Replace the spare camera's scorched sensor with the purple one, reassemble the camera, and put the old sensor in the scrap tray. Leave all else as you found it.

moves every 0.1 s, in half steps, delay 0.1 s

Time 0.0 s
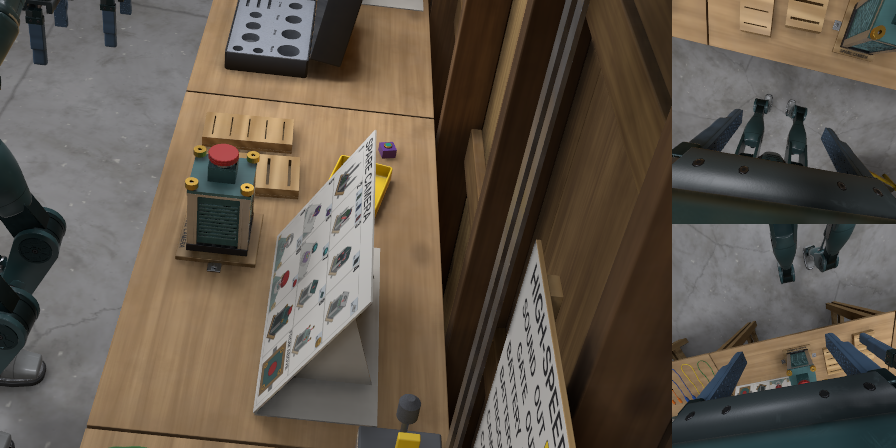C540 R410720602500600499505501600110e396699537 L427741655499600500495500400110e429698730

hold
B499499505
B496496517
B493492532
B490489547
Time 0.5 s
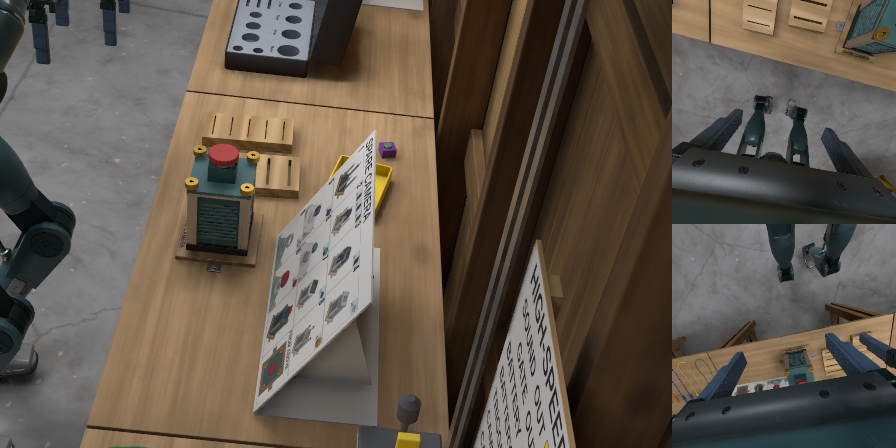C540 R411720603500600499502501600110e398699537 L426741657499600500498500400110e426698731

B488486559
B486484567
B485483570
B485484569
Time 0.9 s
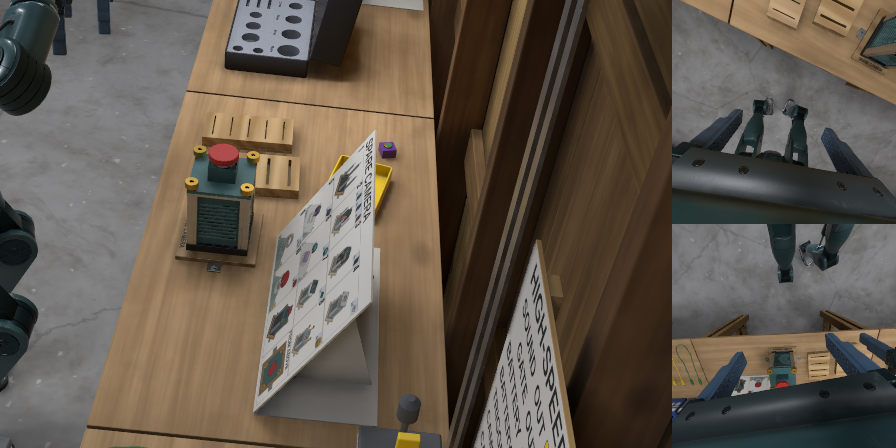C540 R414720611500600499484501599110e412699543 L418741667500600499516500401110e407698739

B487485564
B489487554
B492491541
B495495525
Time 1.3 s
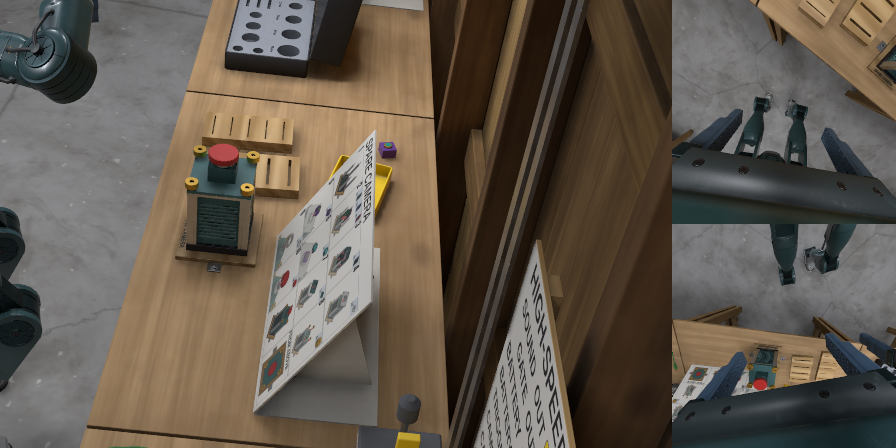C540 R414720619501600499466501594110e426699552 L409741675500600499534499406110e384698744

B498498510
hold
hold
hold
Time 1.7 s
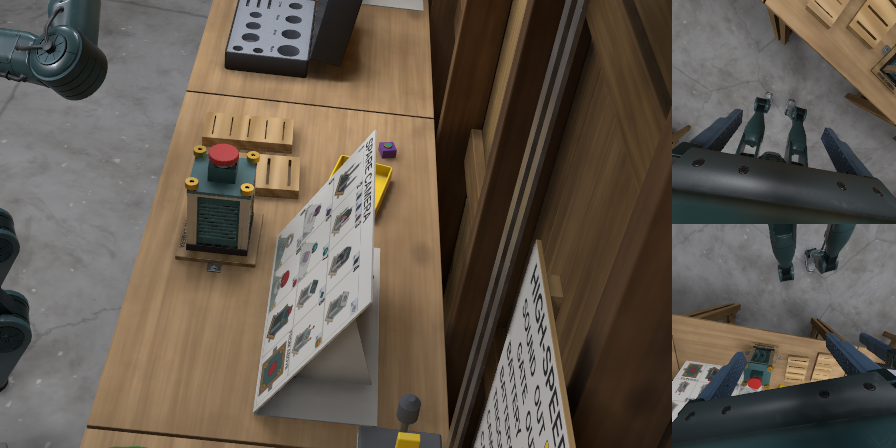C540 R415720620501600500463501593110e429699555 L408741676500600499536500407110e378698744

hold
hold
R511502504501510502500
R531508515504530505500
R561520524506554508500e500510496
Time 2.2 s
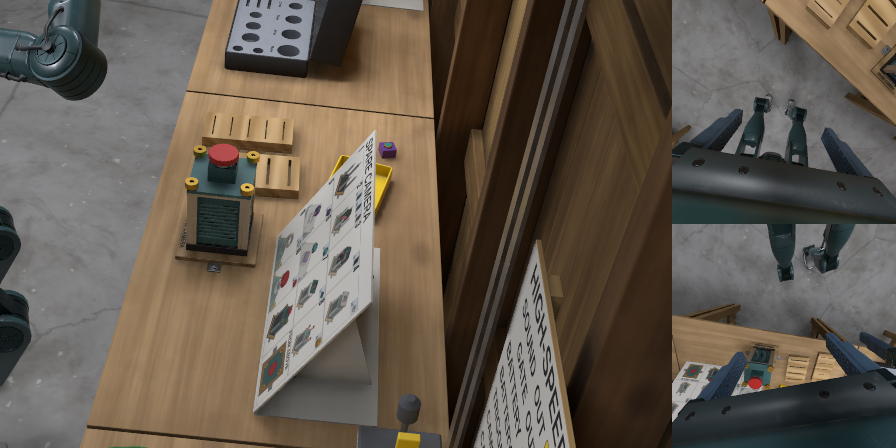C540 R415720620500600500466500594110e429699555 L408741676500600499536500407110e378698744

R592536525505578511500e499512494
R622554519504596509500e499516492
R641570502501606506500e497518488
R645584478495610502500e499518492
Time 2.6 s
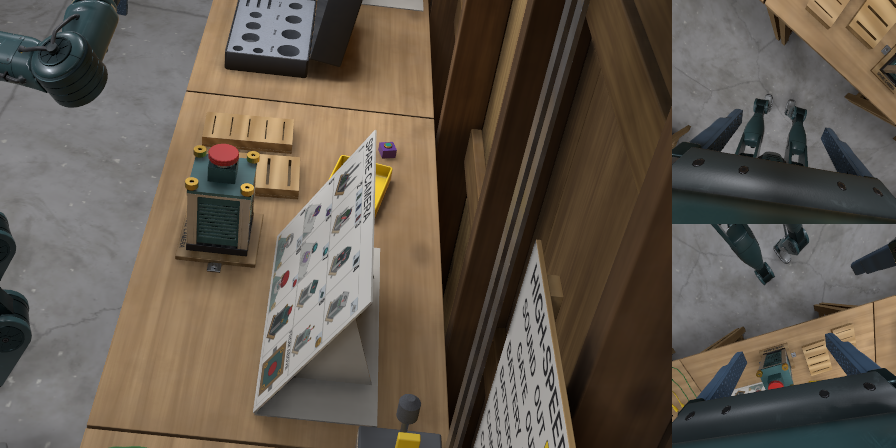C540 R434727626494600505519496598110e429702554 L408741676500600499536500407110e378698744

R638588455490602498500e496512491
R618582444489586494500e495512489
R586562447490564491500e496510491
R549538463493538494500
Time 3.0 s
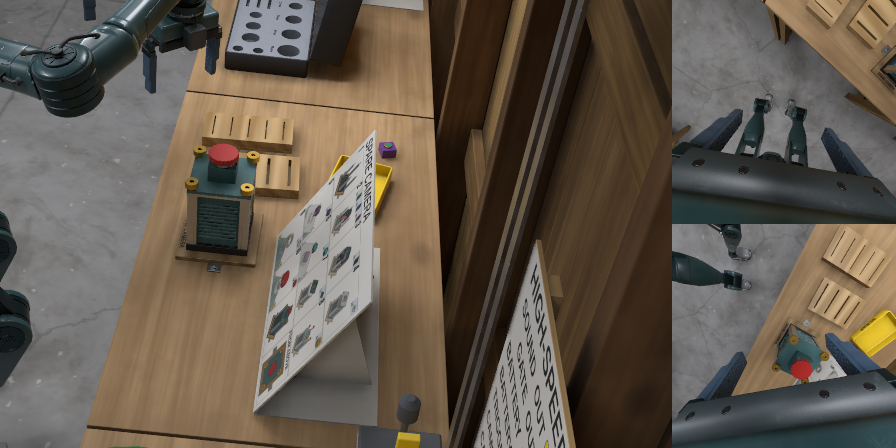C540 R462744618497600503580501560110e428705553 L408741676500600499536500407110e378698744

R519516483497516497500
hold
R500500500499500498500
hold
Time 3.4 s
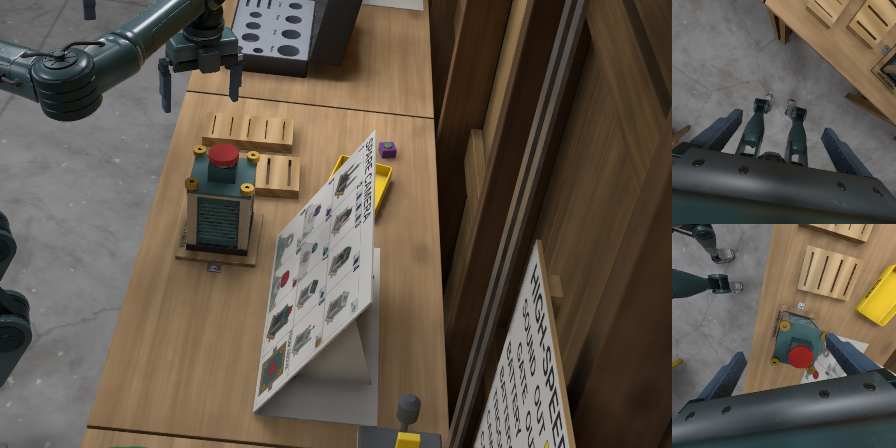C540 R469749614499600500590501544110e428706552 L408741676500600499536500407110e378698744

R500500500500508500460
R500504500499546498460
R501508502499590498460
R500512500499612498460
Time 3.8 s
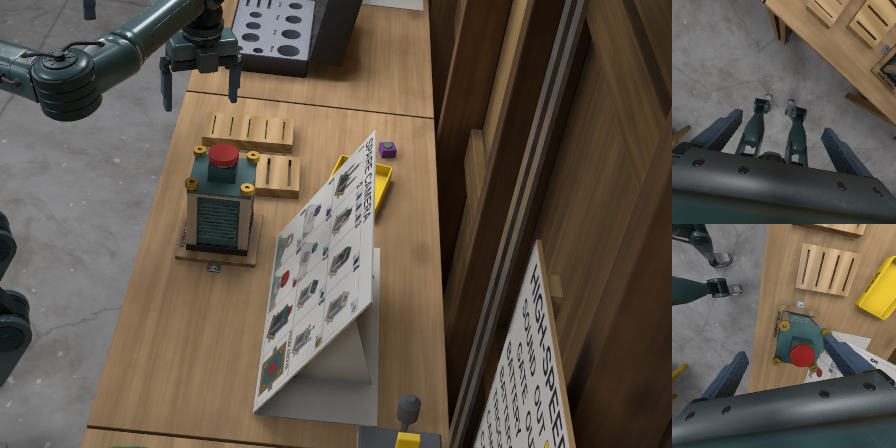C540 R469750614500600500595500532099e428706552 L408741676500600499536500407110e378698744

R500514500500614500460
R500516500500614500460e500498500
R501518502500614500460e500498500
R501520502500616500467e500500500
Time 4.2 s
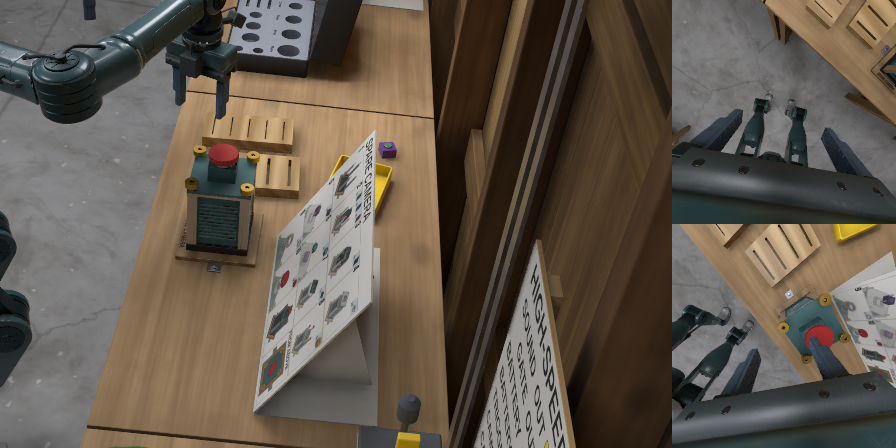C540 R469753614500600499587500450063e428706552 L408741676500600499536500407110e378698744

R500522500500616500500
R500520500499614498500
R500520500499614498500
R500518500500614500500
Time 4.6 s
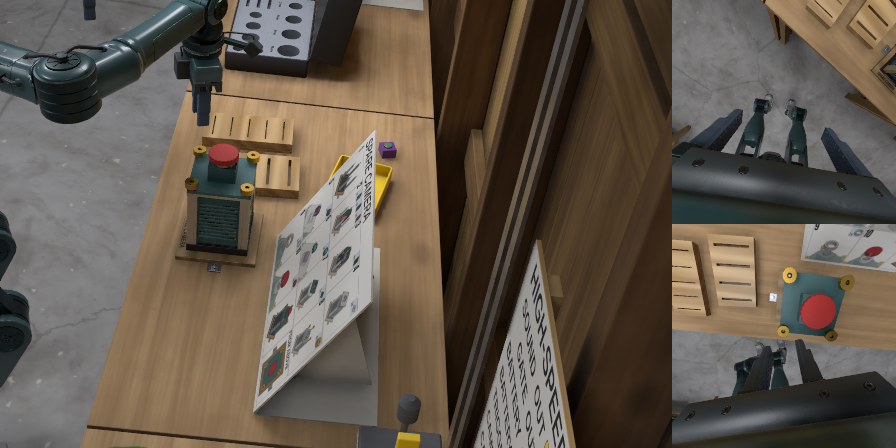C540 R469757614500600499519499402030e428707552 L408741676500600499536500407110e378698744

R501516502500614500500
R501514502500616500500e500500500
R500512500500614500500e500498500
R500510500500614500500e500498500
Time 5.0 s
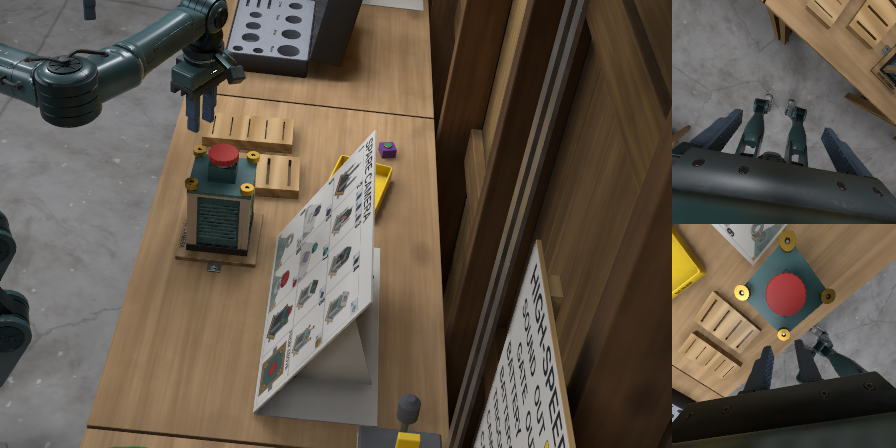C540 R469761614499600500438499421030e429708552 L408741676500600499536500407110e378698744

R500510500499614498500e500500500
R500508500499616498500e499500498
R500506500500606500500e500500500
R498502501500566500500
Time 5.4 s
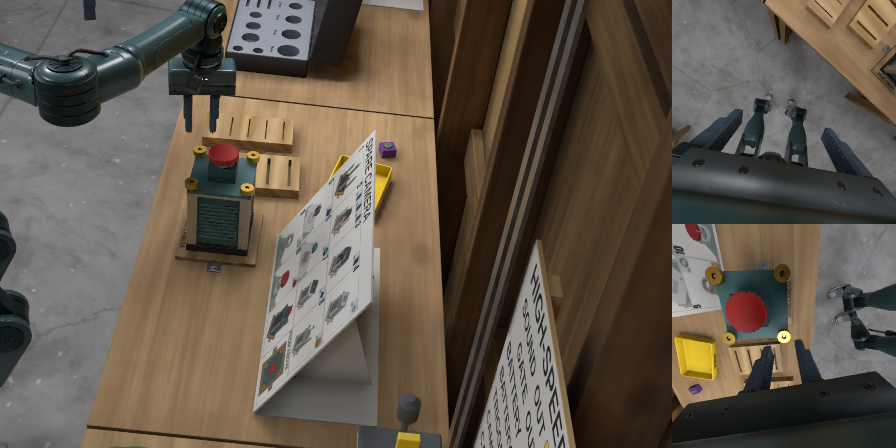C540 R469763614500600500400500495030e428708552 L408741676500600499536500407110e378698744

R500500500500524500500
R500500500
hold
hold
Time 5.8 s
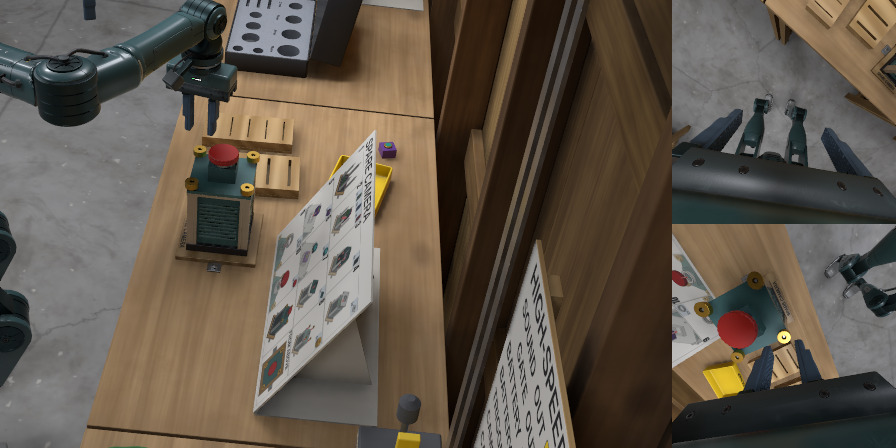C540 R469763614500600500403500524030e428708552 L408741676500600499536500407110e378698744

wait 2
R500518500
R500538500
R498548501
R498548501
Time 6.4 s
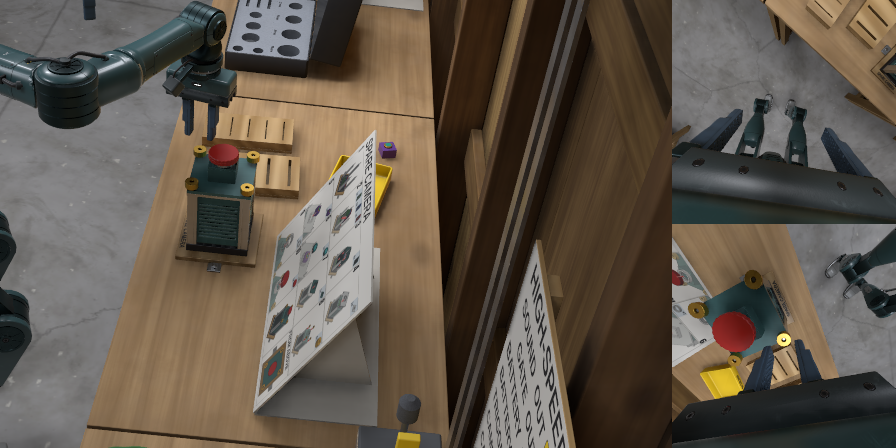C540 R469767614500600500403500524030e428710552 L408741676500600499536500407110e378698744

R500540500
R500530500
R500516500
hold
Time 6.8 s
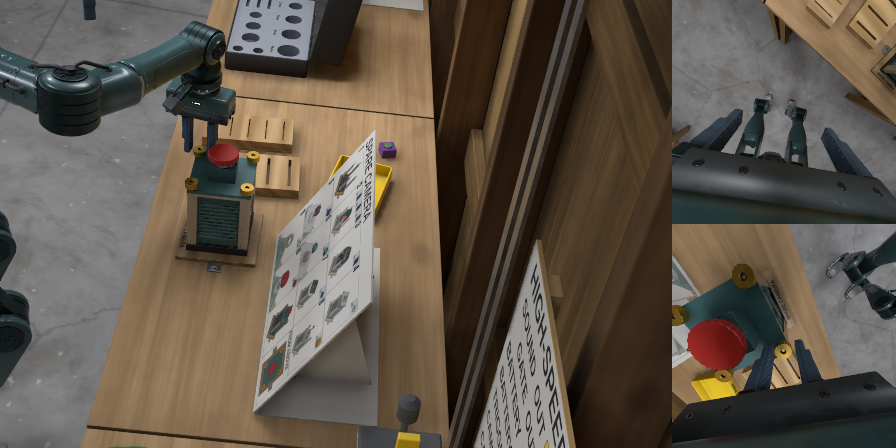C540 R469776614500600500403500524030e429713552 L408741676500600499536500407110e378698744

hold
R500498500500500500488
hold
hold
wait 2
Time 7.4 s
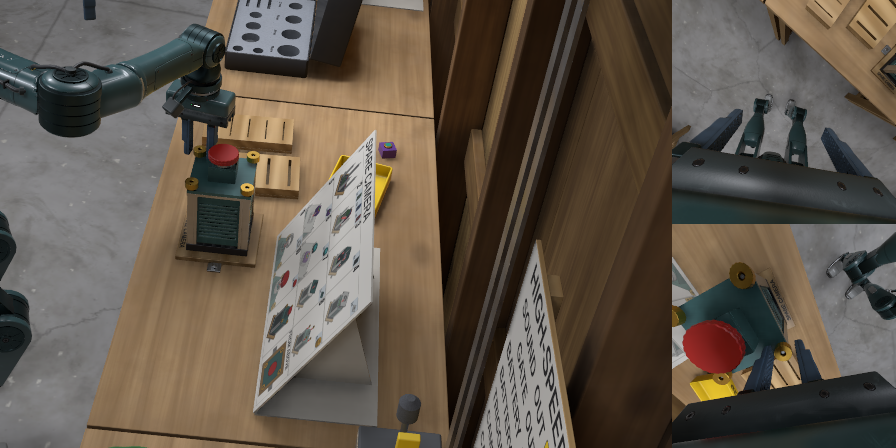C540 R469776614500600500403500524030e429713552 L408741676500600499536500407110e378698744

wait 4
R498500501500500500496
hold
hold
R498500501500450500500
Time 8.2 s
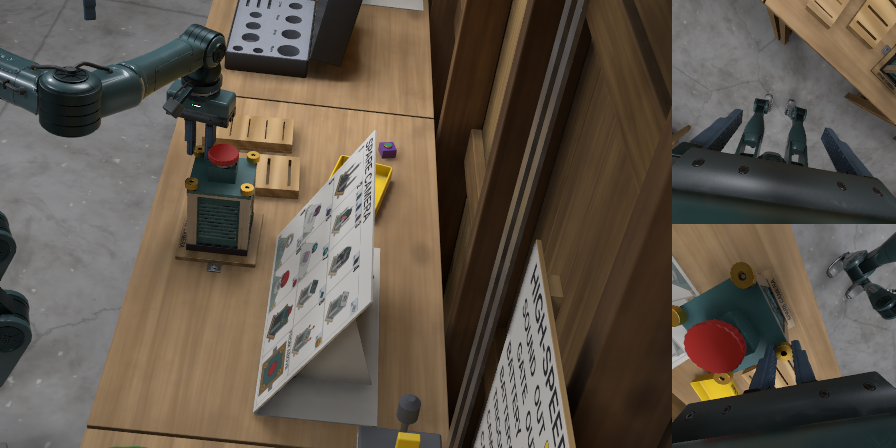C540 R469776614500600500403500524022e429713552 L408741676500600499536500407110e378698744

R498500501500402500500
R498500501500382500500
R498500501501380502500e502498499
R498500501501380502500
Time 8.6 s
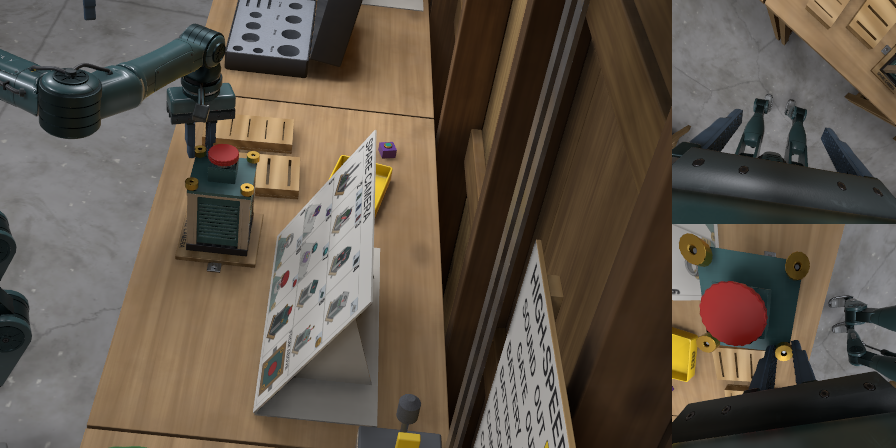C540 R469776614500600500409500458022e429714552 L408741676500600499536500407110e378698744

R498500501500380500500
R498500501500382500500
R498500501500380500500e502496499
R498500501500380500500
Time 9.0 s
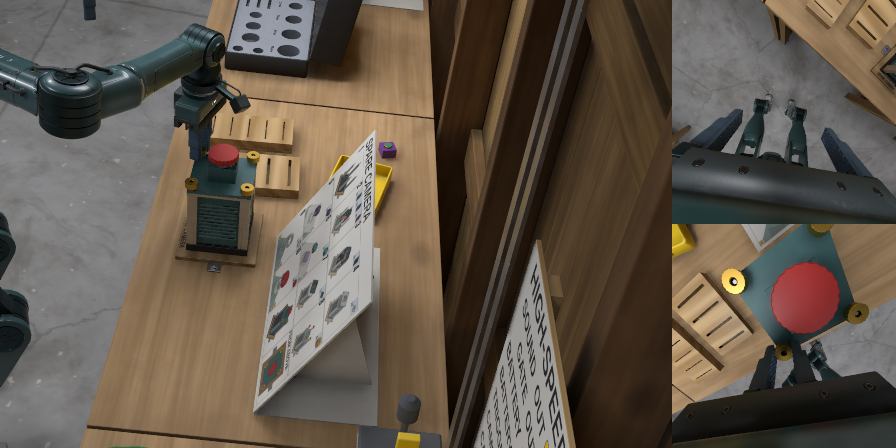C540 R469776614500600500475500403022e429714552 L408741676500600499536500407110e378698745

R498500501500378500500
R498500501500380500500
R498500501500380500500
R498500501498382501500
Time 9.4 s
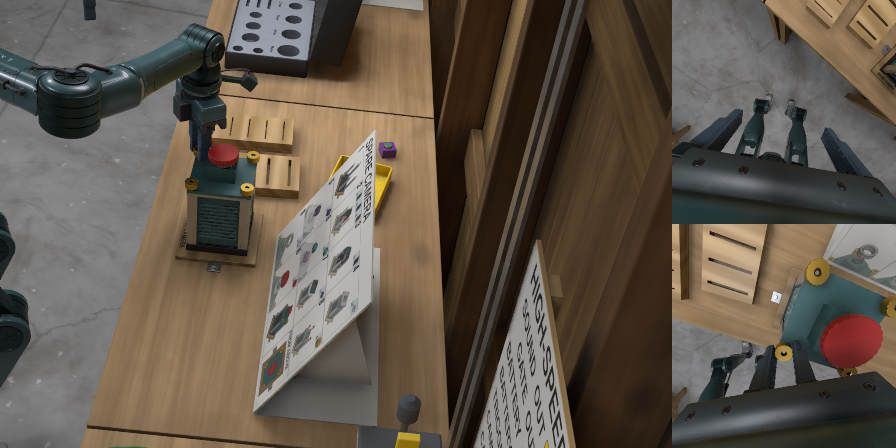C540 R469776614500600500560500420022e429713552 L408741676500600499536500407110e378697745

R498500501498382501500e502496499
R498500501500380500500
R498500501500380500500
R498500501500380500500
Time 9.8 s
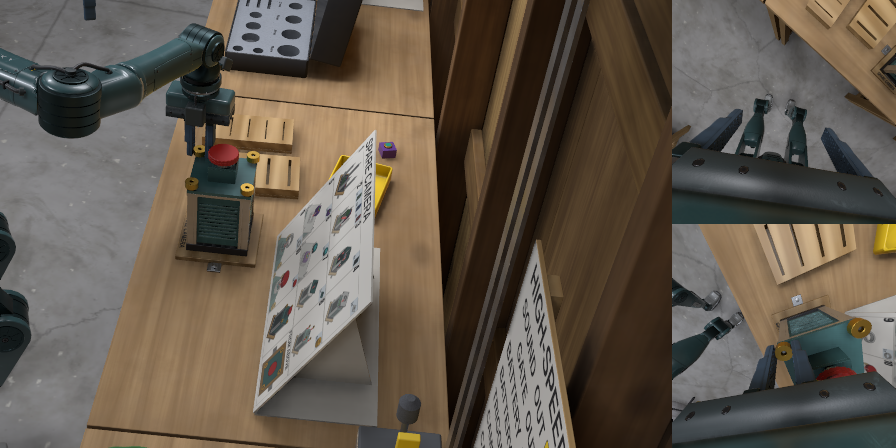C540 R469776614501600500600499496022e429713552 L408741676500600499536500407110e378698745

R498500501501380502500
R498500501501382502500e502496499
R498500501500382500500
R498500501500378500500
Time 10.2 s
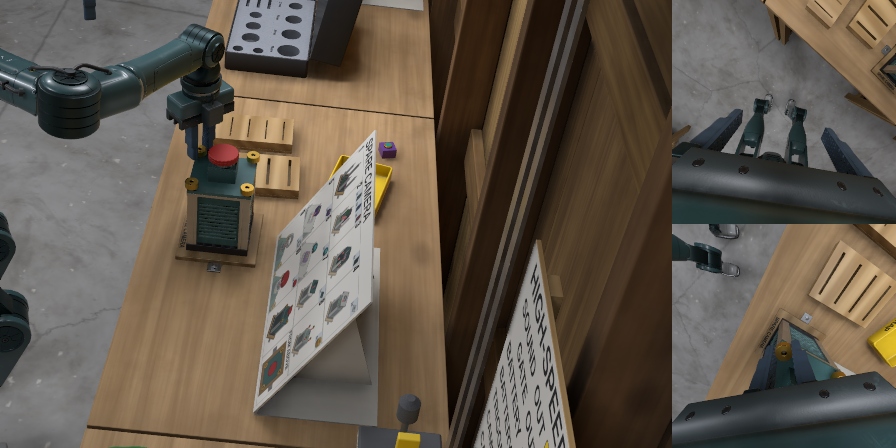C540 R469776614501600500566499575022e429713552 L408741676500600499536500407110e378698745

R498500501500380500500
R498500501498382501500
R498500501498380501500
R498500501500380500500e502496499
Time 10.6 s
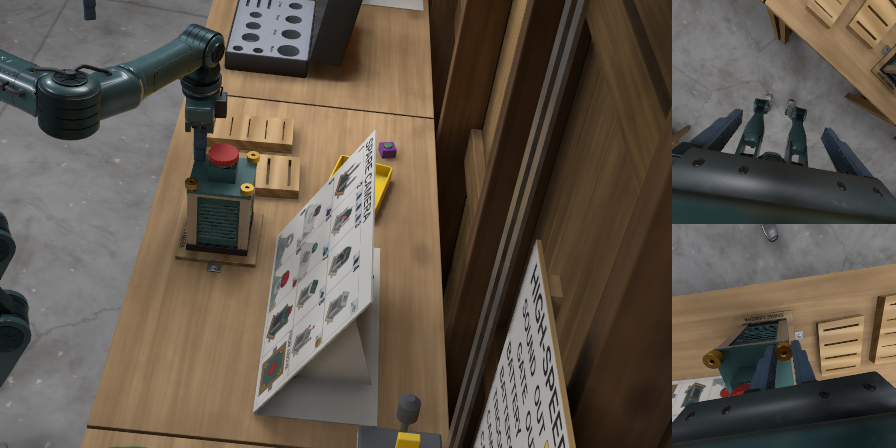C540 R469776614501600500484500599022e428714552 L408741676500600499536500407110e378698745

R498500501500388500500
R498500501500430500500
R498500501498474501500
hold
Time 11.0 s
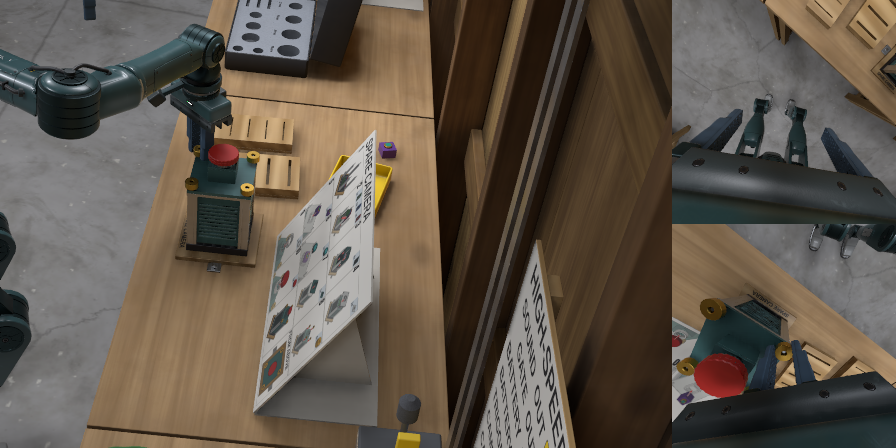C540 R469776614500600501428500569022e428713552 L408741676500600499536500407110e378698745

hold
R498500501500552500515
R498500501500600500508
R498500501500620500500e499498498
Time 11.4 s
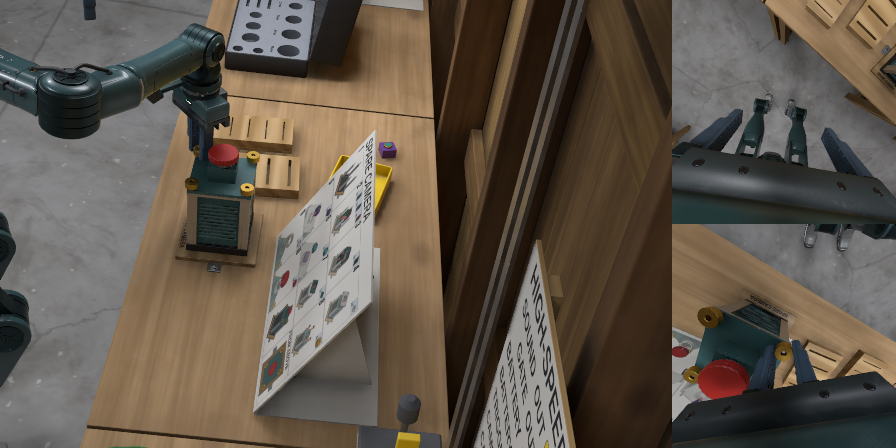C540 R469776614500600500446500584028e429714552 L408741676500600499536500407110e378698744

R500500500500622500500
R502500499500622500500
R502500499500620500500
R500500500500622500500e499494498 Le498500501
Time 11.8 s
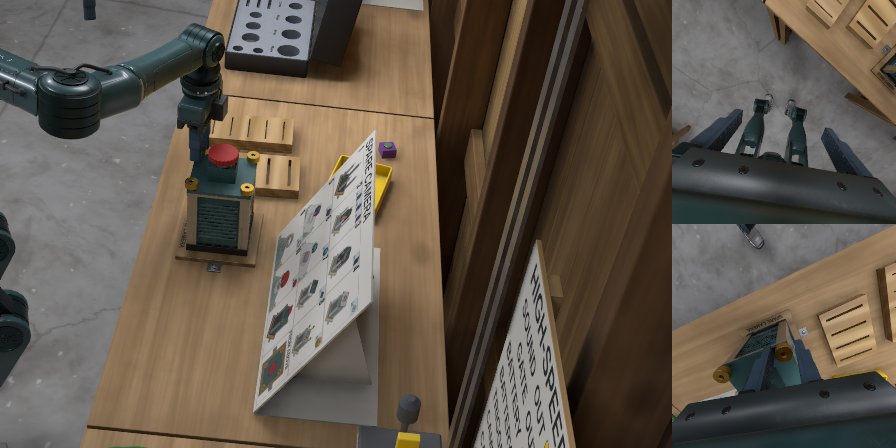C540 R469776614500600500532500595030e429714552 L408741676500600499536500407110e378697745

R500500500499622498500
R500498500499620498500
R500500500502618499500
R499502498502620499500
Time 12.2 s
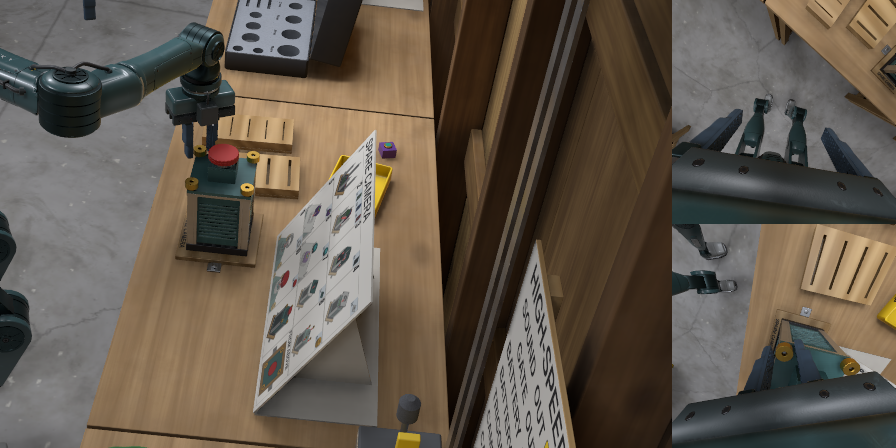C540 R469776614501600499594500534030e429713552 L408741676500600499536500407110e378697744

R500500500500622500500e503498501
R500500500500620500500
R500500500500620500500
R500500500500620500500e502498499
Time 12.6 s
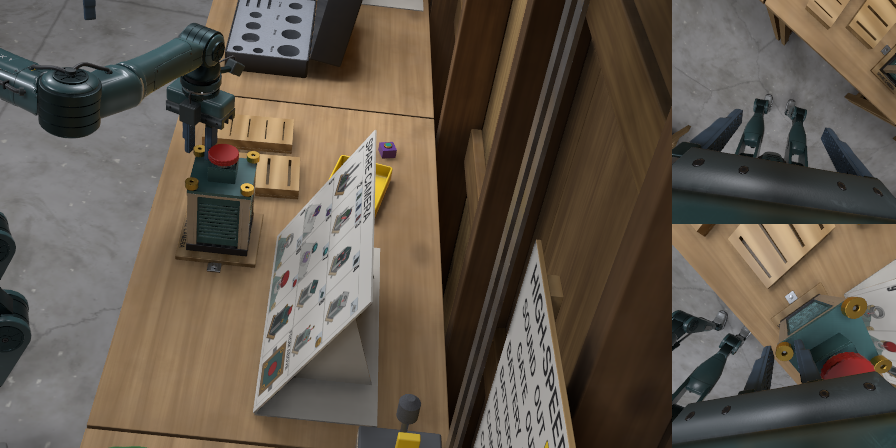C540 R469776614500600500586500448030e429713552 L408741676500600499536500407110e378697744

R500500500500622500500
R500500500500622500500
R500500500500620500500e502498499
R500500500500620500500
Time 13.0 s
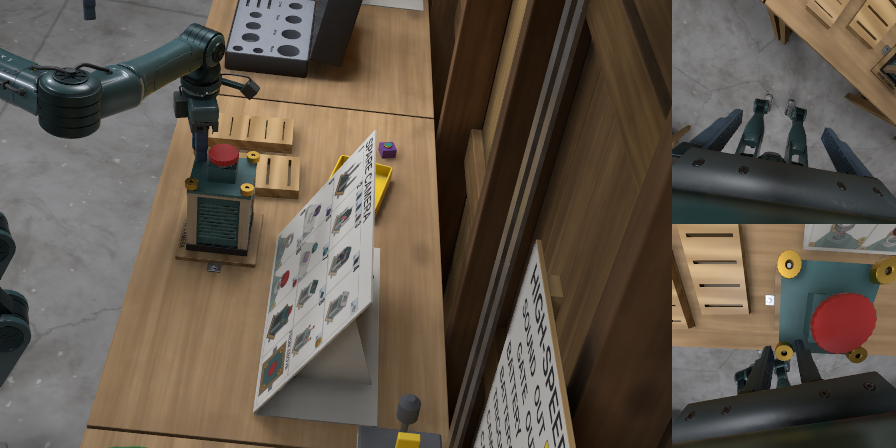C540 R469776614500600500513500401030e429714552 L408741676500600499536500407110e378697745

R500500500500620500500
R500500500500620500500
R500500500500620500500e502496499
R500500500500620500500
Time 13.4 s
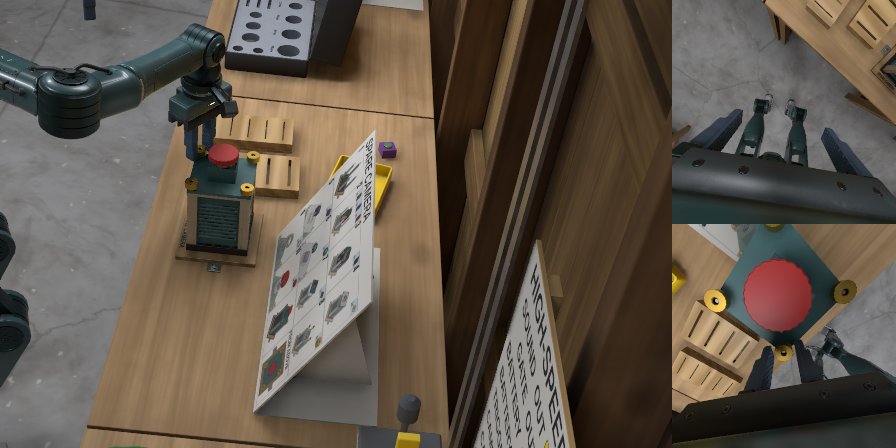C540 R469776614500600500431500428030e429714552 L408741676500600499536500407110e378697745

R500500500500604500489
R500500500500522500500
R500500500500432500500
R498500501498386501500e503496501
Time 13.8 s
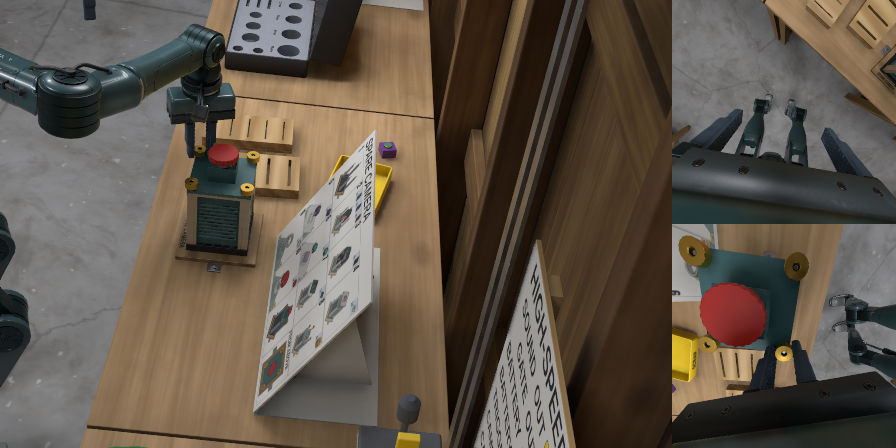C540 R469776614500600500408500461022e429713552 L408741676500600499536500407110e378697745

R498500501498380501500
R498500501501380502495
R498500501501378502500
R498500501500380500500
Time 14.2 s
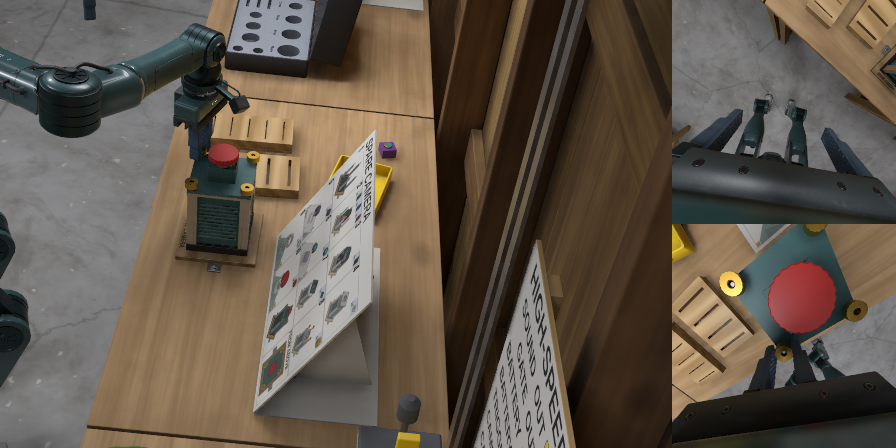C540 R469776614500600500472500404022e429713552 L408741676500600499536500407110e378697745

R498500501500380500500e502496499
R498500501500380500500
R498500501500378500500
R498500501500378500500
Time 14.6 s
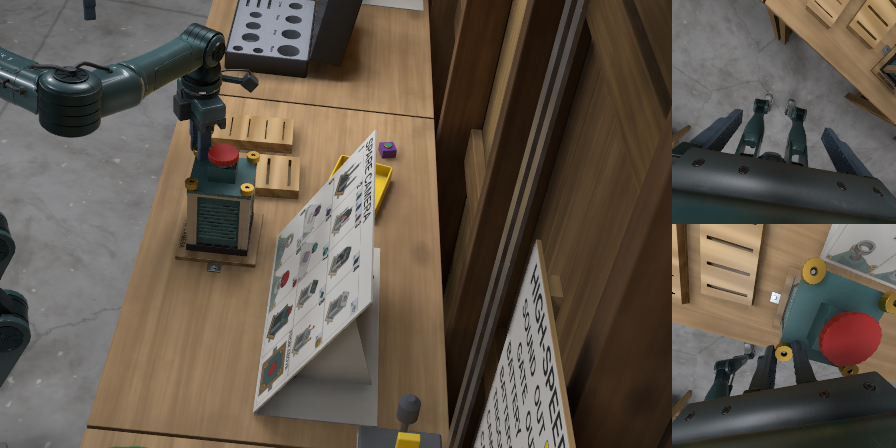C540 R469776614500600500557500418022e429713552 L408741676500600499536500407110e378697745

R498500501500380500500
R498500501500380500500
R498500501500378500500e502496499
R498500501500378500500
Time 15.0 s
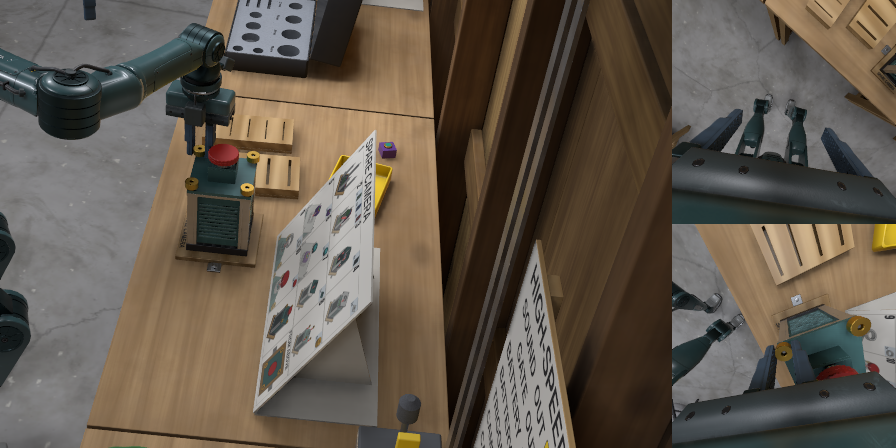C540 R469776614501600500600499494022e429714552 L408741676500600499536500407110e378697745

R498500501500380500500
R498500501500380500500
R498500501500380500500
R498500501500380500500
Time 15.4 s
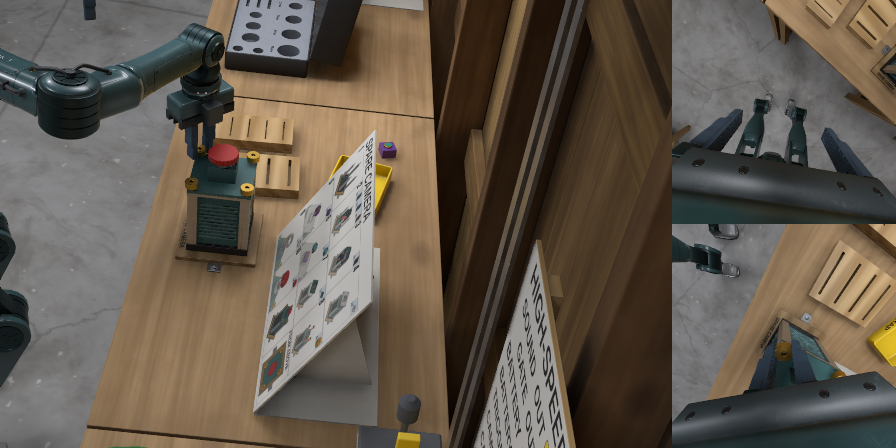C540 R469776614501600500567499574022e429714552 L408741676500600499536500407110e378697745

R498500501500380500500e502496499
R498500501500380500500
R498500501500378500500
R498500501500378500500
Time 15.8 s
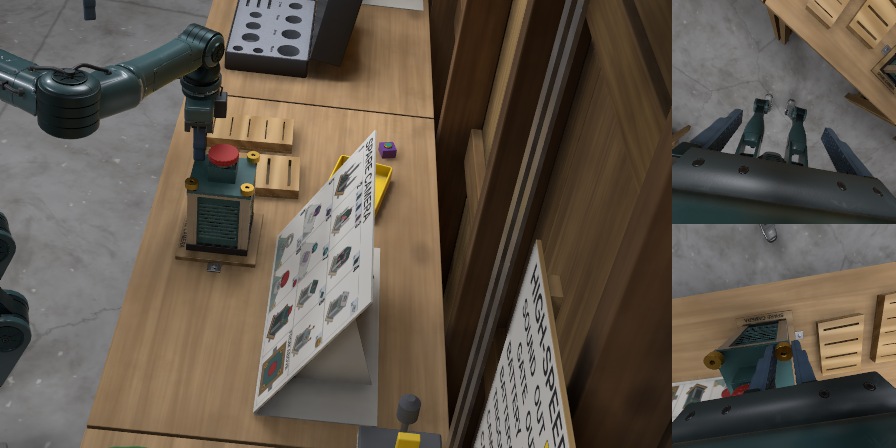C540 R469776614501600501485499599022e428713552 L408741676500600499536500407110e378697745

R498500501500386500500
R498500501498428501500
R498500501498474501500
R498500501500496500500
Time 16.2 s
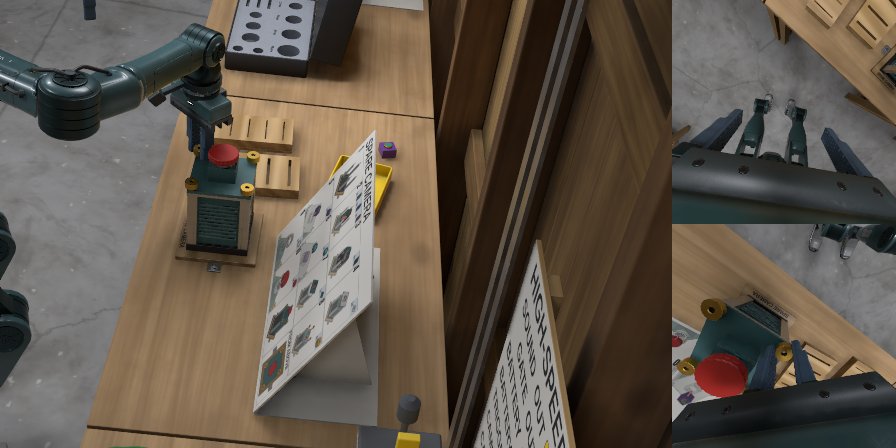C540 R469776614500600500428500569022e429714552 L408741676500600499536500407110e378697745

hold
R498500501500508500515
R498500501500550500508e502494499
R500500500500596500500
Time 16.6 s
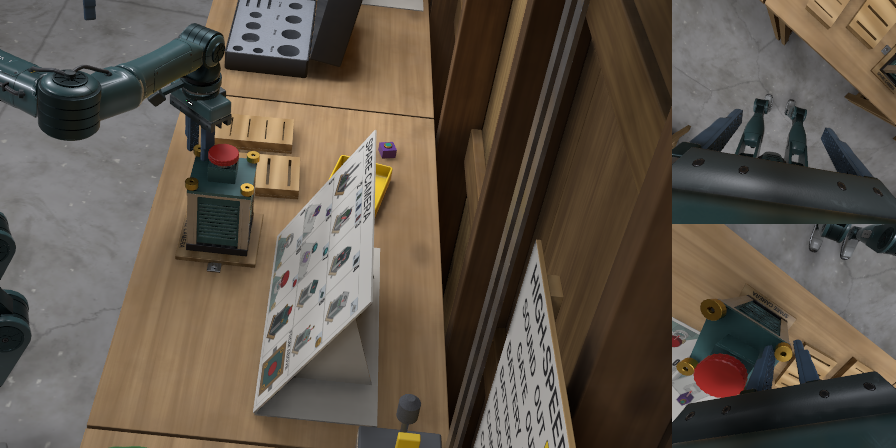C540 R469776614500600500432500573030e429714552 L408741676500600499536500407110e378697745

R500500500500616500500
R500500500500620500500
R500500500500622500500e502496499
R502500499500620500500
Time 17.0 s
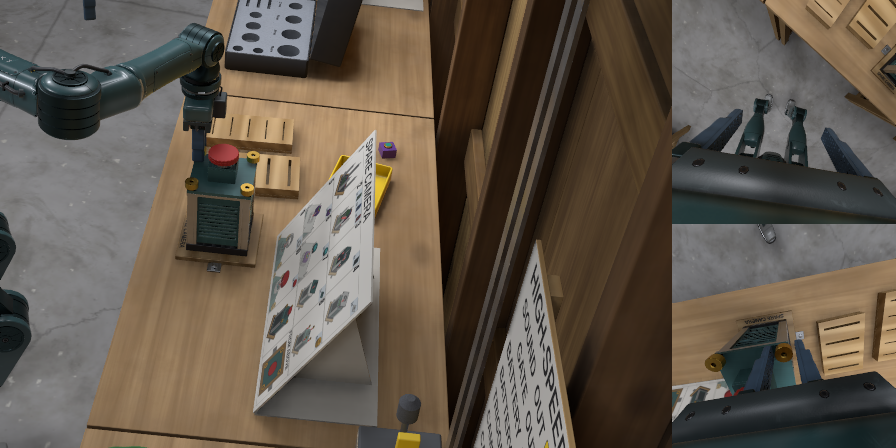C540 R469776614500600500510500600030e429714552 L408741676500600499536500407110e378697745

R502500499500622500500
R500500500500620500500
R500500500499622498500e502496499
R500500500499620498500
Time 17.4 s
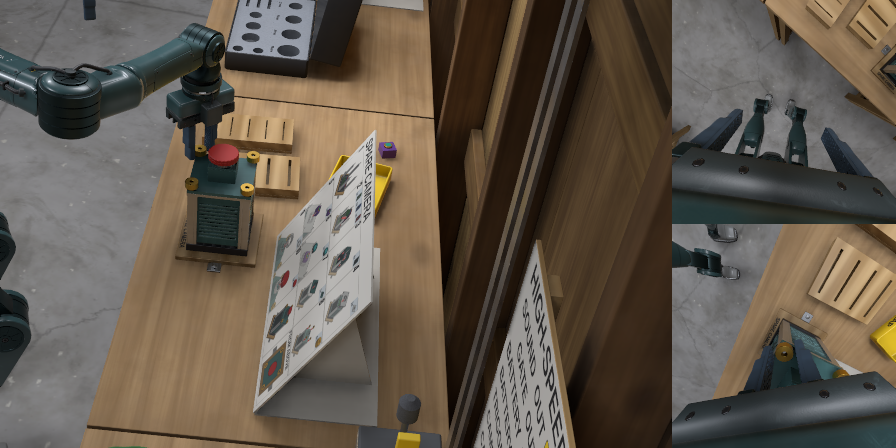C540 R469776614500600500584500554030e429714552 L408741676500600499536500407110e378697745

R500498500500620500500
R500500500500620500500
R500500500500620500500e502498499
R500500500500620500500
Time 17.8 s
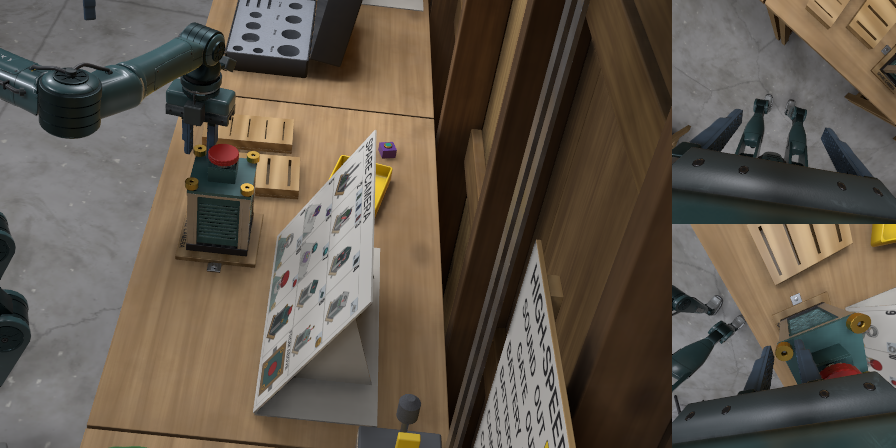C540 R469776614500600499595500468030e429714552 L408741676500600499536500407110e378697745

R500500500500620500500
R500500500500620500500
R500500500499620498500e500494500 Le498500501
R500500500499620498500
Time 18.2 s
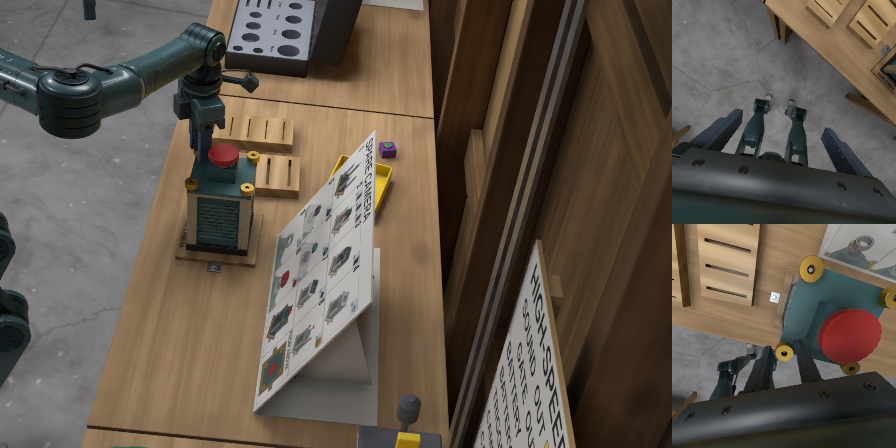C540 R469776614500600500535500406030e429714552 L408741676500600499536500407110e378697745

R498500501500622500500
R500500500500620500500
R500500500500620500500
R500500500500620500500e498494501
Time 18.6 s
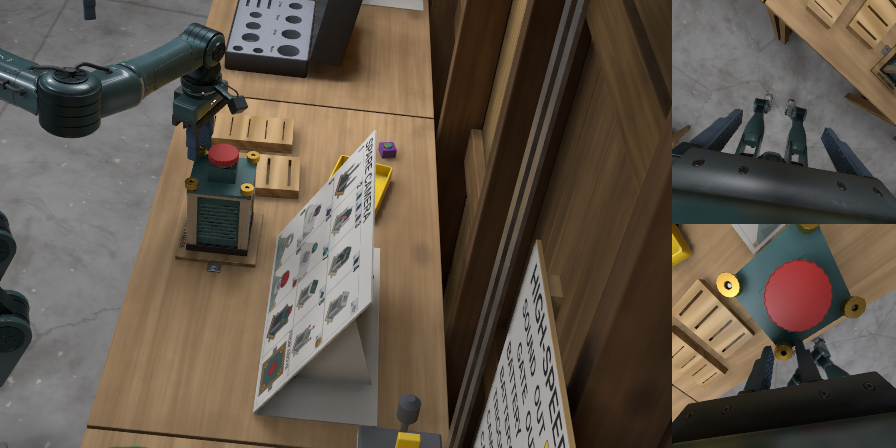C540 R469776614500600500448500415030e429713552 L408741676500600499536500407110e378697744

R500500500500620500500
R500500500500604500489
R500500500500522500500
R500500500500432500500
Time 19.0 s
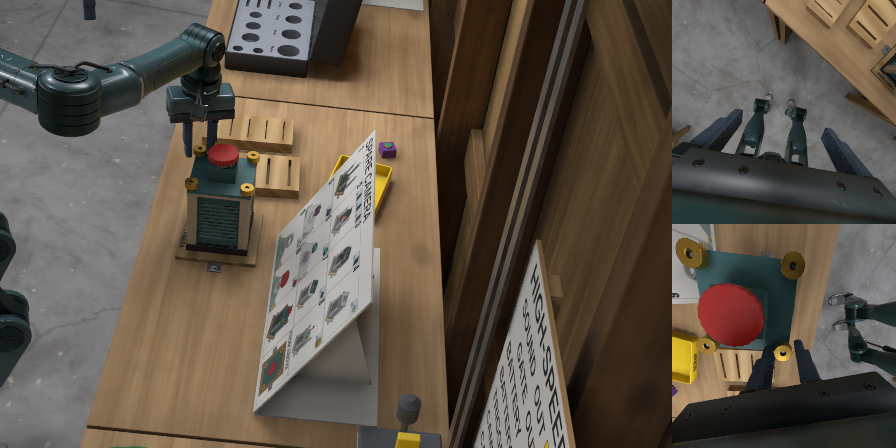C540 R469776614500600500404500474024e429713552 L408741676500600499536500407110e378697744

R498500501500388500500
R498500501500380500500
R498500501500380500495e502496499
R498500501500380500500 Le502506499
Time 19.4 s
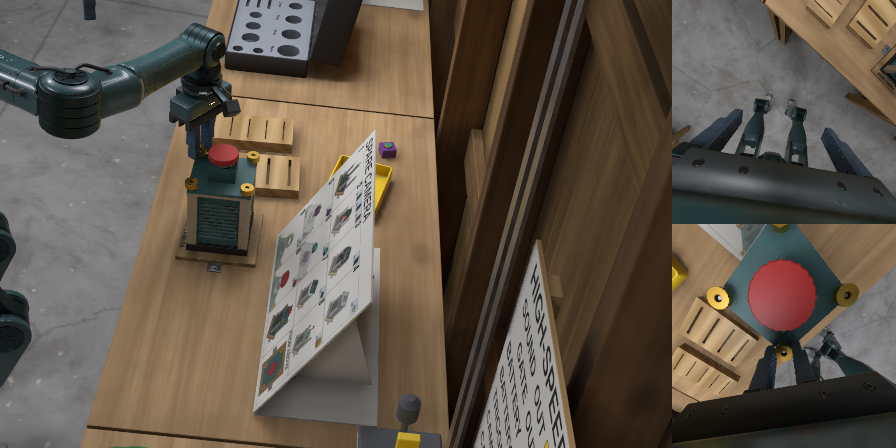C540 R469776614500600500451500413022e429714552 L408741676500600499536500407110e378697744

R498500501500378500500
R498500501498378501500
R498500501498378501500e503496501
R498500501500380500500
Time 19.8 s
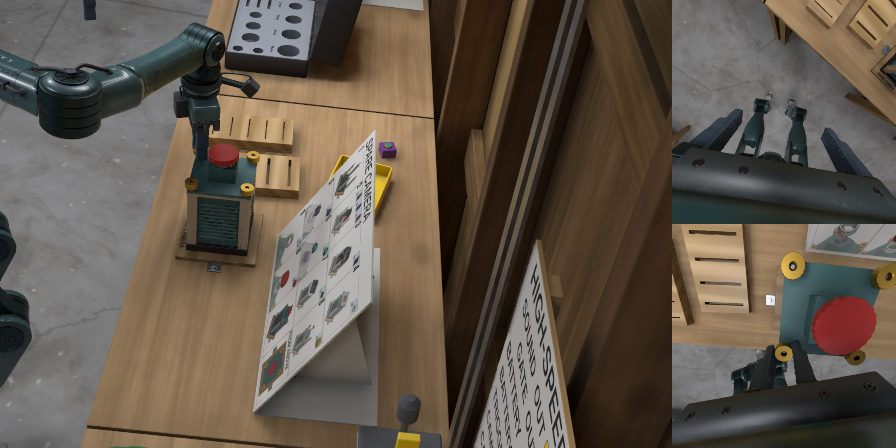C540 R469776614500600499538499408022e429714552 L408741676500600499536500407110e378698744

R498500501500380500500
R498500501501380502500
R498500501501380502500
R498500501500380500500e500494500 Le498500501
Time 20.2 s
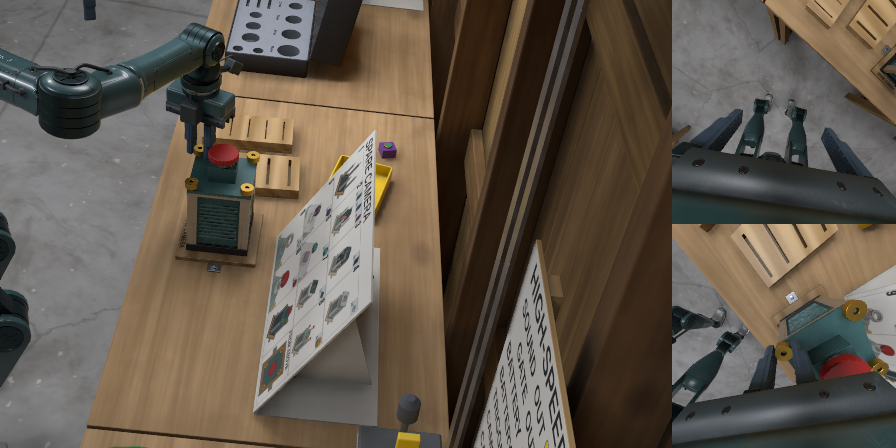C540 R469776614500600500596500472022e429714552 L408741676500600499536500407110e378697745

R498500501500378500500
R498500501500378500500
R498500501500380500500
R498500501500380500500
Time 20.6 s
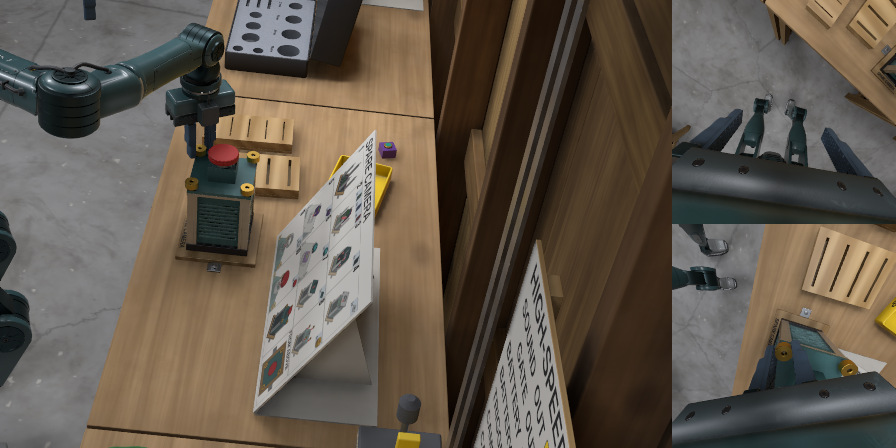C540 R469776614501600500582499558022e429713552 L408741676500600499536500407110e378697744

R498500501498380501500
R498500501498380501500e503498501
R498500501501378502500
R498500501501380502500
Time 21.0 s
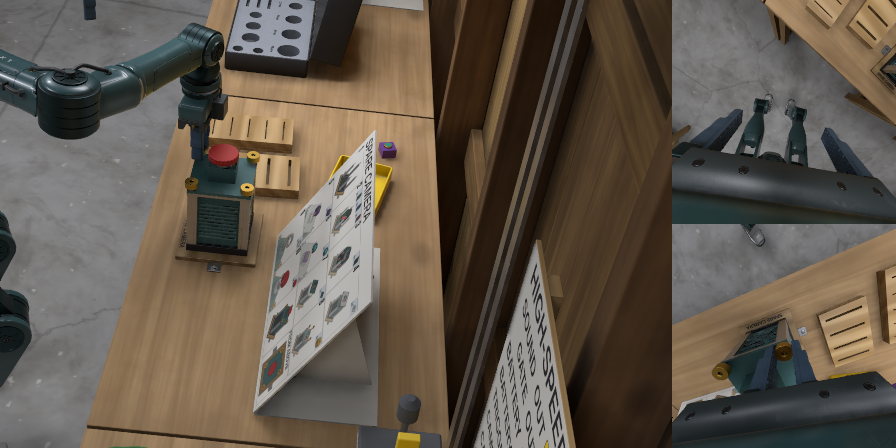C540 R469776614501600500507500600022e429714552 L408741676500600499536500407110e378697744

R498500501500380500500
R498500501500386500500e502496499
R498500501500428500500
R498500501498474501500
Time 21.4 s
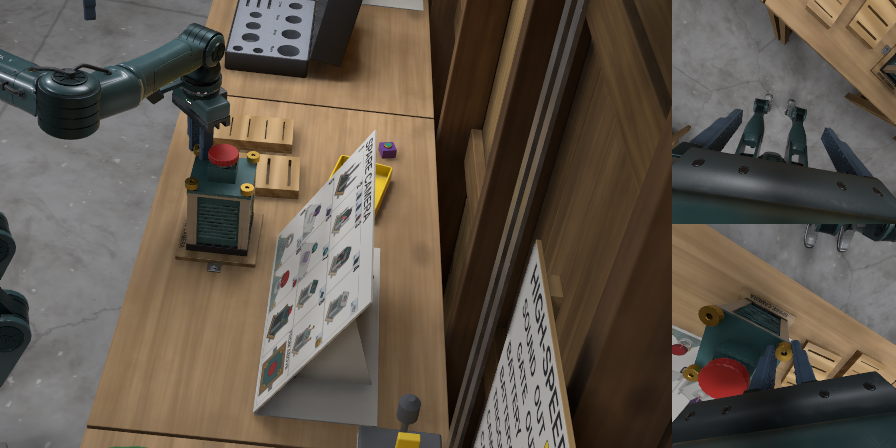C540 R469776614500600501431500572022e428713552 L408741676500600499536500407110e378697744

hold
hold
R498500501500550500514
R498500501500600500508
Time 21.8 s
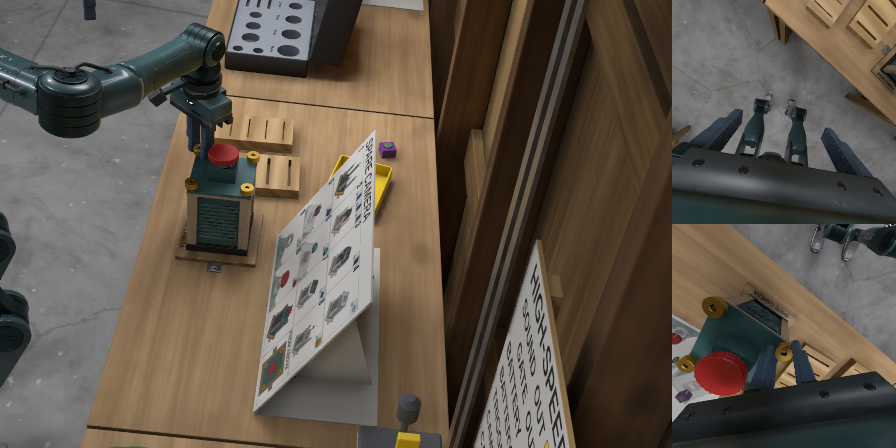C540 R469776614500600500429500571022e429713552 L408741676500600499536500407110e378697745

R500500500500622500500
R502500499500622500500e499498498
R502500499500622500500
R500498500500620500500
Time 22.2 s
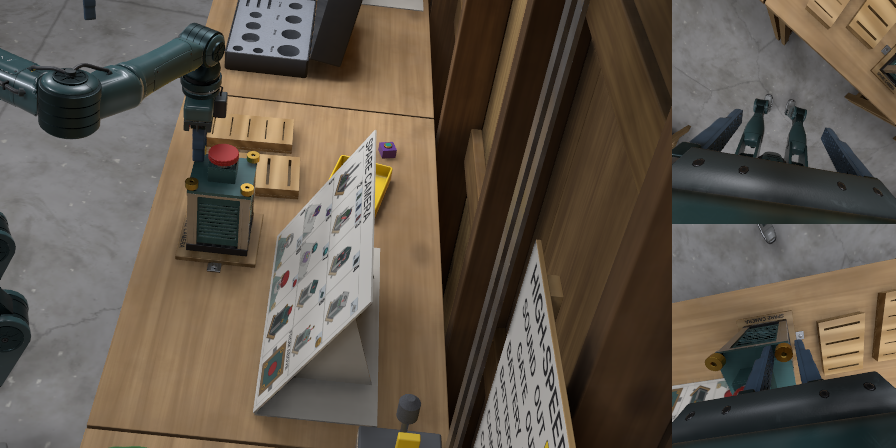C540 R469776614500600500510500599030e429714552 L408741676500600499536500407110e378697745

R500500500500620500500
R500500500499620498500e500494500 Le498500501
R500500500499622498500
R500498500500622500500
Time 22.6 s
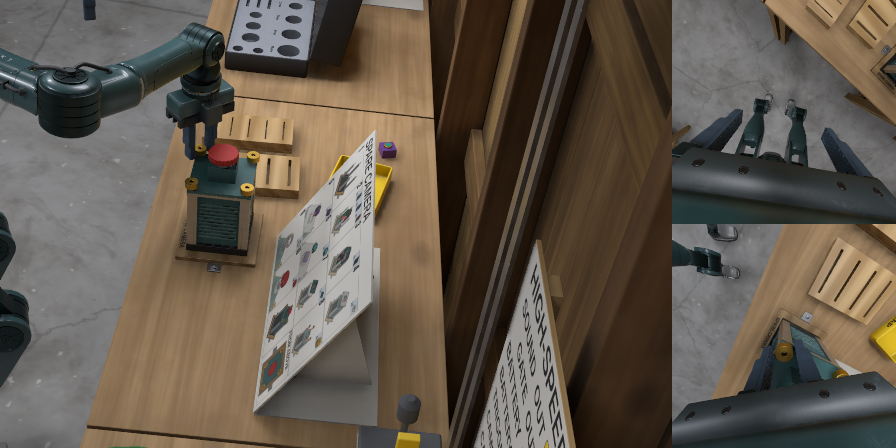C540 R469776614501600500584500554030e429713552 L408741676500600499536500407110e378697745

R500500500500620500500
R500502500500620500500
R500500500500620500500e500494500 Le500500500
R499500498500620500500
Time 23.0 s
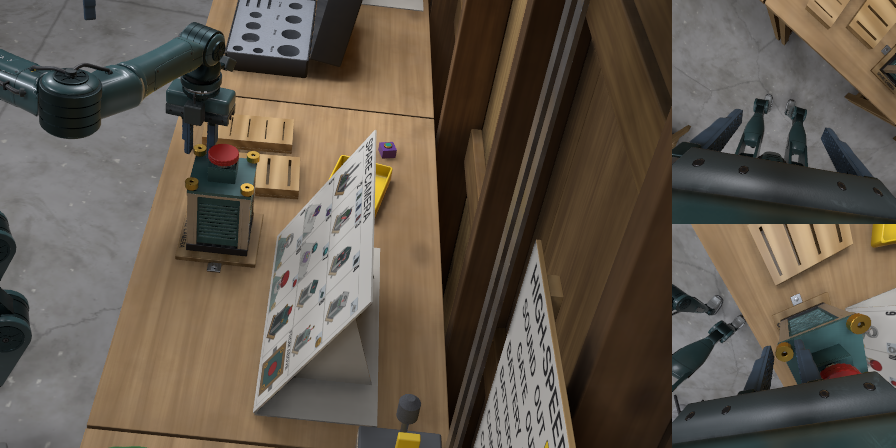C540 R469776614500600499595500468030e429714552 L408741676500600499536500407110e378697744

R500500500499620498500
R500500500499620498500
R500500500500622500500
R500500500500622500500e500498500
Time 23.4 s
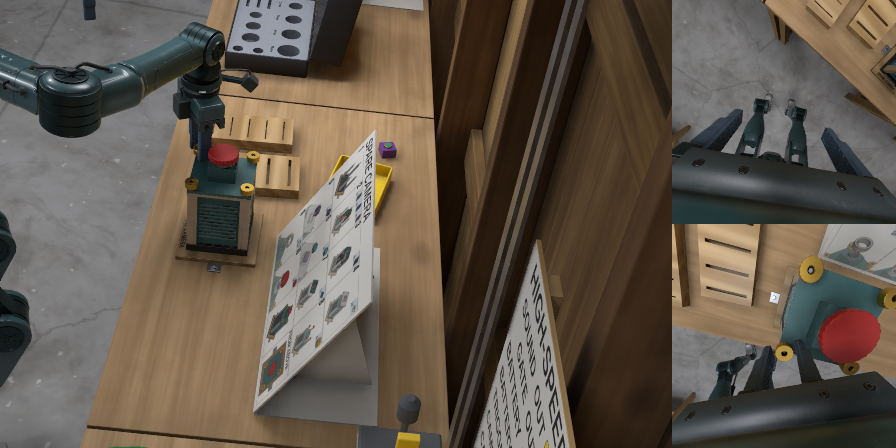C540 R469775614500600499535499406030e429713552 L408741676500600499536500407110e378697744

R500500500500620500500 Le502506499
R500500500500620500500e497494499
R500500500500620500500
R500498500500620500500
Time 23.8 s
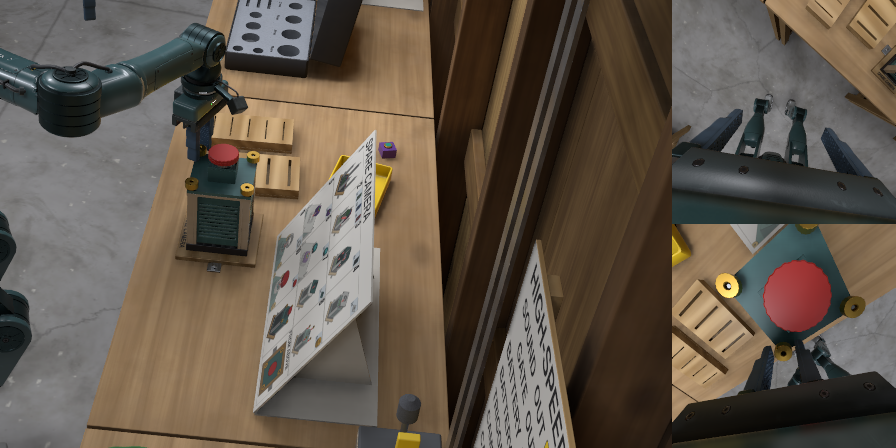C540 R469776614499600500448500415030e429713552 L408741676500600499536500407110e378698744

R498500501500620500500
R500500500500604500489
R500500500500522500500
R500500500500430500500e501494502 Le500500500
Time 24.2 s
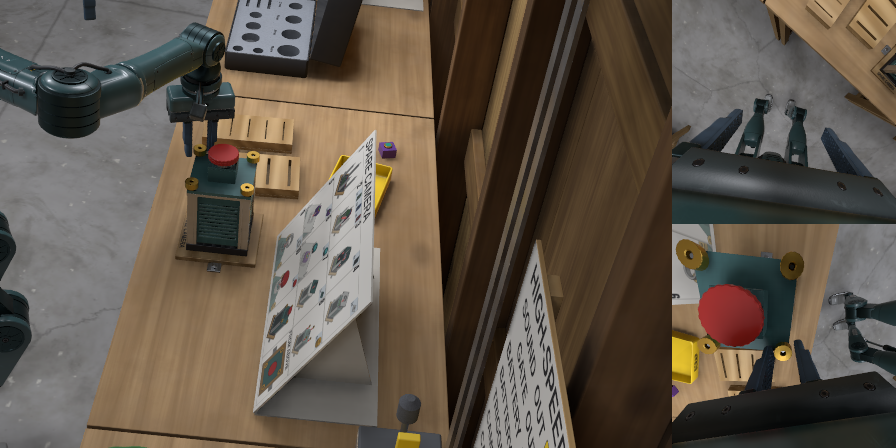C540 R469775614500600501403500474024e429713552 L408741676500600499536500407110e378698744

R498500501498388501500
R498500501500378500500
R498500501500378500495
R498500501500378500500
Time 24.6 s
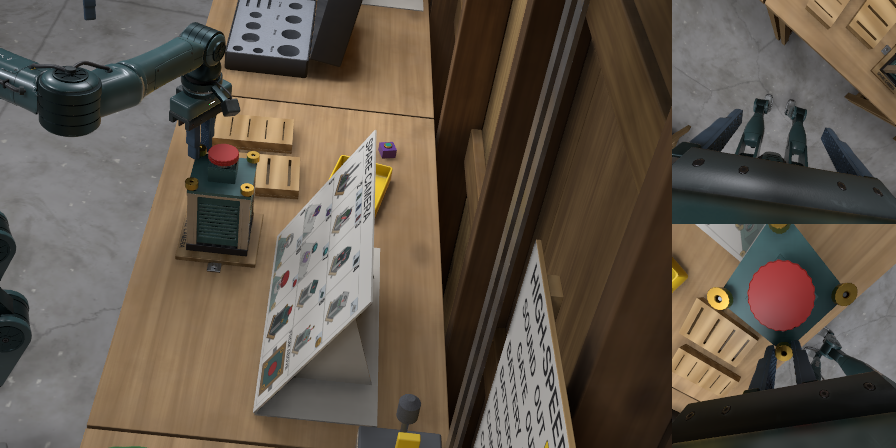C540 R469775614500600500451500413022e429713552 L408741676500600499536500407110e378698744

R498500501500378500500
R498500501500378500500e501496502 Le500500500
R498500501500378500500
R498500501500380500500
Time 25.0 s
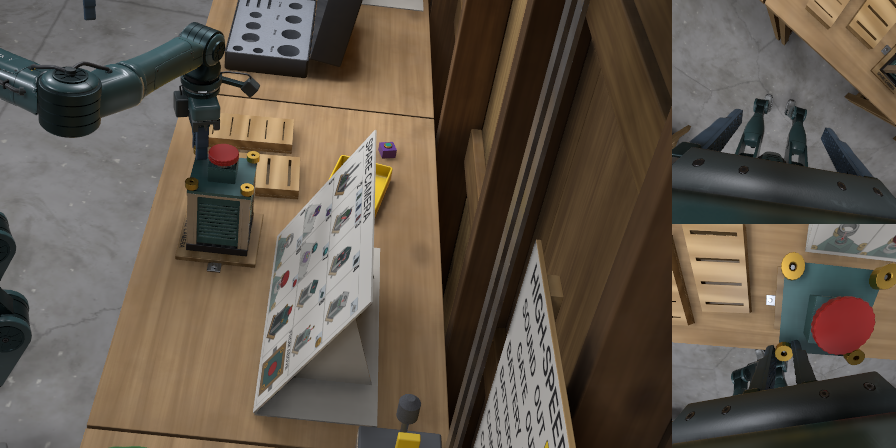C540 R469775614500600500538500407022e429713552 L408741676500600499536500407110e378698744

R498500501498380501500
R498500501498380501500
R498500501500380500500
R498500501501378502500e499496498
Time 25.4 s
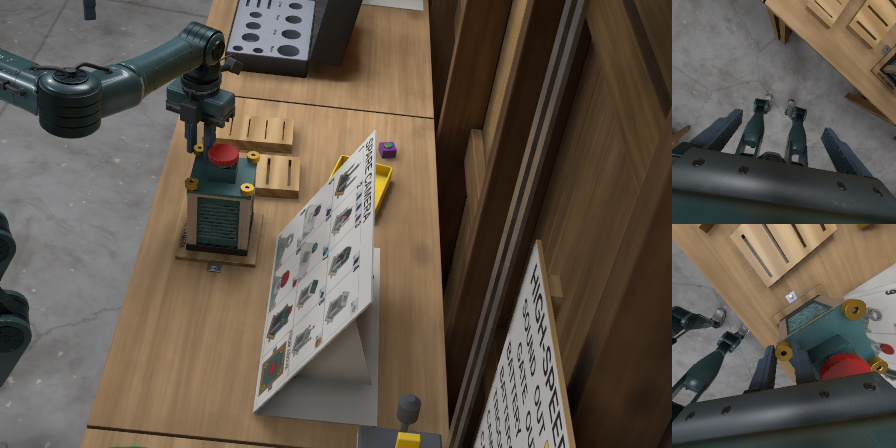C540 R469775614501600499596499472022e429713552 L408741676500600499536500407110e378698744

R498500501501380502500
R498500501500380500500
R498500501500378500500
R498500501500378500500
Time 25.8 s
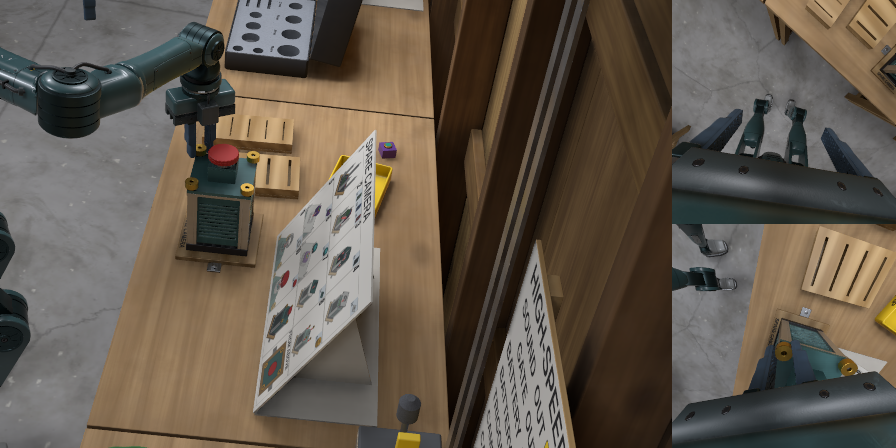C540 R469775614501600500582499557022e429713552 L408741676500600499536500407110e378697745

R498500501500380500500
R498500501499380503500e502496499
R498500501499378503500
R498500501500378500500
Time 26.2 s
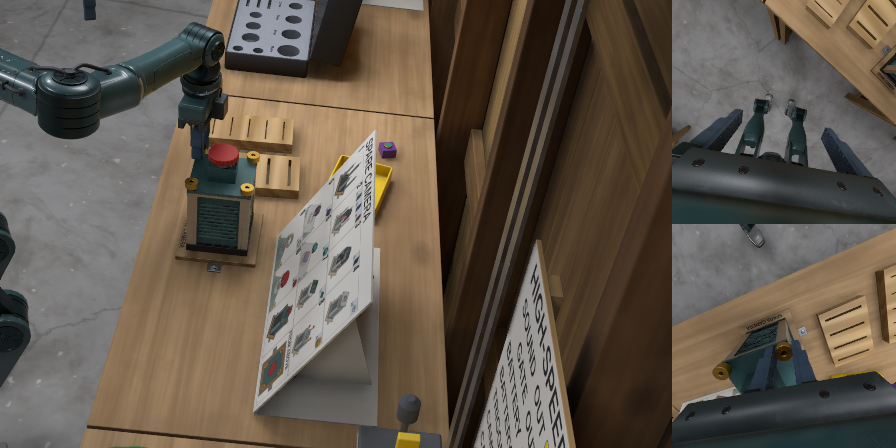C540 R469775614501600500518499598022e429713552 L408741676500600499536500407110e378697745

R498500501500378500500
R498500501500386500500
R498500501500430500500
R498500501500474500500
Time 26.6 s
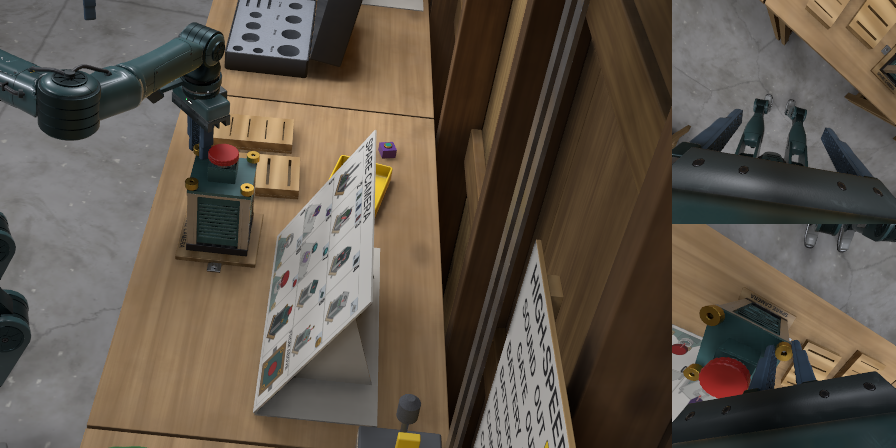C540 R469775614500600501430500572022e428714552 L408741676500600499536500407110e378697745

hold
hold
R498500501500552500514e503494501
R498500501500602500508
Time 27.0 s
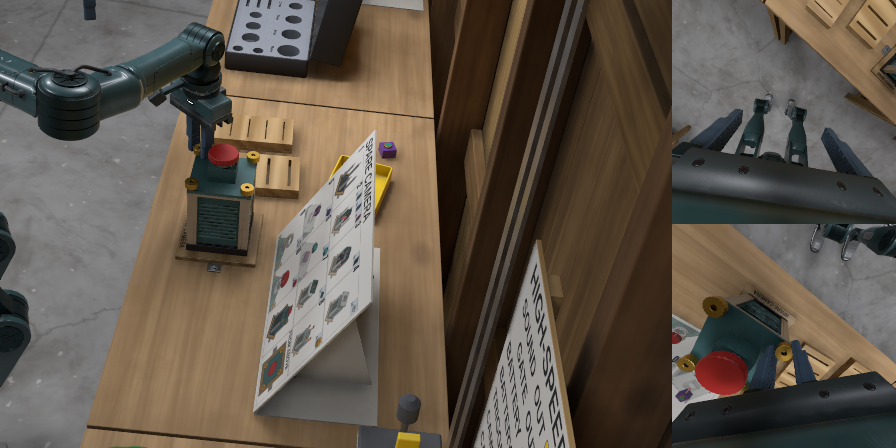C540 R469775614500600501430500571022e428714552 L408741676500600499536500407110e378697745

R500500500500620500500
R502500499500620500500
R502500499500622500500e502496499
R500500500500622500500
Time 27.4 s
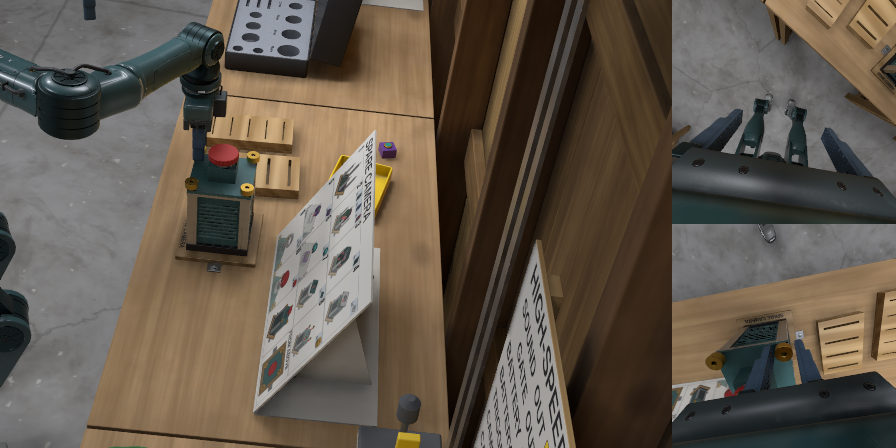C540 R469775614501600500510500600030e429714552 L408741676500600499536500407110e378697745

R500500500500622500500
R500500500500620500500
R500500500500618500500e500496500 Le498500501
R500500500500618500500
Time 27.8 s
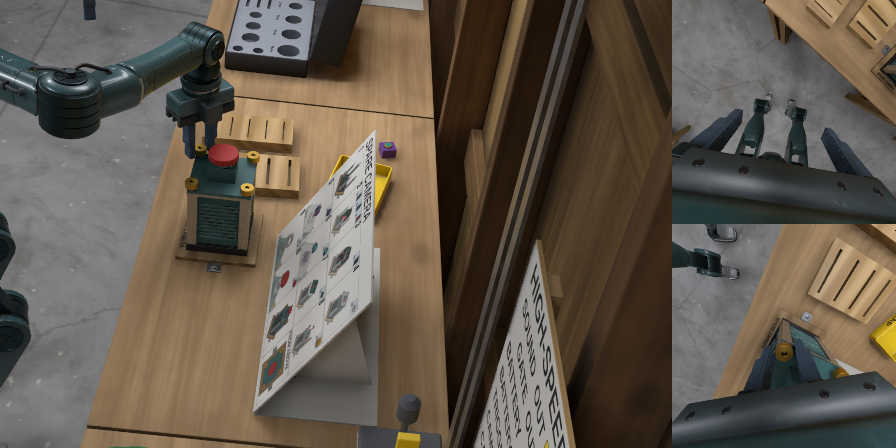C540 R469775614500600500578500563030e429714552 L408741676500600499536500407110e378697745

R500500500500622500500
R500500500500620500500
R500500500499620498500e501498502
R500500500499620498500
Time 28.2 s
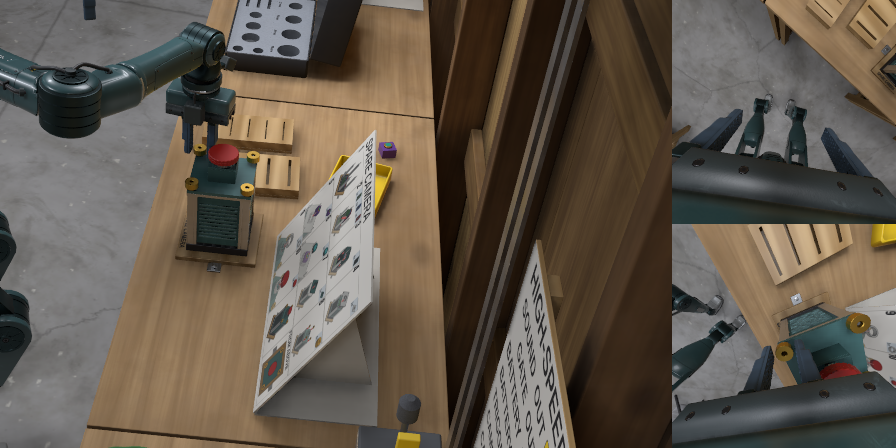C540 R469775614500600500598500479030e429713552 L408741676500600499536500407110e378697744

R500500500500620500500
R499500498500620500500e500496500 Le500502500
R500500500500622500500
R500500500500620500500
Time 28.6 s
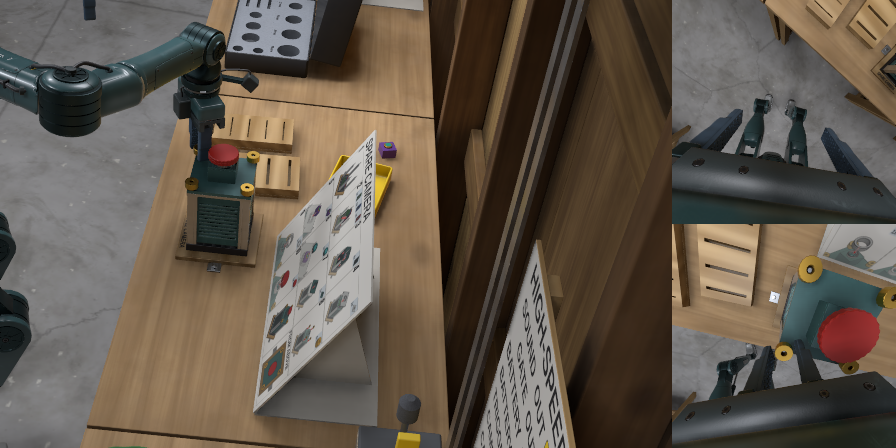C540 R469775614500600499535499406030e429713552 L408741676500600499536500407110e378697745

R500500500500620500500
R500500500499622498500
R500500500500622500500e500494500 Le500500500
R500500500500620500500
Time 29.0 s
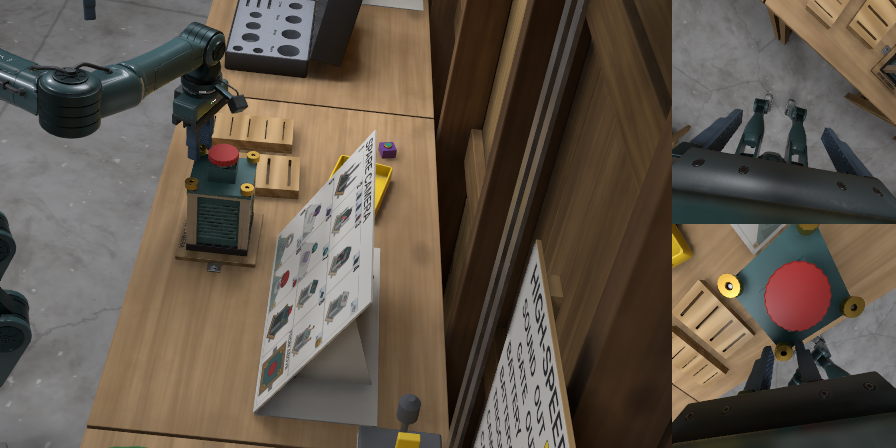C540 R469775614500600500448500415030e429713552 L408741676500600499536500407110e378697744

R500500500500620500500
R498500501500602500488
R500500500500522500500
R500500500500432500500
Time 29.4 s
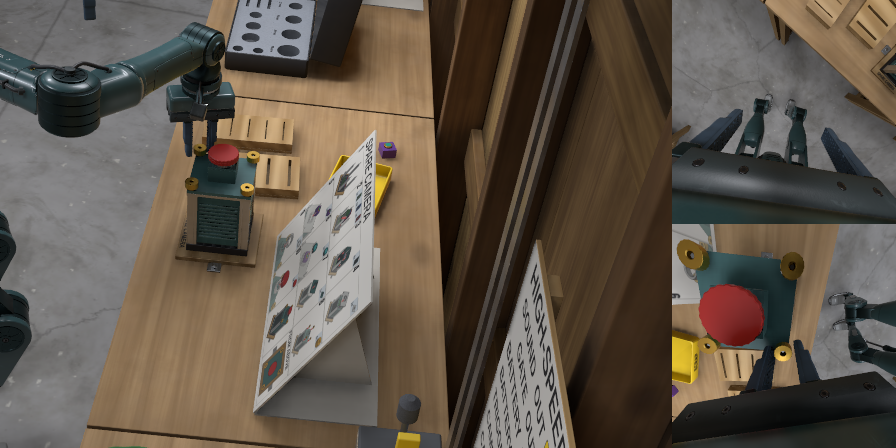C540 R469775614500600500403500474024e429713552 L408741676500600499536500407110e378697744

R498500501500388500500e502498504
R498500501500378500500
R498500501500378500495
R500500500498380501500
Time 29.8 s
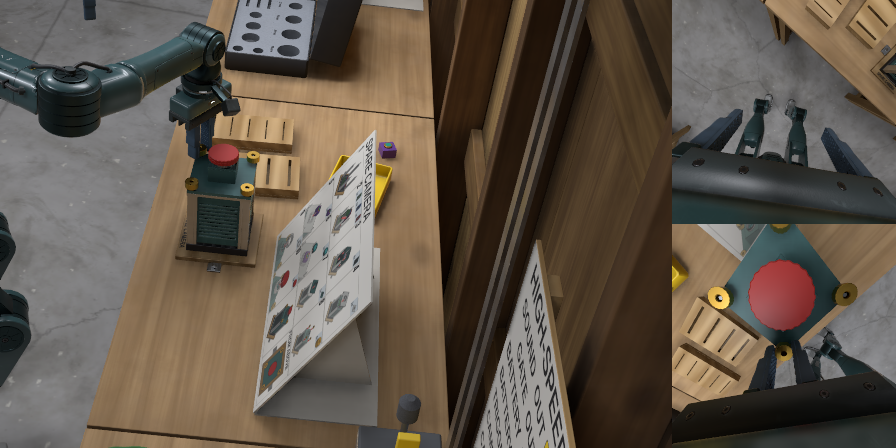C540 R469775614500600500451500413022e429713552 L408741676500600499536500407110e378697744

R500500500498380501500
R500500500500378500500e500494500 Le498500501
R500500500500378500500
R498500501500380500500
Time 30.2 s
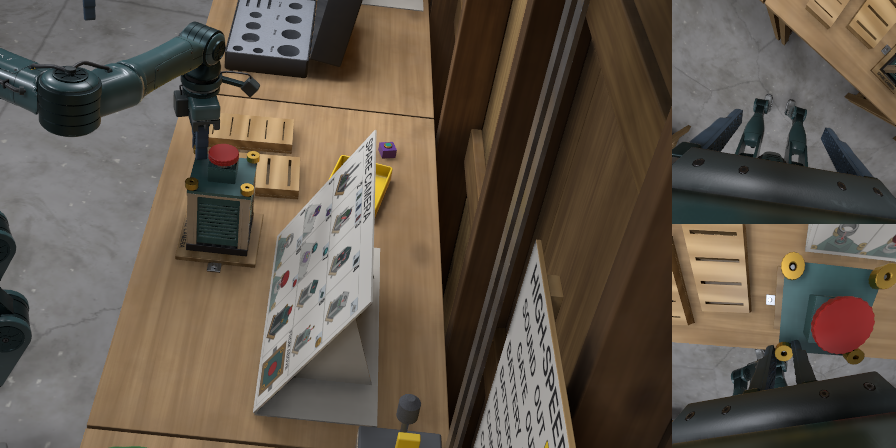C540 R469775614500600499538500408022e429713552 L408741676500600499536500407110e378697744

R498500501500380500500
R498500501500380500500
R498500501501380502500
R498500501501378502500e498494501
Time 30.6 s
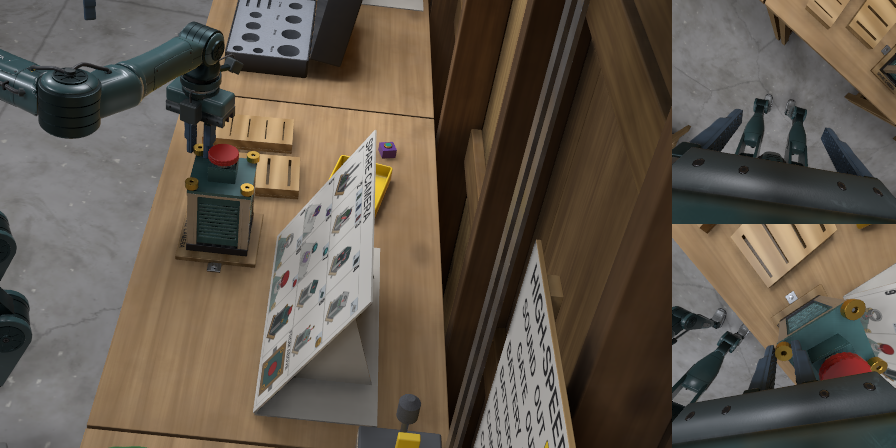C540 R469775614501600500596499472022e429713552 L408741676500600499536500407110e378697744

R498500501500380500500
R498500501500380500500
R498500501500380500500
R498500501500378500500
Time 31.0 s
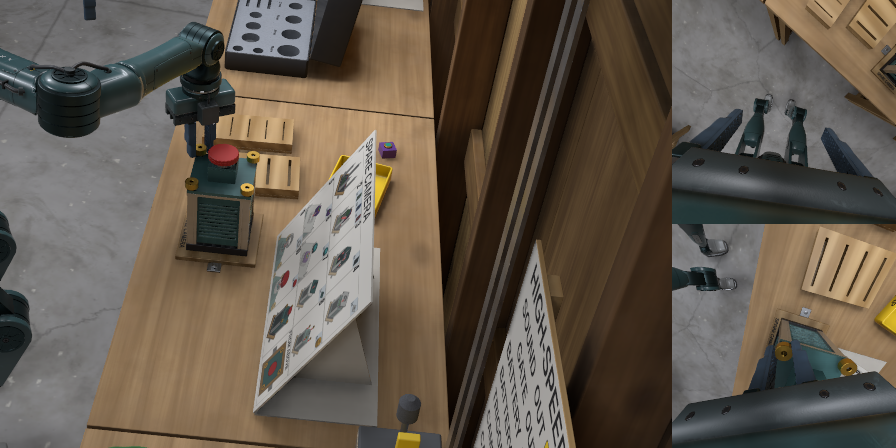C540 R469775614501600500582499557022e429713552 L408741676500600499536500407110e378697744

R498500501498380501500
R498498501498380501500
R498498501501380502500e503496501
R498498501501380502500 Le502504499
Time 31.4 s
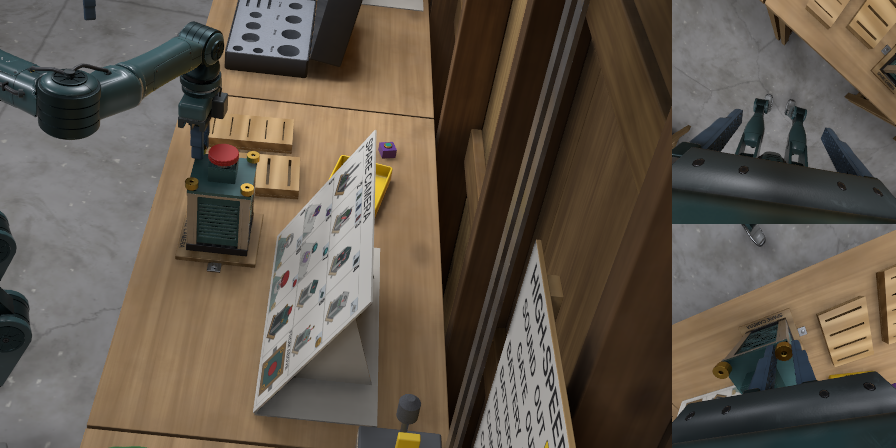C540 R469775614501600500506500600022e429714552 L408741676500600499536500407110e378697744

R498498501500380500500
R498498501500388500500
R498496501500428500500
hold
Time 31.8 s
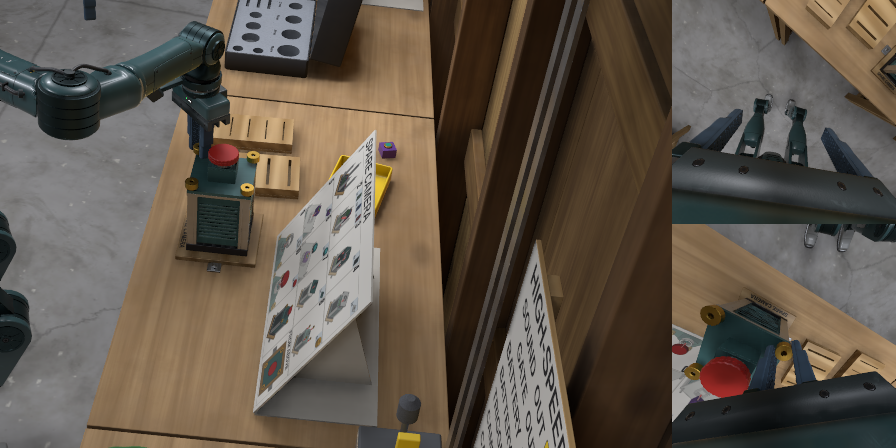C540 R469775614500600501431500572022e428714552 L408741676500600499536500407110e378698744

hold
hold
R499472498501548502500e500484500 Le500500500
R501446493501596502500e495472493
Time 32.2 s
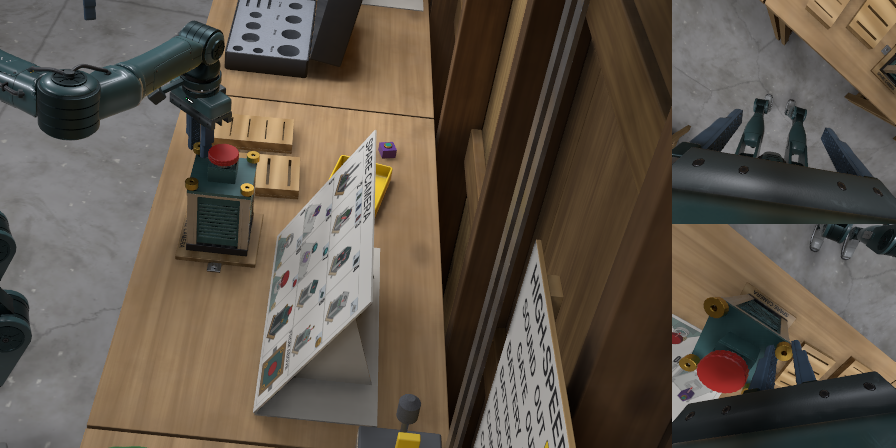C540 R469774614500600501430500572022e428714552 L408741676500600499536500407110e378698744

R504432470500616500500
R507436440498618501500
R512462407500618500500
R513494385500618500500
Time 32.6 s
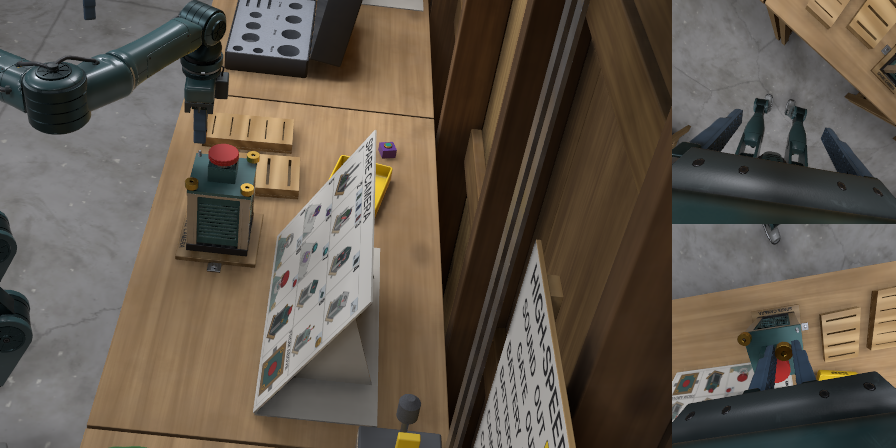C540 R470761606500600501508499600022e426709547 L408741676500600499536500407110e378698744

R514524376500616500500
R513542379498616501500e451512447
R512560383497618499500e457512457
R511570390497616499500
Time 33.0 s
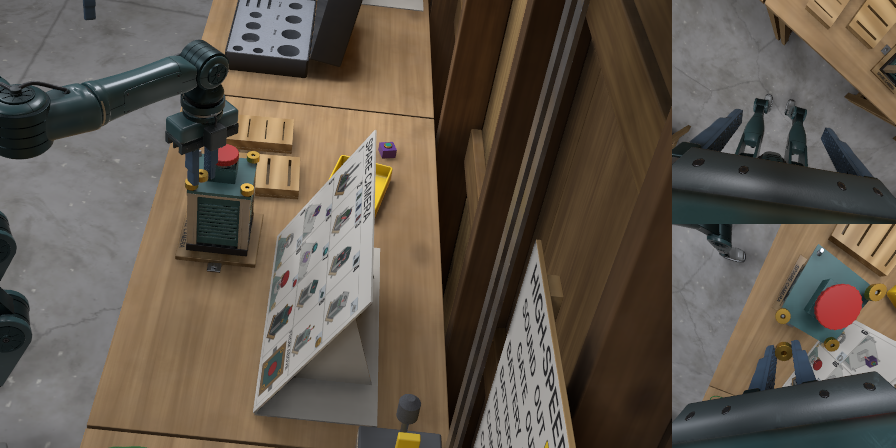C540 R473767580500600500582500558022e415711535 L408741676500600499536500407110e378698744

R508580398499616498500
R509588405499616498500
R508598418499614498500
R505606432499616498500
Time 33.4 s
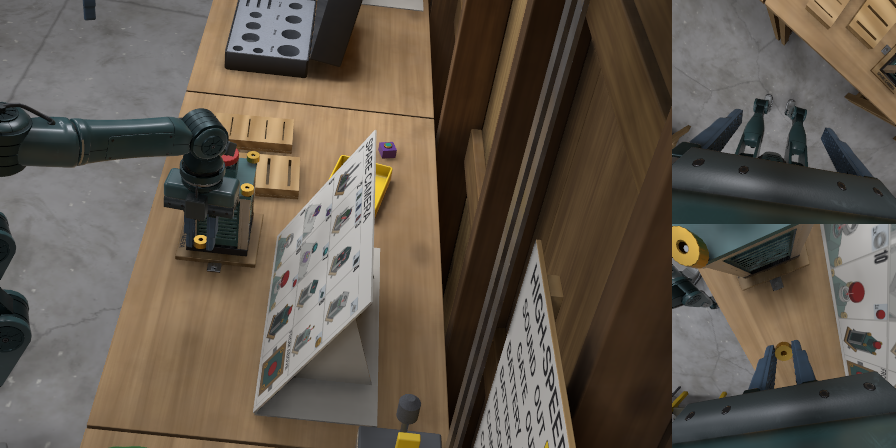C540 R476785558500600500597500475022e409715529 L408741676500600499536500407110e378697745

R502600455499616498500
R501590473499612498500e517520514
R500568489499582498500e517512514
R501546497499550498500
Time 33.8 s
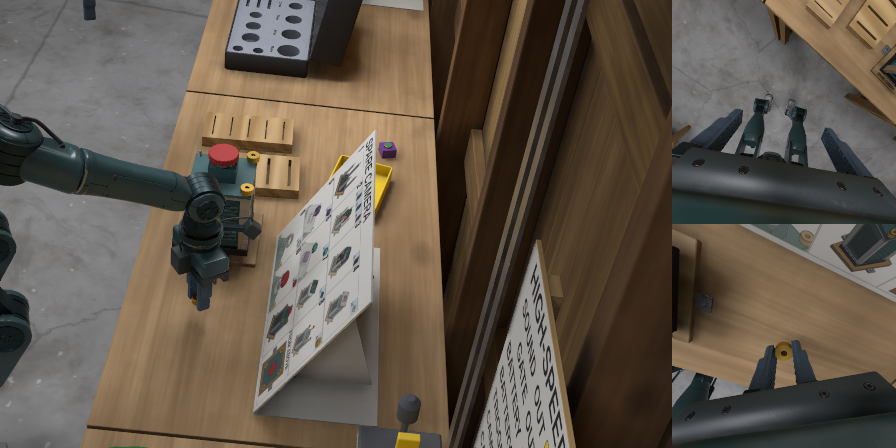C540 R476806549499600499547500412022e411720531 L408741676500600499536500407110e378698745

R501522502500522500500
hold
hold
hold
R500502500
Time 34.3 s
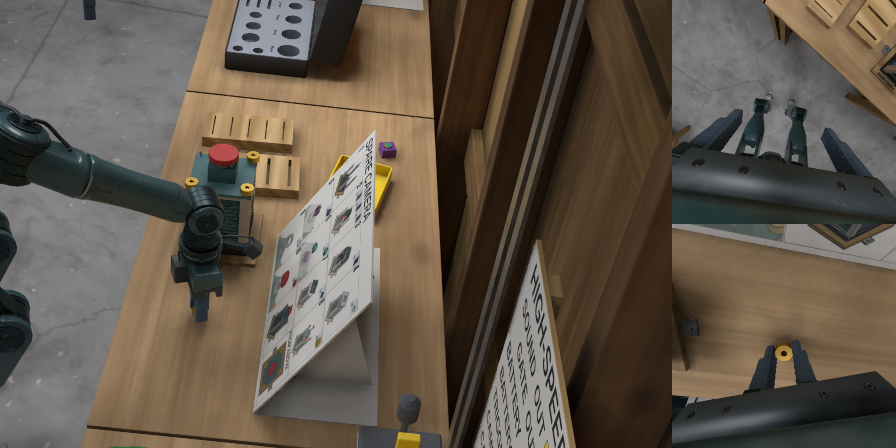C540 R476810550500600499533500406022e413721532 L408741676500600499536500407110e378698744

R500508500
R500512500
R500512500
R500510500
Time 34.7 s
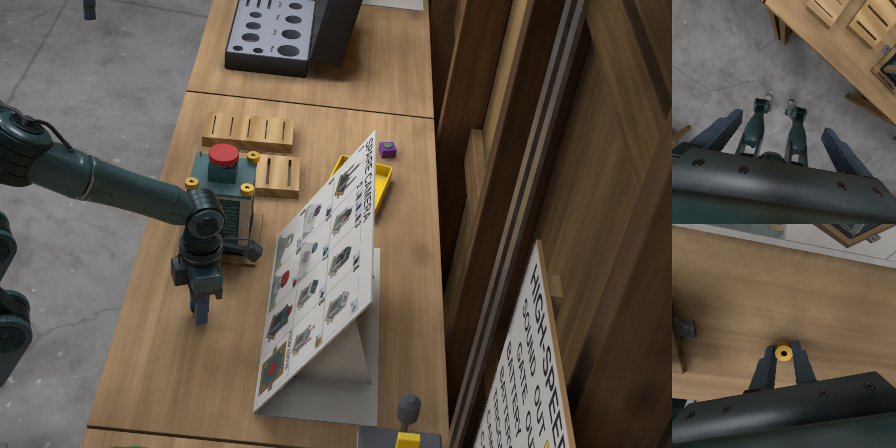C540 R477812550500600499533500406022e413722533 L408741676500600499536500407110e378698744

R497510499
R497512499
R500500500
hold
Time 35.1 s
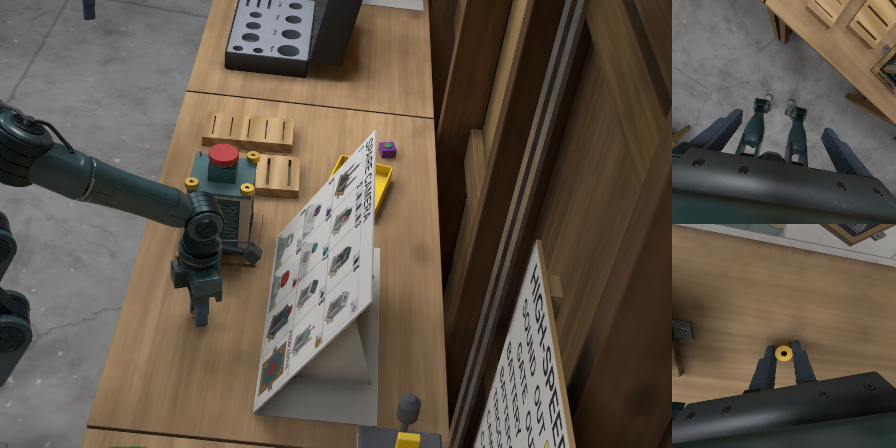C540 R477813550500600500533500406022e413722533 L407741676500600499536500407110e378698744

hold
hold
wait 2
R499500498500500500515
R499500498500500500508
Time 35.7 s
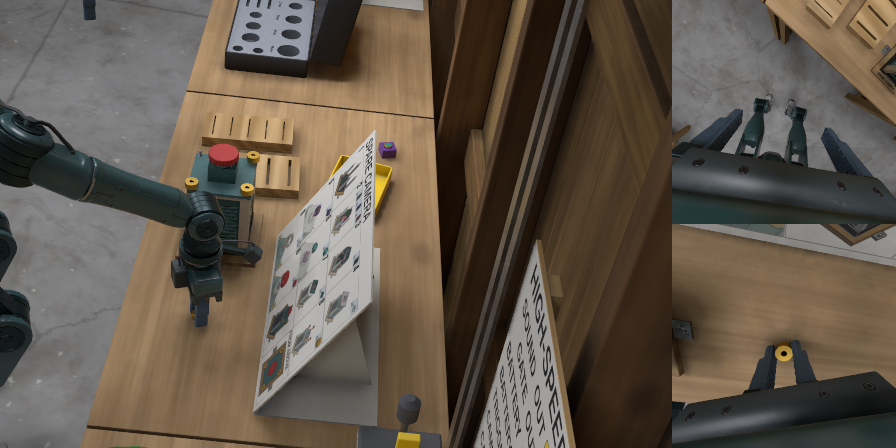C540 R477813550500600499534500406022e413722533 L408741676500600499536500407110e378698744

hold
hold
R500496500500508500500
R500478500499540498500
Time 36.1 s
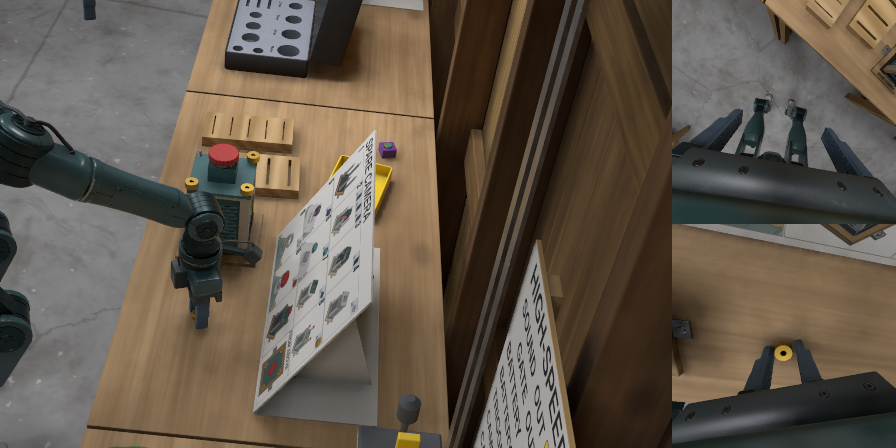C540 R476813549499600499533500406030e413722533 L408741676500600499536500407110e378698744

R502454504499576498500
R508430518502594499500
R515414535502600499500
R523410553500602500500
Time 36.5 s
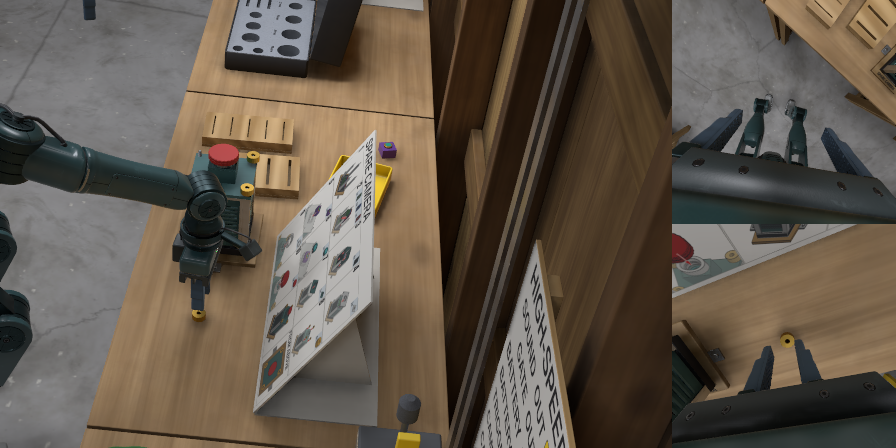C540 R477804551500600500487500401030e411720531 L408741676500600499536500407110e378698744

R528412569500602500500
R532420578500602500500e535478530
R532428582500602500500e542474541 Le500500500
R533434586500604500500
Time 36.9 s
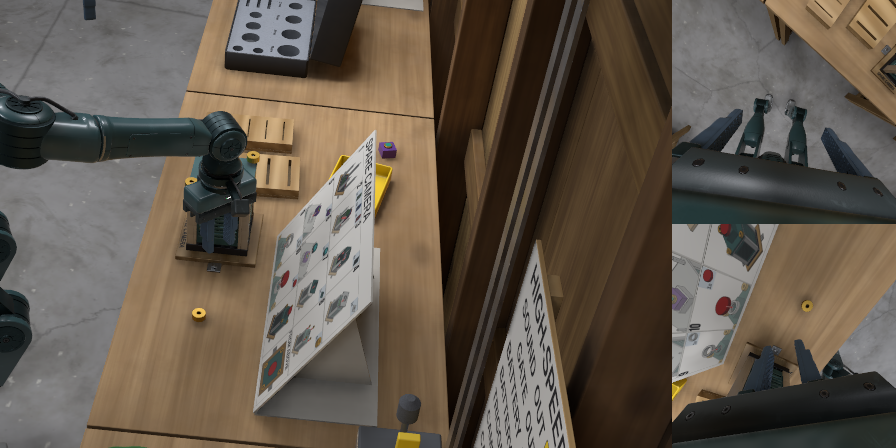C540 R483783567500600500417500445030e415715535 L408741676500600500536500407110e378698744

R534440583500604500500
R530450574500602500500
R525462563500600500500
R519478548500598500500
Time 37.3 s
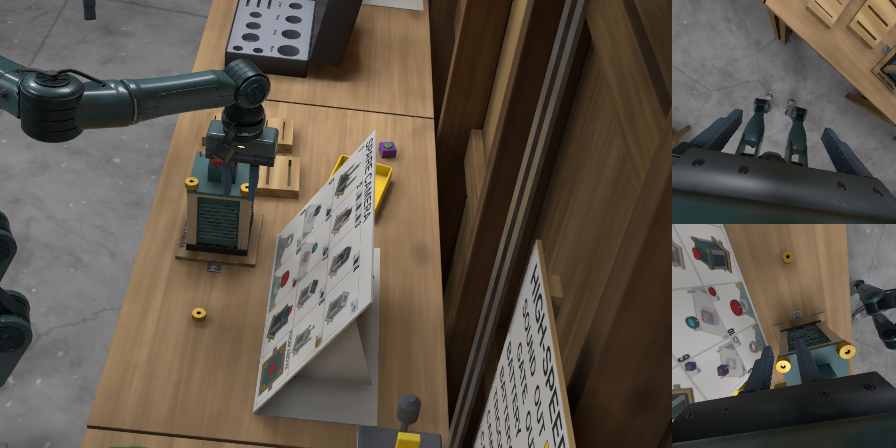C540 R490771584500600500401500517030e424711545 L408741676500600499536500407110e378698744

R513490534500592500500
R507498516500558500500
hold
R500502500
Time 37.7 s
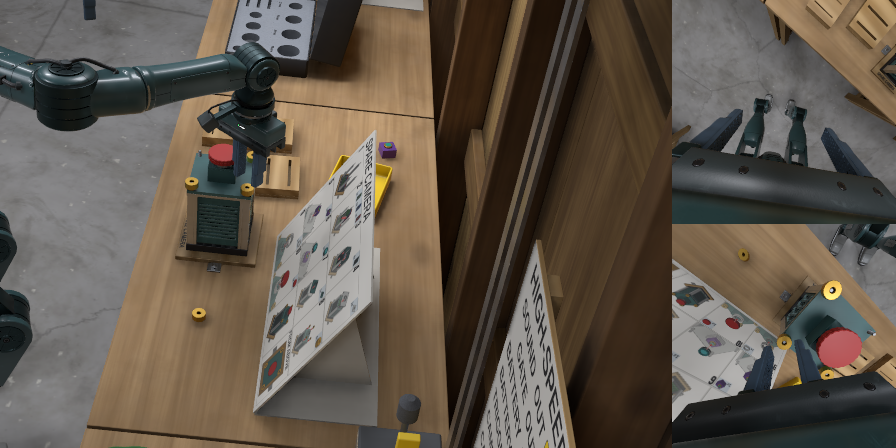C540 R492769590500600500424500565030e428710551 L408741676500600499536500407110e378698744

hold
R498500501500500500500
hold
hold
hold
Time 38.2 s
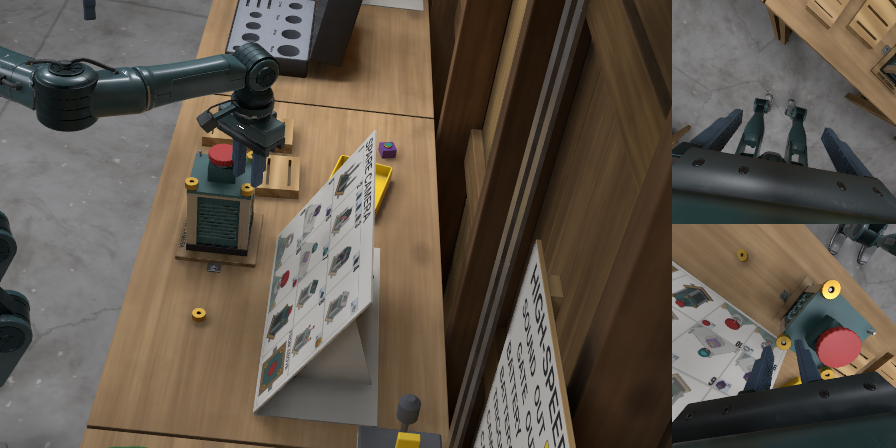C540 R492769590500600500424500565030e428710551 L408741676500600499536500407110e378698744

R500518500
R498534501e501502502
R498536501e500508500
R500526500e500510500
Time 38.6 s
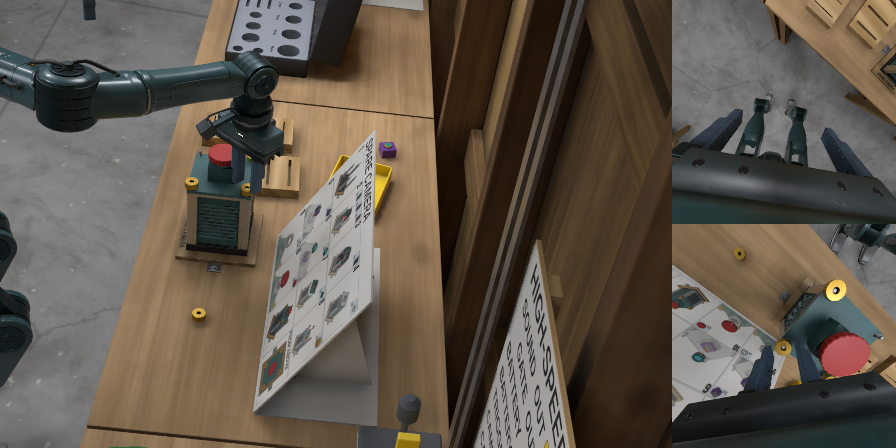C540 R492773590499600500424500565030e428711552 L408741676500600499536500407110e378698744

R499516498e497504497
hold
hold
R500500500500500500488
hold
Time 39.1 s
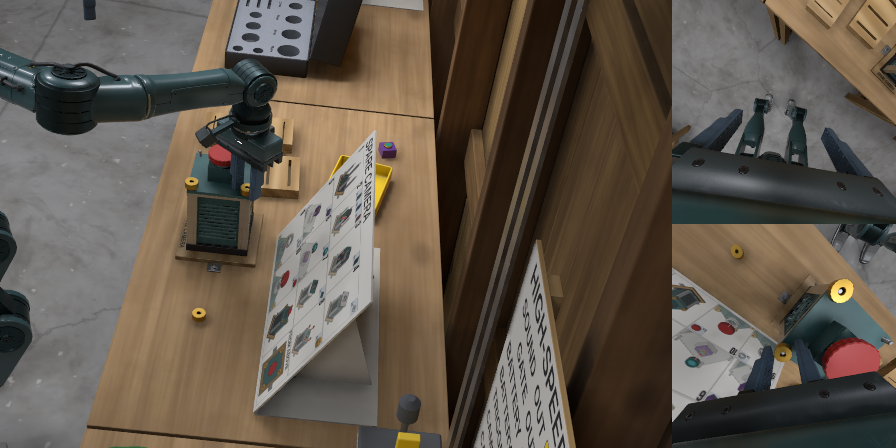C540 R491776590500600500424500565030e428712551 L408741676500600499536500407110e378698744

hold
R499500503
hold
R499500503500500500495
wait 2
R499500503500450500500
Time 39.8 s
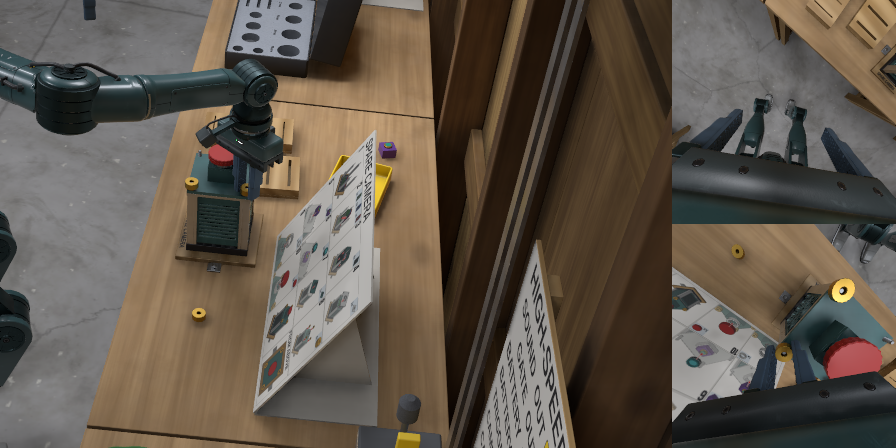C540 R492776590500600500424500565022e428712552 L408741676500600499536500407110e378698744

R499500503500400500500
R499500503501382502500
R499500503501380502500
R497500503501378502500
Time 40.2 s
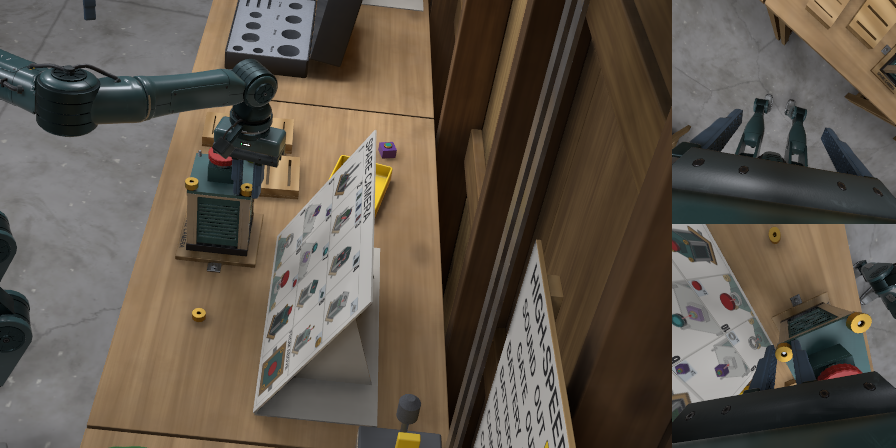C540 R492776589500600500401500514022e428712551 L408741676500600499536500407110e378698744

R497500503501376502500
R497500503501378502500
R496500502501380502500e501498502
R496500502501378502500
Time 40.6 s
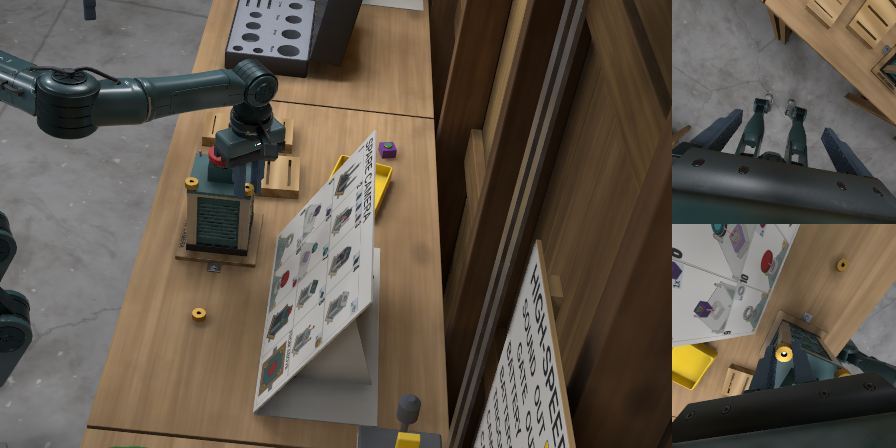C540 R492776590500600500427500432022e428713551 L408741676500600499536500407110e378698744

R496500502499378503500
R496500502499378503500
R496500502501380502500
R496500502501380502500
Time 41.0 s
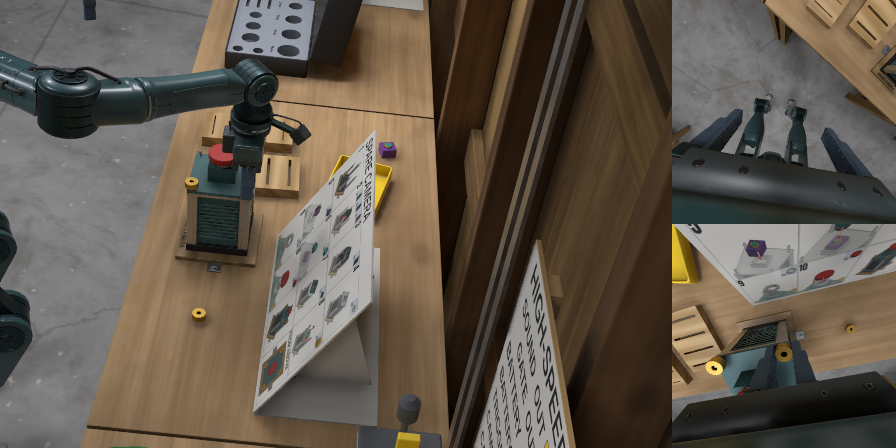C540 R492776590500600500508500400022e428713552 L408741676500600499536500407110e378698744

R496500500501378502500e497498499
R496500500499378503500
R496500500499378503500
R497500499501380502500
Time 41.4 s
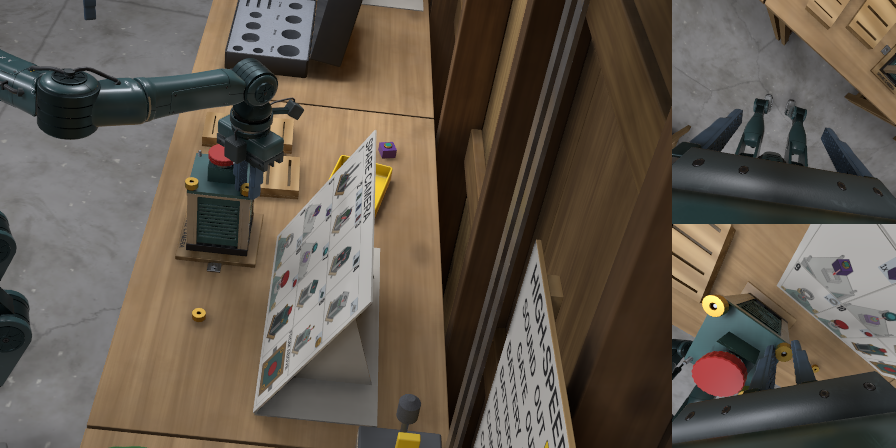C540 R492776590500600500582500443022e428713551 L408741676500600499536500407110e378698744

R497500499501380502500
R497500499498378501500
R497500499498380501500
R497500499501380502500e502496499
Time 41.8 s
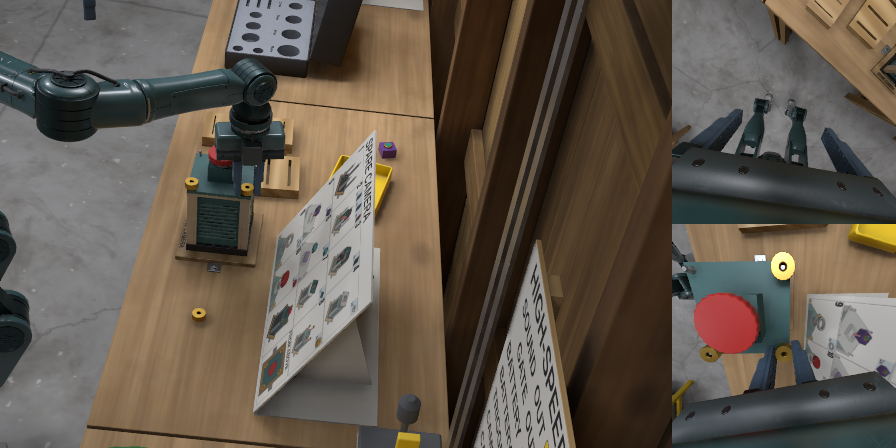C540 R492776590501600500596499529022e428714551 L408741676500600499536500407110e378698744

R497500499501380502500
R498500501499380503500
R500500500498380501500
R500500500500380500500
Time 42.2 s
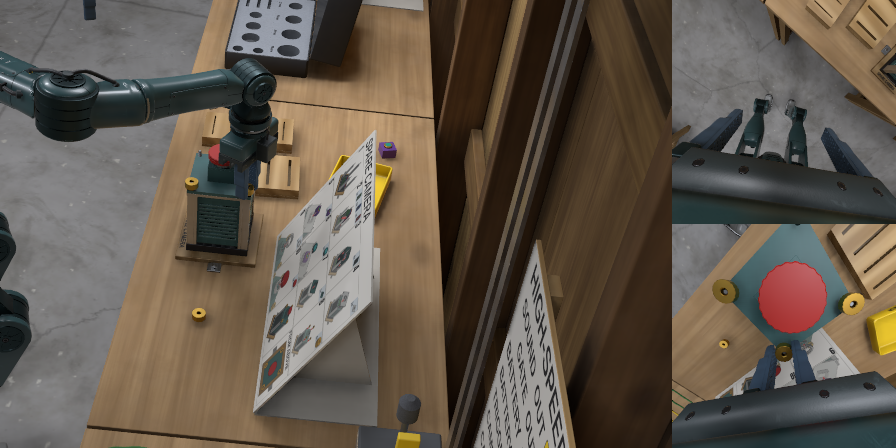C540 R492776590501600500538500592022e428714551 L408741676500600499536500407110e378698744

R500500500501390502500
R498500501499430503500
R498500501500472500500
hold
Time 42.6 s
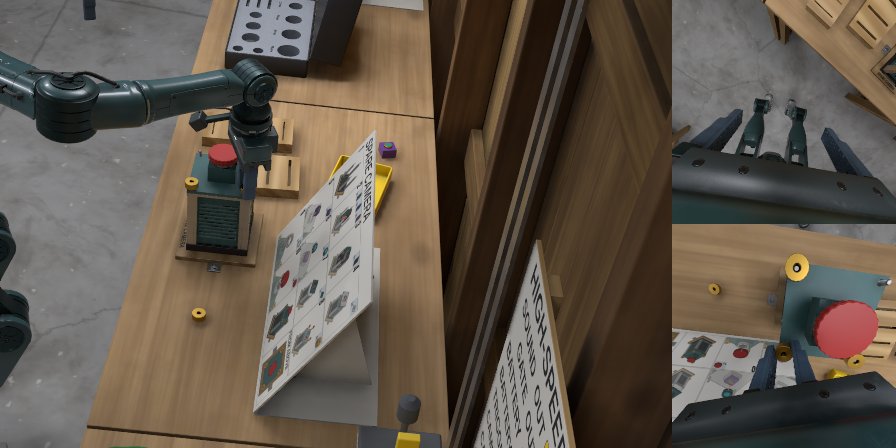C540 R492776590500600500466500594022e428715551 L408741676500600499536500407110e378698744

hold
R499500503500552500514
R499500503500602500508e503494501
R500500500500620500500
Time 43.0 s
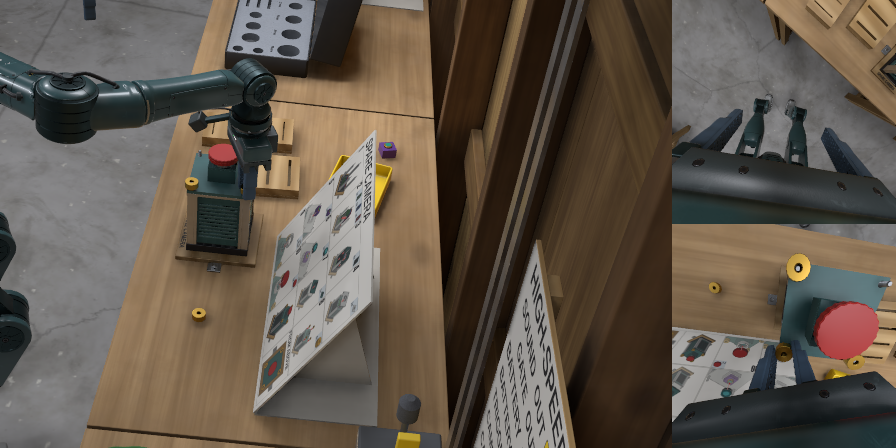C540 R492776590500600500477500597022e428715551 L408741676500600499536500407110e378698744

R502498499500620500500
R500500500500620500500
R500500500499620498500
R499500498499622498500e500494500 Le500502500
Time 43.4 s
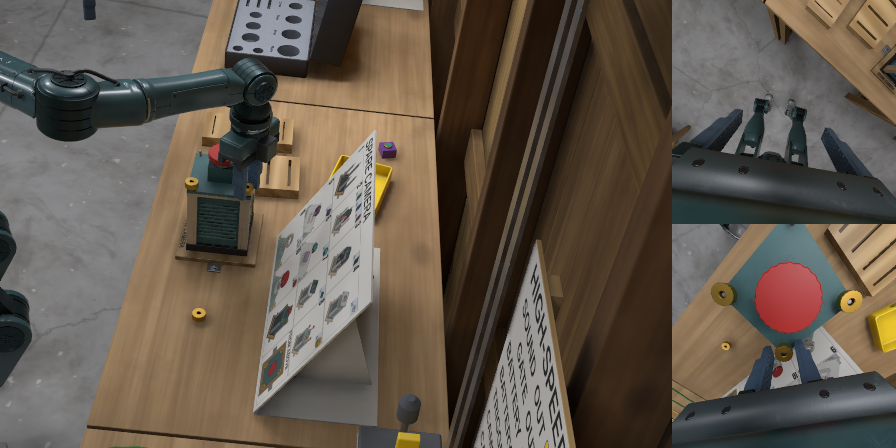C540 R492776590500600500561500579030e428714551 L408741676500600499536500407110e378698744

R499500498500622500500
R500500500500620500500
R501500502499620498500
R500500500499622498500
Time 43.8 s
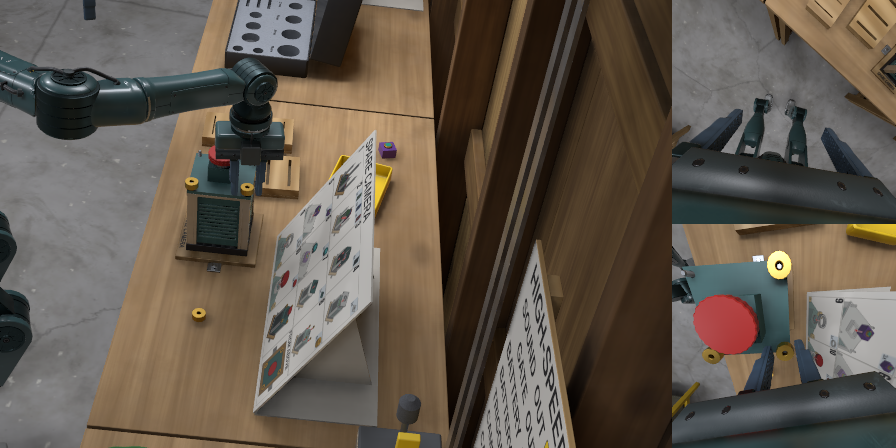C540 R492776590500600500600500502030e428714551 L408741676500600499536500407110e378698744

R500500500501620497500
R500500500501620497500e500494500 Le500500500
R500500500500620500500
R500498500500620500500
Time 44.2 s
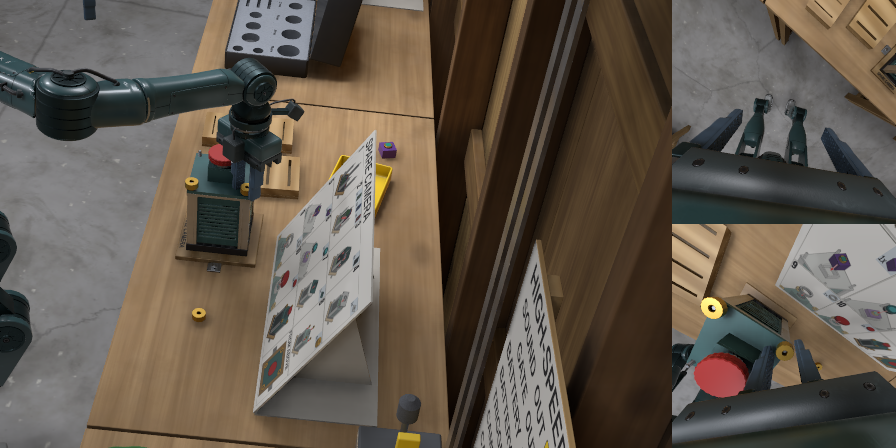C540 R492776590500600500564500423030e428713551 L408741676500600499536500407110e378698744

R500500500500622500500
R500500500500620500500
R500502500499622498500
R500502500499620498500e501494502
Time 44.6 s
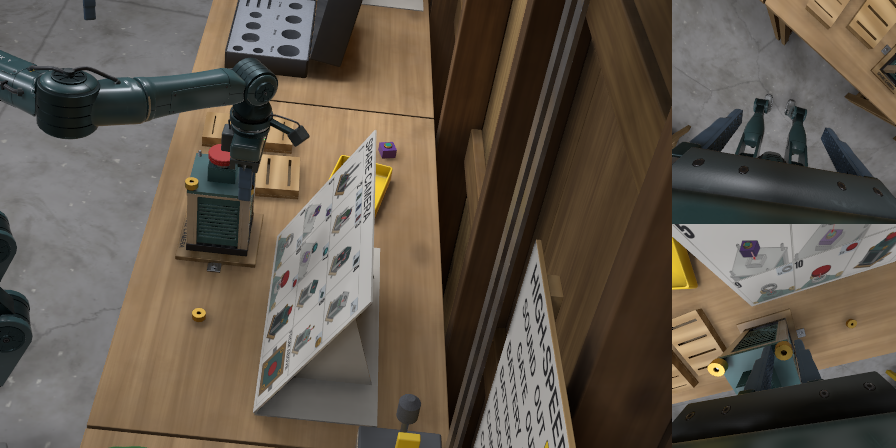C540 R492776590499600500480500402030e428713551 L408741676500600499536500407110e378698744

R500500500500620500500
R500498500500620500500
R500500500500620500500
R500500500499620498500
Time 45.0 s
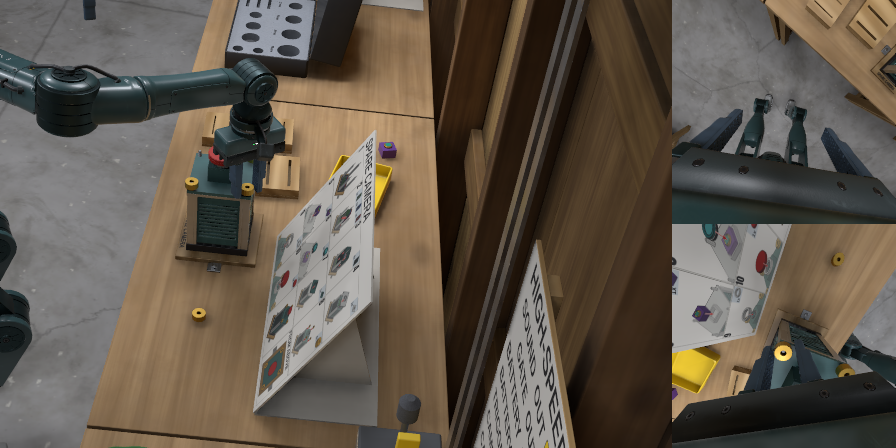C540 R492776590500600500411500455030e428713552 L408741676500600499536500407110e378698744

R500500500499604498489
R500500500500520500500e498492501
R500500500501432502500
R497500499501388502500
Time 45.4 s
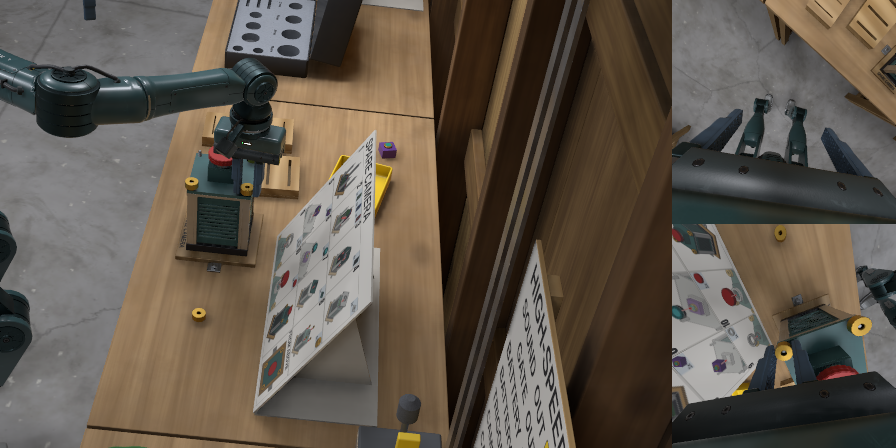C540 R492776590500600500401500513022e428712551 L408741676500600499536500407110e378698744

R497500499501380502500
R497500499498380501495
R497500499498378501500
R498500501501378502500
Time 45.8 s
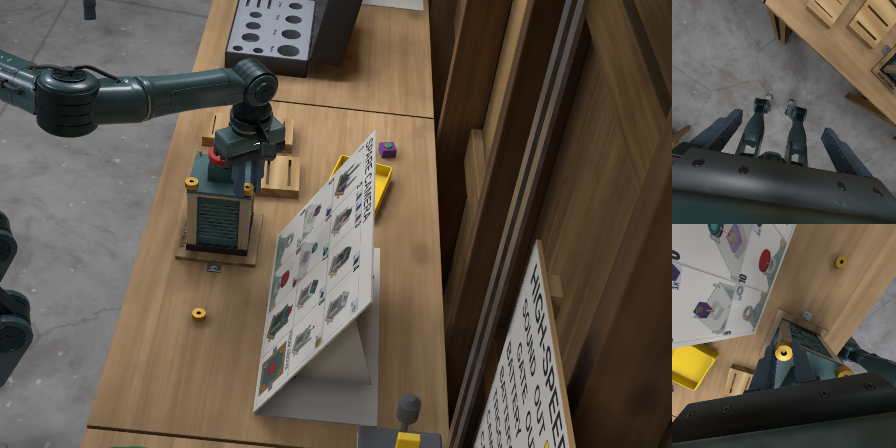C540 R492776590500600500425500433022e428713551 L408741676500600499536500407110e378698744

R498500501501380502500
R498500501500380500500e500496500
R498500501500380500500
R498500501498380501500
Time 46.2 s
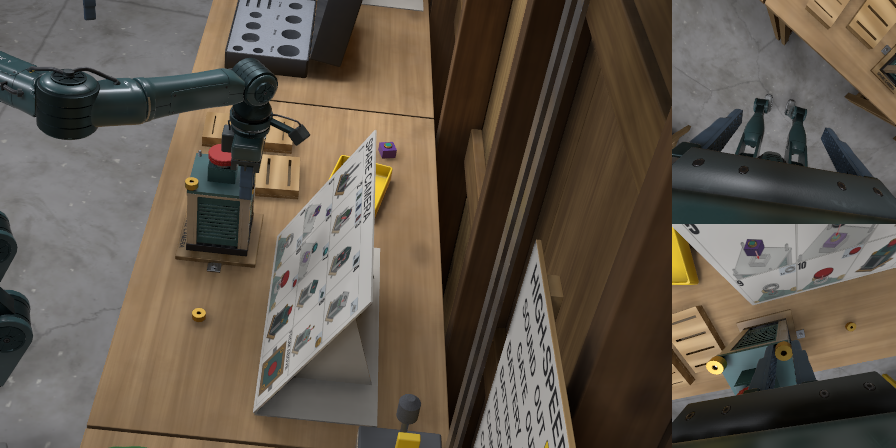C540 R492776590500600500506500400022e428713551 L408741676500600499536500407110e378698744

R498500501499380503500
R498500501499378503500
R498500501501380502500
R499500503501380502500
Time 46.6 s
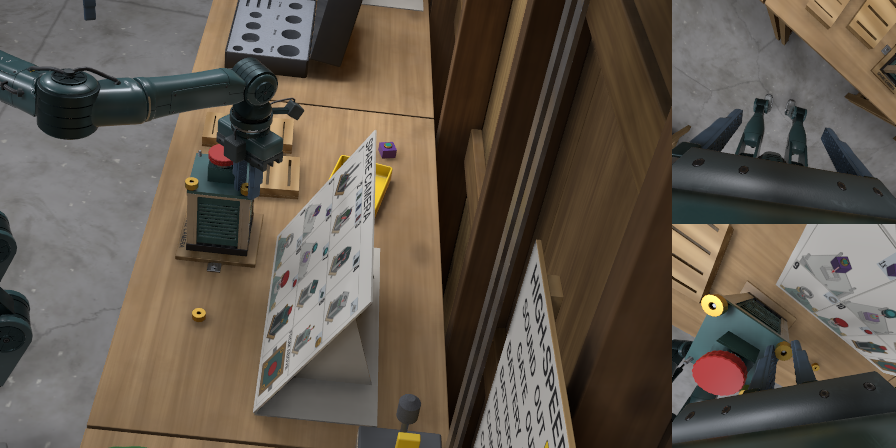C540 R492776590500600499582500442022e428713551 L408741676500600499536500407110e378698744

R499500503501380502500
R499500503501380502500e500496500
R496500502501380502500
R496500502501380502500
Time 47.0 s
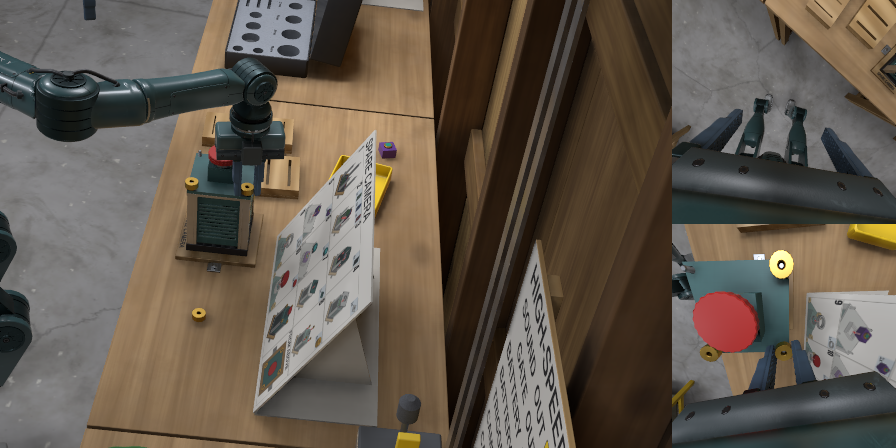C540 R492776590501600500596499527022e428714551 L408741676500600499536500407110e378698744

R496500502501380502500
R496500502499380503500
R496500502499380503500
R496500502499378503500
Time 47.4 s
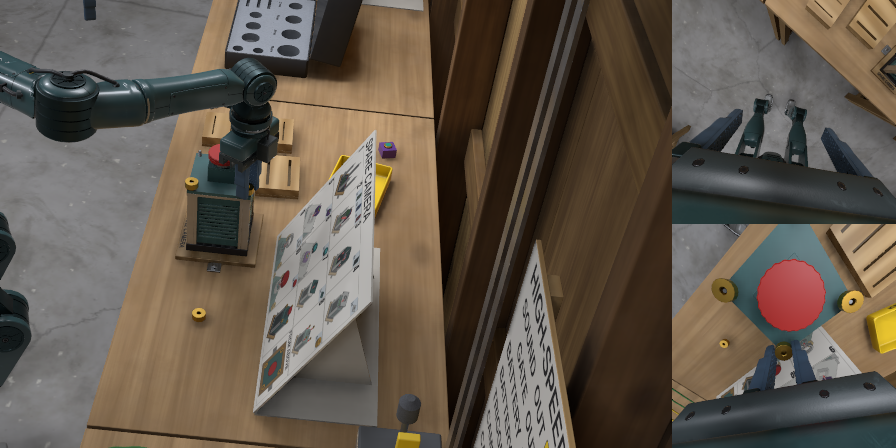C540 R492775590501600500539499592022e428714551 L408741676500600499536500407110e378698745

R496500502499386503500
R496500502499428503500
R496500502501474502500
hold
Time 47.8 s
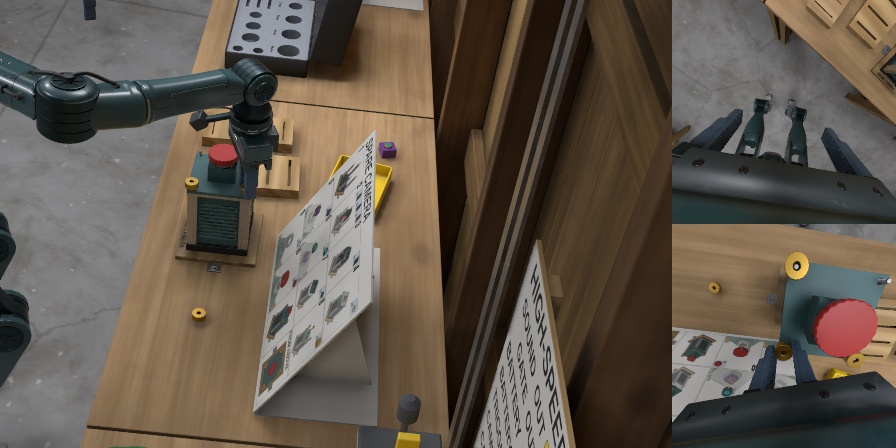C540 R492775590501600500466500594022e428715551 L408741676500600499536500407110e378697745

hold
R500500500500500500500
hold
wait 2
R498500501500552500514
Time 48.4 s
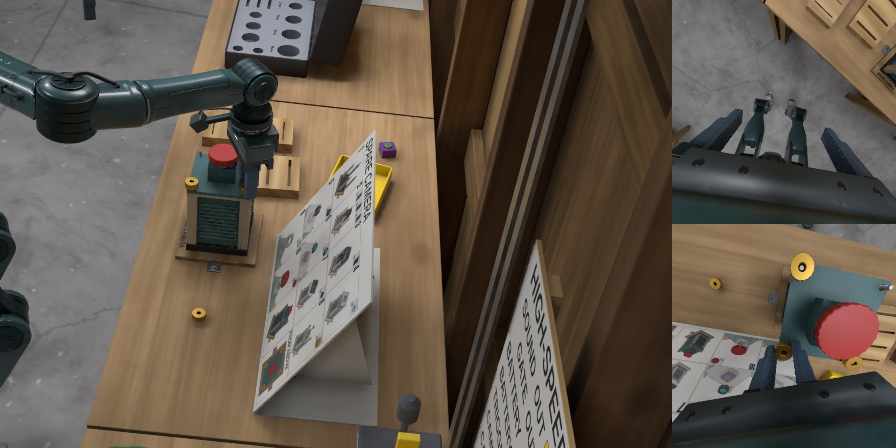C540 R492775590501600500463500593022e428715551 L408741676500600499536500407110e378697745

R496500502500600500508
R496500502500620500500
R499500498500622500500
R501500497500620500500
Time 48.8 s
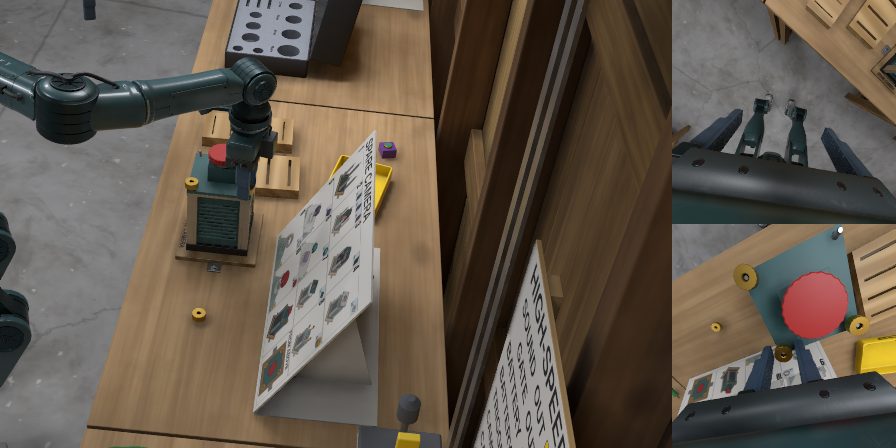C540 R492775590500600500532500595030e428715551 L408741676500600499536500407110e378697745

R500500500500620500500
R501500502499620498500e500492500
R500500500499618498500
R500500500499620498500
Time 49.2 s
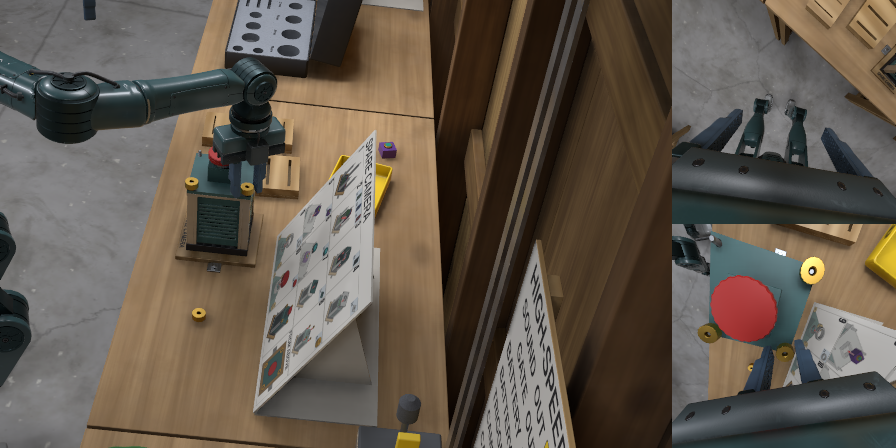C540 R492776590500600499594500535030e428715551 L408741676500600499536500407110e378698745

R500500500500622500500
R500500500502622499500
R500500500501622497500
R500500500499620498500
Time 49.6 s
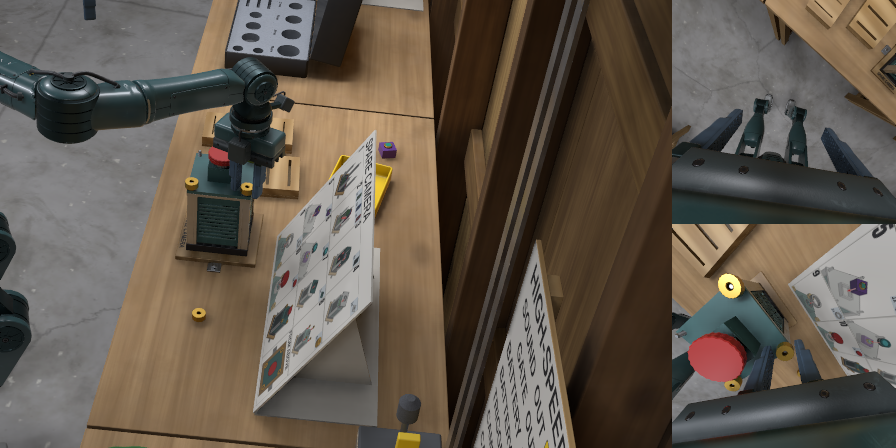C540 R492776590500600500585500448030e428715551 L408741676500600499536500407110e378698744

R500500500500620500500e500492500
R500500500500620500500
R500500500500620500500
R500500500500620500500
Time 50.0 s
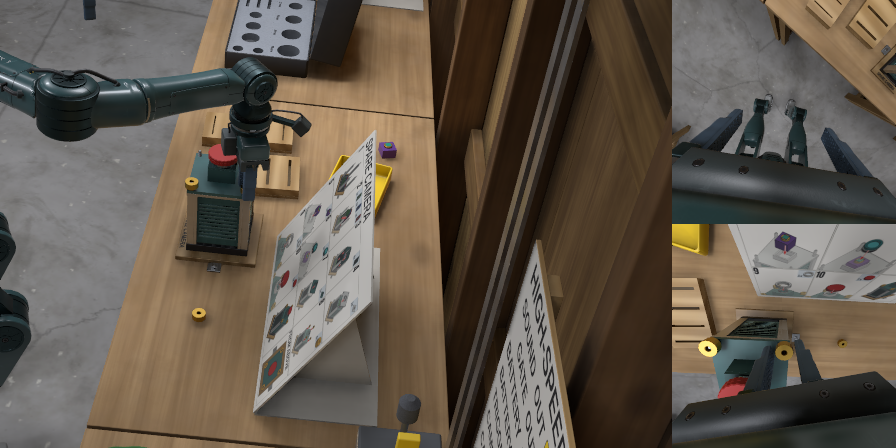C540 R492775590500600500513500401030e428714551 L408741676500600499536500407110e378697744

R500500500500620500500
R500500500499622498500
R500500500499622498500
R500500500500620500500
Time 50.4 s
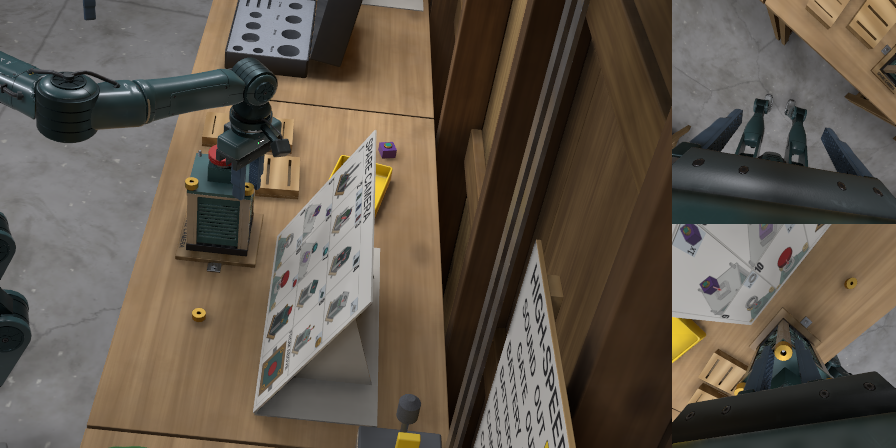C540 R492776590500600500430500428030e428715551 L408741676500600499536500407110e378697745

R500500500500620500500e500496500
R500500500500620500500
R500500500500604500488
R500500500500520500500
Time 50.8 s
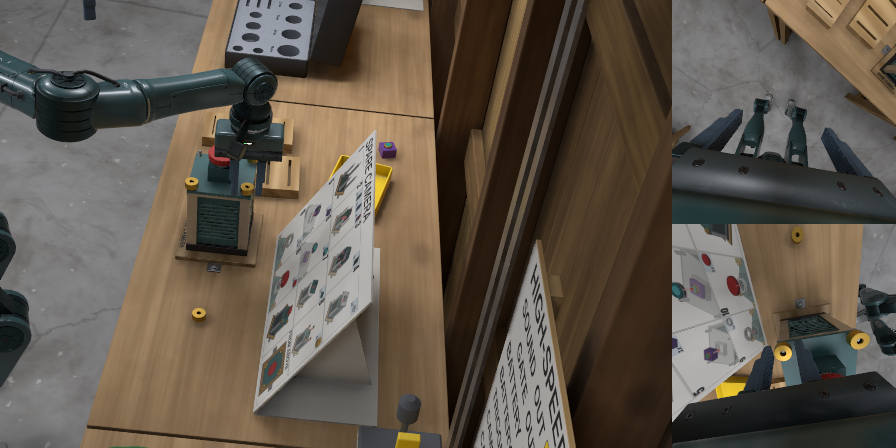C540 R492775590500600500400500508030e428714551 L408741676500600499536500407110e378698745

R500500500500432500500
R496500502501386502500
R496500502501378502500
R496500502501376502495e503492501
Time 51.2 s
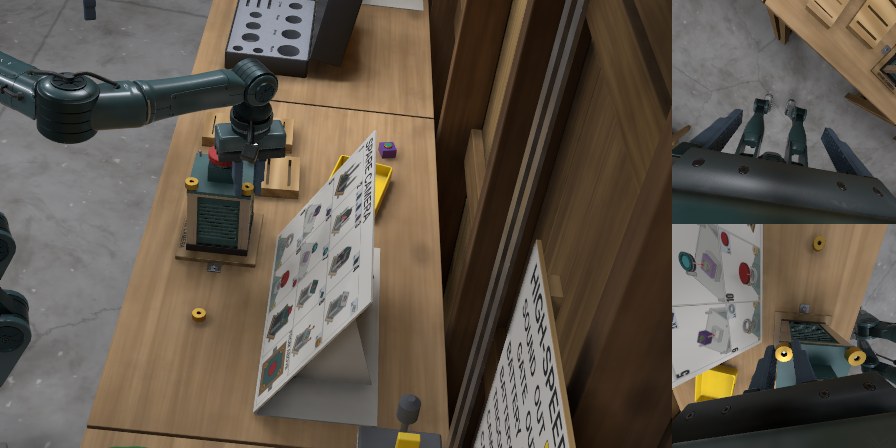C540 R492776590500600500407500462022e428715551 L408741676500600499536500407110e378697745

R496500502500378500500
R496500502498378501500
R496500502499376503500
R496500502499376503500
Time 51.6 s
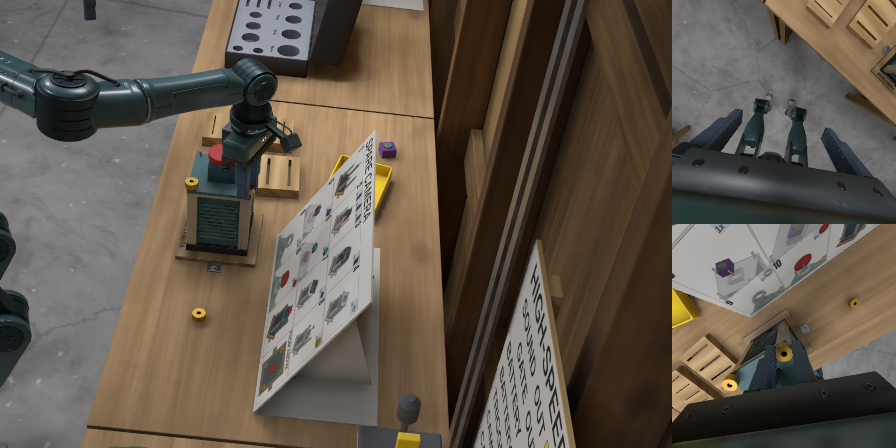C540 R492776590500600500471500404022e428714551 L408741676500600499536500407110e378698745

R496500502501378502500
R496500502501380502500
R496500502499378503500
R498500501499378503500
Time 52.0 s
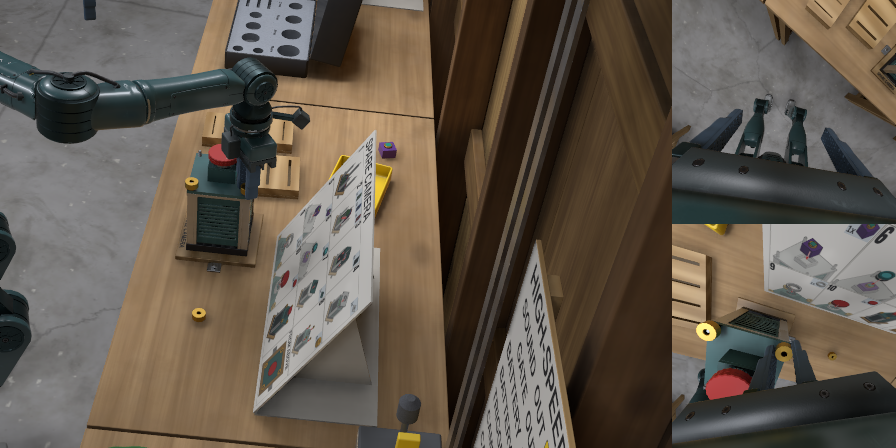C540 R492776590500600500557500418022e428715551 L408741676500600499536500407110e378698744

R498500501501376502500
R498500501501378502500
R498500501501378502500e499492498
R498500501501378502500
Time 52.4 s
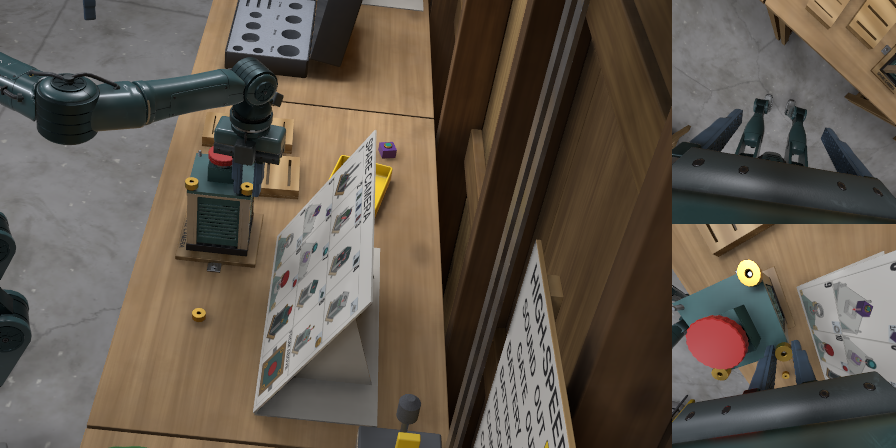C540 R492775590500600500600500494022e428715551 L408741676500600499536500407110e378698744

R498500501500380500500
R498500501500380500500
R498500501499380503500
R498500501499380503500
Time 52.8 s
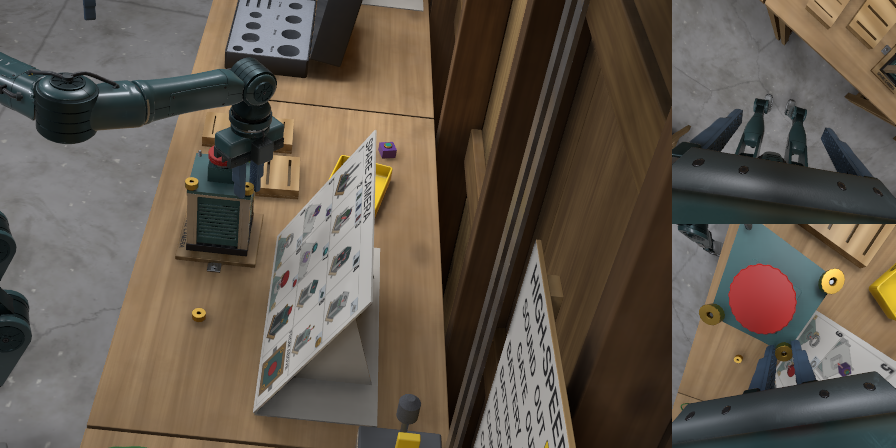C540 R492775590501600500567499574022e428715551 L408741676500600499536500407110e378698744

R498500501499380503500
R498500501501380502500
R498500501500388500500
R498500501500430500500
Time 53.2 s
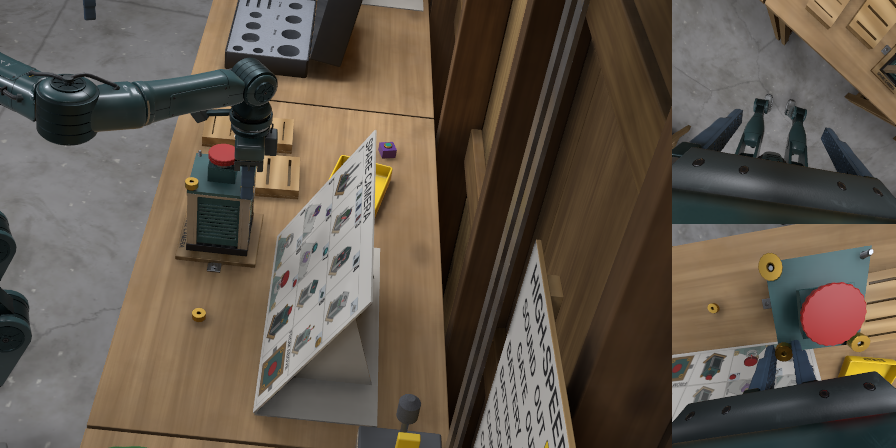C540 R492775590500600500484500599022e428715551 L408741676500600499536500407110e378698744

R498500501500474500500
hold
hold
R498500501501550502515e501496502
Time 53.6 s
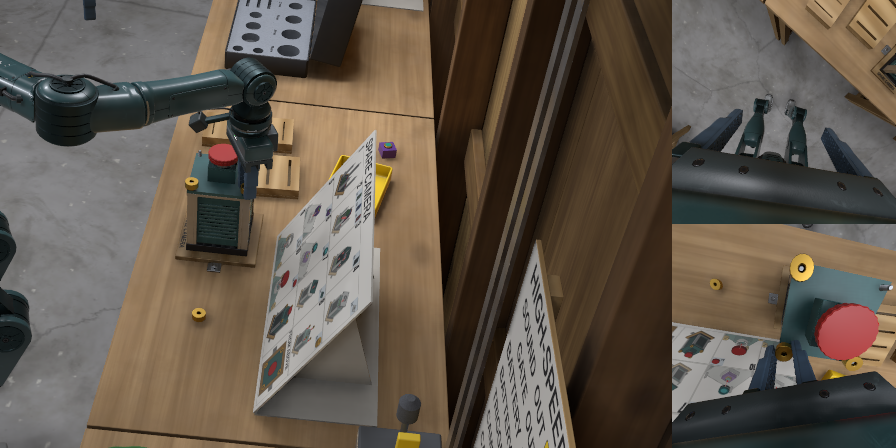C540 R492775590501600500464500593022e428716551 L408741676500600499536500407110e378698744

R498500501500600500508
R500500500500622500500
R500500500500622500500
R500498500500620500500
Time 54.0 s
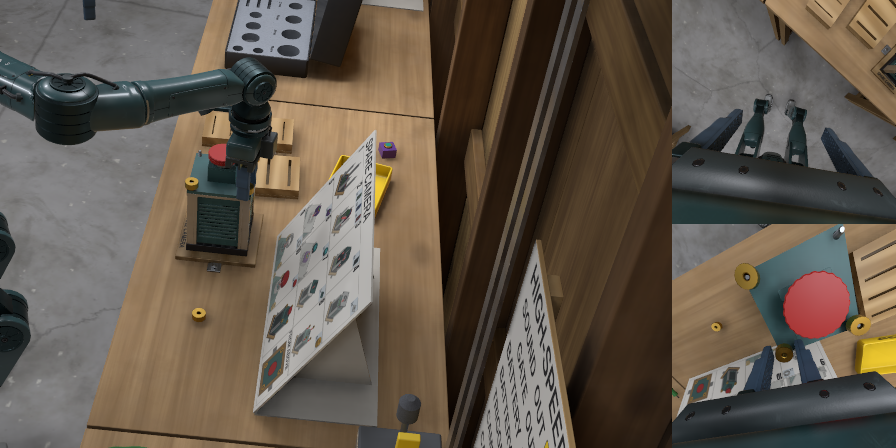C540 R492775590500600500532500595030e428715551 L408741676500600499536500407110e378697745

R500500500499620498500e499492498
R500500500499620498500
R500498500500622500500
R500500500500620500500
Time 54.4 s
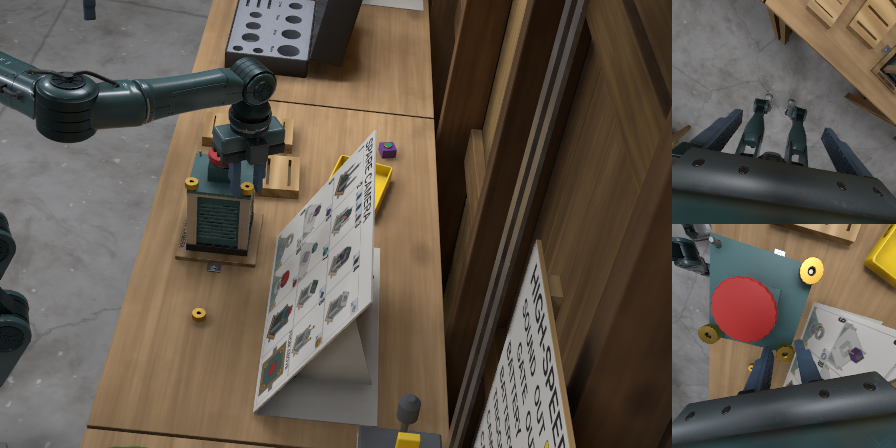C540 R492775590500600500594500534030e428714551 L408741676500600499536500407110e378698745

R500500500499620498500
R500500500499620498500
R500500500502620499500
R502500499502620499500e503494501
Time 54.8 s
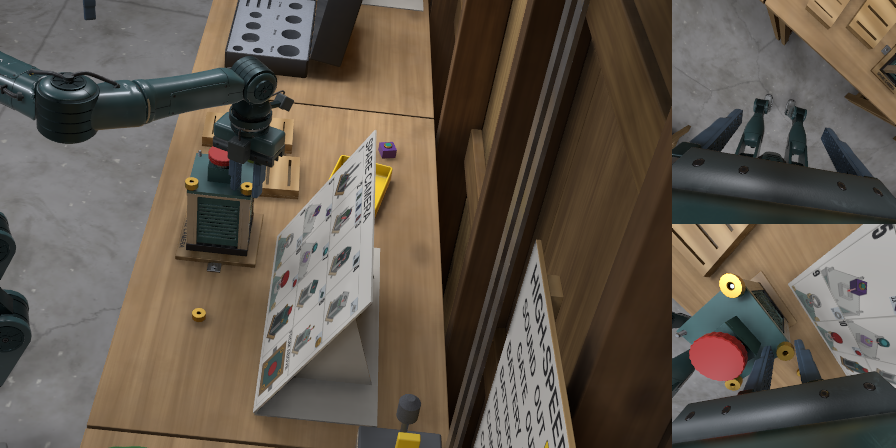C540 R492775590500600499586500448030e428715551 L408741676500600499536500407110e378698744

R502500499500620500500
R500500500499622498500
R498500501499620498500
R500500500500622500500
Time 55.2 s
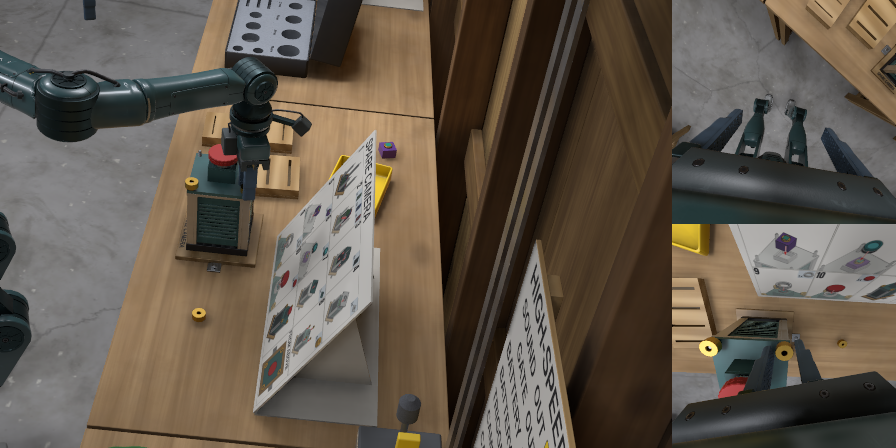C540 R492775590500600500513500401030e428714551 L408741676500600499536500407110e378698744

R500500500500622500500
R500500500500622500500
R500500500500620500500e500496500
R500500500500620500500
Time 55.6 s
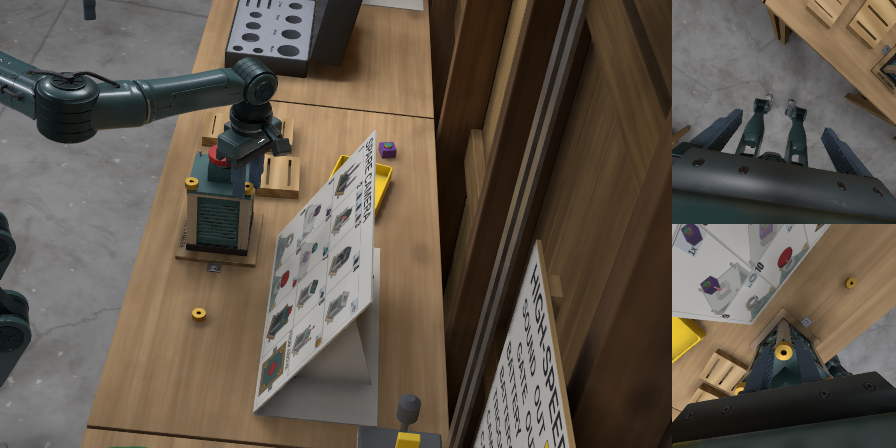C540 R492775590500600500431500428030e428715551 L408741676500600499536500407110e378698744

R500500500499620498500
R500500500500618500500
R500500500500604500488
R500500500500520500500
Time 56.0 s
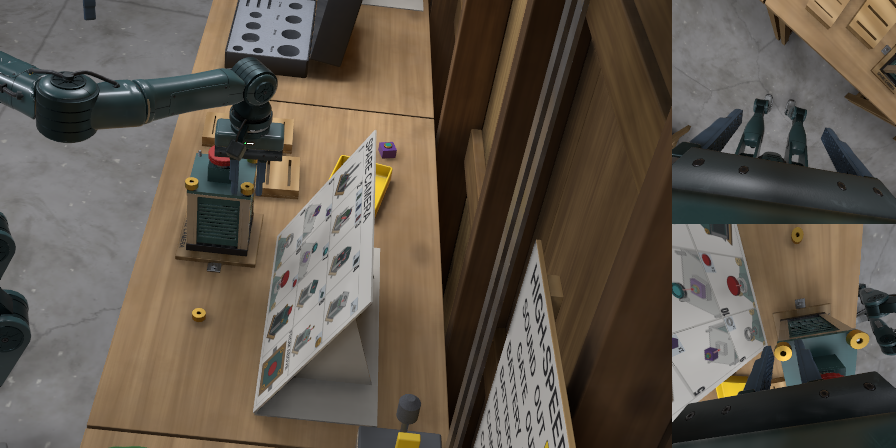C540 R492775590500600501400500508030e428714551 L408741676500600499536500407110e378697745

R498500501500432500500
R498500501501388502500e500496500
R498500501501378502500
R498500501498376501495
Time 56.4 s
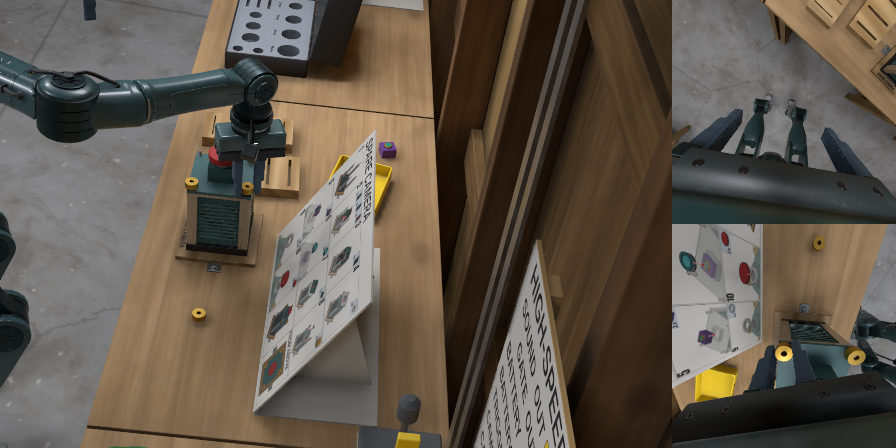C540 R492775590500600500407500462022e428714551 L408741676500600499536500407110e378697745

R498500501498378501500
R496500502501380502500
R496500502501378502500
R498500501501378502500
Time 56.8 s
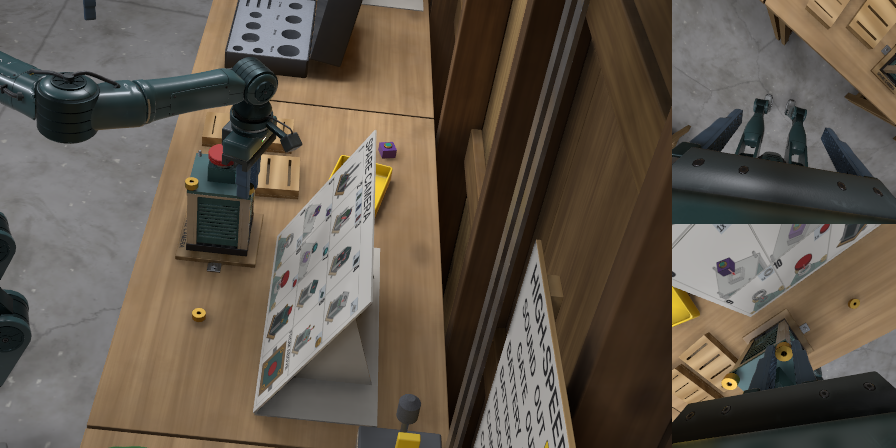C540 R492775590500600500472500404022e428715551 L408741676500600499536500407110e378697745

R498500501501380502500e500494500
R500500500500380500500
R498500501500378500500
R498500501500378500500
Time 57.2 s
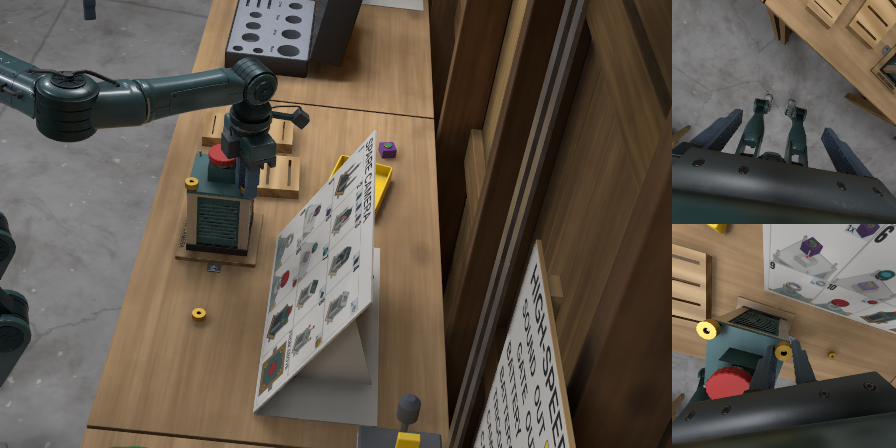C540 R492775590500600500558500418022e428714551 L408741676500600499536500407110e378697745

R499500503498380501500
R499500503499380503500
R499500503501378502500
R499500503501380502500
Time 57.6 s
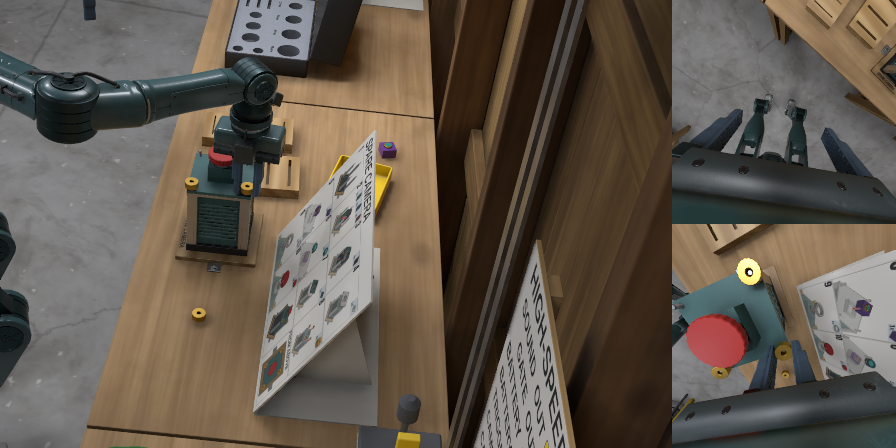C540 R492775589500600499600500494022e428715551 L408741676500600499536500407110e378697744

R497500503501380502500
R497500503501378502500e499494498
R497500503501378502500
R496500502499380503500
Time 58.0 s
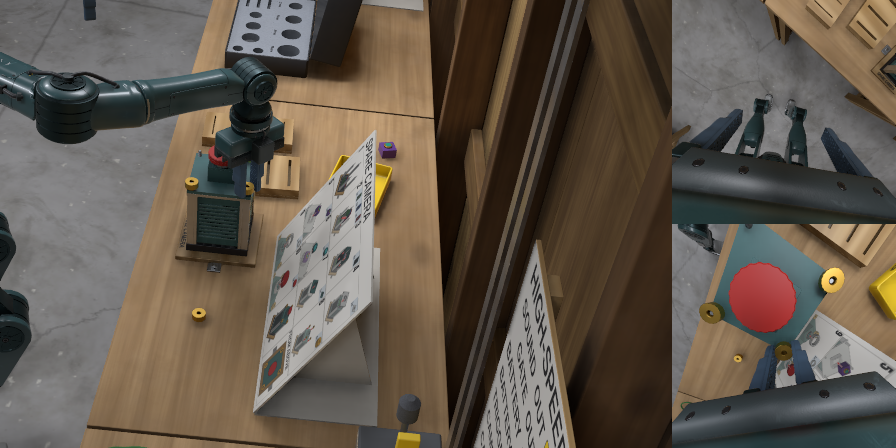C540 R492775590501600500567499574022e428715551 L408741676500600499536500407110e378698745

R496500502499380503500
R496500502499380503500
R496500502499386503500
R496500502499428503500
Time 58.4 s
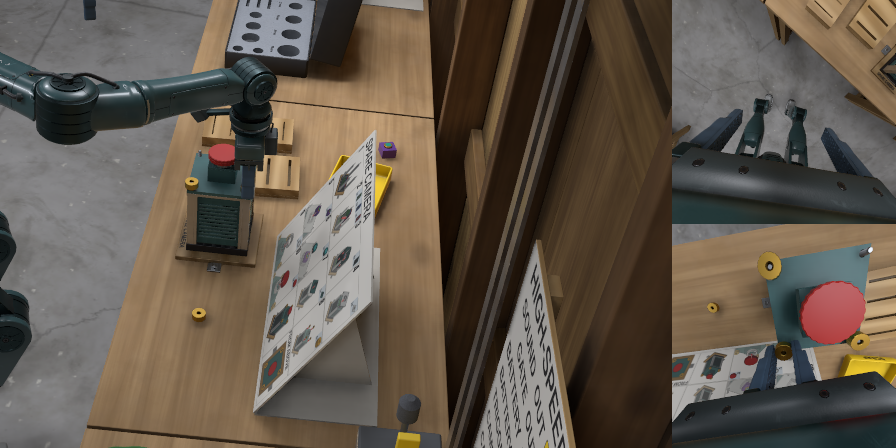C540 R492775590501600500495500600022e428715551 L408741676500600499536500407110e378698744

hold
R496500500501496502500
hold
hold
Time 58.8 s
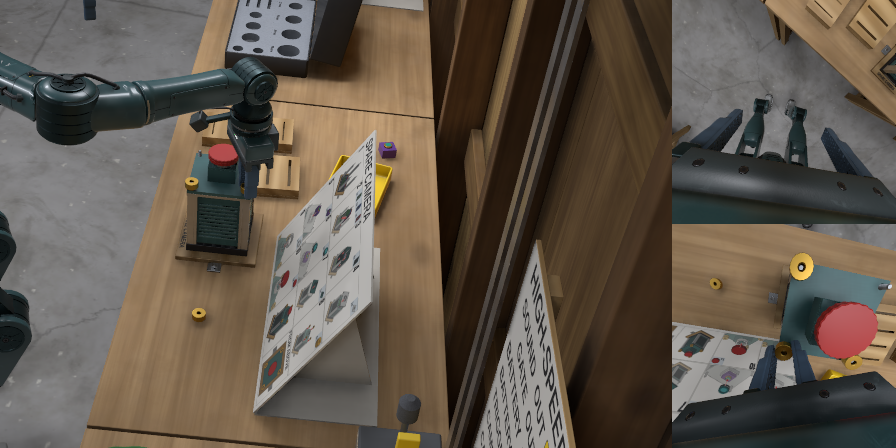C540 R492775590501600501464500593022e428715551 L408741676500600499536500407110e378698744

R500500500500500500500
hold
hold
hold
R497500499500552500514
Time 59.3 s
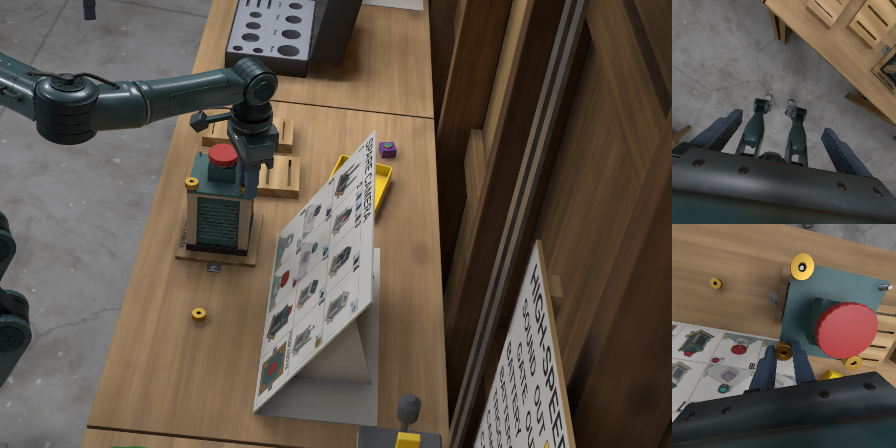C540 R492775590501600500463500593022e428715551 L408741676500600499536500407110e378698744

R496500500500602500508
R498500501500620500500
R500500500500620500500
R500500500500620500500
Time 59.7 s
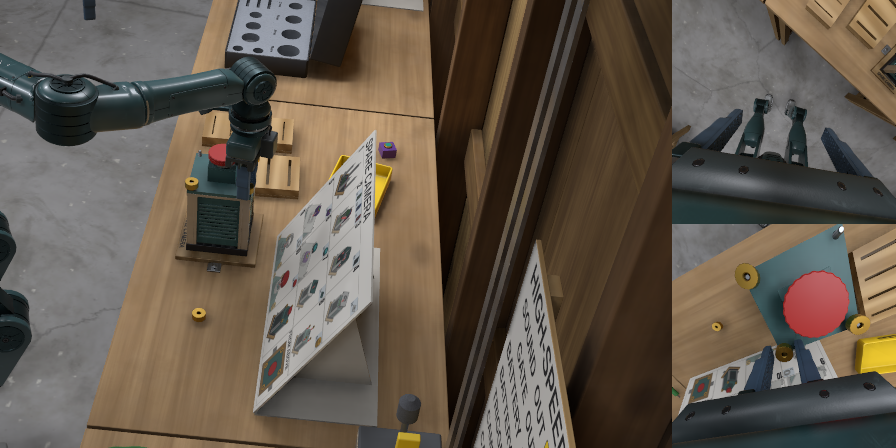C540 R492775590500600500532500595030e428716551 L408741676500600499536500407110e378698744

R500500500500620500500
R500500500500620500500e500492500
R500500500499620498500
R500498500499622498500
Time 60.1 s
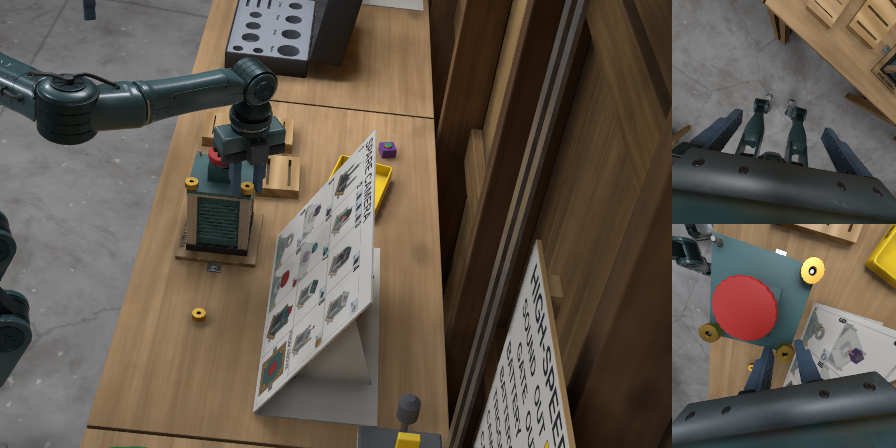C540 R492775590500600500594500535030e428715551 L408741676500600499536500407110e378698744

R500500500499620498500
R500500500499620498500
R500500500502622499500
R500500500502620499500
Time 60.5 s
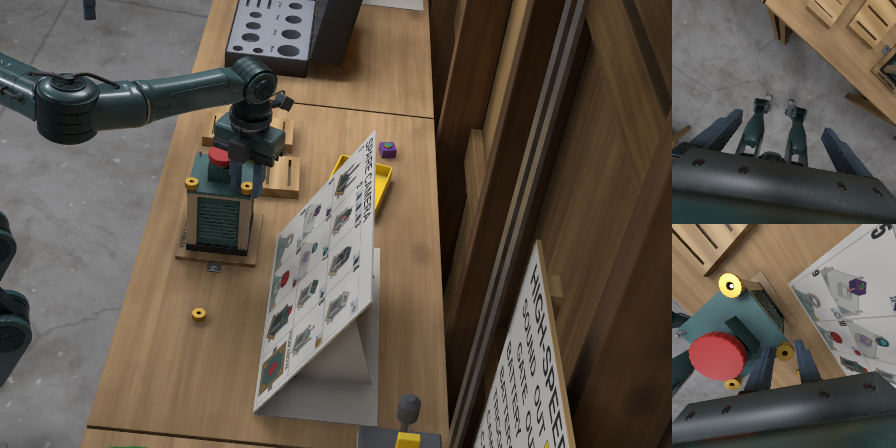C540 R492775590500600499586500449030e428715551 L408741676500600499536500407110e378698744

R499500498500620500500
R500500500500620500500e500496500
R500500500499622498500
R500500500499620498500
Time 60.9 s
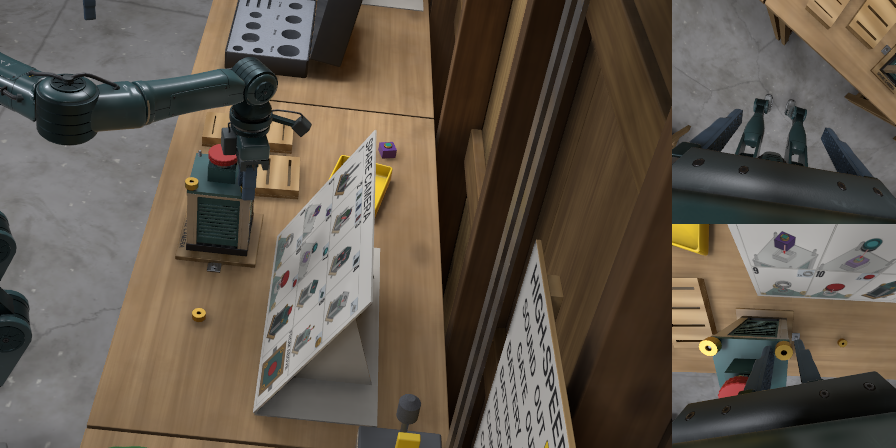C540 R492775590500600500513500401030e428715551 L408741676500600499536500407110e378698744

R500500500500620500500
R500500500500622500500
R501500502500620500500e500494500
R500500500500620500500
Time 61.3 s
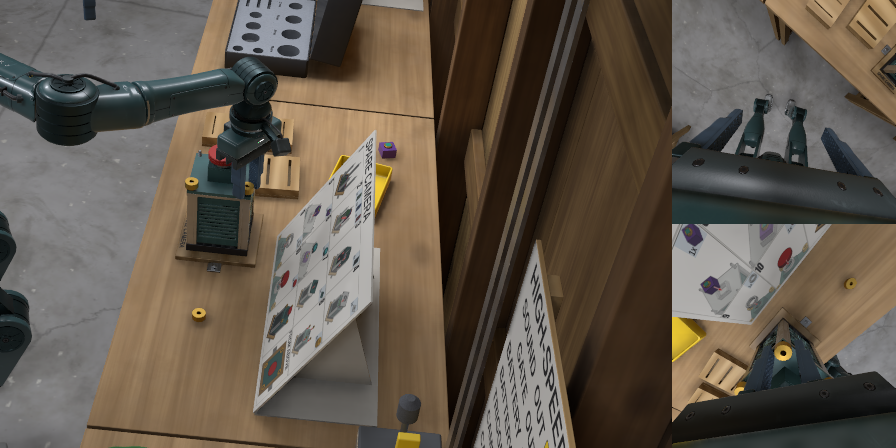C540 R492775590500600500431500428030e428716551 L408741676500600499536500407110e378698744

R500500500500622500500
R500500500500622500500
R500500500500604500489
R500500500500520500500
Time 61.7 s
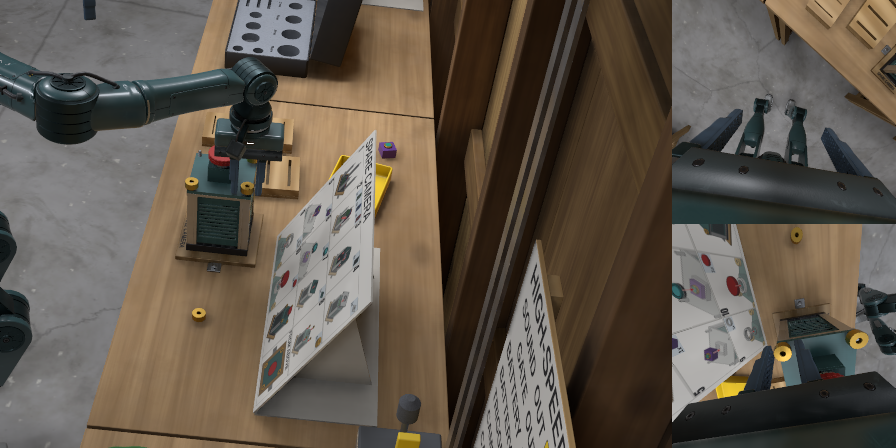C540 R492775590500600501400500508029e428715551 L408741676500600499536500407110e378698744

R500500500500430500500
R498500501500388500500
R498500501498378501500e500492500
R498500501498378501496
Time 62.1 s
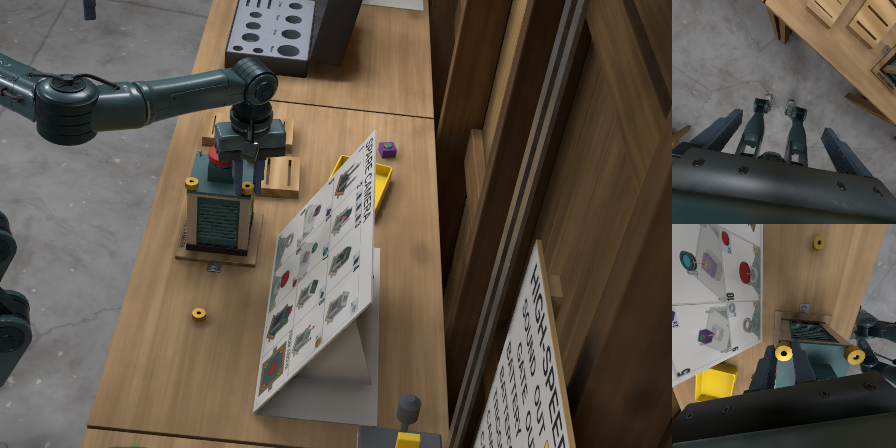C540 R492775590500600501408500462022e428716551 L408741676500600499536500407110e378698744

R498500501501378502500
R498500501501378502500
R498500501499380503500
R498500501498378501500
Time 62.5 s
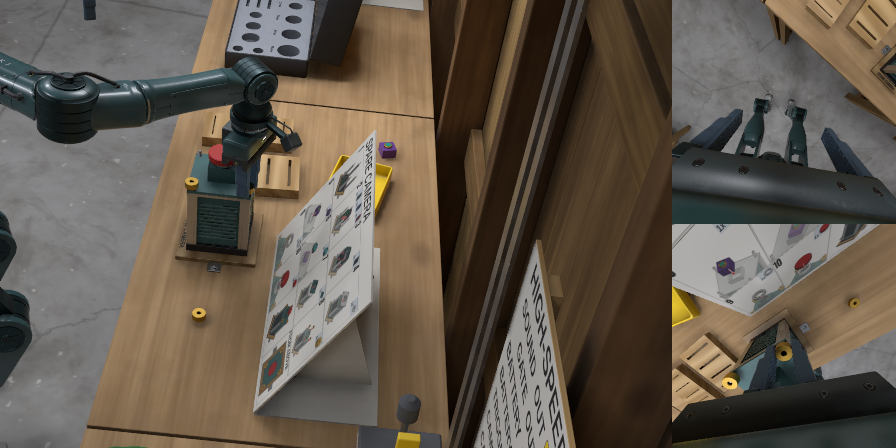C540 R492775590500600500472500404022e428715551 L408741676500600499536500407110e378698744

R498500501500378500500
R498500501501378502500
R498500501501378502500
R498500501501380502500
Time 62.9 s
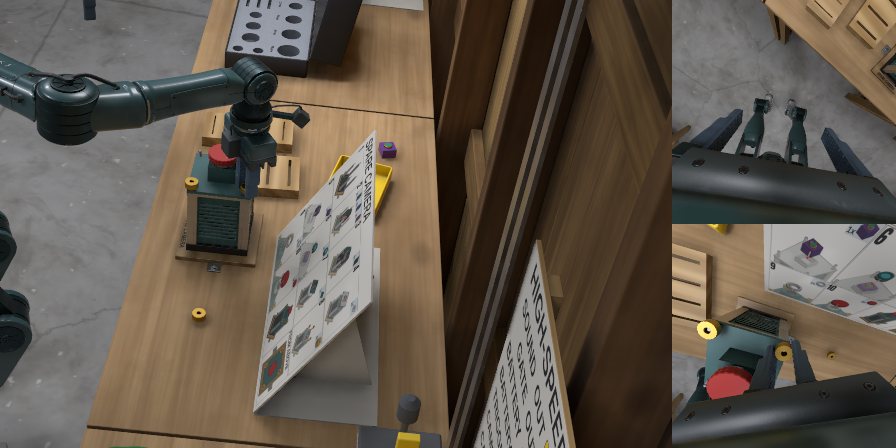C540 R492775590500600500558500418022e428715551 L408741676500600499536500407110e378698744

R498500501501380502500e500496500
R498500501501380502500
R498500501501378502500
R498500501498378501500
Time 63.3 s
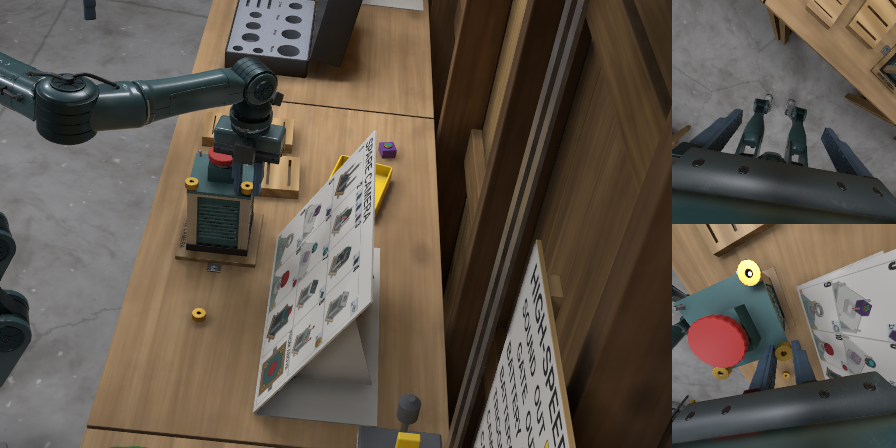C540 R492775590501600500600499494022e428715551 L408741676500600499536500407110e378698744

R498500501498380501500
R496500502499378503500
R496498502501380502500
R496498502499380503500
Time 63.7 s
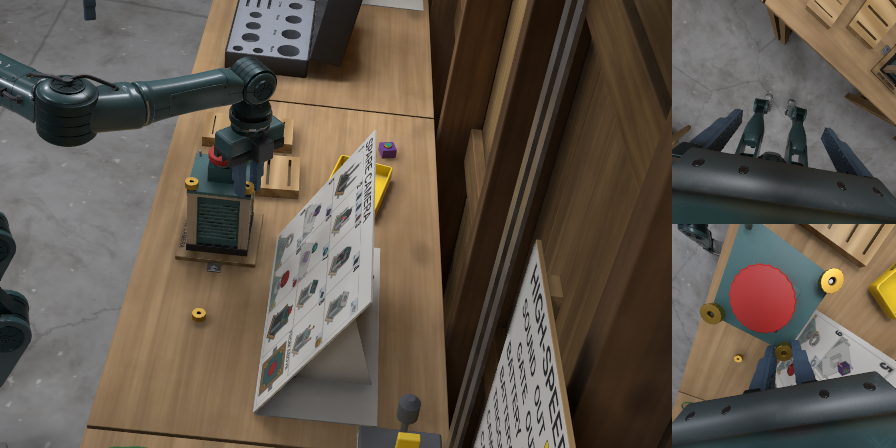C540 R492775590501600500567499574022e428716551 L408741676500600499536500407110e378698744

R498496501499378503500e501494502
R498496501499378503500
R498496501501390502500
R498498501501430502500
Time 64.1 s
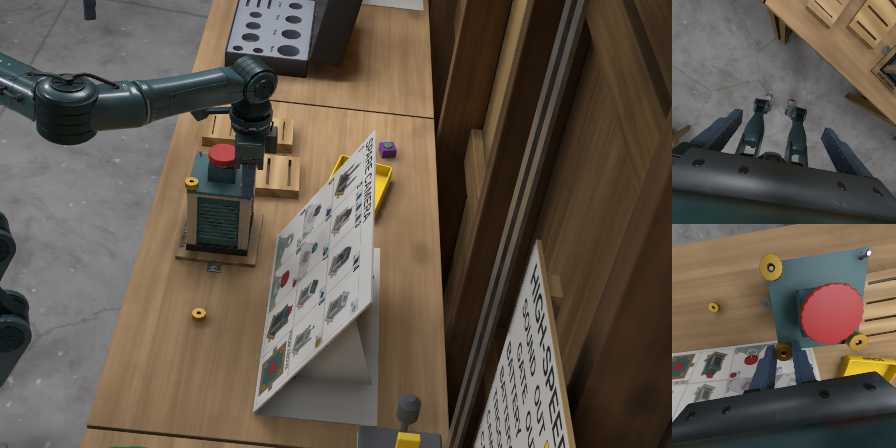C540 R492774590501600500484500599022e428715551 L408741676500600499536500407110e378698744

hold
R498500501500496500500
hold
R498496501500508500500
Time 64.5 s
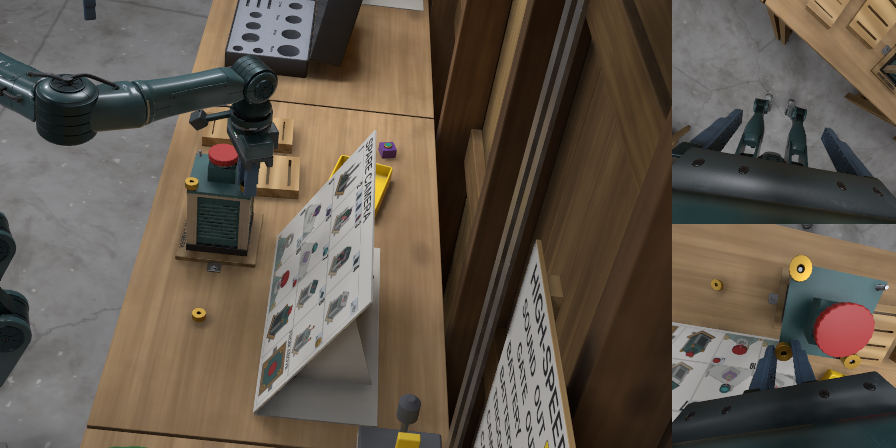C540 R492774590501600500464500593022e428715551 L408741676500600499536500407110e378698744

R498480501500548500500
R497464497500592500500
R497464488500612500500
R494478476500614500500e492486486 Le500502500
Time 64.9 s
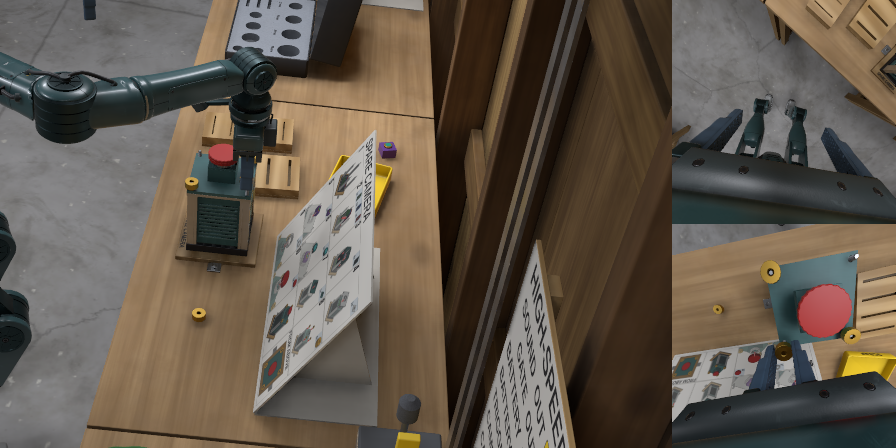C540 R491770589501600500508500600022e428714550 L408741676500600499536500407110e378698744

R491506465500616500500
R488534453500614500500
R486558443500616500500
R484574439499614498500
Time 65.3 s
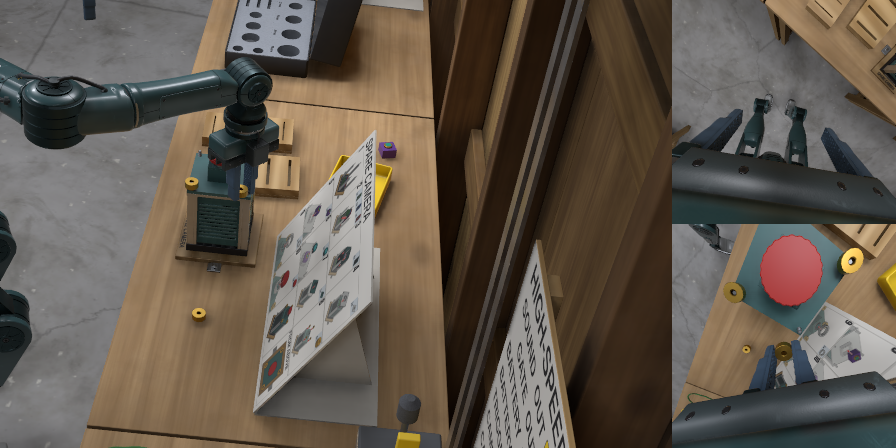C540 R489773581500600500580500559022e425714546 L408741676500600499536500407110e378698744

R483584440499616498500
R482588444499614498500
R484590448499614498500e487520486
R486588454499614498500
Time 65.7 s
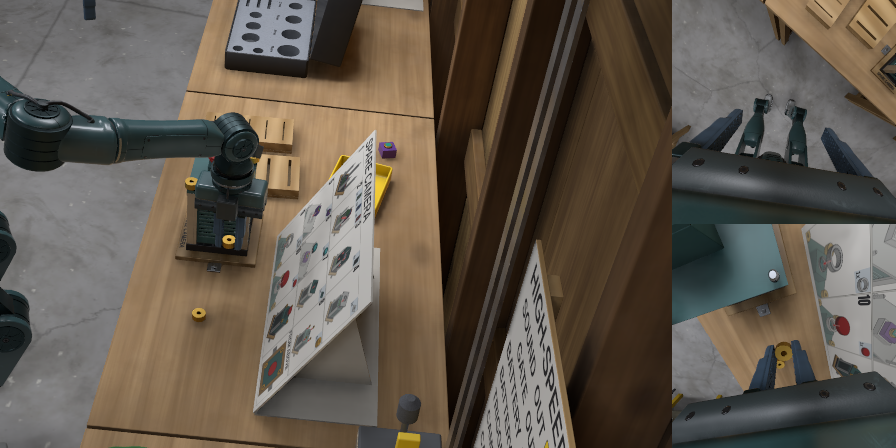C540 R486791568500600499598500478022e420720540 L408741676500600499536500407110e378698744

R491580465501616497500
R492568477501610497500
R495552489500580500500
R498538496500548500500
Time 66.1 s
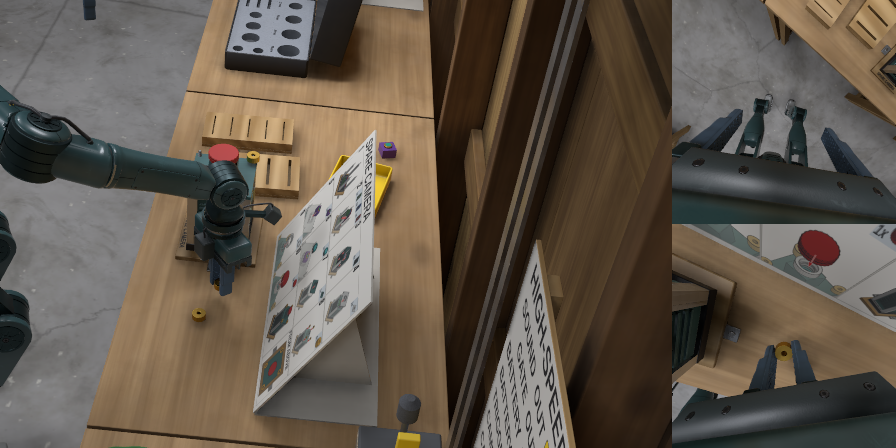C540 R484808562500600500551500414022e419724539 L408741676500600499536500407110e378698744

R501520502500522500500
R500506500
hold
hold
R500502500
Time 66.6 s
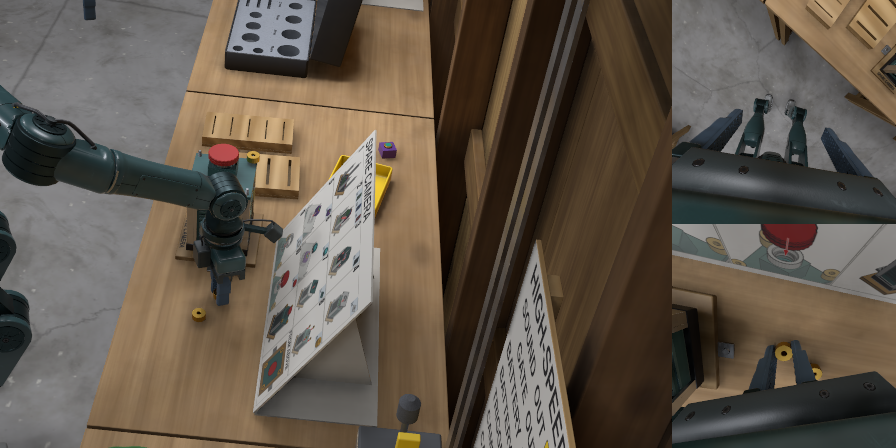C540 R484812562500600500538500407022e419727541 L408741676500600499536500407110e378698744

R500506500
R500510500
R500512500
R500512500
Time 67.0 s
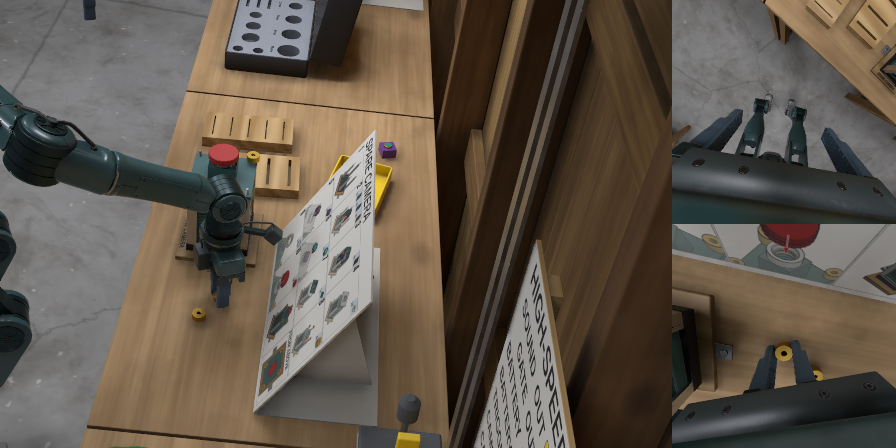C540 R484813562500600500538500407022e420727541 L408741676500600499536500407110e378698744

R500500500
hold
hold
hold
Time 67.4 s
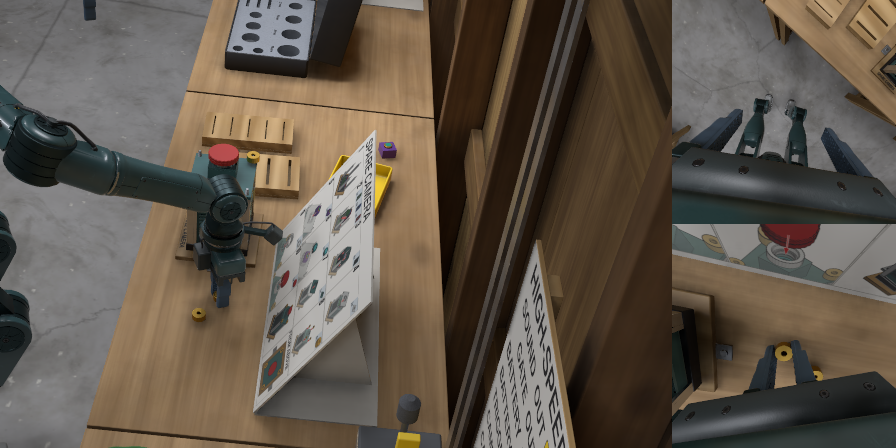C540 R484813562500600500538500407022e420727541 L408741676500600499536500407110e378698744

hold
hold
R500500500500500500514
R500500500500500500508
hold
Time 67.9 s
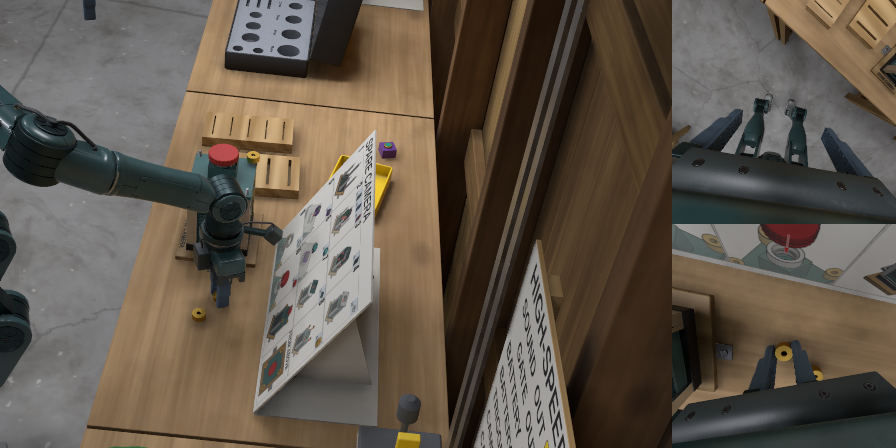C540 R484813562500600500538500407026e420727541 L408741676500600499536500407110e378698744

hold
R500488500500508500500
R500460500500526500500
R502428504499548498500
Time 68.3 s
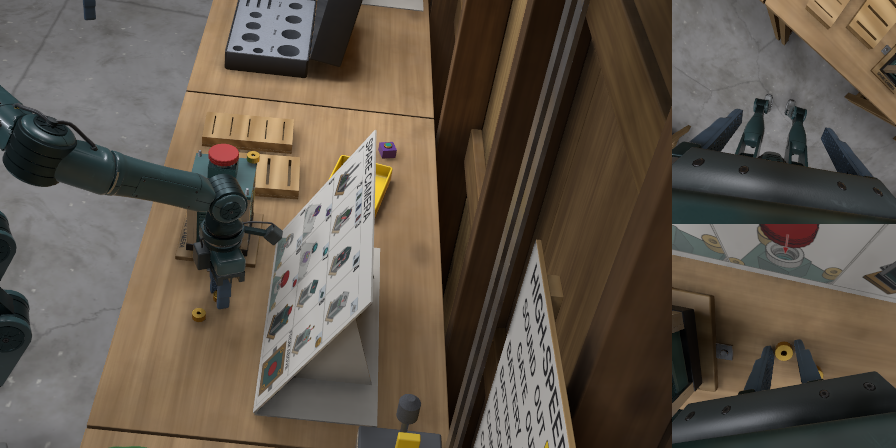C540 R484812562500600500536500407030e419727541 L408741676500600499536500407110e378698744

R503400512500566500500
R506384524500578500500
R508378538500590500500
R511380554500602500500
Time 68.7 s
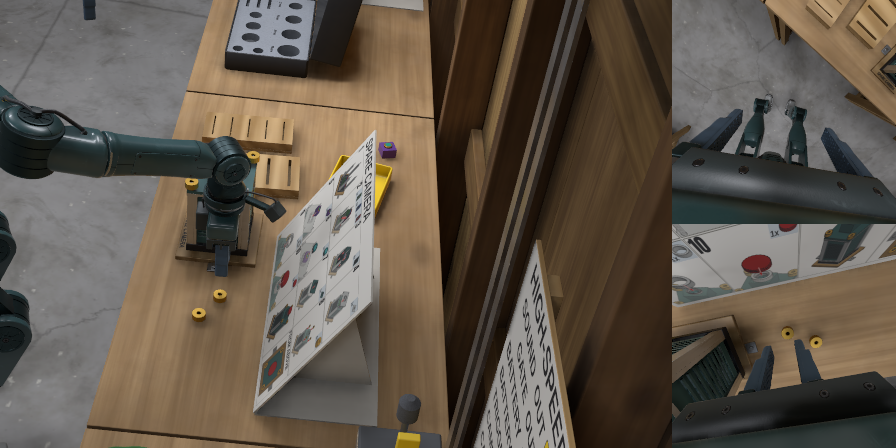C540 R485796563500600500499500400030e417720537 L408741676500600499536500407110e378698744

R514390572500608500500
R516406587500610500500e536468543 Le500500500
R519420603501612502500
R519440614501610502500
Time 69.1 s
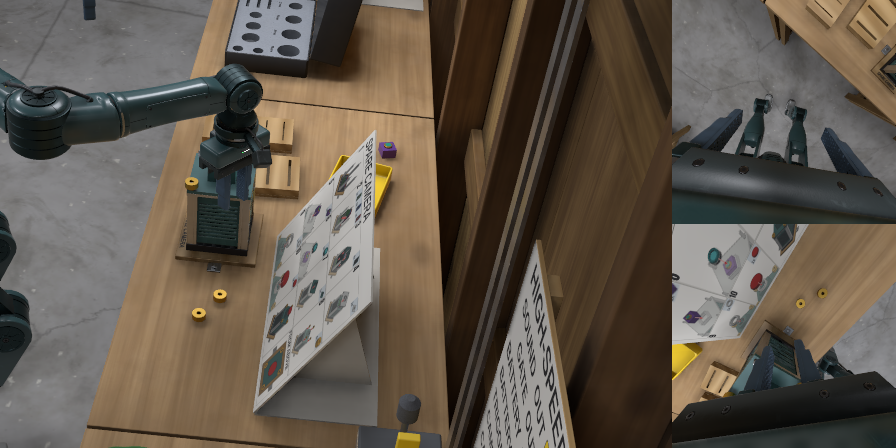C540 R487768579501600500424501435030e422714542 L408741676500600500536500407110e378698744

R520464622500606500500
R521490618500600500500
R516522598500590500500
R511542570500576500500
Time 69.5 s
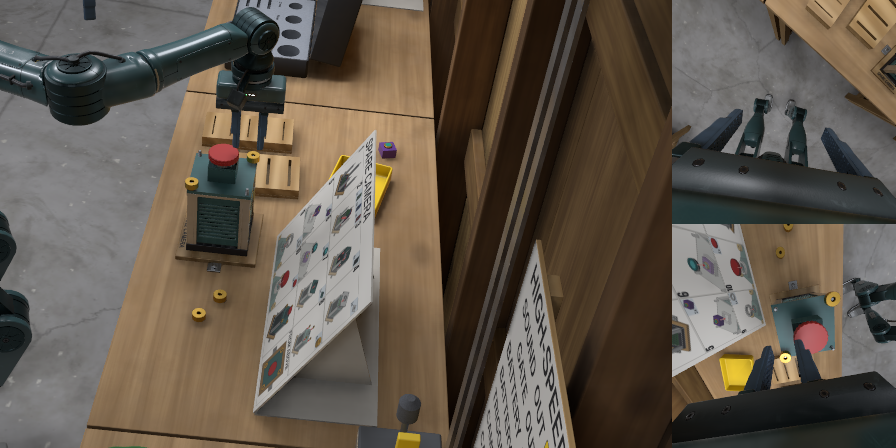C540 R491760604500600500400500508030e432710559 L408741676500600499536500407110e378698744

R505546537499560498500
R501534513501540497500
R501516502502518499500
R500504500
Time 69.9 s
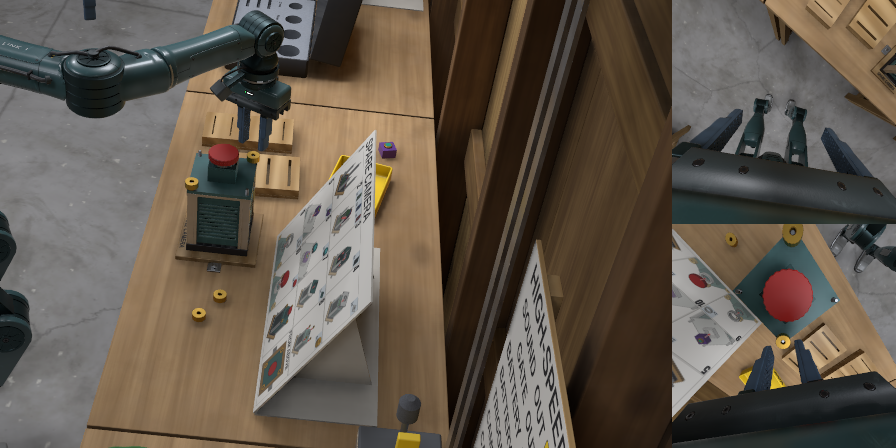C540 R493768614500600500414500551030e435714566 L408741676500600499536500407110e378698744

hold
hold
hold
hold
hold
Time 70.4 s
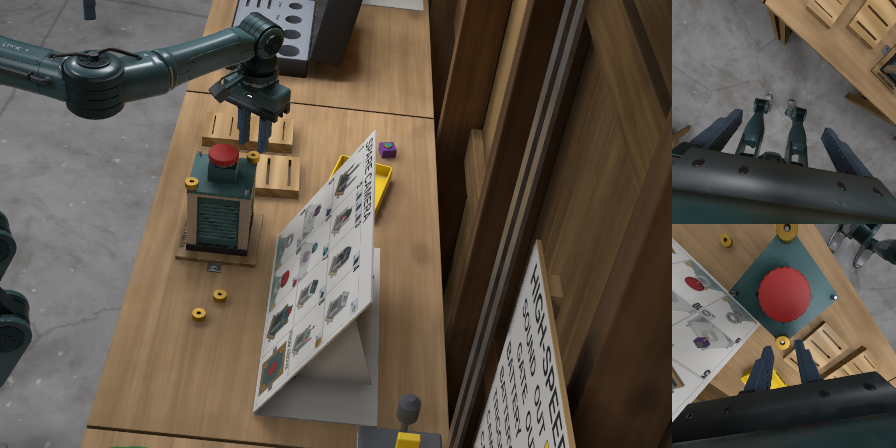C540 R493768614500600500415500553030e435714566 L408741676500600499536500407110e378698744

R501518497
R501534497
R501536497
R500528500
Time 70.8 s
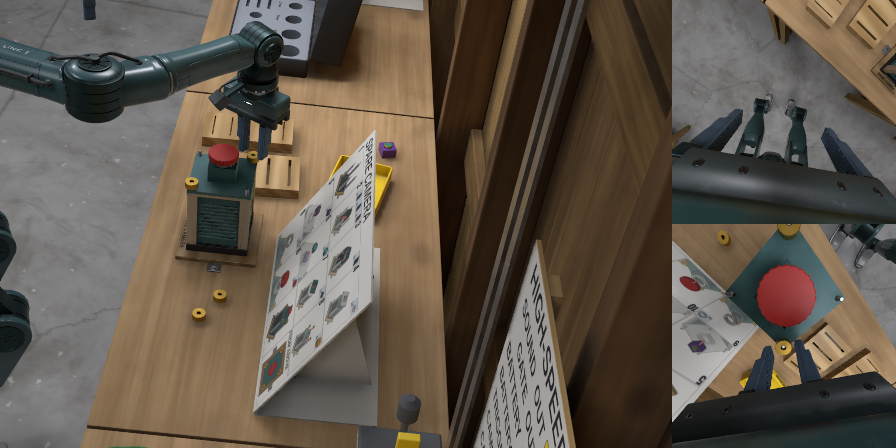C540 R493773613500600500415500553030e435716566 L408741676500600499536500407110e378698744

R500516500
hold
hold
R500500500500500500489
hold
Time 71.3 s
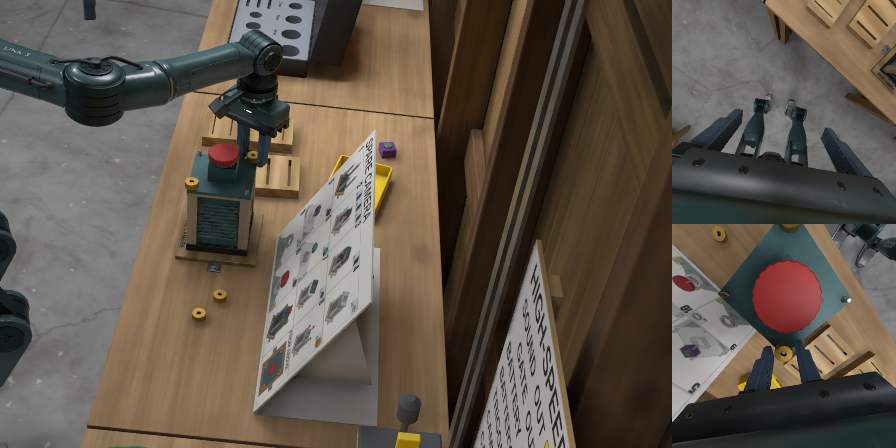C540 R493776613500600500415500553030e435717566 L408741676500600499536500407110e378698744

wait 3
R500500500500500500495
hold
hold
R500500500500452500500
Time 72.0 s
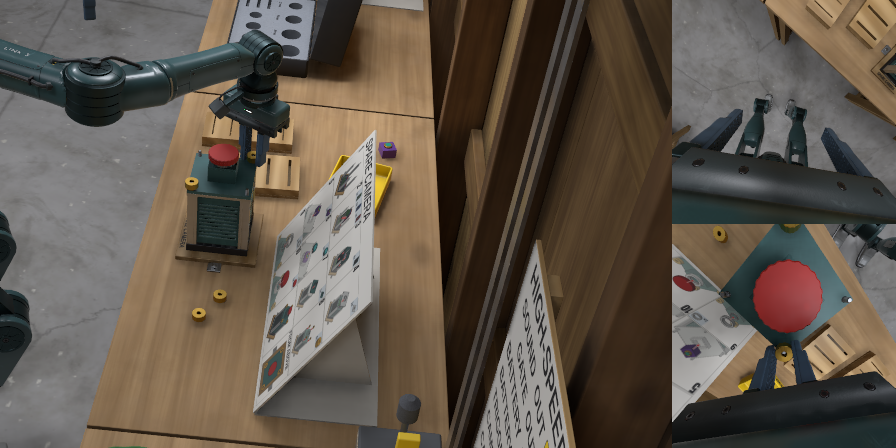C540 R493776613500600500415500553022e435717566 L408741676500600499536500407110e378698744

R500500500500402500500
R500500500500380500500e499490498
R500500500500380500500
R498500501500380500500
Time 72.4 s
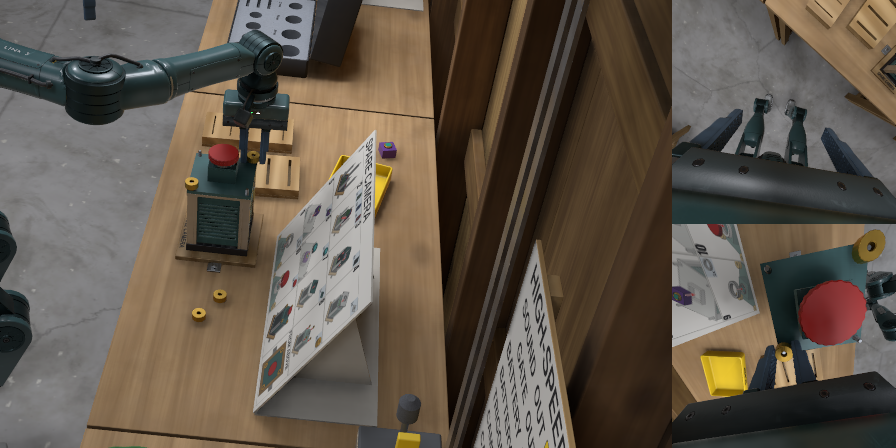C540 R493776613500600500401500487022e435717566 L408741676500600499536500407110e378698744

R498500501500382500500
R498500501498382501500
R498500501498380501500
R498500501501380502500
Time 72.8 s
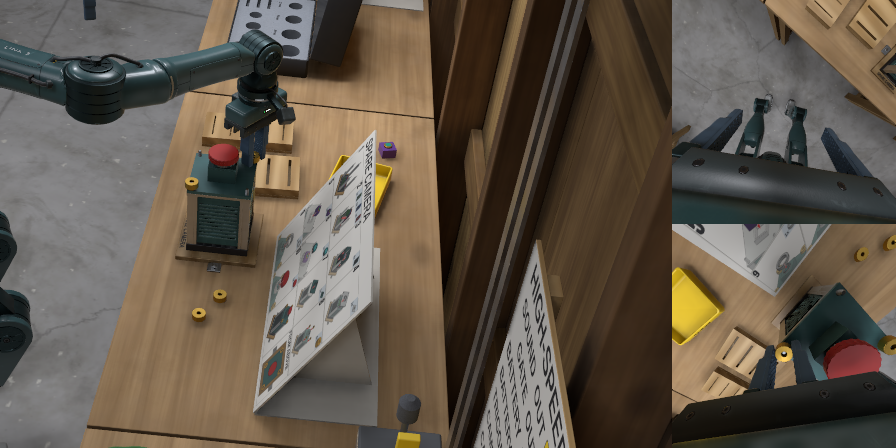C540 R493776613500600500447500415022e435716567 L408741676500600499536500407110e378698744

R498500501501378502500
R497500499501380502500
R497500499500382500500
R497500499498380501500
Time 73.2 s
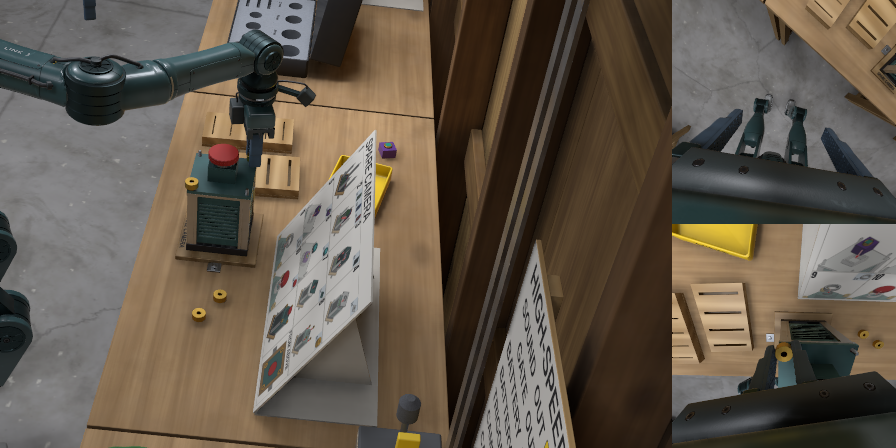C540 R493776613500600500533500405022e435717567 L408741676500600499536500407110e378698744

R497500499498380501500
R497500499499380503500
R499500498501380502500
R499500498501380502500
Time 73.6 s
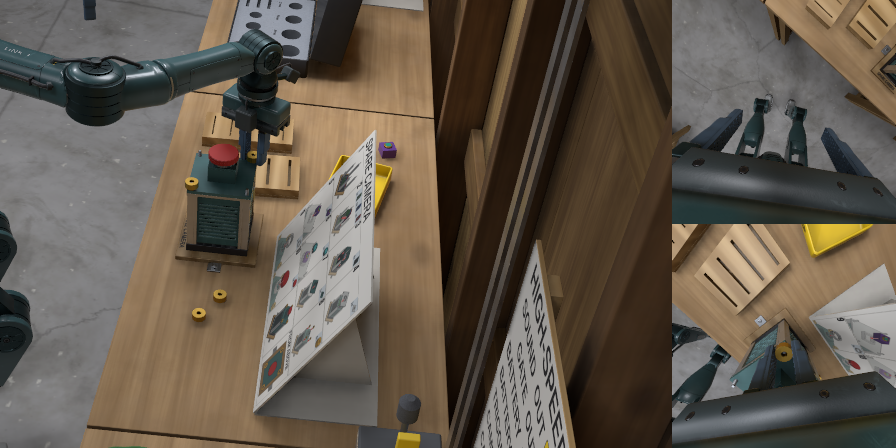C540 R493776613500600500594500466022e435717567 L408741676500600499536500407110e378698744

R499500498500382500500
R499500498498382501500e501494502
R499500498498382501500
R499500498500380500500
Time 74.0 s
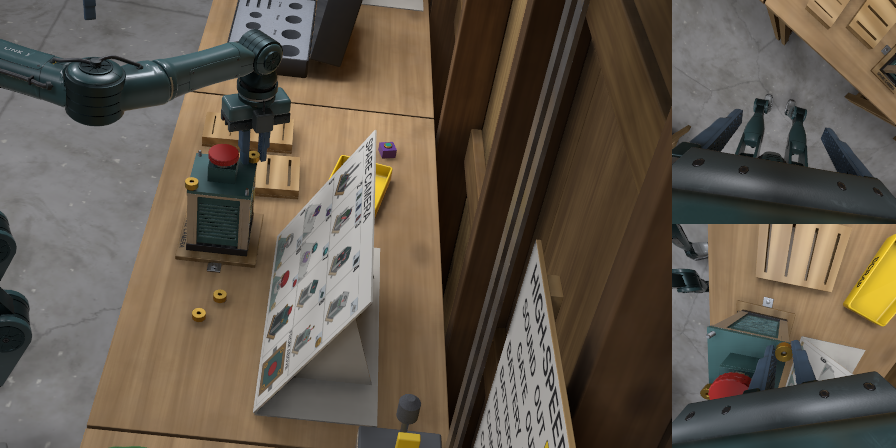C540 R493776613500600500586500551022e435717567 L408741676500600499536500407110e378698744

R499500498501380502500
R499500498500380500500
R500500500500380500500
R500500500498382501500
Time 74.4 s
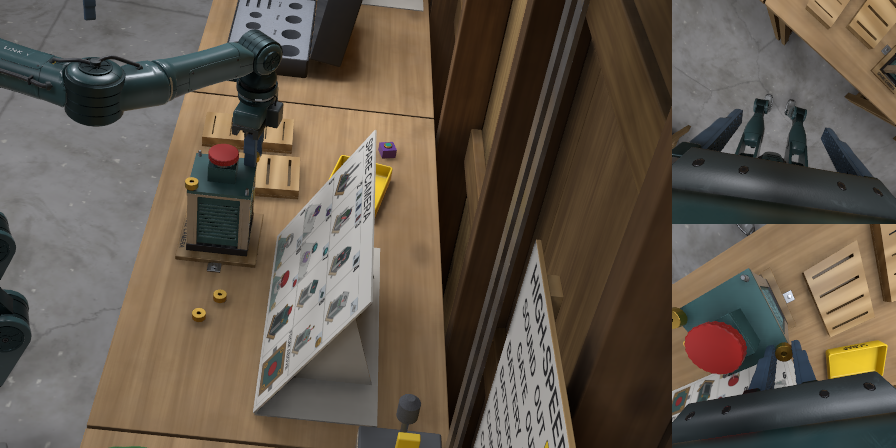C540 R493776613501600501514499599022e435717566 L408741676500600499536500407110e378698745

R500500500498390501500
R500500500500430500500
R500500500500474500500
hold
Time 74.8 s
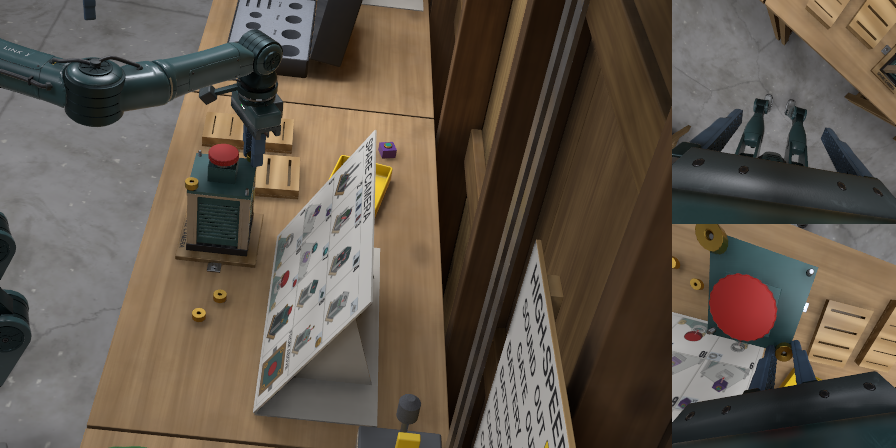C540 R493776613500600500453500588022e435717566 L408741676500600499536500407110e378698744

hold
R500500500500548500514
R500500500500598500508
R500500500500618500500
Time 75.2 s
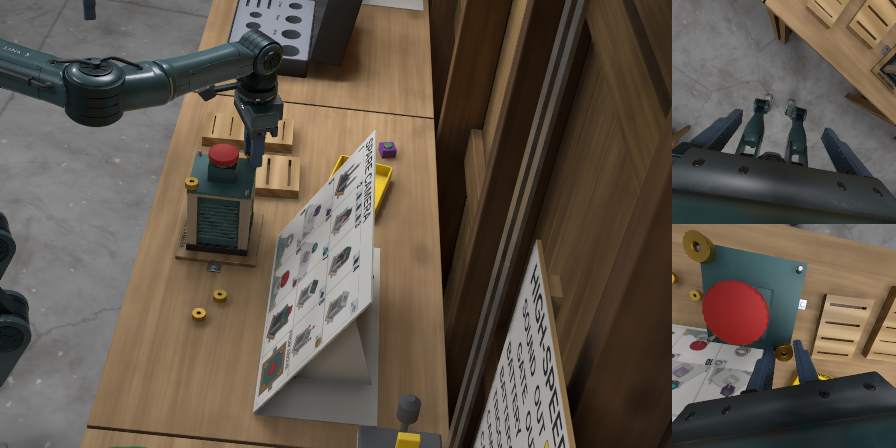C540 R493776613500600500474500597031e435717566 L408741676500600499536500407110e378698744

R500500500500622500500e500494500
R500500500500620500500
R500498500500620500500
R500500500500620500500
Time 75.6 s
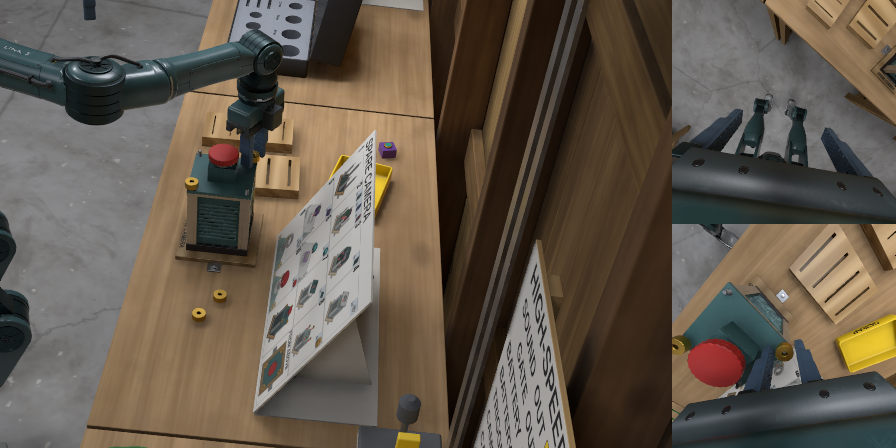C540 R493776613500600500550500586030e435717567 L408741676500600499536500407110e378698744

R500500500499622498500
R500500500499622498500
R500500500500620500500
R500500500500620500500
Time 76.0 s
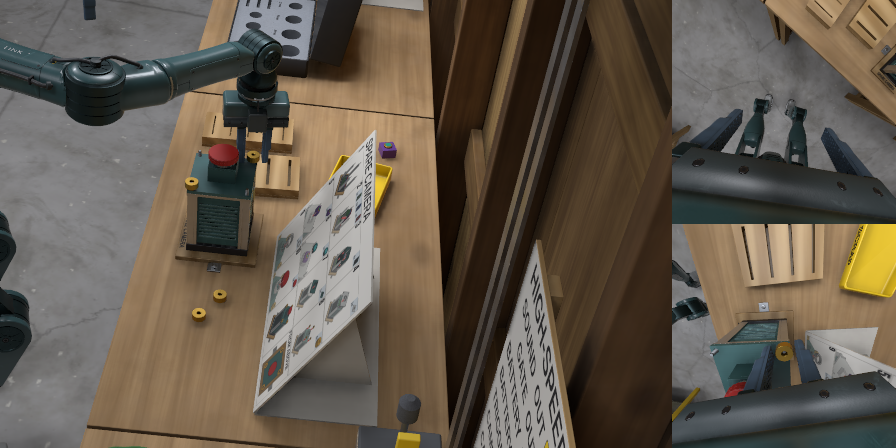C540 R493776613500600500600500503030e435717567 L408741676500600499536500407110e378698744

R500500500500620500500e500492500
R500500500499618498500
R500498500499620498500
R500500500500622500500
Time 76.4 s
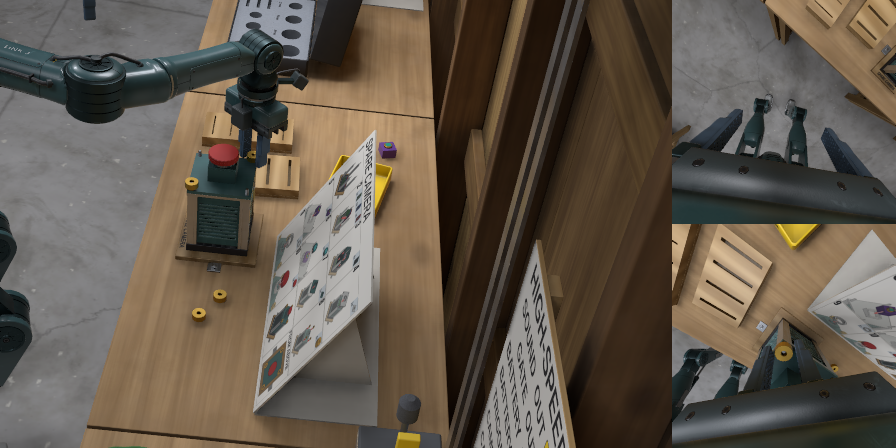C540 R493776613500600499565500424030e435716567 L408741676500600499536500407110e378698744

R500502500500620500500
R500500500500620500500
R500500500499620498500
R500500500499620498500
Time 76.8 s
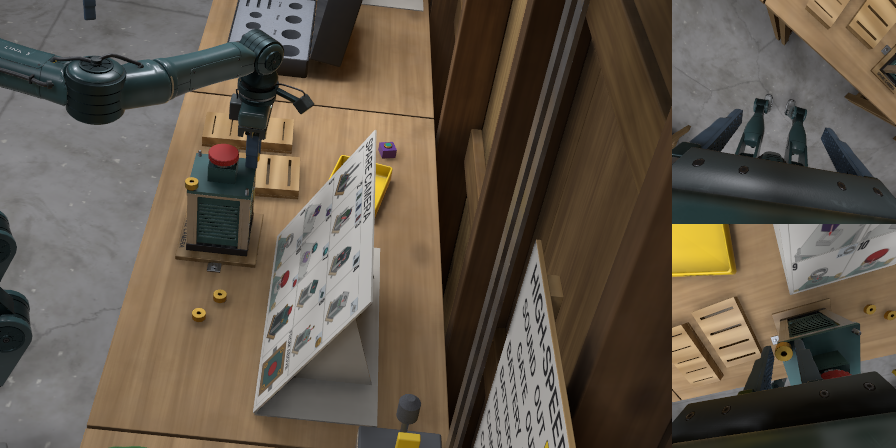C540 R493776613499600500481500402030e435717567 L408741676500600499536500407110e378698744

R500500500500620500500
R500500500500620500500
R500500500500620500500
R500500500500620500500e500496500
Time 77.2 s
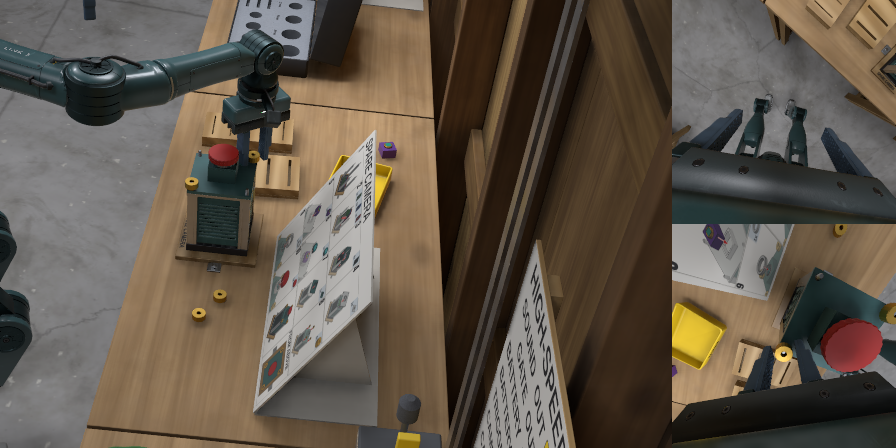C540 R493776613500600500412500453030e435717567 L408741676500600499536500407110e378698744

R500500500500604500488
R500500500500520500500
R498500501500432500500
R498500501500388500500
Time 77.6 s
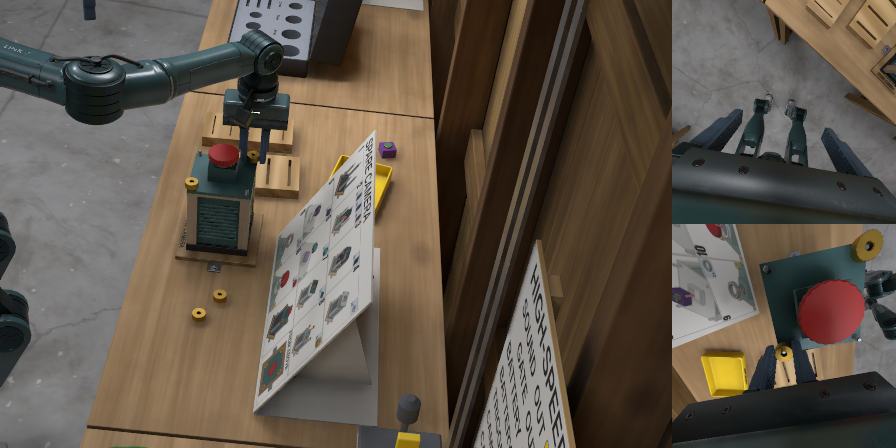C540 R493776613500600500400500491022e435717567 L408741676500600499536500407110e378698745

R498500501500380500500
R498500501500378500495
R498500501500378500500
R498500501500380500500
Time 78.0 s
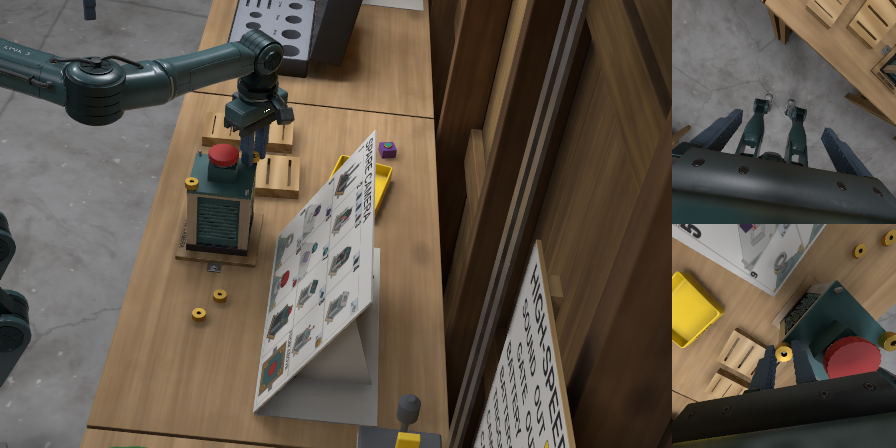C540 R493776613500600500444500417022e435717567 L408741676500600499536500407110e378698745

R498500501501380502500
R497500499499380503500
R497500499498378501500
R497500499500380500500
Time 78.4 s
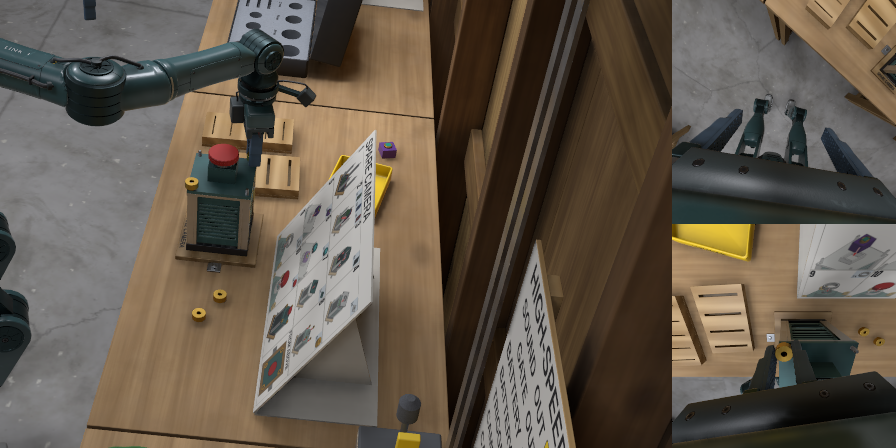C540 R493776613500600500530500405022e435717567 L408741676500600499536500407110e378698745

R497500499501380502500
R499500498501380502500e499490498
R499500498500380500500
R499500498498380501500
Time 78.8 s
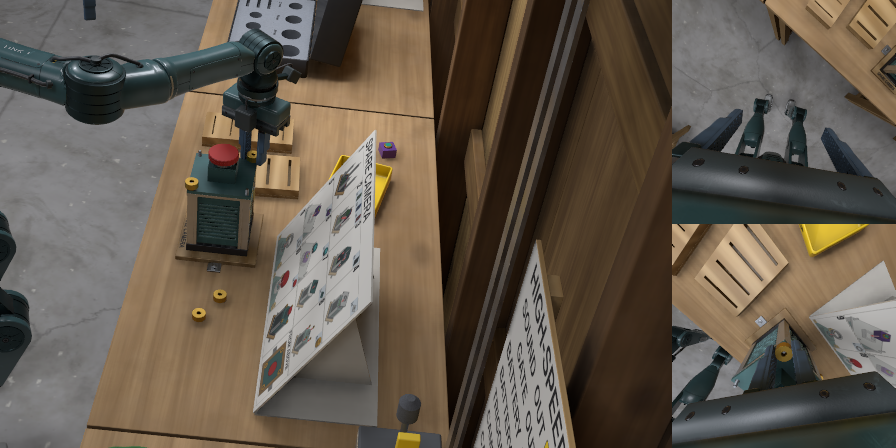C540 R493776613500600500593500463022e435716567 L408741676500600499536500407110e378698745

R499500498498380501500
R499500498500378500500
R499500498501380502500
R499500498501380502500
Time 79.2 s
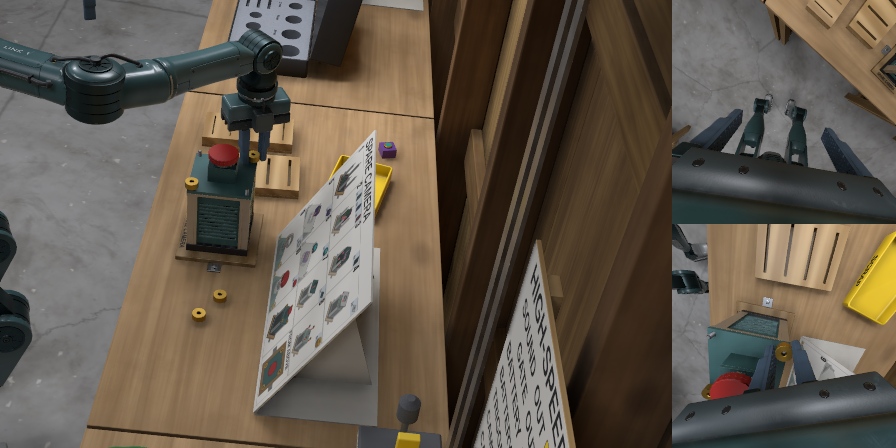C540 R493776613501600500587499550022e435716566 L408741676500600499536500407110e378698744

R499500498500380500500
R499500498498378501500
R500500500498380501500
R500500500500380500500
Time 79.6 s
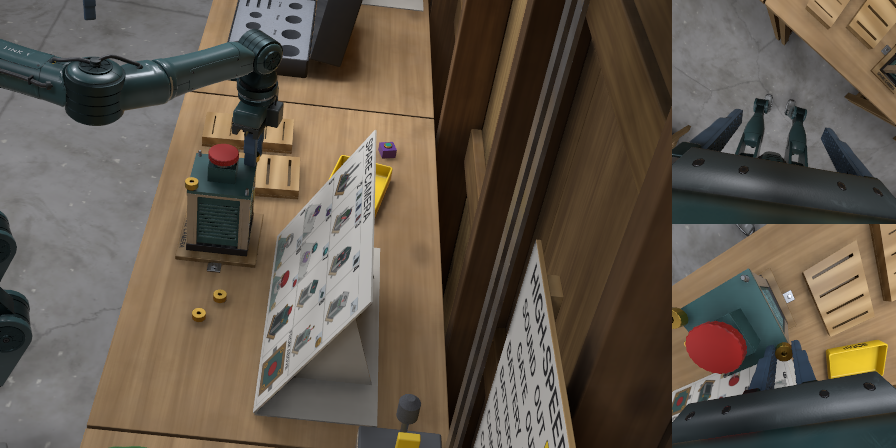C540 R493775613500600500515500599022e435717566 L408741676500600499536500407110e378698744

R500500500500386500500
R500500500500428500500
hold
hold
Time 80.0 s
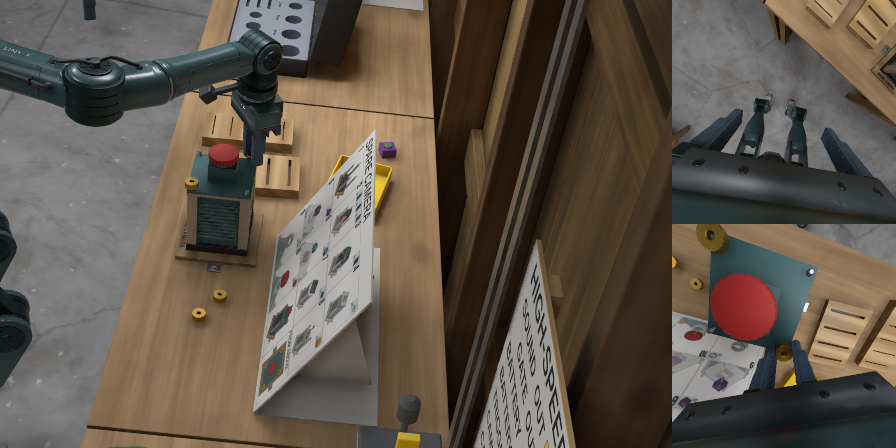C540 R493775613500600500452500588022e435717566 L408741676500600499536500407110e378698744

hold
R500500500500550500514
R500500500500598500508
R500500500500618500500
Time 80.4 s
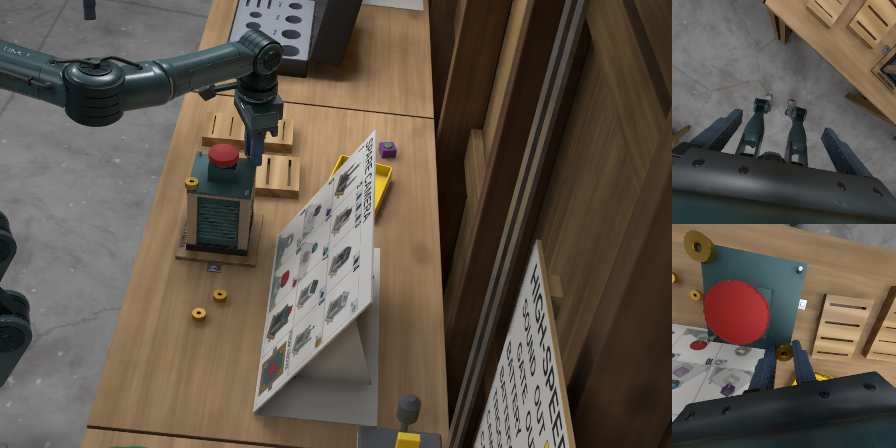C540 R493775613500600500475500597027e435717566 L408741676500600499536500407110e378698744

R500500500500620500500e500492500
R500500500500622500500
R500498500500620500500
R500500500500622500500
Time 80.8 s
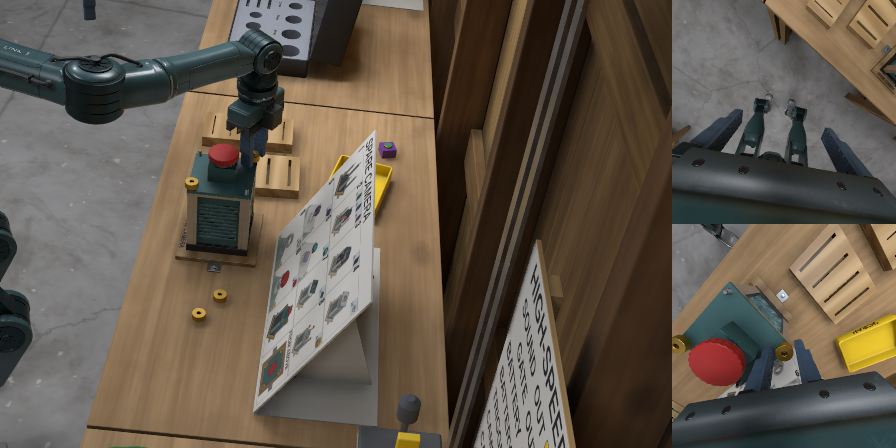C540 R493775613500600500560500580030e435716566 L408741676500600499536500407110e378698744

R500502500500620500500
R500500500500620500500
R500500500499620498500
R500500500499620498500
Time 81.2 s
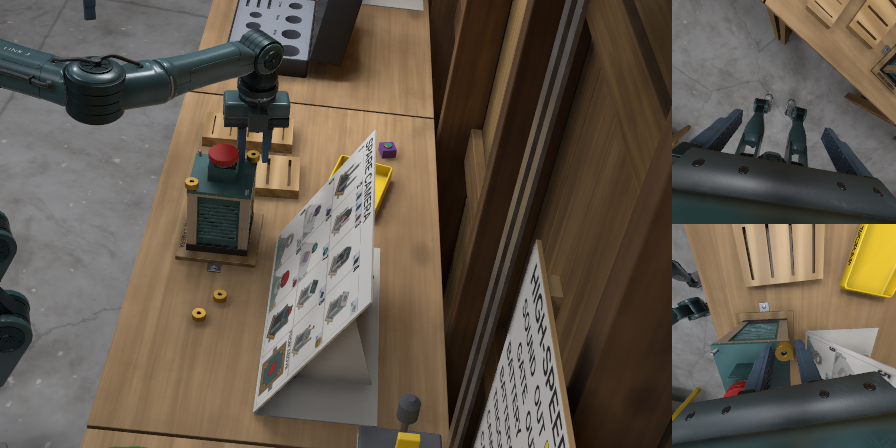C540 R493775613500600500600500504030e435717567 L408741676500600499536500407110e378698744

R500500500500622500500
R499500498500620500500
R500500500500620500500
R500500500499620498500e500496500
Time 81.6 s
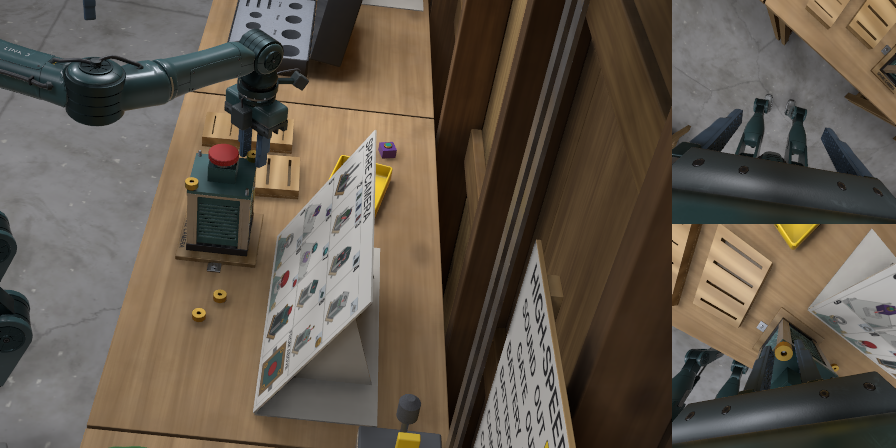C540 R493776613500600500565500424030e435717567 L408741676500600499536500407110e378698744

R500500500499620498500
R500500500500622500500
R500502500500622500500
R500500500500620500500
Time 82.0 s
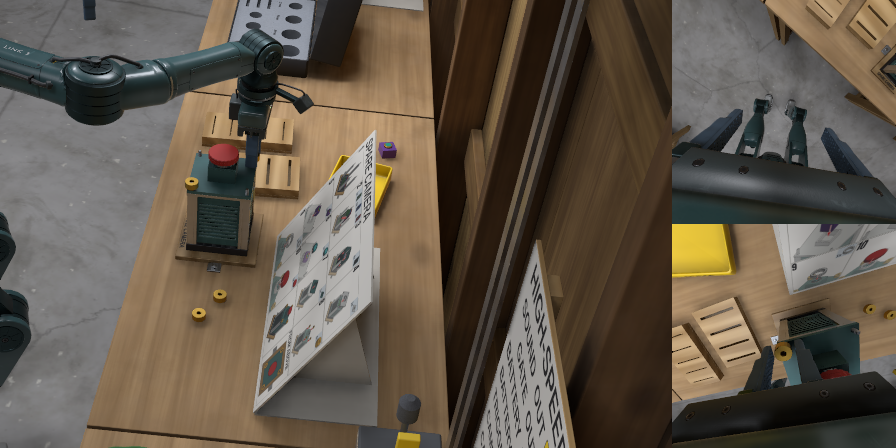C540 R493775613500600500481500402030e435717567 L408741676500600499536500407110e378698745

R500500500499620498500e503494501
R500500500499620498500
R500498500500620500500
R500498500500620500500
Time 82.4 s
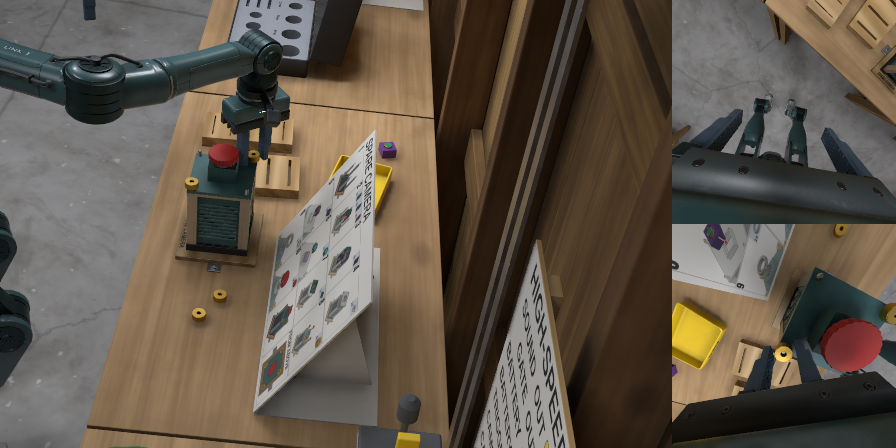C540 R493776613500600500412500453030e435716567 L408741676500600499536500407110e378698744

R500500500500604500488
R498500501500522500500
R500500500500432500500
R500500500501388502500
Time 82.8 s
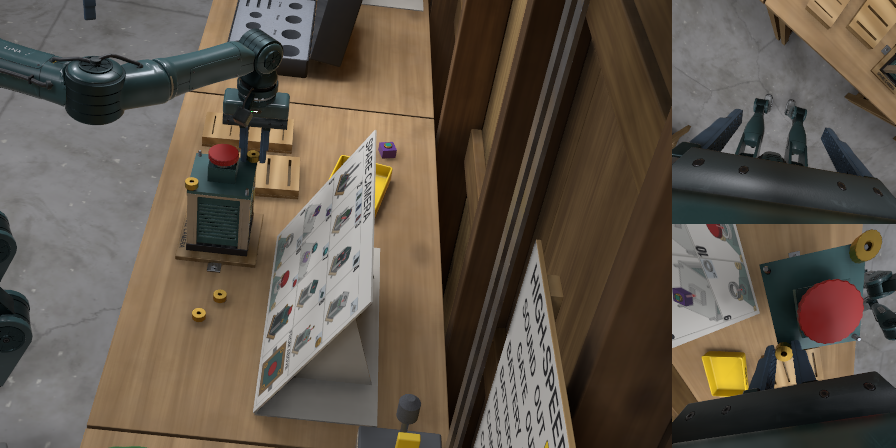C540 R493775613500600500400500492022e435717567 L408741676500600499536500407110e378698744

R498500501501378502500
R498500501500378500495
R498500501500380500500
R498500501500380500500
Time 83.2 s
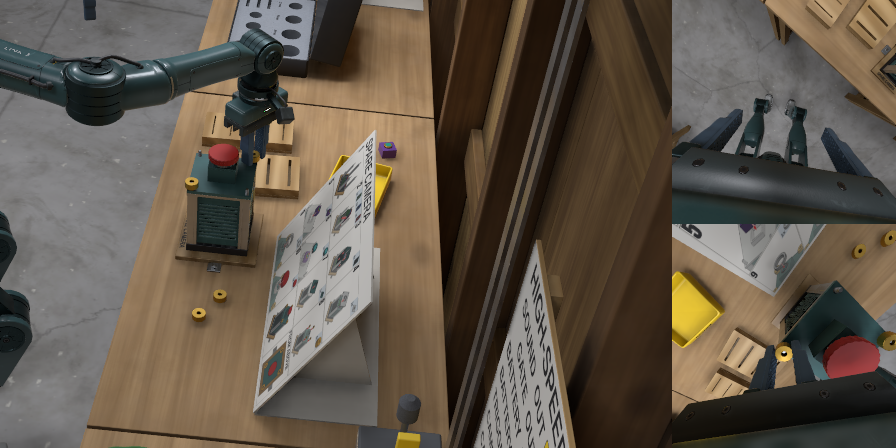C540 R493775613500600500444500417022e435717567 L408741676500600499536500407110e378698744

R498500501500378500500
R497500499500378500500e502492499
R497500499501380502500
R497500499499380503500
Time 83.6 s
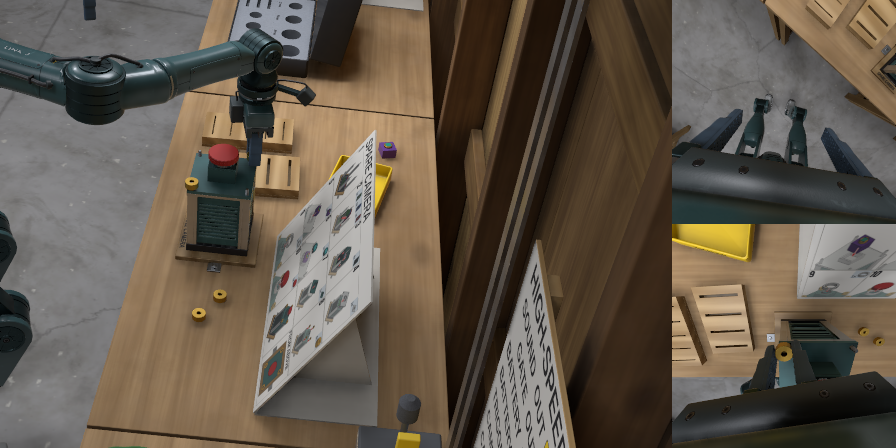C540 R493775613500600500530500405022e435717567 L408741676500600499536500407110e378698744

R497500499498380501500
R499500498500380500500
R499500498500378500500
R499500498500380500500
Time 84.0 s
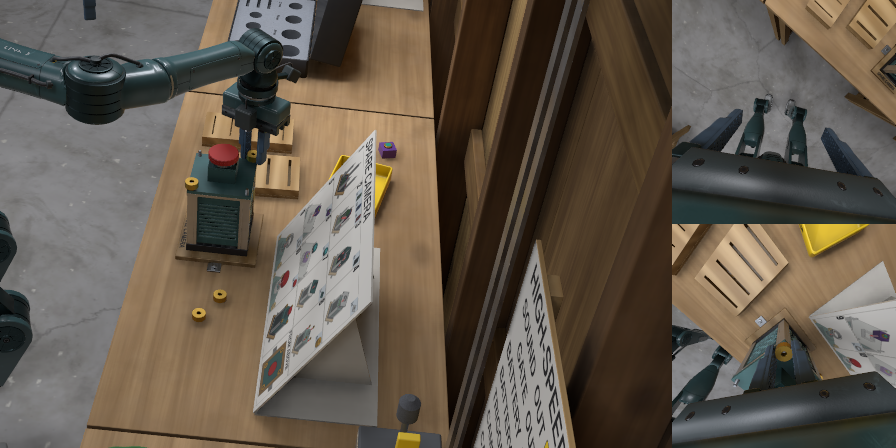C540 R493775613500600500593500464022e435716567 L408741676500600499536500407110e378698744

R499500498498380501500
R499500498498380501500
R499500498501380502500
R499500498501380502500
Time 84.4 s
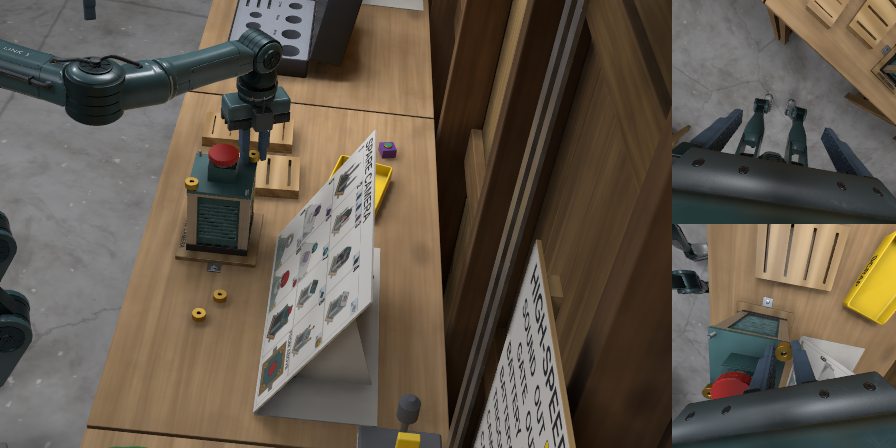C540 R493775613501600500587499550022e435717566 L408741676500600499536500407110e378698744

R499500498498380501500
R499500498498378501500
R500500500498378501500
R500500500500380500500e500496500
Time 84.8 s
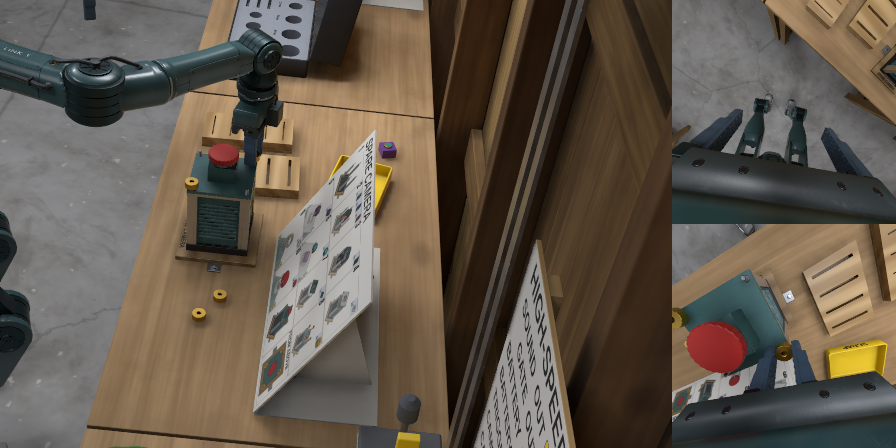C540 R493775613500600500515500599022e435717566 L408741676500600499536500407110e378698744

R500500500500388500500
R500500500498428501500
hold
R500500500500496500500
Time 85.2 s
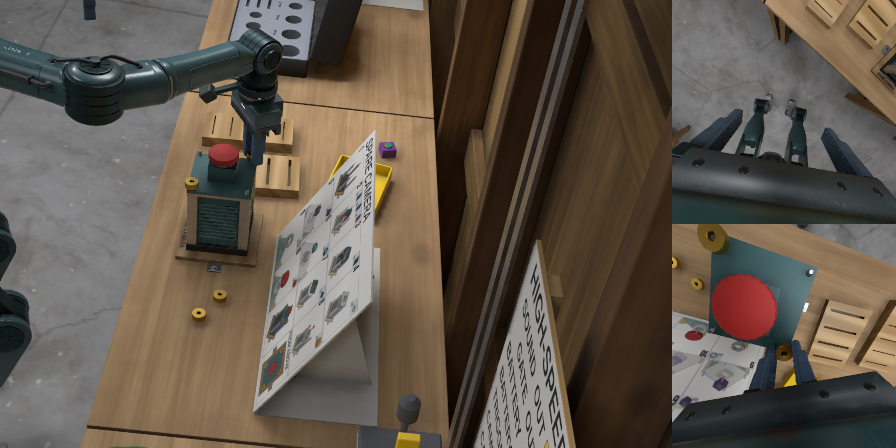C540 R493775613500600500453500588022e435717566 L408741676500600499536500407110e378698744

hold
R500500500500508500515
R500500500500550500508
R500500500500594500500
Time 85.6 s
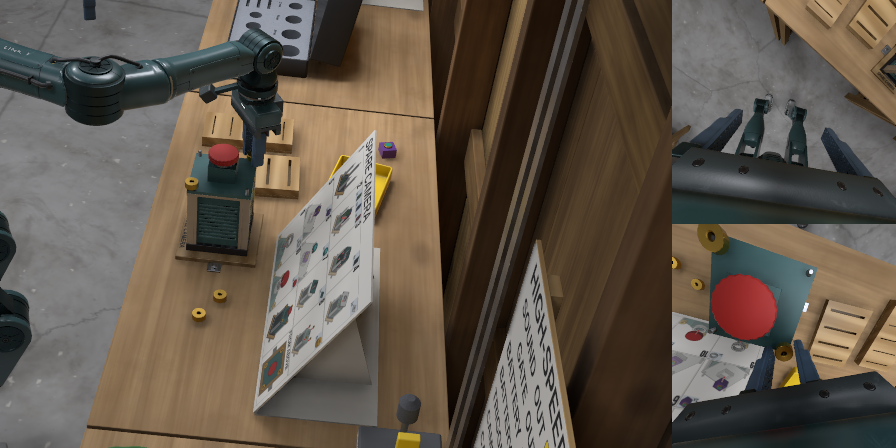C540 R493775613500600500458500591031e435717566 L408741676500600499536500407110e378698744

R500500500500616500500
R500500500500620500500
R500502500500620500500e500494500
R500502500499620498500
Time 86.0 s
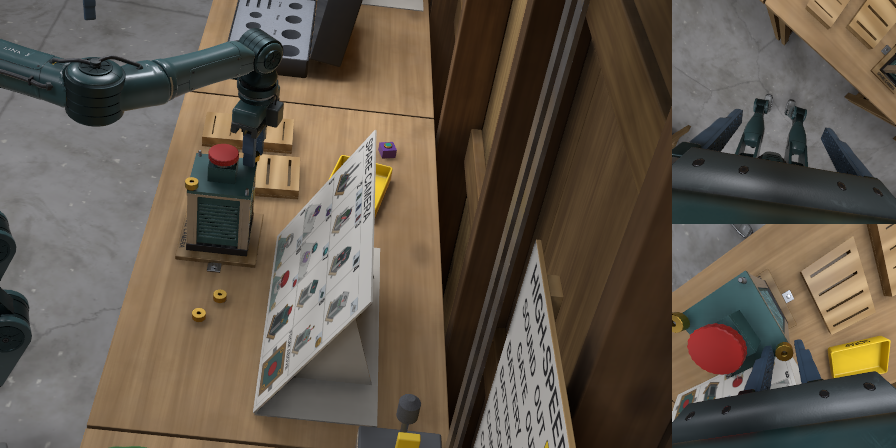C540 R493775613500600500541500591030e435717566 L408741676500600499536500407110e378698744

R500498500499620498500
R500498500500620500500
R500500500500622500500
R500502500500622500500
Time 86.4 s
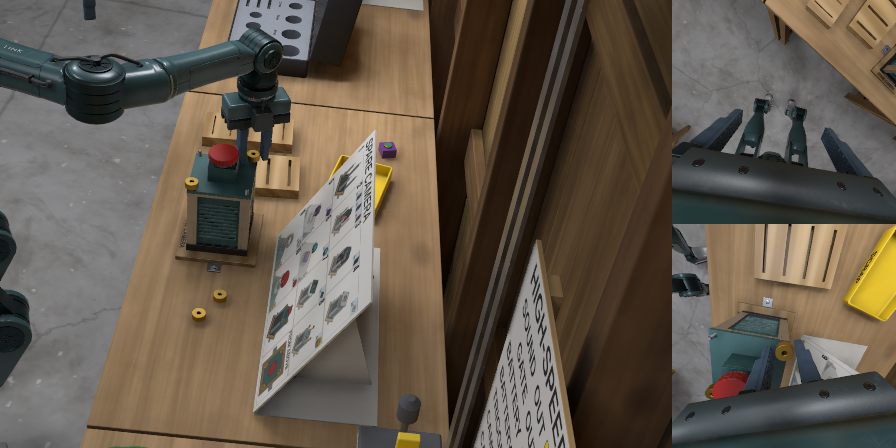C540 R493775613500600500597500525030e435716567 L408741676500600499536500407110e378698744

R500500500499620498500
R500500500499620498500
R500500500501620497500
R500500500502620499500
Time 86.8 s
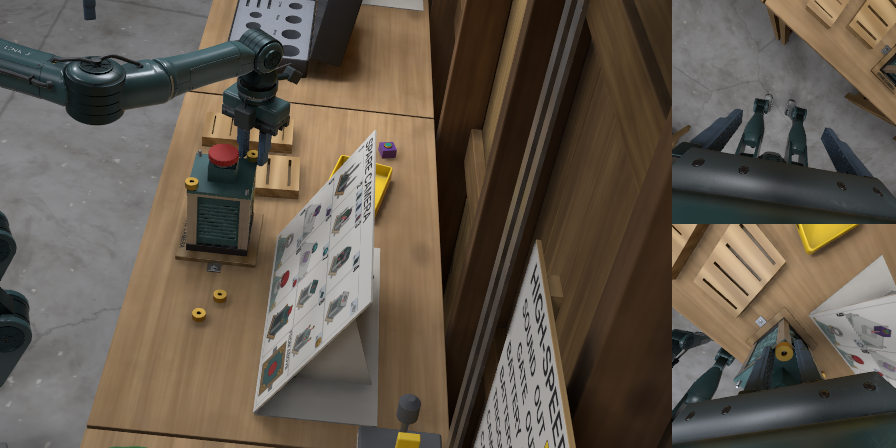C540 R493775613500600499581500441030e435717567 L408741676500600499536500407110e378698744

R500500500500622500500e501492502
R500500500500620500500
R500498500500620500500
R500500500500622500500
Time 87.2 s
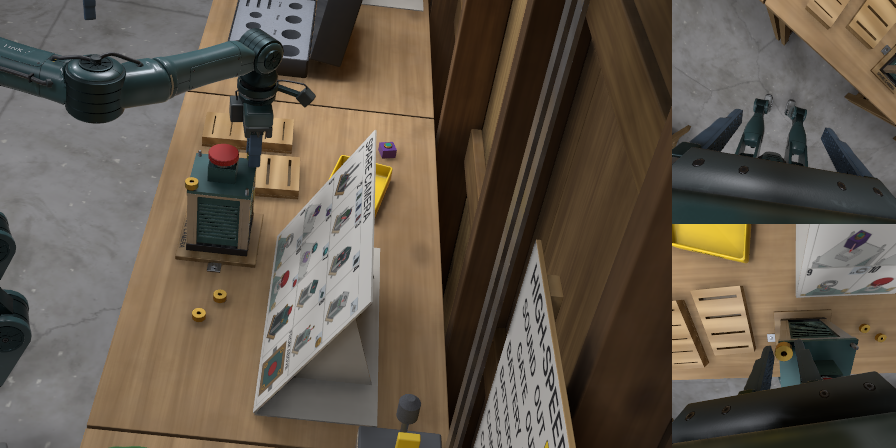C540 R493775613500600500504500400030e435716567 L408741676500600499536500407110e378698744

R500500500500620500500
R500500500500620500500
R500500500500622500500
R500500500500622500500
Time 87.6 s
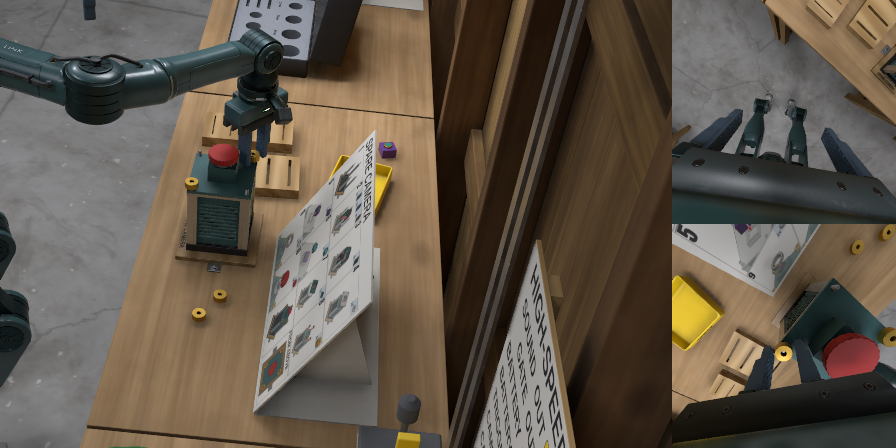C540 R493775613500600500424500435030e435717567 L408741676500600499536500407110e378698744

R500500500500620500500
R500500500498604501489
R500500500498522501500
R500500500500432500500
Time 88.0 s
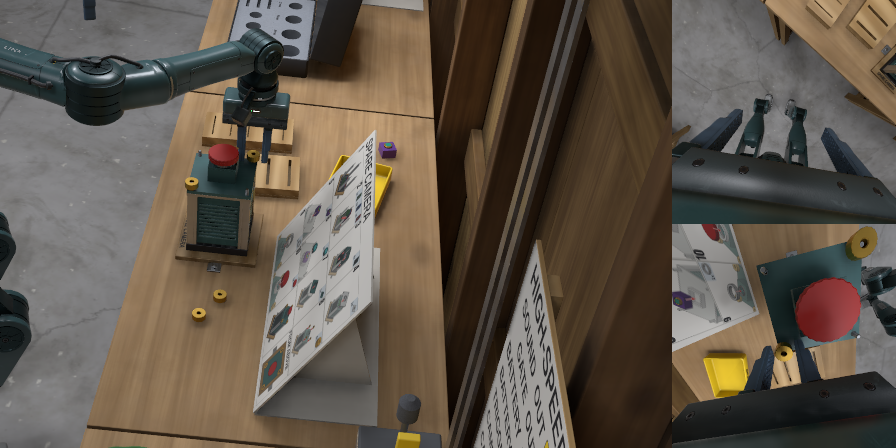C540 R493775613500600500400500505025e435717567 L408741676500600499536500407110e378698744

R500500500500388500500
R500502500500378500500e500494500
R500502500500380500495
R500502500500380500500
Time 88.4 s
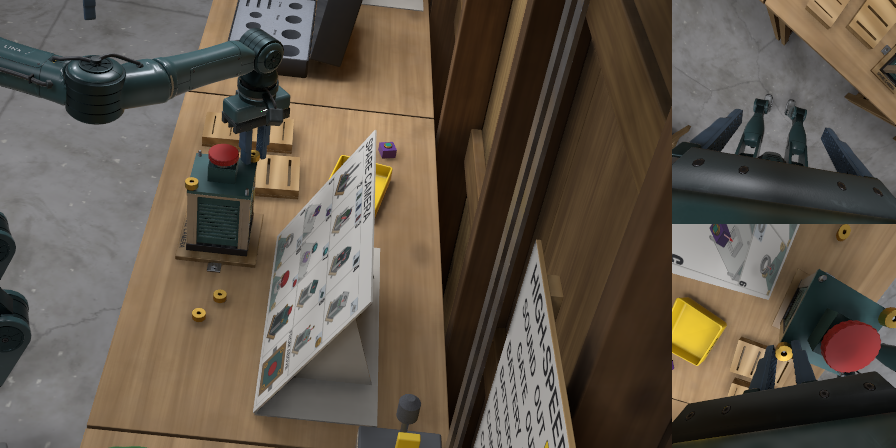C540 R493775613500600500427500432022e435716567 L408741676500600499536500407110e378698744

R498500501501378502500
R497500499501378502500
R499500498501378502500
R499502498500380500500
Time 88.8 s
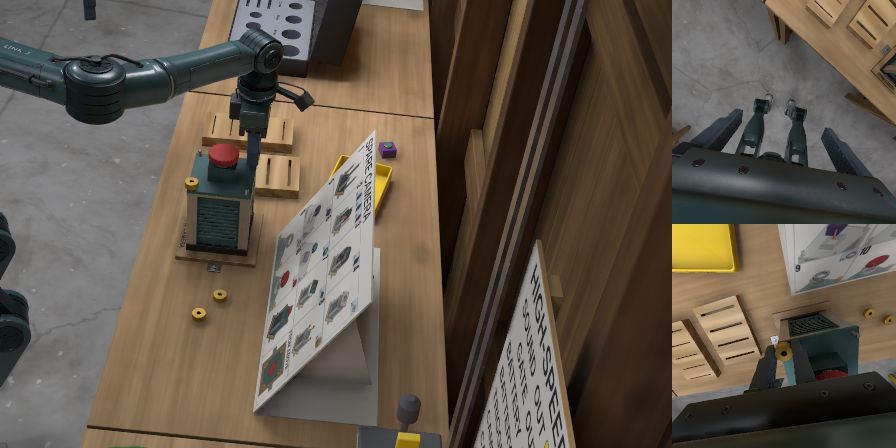C540 R493775613500600500508500400022e435716567 L408741676500600499536500407110e378698745

R499502498500382500500
R499500498498380501500
R499500498498380501500
R499500498501380502500
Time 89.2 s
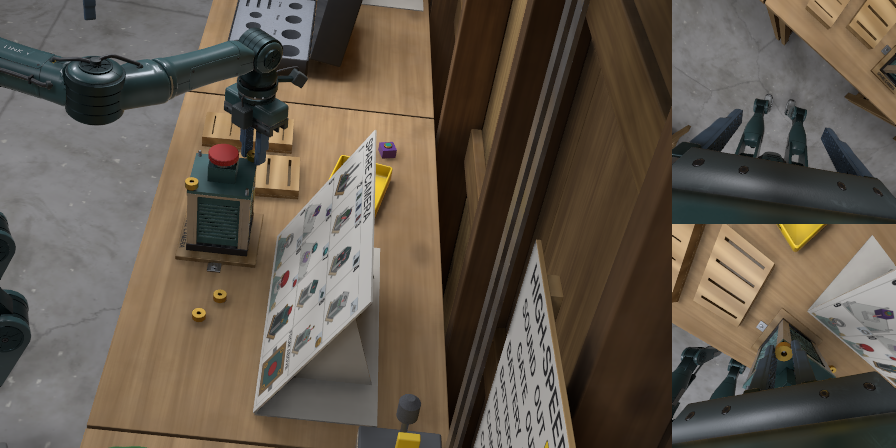C540 R493775613500600500582500443022e435717567 L408741676500600499536500407110e378697745

R499502498501378502500
R499502498498380501500
R499502498498380501500
R499502498498380501500
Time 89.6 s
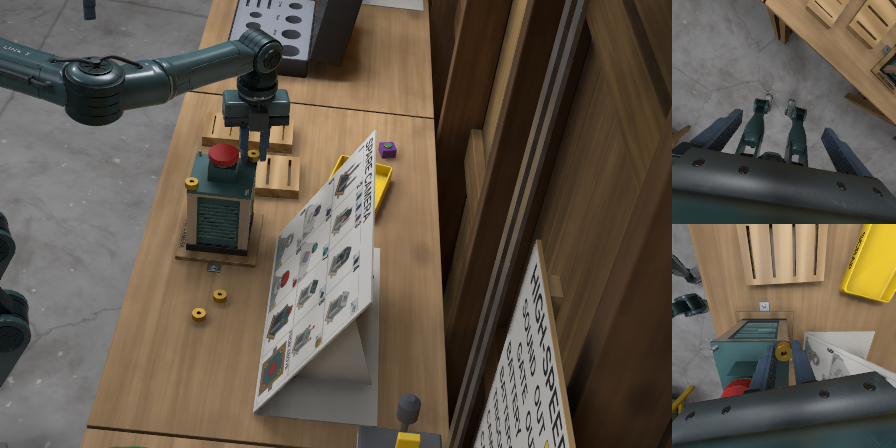C540 R493775613501600500596499529022e435717566 L408741676500600499536500407110e378697745

R499500498501378502500
R500500500499378503500
R500502500498382501500
R500502500500380500500
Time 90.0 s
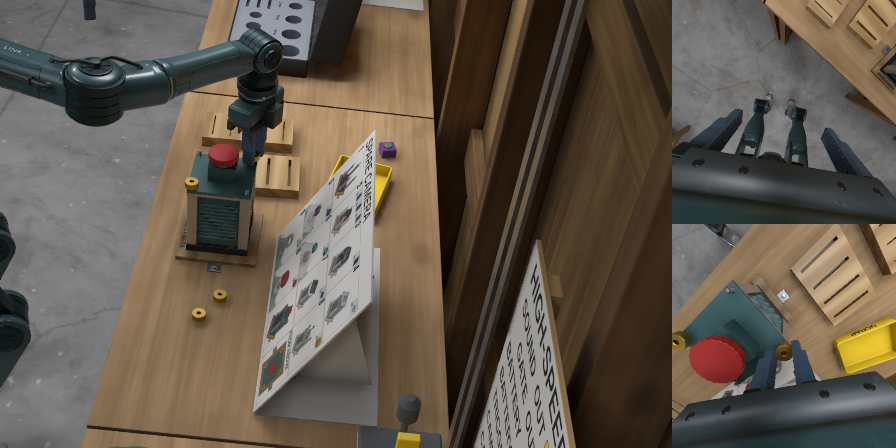C540 R493775613500600500537500593022e435717566 L408741676500600499536500407110e378697745

R500500500500380500500
R500500500500386500500e503492501
R500502500500430500500
R500502500500474500500
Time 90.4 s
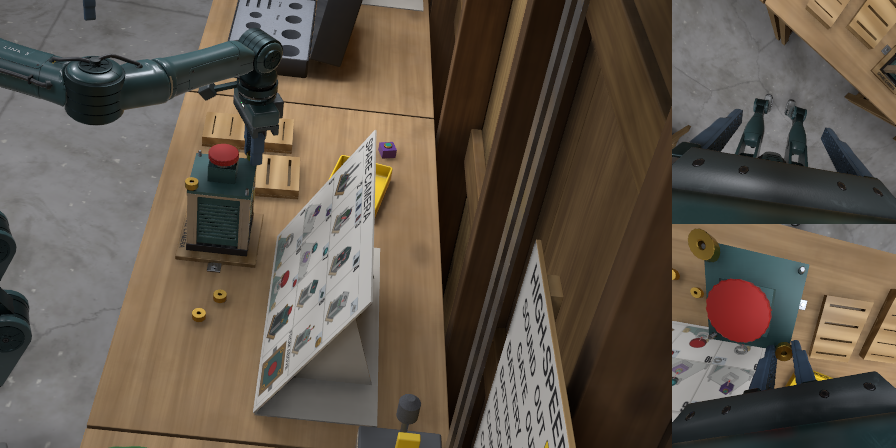C540 R493775613500600500456500590022e435717566 L408741676500600499536500407110e378698744

hold
hold
R500502500500550500515
R500502500500600500508
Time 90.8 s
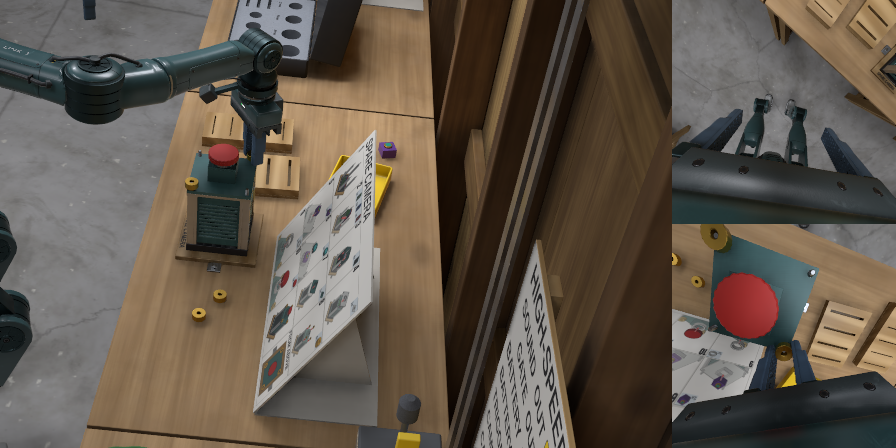C540 R493775613500600500455500589022e435716566 L408741676500600499536500407110e378698744

R500500500500620500500
R500498500500620500500
R500498500500620500500
R500500500500620500500
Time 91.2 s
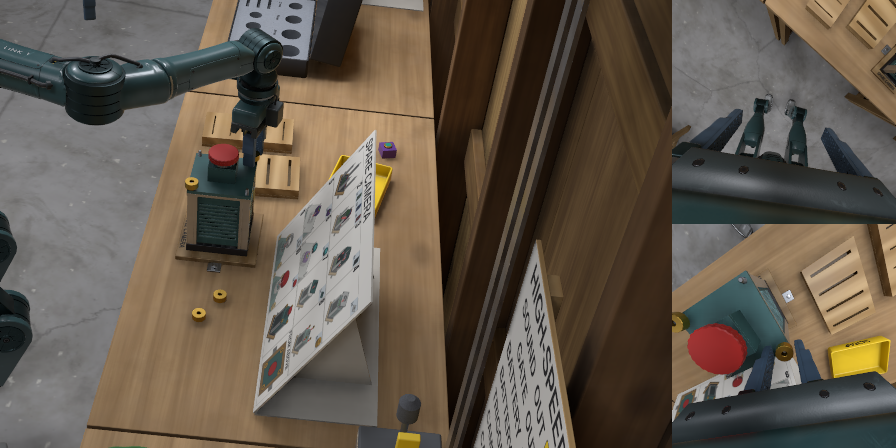C540 R493775613500600500540500592030e435717566 L408741676500600499536500407110e378698744

R500500500500622500500
R500500500499620498500
R500500500499620498500
R500500500500622500500e501496502
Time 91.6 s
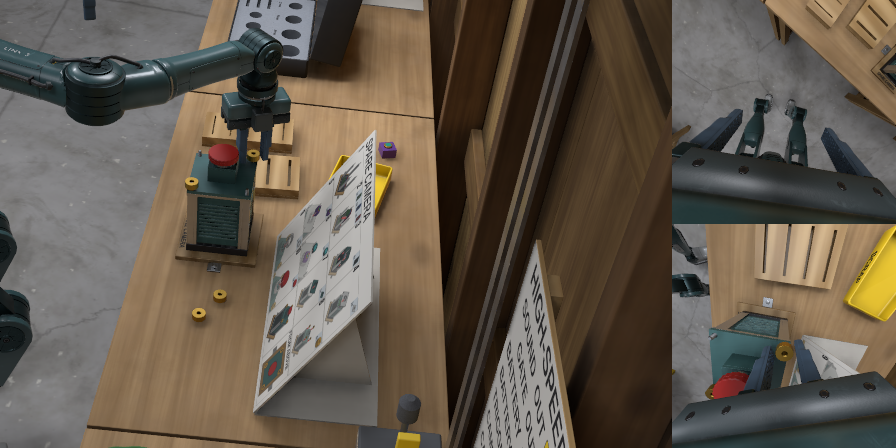C540 R493775613500600500597500526030e435717567 L408741676500600499536500407110e378698744

R500500500500622500500
R500500500499620498500
R500500500499620498500
R500500500500620500500
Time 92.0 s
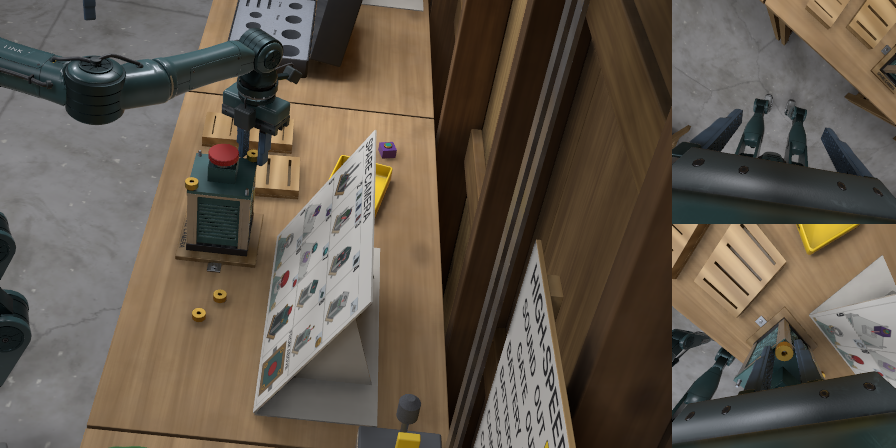C540 R493775613500600499581500441030e435717567 L408741676500600499536500407110e378698744

R500500500500620500500
R500500500499620498500e499496498
R500500500499620498500
R500500500500620500500
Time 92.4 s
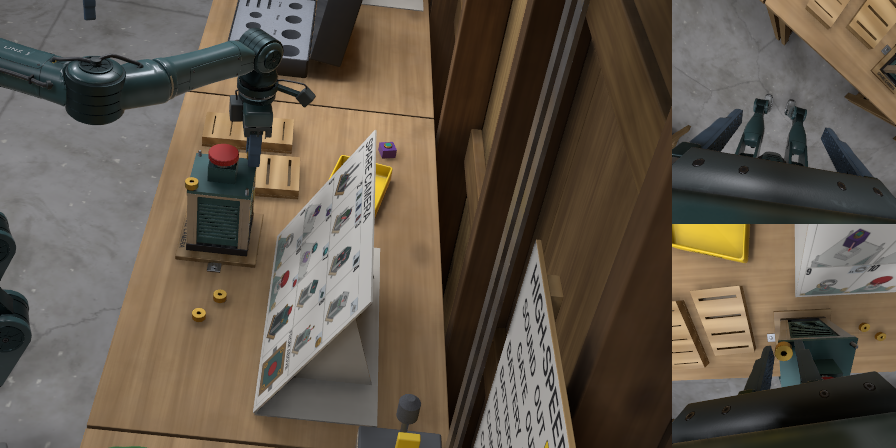C540 R493775613500600500504500400030e435717567 L408741676500600499536500407110e378698744

R500500500500620500500
R500500500500620500500
R500500500499620498500
R500500500499620498500e499496498
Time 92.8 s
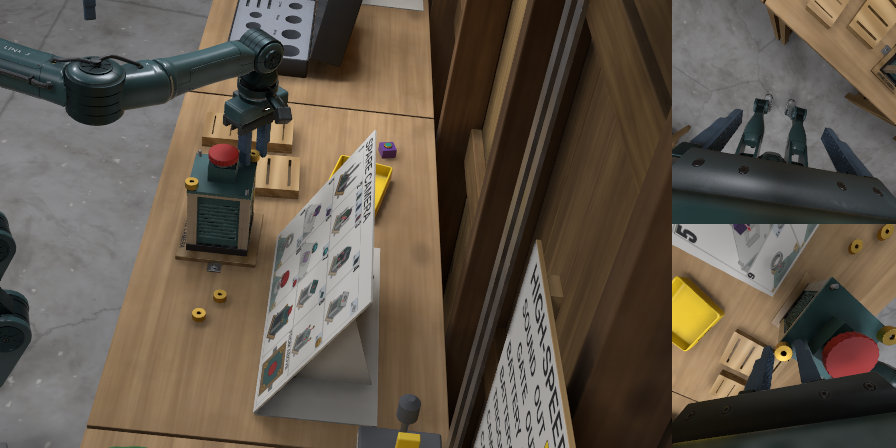C540 R493775613500600500424500435030e435717567 L408741676500600499536500407110e378698744

R500500500500620500500
R500500500500604500489
R500500500500522500500
R500500500500432500500
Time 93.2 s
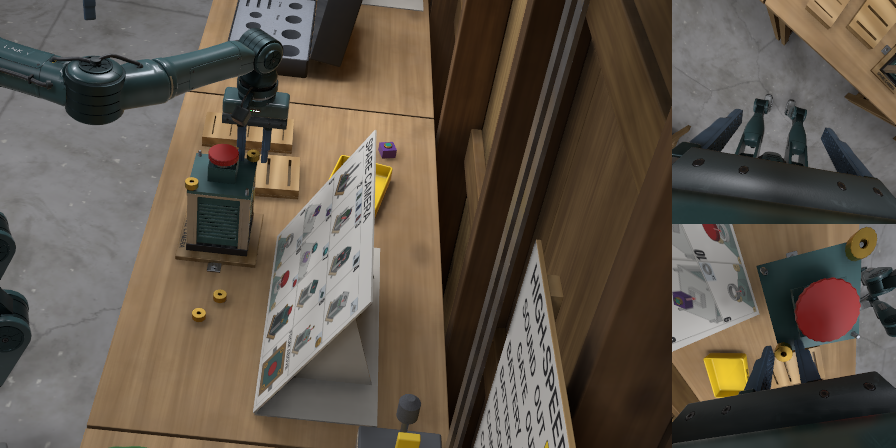C540 R493775613500600500400500505024e435717567 L408741676500600499536500407110e378698744

R500500500501388502500
R500500500501378502500
R500500500500378500495
R498500501500380500500
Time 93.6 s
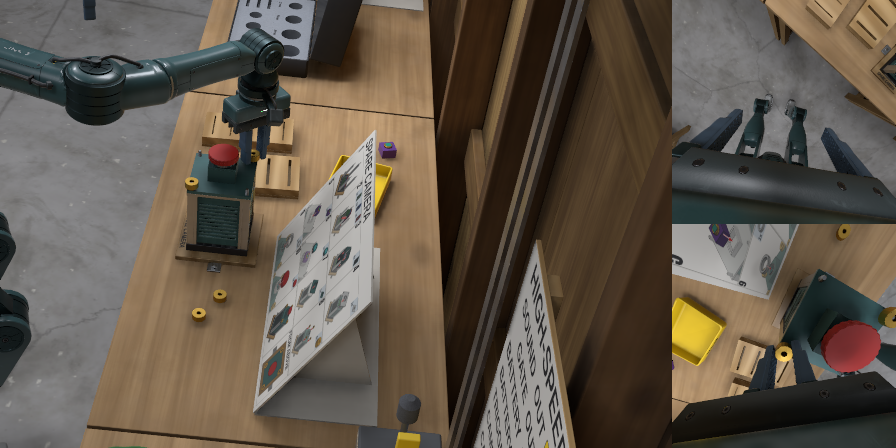C540 R493775613500600500427500432022e435717567 L408741676500600499536500407110e378698745

R498500501500380500500
R498500501500378500500
R499500498500378500500e502490499
R499500498500380500500
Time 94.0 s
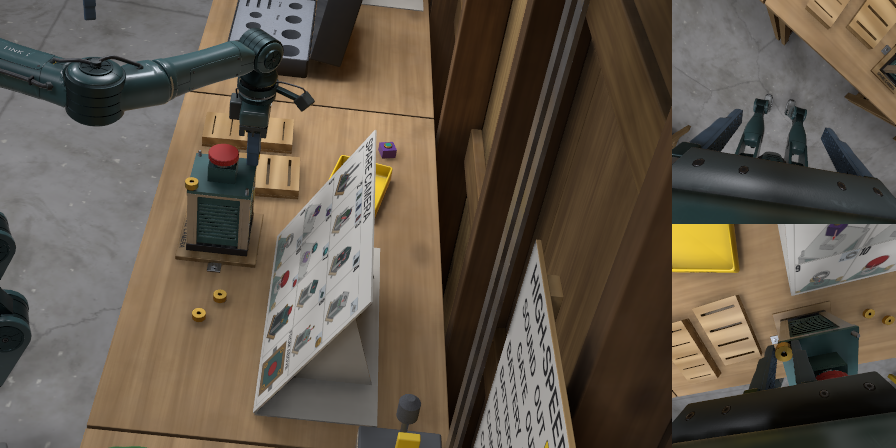C540 R493775613500600500508500400022e435717567 L408741676500600499536500407110e378698745

R499500498498380501500
R499500498498380501500
R499500498501378502500
R499500498501380502500
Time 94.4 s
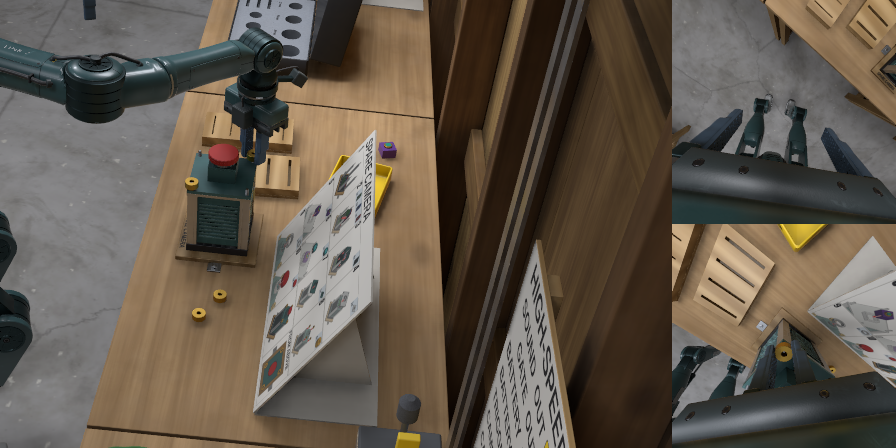C540 R493775613500600500583500444022e435716567 L408741676500600499536500407110e378698744

R499500498500380500500
R499500498500380500500
R499500498498378501500
R499500498498378501500
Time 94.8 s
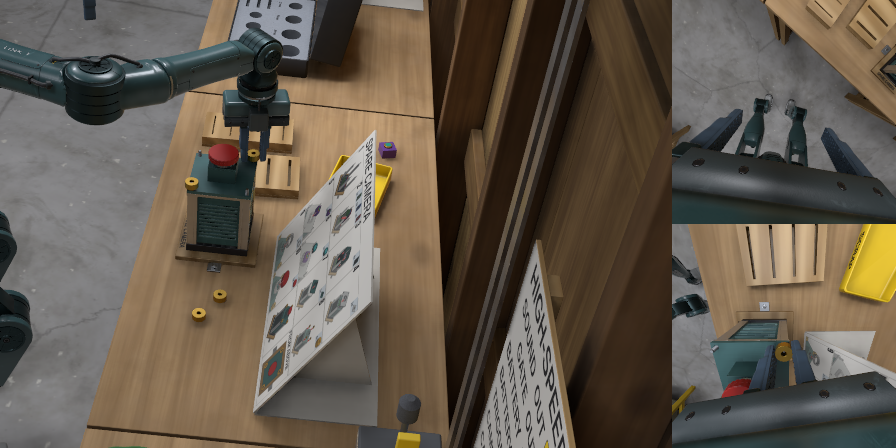C540 R493775613500600500596500530022e435717566 L408741676500600499536500407110e378698744

R499498498498380501500
R499498498500380500500
R500498500500380500500
R500496500498380501500
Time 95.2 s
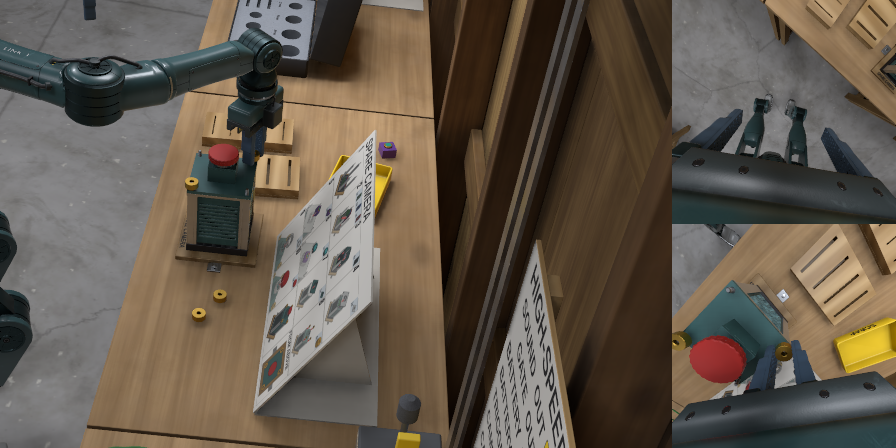C540 R493775613501600501537499593022e435717566 L408741676500600499536500407110e378698744

R500496500498380501500
R500496500500388500500
R500498500500428500500
hold
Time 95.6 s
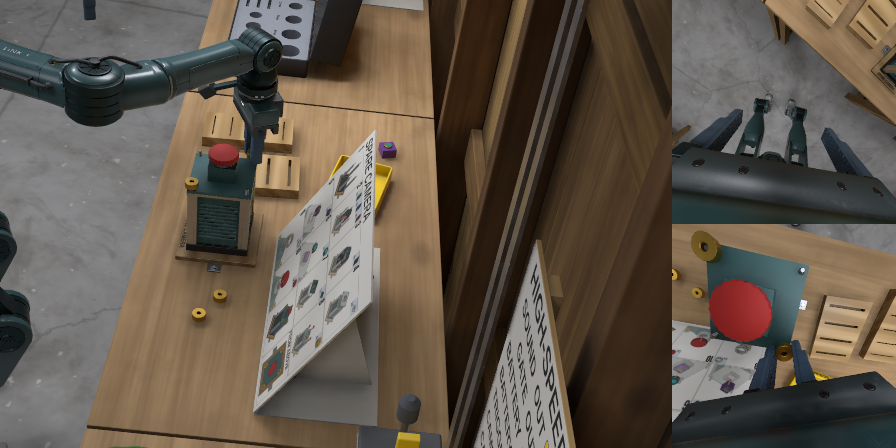C540 R493774613500600500456500590022e435717566 L408741676500600499536500407110e378698744

hold
R500500500500500500500
hold
R500496500500506500500
R500474500500540500500e499484498
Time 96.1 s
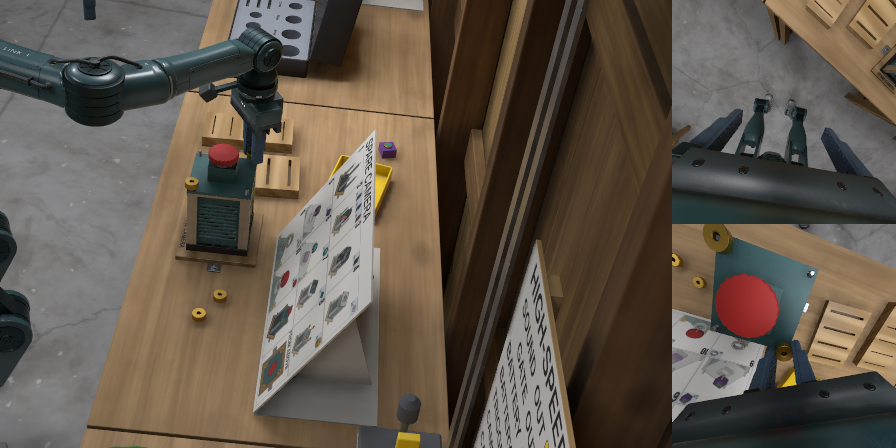C540 R493774613500600500453500588022e435717566 L408741676500600499536500407110e378698744

R498446495500578500500e499472494
R490426476500600500500e489464474
R478422455500606500500
R463444425500608500500
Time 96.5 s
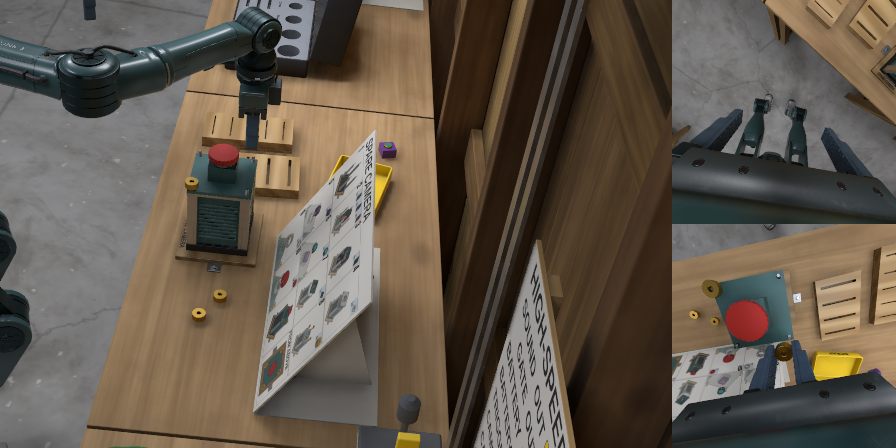C540 R492764611501600500499500600022e434712564 L408741676500600499536500407110e378698744

R453474403500610500500
R448512392500614500500
R447542394501614502500
R451568403501614502500
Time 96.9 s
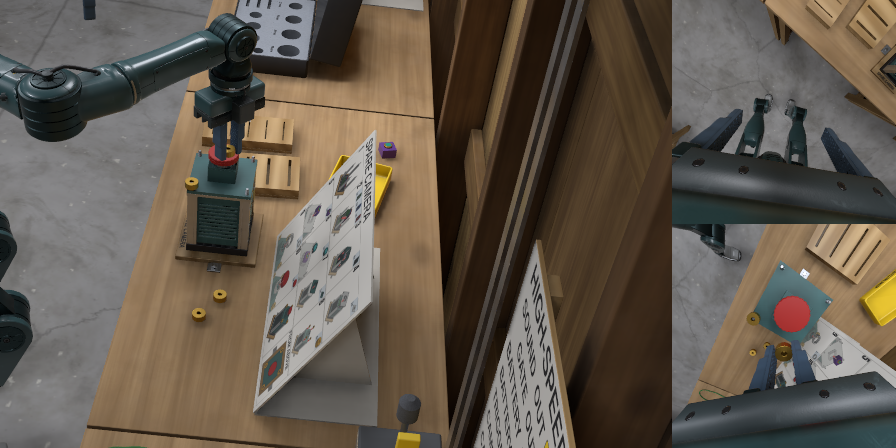C540 R481760589501600500579500561022e424710546 L408741676500600499536500407110e378698744

R456584414500614500500
R462598427499612498500e448516451
R468606437500610500500
R477614451500608500500
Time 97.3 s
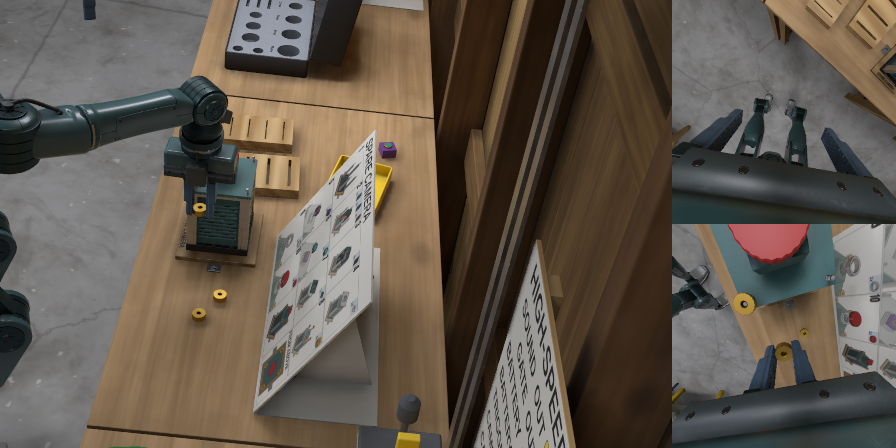C540 R473779572500600500598500482022e412715531 L408741676500600499536500407110e378698744

R482618464500602500500
R487608480499586498500
R493592490499564498500
R496568495499534498500
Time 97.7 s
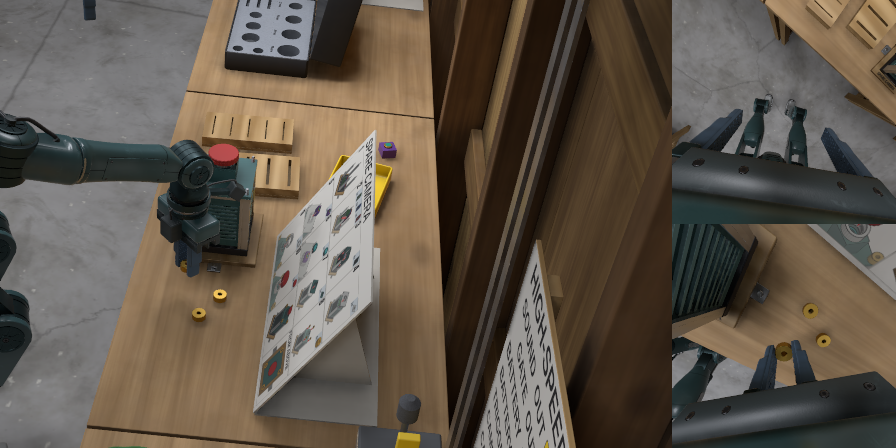C540 R469803565500600500564500423022e409720530 L408741676500600499536500407110e378698744

R499544498500512500500
R500522500
hold
R500500500
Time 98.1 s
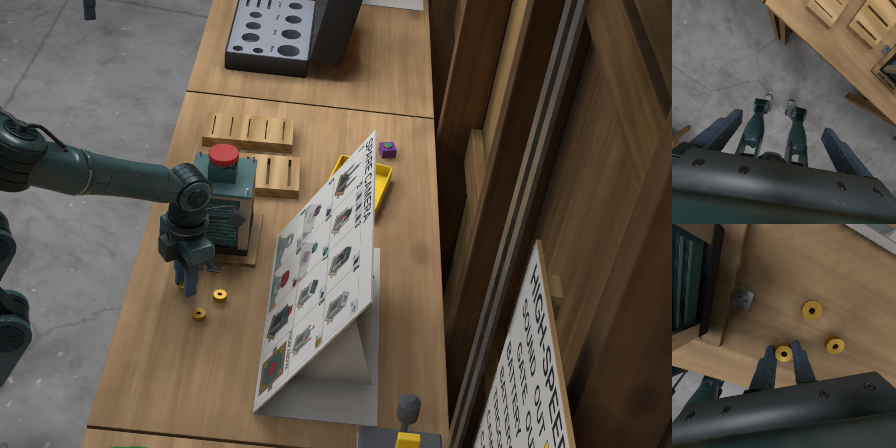C540 R469811565499600500555500417022e411723532 L408741676500600499536500407110e378698744

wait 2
R500504500
R500508500
R500512500
R500512500
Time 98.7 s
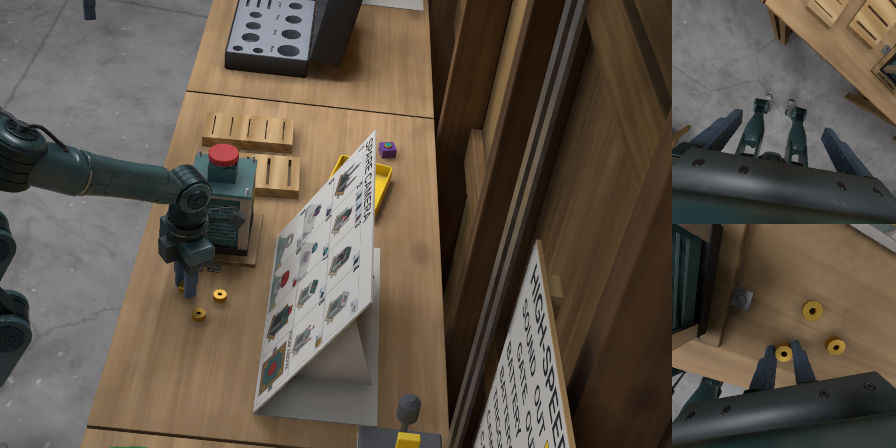C540 R469812565499600500556500417022e412724532 L408741676500600499536500407110e378698744

R498512501
R500500500
hold
hold
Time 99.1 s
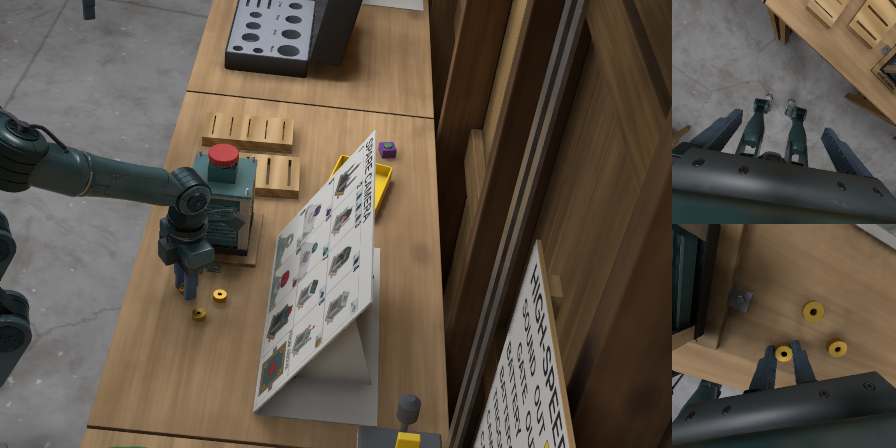C540 R469813565500600500556500417022e412724532 L408741676500600499536500407110e378698744

hold
hold
hold
R500500500500500500515
R498500501500500500508
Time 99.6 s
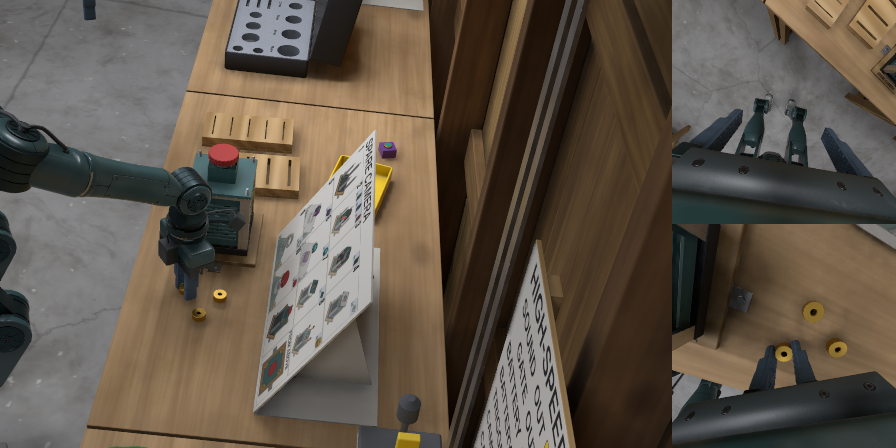C540 R469813565500600500556500417022e412724532 L408741676500600499536500407110e378698744

hold
R500500500
R502492499500514500500
R500472500499556498500
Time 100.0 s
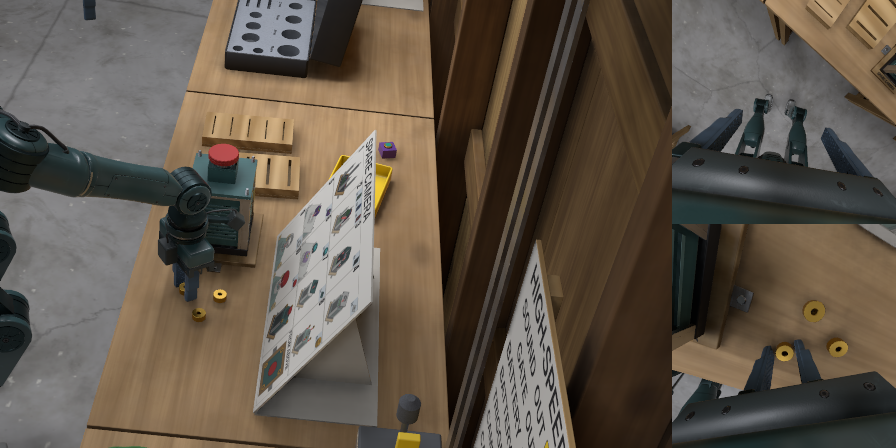C540 R469813565500600500556500417030e412724532 L408741676500600499536500407110e378698744

R501444502499598498500
R502416510499614498500
R502398519500616500500
R501390532500616500500
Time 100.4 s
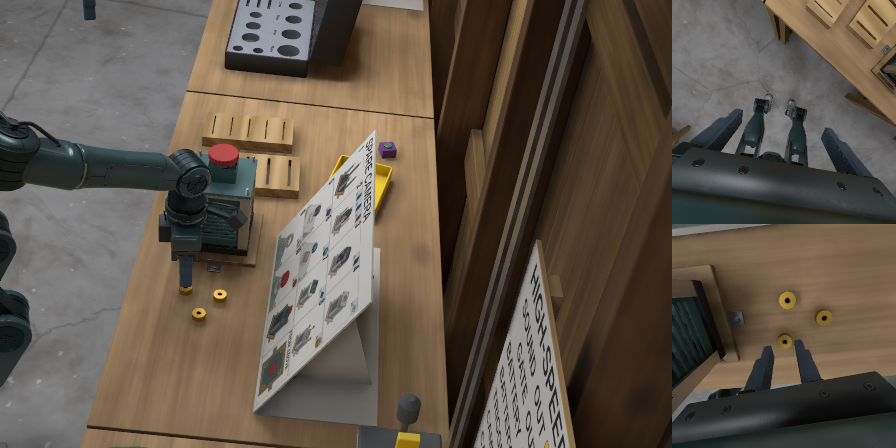C540 R469805565500600500509500400030e409721530 L408741676500600499536500407110e378698744

R499394548500616500500
R499402564500616500500e518478512
R500414574500616500500
R500432574500618500500
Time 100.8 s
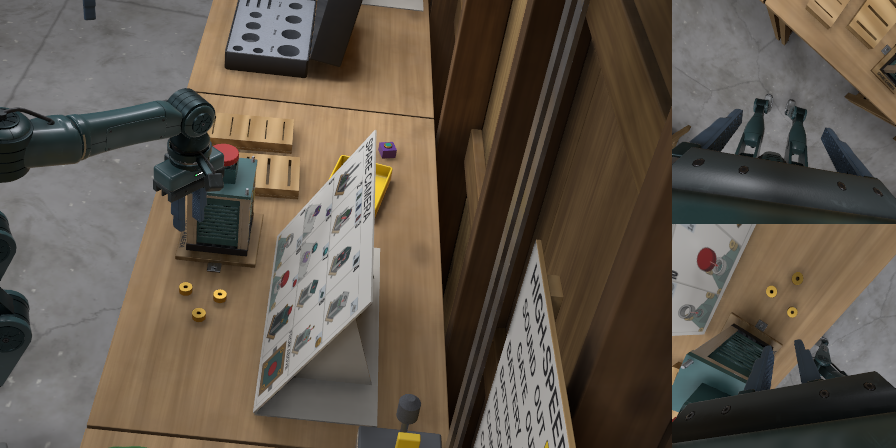C540 R469779575500600500424500435030e410717530 L408741676500600499536500407110e378698744

R498456564501618502500
R497478549502616499500
R499494533500602500500
R500500515500558500500
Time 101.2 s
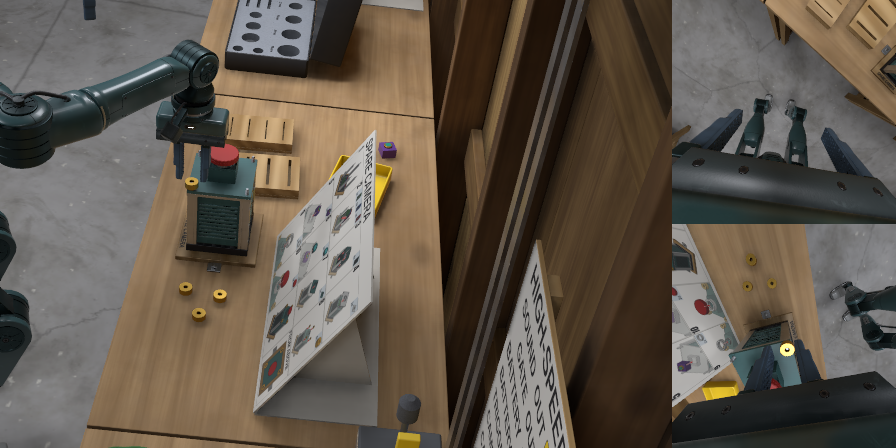C540 R468769589500600500401500517030e416715535 L408741676500600499536500407110e378698744

hold
R500500500500502500500
hold
hold
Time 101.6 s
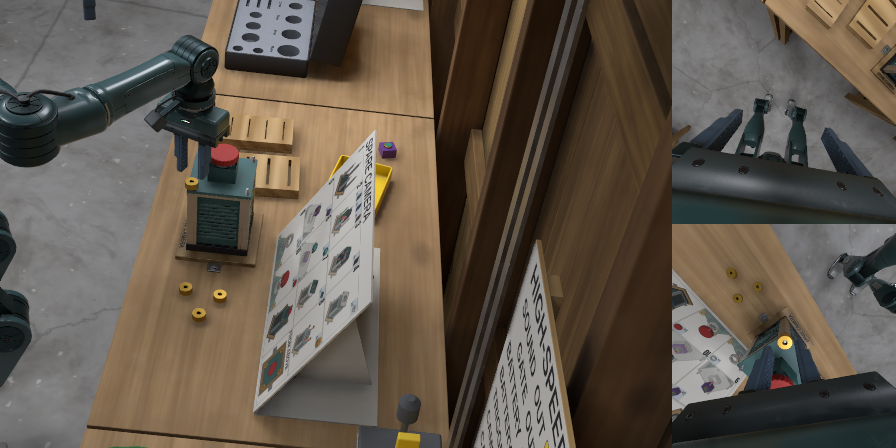C540 R468768591500600500409500542030e417715536 L408741676500600499536500407110e378698744

hold
hold
R498520501
R496538502
R497538499
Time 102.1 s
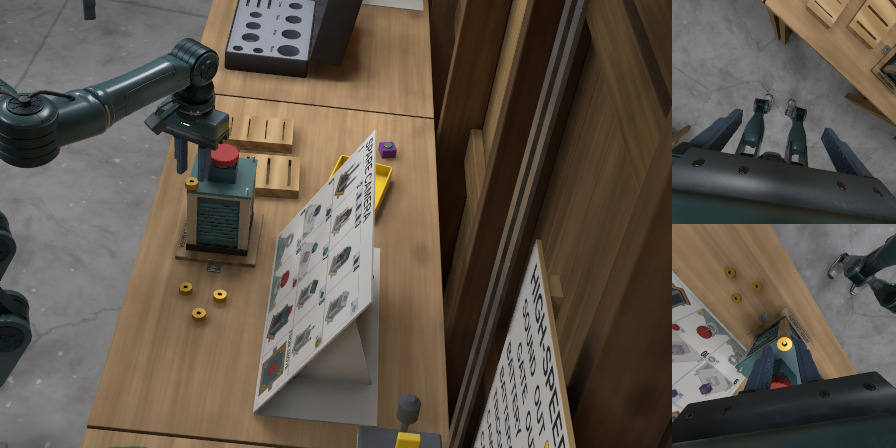C540 R468771591500600500409500541030e417716536 L408741676500600499536500407110e378698744

R500528500502500499500e499498498
R500516500e500496500
hold
hold
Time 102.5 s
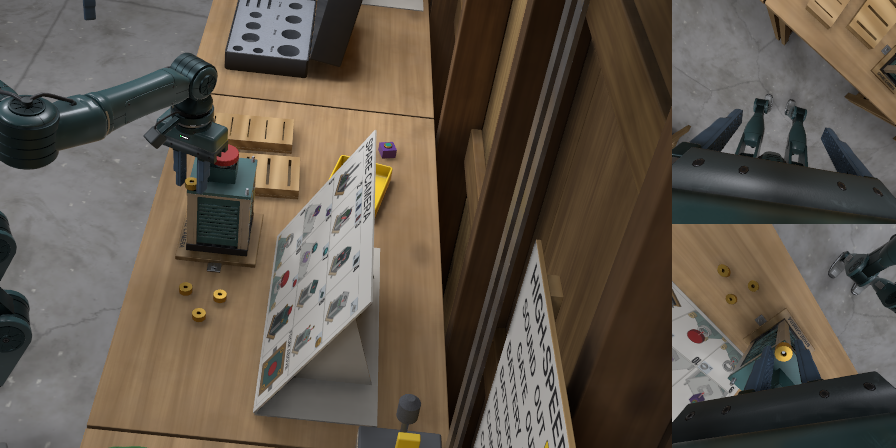C540 R468776591500600500409500541030e417716536 L408741676500600499536500407110e378698744

R500500500500500500489
hold
hold
hold
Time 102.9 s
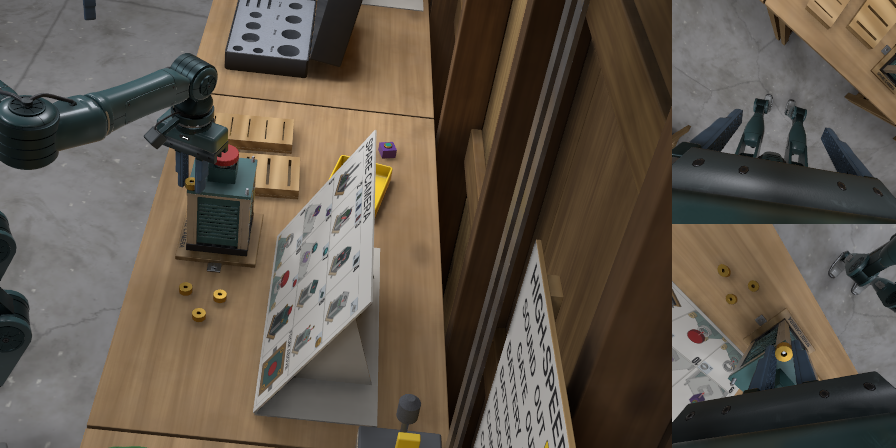C540 R468776591500600500409500542022e417716536 L408741676500600499536500407110e378698744

hold
R498500501500500500495
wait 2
R498500501500450500500
R498500501501402502500
R498500501501380502500
R498500501500380500500
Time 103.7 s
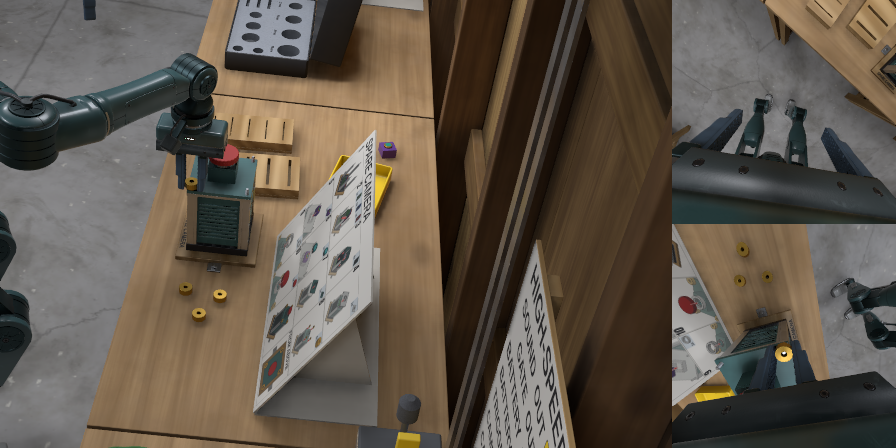C540 R468776591500600500400500497022e417717536 L408741676500600499536500407110e378698744

R498500501500380500500
R498500501500378500500
R498500501500380500500e503496503
R498500501498380501500
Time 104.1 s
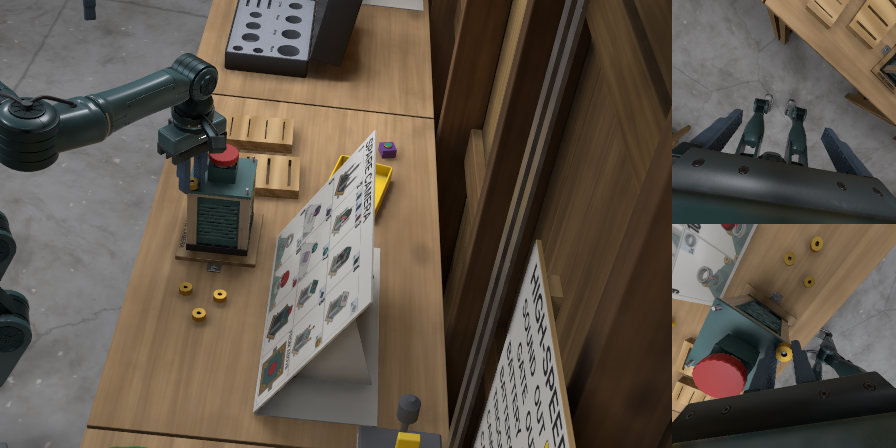C540 R468776591500600500440500420022e417717536 L408741676500600499536500407110e378698744

R498500501498380501500
R498500501500380500500
R498500501501378502500
R498500501499380503500e499494498
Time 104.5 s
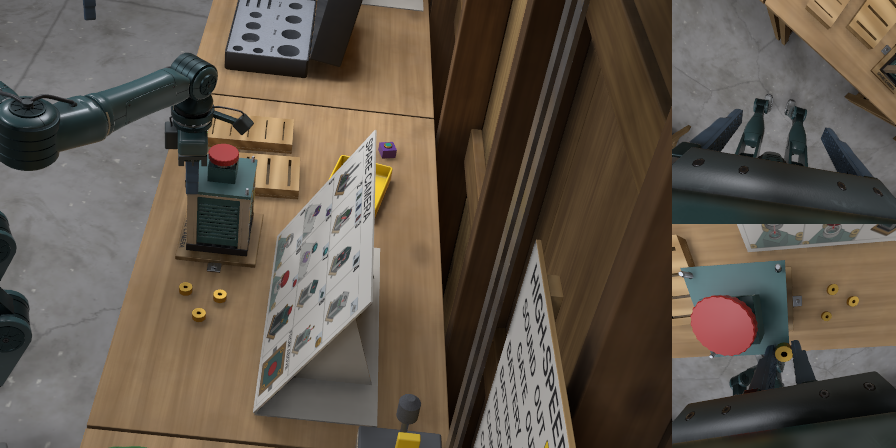C540 R468776591500600500524500403022e417717536 L408741676500600499536500407110e378698744

R498500501500380500500
R498500501500380500500
R497500499500380500500
R499500498500380500500
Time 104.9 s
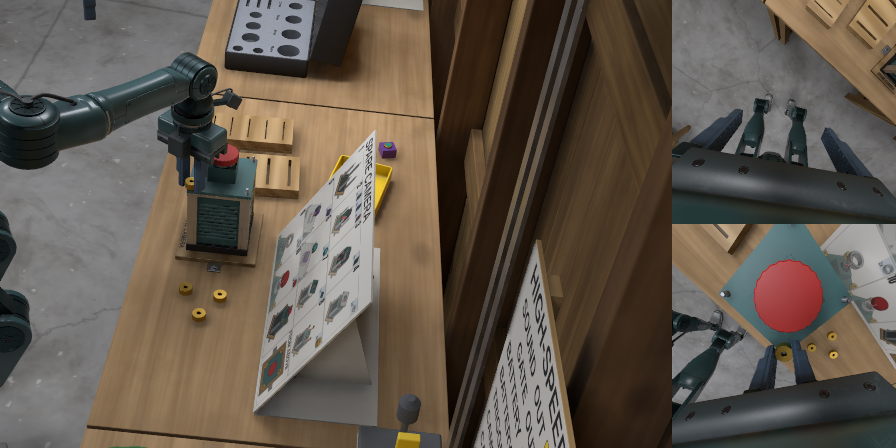C540 R468776591500600500590500457022e417716536 L408741676500600499536500407110e378698744

R500500500498380501500
R500500500498382501500e503494503
R500500500500382500500
R500500500500378500500
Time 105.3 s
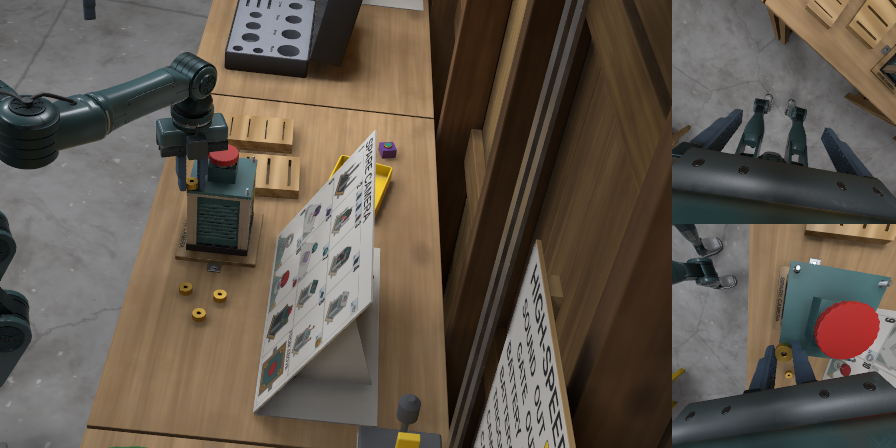C540 R468776591501600500590500544022e417716536 L408741676500600499536500407110e378698744

R500500500500380500500
R500500500500380500500
R500500500498380501500
R500500500498382501500
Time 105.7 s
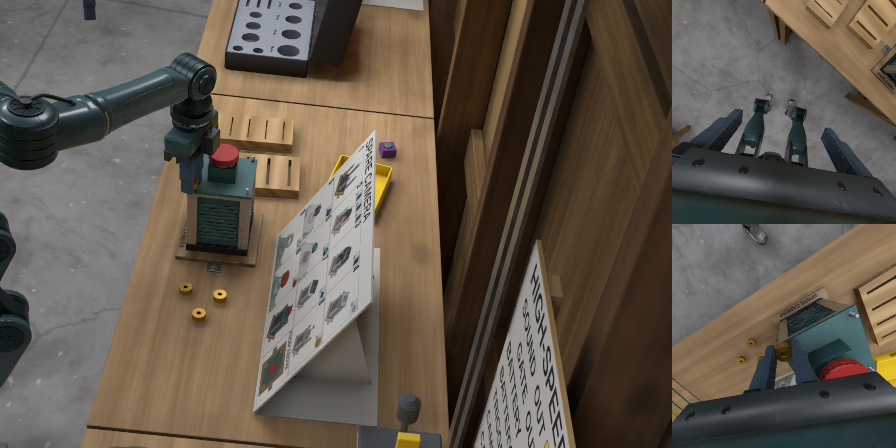C540 R468776591501600500523499597022e417716536 L408741676500600499536500407110e378698744

R500500500500380500500e503492501
R500500500501390502500
R500500500498430501500
R500500500500474500500
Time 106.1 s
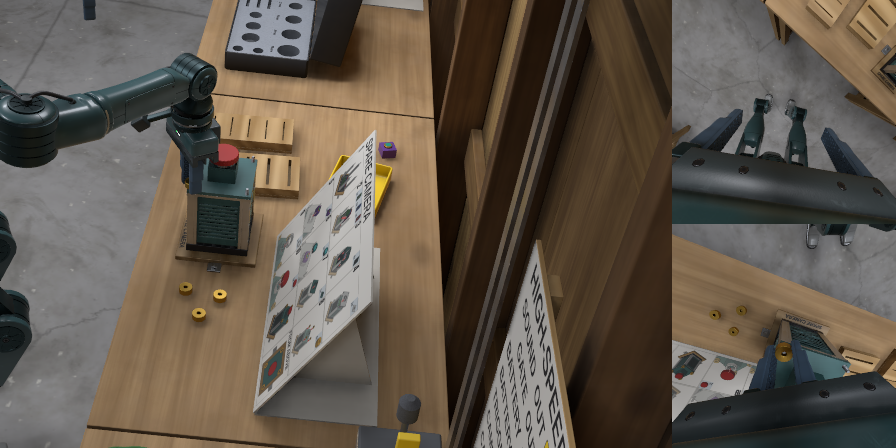C540 R468776591500600500444500583022e417716536 L408741676500600499536500407110e378698744

hold
hold
R500500500500550500515
R500500500500600500508
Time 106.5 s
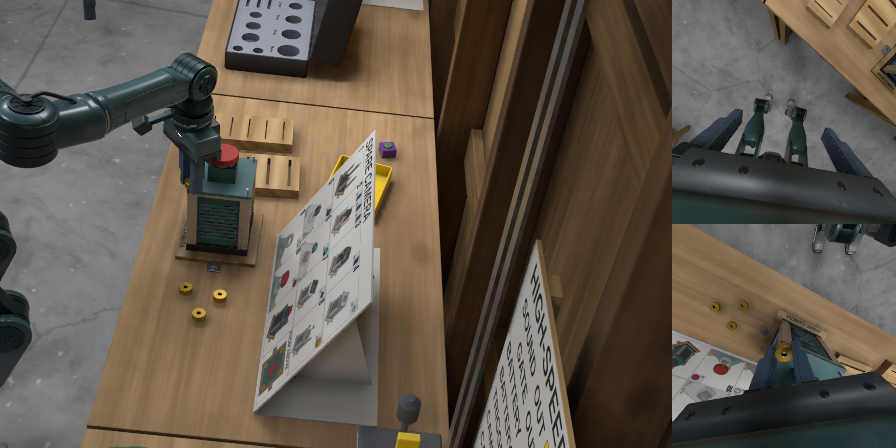C540 R468776591500600500443500582022e417716536 L408741676500600499536500407110e378698744

R500500500500620500500
R500500500500620500500
R500498500500620500500
R500500500500620500500e499494498
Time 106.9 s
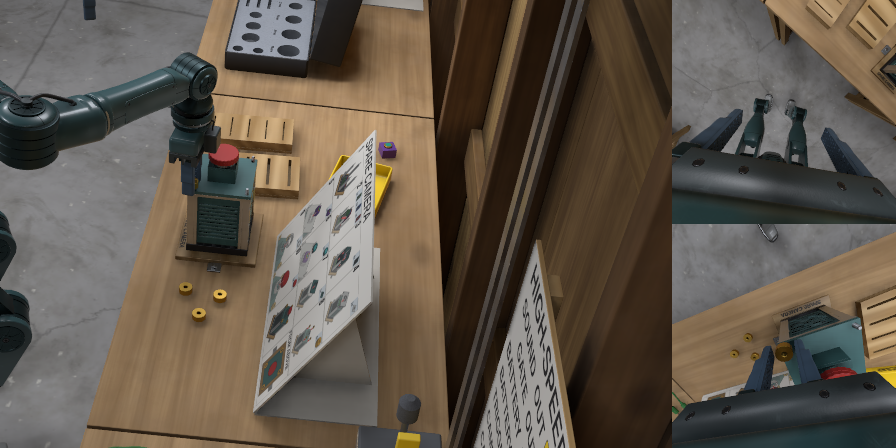C540 R468776591500600500527500596030e417716536 L408741676500600499536500407110e378698744

R500500500500620500500
R500500500499622498500
R500502500500620500500
R500500500500622500500
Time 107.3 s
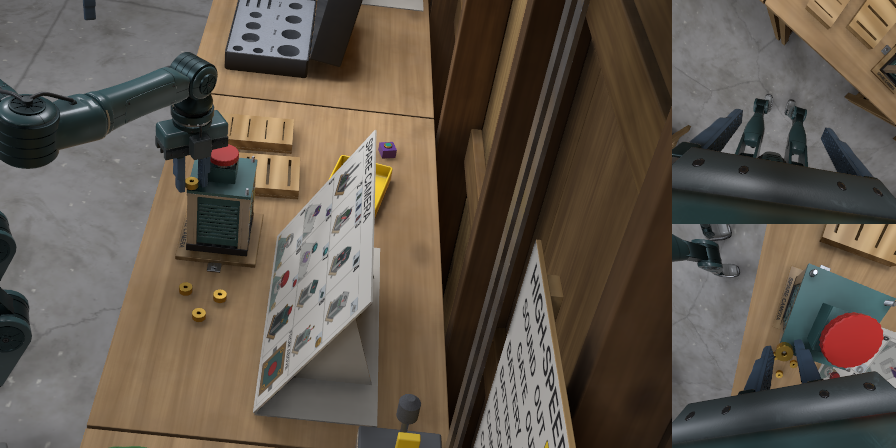C540 R468776591500600500592500539030e417716536 L408741676500600499536500407110e378698744

R500498500500622500500
R500500500499620498500e499496498
R500500500499618498500
R500500500500620500500
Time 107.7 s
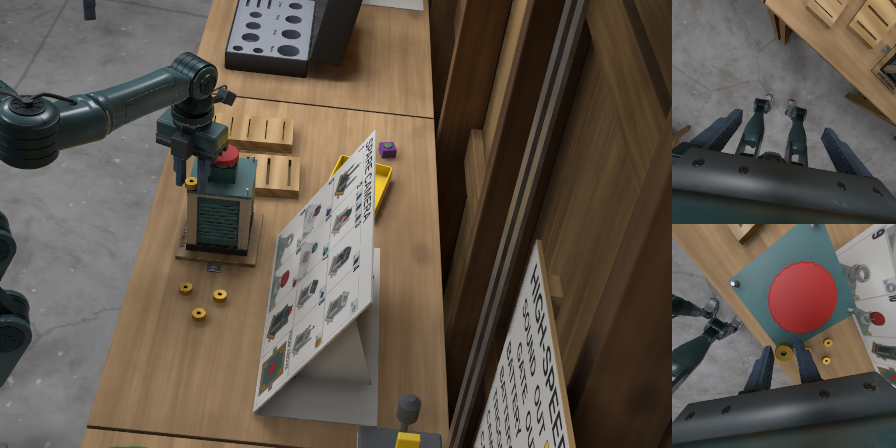C540 R468776591500600499588500452030e417716537 L408741676500600499536500407110e378698744

R500500500500620500500
R500500500500620500500
R498500501500620500500e499494498
R500500500500622500500
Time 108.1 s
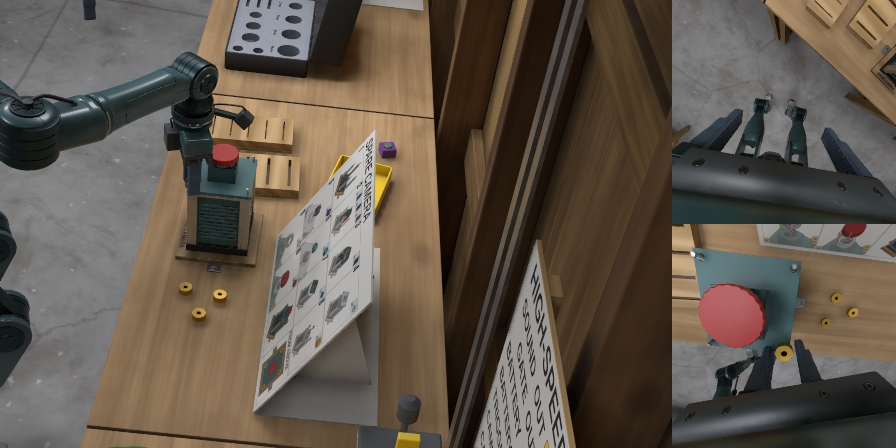C540 R468776591500600500518500402030e417717537 L408741676500600499536500407110e378698744

R500500500499622498500
R500502500500620500500
R500500500500618500500
R500500500500622500500
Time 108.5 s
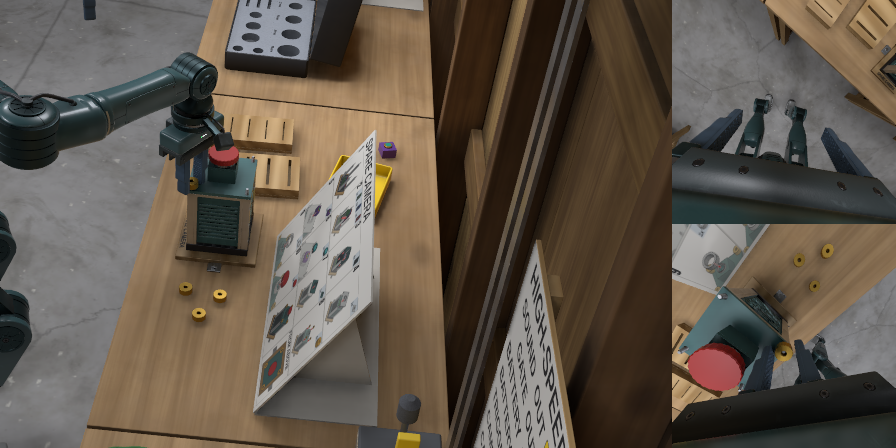C540 R468776591500600500434500425030e417716536 L408741676500600499536500407110e378698744

R500500500500620500500
R500500500500604500489e499494498
R500500500500522500500
R500498500500432500500
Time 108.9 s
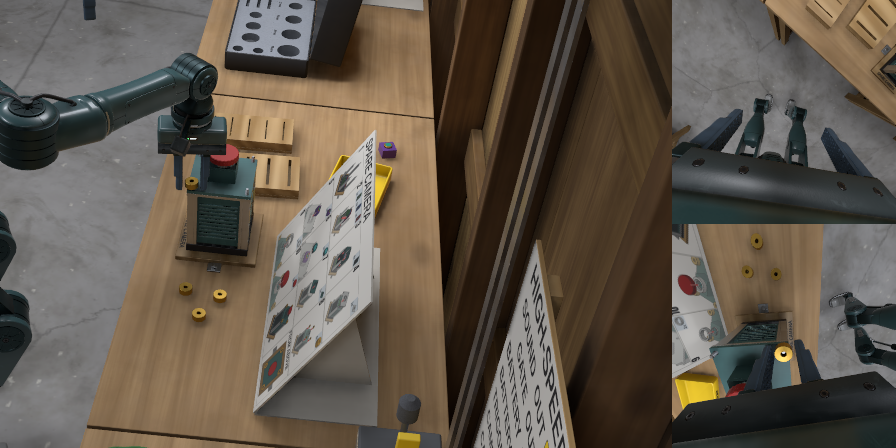C540 R468776591500600500400500491030e417717536 L408741676500600499536500407110e378698744

R500500500500388500500
R500500500500380500500
R500500500500380500500
R500500500500380500500
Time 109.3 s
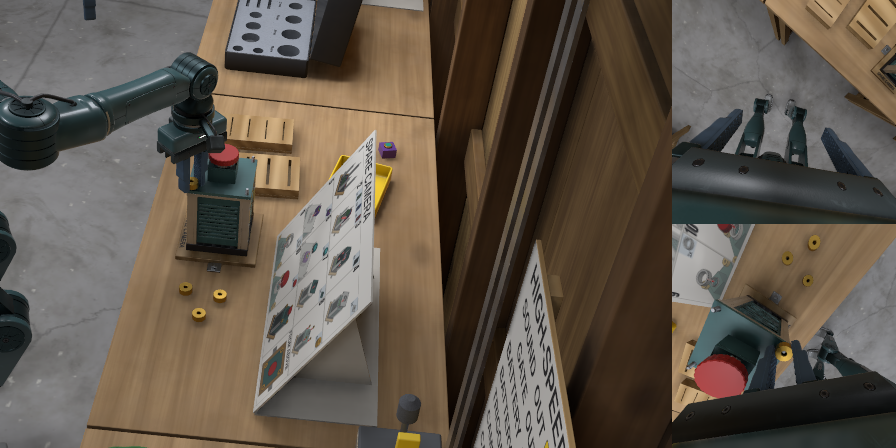C540 R468776591500600500437500422022e417717536 L408741676500600499536500407110e378698744

R500500500500380500500e503494503
R500500500500378500495
R500500500500380500500
R500500500500380500500
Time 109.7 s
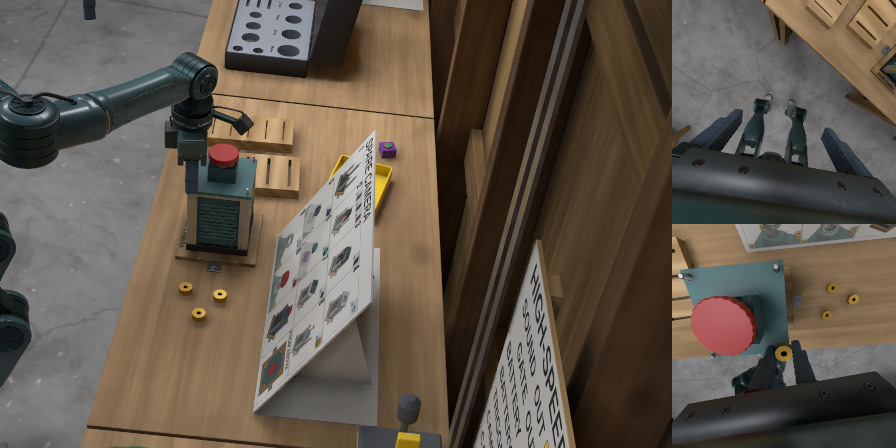C540 R468776591500600500522500402022e417716536 L408741676500600499536500407110e378698744

R500500500500380500500
R500500500500378500500
R500500500500380500500
R500500500500380500500e499496498
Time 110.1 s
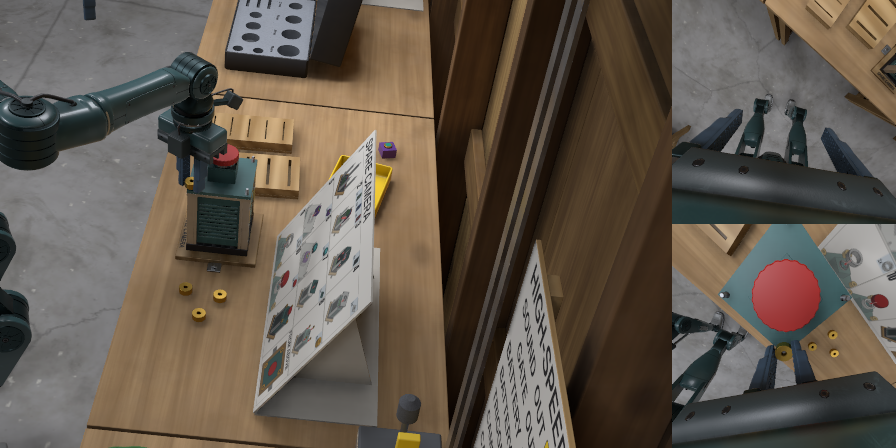C540 R468776591500600500590500456022e417717536 L408741676500600499536500407110e378698744

R500500500500380500500
R500500500500378500500
R500500500500378500500
R500500500500378500500
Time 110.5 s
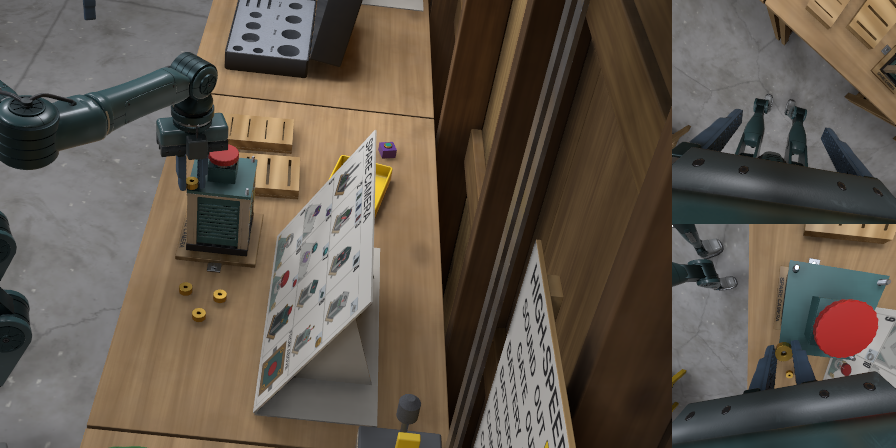C540 R468776591500600500591500542022e417716536 L408741676500600499536500407110e378698744

R500500500500378500500e499494498
R500500500500380500500
R500500500500380500500
R498500501500380500500
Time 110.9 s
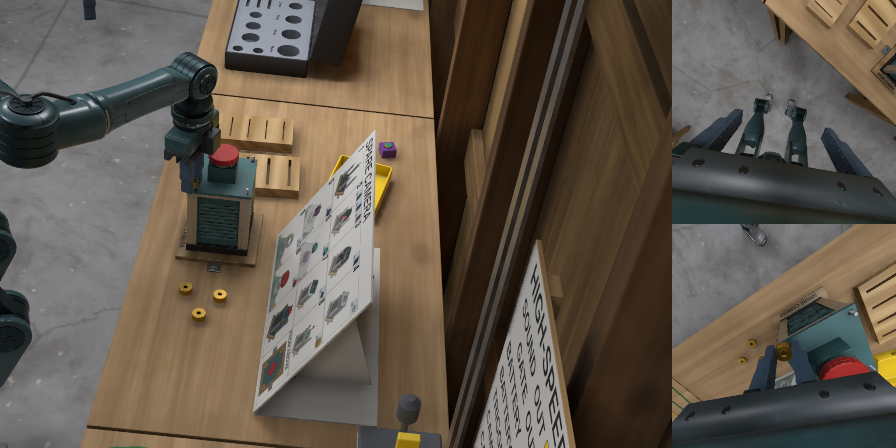C540 R468776591500600500524500597022e417716536 L408741676500600499536500407110e378698744

R498500501500380500500
R498500501500388500500
R500500500500428500500
R500500500500472500500
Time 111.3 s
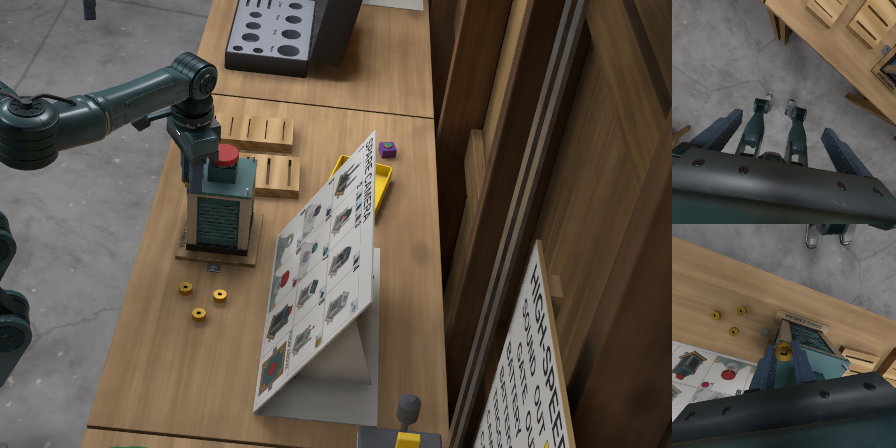C540 R468776591500600501444500583022e417716536 L408741676500600499536500407110e378698744

hold
hold
R498500501500550500515e499494498
R500500500500600500508
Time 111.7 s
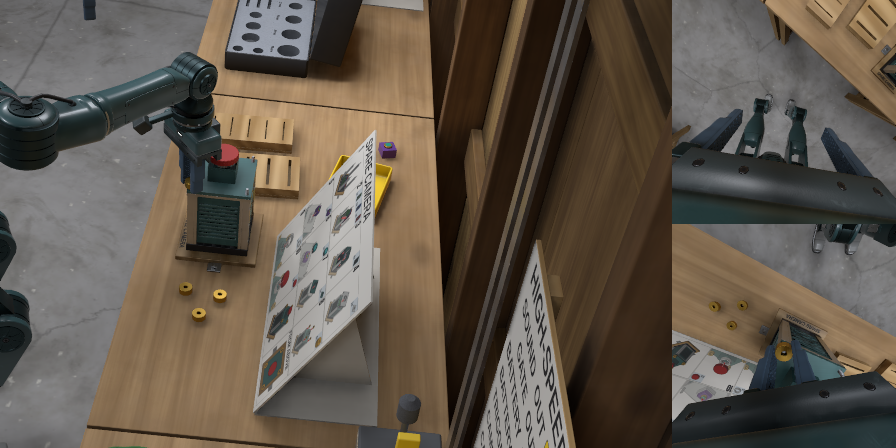C540 R468776591500600501443500583022e417717536 L408741676500600499536500407110e378698744

R500500500500618500500
R500500500500620500500
R500500500500620500500
R500500500500622500500e503496503
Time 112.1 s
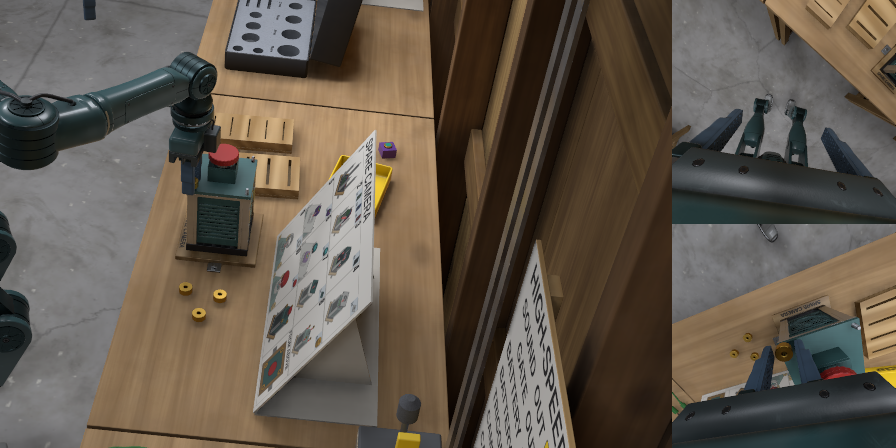C540 R468776591500600500527500596030e417716536 L408741676500600499536500407110e378698744

R500500500500622500500
R500500500500620500500
R500500500500618500500
R500500500499620498500
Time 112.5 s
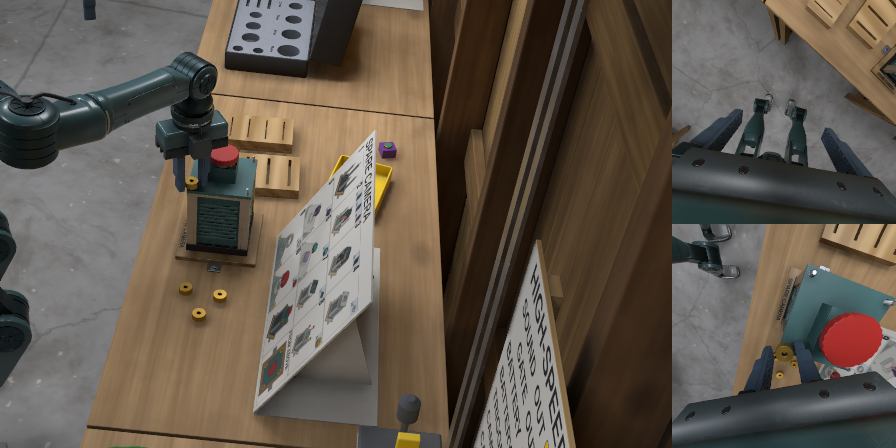C540 R468776591500600500592500539030e417716536 L408741676500600499536500407110e378698744

R500500500499620498500e499496498
R500500500500620500500
R500500500500620500500
R500500500500620500500
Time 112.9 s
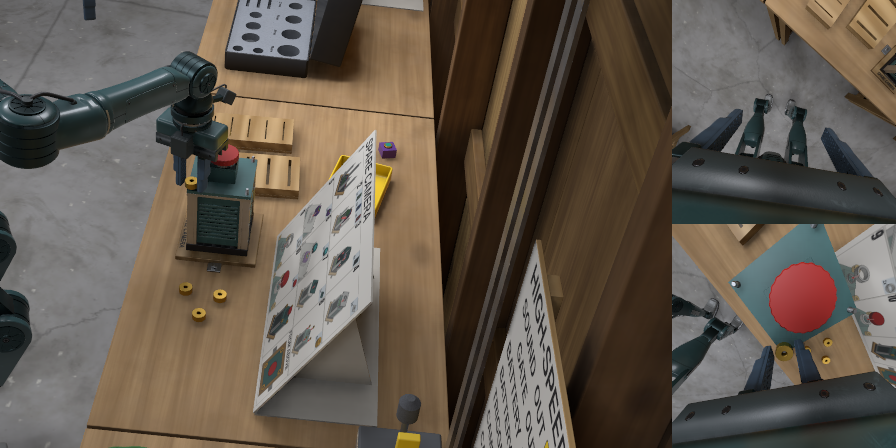C540 R468776591500600500588500452030e417716536 L408741676500600499536500407110e378698744

R500500500500622500500
R500500500500620500500e499494498
R500500500500620500500
R500500500499620498500
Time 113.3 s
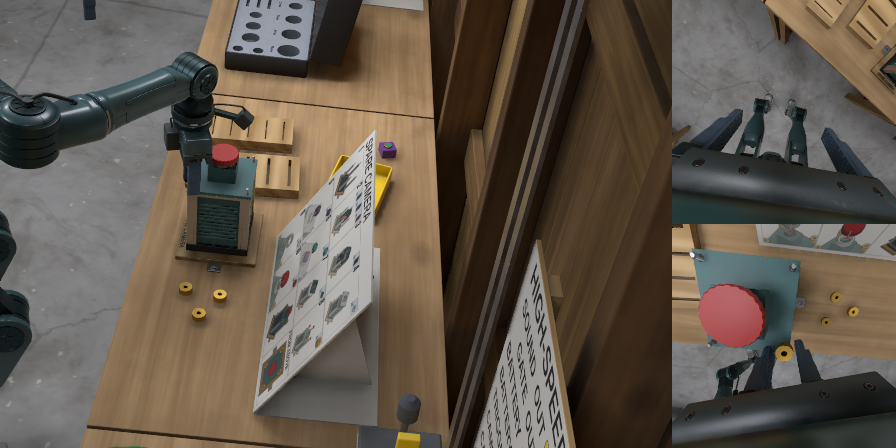C540 R468776591500600500518500402030e417716537 L408741676500600499536500407110e378698744

R499500498500622500500
R500500500500620500500
R500500500500620500500
R500500500500620500500
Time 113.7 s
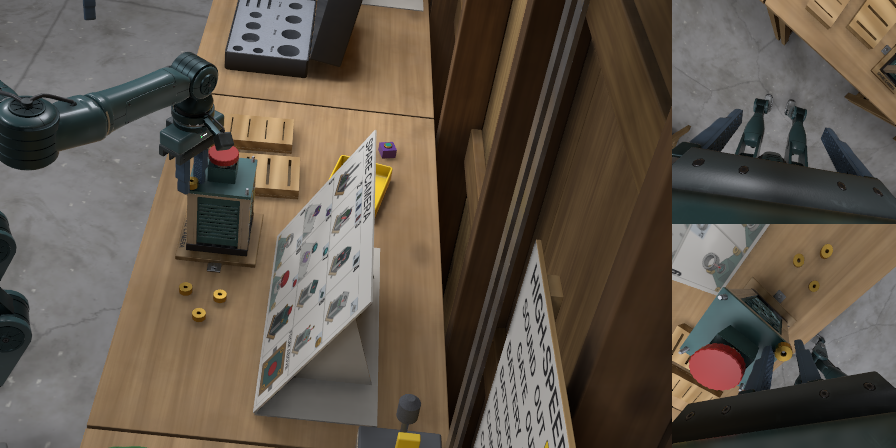C540 R468776591500600500434500425030e417717536 L408741676500600499536500407110e378698744

R500500500500620500500e499494498
R500500500500604500489
R500500500500522500500
R500500500500432500500
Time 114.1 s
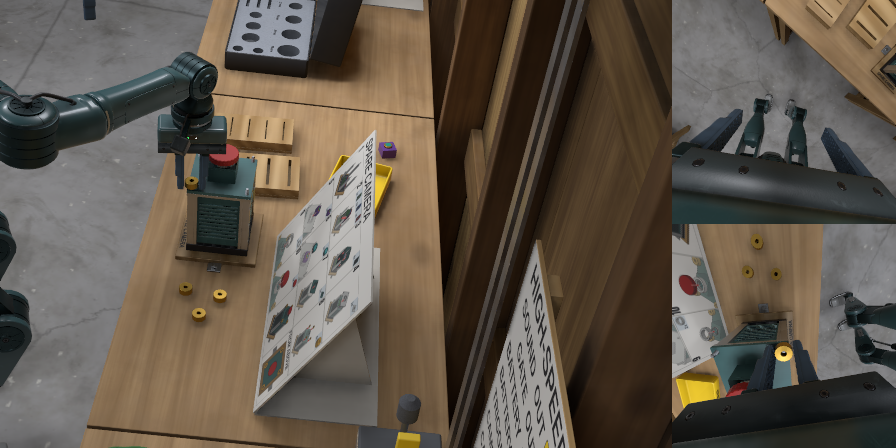C540 R468776591500600501400500491022e417716536 L408741676500600499536500407110e378698744

R498500501500388500500
R498500501498380501500
R500500500498378501495
R500500500500378500500e499494498
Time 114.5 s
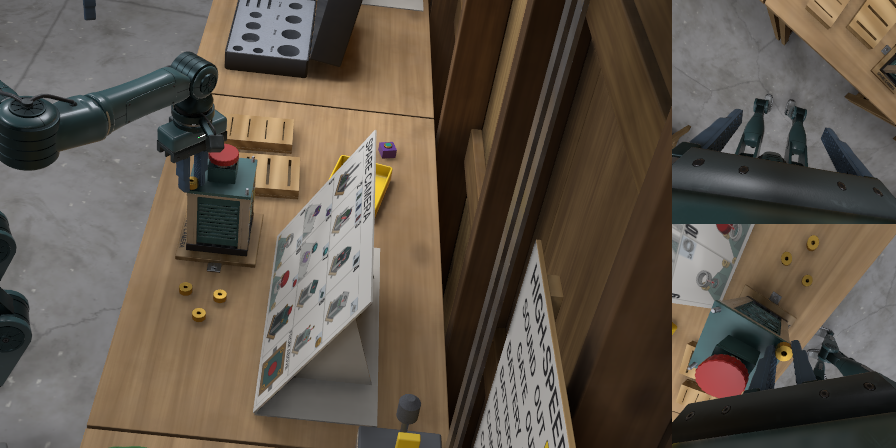C540 R468776591500600500437500423022e417717536 L408741676500600499536500407110e378698744

R500500500500378500500
R500500500500380500500
R500500500501378502500
R500500500500380500500
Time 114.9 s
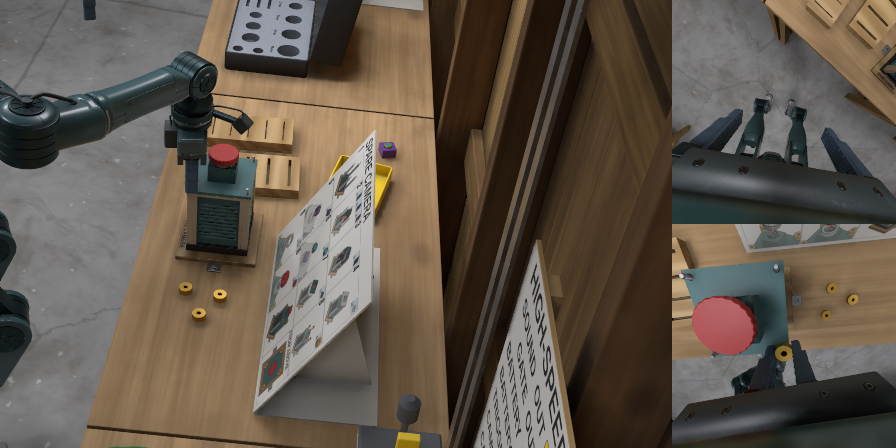C540 R468776591500600500522500402022e417716536 L408741676500600499536500407110e378698744

R500500500500380500500
R500500500500380500500
R500500500500378500500e499494498
R500500500500378500500
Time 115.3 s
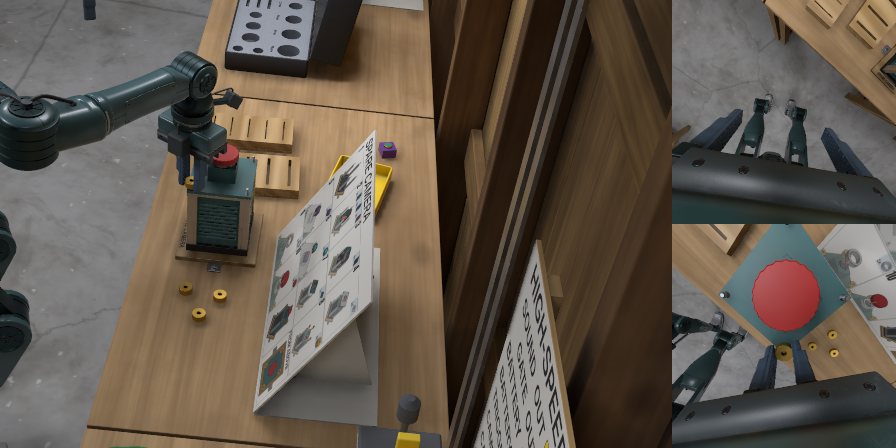C540 R468776591500600500590500456022e417717536 L408741676500600499536500407110e378698744

R500500500498378501500
R500500500498380501500
R500500500500380500500
R500500500501380502500
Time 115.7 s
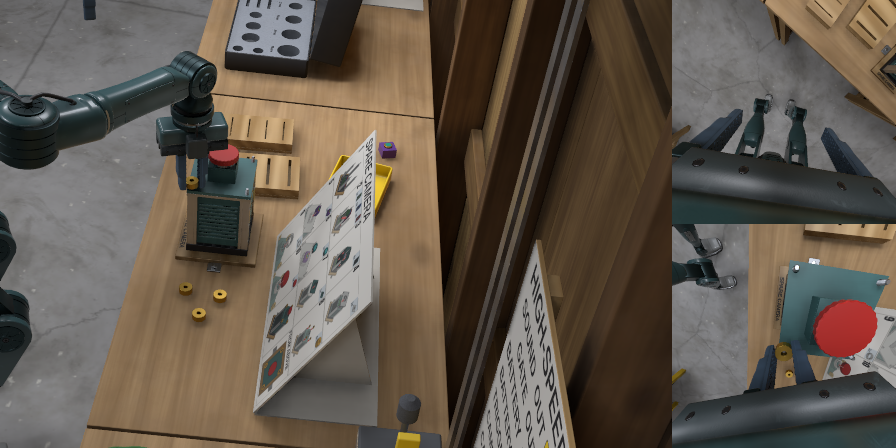C540 R468776591501600500591499542022e417716536 L408741676500600499536500407110e378698744

R498500501501380502500e499494498
R498500501500378500500
R498500501500378500500
R498500501500380500500
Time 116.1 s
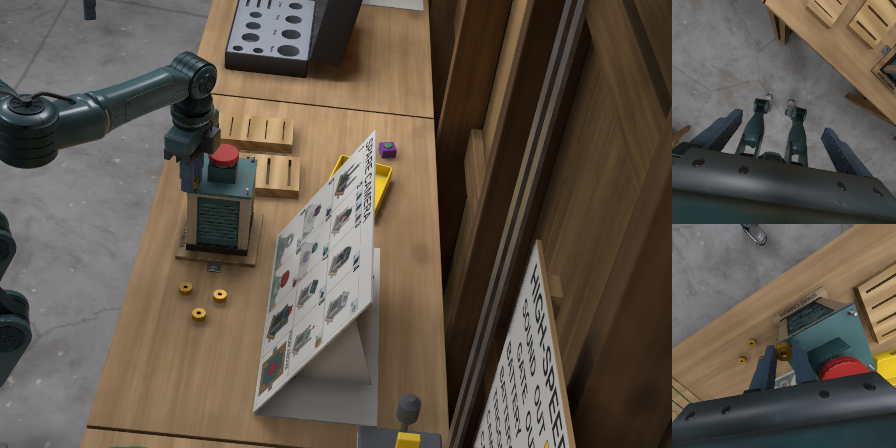C540 R468776591501600500523499597022e417716536 L408741676500600499536500407110e378698744

R498500501498380501500
R498500501498388501500
R498500501500428500500
hold
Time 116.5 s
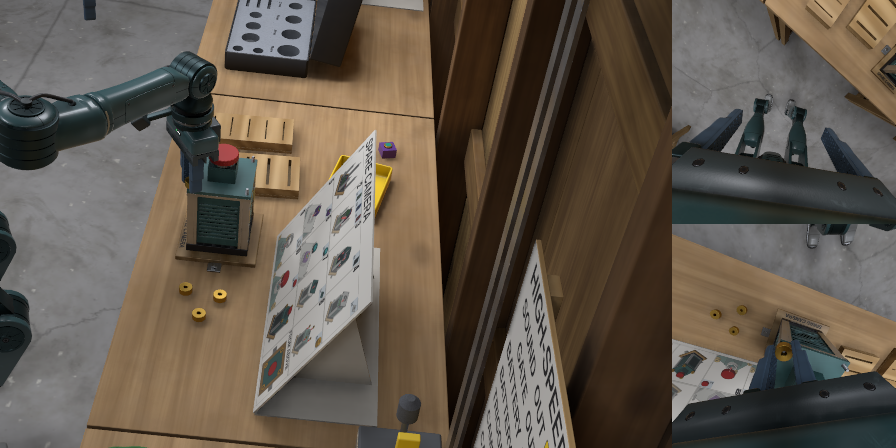C540 R468776591501600500444500583022e417716536 L408741676500600499536500407110e378698744

hold
hold
R500500500500550500514e503496503
R500500500500600500508
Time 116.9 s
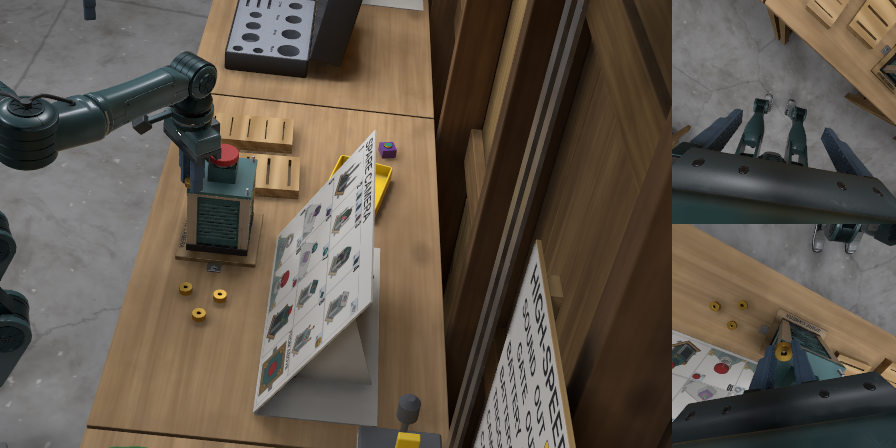C540 R468776591501600501444500583022e417716536 L408741676500600499536500407110e378698744

R500500500500618500500
R500500500500620500500
R500500500500622500500e499496498
R500500500500620500500
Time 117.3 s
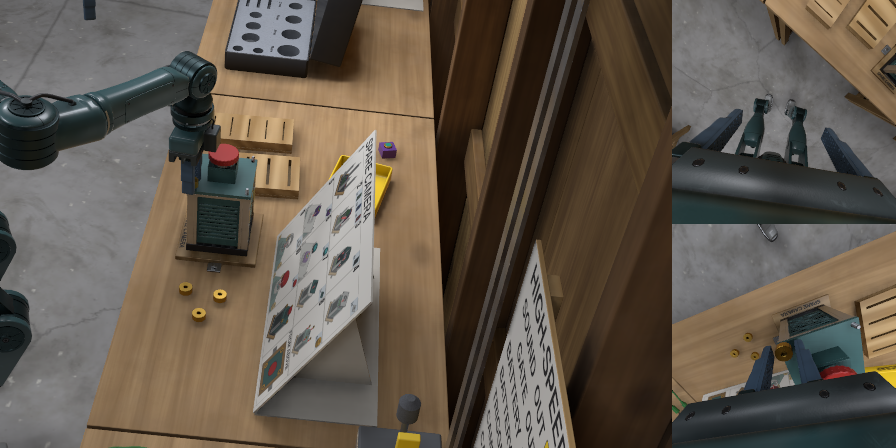C540 R468776591500600500527500596030e417716536 L408741676500600499536500407110e378698744

R500500500500620500500
R500500500500620500500
R500500500500620500500
R500500500500620500500e499494498
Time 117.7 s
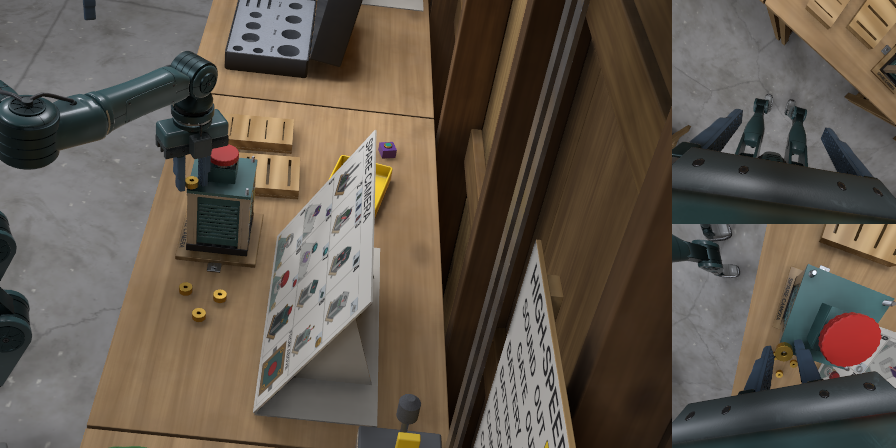C540 R468776591500600500592500539030e417716536 L408741676500600499536500407110e378698744

R500500500499620498500
R500500500499620498500
R498502501500620500500
R500500500500620500500
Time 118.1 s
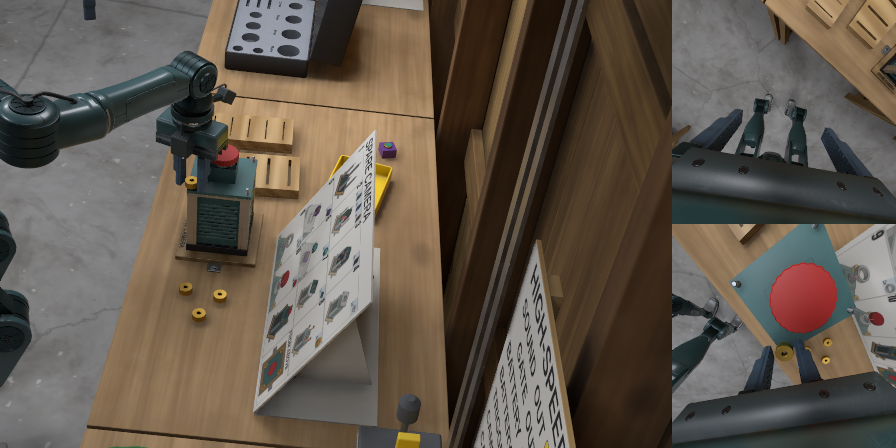C540 R468776591500600499588500453030e417716537 L408741676500600499536500407110e378698744

R500500500500620500500
R500500500499622498500
R500500500499622498500e499494498
R500500500500620500500
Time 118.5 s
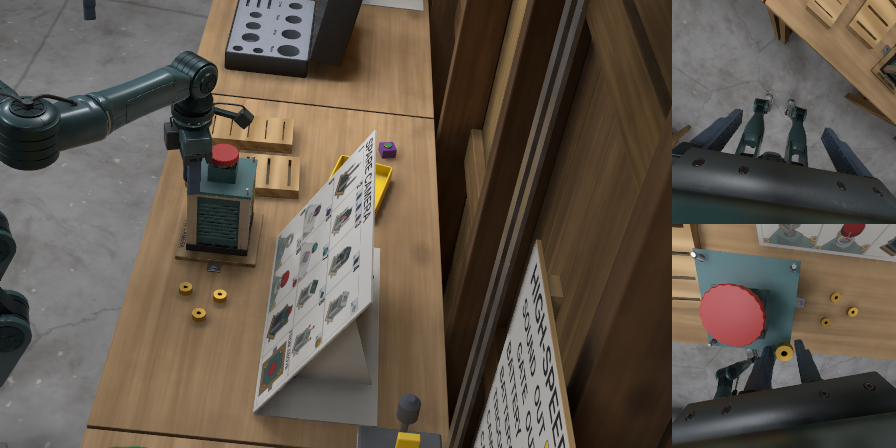C540 R468776591500600499518499402030e417717537 L408741676500600499536500407110e378698744

R500498500500620500500
R500500500500620500500
R500500500500622500500
R500500500500622500500
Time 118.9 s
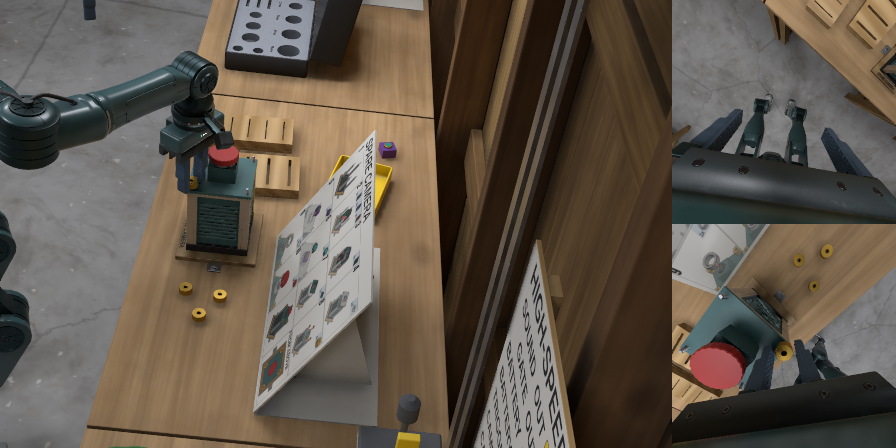C540 R468776591499600500434500425030e417716537 L408741676500600499536500407110e378698744

R500500500499620498500e499496498
R500500500499604498489
R500500500500520500500
R500500500501432502500
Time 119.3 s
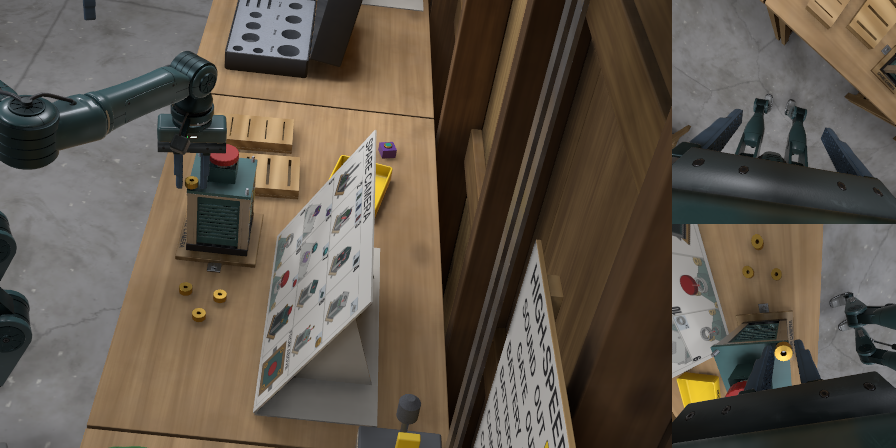C540 R468776591500600500400500491024e417716536 L408741676500600499536500407110e378698744

R500500500501388502500
R500500500500380500500
R500500500500378500495e499494498
R500500500500380500500
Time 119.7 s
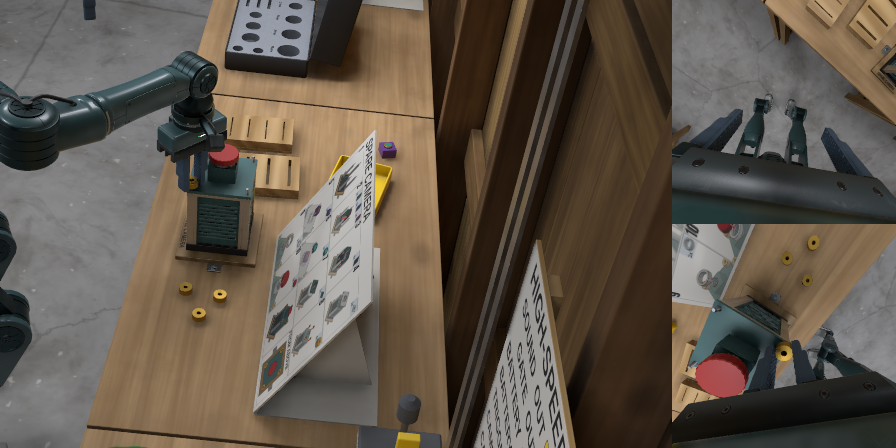C540 R468776591500600500437500422022e417717536 L408741676500600499536500407110e378698744

R500500500500380500500
R500500500500380500500
R500500500500378500500
R500500500500378500500
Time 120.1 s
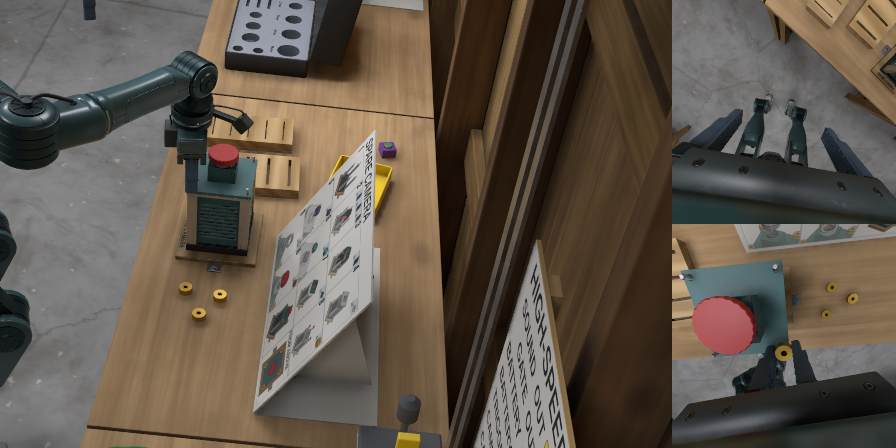C540 R468775591500600500521500402022e417716536 L408741676500600499536500407110e378698744

R500500500500378500500e499494498
R500500500500380500500
R500500500500380500500
R500500500500378500500
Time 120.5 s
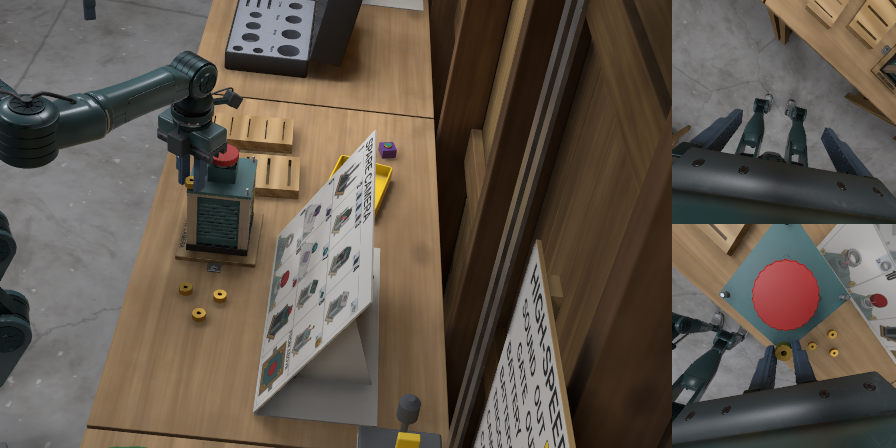C540 R468775591500600500590500455022e417716536 L408741676500600499536500407110e378698744

R500500500500380500500
R500500500500380500500
R498500501498380501500
R498500501498380501500e503492501
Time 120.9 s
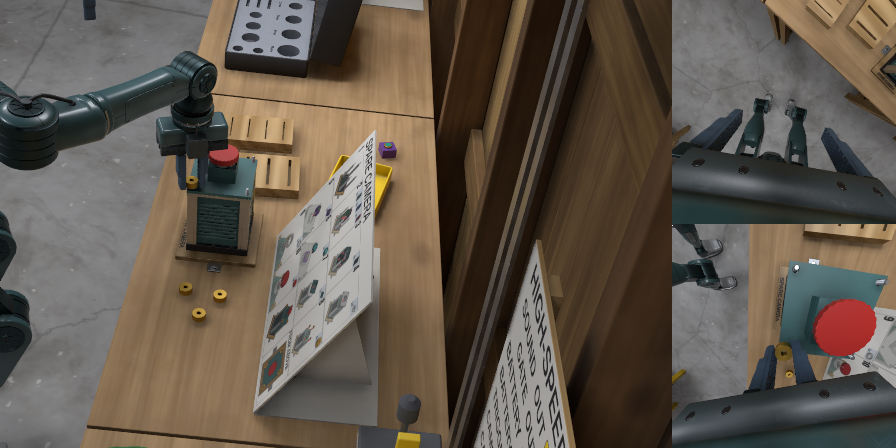C540 R468775591500600500591499542022e417716536 L408741676500600499536500407110e378698744

R498500501500380500500
R498500501501378502500
R498500501499380503500
R498500501501378502500
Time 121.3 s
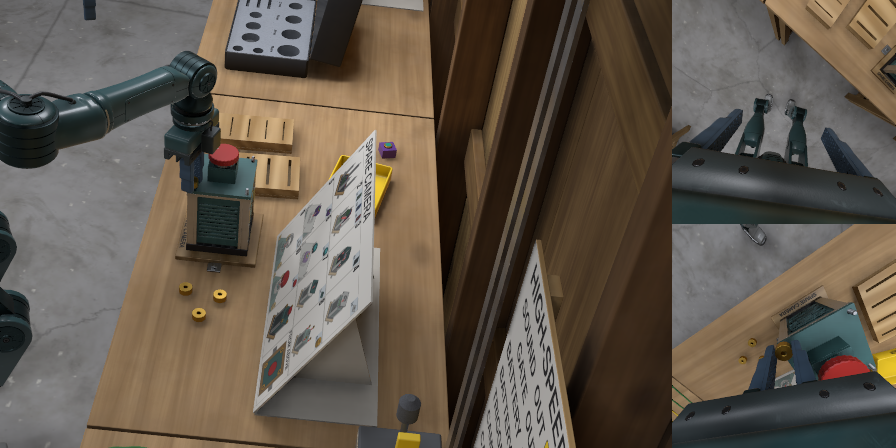C540 R468775591501600500524500597022e417716536 L408741676500600499536500407110e378698744

R498500501500380500500
R498500501500388500500
R498500501500428500500
R498500501498472501500
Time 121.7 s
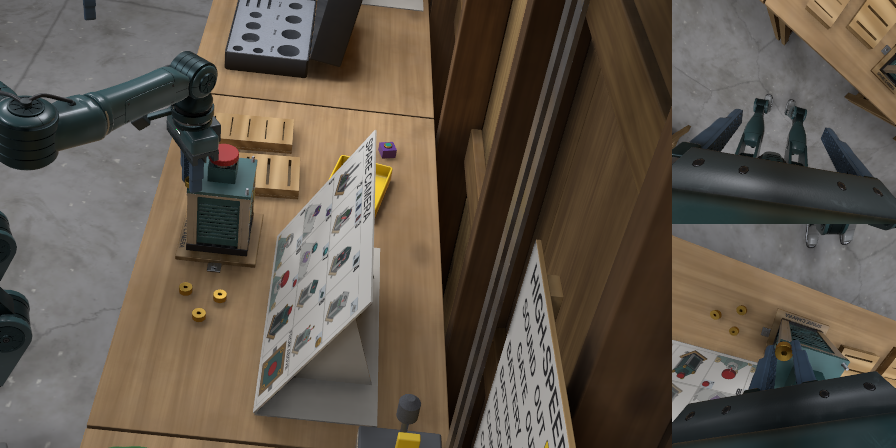C540 R468775591500600501444500583022e417716536 L408741676500600499536500407110e378698744

hold
hold
R498500501500550500515e499492498
R498500501500600500508
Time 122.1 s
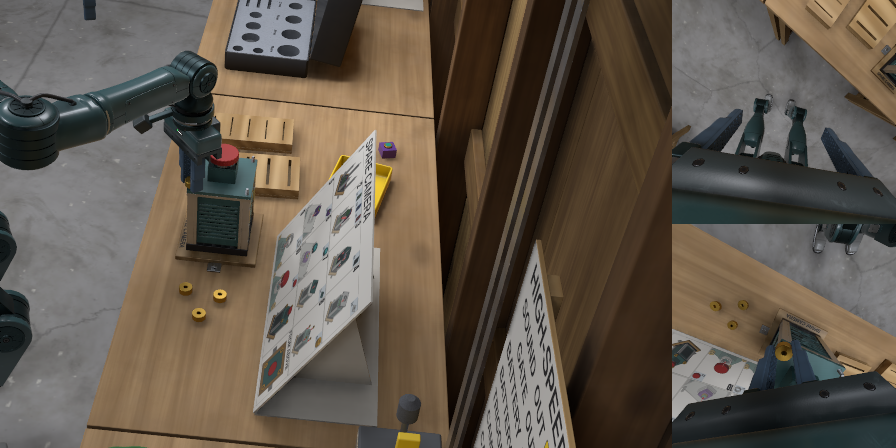C540 R468775591500600500443500582022e417716536 L408741676500600499536500407110e378698744

R500500500500620500500
R502502499500622500500
R502500499500620500500
R500500500500620500500
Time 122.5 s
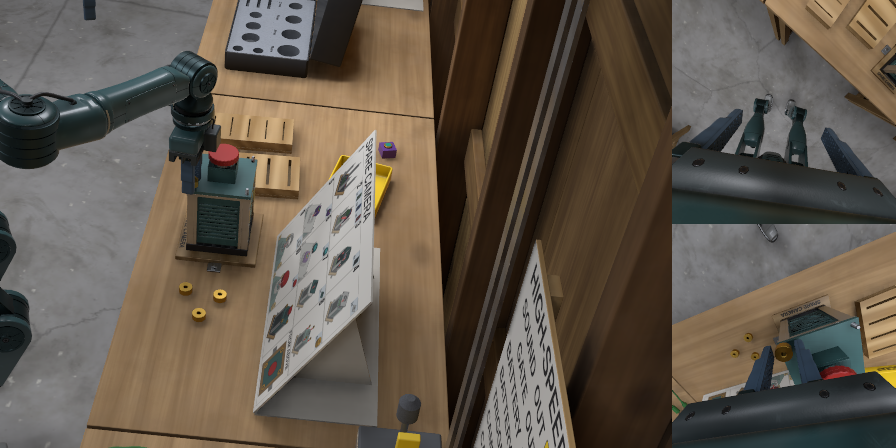C540 R468776591500600500527500596030e417716536 L408741676500600499536500407110e378698744

R500500500499620498500e499496498
R500500500499622498500
R500498500502620499500
R499500498502620499500
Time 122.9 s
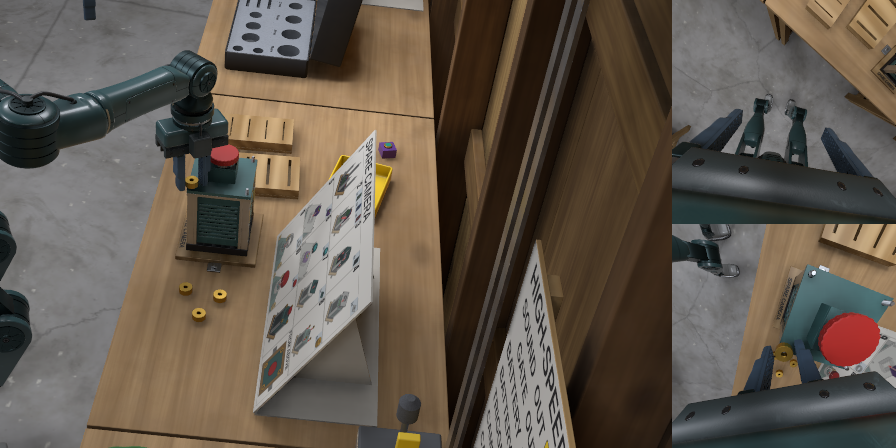C540 R468775591500600500592500539030e417716537 L408741676500600499536500407110e378698744

R499500498500622500500
R500500500500620500500e503496503
R501500502500620500500
R500500500500620500500
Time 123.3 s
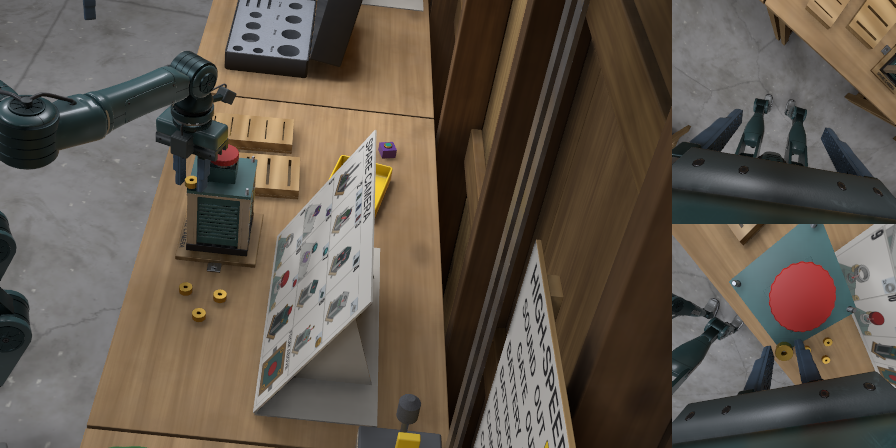C540 R468775591500600500588500453030e417716536 L408741676500600499536500407110e378698744

R500500500500620500500
R500500500500620500500
R500500500500620500500e499496498
R500500500500620500500
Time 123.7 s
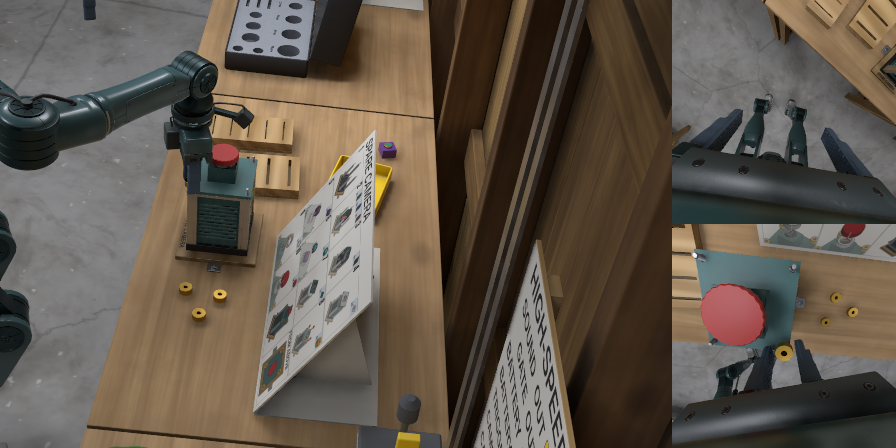C540 R468775591500600500517500402030e417717536 L408741676500600499536500407110e378698744

R500500500500620500500
R500500500498620501500
R500500500498622501500
R500500500499620498500
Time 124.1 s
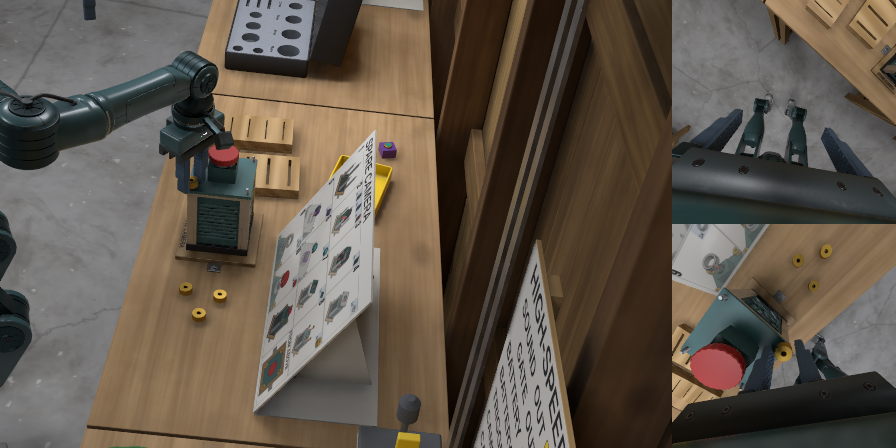C540 R468775591499600500435499424030e417717536 L408741676500600499536500407110e378698744

R500500500499622498500e499494498
R500500500500604500488
R501500502500520500500
R498502501500430500500
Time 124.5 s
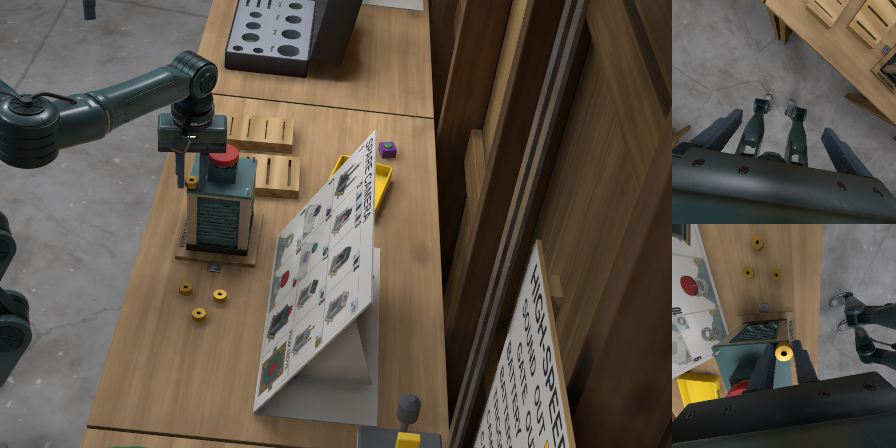C540 R468775591500600500400500491023e417716536 L408741676500600499536500407110e378698744

R498502501501388502500
R498502501501380502500
R498500501500380500495
R498500501500378500500e499494498
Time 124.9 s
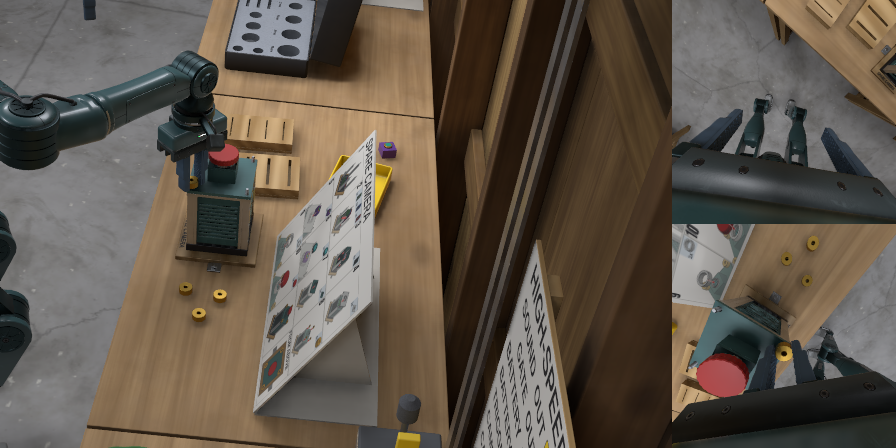C540 R468775591500600500437500423022e417717536 L408741676500600499536500407110e378698744

R498500501500378500500
R498500501500378500500
R498500501501380502500
R498500501501378502500
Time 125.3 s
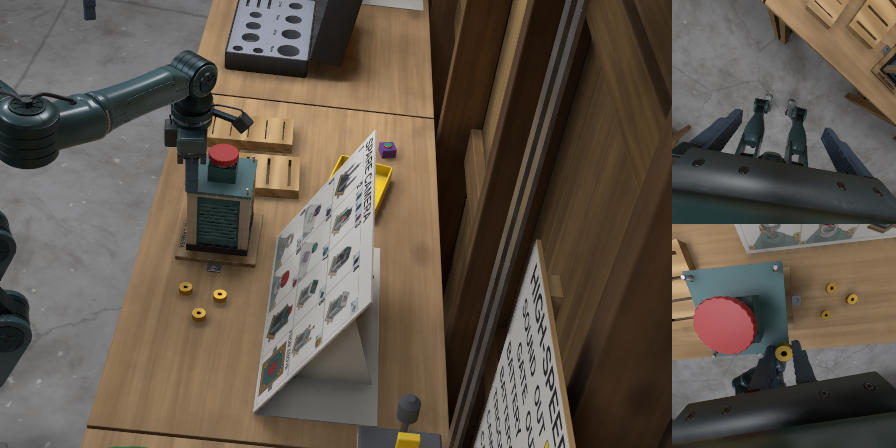C540 R468775591500600500522500402022e417716536 L408741676500600499536500407110e378698744

R500500500500380500500
R500500500500378500500
R500500500500380500500e499494498
R500500500500380500500
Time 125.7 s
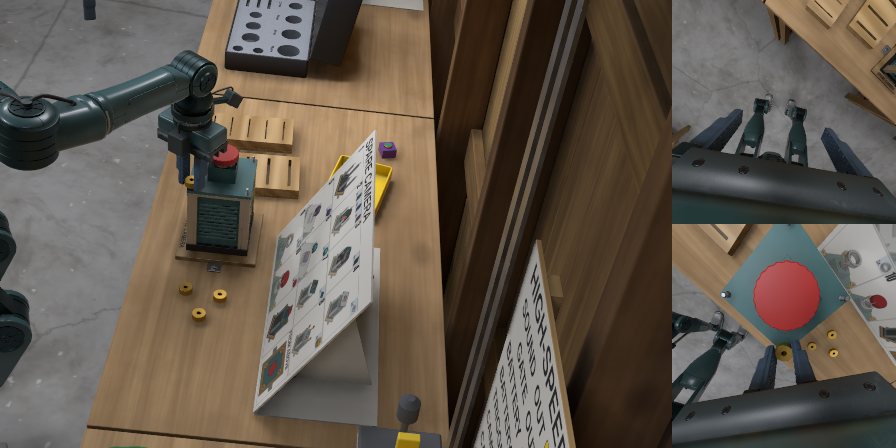C540 R468775591500600500590500456022e417717536 L408741676500600499536500407110e378698744

R500500500500380500500
R500500500500378500500
R500500500498380501500
R500500500498378501500
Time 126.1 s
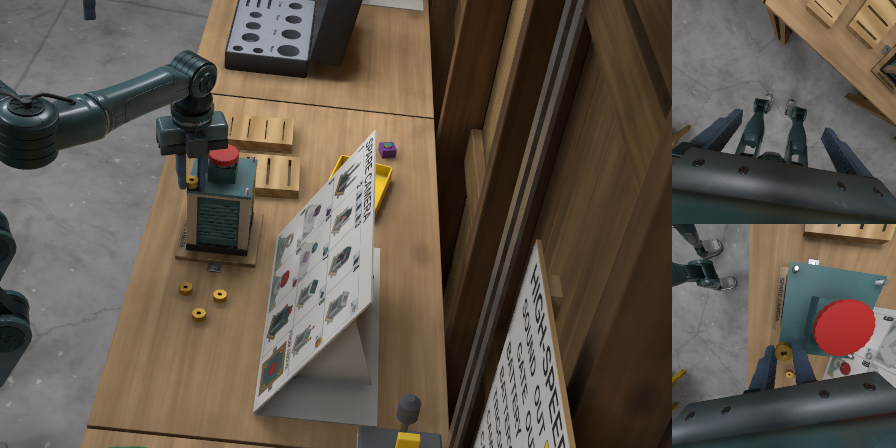C540 R468775591500600500591499542022e417716536 L408741676500600499536500407110e378698744

R500500500500378500500e499494498
R500500500501380502500
R500498500500382500500
R500498500500380500500
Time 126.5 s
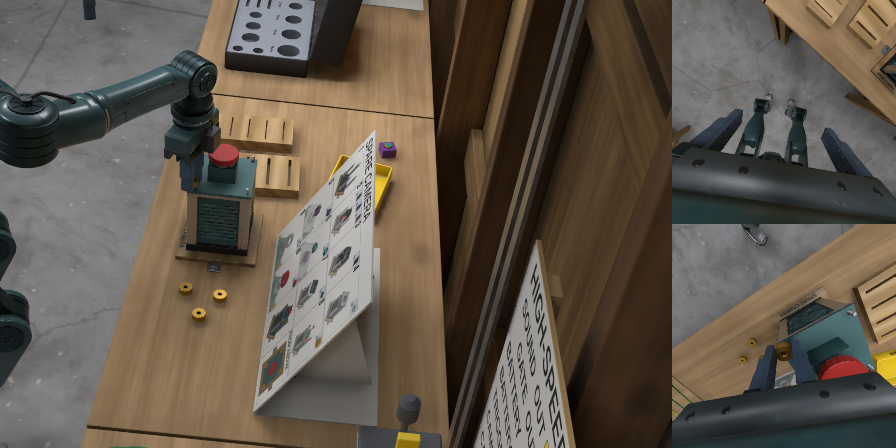C540 R468775591500600500524500597022e417716536 L408741676500600499536500407110e378698744

R500496500500378500500
R500496500500386500500
R500498500498430501500
R500500500498474501500
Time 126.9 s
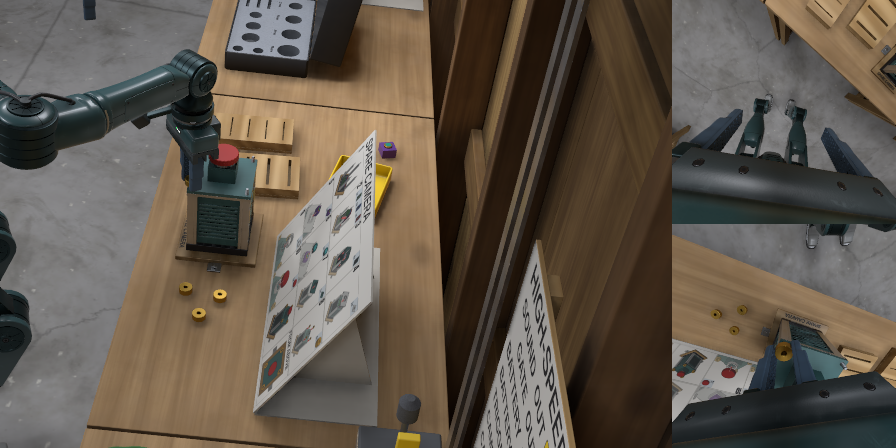C540 R468775591500600501444500583022e417716536 L408741676500600499536500407110e378698744

R500500500500496500500
hold
R500498500500508500500
R500486500500544500500e502488499
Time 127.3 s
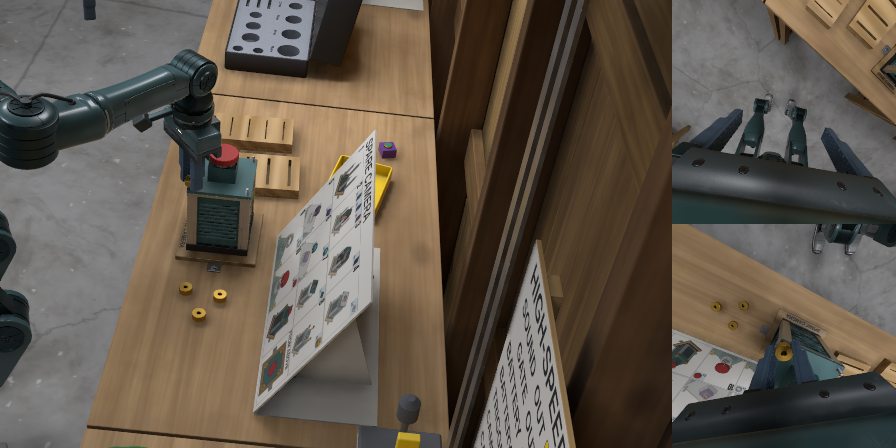C540 R468775591500600500441500581022e417716536 L408741676500600499536500407110e378698744

R499474498500584500500
R496476486500602500500
R496488471500606500500
R493506453500606500500
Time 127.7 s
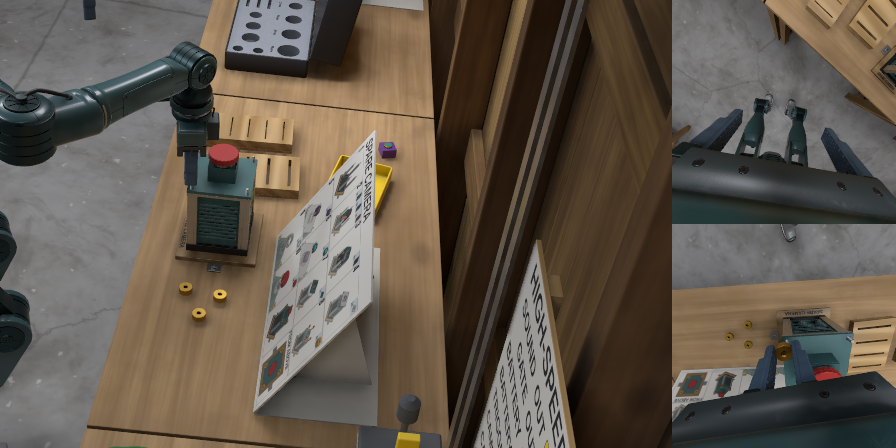C540 R468770589500600500497500600022e416714535 L408741676500600499536500407110e378698744

R490522441500606500500
R487538429499606498500
R487548425499606498500
R484558424500606500500
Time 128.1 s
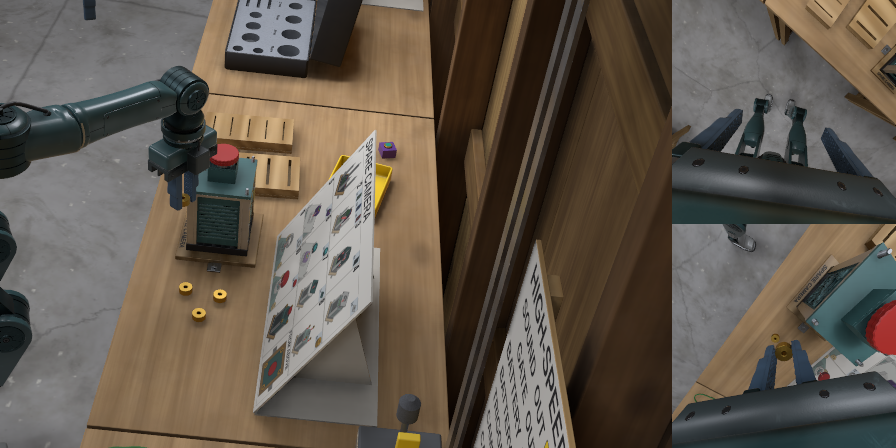C540 R465776575500600500569500572022e409716529 L408741676500600499536500407110e378698744

R486562428500606500500
R486566432500606500500
R488570438499606498500
R490574448499606498500
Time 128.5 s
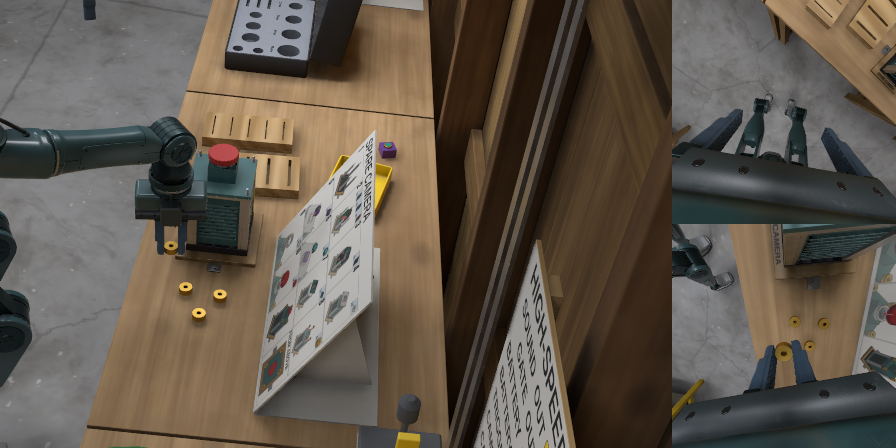C540 R463790560500600500600500501022e401717524 L408741676500600499536500407110e378698744

R491574460500606500500
R493568475500606500500e511506504
R496558486499600498500e512504508
R500544496499570498500
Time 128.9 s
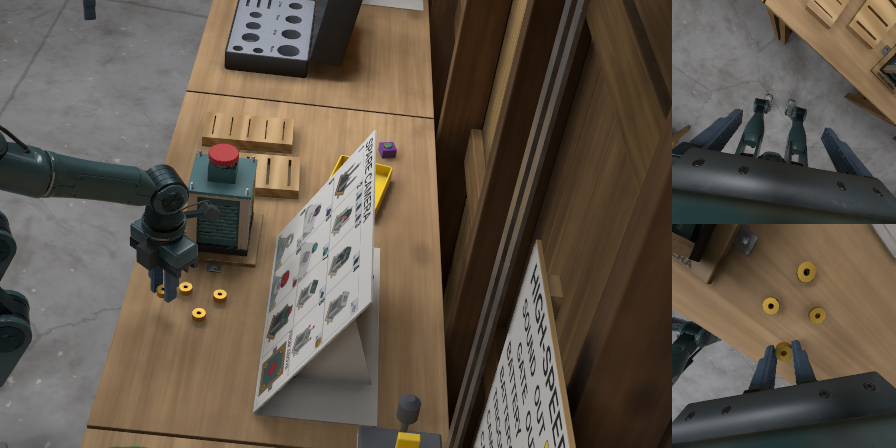C540 R461806553499600500571500430022e401719523 L408741676500600499536500407110e378698744

R497534499500540500500
R500518500500516500500
hold
hold
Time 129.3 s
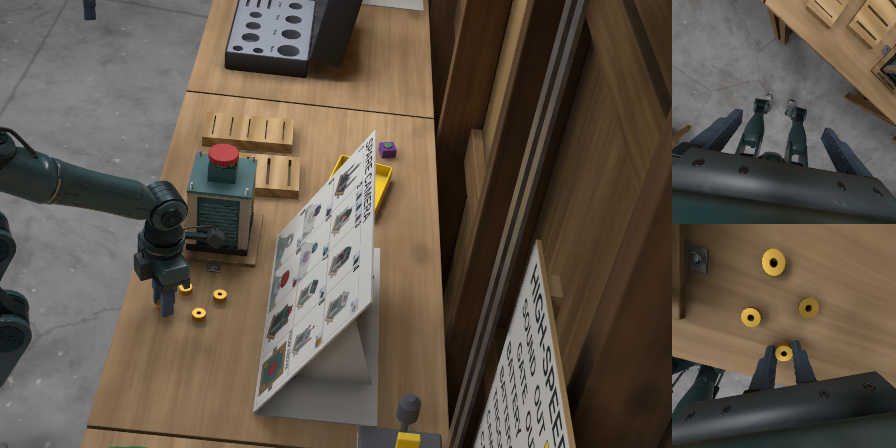C540 R462812552500600500549500413022e403720525 L408741676500600499536500407110e378698744

hold
R500502500
R500506500
R498510501
R498512501
R500512500
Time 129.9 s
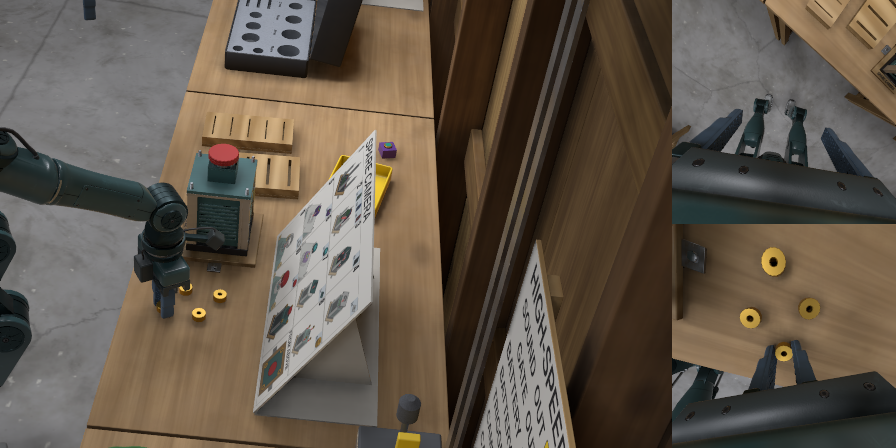C540 R461813552500600500550500413022e403720525 L408741676500600499536500407110e378698744

R500500500
hold
hold
hold
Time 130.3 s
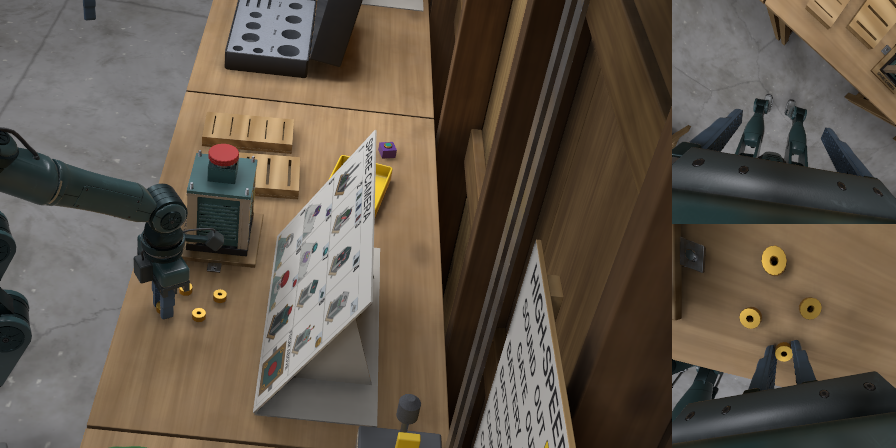C540 R461813552500600500550500413022e403720525 L408741676500600499536500407110e378698744

hold
hold
R500500500500500500514
R500500500500502500508
hold
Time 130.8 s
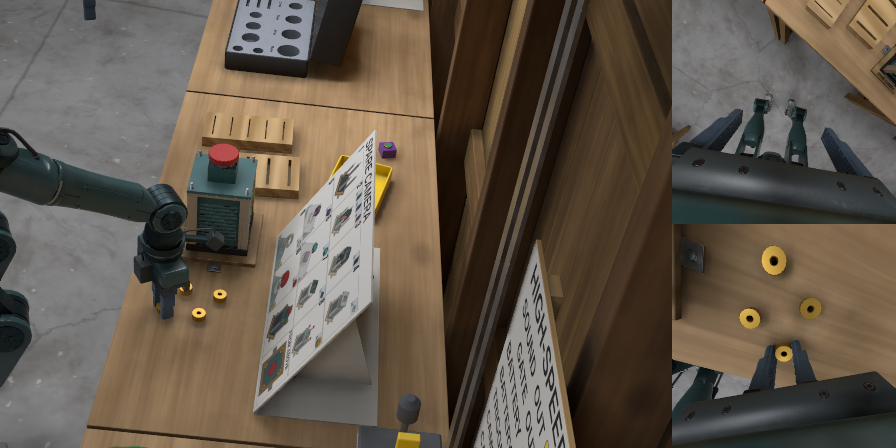C540 R461813552500600500550500413025e403720525 L408741676500600499536500407110e378698744

R500500500500500500500
R500494500
R500470500500504500500
R503442501500510500536
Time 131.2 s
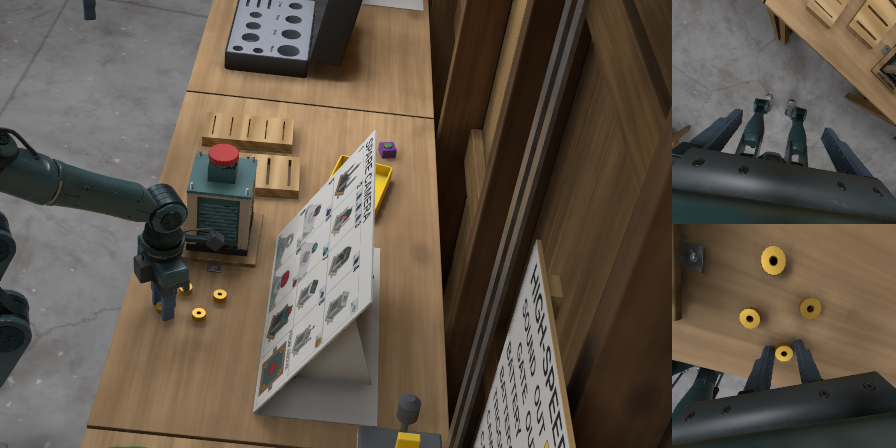C540 R461813552500600500549500413030e403720525 L408741676500600499536500407110e378698744

R504410505500514500500
R507390512500516500500
R515382524500520500500
R522384541500522500500
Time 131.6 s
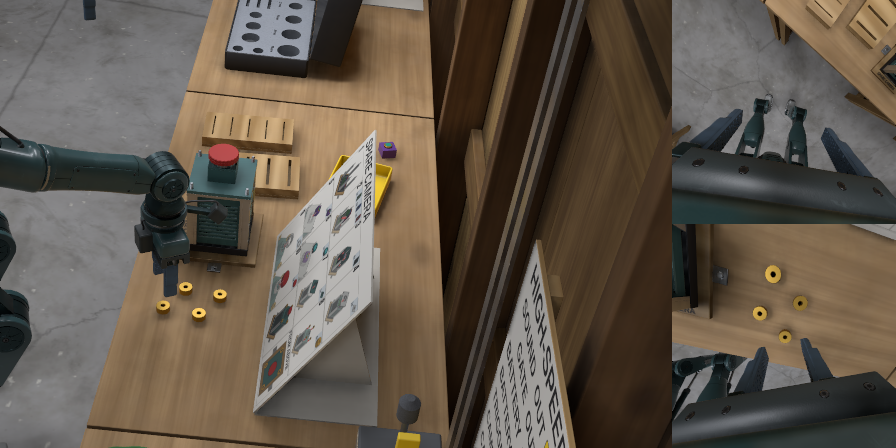C540 R462795554500600500541500409051e399717522 L408741676500600499536500407110e378698744

R531394561500524500500
R540404576500524500500
R548422590501526502500
R552440599499524503500e582488562
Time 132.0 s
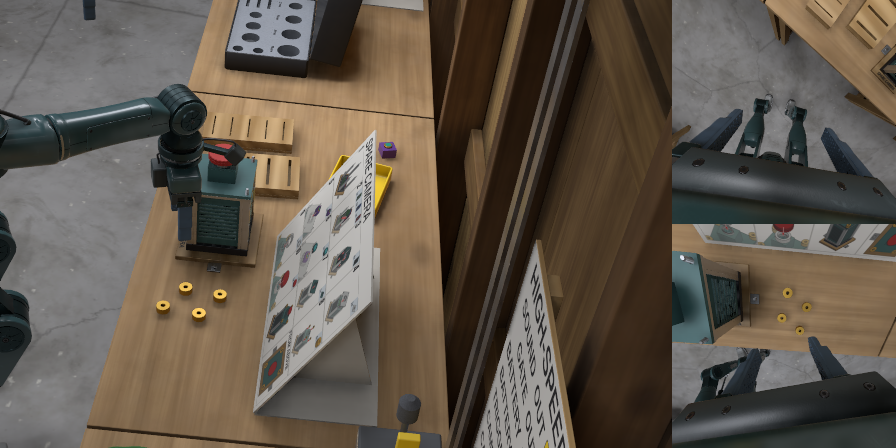C540 R467774563501600500527500404066e405715526 L408741676500600500536500407110e378698744

R555458607498524501500e585488574
R554472609499522498500e575490583
R549490598502520499500e562494578
R542500582502518499500
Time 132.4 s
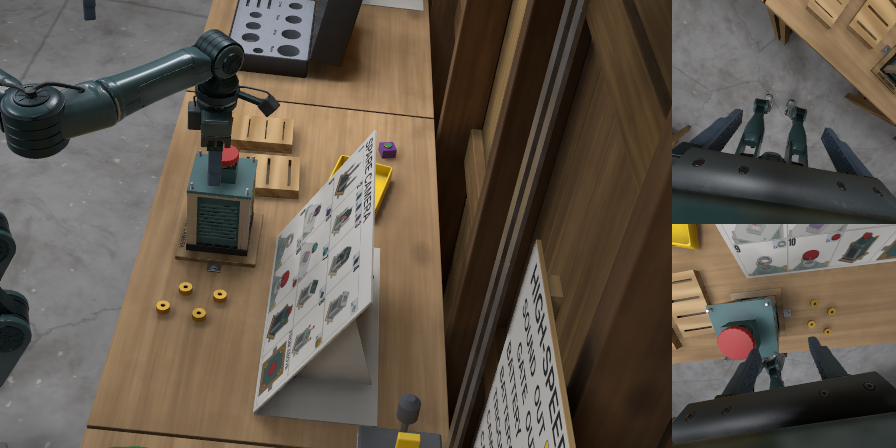C540 R479761588500600499507499400066e422713541 L408741676500600500536500407110e378698744

R529510557500514500500
R518512536499510498500
R509508516
hold
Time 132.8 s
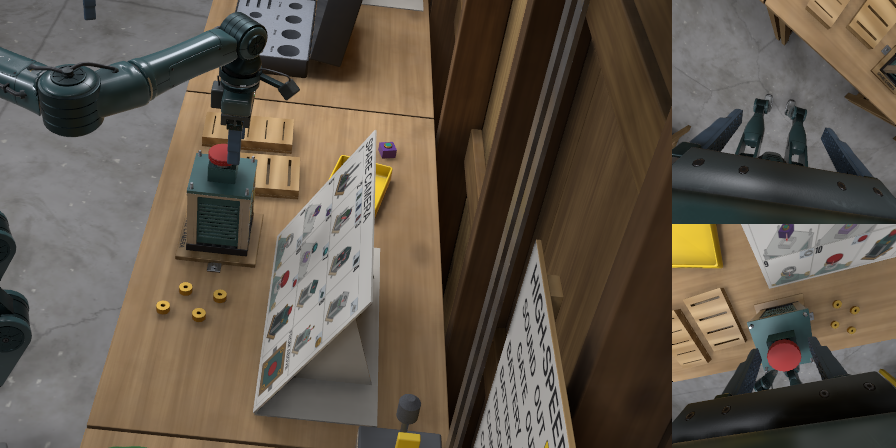C540 R486762601499600500496499400066e429713553 L408741676500600499536500407110e378698744

hold
hold
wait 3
R500518500
R500538500
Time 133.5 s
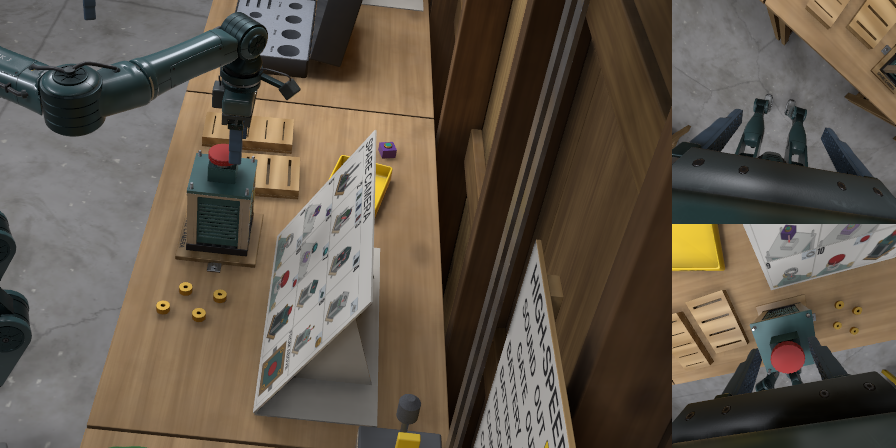C540 R486763602500600500496500400066e430713554 L408741676500600499536500407110e378698744

R500550500501500502500
R498548501
R498540501
R500528500
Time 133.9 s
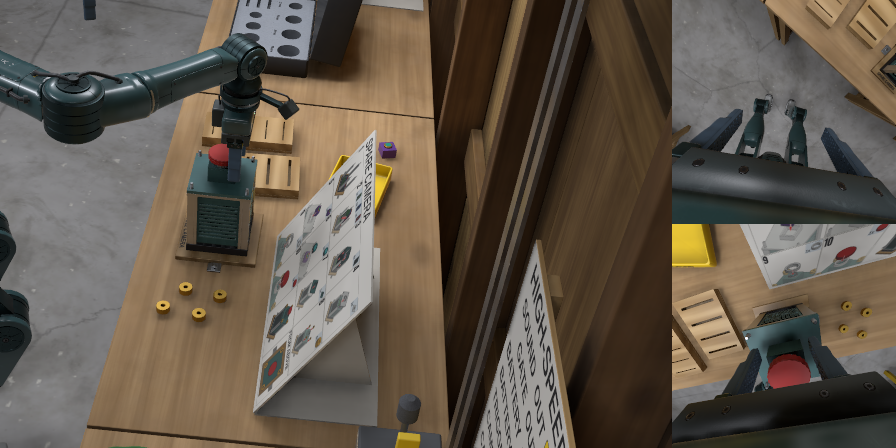C540 R486773602499600500496500400066e430717554 L408741676500600499536500407110e378698744

R502514499
R500504500
hold
R500500500500500500477
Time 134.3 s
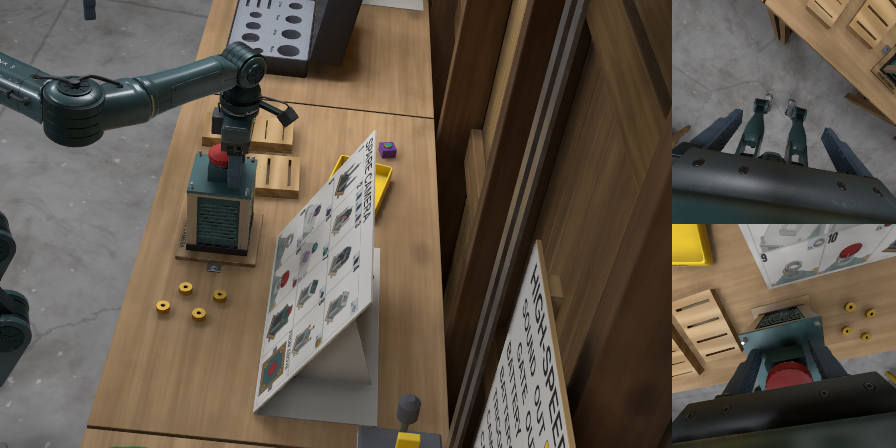C540 R486776602499600500496500400066e430718554 L408741676500600499536500407110e378698744

hold
hold
hold
hold
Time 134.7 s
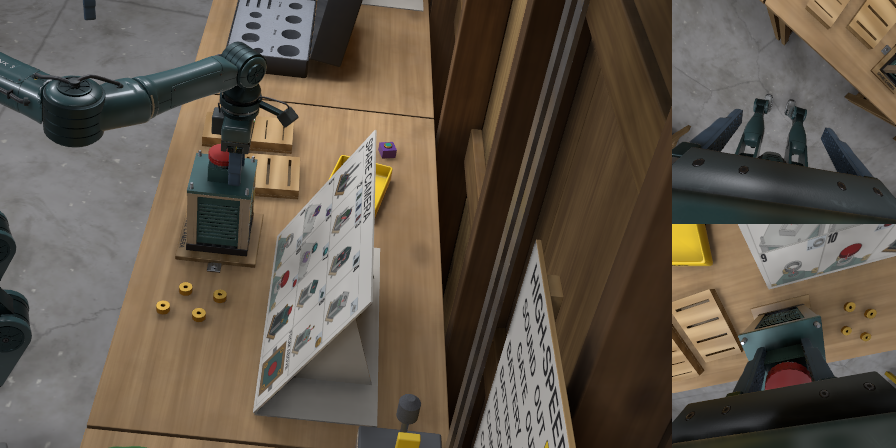C540 R486776602499600500496500400048e430718554 L408741676500600499536500407110e378698744

hold
R500500500500500500493
R500500500500500500504
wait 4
R500474500
R500450500
R500430500
R498428495
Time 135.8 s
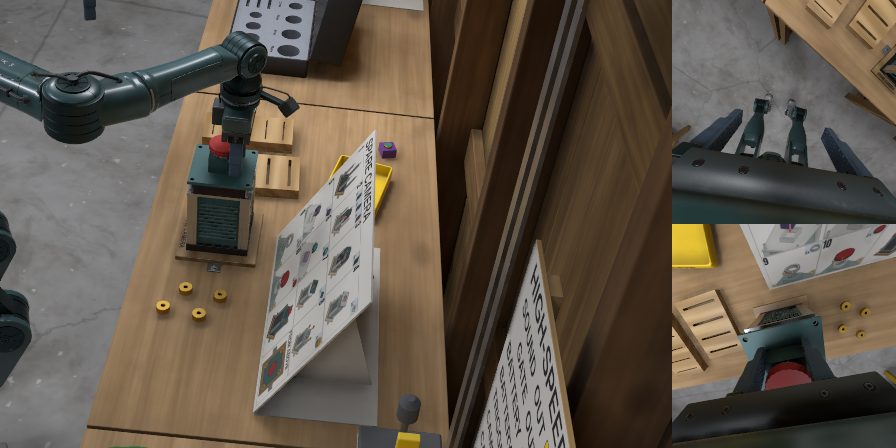C540 R486769602500600500496500400048e429716554 L408741676500600499536500407110e378698744

R494446472500500500500
R489474446
R485504419
R480524400
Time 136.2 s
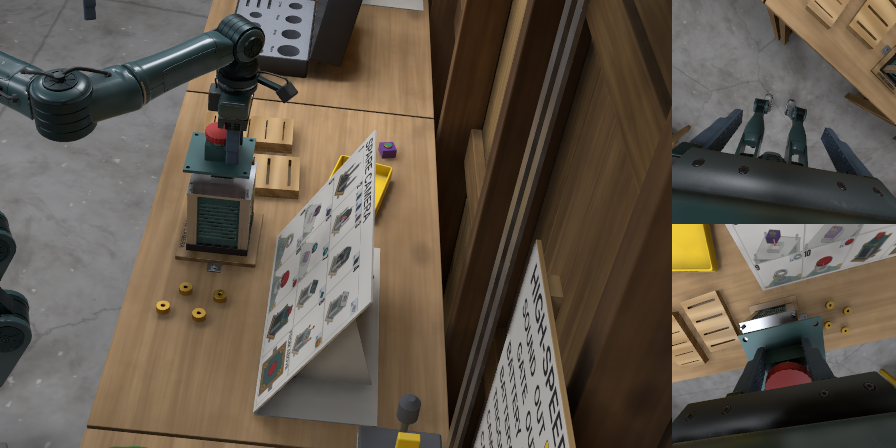C540 R485760594500600500496500400048e427713550 L408741676500600499536500407110e378698744

R479540391
R478548390
R478554394
R478558394
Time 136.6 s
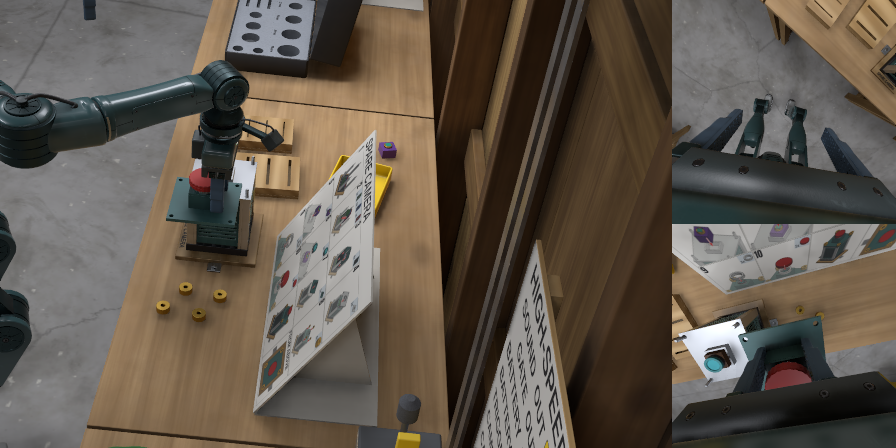C540 R481770571500600500496500400048e417715536 L408741676500600499536500407110e378698744

R477560397
R478562399
R478566399498500501500
R478568400
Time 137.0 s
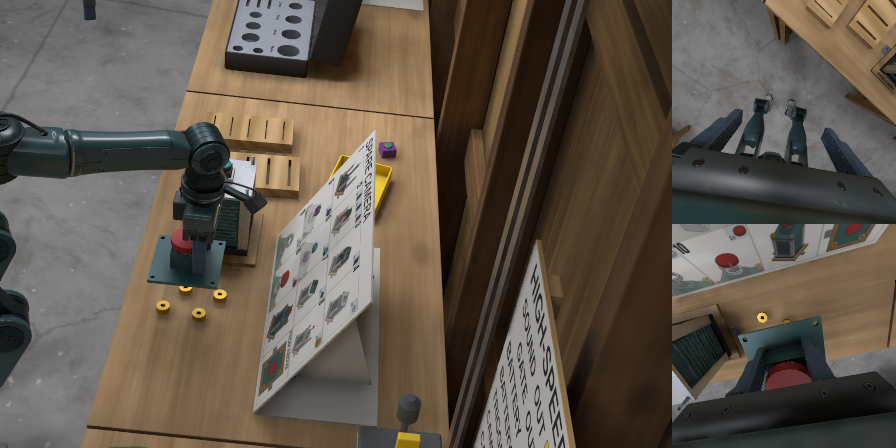C540 R476784549500600500496500400048e407717527 L408741676500600499536500407110e378698745

R481570406
R482570414
R484566433
R488558453
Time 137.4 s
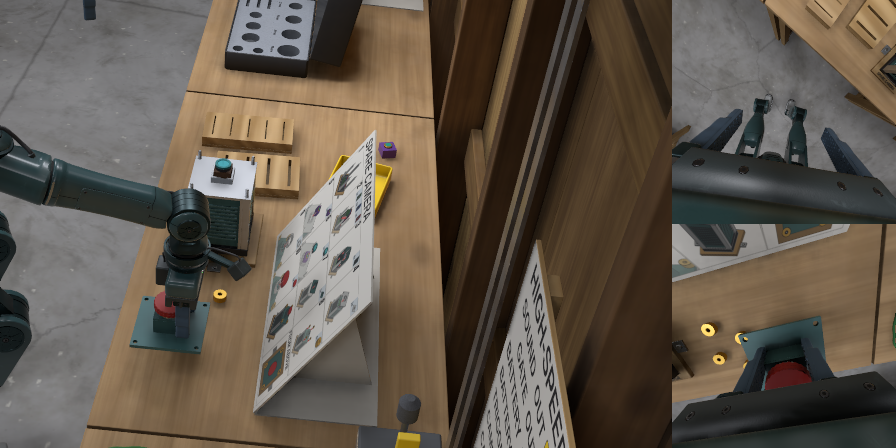C540 R473799529500600500495500400048e403719525 L408741676500600499536500407110e378698745

R494548476
R497536493
R500518500
hold
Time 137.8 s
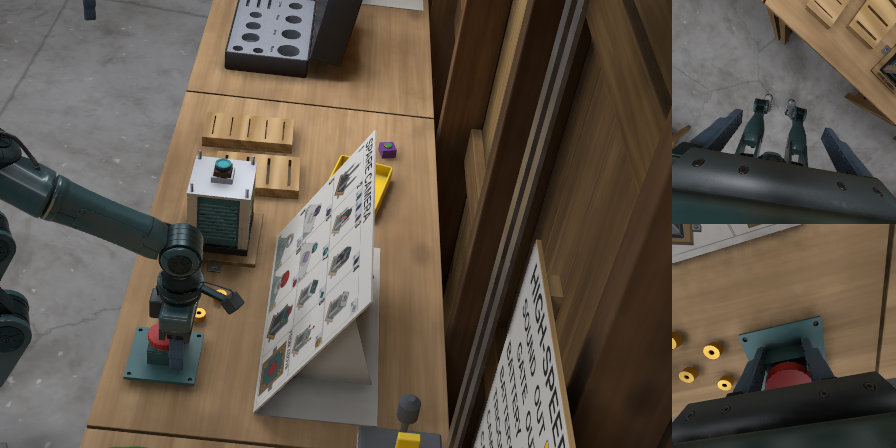C540 R471809524500600500495500400048e404722526 L408741676500600499536500407110e378698744

hold
hold
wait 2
R498502501e503494501
R498508501
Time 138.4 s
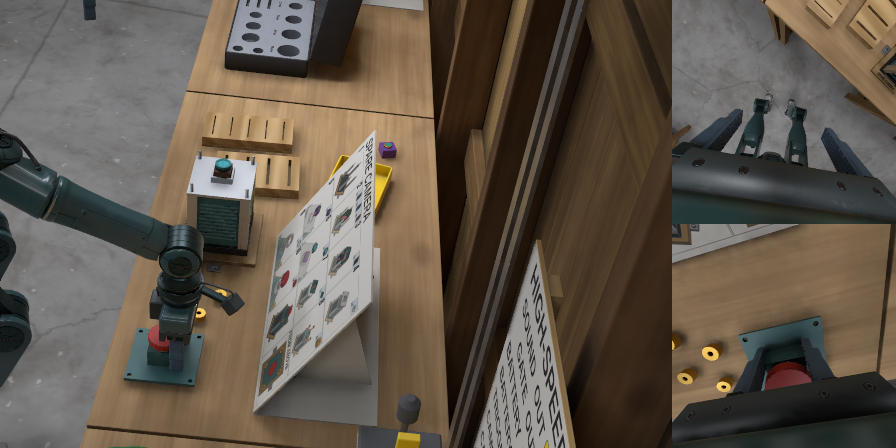C540 R472809524500600500495500400048e404722526 L408741676500600499536500407110e378698744

R501510502
R500510500
R500510500
R500498500
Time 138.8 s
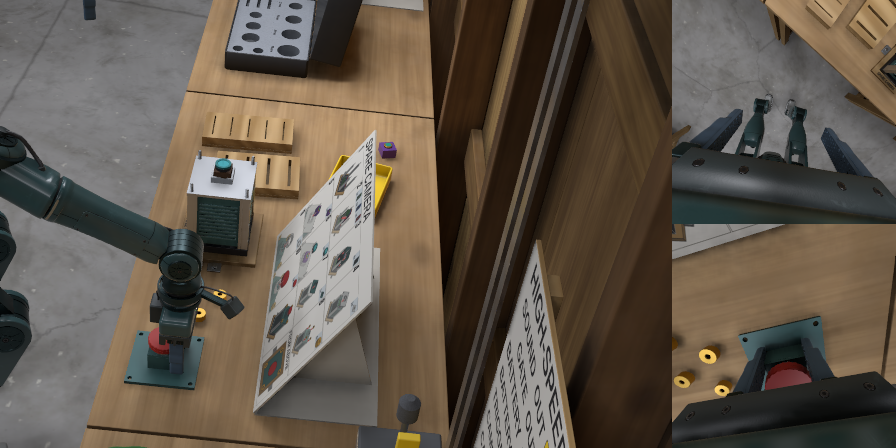C540 R472811525500600500495500400048e405722527 L408741676500600499536500407110e378698744

hold
hold
hold
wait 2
R499500498500500500518
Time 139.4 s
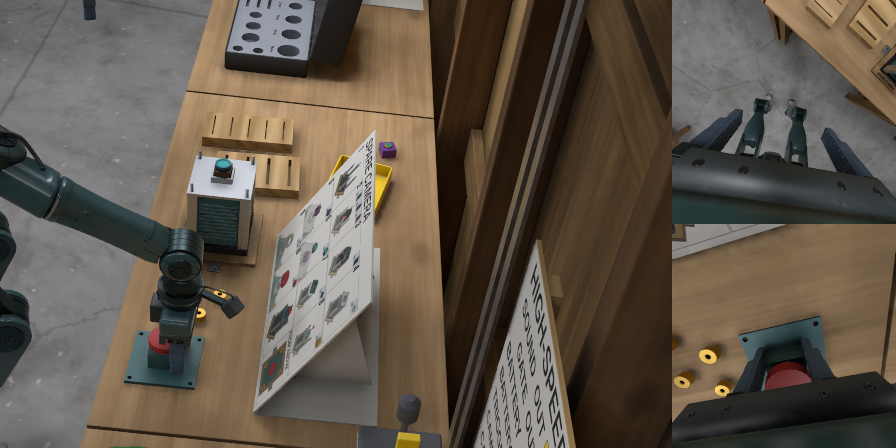C540 R472811525500600500495500400048e405722527 L408741676500600499536500407110e378698744

hold
hold
hold
R500494500
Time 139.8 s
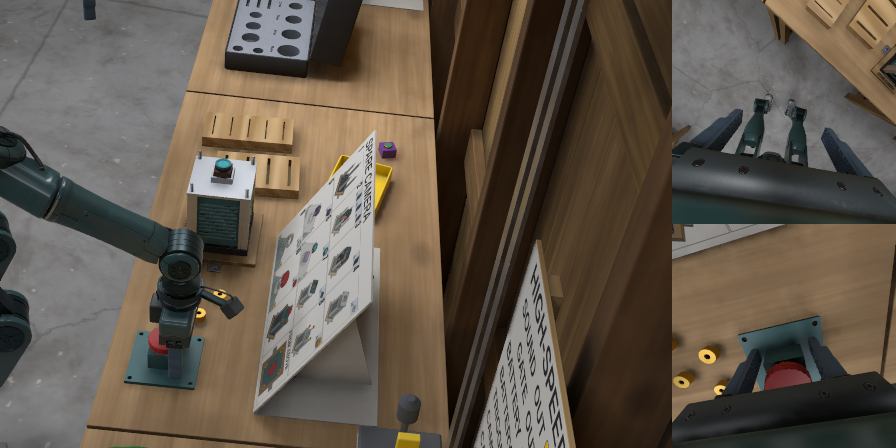C540 R472811524500600500495500400066e405722527 L408741676500600499536500407110e378698744

R500470500
R501442502500500500476
R502412510
R502396521
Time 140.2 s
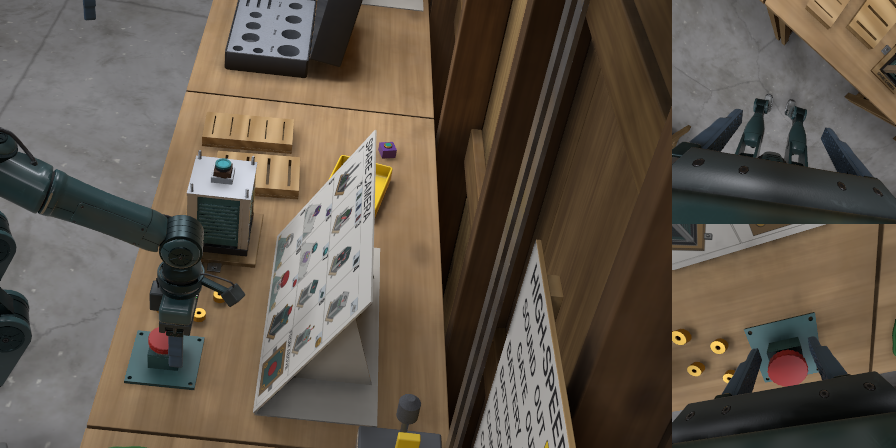C540 R472803525500600500495500400062e403720525 L408741676500600499536500407110e378698744

R508394549
R512406578
R513424599
R515440614
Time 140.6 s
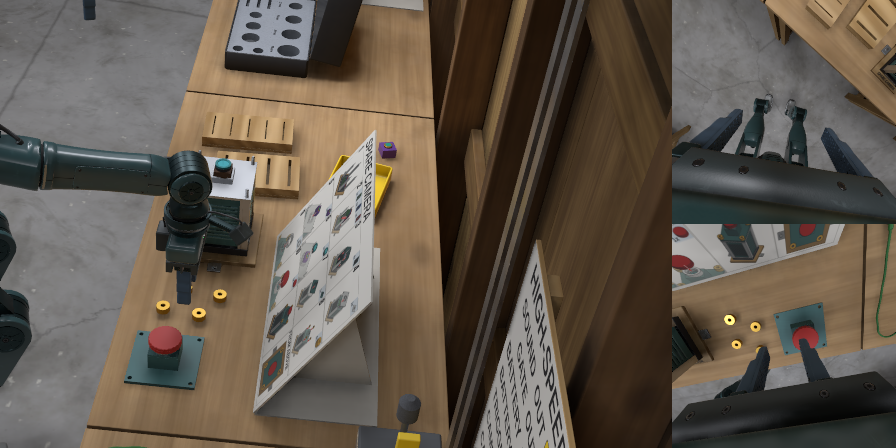C540 R473781537500600500495500400042e400716523 L408741676500600499536500407110e378698744

R515452620
R517462624
R516470626e552496539
R516474626502500499500e558494549
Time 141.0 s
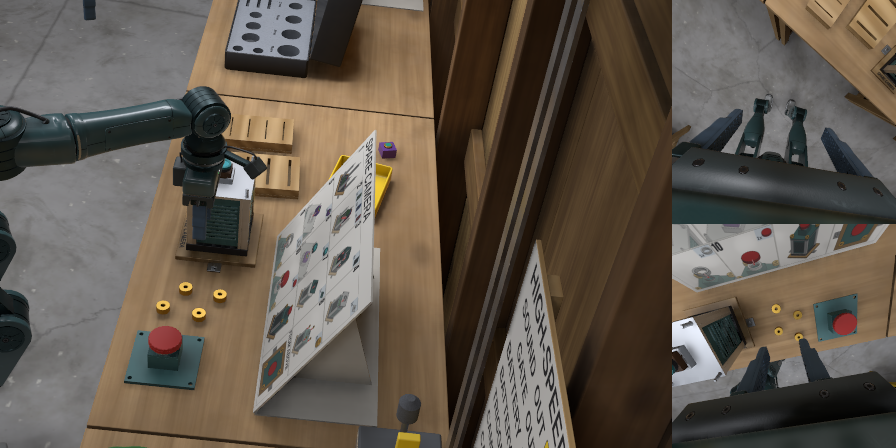C540 R476771563500600499496499400042e408716528 L408741676500600500536500407110e378698744

R516478626e559496555
R514486623e556496558
R513494610e550500559
R511498591
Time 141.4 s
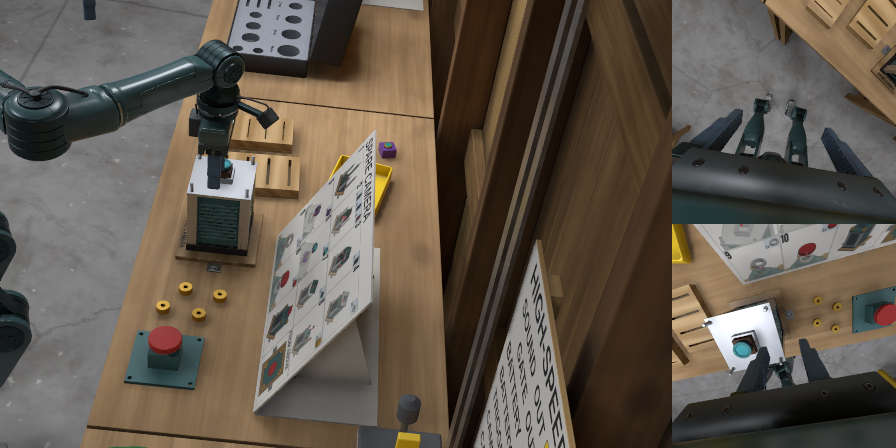C540 R479767589500600500496500400042e420715540 L408741676500600500536500407110e378698744

R506504565
R505506541
R502506519
hold
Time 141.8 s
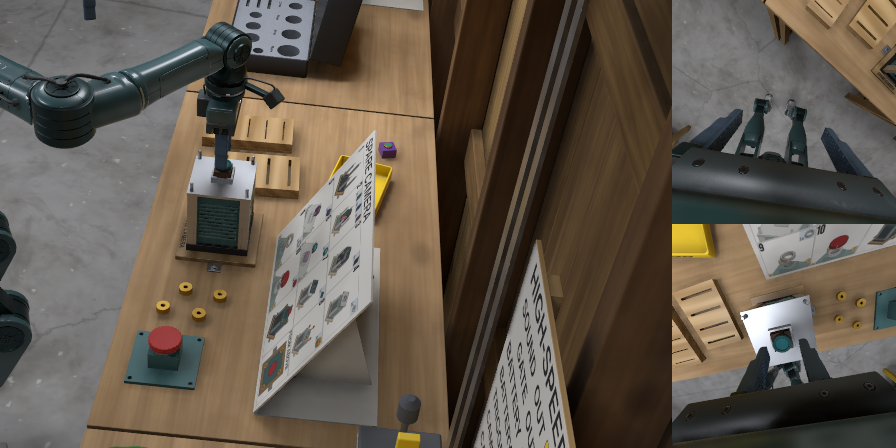C540 R480767602500600500496500400042e427716549 L408741676500600499536500407110e378698744

R500500500
hold
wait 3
R500512500
R500522500
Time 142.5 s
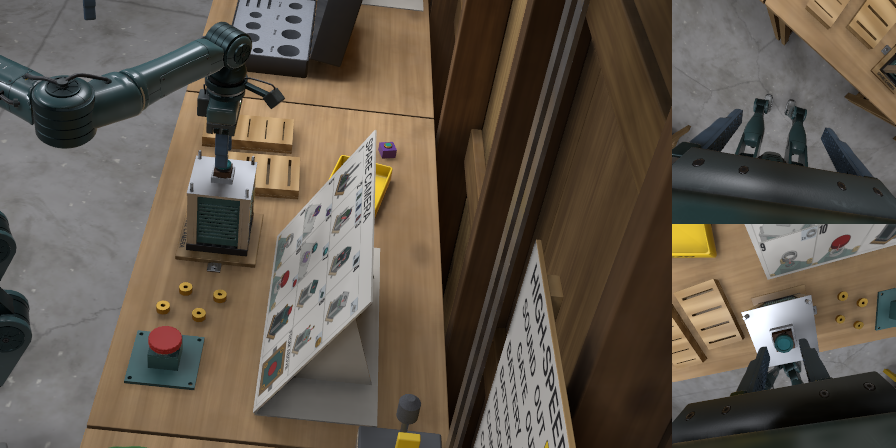C540 R480768602500600500496500400042e427716550 L408741676500600499536500407110e378698744

R500524500
R500520500
hold
hold
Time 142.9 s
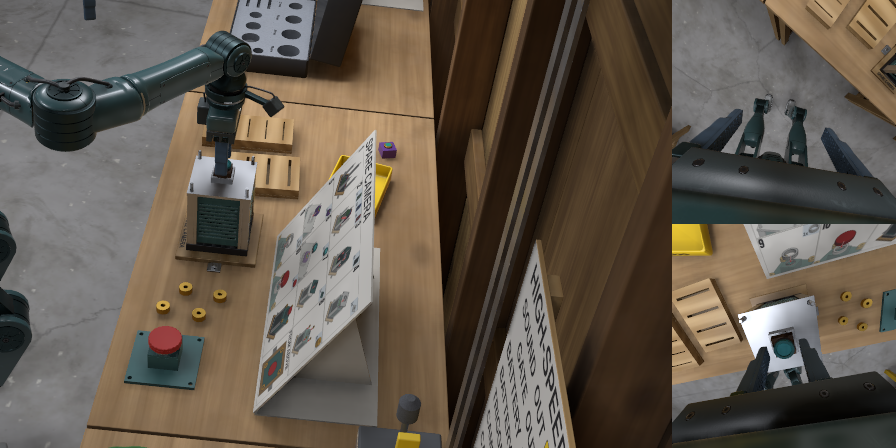C540 R480772602500600500496500400042e427717550 L408741676500600499536500407110e378698744

hold
R500500500500500500483
hold
hold
hold
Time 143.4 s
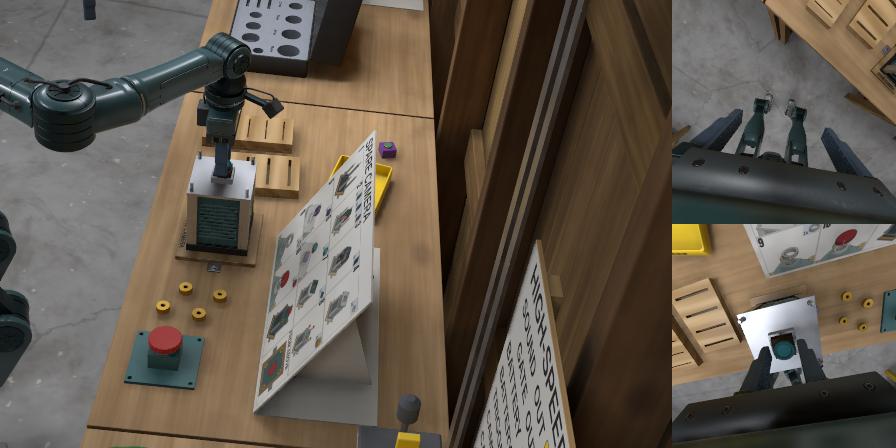C540 R480772602500600500496500400032e427717550 L408741676500600499536500407110e378698744

hold
hold
R500500500500500500496
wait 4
R499478503
R497456508
R486454528
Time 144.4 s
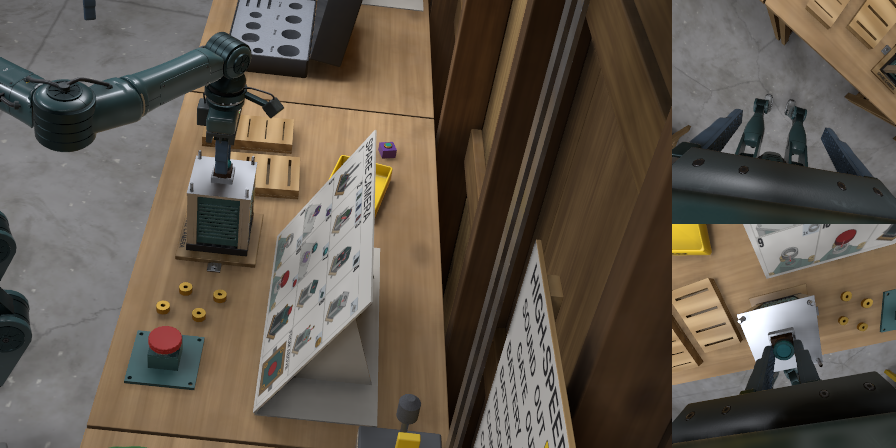C540 R480771602500600500496500400027e427717550 L408741676500600499536500407110e378698744

R474470551
R460500574
R451528587501500502500
R450554590
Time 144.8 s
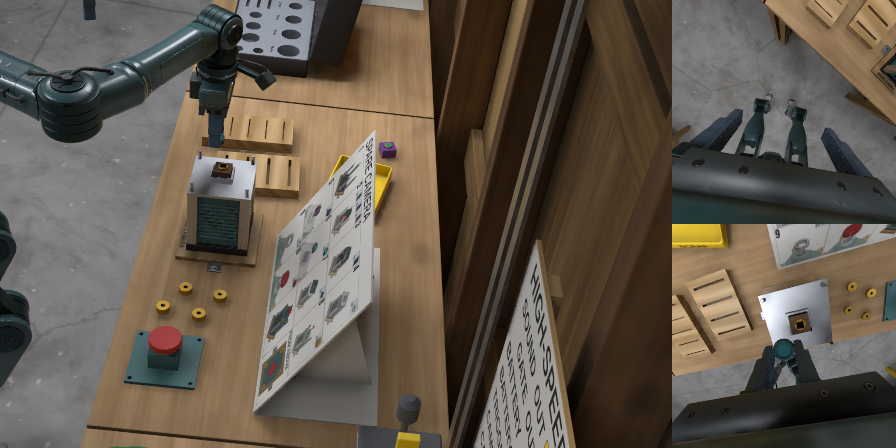C540 R475765612500600500496500400027e429715553 L408741676500600499536500407110e378698744

R453570586
R457584576e515532544
R462592567e512534543
R467600554
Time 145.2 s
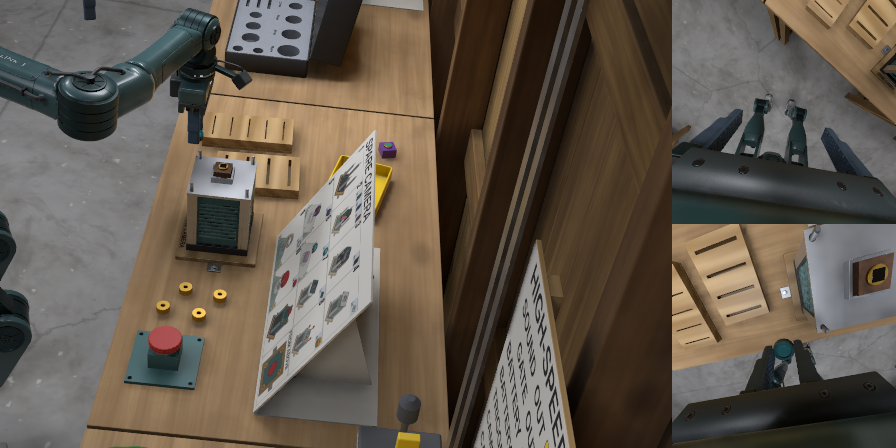C540 R465779630499600499496499400027e433721563 L408741676500600499536500407110e378697744

R475604542
R485596526
R493582514
R496562506
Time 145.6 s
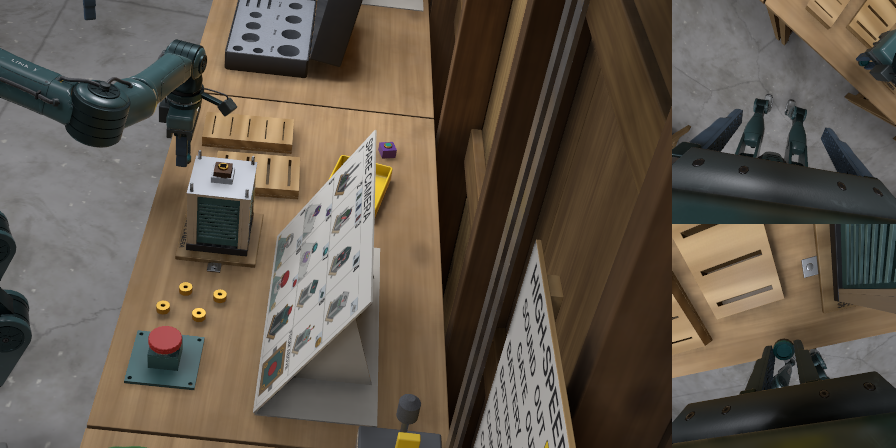C540 R459801639499600499496499400027e434731571 L408741676500600499536500407110e378698744

R498540501
R499520498
hold
R500500500
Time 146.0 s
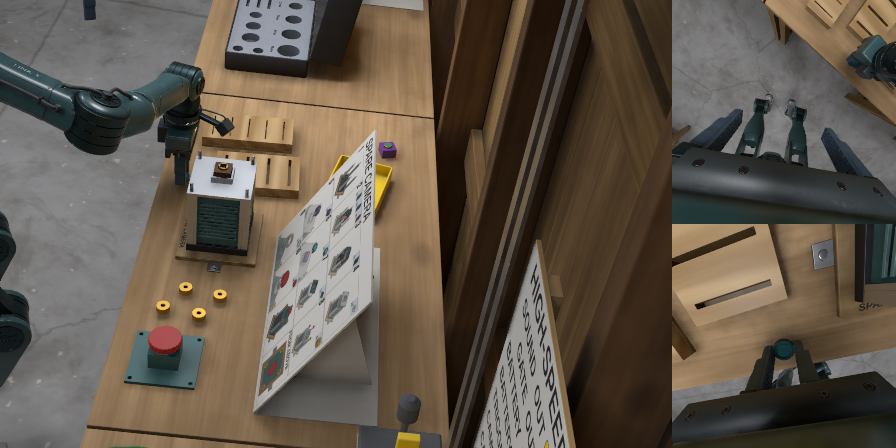C540 R459810640500600500495500400027e433735573 L408741676500600499536500407110e378698744

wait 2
R500504500
R500508500
R500512500
R500512500
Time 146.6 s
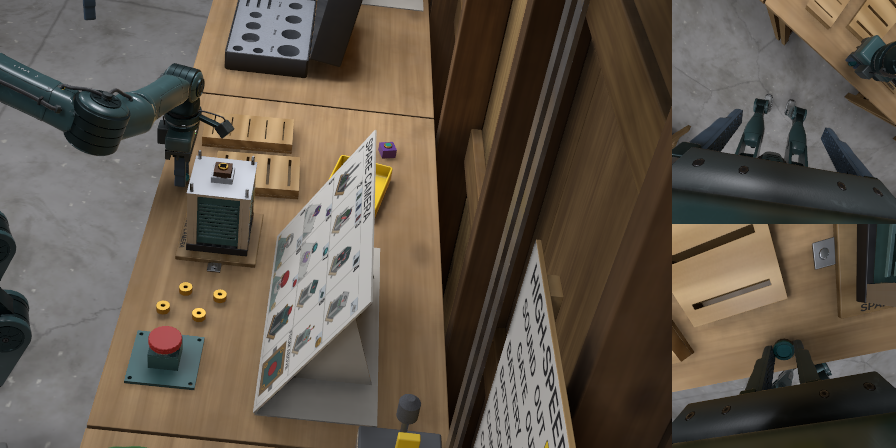C540 R459811640500600500495500400027e433736573 L408741676500600499536500407110e378698744

R500512500
R500512500
R500500500
hold
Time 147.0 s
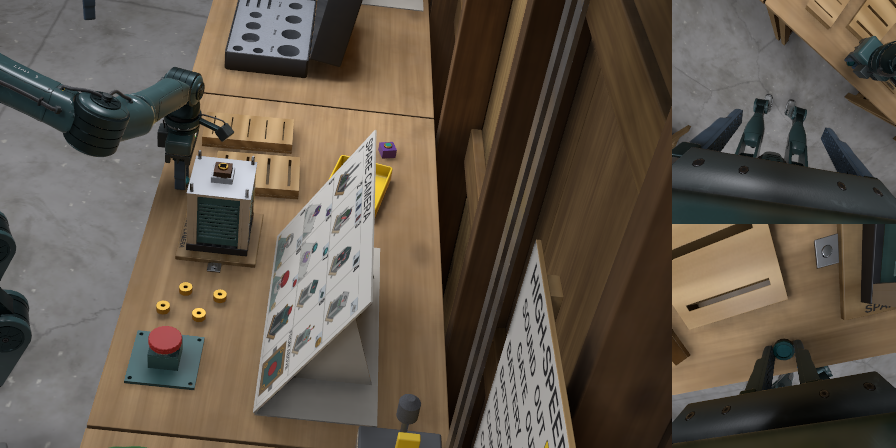C540 R459813640500600500495500400028e433737574 L407741676500600499536500407110e378698744

hold
hold
hold
hold
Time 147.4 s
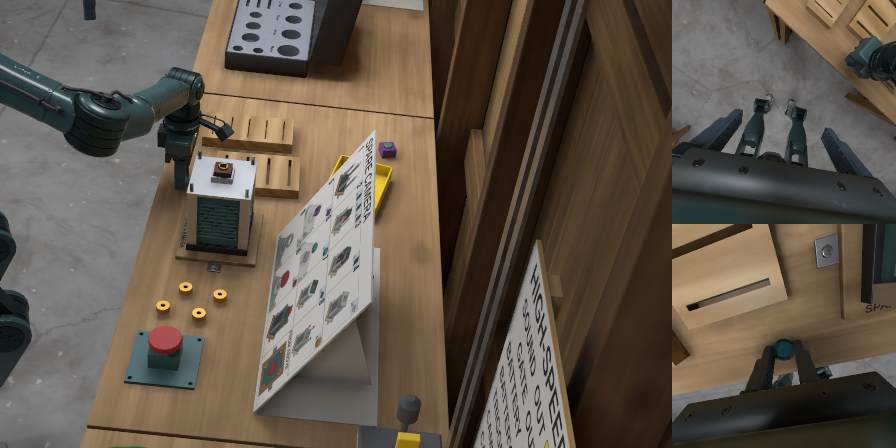C540 R459813640500600500495500400027e433737574 L408741676500600499536500407110e378698744

R500500500500500500515
hold
hold
hold
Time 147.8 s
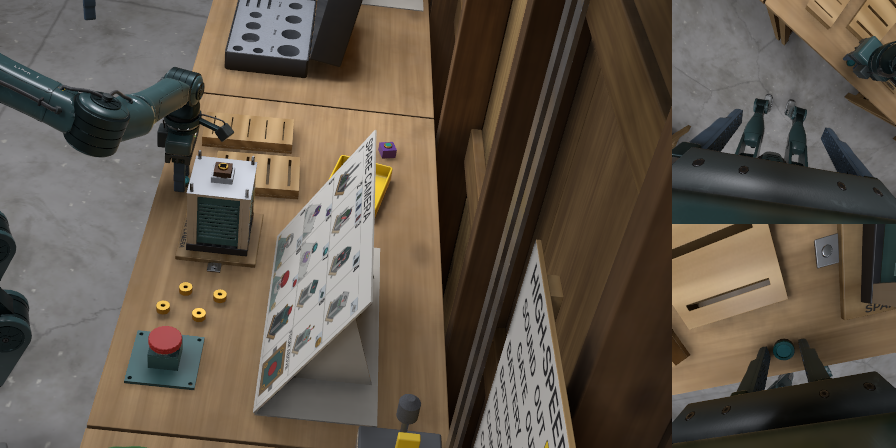C540 R459813640500600500495500400042e433737574 L408741676500600499536500407110e378698744

R500496500
R502474499
R502444499
R505414496
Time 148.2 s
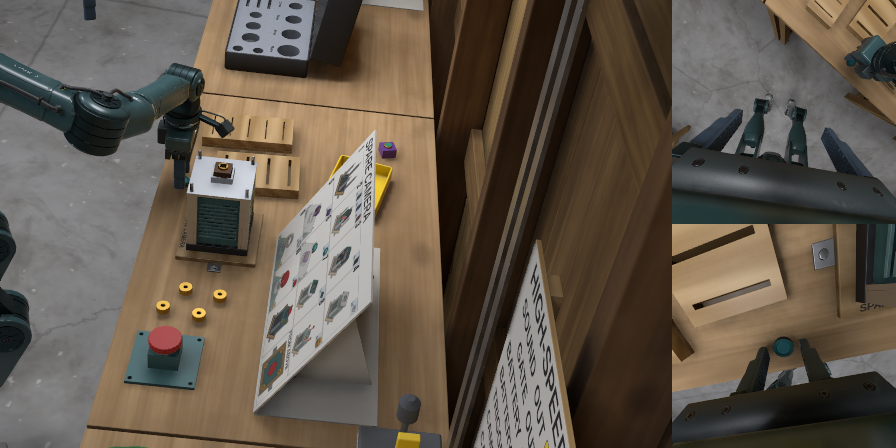C540 R459809640500600500495500400042e433736573 L408741676500600499536500407110e378698744

R510394487
R517382473
R525384457
R535398439500498500500
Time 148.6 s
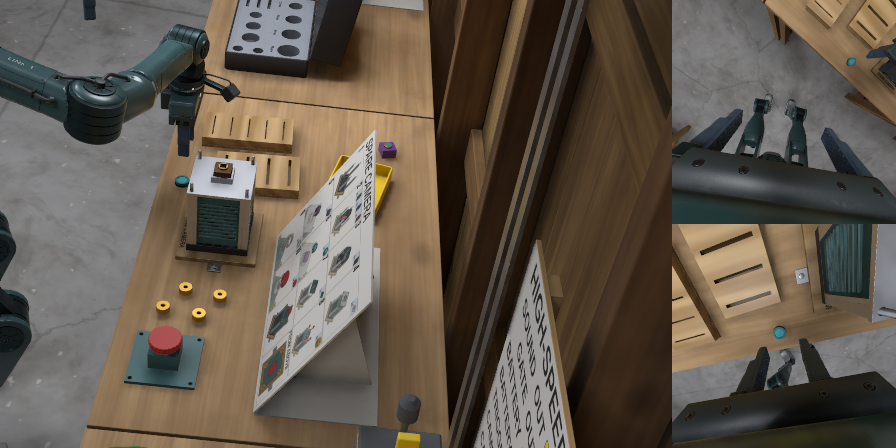C540 R462786636500600500496500400042e434726568 L408741676500600499536500407110e378698744

R543412424
R552432410
R555454402
R551480406
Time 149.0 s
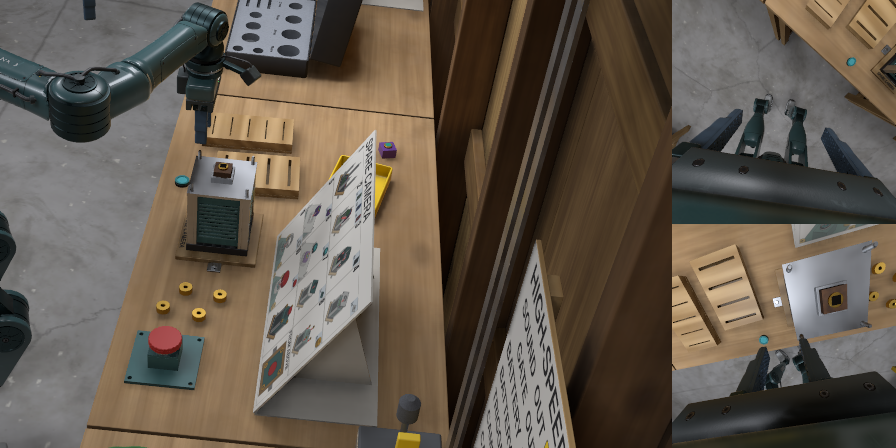C540 R471769619500600500496500400042e431718557 L408741676500600499536500407110e378698744

R545498419
R533510442
R522514464
R510510483
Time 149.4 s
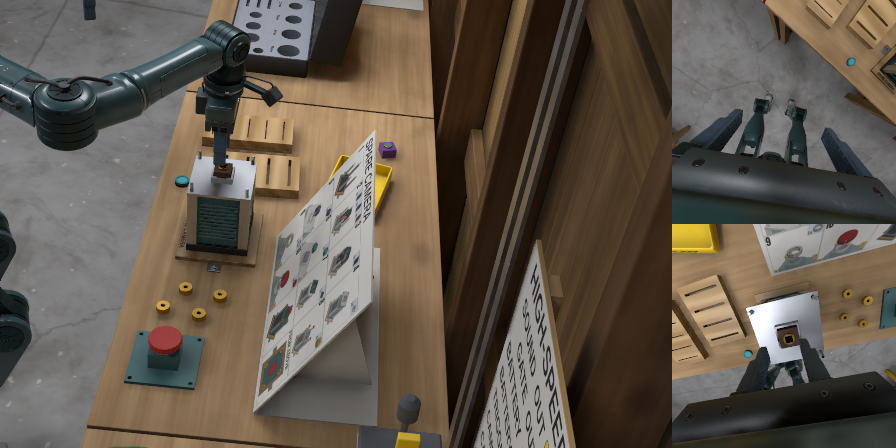C540 R480768603500600501497501400042e428717550 L408741676500600499536500407110e378698744

R502504495
hold
hold
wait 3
R500512500
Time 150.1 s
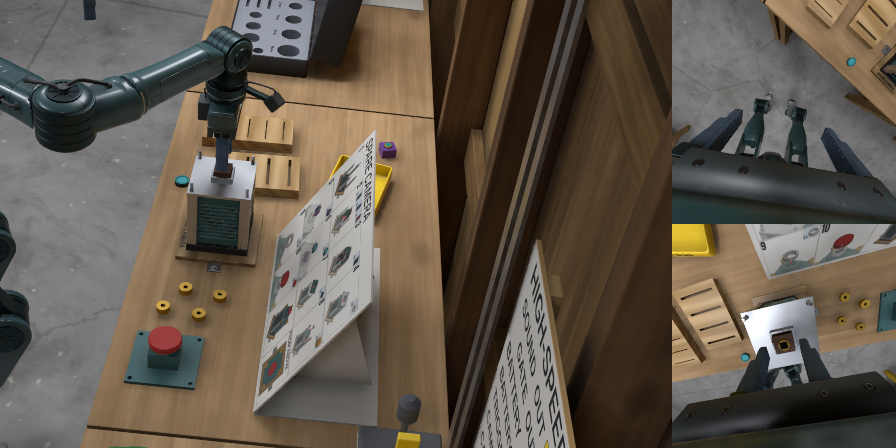C540 R481769602500600500496500400042e427718550 L408741676500600499536500407110e378698744

R500524500e500502500
R500528500e500502500
R500518500
R498510501
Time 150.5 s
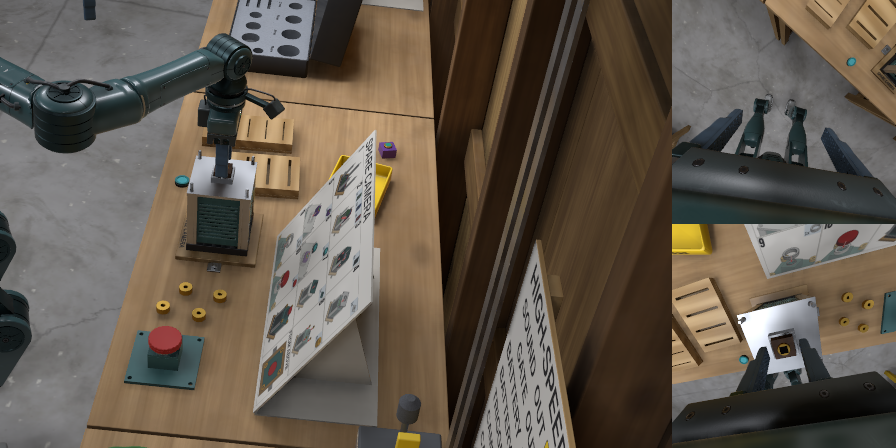C540 R481773602500600500496500400042e427718550 L408741676500600499536500407110e378698744

R500504500
hold
R500500500500500500484
hold
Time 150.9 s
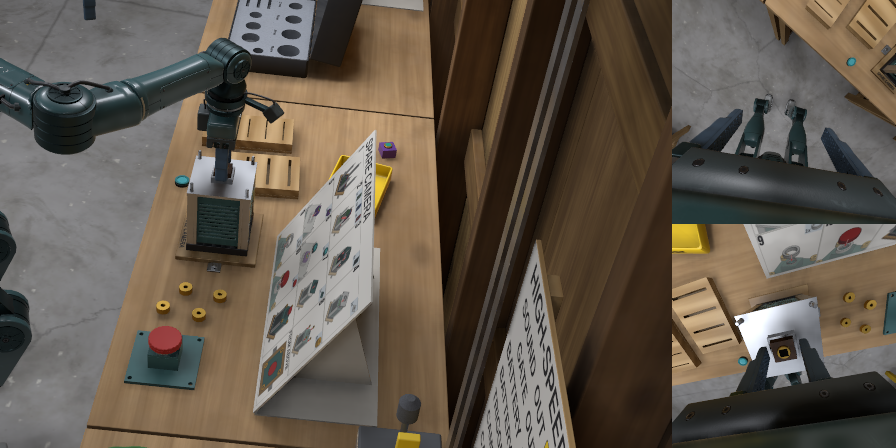C540 R481775602500600500496500400042e427718550 L408741676500600499536500407110e378698744

hold
hold
hold
hold
R500474500500500500496
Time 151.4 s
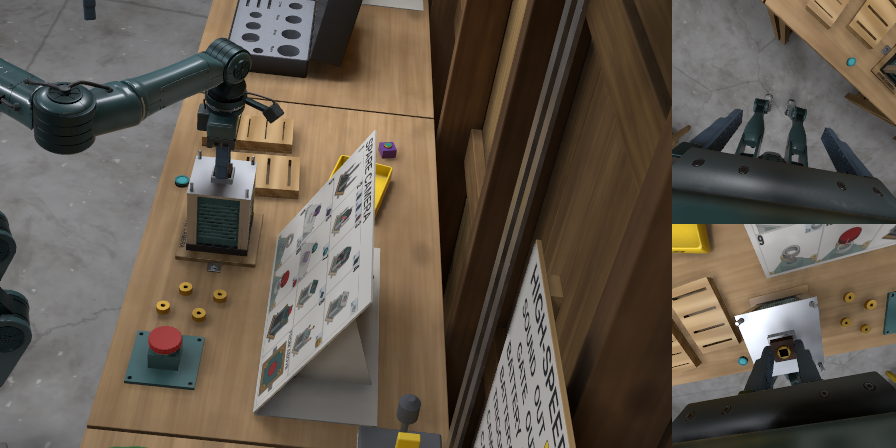C540 R480775602500600500496500400029e427718550 L408741676500600499536500407110e378698744

R499450503
R496438517
R489444535
R479470562
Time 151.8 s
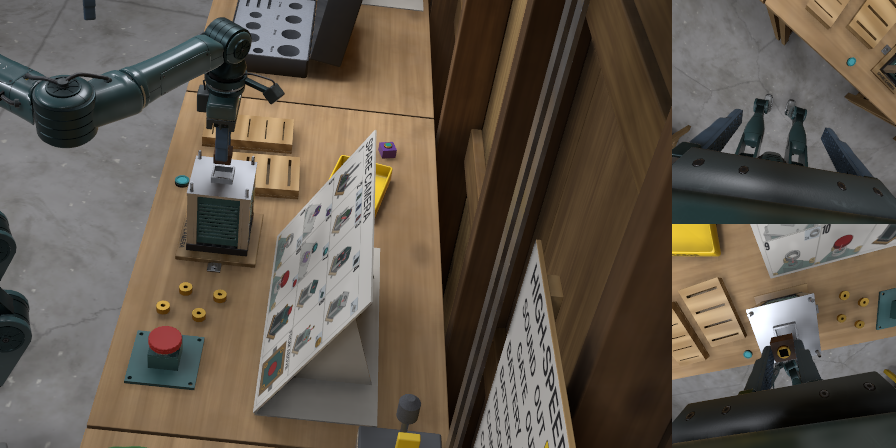C540 R480765604500600501496501400029e428716550 L408741676500600499536500407110e378698744

R470502581
R465534594
R464554598
R464568597
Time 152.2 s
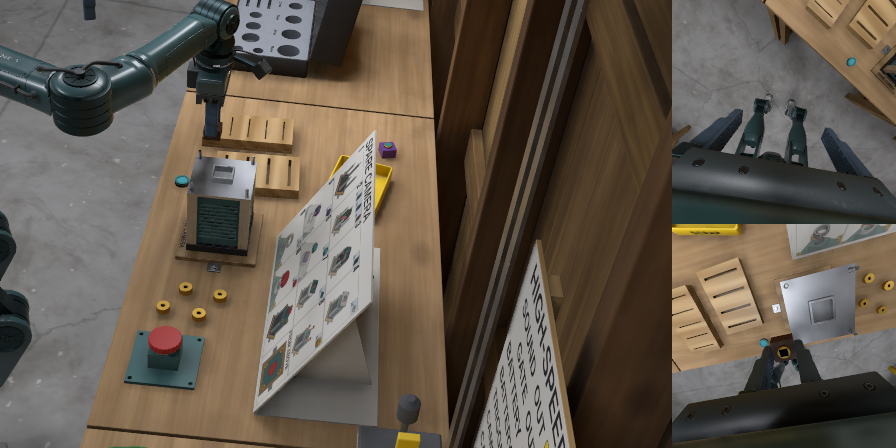C540 R473767622500600500496500400029e432716558 L408741676500600499536500407110e378698744

R464574592
R466578587
R467580584e512534567
R469584579e507534567
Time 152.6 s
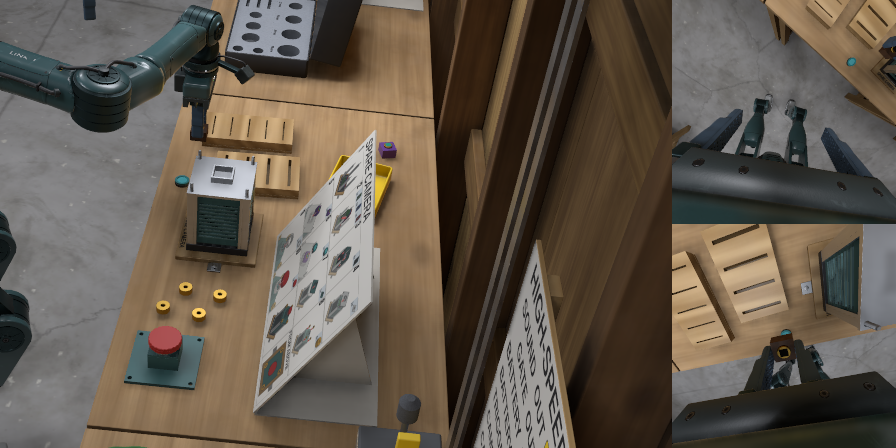C540 R466783642500600499496499400029e436723572 L408741676500600500536500407110e378698744

R473584573
R477582558
R483572540
R492556521
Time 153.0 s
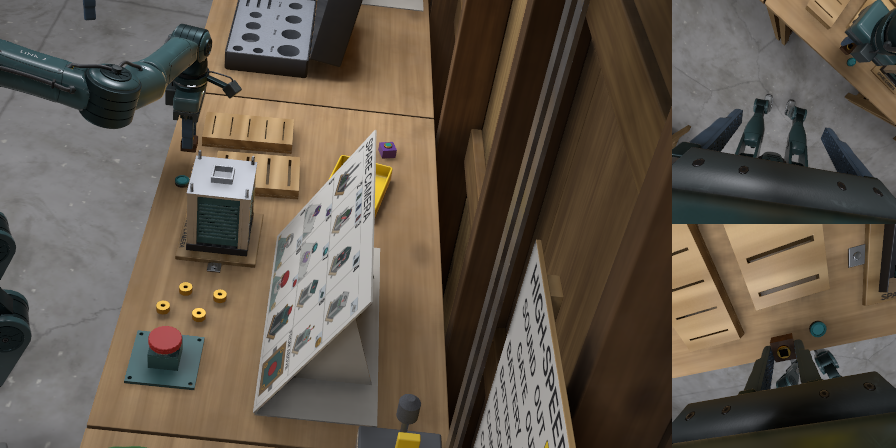C540 R460801656500600499496499400029e436732586 L408741676500600499536500407110e378698744

R499538507
R500520500
R499506498
hold
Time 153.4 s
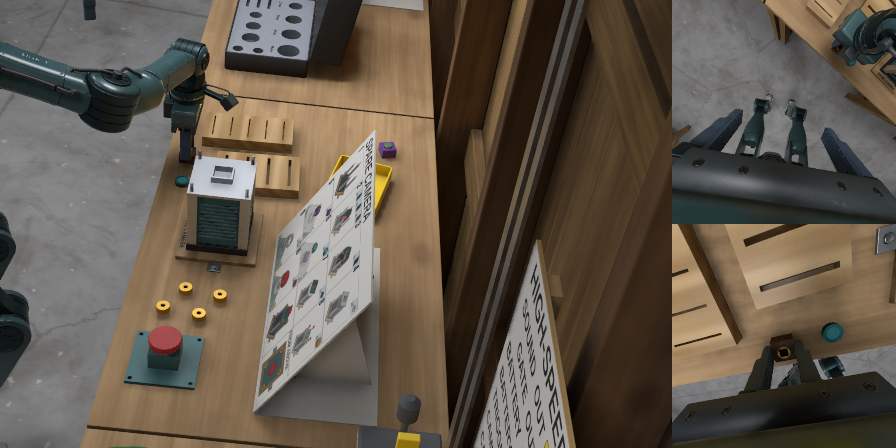C540 R460808658500600500496500400029e435736590 L408741676500600499536500407110e378698744

hold
R500502500
R500506500
R500510500
R500512500
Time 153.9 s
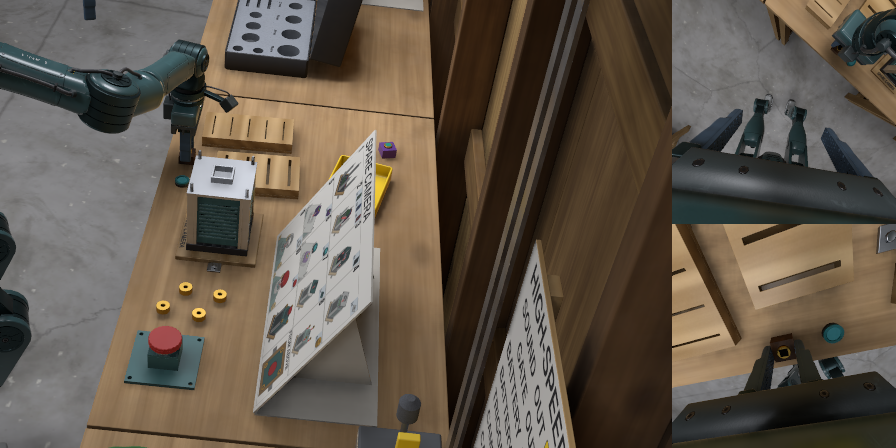C540 R460809658500600500496500400029e435736590 L408741676500600499536500407110e378698745

R500512500
R500500500
hold
hold
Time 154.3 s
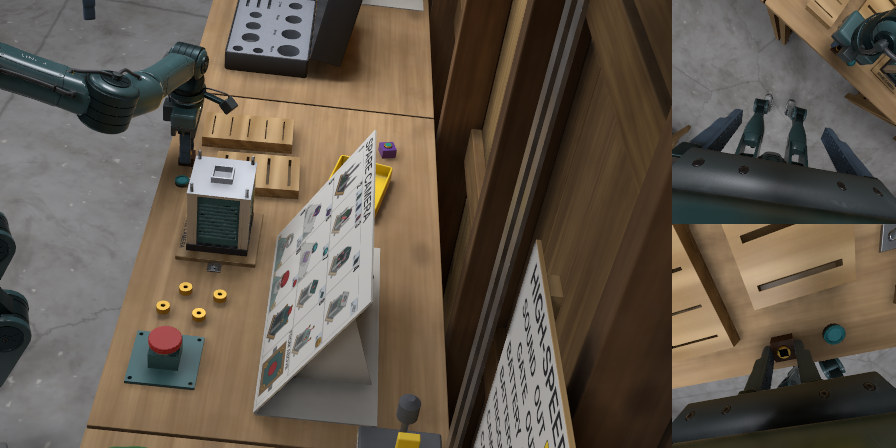C540 R460810658500600500496500400029e435737590 L408741676500600499536500407110e378698745

hold
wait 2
R500500500500500500515
hold
hold
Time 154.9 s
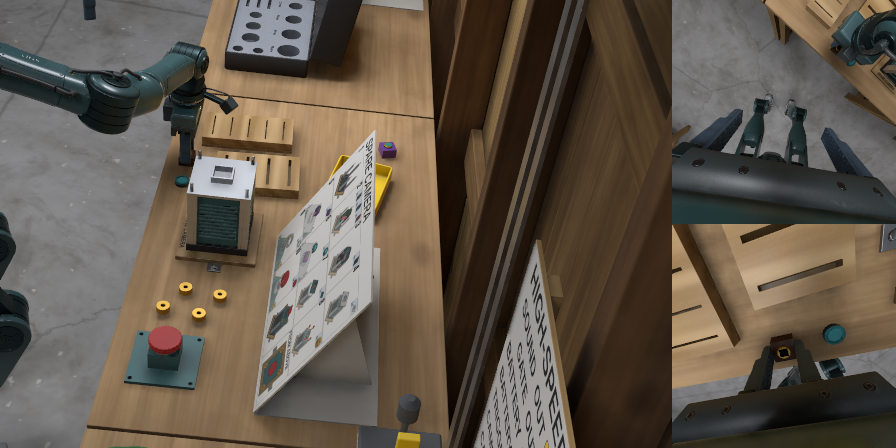C540 R460810658500600500496500400034e435737590 L408741676500600499536500407110e378698745

hold
R502498499
R501480497
R499458494
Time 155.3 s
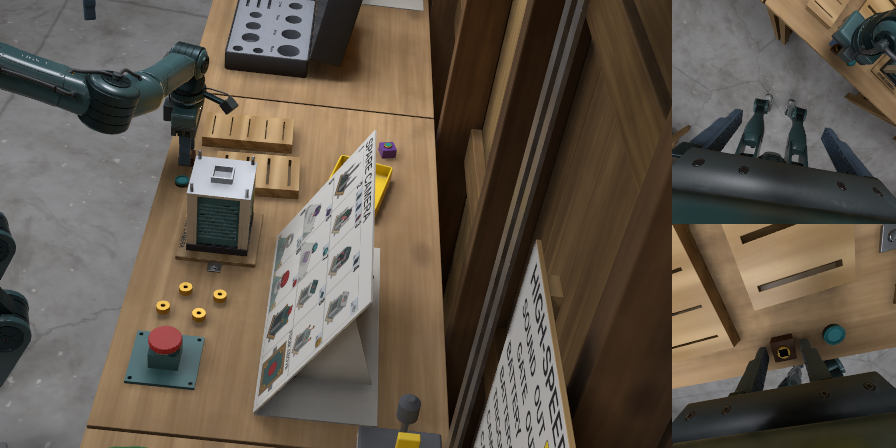C540 R460809657500600500496500400044e435737590 L408741676500600499536500407110e378698745

R491442475
R481436452
R472444425
R464460407
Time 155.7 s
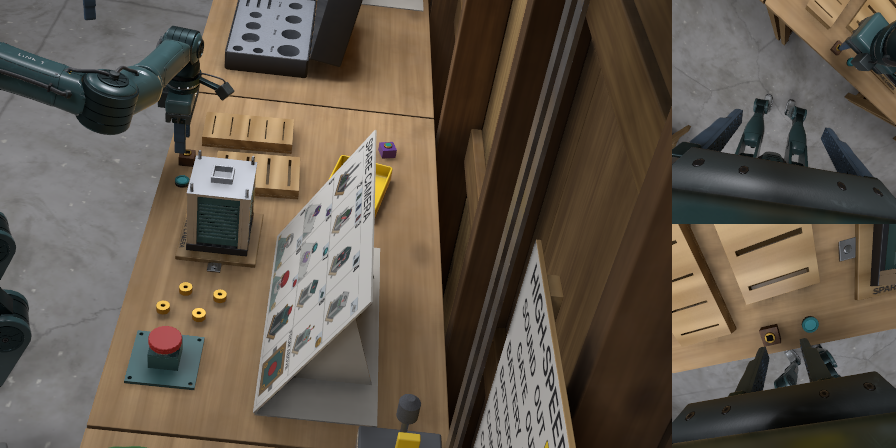C540 R457797650501600500496500400044e436732582 L408741676500600499536500407110e378698745

R462476397
R460488398
R464500407
R469506420
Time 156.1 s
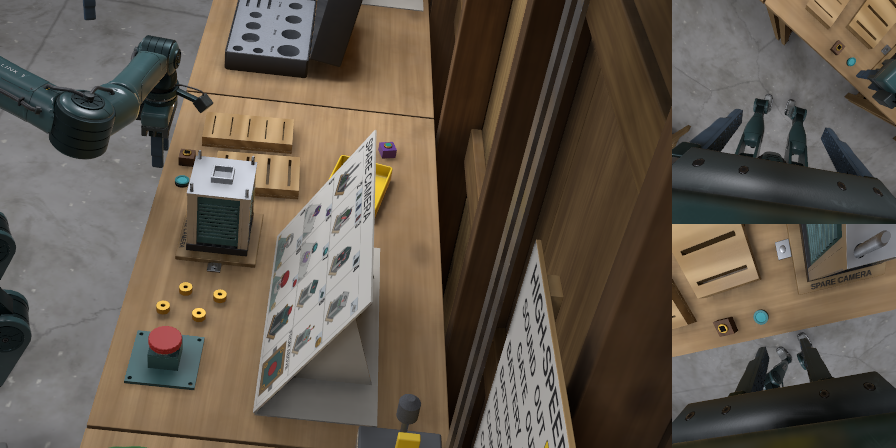C540 R449792629501600500496500400044e431727559 L408741676500600499536500407110e378698745

R475512439
R482516458
R491512480
R498504495
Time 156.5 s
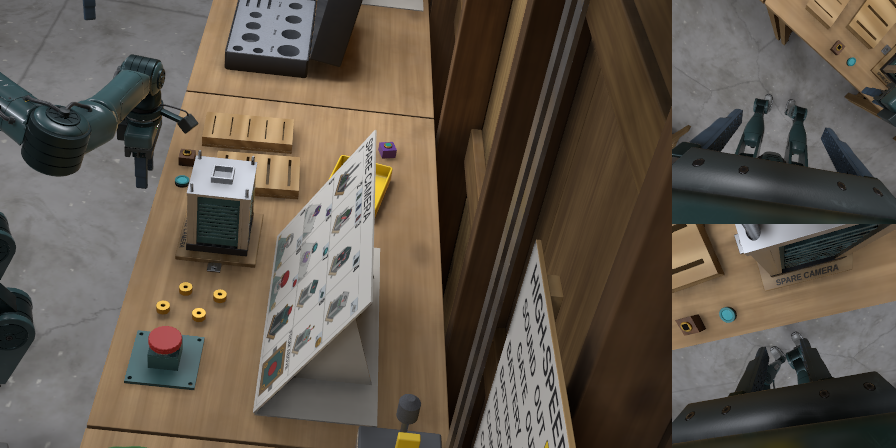C540 R444795617500600500496500400044e424726547 L408741676500600499536500407110e378698745

hold
hold
B502500503
B508500511
B517500525
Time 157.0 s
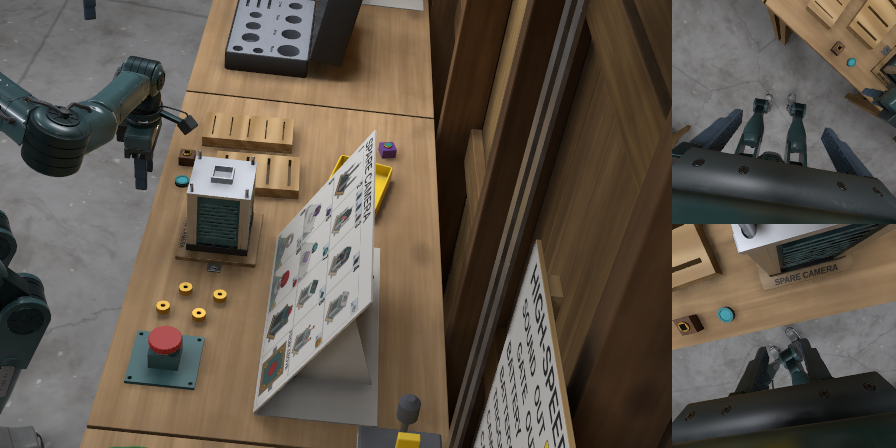C540 R445795617500600500497500400044e424727547 L408741676500600500537500407110e378698745

B527501539
B535502551
B541503560
B546503567
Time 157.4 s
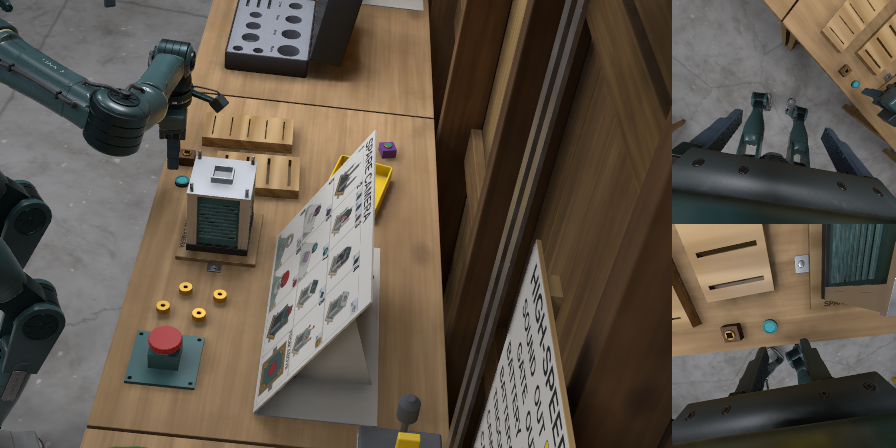C540 R458795638500600500510500400044e443727562 L414741691500600500548500413110e376698754

R500500500 B549503573
B550503574
B550503573
B547503569
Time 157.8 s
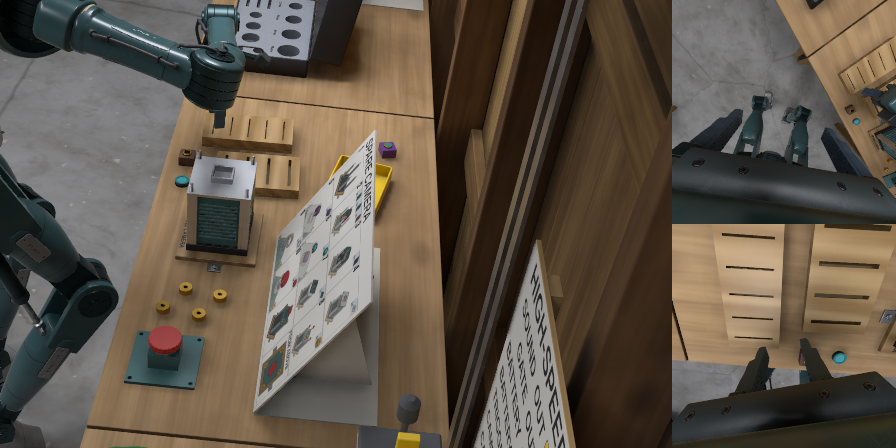C540 R474795675500600500531500405044e475727597 L419741718500600499566500425110e369698771

B543503563
B536503553
B528502541
B519501529
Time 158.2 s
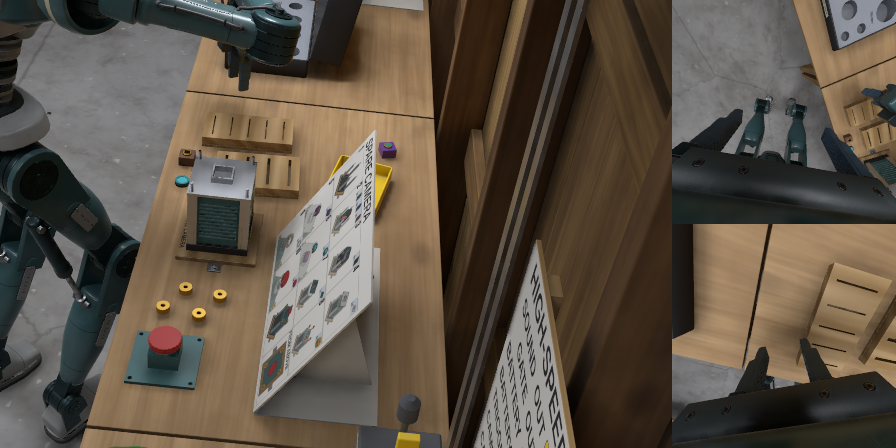C540 R481795709500600499547500412044e497727634 L419741742500600499578499438110e360698785

B509500515
hold
hold
hold
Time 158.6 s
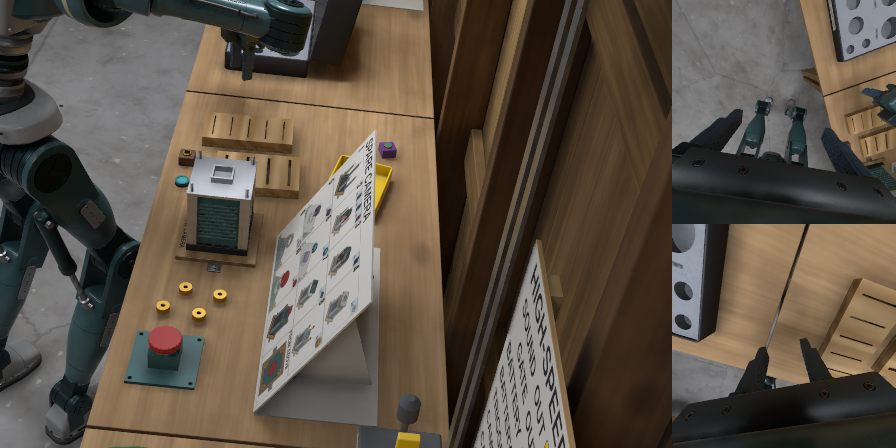C540 R481795716500600500551500414044e502727646 L418741746500600499581500441110e357698788

hold
R504500498500498500500
R523502488500482500500
R549502477500464500500
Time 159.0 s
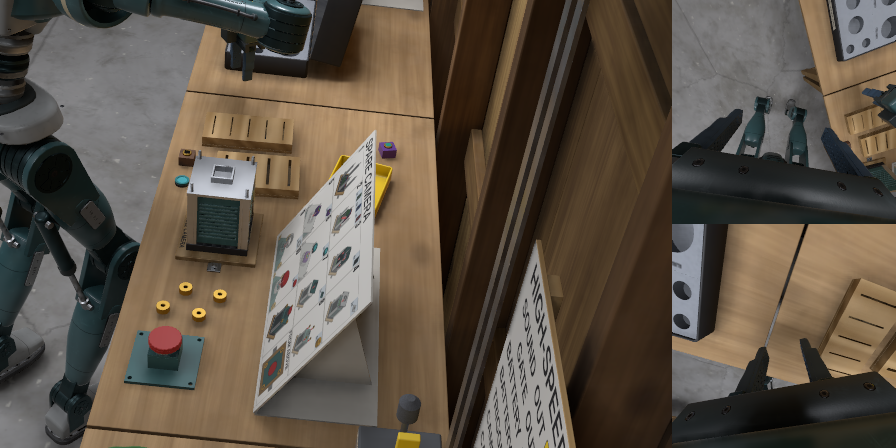C540 R482795715500600500553500415044e502726645 L418741746500600499581500441110e357698788

R576504465500448500500
R598506455500432500500
R609506450500422500500
R615508448500416500500
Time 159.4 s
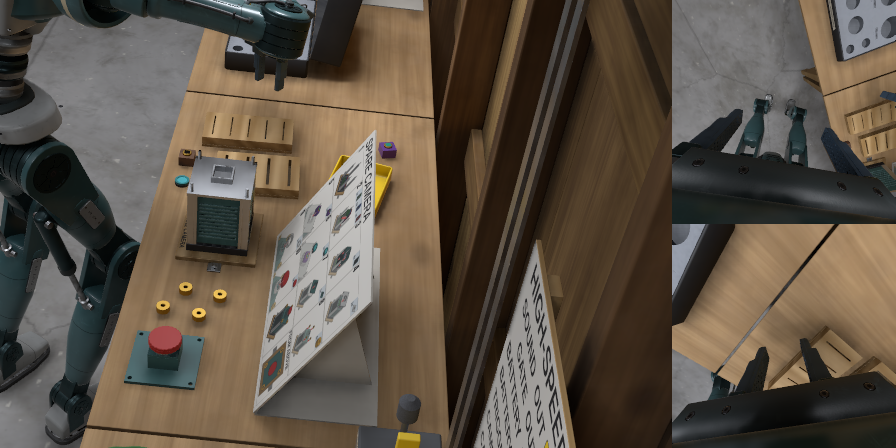C540 R499796708500600500583500444044e501724636 L418741746500600499581500441110e357698788

R614508446500416500500
R614508446500420500500
R616508445499430498500
R616510445499442498500
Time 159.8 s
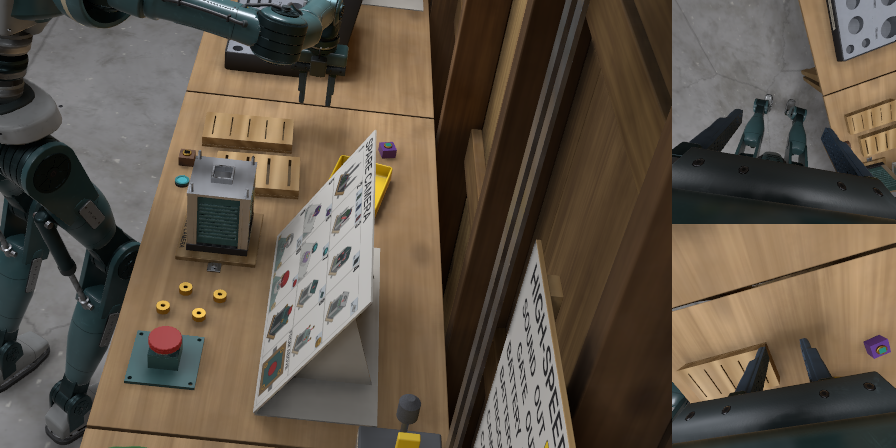C540 R524798696499600500600501500044e500722629 L418741746500600499581500441110e357698788

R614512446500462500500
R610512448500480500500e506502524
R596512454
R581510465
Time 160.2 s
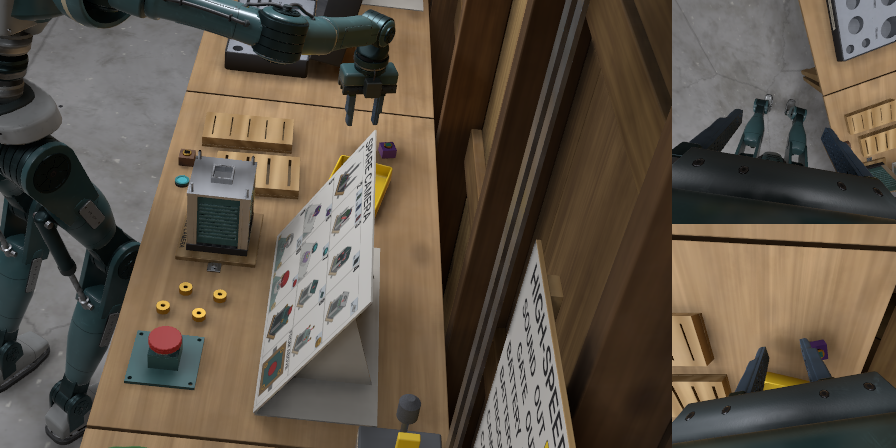C540 R548800685499600500597501524044e500723631 L419741746500600499581500441110e357698788

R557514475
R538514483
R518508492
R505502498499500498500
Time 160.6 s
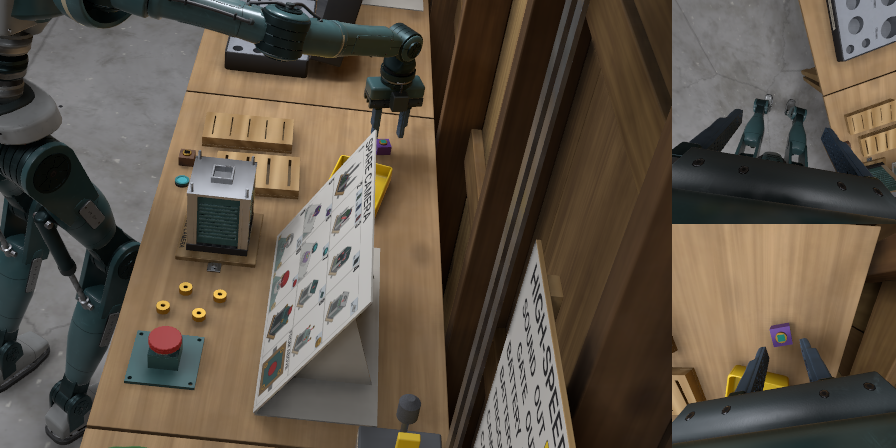C540 R560803680499600500597501524044e501726638 L419741746500600499581500441110e357698788

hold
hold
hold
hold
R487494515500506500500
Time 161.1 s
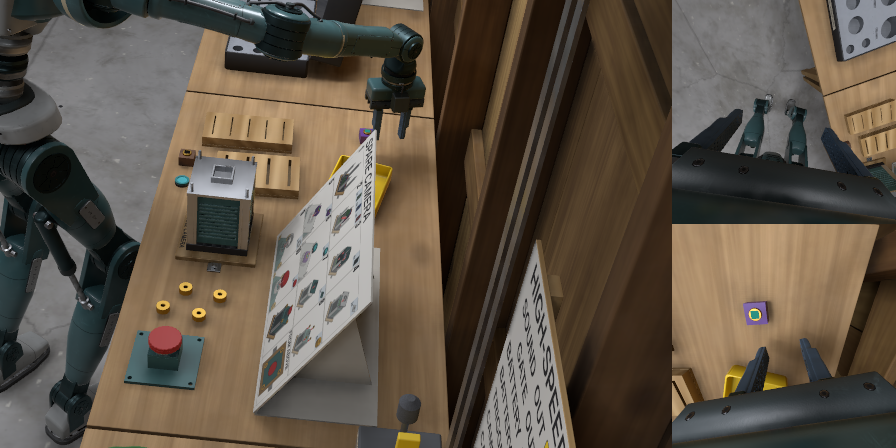C540 R560803680500600500597500524044e501726639 L418741746500600499581500441110e357698788

R472490532500512500500
R464492542500516500500
R462496543500518500500
R470504535500516500500
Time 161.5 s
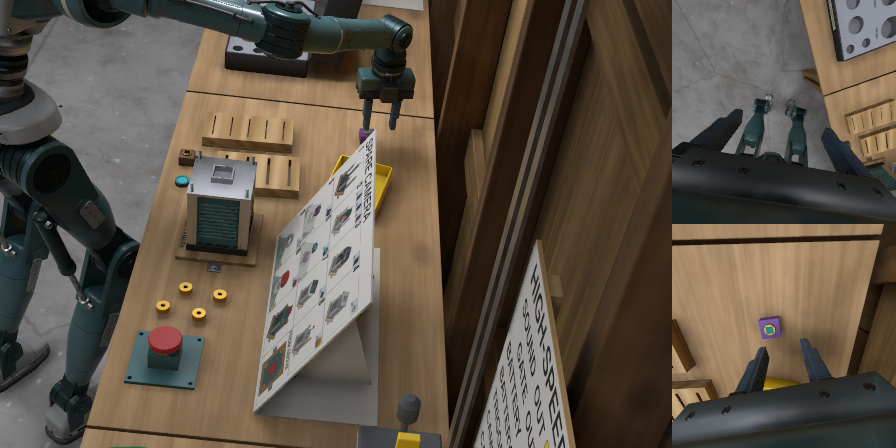C540 R554801687500600500599500515044e501725638 L418741746500600499581500441110e357698788

R479510522500512500500
R489510509500508500500
hold
R500500500
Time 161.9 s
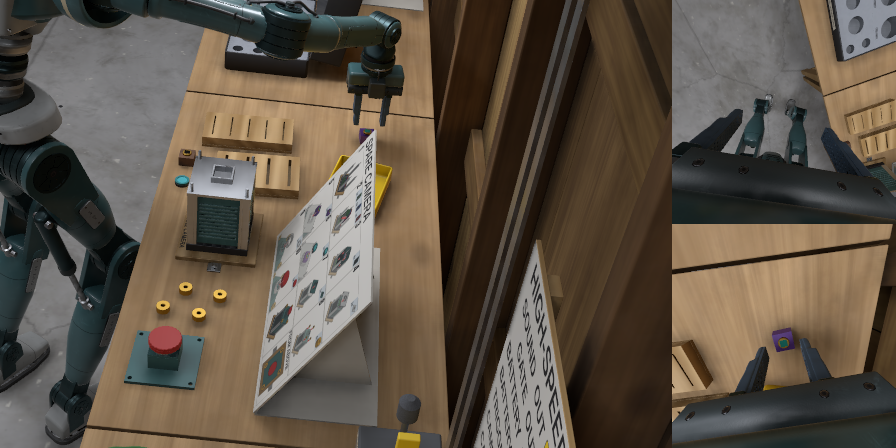C540 R550803691500600500600500507044e501725639 L418741746500600499581500441110e357698788

hold
hold
R500516500
R500534500
R500536500
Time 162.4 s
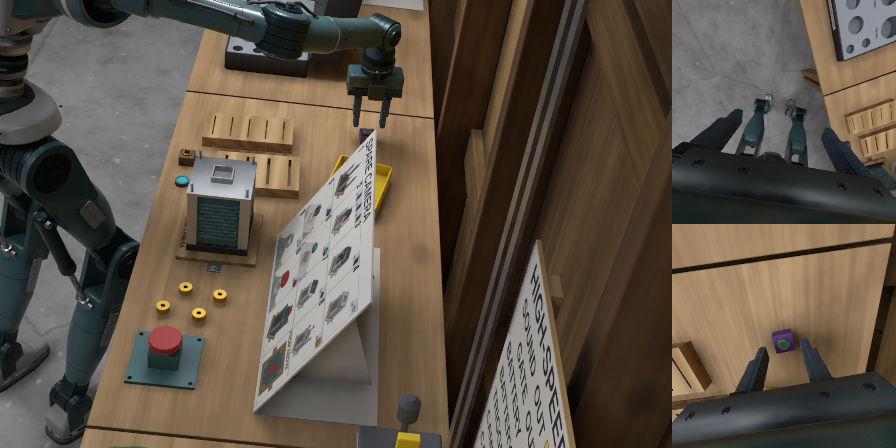C540 R550805691500600500600500507044e501726639 L418741746500600499581500441110e357698788

R500526500
R499514498
hold
R500500500
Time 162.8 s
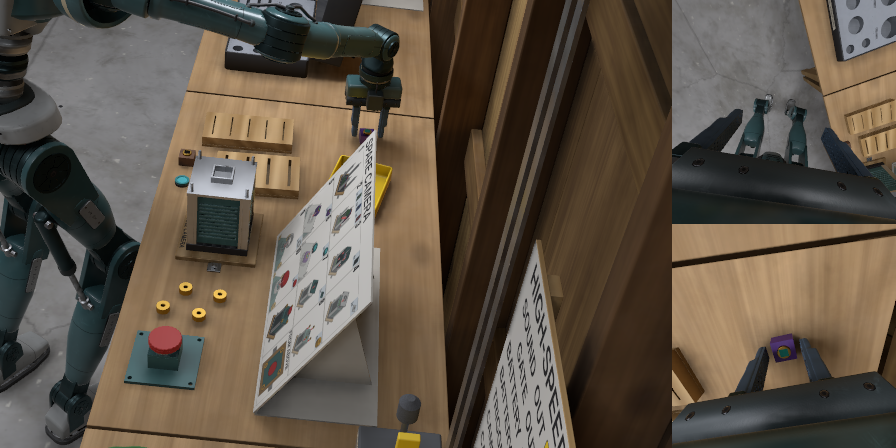C540 R550810691500600500600500507044e501728641 L418741746500600499581500441110e357698788

R500500500500500500482
hold
hold
hold
hold
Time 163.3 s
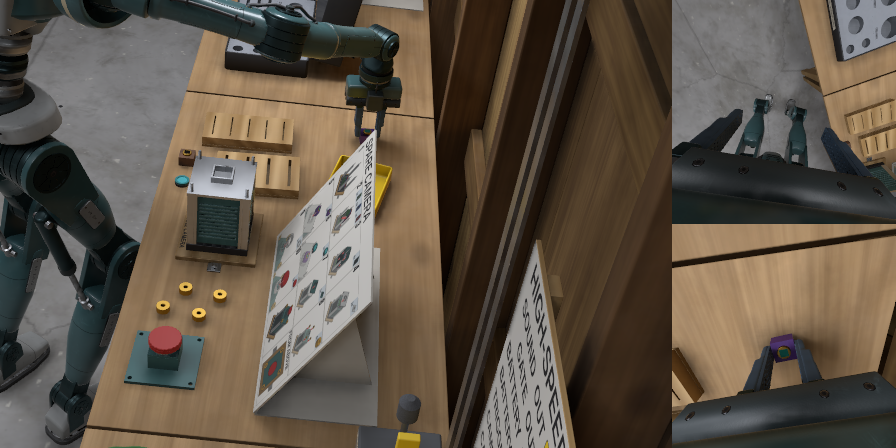C540 R550810691500600500600500507030e501728641 L418741746500600499581500441110e357698788

hold
R500500500500500500496
R500496500
R500476500
R499452503
R493428514
R481412526
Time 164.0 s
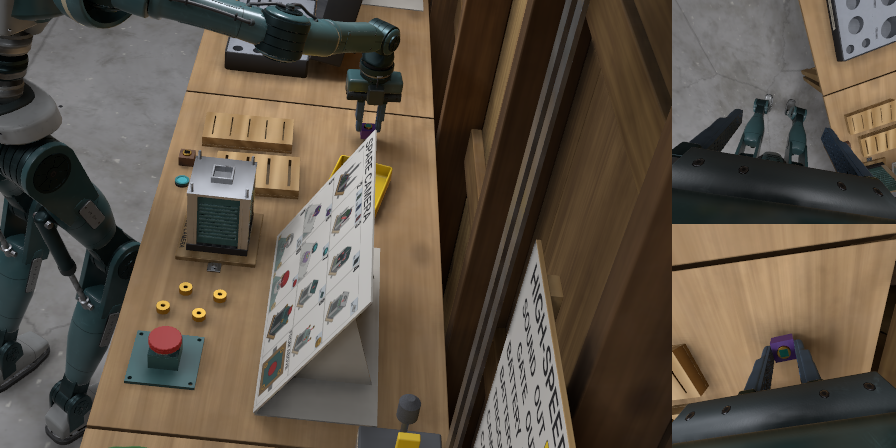C540 R550805691500600500600500507029e501726639 L419741746500600499581500441110e357698788

R469404540
R460410553500500500500
R452416560
R446418567
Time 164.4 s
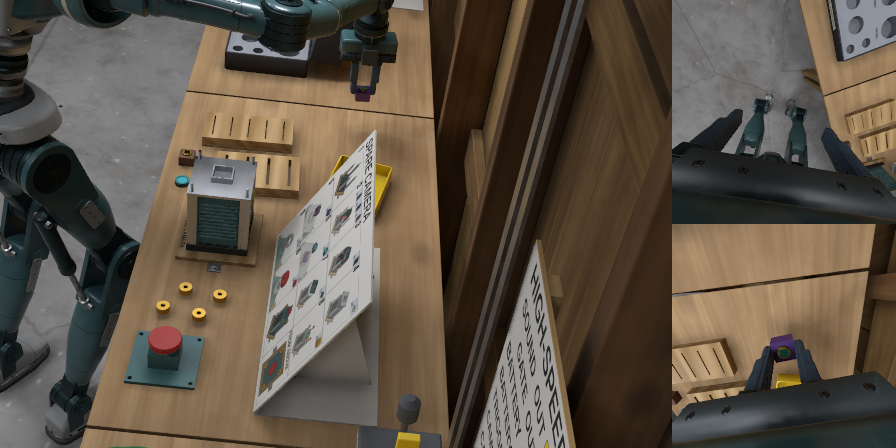C540 R544785698500600500600500507029e502720637 L418741746500600499581500441110e357698788

R445424570e505472531
R445432570
R448442562
R454454555
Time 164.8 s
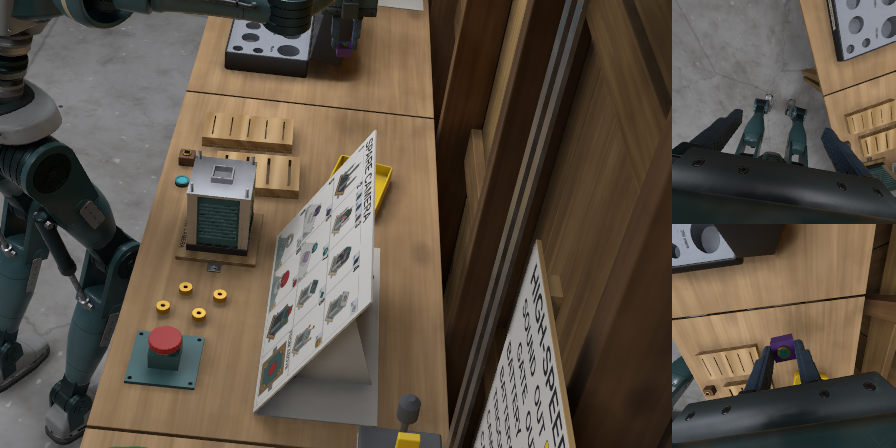C540 R532769713501600500600499507029e503715644 L418741746500600499581500441110e357698788

R466472541
R474486531
R488496516
hold
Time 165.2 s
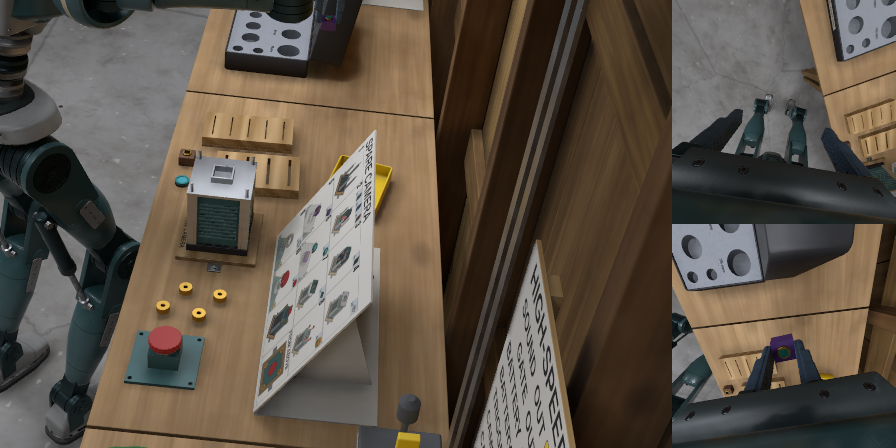C540 R524762722500600500600500507029e503713650 L418741746500600499581500441110e357698788

hold
hold
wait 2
R499500498
hold
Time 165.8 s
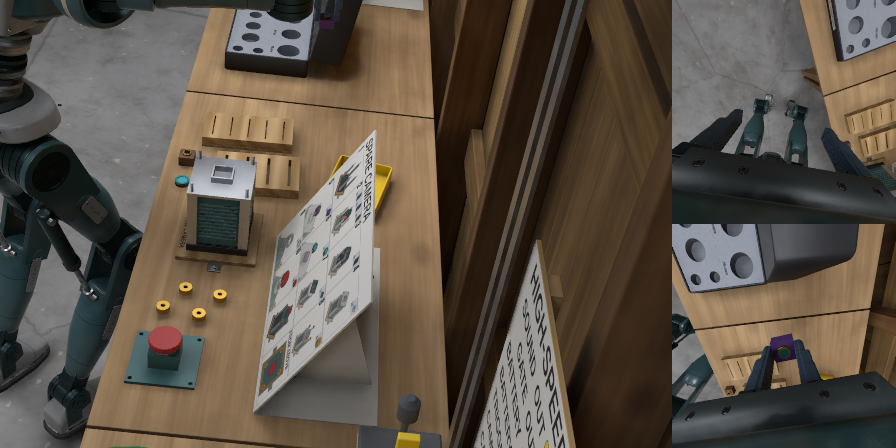C540 R523762723500600500600500507029e503713651 L418741746500600499581500441110e357698788

hold
hold
B497500497
B491500487
B482500473
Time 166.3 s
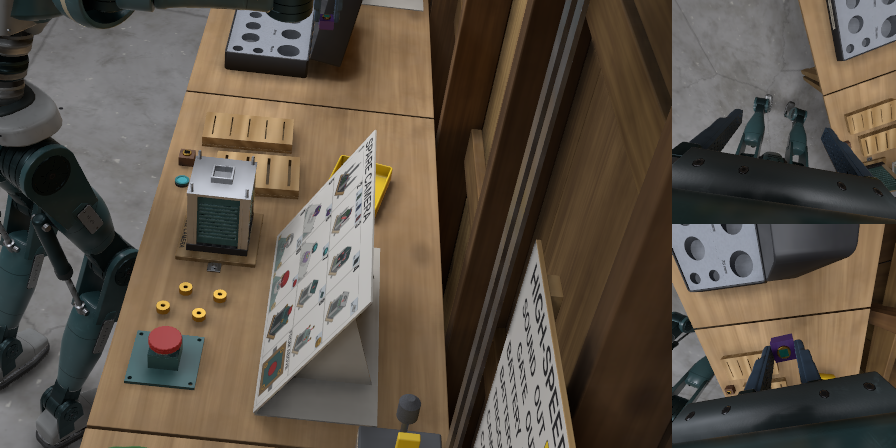C540 R523762721500600499600500506029e503713650 L419741746500600499580500441110e357698788

R500498496 B473501459
B465502448
B459502439
B454502431
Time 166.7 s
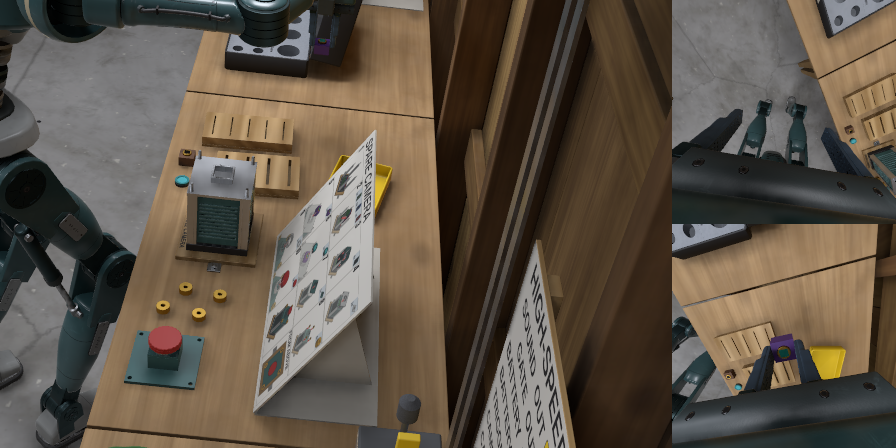C540 R521762696500600500600500496029e493713628 L420741732500600499574500432110e363698781

B452503427
B451504426
B452503428
R499500503500500500500 B455503432
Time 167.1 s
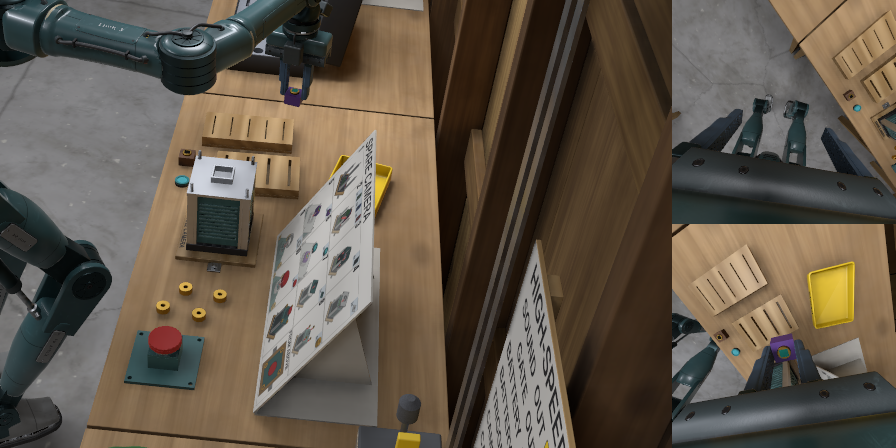C540 R507762642500600500596500472029e466713587 L417741701500600499555500417110e373698765

B460502438
B466502448
B473501460
B482501473
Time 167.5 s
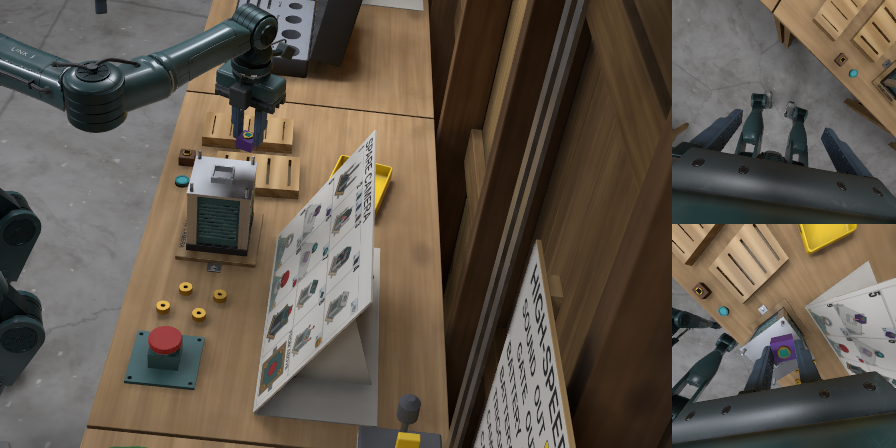C540 R488762607500600500589500455029e437713557 L410741680500600500540500408110e379698749

R501500502 B491500486
hold
hold
hold
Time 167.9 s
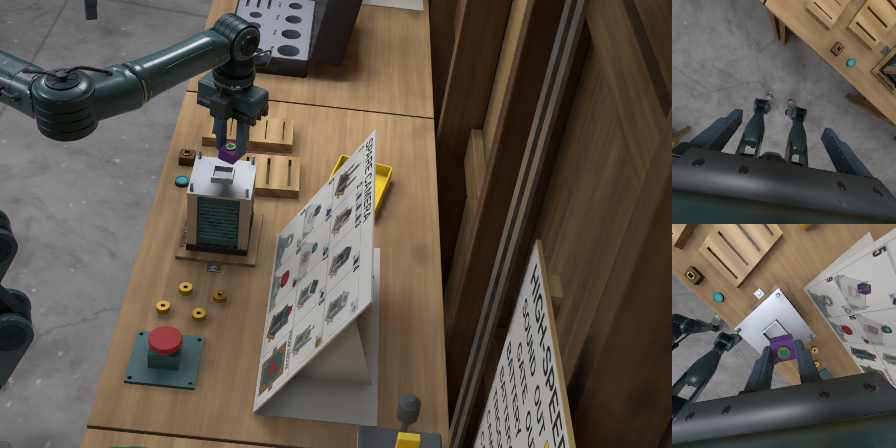C540 R484762600500600500588500452029e428713550 L409741676500600500536500407110e379698745

hold
R487512506500474500500
R479528511500448500500
R482532510500438500500
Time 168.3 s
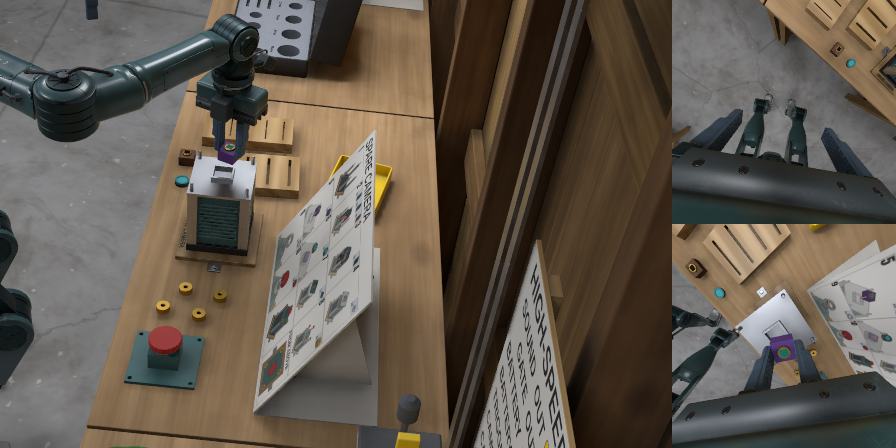C540 R482764601500600500593500464029e428713550 L409741676500600499536500407110e379698745

R490526507501444502500
R495516502501466502500
hold
hold
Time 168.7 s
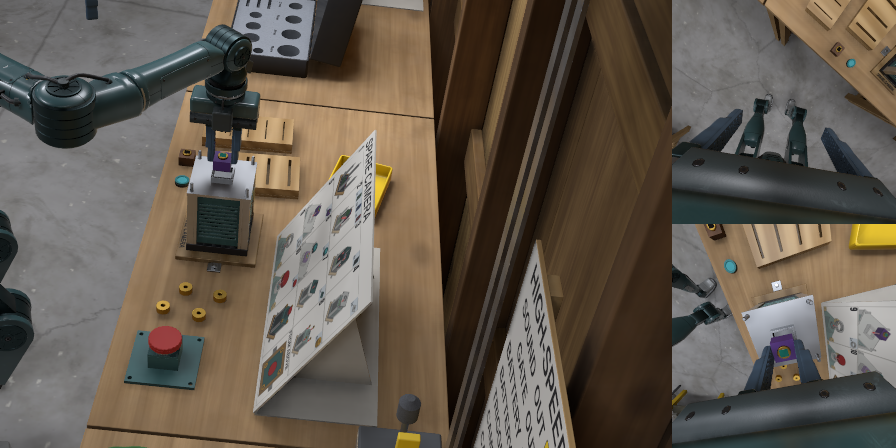C540 R480769602500600500600500496029e427715549 L409741676500600499536500407110e379698745

hold
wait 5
R503498501
hold
R501500502
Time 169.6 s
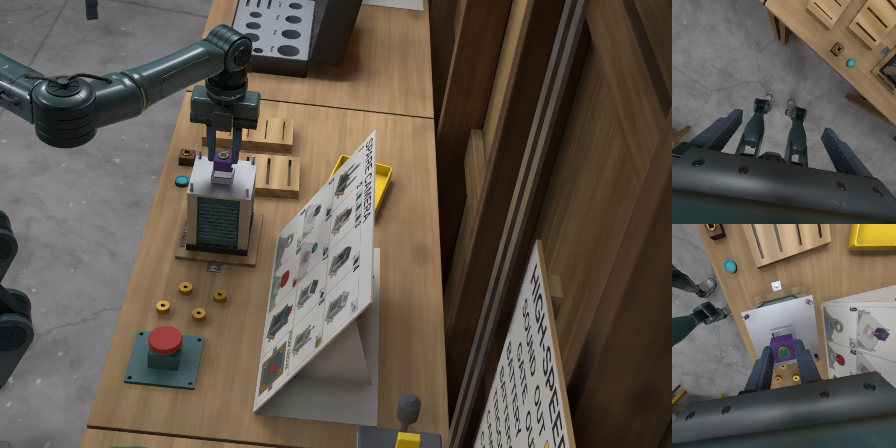C540 R480769602500600500600500496029e427715549 L409741676500600499536500407110e379698745

hold
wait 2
R501504502
R501508502500498500500
R500512500
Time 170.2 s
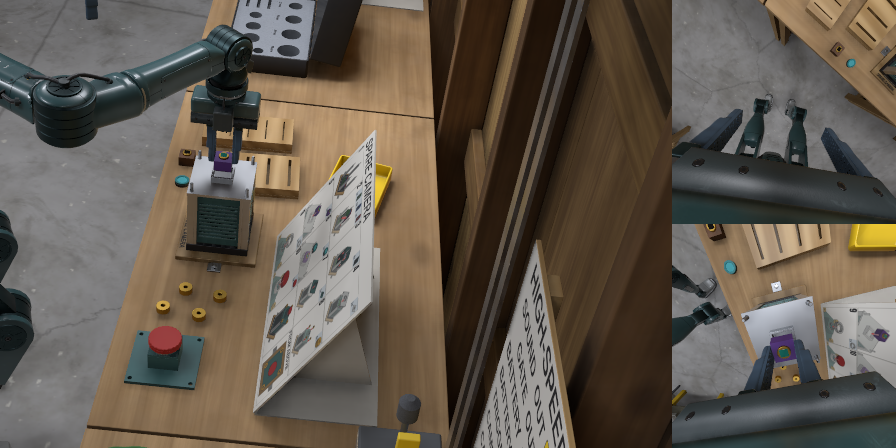C540 R481769602500600500600500496029e428716550 L409741676500600499536500407110e379698745

R500512500
R498512501
R498512501
R500512500
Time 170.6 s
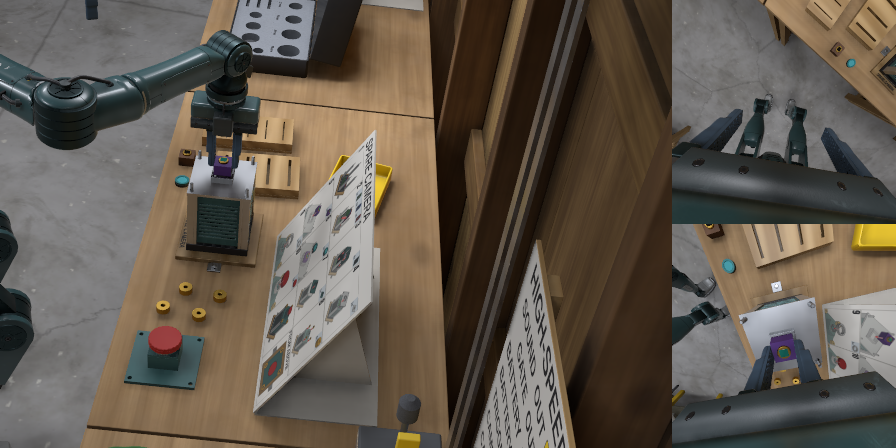C540 R480772602500600500600500497029e428716550 L409741676500600499536500407110e379698745

R500510500
R500510500
R500512500
R500512500
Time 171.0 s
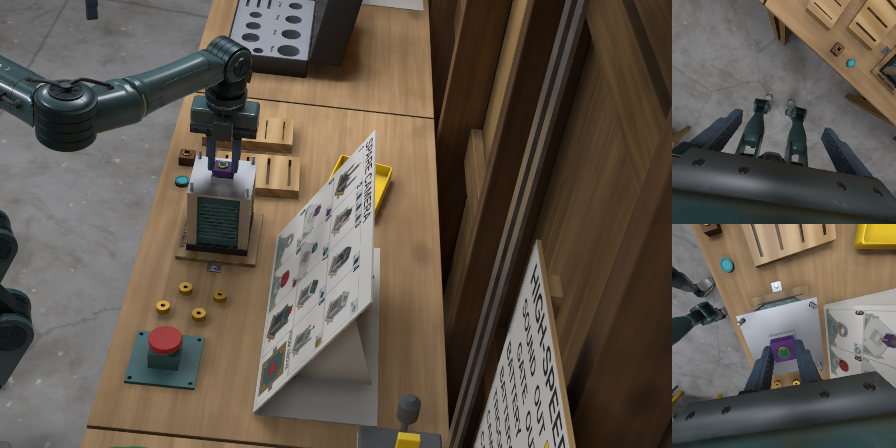C540 R480774602500600500600500497029e428717550 L409741676500600499536500407110e379698745

R500510500
R500500500
hold
hold
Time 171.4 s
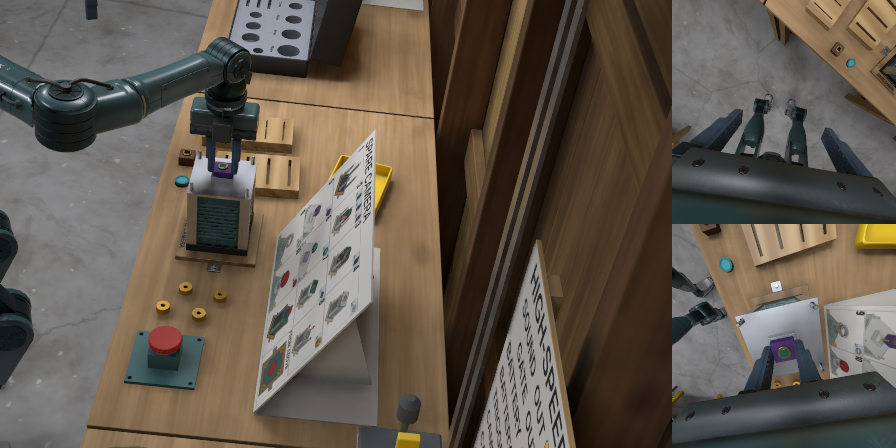C540 R481775602500600500600500497029e428718550 L409741676500600499536500407110e379698745

hold
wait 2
R501500502500500500515
hold
hold
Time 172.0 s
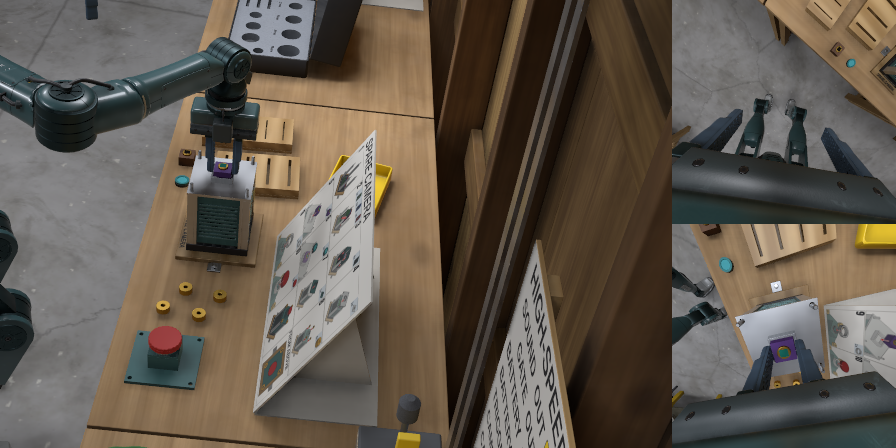C540 R481775602500600500600500497036e428718550 L409741676500600499536500407110e379698745

hold
R500488500
R499464503
R491452519
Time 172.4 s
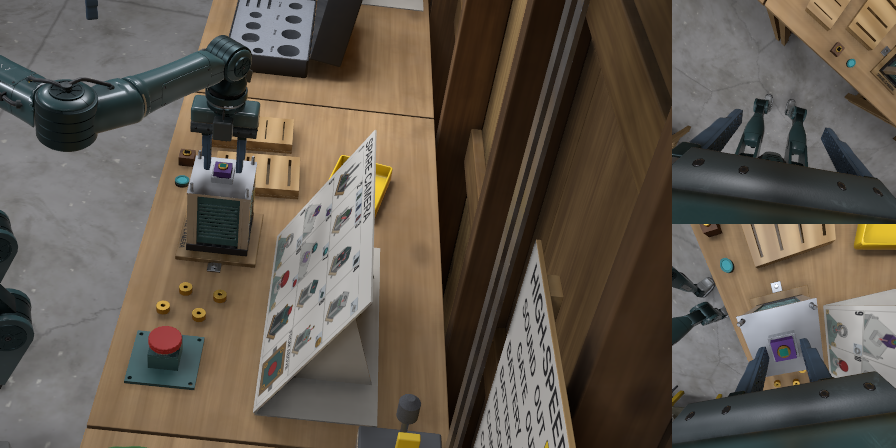C540 R481773603500600500600500497044e428717550 L409741676500600499536500407110e379698745

R474462546
R460490572500500500500
R450522591
R445554598
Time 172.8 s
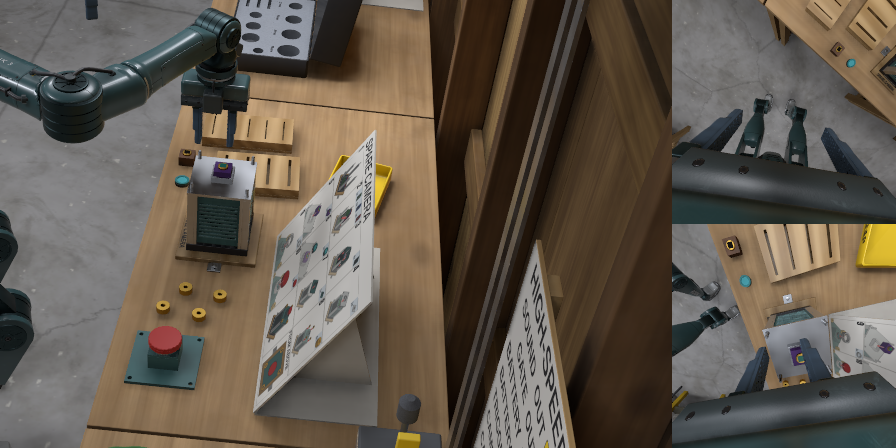C540 R474767614500600500600500496044e429715553 L409741676500600499536500407110e379698745

R447578593
R452592584
R460604572
R468606556e508542544
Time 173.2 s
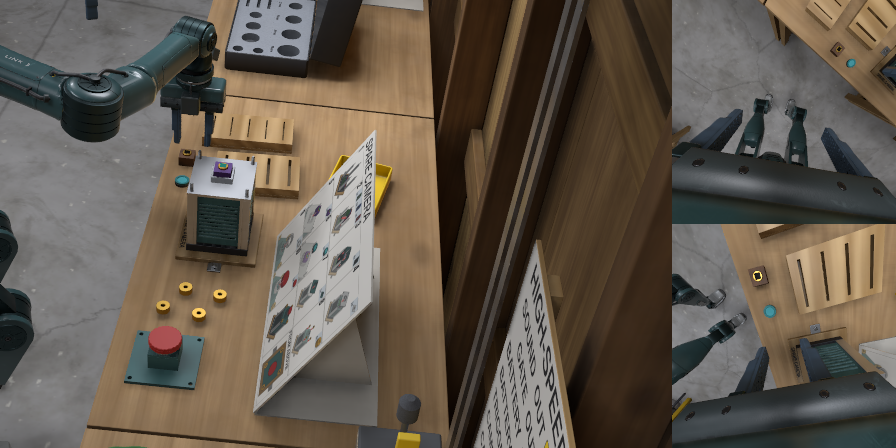C540 R463785633500600499600500496044e434722564 L409741676500600499536500407110e379698745

R477602536
R487584521502500499500
R493564509
R497538503
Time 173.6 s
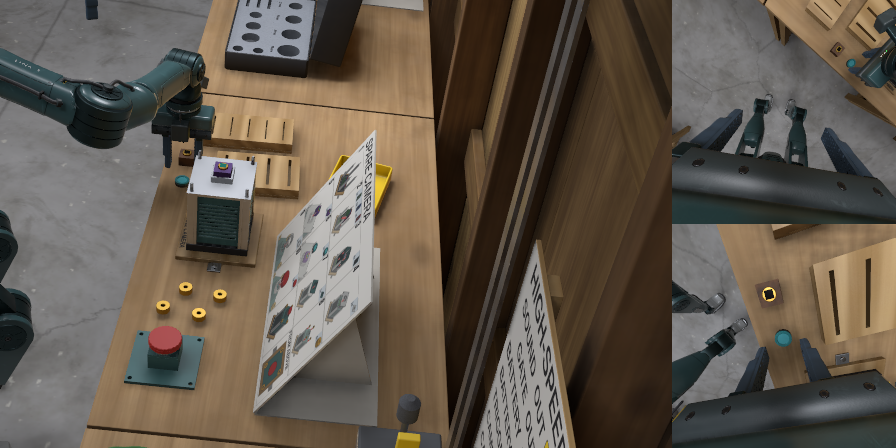C540 R459805640500600499600500496044e435731572 L409741676500600499536500407110e379698745

R500516500
R500504500
hold
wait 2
R502510499
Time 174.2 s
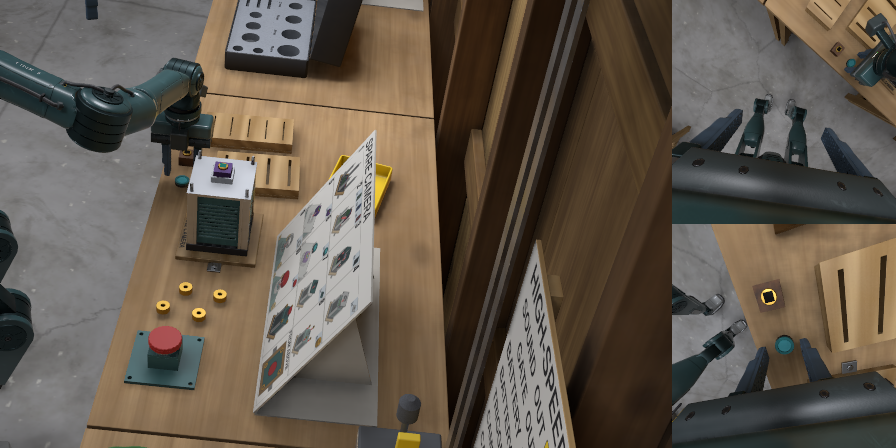C540 R459808640500600500600500496044e434734573 L409741676500600499536500407110e379698745

R502522499
R500524500
R500516500
R500508500
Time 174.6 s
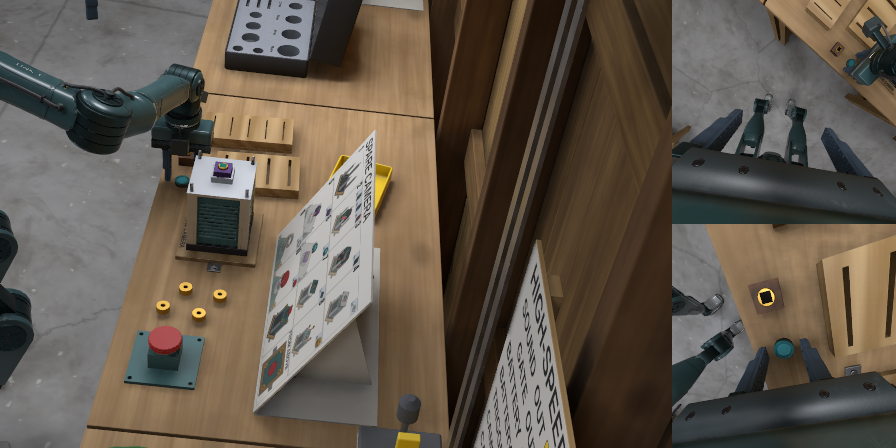C540 R459812640500600500600500496044e434735574 L409741676500600499536500407110e379698745

R500504500
hold
R500500500500500500480
hold
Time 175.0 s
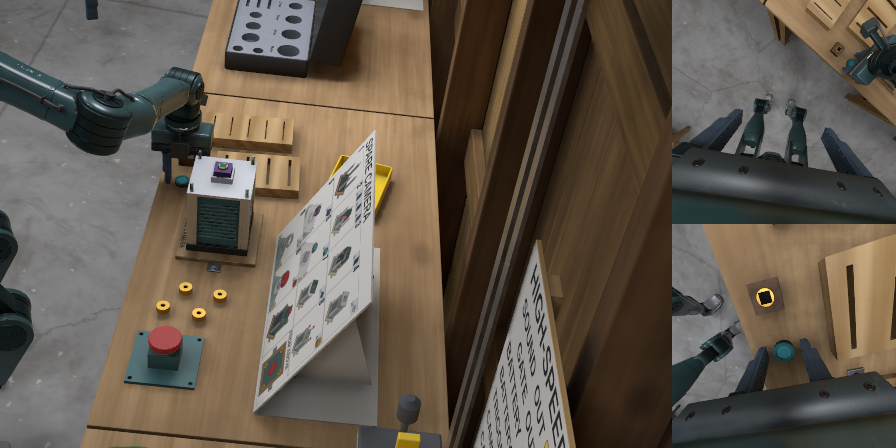C540 R459813640500600500600500496044e434736574 L409741676500600499536500407110e379698745

hold
hold
hold
hold
R500474500500500500496
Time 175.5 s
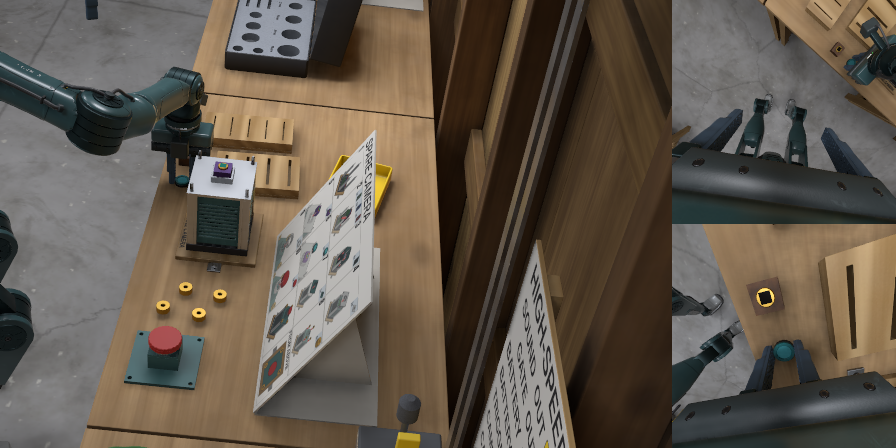C540 R459813640500600500600500496028e434736574 L409741676500600499536500407110e379698745

R502444499
R506414493
R510396483
R521388467
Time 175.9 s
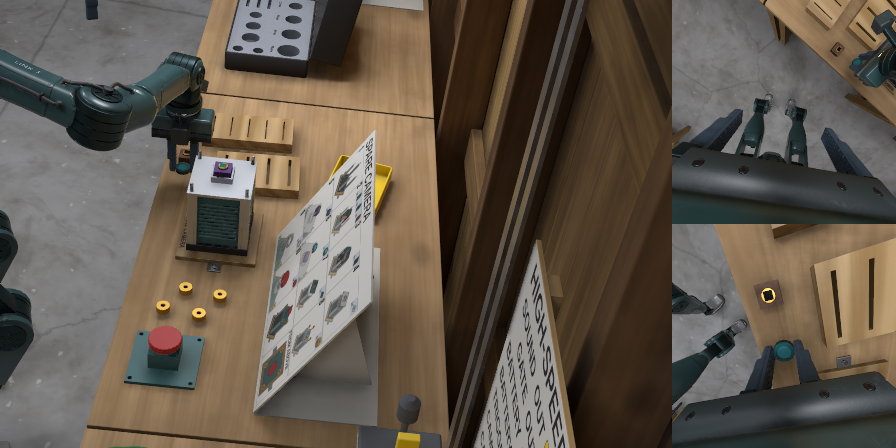C540 R460802640501600500600499496027e435731571 L409741676500600499536500407110e379698745

R529392450
R538402431
R545416419
R552428410
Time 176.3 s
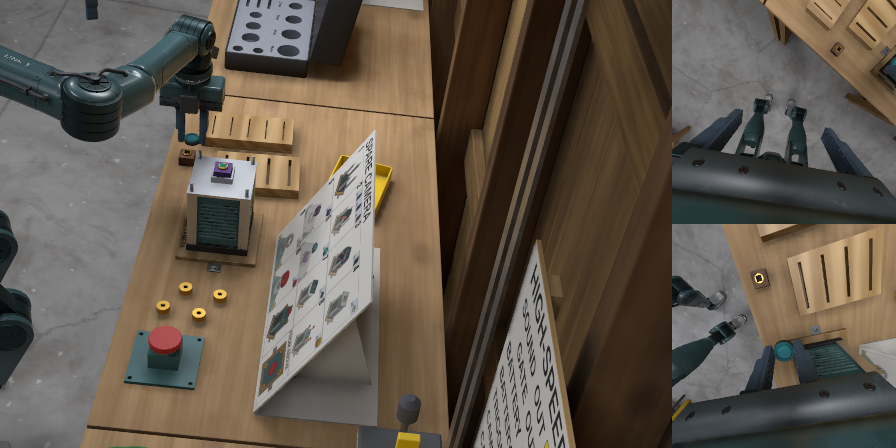C540 R465779630500600500600500496027e433721562 L409741676500600499536500407110e379698745

R553444407
R549464411
R543484423
R529506446
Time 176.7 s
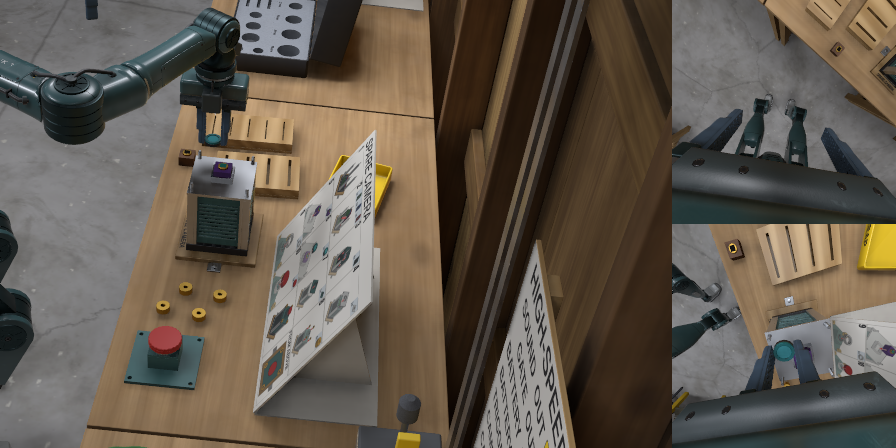C540 R476766610500600501600500496027e429716552 L409741676500600499536500407110e379698745

R517518469e497498493
R508514488
R503504497
hold
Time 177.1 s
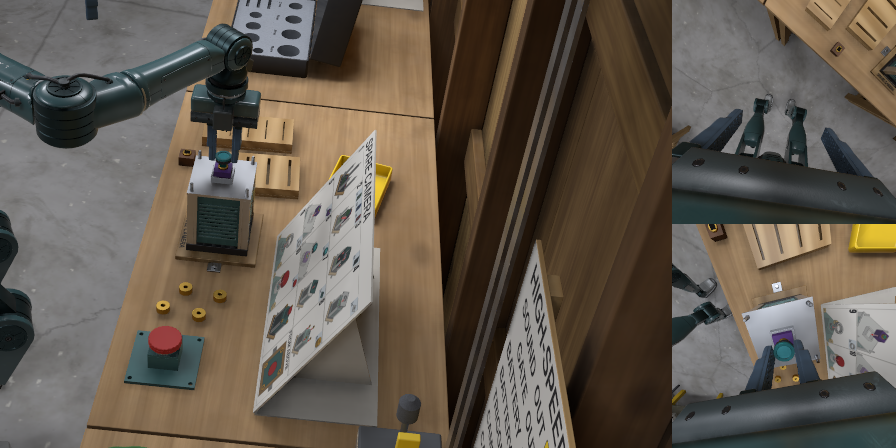C540 R481768602500600500600500496027e428716550 L409741676500600499536500407110e379698745

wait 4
R500502500
R498508501
R498512501
R498512501
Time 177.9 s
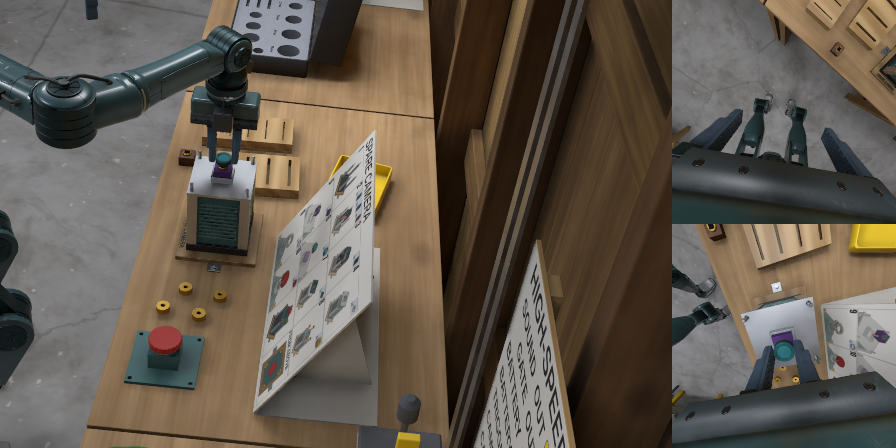C540 R480770602500600500600500496027e428716550 L409741676500600499536500407110e379698745

R500512500
R500512500
R500512500
R500510500
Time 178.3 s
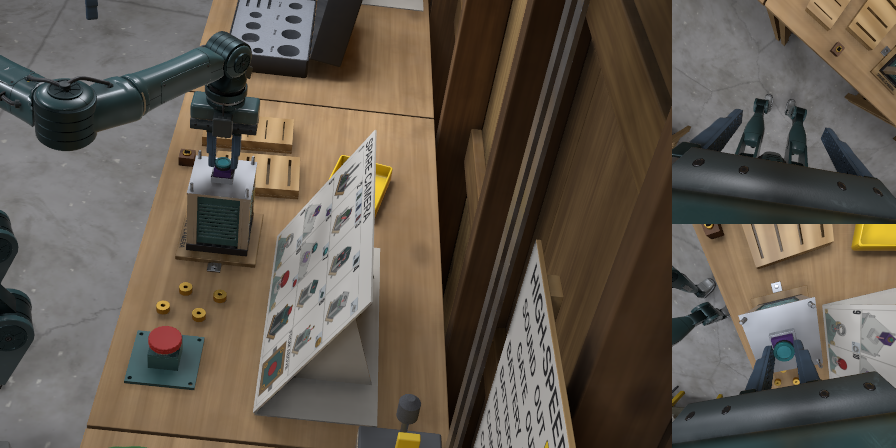C540 R480772602500600500600500496027e428717550 L409741676500600499536500407110e379698745

R500510500
R500500500
hold
hold
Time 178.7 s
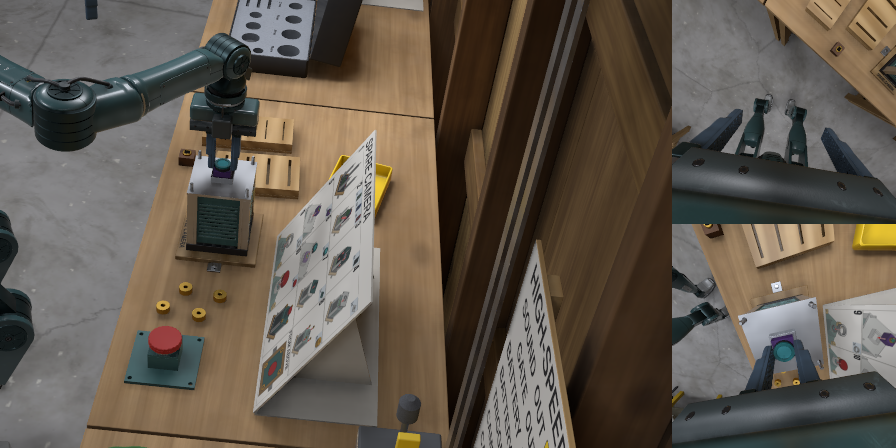C540 R480773602500600500600500496028e428717550 L409741676500600499536500407110e379698745

hold
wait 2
R501500502500500500515
hold
hold
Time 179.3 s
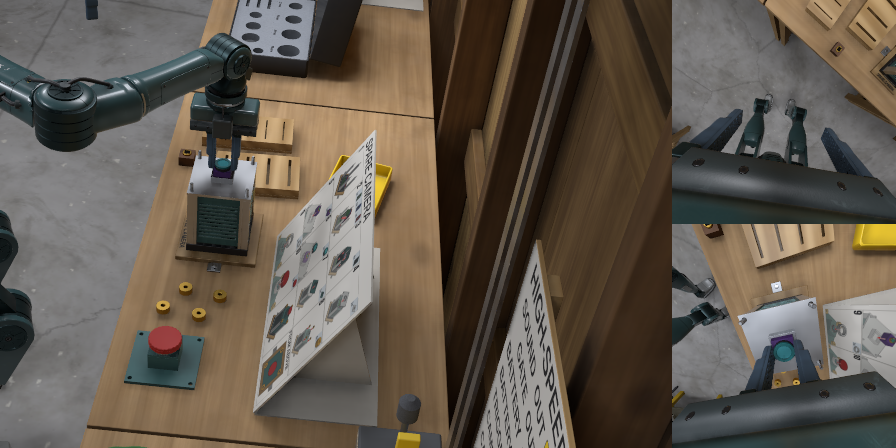C540 R480773602500600500600500496031e428717550 L409741676500600499536500407110e379698745

hold
R499490498
R500474496
R496472480
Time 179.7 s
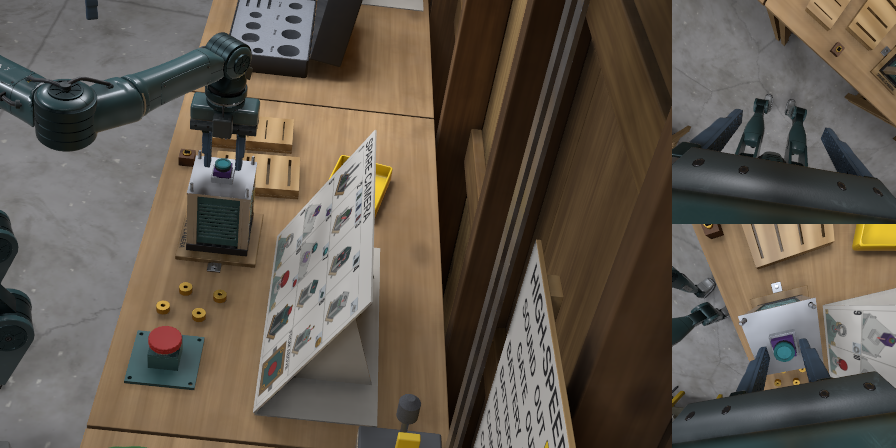C540 R480772602500600500600500496042e428717550 L409741676500600499536500407110e379698745

R491486454
R484508424500500500523
R479526398
R476538384
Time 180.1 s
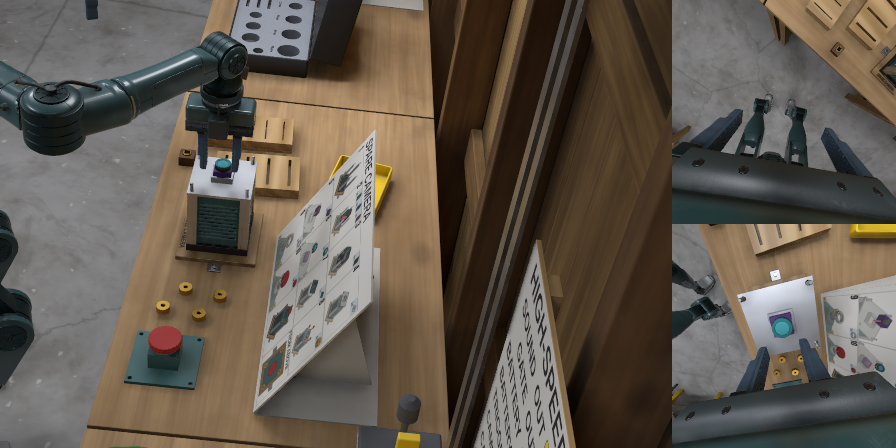C540 R479769593500600500600500496044e423716543 L409741676500600499536500407110e379698745

R473546379
R474550380498500501500
R473552379
R474552380
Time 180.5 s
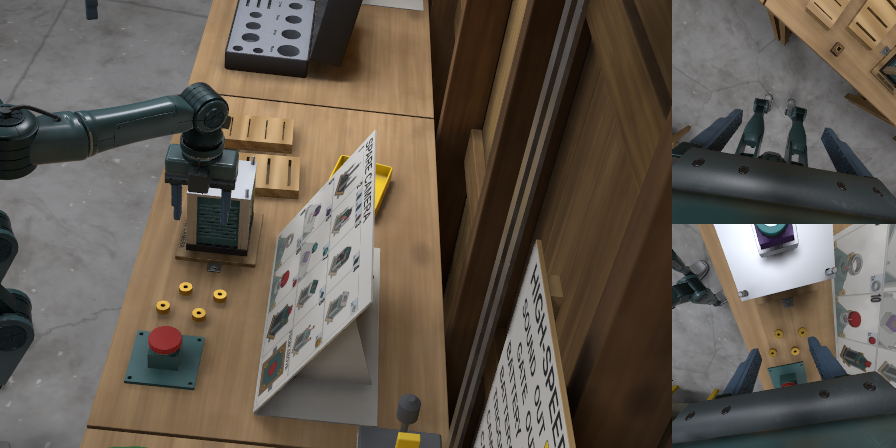C540 R474778568500600500600500496065e410717530 L409741676500600499536500407110e379698745

R475556382
R478554394
R478550405
R484540428
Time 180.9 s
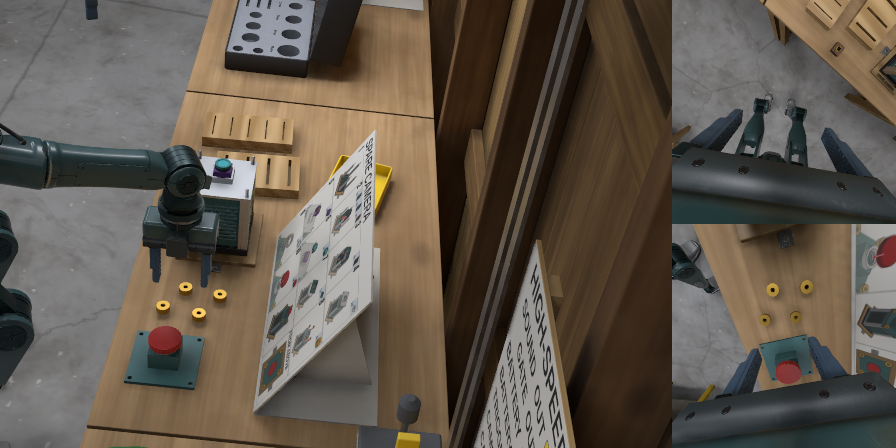C540 R469790543500600500600500496065e399717523 L409741676500600499536500407110e379698745

R489532450
R494522472
R497510488498502501500
hold
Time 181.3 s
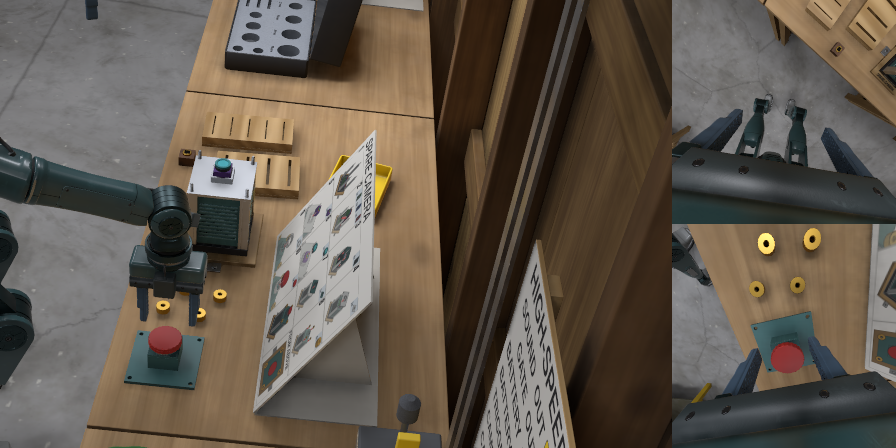C540 R466798531500600500600500496065e397717521 L409741676500600499536500407110e379698745

R501498502500500500500
hold
hold
R500518500
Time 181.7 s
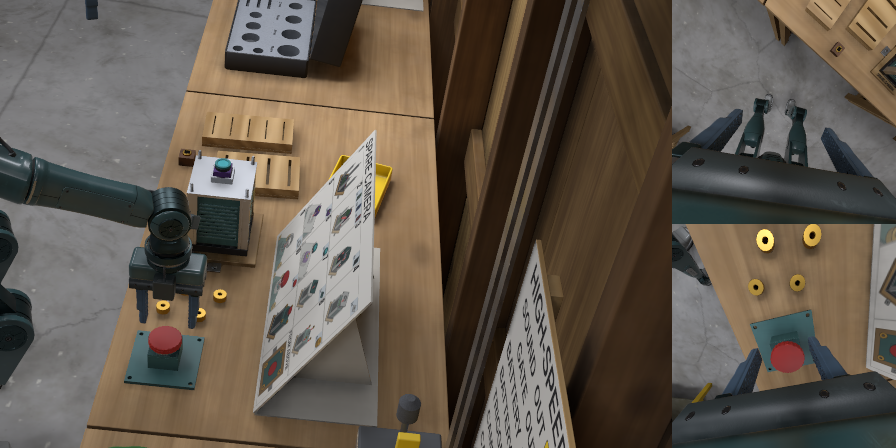C540 R466798531500600500600500496065e397717521 L409741676500600499536500407110e379698745

R500538500
R498550501500498500500
R499552503
R498542501
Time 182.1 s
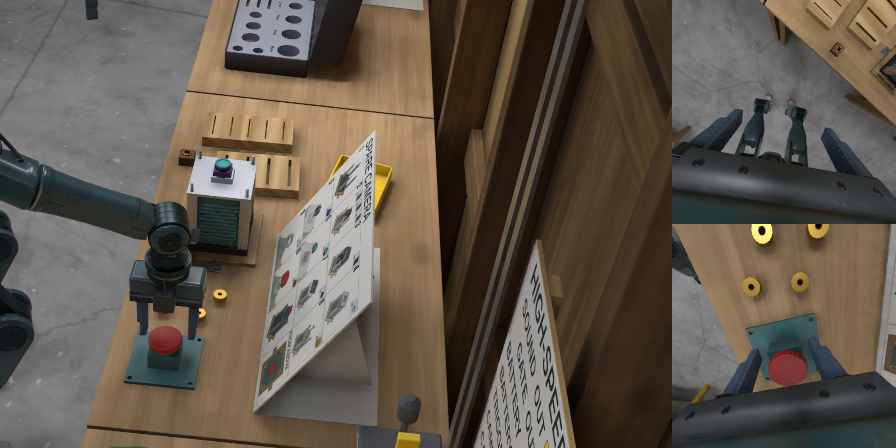C540 R466806531500600500600500496065e399718522 L409741676500600499536500407110e379698745

R500528500
R500514500
hold
hold
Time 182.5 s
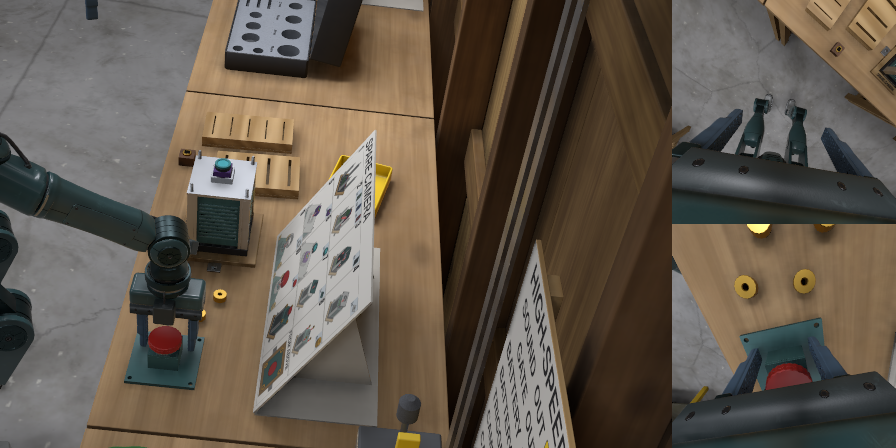C540 R466811531500600500600500496065e401720524 L409741676500600499536500407110e379698745

R500500500500500500478
hold
hold
hold
hold
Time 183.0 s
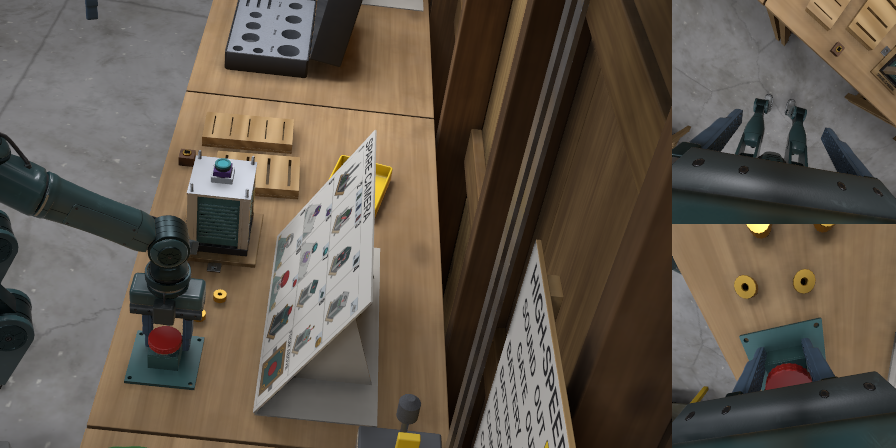C540 R466811531500600500600500496048e401720524 L409741676500600499536500407110e379698745

hold
R500500500500500500493
R500500500500500500504
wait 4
R500474500
R502448504
R507422525
R512412552
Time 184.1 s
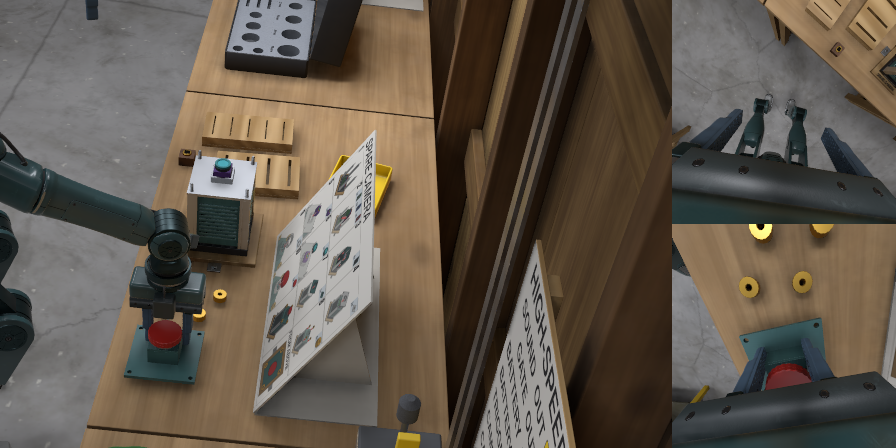C540 R466806531500600500600500496048e399719523 L409741676500600499536500407110e379698745

R518410575
R520416592
R522424601e534494518
R521430604e543494523
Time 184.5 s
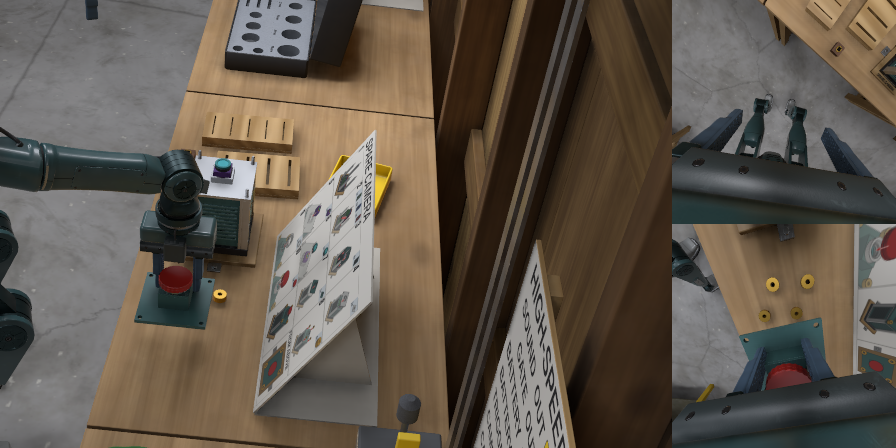C540 R469788546500600500600500496048e400717523 L409741676500600500536500407110e379698745

R523434608e549494531
R522436610
R523440612
R524444614502500499500
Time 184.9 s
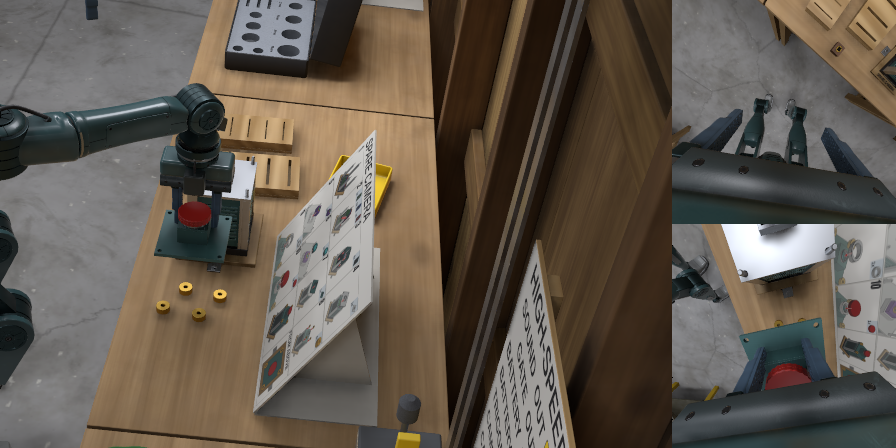C540 R473773569500600500600500496048e410716530 L409741676500600500536500407110e379698745

R524448614
R522454610
R521464602
R516476587
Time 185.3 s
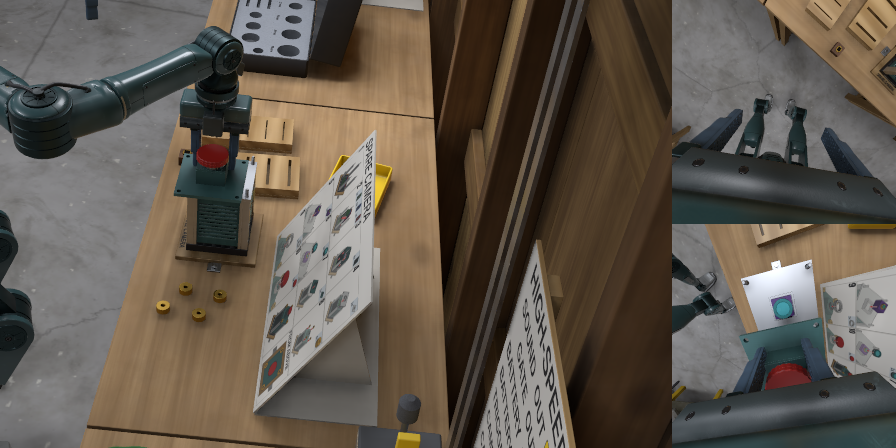C540 R478762593500600500600500496048e423714543 L409741676500600500536500407110e379698745

R511494561
R508506538
R504508518
hold
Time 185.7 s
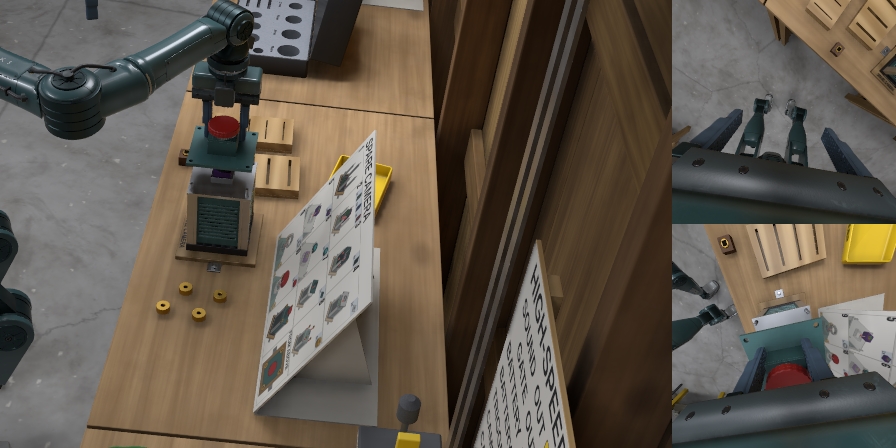C540 R481760607500600500600500496048e430714553 L409741676500600499536500407110e379698745

hold
hold
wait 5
R499498498
hold
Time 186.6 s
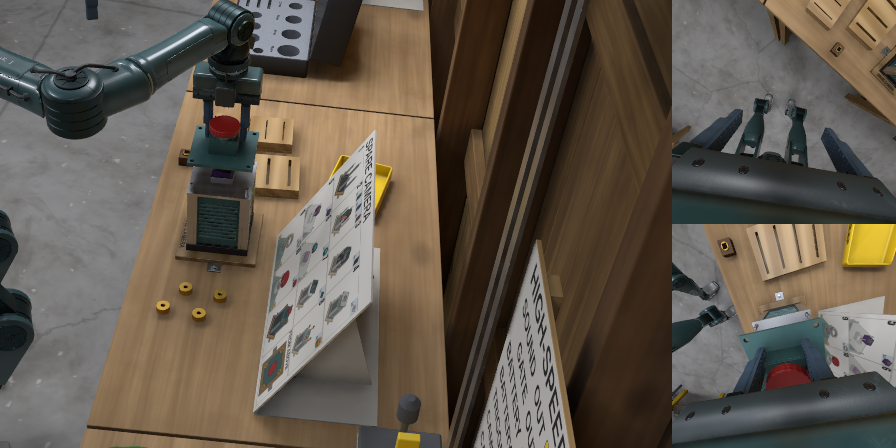C540 R481761608500600500600500497048e430714554 L409741676500600499536500407110e379698745

hold
hold
R498520501
R498542501e499508498
R499546498498500501500
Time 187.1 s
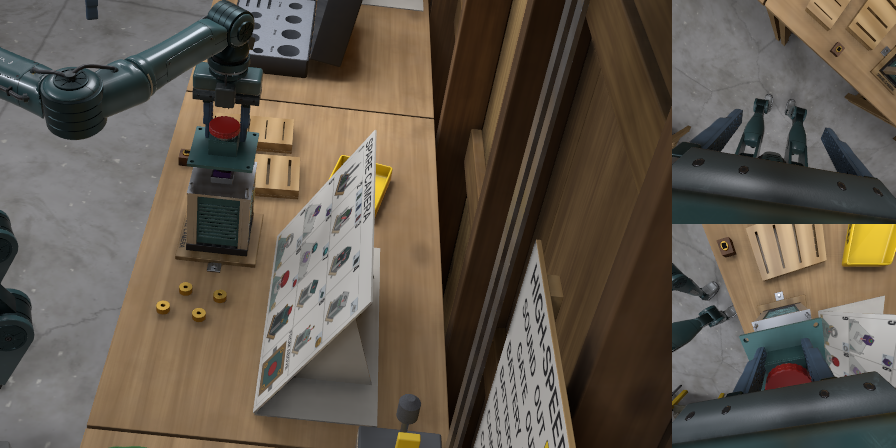C540 R481762608500600500600500497048e430715553 L409741676500600499536500407110e379698745

R500532500
R498516501
hold
hold
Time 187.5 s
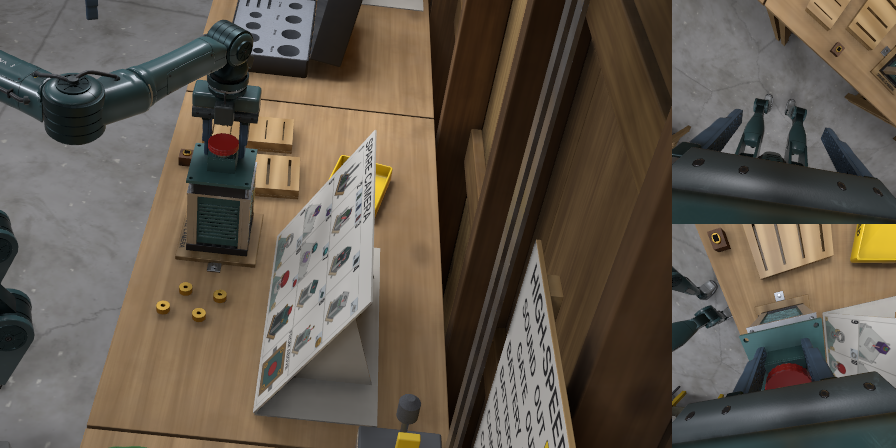C540 R480770608500600500600500497048e430717553 L409741676500600499536500407110e379698745

hold
R502500499
R500506500
R500510500
R500510500
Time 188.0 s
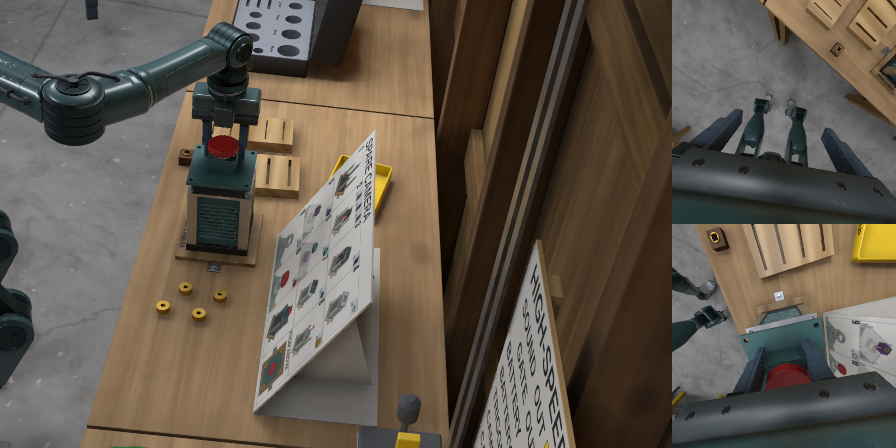C540 R480771608500600500600500496048e430717553 L409741676500600499536500407110e379698745

R500510500
R499510498
R499510498
R499510498
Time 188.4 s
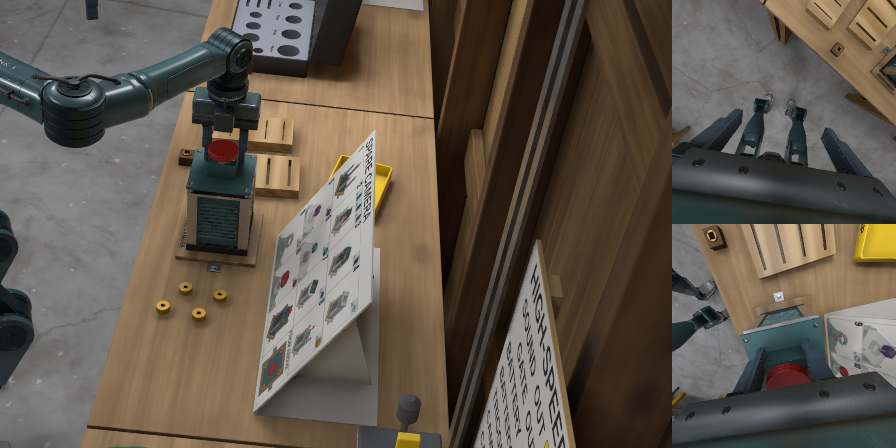C540 R481773608500600500600500496048e430718554 L409741676500600499536500407110e379698745

R500510500
R500510500
R499510498
R500498500
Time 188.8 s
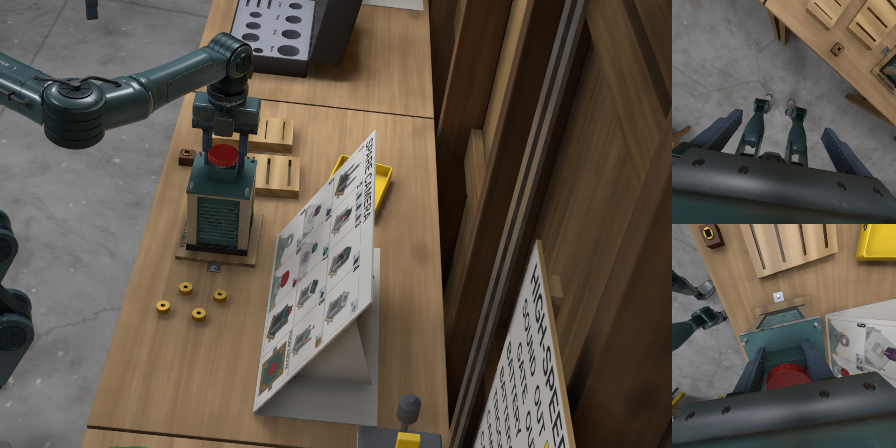C540 R481776608500600500600500496048e430719554 L409741676500600499536500407110e379698745

hold
hold
hold
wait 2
R499500498500500500518
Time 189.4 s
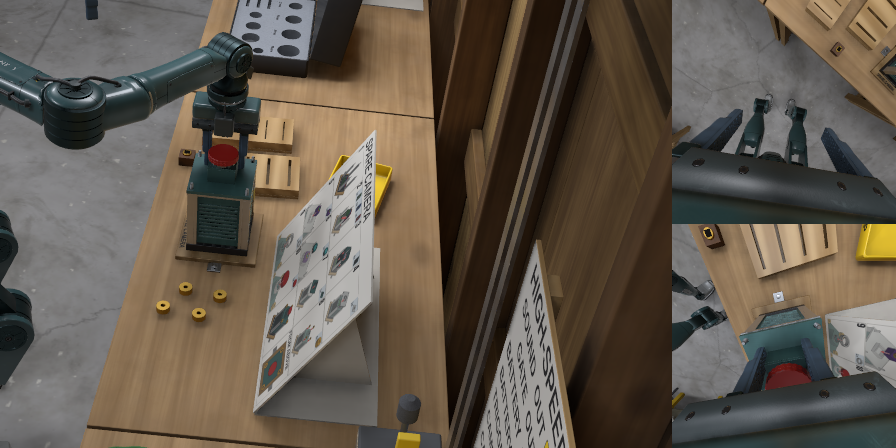C540 R481776608500600500600500496048e430719554 L409741676500600499536500407110e379698745

hold
hold
hold
R498496501
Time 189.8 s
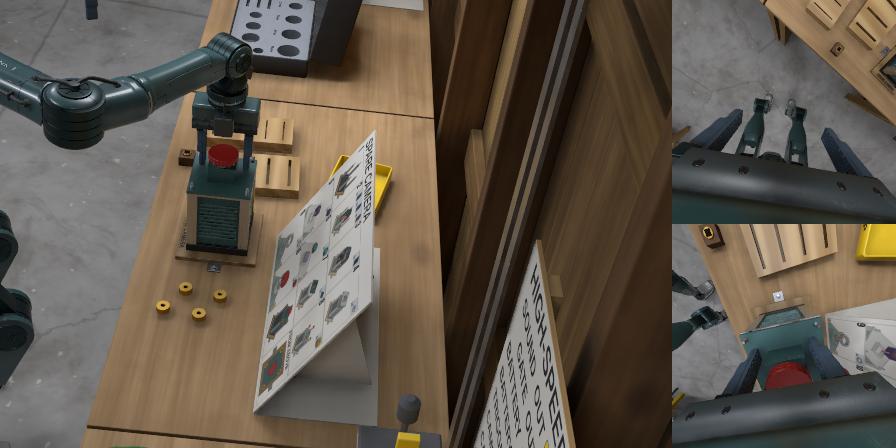C540 R481775608500600500600500496066e430719553 L409741676500600499536500407110e379698745

R498472501
R500444500
R501420497500506500500
R498416490500512500464
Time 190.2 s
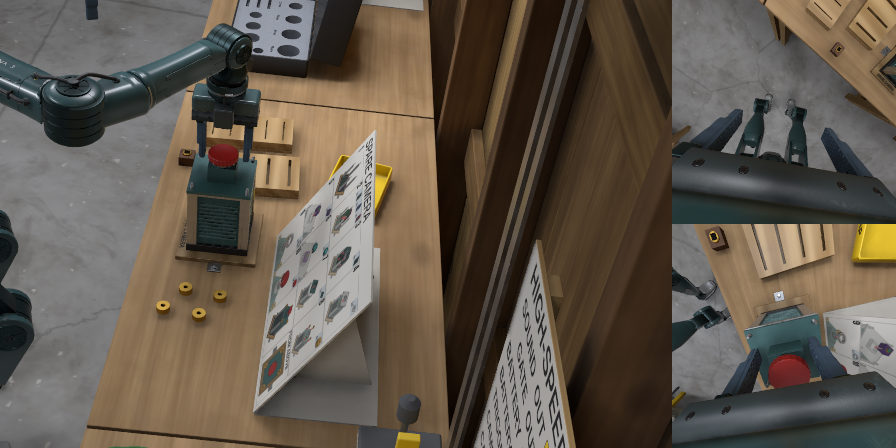C540 R480770608500600500600500496066e430717553 L409741676500600499536500407110e379698745

R490440467500518500500
R482478443500526500500
R472522421500534500500
R466556406500538500500
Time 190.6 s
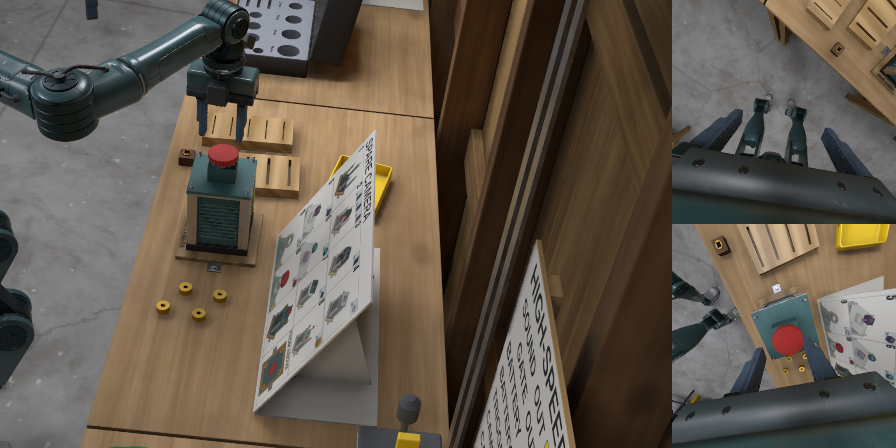C540 R478757601500600500599500483048e427713548 L409741676500600499536500407110e379698745

R464578402500542500500
R467586405500544500500
R467592410501546502500
R468594411500546500500
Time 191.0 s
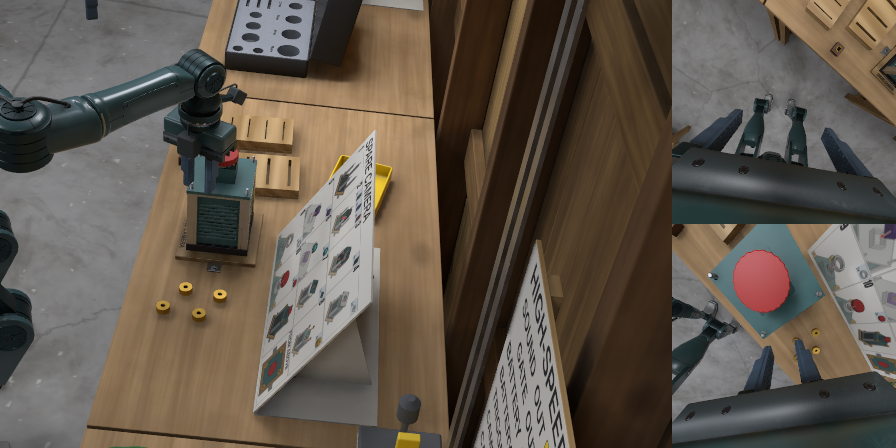C540 R471772581500600500589500454030e414717533 L409741676500600499536500407110e379698745

R469596413500546500500
R468598418500544500500
R472590427498538501500
R479576442500534500500
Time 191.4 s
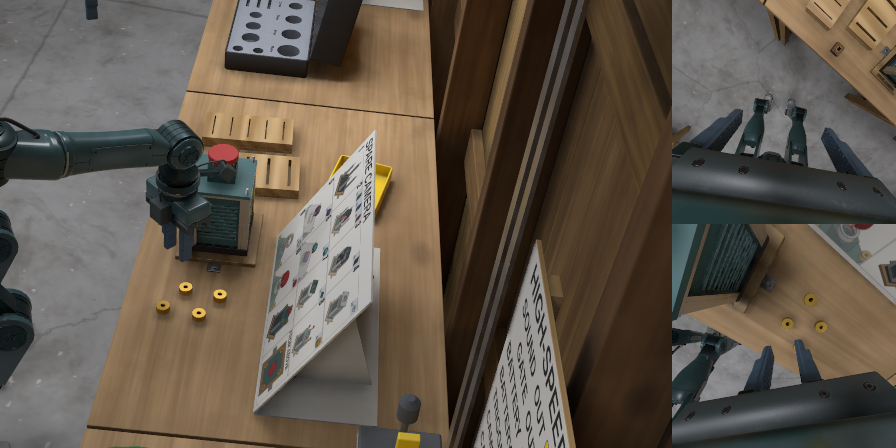C540 R465793562500600500567500426030e403719525 L409741676500600499536500407110e379698745

R486558458500528500500
R489540474500520500500
R495520489499510498500
R498506496
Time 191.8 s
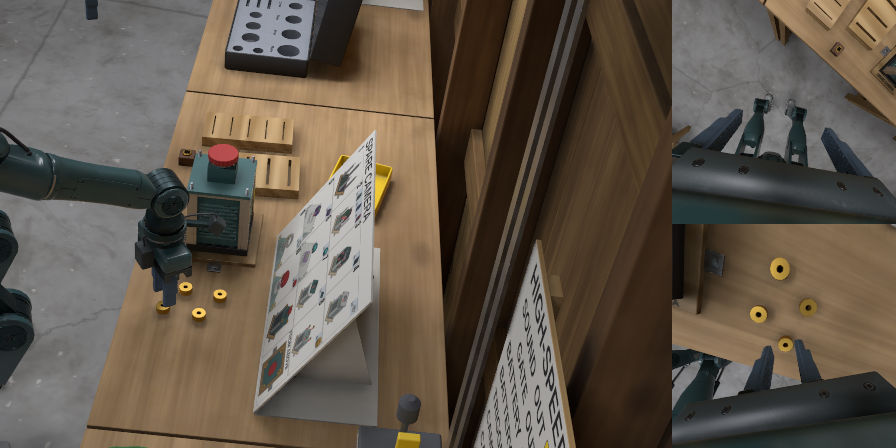C540 R461807553500600500551500414030e401720524 L409741676500600499536500407110e379698745

R500500500500500500500
hold
hold
hold
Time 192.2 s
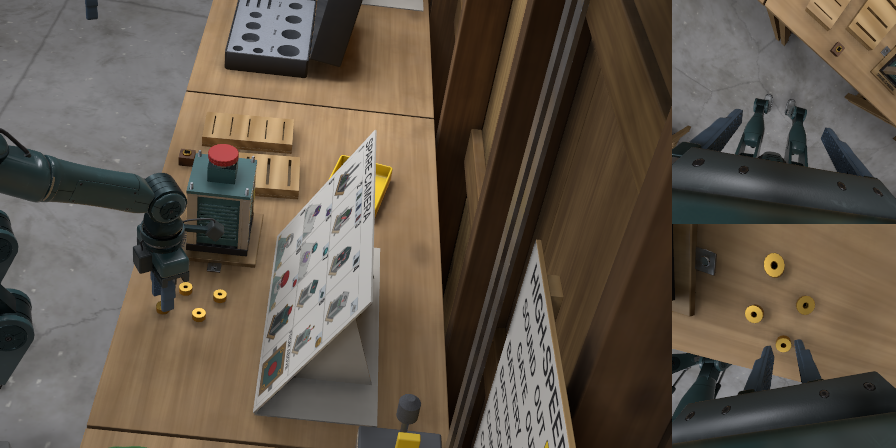C540 R461807552500600500549500413030e401720524 L409741676500600499536500407110e379698745

hold
R500514500
R500526500
R498528501
R499520503
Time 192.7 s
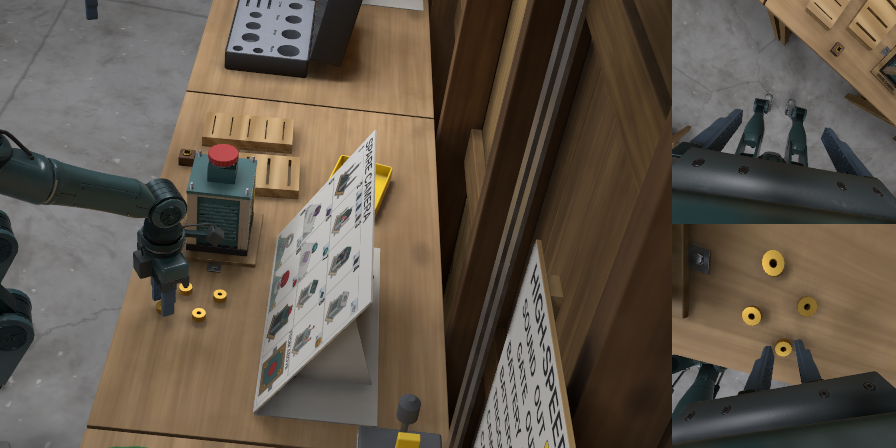C540 R461811552500600500549500413030e401721524 L409741676500600499536500407110e379698745

R500512500
hold
hold
R500498500500500500489
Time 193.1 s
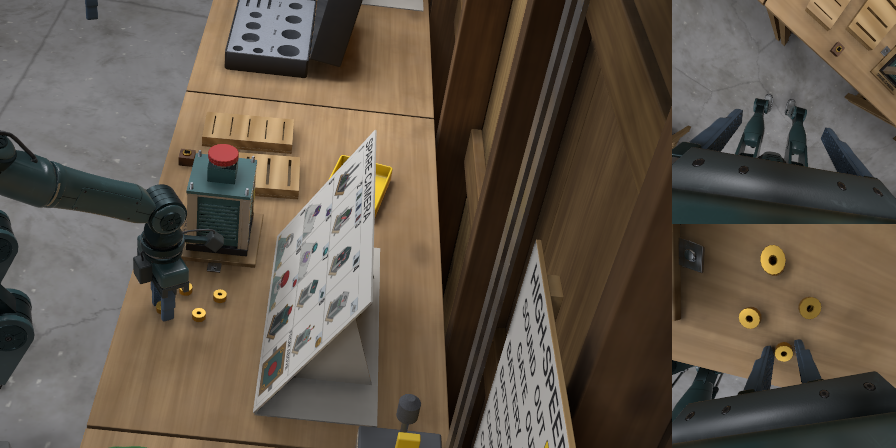C540 R461813552500600500549500413030e402722525 L409741676500600499536500407110e379698745

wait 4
R500500500500500500495
hold
hold
R500482500500456500500
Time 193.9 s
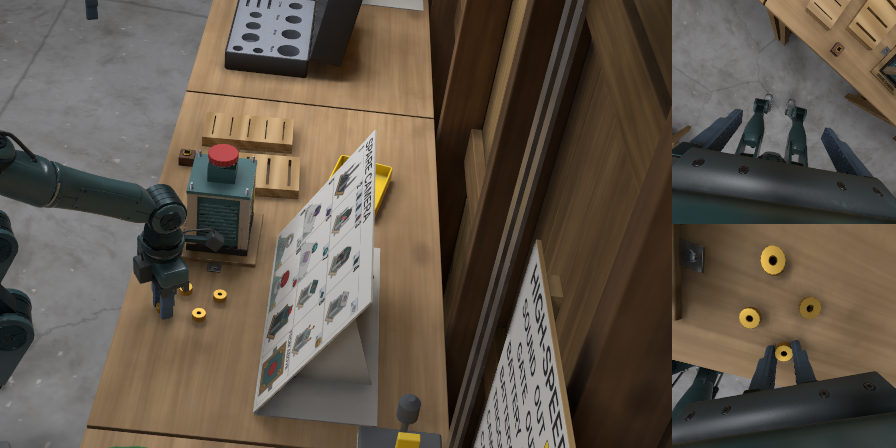C540 R461813552500600500549500413022e402721525 L409741676500600499536500407110e379698745

R501464502500410500500
R501456508500394500500
R504456518501392502500
R508446534501390502500
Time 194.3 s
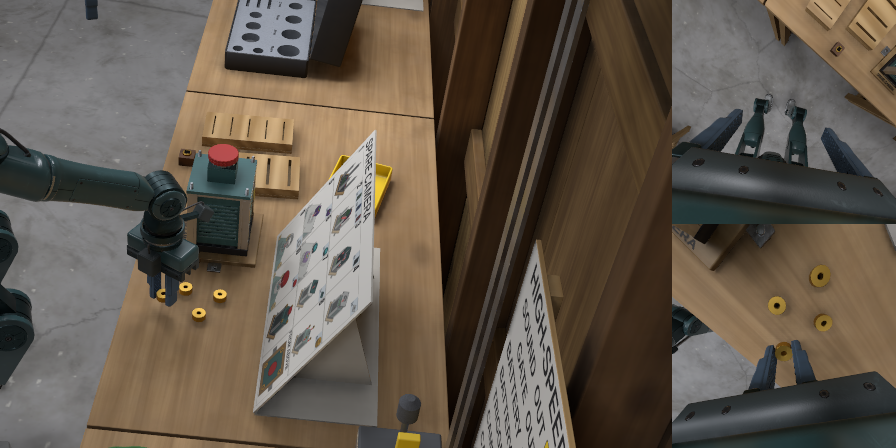C540 R461806554500600500591500458022e401720524 L409741676500600499536500407110e379698745

R511436550500392500500e512488503
R512428562500392500500
R514422568500392500500
R514422572499390503500
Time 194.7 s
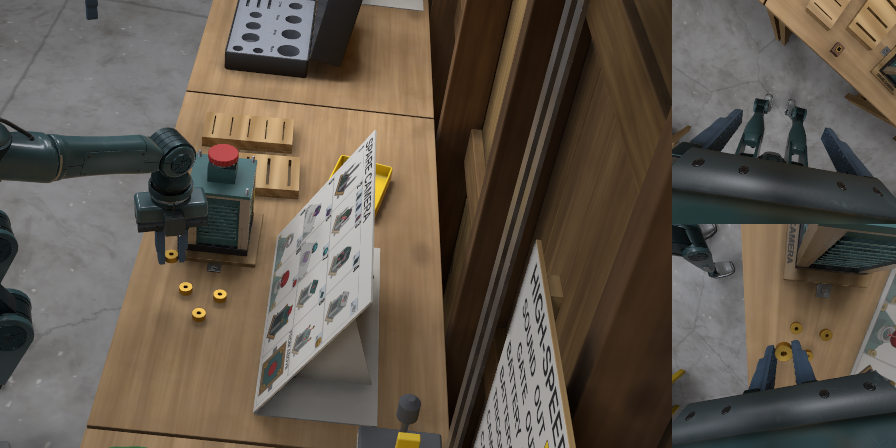C540 R463791565500600500593500537022e402718524 L409741676500600499536500407110e379698745

R514422572498392501500
R514426572500392500500
R514432566501392502500
R510442559501392502500e536488528
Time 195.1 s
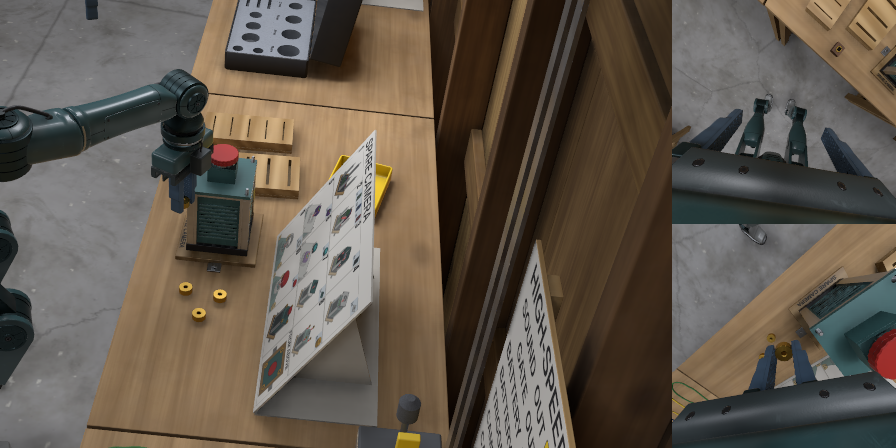C540 R466775580501600500537500593022e409717529 L409741676500600499536500407110e379698745

R509454551500392500500e531486526
R508470538500392500500
R505484526501398502500
R504494514500436500500
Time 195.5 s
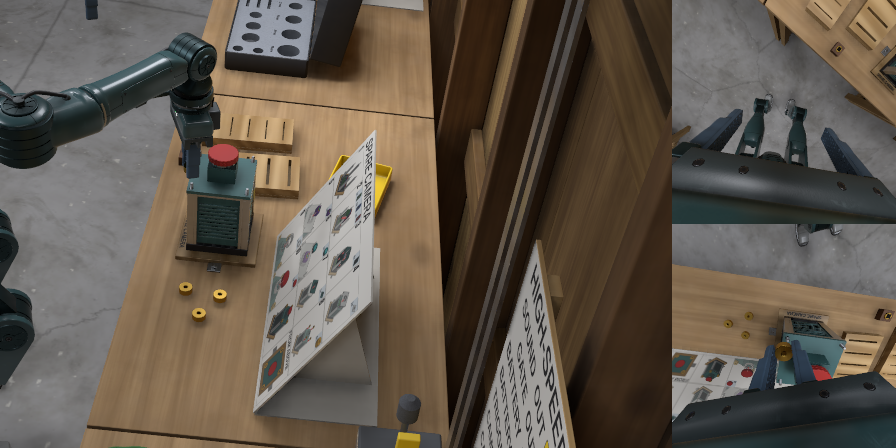C540 R468766590500600500458500591022e416715535 L409741676500600499536500407110e379698745

hold
R500500500
R499500498500500500500
hold
R500500500
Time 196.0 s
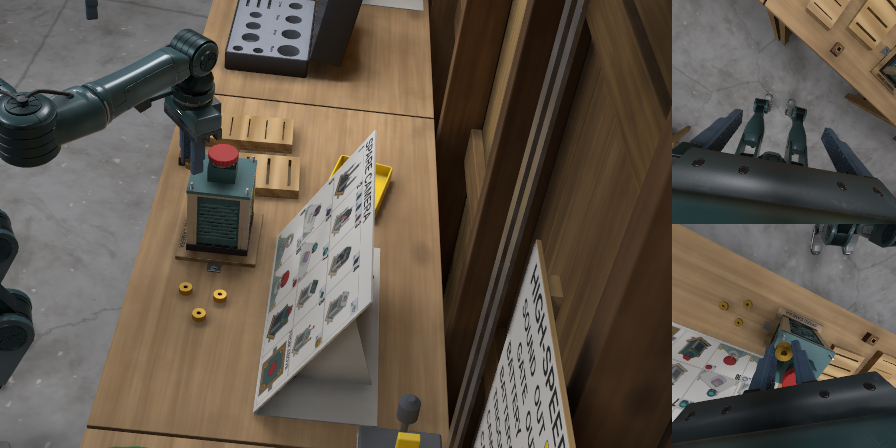C540 R468766591500600500442500581022e417715536 L409741676500600499536500407110e379698745

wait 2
R500516500
R500530500
R499532498
R500524500
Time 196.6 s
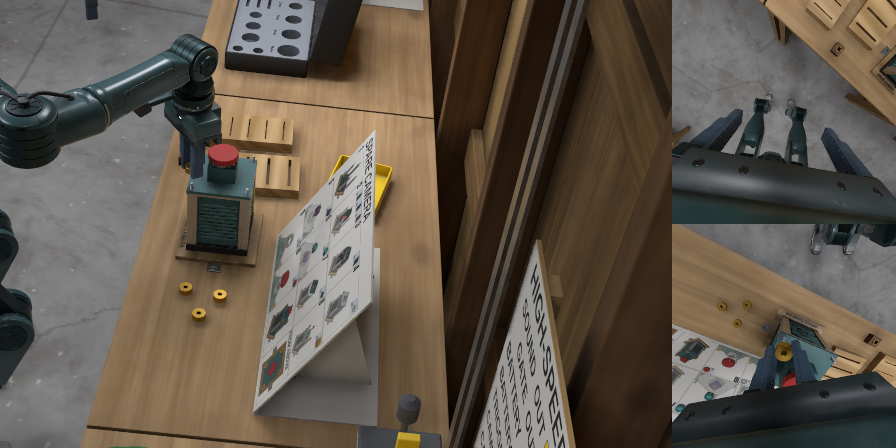C540 R468769591500600500442500582022e417716536 L409741676500600499536500407110e379698745

R498514501
hold
hold
hold
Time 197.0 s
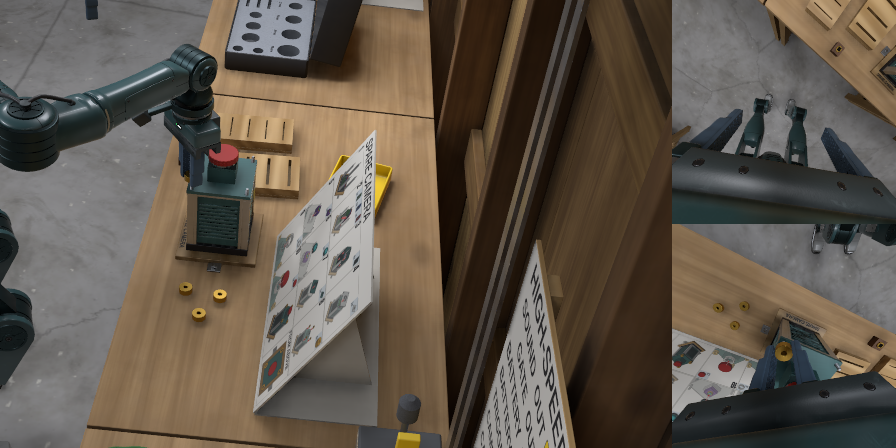C540 R468772591500600500442500582022e417717536 L409741676500600499536500407110e379698745

R500502500
R500506500
R500510500
R502510499
R500512500
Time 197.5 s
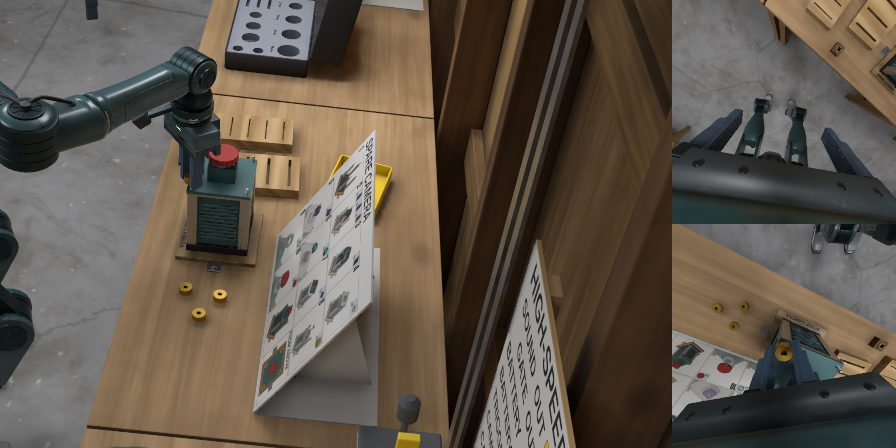C540 R468774591500600500442500582022e417717536 L409741676500600499536500407110e379698745

R499512498501500502500
R500512500
R497512499
R500500500500500500500
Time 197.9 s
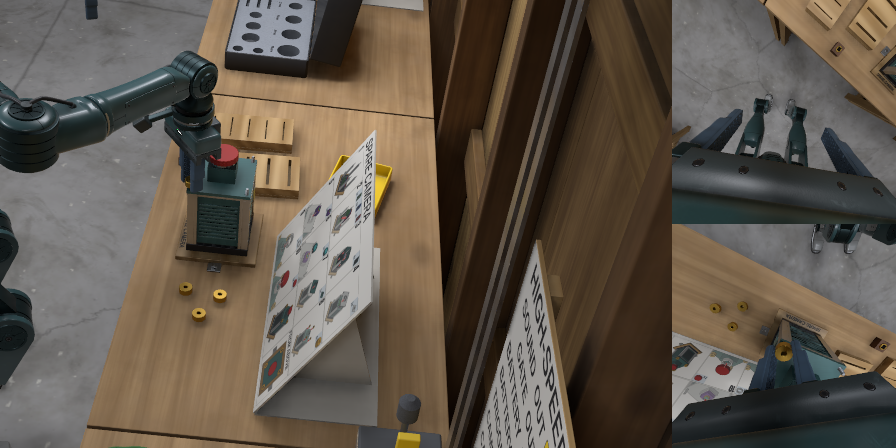C540 R468775591500600500442500582022e417718536 L408741676500600499536500407110e379698745

hold
hold
hold
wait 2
R499500498500548500500
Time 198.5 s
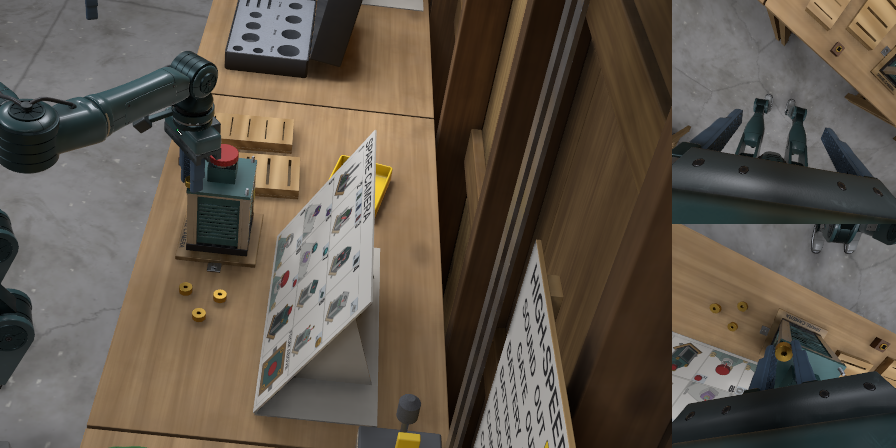C540 R468775591500600500442500582022e417718536 L409741676500600499536500407110e379698745

R499500498500598500500
R499500498500618500500
R499500498500620500500
R499500498500618500500
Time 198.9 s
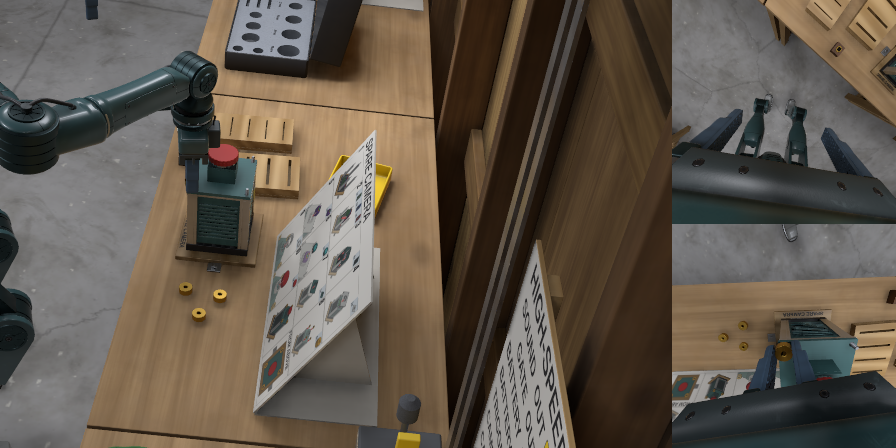C540 R468775591500600500496500600022e417718536 L409741676500600499536500407110e379698745

R499500498500618500500e499494498
R499500498500620500500
R497502499500620500500
R497502499500618500500
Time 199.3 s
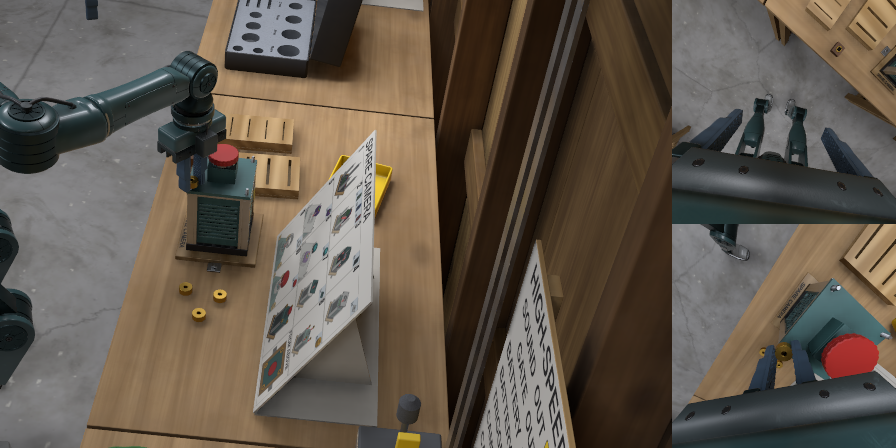C540 R468775591500600500575500566022e417718536 L409741676500600499536500407110e379698745

R497502499500618500500
R497500499500620500500
R497500499500620500500
R497500499500620500500e500498500
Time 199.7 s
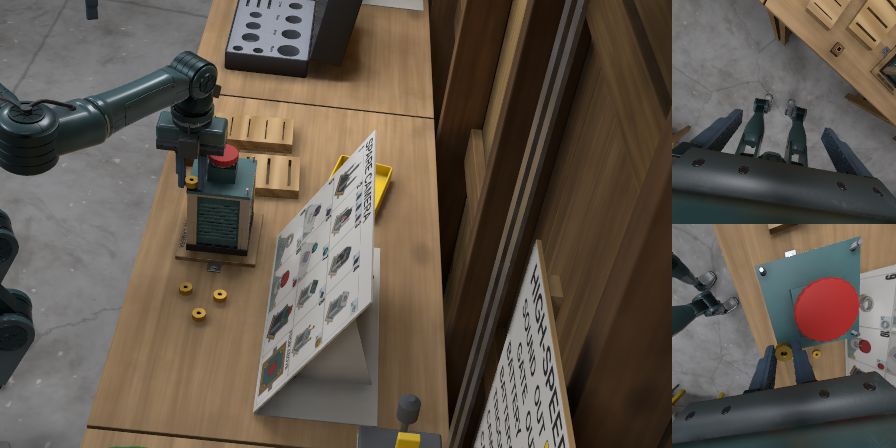C540 R468775591500600500599500484022e417719536 L409741676500600499536500407110e379698745

R497500499500620500500
R497502499500620500500
R497502499500620500500
R497500499498618501500
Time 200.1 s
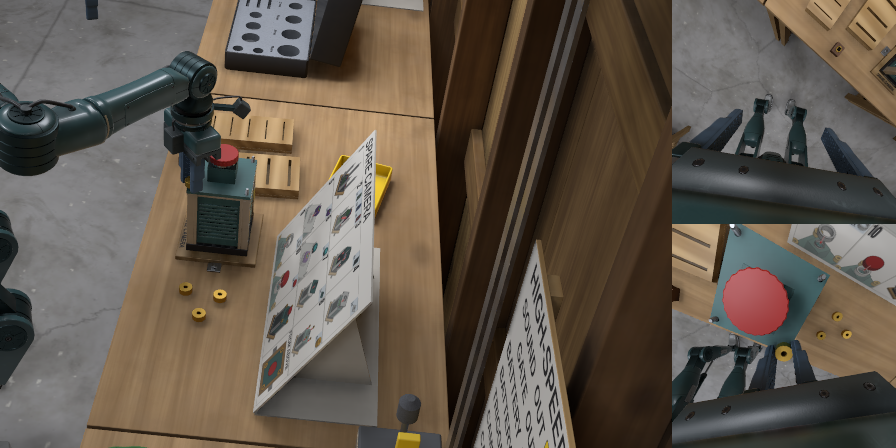C540 R468775591501600500550500413022e417719536 L409741676500600499536500407110e379698745

R497500499499618503500e503498503
R500502500500620500500
R500502500500620500500
R500502500500620500500
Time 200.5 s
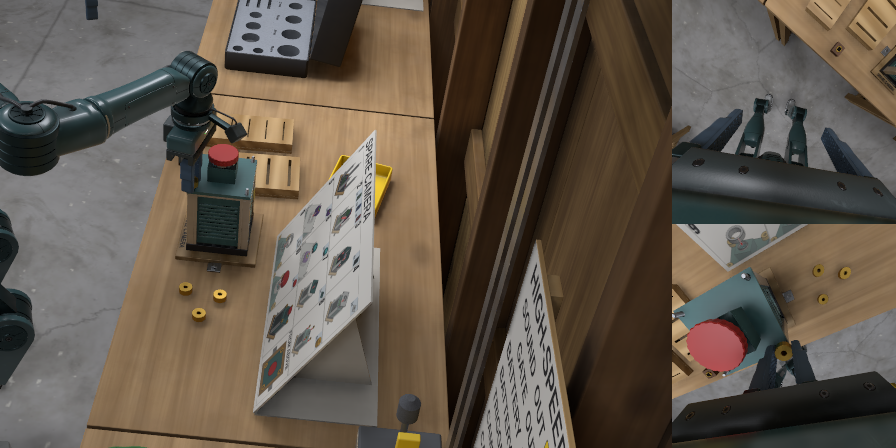C540 R468776591500600500465500406022e417719536 L409741676500600499536500407110e379698745

R499502498500620500500e500498500
R499502498500620500500
R499502498500620500500
R499502498500620500500
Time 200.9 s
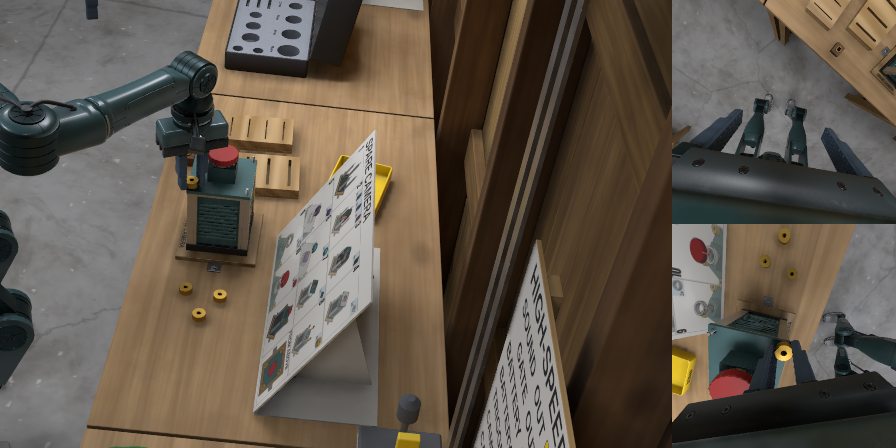C540 R468776591500600500405500468022e417719536 L409741676500600499536500407110e379698745

R499502498500610500500
R499500498500570500500
R499500498500526500500
hold
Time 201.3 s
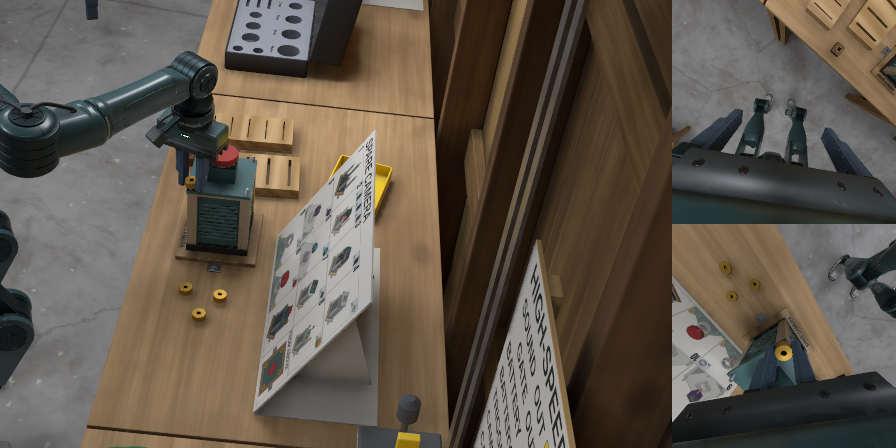C540 R468776591500600500409500541022e417720536 L409741676500600499536500407110e379698745

hold
R497500497498450501515e499494498
R497500497498400501508
R497500497500380500500
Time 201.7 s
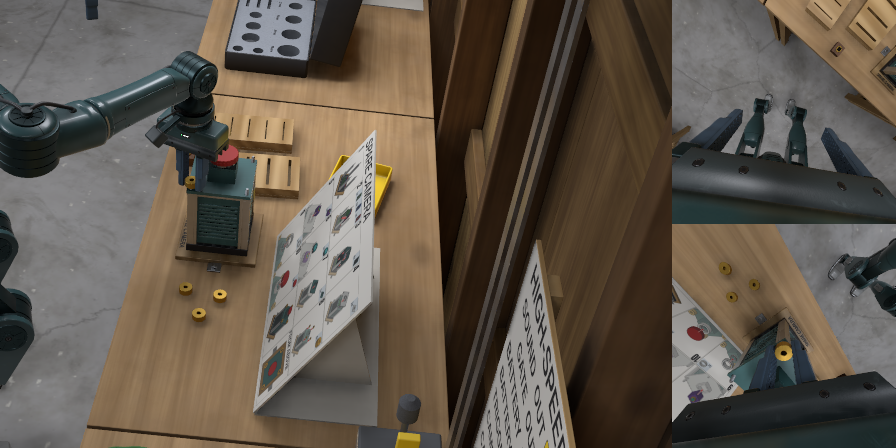C540 R468776591500600500405500530022e417719536 L409741676500600499536500407110e379698745

R500498500500378500500
R501500502500380500500
R501500502500378500500e503494503
R502500499500380500500
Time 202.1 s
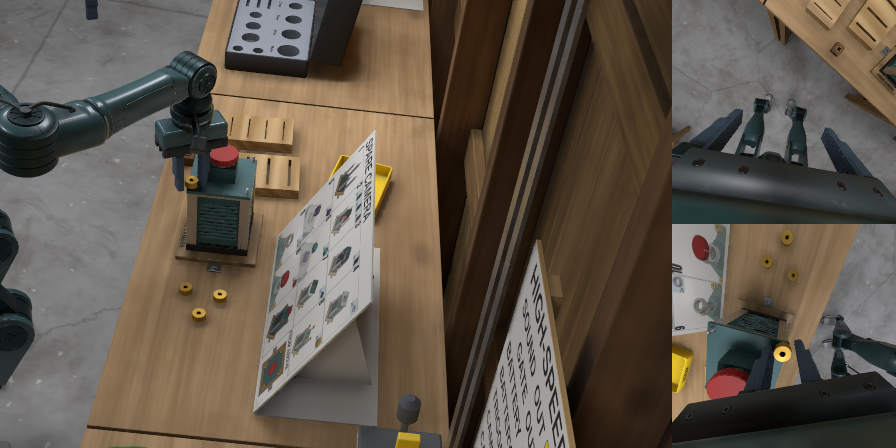C540 R468776590500600500417500445030e417719536 L409741676500600499536500407110e379698745

R502498499500380500500
R500500500500380500500
R500500500500378500500
R500500500500380500500
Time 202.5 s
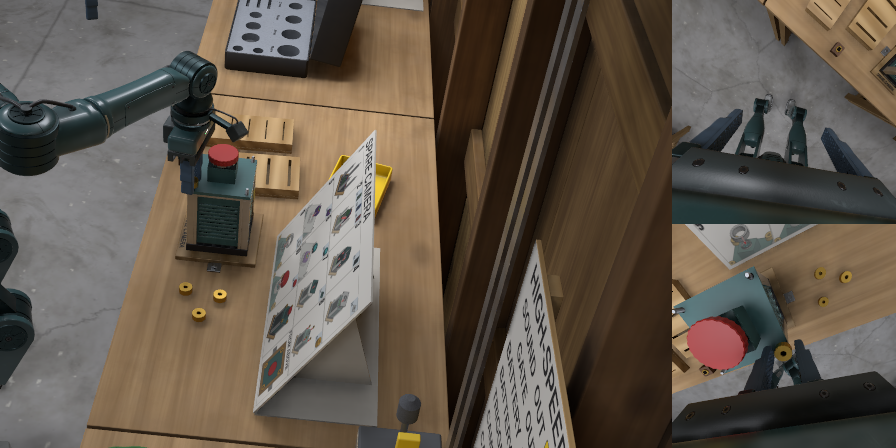C540 R468775591500600500491500400030e417719536 L409741676500600499536500407110e379698745

R500500500500380500500
R500500500500380500500e499492498
R500500500500378500500
R500500500500380500500
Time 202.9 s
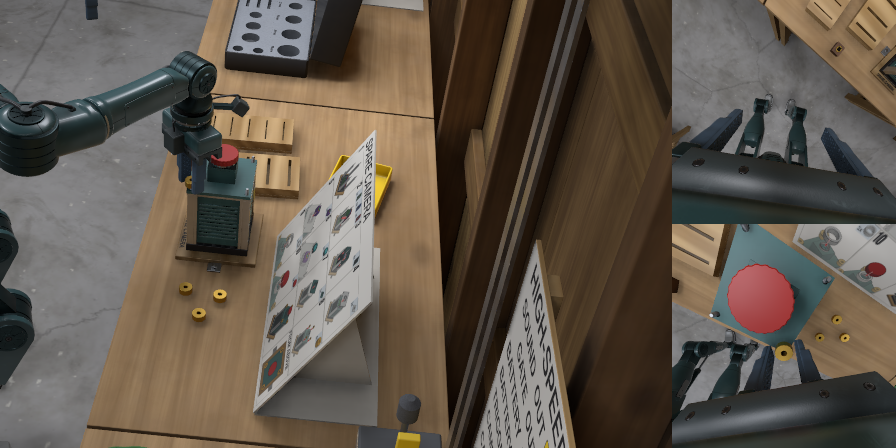C540 R468776591500600500572500431030e417719536 L409741676500600499536500407110e379698745

R500500500500380500500
R500500500500380500500
R500500500498380501500
R500500500498378501500
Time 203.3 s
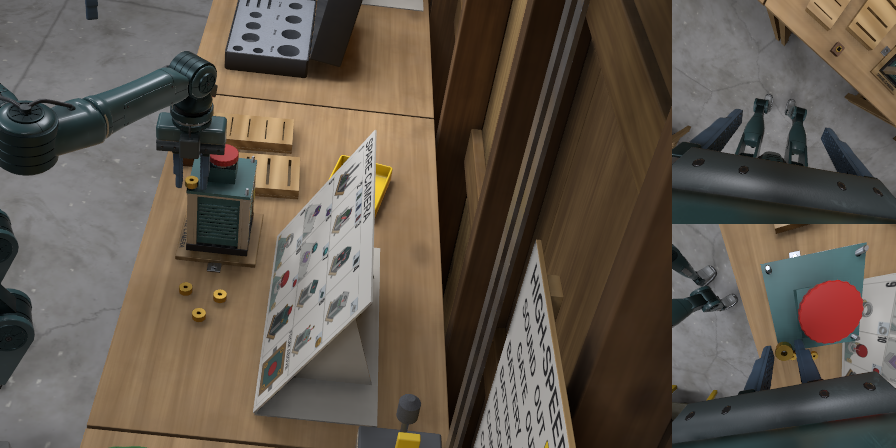C540 R468775591501600500599499513030e417718536 L409741676500600499536500407110e379698745

R500500500501380502500
R500500500501380502500e499494498
R500500500500380500500
R500500500500380500500
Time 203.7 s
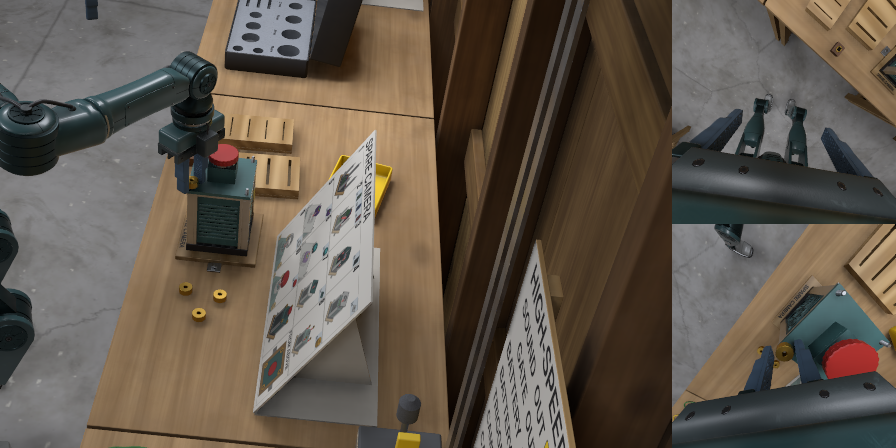C540 R468776591500600500551500586030e417718536 L409741676500600499536500407110e379698745

R500500500500396500489
R500500500500480500500
R500500500500568500500
R500500500500612500500
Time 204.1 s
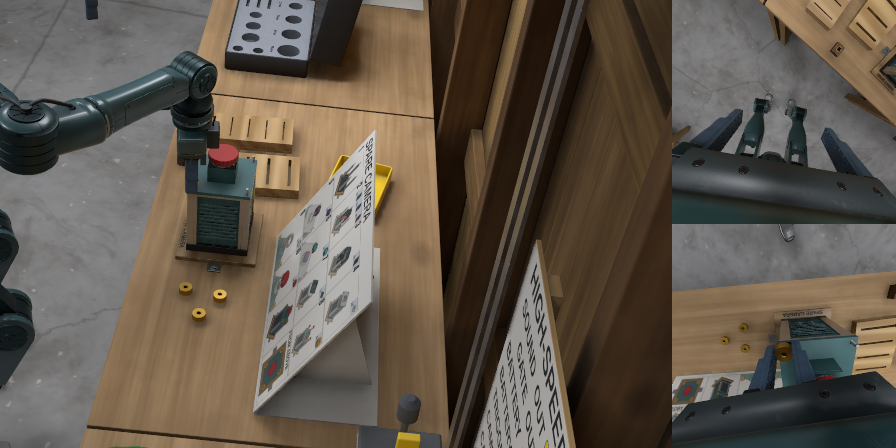C540 R468775591500600500495500600022e417718536 L409741676500600499536500407110e379698745

R500500500500620500500e500498500
R499500498500620500495
R499500498500620500500
R499500498500622500500
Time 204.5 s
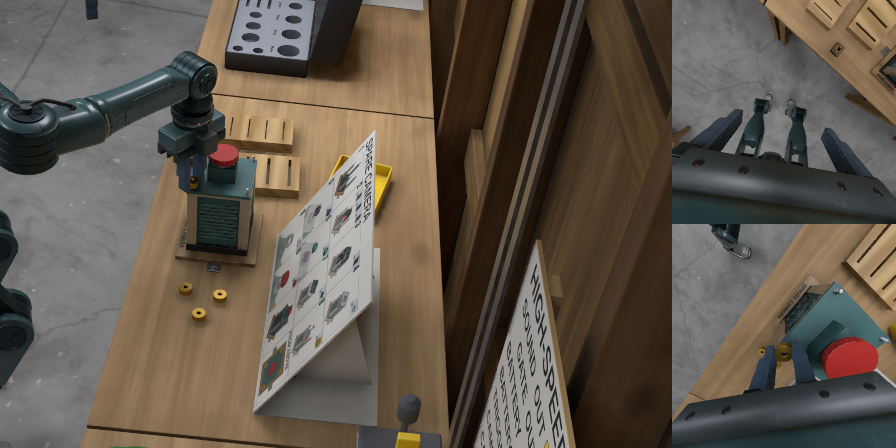C540 R468776591500600500572500570022e417718536 L409741676500600499536500407110e379698745

R499500498500622500500e499494498
R499500498500620500500
R499500498500622500500
R499500498500622500500
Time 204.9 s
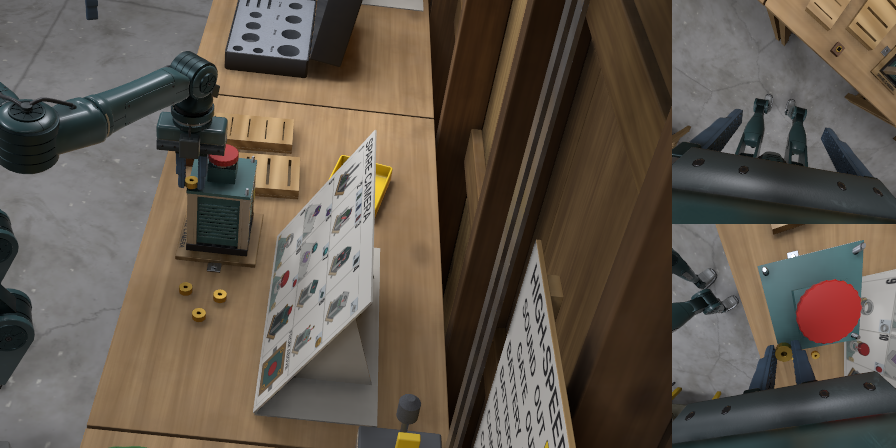C540 R468776591500600500599500487022e417718536 L409741676500600499536500407110e379698745

R497500499500620500500
R497500499500620500500
R497500499498620501500
R497500499498618501500
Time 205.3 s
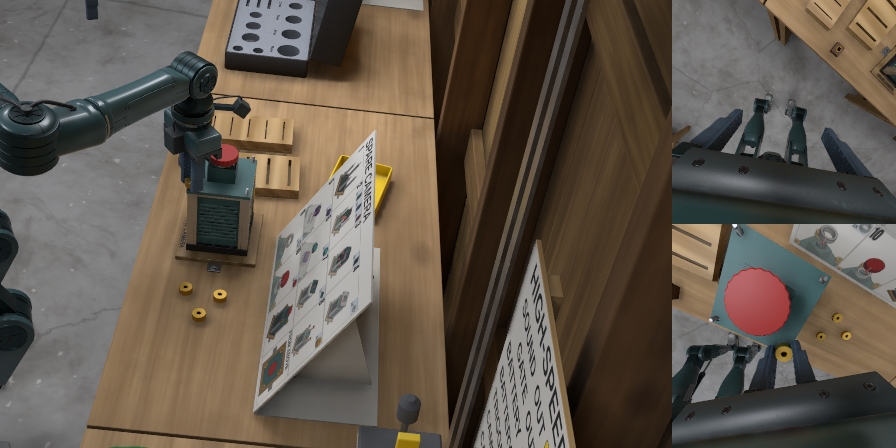C540 R468776591500600500551500414022e417719536 L409741676500600499536500407110e379698745

R497500499500620500500e499494498
R497500499500622500500
R497500499500620500500
R497500499500620500500
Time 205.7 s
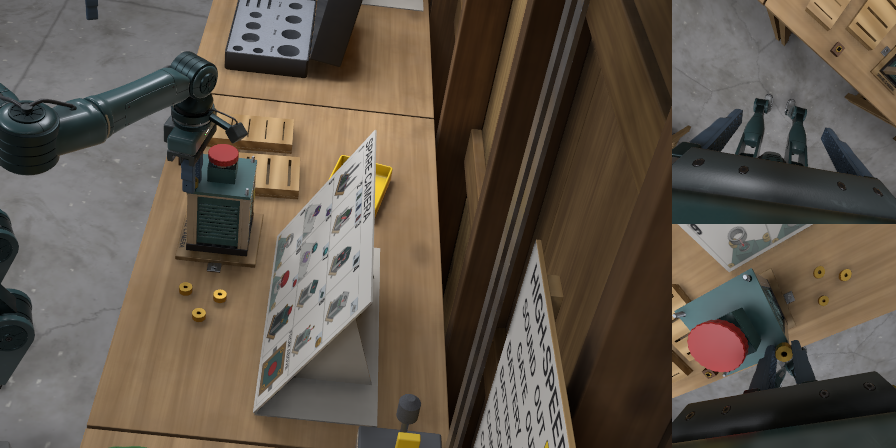C540 R468776591500600500466500406022e417719536 L409741676500600499536500407110e379698745

R497500499500622500500
R498500501500622500500
R498500501500622500500
R498500501500620500500e500498500
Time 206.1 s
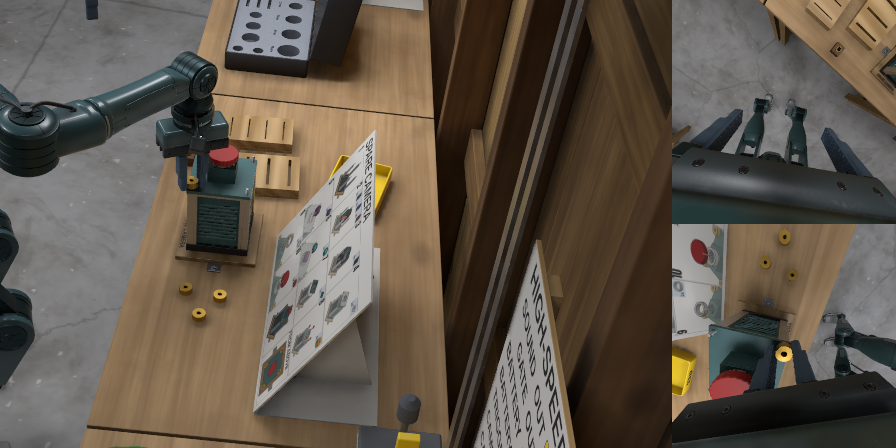C540 R468776591500600500405500468022e417719536 L409741676500600499536500407110e379698745

R498500501500612500500
R498500501500570500500
R498500501500526500500
hold
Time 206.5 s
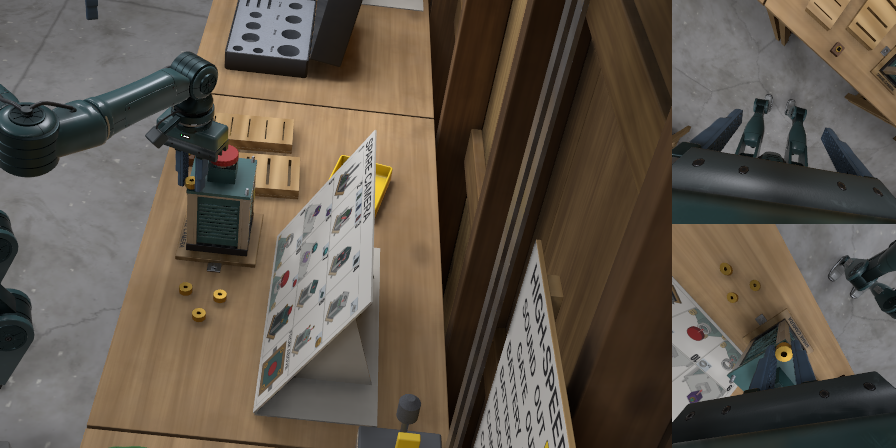C540 R468776591500600500409500541022e417719536 L409741676500600499536500407110e379698745

hold
R498500501500450500514
R498500501500400500508
R498500501500378500500
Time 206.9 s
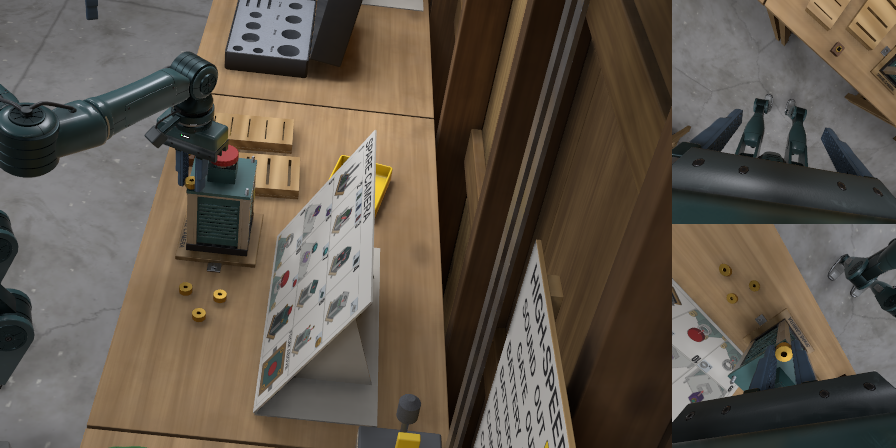C540 R468776591500600500405500531022e417719536 L409741676500600499536500407110e379698745

R502500499500378500500e499494498
R502500499500380500500
R500500500500378500500
R500500500500380500500
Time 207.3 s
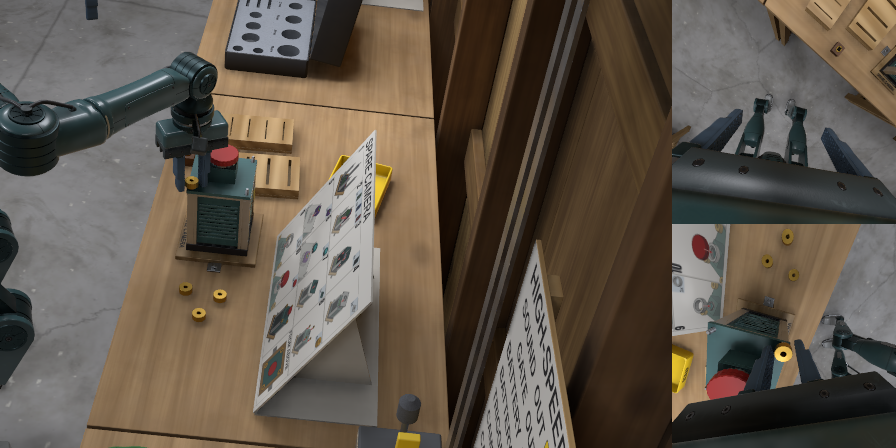C540 R468776591500600500417500445030e417719536 L409741676500600499536500407110e379698745

R500500500500380500500
R500500500500380500500
R500500500500380500500e499492498
R500500500500380500500
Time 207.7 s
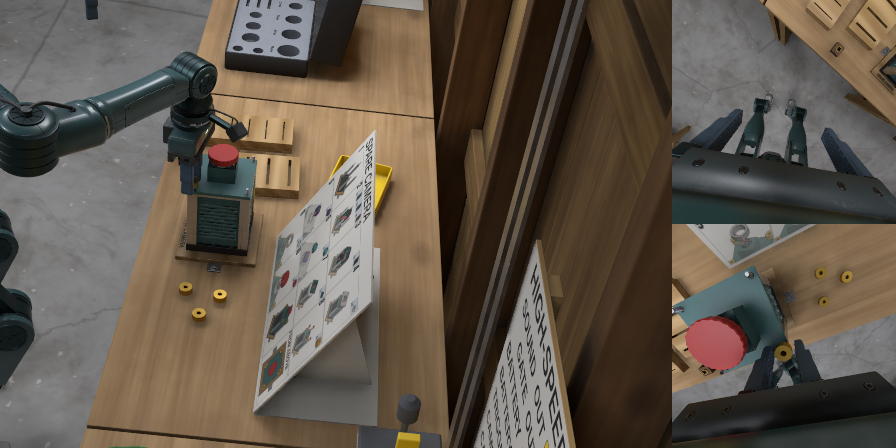C540 R468776591500600500491500400030e417719536 L409741676500600499536500407110e379698745

R500500500500380500500
R500500500500380500500
R500500500500378500500
R500500500500380500500
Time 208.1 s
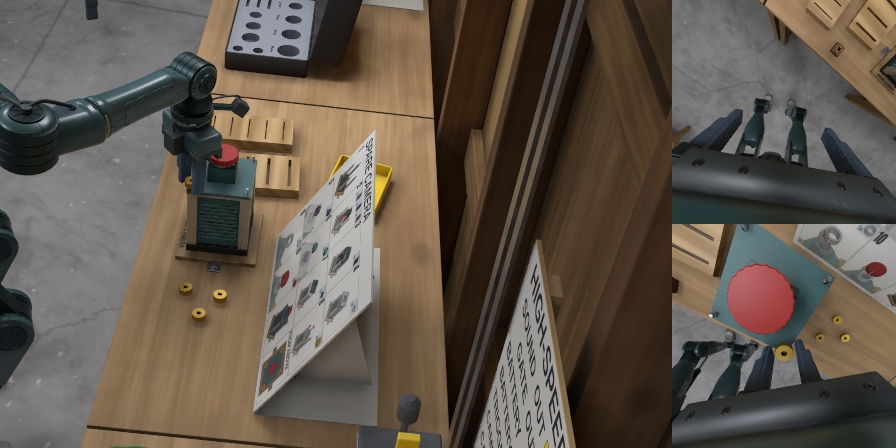C540 R468776591500600500572500431030e417719536 L409741676500600499536500407110e379698745

R500500500500380500500
R500500500500380500500
R500500500500380500500e499492498
R500500500500378500500
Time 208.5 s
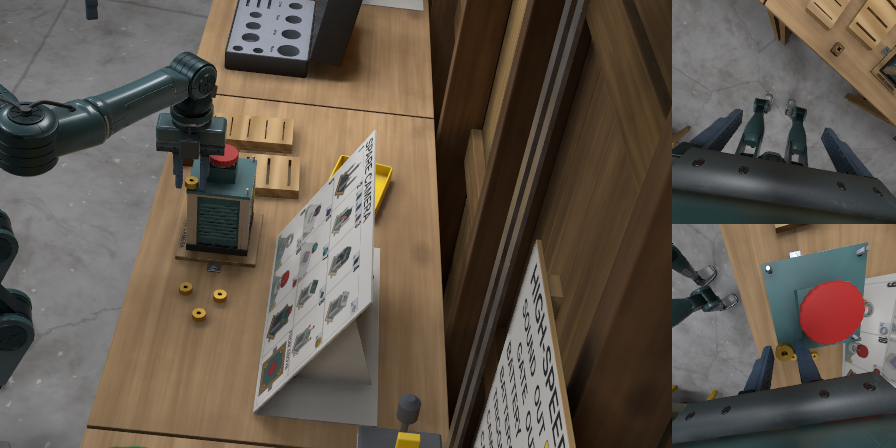C540 R468776591500600500599499513030e417719536 L409741676500600499536500407110e379698745

R500498500500380500500
R500500500498380501500
R500500500500380500500
R500500500501380502500
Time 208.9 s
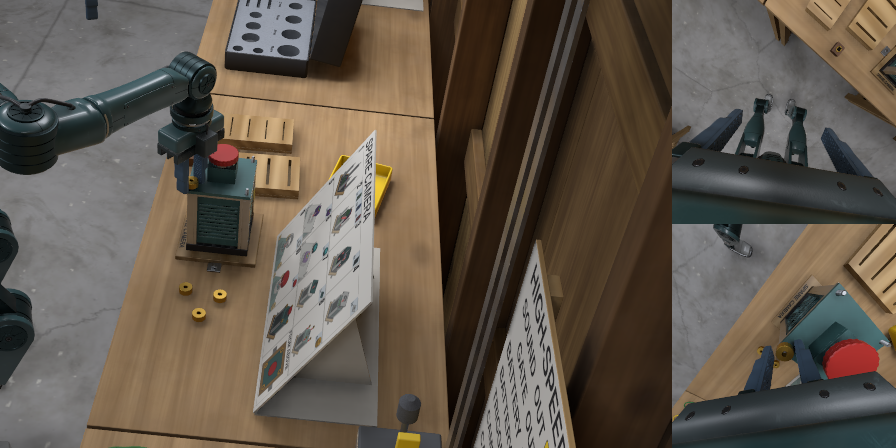C540 R468776591500600500552500586030e417718536 L409741676500600499536500407110e379698745

R500500500500396500489
R500500500500480500500
R500500500500568500500
R500500500500610500500e503494503
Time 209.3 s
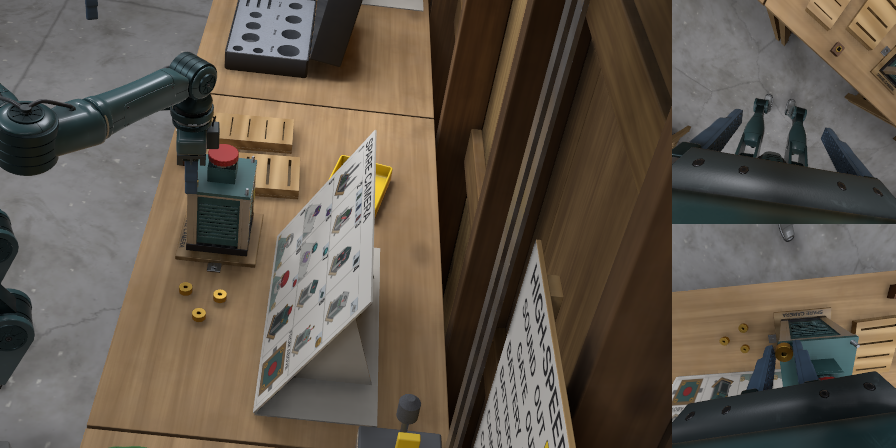C540 R468776591500600501495499600023e417719536 L409741676500600499536500407110e379698745

R500500500500620500500
R499500498500620500495
R499500498500622500500
R499500498500622500500
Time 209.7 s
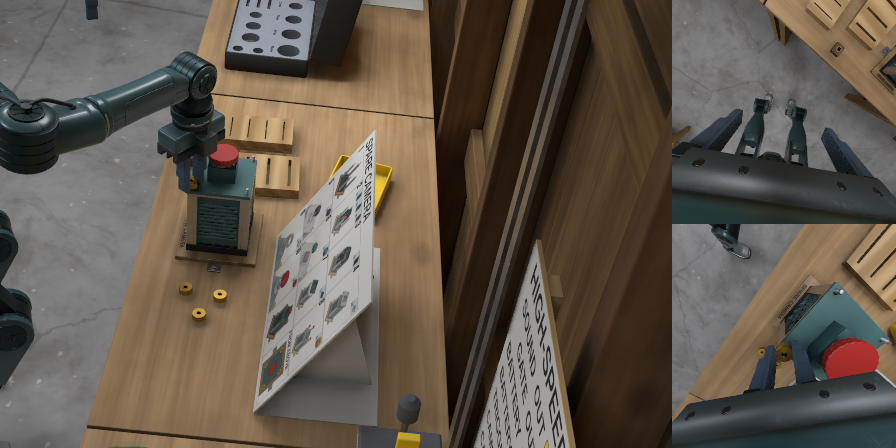C540 R468776591500600500572500570022e417718536 L409741676500600499536500407110e379698745

R499500498500620500500
R499500498500620500500
R499500498500620500500e499494498
R498500496498620501500
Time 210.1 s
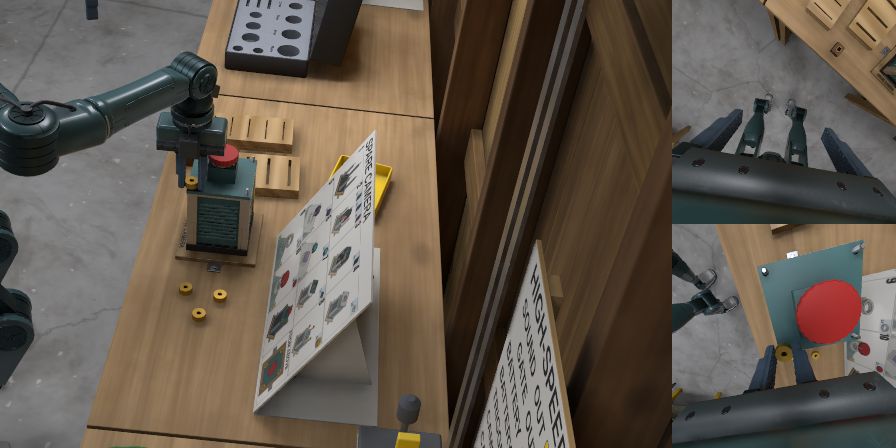C540 R468776591500600500599500486022e417719536 L409741676500600499536500407110e379698745

R497500497498622501500
R497500497500620500500
R497500497500620500500
R497500499498620501500
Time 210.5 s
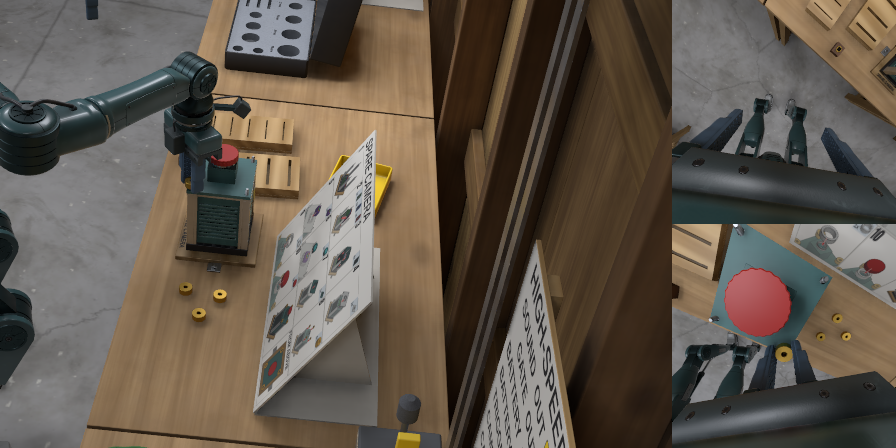C540 R468776591501600500552500414022e417719536 L409741676500600499536500407110e379698745

R497500499499620503500
R497500499500620500500e499494498
R497500499500622500500
R496500500500622500500
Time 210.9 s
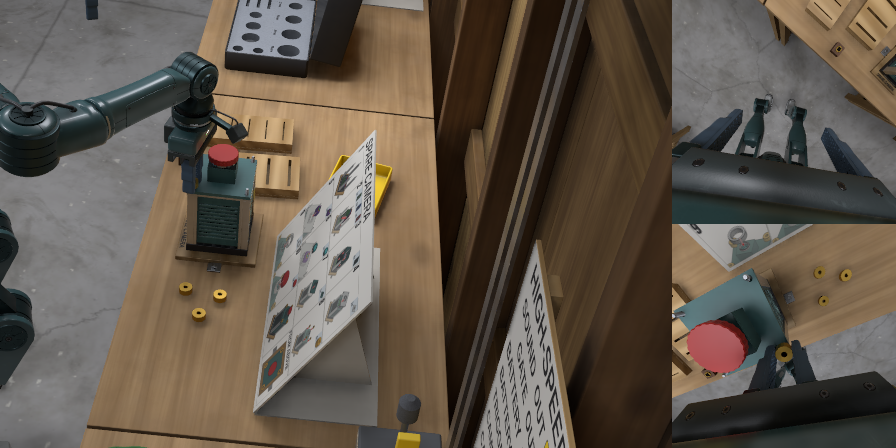C540 R468776591500600500466500406022e417719536 L409741676500600499536500407110e379698745

R496500500501620502500
R498500501501620502500
R498500501500620500500
R498500501500620500500
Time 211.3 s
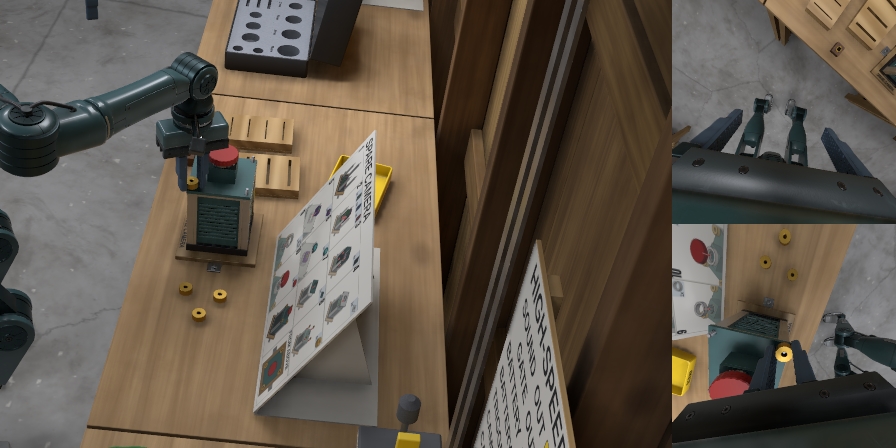C540 R468776590500600500405500468022e417719536 L409741676500600499536500407110e379698745

R498500501500612500500e500498500
R498500501500572500500
hold
hold
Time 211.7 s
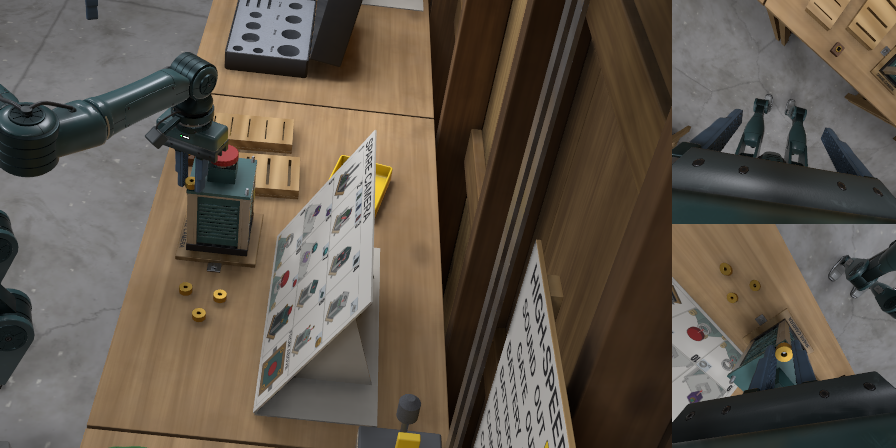C540 R468776590500600500409500541022e417719536 L409741676500600499536500407110e379698745

hold
R498500501500450500515
R498500501500400500508
R500500500500378500500
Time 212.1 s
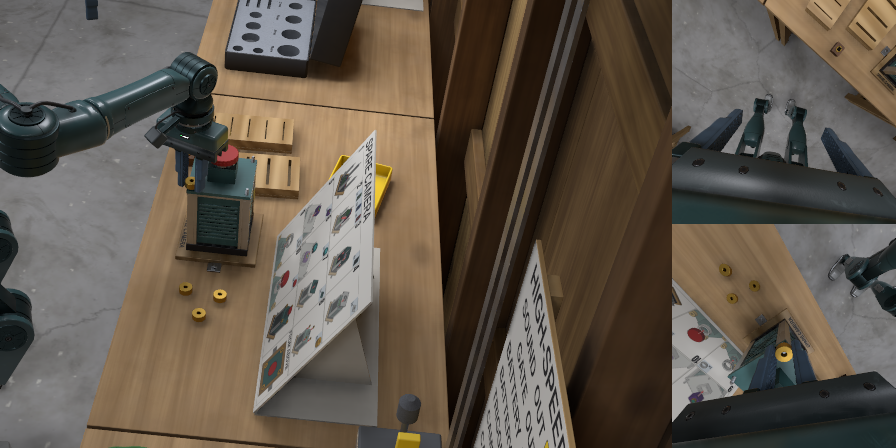C540 R468776591500600500405500531025e417719536 L409741676500600499536500407110e379698745

R502500499500378500500
R500500500500380500500e503496503
R500500500500382500500
R500498500500380500500
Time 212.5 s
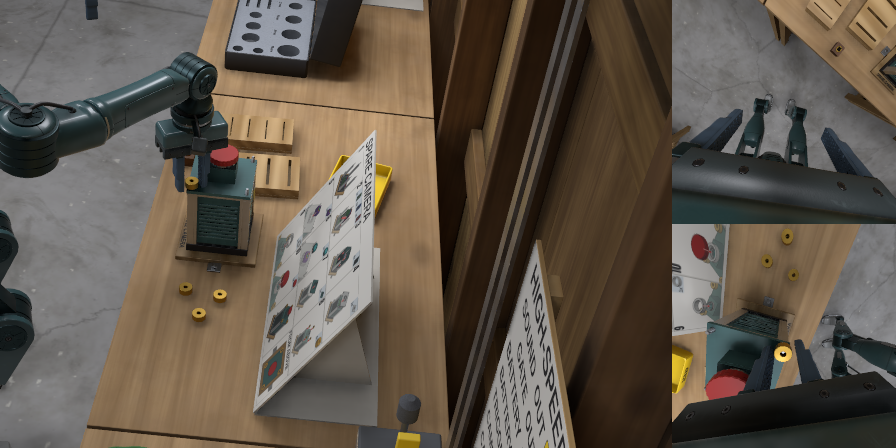C540 R468776591500600500417500445030e417719536 L409741676500600499536500407110e379698745

R500500500500380500500
R500500500500380500500
R500500500500380500500e499492498
R500500500500380500500
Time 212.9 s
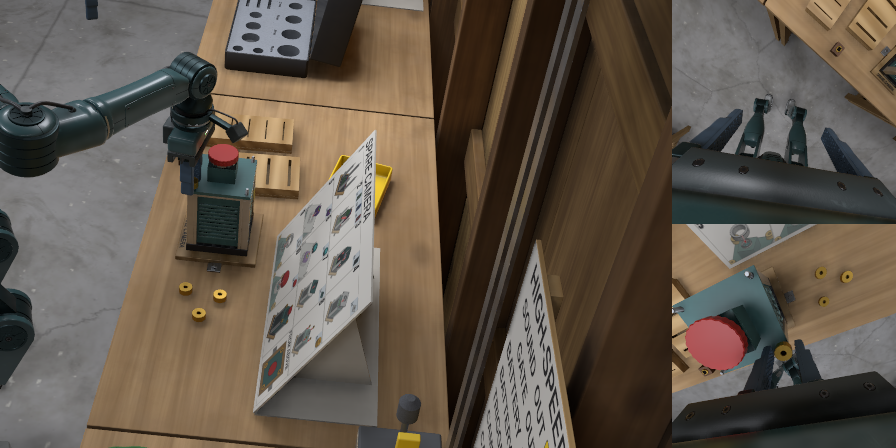C540 R468776591500600500491500400030e417719536 L409741676500600499536500407110e379698745

R500500500500380500500
R500502500500378500500
R500500500500380500500
R500500500500380500500
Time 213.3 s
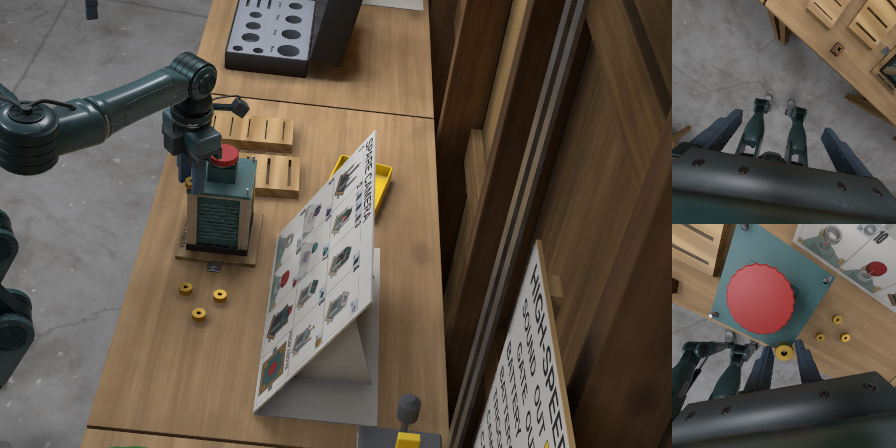C540 R468776591500600500572500431030e417719536 L409741676500600499536500407110e379698745

R500500500500380500500
R500500500500378500500
R500500500500378500500e499492498
R500500500500380500500
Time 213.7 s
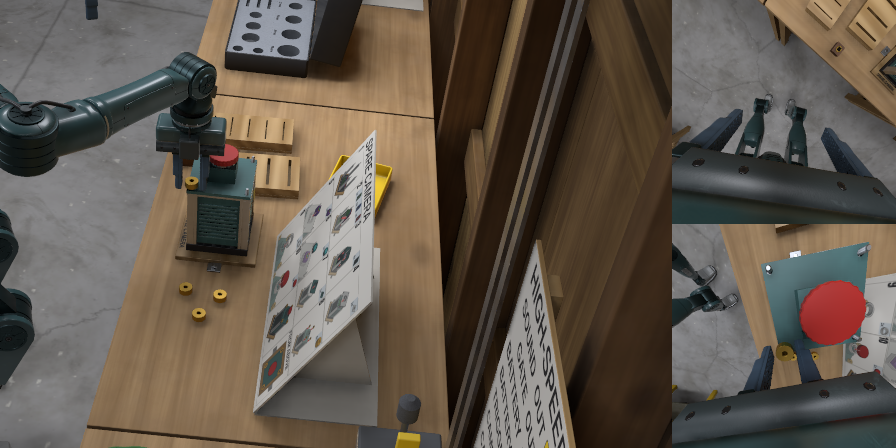C540 R468776591501600500599499513030e417719536 L409741676500600499536500407110e379698745

R500498500500380500500
R500500500498380501500
R500500500500378500500
R500500500501380502500
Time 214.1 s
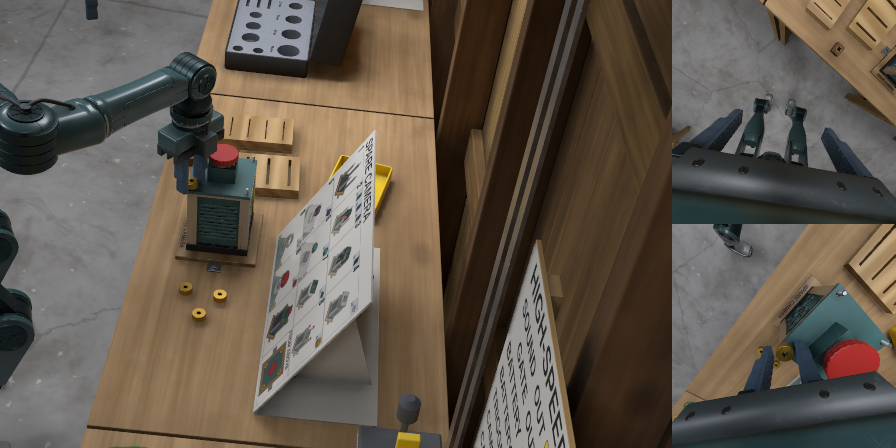C540 R468776591500600500552500586030e417718536 L409741676500600499536500407110e379698745

R500500500500396500488
R500500500500480500500
R500500500500568500500
R500500500500612500500e503494503
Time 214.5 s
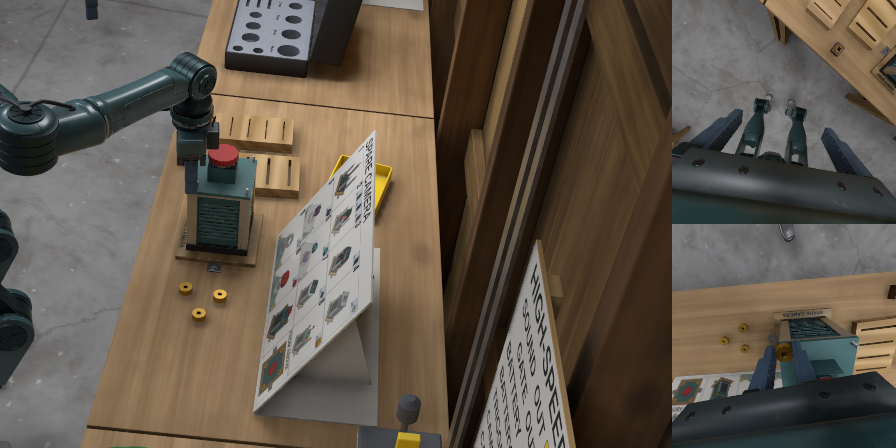C540 R468776591500600501495499600023e417719536 L409741676500600499536500407110e379698745

R500500500500620500500
R499500498500622500495
R499500498500620500500
R499500498500620500500
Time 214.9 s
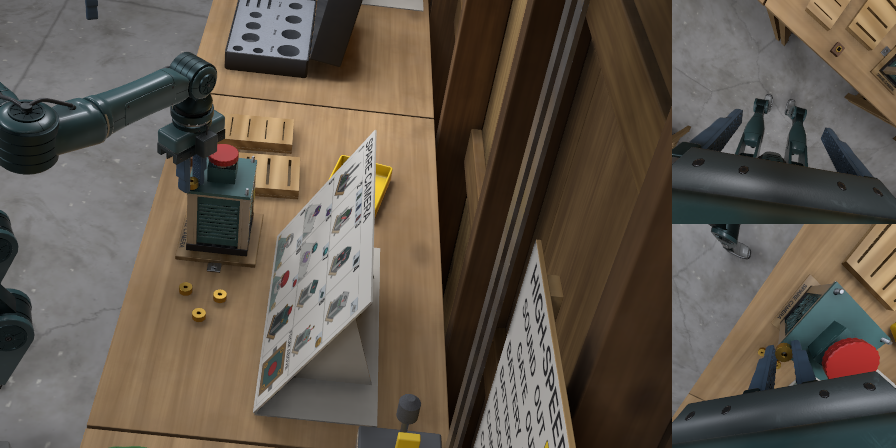C540 R468776591500600500572500569022e417718536 L409741676500600499536500407110e379698745

R499500498500622500500
R499500498500622500500
R498500496500620500500e499494498
R498500496498620501500
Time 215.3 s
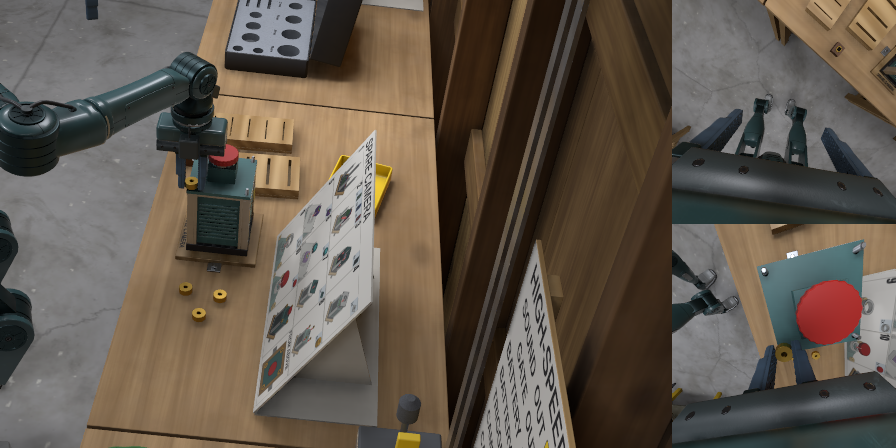C540 R468776591500600500599500487022e417719536 L409741676500600499536500407110e379698745

R497500497498620501500
R497500497500622500500
R497500497500622500500
R497500497498622501500
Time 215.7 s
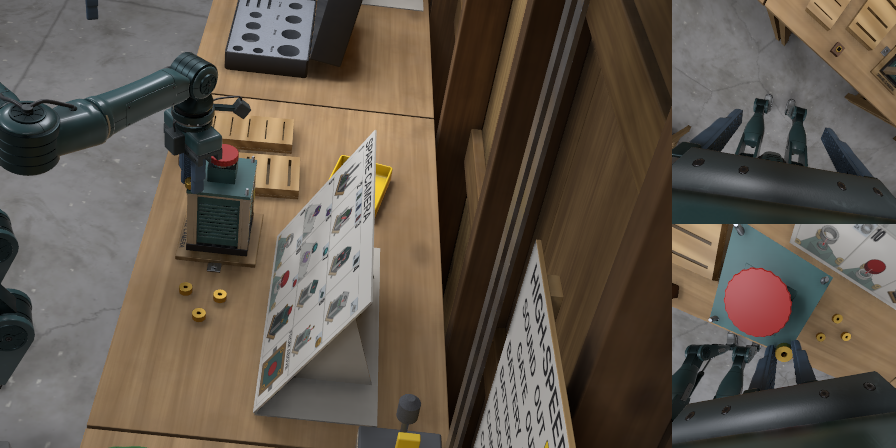C540 R468776591501600500552500415022e417719536 L409741676500600499536500407110e379698745

R497500499499620503500
R496500500501620502500e499494498
R496500500500620500500
R496500500500620500500
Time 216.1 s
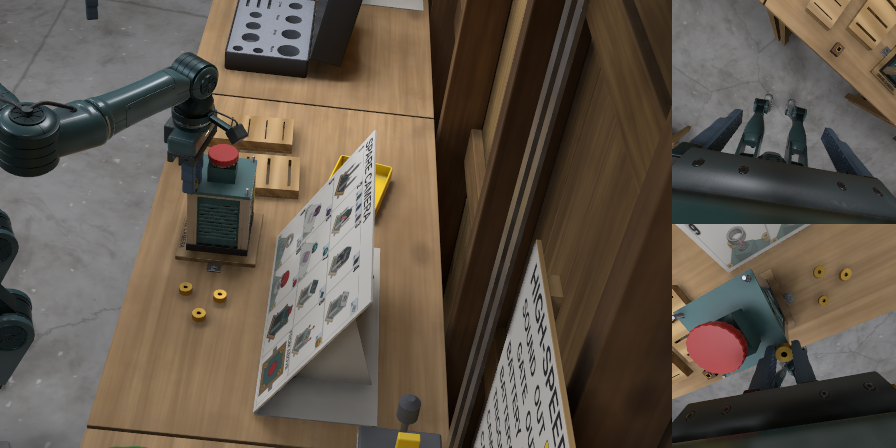C540 R468776591500600500465500406022e417719536 L409741676500600499536500407110e379698745

R496500500501620502500
R496500500501620502500
R498500501501620502500
R498500501500620500500
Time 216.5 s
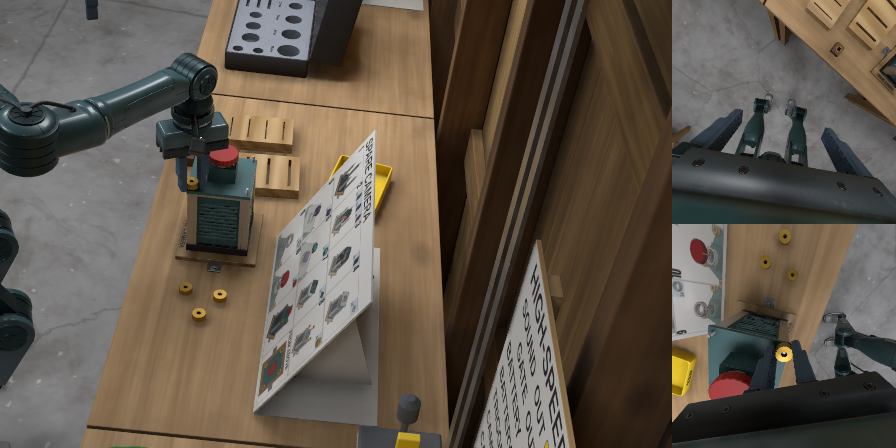C540 R468776590500600500405500468022e417719536 L409741676500600499536500407110e379698745

R498500501500614500500e500498500
R498500501500572500500
hold
R498500501501504502500
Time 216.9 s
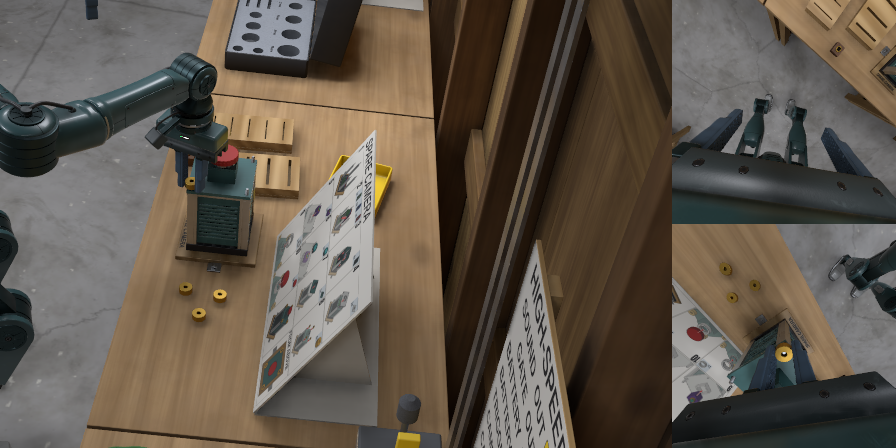C540 R468776590500600500409500541022e417719536 L409741676500600499536500407110e379698745

hold
hold
R498500501500450500514
R498500501500400500508
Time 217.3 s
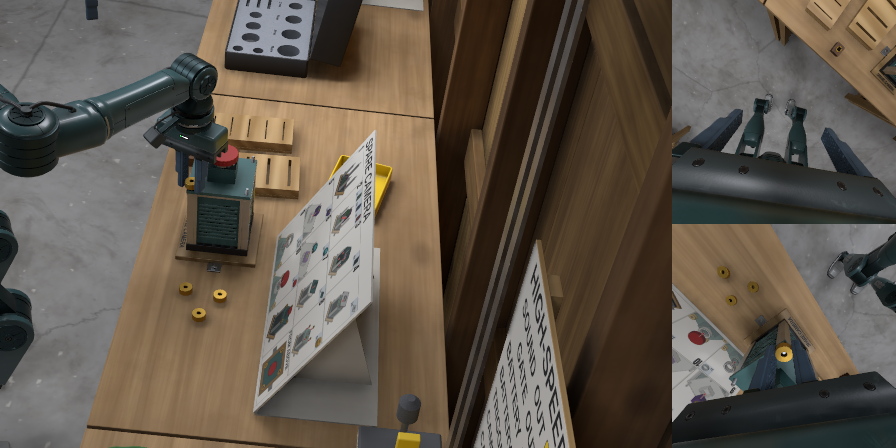C540 R468776590500600500408500539022e417719536 L409741676500600499536500407110e379698745

R500500500500382500500
R502500499500380500500
R502500499500380500500e503496503
R500500500500380500500
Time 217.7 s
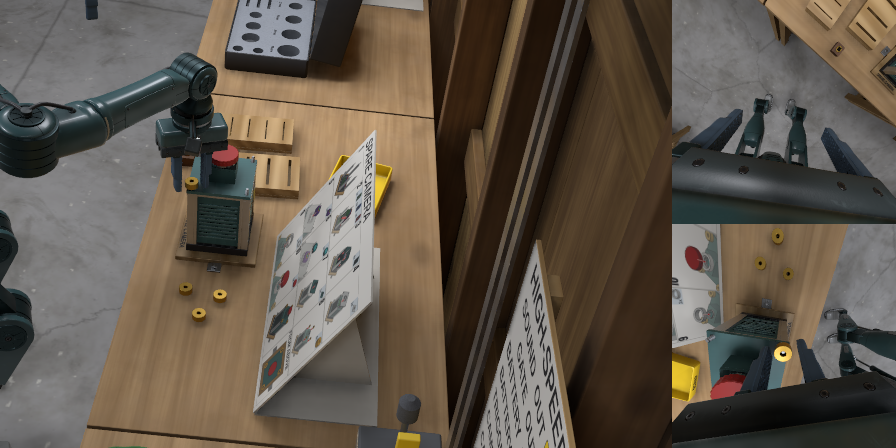C540 R468776591500600500411500454031e417720536 L409741676500600499536500407110e379698745

R500500500500380500500
R499500498500380500500
R500500500500378500500
R500500500500378500500e499494498
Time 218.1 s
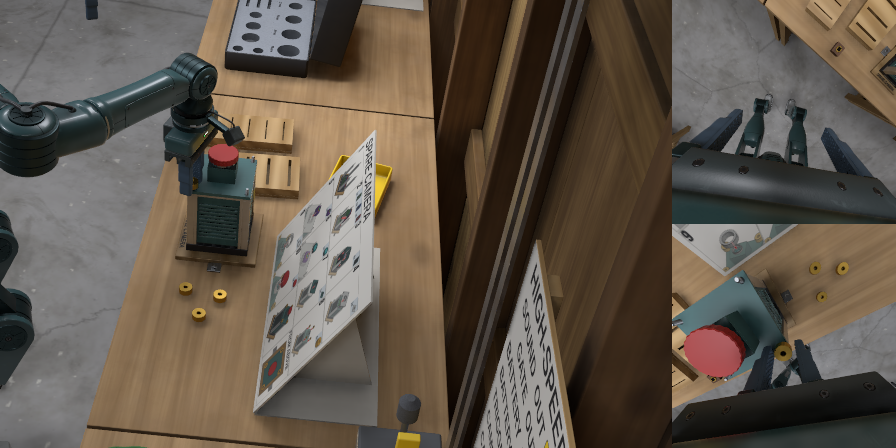C540 R468776590500600500480500402030e417719536 L409741676500600499536500407110e379698745

R500500500500380500500
R500498500500380500500
R500500500500380500500
R500500500500378500500
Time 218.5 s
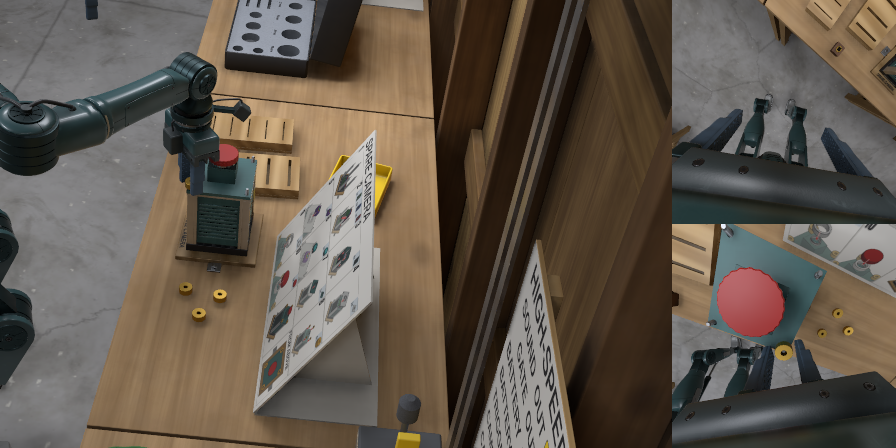C540 R468776591500600500564500423030e417719536 L409741676500600499536500407110e379698745

R500500500500380500500
R500500500500380500500
R500500500500380500500e499492498
R500500500500378500500
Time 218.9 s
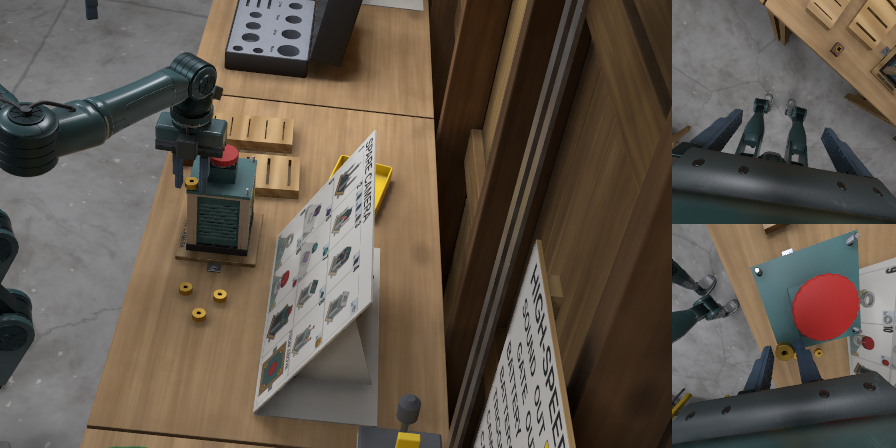C540 R468776591500600500600500502030e417719536 L409741676500600499536500407110e379698745

R500500500500382500500
R500500500500380500500
R500500500500378500500
R500500500498380501500
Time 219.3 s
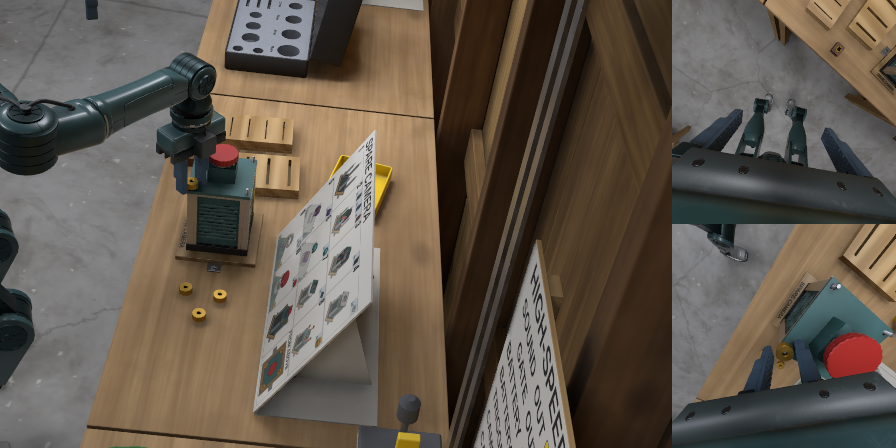C540 R468776591501600500569499572030e417718536 L409741676500600499536500407110e379698745

R500500500498380501500
R500500500501398502488
R500500500501480502500
R500500500500568500500e499492498
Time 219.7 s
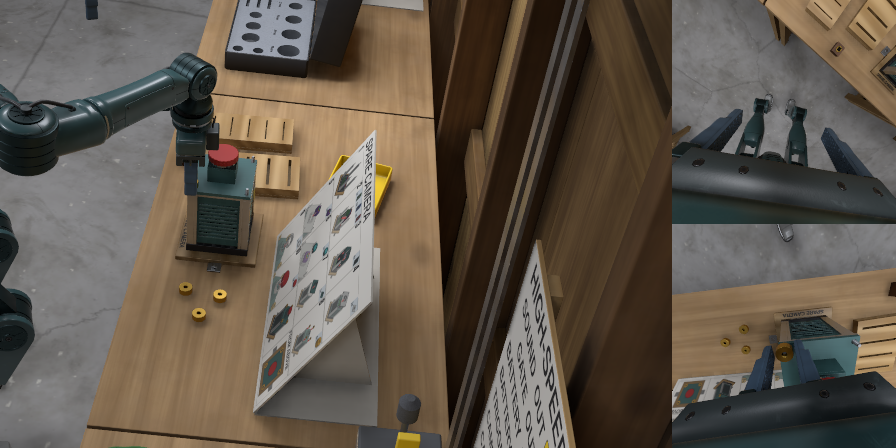C540 R468776591500600500489499599024e417719536 L409741676500600499536500407110e379698745

R502500499499612498500
R502500499500622500500
R501500497500622500495
R501500497500620500500
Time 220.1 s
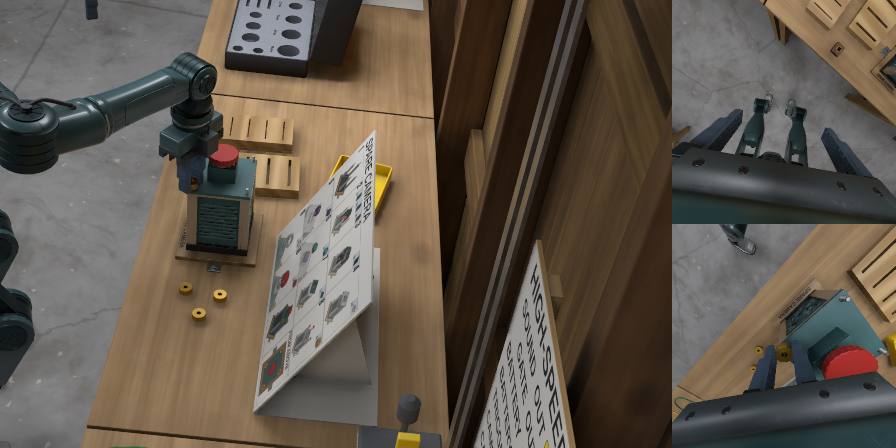C540 R468776591500600501563500577022e417718536 L409741676500600499536500407110e379698745

R501500497499622498500
R501500497497622499500
R498500496500622500500e500498500
R498500496500622500500
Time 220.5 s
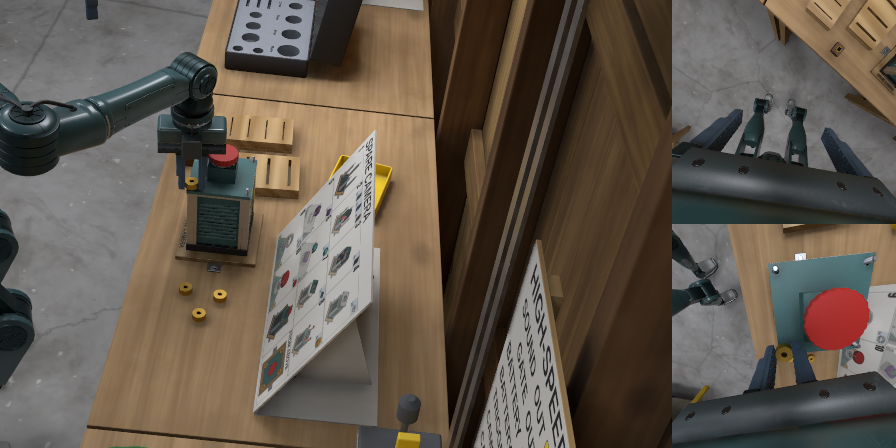C540 R468776591500600500600500498022e417719536 L409741676500600499536500407110e379698745

R498500496498620501500
R498500496498622501500
R497500497500620500500
R497500497500622500500e499496498
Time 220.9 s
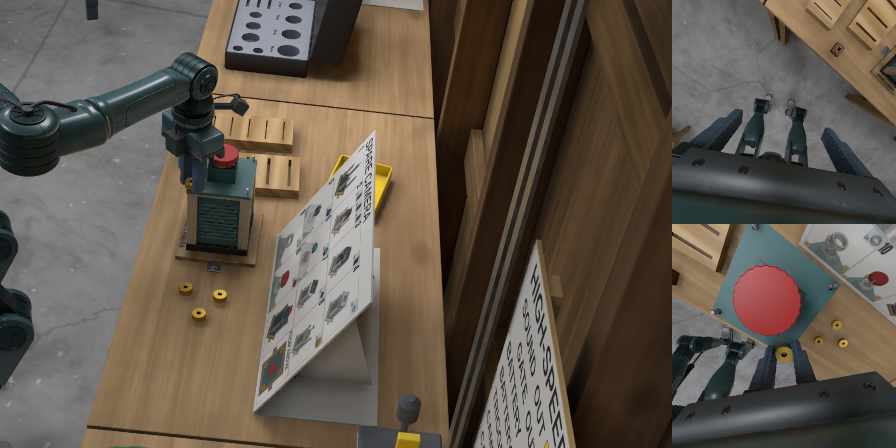C540 R468776591500600500561500421022e417719536 L409741676500600499536500407110e379698745

R497500497498620501500
R495500498499622503500
R496500500501622502500
R496500500500620500500
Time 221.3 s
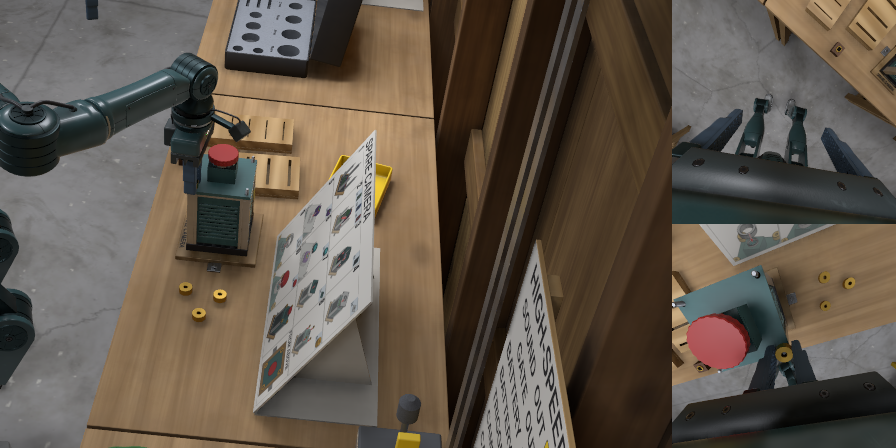C540 R468776591500600500476500403022e417719536 L409741676500600499536500407110e379698745

R496500500500620500500
R496500500501620502500e500498500
R496500502501620502500
R499500498500620500500
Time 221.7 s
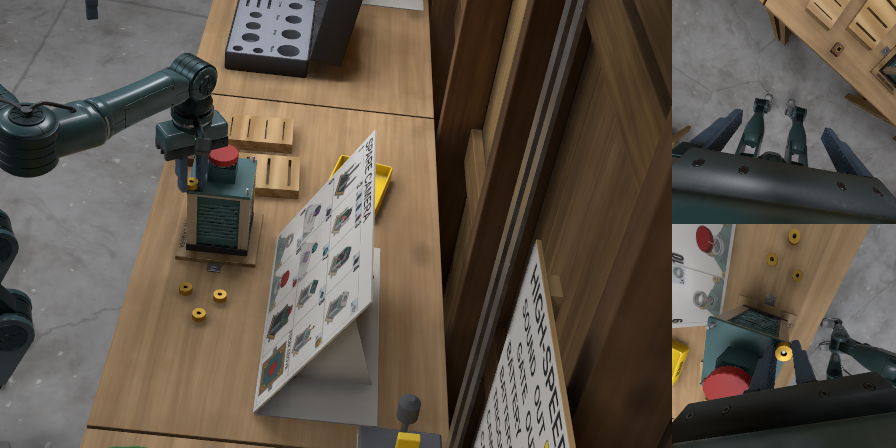C540 R468776591500600500409500458022e417719536 L409741676500600499536500407110e379698745

R499500498500620500500
R499500498500612500500e499494498
R500500500500474500500
hold
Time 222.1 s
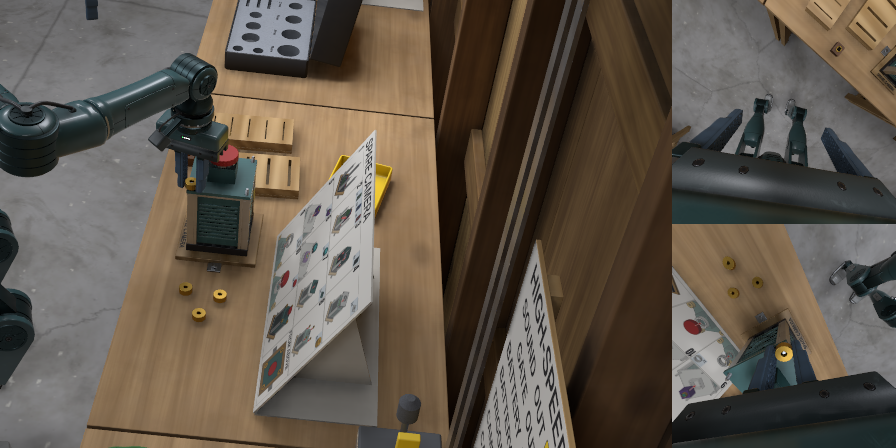C540 R468776591500600500405500531023e417719536 L409741676500600499536500407110e379698745

hold
hold
hold
R500500500500550500500
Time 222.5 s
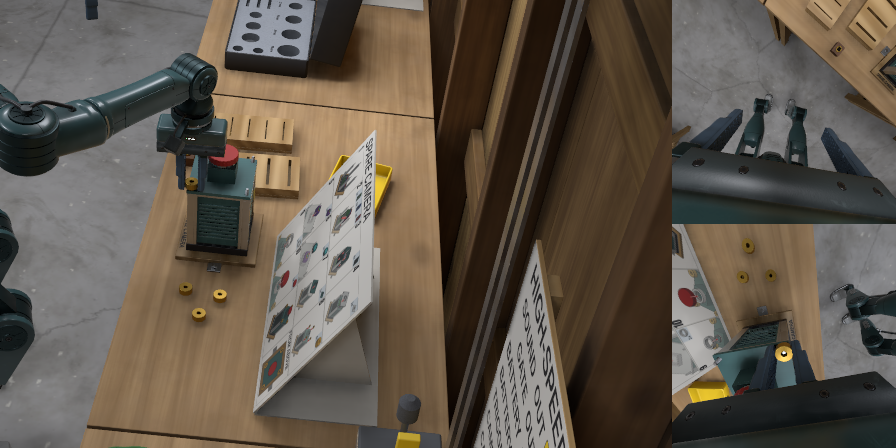C540 R468776591500600500400500501022e417719536 L409741676500600499536500407110e379698745

R500500500500590500500
R500500500500568500500
R500500500500526500500
hold
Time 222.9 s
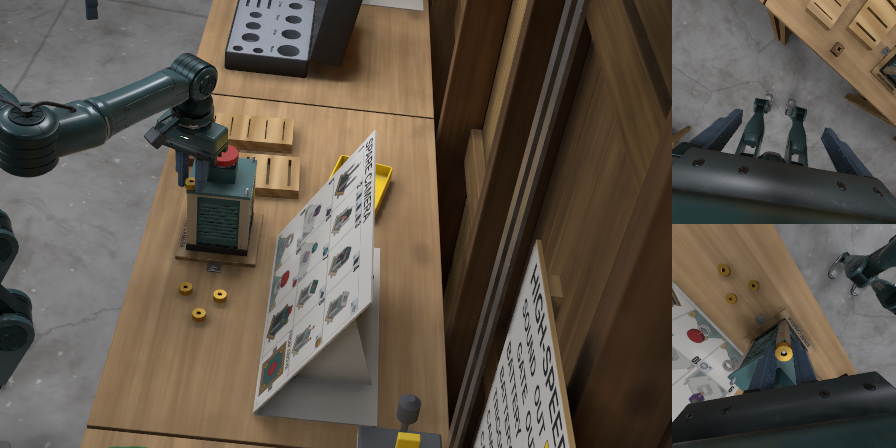C540 R468776591500600500409500542022e417719536 L409741676500600499536500407110e379698745

hold
R500500500500500500514
R500500500500500500508
hold
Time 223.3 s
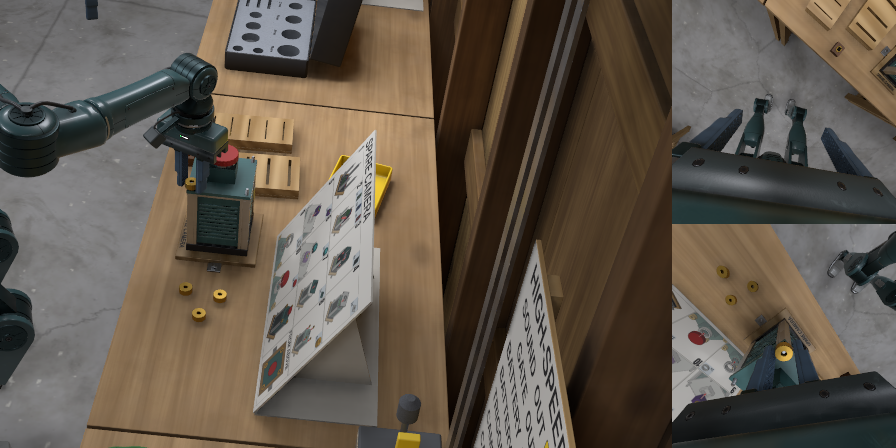C540 R468776591500600500410500543031e417719536 L409741676500600499536500407110e379698745

hold
R500496500500492500500
R500480500500460500500
R501462497500424500500
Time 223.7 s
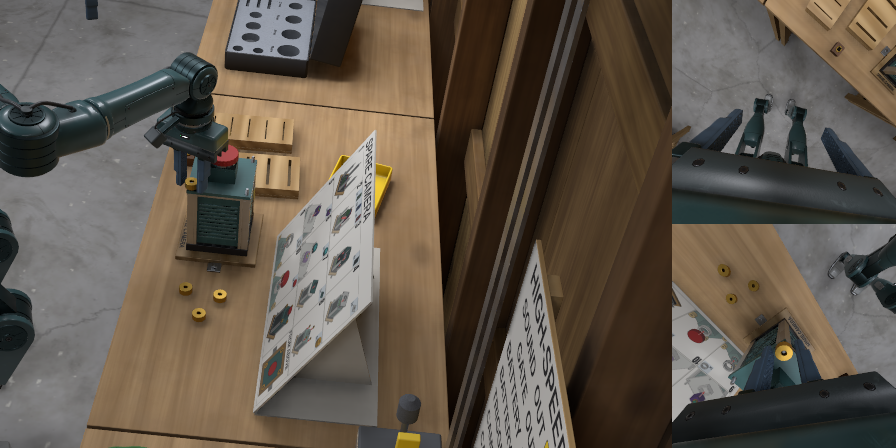C540 R468776591500600500408500538030e417719536 L409741676500600499536500407110e379698745

R501464482500406500500
R502480464500402500500
R503510442500400500500
R503540427500398500500
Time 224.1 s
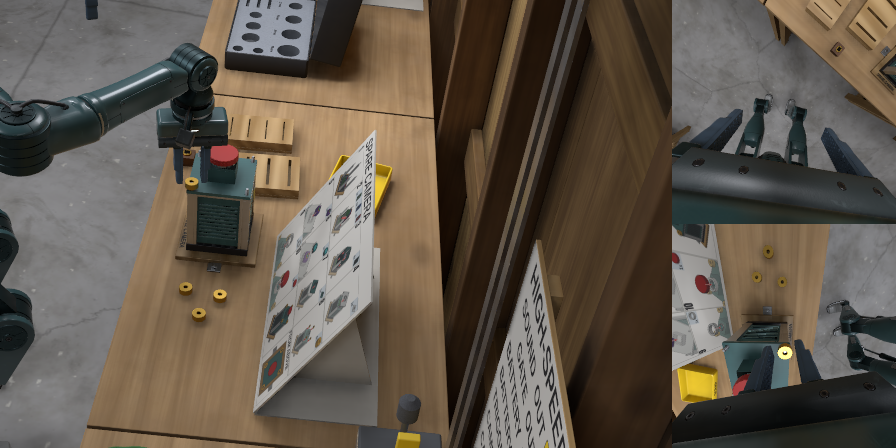C540 R469770586500600501404500471030e415718534 L409741676500600499536500407110e379698745

R503568422500396500500
R502586429500396500500
R501598443500396500500
R500602456500396500500
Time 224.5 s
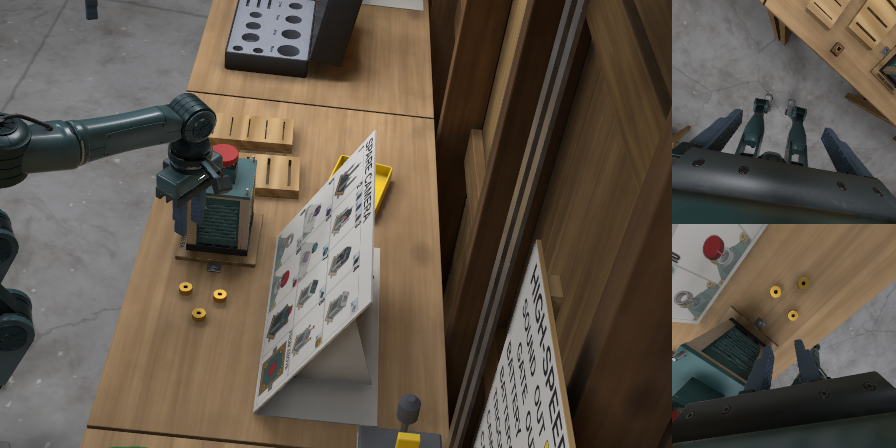C540 R469785570499600501452500412030e409719529 L409741676500600499536500407110e379698745

R500590474500400500500
R501576487499400498500
R499556494499402498500e510508509
R499538498500410500500
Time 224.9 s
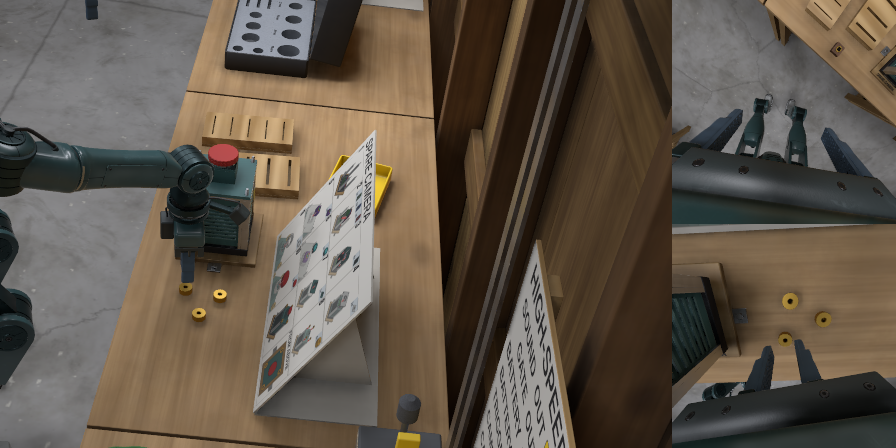C540 R470804565499600500524500403030e409724529 L409741676500600499536500407110e379698745

R502516499502444499500
R497506499500480500500
hold
R500500500
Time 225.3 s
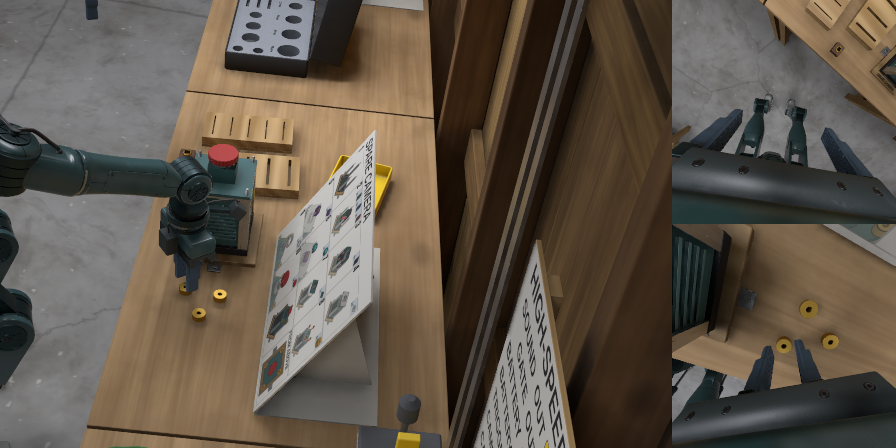C540 R470807565500600500555500417030e410724530 L409741676500600499536500407110e379698745

hold
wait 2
R500512500
R500526500
R500528500
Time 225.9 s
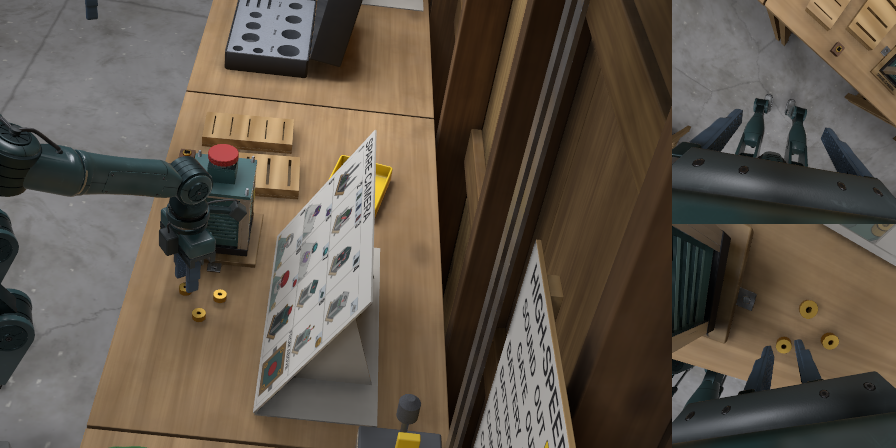C540 R470808565500600500555500417030e410725531 L409741676500600499536500407110e379698745

R500520500
R498510501
hold
hold
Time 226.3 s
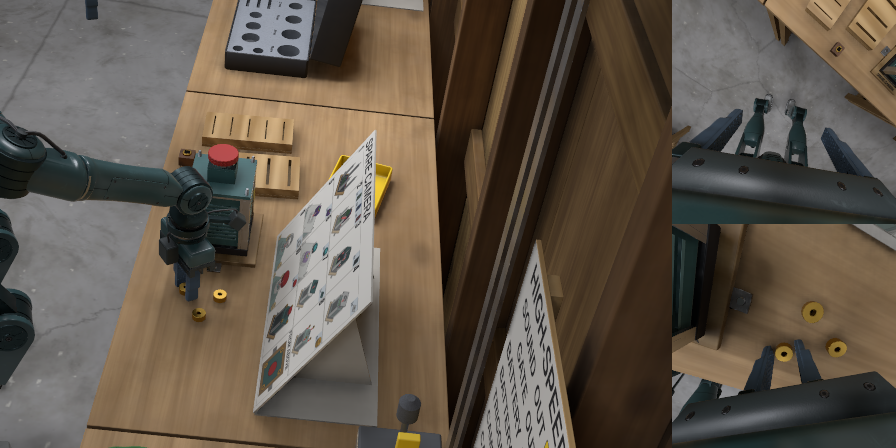C540 R470813565499600500555500417030e411726532 L409741676500600499536500407110e379698745

R502500499500500500489
hold
R500500500
hold
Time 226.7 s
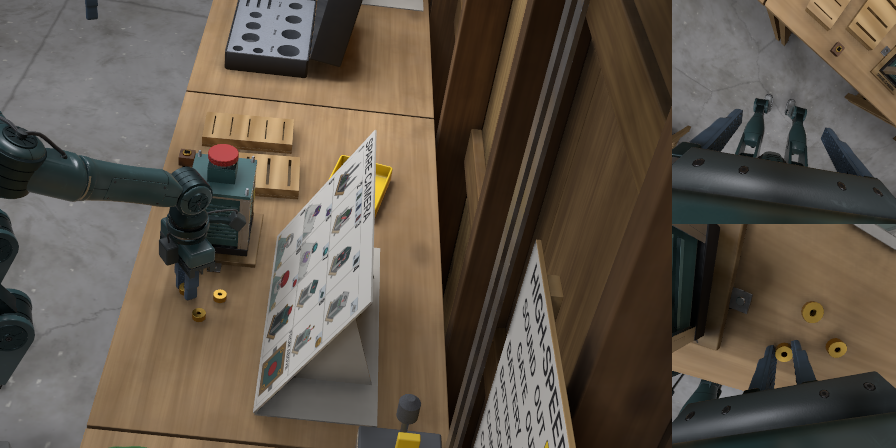C540 R470813565499600500555500417022e411726532 L409741676500600499536500407110e379698745

hold
R500500500500500500495
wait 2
R500476500
R500448500500494500500
R504418505500464500500
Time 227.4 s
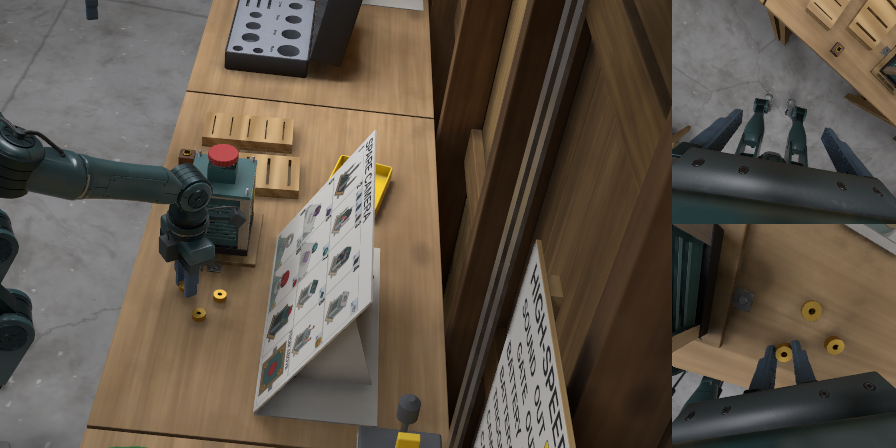C540 R470809565500600500556500417022e411726531 L409741676500600499536500407110e379698745

R507400510500432500500
R511390521501412502500
R518388531501402502500
R524392544501396502500
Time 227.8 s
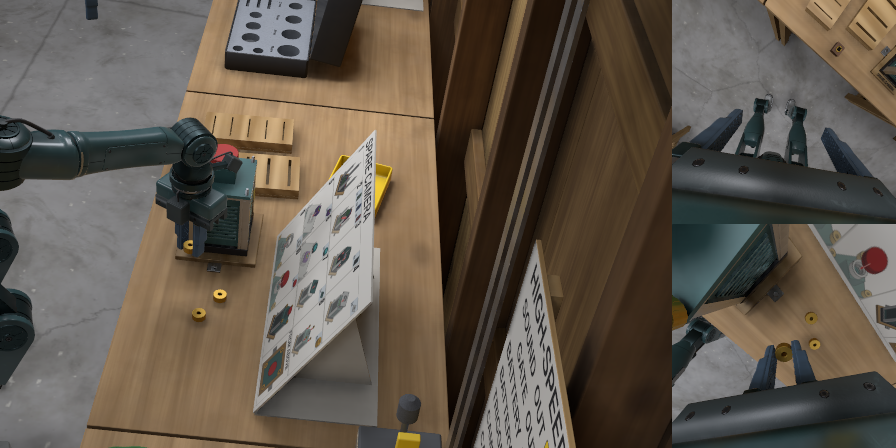C540 R471788568500600500590500456022e408721529 L409741676500600499536500407110e379698745

R529400557500394500500
R535408570500394500500e552482545
R540418581498394501500e561482559
R543434588498394501500e563482569
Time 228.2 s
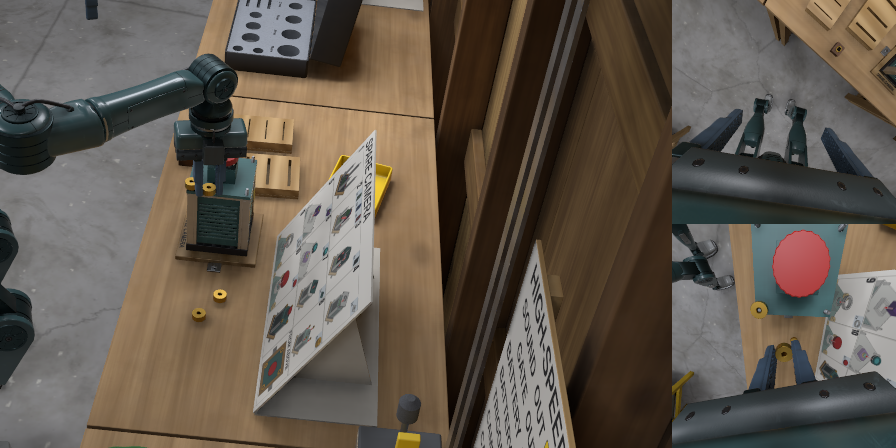C540 R477766581500600500595500532022e416717535 L409741676500600500536500407110e379698745

R548448595500392500500
R551468602500392500500
R549490603500394500500
R541516585500396500500
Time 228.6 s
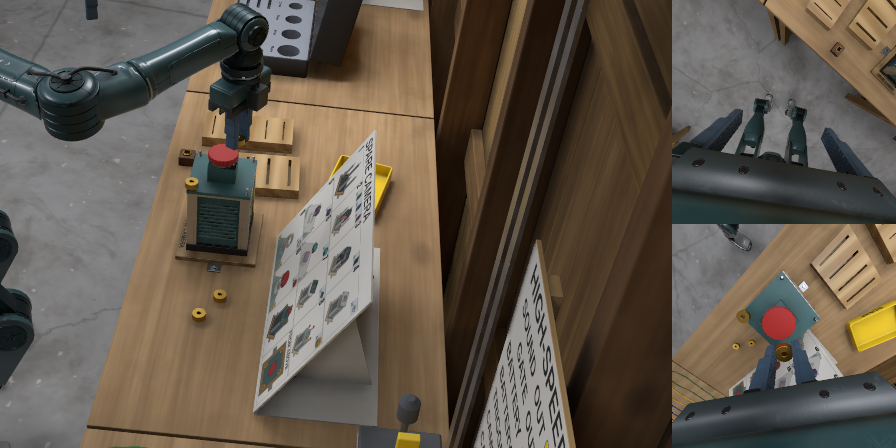C540 R487757602500600499543501590022e429714552 L409741676500600500536500407110e379698745

R531536561502396499500
R517544534502398499500
R506538515500408500500
R502520504500442500500
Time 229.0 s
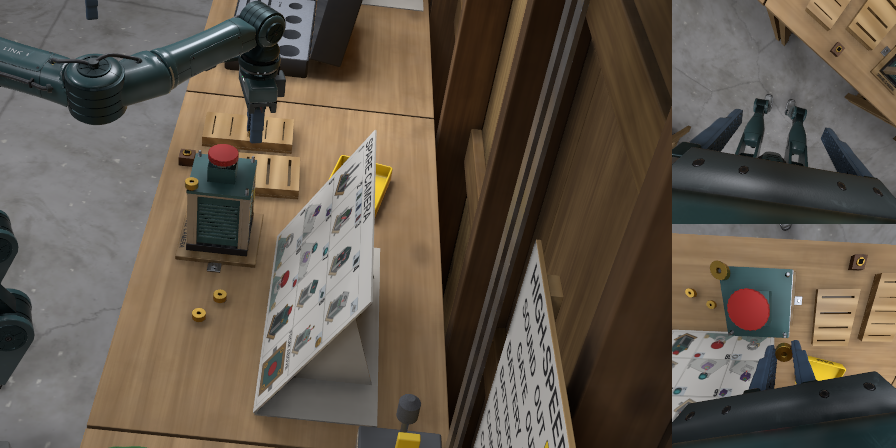C540 R493764613500600500468500595022e435716566 L409741676500600499536500407110e379698745

hold
hold
hold
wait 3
R500516500
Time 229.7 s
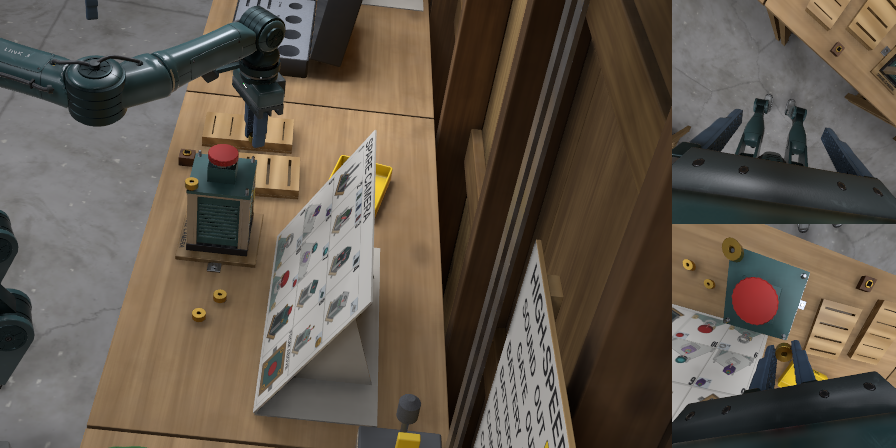C540 R493765613500600500453500588022e435717567 L409741676500600499536500407110e379698745

R499532498
R499534498
R500524500
R500512500
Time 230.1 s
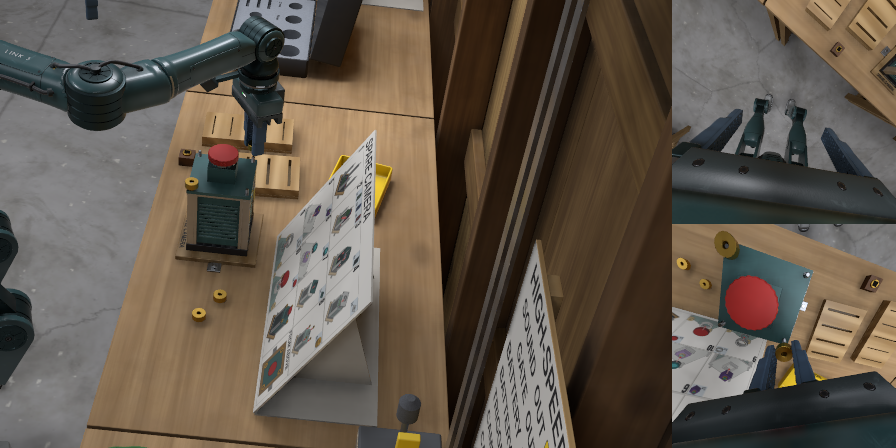C540 R493770613500600500453500588022e435719566 L409741676500600499536500407110e379698745

R500504500
hold
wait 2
R498504501
R498510501
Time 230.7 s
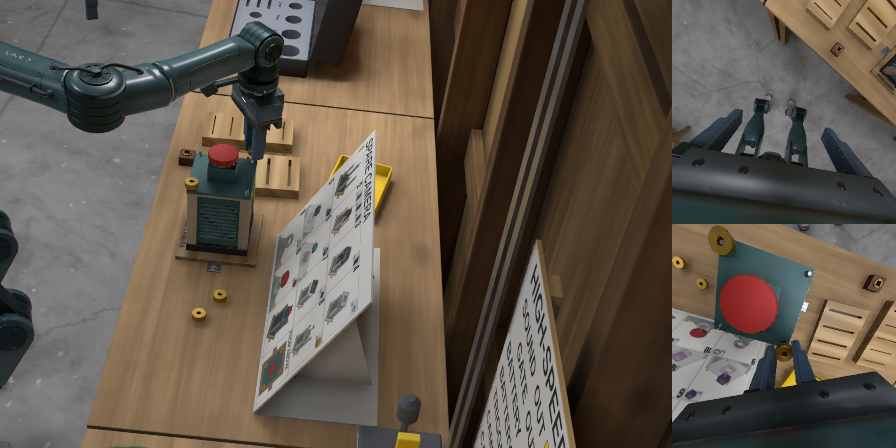C540 R493772613500600500453500588022e435720566 L409741676500600499536500407110e379698745

R500512500
R500512500
R500512500
R500512500
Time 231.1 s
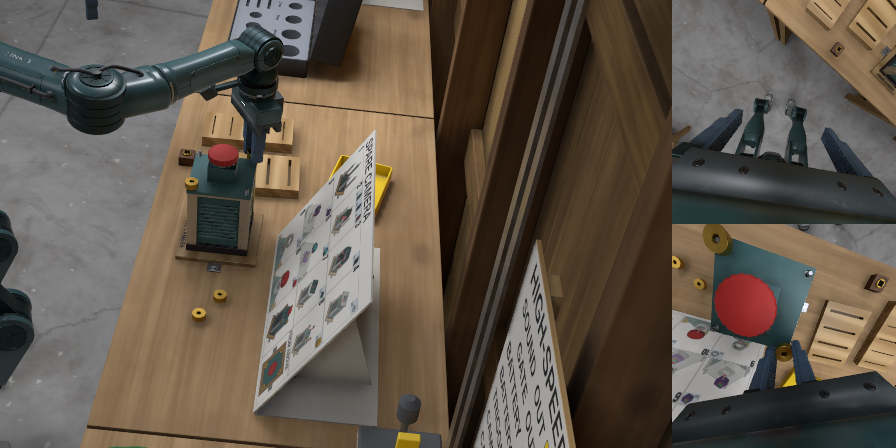C540 R493774613500600500453500588022e435721566 L409741676500600499536500407110e379698745

R500512500502500499500
R500500500500500500500
hold
hold
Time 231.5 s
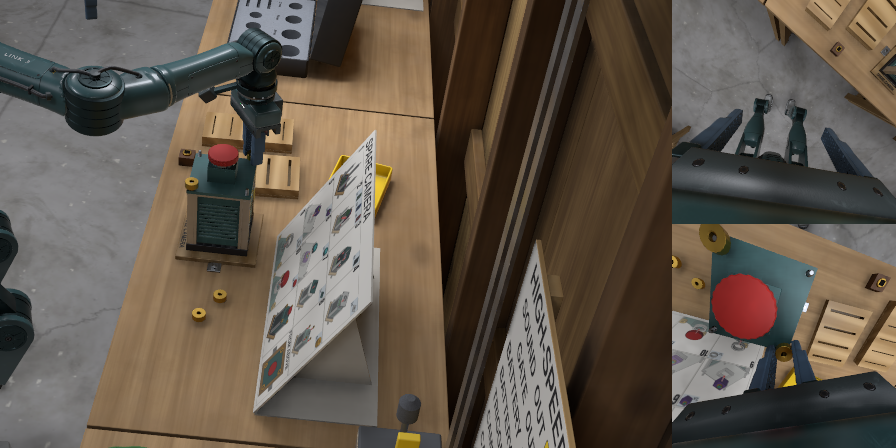C540 R493775613500600500453500588022e435721566 L408741676500600499536500407110e379698745

hold
hold
hold
R501502502500548500500
R501502502500598500500
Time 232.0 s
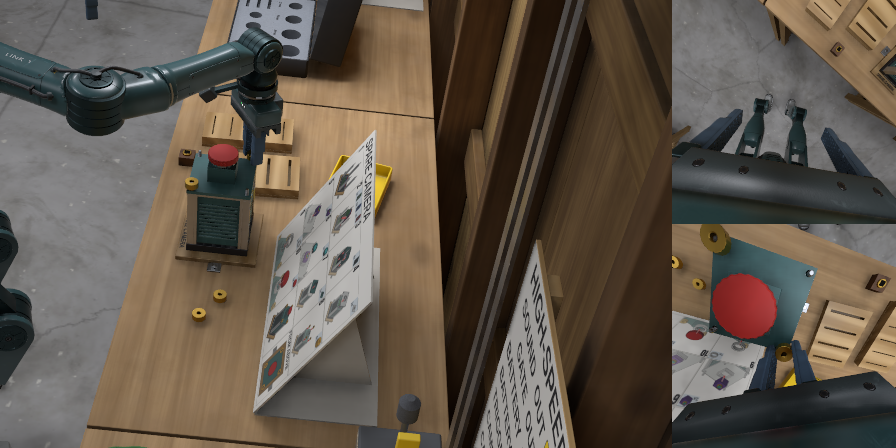C540 R493775613500600500457500590022e435721566 L409741676500600499536500407110e379698745

R501502502499616498500
R501502502499620498500
R500502500499620498500
R500502500500618500500
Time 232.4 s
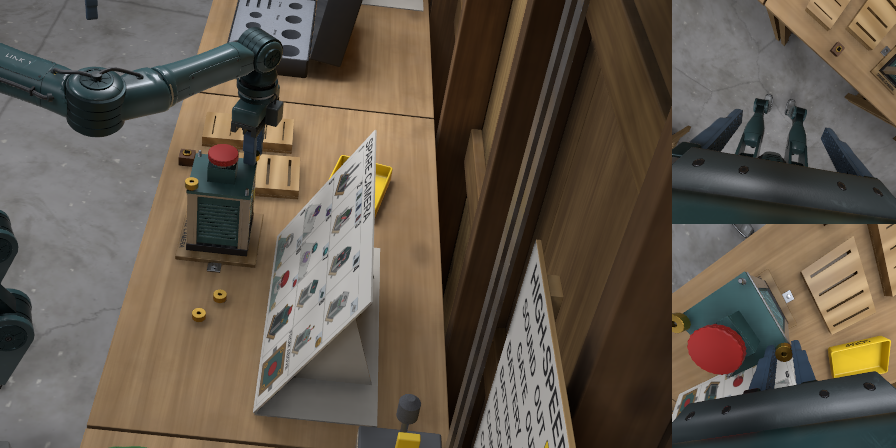C540 R493775613500600499541501591022e435722566 L409741676500600499536500407110e379698745

R500502500500618500500
R501502502499620498500
R500502500499620498500
R500502500500618500500
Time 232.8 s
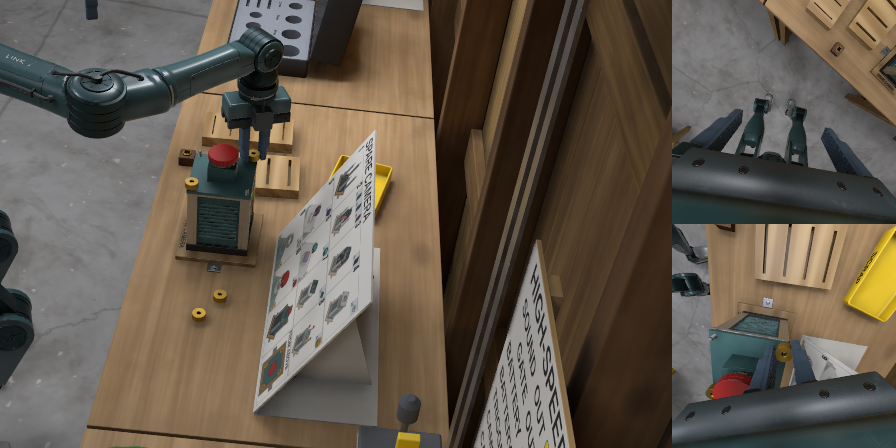C540 R493775614500600499597500526022e435722567 L409741676500600499536500407110e379698745

R500502500500618500500
R500502500499620498500
R500502500499620498500
R500502500500620500500
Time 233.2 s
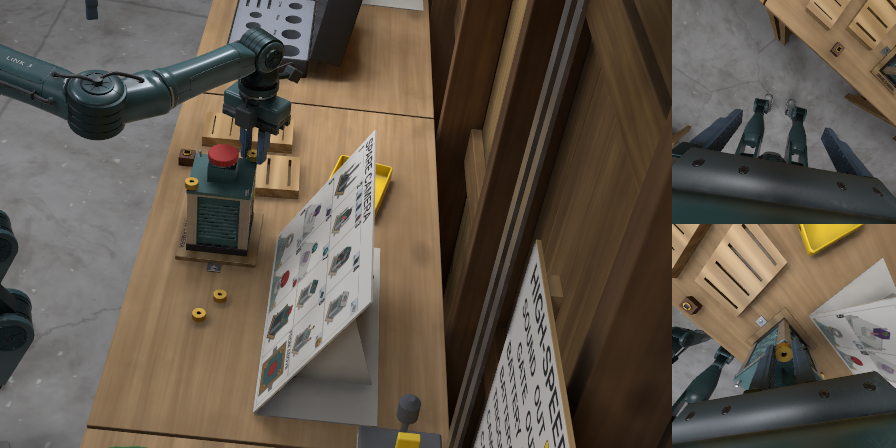C540 R493775613500600500581500442022e435723567 L409741676500600499536500407110e379698745

R500502500500620500500
R500502500499618498500
R498502501499620498500e498500496
R498502501500620500500
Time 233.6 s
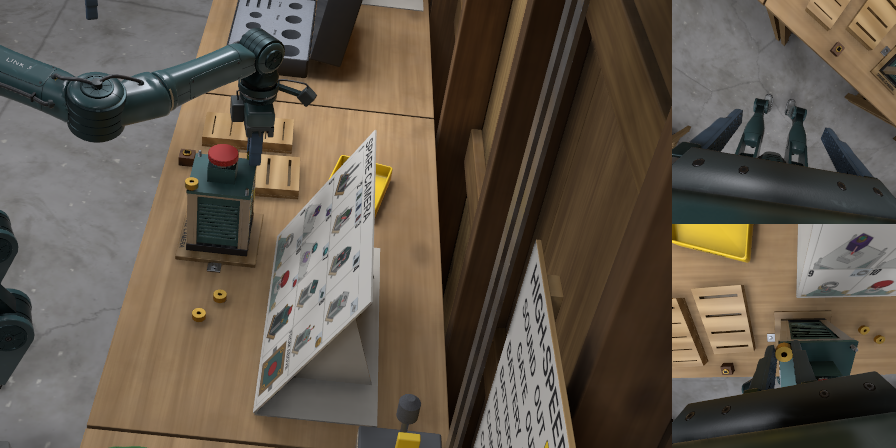C540 R493775613500600500507500400022e435724567 L409741676500600499536500407110e379698745

R498502501500620500500
R498502501500618500500
R498502501500618500500
R498502501500618500500
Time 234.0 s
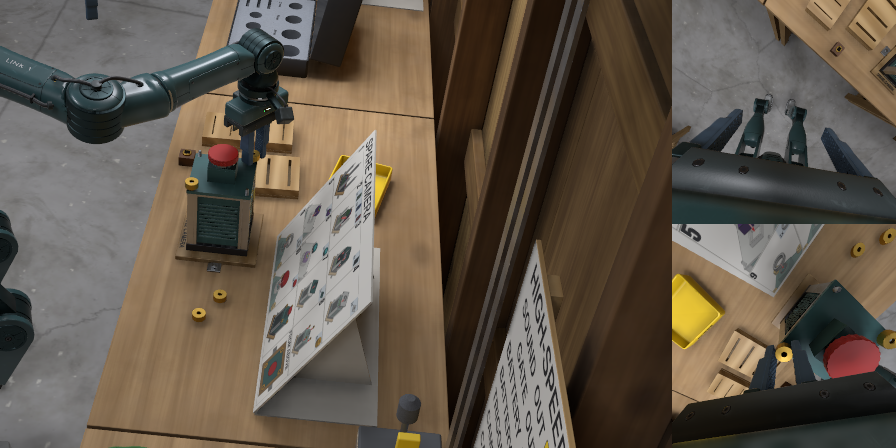C540 R493775613500600500427500432022e435725567 L409741676500600499536500407110e379698745

R498502501500620500500
R498502501500620500500
R499502503500620500500
R499502503500610500500
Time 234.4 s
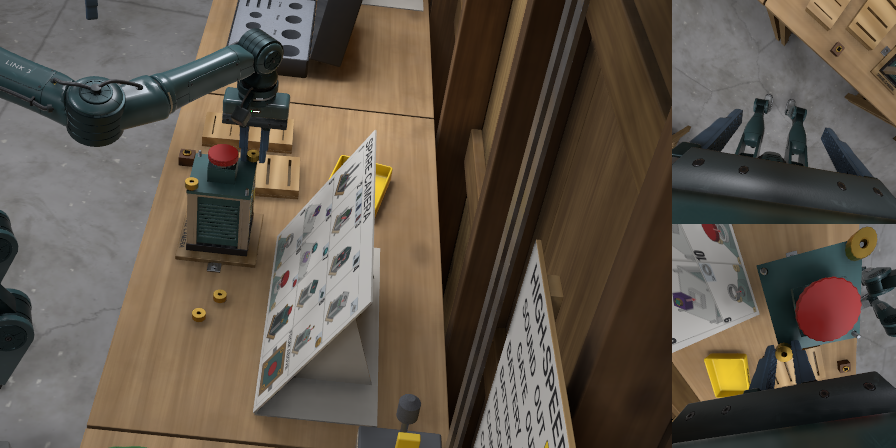C540 R493775613500600500401500514022e434726567 L409741676500600499536500407110e379698745

R499502503500570500500
R500502500500526500500
hold
hold
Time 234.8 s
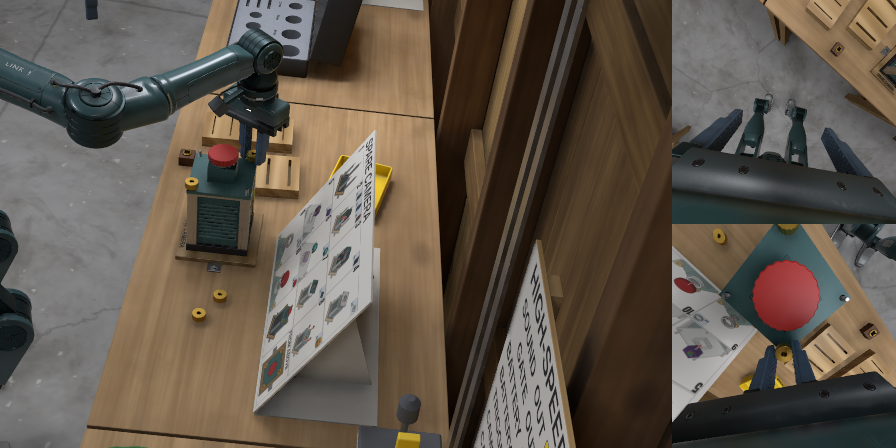C540 R493775613500600500416500554022e434727567 L408741676500600499536500407110e379698745

R501502502500450500515
R501500502500400500508
R501498502500380500500
R500498500500378500500
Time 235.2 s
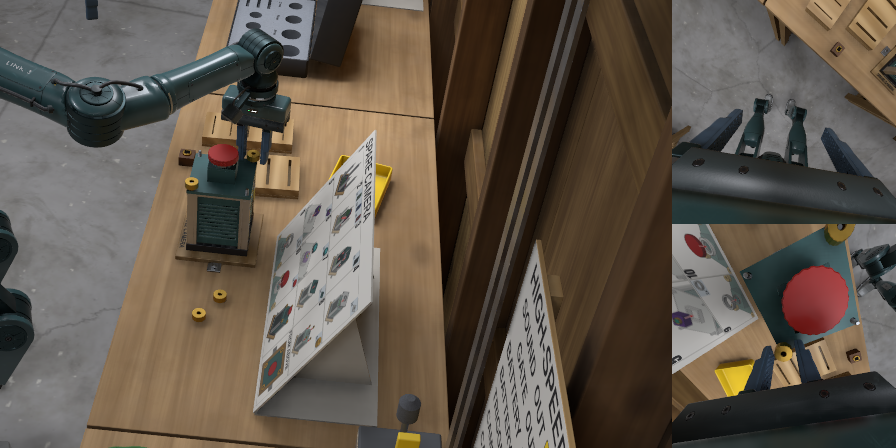C540 R493775613500600500400500510030e434727567 L409741676500600499536500407110e379698745

R500500500502380499500
R500500500502380499500
R500500500500380500500
R500498500500380500500
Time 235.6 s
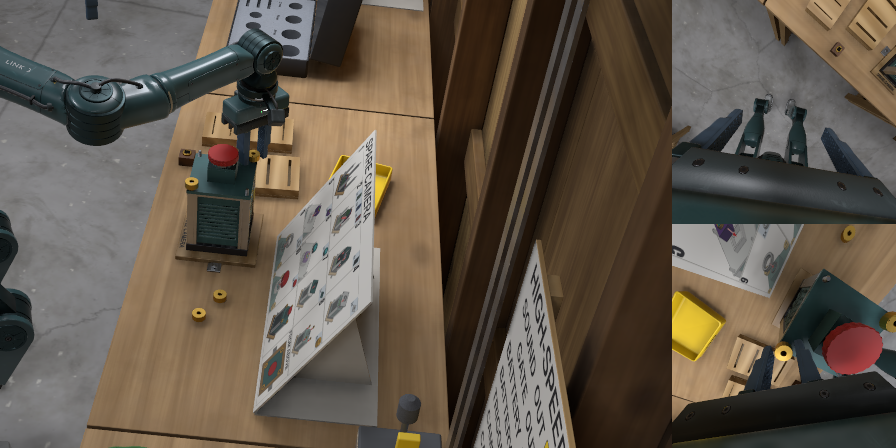C540 R493775614500600501430500428030e434726567 L409741676500600499536500407110e379698745

R500500500500380500500
R502500499500382500500
R500500500500380500500
R500500500500378500500
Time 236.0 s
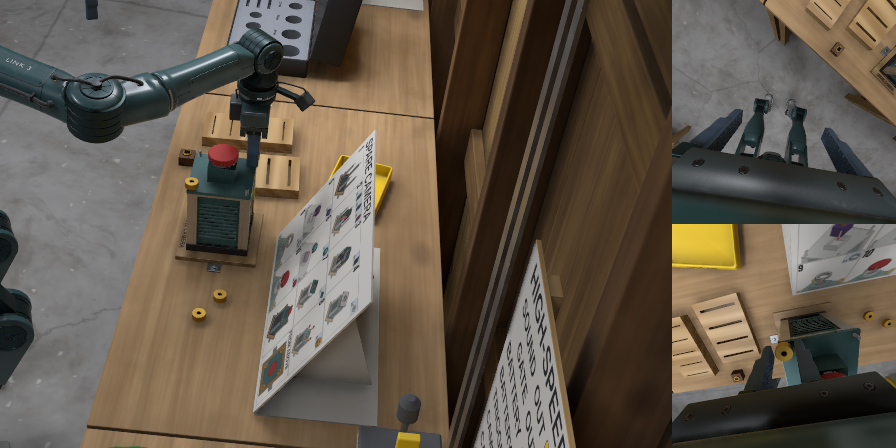C540 R493775613500600500512500401030e435725567 L409741676500600499536500407110e379698745

R500500500500380500500
R500500500500380500500
R500500500500378500500
R500500500500378500500
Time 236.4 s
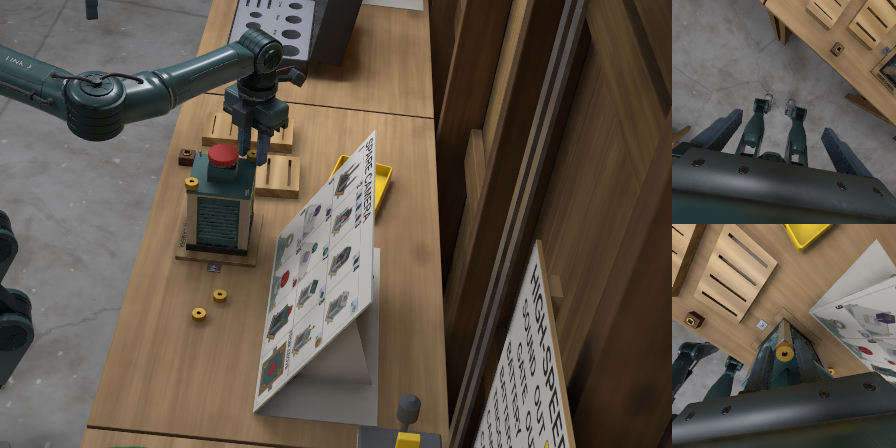C540 R493775614500600500585500448030e435724567 L409741676500600499536500407110e379698745

R500500500501380502500
R500500500501380502500
R500500500500380500500
R500500500500380500500
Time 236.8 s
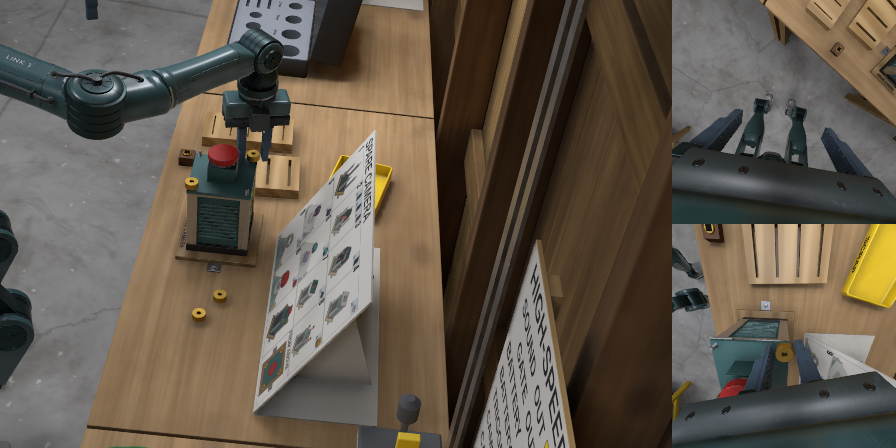C540 R493775614500600500594500534030e435723567 L409741676500600499536500407110e379698745

R502500499500380500500
R502500499500378500500
R500500500500378500500
R500500500500396500489
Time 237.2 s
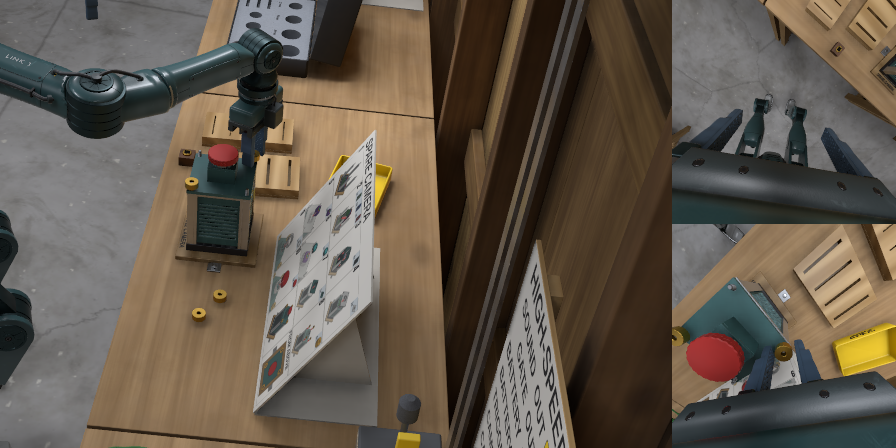C540 R493775613500600500532500595030e435722566 L409741676500600499536500407110e379698745

R500500500500478500500
R500500500500570500500
R498500501500612500500
R498500501500620500500
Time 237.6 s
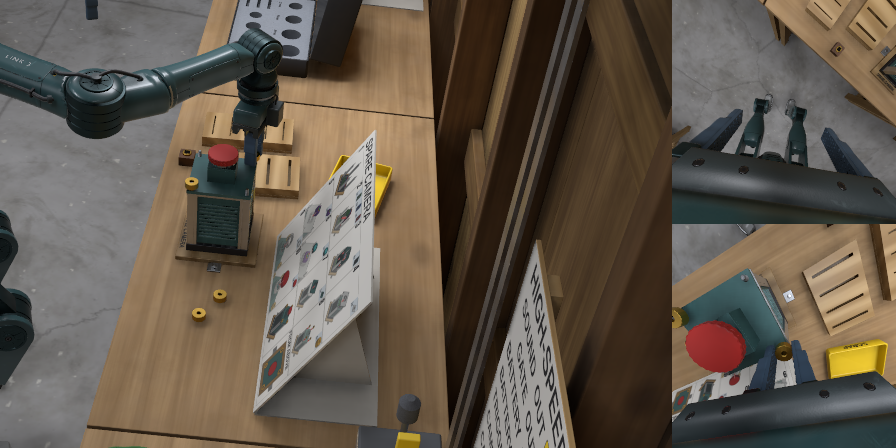C540 R493775613501600500536500593022e435722566 L409741676500600499536500407110e379698745

R498500501500622500495
R498500501500622500500e500498500
R498500501500620500500
R498500501500620500500
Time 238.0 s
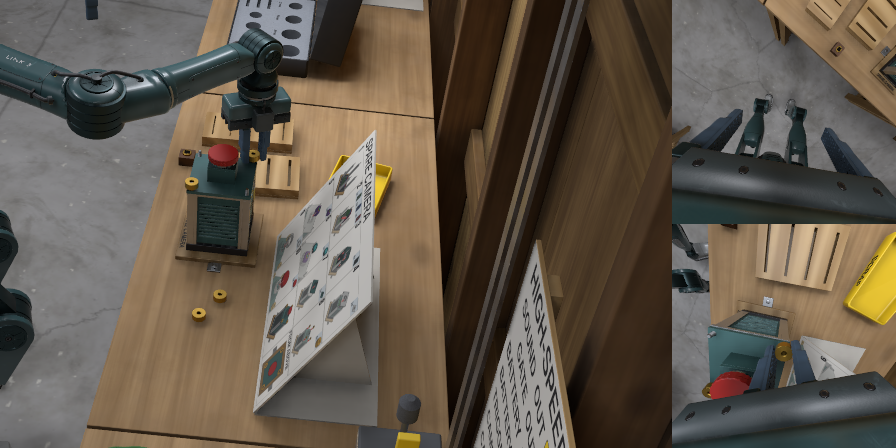C540 R493775613500600500595500530022e435723566 L409741676500600499536500407110e379698745

R498500501500620500500
R498500501500620500500
R498500501500620500500
R498500501500620500500
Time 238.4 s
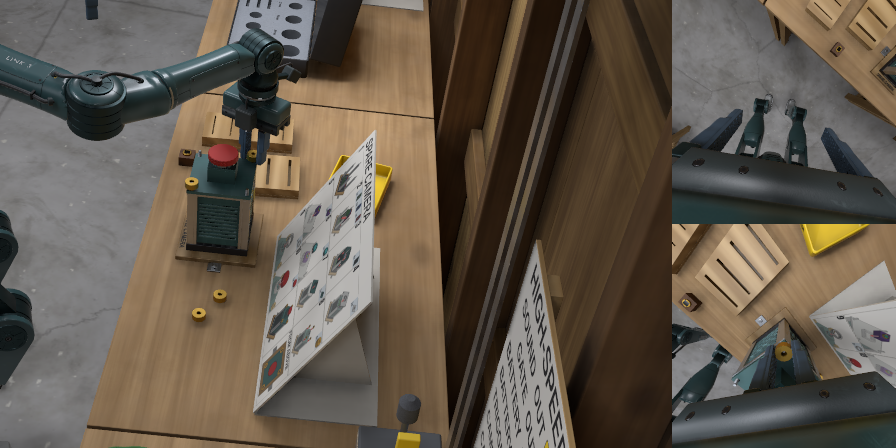C540 R493775613500600500583500444022e435723567 L409741676500600499536500407110e379698745

R498500501500620500500
R500500500500620500500
R500500500500622500500
R500500500500622500500
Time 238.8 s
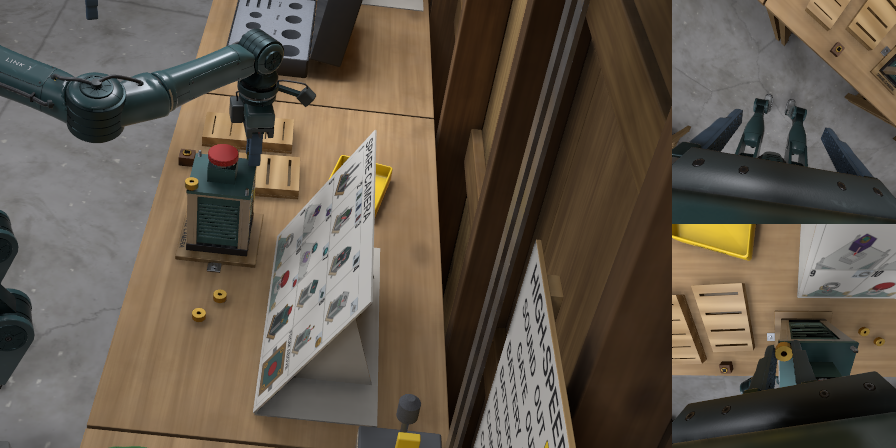C540 R493775613500600501508501400022e435724567 L409741676500600499536500407110e379698745

R500500500498620501500
R500500500498620501500
R500500500499620498500
R500500500499620498500e502496499
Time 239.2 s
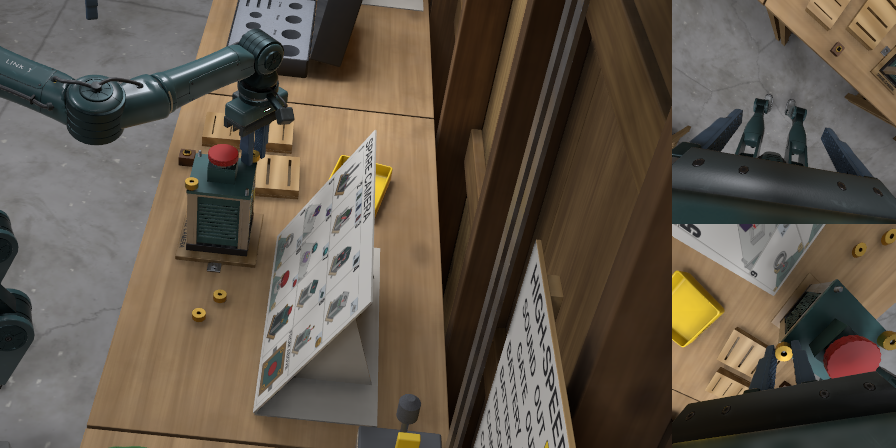C540 R493775613500600501427500431022e435725567 L409741676500600499536500407110e379698745

R500500500500620500500
R500500500500620500500
R500500500500622500500
R498500501500612500500
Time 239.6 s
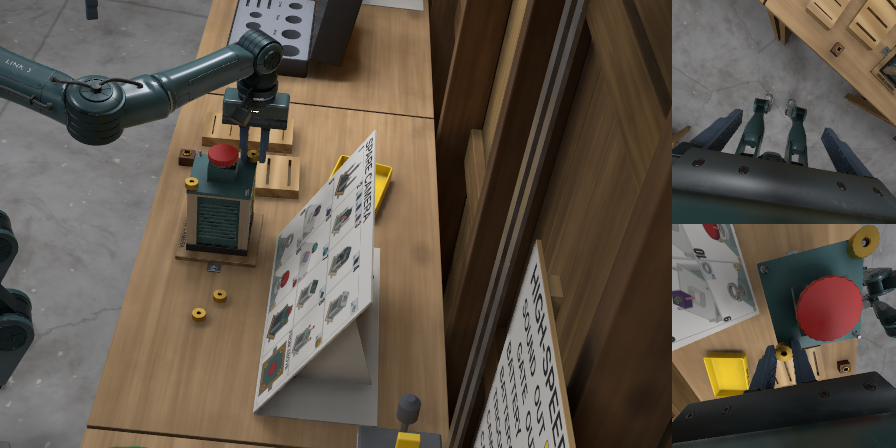C540 R493775613500600500401500513022e435726567 L409741676500600499536500407110e379698745

R498500501500572500500
hold
R498500501500504500500
hold
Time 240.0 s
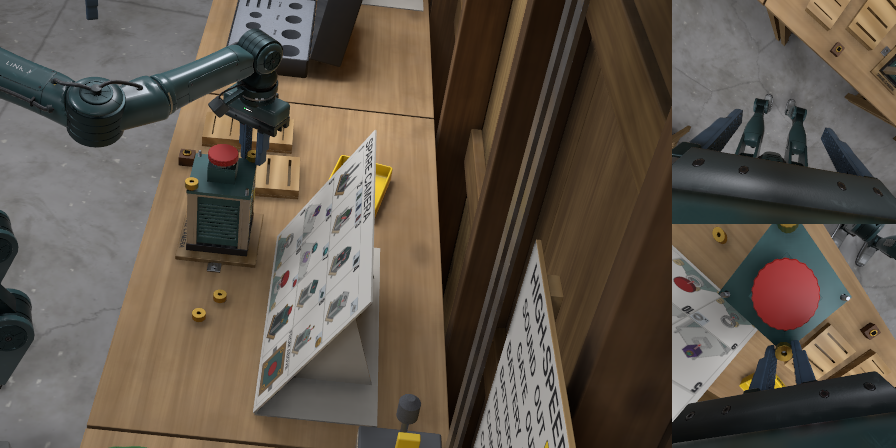C540 R493775613500600500416500554022e434726567 L409741676500600499536500407110e379698745

hold
R498500501500448500514
R498500501500398500508
R500500500500378500500
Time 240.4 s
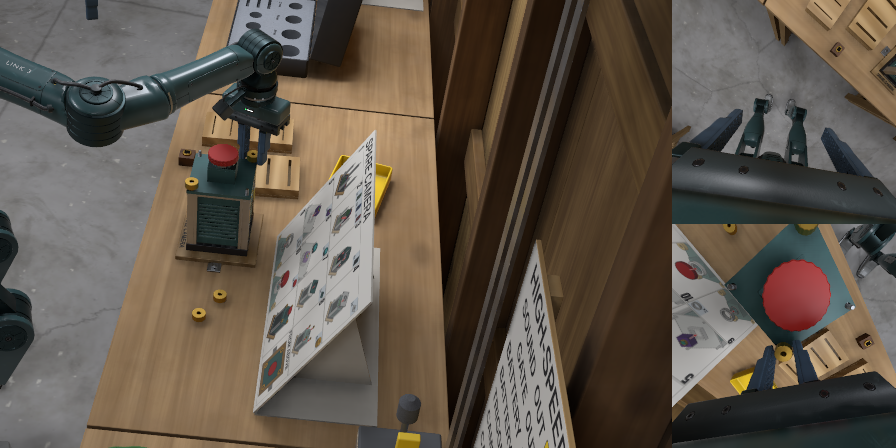C540 R493775613500600500405500532030e434726567 L409741676500600499536500407110e379698745

R502500499500380500500
R502500499500380500500
R500500500500380500500
R500500500500380500500
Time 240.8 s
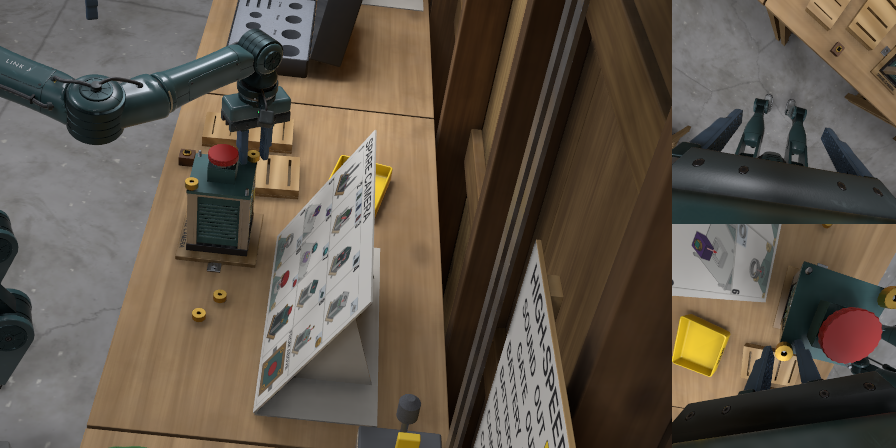C540 R493775613500600500416500446030e435725567 L409741676500600499536500407110e379698745

R500500500500380500500
R500500500500380500500
R500500500500380500500
R500500500500378500500
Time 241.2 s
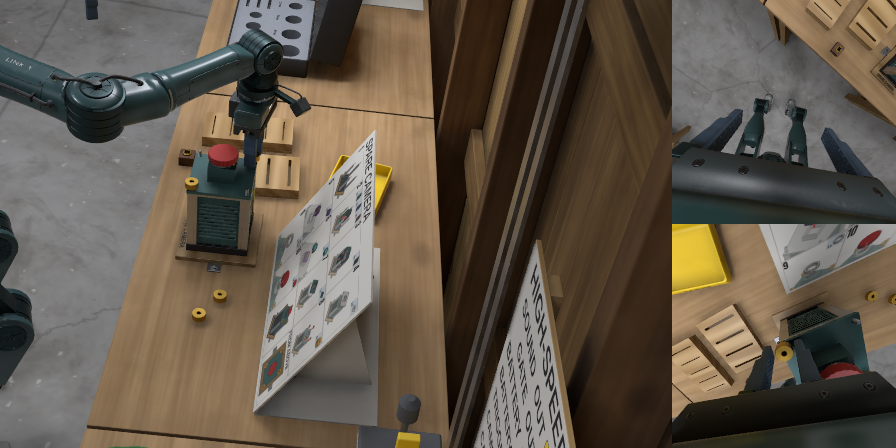C540 R493775613500600500490500401030e435724567 L409741676500600499536500407110e379698745

R500500500500380500500
R500500500500378500500
R500500500500380500500
R500500500500380500500
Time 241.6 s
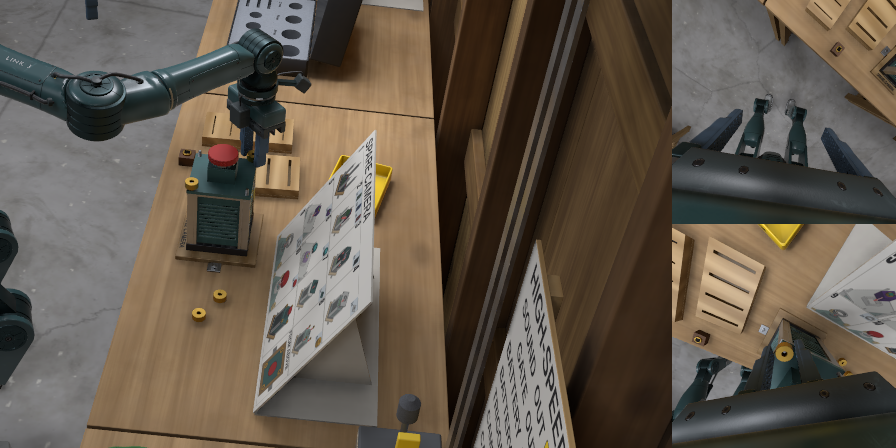C540 R493775613500600500572500430030e435724567 L409741676500600499536500407110e379698745

R500500500501380502500
R500498500501380502500
R500498500500380500500
R500500500500380500500
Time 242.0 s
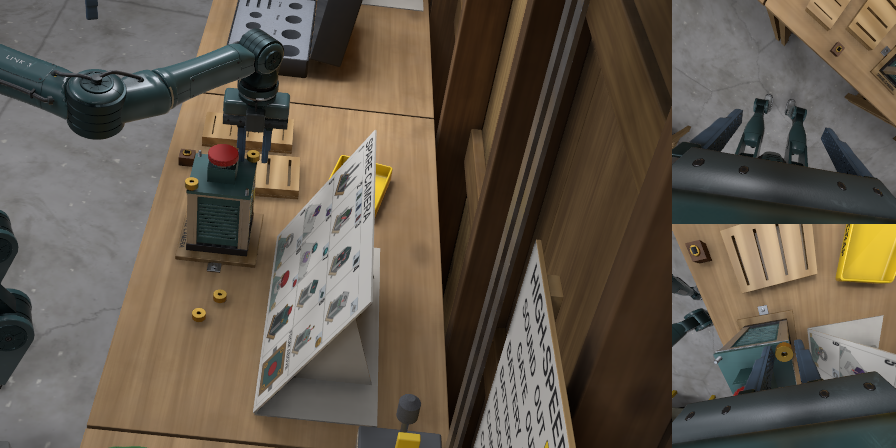C540 R493775613500600500599500512030e435723567 L409741676500600499536500407110e379698745

R500500500500380500500
R500500500500380500500
R500500500500380500500
R500500500500380500500
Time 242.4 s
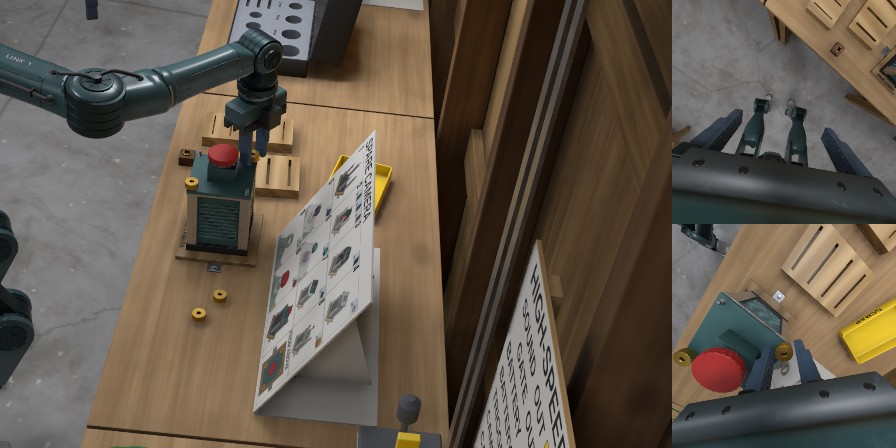C540 R493775613500600500553500585030e435722566 L409741676500600499536500407110e379698745

R500500500500396500489
R500500500500478500500
R500502500500568500500
R500502500500612500500
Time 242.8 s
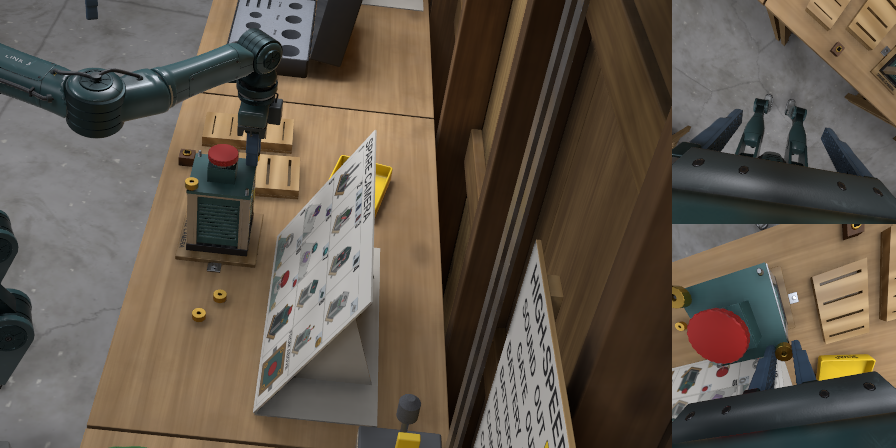C540 R493775613501600500515500599022e435722566 L409741676500600499536500407110e379698745

R500502500500620500500
R500502500500622500495
R500502500500622500500
R500502500500620500500
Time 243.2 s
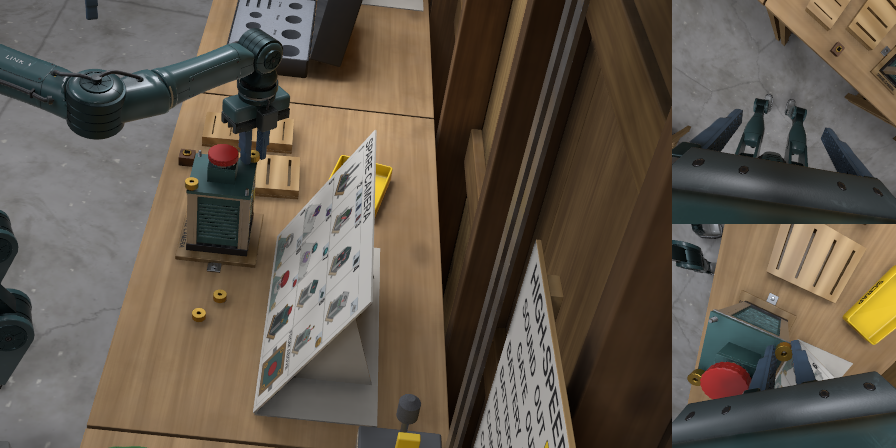C540 R493775613500600500586500550022e435723566 L409741676500600499536500407110e379698745

R500502500500620500500
R500502500500620500500
R500502500500620500500e499496498
R498502501500620500500
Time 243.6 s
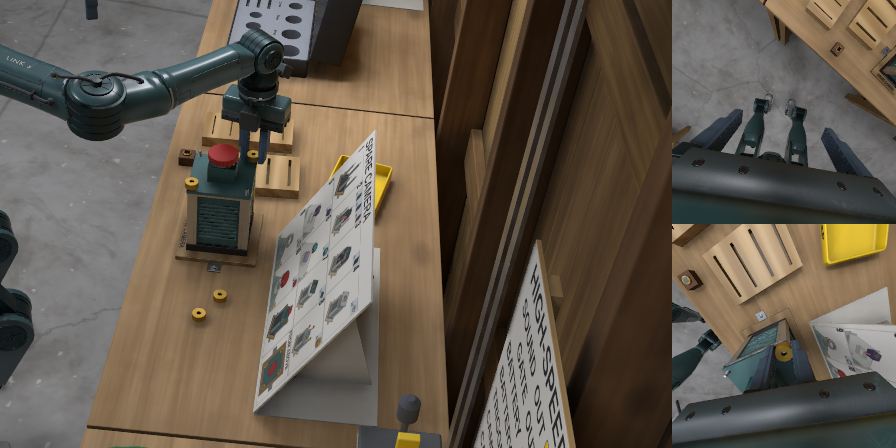C540 R493775613500600500593500464022e435724567 L409741676500600499536500407110e379698745

R498502501500620500500
R498502501500622500500
R498502501500620500500
R498502501500620500500
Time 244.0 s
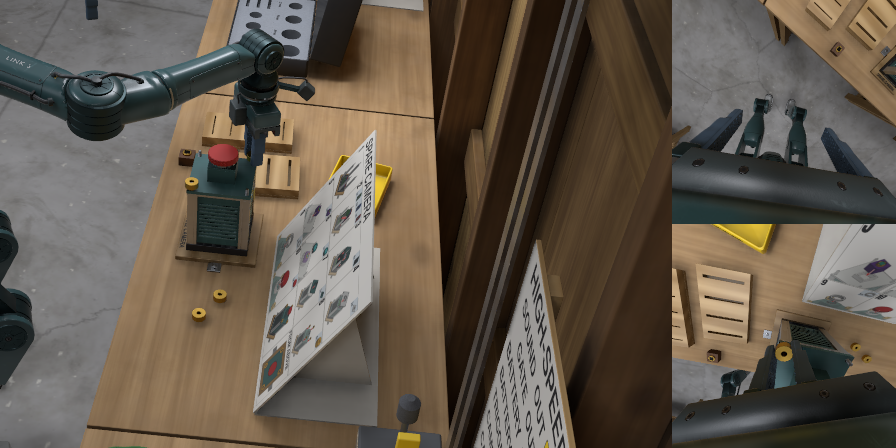C540 R493775613500600500530501405022e435723567 L409741676500600499536500407110e379698745

R498502501500620500500
R498502501498620501500
R498502501498620501500
R498502501500620500500
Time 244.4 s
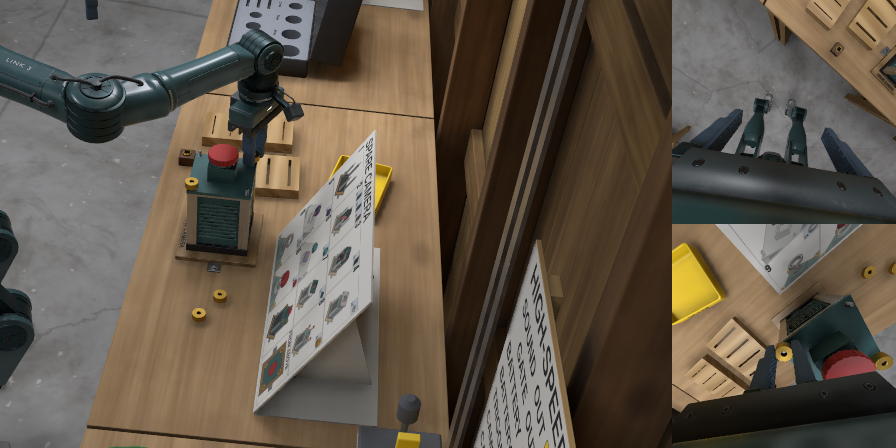C540 R493775613500600500445500417022e435724567 L409741676500600499536500407110e379698745

R498502501500622500500
R499502503500622500500
R499502503500620500500
R499502503500620500500
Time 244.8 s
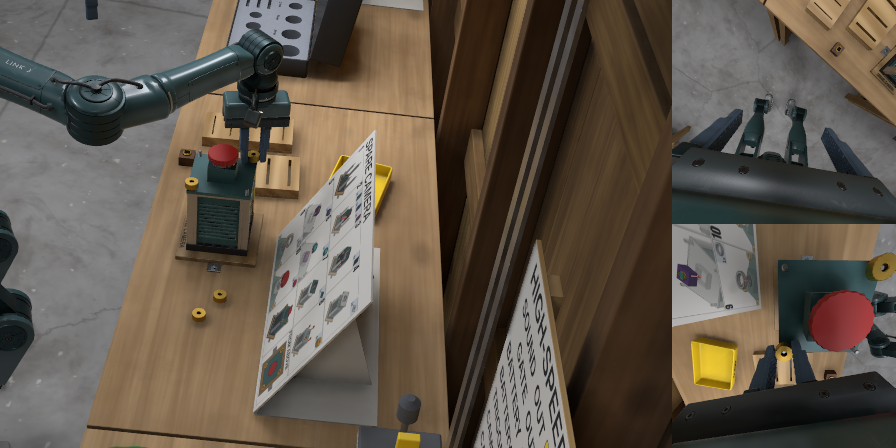C540 R493775613500600500400500491022e435726567 L409741676500600499536500407110e379698745

R499502503500612500500
R499502503500572500500
hold
hold
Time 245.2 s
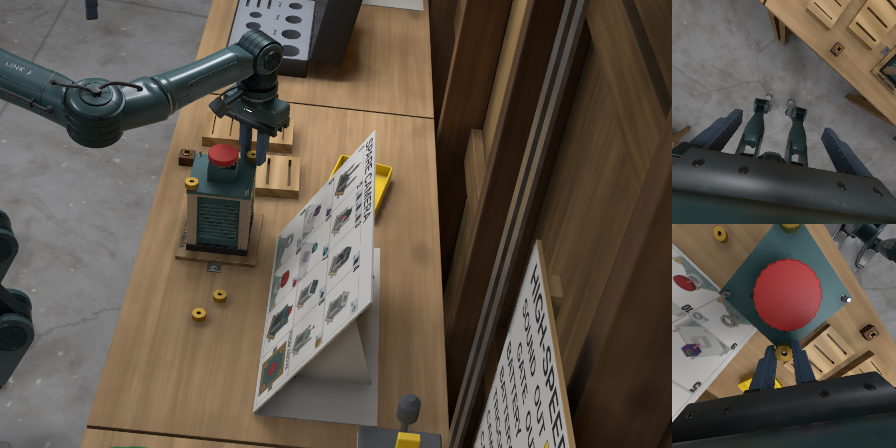C540 R493775613500600500416500554022e434727567 L409741676500600499536500407110e379698745

hold
R501502502500450500514
R501502502500400500508
R499502503500378500500
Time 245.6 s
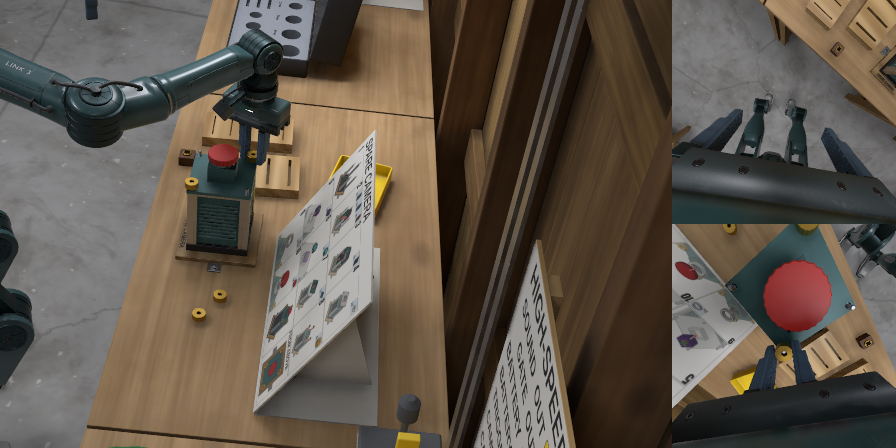C540 R493776613500600500405500532026e434727567 L408741676500600499536500407110e379698745

R500498500500380500500
R500498500500380500500
R500498500500378500500
R500500500500378500500
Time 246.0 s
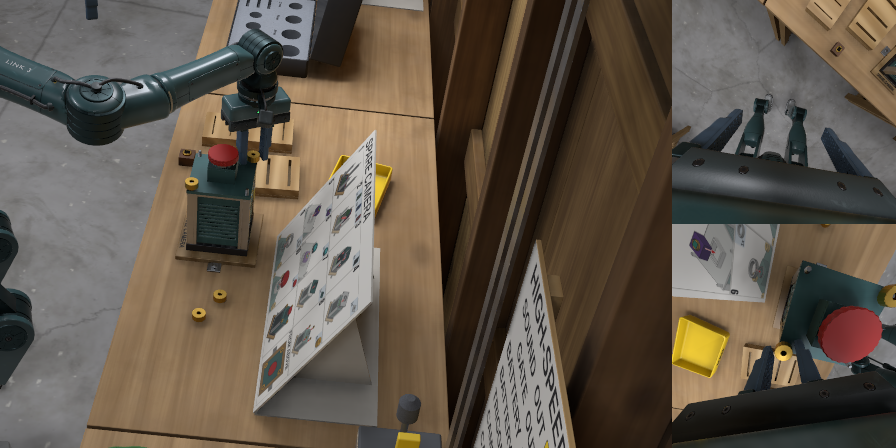C540 R493776614500600500416500446030e435726567 L409741676500600499536500407110e379698745

R501500497500380500500
R501500497500380500500
R500500500501382502500
R501500502501378502500
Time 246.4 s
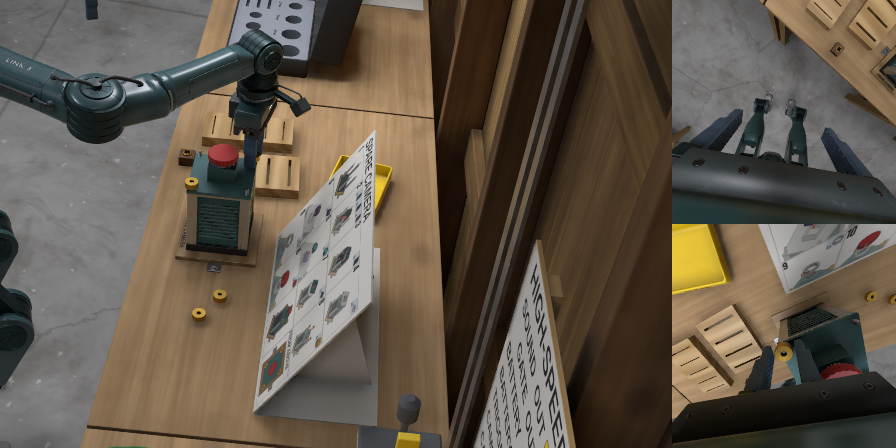C540 R493776613500600500489500401030e435725567 L409741676500600499536500407110e379698745

R500500500500378500500
R500500500500380500500
R500500500500380500500
R500500500500380500500
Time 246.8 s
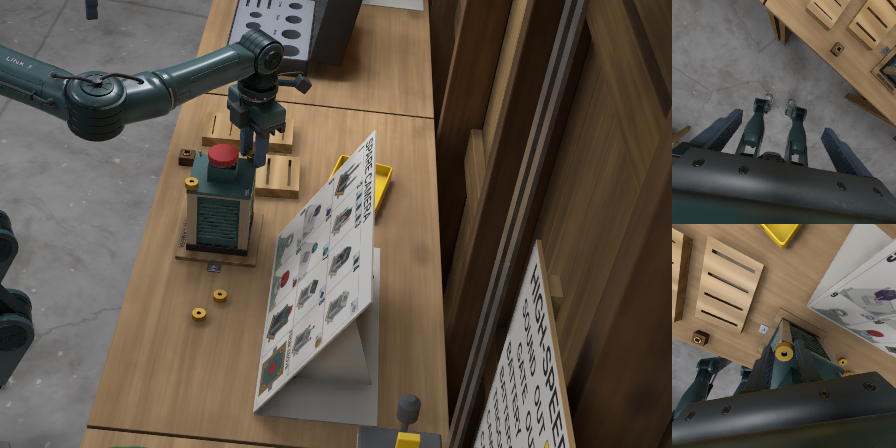C540 R493776613500600500571500430030e435724567 L409741676500600499536500407110e379698745

R500500500500380500500
R500500500501378502500
R500500500501378502500
R500500500501378502500
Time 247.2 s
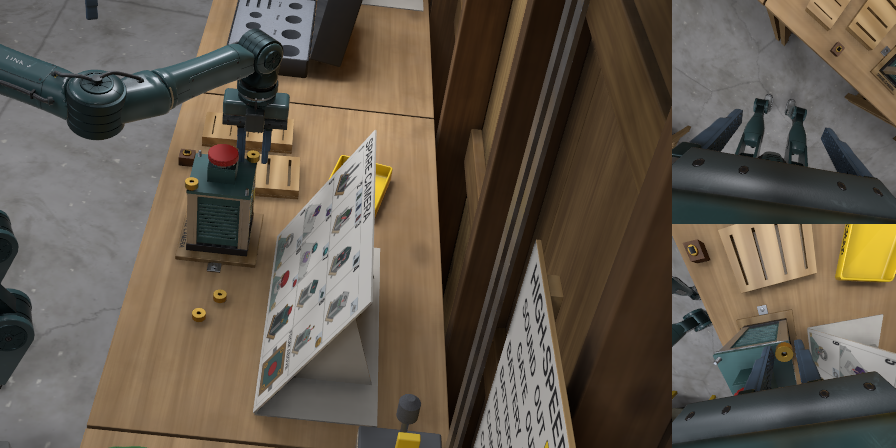C540 R493776613500600499599500512030e435723567 L409741676500600499536500407110e379698745

R500500500500380500500
R500500500500380500500
R500500500500380500500
R500500500500380500500
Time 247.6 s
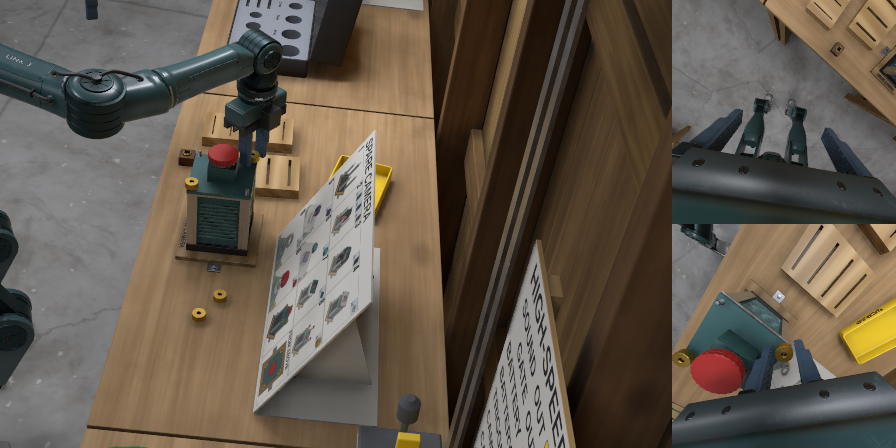C540 R493776613500600500553500585030e435722566 L409741676500600499536500407110e379698745

R500500500500396500489
R500500500500478500500
R500500500500568500500
R500500500500612500500
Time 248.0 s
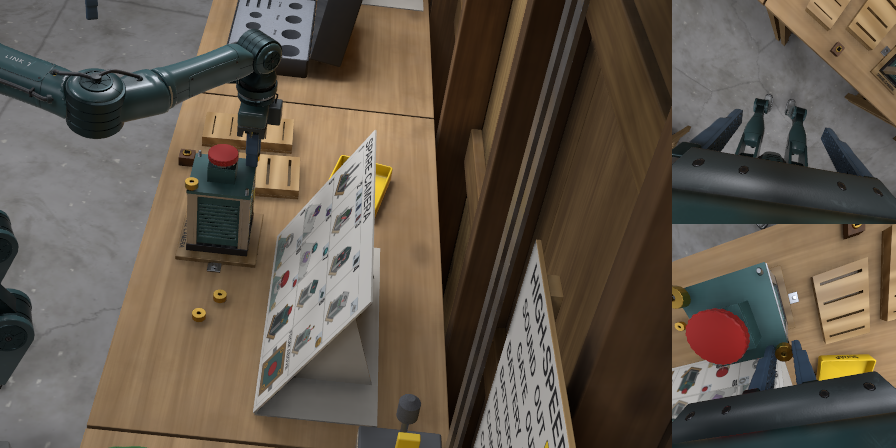C540 R493776613501600500515500599022e435722566 L409741676500600499536500407110e379698745

R500500500500622500500
R500500500500622500495
R500500500500620500500e500494500
R500500500500620500500
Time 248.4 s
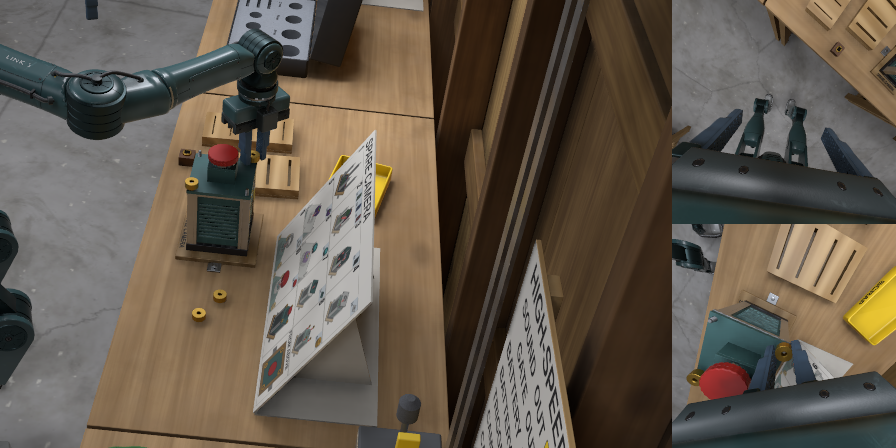C540 R493776613500600499586500550022e435723567 L409741676500600499536500407110e379698745

R500500500500620500500
R500500500500622500500
R500500500499622498500
R498500501499622498500
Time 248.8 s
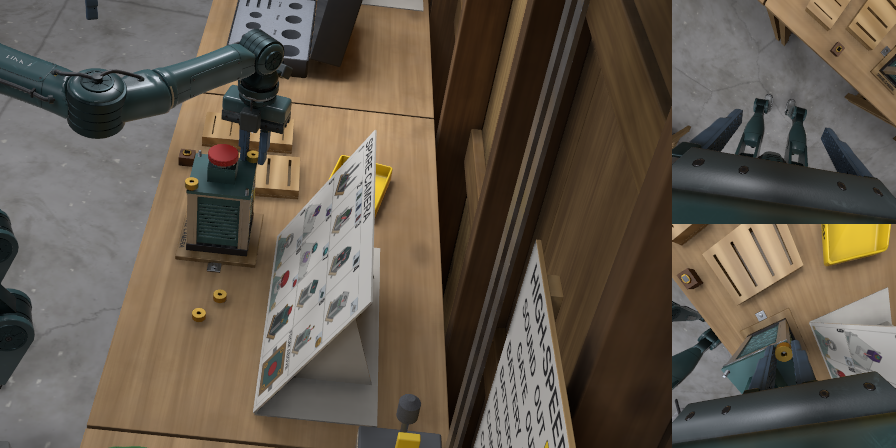C540 R493776613499600500593500464022e435723567 L409741676500600499536500407110e379698745

R498500501500620500500
R498500501500622500500
R498500501500620500500
R498500501500620500500
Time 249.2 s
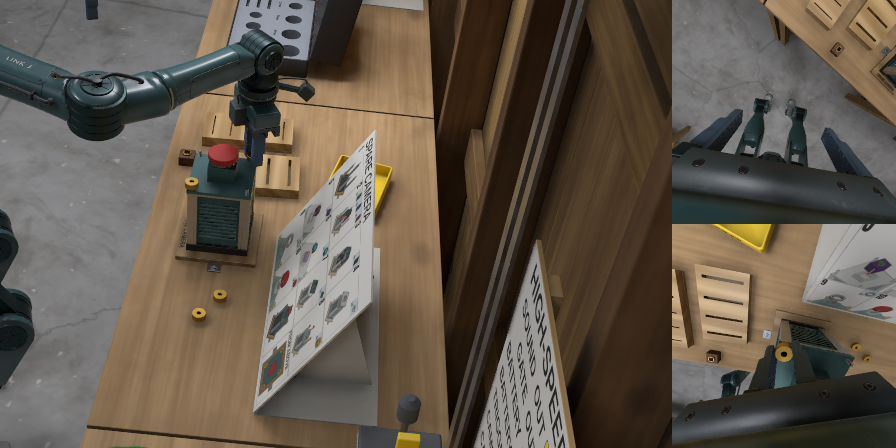C540 R493776613500600500530500404022e435724567 L409741676500600499536500407110e379698745

R498500501500620500500
R498500501500620500500
R498500501500620500500
R498500501500620500500
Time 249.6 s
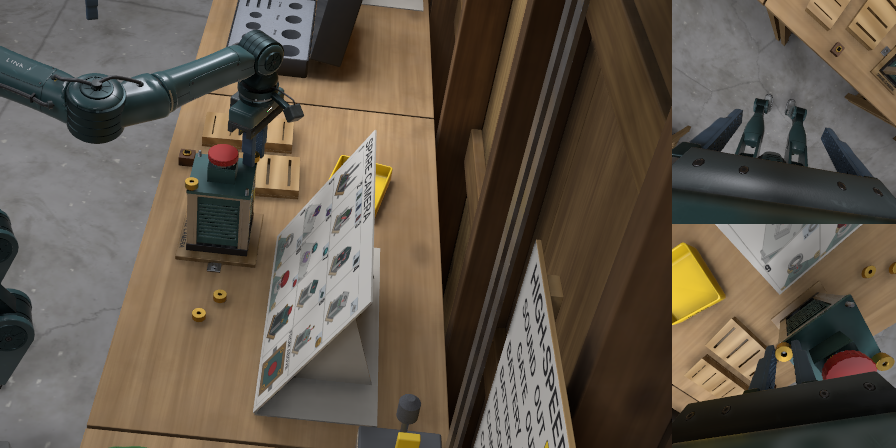C540 R493776613500600500444500417022e435725567 L409741676500600499536500407110e379698745

R498500501500620500500
R499500503500620500500
R499500503500620500500
R499500503500622500500
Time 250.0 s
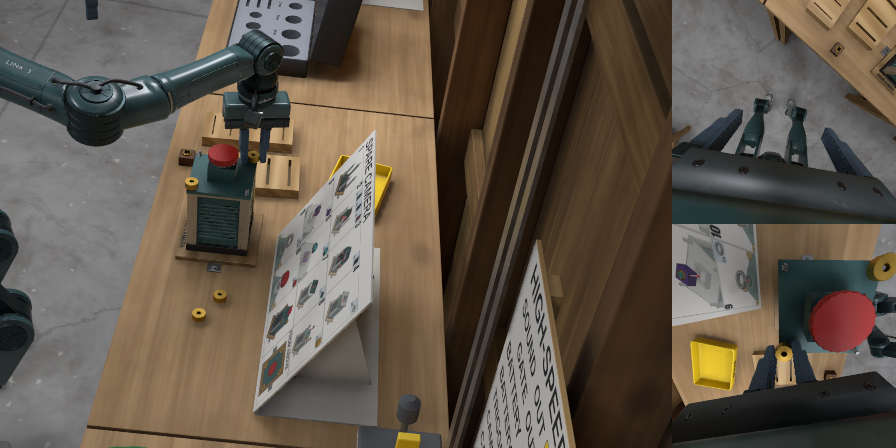C540 R493776613500600501400500491022e434726567 L409741676500600499536500407110e379698745

R498500501500614500500
R498500501500570500500
R499500503500526500500
hold
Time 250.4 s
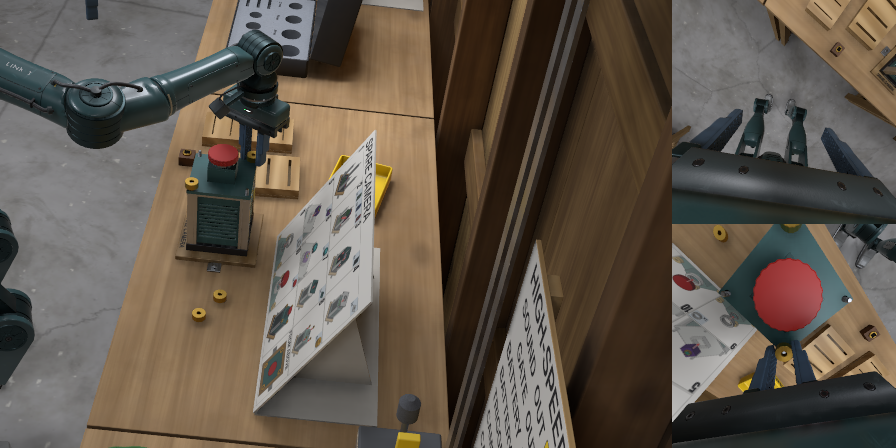C540 R493776613500600500415500553022e434727567 L409741676500600499536500407110e379698745

hold
R501500502500450500514
R499500503500400500508
R500500500500380500500
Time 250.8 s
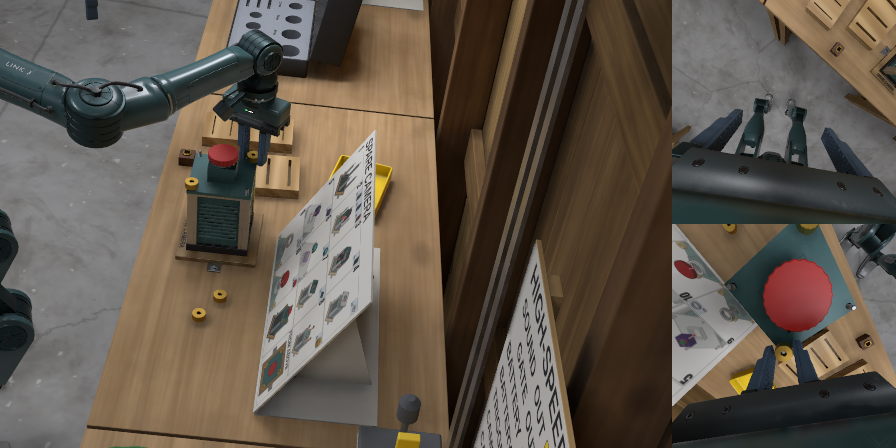C540 R493776614500600500405500532030e434727567 L409741676500600499536500407110e379698745

R501500497500378500500
R501500497500380500500
R500500500500380500500
R500498500500380500500
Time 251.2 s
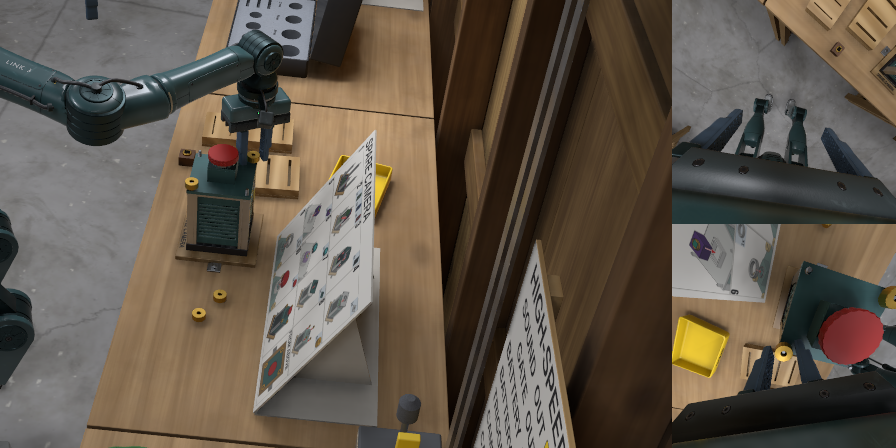C540 R493776613500600500416500446030e435726567 L409741676500600499536500407110e379698745

R500500500500380500500
R500500500500380500500
R500500500500380500500
R500500500500380500500
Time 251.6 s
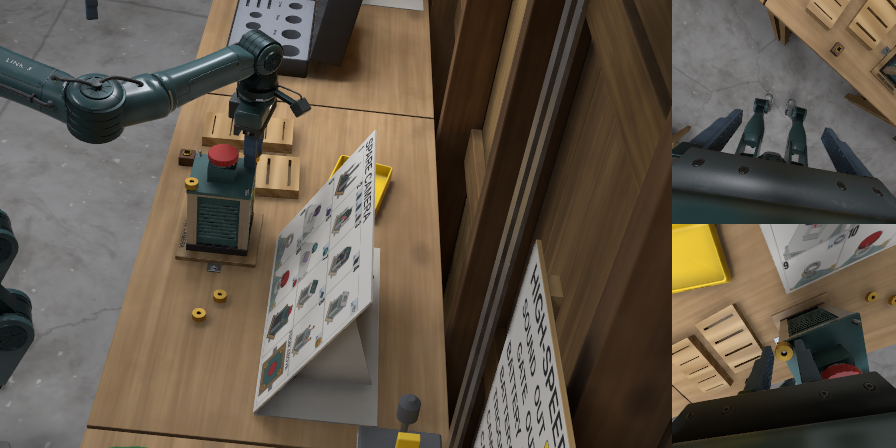C540 R493776613500600500490500400030e435725567 L409741676500600499536500407110e379698745

R500500500500380500500
R500500500501378502500
R500500500501378502500
R500500500500380500500
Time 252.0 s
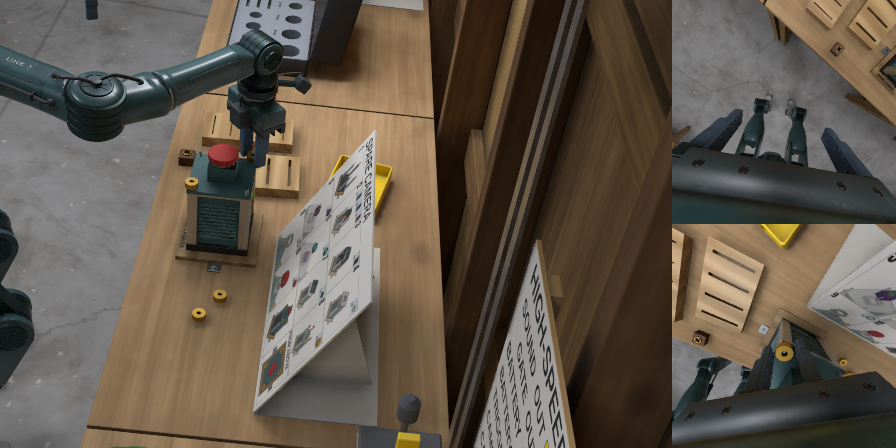C540 R493776613499600500572500430030e435724567 L409741676500600499536500407110e379698745

R500500500500380500500
R500500500500380500500
R500500500500380500500
R500500500500382500500
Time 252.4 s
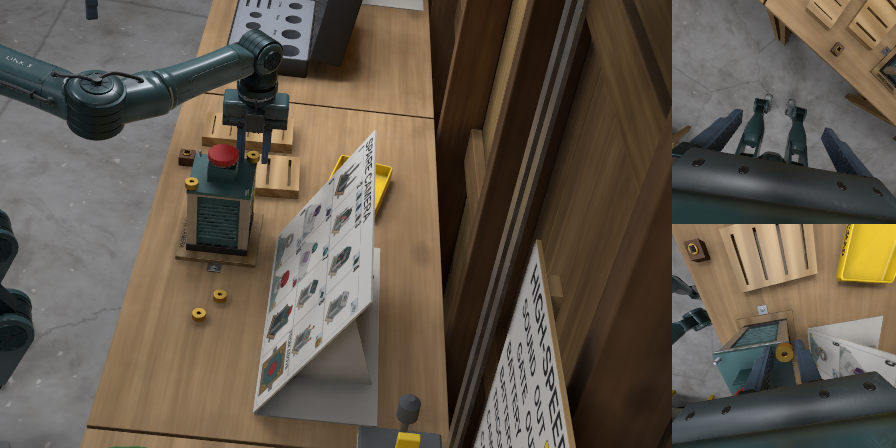C540 R493776613500600500599500512030e435723567 L409741676500600499536500407110e379698745

R500500500501380502500
R500500500501380502500
R500500500500380500500
R500500500500380500500
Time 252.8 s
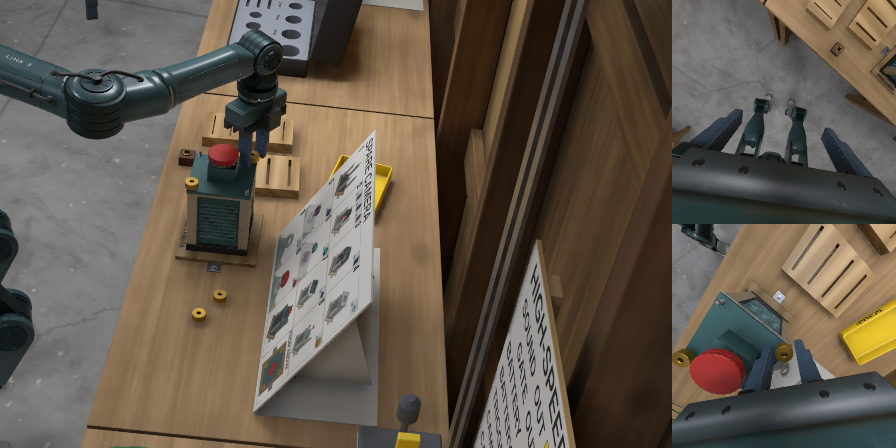C540 R493776613500600500553500585030e435723566 L409741676500600499536500407110e379698745

R500500500500396500488
R500500500500478500500
R500500500500568500500
R500500500500612500500
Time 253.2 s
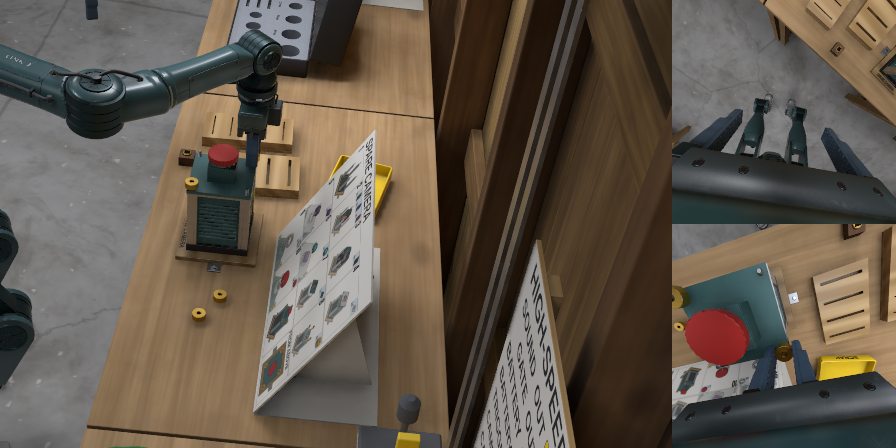C540 R493776613500600500515500599022e435722566 L409741676500600499536500407110e379698745

R500500500500620500500
R500500500500622500495
R500500500500620500500e500494500
R500500500500620500500
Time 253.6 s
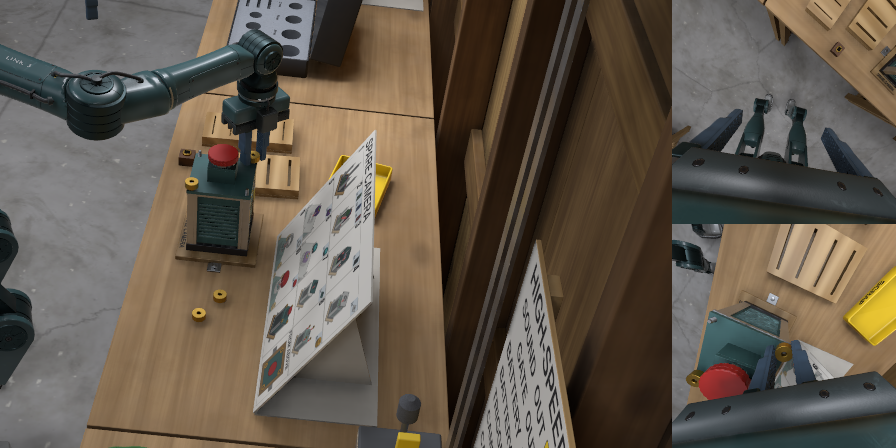C540 R493776613500600500586500551022e435723566 L409741676500600499536500407110e379698745

R500500500500622500500
R500500500500620500500
R500500500500620500500
R498500501500622500500
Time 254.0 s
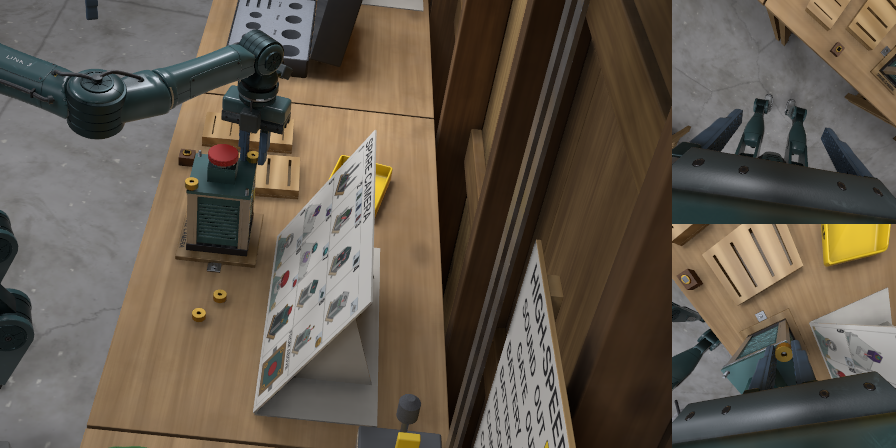C540 R493776613500600500593500464022e435723567 L409741676500600499536500407110e379698745

R498500501500622500500
R498500501500620500500
R498500501498620501500
R498500501498620501500
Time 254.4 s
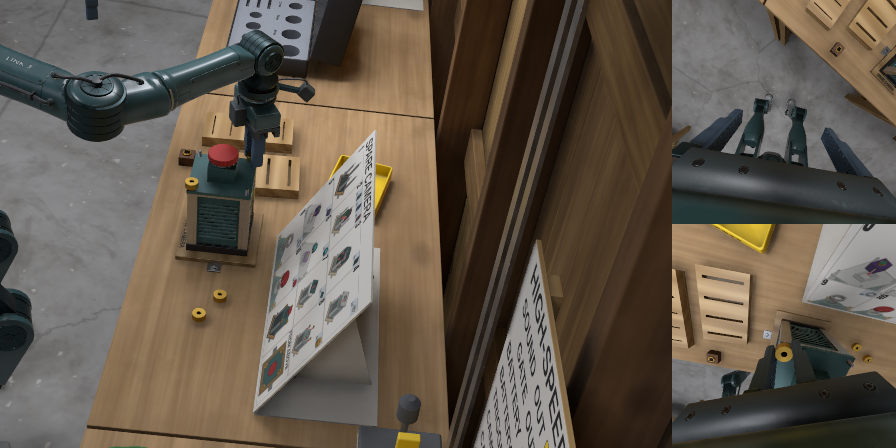C540 R493776613500600501530501405022e435724567 L409741676500600499536500407110e379698745

R498500501500620500500
R498500501499620498500
R498500501500620500500
R498500501500620500500
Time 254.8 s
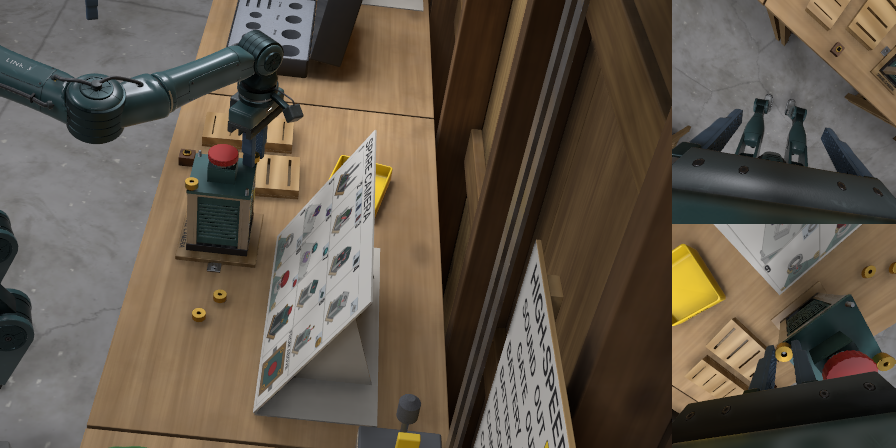C540 R493776613500600500444500417022e435725567 L409741676500600499536500407110e379698745

R499500503500620500500
R498500501500620500500
R500500500500616500500
R500500500500490500500
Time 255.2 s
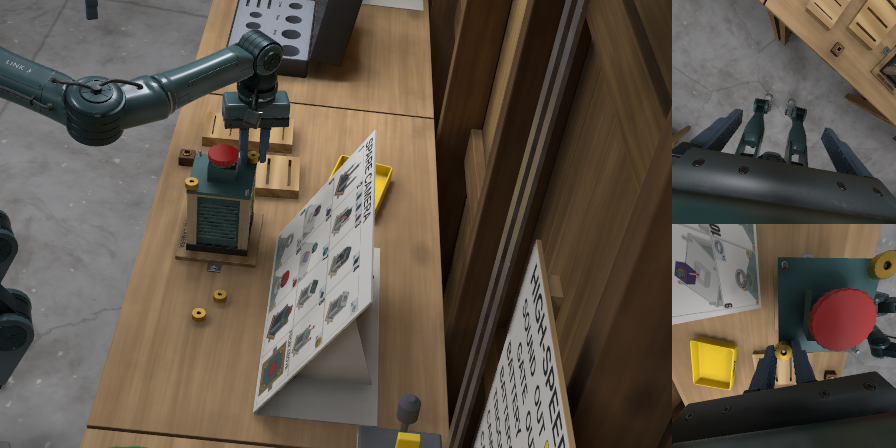C540 R493776614500600500401500490022e434726567 L409741676500600499536500407110e379698745

hold
hold
hold
hold
R500500500500548500500
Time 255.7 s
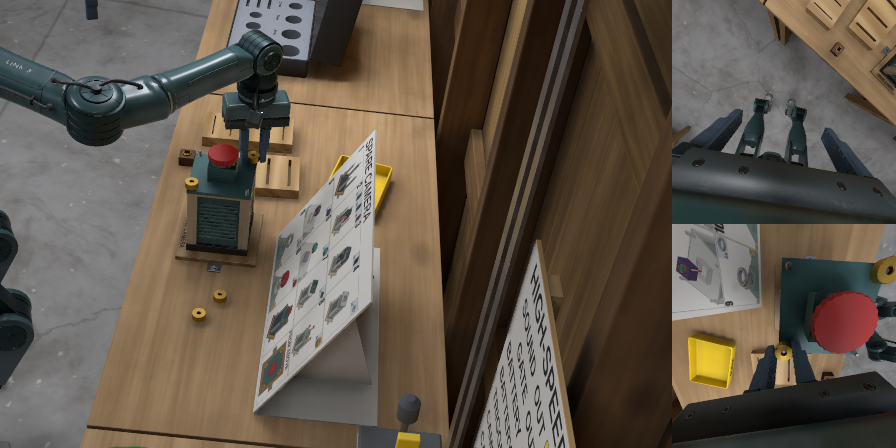C540 R493776614500600500403500476022e434726567 L409741676500600499536500407110e379698745

R500500500500588500500
R500500500500568500500
R499500498500526500500
hold
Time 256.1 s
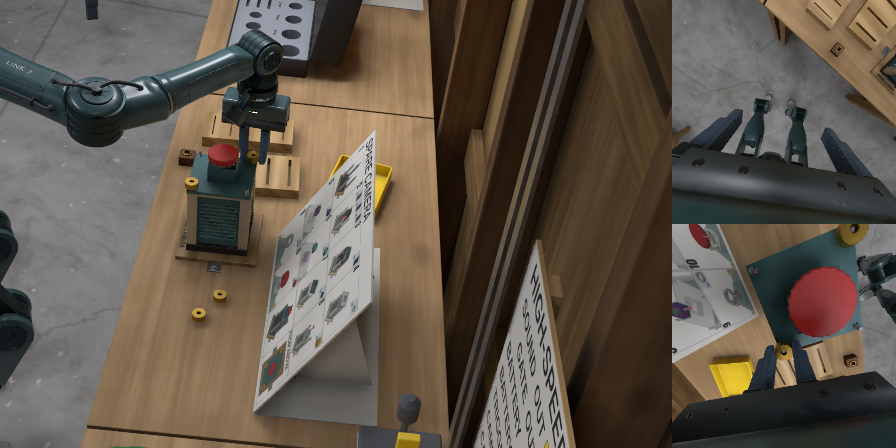C540 R493776614500600500401500516022e434727567 L409741676500600499536500407110e379698745

hold
R500500500500500500515
R500500500500500500508
hold
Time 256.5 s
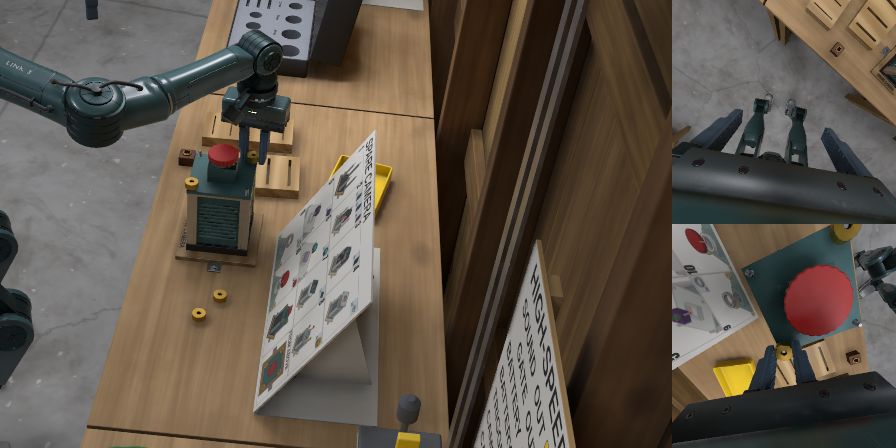C540 R493776614500600500402500519026e434727567 L409741676500600499536500407110e379698745

hold
R500496500500498500500
R500476500500486500500
R499452498500472500500
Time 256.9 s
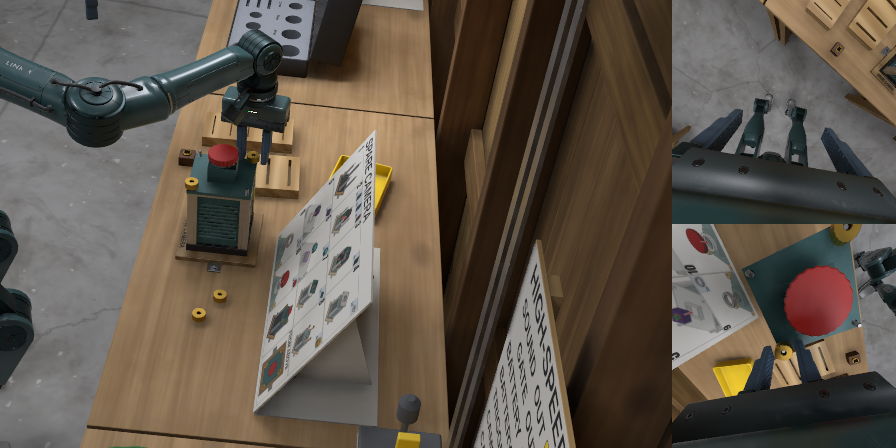C540 R493775614500600500401500517030e434727567 L409741676500600499536500407110e379698745

R498434486500460500500
R495430467500448500500
R491450439500438500500
R485480415500430500500
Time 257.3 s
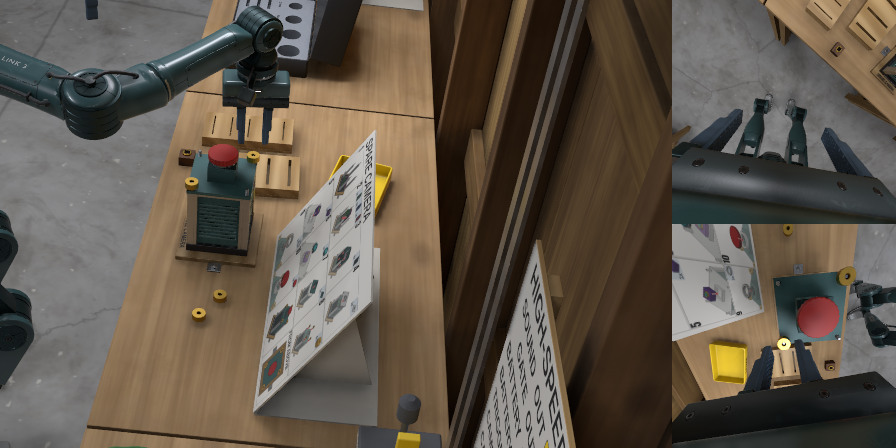C540 R492762609501600501401501483030e434721564 L409741676500600499536500407110e379698745

R483516401501424502500
R481542397499418503500
R480560400498416501500
R483572405500416500500
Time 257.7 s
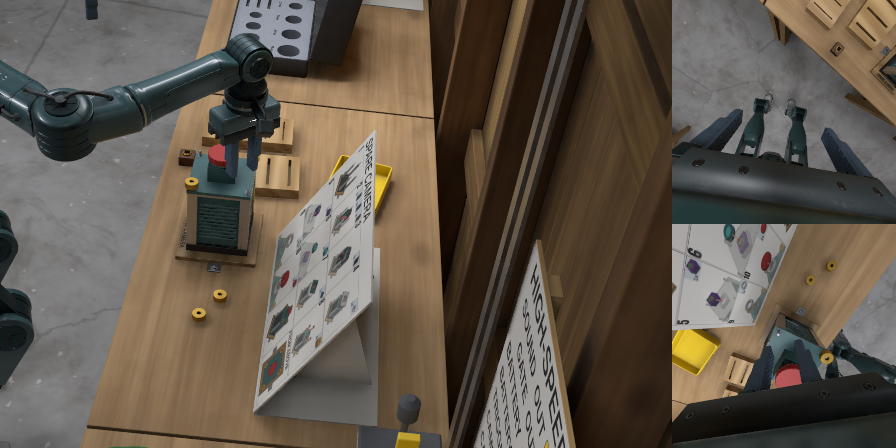C540 R489766588500600500426500432030e427721549 L409741676500600499536500407110e379698745

R484584413500414500500
R486590423500416500500
R486596434500420500500
R489598444500426500500
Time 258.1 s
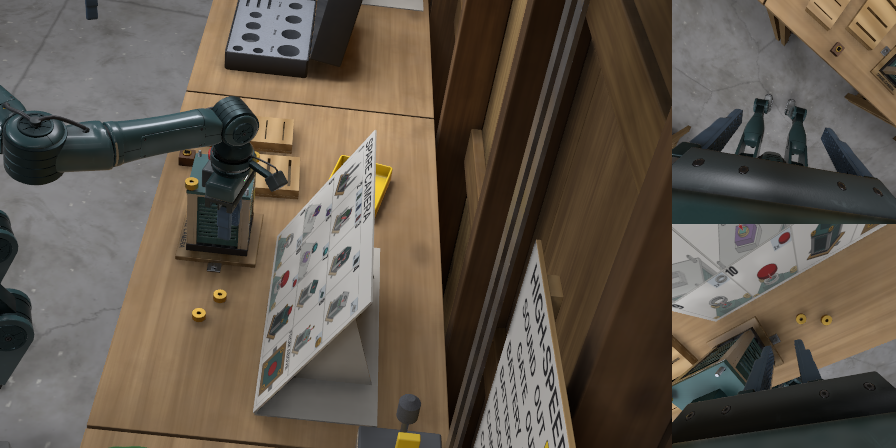C540 R486785570500600501479500402030e419725539 L409741676500600499536500407110e379698745

R491592460500434500500
R494578476500442500500
R497560488500452500500
R498540496500464500500
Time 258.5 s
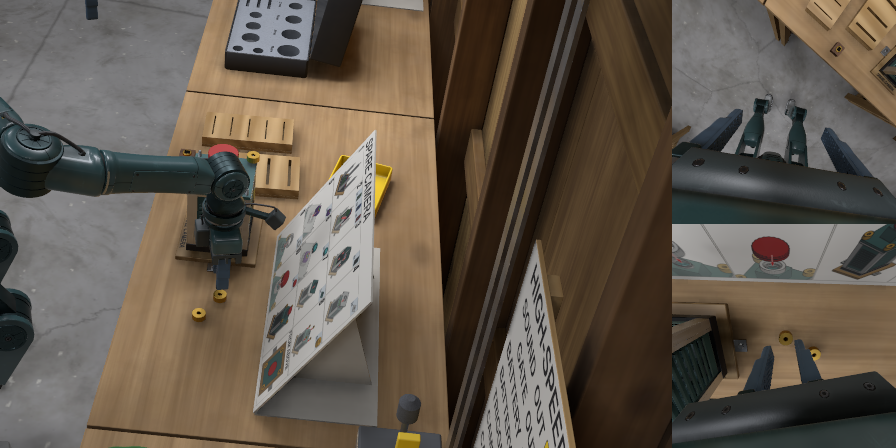C540 R484803562499600500526501403030e416729538 L409741676500600499536500407110e379698745

R500520500500480500500
R500506500
hold
hold
hold
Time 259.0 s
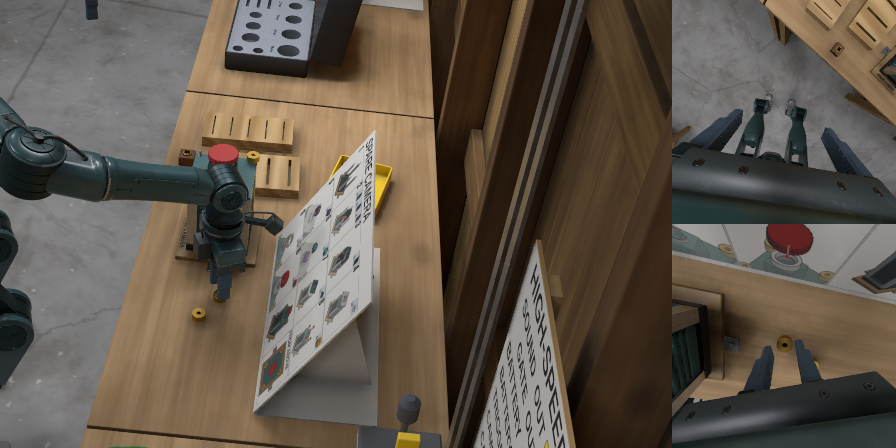C540 R484807562499600500538501407030e417731539 L409741676500600499536500407110e379698745

R502512499
R502524499499500498500
R500526500
R500520500
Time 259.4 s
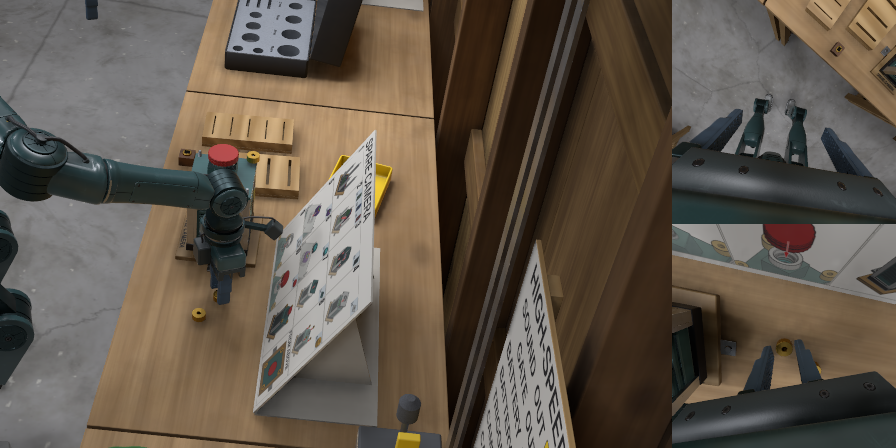C540 R484811562500600500538500407030e417732539 L409741676500600499536500407110e379698745

R500512500
hold
hold
R500500500500500500488
hold
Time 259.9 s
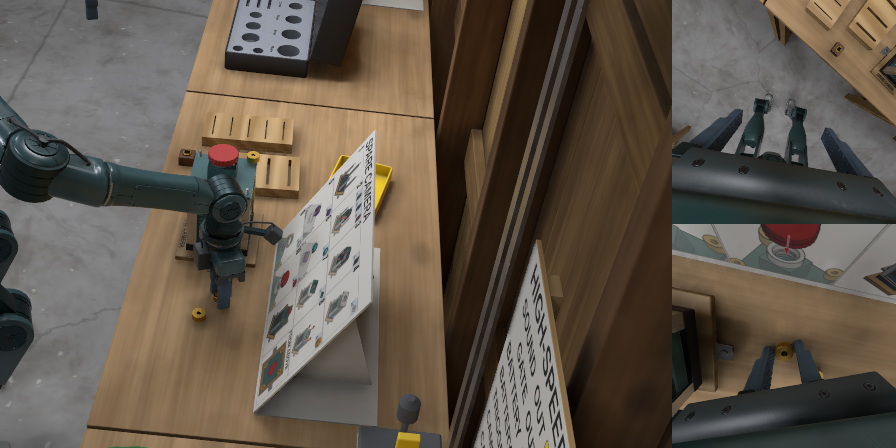C540 R484813562500600500538500407030e417734540 L409741676500600499536500407110e379698745

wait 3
R500500500500500500496
hold
hold
R500482500500456500500
R501464502500414500500
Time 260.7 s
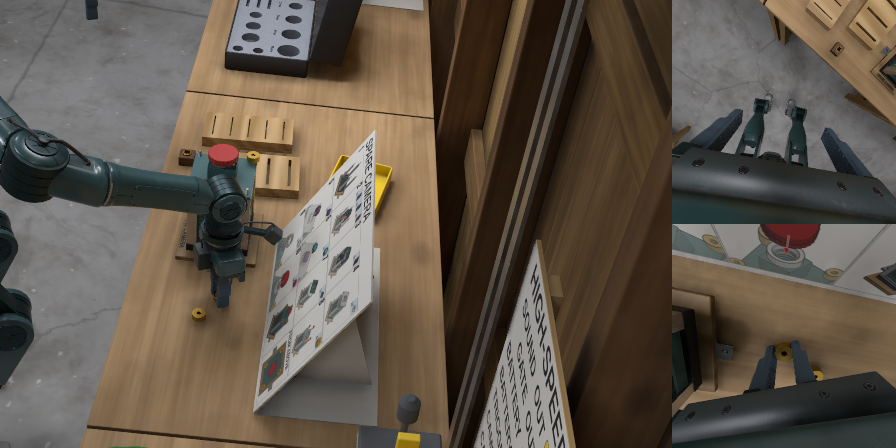C540 R484813562500600500538500407022e417734540 L409741676500600499536500407110e379698745

R501448502501398502500
R502440505501396502500
R506434519501396502500
R510428533500396500500e510472502
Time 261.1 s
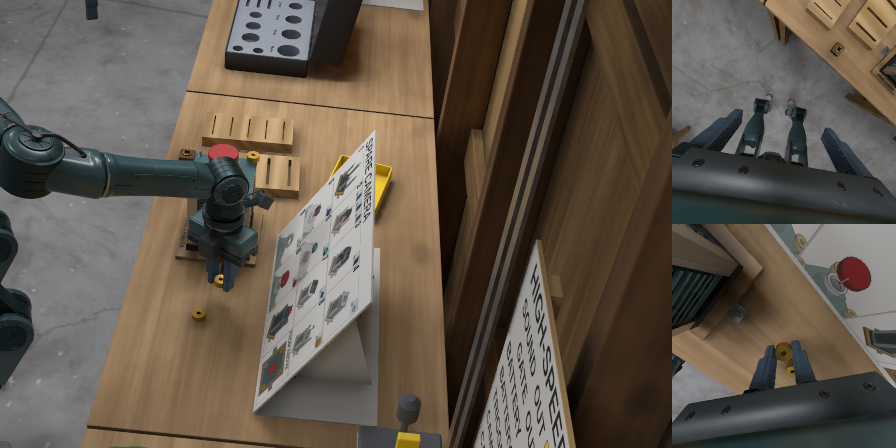C540 R485803562500600500589500454022e416730538 L409741676500600499536500407110e379698745

R513426545500398500500
R515422550500396500500
R516424556501396502500
R516426556499398503500
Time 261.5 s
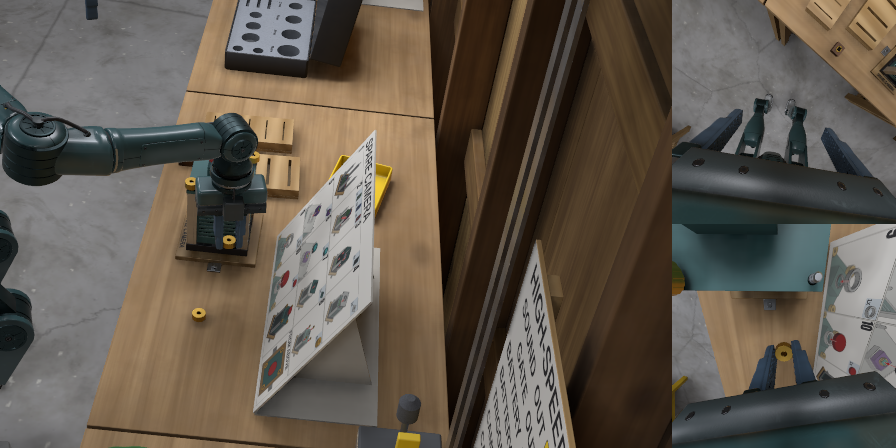C540 R487787571500600500596500530022e419725539 L409741676500600499536500407110e379698745

R514432557498396501500
R514440553500396500500
R514448546501394502500
R510460539501396502500
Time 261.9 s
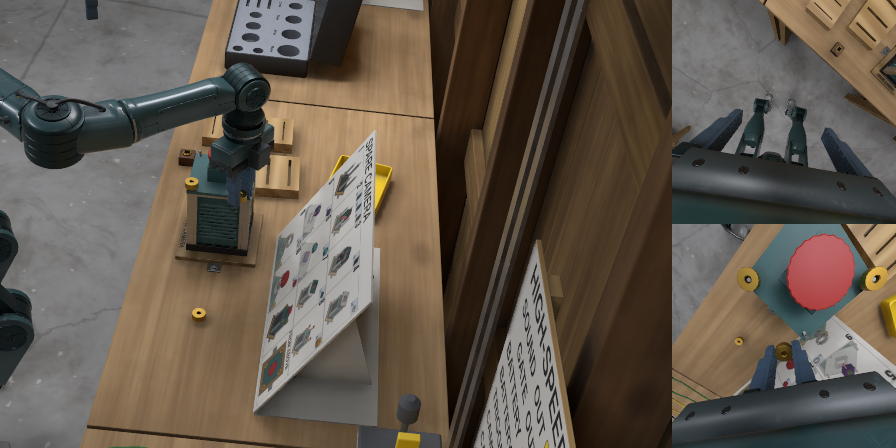C540 R490772583500600500548500588022e425721546 L409741676500600499536500407110e379698745

R506476530500398500500
R506488519500404500500
R504496509500440500500
hold
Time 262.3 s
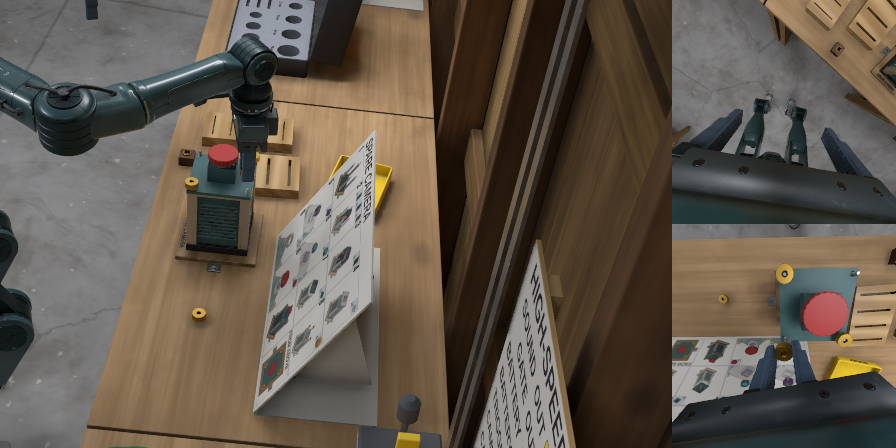C540 R491766590500600500474500597022e428719551 L409741676500600499536500407110e379698745

R500500500500496500500
R500500500
hold
hold
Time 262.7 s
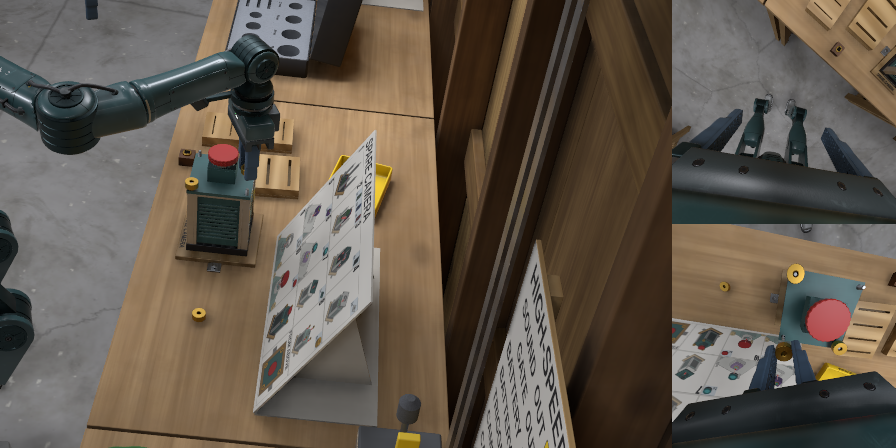C540 R492765590500600500465500594022e428719551 L409741676500600499536500407110e379698745

hold
R500514500
R502528499
R501532497
R499526498
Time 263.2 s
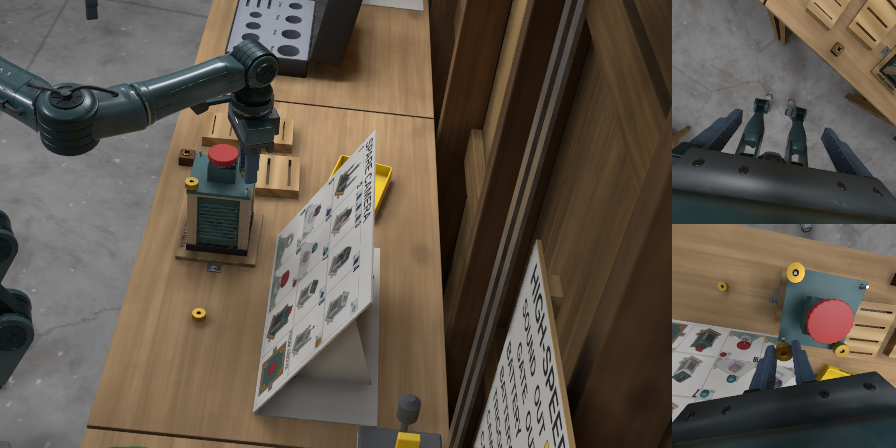C540 R492768590500600500465500594022e428720551 L409741676500600499536500407110e379698745

R500514500
hold
hold
hold
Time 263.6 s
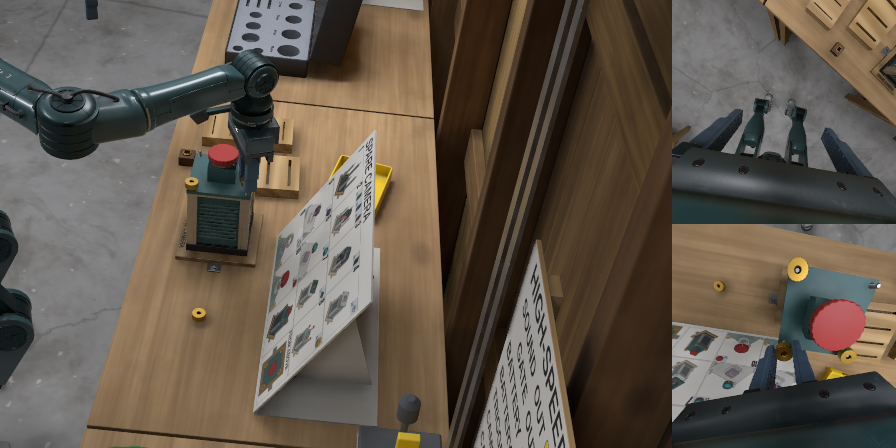C540 R492772590500600500465500594022e428721551 L409741676500600499536500407110e379698745

R498502501
R498506501
R499510498
R501512497
R500512500
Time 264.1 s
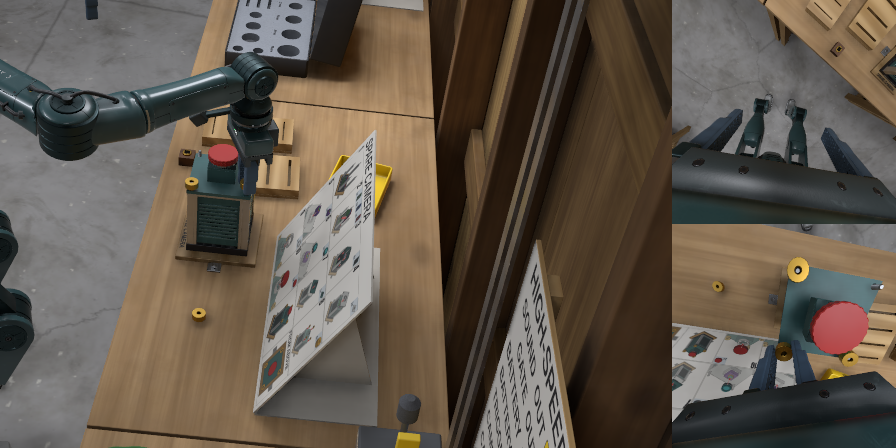C540 R492773590500600500465500594022e428722551 L409741676500600499536500407110e379698745

R500512500
R500512500
R498512501
R500500500
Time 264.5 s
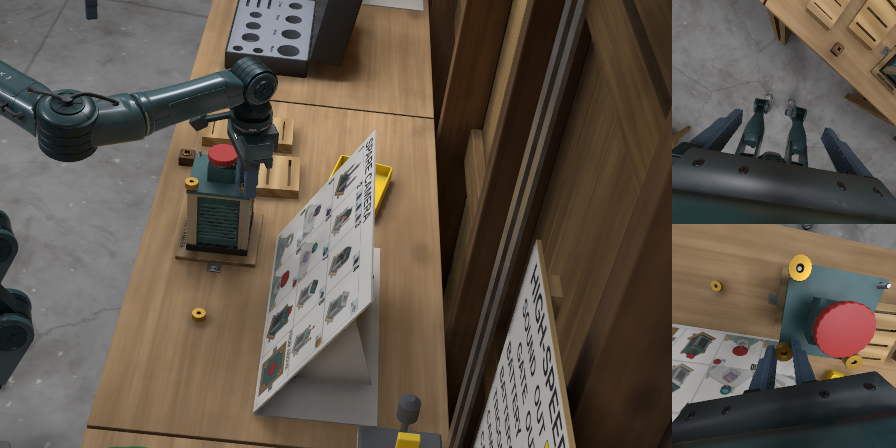C540 R492775590501600500465500594022e428723551 L408741676500600499536500407110e379698745

hold
hold
hold
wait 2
R499500503500550500500
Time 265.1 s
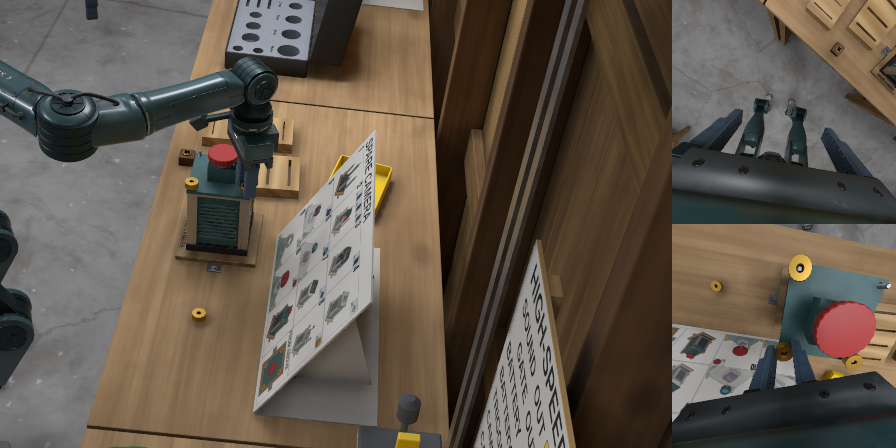C540 R492775590500600500465500594022e428723551 L409741676500600499536500407110e379698745

R499502503500598500500
R499502503502618499500
R499502503502620499500
R498502501500620500500
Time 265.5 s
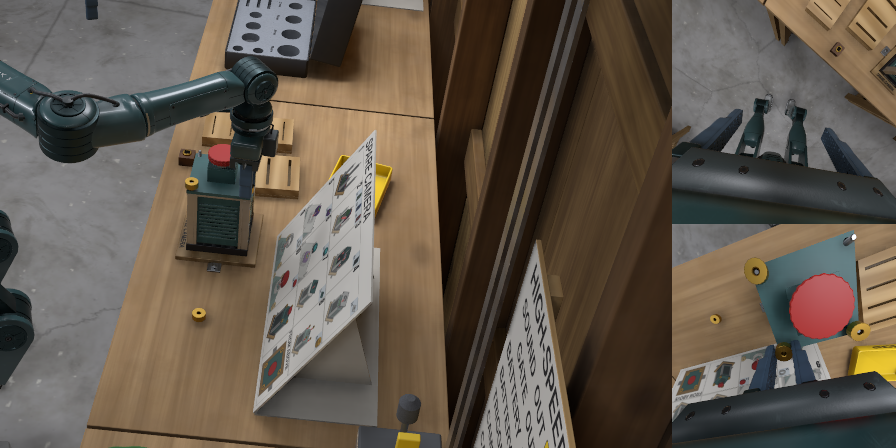C540 R492775590500600500521500598022e428723551 L409741676500600499536500407110e379698745

R498502501500618500500
R499502503500620500500
R499502503500620500500
R499502503499620498500
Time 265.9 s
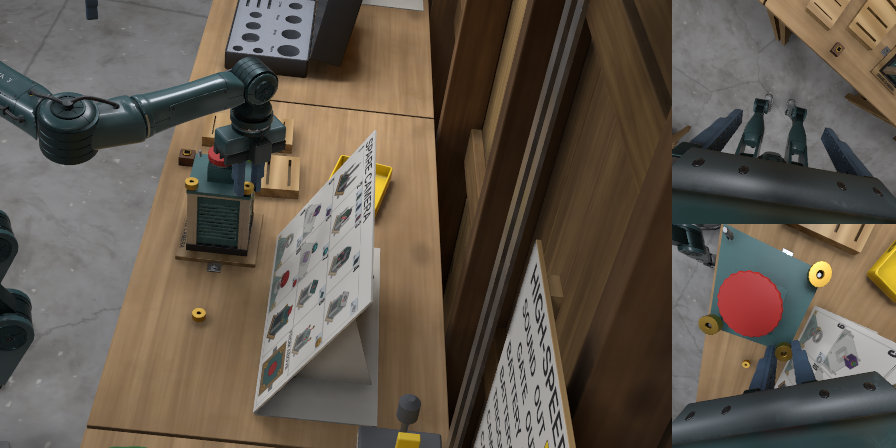C540 R492775590500600500589500545022e428724551 L409741676500600499536500407110e379698745

R498502501499620498500
R498502501500620500500
R498502501500620500500
R499502503500620500500
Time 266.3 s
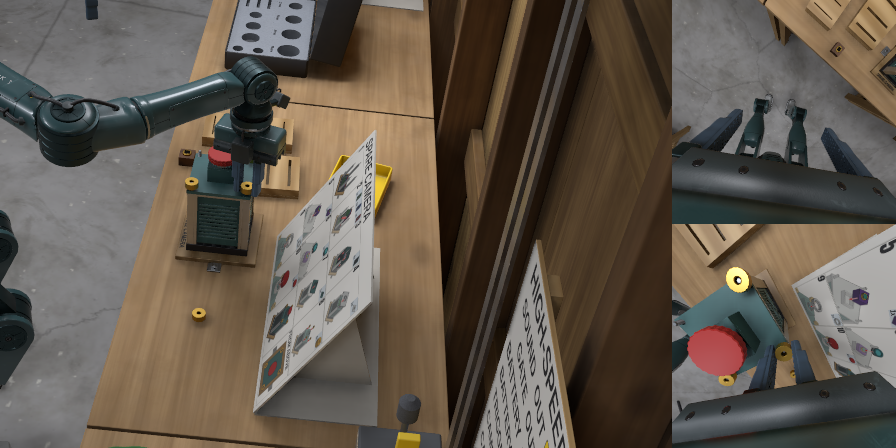C540 R492775590500600500591500459022e428725552 L409741676500600499536500407110e379698745

R499502503500618500500e497500499
R499502503500620500500
R498502501500620500500
R498502501499618498500
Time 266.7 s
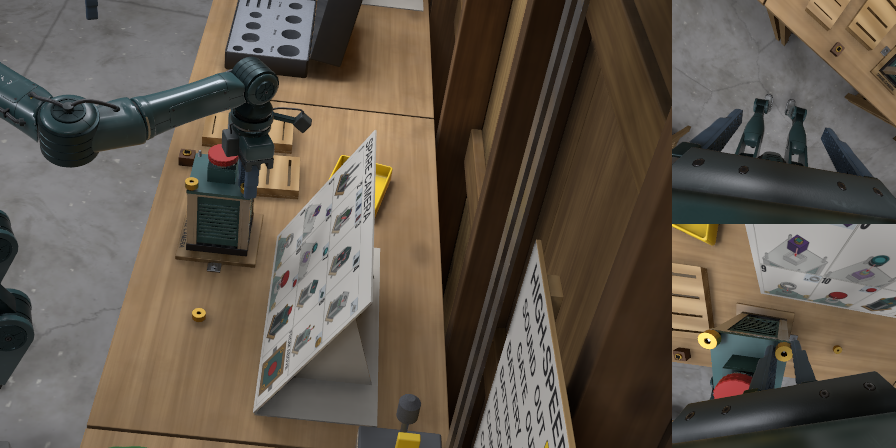C540 R492775590500600500525500403022e428725552 L409741676500600499536500407110e379698745

R498502501499620498500
R499502503500620500500
R499502503500620500500
R499502503500620500500
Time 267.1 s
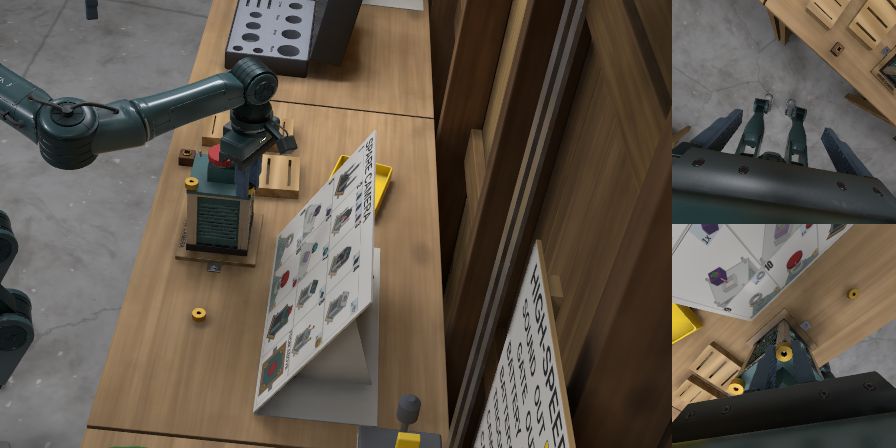C540 R492775590500600500441500419022e428727552 L409741676500600499536500407110e379698745

R499502503500620500500
R499502503500620500500
R499502503500620500500
R499502503502620499500e499500498
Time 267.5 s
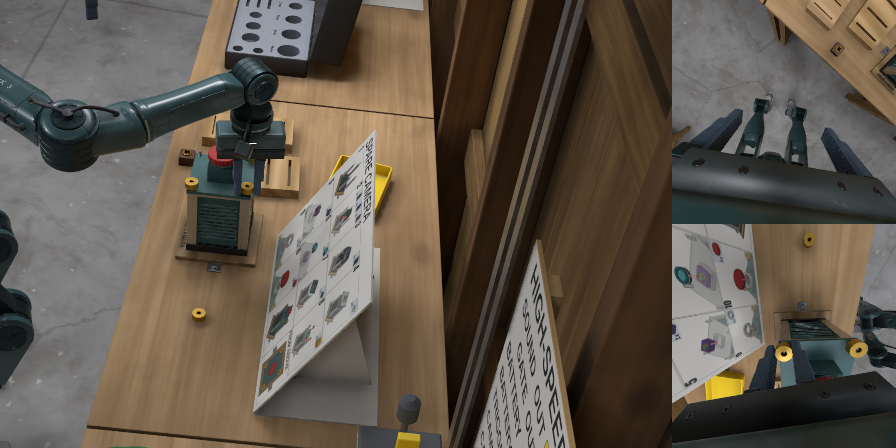C540 R492775590500600500400500495022e428728552 L409741676500600499536500407110e379698745

R499502503500610500500
R499502503500570500500
R499502503500526500500
hold
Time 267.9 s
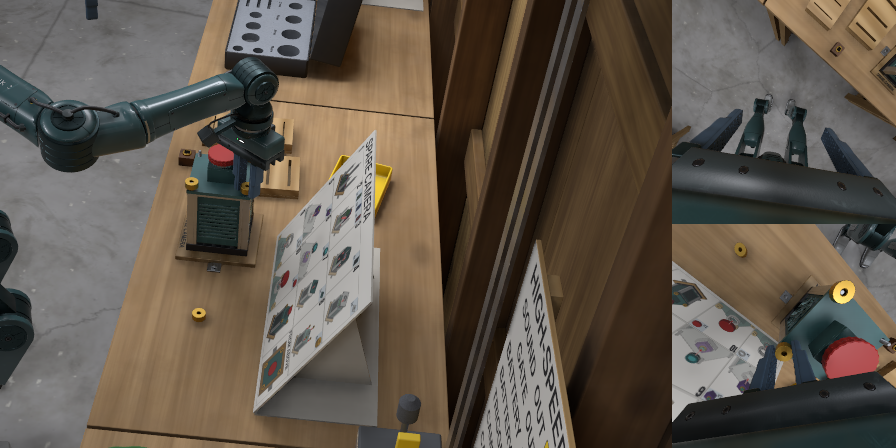C540 R492775590500600500423500564022e428728552 L409741676500600499536500407110e379698745

hold
R500500500500500500500
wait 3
R499500503500450500515
R499500503500400500508
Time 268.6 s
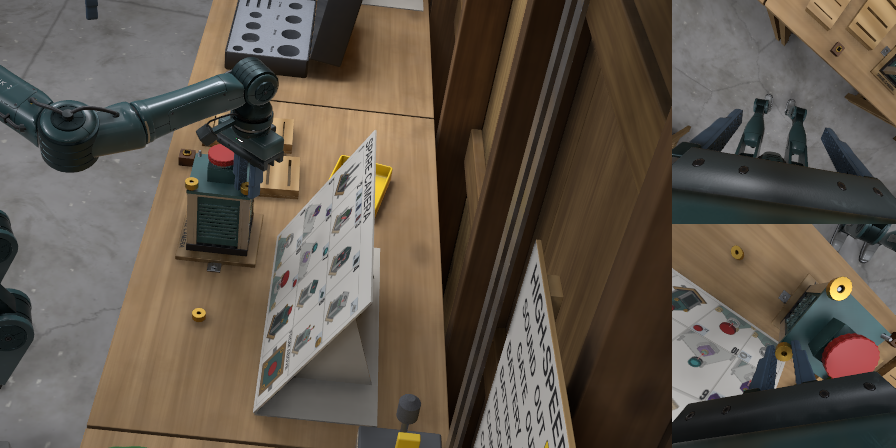C540 R492775590500600500425500566022e428728552 L409741676500600499536500407110e379698745

R500500500500380500500
R500500500501378502500
R500500500501380502500
R500500500500380500500
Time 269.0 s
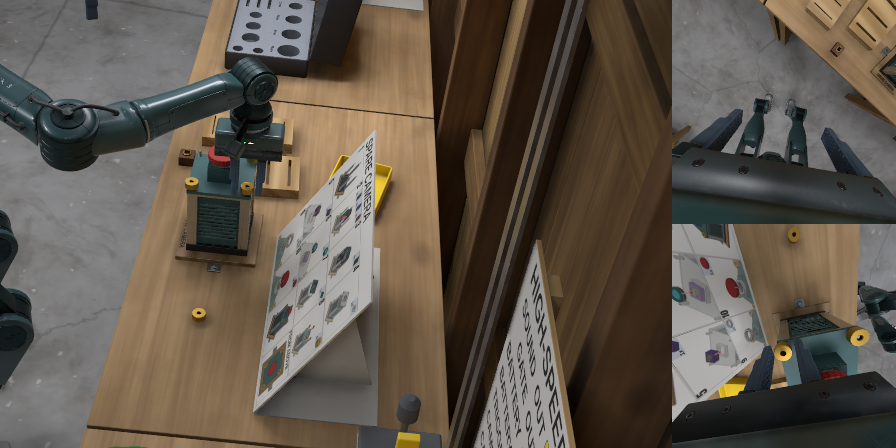C540 R492775590500600500400500490030e428727552 L409741676500600499536500407110e379698745

R499500498502378499500
R500500500500380500500
R500500500500380500500
R501500502500380500500
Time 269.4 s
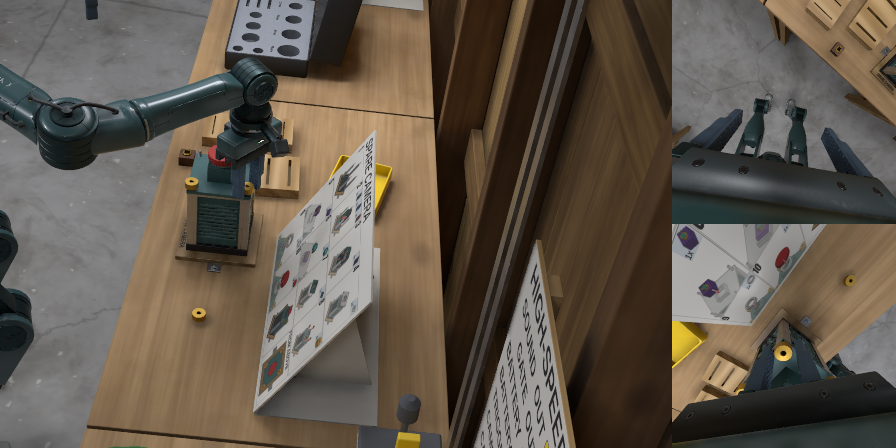C540 R492775590500600500445500416030e428726552 L409741676500600499536500407110e379698745

R500498500501378502500
R500498500501380502500
R500500500500380500500
R502502499500380500500
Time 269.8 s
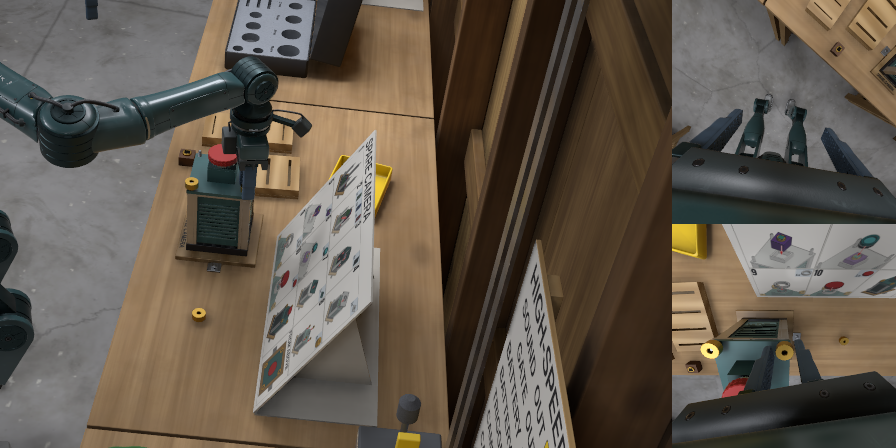C540 R492775590500600500531500405030e428725552 L409741676500600499536500407110e379698745

R500500500500380500500
R500500500500380500500
R500500500501380502500
R500500500501378502500
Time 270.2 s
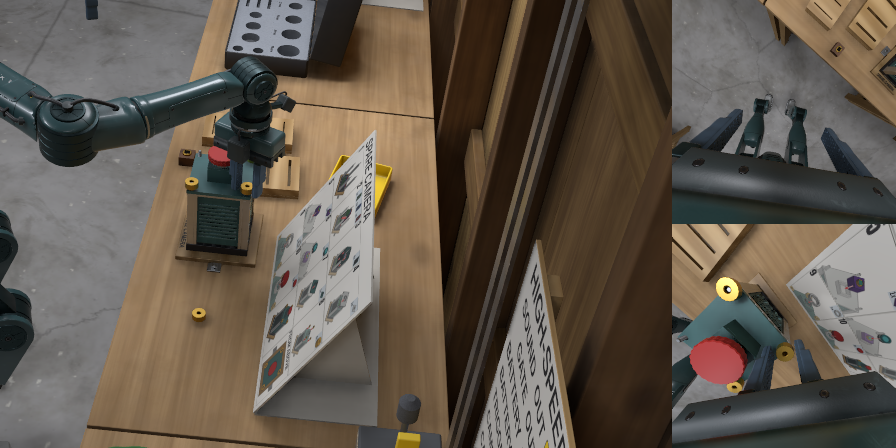C540 R492775590500600500593499464030e428725551 L409741676500600499536500407110e379698745

R500500500500380500500
R500500500500380500500
R500500500501382502500
R500500500501380502500
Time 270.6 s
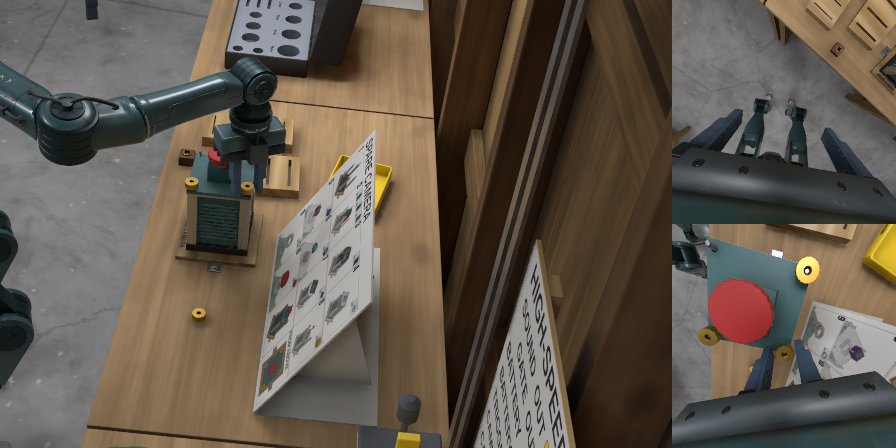C540 R492775590500600500586500551030e428724551 L409741676500600499536500407110e379698745

R500500500500380500500
R500500500500398500489
R500500500500480500500
R500500500500568500500
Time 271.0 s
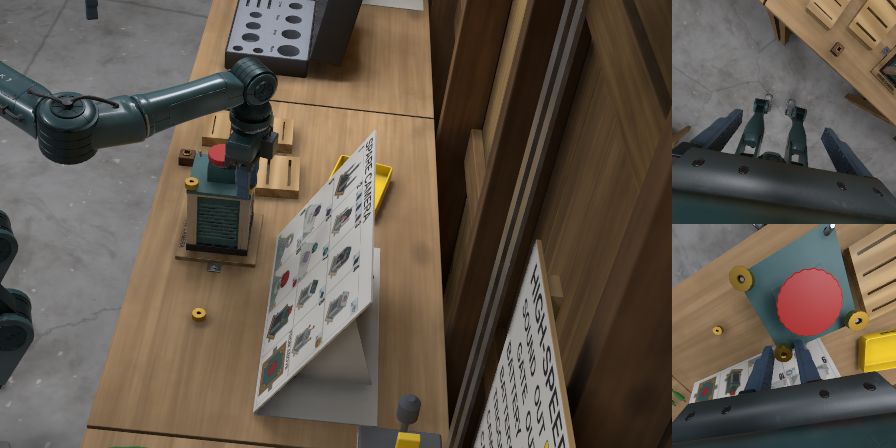C540 R492775590500600500519500598024e428724551 L409741676500600499536500407110e379698745

R501500502500612500500
R500500500500620500500
R500500500499622498495
R500500500499620498500e499498498
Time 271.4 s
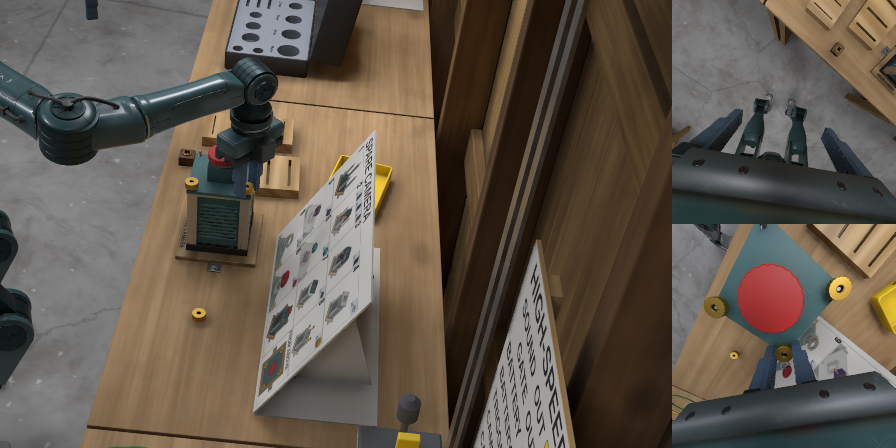C540 R492775590500600500575500566022e428724551 L409741676500600499536500407110e379698745

R500500500500620500500
R500500500500622500500
R500500500499620498500
R497500499499620498500
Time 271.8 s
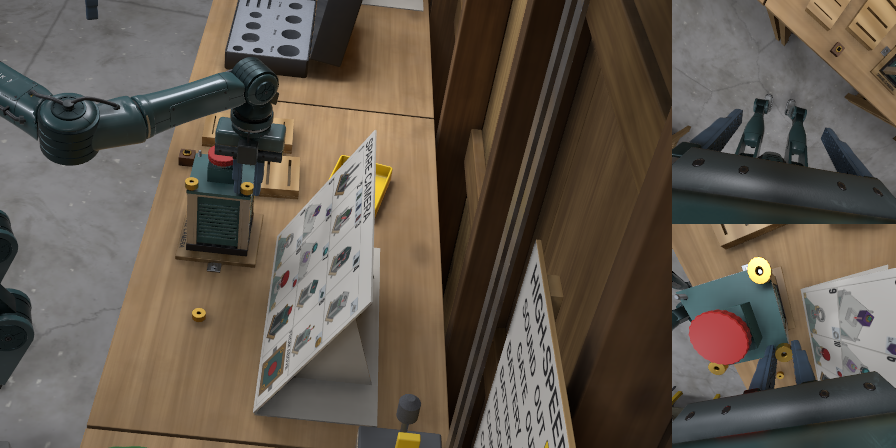C540 R492775590500600500598500483022e428725552 L409741676500600499536500407110e379698745

R497500499500620500500
R497500499500620500500
R498500501500622500500
R496500502500622500500
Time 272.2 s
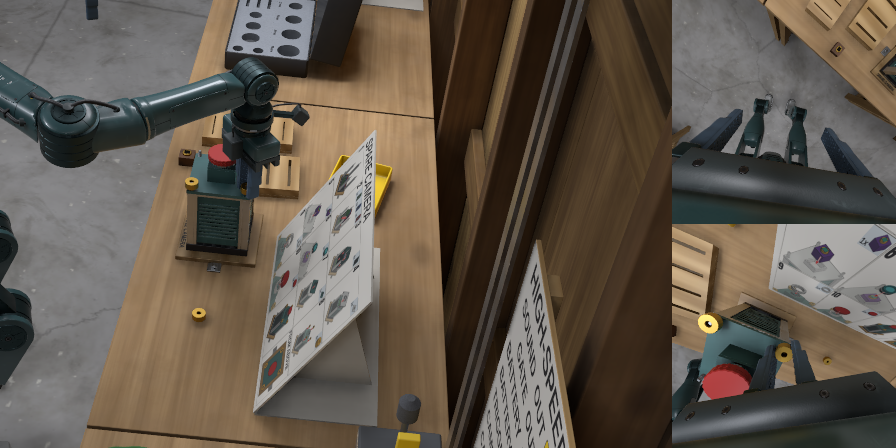C540 R492775590500600500548500412022e428726552 L409741676500600499536500407110e379698745

R496500502500622500500
R496500502500620500500
R496500502500620500500
R496500502500620500500e503498501
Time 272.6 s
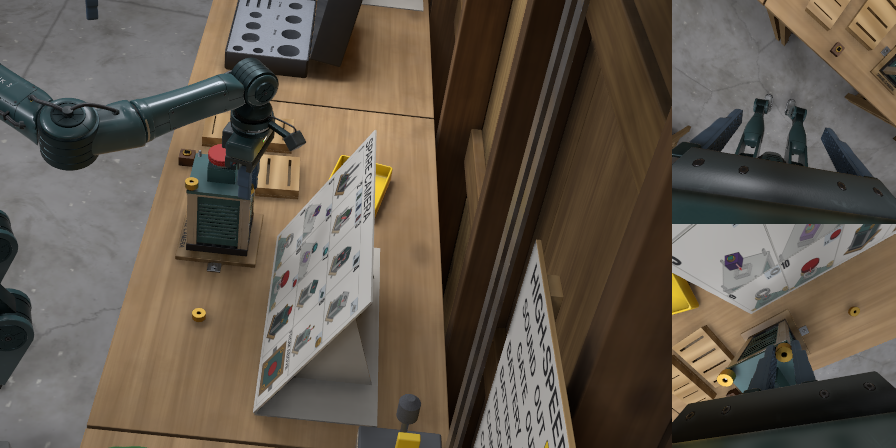C540 R492775590500600500461500408022e428727552 L409741676500600499536500407110e379698745

R497500503500620500500
R497500503500620500500
R497500503500620500500
R497500503500618500500
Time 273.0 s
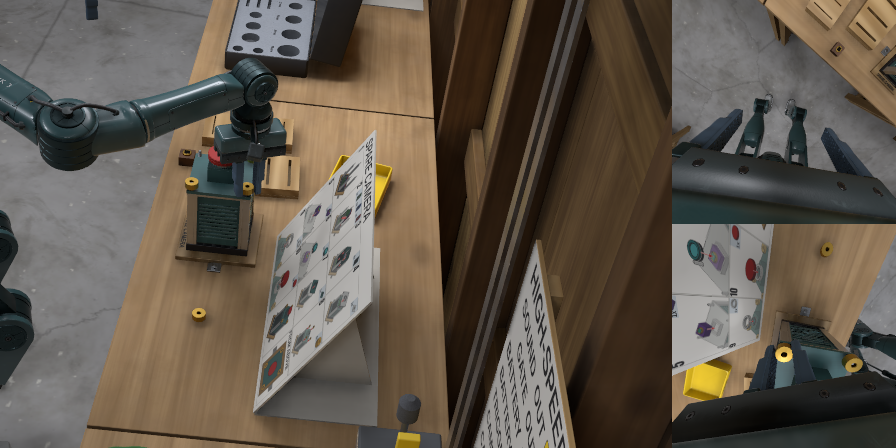C540 R492775589500600500404500473022e428727552 L409741676500600499536500407110e379698745

R497500503500620500500
R500500504502612499500
R500500504502570499500
R499500503500526500500
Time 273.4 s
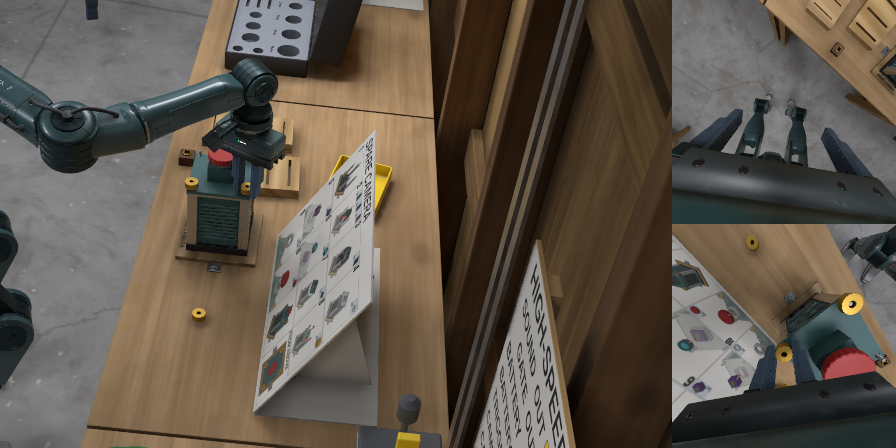C540 R492775589500600500417500556022e427728552 L409741676500600499536500407110e379698745

hold
hold
R500500504500448500515
R500500504500398500508
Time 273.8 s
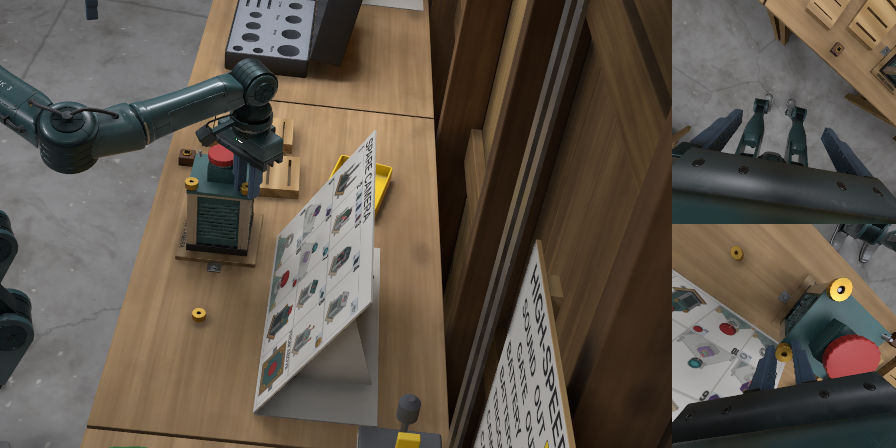C540 R492775589500600500425500566022e427729552 L409741676500600499536500407110e379698745

R500500500500380500500
R501500497500380500500
R500500500501380502500
R500500500501382502500
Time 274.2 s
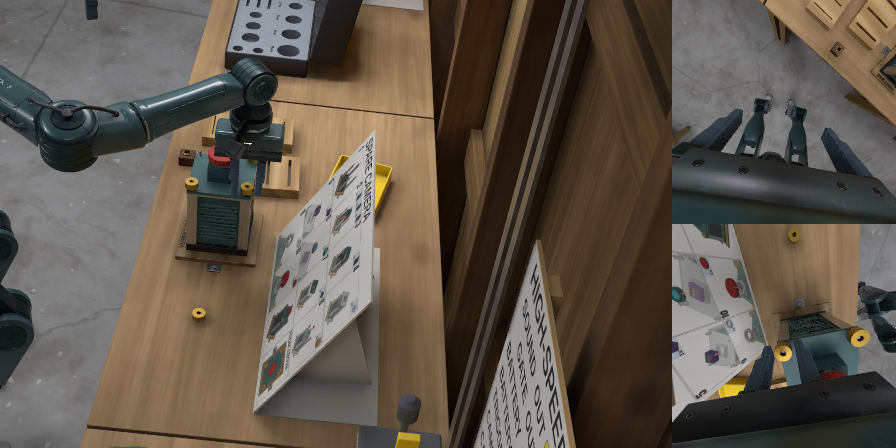C540 R492775590500600500400500490030e428728552 L409741676500600499536500407110e379698745

R500500500500380500500
R500498500500378500500
R500500500500378500500
R500500500500380500500
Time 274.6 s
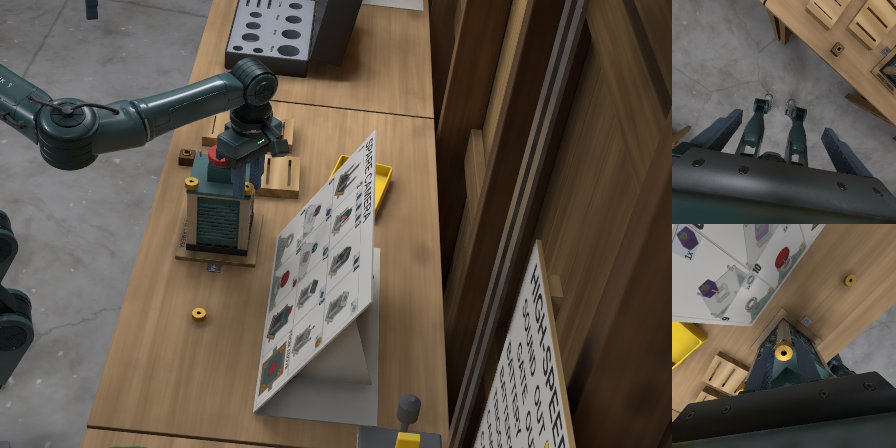C540 R492775590500600500445500416030e428727552 L409741676500600499536500407110e379698745

R500500500501380502500
R500500500501378502500
R500500500500380500500
R500500500500380500500
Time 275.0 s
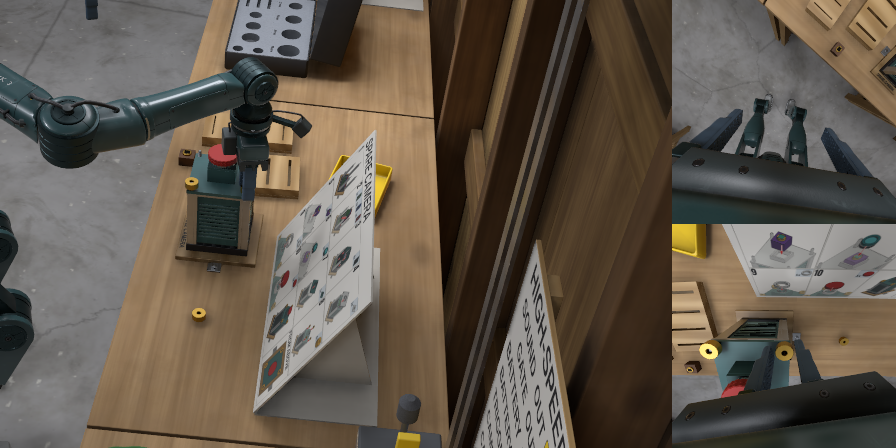C540 R492775590500600500531500405030e428726552 L409741676500600499536500407110e379698745

R500500500500382500500
R500500500501380502500
R500500500501380502500
R500500500501380502500
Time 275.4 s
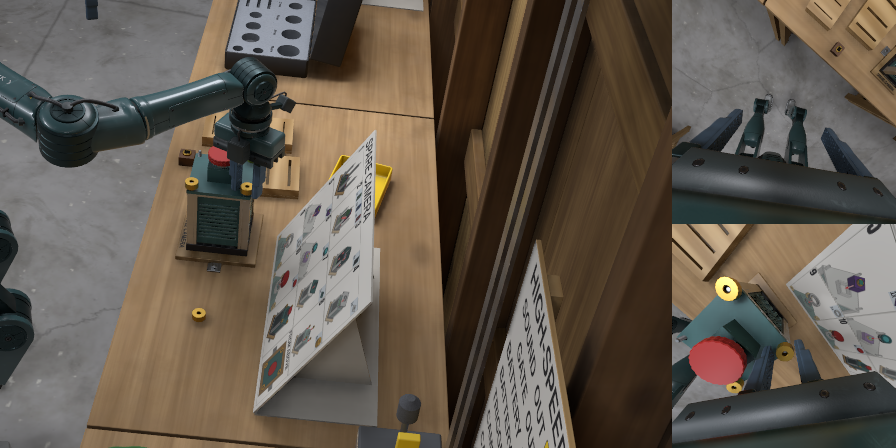C540 R492775590500600500593500464030e428725551 L409741676500600499536500407110e379698745

R500500500500378500500
R500498500500380500500
R500500500500380500500
R500500500501380502500
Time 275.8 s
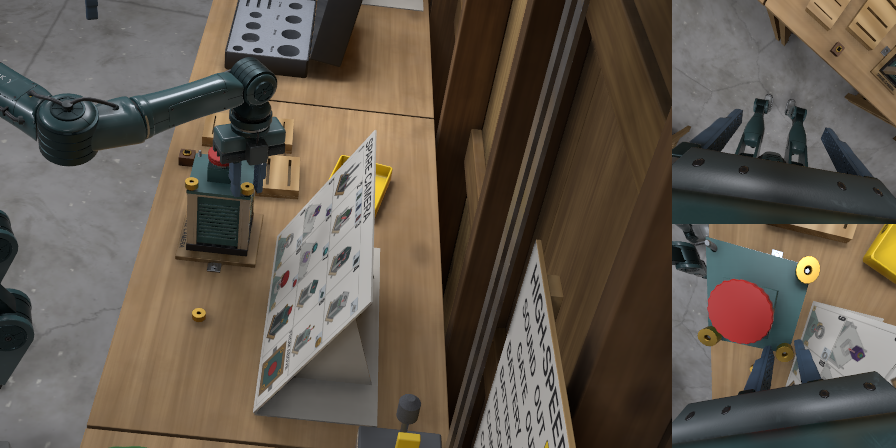C540 R492775590500600500586500551030e428724551 L409741676500600499536500407110e379698745

R500500500501380502500
R500500500500396500489
R500500500500478500500
R502500499500568500500
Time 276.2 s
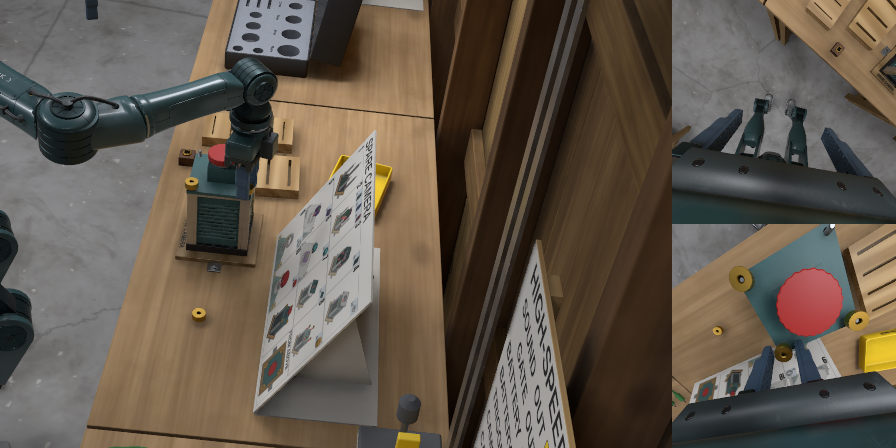C540 R492775590500600500519500598029e428724551 L409741676500600499536500407110e379698745

R501500502500612500500
R500500500500620500500e499494498
R500500500499620498495
R500500500499622498500
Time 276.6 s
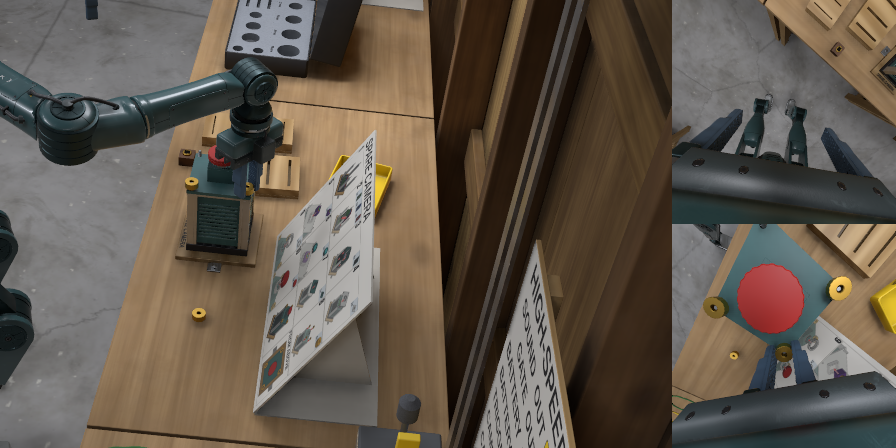C540 R492775590500600500575500566022e428724551 L409741676500600499536500407110e379698745

R500500500500622500500
R500500500500622500500
R500500500500620500500
R497500499499620498500
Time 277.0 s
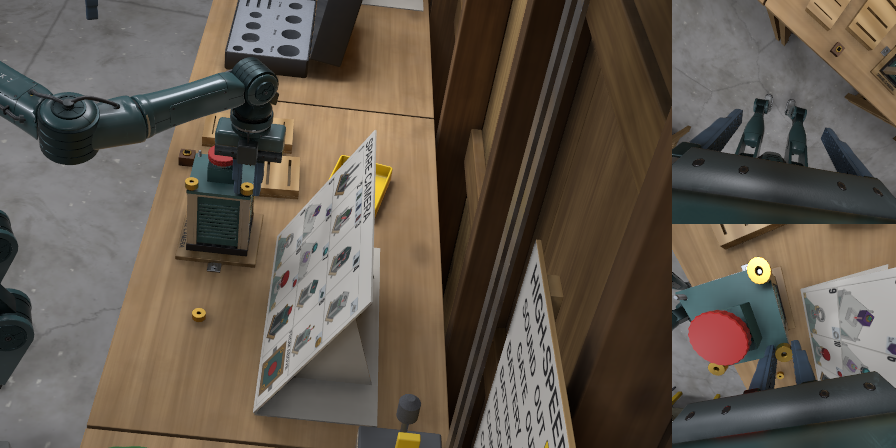C540 R492775590500600500598500482022e428724552 L409741676500600499536500407110e379698745

R497500499499622498500
R497500499500620500500
R498500501500622500500
R496500502500620500500
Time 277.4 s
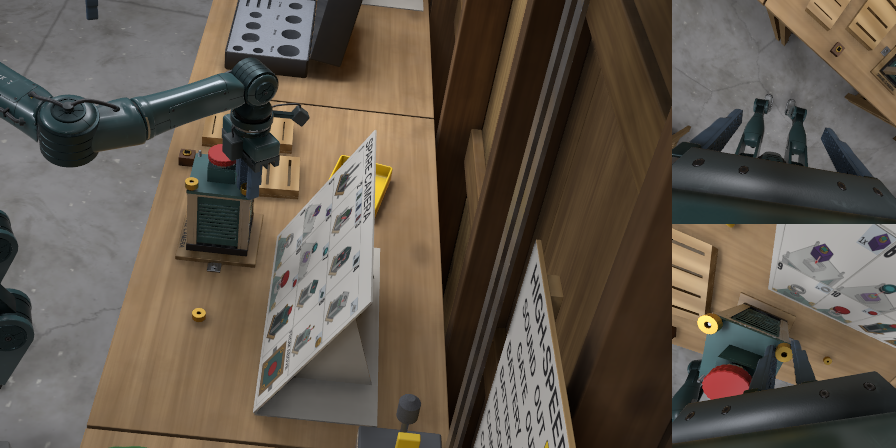C540 R492775590500600500547500412022e428725552 L409741676500600499536500407110e379698745

R496500502500618500500
R496500502500620500500
R496500502500620500500
R496500502500622500500
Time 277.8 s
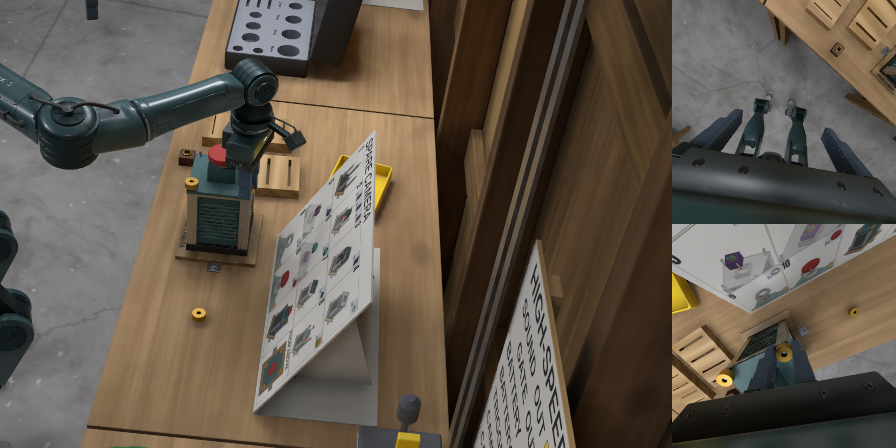C540 R492775590500600500462500408022e428726552 L409741676500600499536500407110e379698745

R497500503500620500500
R497500503500620500500
R497500503500620500500
R497500503502620499500
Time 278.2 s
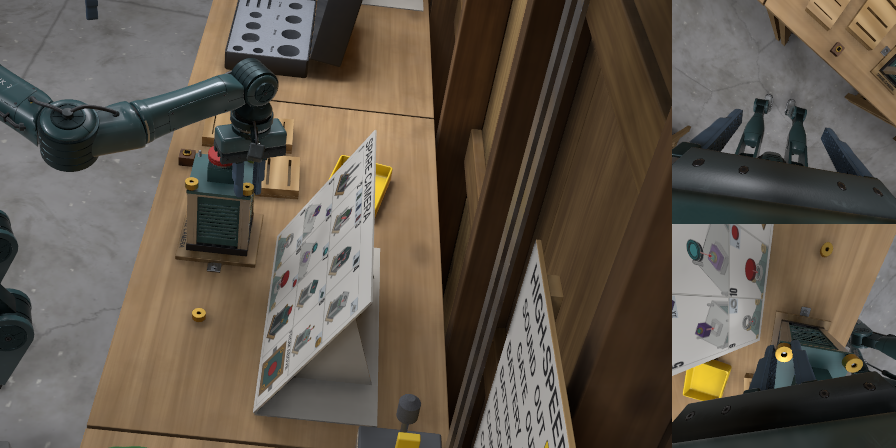C540 R492775589500600500404500473022e428728552 L409741676500600499536500407110e379698745

R497500503502620499500e499500498
R499500503500610500500
R500500504500570500500
R500500504500528500500
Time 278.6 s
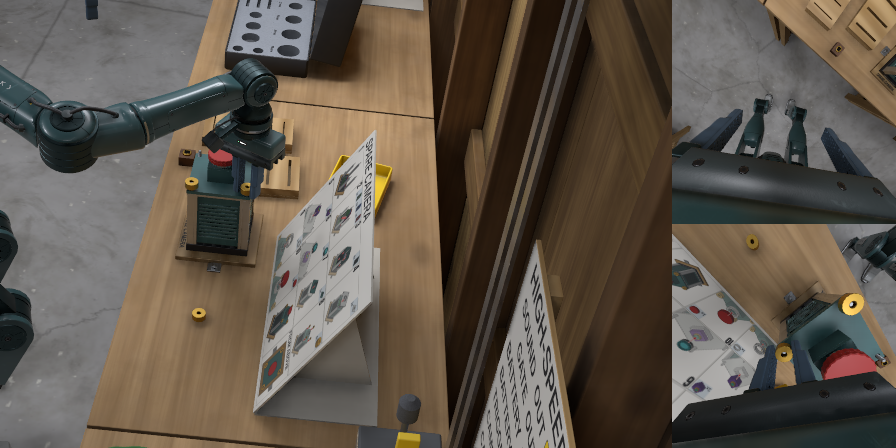C540 R492775589500600500417500556022e427728552 L409741676500600499536500407110e379698745

hold
hold
R499500503500448500514
R499500503500398500508
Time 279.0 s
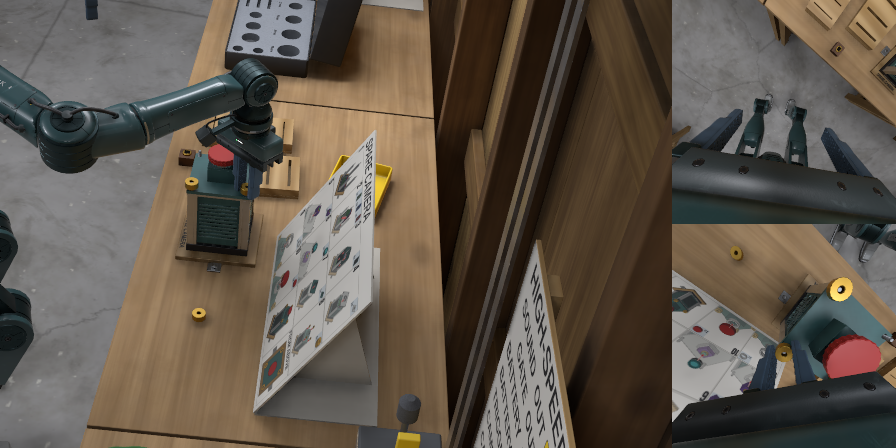C540 R492775589500600500425500566022e427728552 L409741676500600499536500407110e379698745

R500500500500380500500
R500500500500380500500
R502500499500378500500
R500500500501380502500
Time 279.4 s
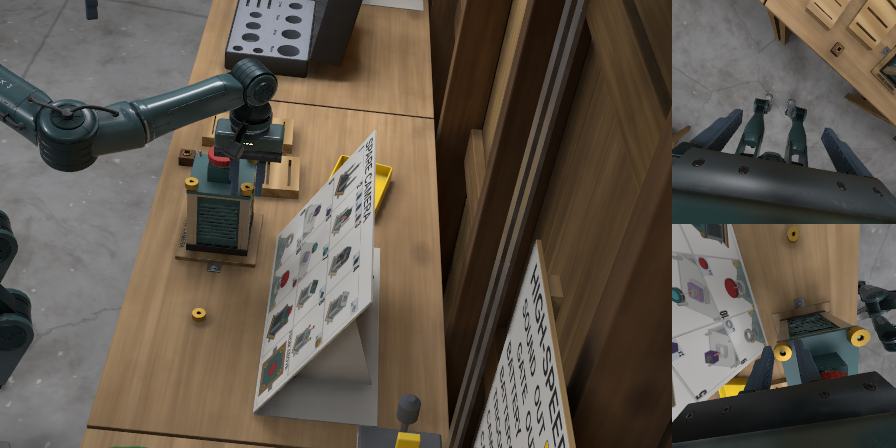C540 R492776590500600500400500491030e428728552 L409741676500600499536500407110e379698745

R500500500501380502500
R500500500500380500500
R500500500500378500500
R500500500500380500500
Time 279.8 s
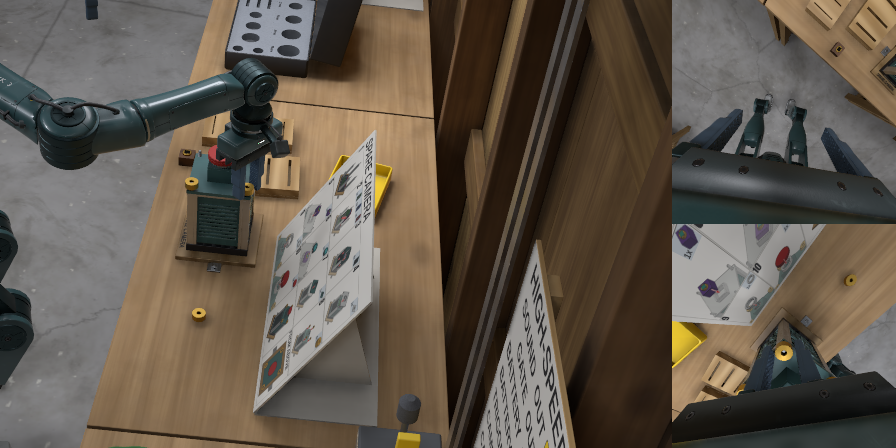C540 R492776590500600500445500416030e428727552 L409741676500600499536500407110e379698745

R501500502500380500500
R500498500500380500500
R500498500501378502500
R500500500501380502500
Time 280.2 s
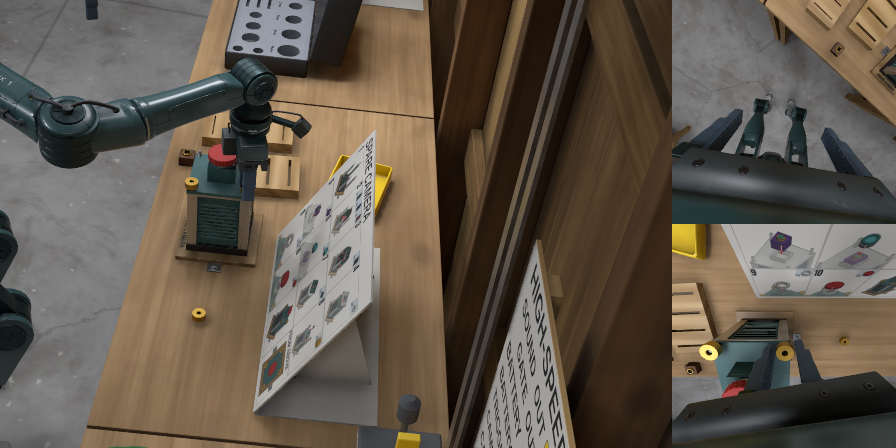C540 R492776590500600499531499405030e428726552 L409741676500600499536500407110e379698745

R500502500500378500500
R500500500500380500500
R500500500501380502500
R500500500501380502500
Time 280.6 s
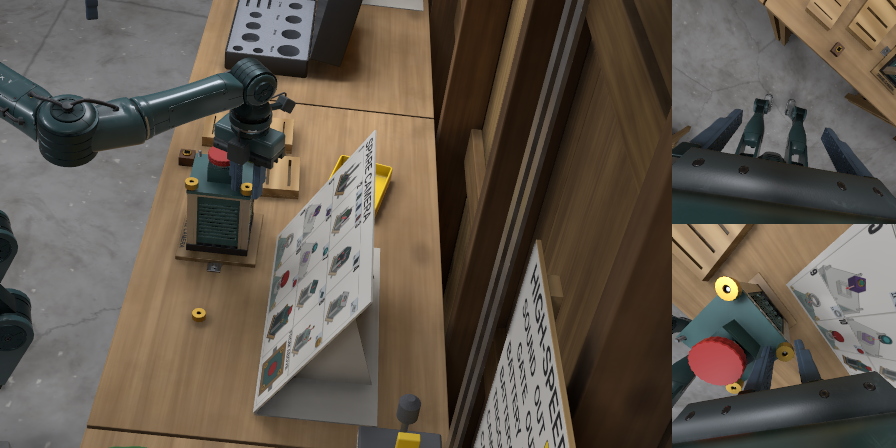C540 R492776590500600500593500464030e428725551 L409741676500600499536500407110e379698745

R500500500500378500500
R500498500500378500500
R500500500501380502500
R502500499501380502500
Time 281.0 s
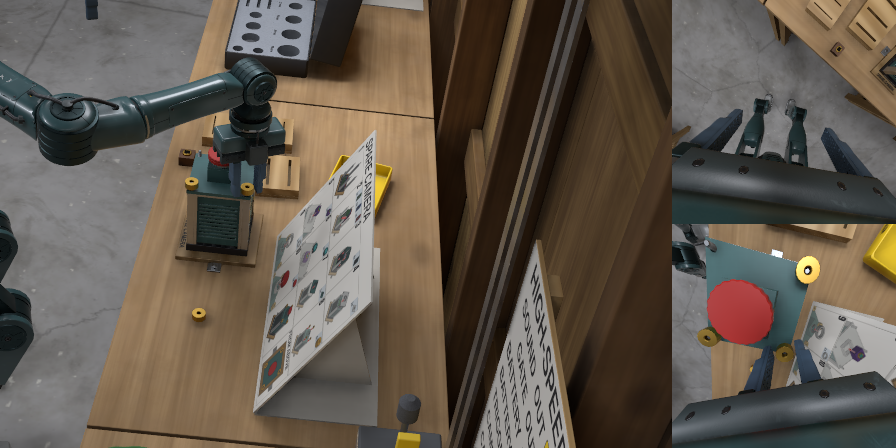C540 R492775590500600500586500551030e428724551 L409741676500600499536500407110e379698745

R502500499500380500500
R500500500500396500489
R500500500500478500500
R500500500500570500500
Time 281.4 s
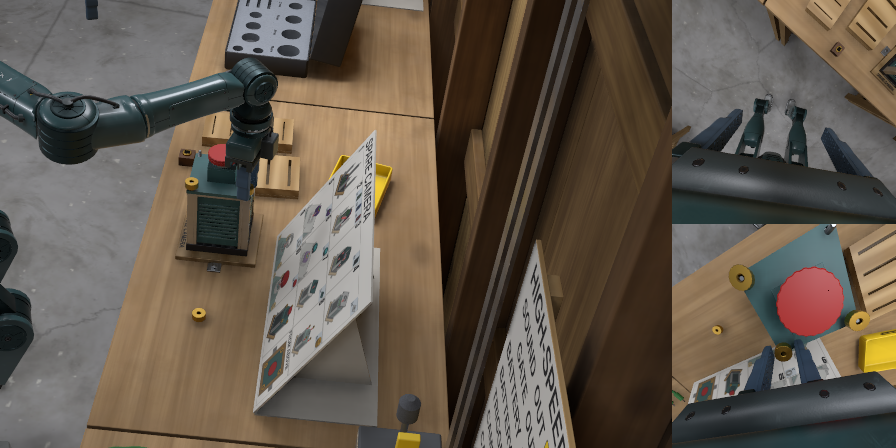C540 R492775590500600500526500597029e428724551 L409741676500600499536500407110e379698745

R501500502500612500500
R500500500500620500500
R500500500499620498495
R500500500499622498500e498494496
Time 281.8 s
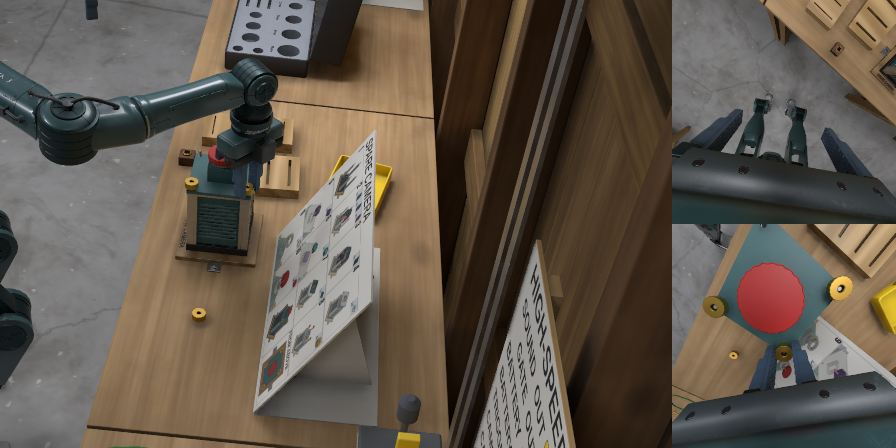C540 R492776590500600500575500566022e428724551 L409741676500600499536500407110e379698745

R500500500500620500500
R500500500500620500500
R498500501499622498500
R498500501499622498500
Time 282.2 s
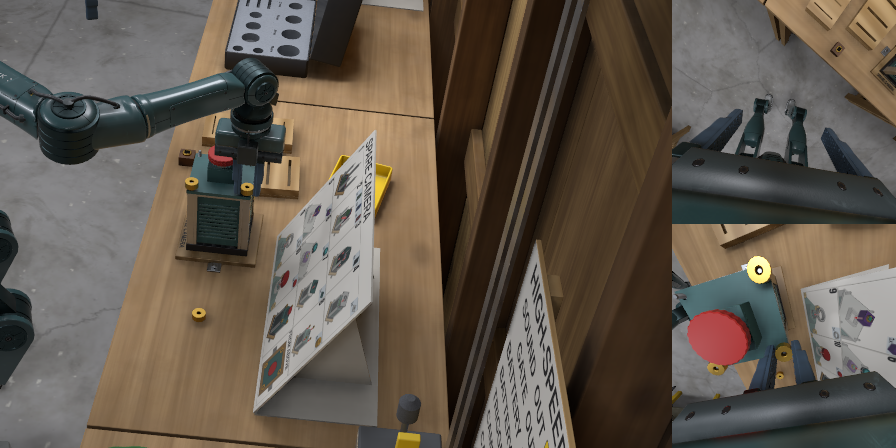C540 R492776590500600500598500483022e428724552 L409741676500600499536500407110e379698745

R498500501500620500500
R498500501500620500500
R498500501500618500500
R498500501500620500500
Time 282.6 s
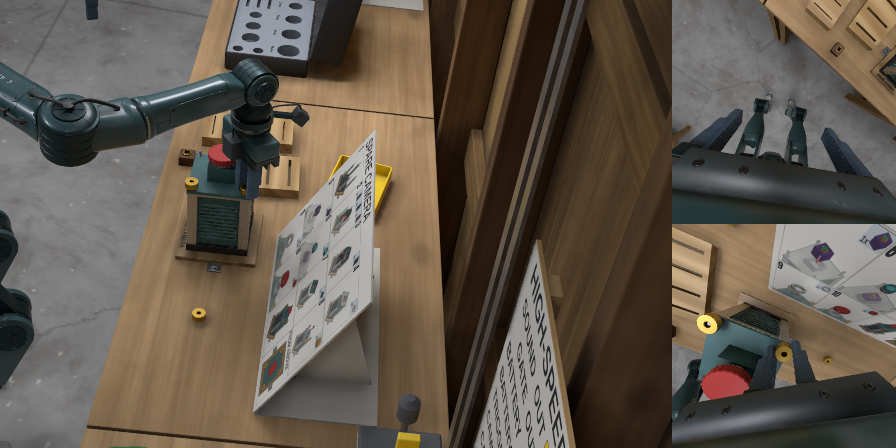C540 R492776590500600500548500412022e428725552 L409741676500600499536500407110e379698745

R496500502500622500500
R496500502499622498500
R496500502500620500500
R496500502500620500500
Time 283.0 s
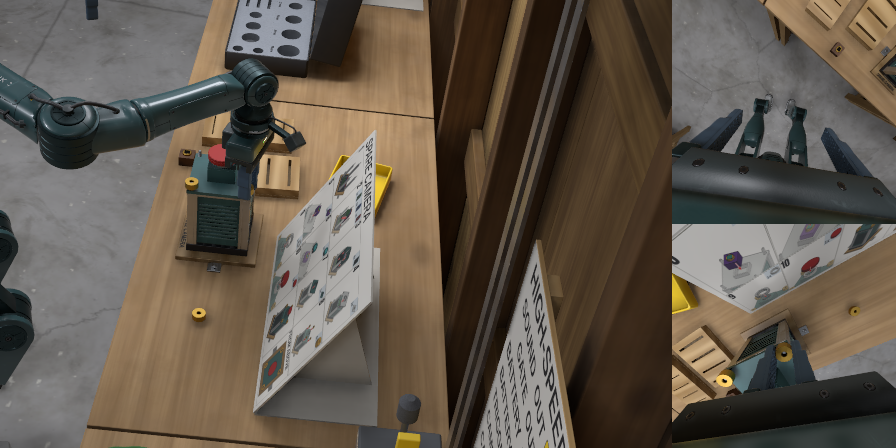C540 R492776590500600500461500408022e428726552 L409741676500600499536500407110e379698745

R497500503500620500500
R497500503500622500500
R497500503500620500500
R497500503500620500500
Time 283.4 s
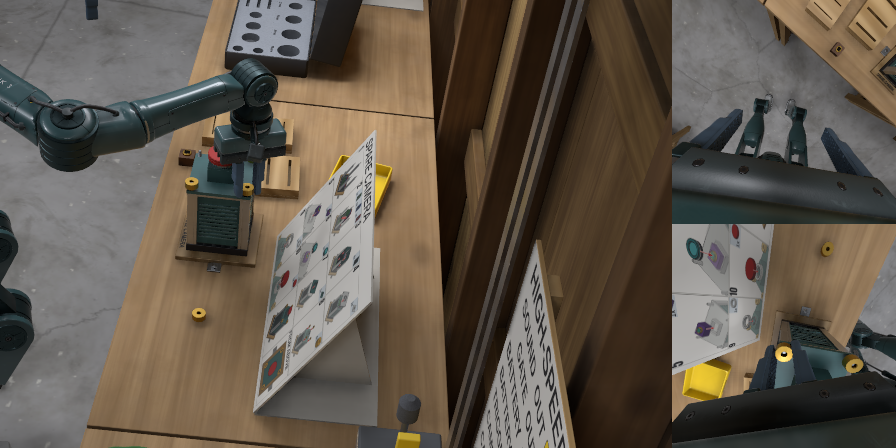C540 R492776590500600500404500473022e428727552 L409741676500600499536500407110e379698745

R499500503500620500500
R499500503500612500500
R499500503500570500500
hold
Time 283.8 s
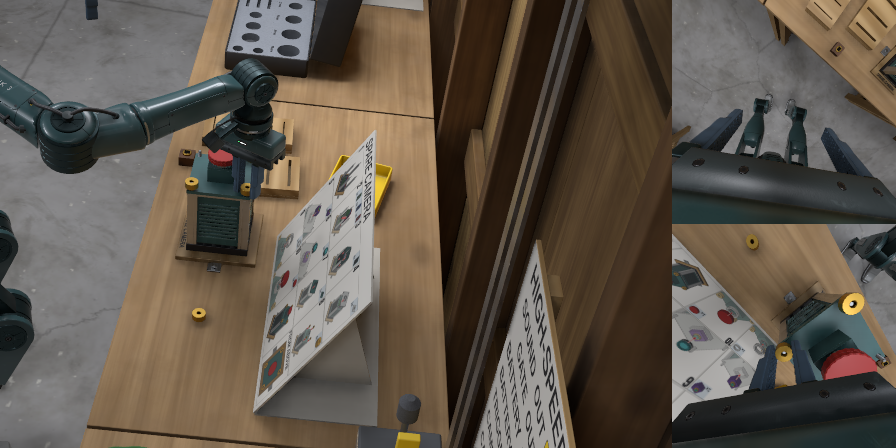C540 R492776590500600500417500556022e428729552 L409741676500600499536500407110e379698745

hold
hold
R499500503500450500515
R499500503502400499508
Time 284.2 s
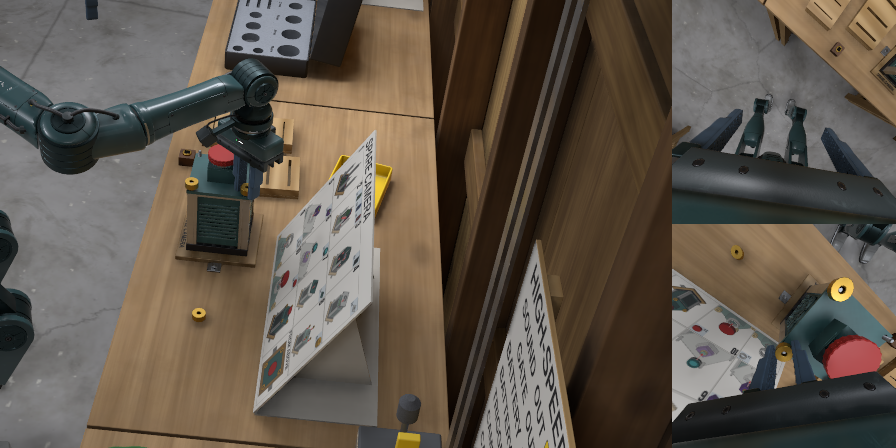C540 R492776590500600500424500565022e428729552 L409741676500600499536500407110e379698745

R499500503500380500500
R500500500500378500500
R500500500500378500500
R502500499500380500500
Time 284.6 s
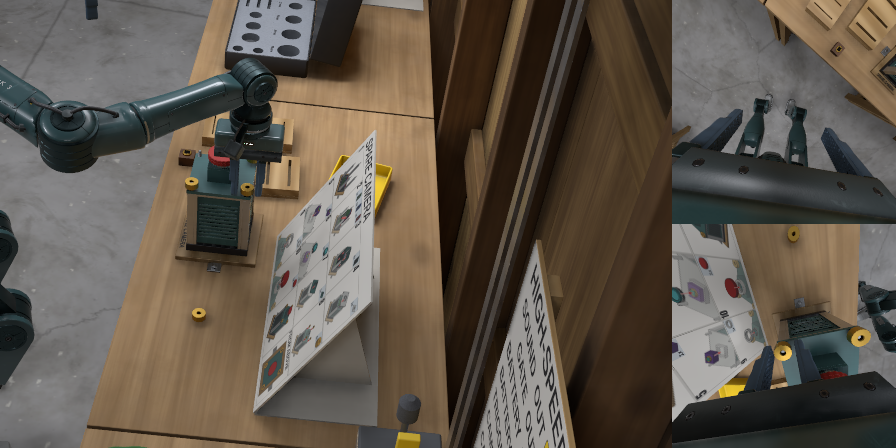C540 R492776590500600500400500491030e428728552 L409741676500600499536500407110e379698745

R500500500500378500500
R500500500501378502500
R500500500500380500500
R500500500500380500500
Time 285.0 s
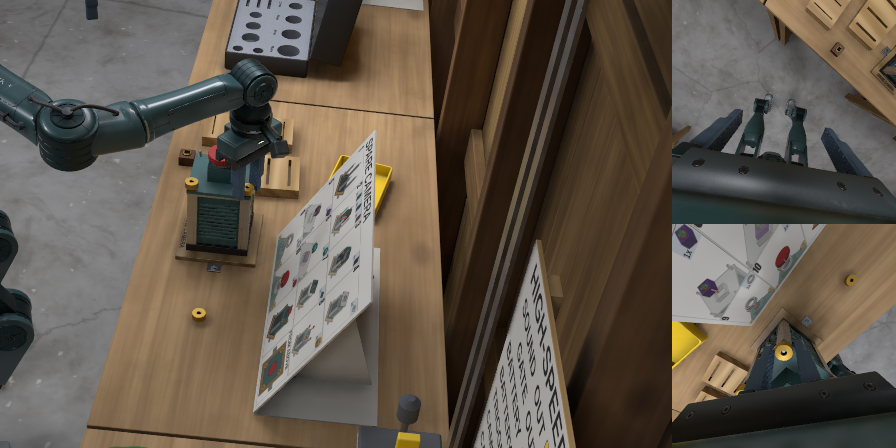C540 R492776590500600500445500416030e428727552 L409741676500600499536500407110e379698745

R500500500500378500500
R500500500500380500500
R500500500500380500500
R500500500500380500500
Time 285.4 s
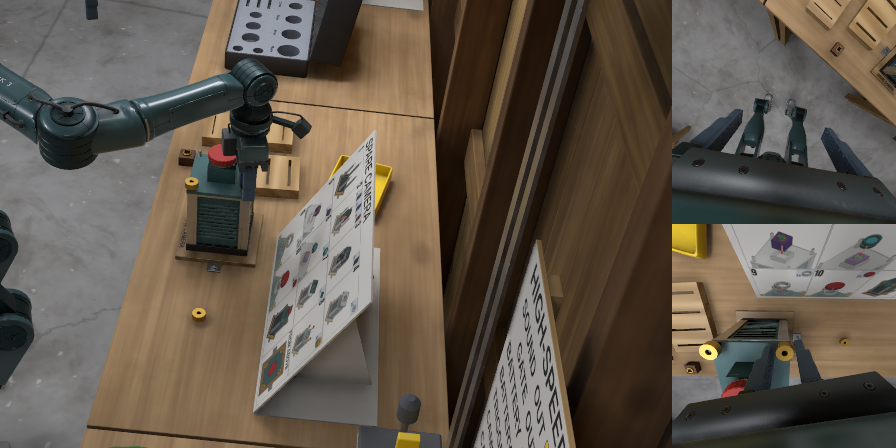C540 R492776590500600500531500405030e428726552 L409741676500600499536500407110e379698745

R500500500501382502500
R500500500501380502500
R500500500500380500500
R500500500500378500500
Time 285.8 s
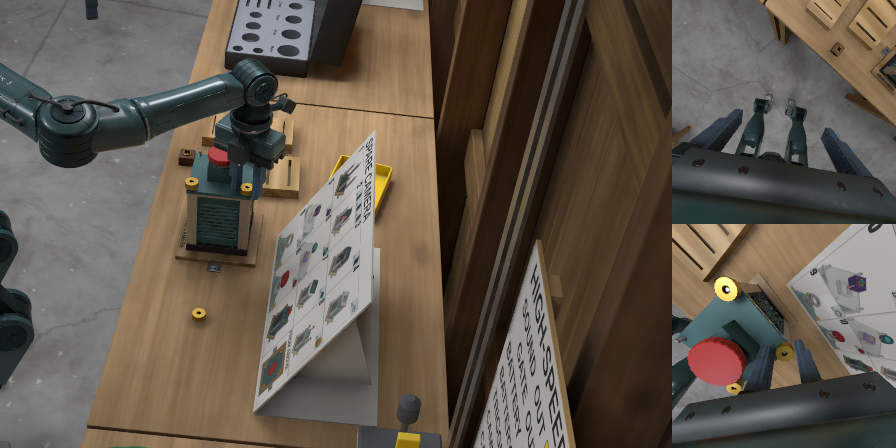C540 R492776590500600500593500464030e428725552 L409741676500600499536500407110e379698745

R500500500500378500500e502490499
R500500500500380500500
R500498500500380500500
R500500500501380502500
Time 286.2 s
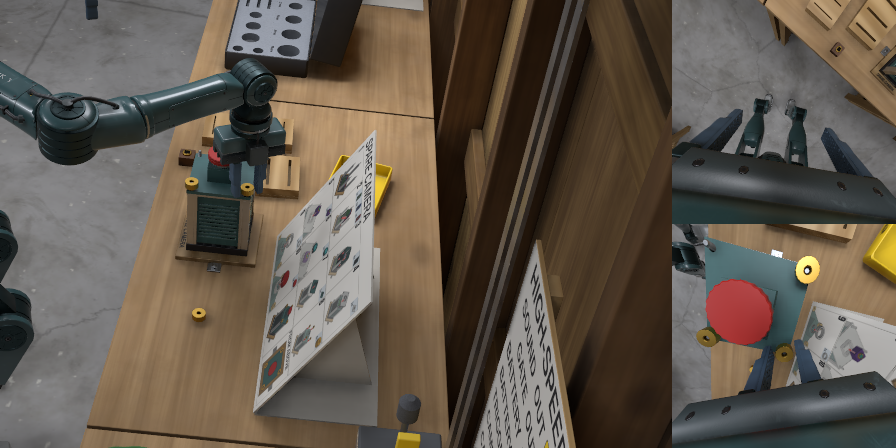C540 R492776590500600500586500551030e428724551 L409741676500600499536500407110e379698745

R500500500501380502500
R500500500500396500489
R500500500500480500500
R500500500500568500500
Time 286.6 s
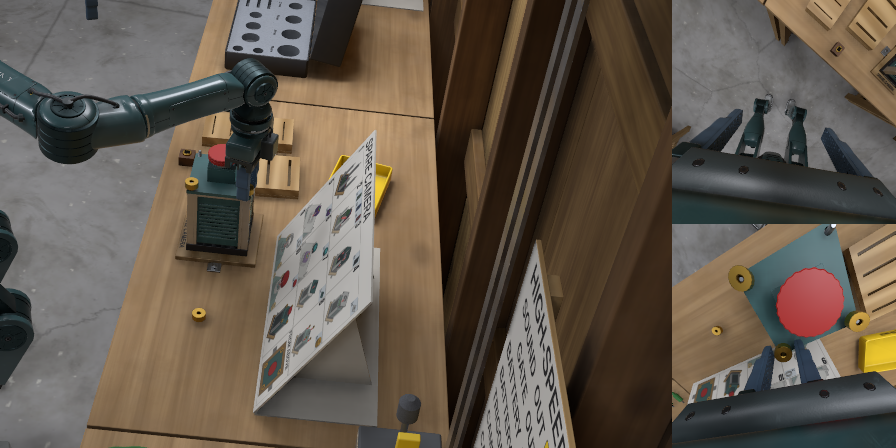C540 R492776590500600500518500598025e428723551 L409741676500600499536500407110e379698745

R501500502500612500500
R500500500500620500500
R500500500499622498495
R500500500499620498500
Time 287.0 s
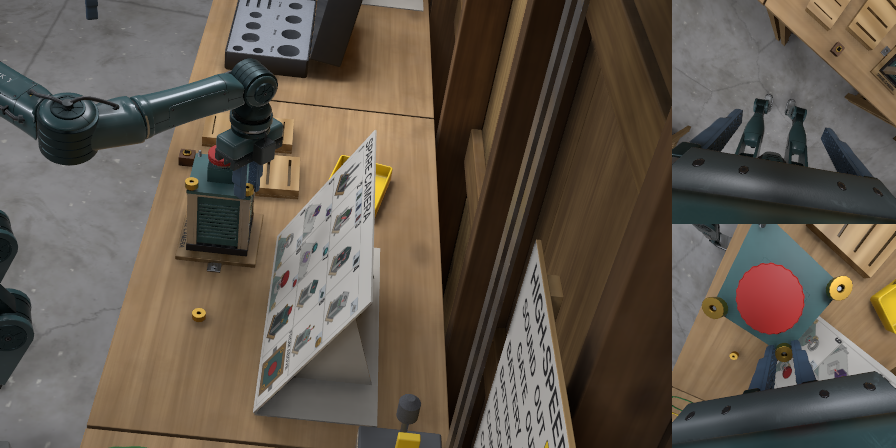C540 R492776590500600500575500566022e428724551 L409741676500600499536500407110e379698745

R500500500500620500500
R500500500500620500500
R500500500500622500500
R497500499500622500500e499498498
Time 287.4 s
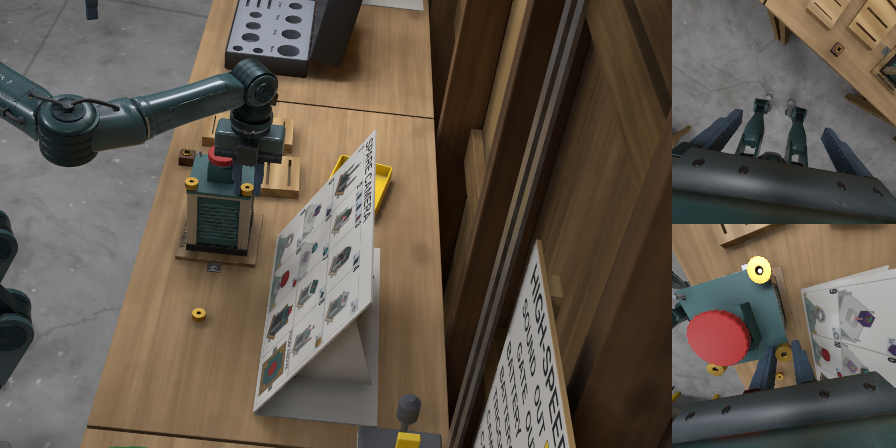C540 R492776590500600500599500483022e428725552 L409741676500600499536500407110e379698745

R497500499500620500500
R497500499500620500500
R498500501500620500500
R496500502498620501500
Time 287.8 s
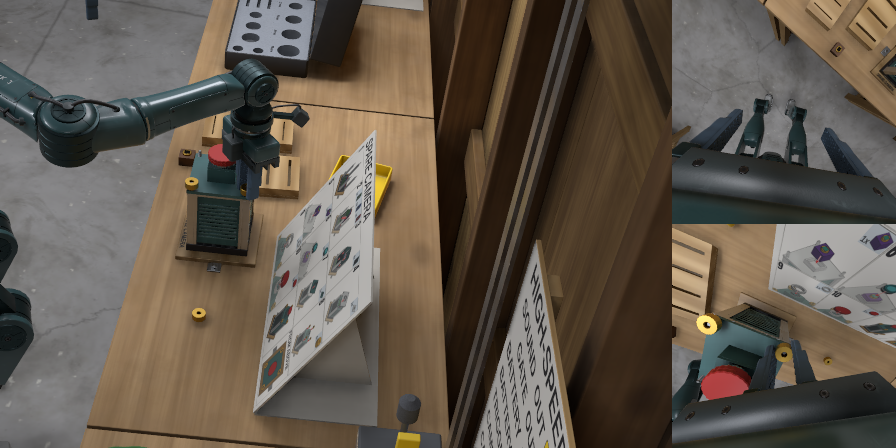C540 R492776590500600500548500412022e428725552 L409741676500600499536500407110e379698745

R496500502498620501500
R496500502500616500500
R496500502500588500500
R496500502500558500500
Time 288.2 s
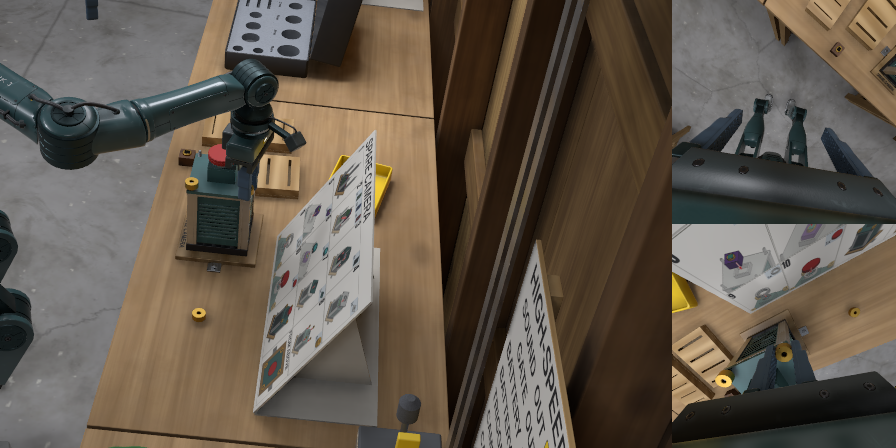C540 R492776590500600500463500407022e428726552 L409741676500600499536500407110e379698745

R497500503500542500500
R497500503501540502500
R497500503501540502500
R497500503500544500500
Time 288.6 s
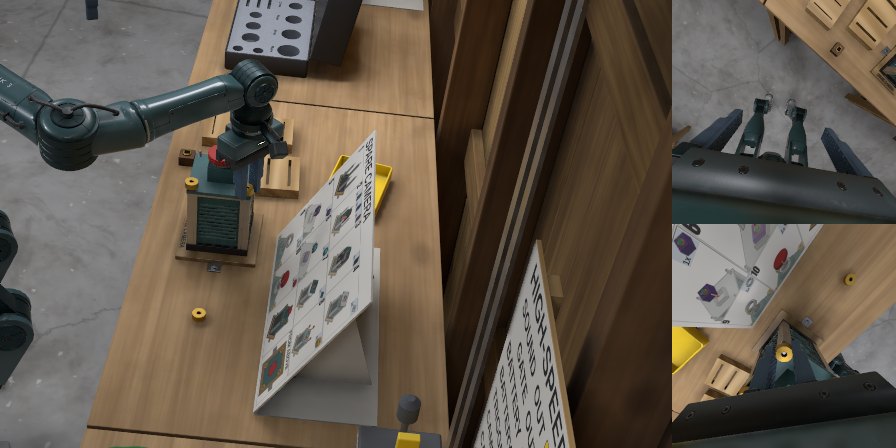C540 R492776590500600500431500428022e428727552 L409741676500600499536500407110e379698745

R497500503500572500500
R497500503500602500500
R497500503500616500500
R498500501500616500500e499498498
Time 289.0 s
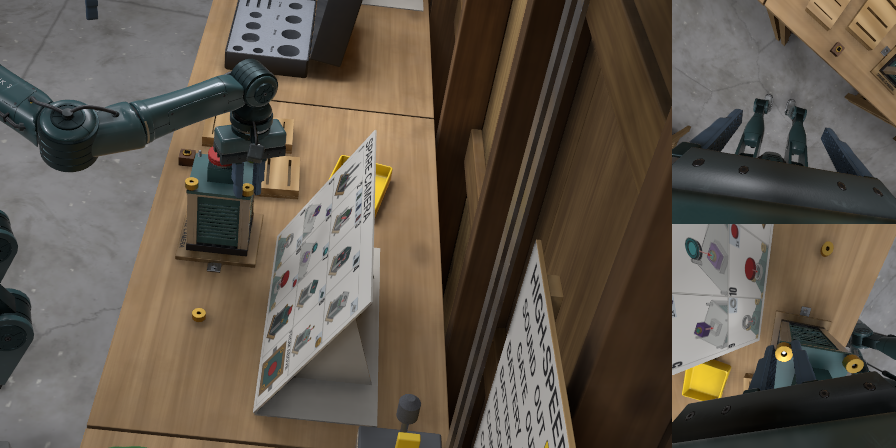C540 R492776590500600500404500472023e428728552 L409741676500600499536500407110e379698745

R499500498500588500500
R500500500500500500500
hold
hold
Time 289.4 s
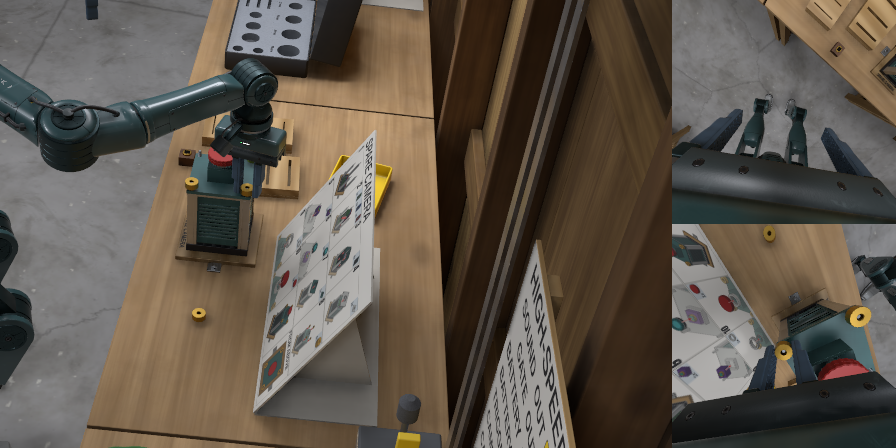C540 R492776590500600500402500522022e428728552 L409741676500600499536500407110e379698745

hold
hold
R498500501500508500500
R498500501500548500500
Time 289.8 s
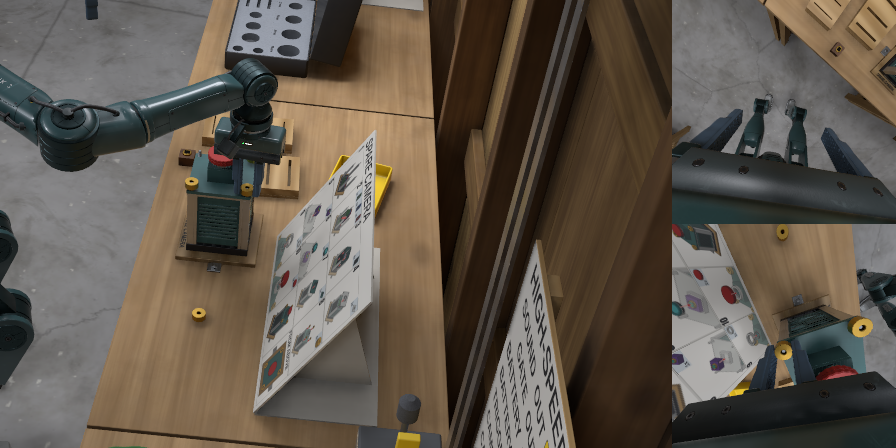C540 R492776590500600500401500515022e428728552 L409741676500600499536500407110e379698745

R500500500500584500500
R497500499500566500500
R497500499500528500500
hold
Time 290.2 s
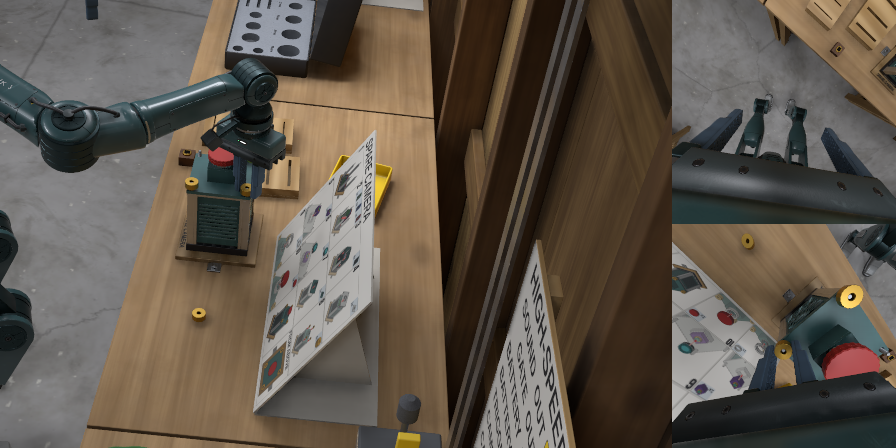C540 R492776590501600500416501554022e428728552 L409741676500600499536500407110e379698745

hold
R500500500500500500500
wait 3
R500500500500500500515
R500500500500500500508
hold
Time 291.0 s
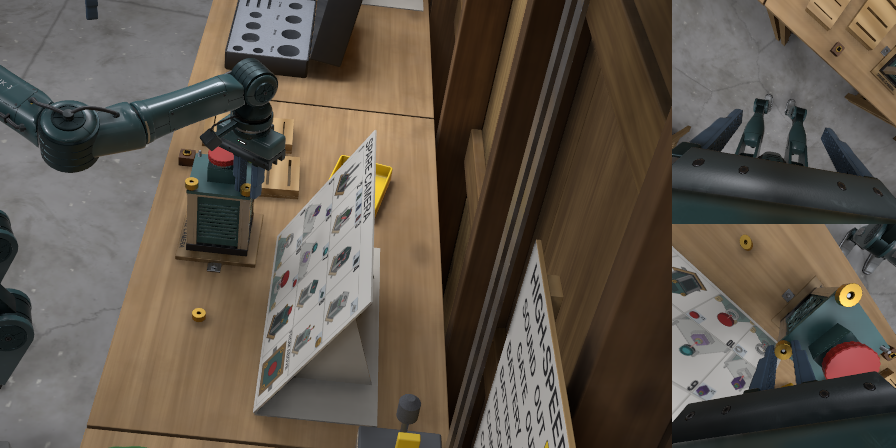C540 R492776590501600500416501555022e428728552 L409741676500600499536500407110e379698745

hold
R500498500500498500500
R498480501500478500500
R497458499501450502500
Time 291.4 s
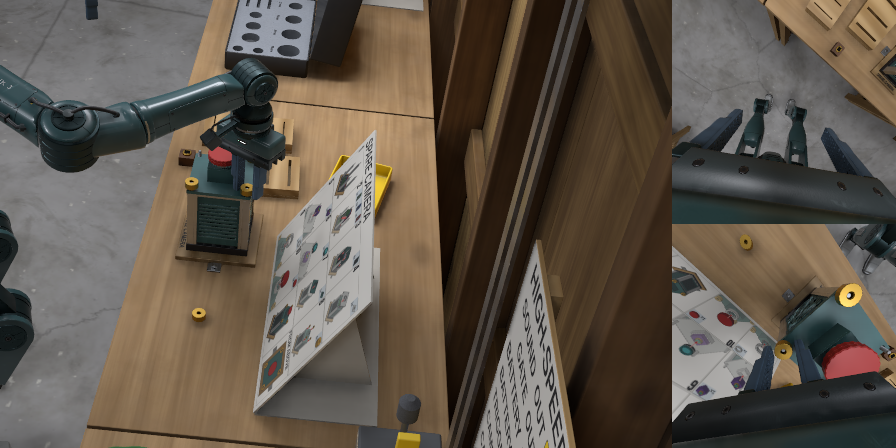C540 R492776590501600500416501554030e428728552 L409741676500600499536500407110e379698745

R493458484501426502500
R487476464500412500500
R478512444500402500500
R470546426500394500500
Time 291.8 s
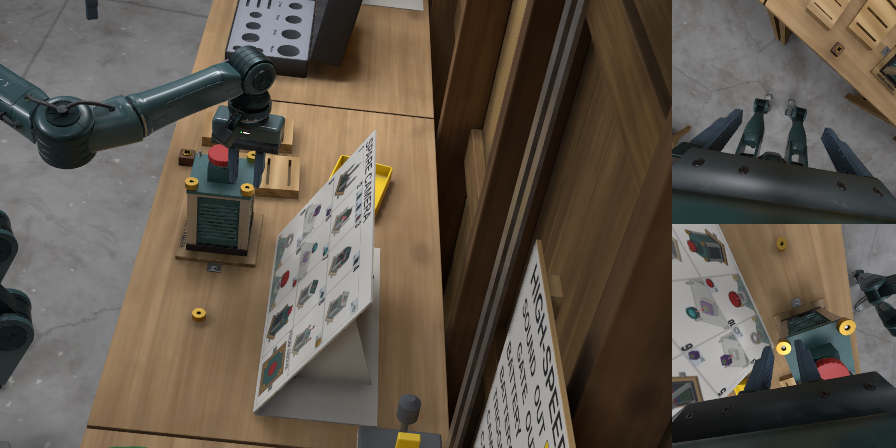C540 R491769587501600500400501507030e426725549 L409741676500600499536500407110e379698745

R467574414500386500500
R466586412500384500500
R465592415500386500500
R466594417500388500500
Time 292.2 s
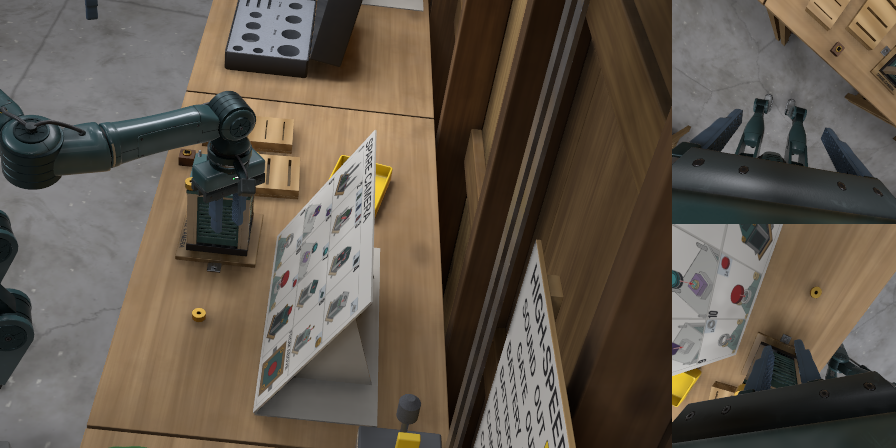C540 R484782570501600500426501432030e416726537 L409741676500600499536500407110e379698745

R471588428501394502500
R476578441500400500500
R482560458500412500500
R487542471500424500500
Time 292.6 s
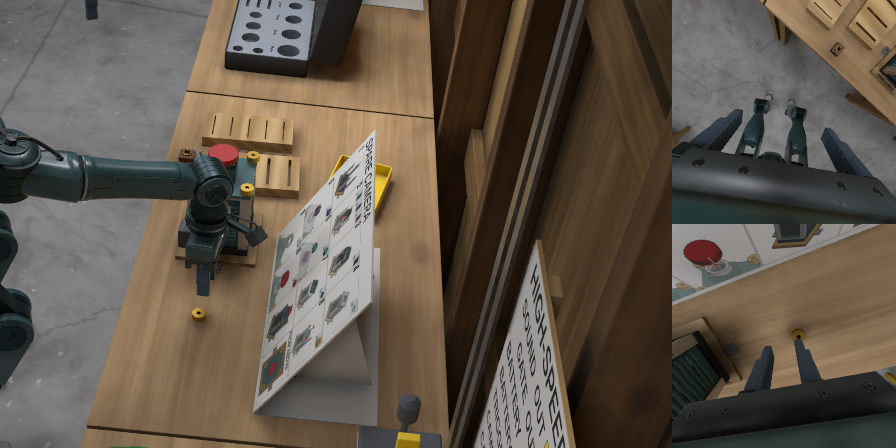C540 R478801554500600501496501400030e409728531 L409741676500600499536500407110e379698745

R494522487500452500500
R498508496500480500500
hold
hold
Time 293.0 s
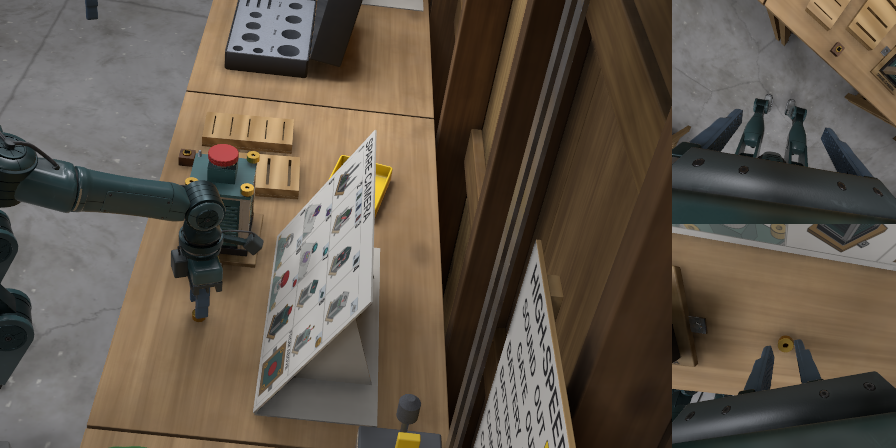C540 R477807550500600501533501406030e408729530 L409741676500600499536500407110e379698745

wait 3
R502512499
R502524499499500498500
R499528498
R499520498
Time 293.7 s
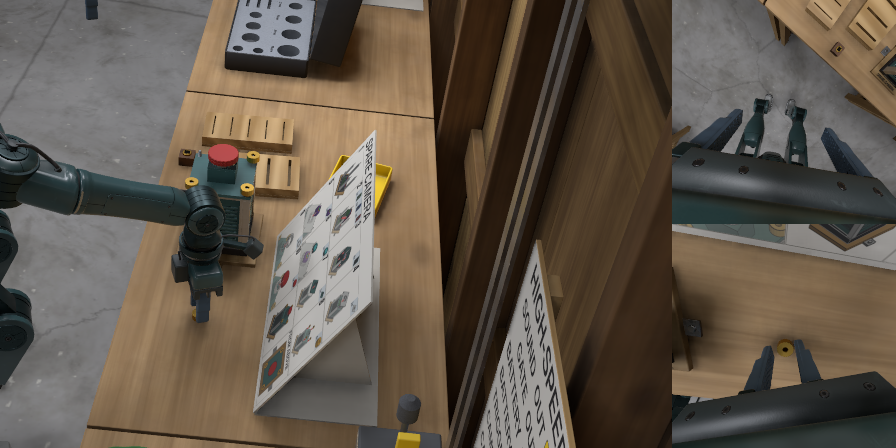C540 R477811550500600500533500406030e409730531 L409741676500600499536500407110e379698745

R500510500
hold
hold
R500500500498500501489
hold
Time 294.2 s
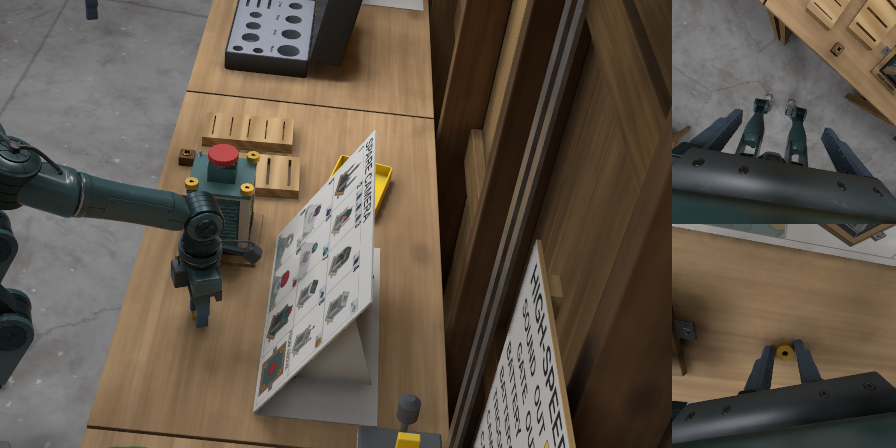C540 R477813550500600500533500406030e409731532 L409741676500600499536500407110e379698745

R500500500500500500500
hold
hold
R500500500500500500495
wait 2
R502474499500458500500
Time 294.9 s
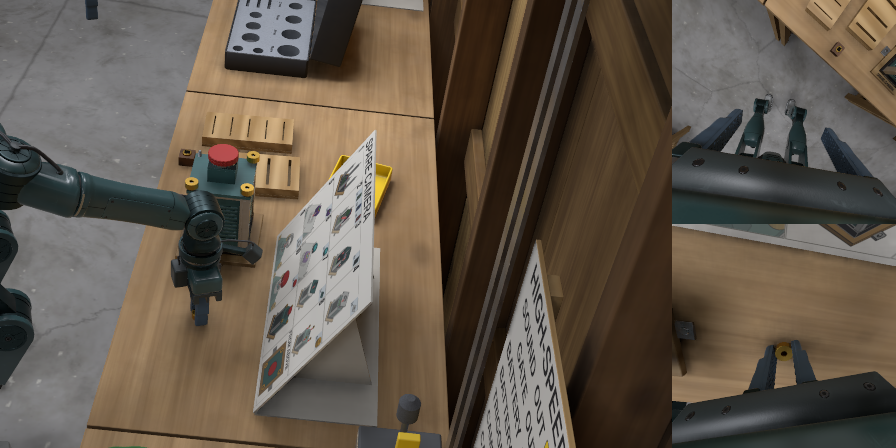C540 R477813550500600500533500406022e409731532 L409741676500600499536500407110e379698745

R503446501500414500500
R502418510501398502500
R498400520501396502500
R496394541501394502500
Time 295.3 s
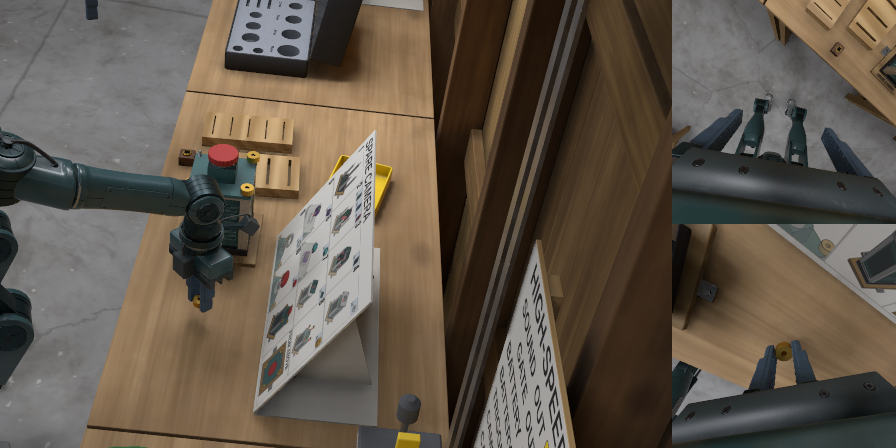C540 R477802551500600500574500433022e408727530 L409741676500600499536500407110e379698745

R494396561501392502500
R493406579501392502500e517482510
R493416588500392500500
R491426595500392500500
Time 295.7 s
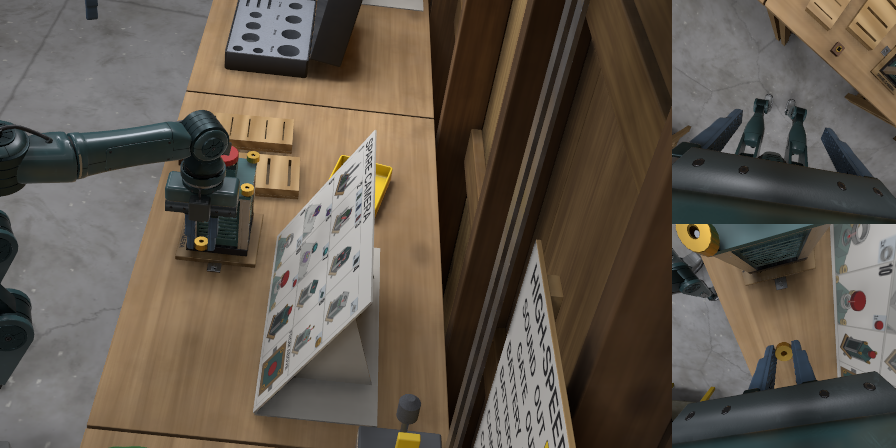C540 R475780563500600500600500507022e409722529 L409741676500600499536500407110e379698745

R489432605501390502500
R490440611501390502500
R488448612501392502500
R487460615500392500500
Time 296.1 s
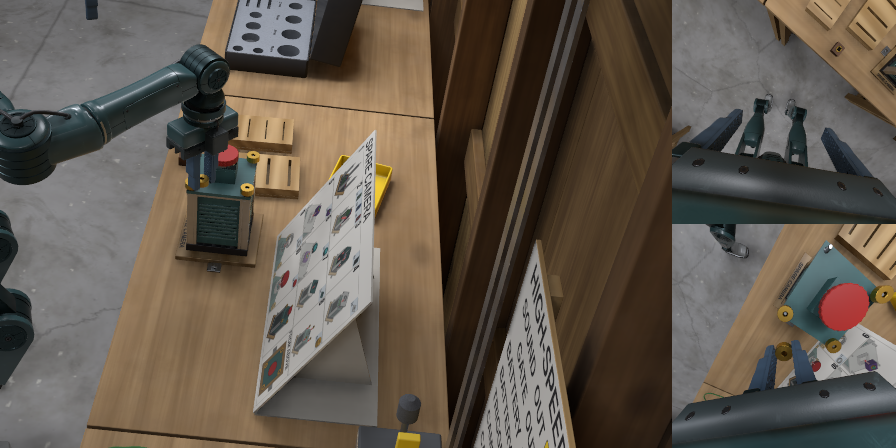C540 R473765584500600500563500577022e417722536 L409741676500600500536500407110e379698745

R487476615500392500500
R489500601501394502500
R491518580501394502500
R494530546502396499500
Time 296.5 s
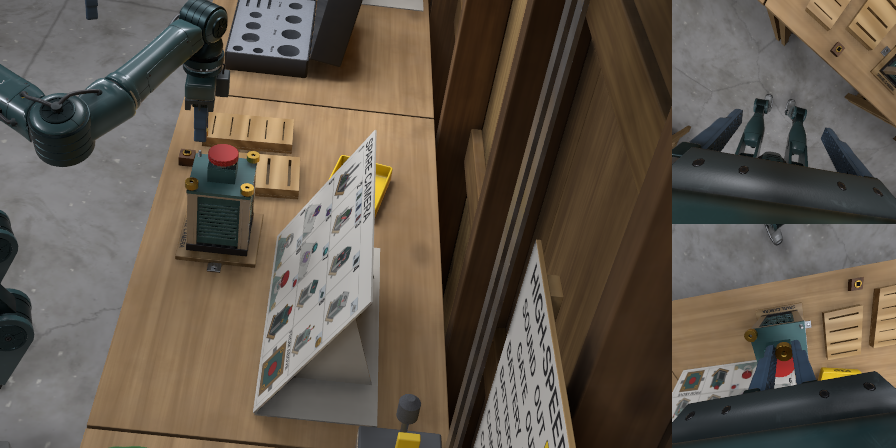C540 R470760608500600499487501599022e427723550 L409741676500600499536500407110e379698745

R496532521502404499500
R498520505500440500500
R501506502
hold
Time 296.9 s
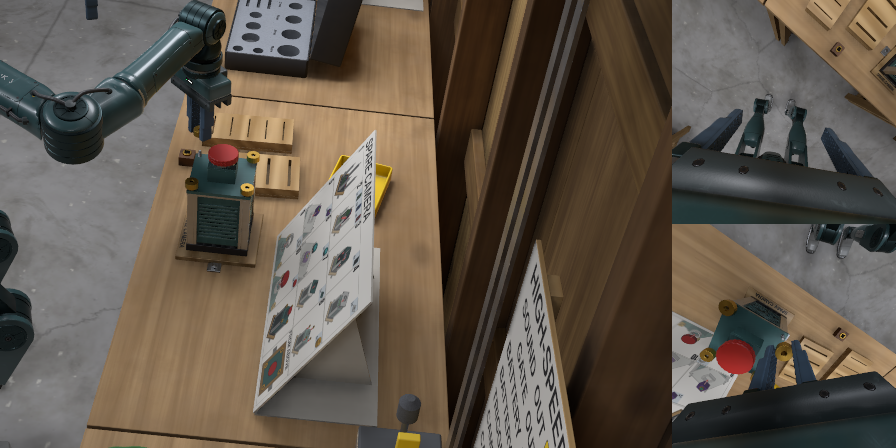C540 R469766615500600500430500572022e429725553 L409741676500600499536500407110e379698745

hold
hold
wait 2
R501514497
R501528497
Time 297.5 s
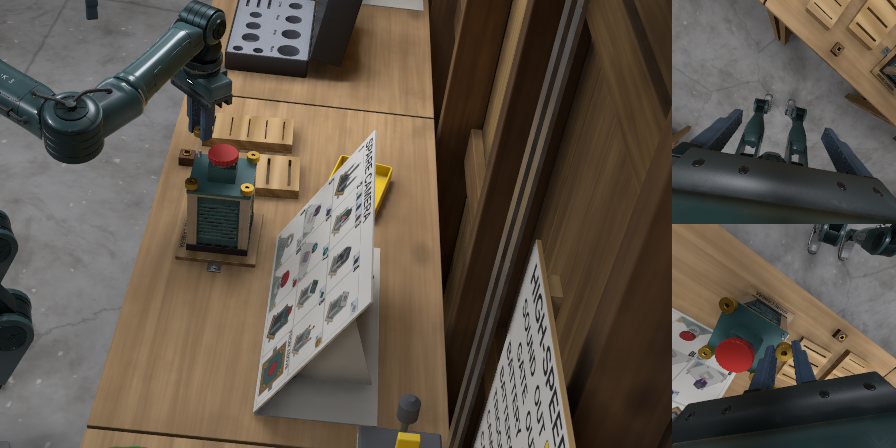C540 R469766615500600499430500571022e429725553 L409741676500600499536500407110e379698745

R499532498
R499524498
R500512500
R500504500
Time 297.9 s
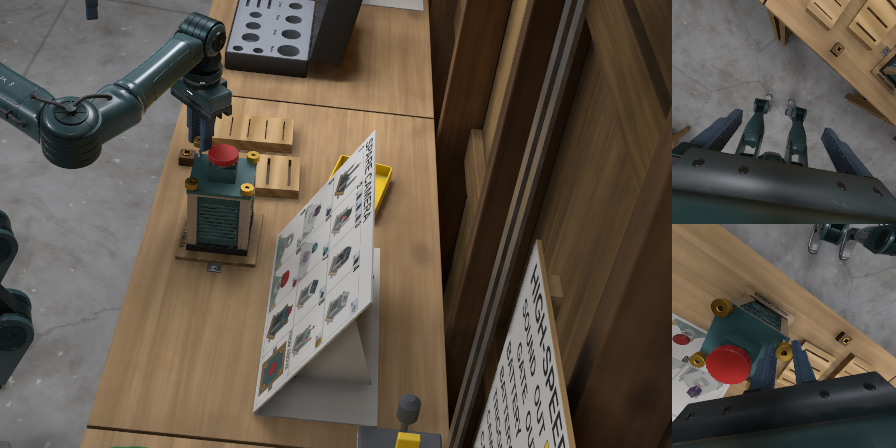C540 R469771614500600499430500571022e428727553 L409741676500600499536500407110e379698745

hold
hold
R500500500
R500504500
R500510500
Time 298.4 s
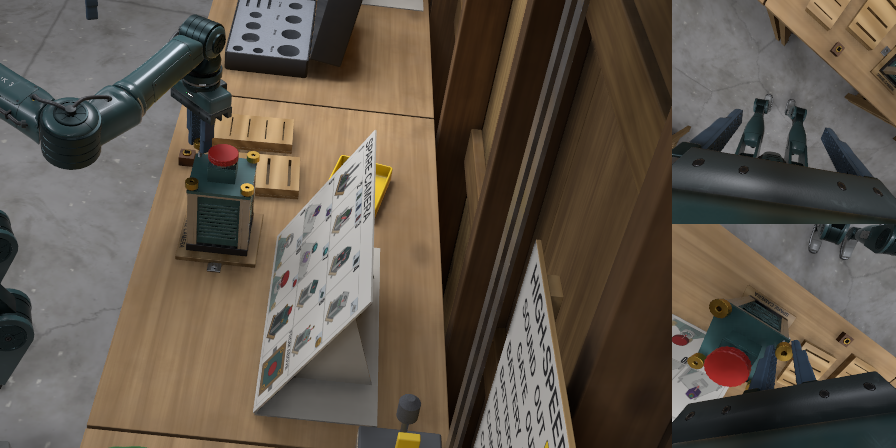C540 R469772614500600499430501571022e428727553 L409741676500600499536500407110e379698745

R500512500
R500512500503498501500
R500510500
R500510500500500500500
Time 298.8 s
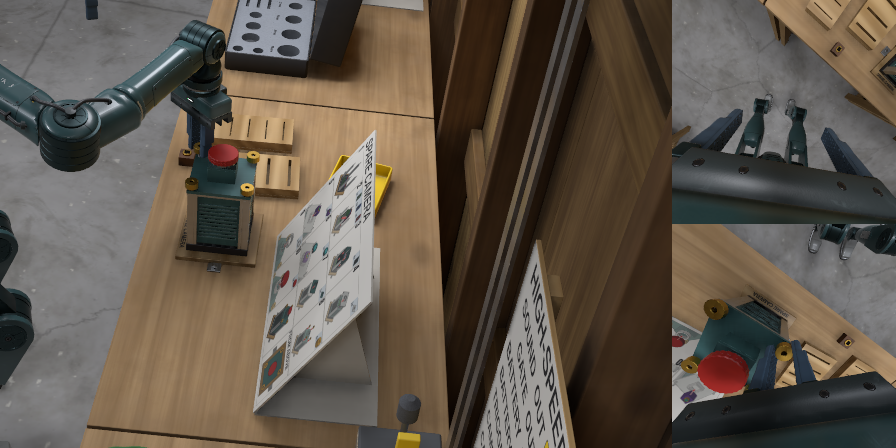C540 R469775614500600500429499571022e428728553 L409741676500600499536500407110e379698745

R500510500
R500500500
hold
hold
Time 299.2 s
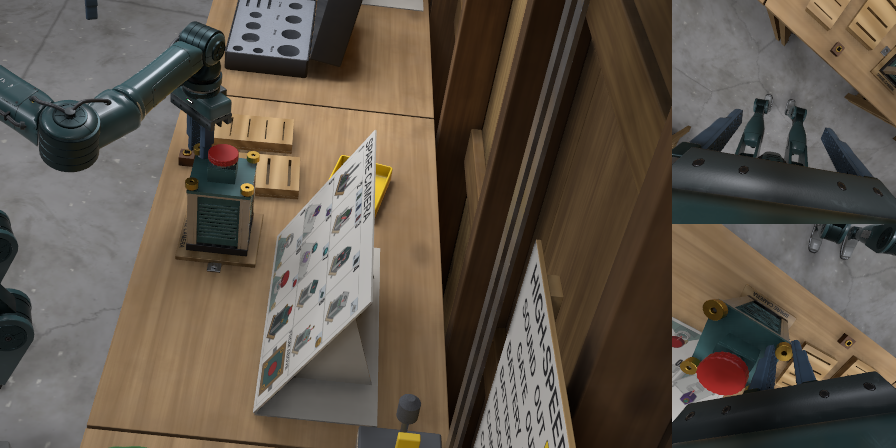C540 R469775614500600500429500571022e428728553 L409741676500600499536500407110e379698745

hold
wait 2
R500500500500550500500
R500502500500600500500
R500502500500618500500
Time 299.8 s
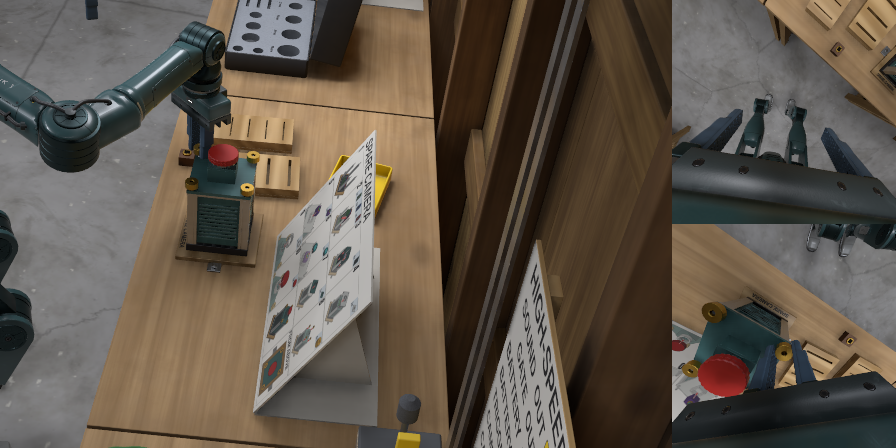C540 R469775614500600500440500580022e428728553 L409741676500600499536500407110e379698745

R500502500500618500500
R500502500500620500500
R500502500500620500500
R500502500500620500500
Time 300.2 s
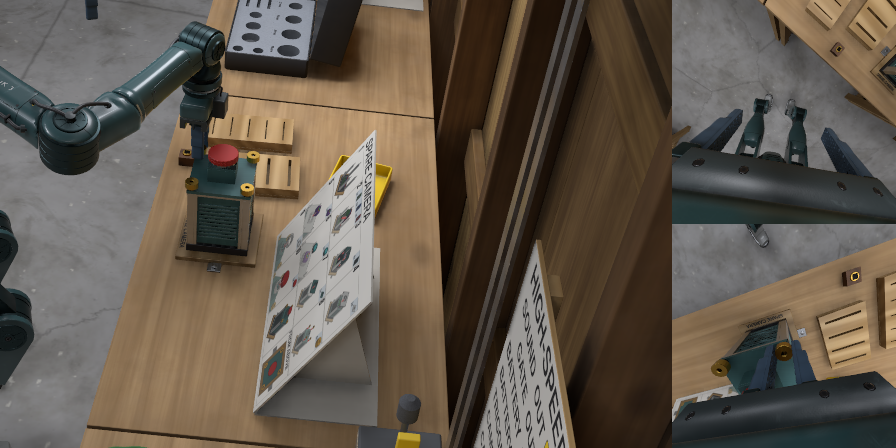C540 R469775614500600500523500597022e428730553 L409741676500600499536500407110e379698745

R500502500500620500500
R500502500500620500500
R500502500500618500500
R500502500500620500500
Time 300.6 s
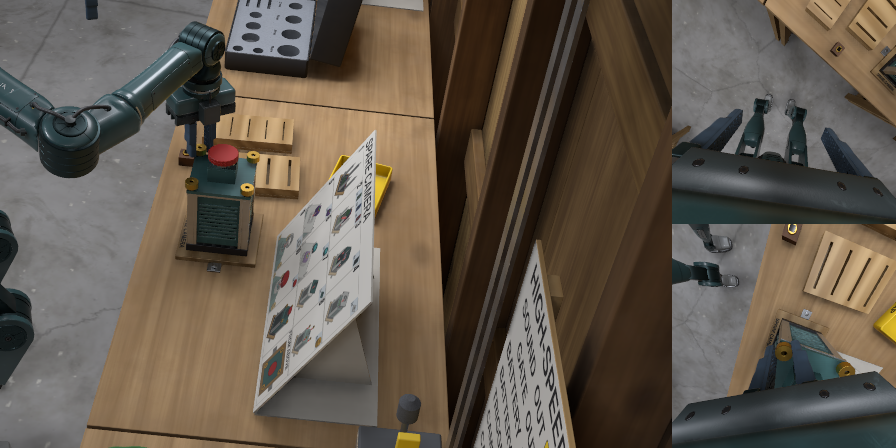C540 R469775614500600500590500543022e427732553 L409741676500600499536500407110e379698745

R500502500500620500500
R500502500500620500500
R498502501500620500500
R498502501500618500500
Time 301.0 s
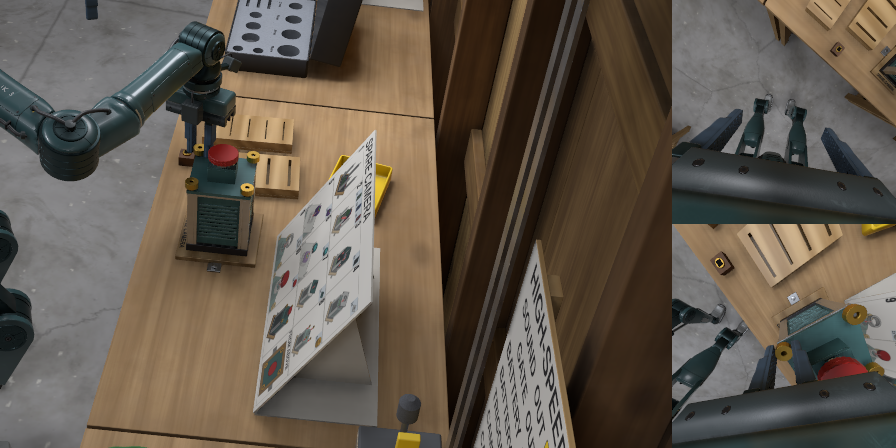C540 R469775614500600500590500457022e427734554 L409741676500600499536500407110e379698745

R498502501501620502500
R498502501501620502500
R498502501498618501500
R498502501498618501500
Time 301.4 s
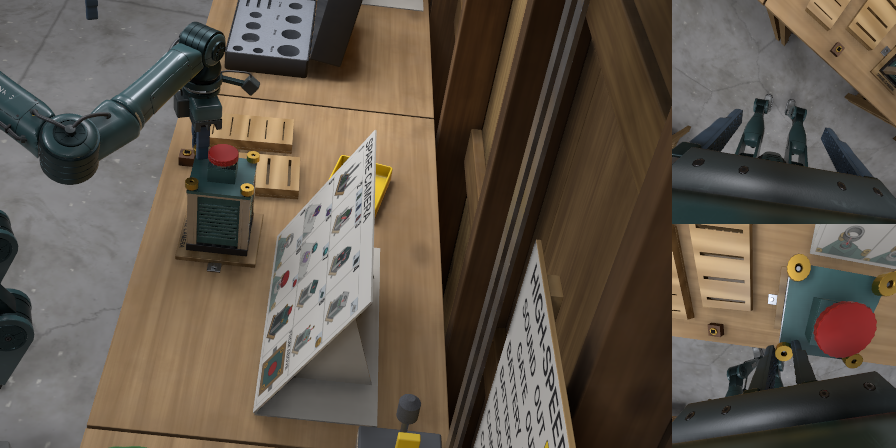C540 R469775614500600500523500403022e427736554 L409741676500600499536500407110e379698745

R498502501501620502500
R498502501501620502500
R498502501500620500500
R498502501500620500500e501494497
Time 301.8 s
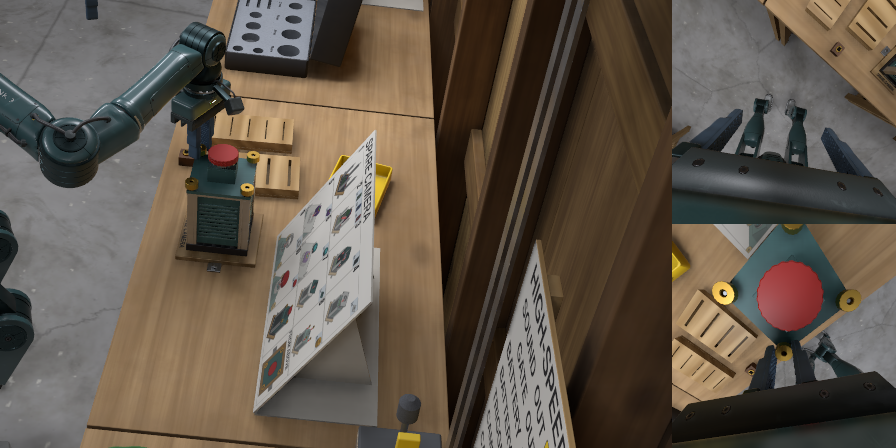C540 R469775614500600500440500420022e426738555 L409741676500600499536500407110e379698745

R498502501499618503500
R498502501499620503500e500498500
R498502501500612500500
R500502500500570500500
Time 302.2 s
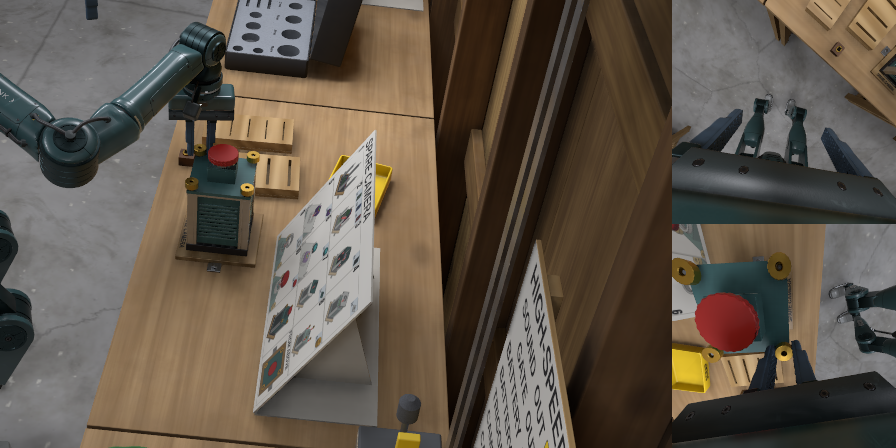C540 R469775614500600500401500485022e426738555 L409741676500600499536500407110e379698745

R500502500501526502500
hold
hold
R498500501500450500515
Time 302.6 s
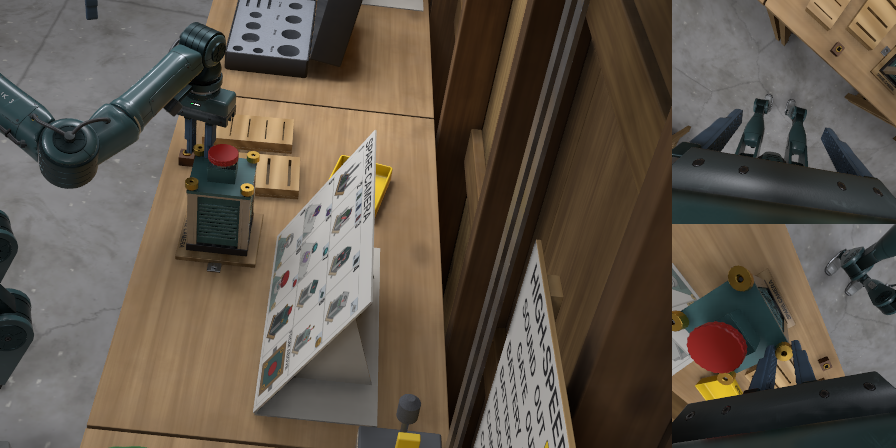C540 R469775614500600500404500528022e426738555 L408741676500600499536500407110e379698745

R498500501500400500508
R500500500500380500500
R502498499500378500500
R502498499502380499500
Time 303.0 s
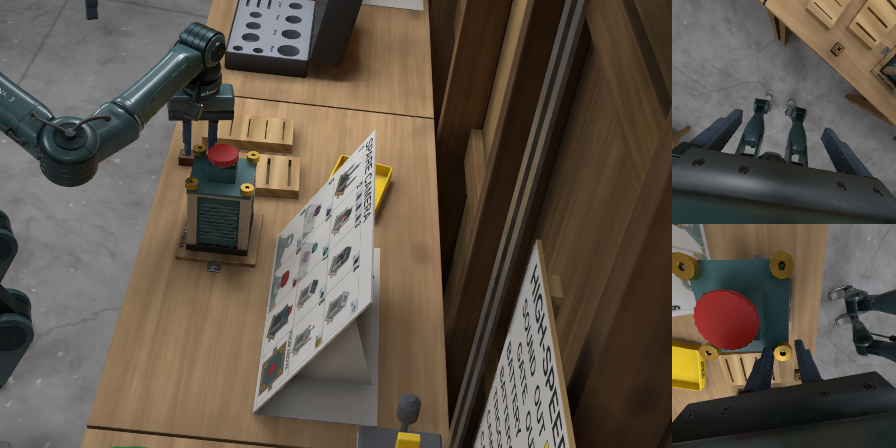C540 R469775614499600500404499471030e427737555 L409741676500600499536500407110e379698745

R500500500502380499500
R500500500500378500500
R500500500500380500500
R500500500500380500500
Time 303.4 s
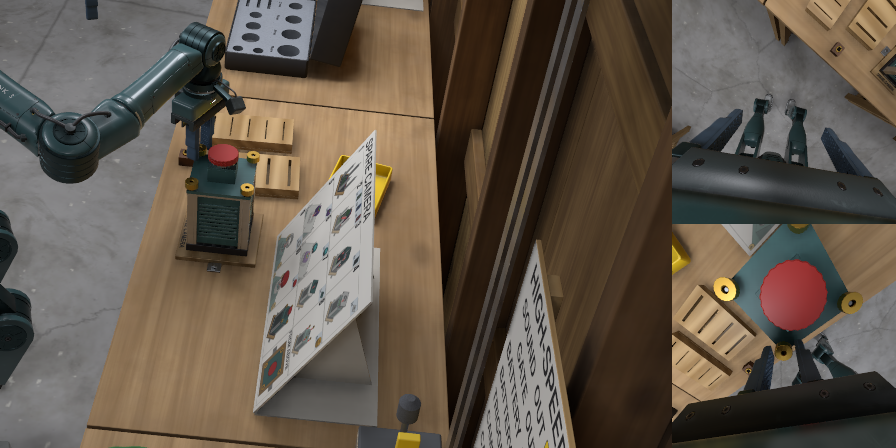C540 R469775614500600500463500407030e427734554 L409741676500600499536500407110e379698745

R500500500502380499500
R500500500502380499500
R500500500500380500500
R500500500500378500500
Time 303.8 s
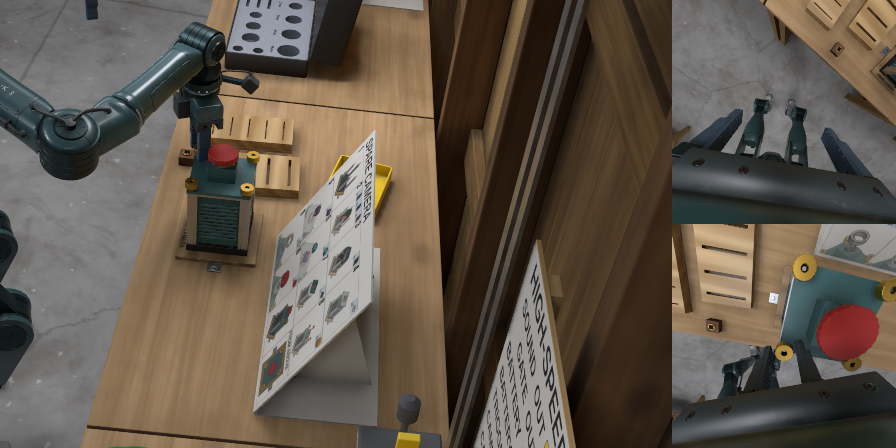C540 R469775614500600500549500413030e427733554 L409741676500600499536500407110e379698745

R503498501502378499500
R500500500500380500500
R500500500500380500500
R500500500500382500500
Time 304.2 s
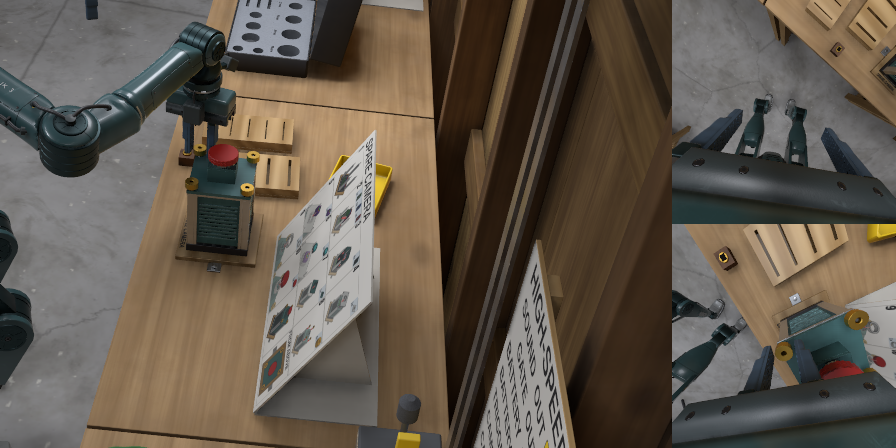C540 R469775614500600500599500485030e427731553 L409741676500600499536500407110e379698745

R500500500500380500500
R500500500500378500500
R500500500500380500500
R500500500500380500500
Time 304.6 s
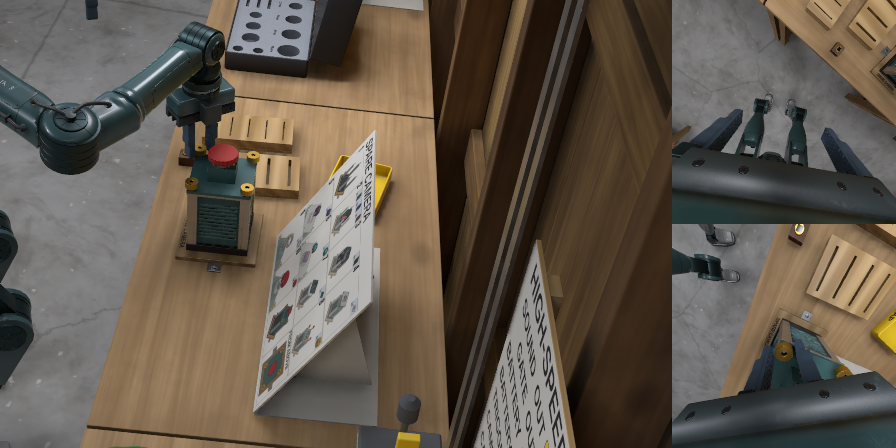C540 R469775614500600500574500567030e428729553 L409741676500600499536500407110e379698745

R500500500500380500500
R500500500501380502500
R500500500501396502489
R500500500500478500500
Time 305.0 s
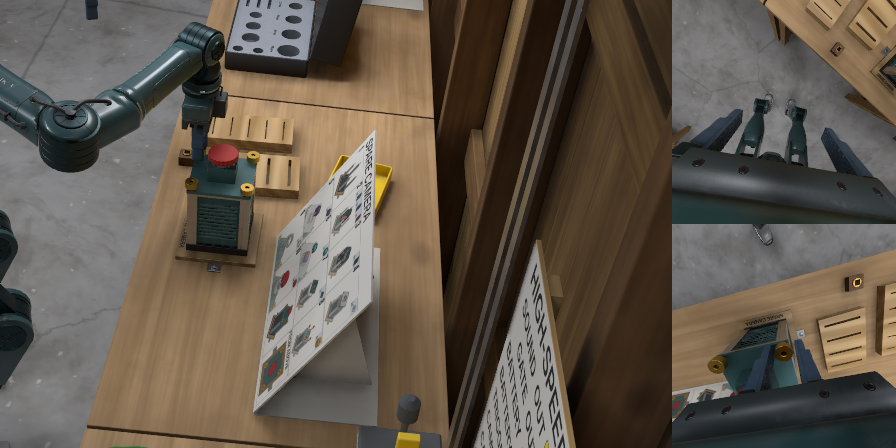C540 R469775614500600500494500600030e428728553 L409741676500600499536500407110e379698745

R500500500500568500500
R500500500500612500500
R500500500500618500500
R500500500500620500500
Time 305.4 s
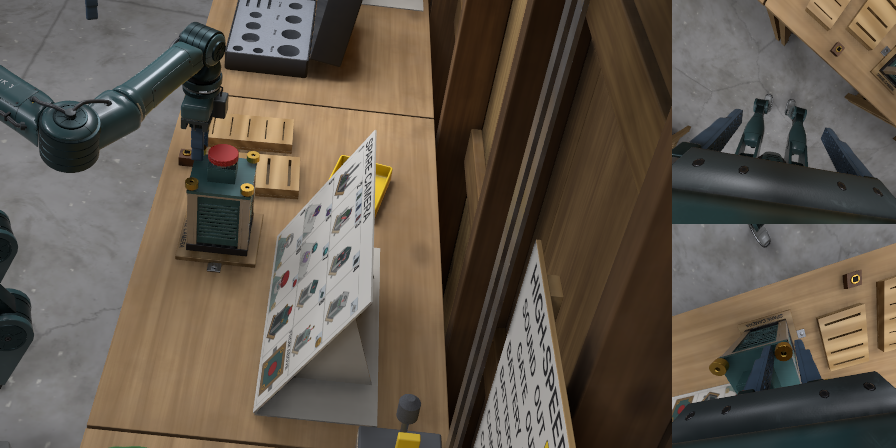C540 R469775614500600500520500598028e428729553 L409741676500600499536500407110e379698745

R500500500500620500500
R500500500500620500500
R500500500500620500495
R500500500500622500500
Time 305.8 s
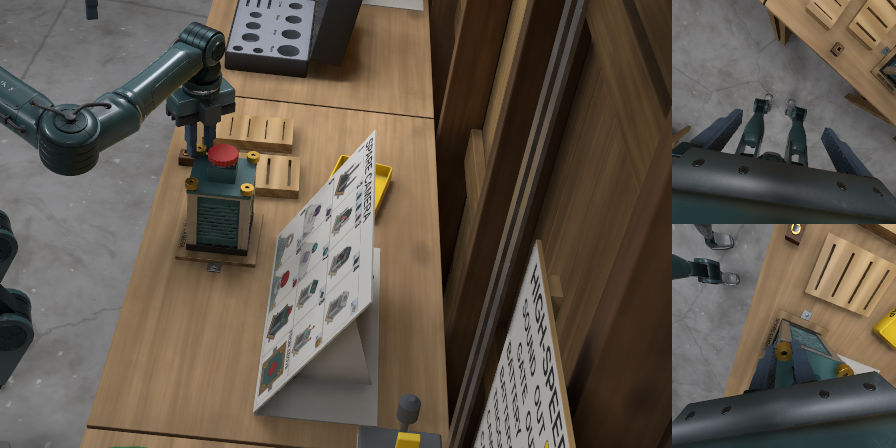C540 R469775614500600500589500546022e427730553 L409741676500600499536500407110e379698745

R500500500500622500500
R500500500500622500500
R500500500498620501500
R500500500498620501500
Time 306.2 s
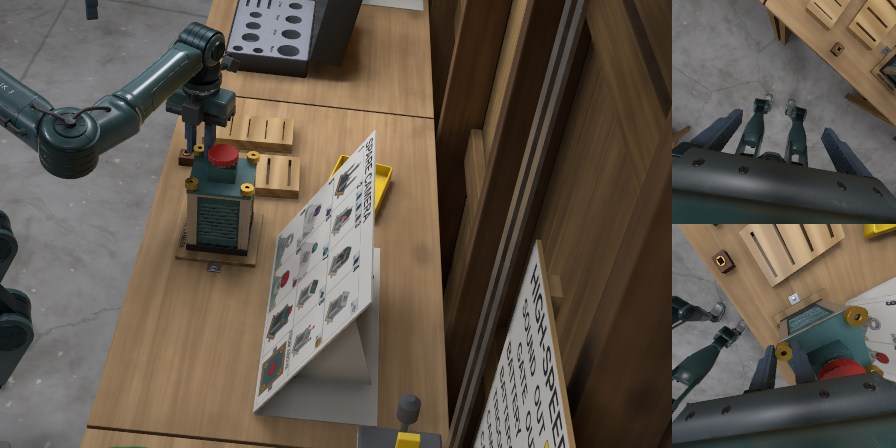C540 R469775614500600500591500459022e427732553 L409741676500600499536500407110e379698745

R498500501500622500500e500502500
R498500501500622500500
R498500501500622500500
R498500501500620500500
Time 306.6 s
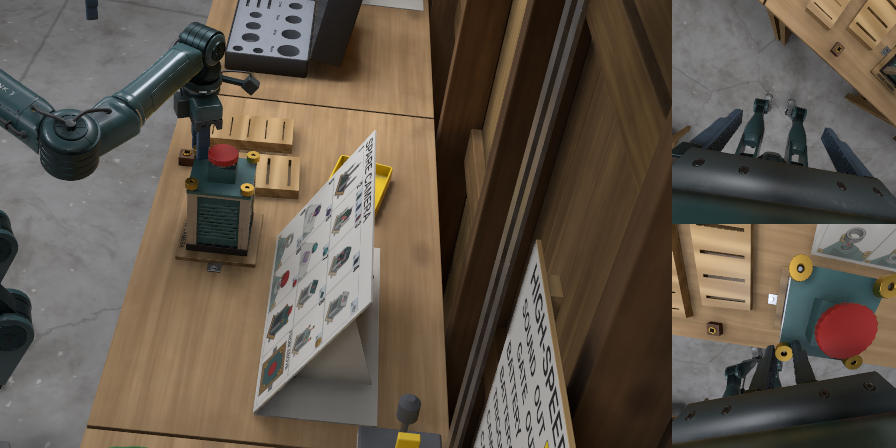C540 R469775614500600500525500403022e427733554 L409741676500600499536500407110e379698745

R498500501500620500500
R498500501500620500500
R498500501500620500500
R498500501501622502500
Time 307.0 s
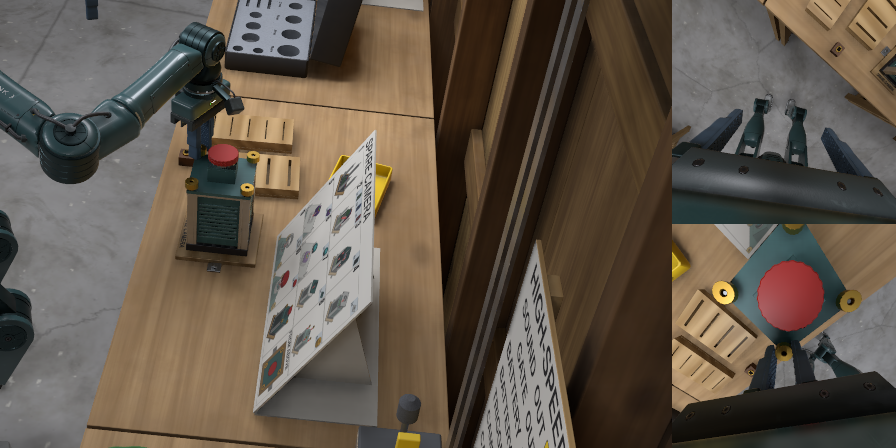C540 R469775614500600500440500420022e427735554 L409741676500600499536500407110e379698745

R498500501501620502500
R498500501500620500500
R498500501500612500500
R498500501501572502500
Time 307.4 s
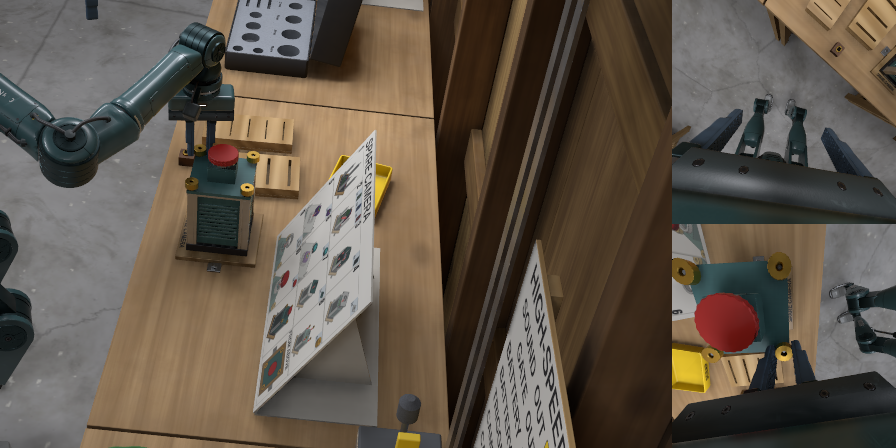C540 R469775614500600500400500496022e426738555 L409741676500600499536500407110e379698745

hold
R498500501500504500500
hold
hold
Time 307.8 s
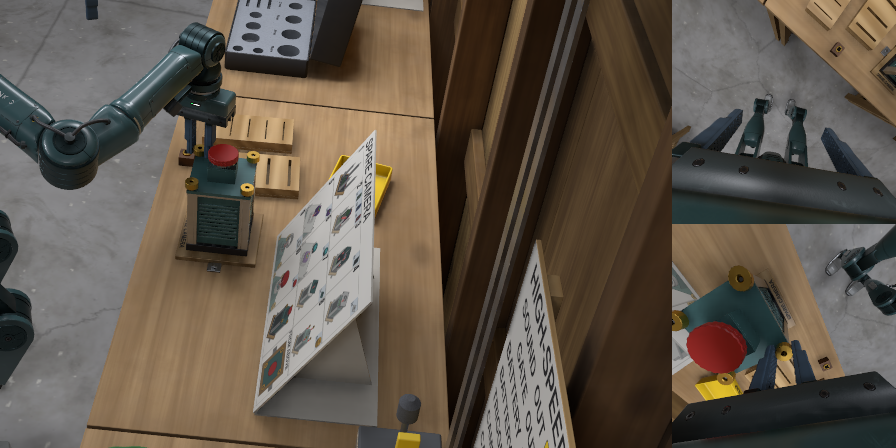C540 R469775614500600500404500528022e426739555 L409741676500600499536500407110e379698745

R498500501500450500514
R498500501500400500508
R500500500500380500500
R502500499500380500500
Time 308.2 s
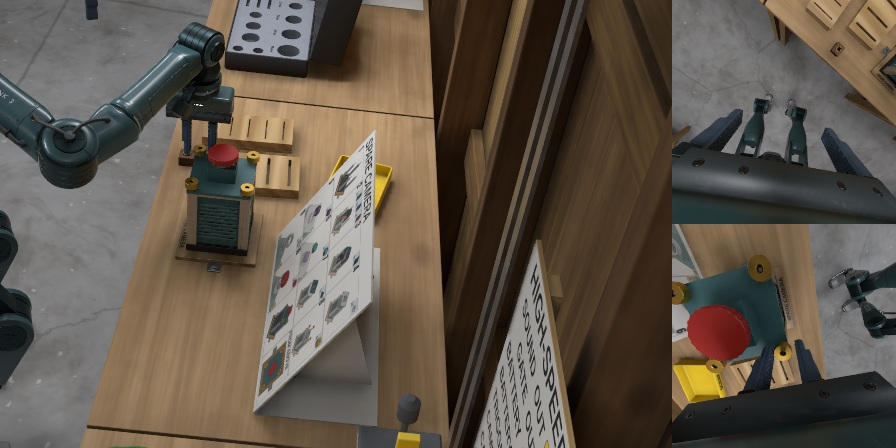C540 R469775614500600500400500493030e426738555 L409741676500600499536500407110e379698745

R502500499500380500500
R502500499500378500500
R500500500500378500500
R500498500500380500500
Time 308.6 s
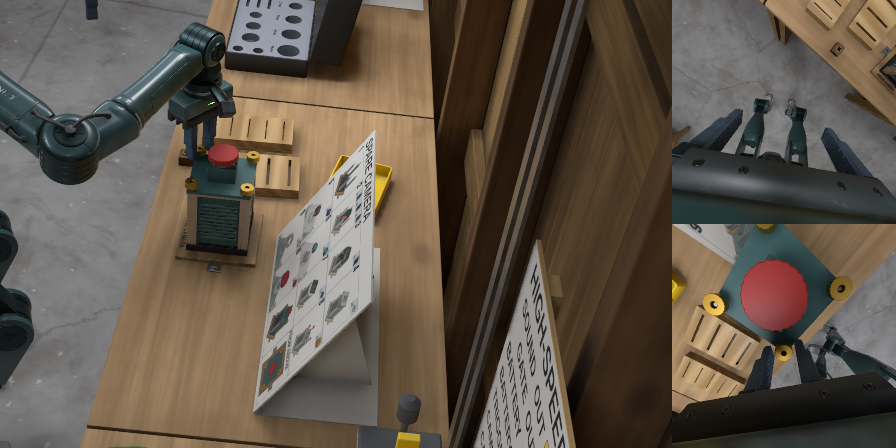C540 R469775614500600500444500417030e427735554 L409741676500600499536500407110e379698745

R500500500500380500500
R500500500502380499500
R500500500502380499500
R500500500500380500500
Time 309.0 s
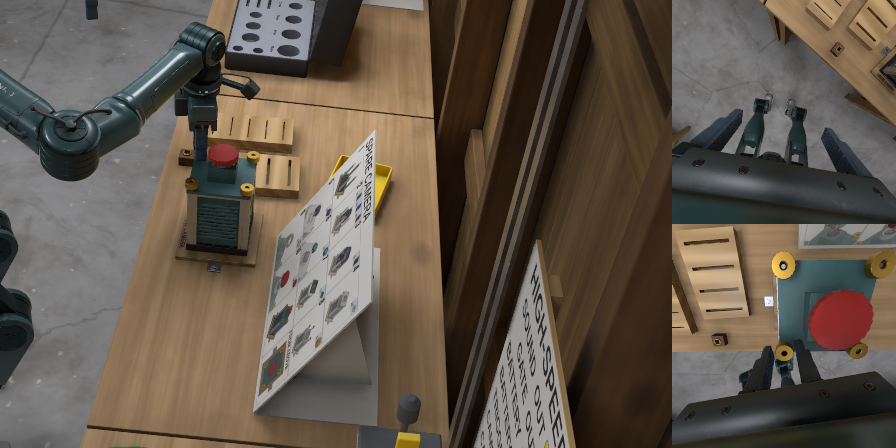C540 R469775614500600500529500404030e427733554 L409741676500600499536500407110e379698745

R500500500500380500500
R500500500500378500500
R500500500500380500500
R500500500500380500500
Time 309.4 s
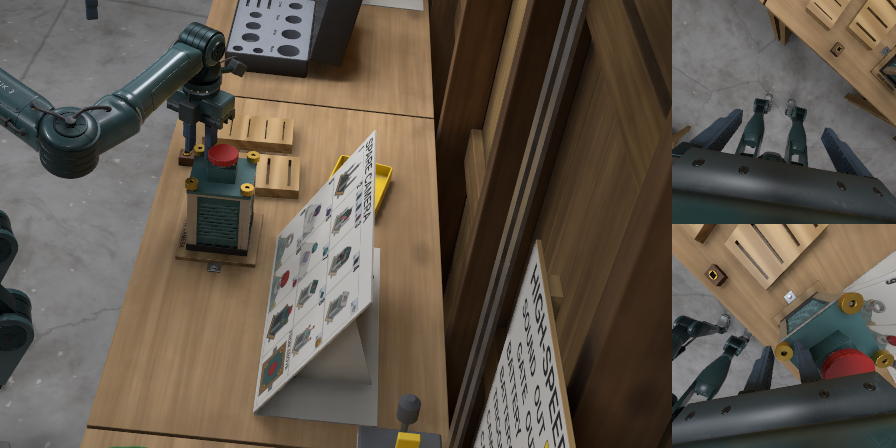C540 R469775614500600500593500463030e427732553 L409741676500600499536500407110e379698745

R500500500500380500500
R500500500500380500500
R500500500500380500500
R500500500500380500500
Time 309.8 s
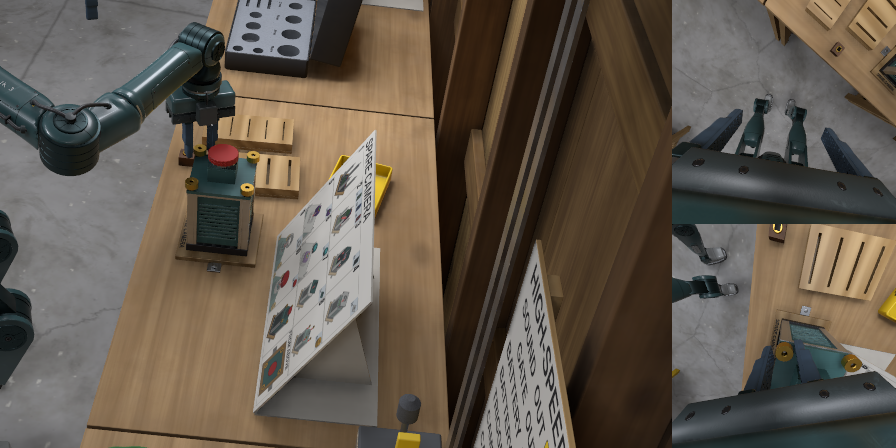C540 R469775614500600500587500549030e428730553 L409741676500600499536500407110e379698745

R500500500500380500500
R500498500500380500500
R500500500500378500500
R500500500501396502489
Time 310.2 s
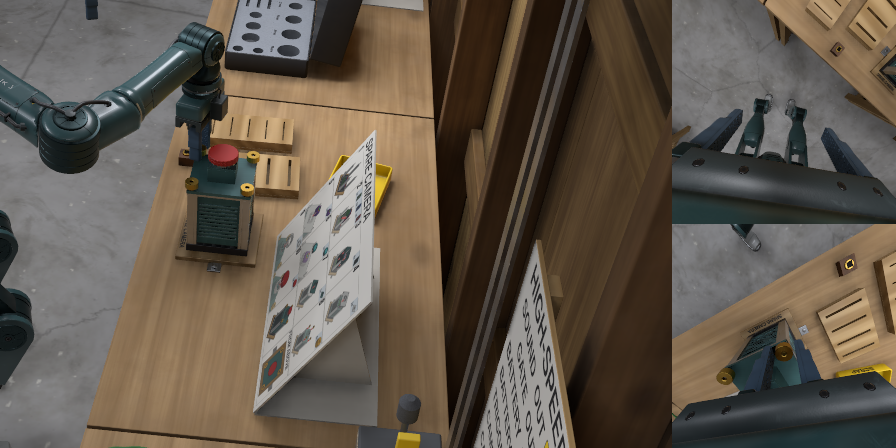C540 R469775614501600500516500599030e428729552 L409741676500600499536500407110e379698745

R500500500501478502500
R500500500500568500500
R500500500500612500500
R500500500500620500500
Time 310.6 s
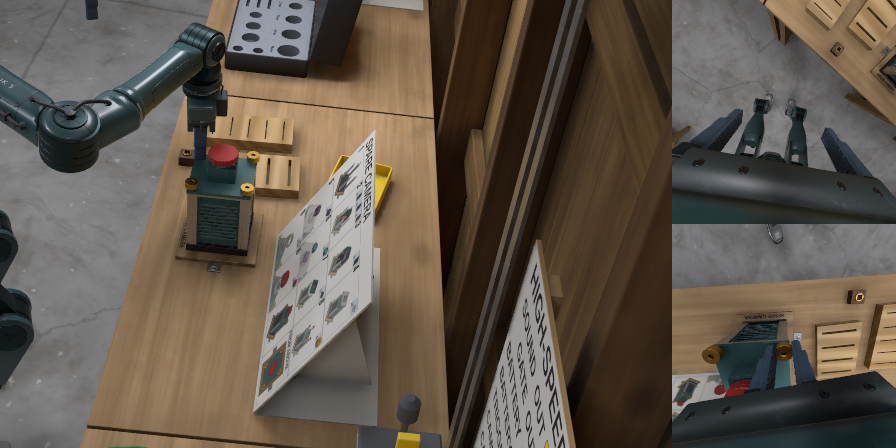C540 R469775614500600500497500600022e428729552 L409741676500600499536500407110e379698745

R500500500500622500495
R500500500500622500500
R500500500500622500500
R500500500498620501500
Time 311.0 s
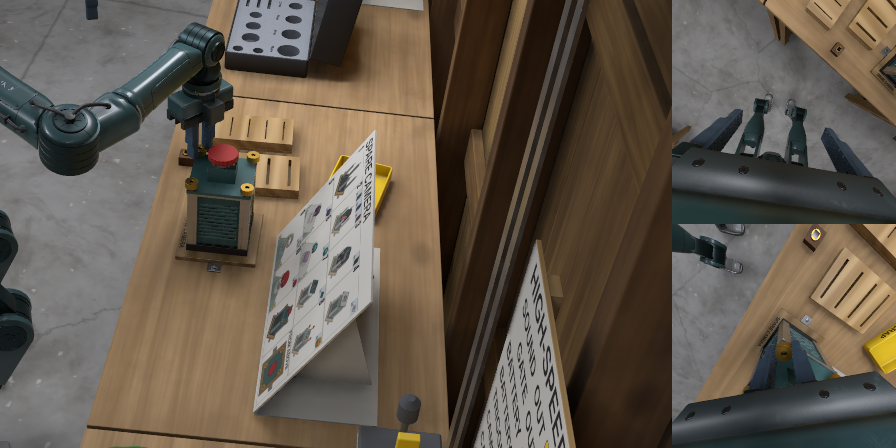C540 R469775614500600500577499564022e427730553 L409741676500600499536500407110e379698745

R500500500498620501500
R500500500500620500500e500500500
R500500500500620500500
R500500500500620500500
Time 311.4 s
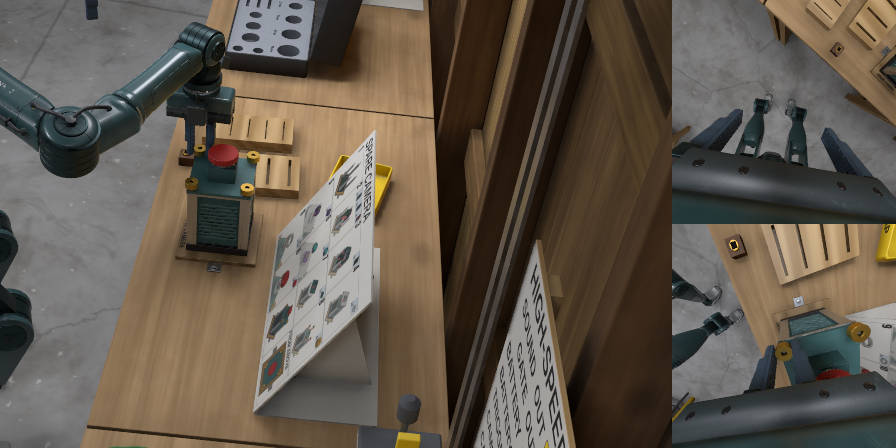C540 R469775614500600500598500480022e427731553 L409741676500600499536500407110e379698745

R500500500500620500500
R498500501500620500500
R498500501500620500500
R498500501500620500500
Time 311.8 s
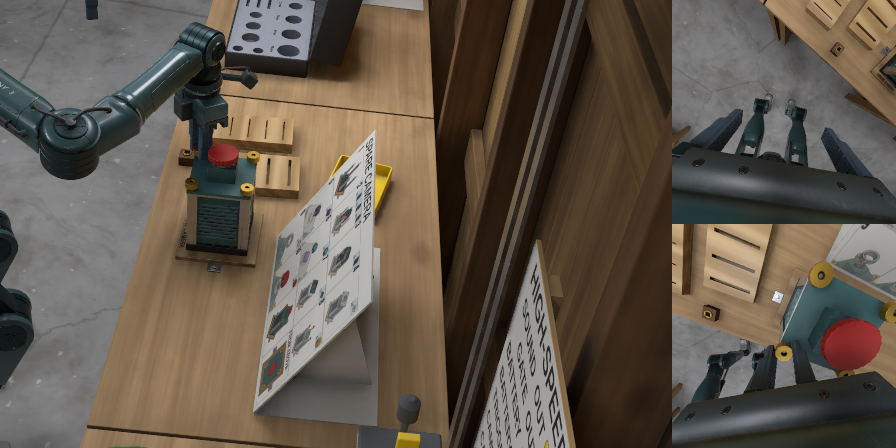C540 R469775614500600500546500411022e427733554 L409741676500600499536500407110e379698745

R498500501500622500500
R498500501500622500500
R498500501500620500500
R498500501500620500500
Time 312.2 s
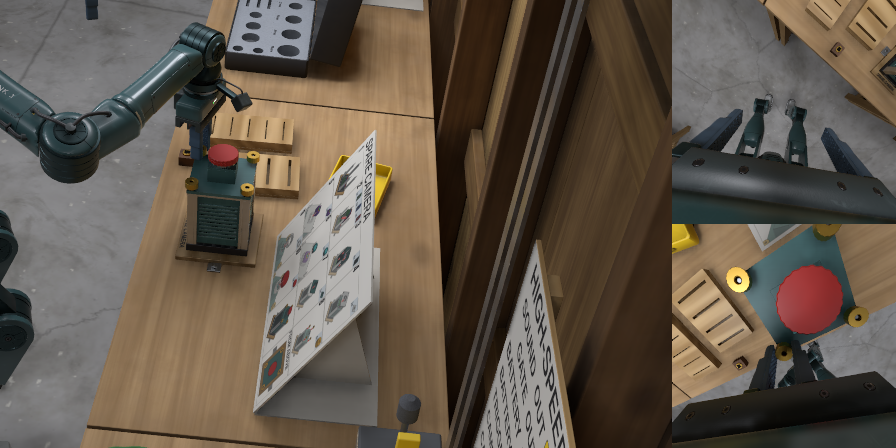C540 R469775614500600500459500409022e427735554 L409741676500600499536500407110e379698745

R498500501500622500500
R498500501500620500500
R498500501500620500500
R498500501500612500500
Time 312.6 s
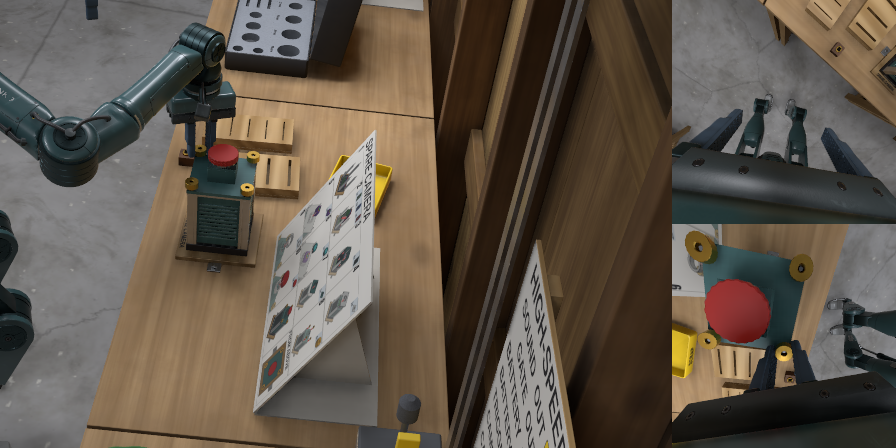C540 R469775614500600500403500474022e426737555 L409741676500600499536500407110e379698745

R498500501500570500500
R498500501500526500500
hold
hold
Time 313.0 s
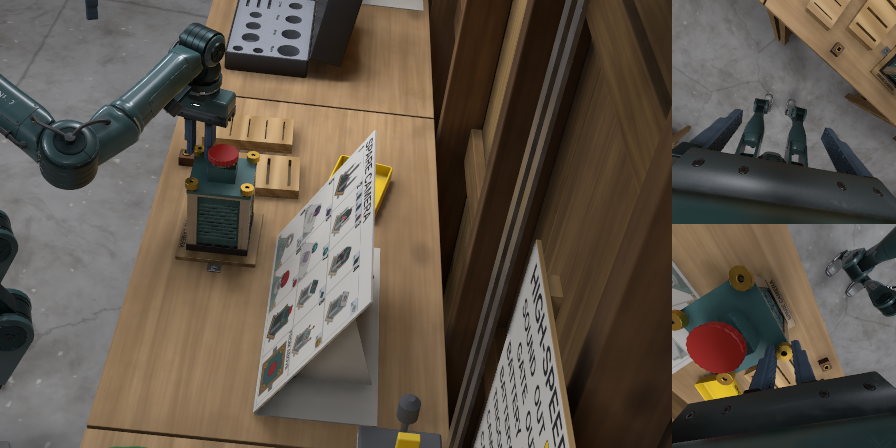C540 R469775614500600500404500528022e426739556 L409741676500600499536500407110e379698745

R498500501500450500514
R498500501500400500508
R500500500500380500500
R502500499500378500500
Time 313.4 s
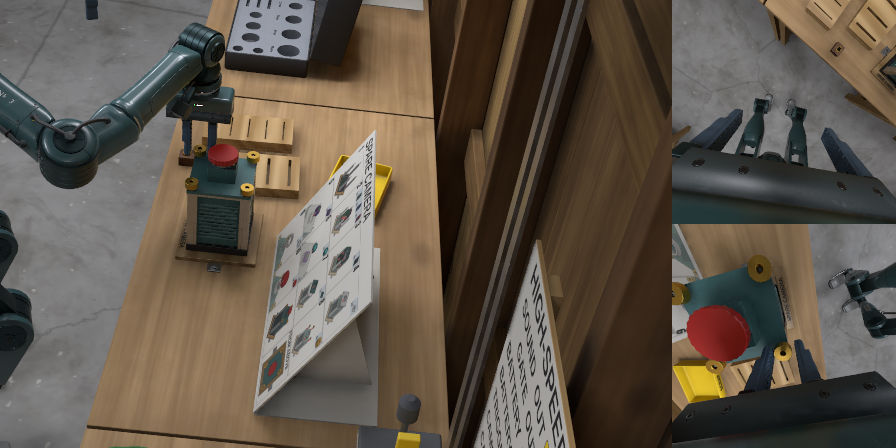C540 R469775614500600500400500493030e426738555 L409741676500600499536500407110e379698745

R502500499500378500500
R500500500500380500500
R500500500500380500500
R500500500502378499500
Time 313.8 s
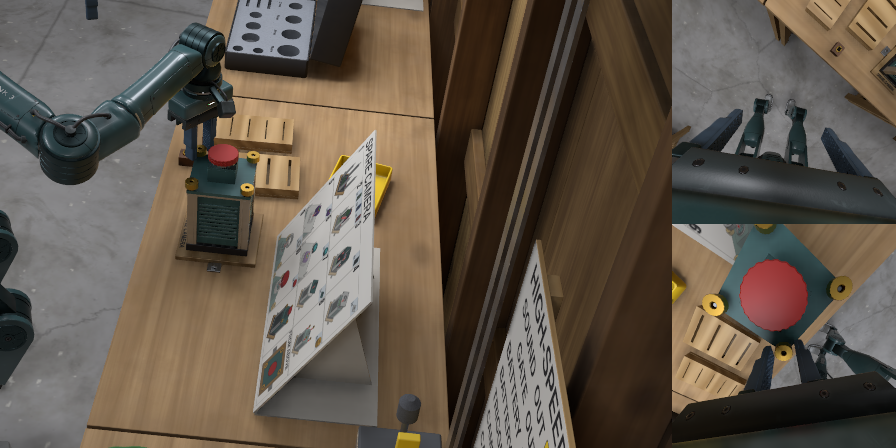C540 R469776614500600500443499418030e427736554 L409741676500600499536500407110e379698745

R500500500500380500500
R500500500500380500500
R500500500500380500500
R502500499500378500500
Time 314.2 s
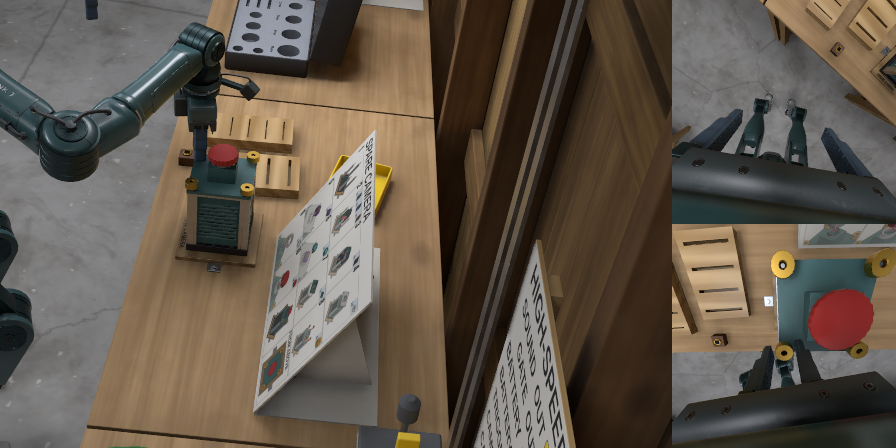C540 R469776614500600500529500404030e427733554 L409741676500600499536500407110e379698745

R500500500500380500500
R500498500500382500500
R500500500500380500500
R500500500500378500500
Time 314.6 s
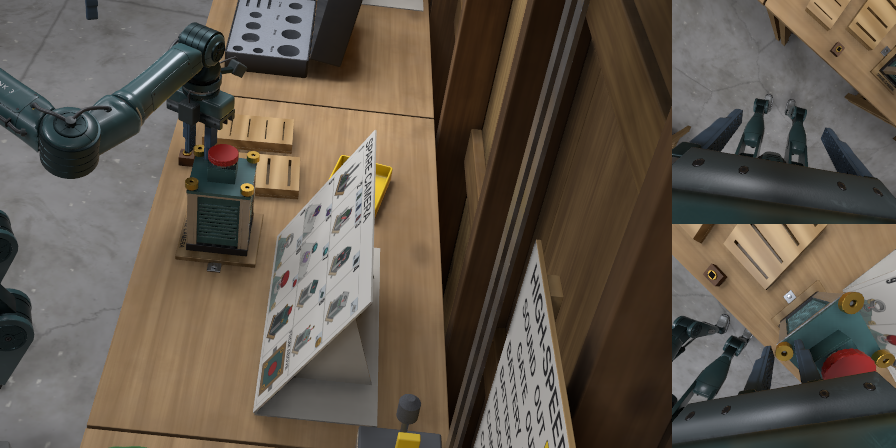C540 R469775614500600499593499462030e427732553 L409741676500600499536500407110e379698745

R500500500501380502500
R500500500501378502500
R500500500502380499500
R500500500502380499500
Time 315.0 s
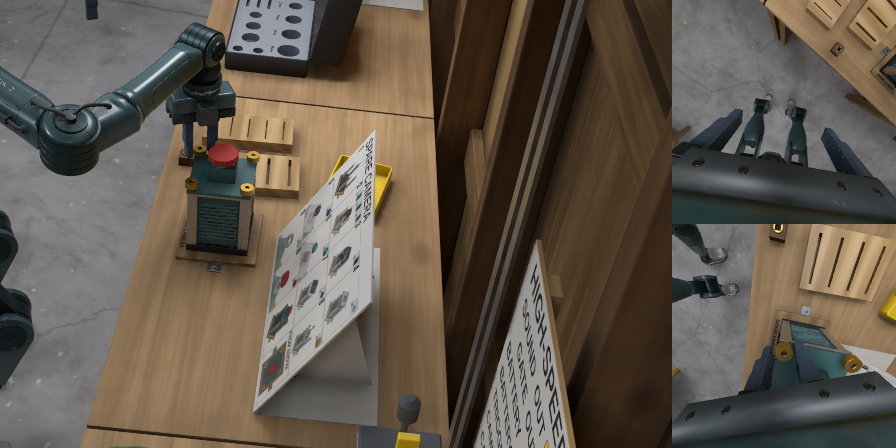C540 R469776614500600500587500550030e428730553 L409741676500600499536500407110e379698745

R500500500500380500500
R500500500500380500500
R500500500500380500500
R500500500500396500489
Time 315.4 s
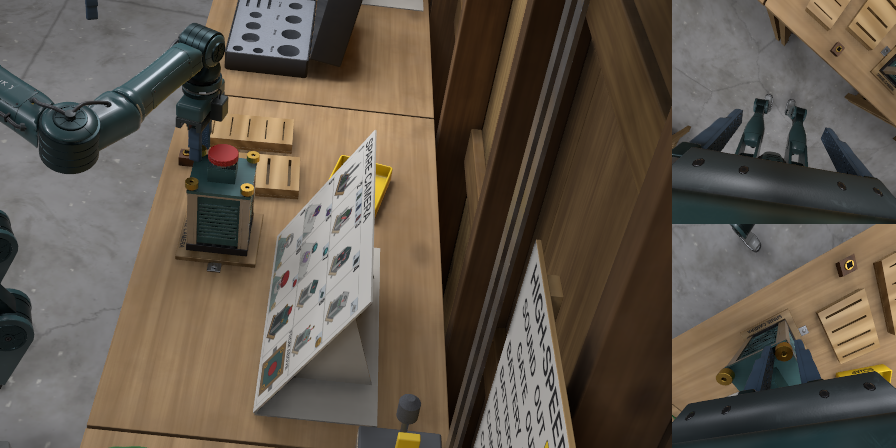C540 R469776614500600500516500599030e428729552 L409741676500600499536500407110e379698745

R500500500500480500500
R500500500500570500500
R500500500500612500500
R500500500500620500500
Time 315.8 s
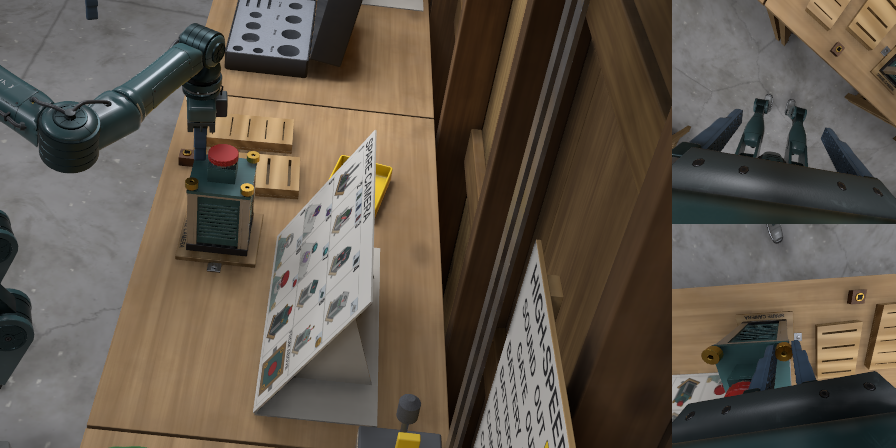C540 R469776614500600500498500600022e428729552 L409741676500600499536500407110e379698745

R500500500500622500495
R500500500500622500500
R500500500498620501500
R500500500498620501500e501500502
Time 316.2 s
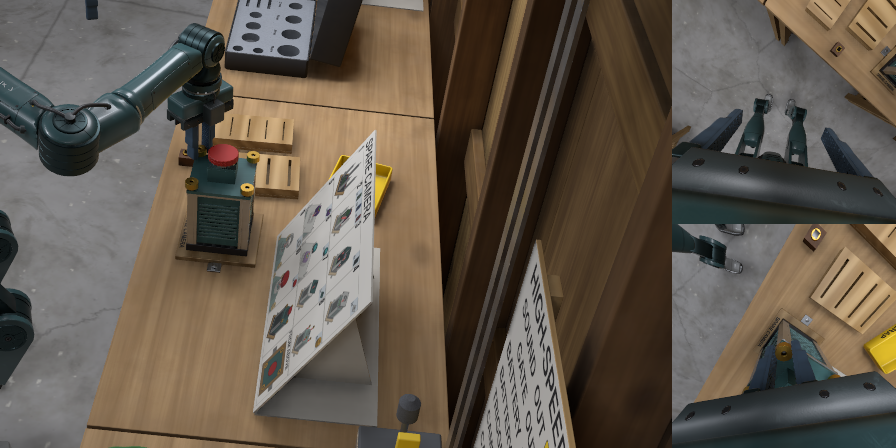C540 R469776614501600500577499564022e427730553 L409741676500600499536500407110e379698745

R500500500500622500500
R500500500500620500500
R500500500500620500500
R500500500500622500500
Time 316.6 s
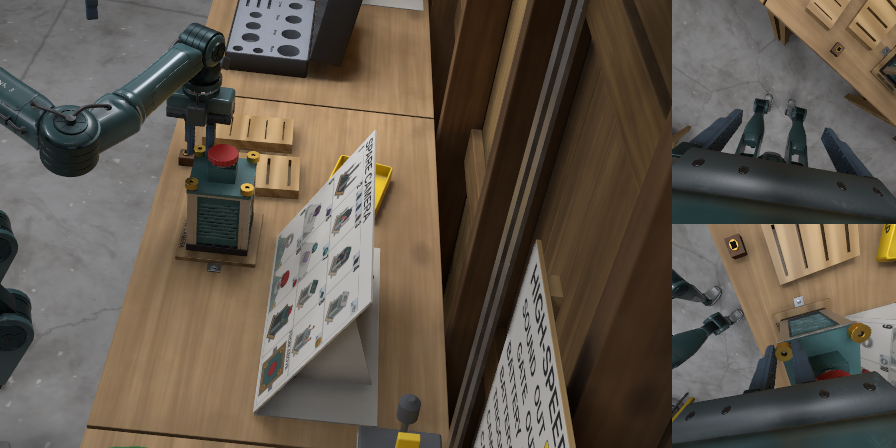C540 R469776614500600500598500481022e427731553 L409741676500600499536500407110e379698745

R500500500500620500500
R498500501500618500500
R498500501500620500500
R498500501500620500500
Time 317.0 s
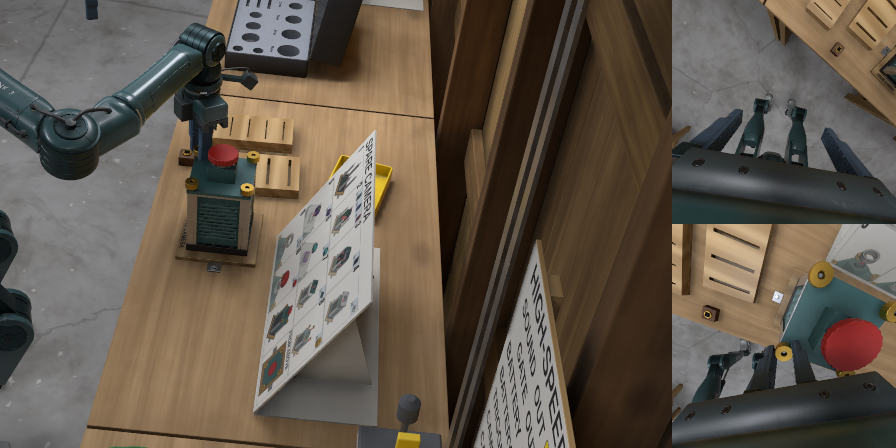C540 R469776614500600500546500411022e427733554 L409741676500600499536500407110e379698745

R498500501500622500500
R498500501500620500500
R498500501500620500500
R498500501500620500500
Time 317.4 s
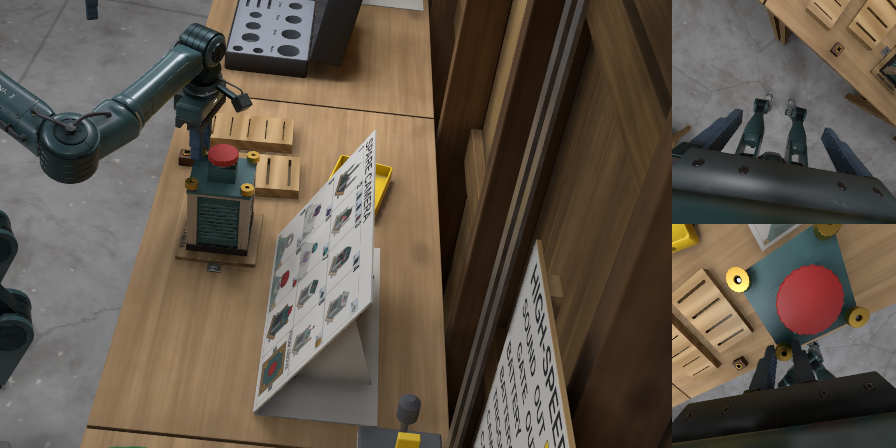C540 R469776614500600500459500409022e427735554 L409741676500600499536500407110e379698745

R498500501500622500500
R498500501500622500500e499506503
R498500501500622500500
R498500501500612500500
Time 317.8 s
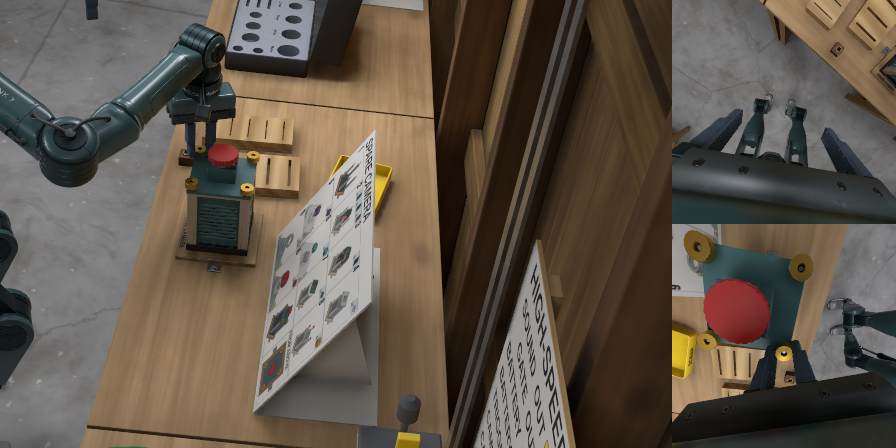C540 R469776614500600500403500475022e426737555 L409741676500600499536500407110e379698745

R498500501500570500500
R498500501500526500500
hold
hold
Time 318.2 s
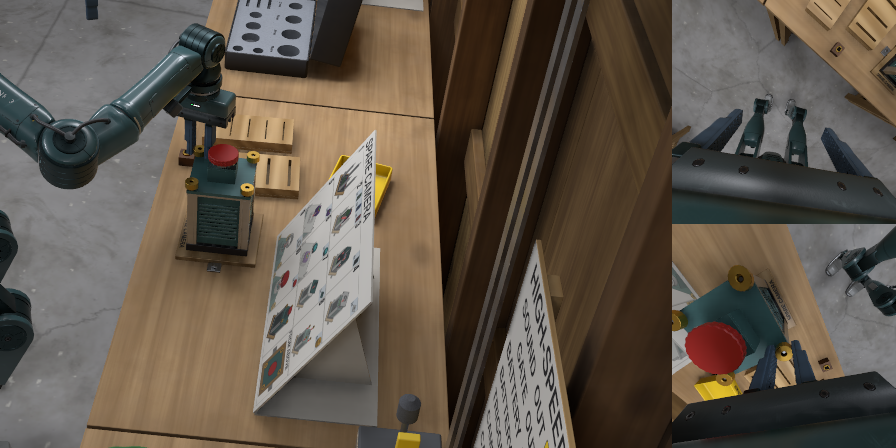C540 R469776614500600500404500528022e426738555 L409741676500600499536500407110e379698745

R498500501500450500514
R498500501500400500508
R498500501500378500500
R502500499500376500500
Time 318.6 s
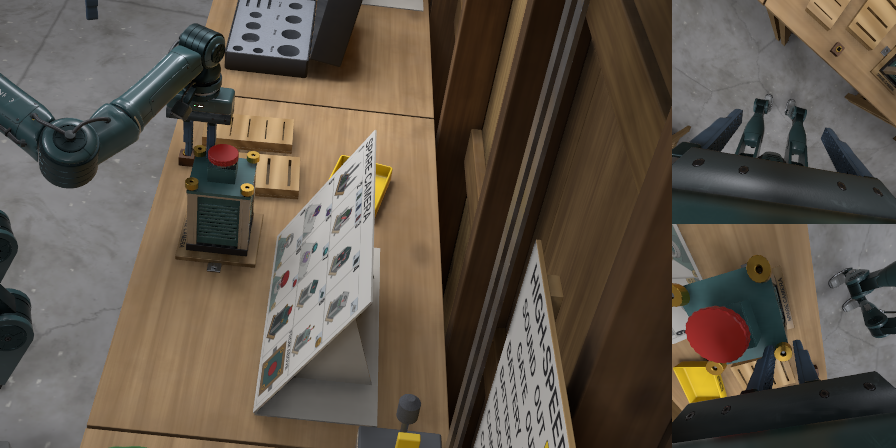C540 R469776614500600500400500494030e426738555 L409741676500600499536500407110e379698745

R502500499500380500500
R500500500500380500500
R500498500500380500500
R500498500500380500500
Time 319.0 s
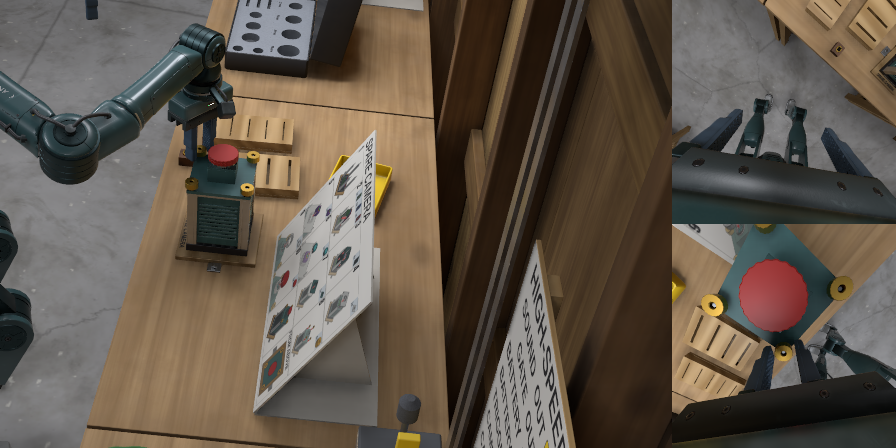C540 R469776614500600500443500418030e427735554 L409741676500600499536500407110e379698745

R500500500500378500500
R500500500500380500500
R502500499502380499500
R500500500502380499500
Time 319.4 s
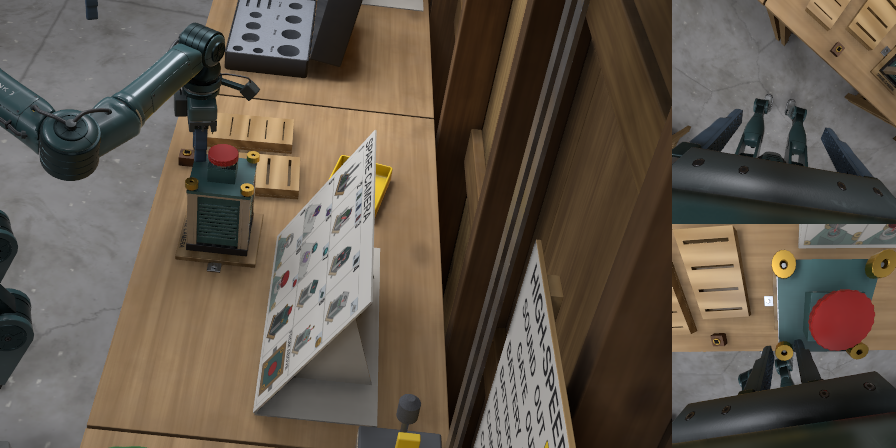C540 R469776614500600499529499404030e427733554 L409741676500600499536500407110e379698745

R500500500500380500500
R500500500500380500500
R500500500500380500500
R500500500500380500500
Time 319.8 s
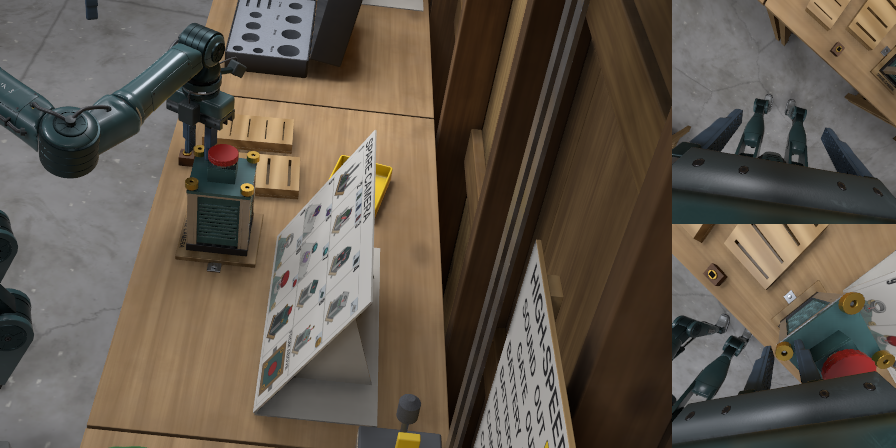C540 R469776614500600500593500463030e427731553 L409741676500600499536500407110e379698745

R500500500500378500500
R500500500500380500500
R500500500500380500500
R500500500500380500500
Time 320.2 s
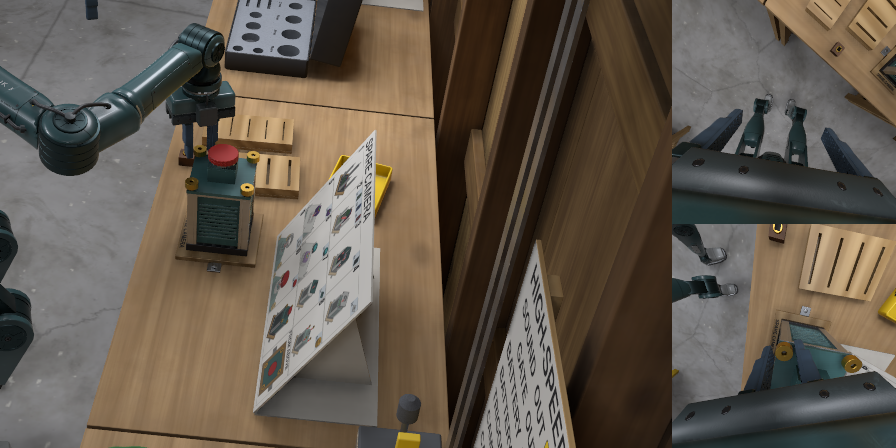C540 R469776614501600500587500550030e427730553 L409741676500600499536500407110e379698745

R500500500500382500500
R500500500500382500500
R500500500500380500500
R500500500500394500489
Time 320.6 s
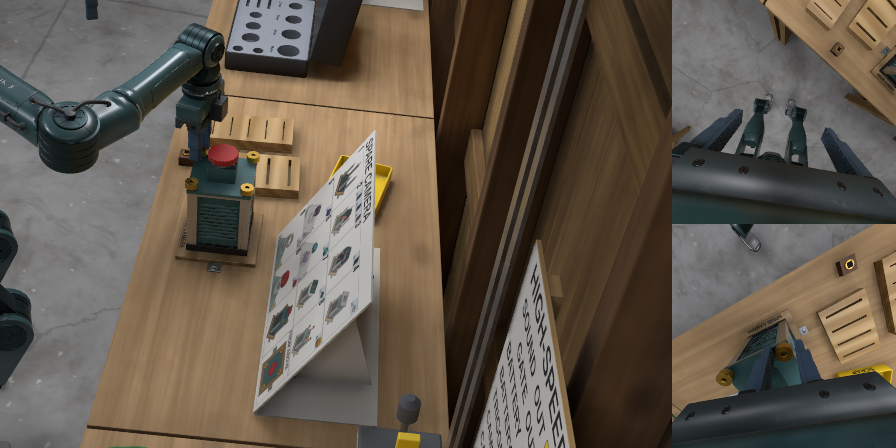C540 R469776614500600500516500599030e428729552 L409741676500600499536500407110e379698745

R500500500500478500500
R500500500500568500500
R501500502500612500500
R500500500500622500500
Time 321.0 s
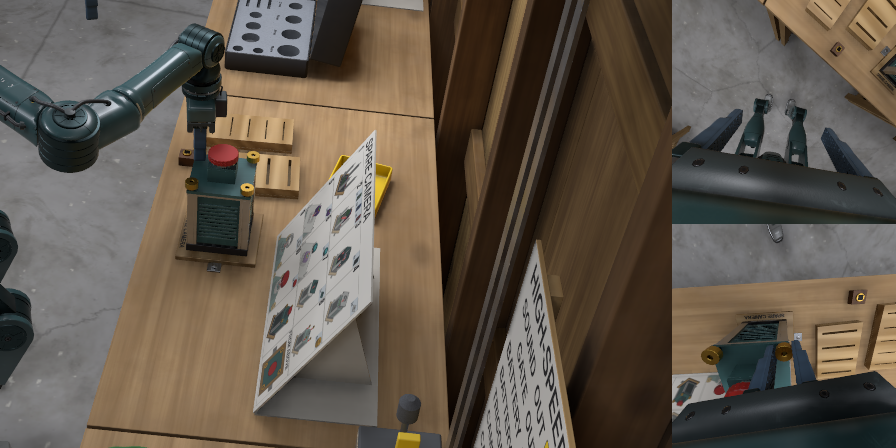C540 R469776614500600500497500600022e427728552 L409741676500600499536500407110e379698745

R500500500500622500495
R500500500500620500500
R500500500500620500500
R500500500500620500500
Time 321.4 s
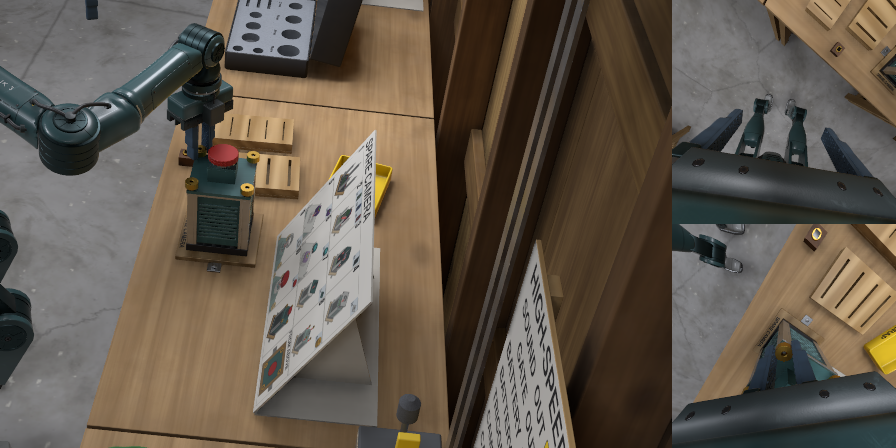C540 R469776614501600500576500565022e427730553 L409741676500600499536500407110e379698745

R500500500500620500500
R500500500500622500500e500500500
R500500500500622500500
R499500498500620500500
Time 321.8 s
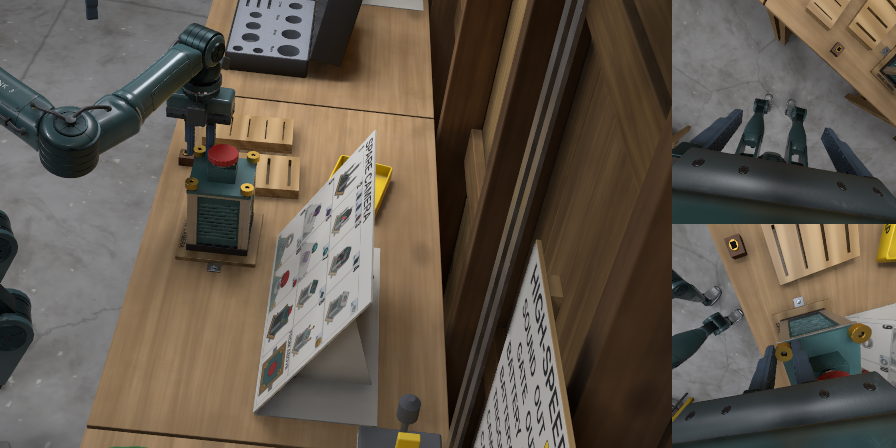C540 R469776614501600500598499481022e427731553 L409741676500600499536500407110e379698745

R499500498500622500500
R497500499500622500500
R498500501500620500500
R498500501501620502500
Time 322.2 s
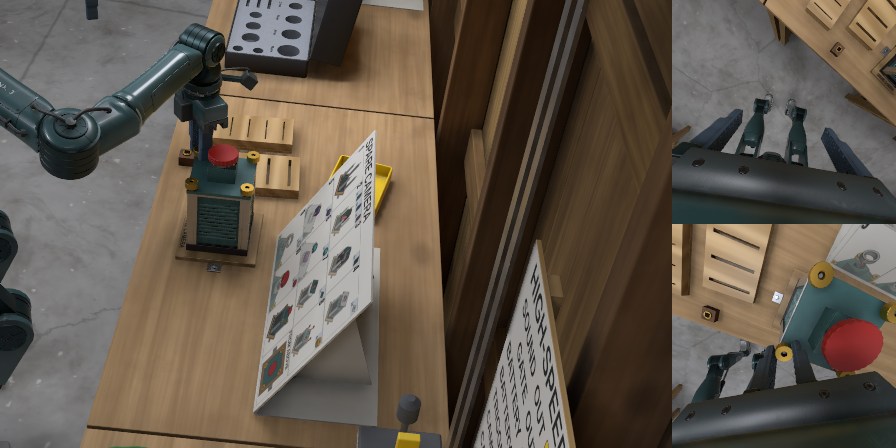C540 R470776614501600500546499411022e427733554 L409741676500600499536500407110e379698745

R498500501501622502500
R498500501500622500500
R498500501500618500500
R498500501501620502500
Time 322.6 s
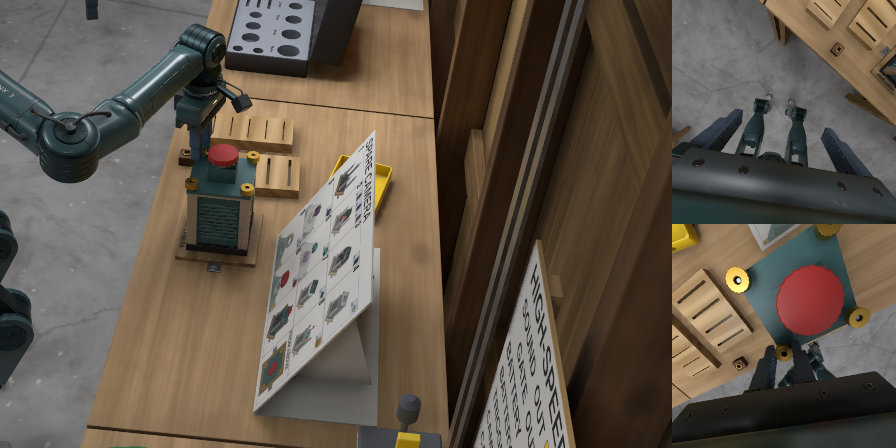C540 R470776614500600500459500409022e427735554 L409741676500600499536500407110e379698745

R498500501501620502500
R498500501500620500500
R498500501498620501500
R498500501500614500500
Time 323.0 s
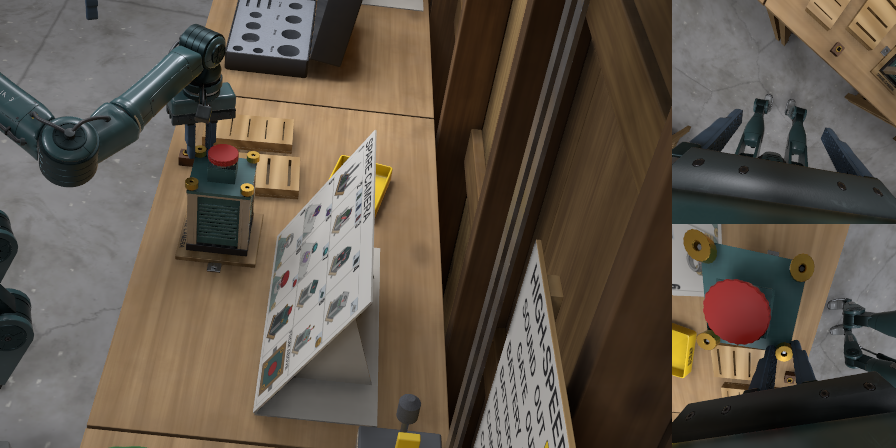C540 R469776614500600500404500474022e426737555 L409741676500600499536500407110e379698745

R500500500500484500500
hold
hold
hold
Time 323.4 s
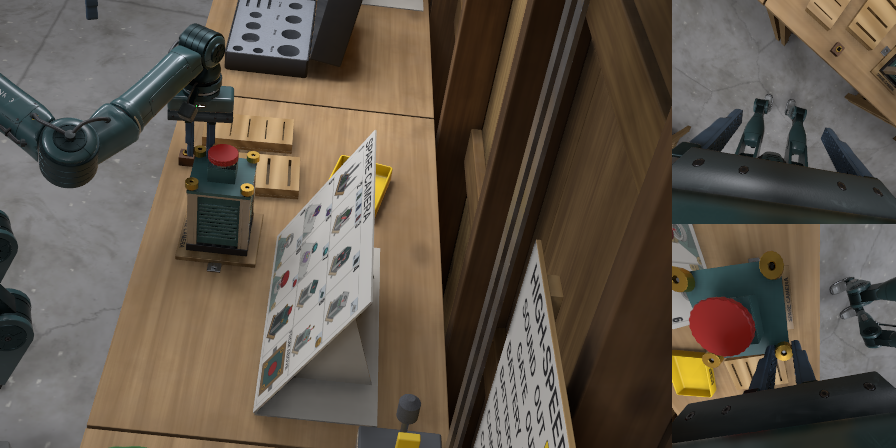C540 R469776614500600500400500490022e426738555 L409741676500600499536500407110e379698745

hold
R499500498500548500500
R499500498500590500500
R499500498500568500500
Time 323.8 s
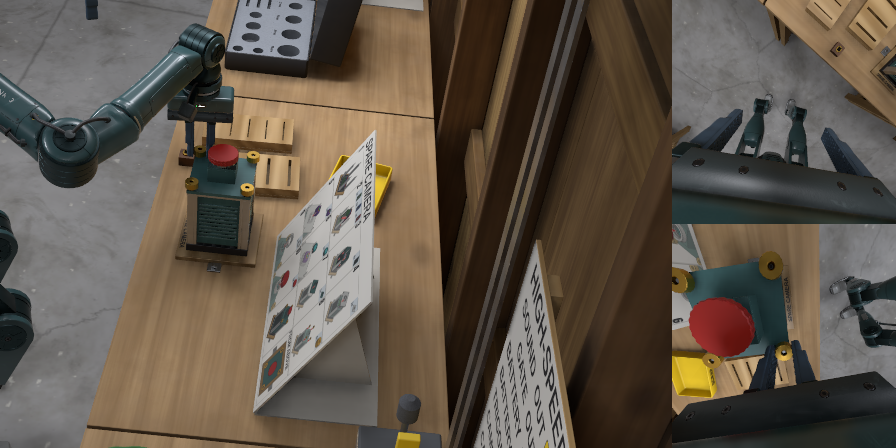C540 R469776614500600500400500503022e426738555 L409741676500600499536500407110e379698745

hold
hold
hold
R500500500500502500515
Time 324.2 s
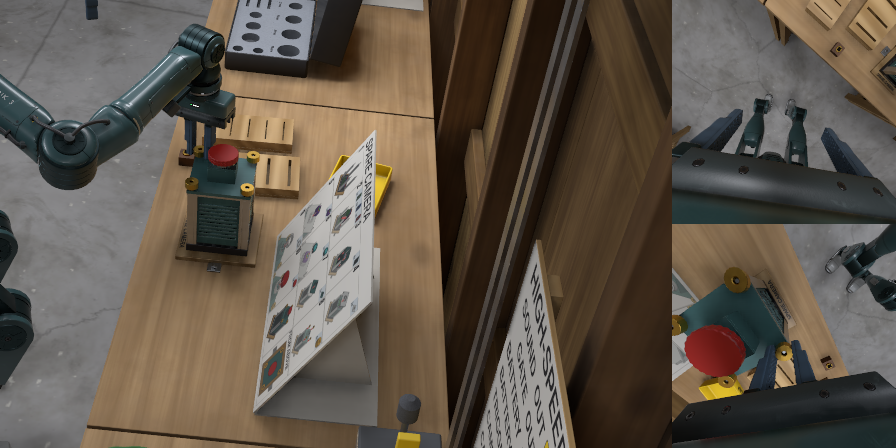C540 R469776614501600500405501532022e426739555 L409741676500600499536500407110e379698745

R500500500500502500508
hold
hold
R500488500500498500500
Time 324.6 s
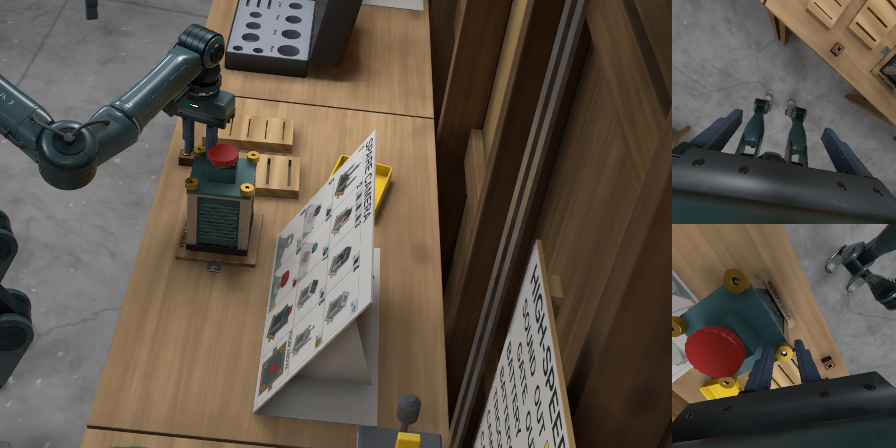C540 R469776614501600500405501533030e426739555 L409741676500600499536500407110e379698745

R500468500500496500500
R497464514500494500500
R492476536500490500500
R487502565498488501514
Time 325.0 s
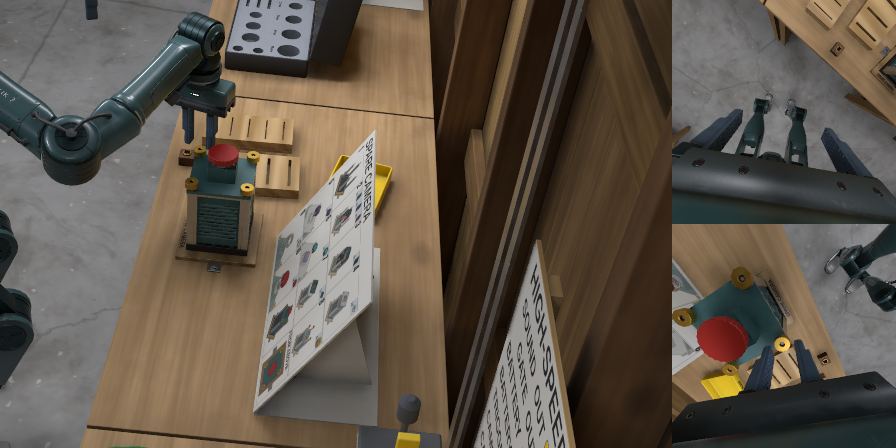C540 R469770616501600500404501529030e427737556 L408741676500600499536500407110e379698745

R482526589500488500500
R478548604500486500500
R476560604500484500500
R476572600500486500500
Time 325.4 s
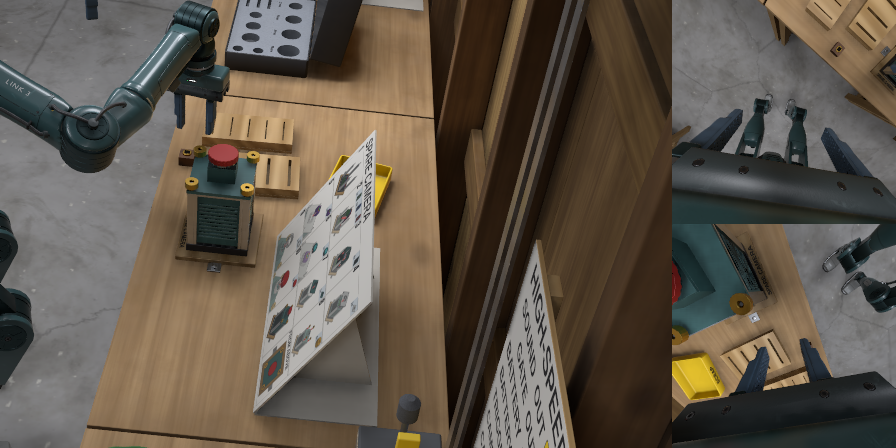C540 R465777636500600500402500519044e431741569 L409741676500600500536500407110e379698745

R480582594502486499500
R482586580502486499500
R485582557502488499500
R491570534500490500500
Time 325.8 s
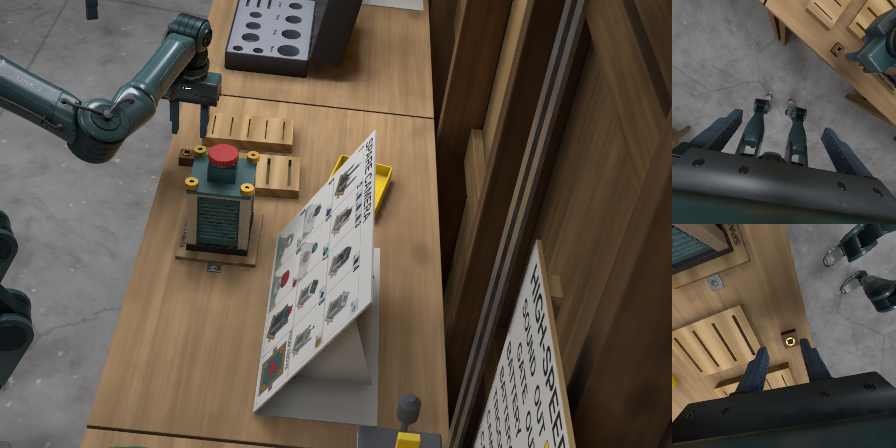C540 R460795654500600500400500509044e431748585 L409741676500600499536500407110e379698745

R496554517500492500500
R499532507502494499500
hold
R500502500
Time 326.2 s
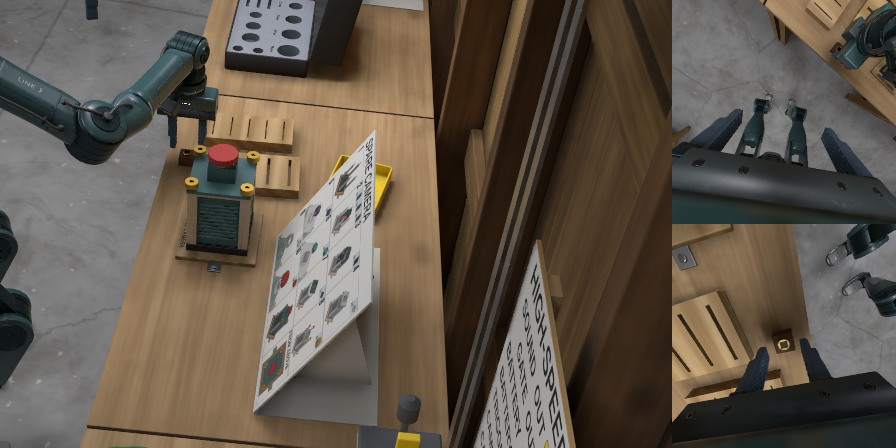C540 R460805658500600500400500504044e429752589 L409741676500600499536500407110e379698745

hold
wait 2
R500496500500456500500
R500492500500412500500
R502492499500396500500
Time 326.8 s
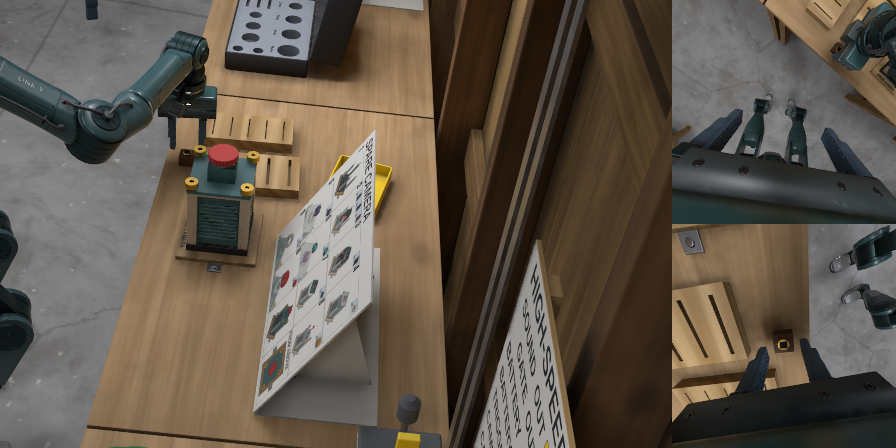C540 R460804658500600500402500482044e429752589 L409741676500600499536500407110e379698745

R500496500500396500500
R500500500500396500500
R500504500500396500500
R500506500500394500500
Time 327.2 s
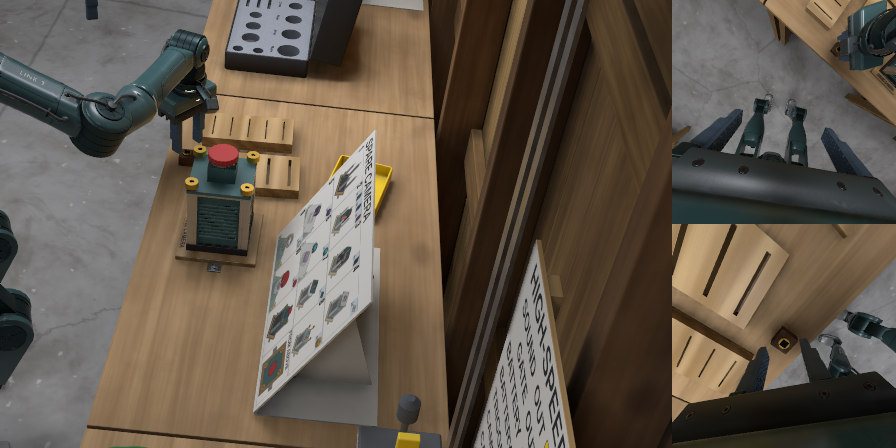C540 R460804658500600500443500418044e431747588 L409741676500600499536500407110e379698745

R500506500502400499500
R500504500502440499500
R500500500500478500500
R500500500
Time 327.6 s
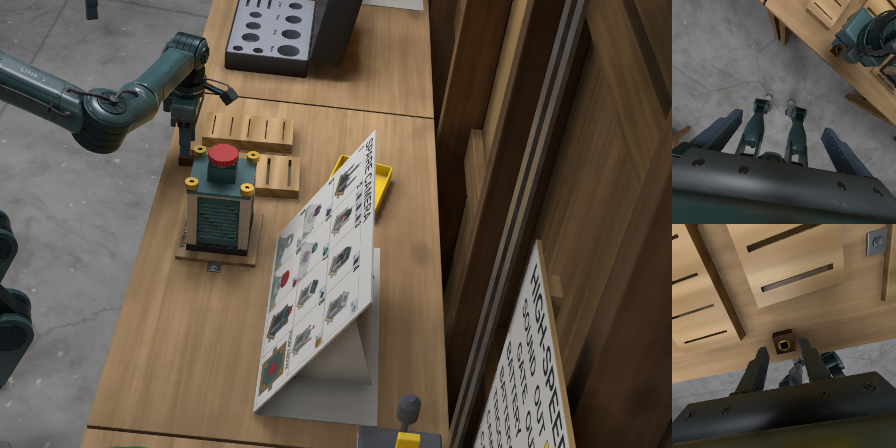C540 R460805658500600500496500400044e432745588 L409741676500600499536500407110e379698745

hold
hold
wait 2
R500512500
R499524498
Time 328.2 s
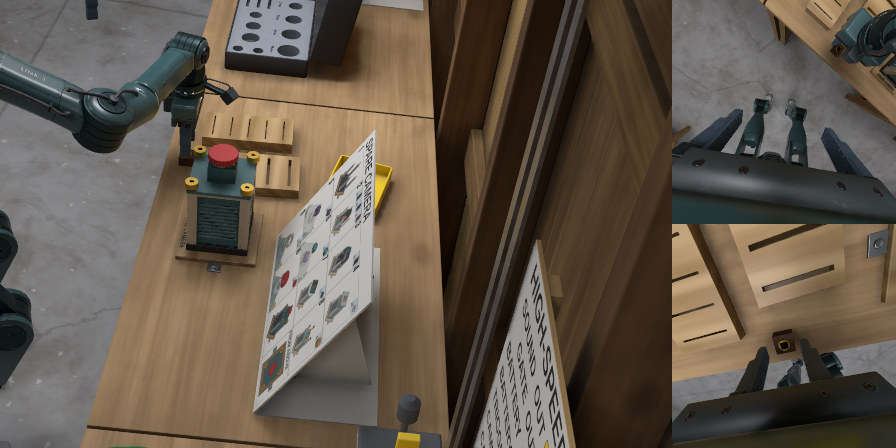C540 R460805658500600500496500400044e432745588 L409741676500600499536500407110e379698745

R499528498
R500520500
R500510500
hold
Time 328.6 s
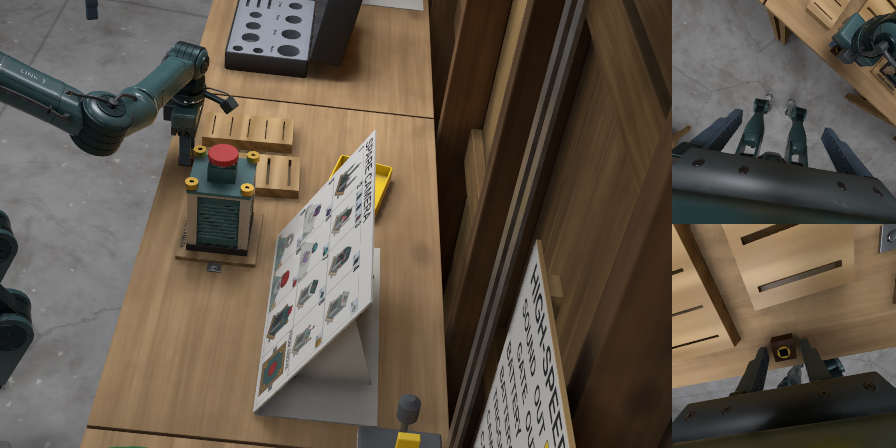C540 R460810658500600500496500400044e432747589 L409741676500600499536500407110e379698745

hold
R500500500500502500483
hold
R500500500500500500500
hold
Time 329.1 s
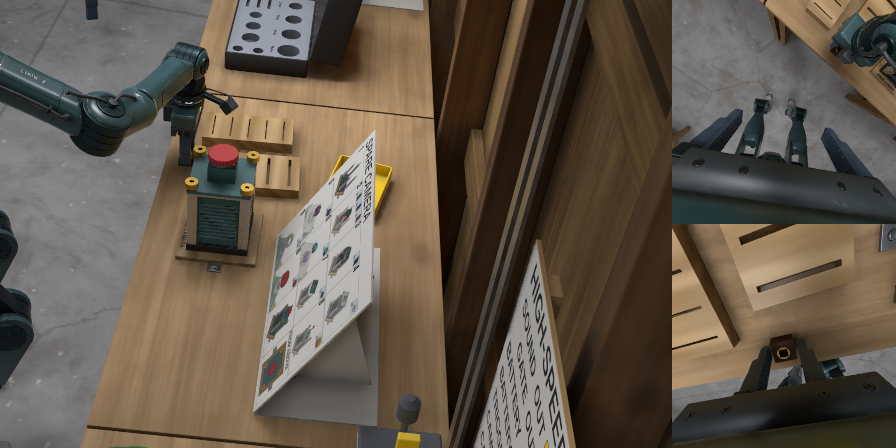C540 R460810658500600500496500400032e432747589 L409741676500600499536500407110e379698745

hold
hold
R500500500500500500496
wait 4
R500474500
R503450497
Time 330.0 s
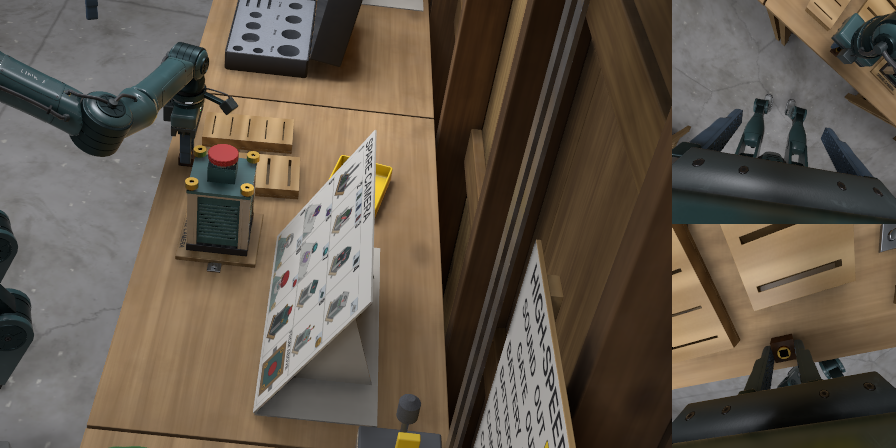C540 R460810657500600500496500400029e432747589 L409741676500600499536500407110e379698745

R515438474
R525442448
R534456428
R539474420
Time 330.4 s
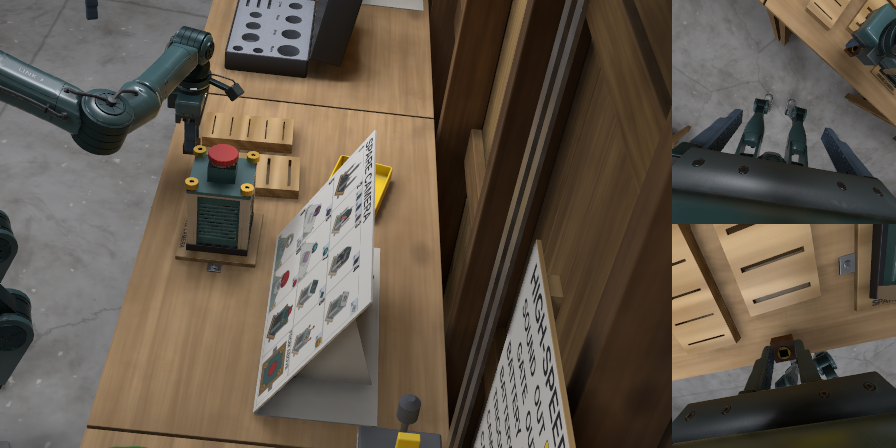C540 R463797650500600500496500400029e433742583 L409741676500600499536500407110e379698745

R531496432
R521508454
R510508478
R503502492
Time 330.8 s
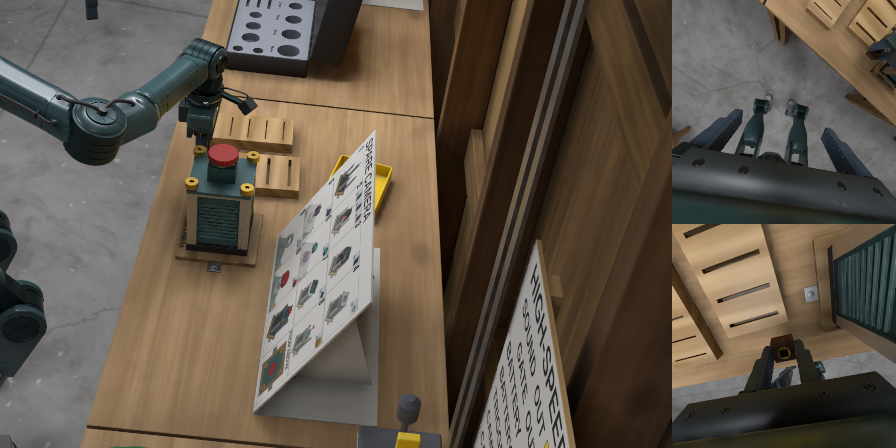C540 R469796637500600500496500400029e432739573 L409741676500600499536500407110e379698745

hold
hold
B501500501
B508497510
B521493525
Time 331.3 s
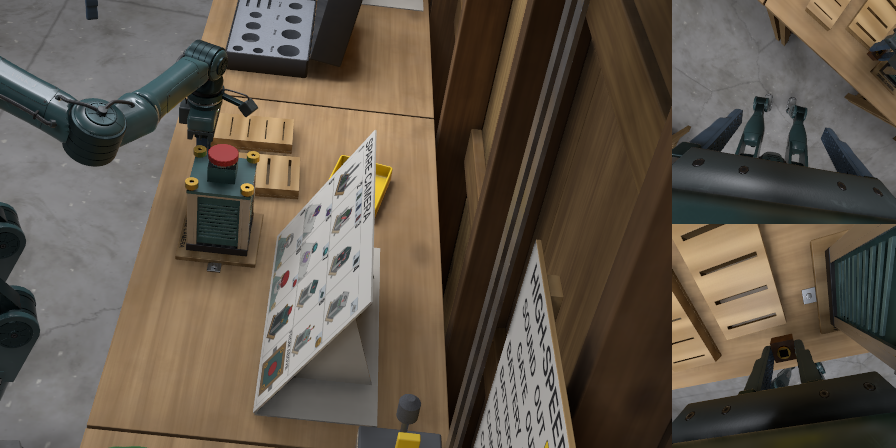C540 R469796637500600500496500400029e432739572 L409741676500600499536500407110e379698745

B536490542
R505504502 B548487554
B554486561
B554486563
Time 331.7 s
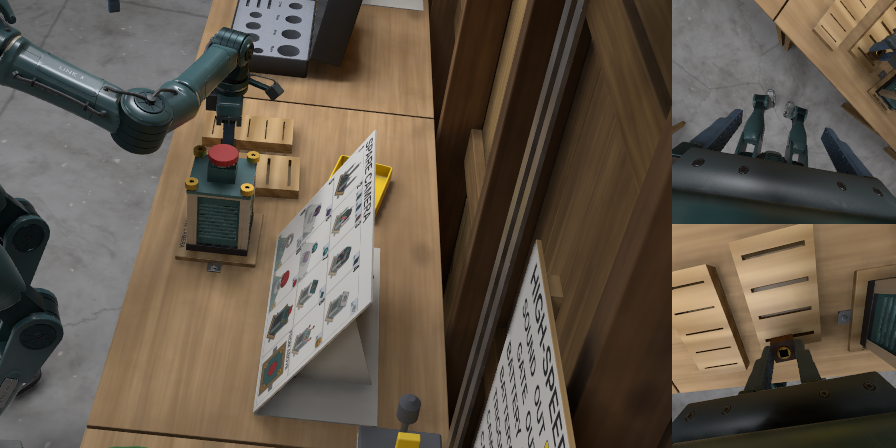C540 R483796654500600500507500400029e453739585 L418741686500600500546500411110e381698752

B549487557
B539489546
B525493530
B510497513
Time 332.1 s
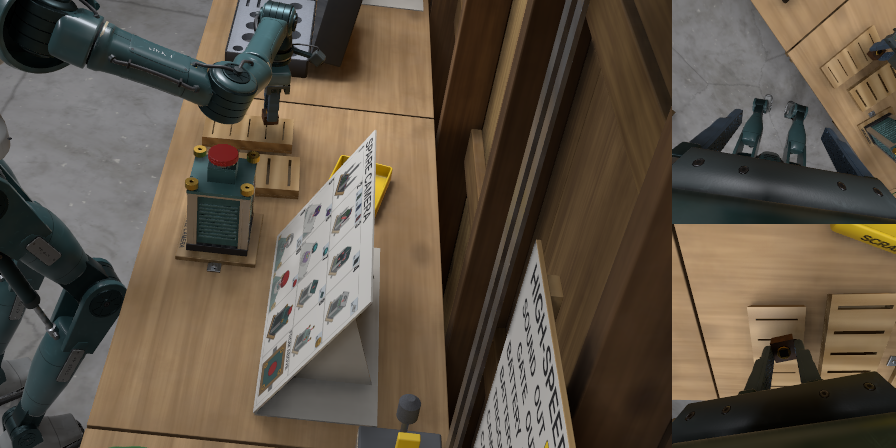C540 R500797684500600500524500403029e483739611 L431741704500600499561500421110e383698762

hold
hold
hold
hold
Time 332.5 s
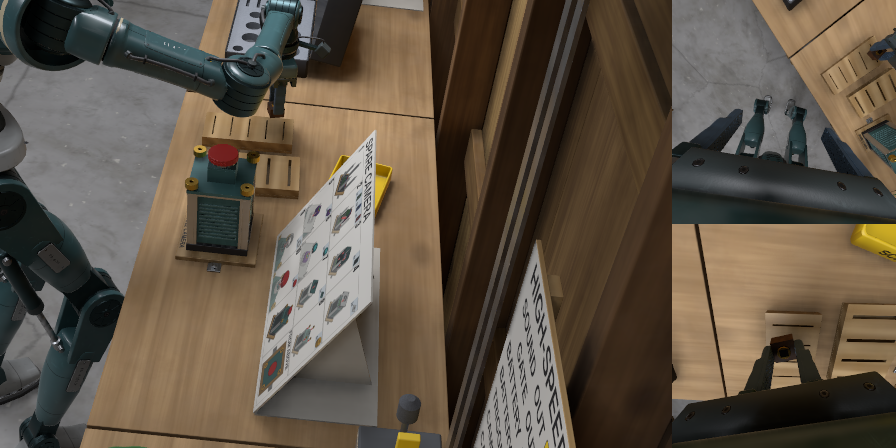C540 R501796687500600500526500403029e486739614 L431741706500600499563500422110e383698763

hold
hold
R518498481
R539498459
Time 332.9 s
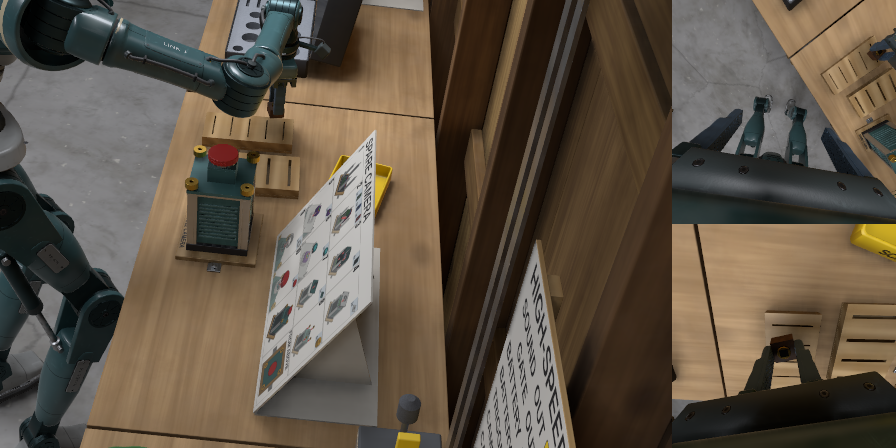C540 R502796687500600500526500404029e486739614 L432741706500600499563500422110e383698763

R559496435
R573496418
R584494409
R588496407
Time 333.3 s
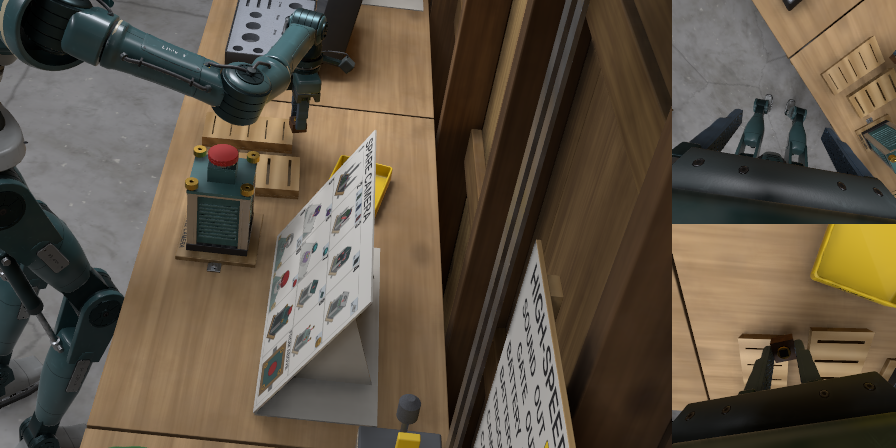C540 R515795672500600500526501404029e486737605 L432741706500600499563500422110e383698763

R587496405499500498500
R583498409
R574500420
R562504432
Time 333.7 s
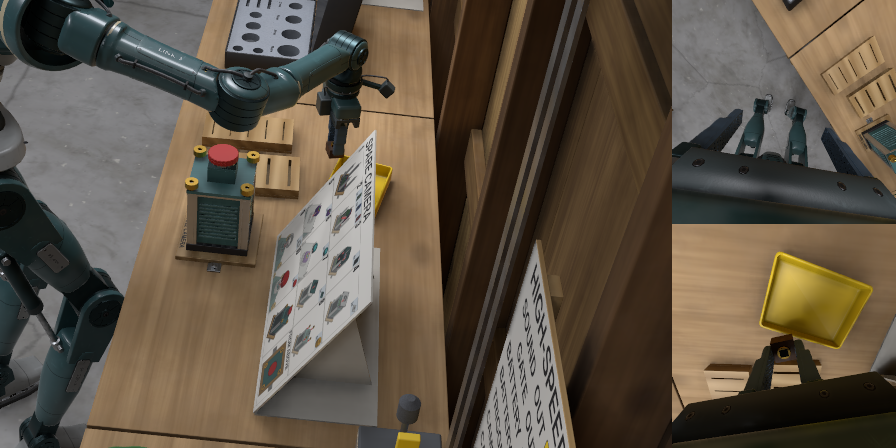C540 R534795653500600501526501403029e486734596 L432741706500600499563500422110e383698763

R546506450
R529508468
R513506485497500499500
hold
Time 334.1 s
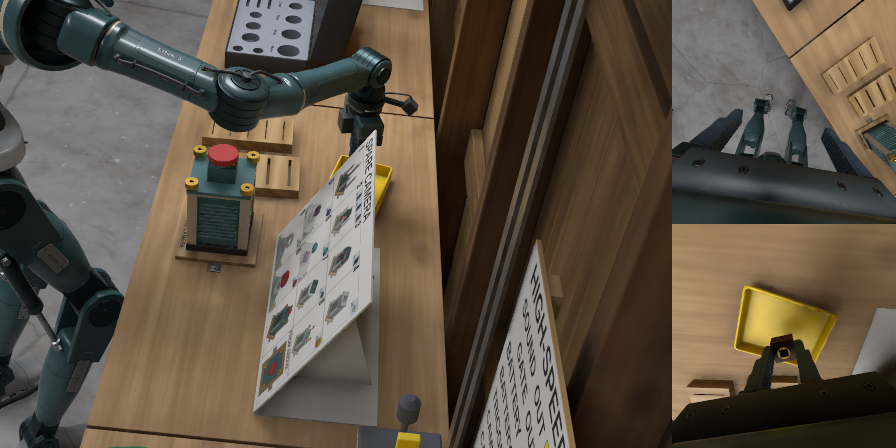C540 R543796643500600501526501403029e486733594 L432741706500600499563500422110e383698763

R500500500
R500500500
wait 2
R500522500
R498544501501500502500
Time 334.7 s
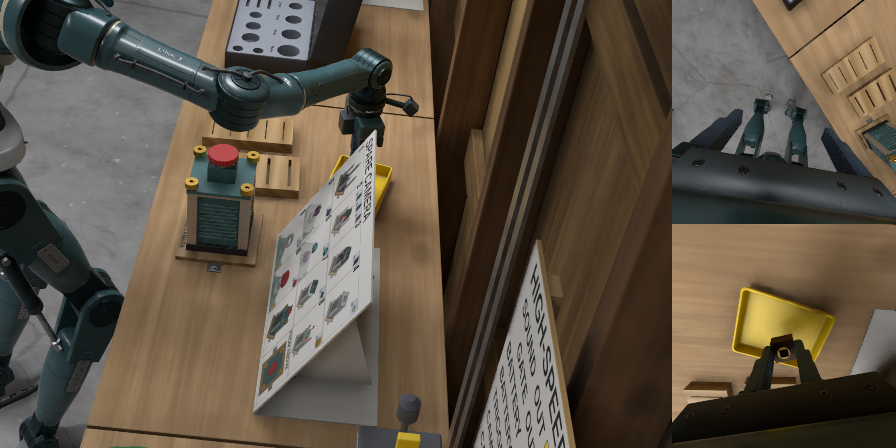C540 R543796643500600500526500403029e486733595 L432741706500600499563500422110e383698763

R498548501
R500538500
R499522498
R500506500
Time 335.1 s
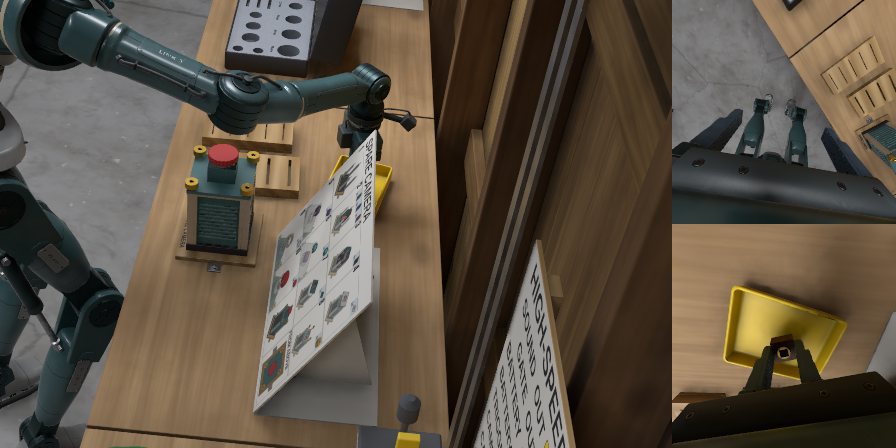C540 R543805643499600500526500403029e486737597 L432741706500600499563500422110e383698763

hold
hold
R500502500
R500506500
R500510500
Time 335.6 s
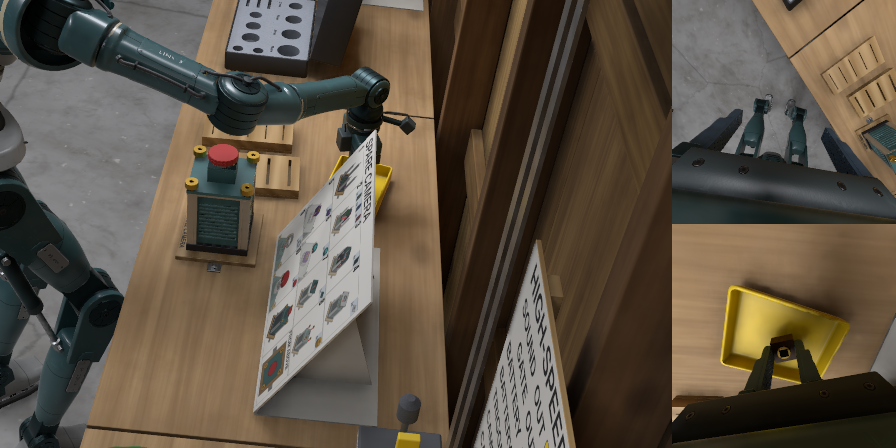C540 R543806643500600500526500403029e485737597 L432741706500600499563500422110e383698763

R500512500
R499512498
R500512500
R500500500
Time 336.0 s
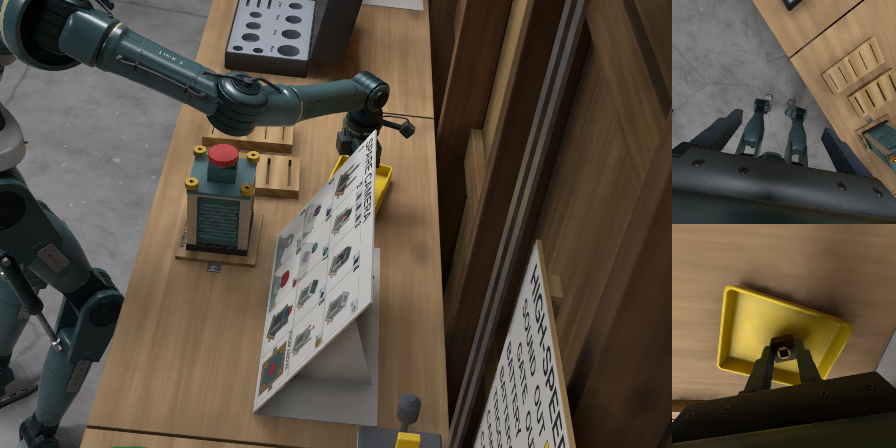C540 R543809643500600500526500403029e485738598 L432741706500600499563500422110e383698763

hold
R500500500
hold
hold
hold
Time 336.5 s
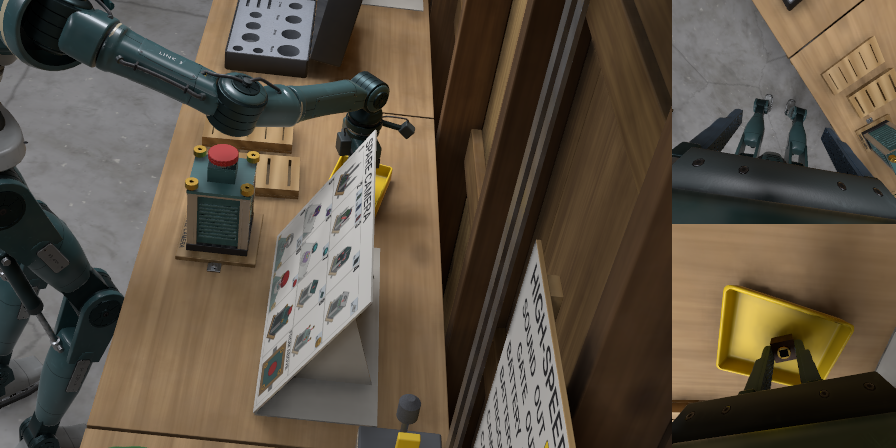C540 R543809643500600500526500403029e485738598 L432741706500600499563500422110e383698763

R500500500500500500515
hold
hold
hold
hold
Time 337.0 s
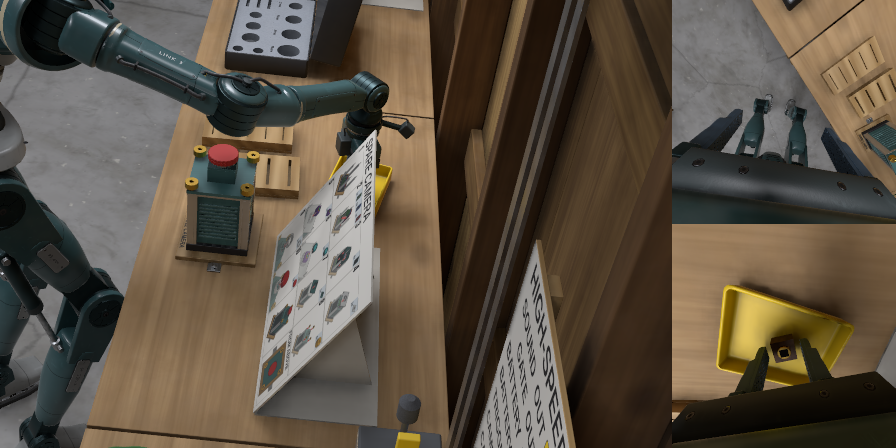C540 R543809643500600500526500403044e485738598 L432741706500600499563500422110e383698763

R500484500
R500462500
R494434501
R483414501
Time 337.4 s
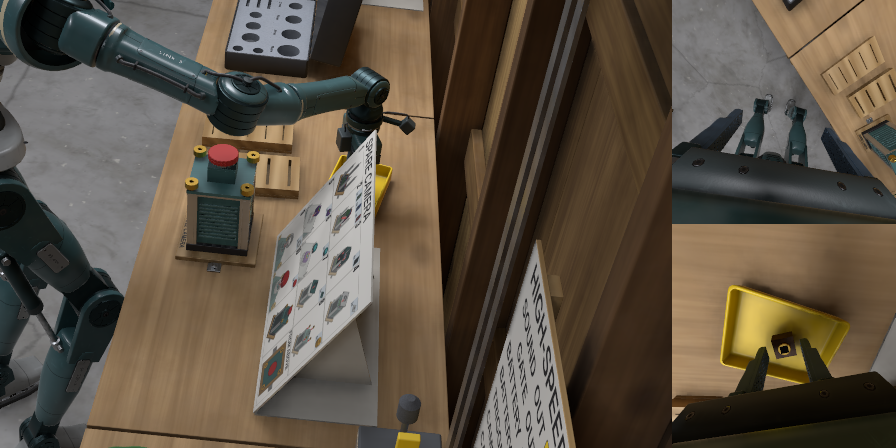C540 R543805643500600500526500403044e486737597 L432741706500600499563500422110e383698763

R466402502
R453398503500500500500
R447406503
R449422503
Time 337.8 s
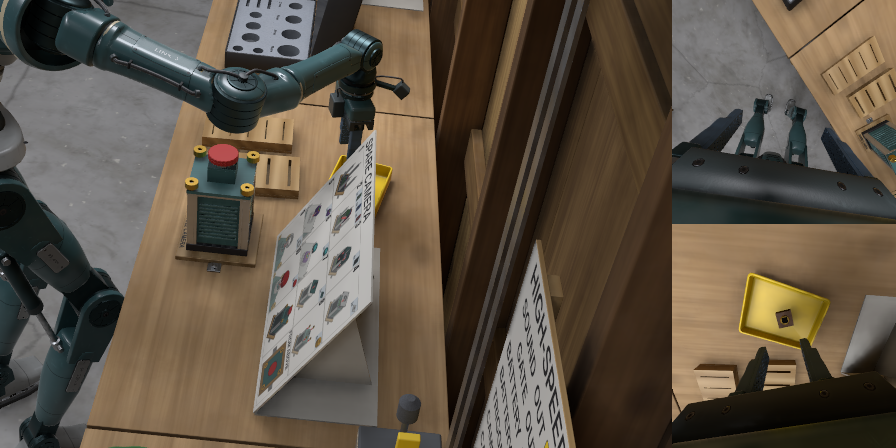C540 R536785643500600500526500403044e485729588 L432741706500600499563500422110e383698763

R457442501
R466464502
R478482501
R491494500
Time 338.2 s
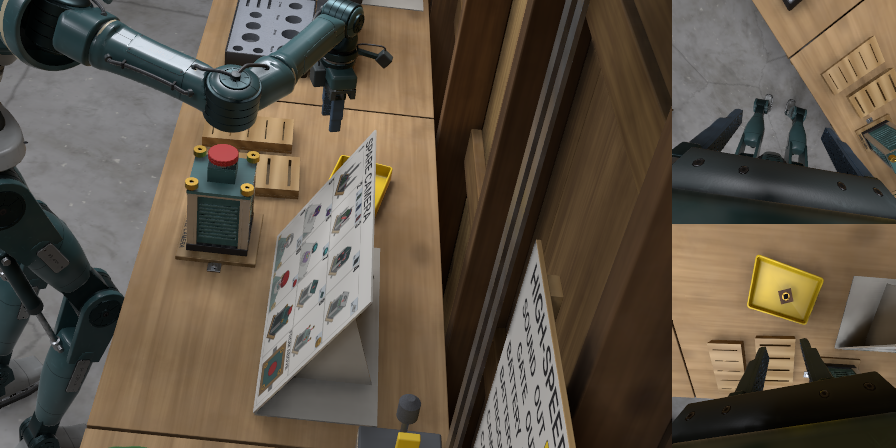C540 R526772644500600500526500404044e484725582 L432741706500600499563500422110e383698763

hold
hold
hold
hold
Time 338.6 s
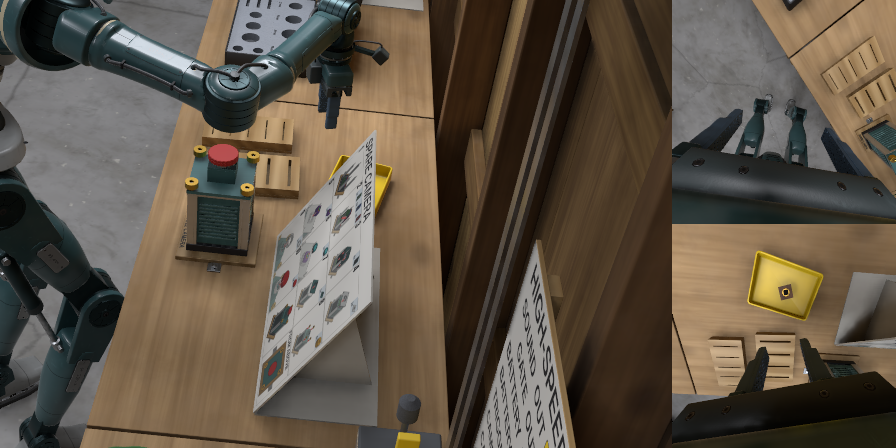C540 R525771644500600500526500403044e484725582 L432741706500600499563500422110e383698763

hold
hold
hold
hold
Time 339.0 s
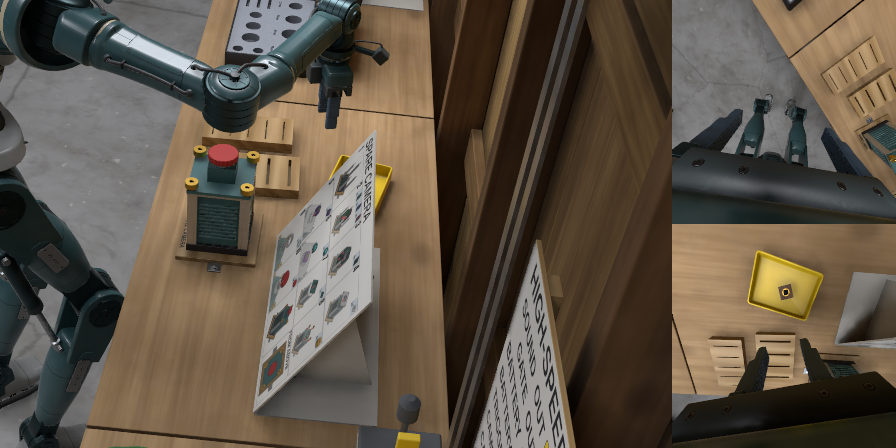C540 R525771644500600500526500404044e484725582 L432741706500600499563500422110e383698763

hold
hold
hold
hold
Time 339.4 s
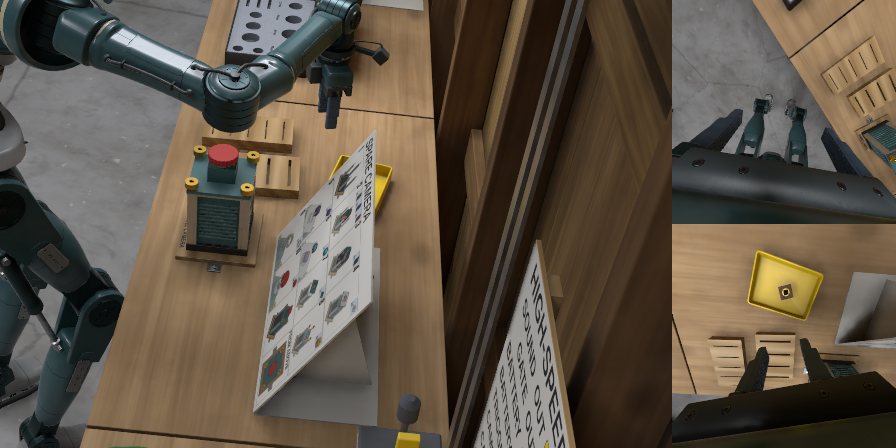C540 R525771644500600500526500404044e484725582 L432741706500600499563500422110e383698763

done
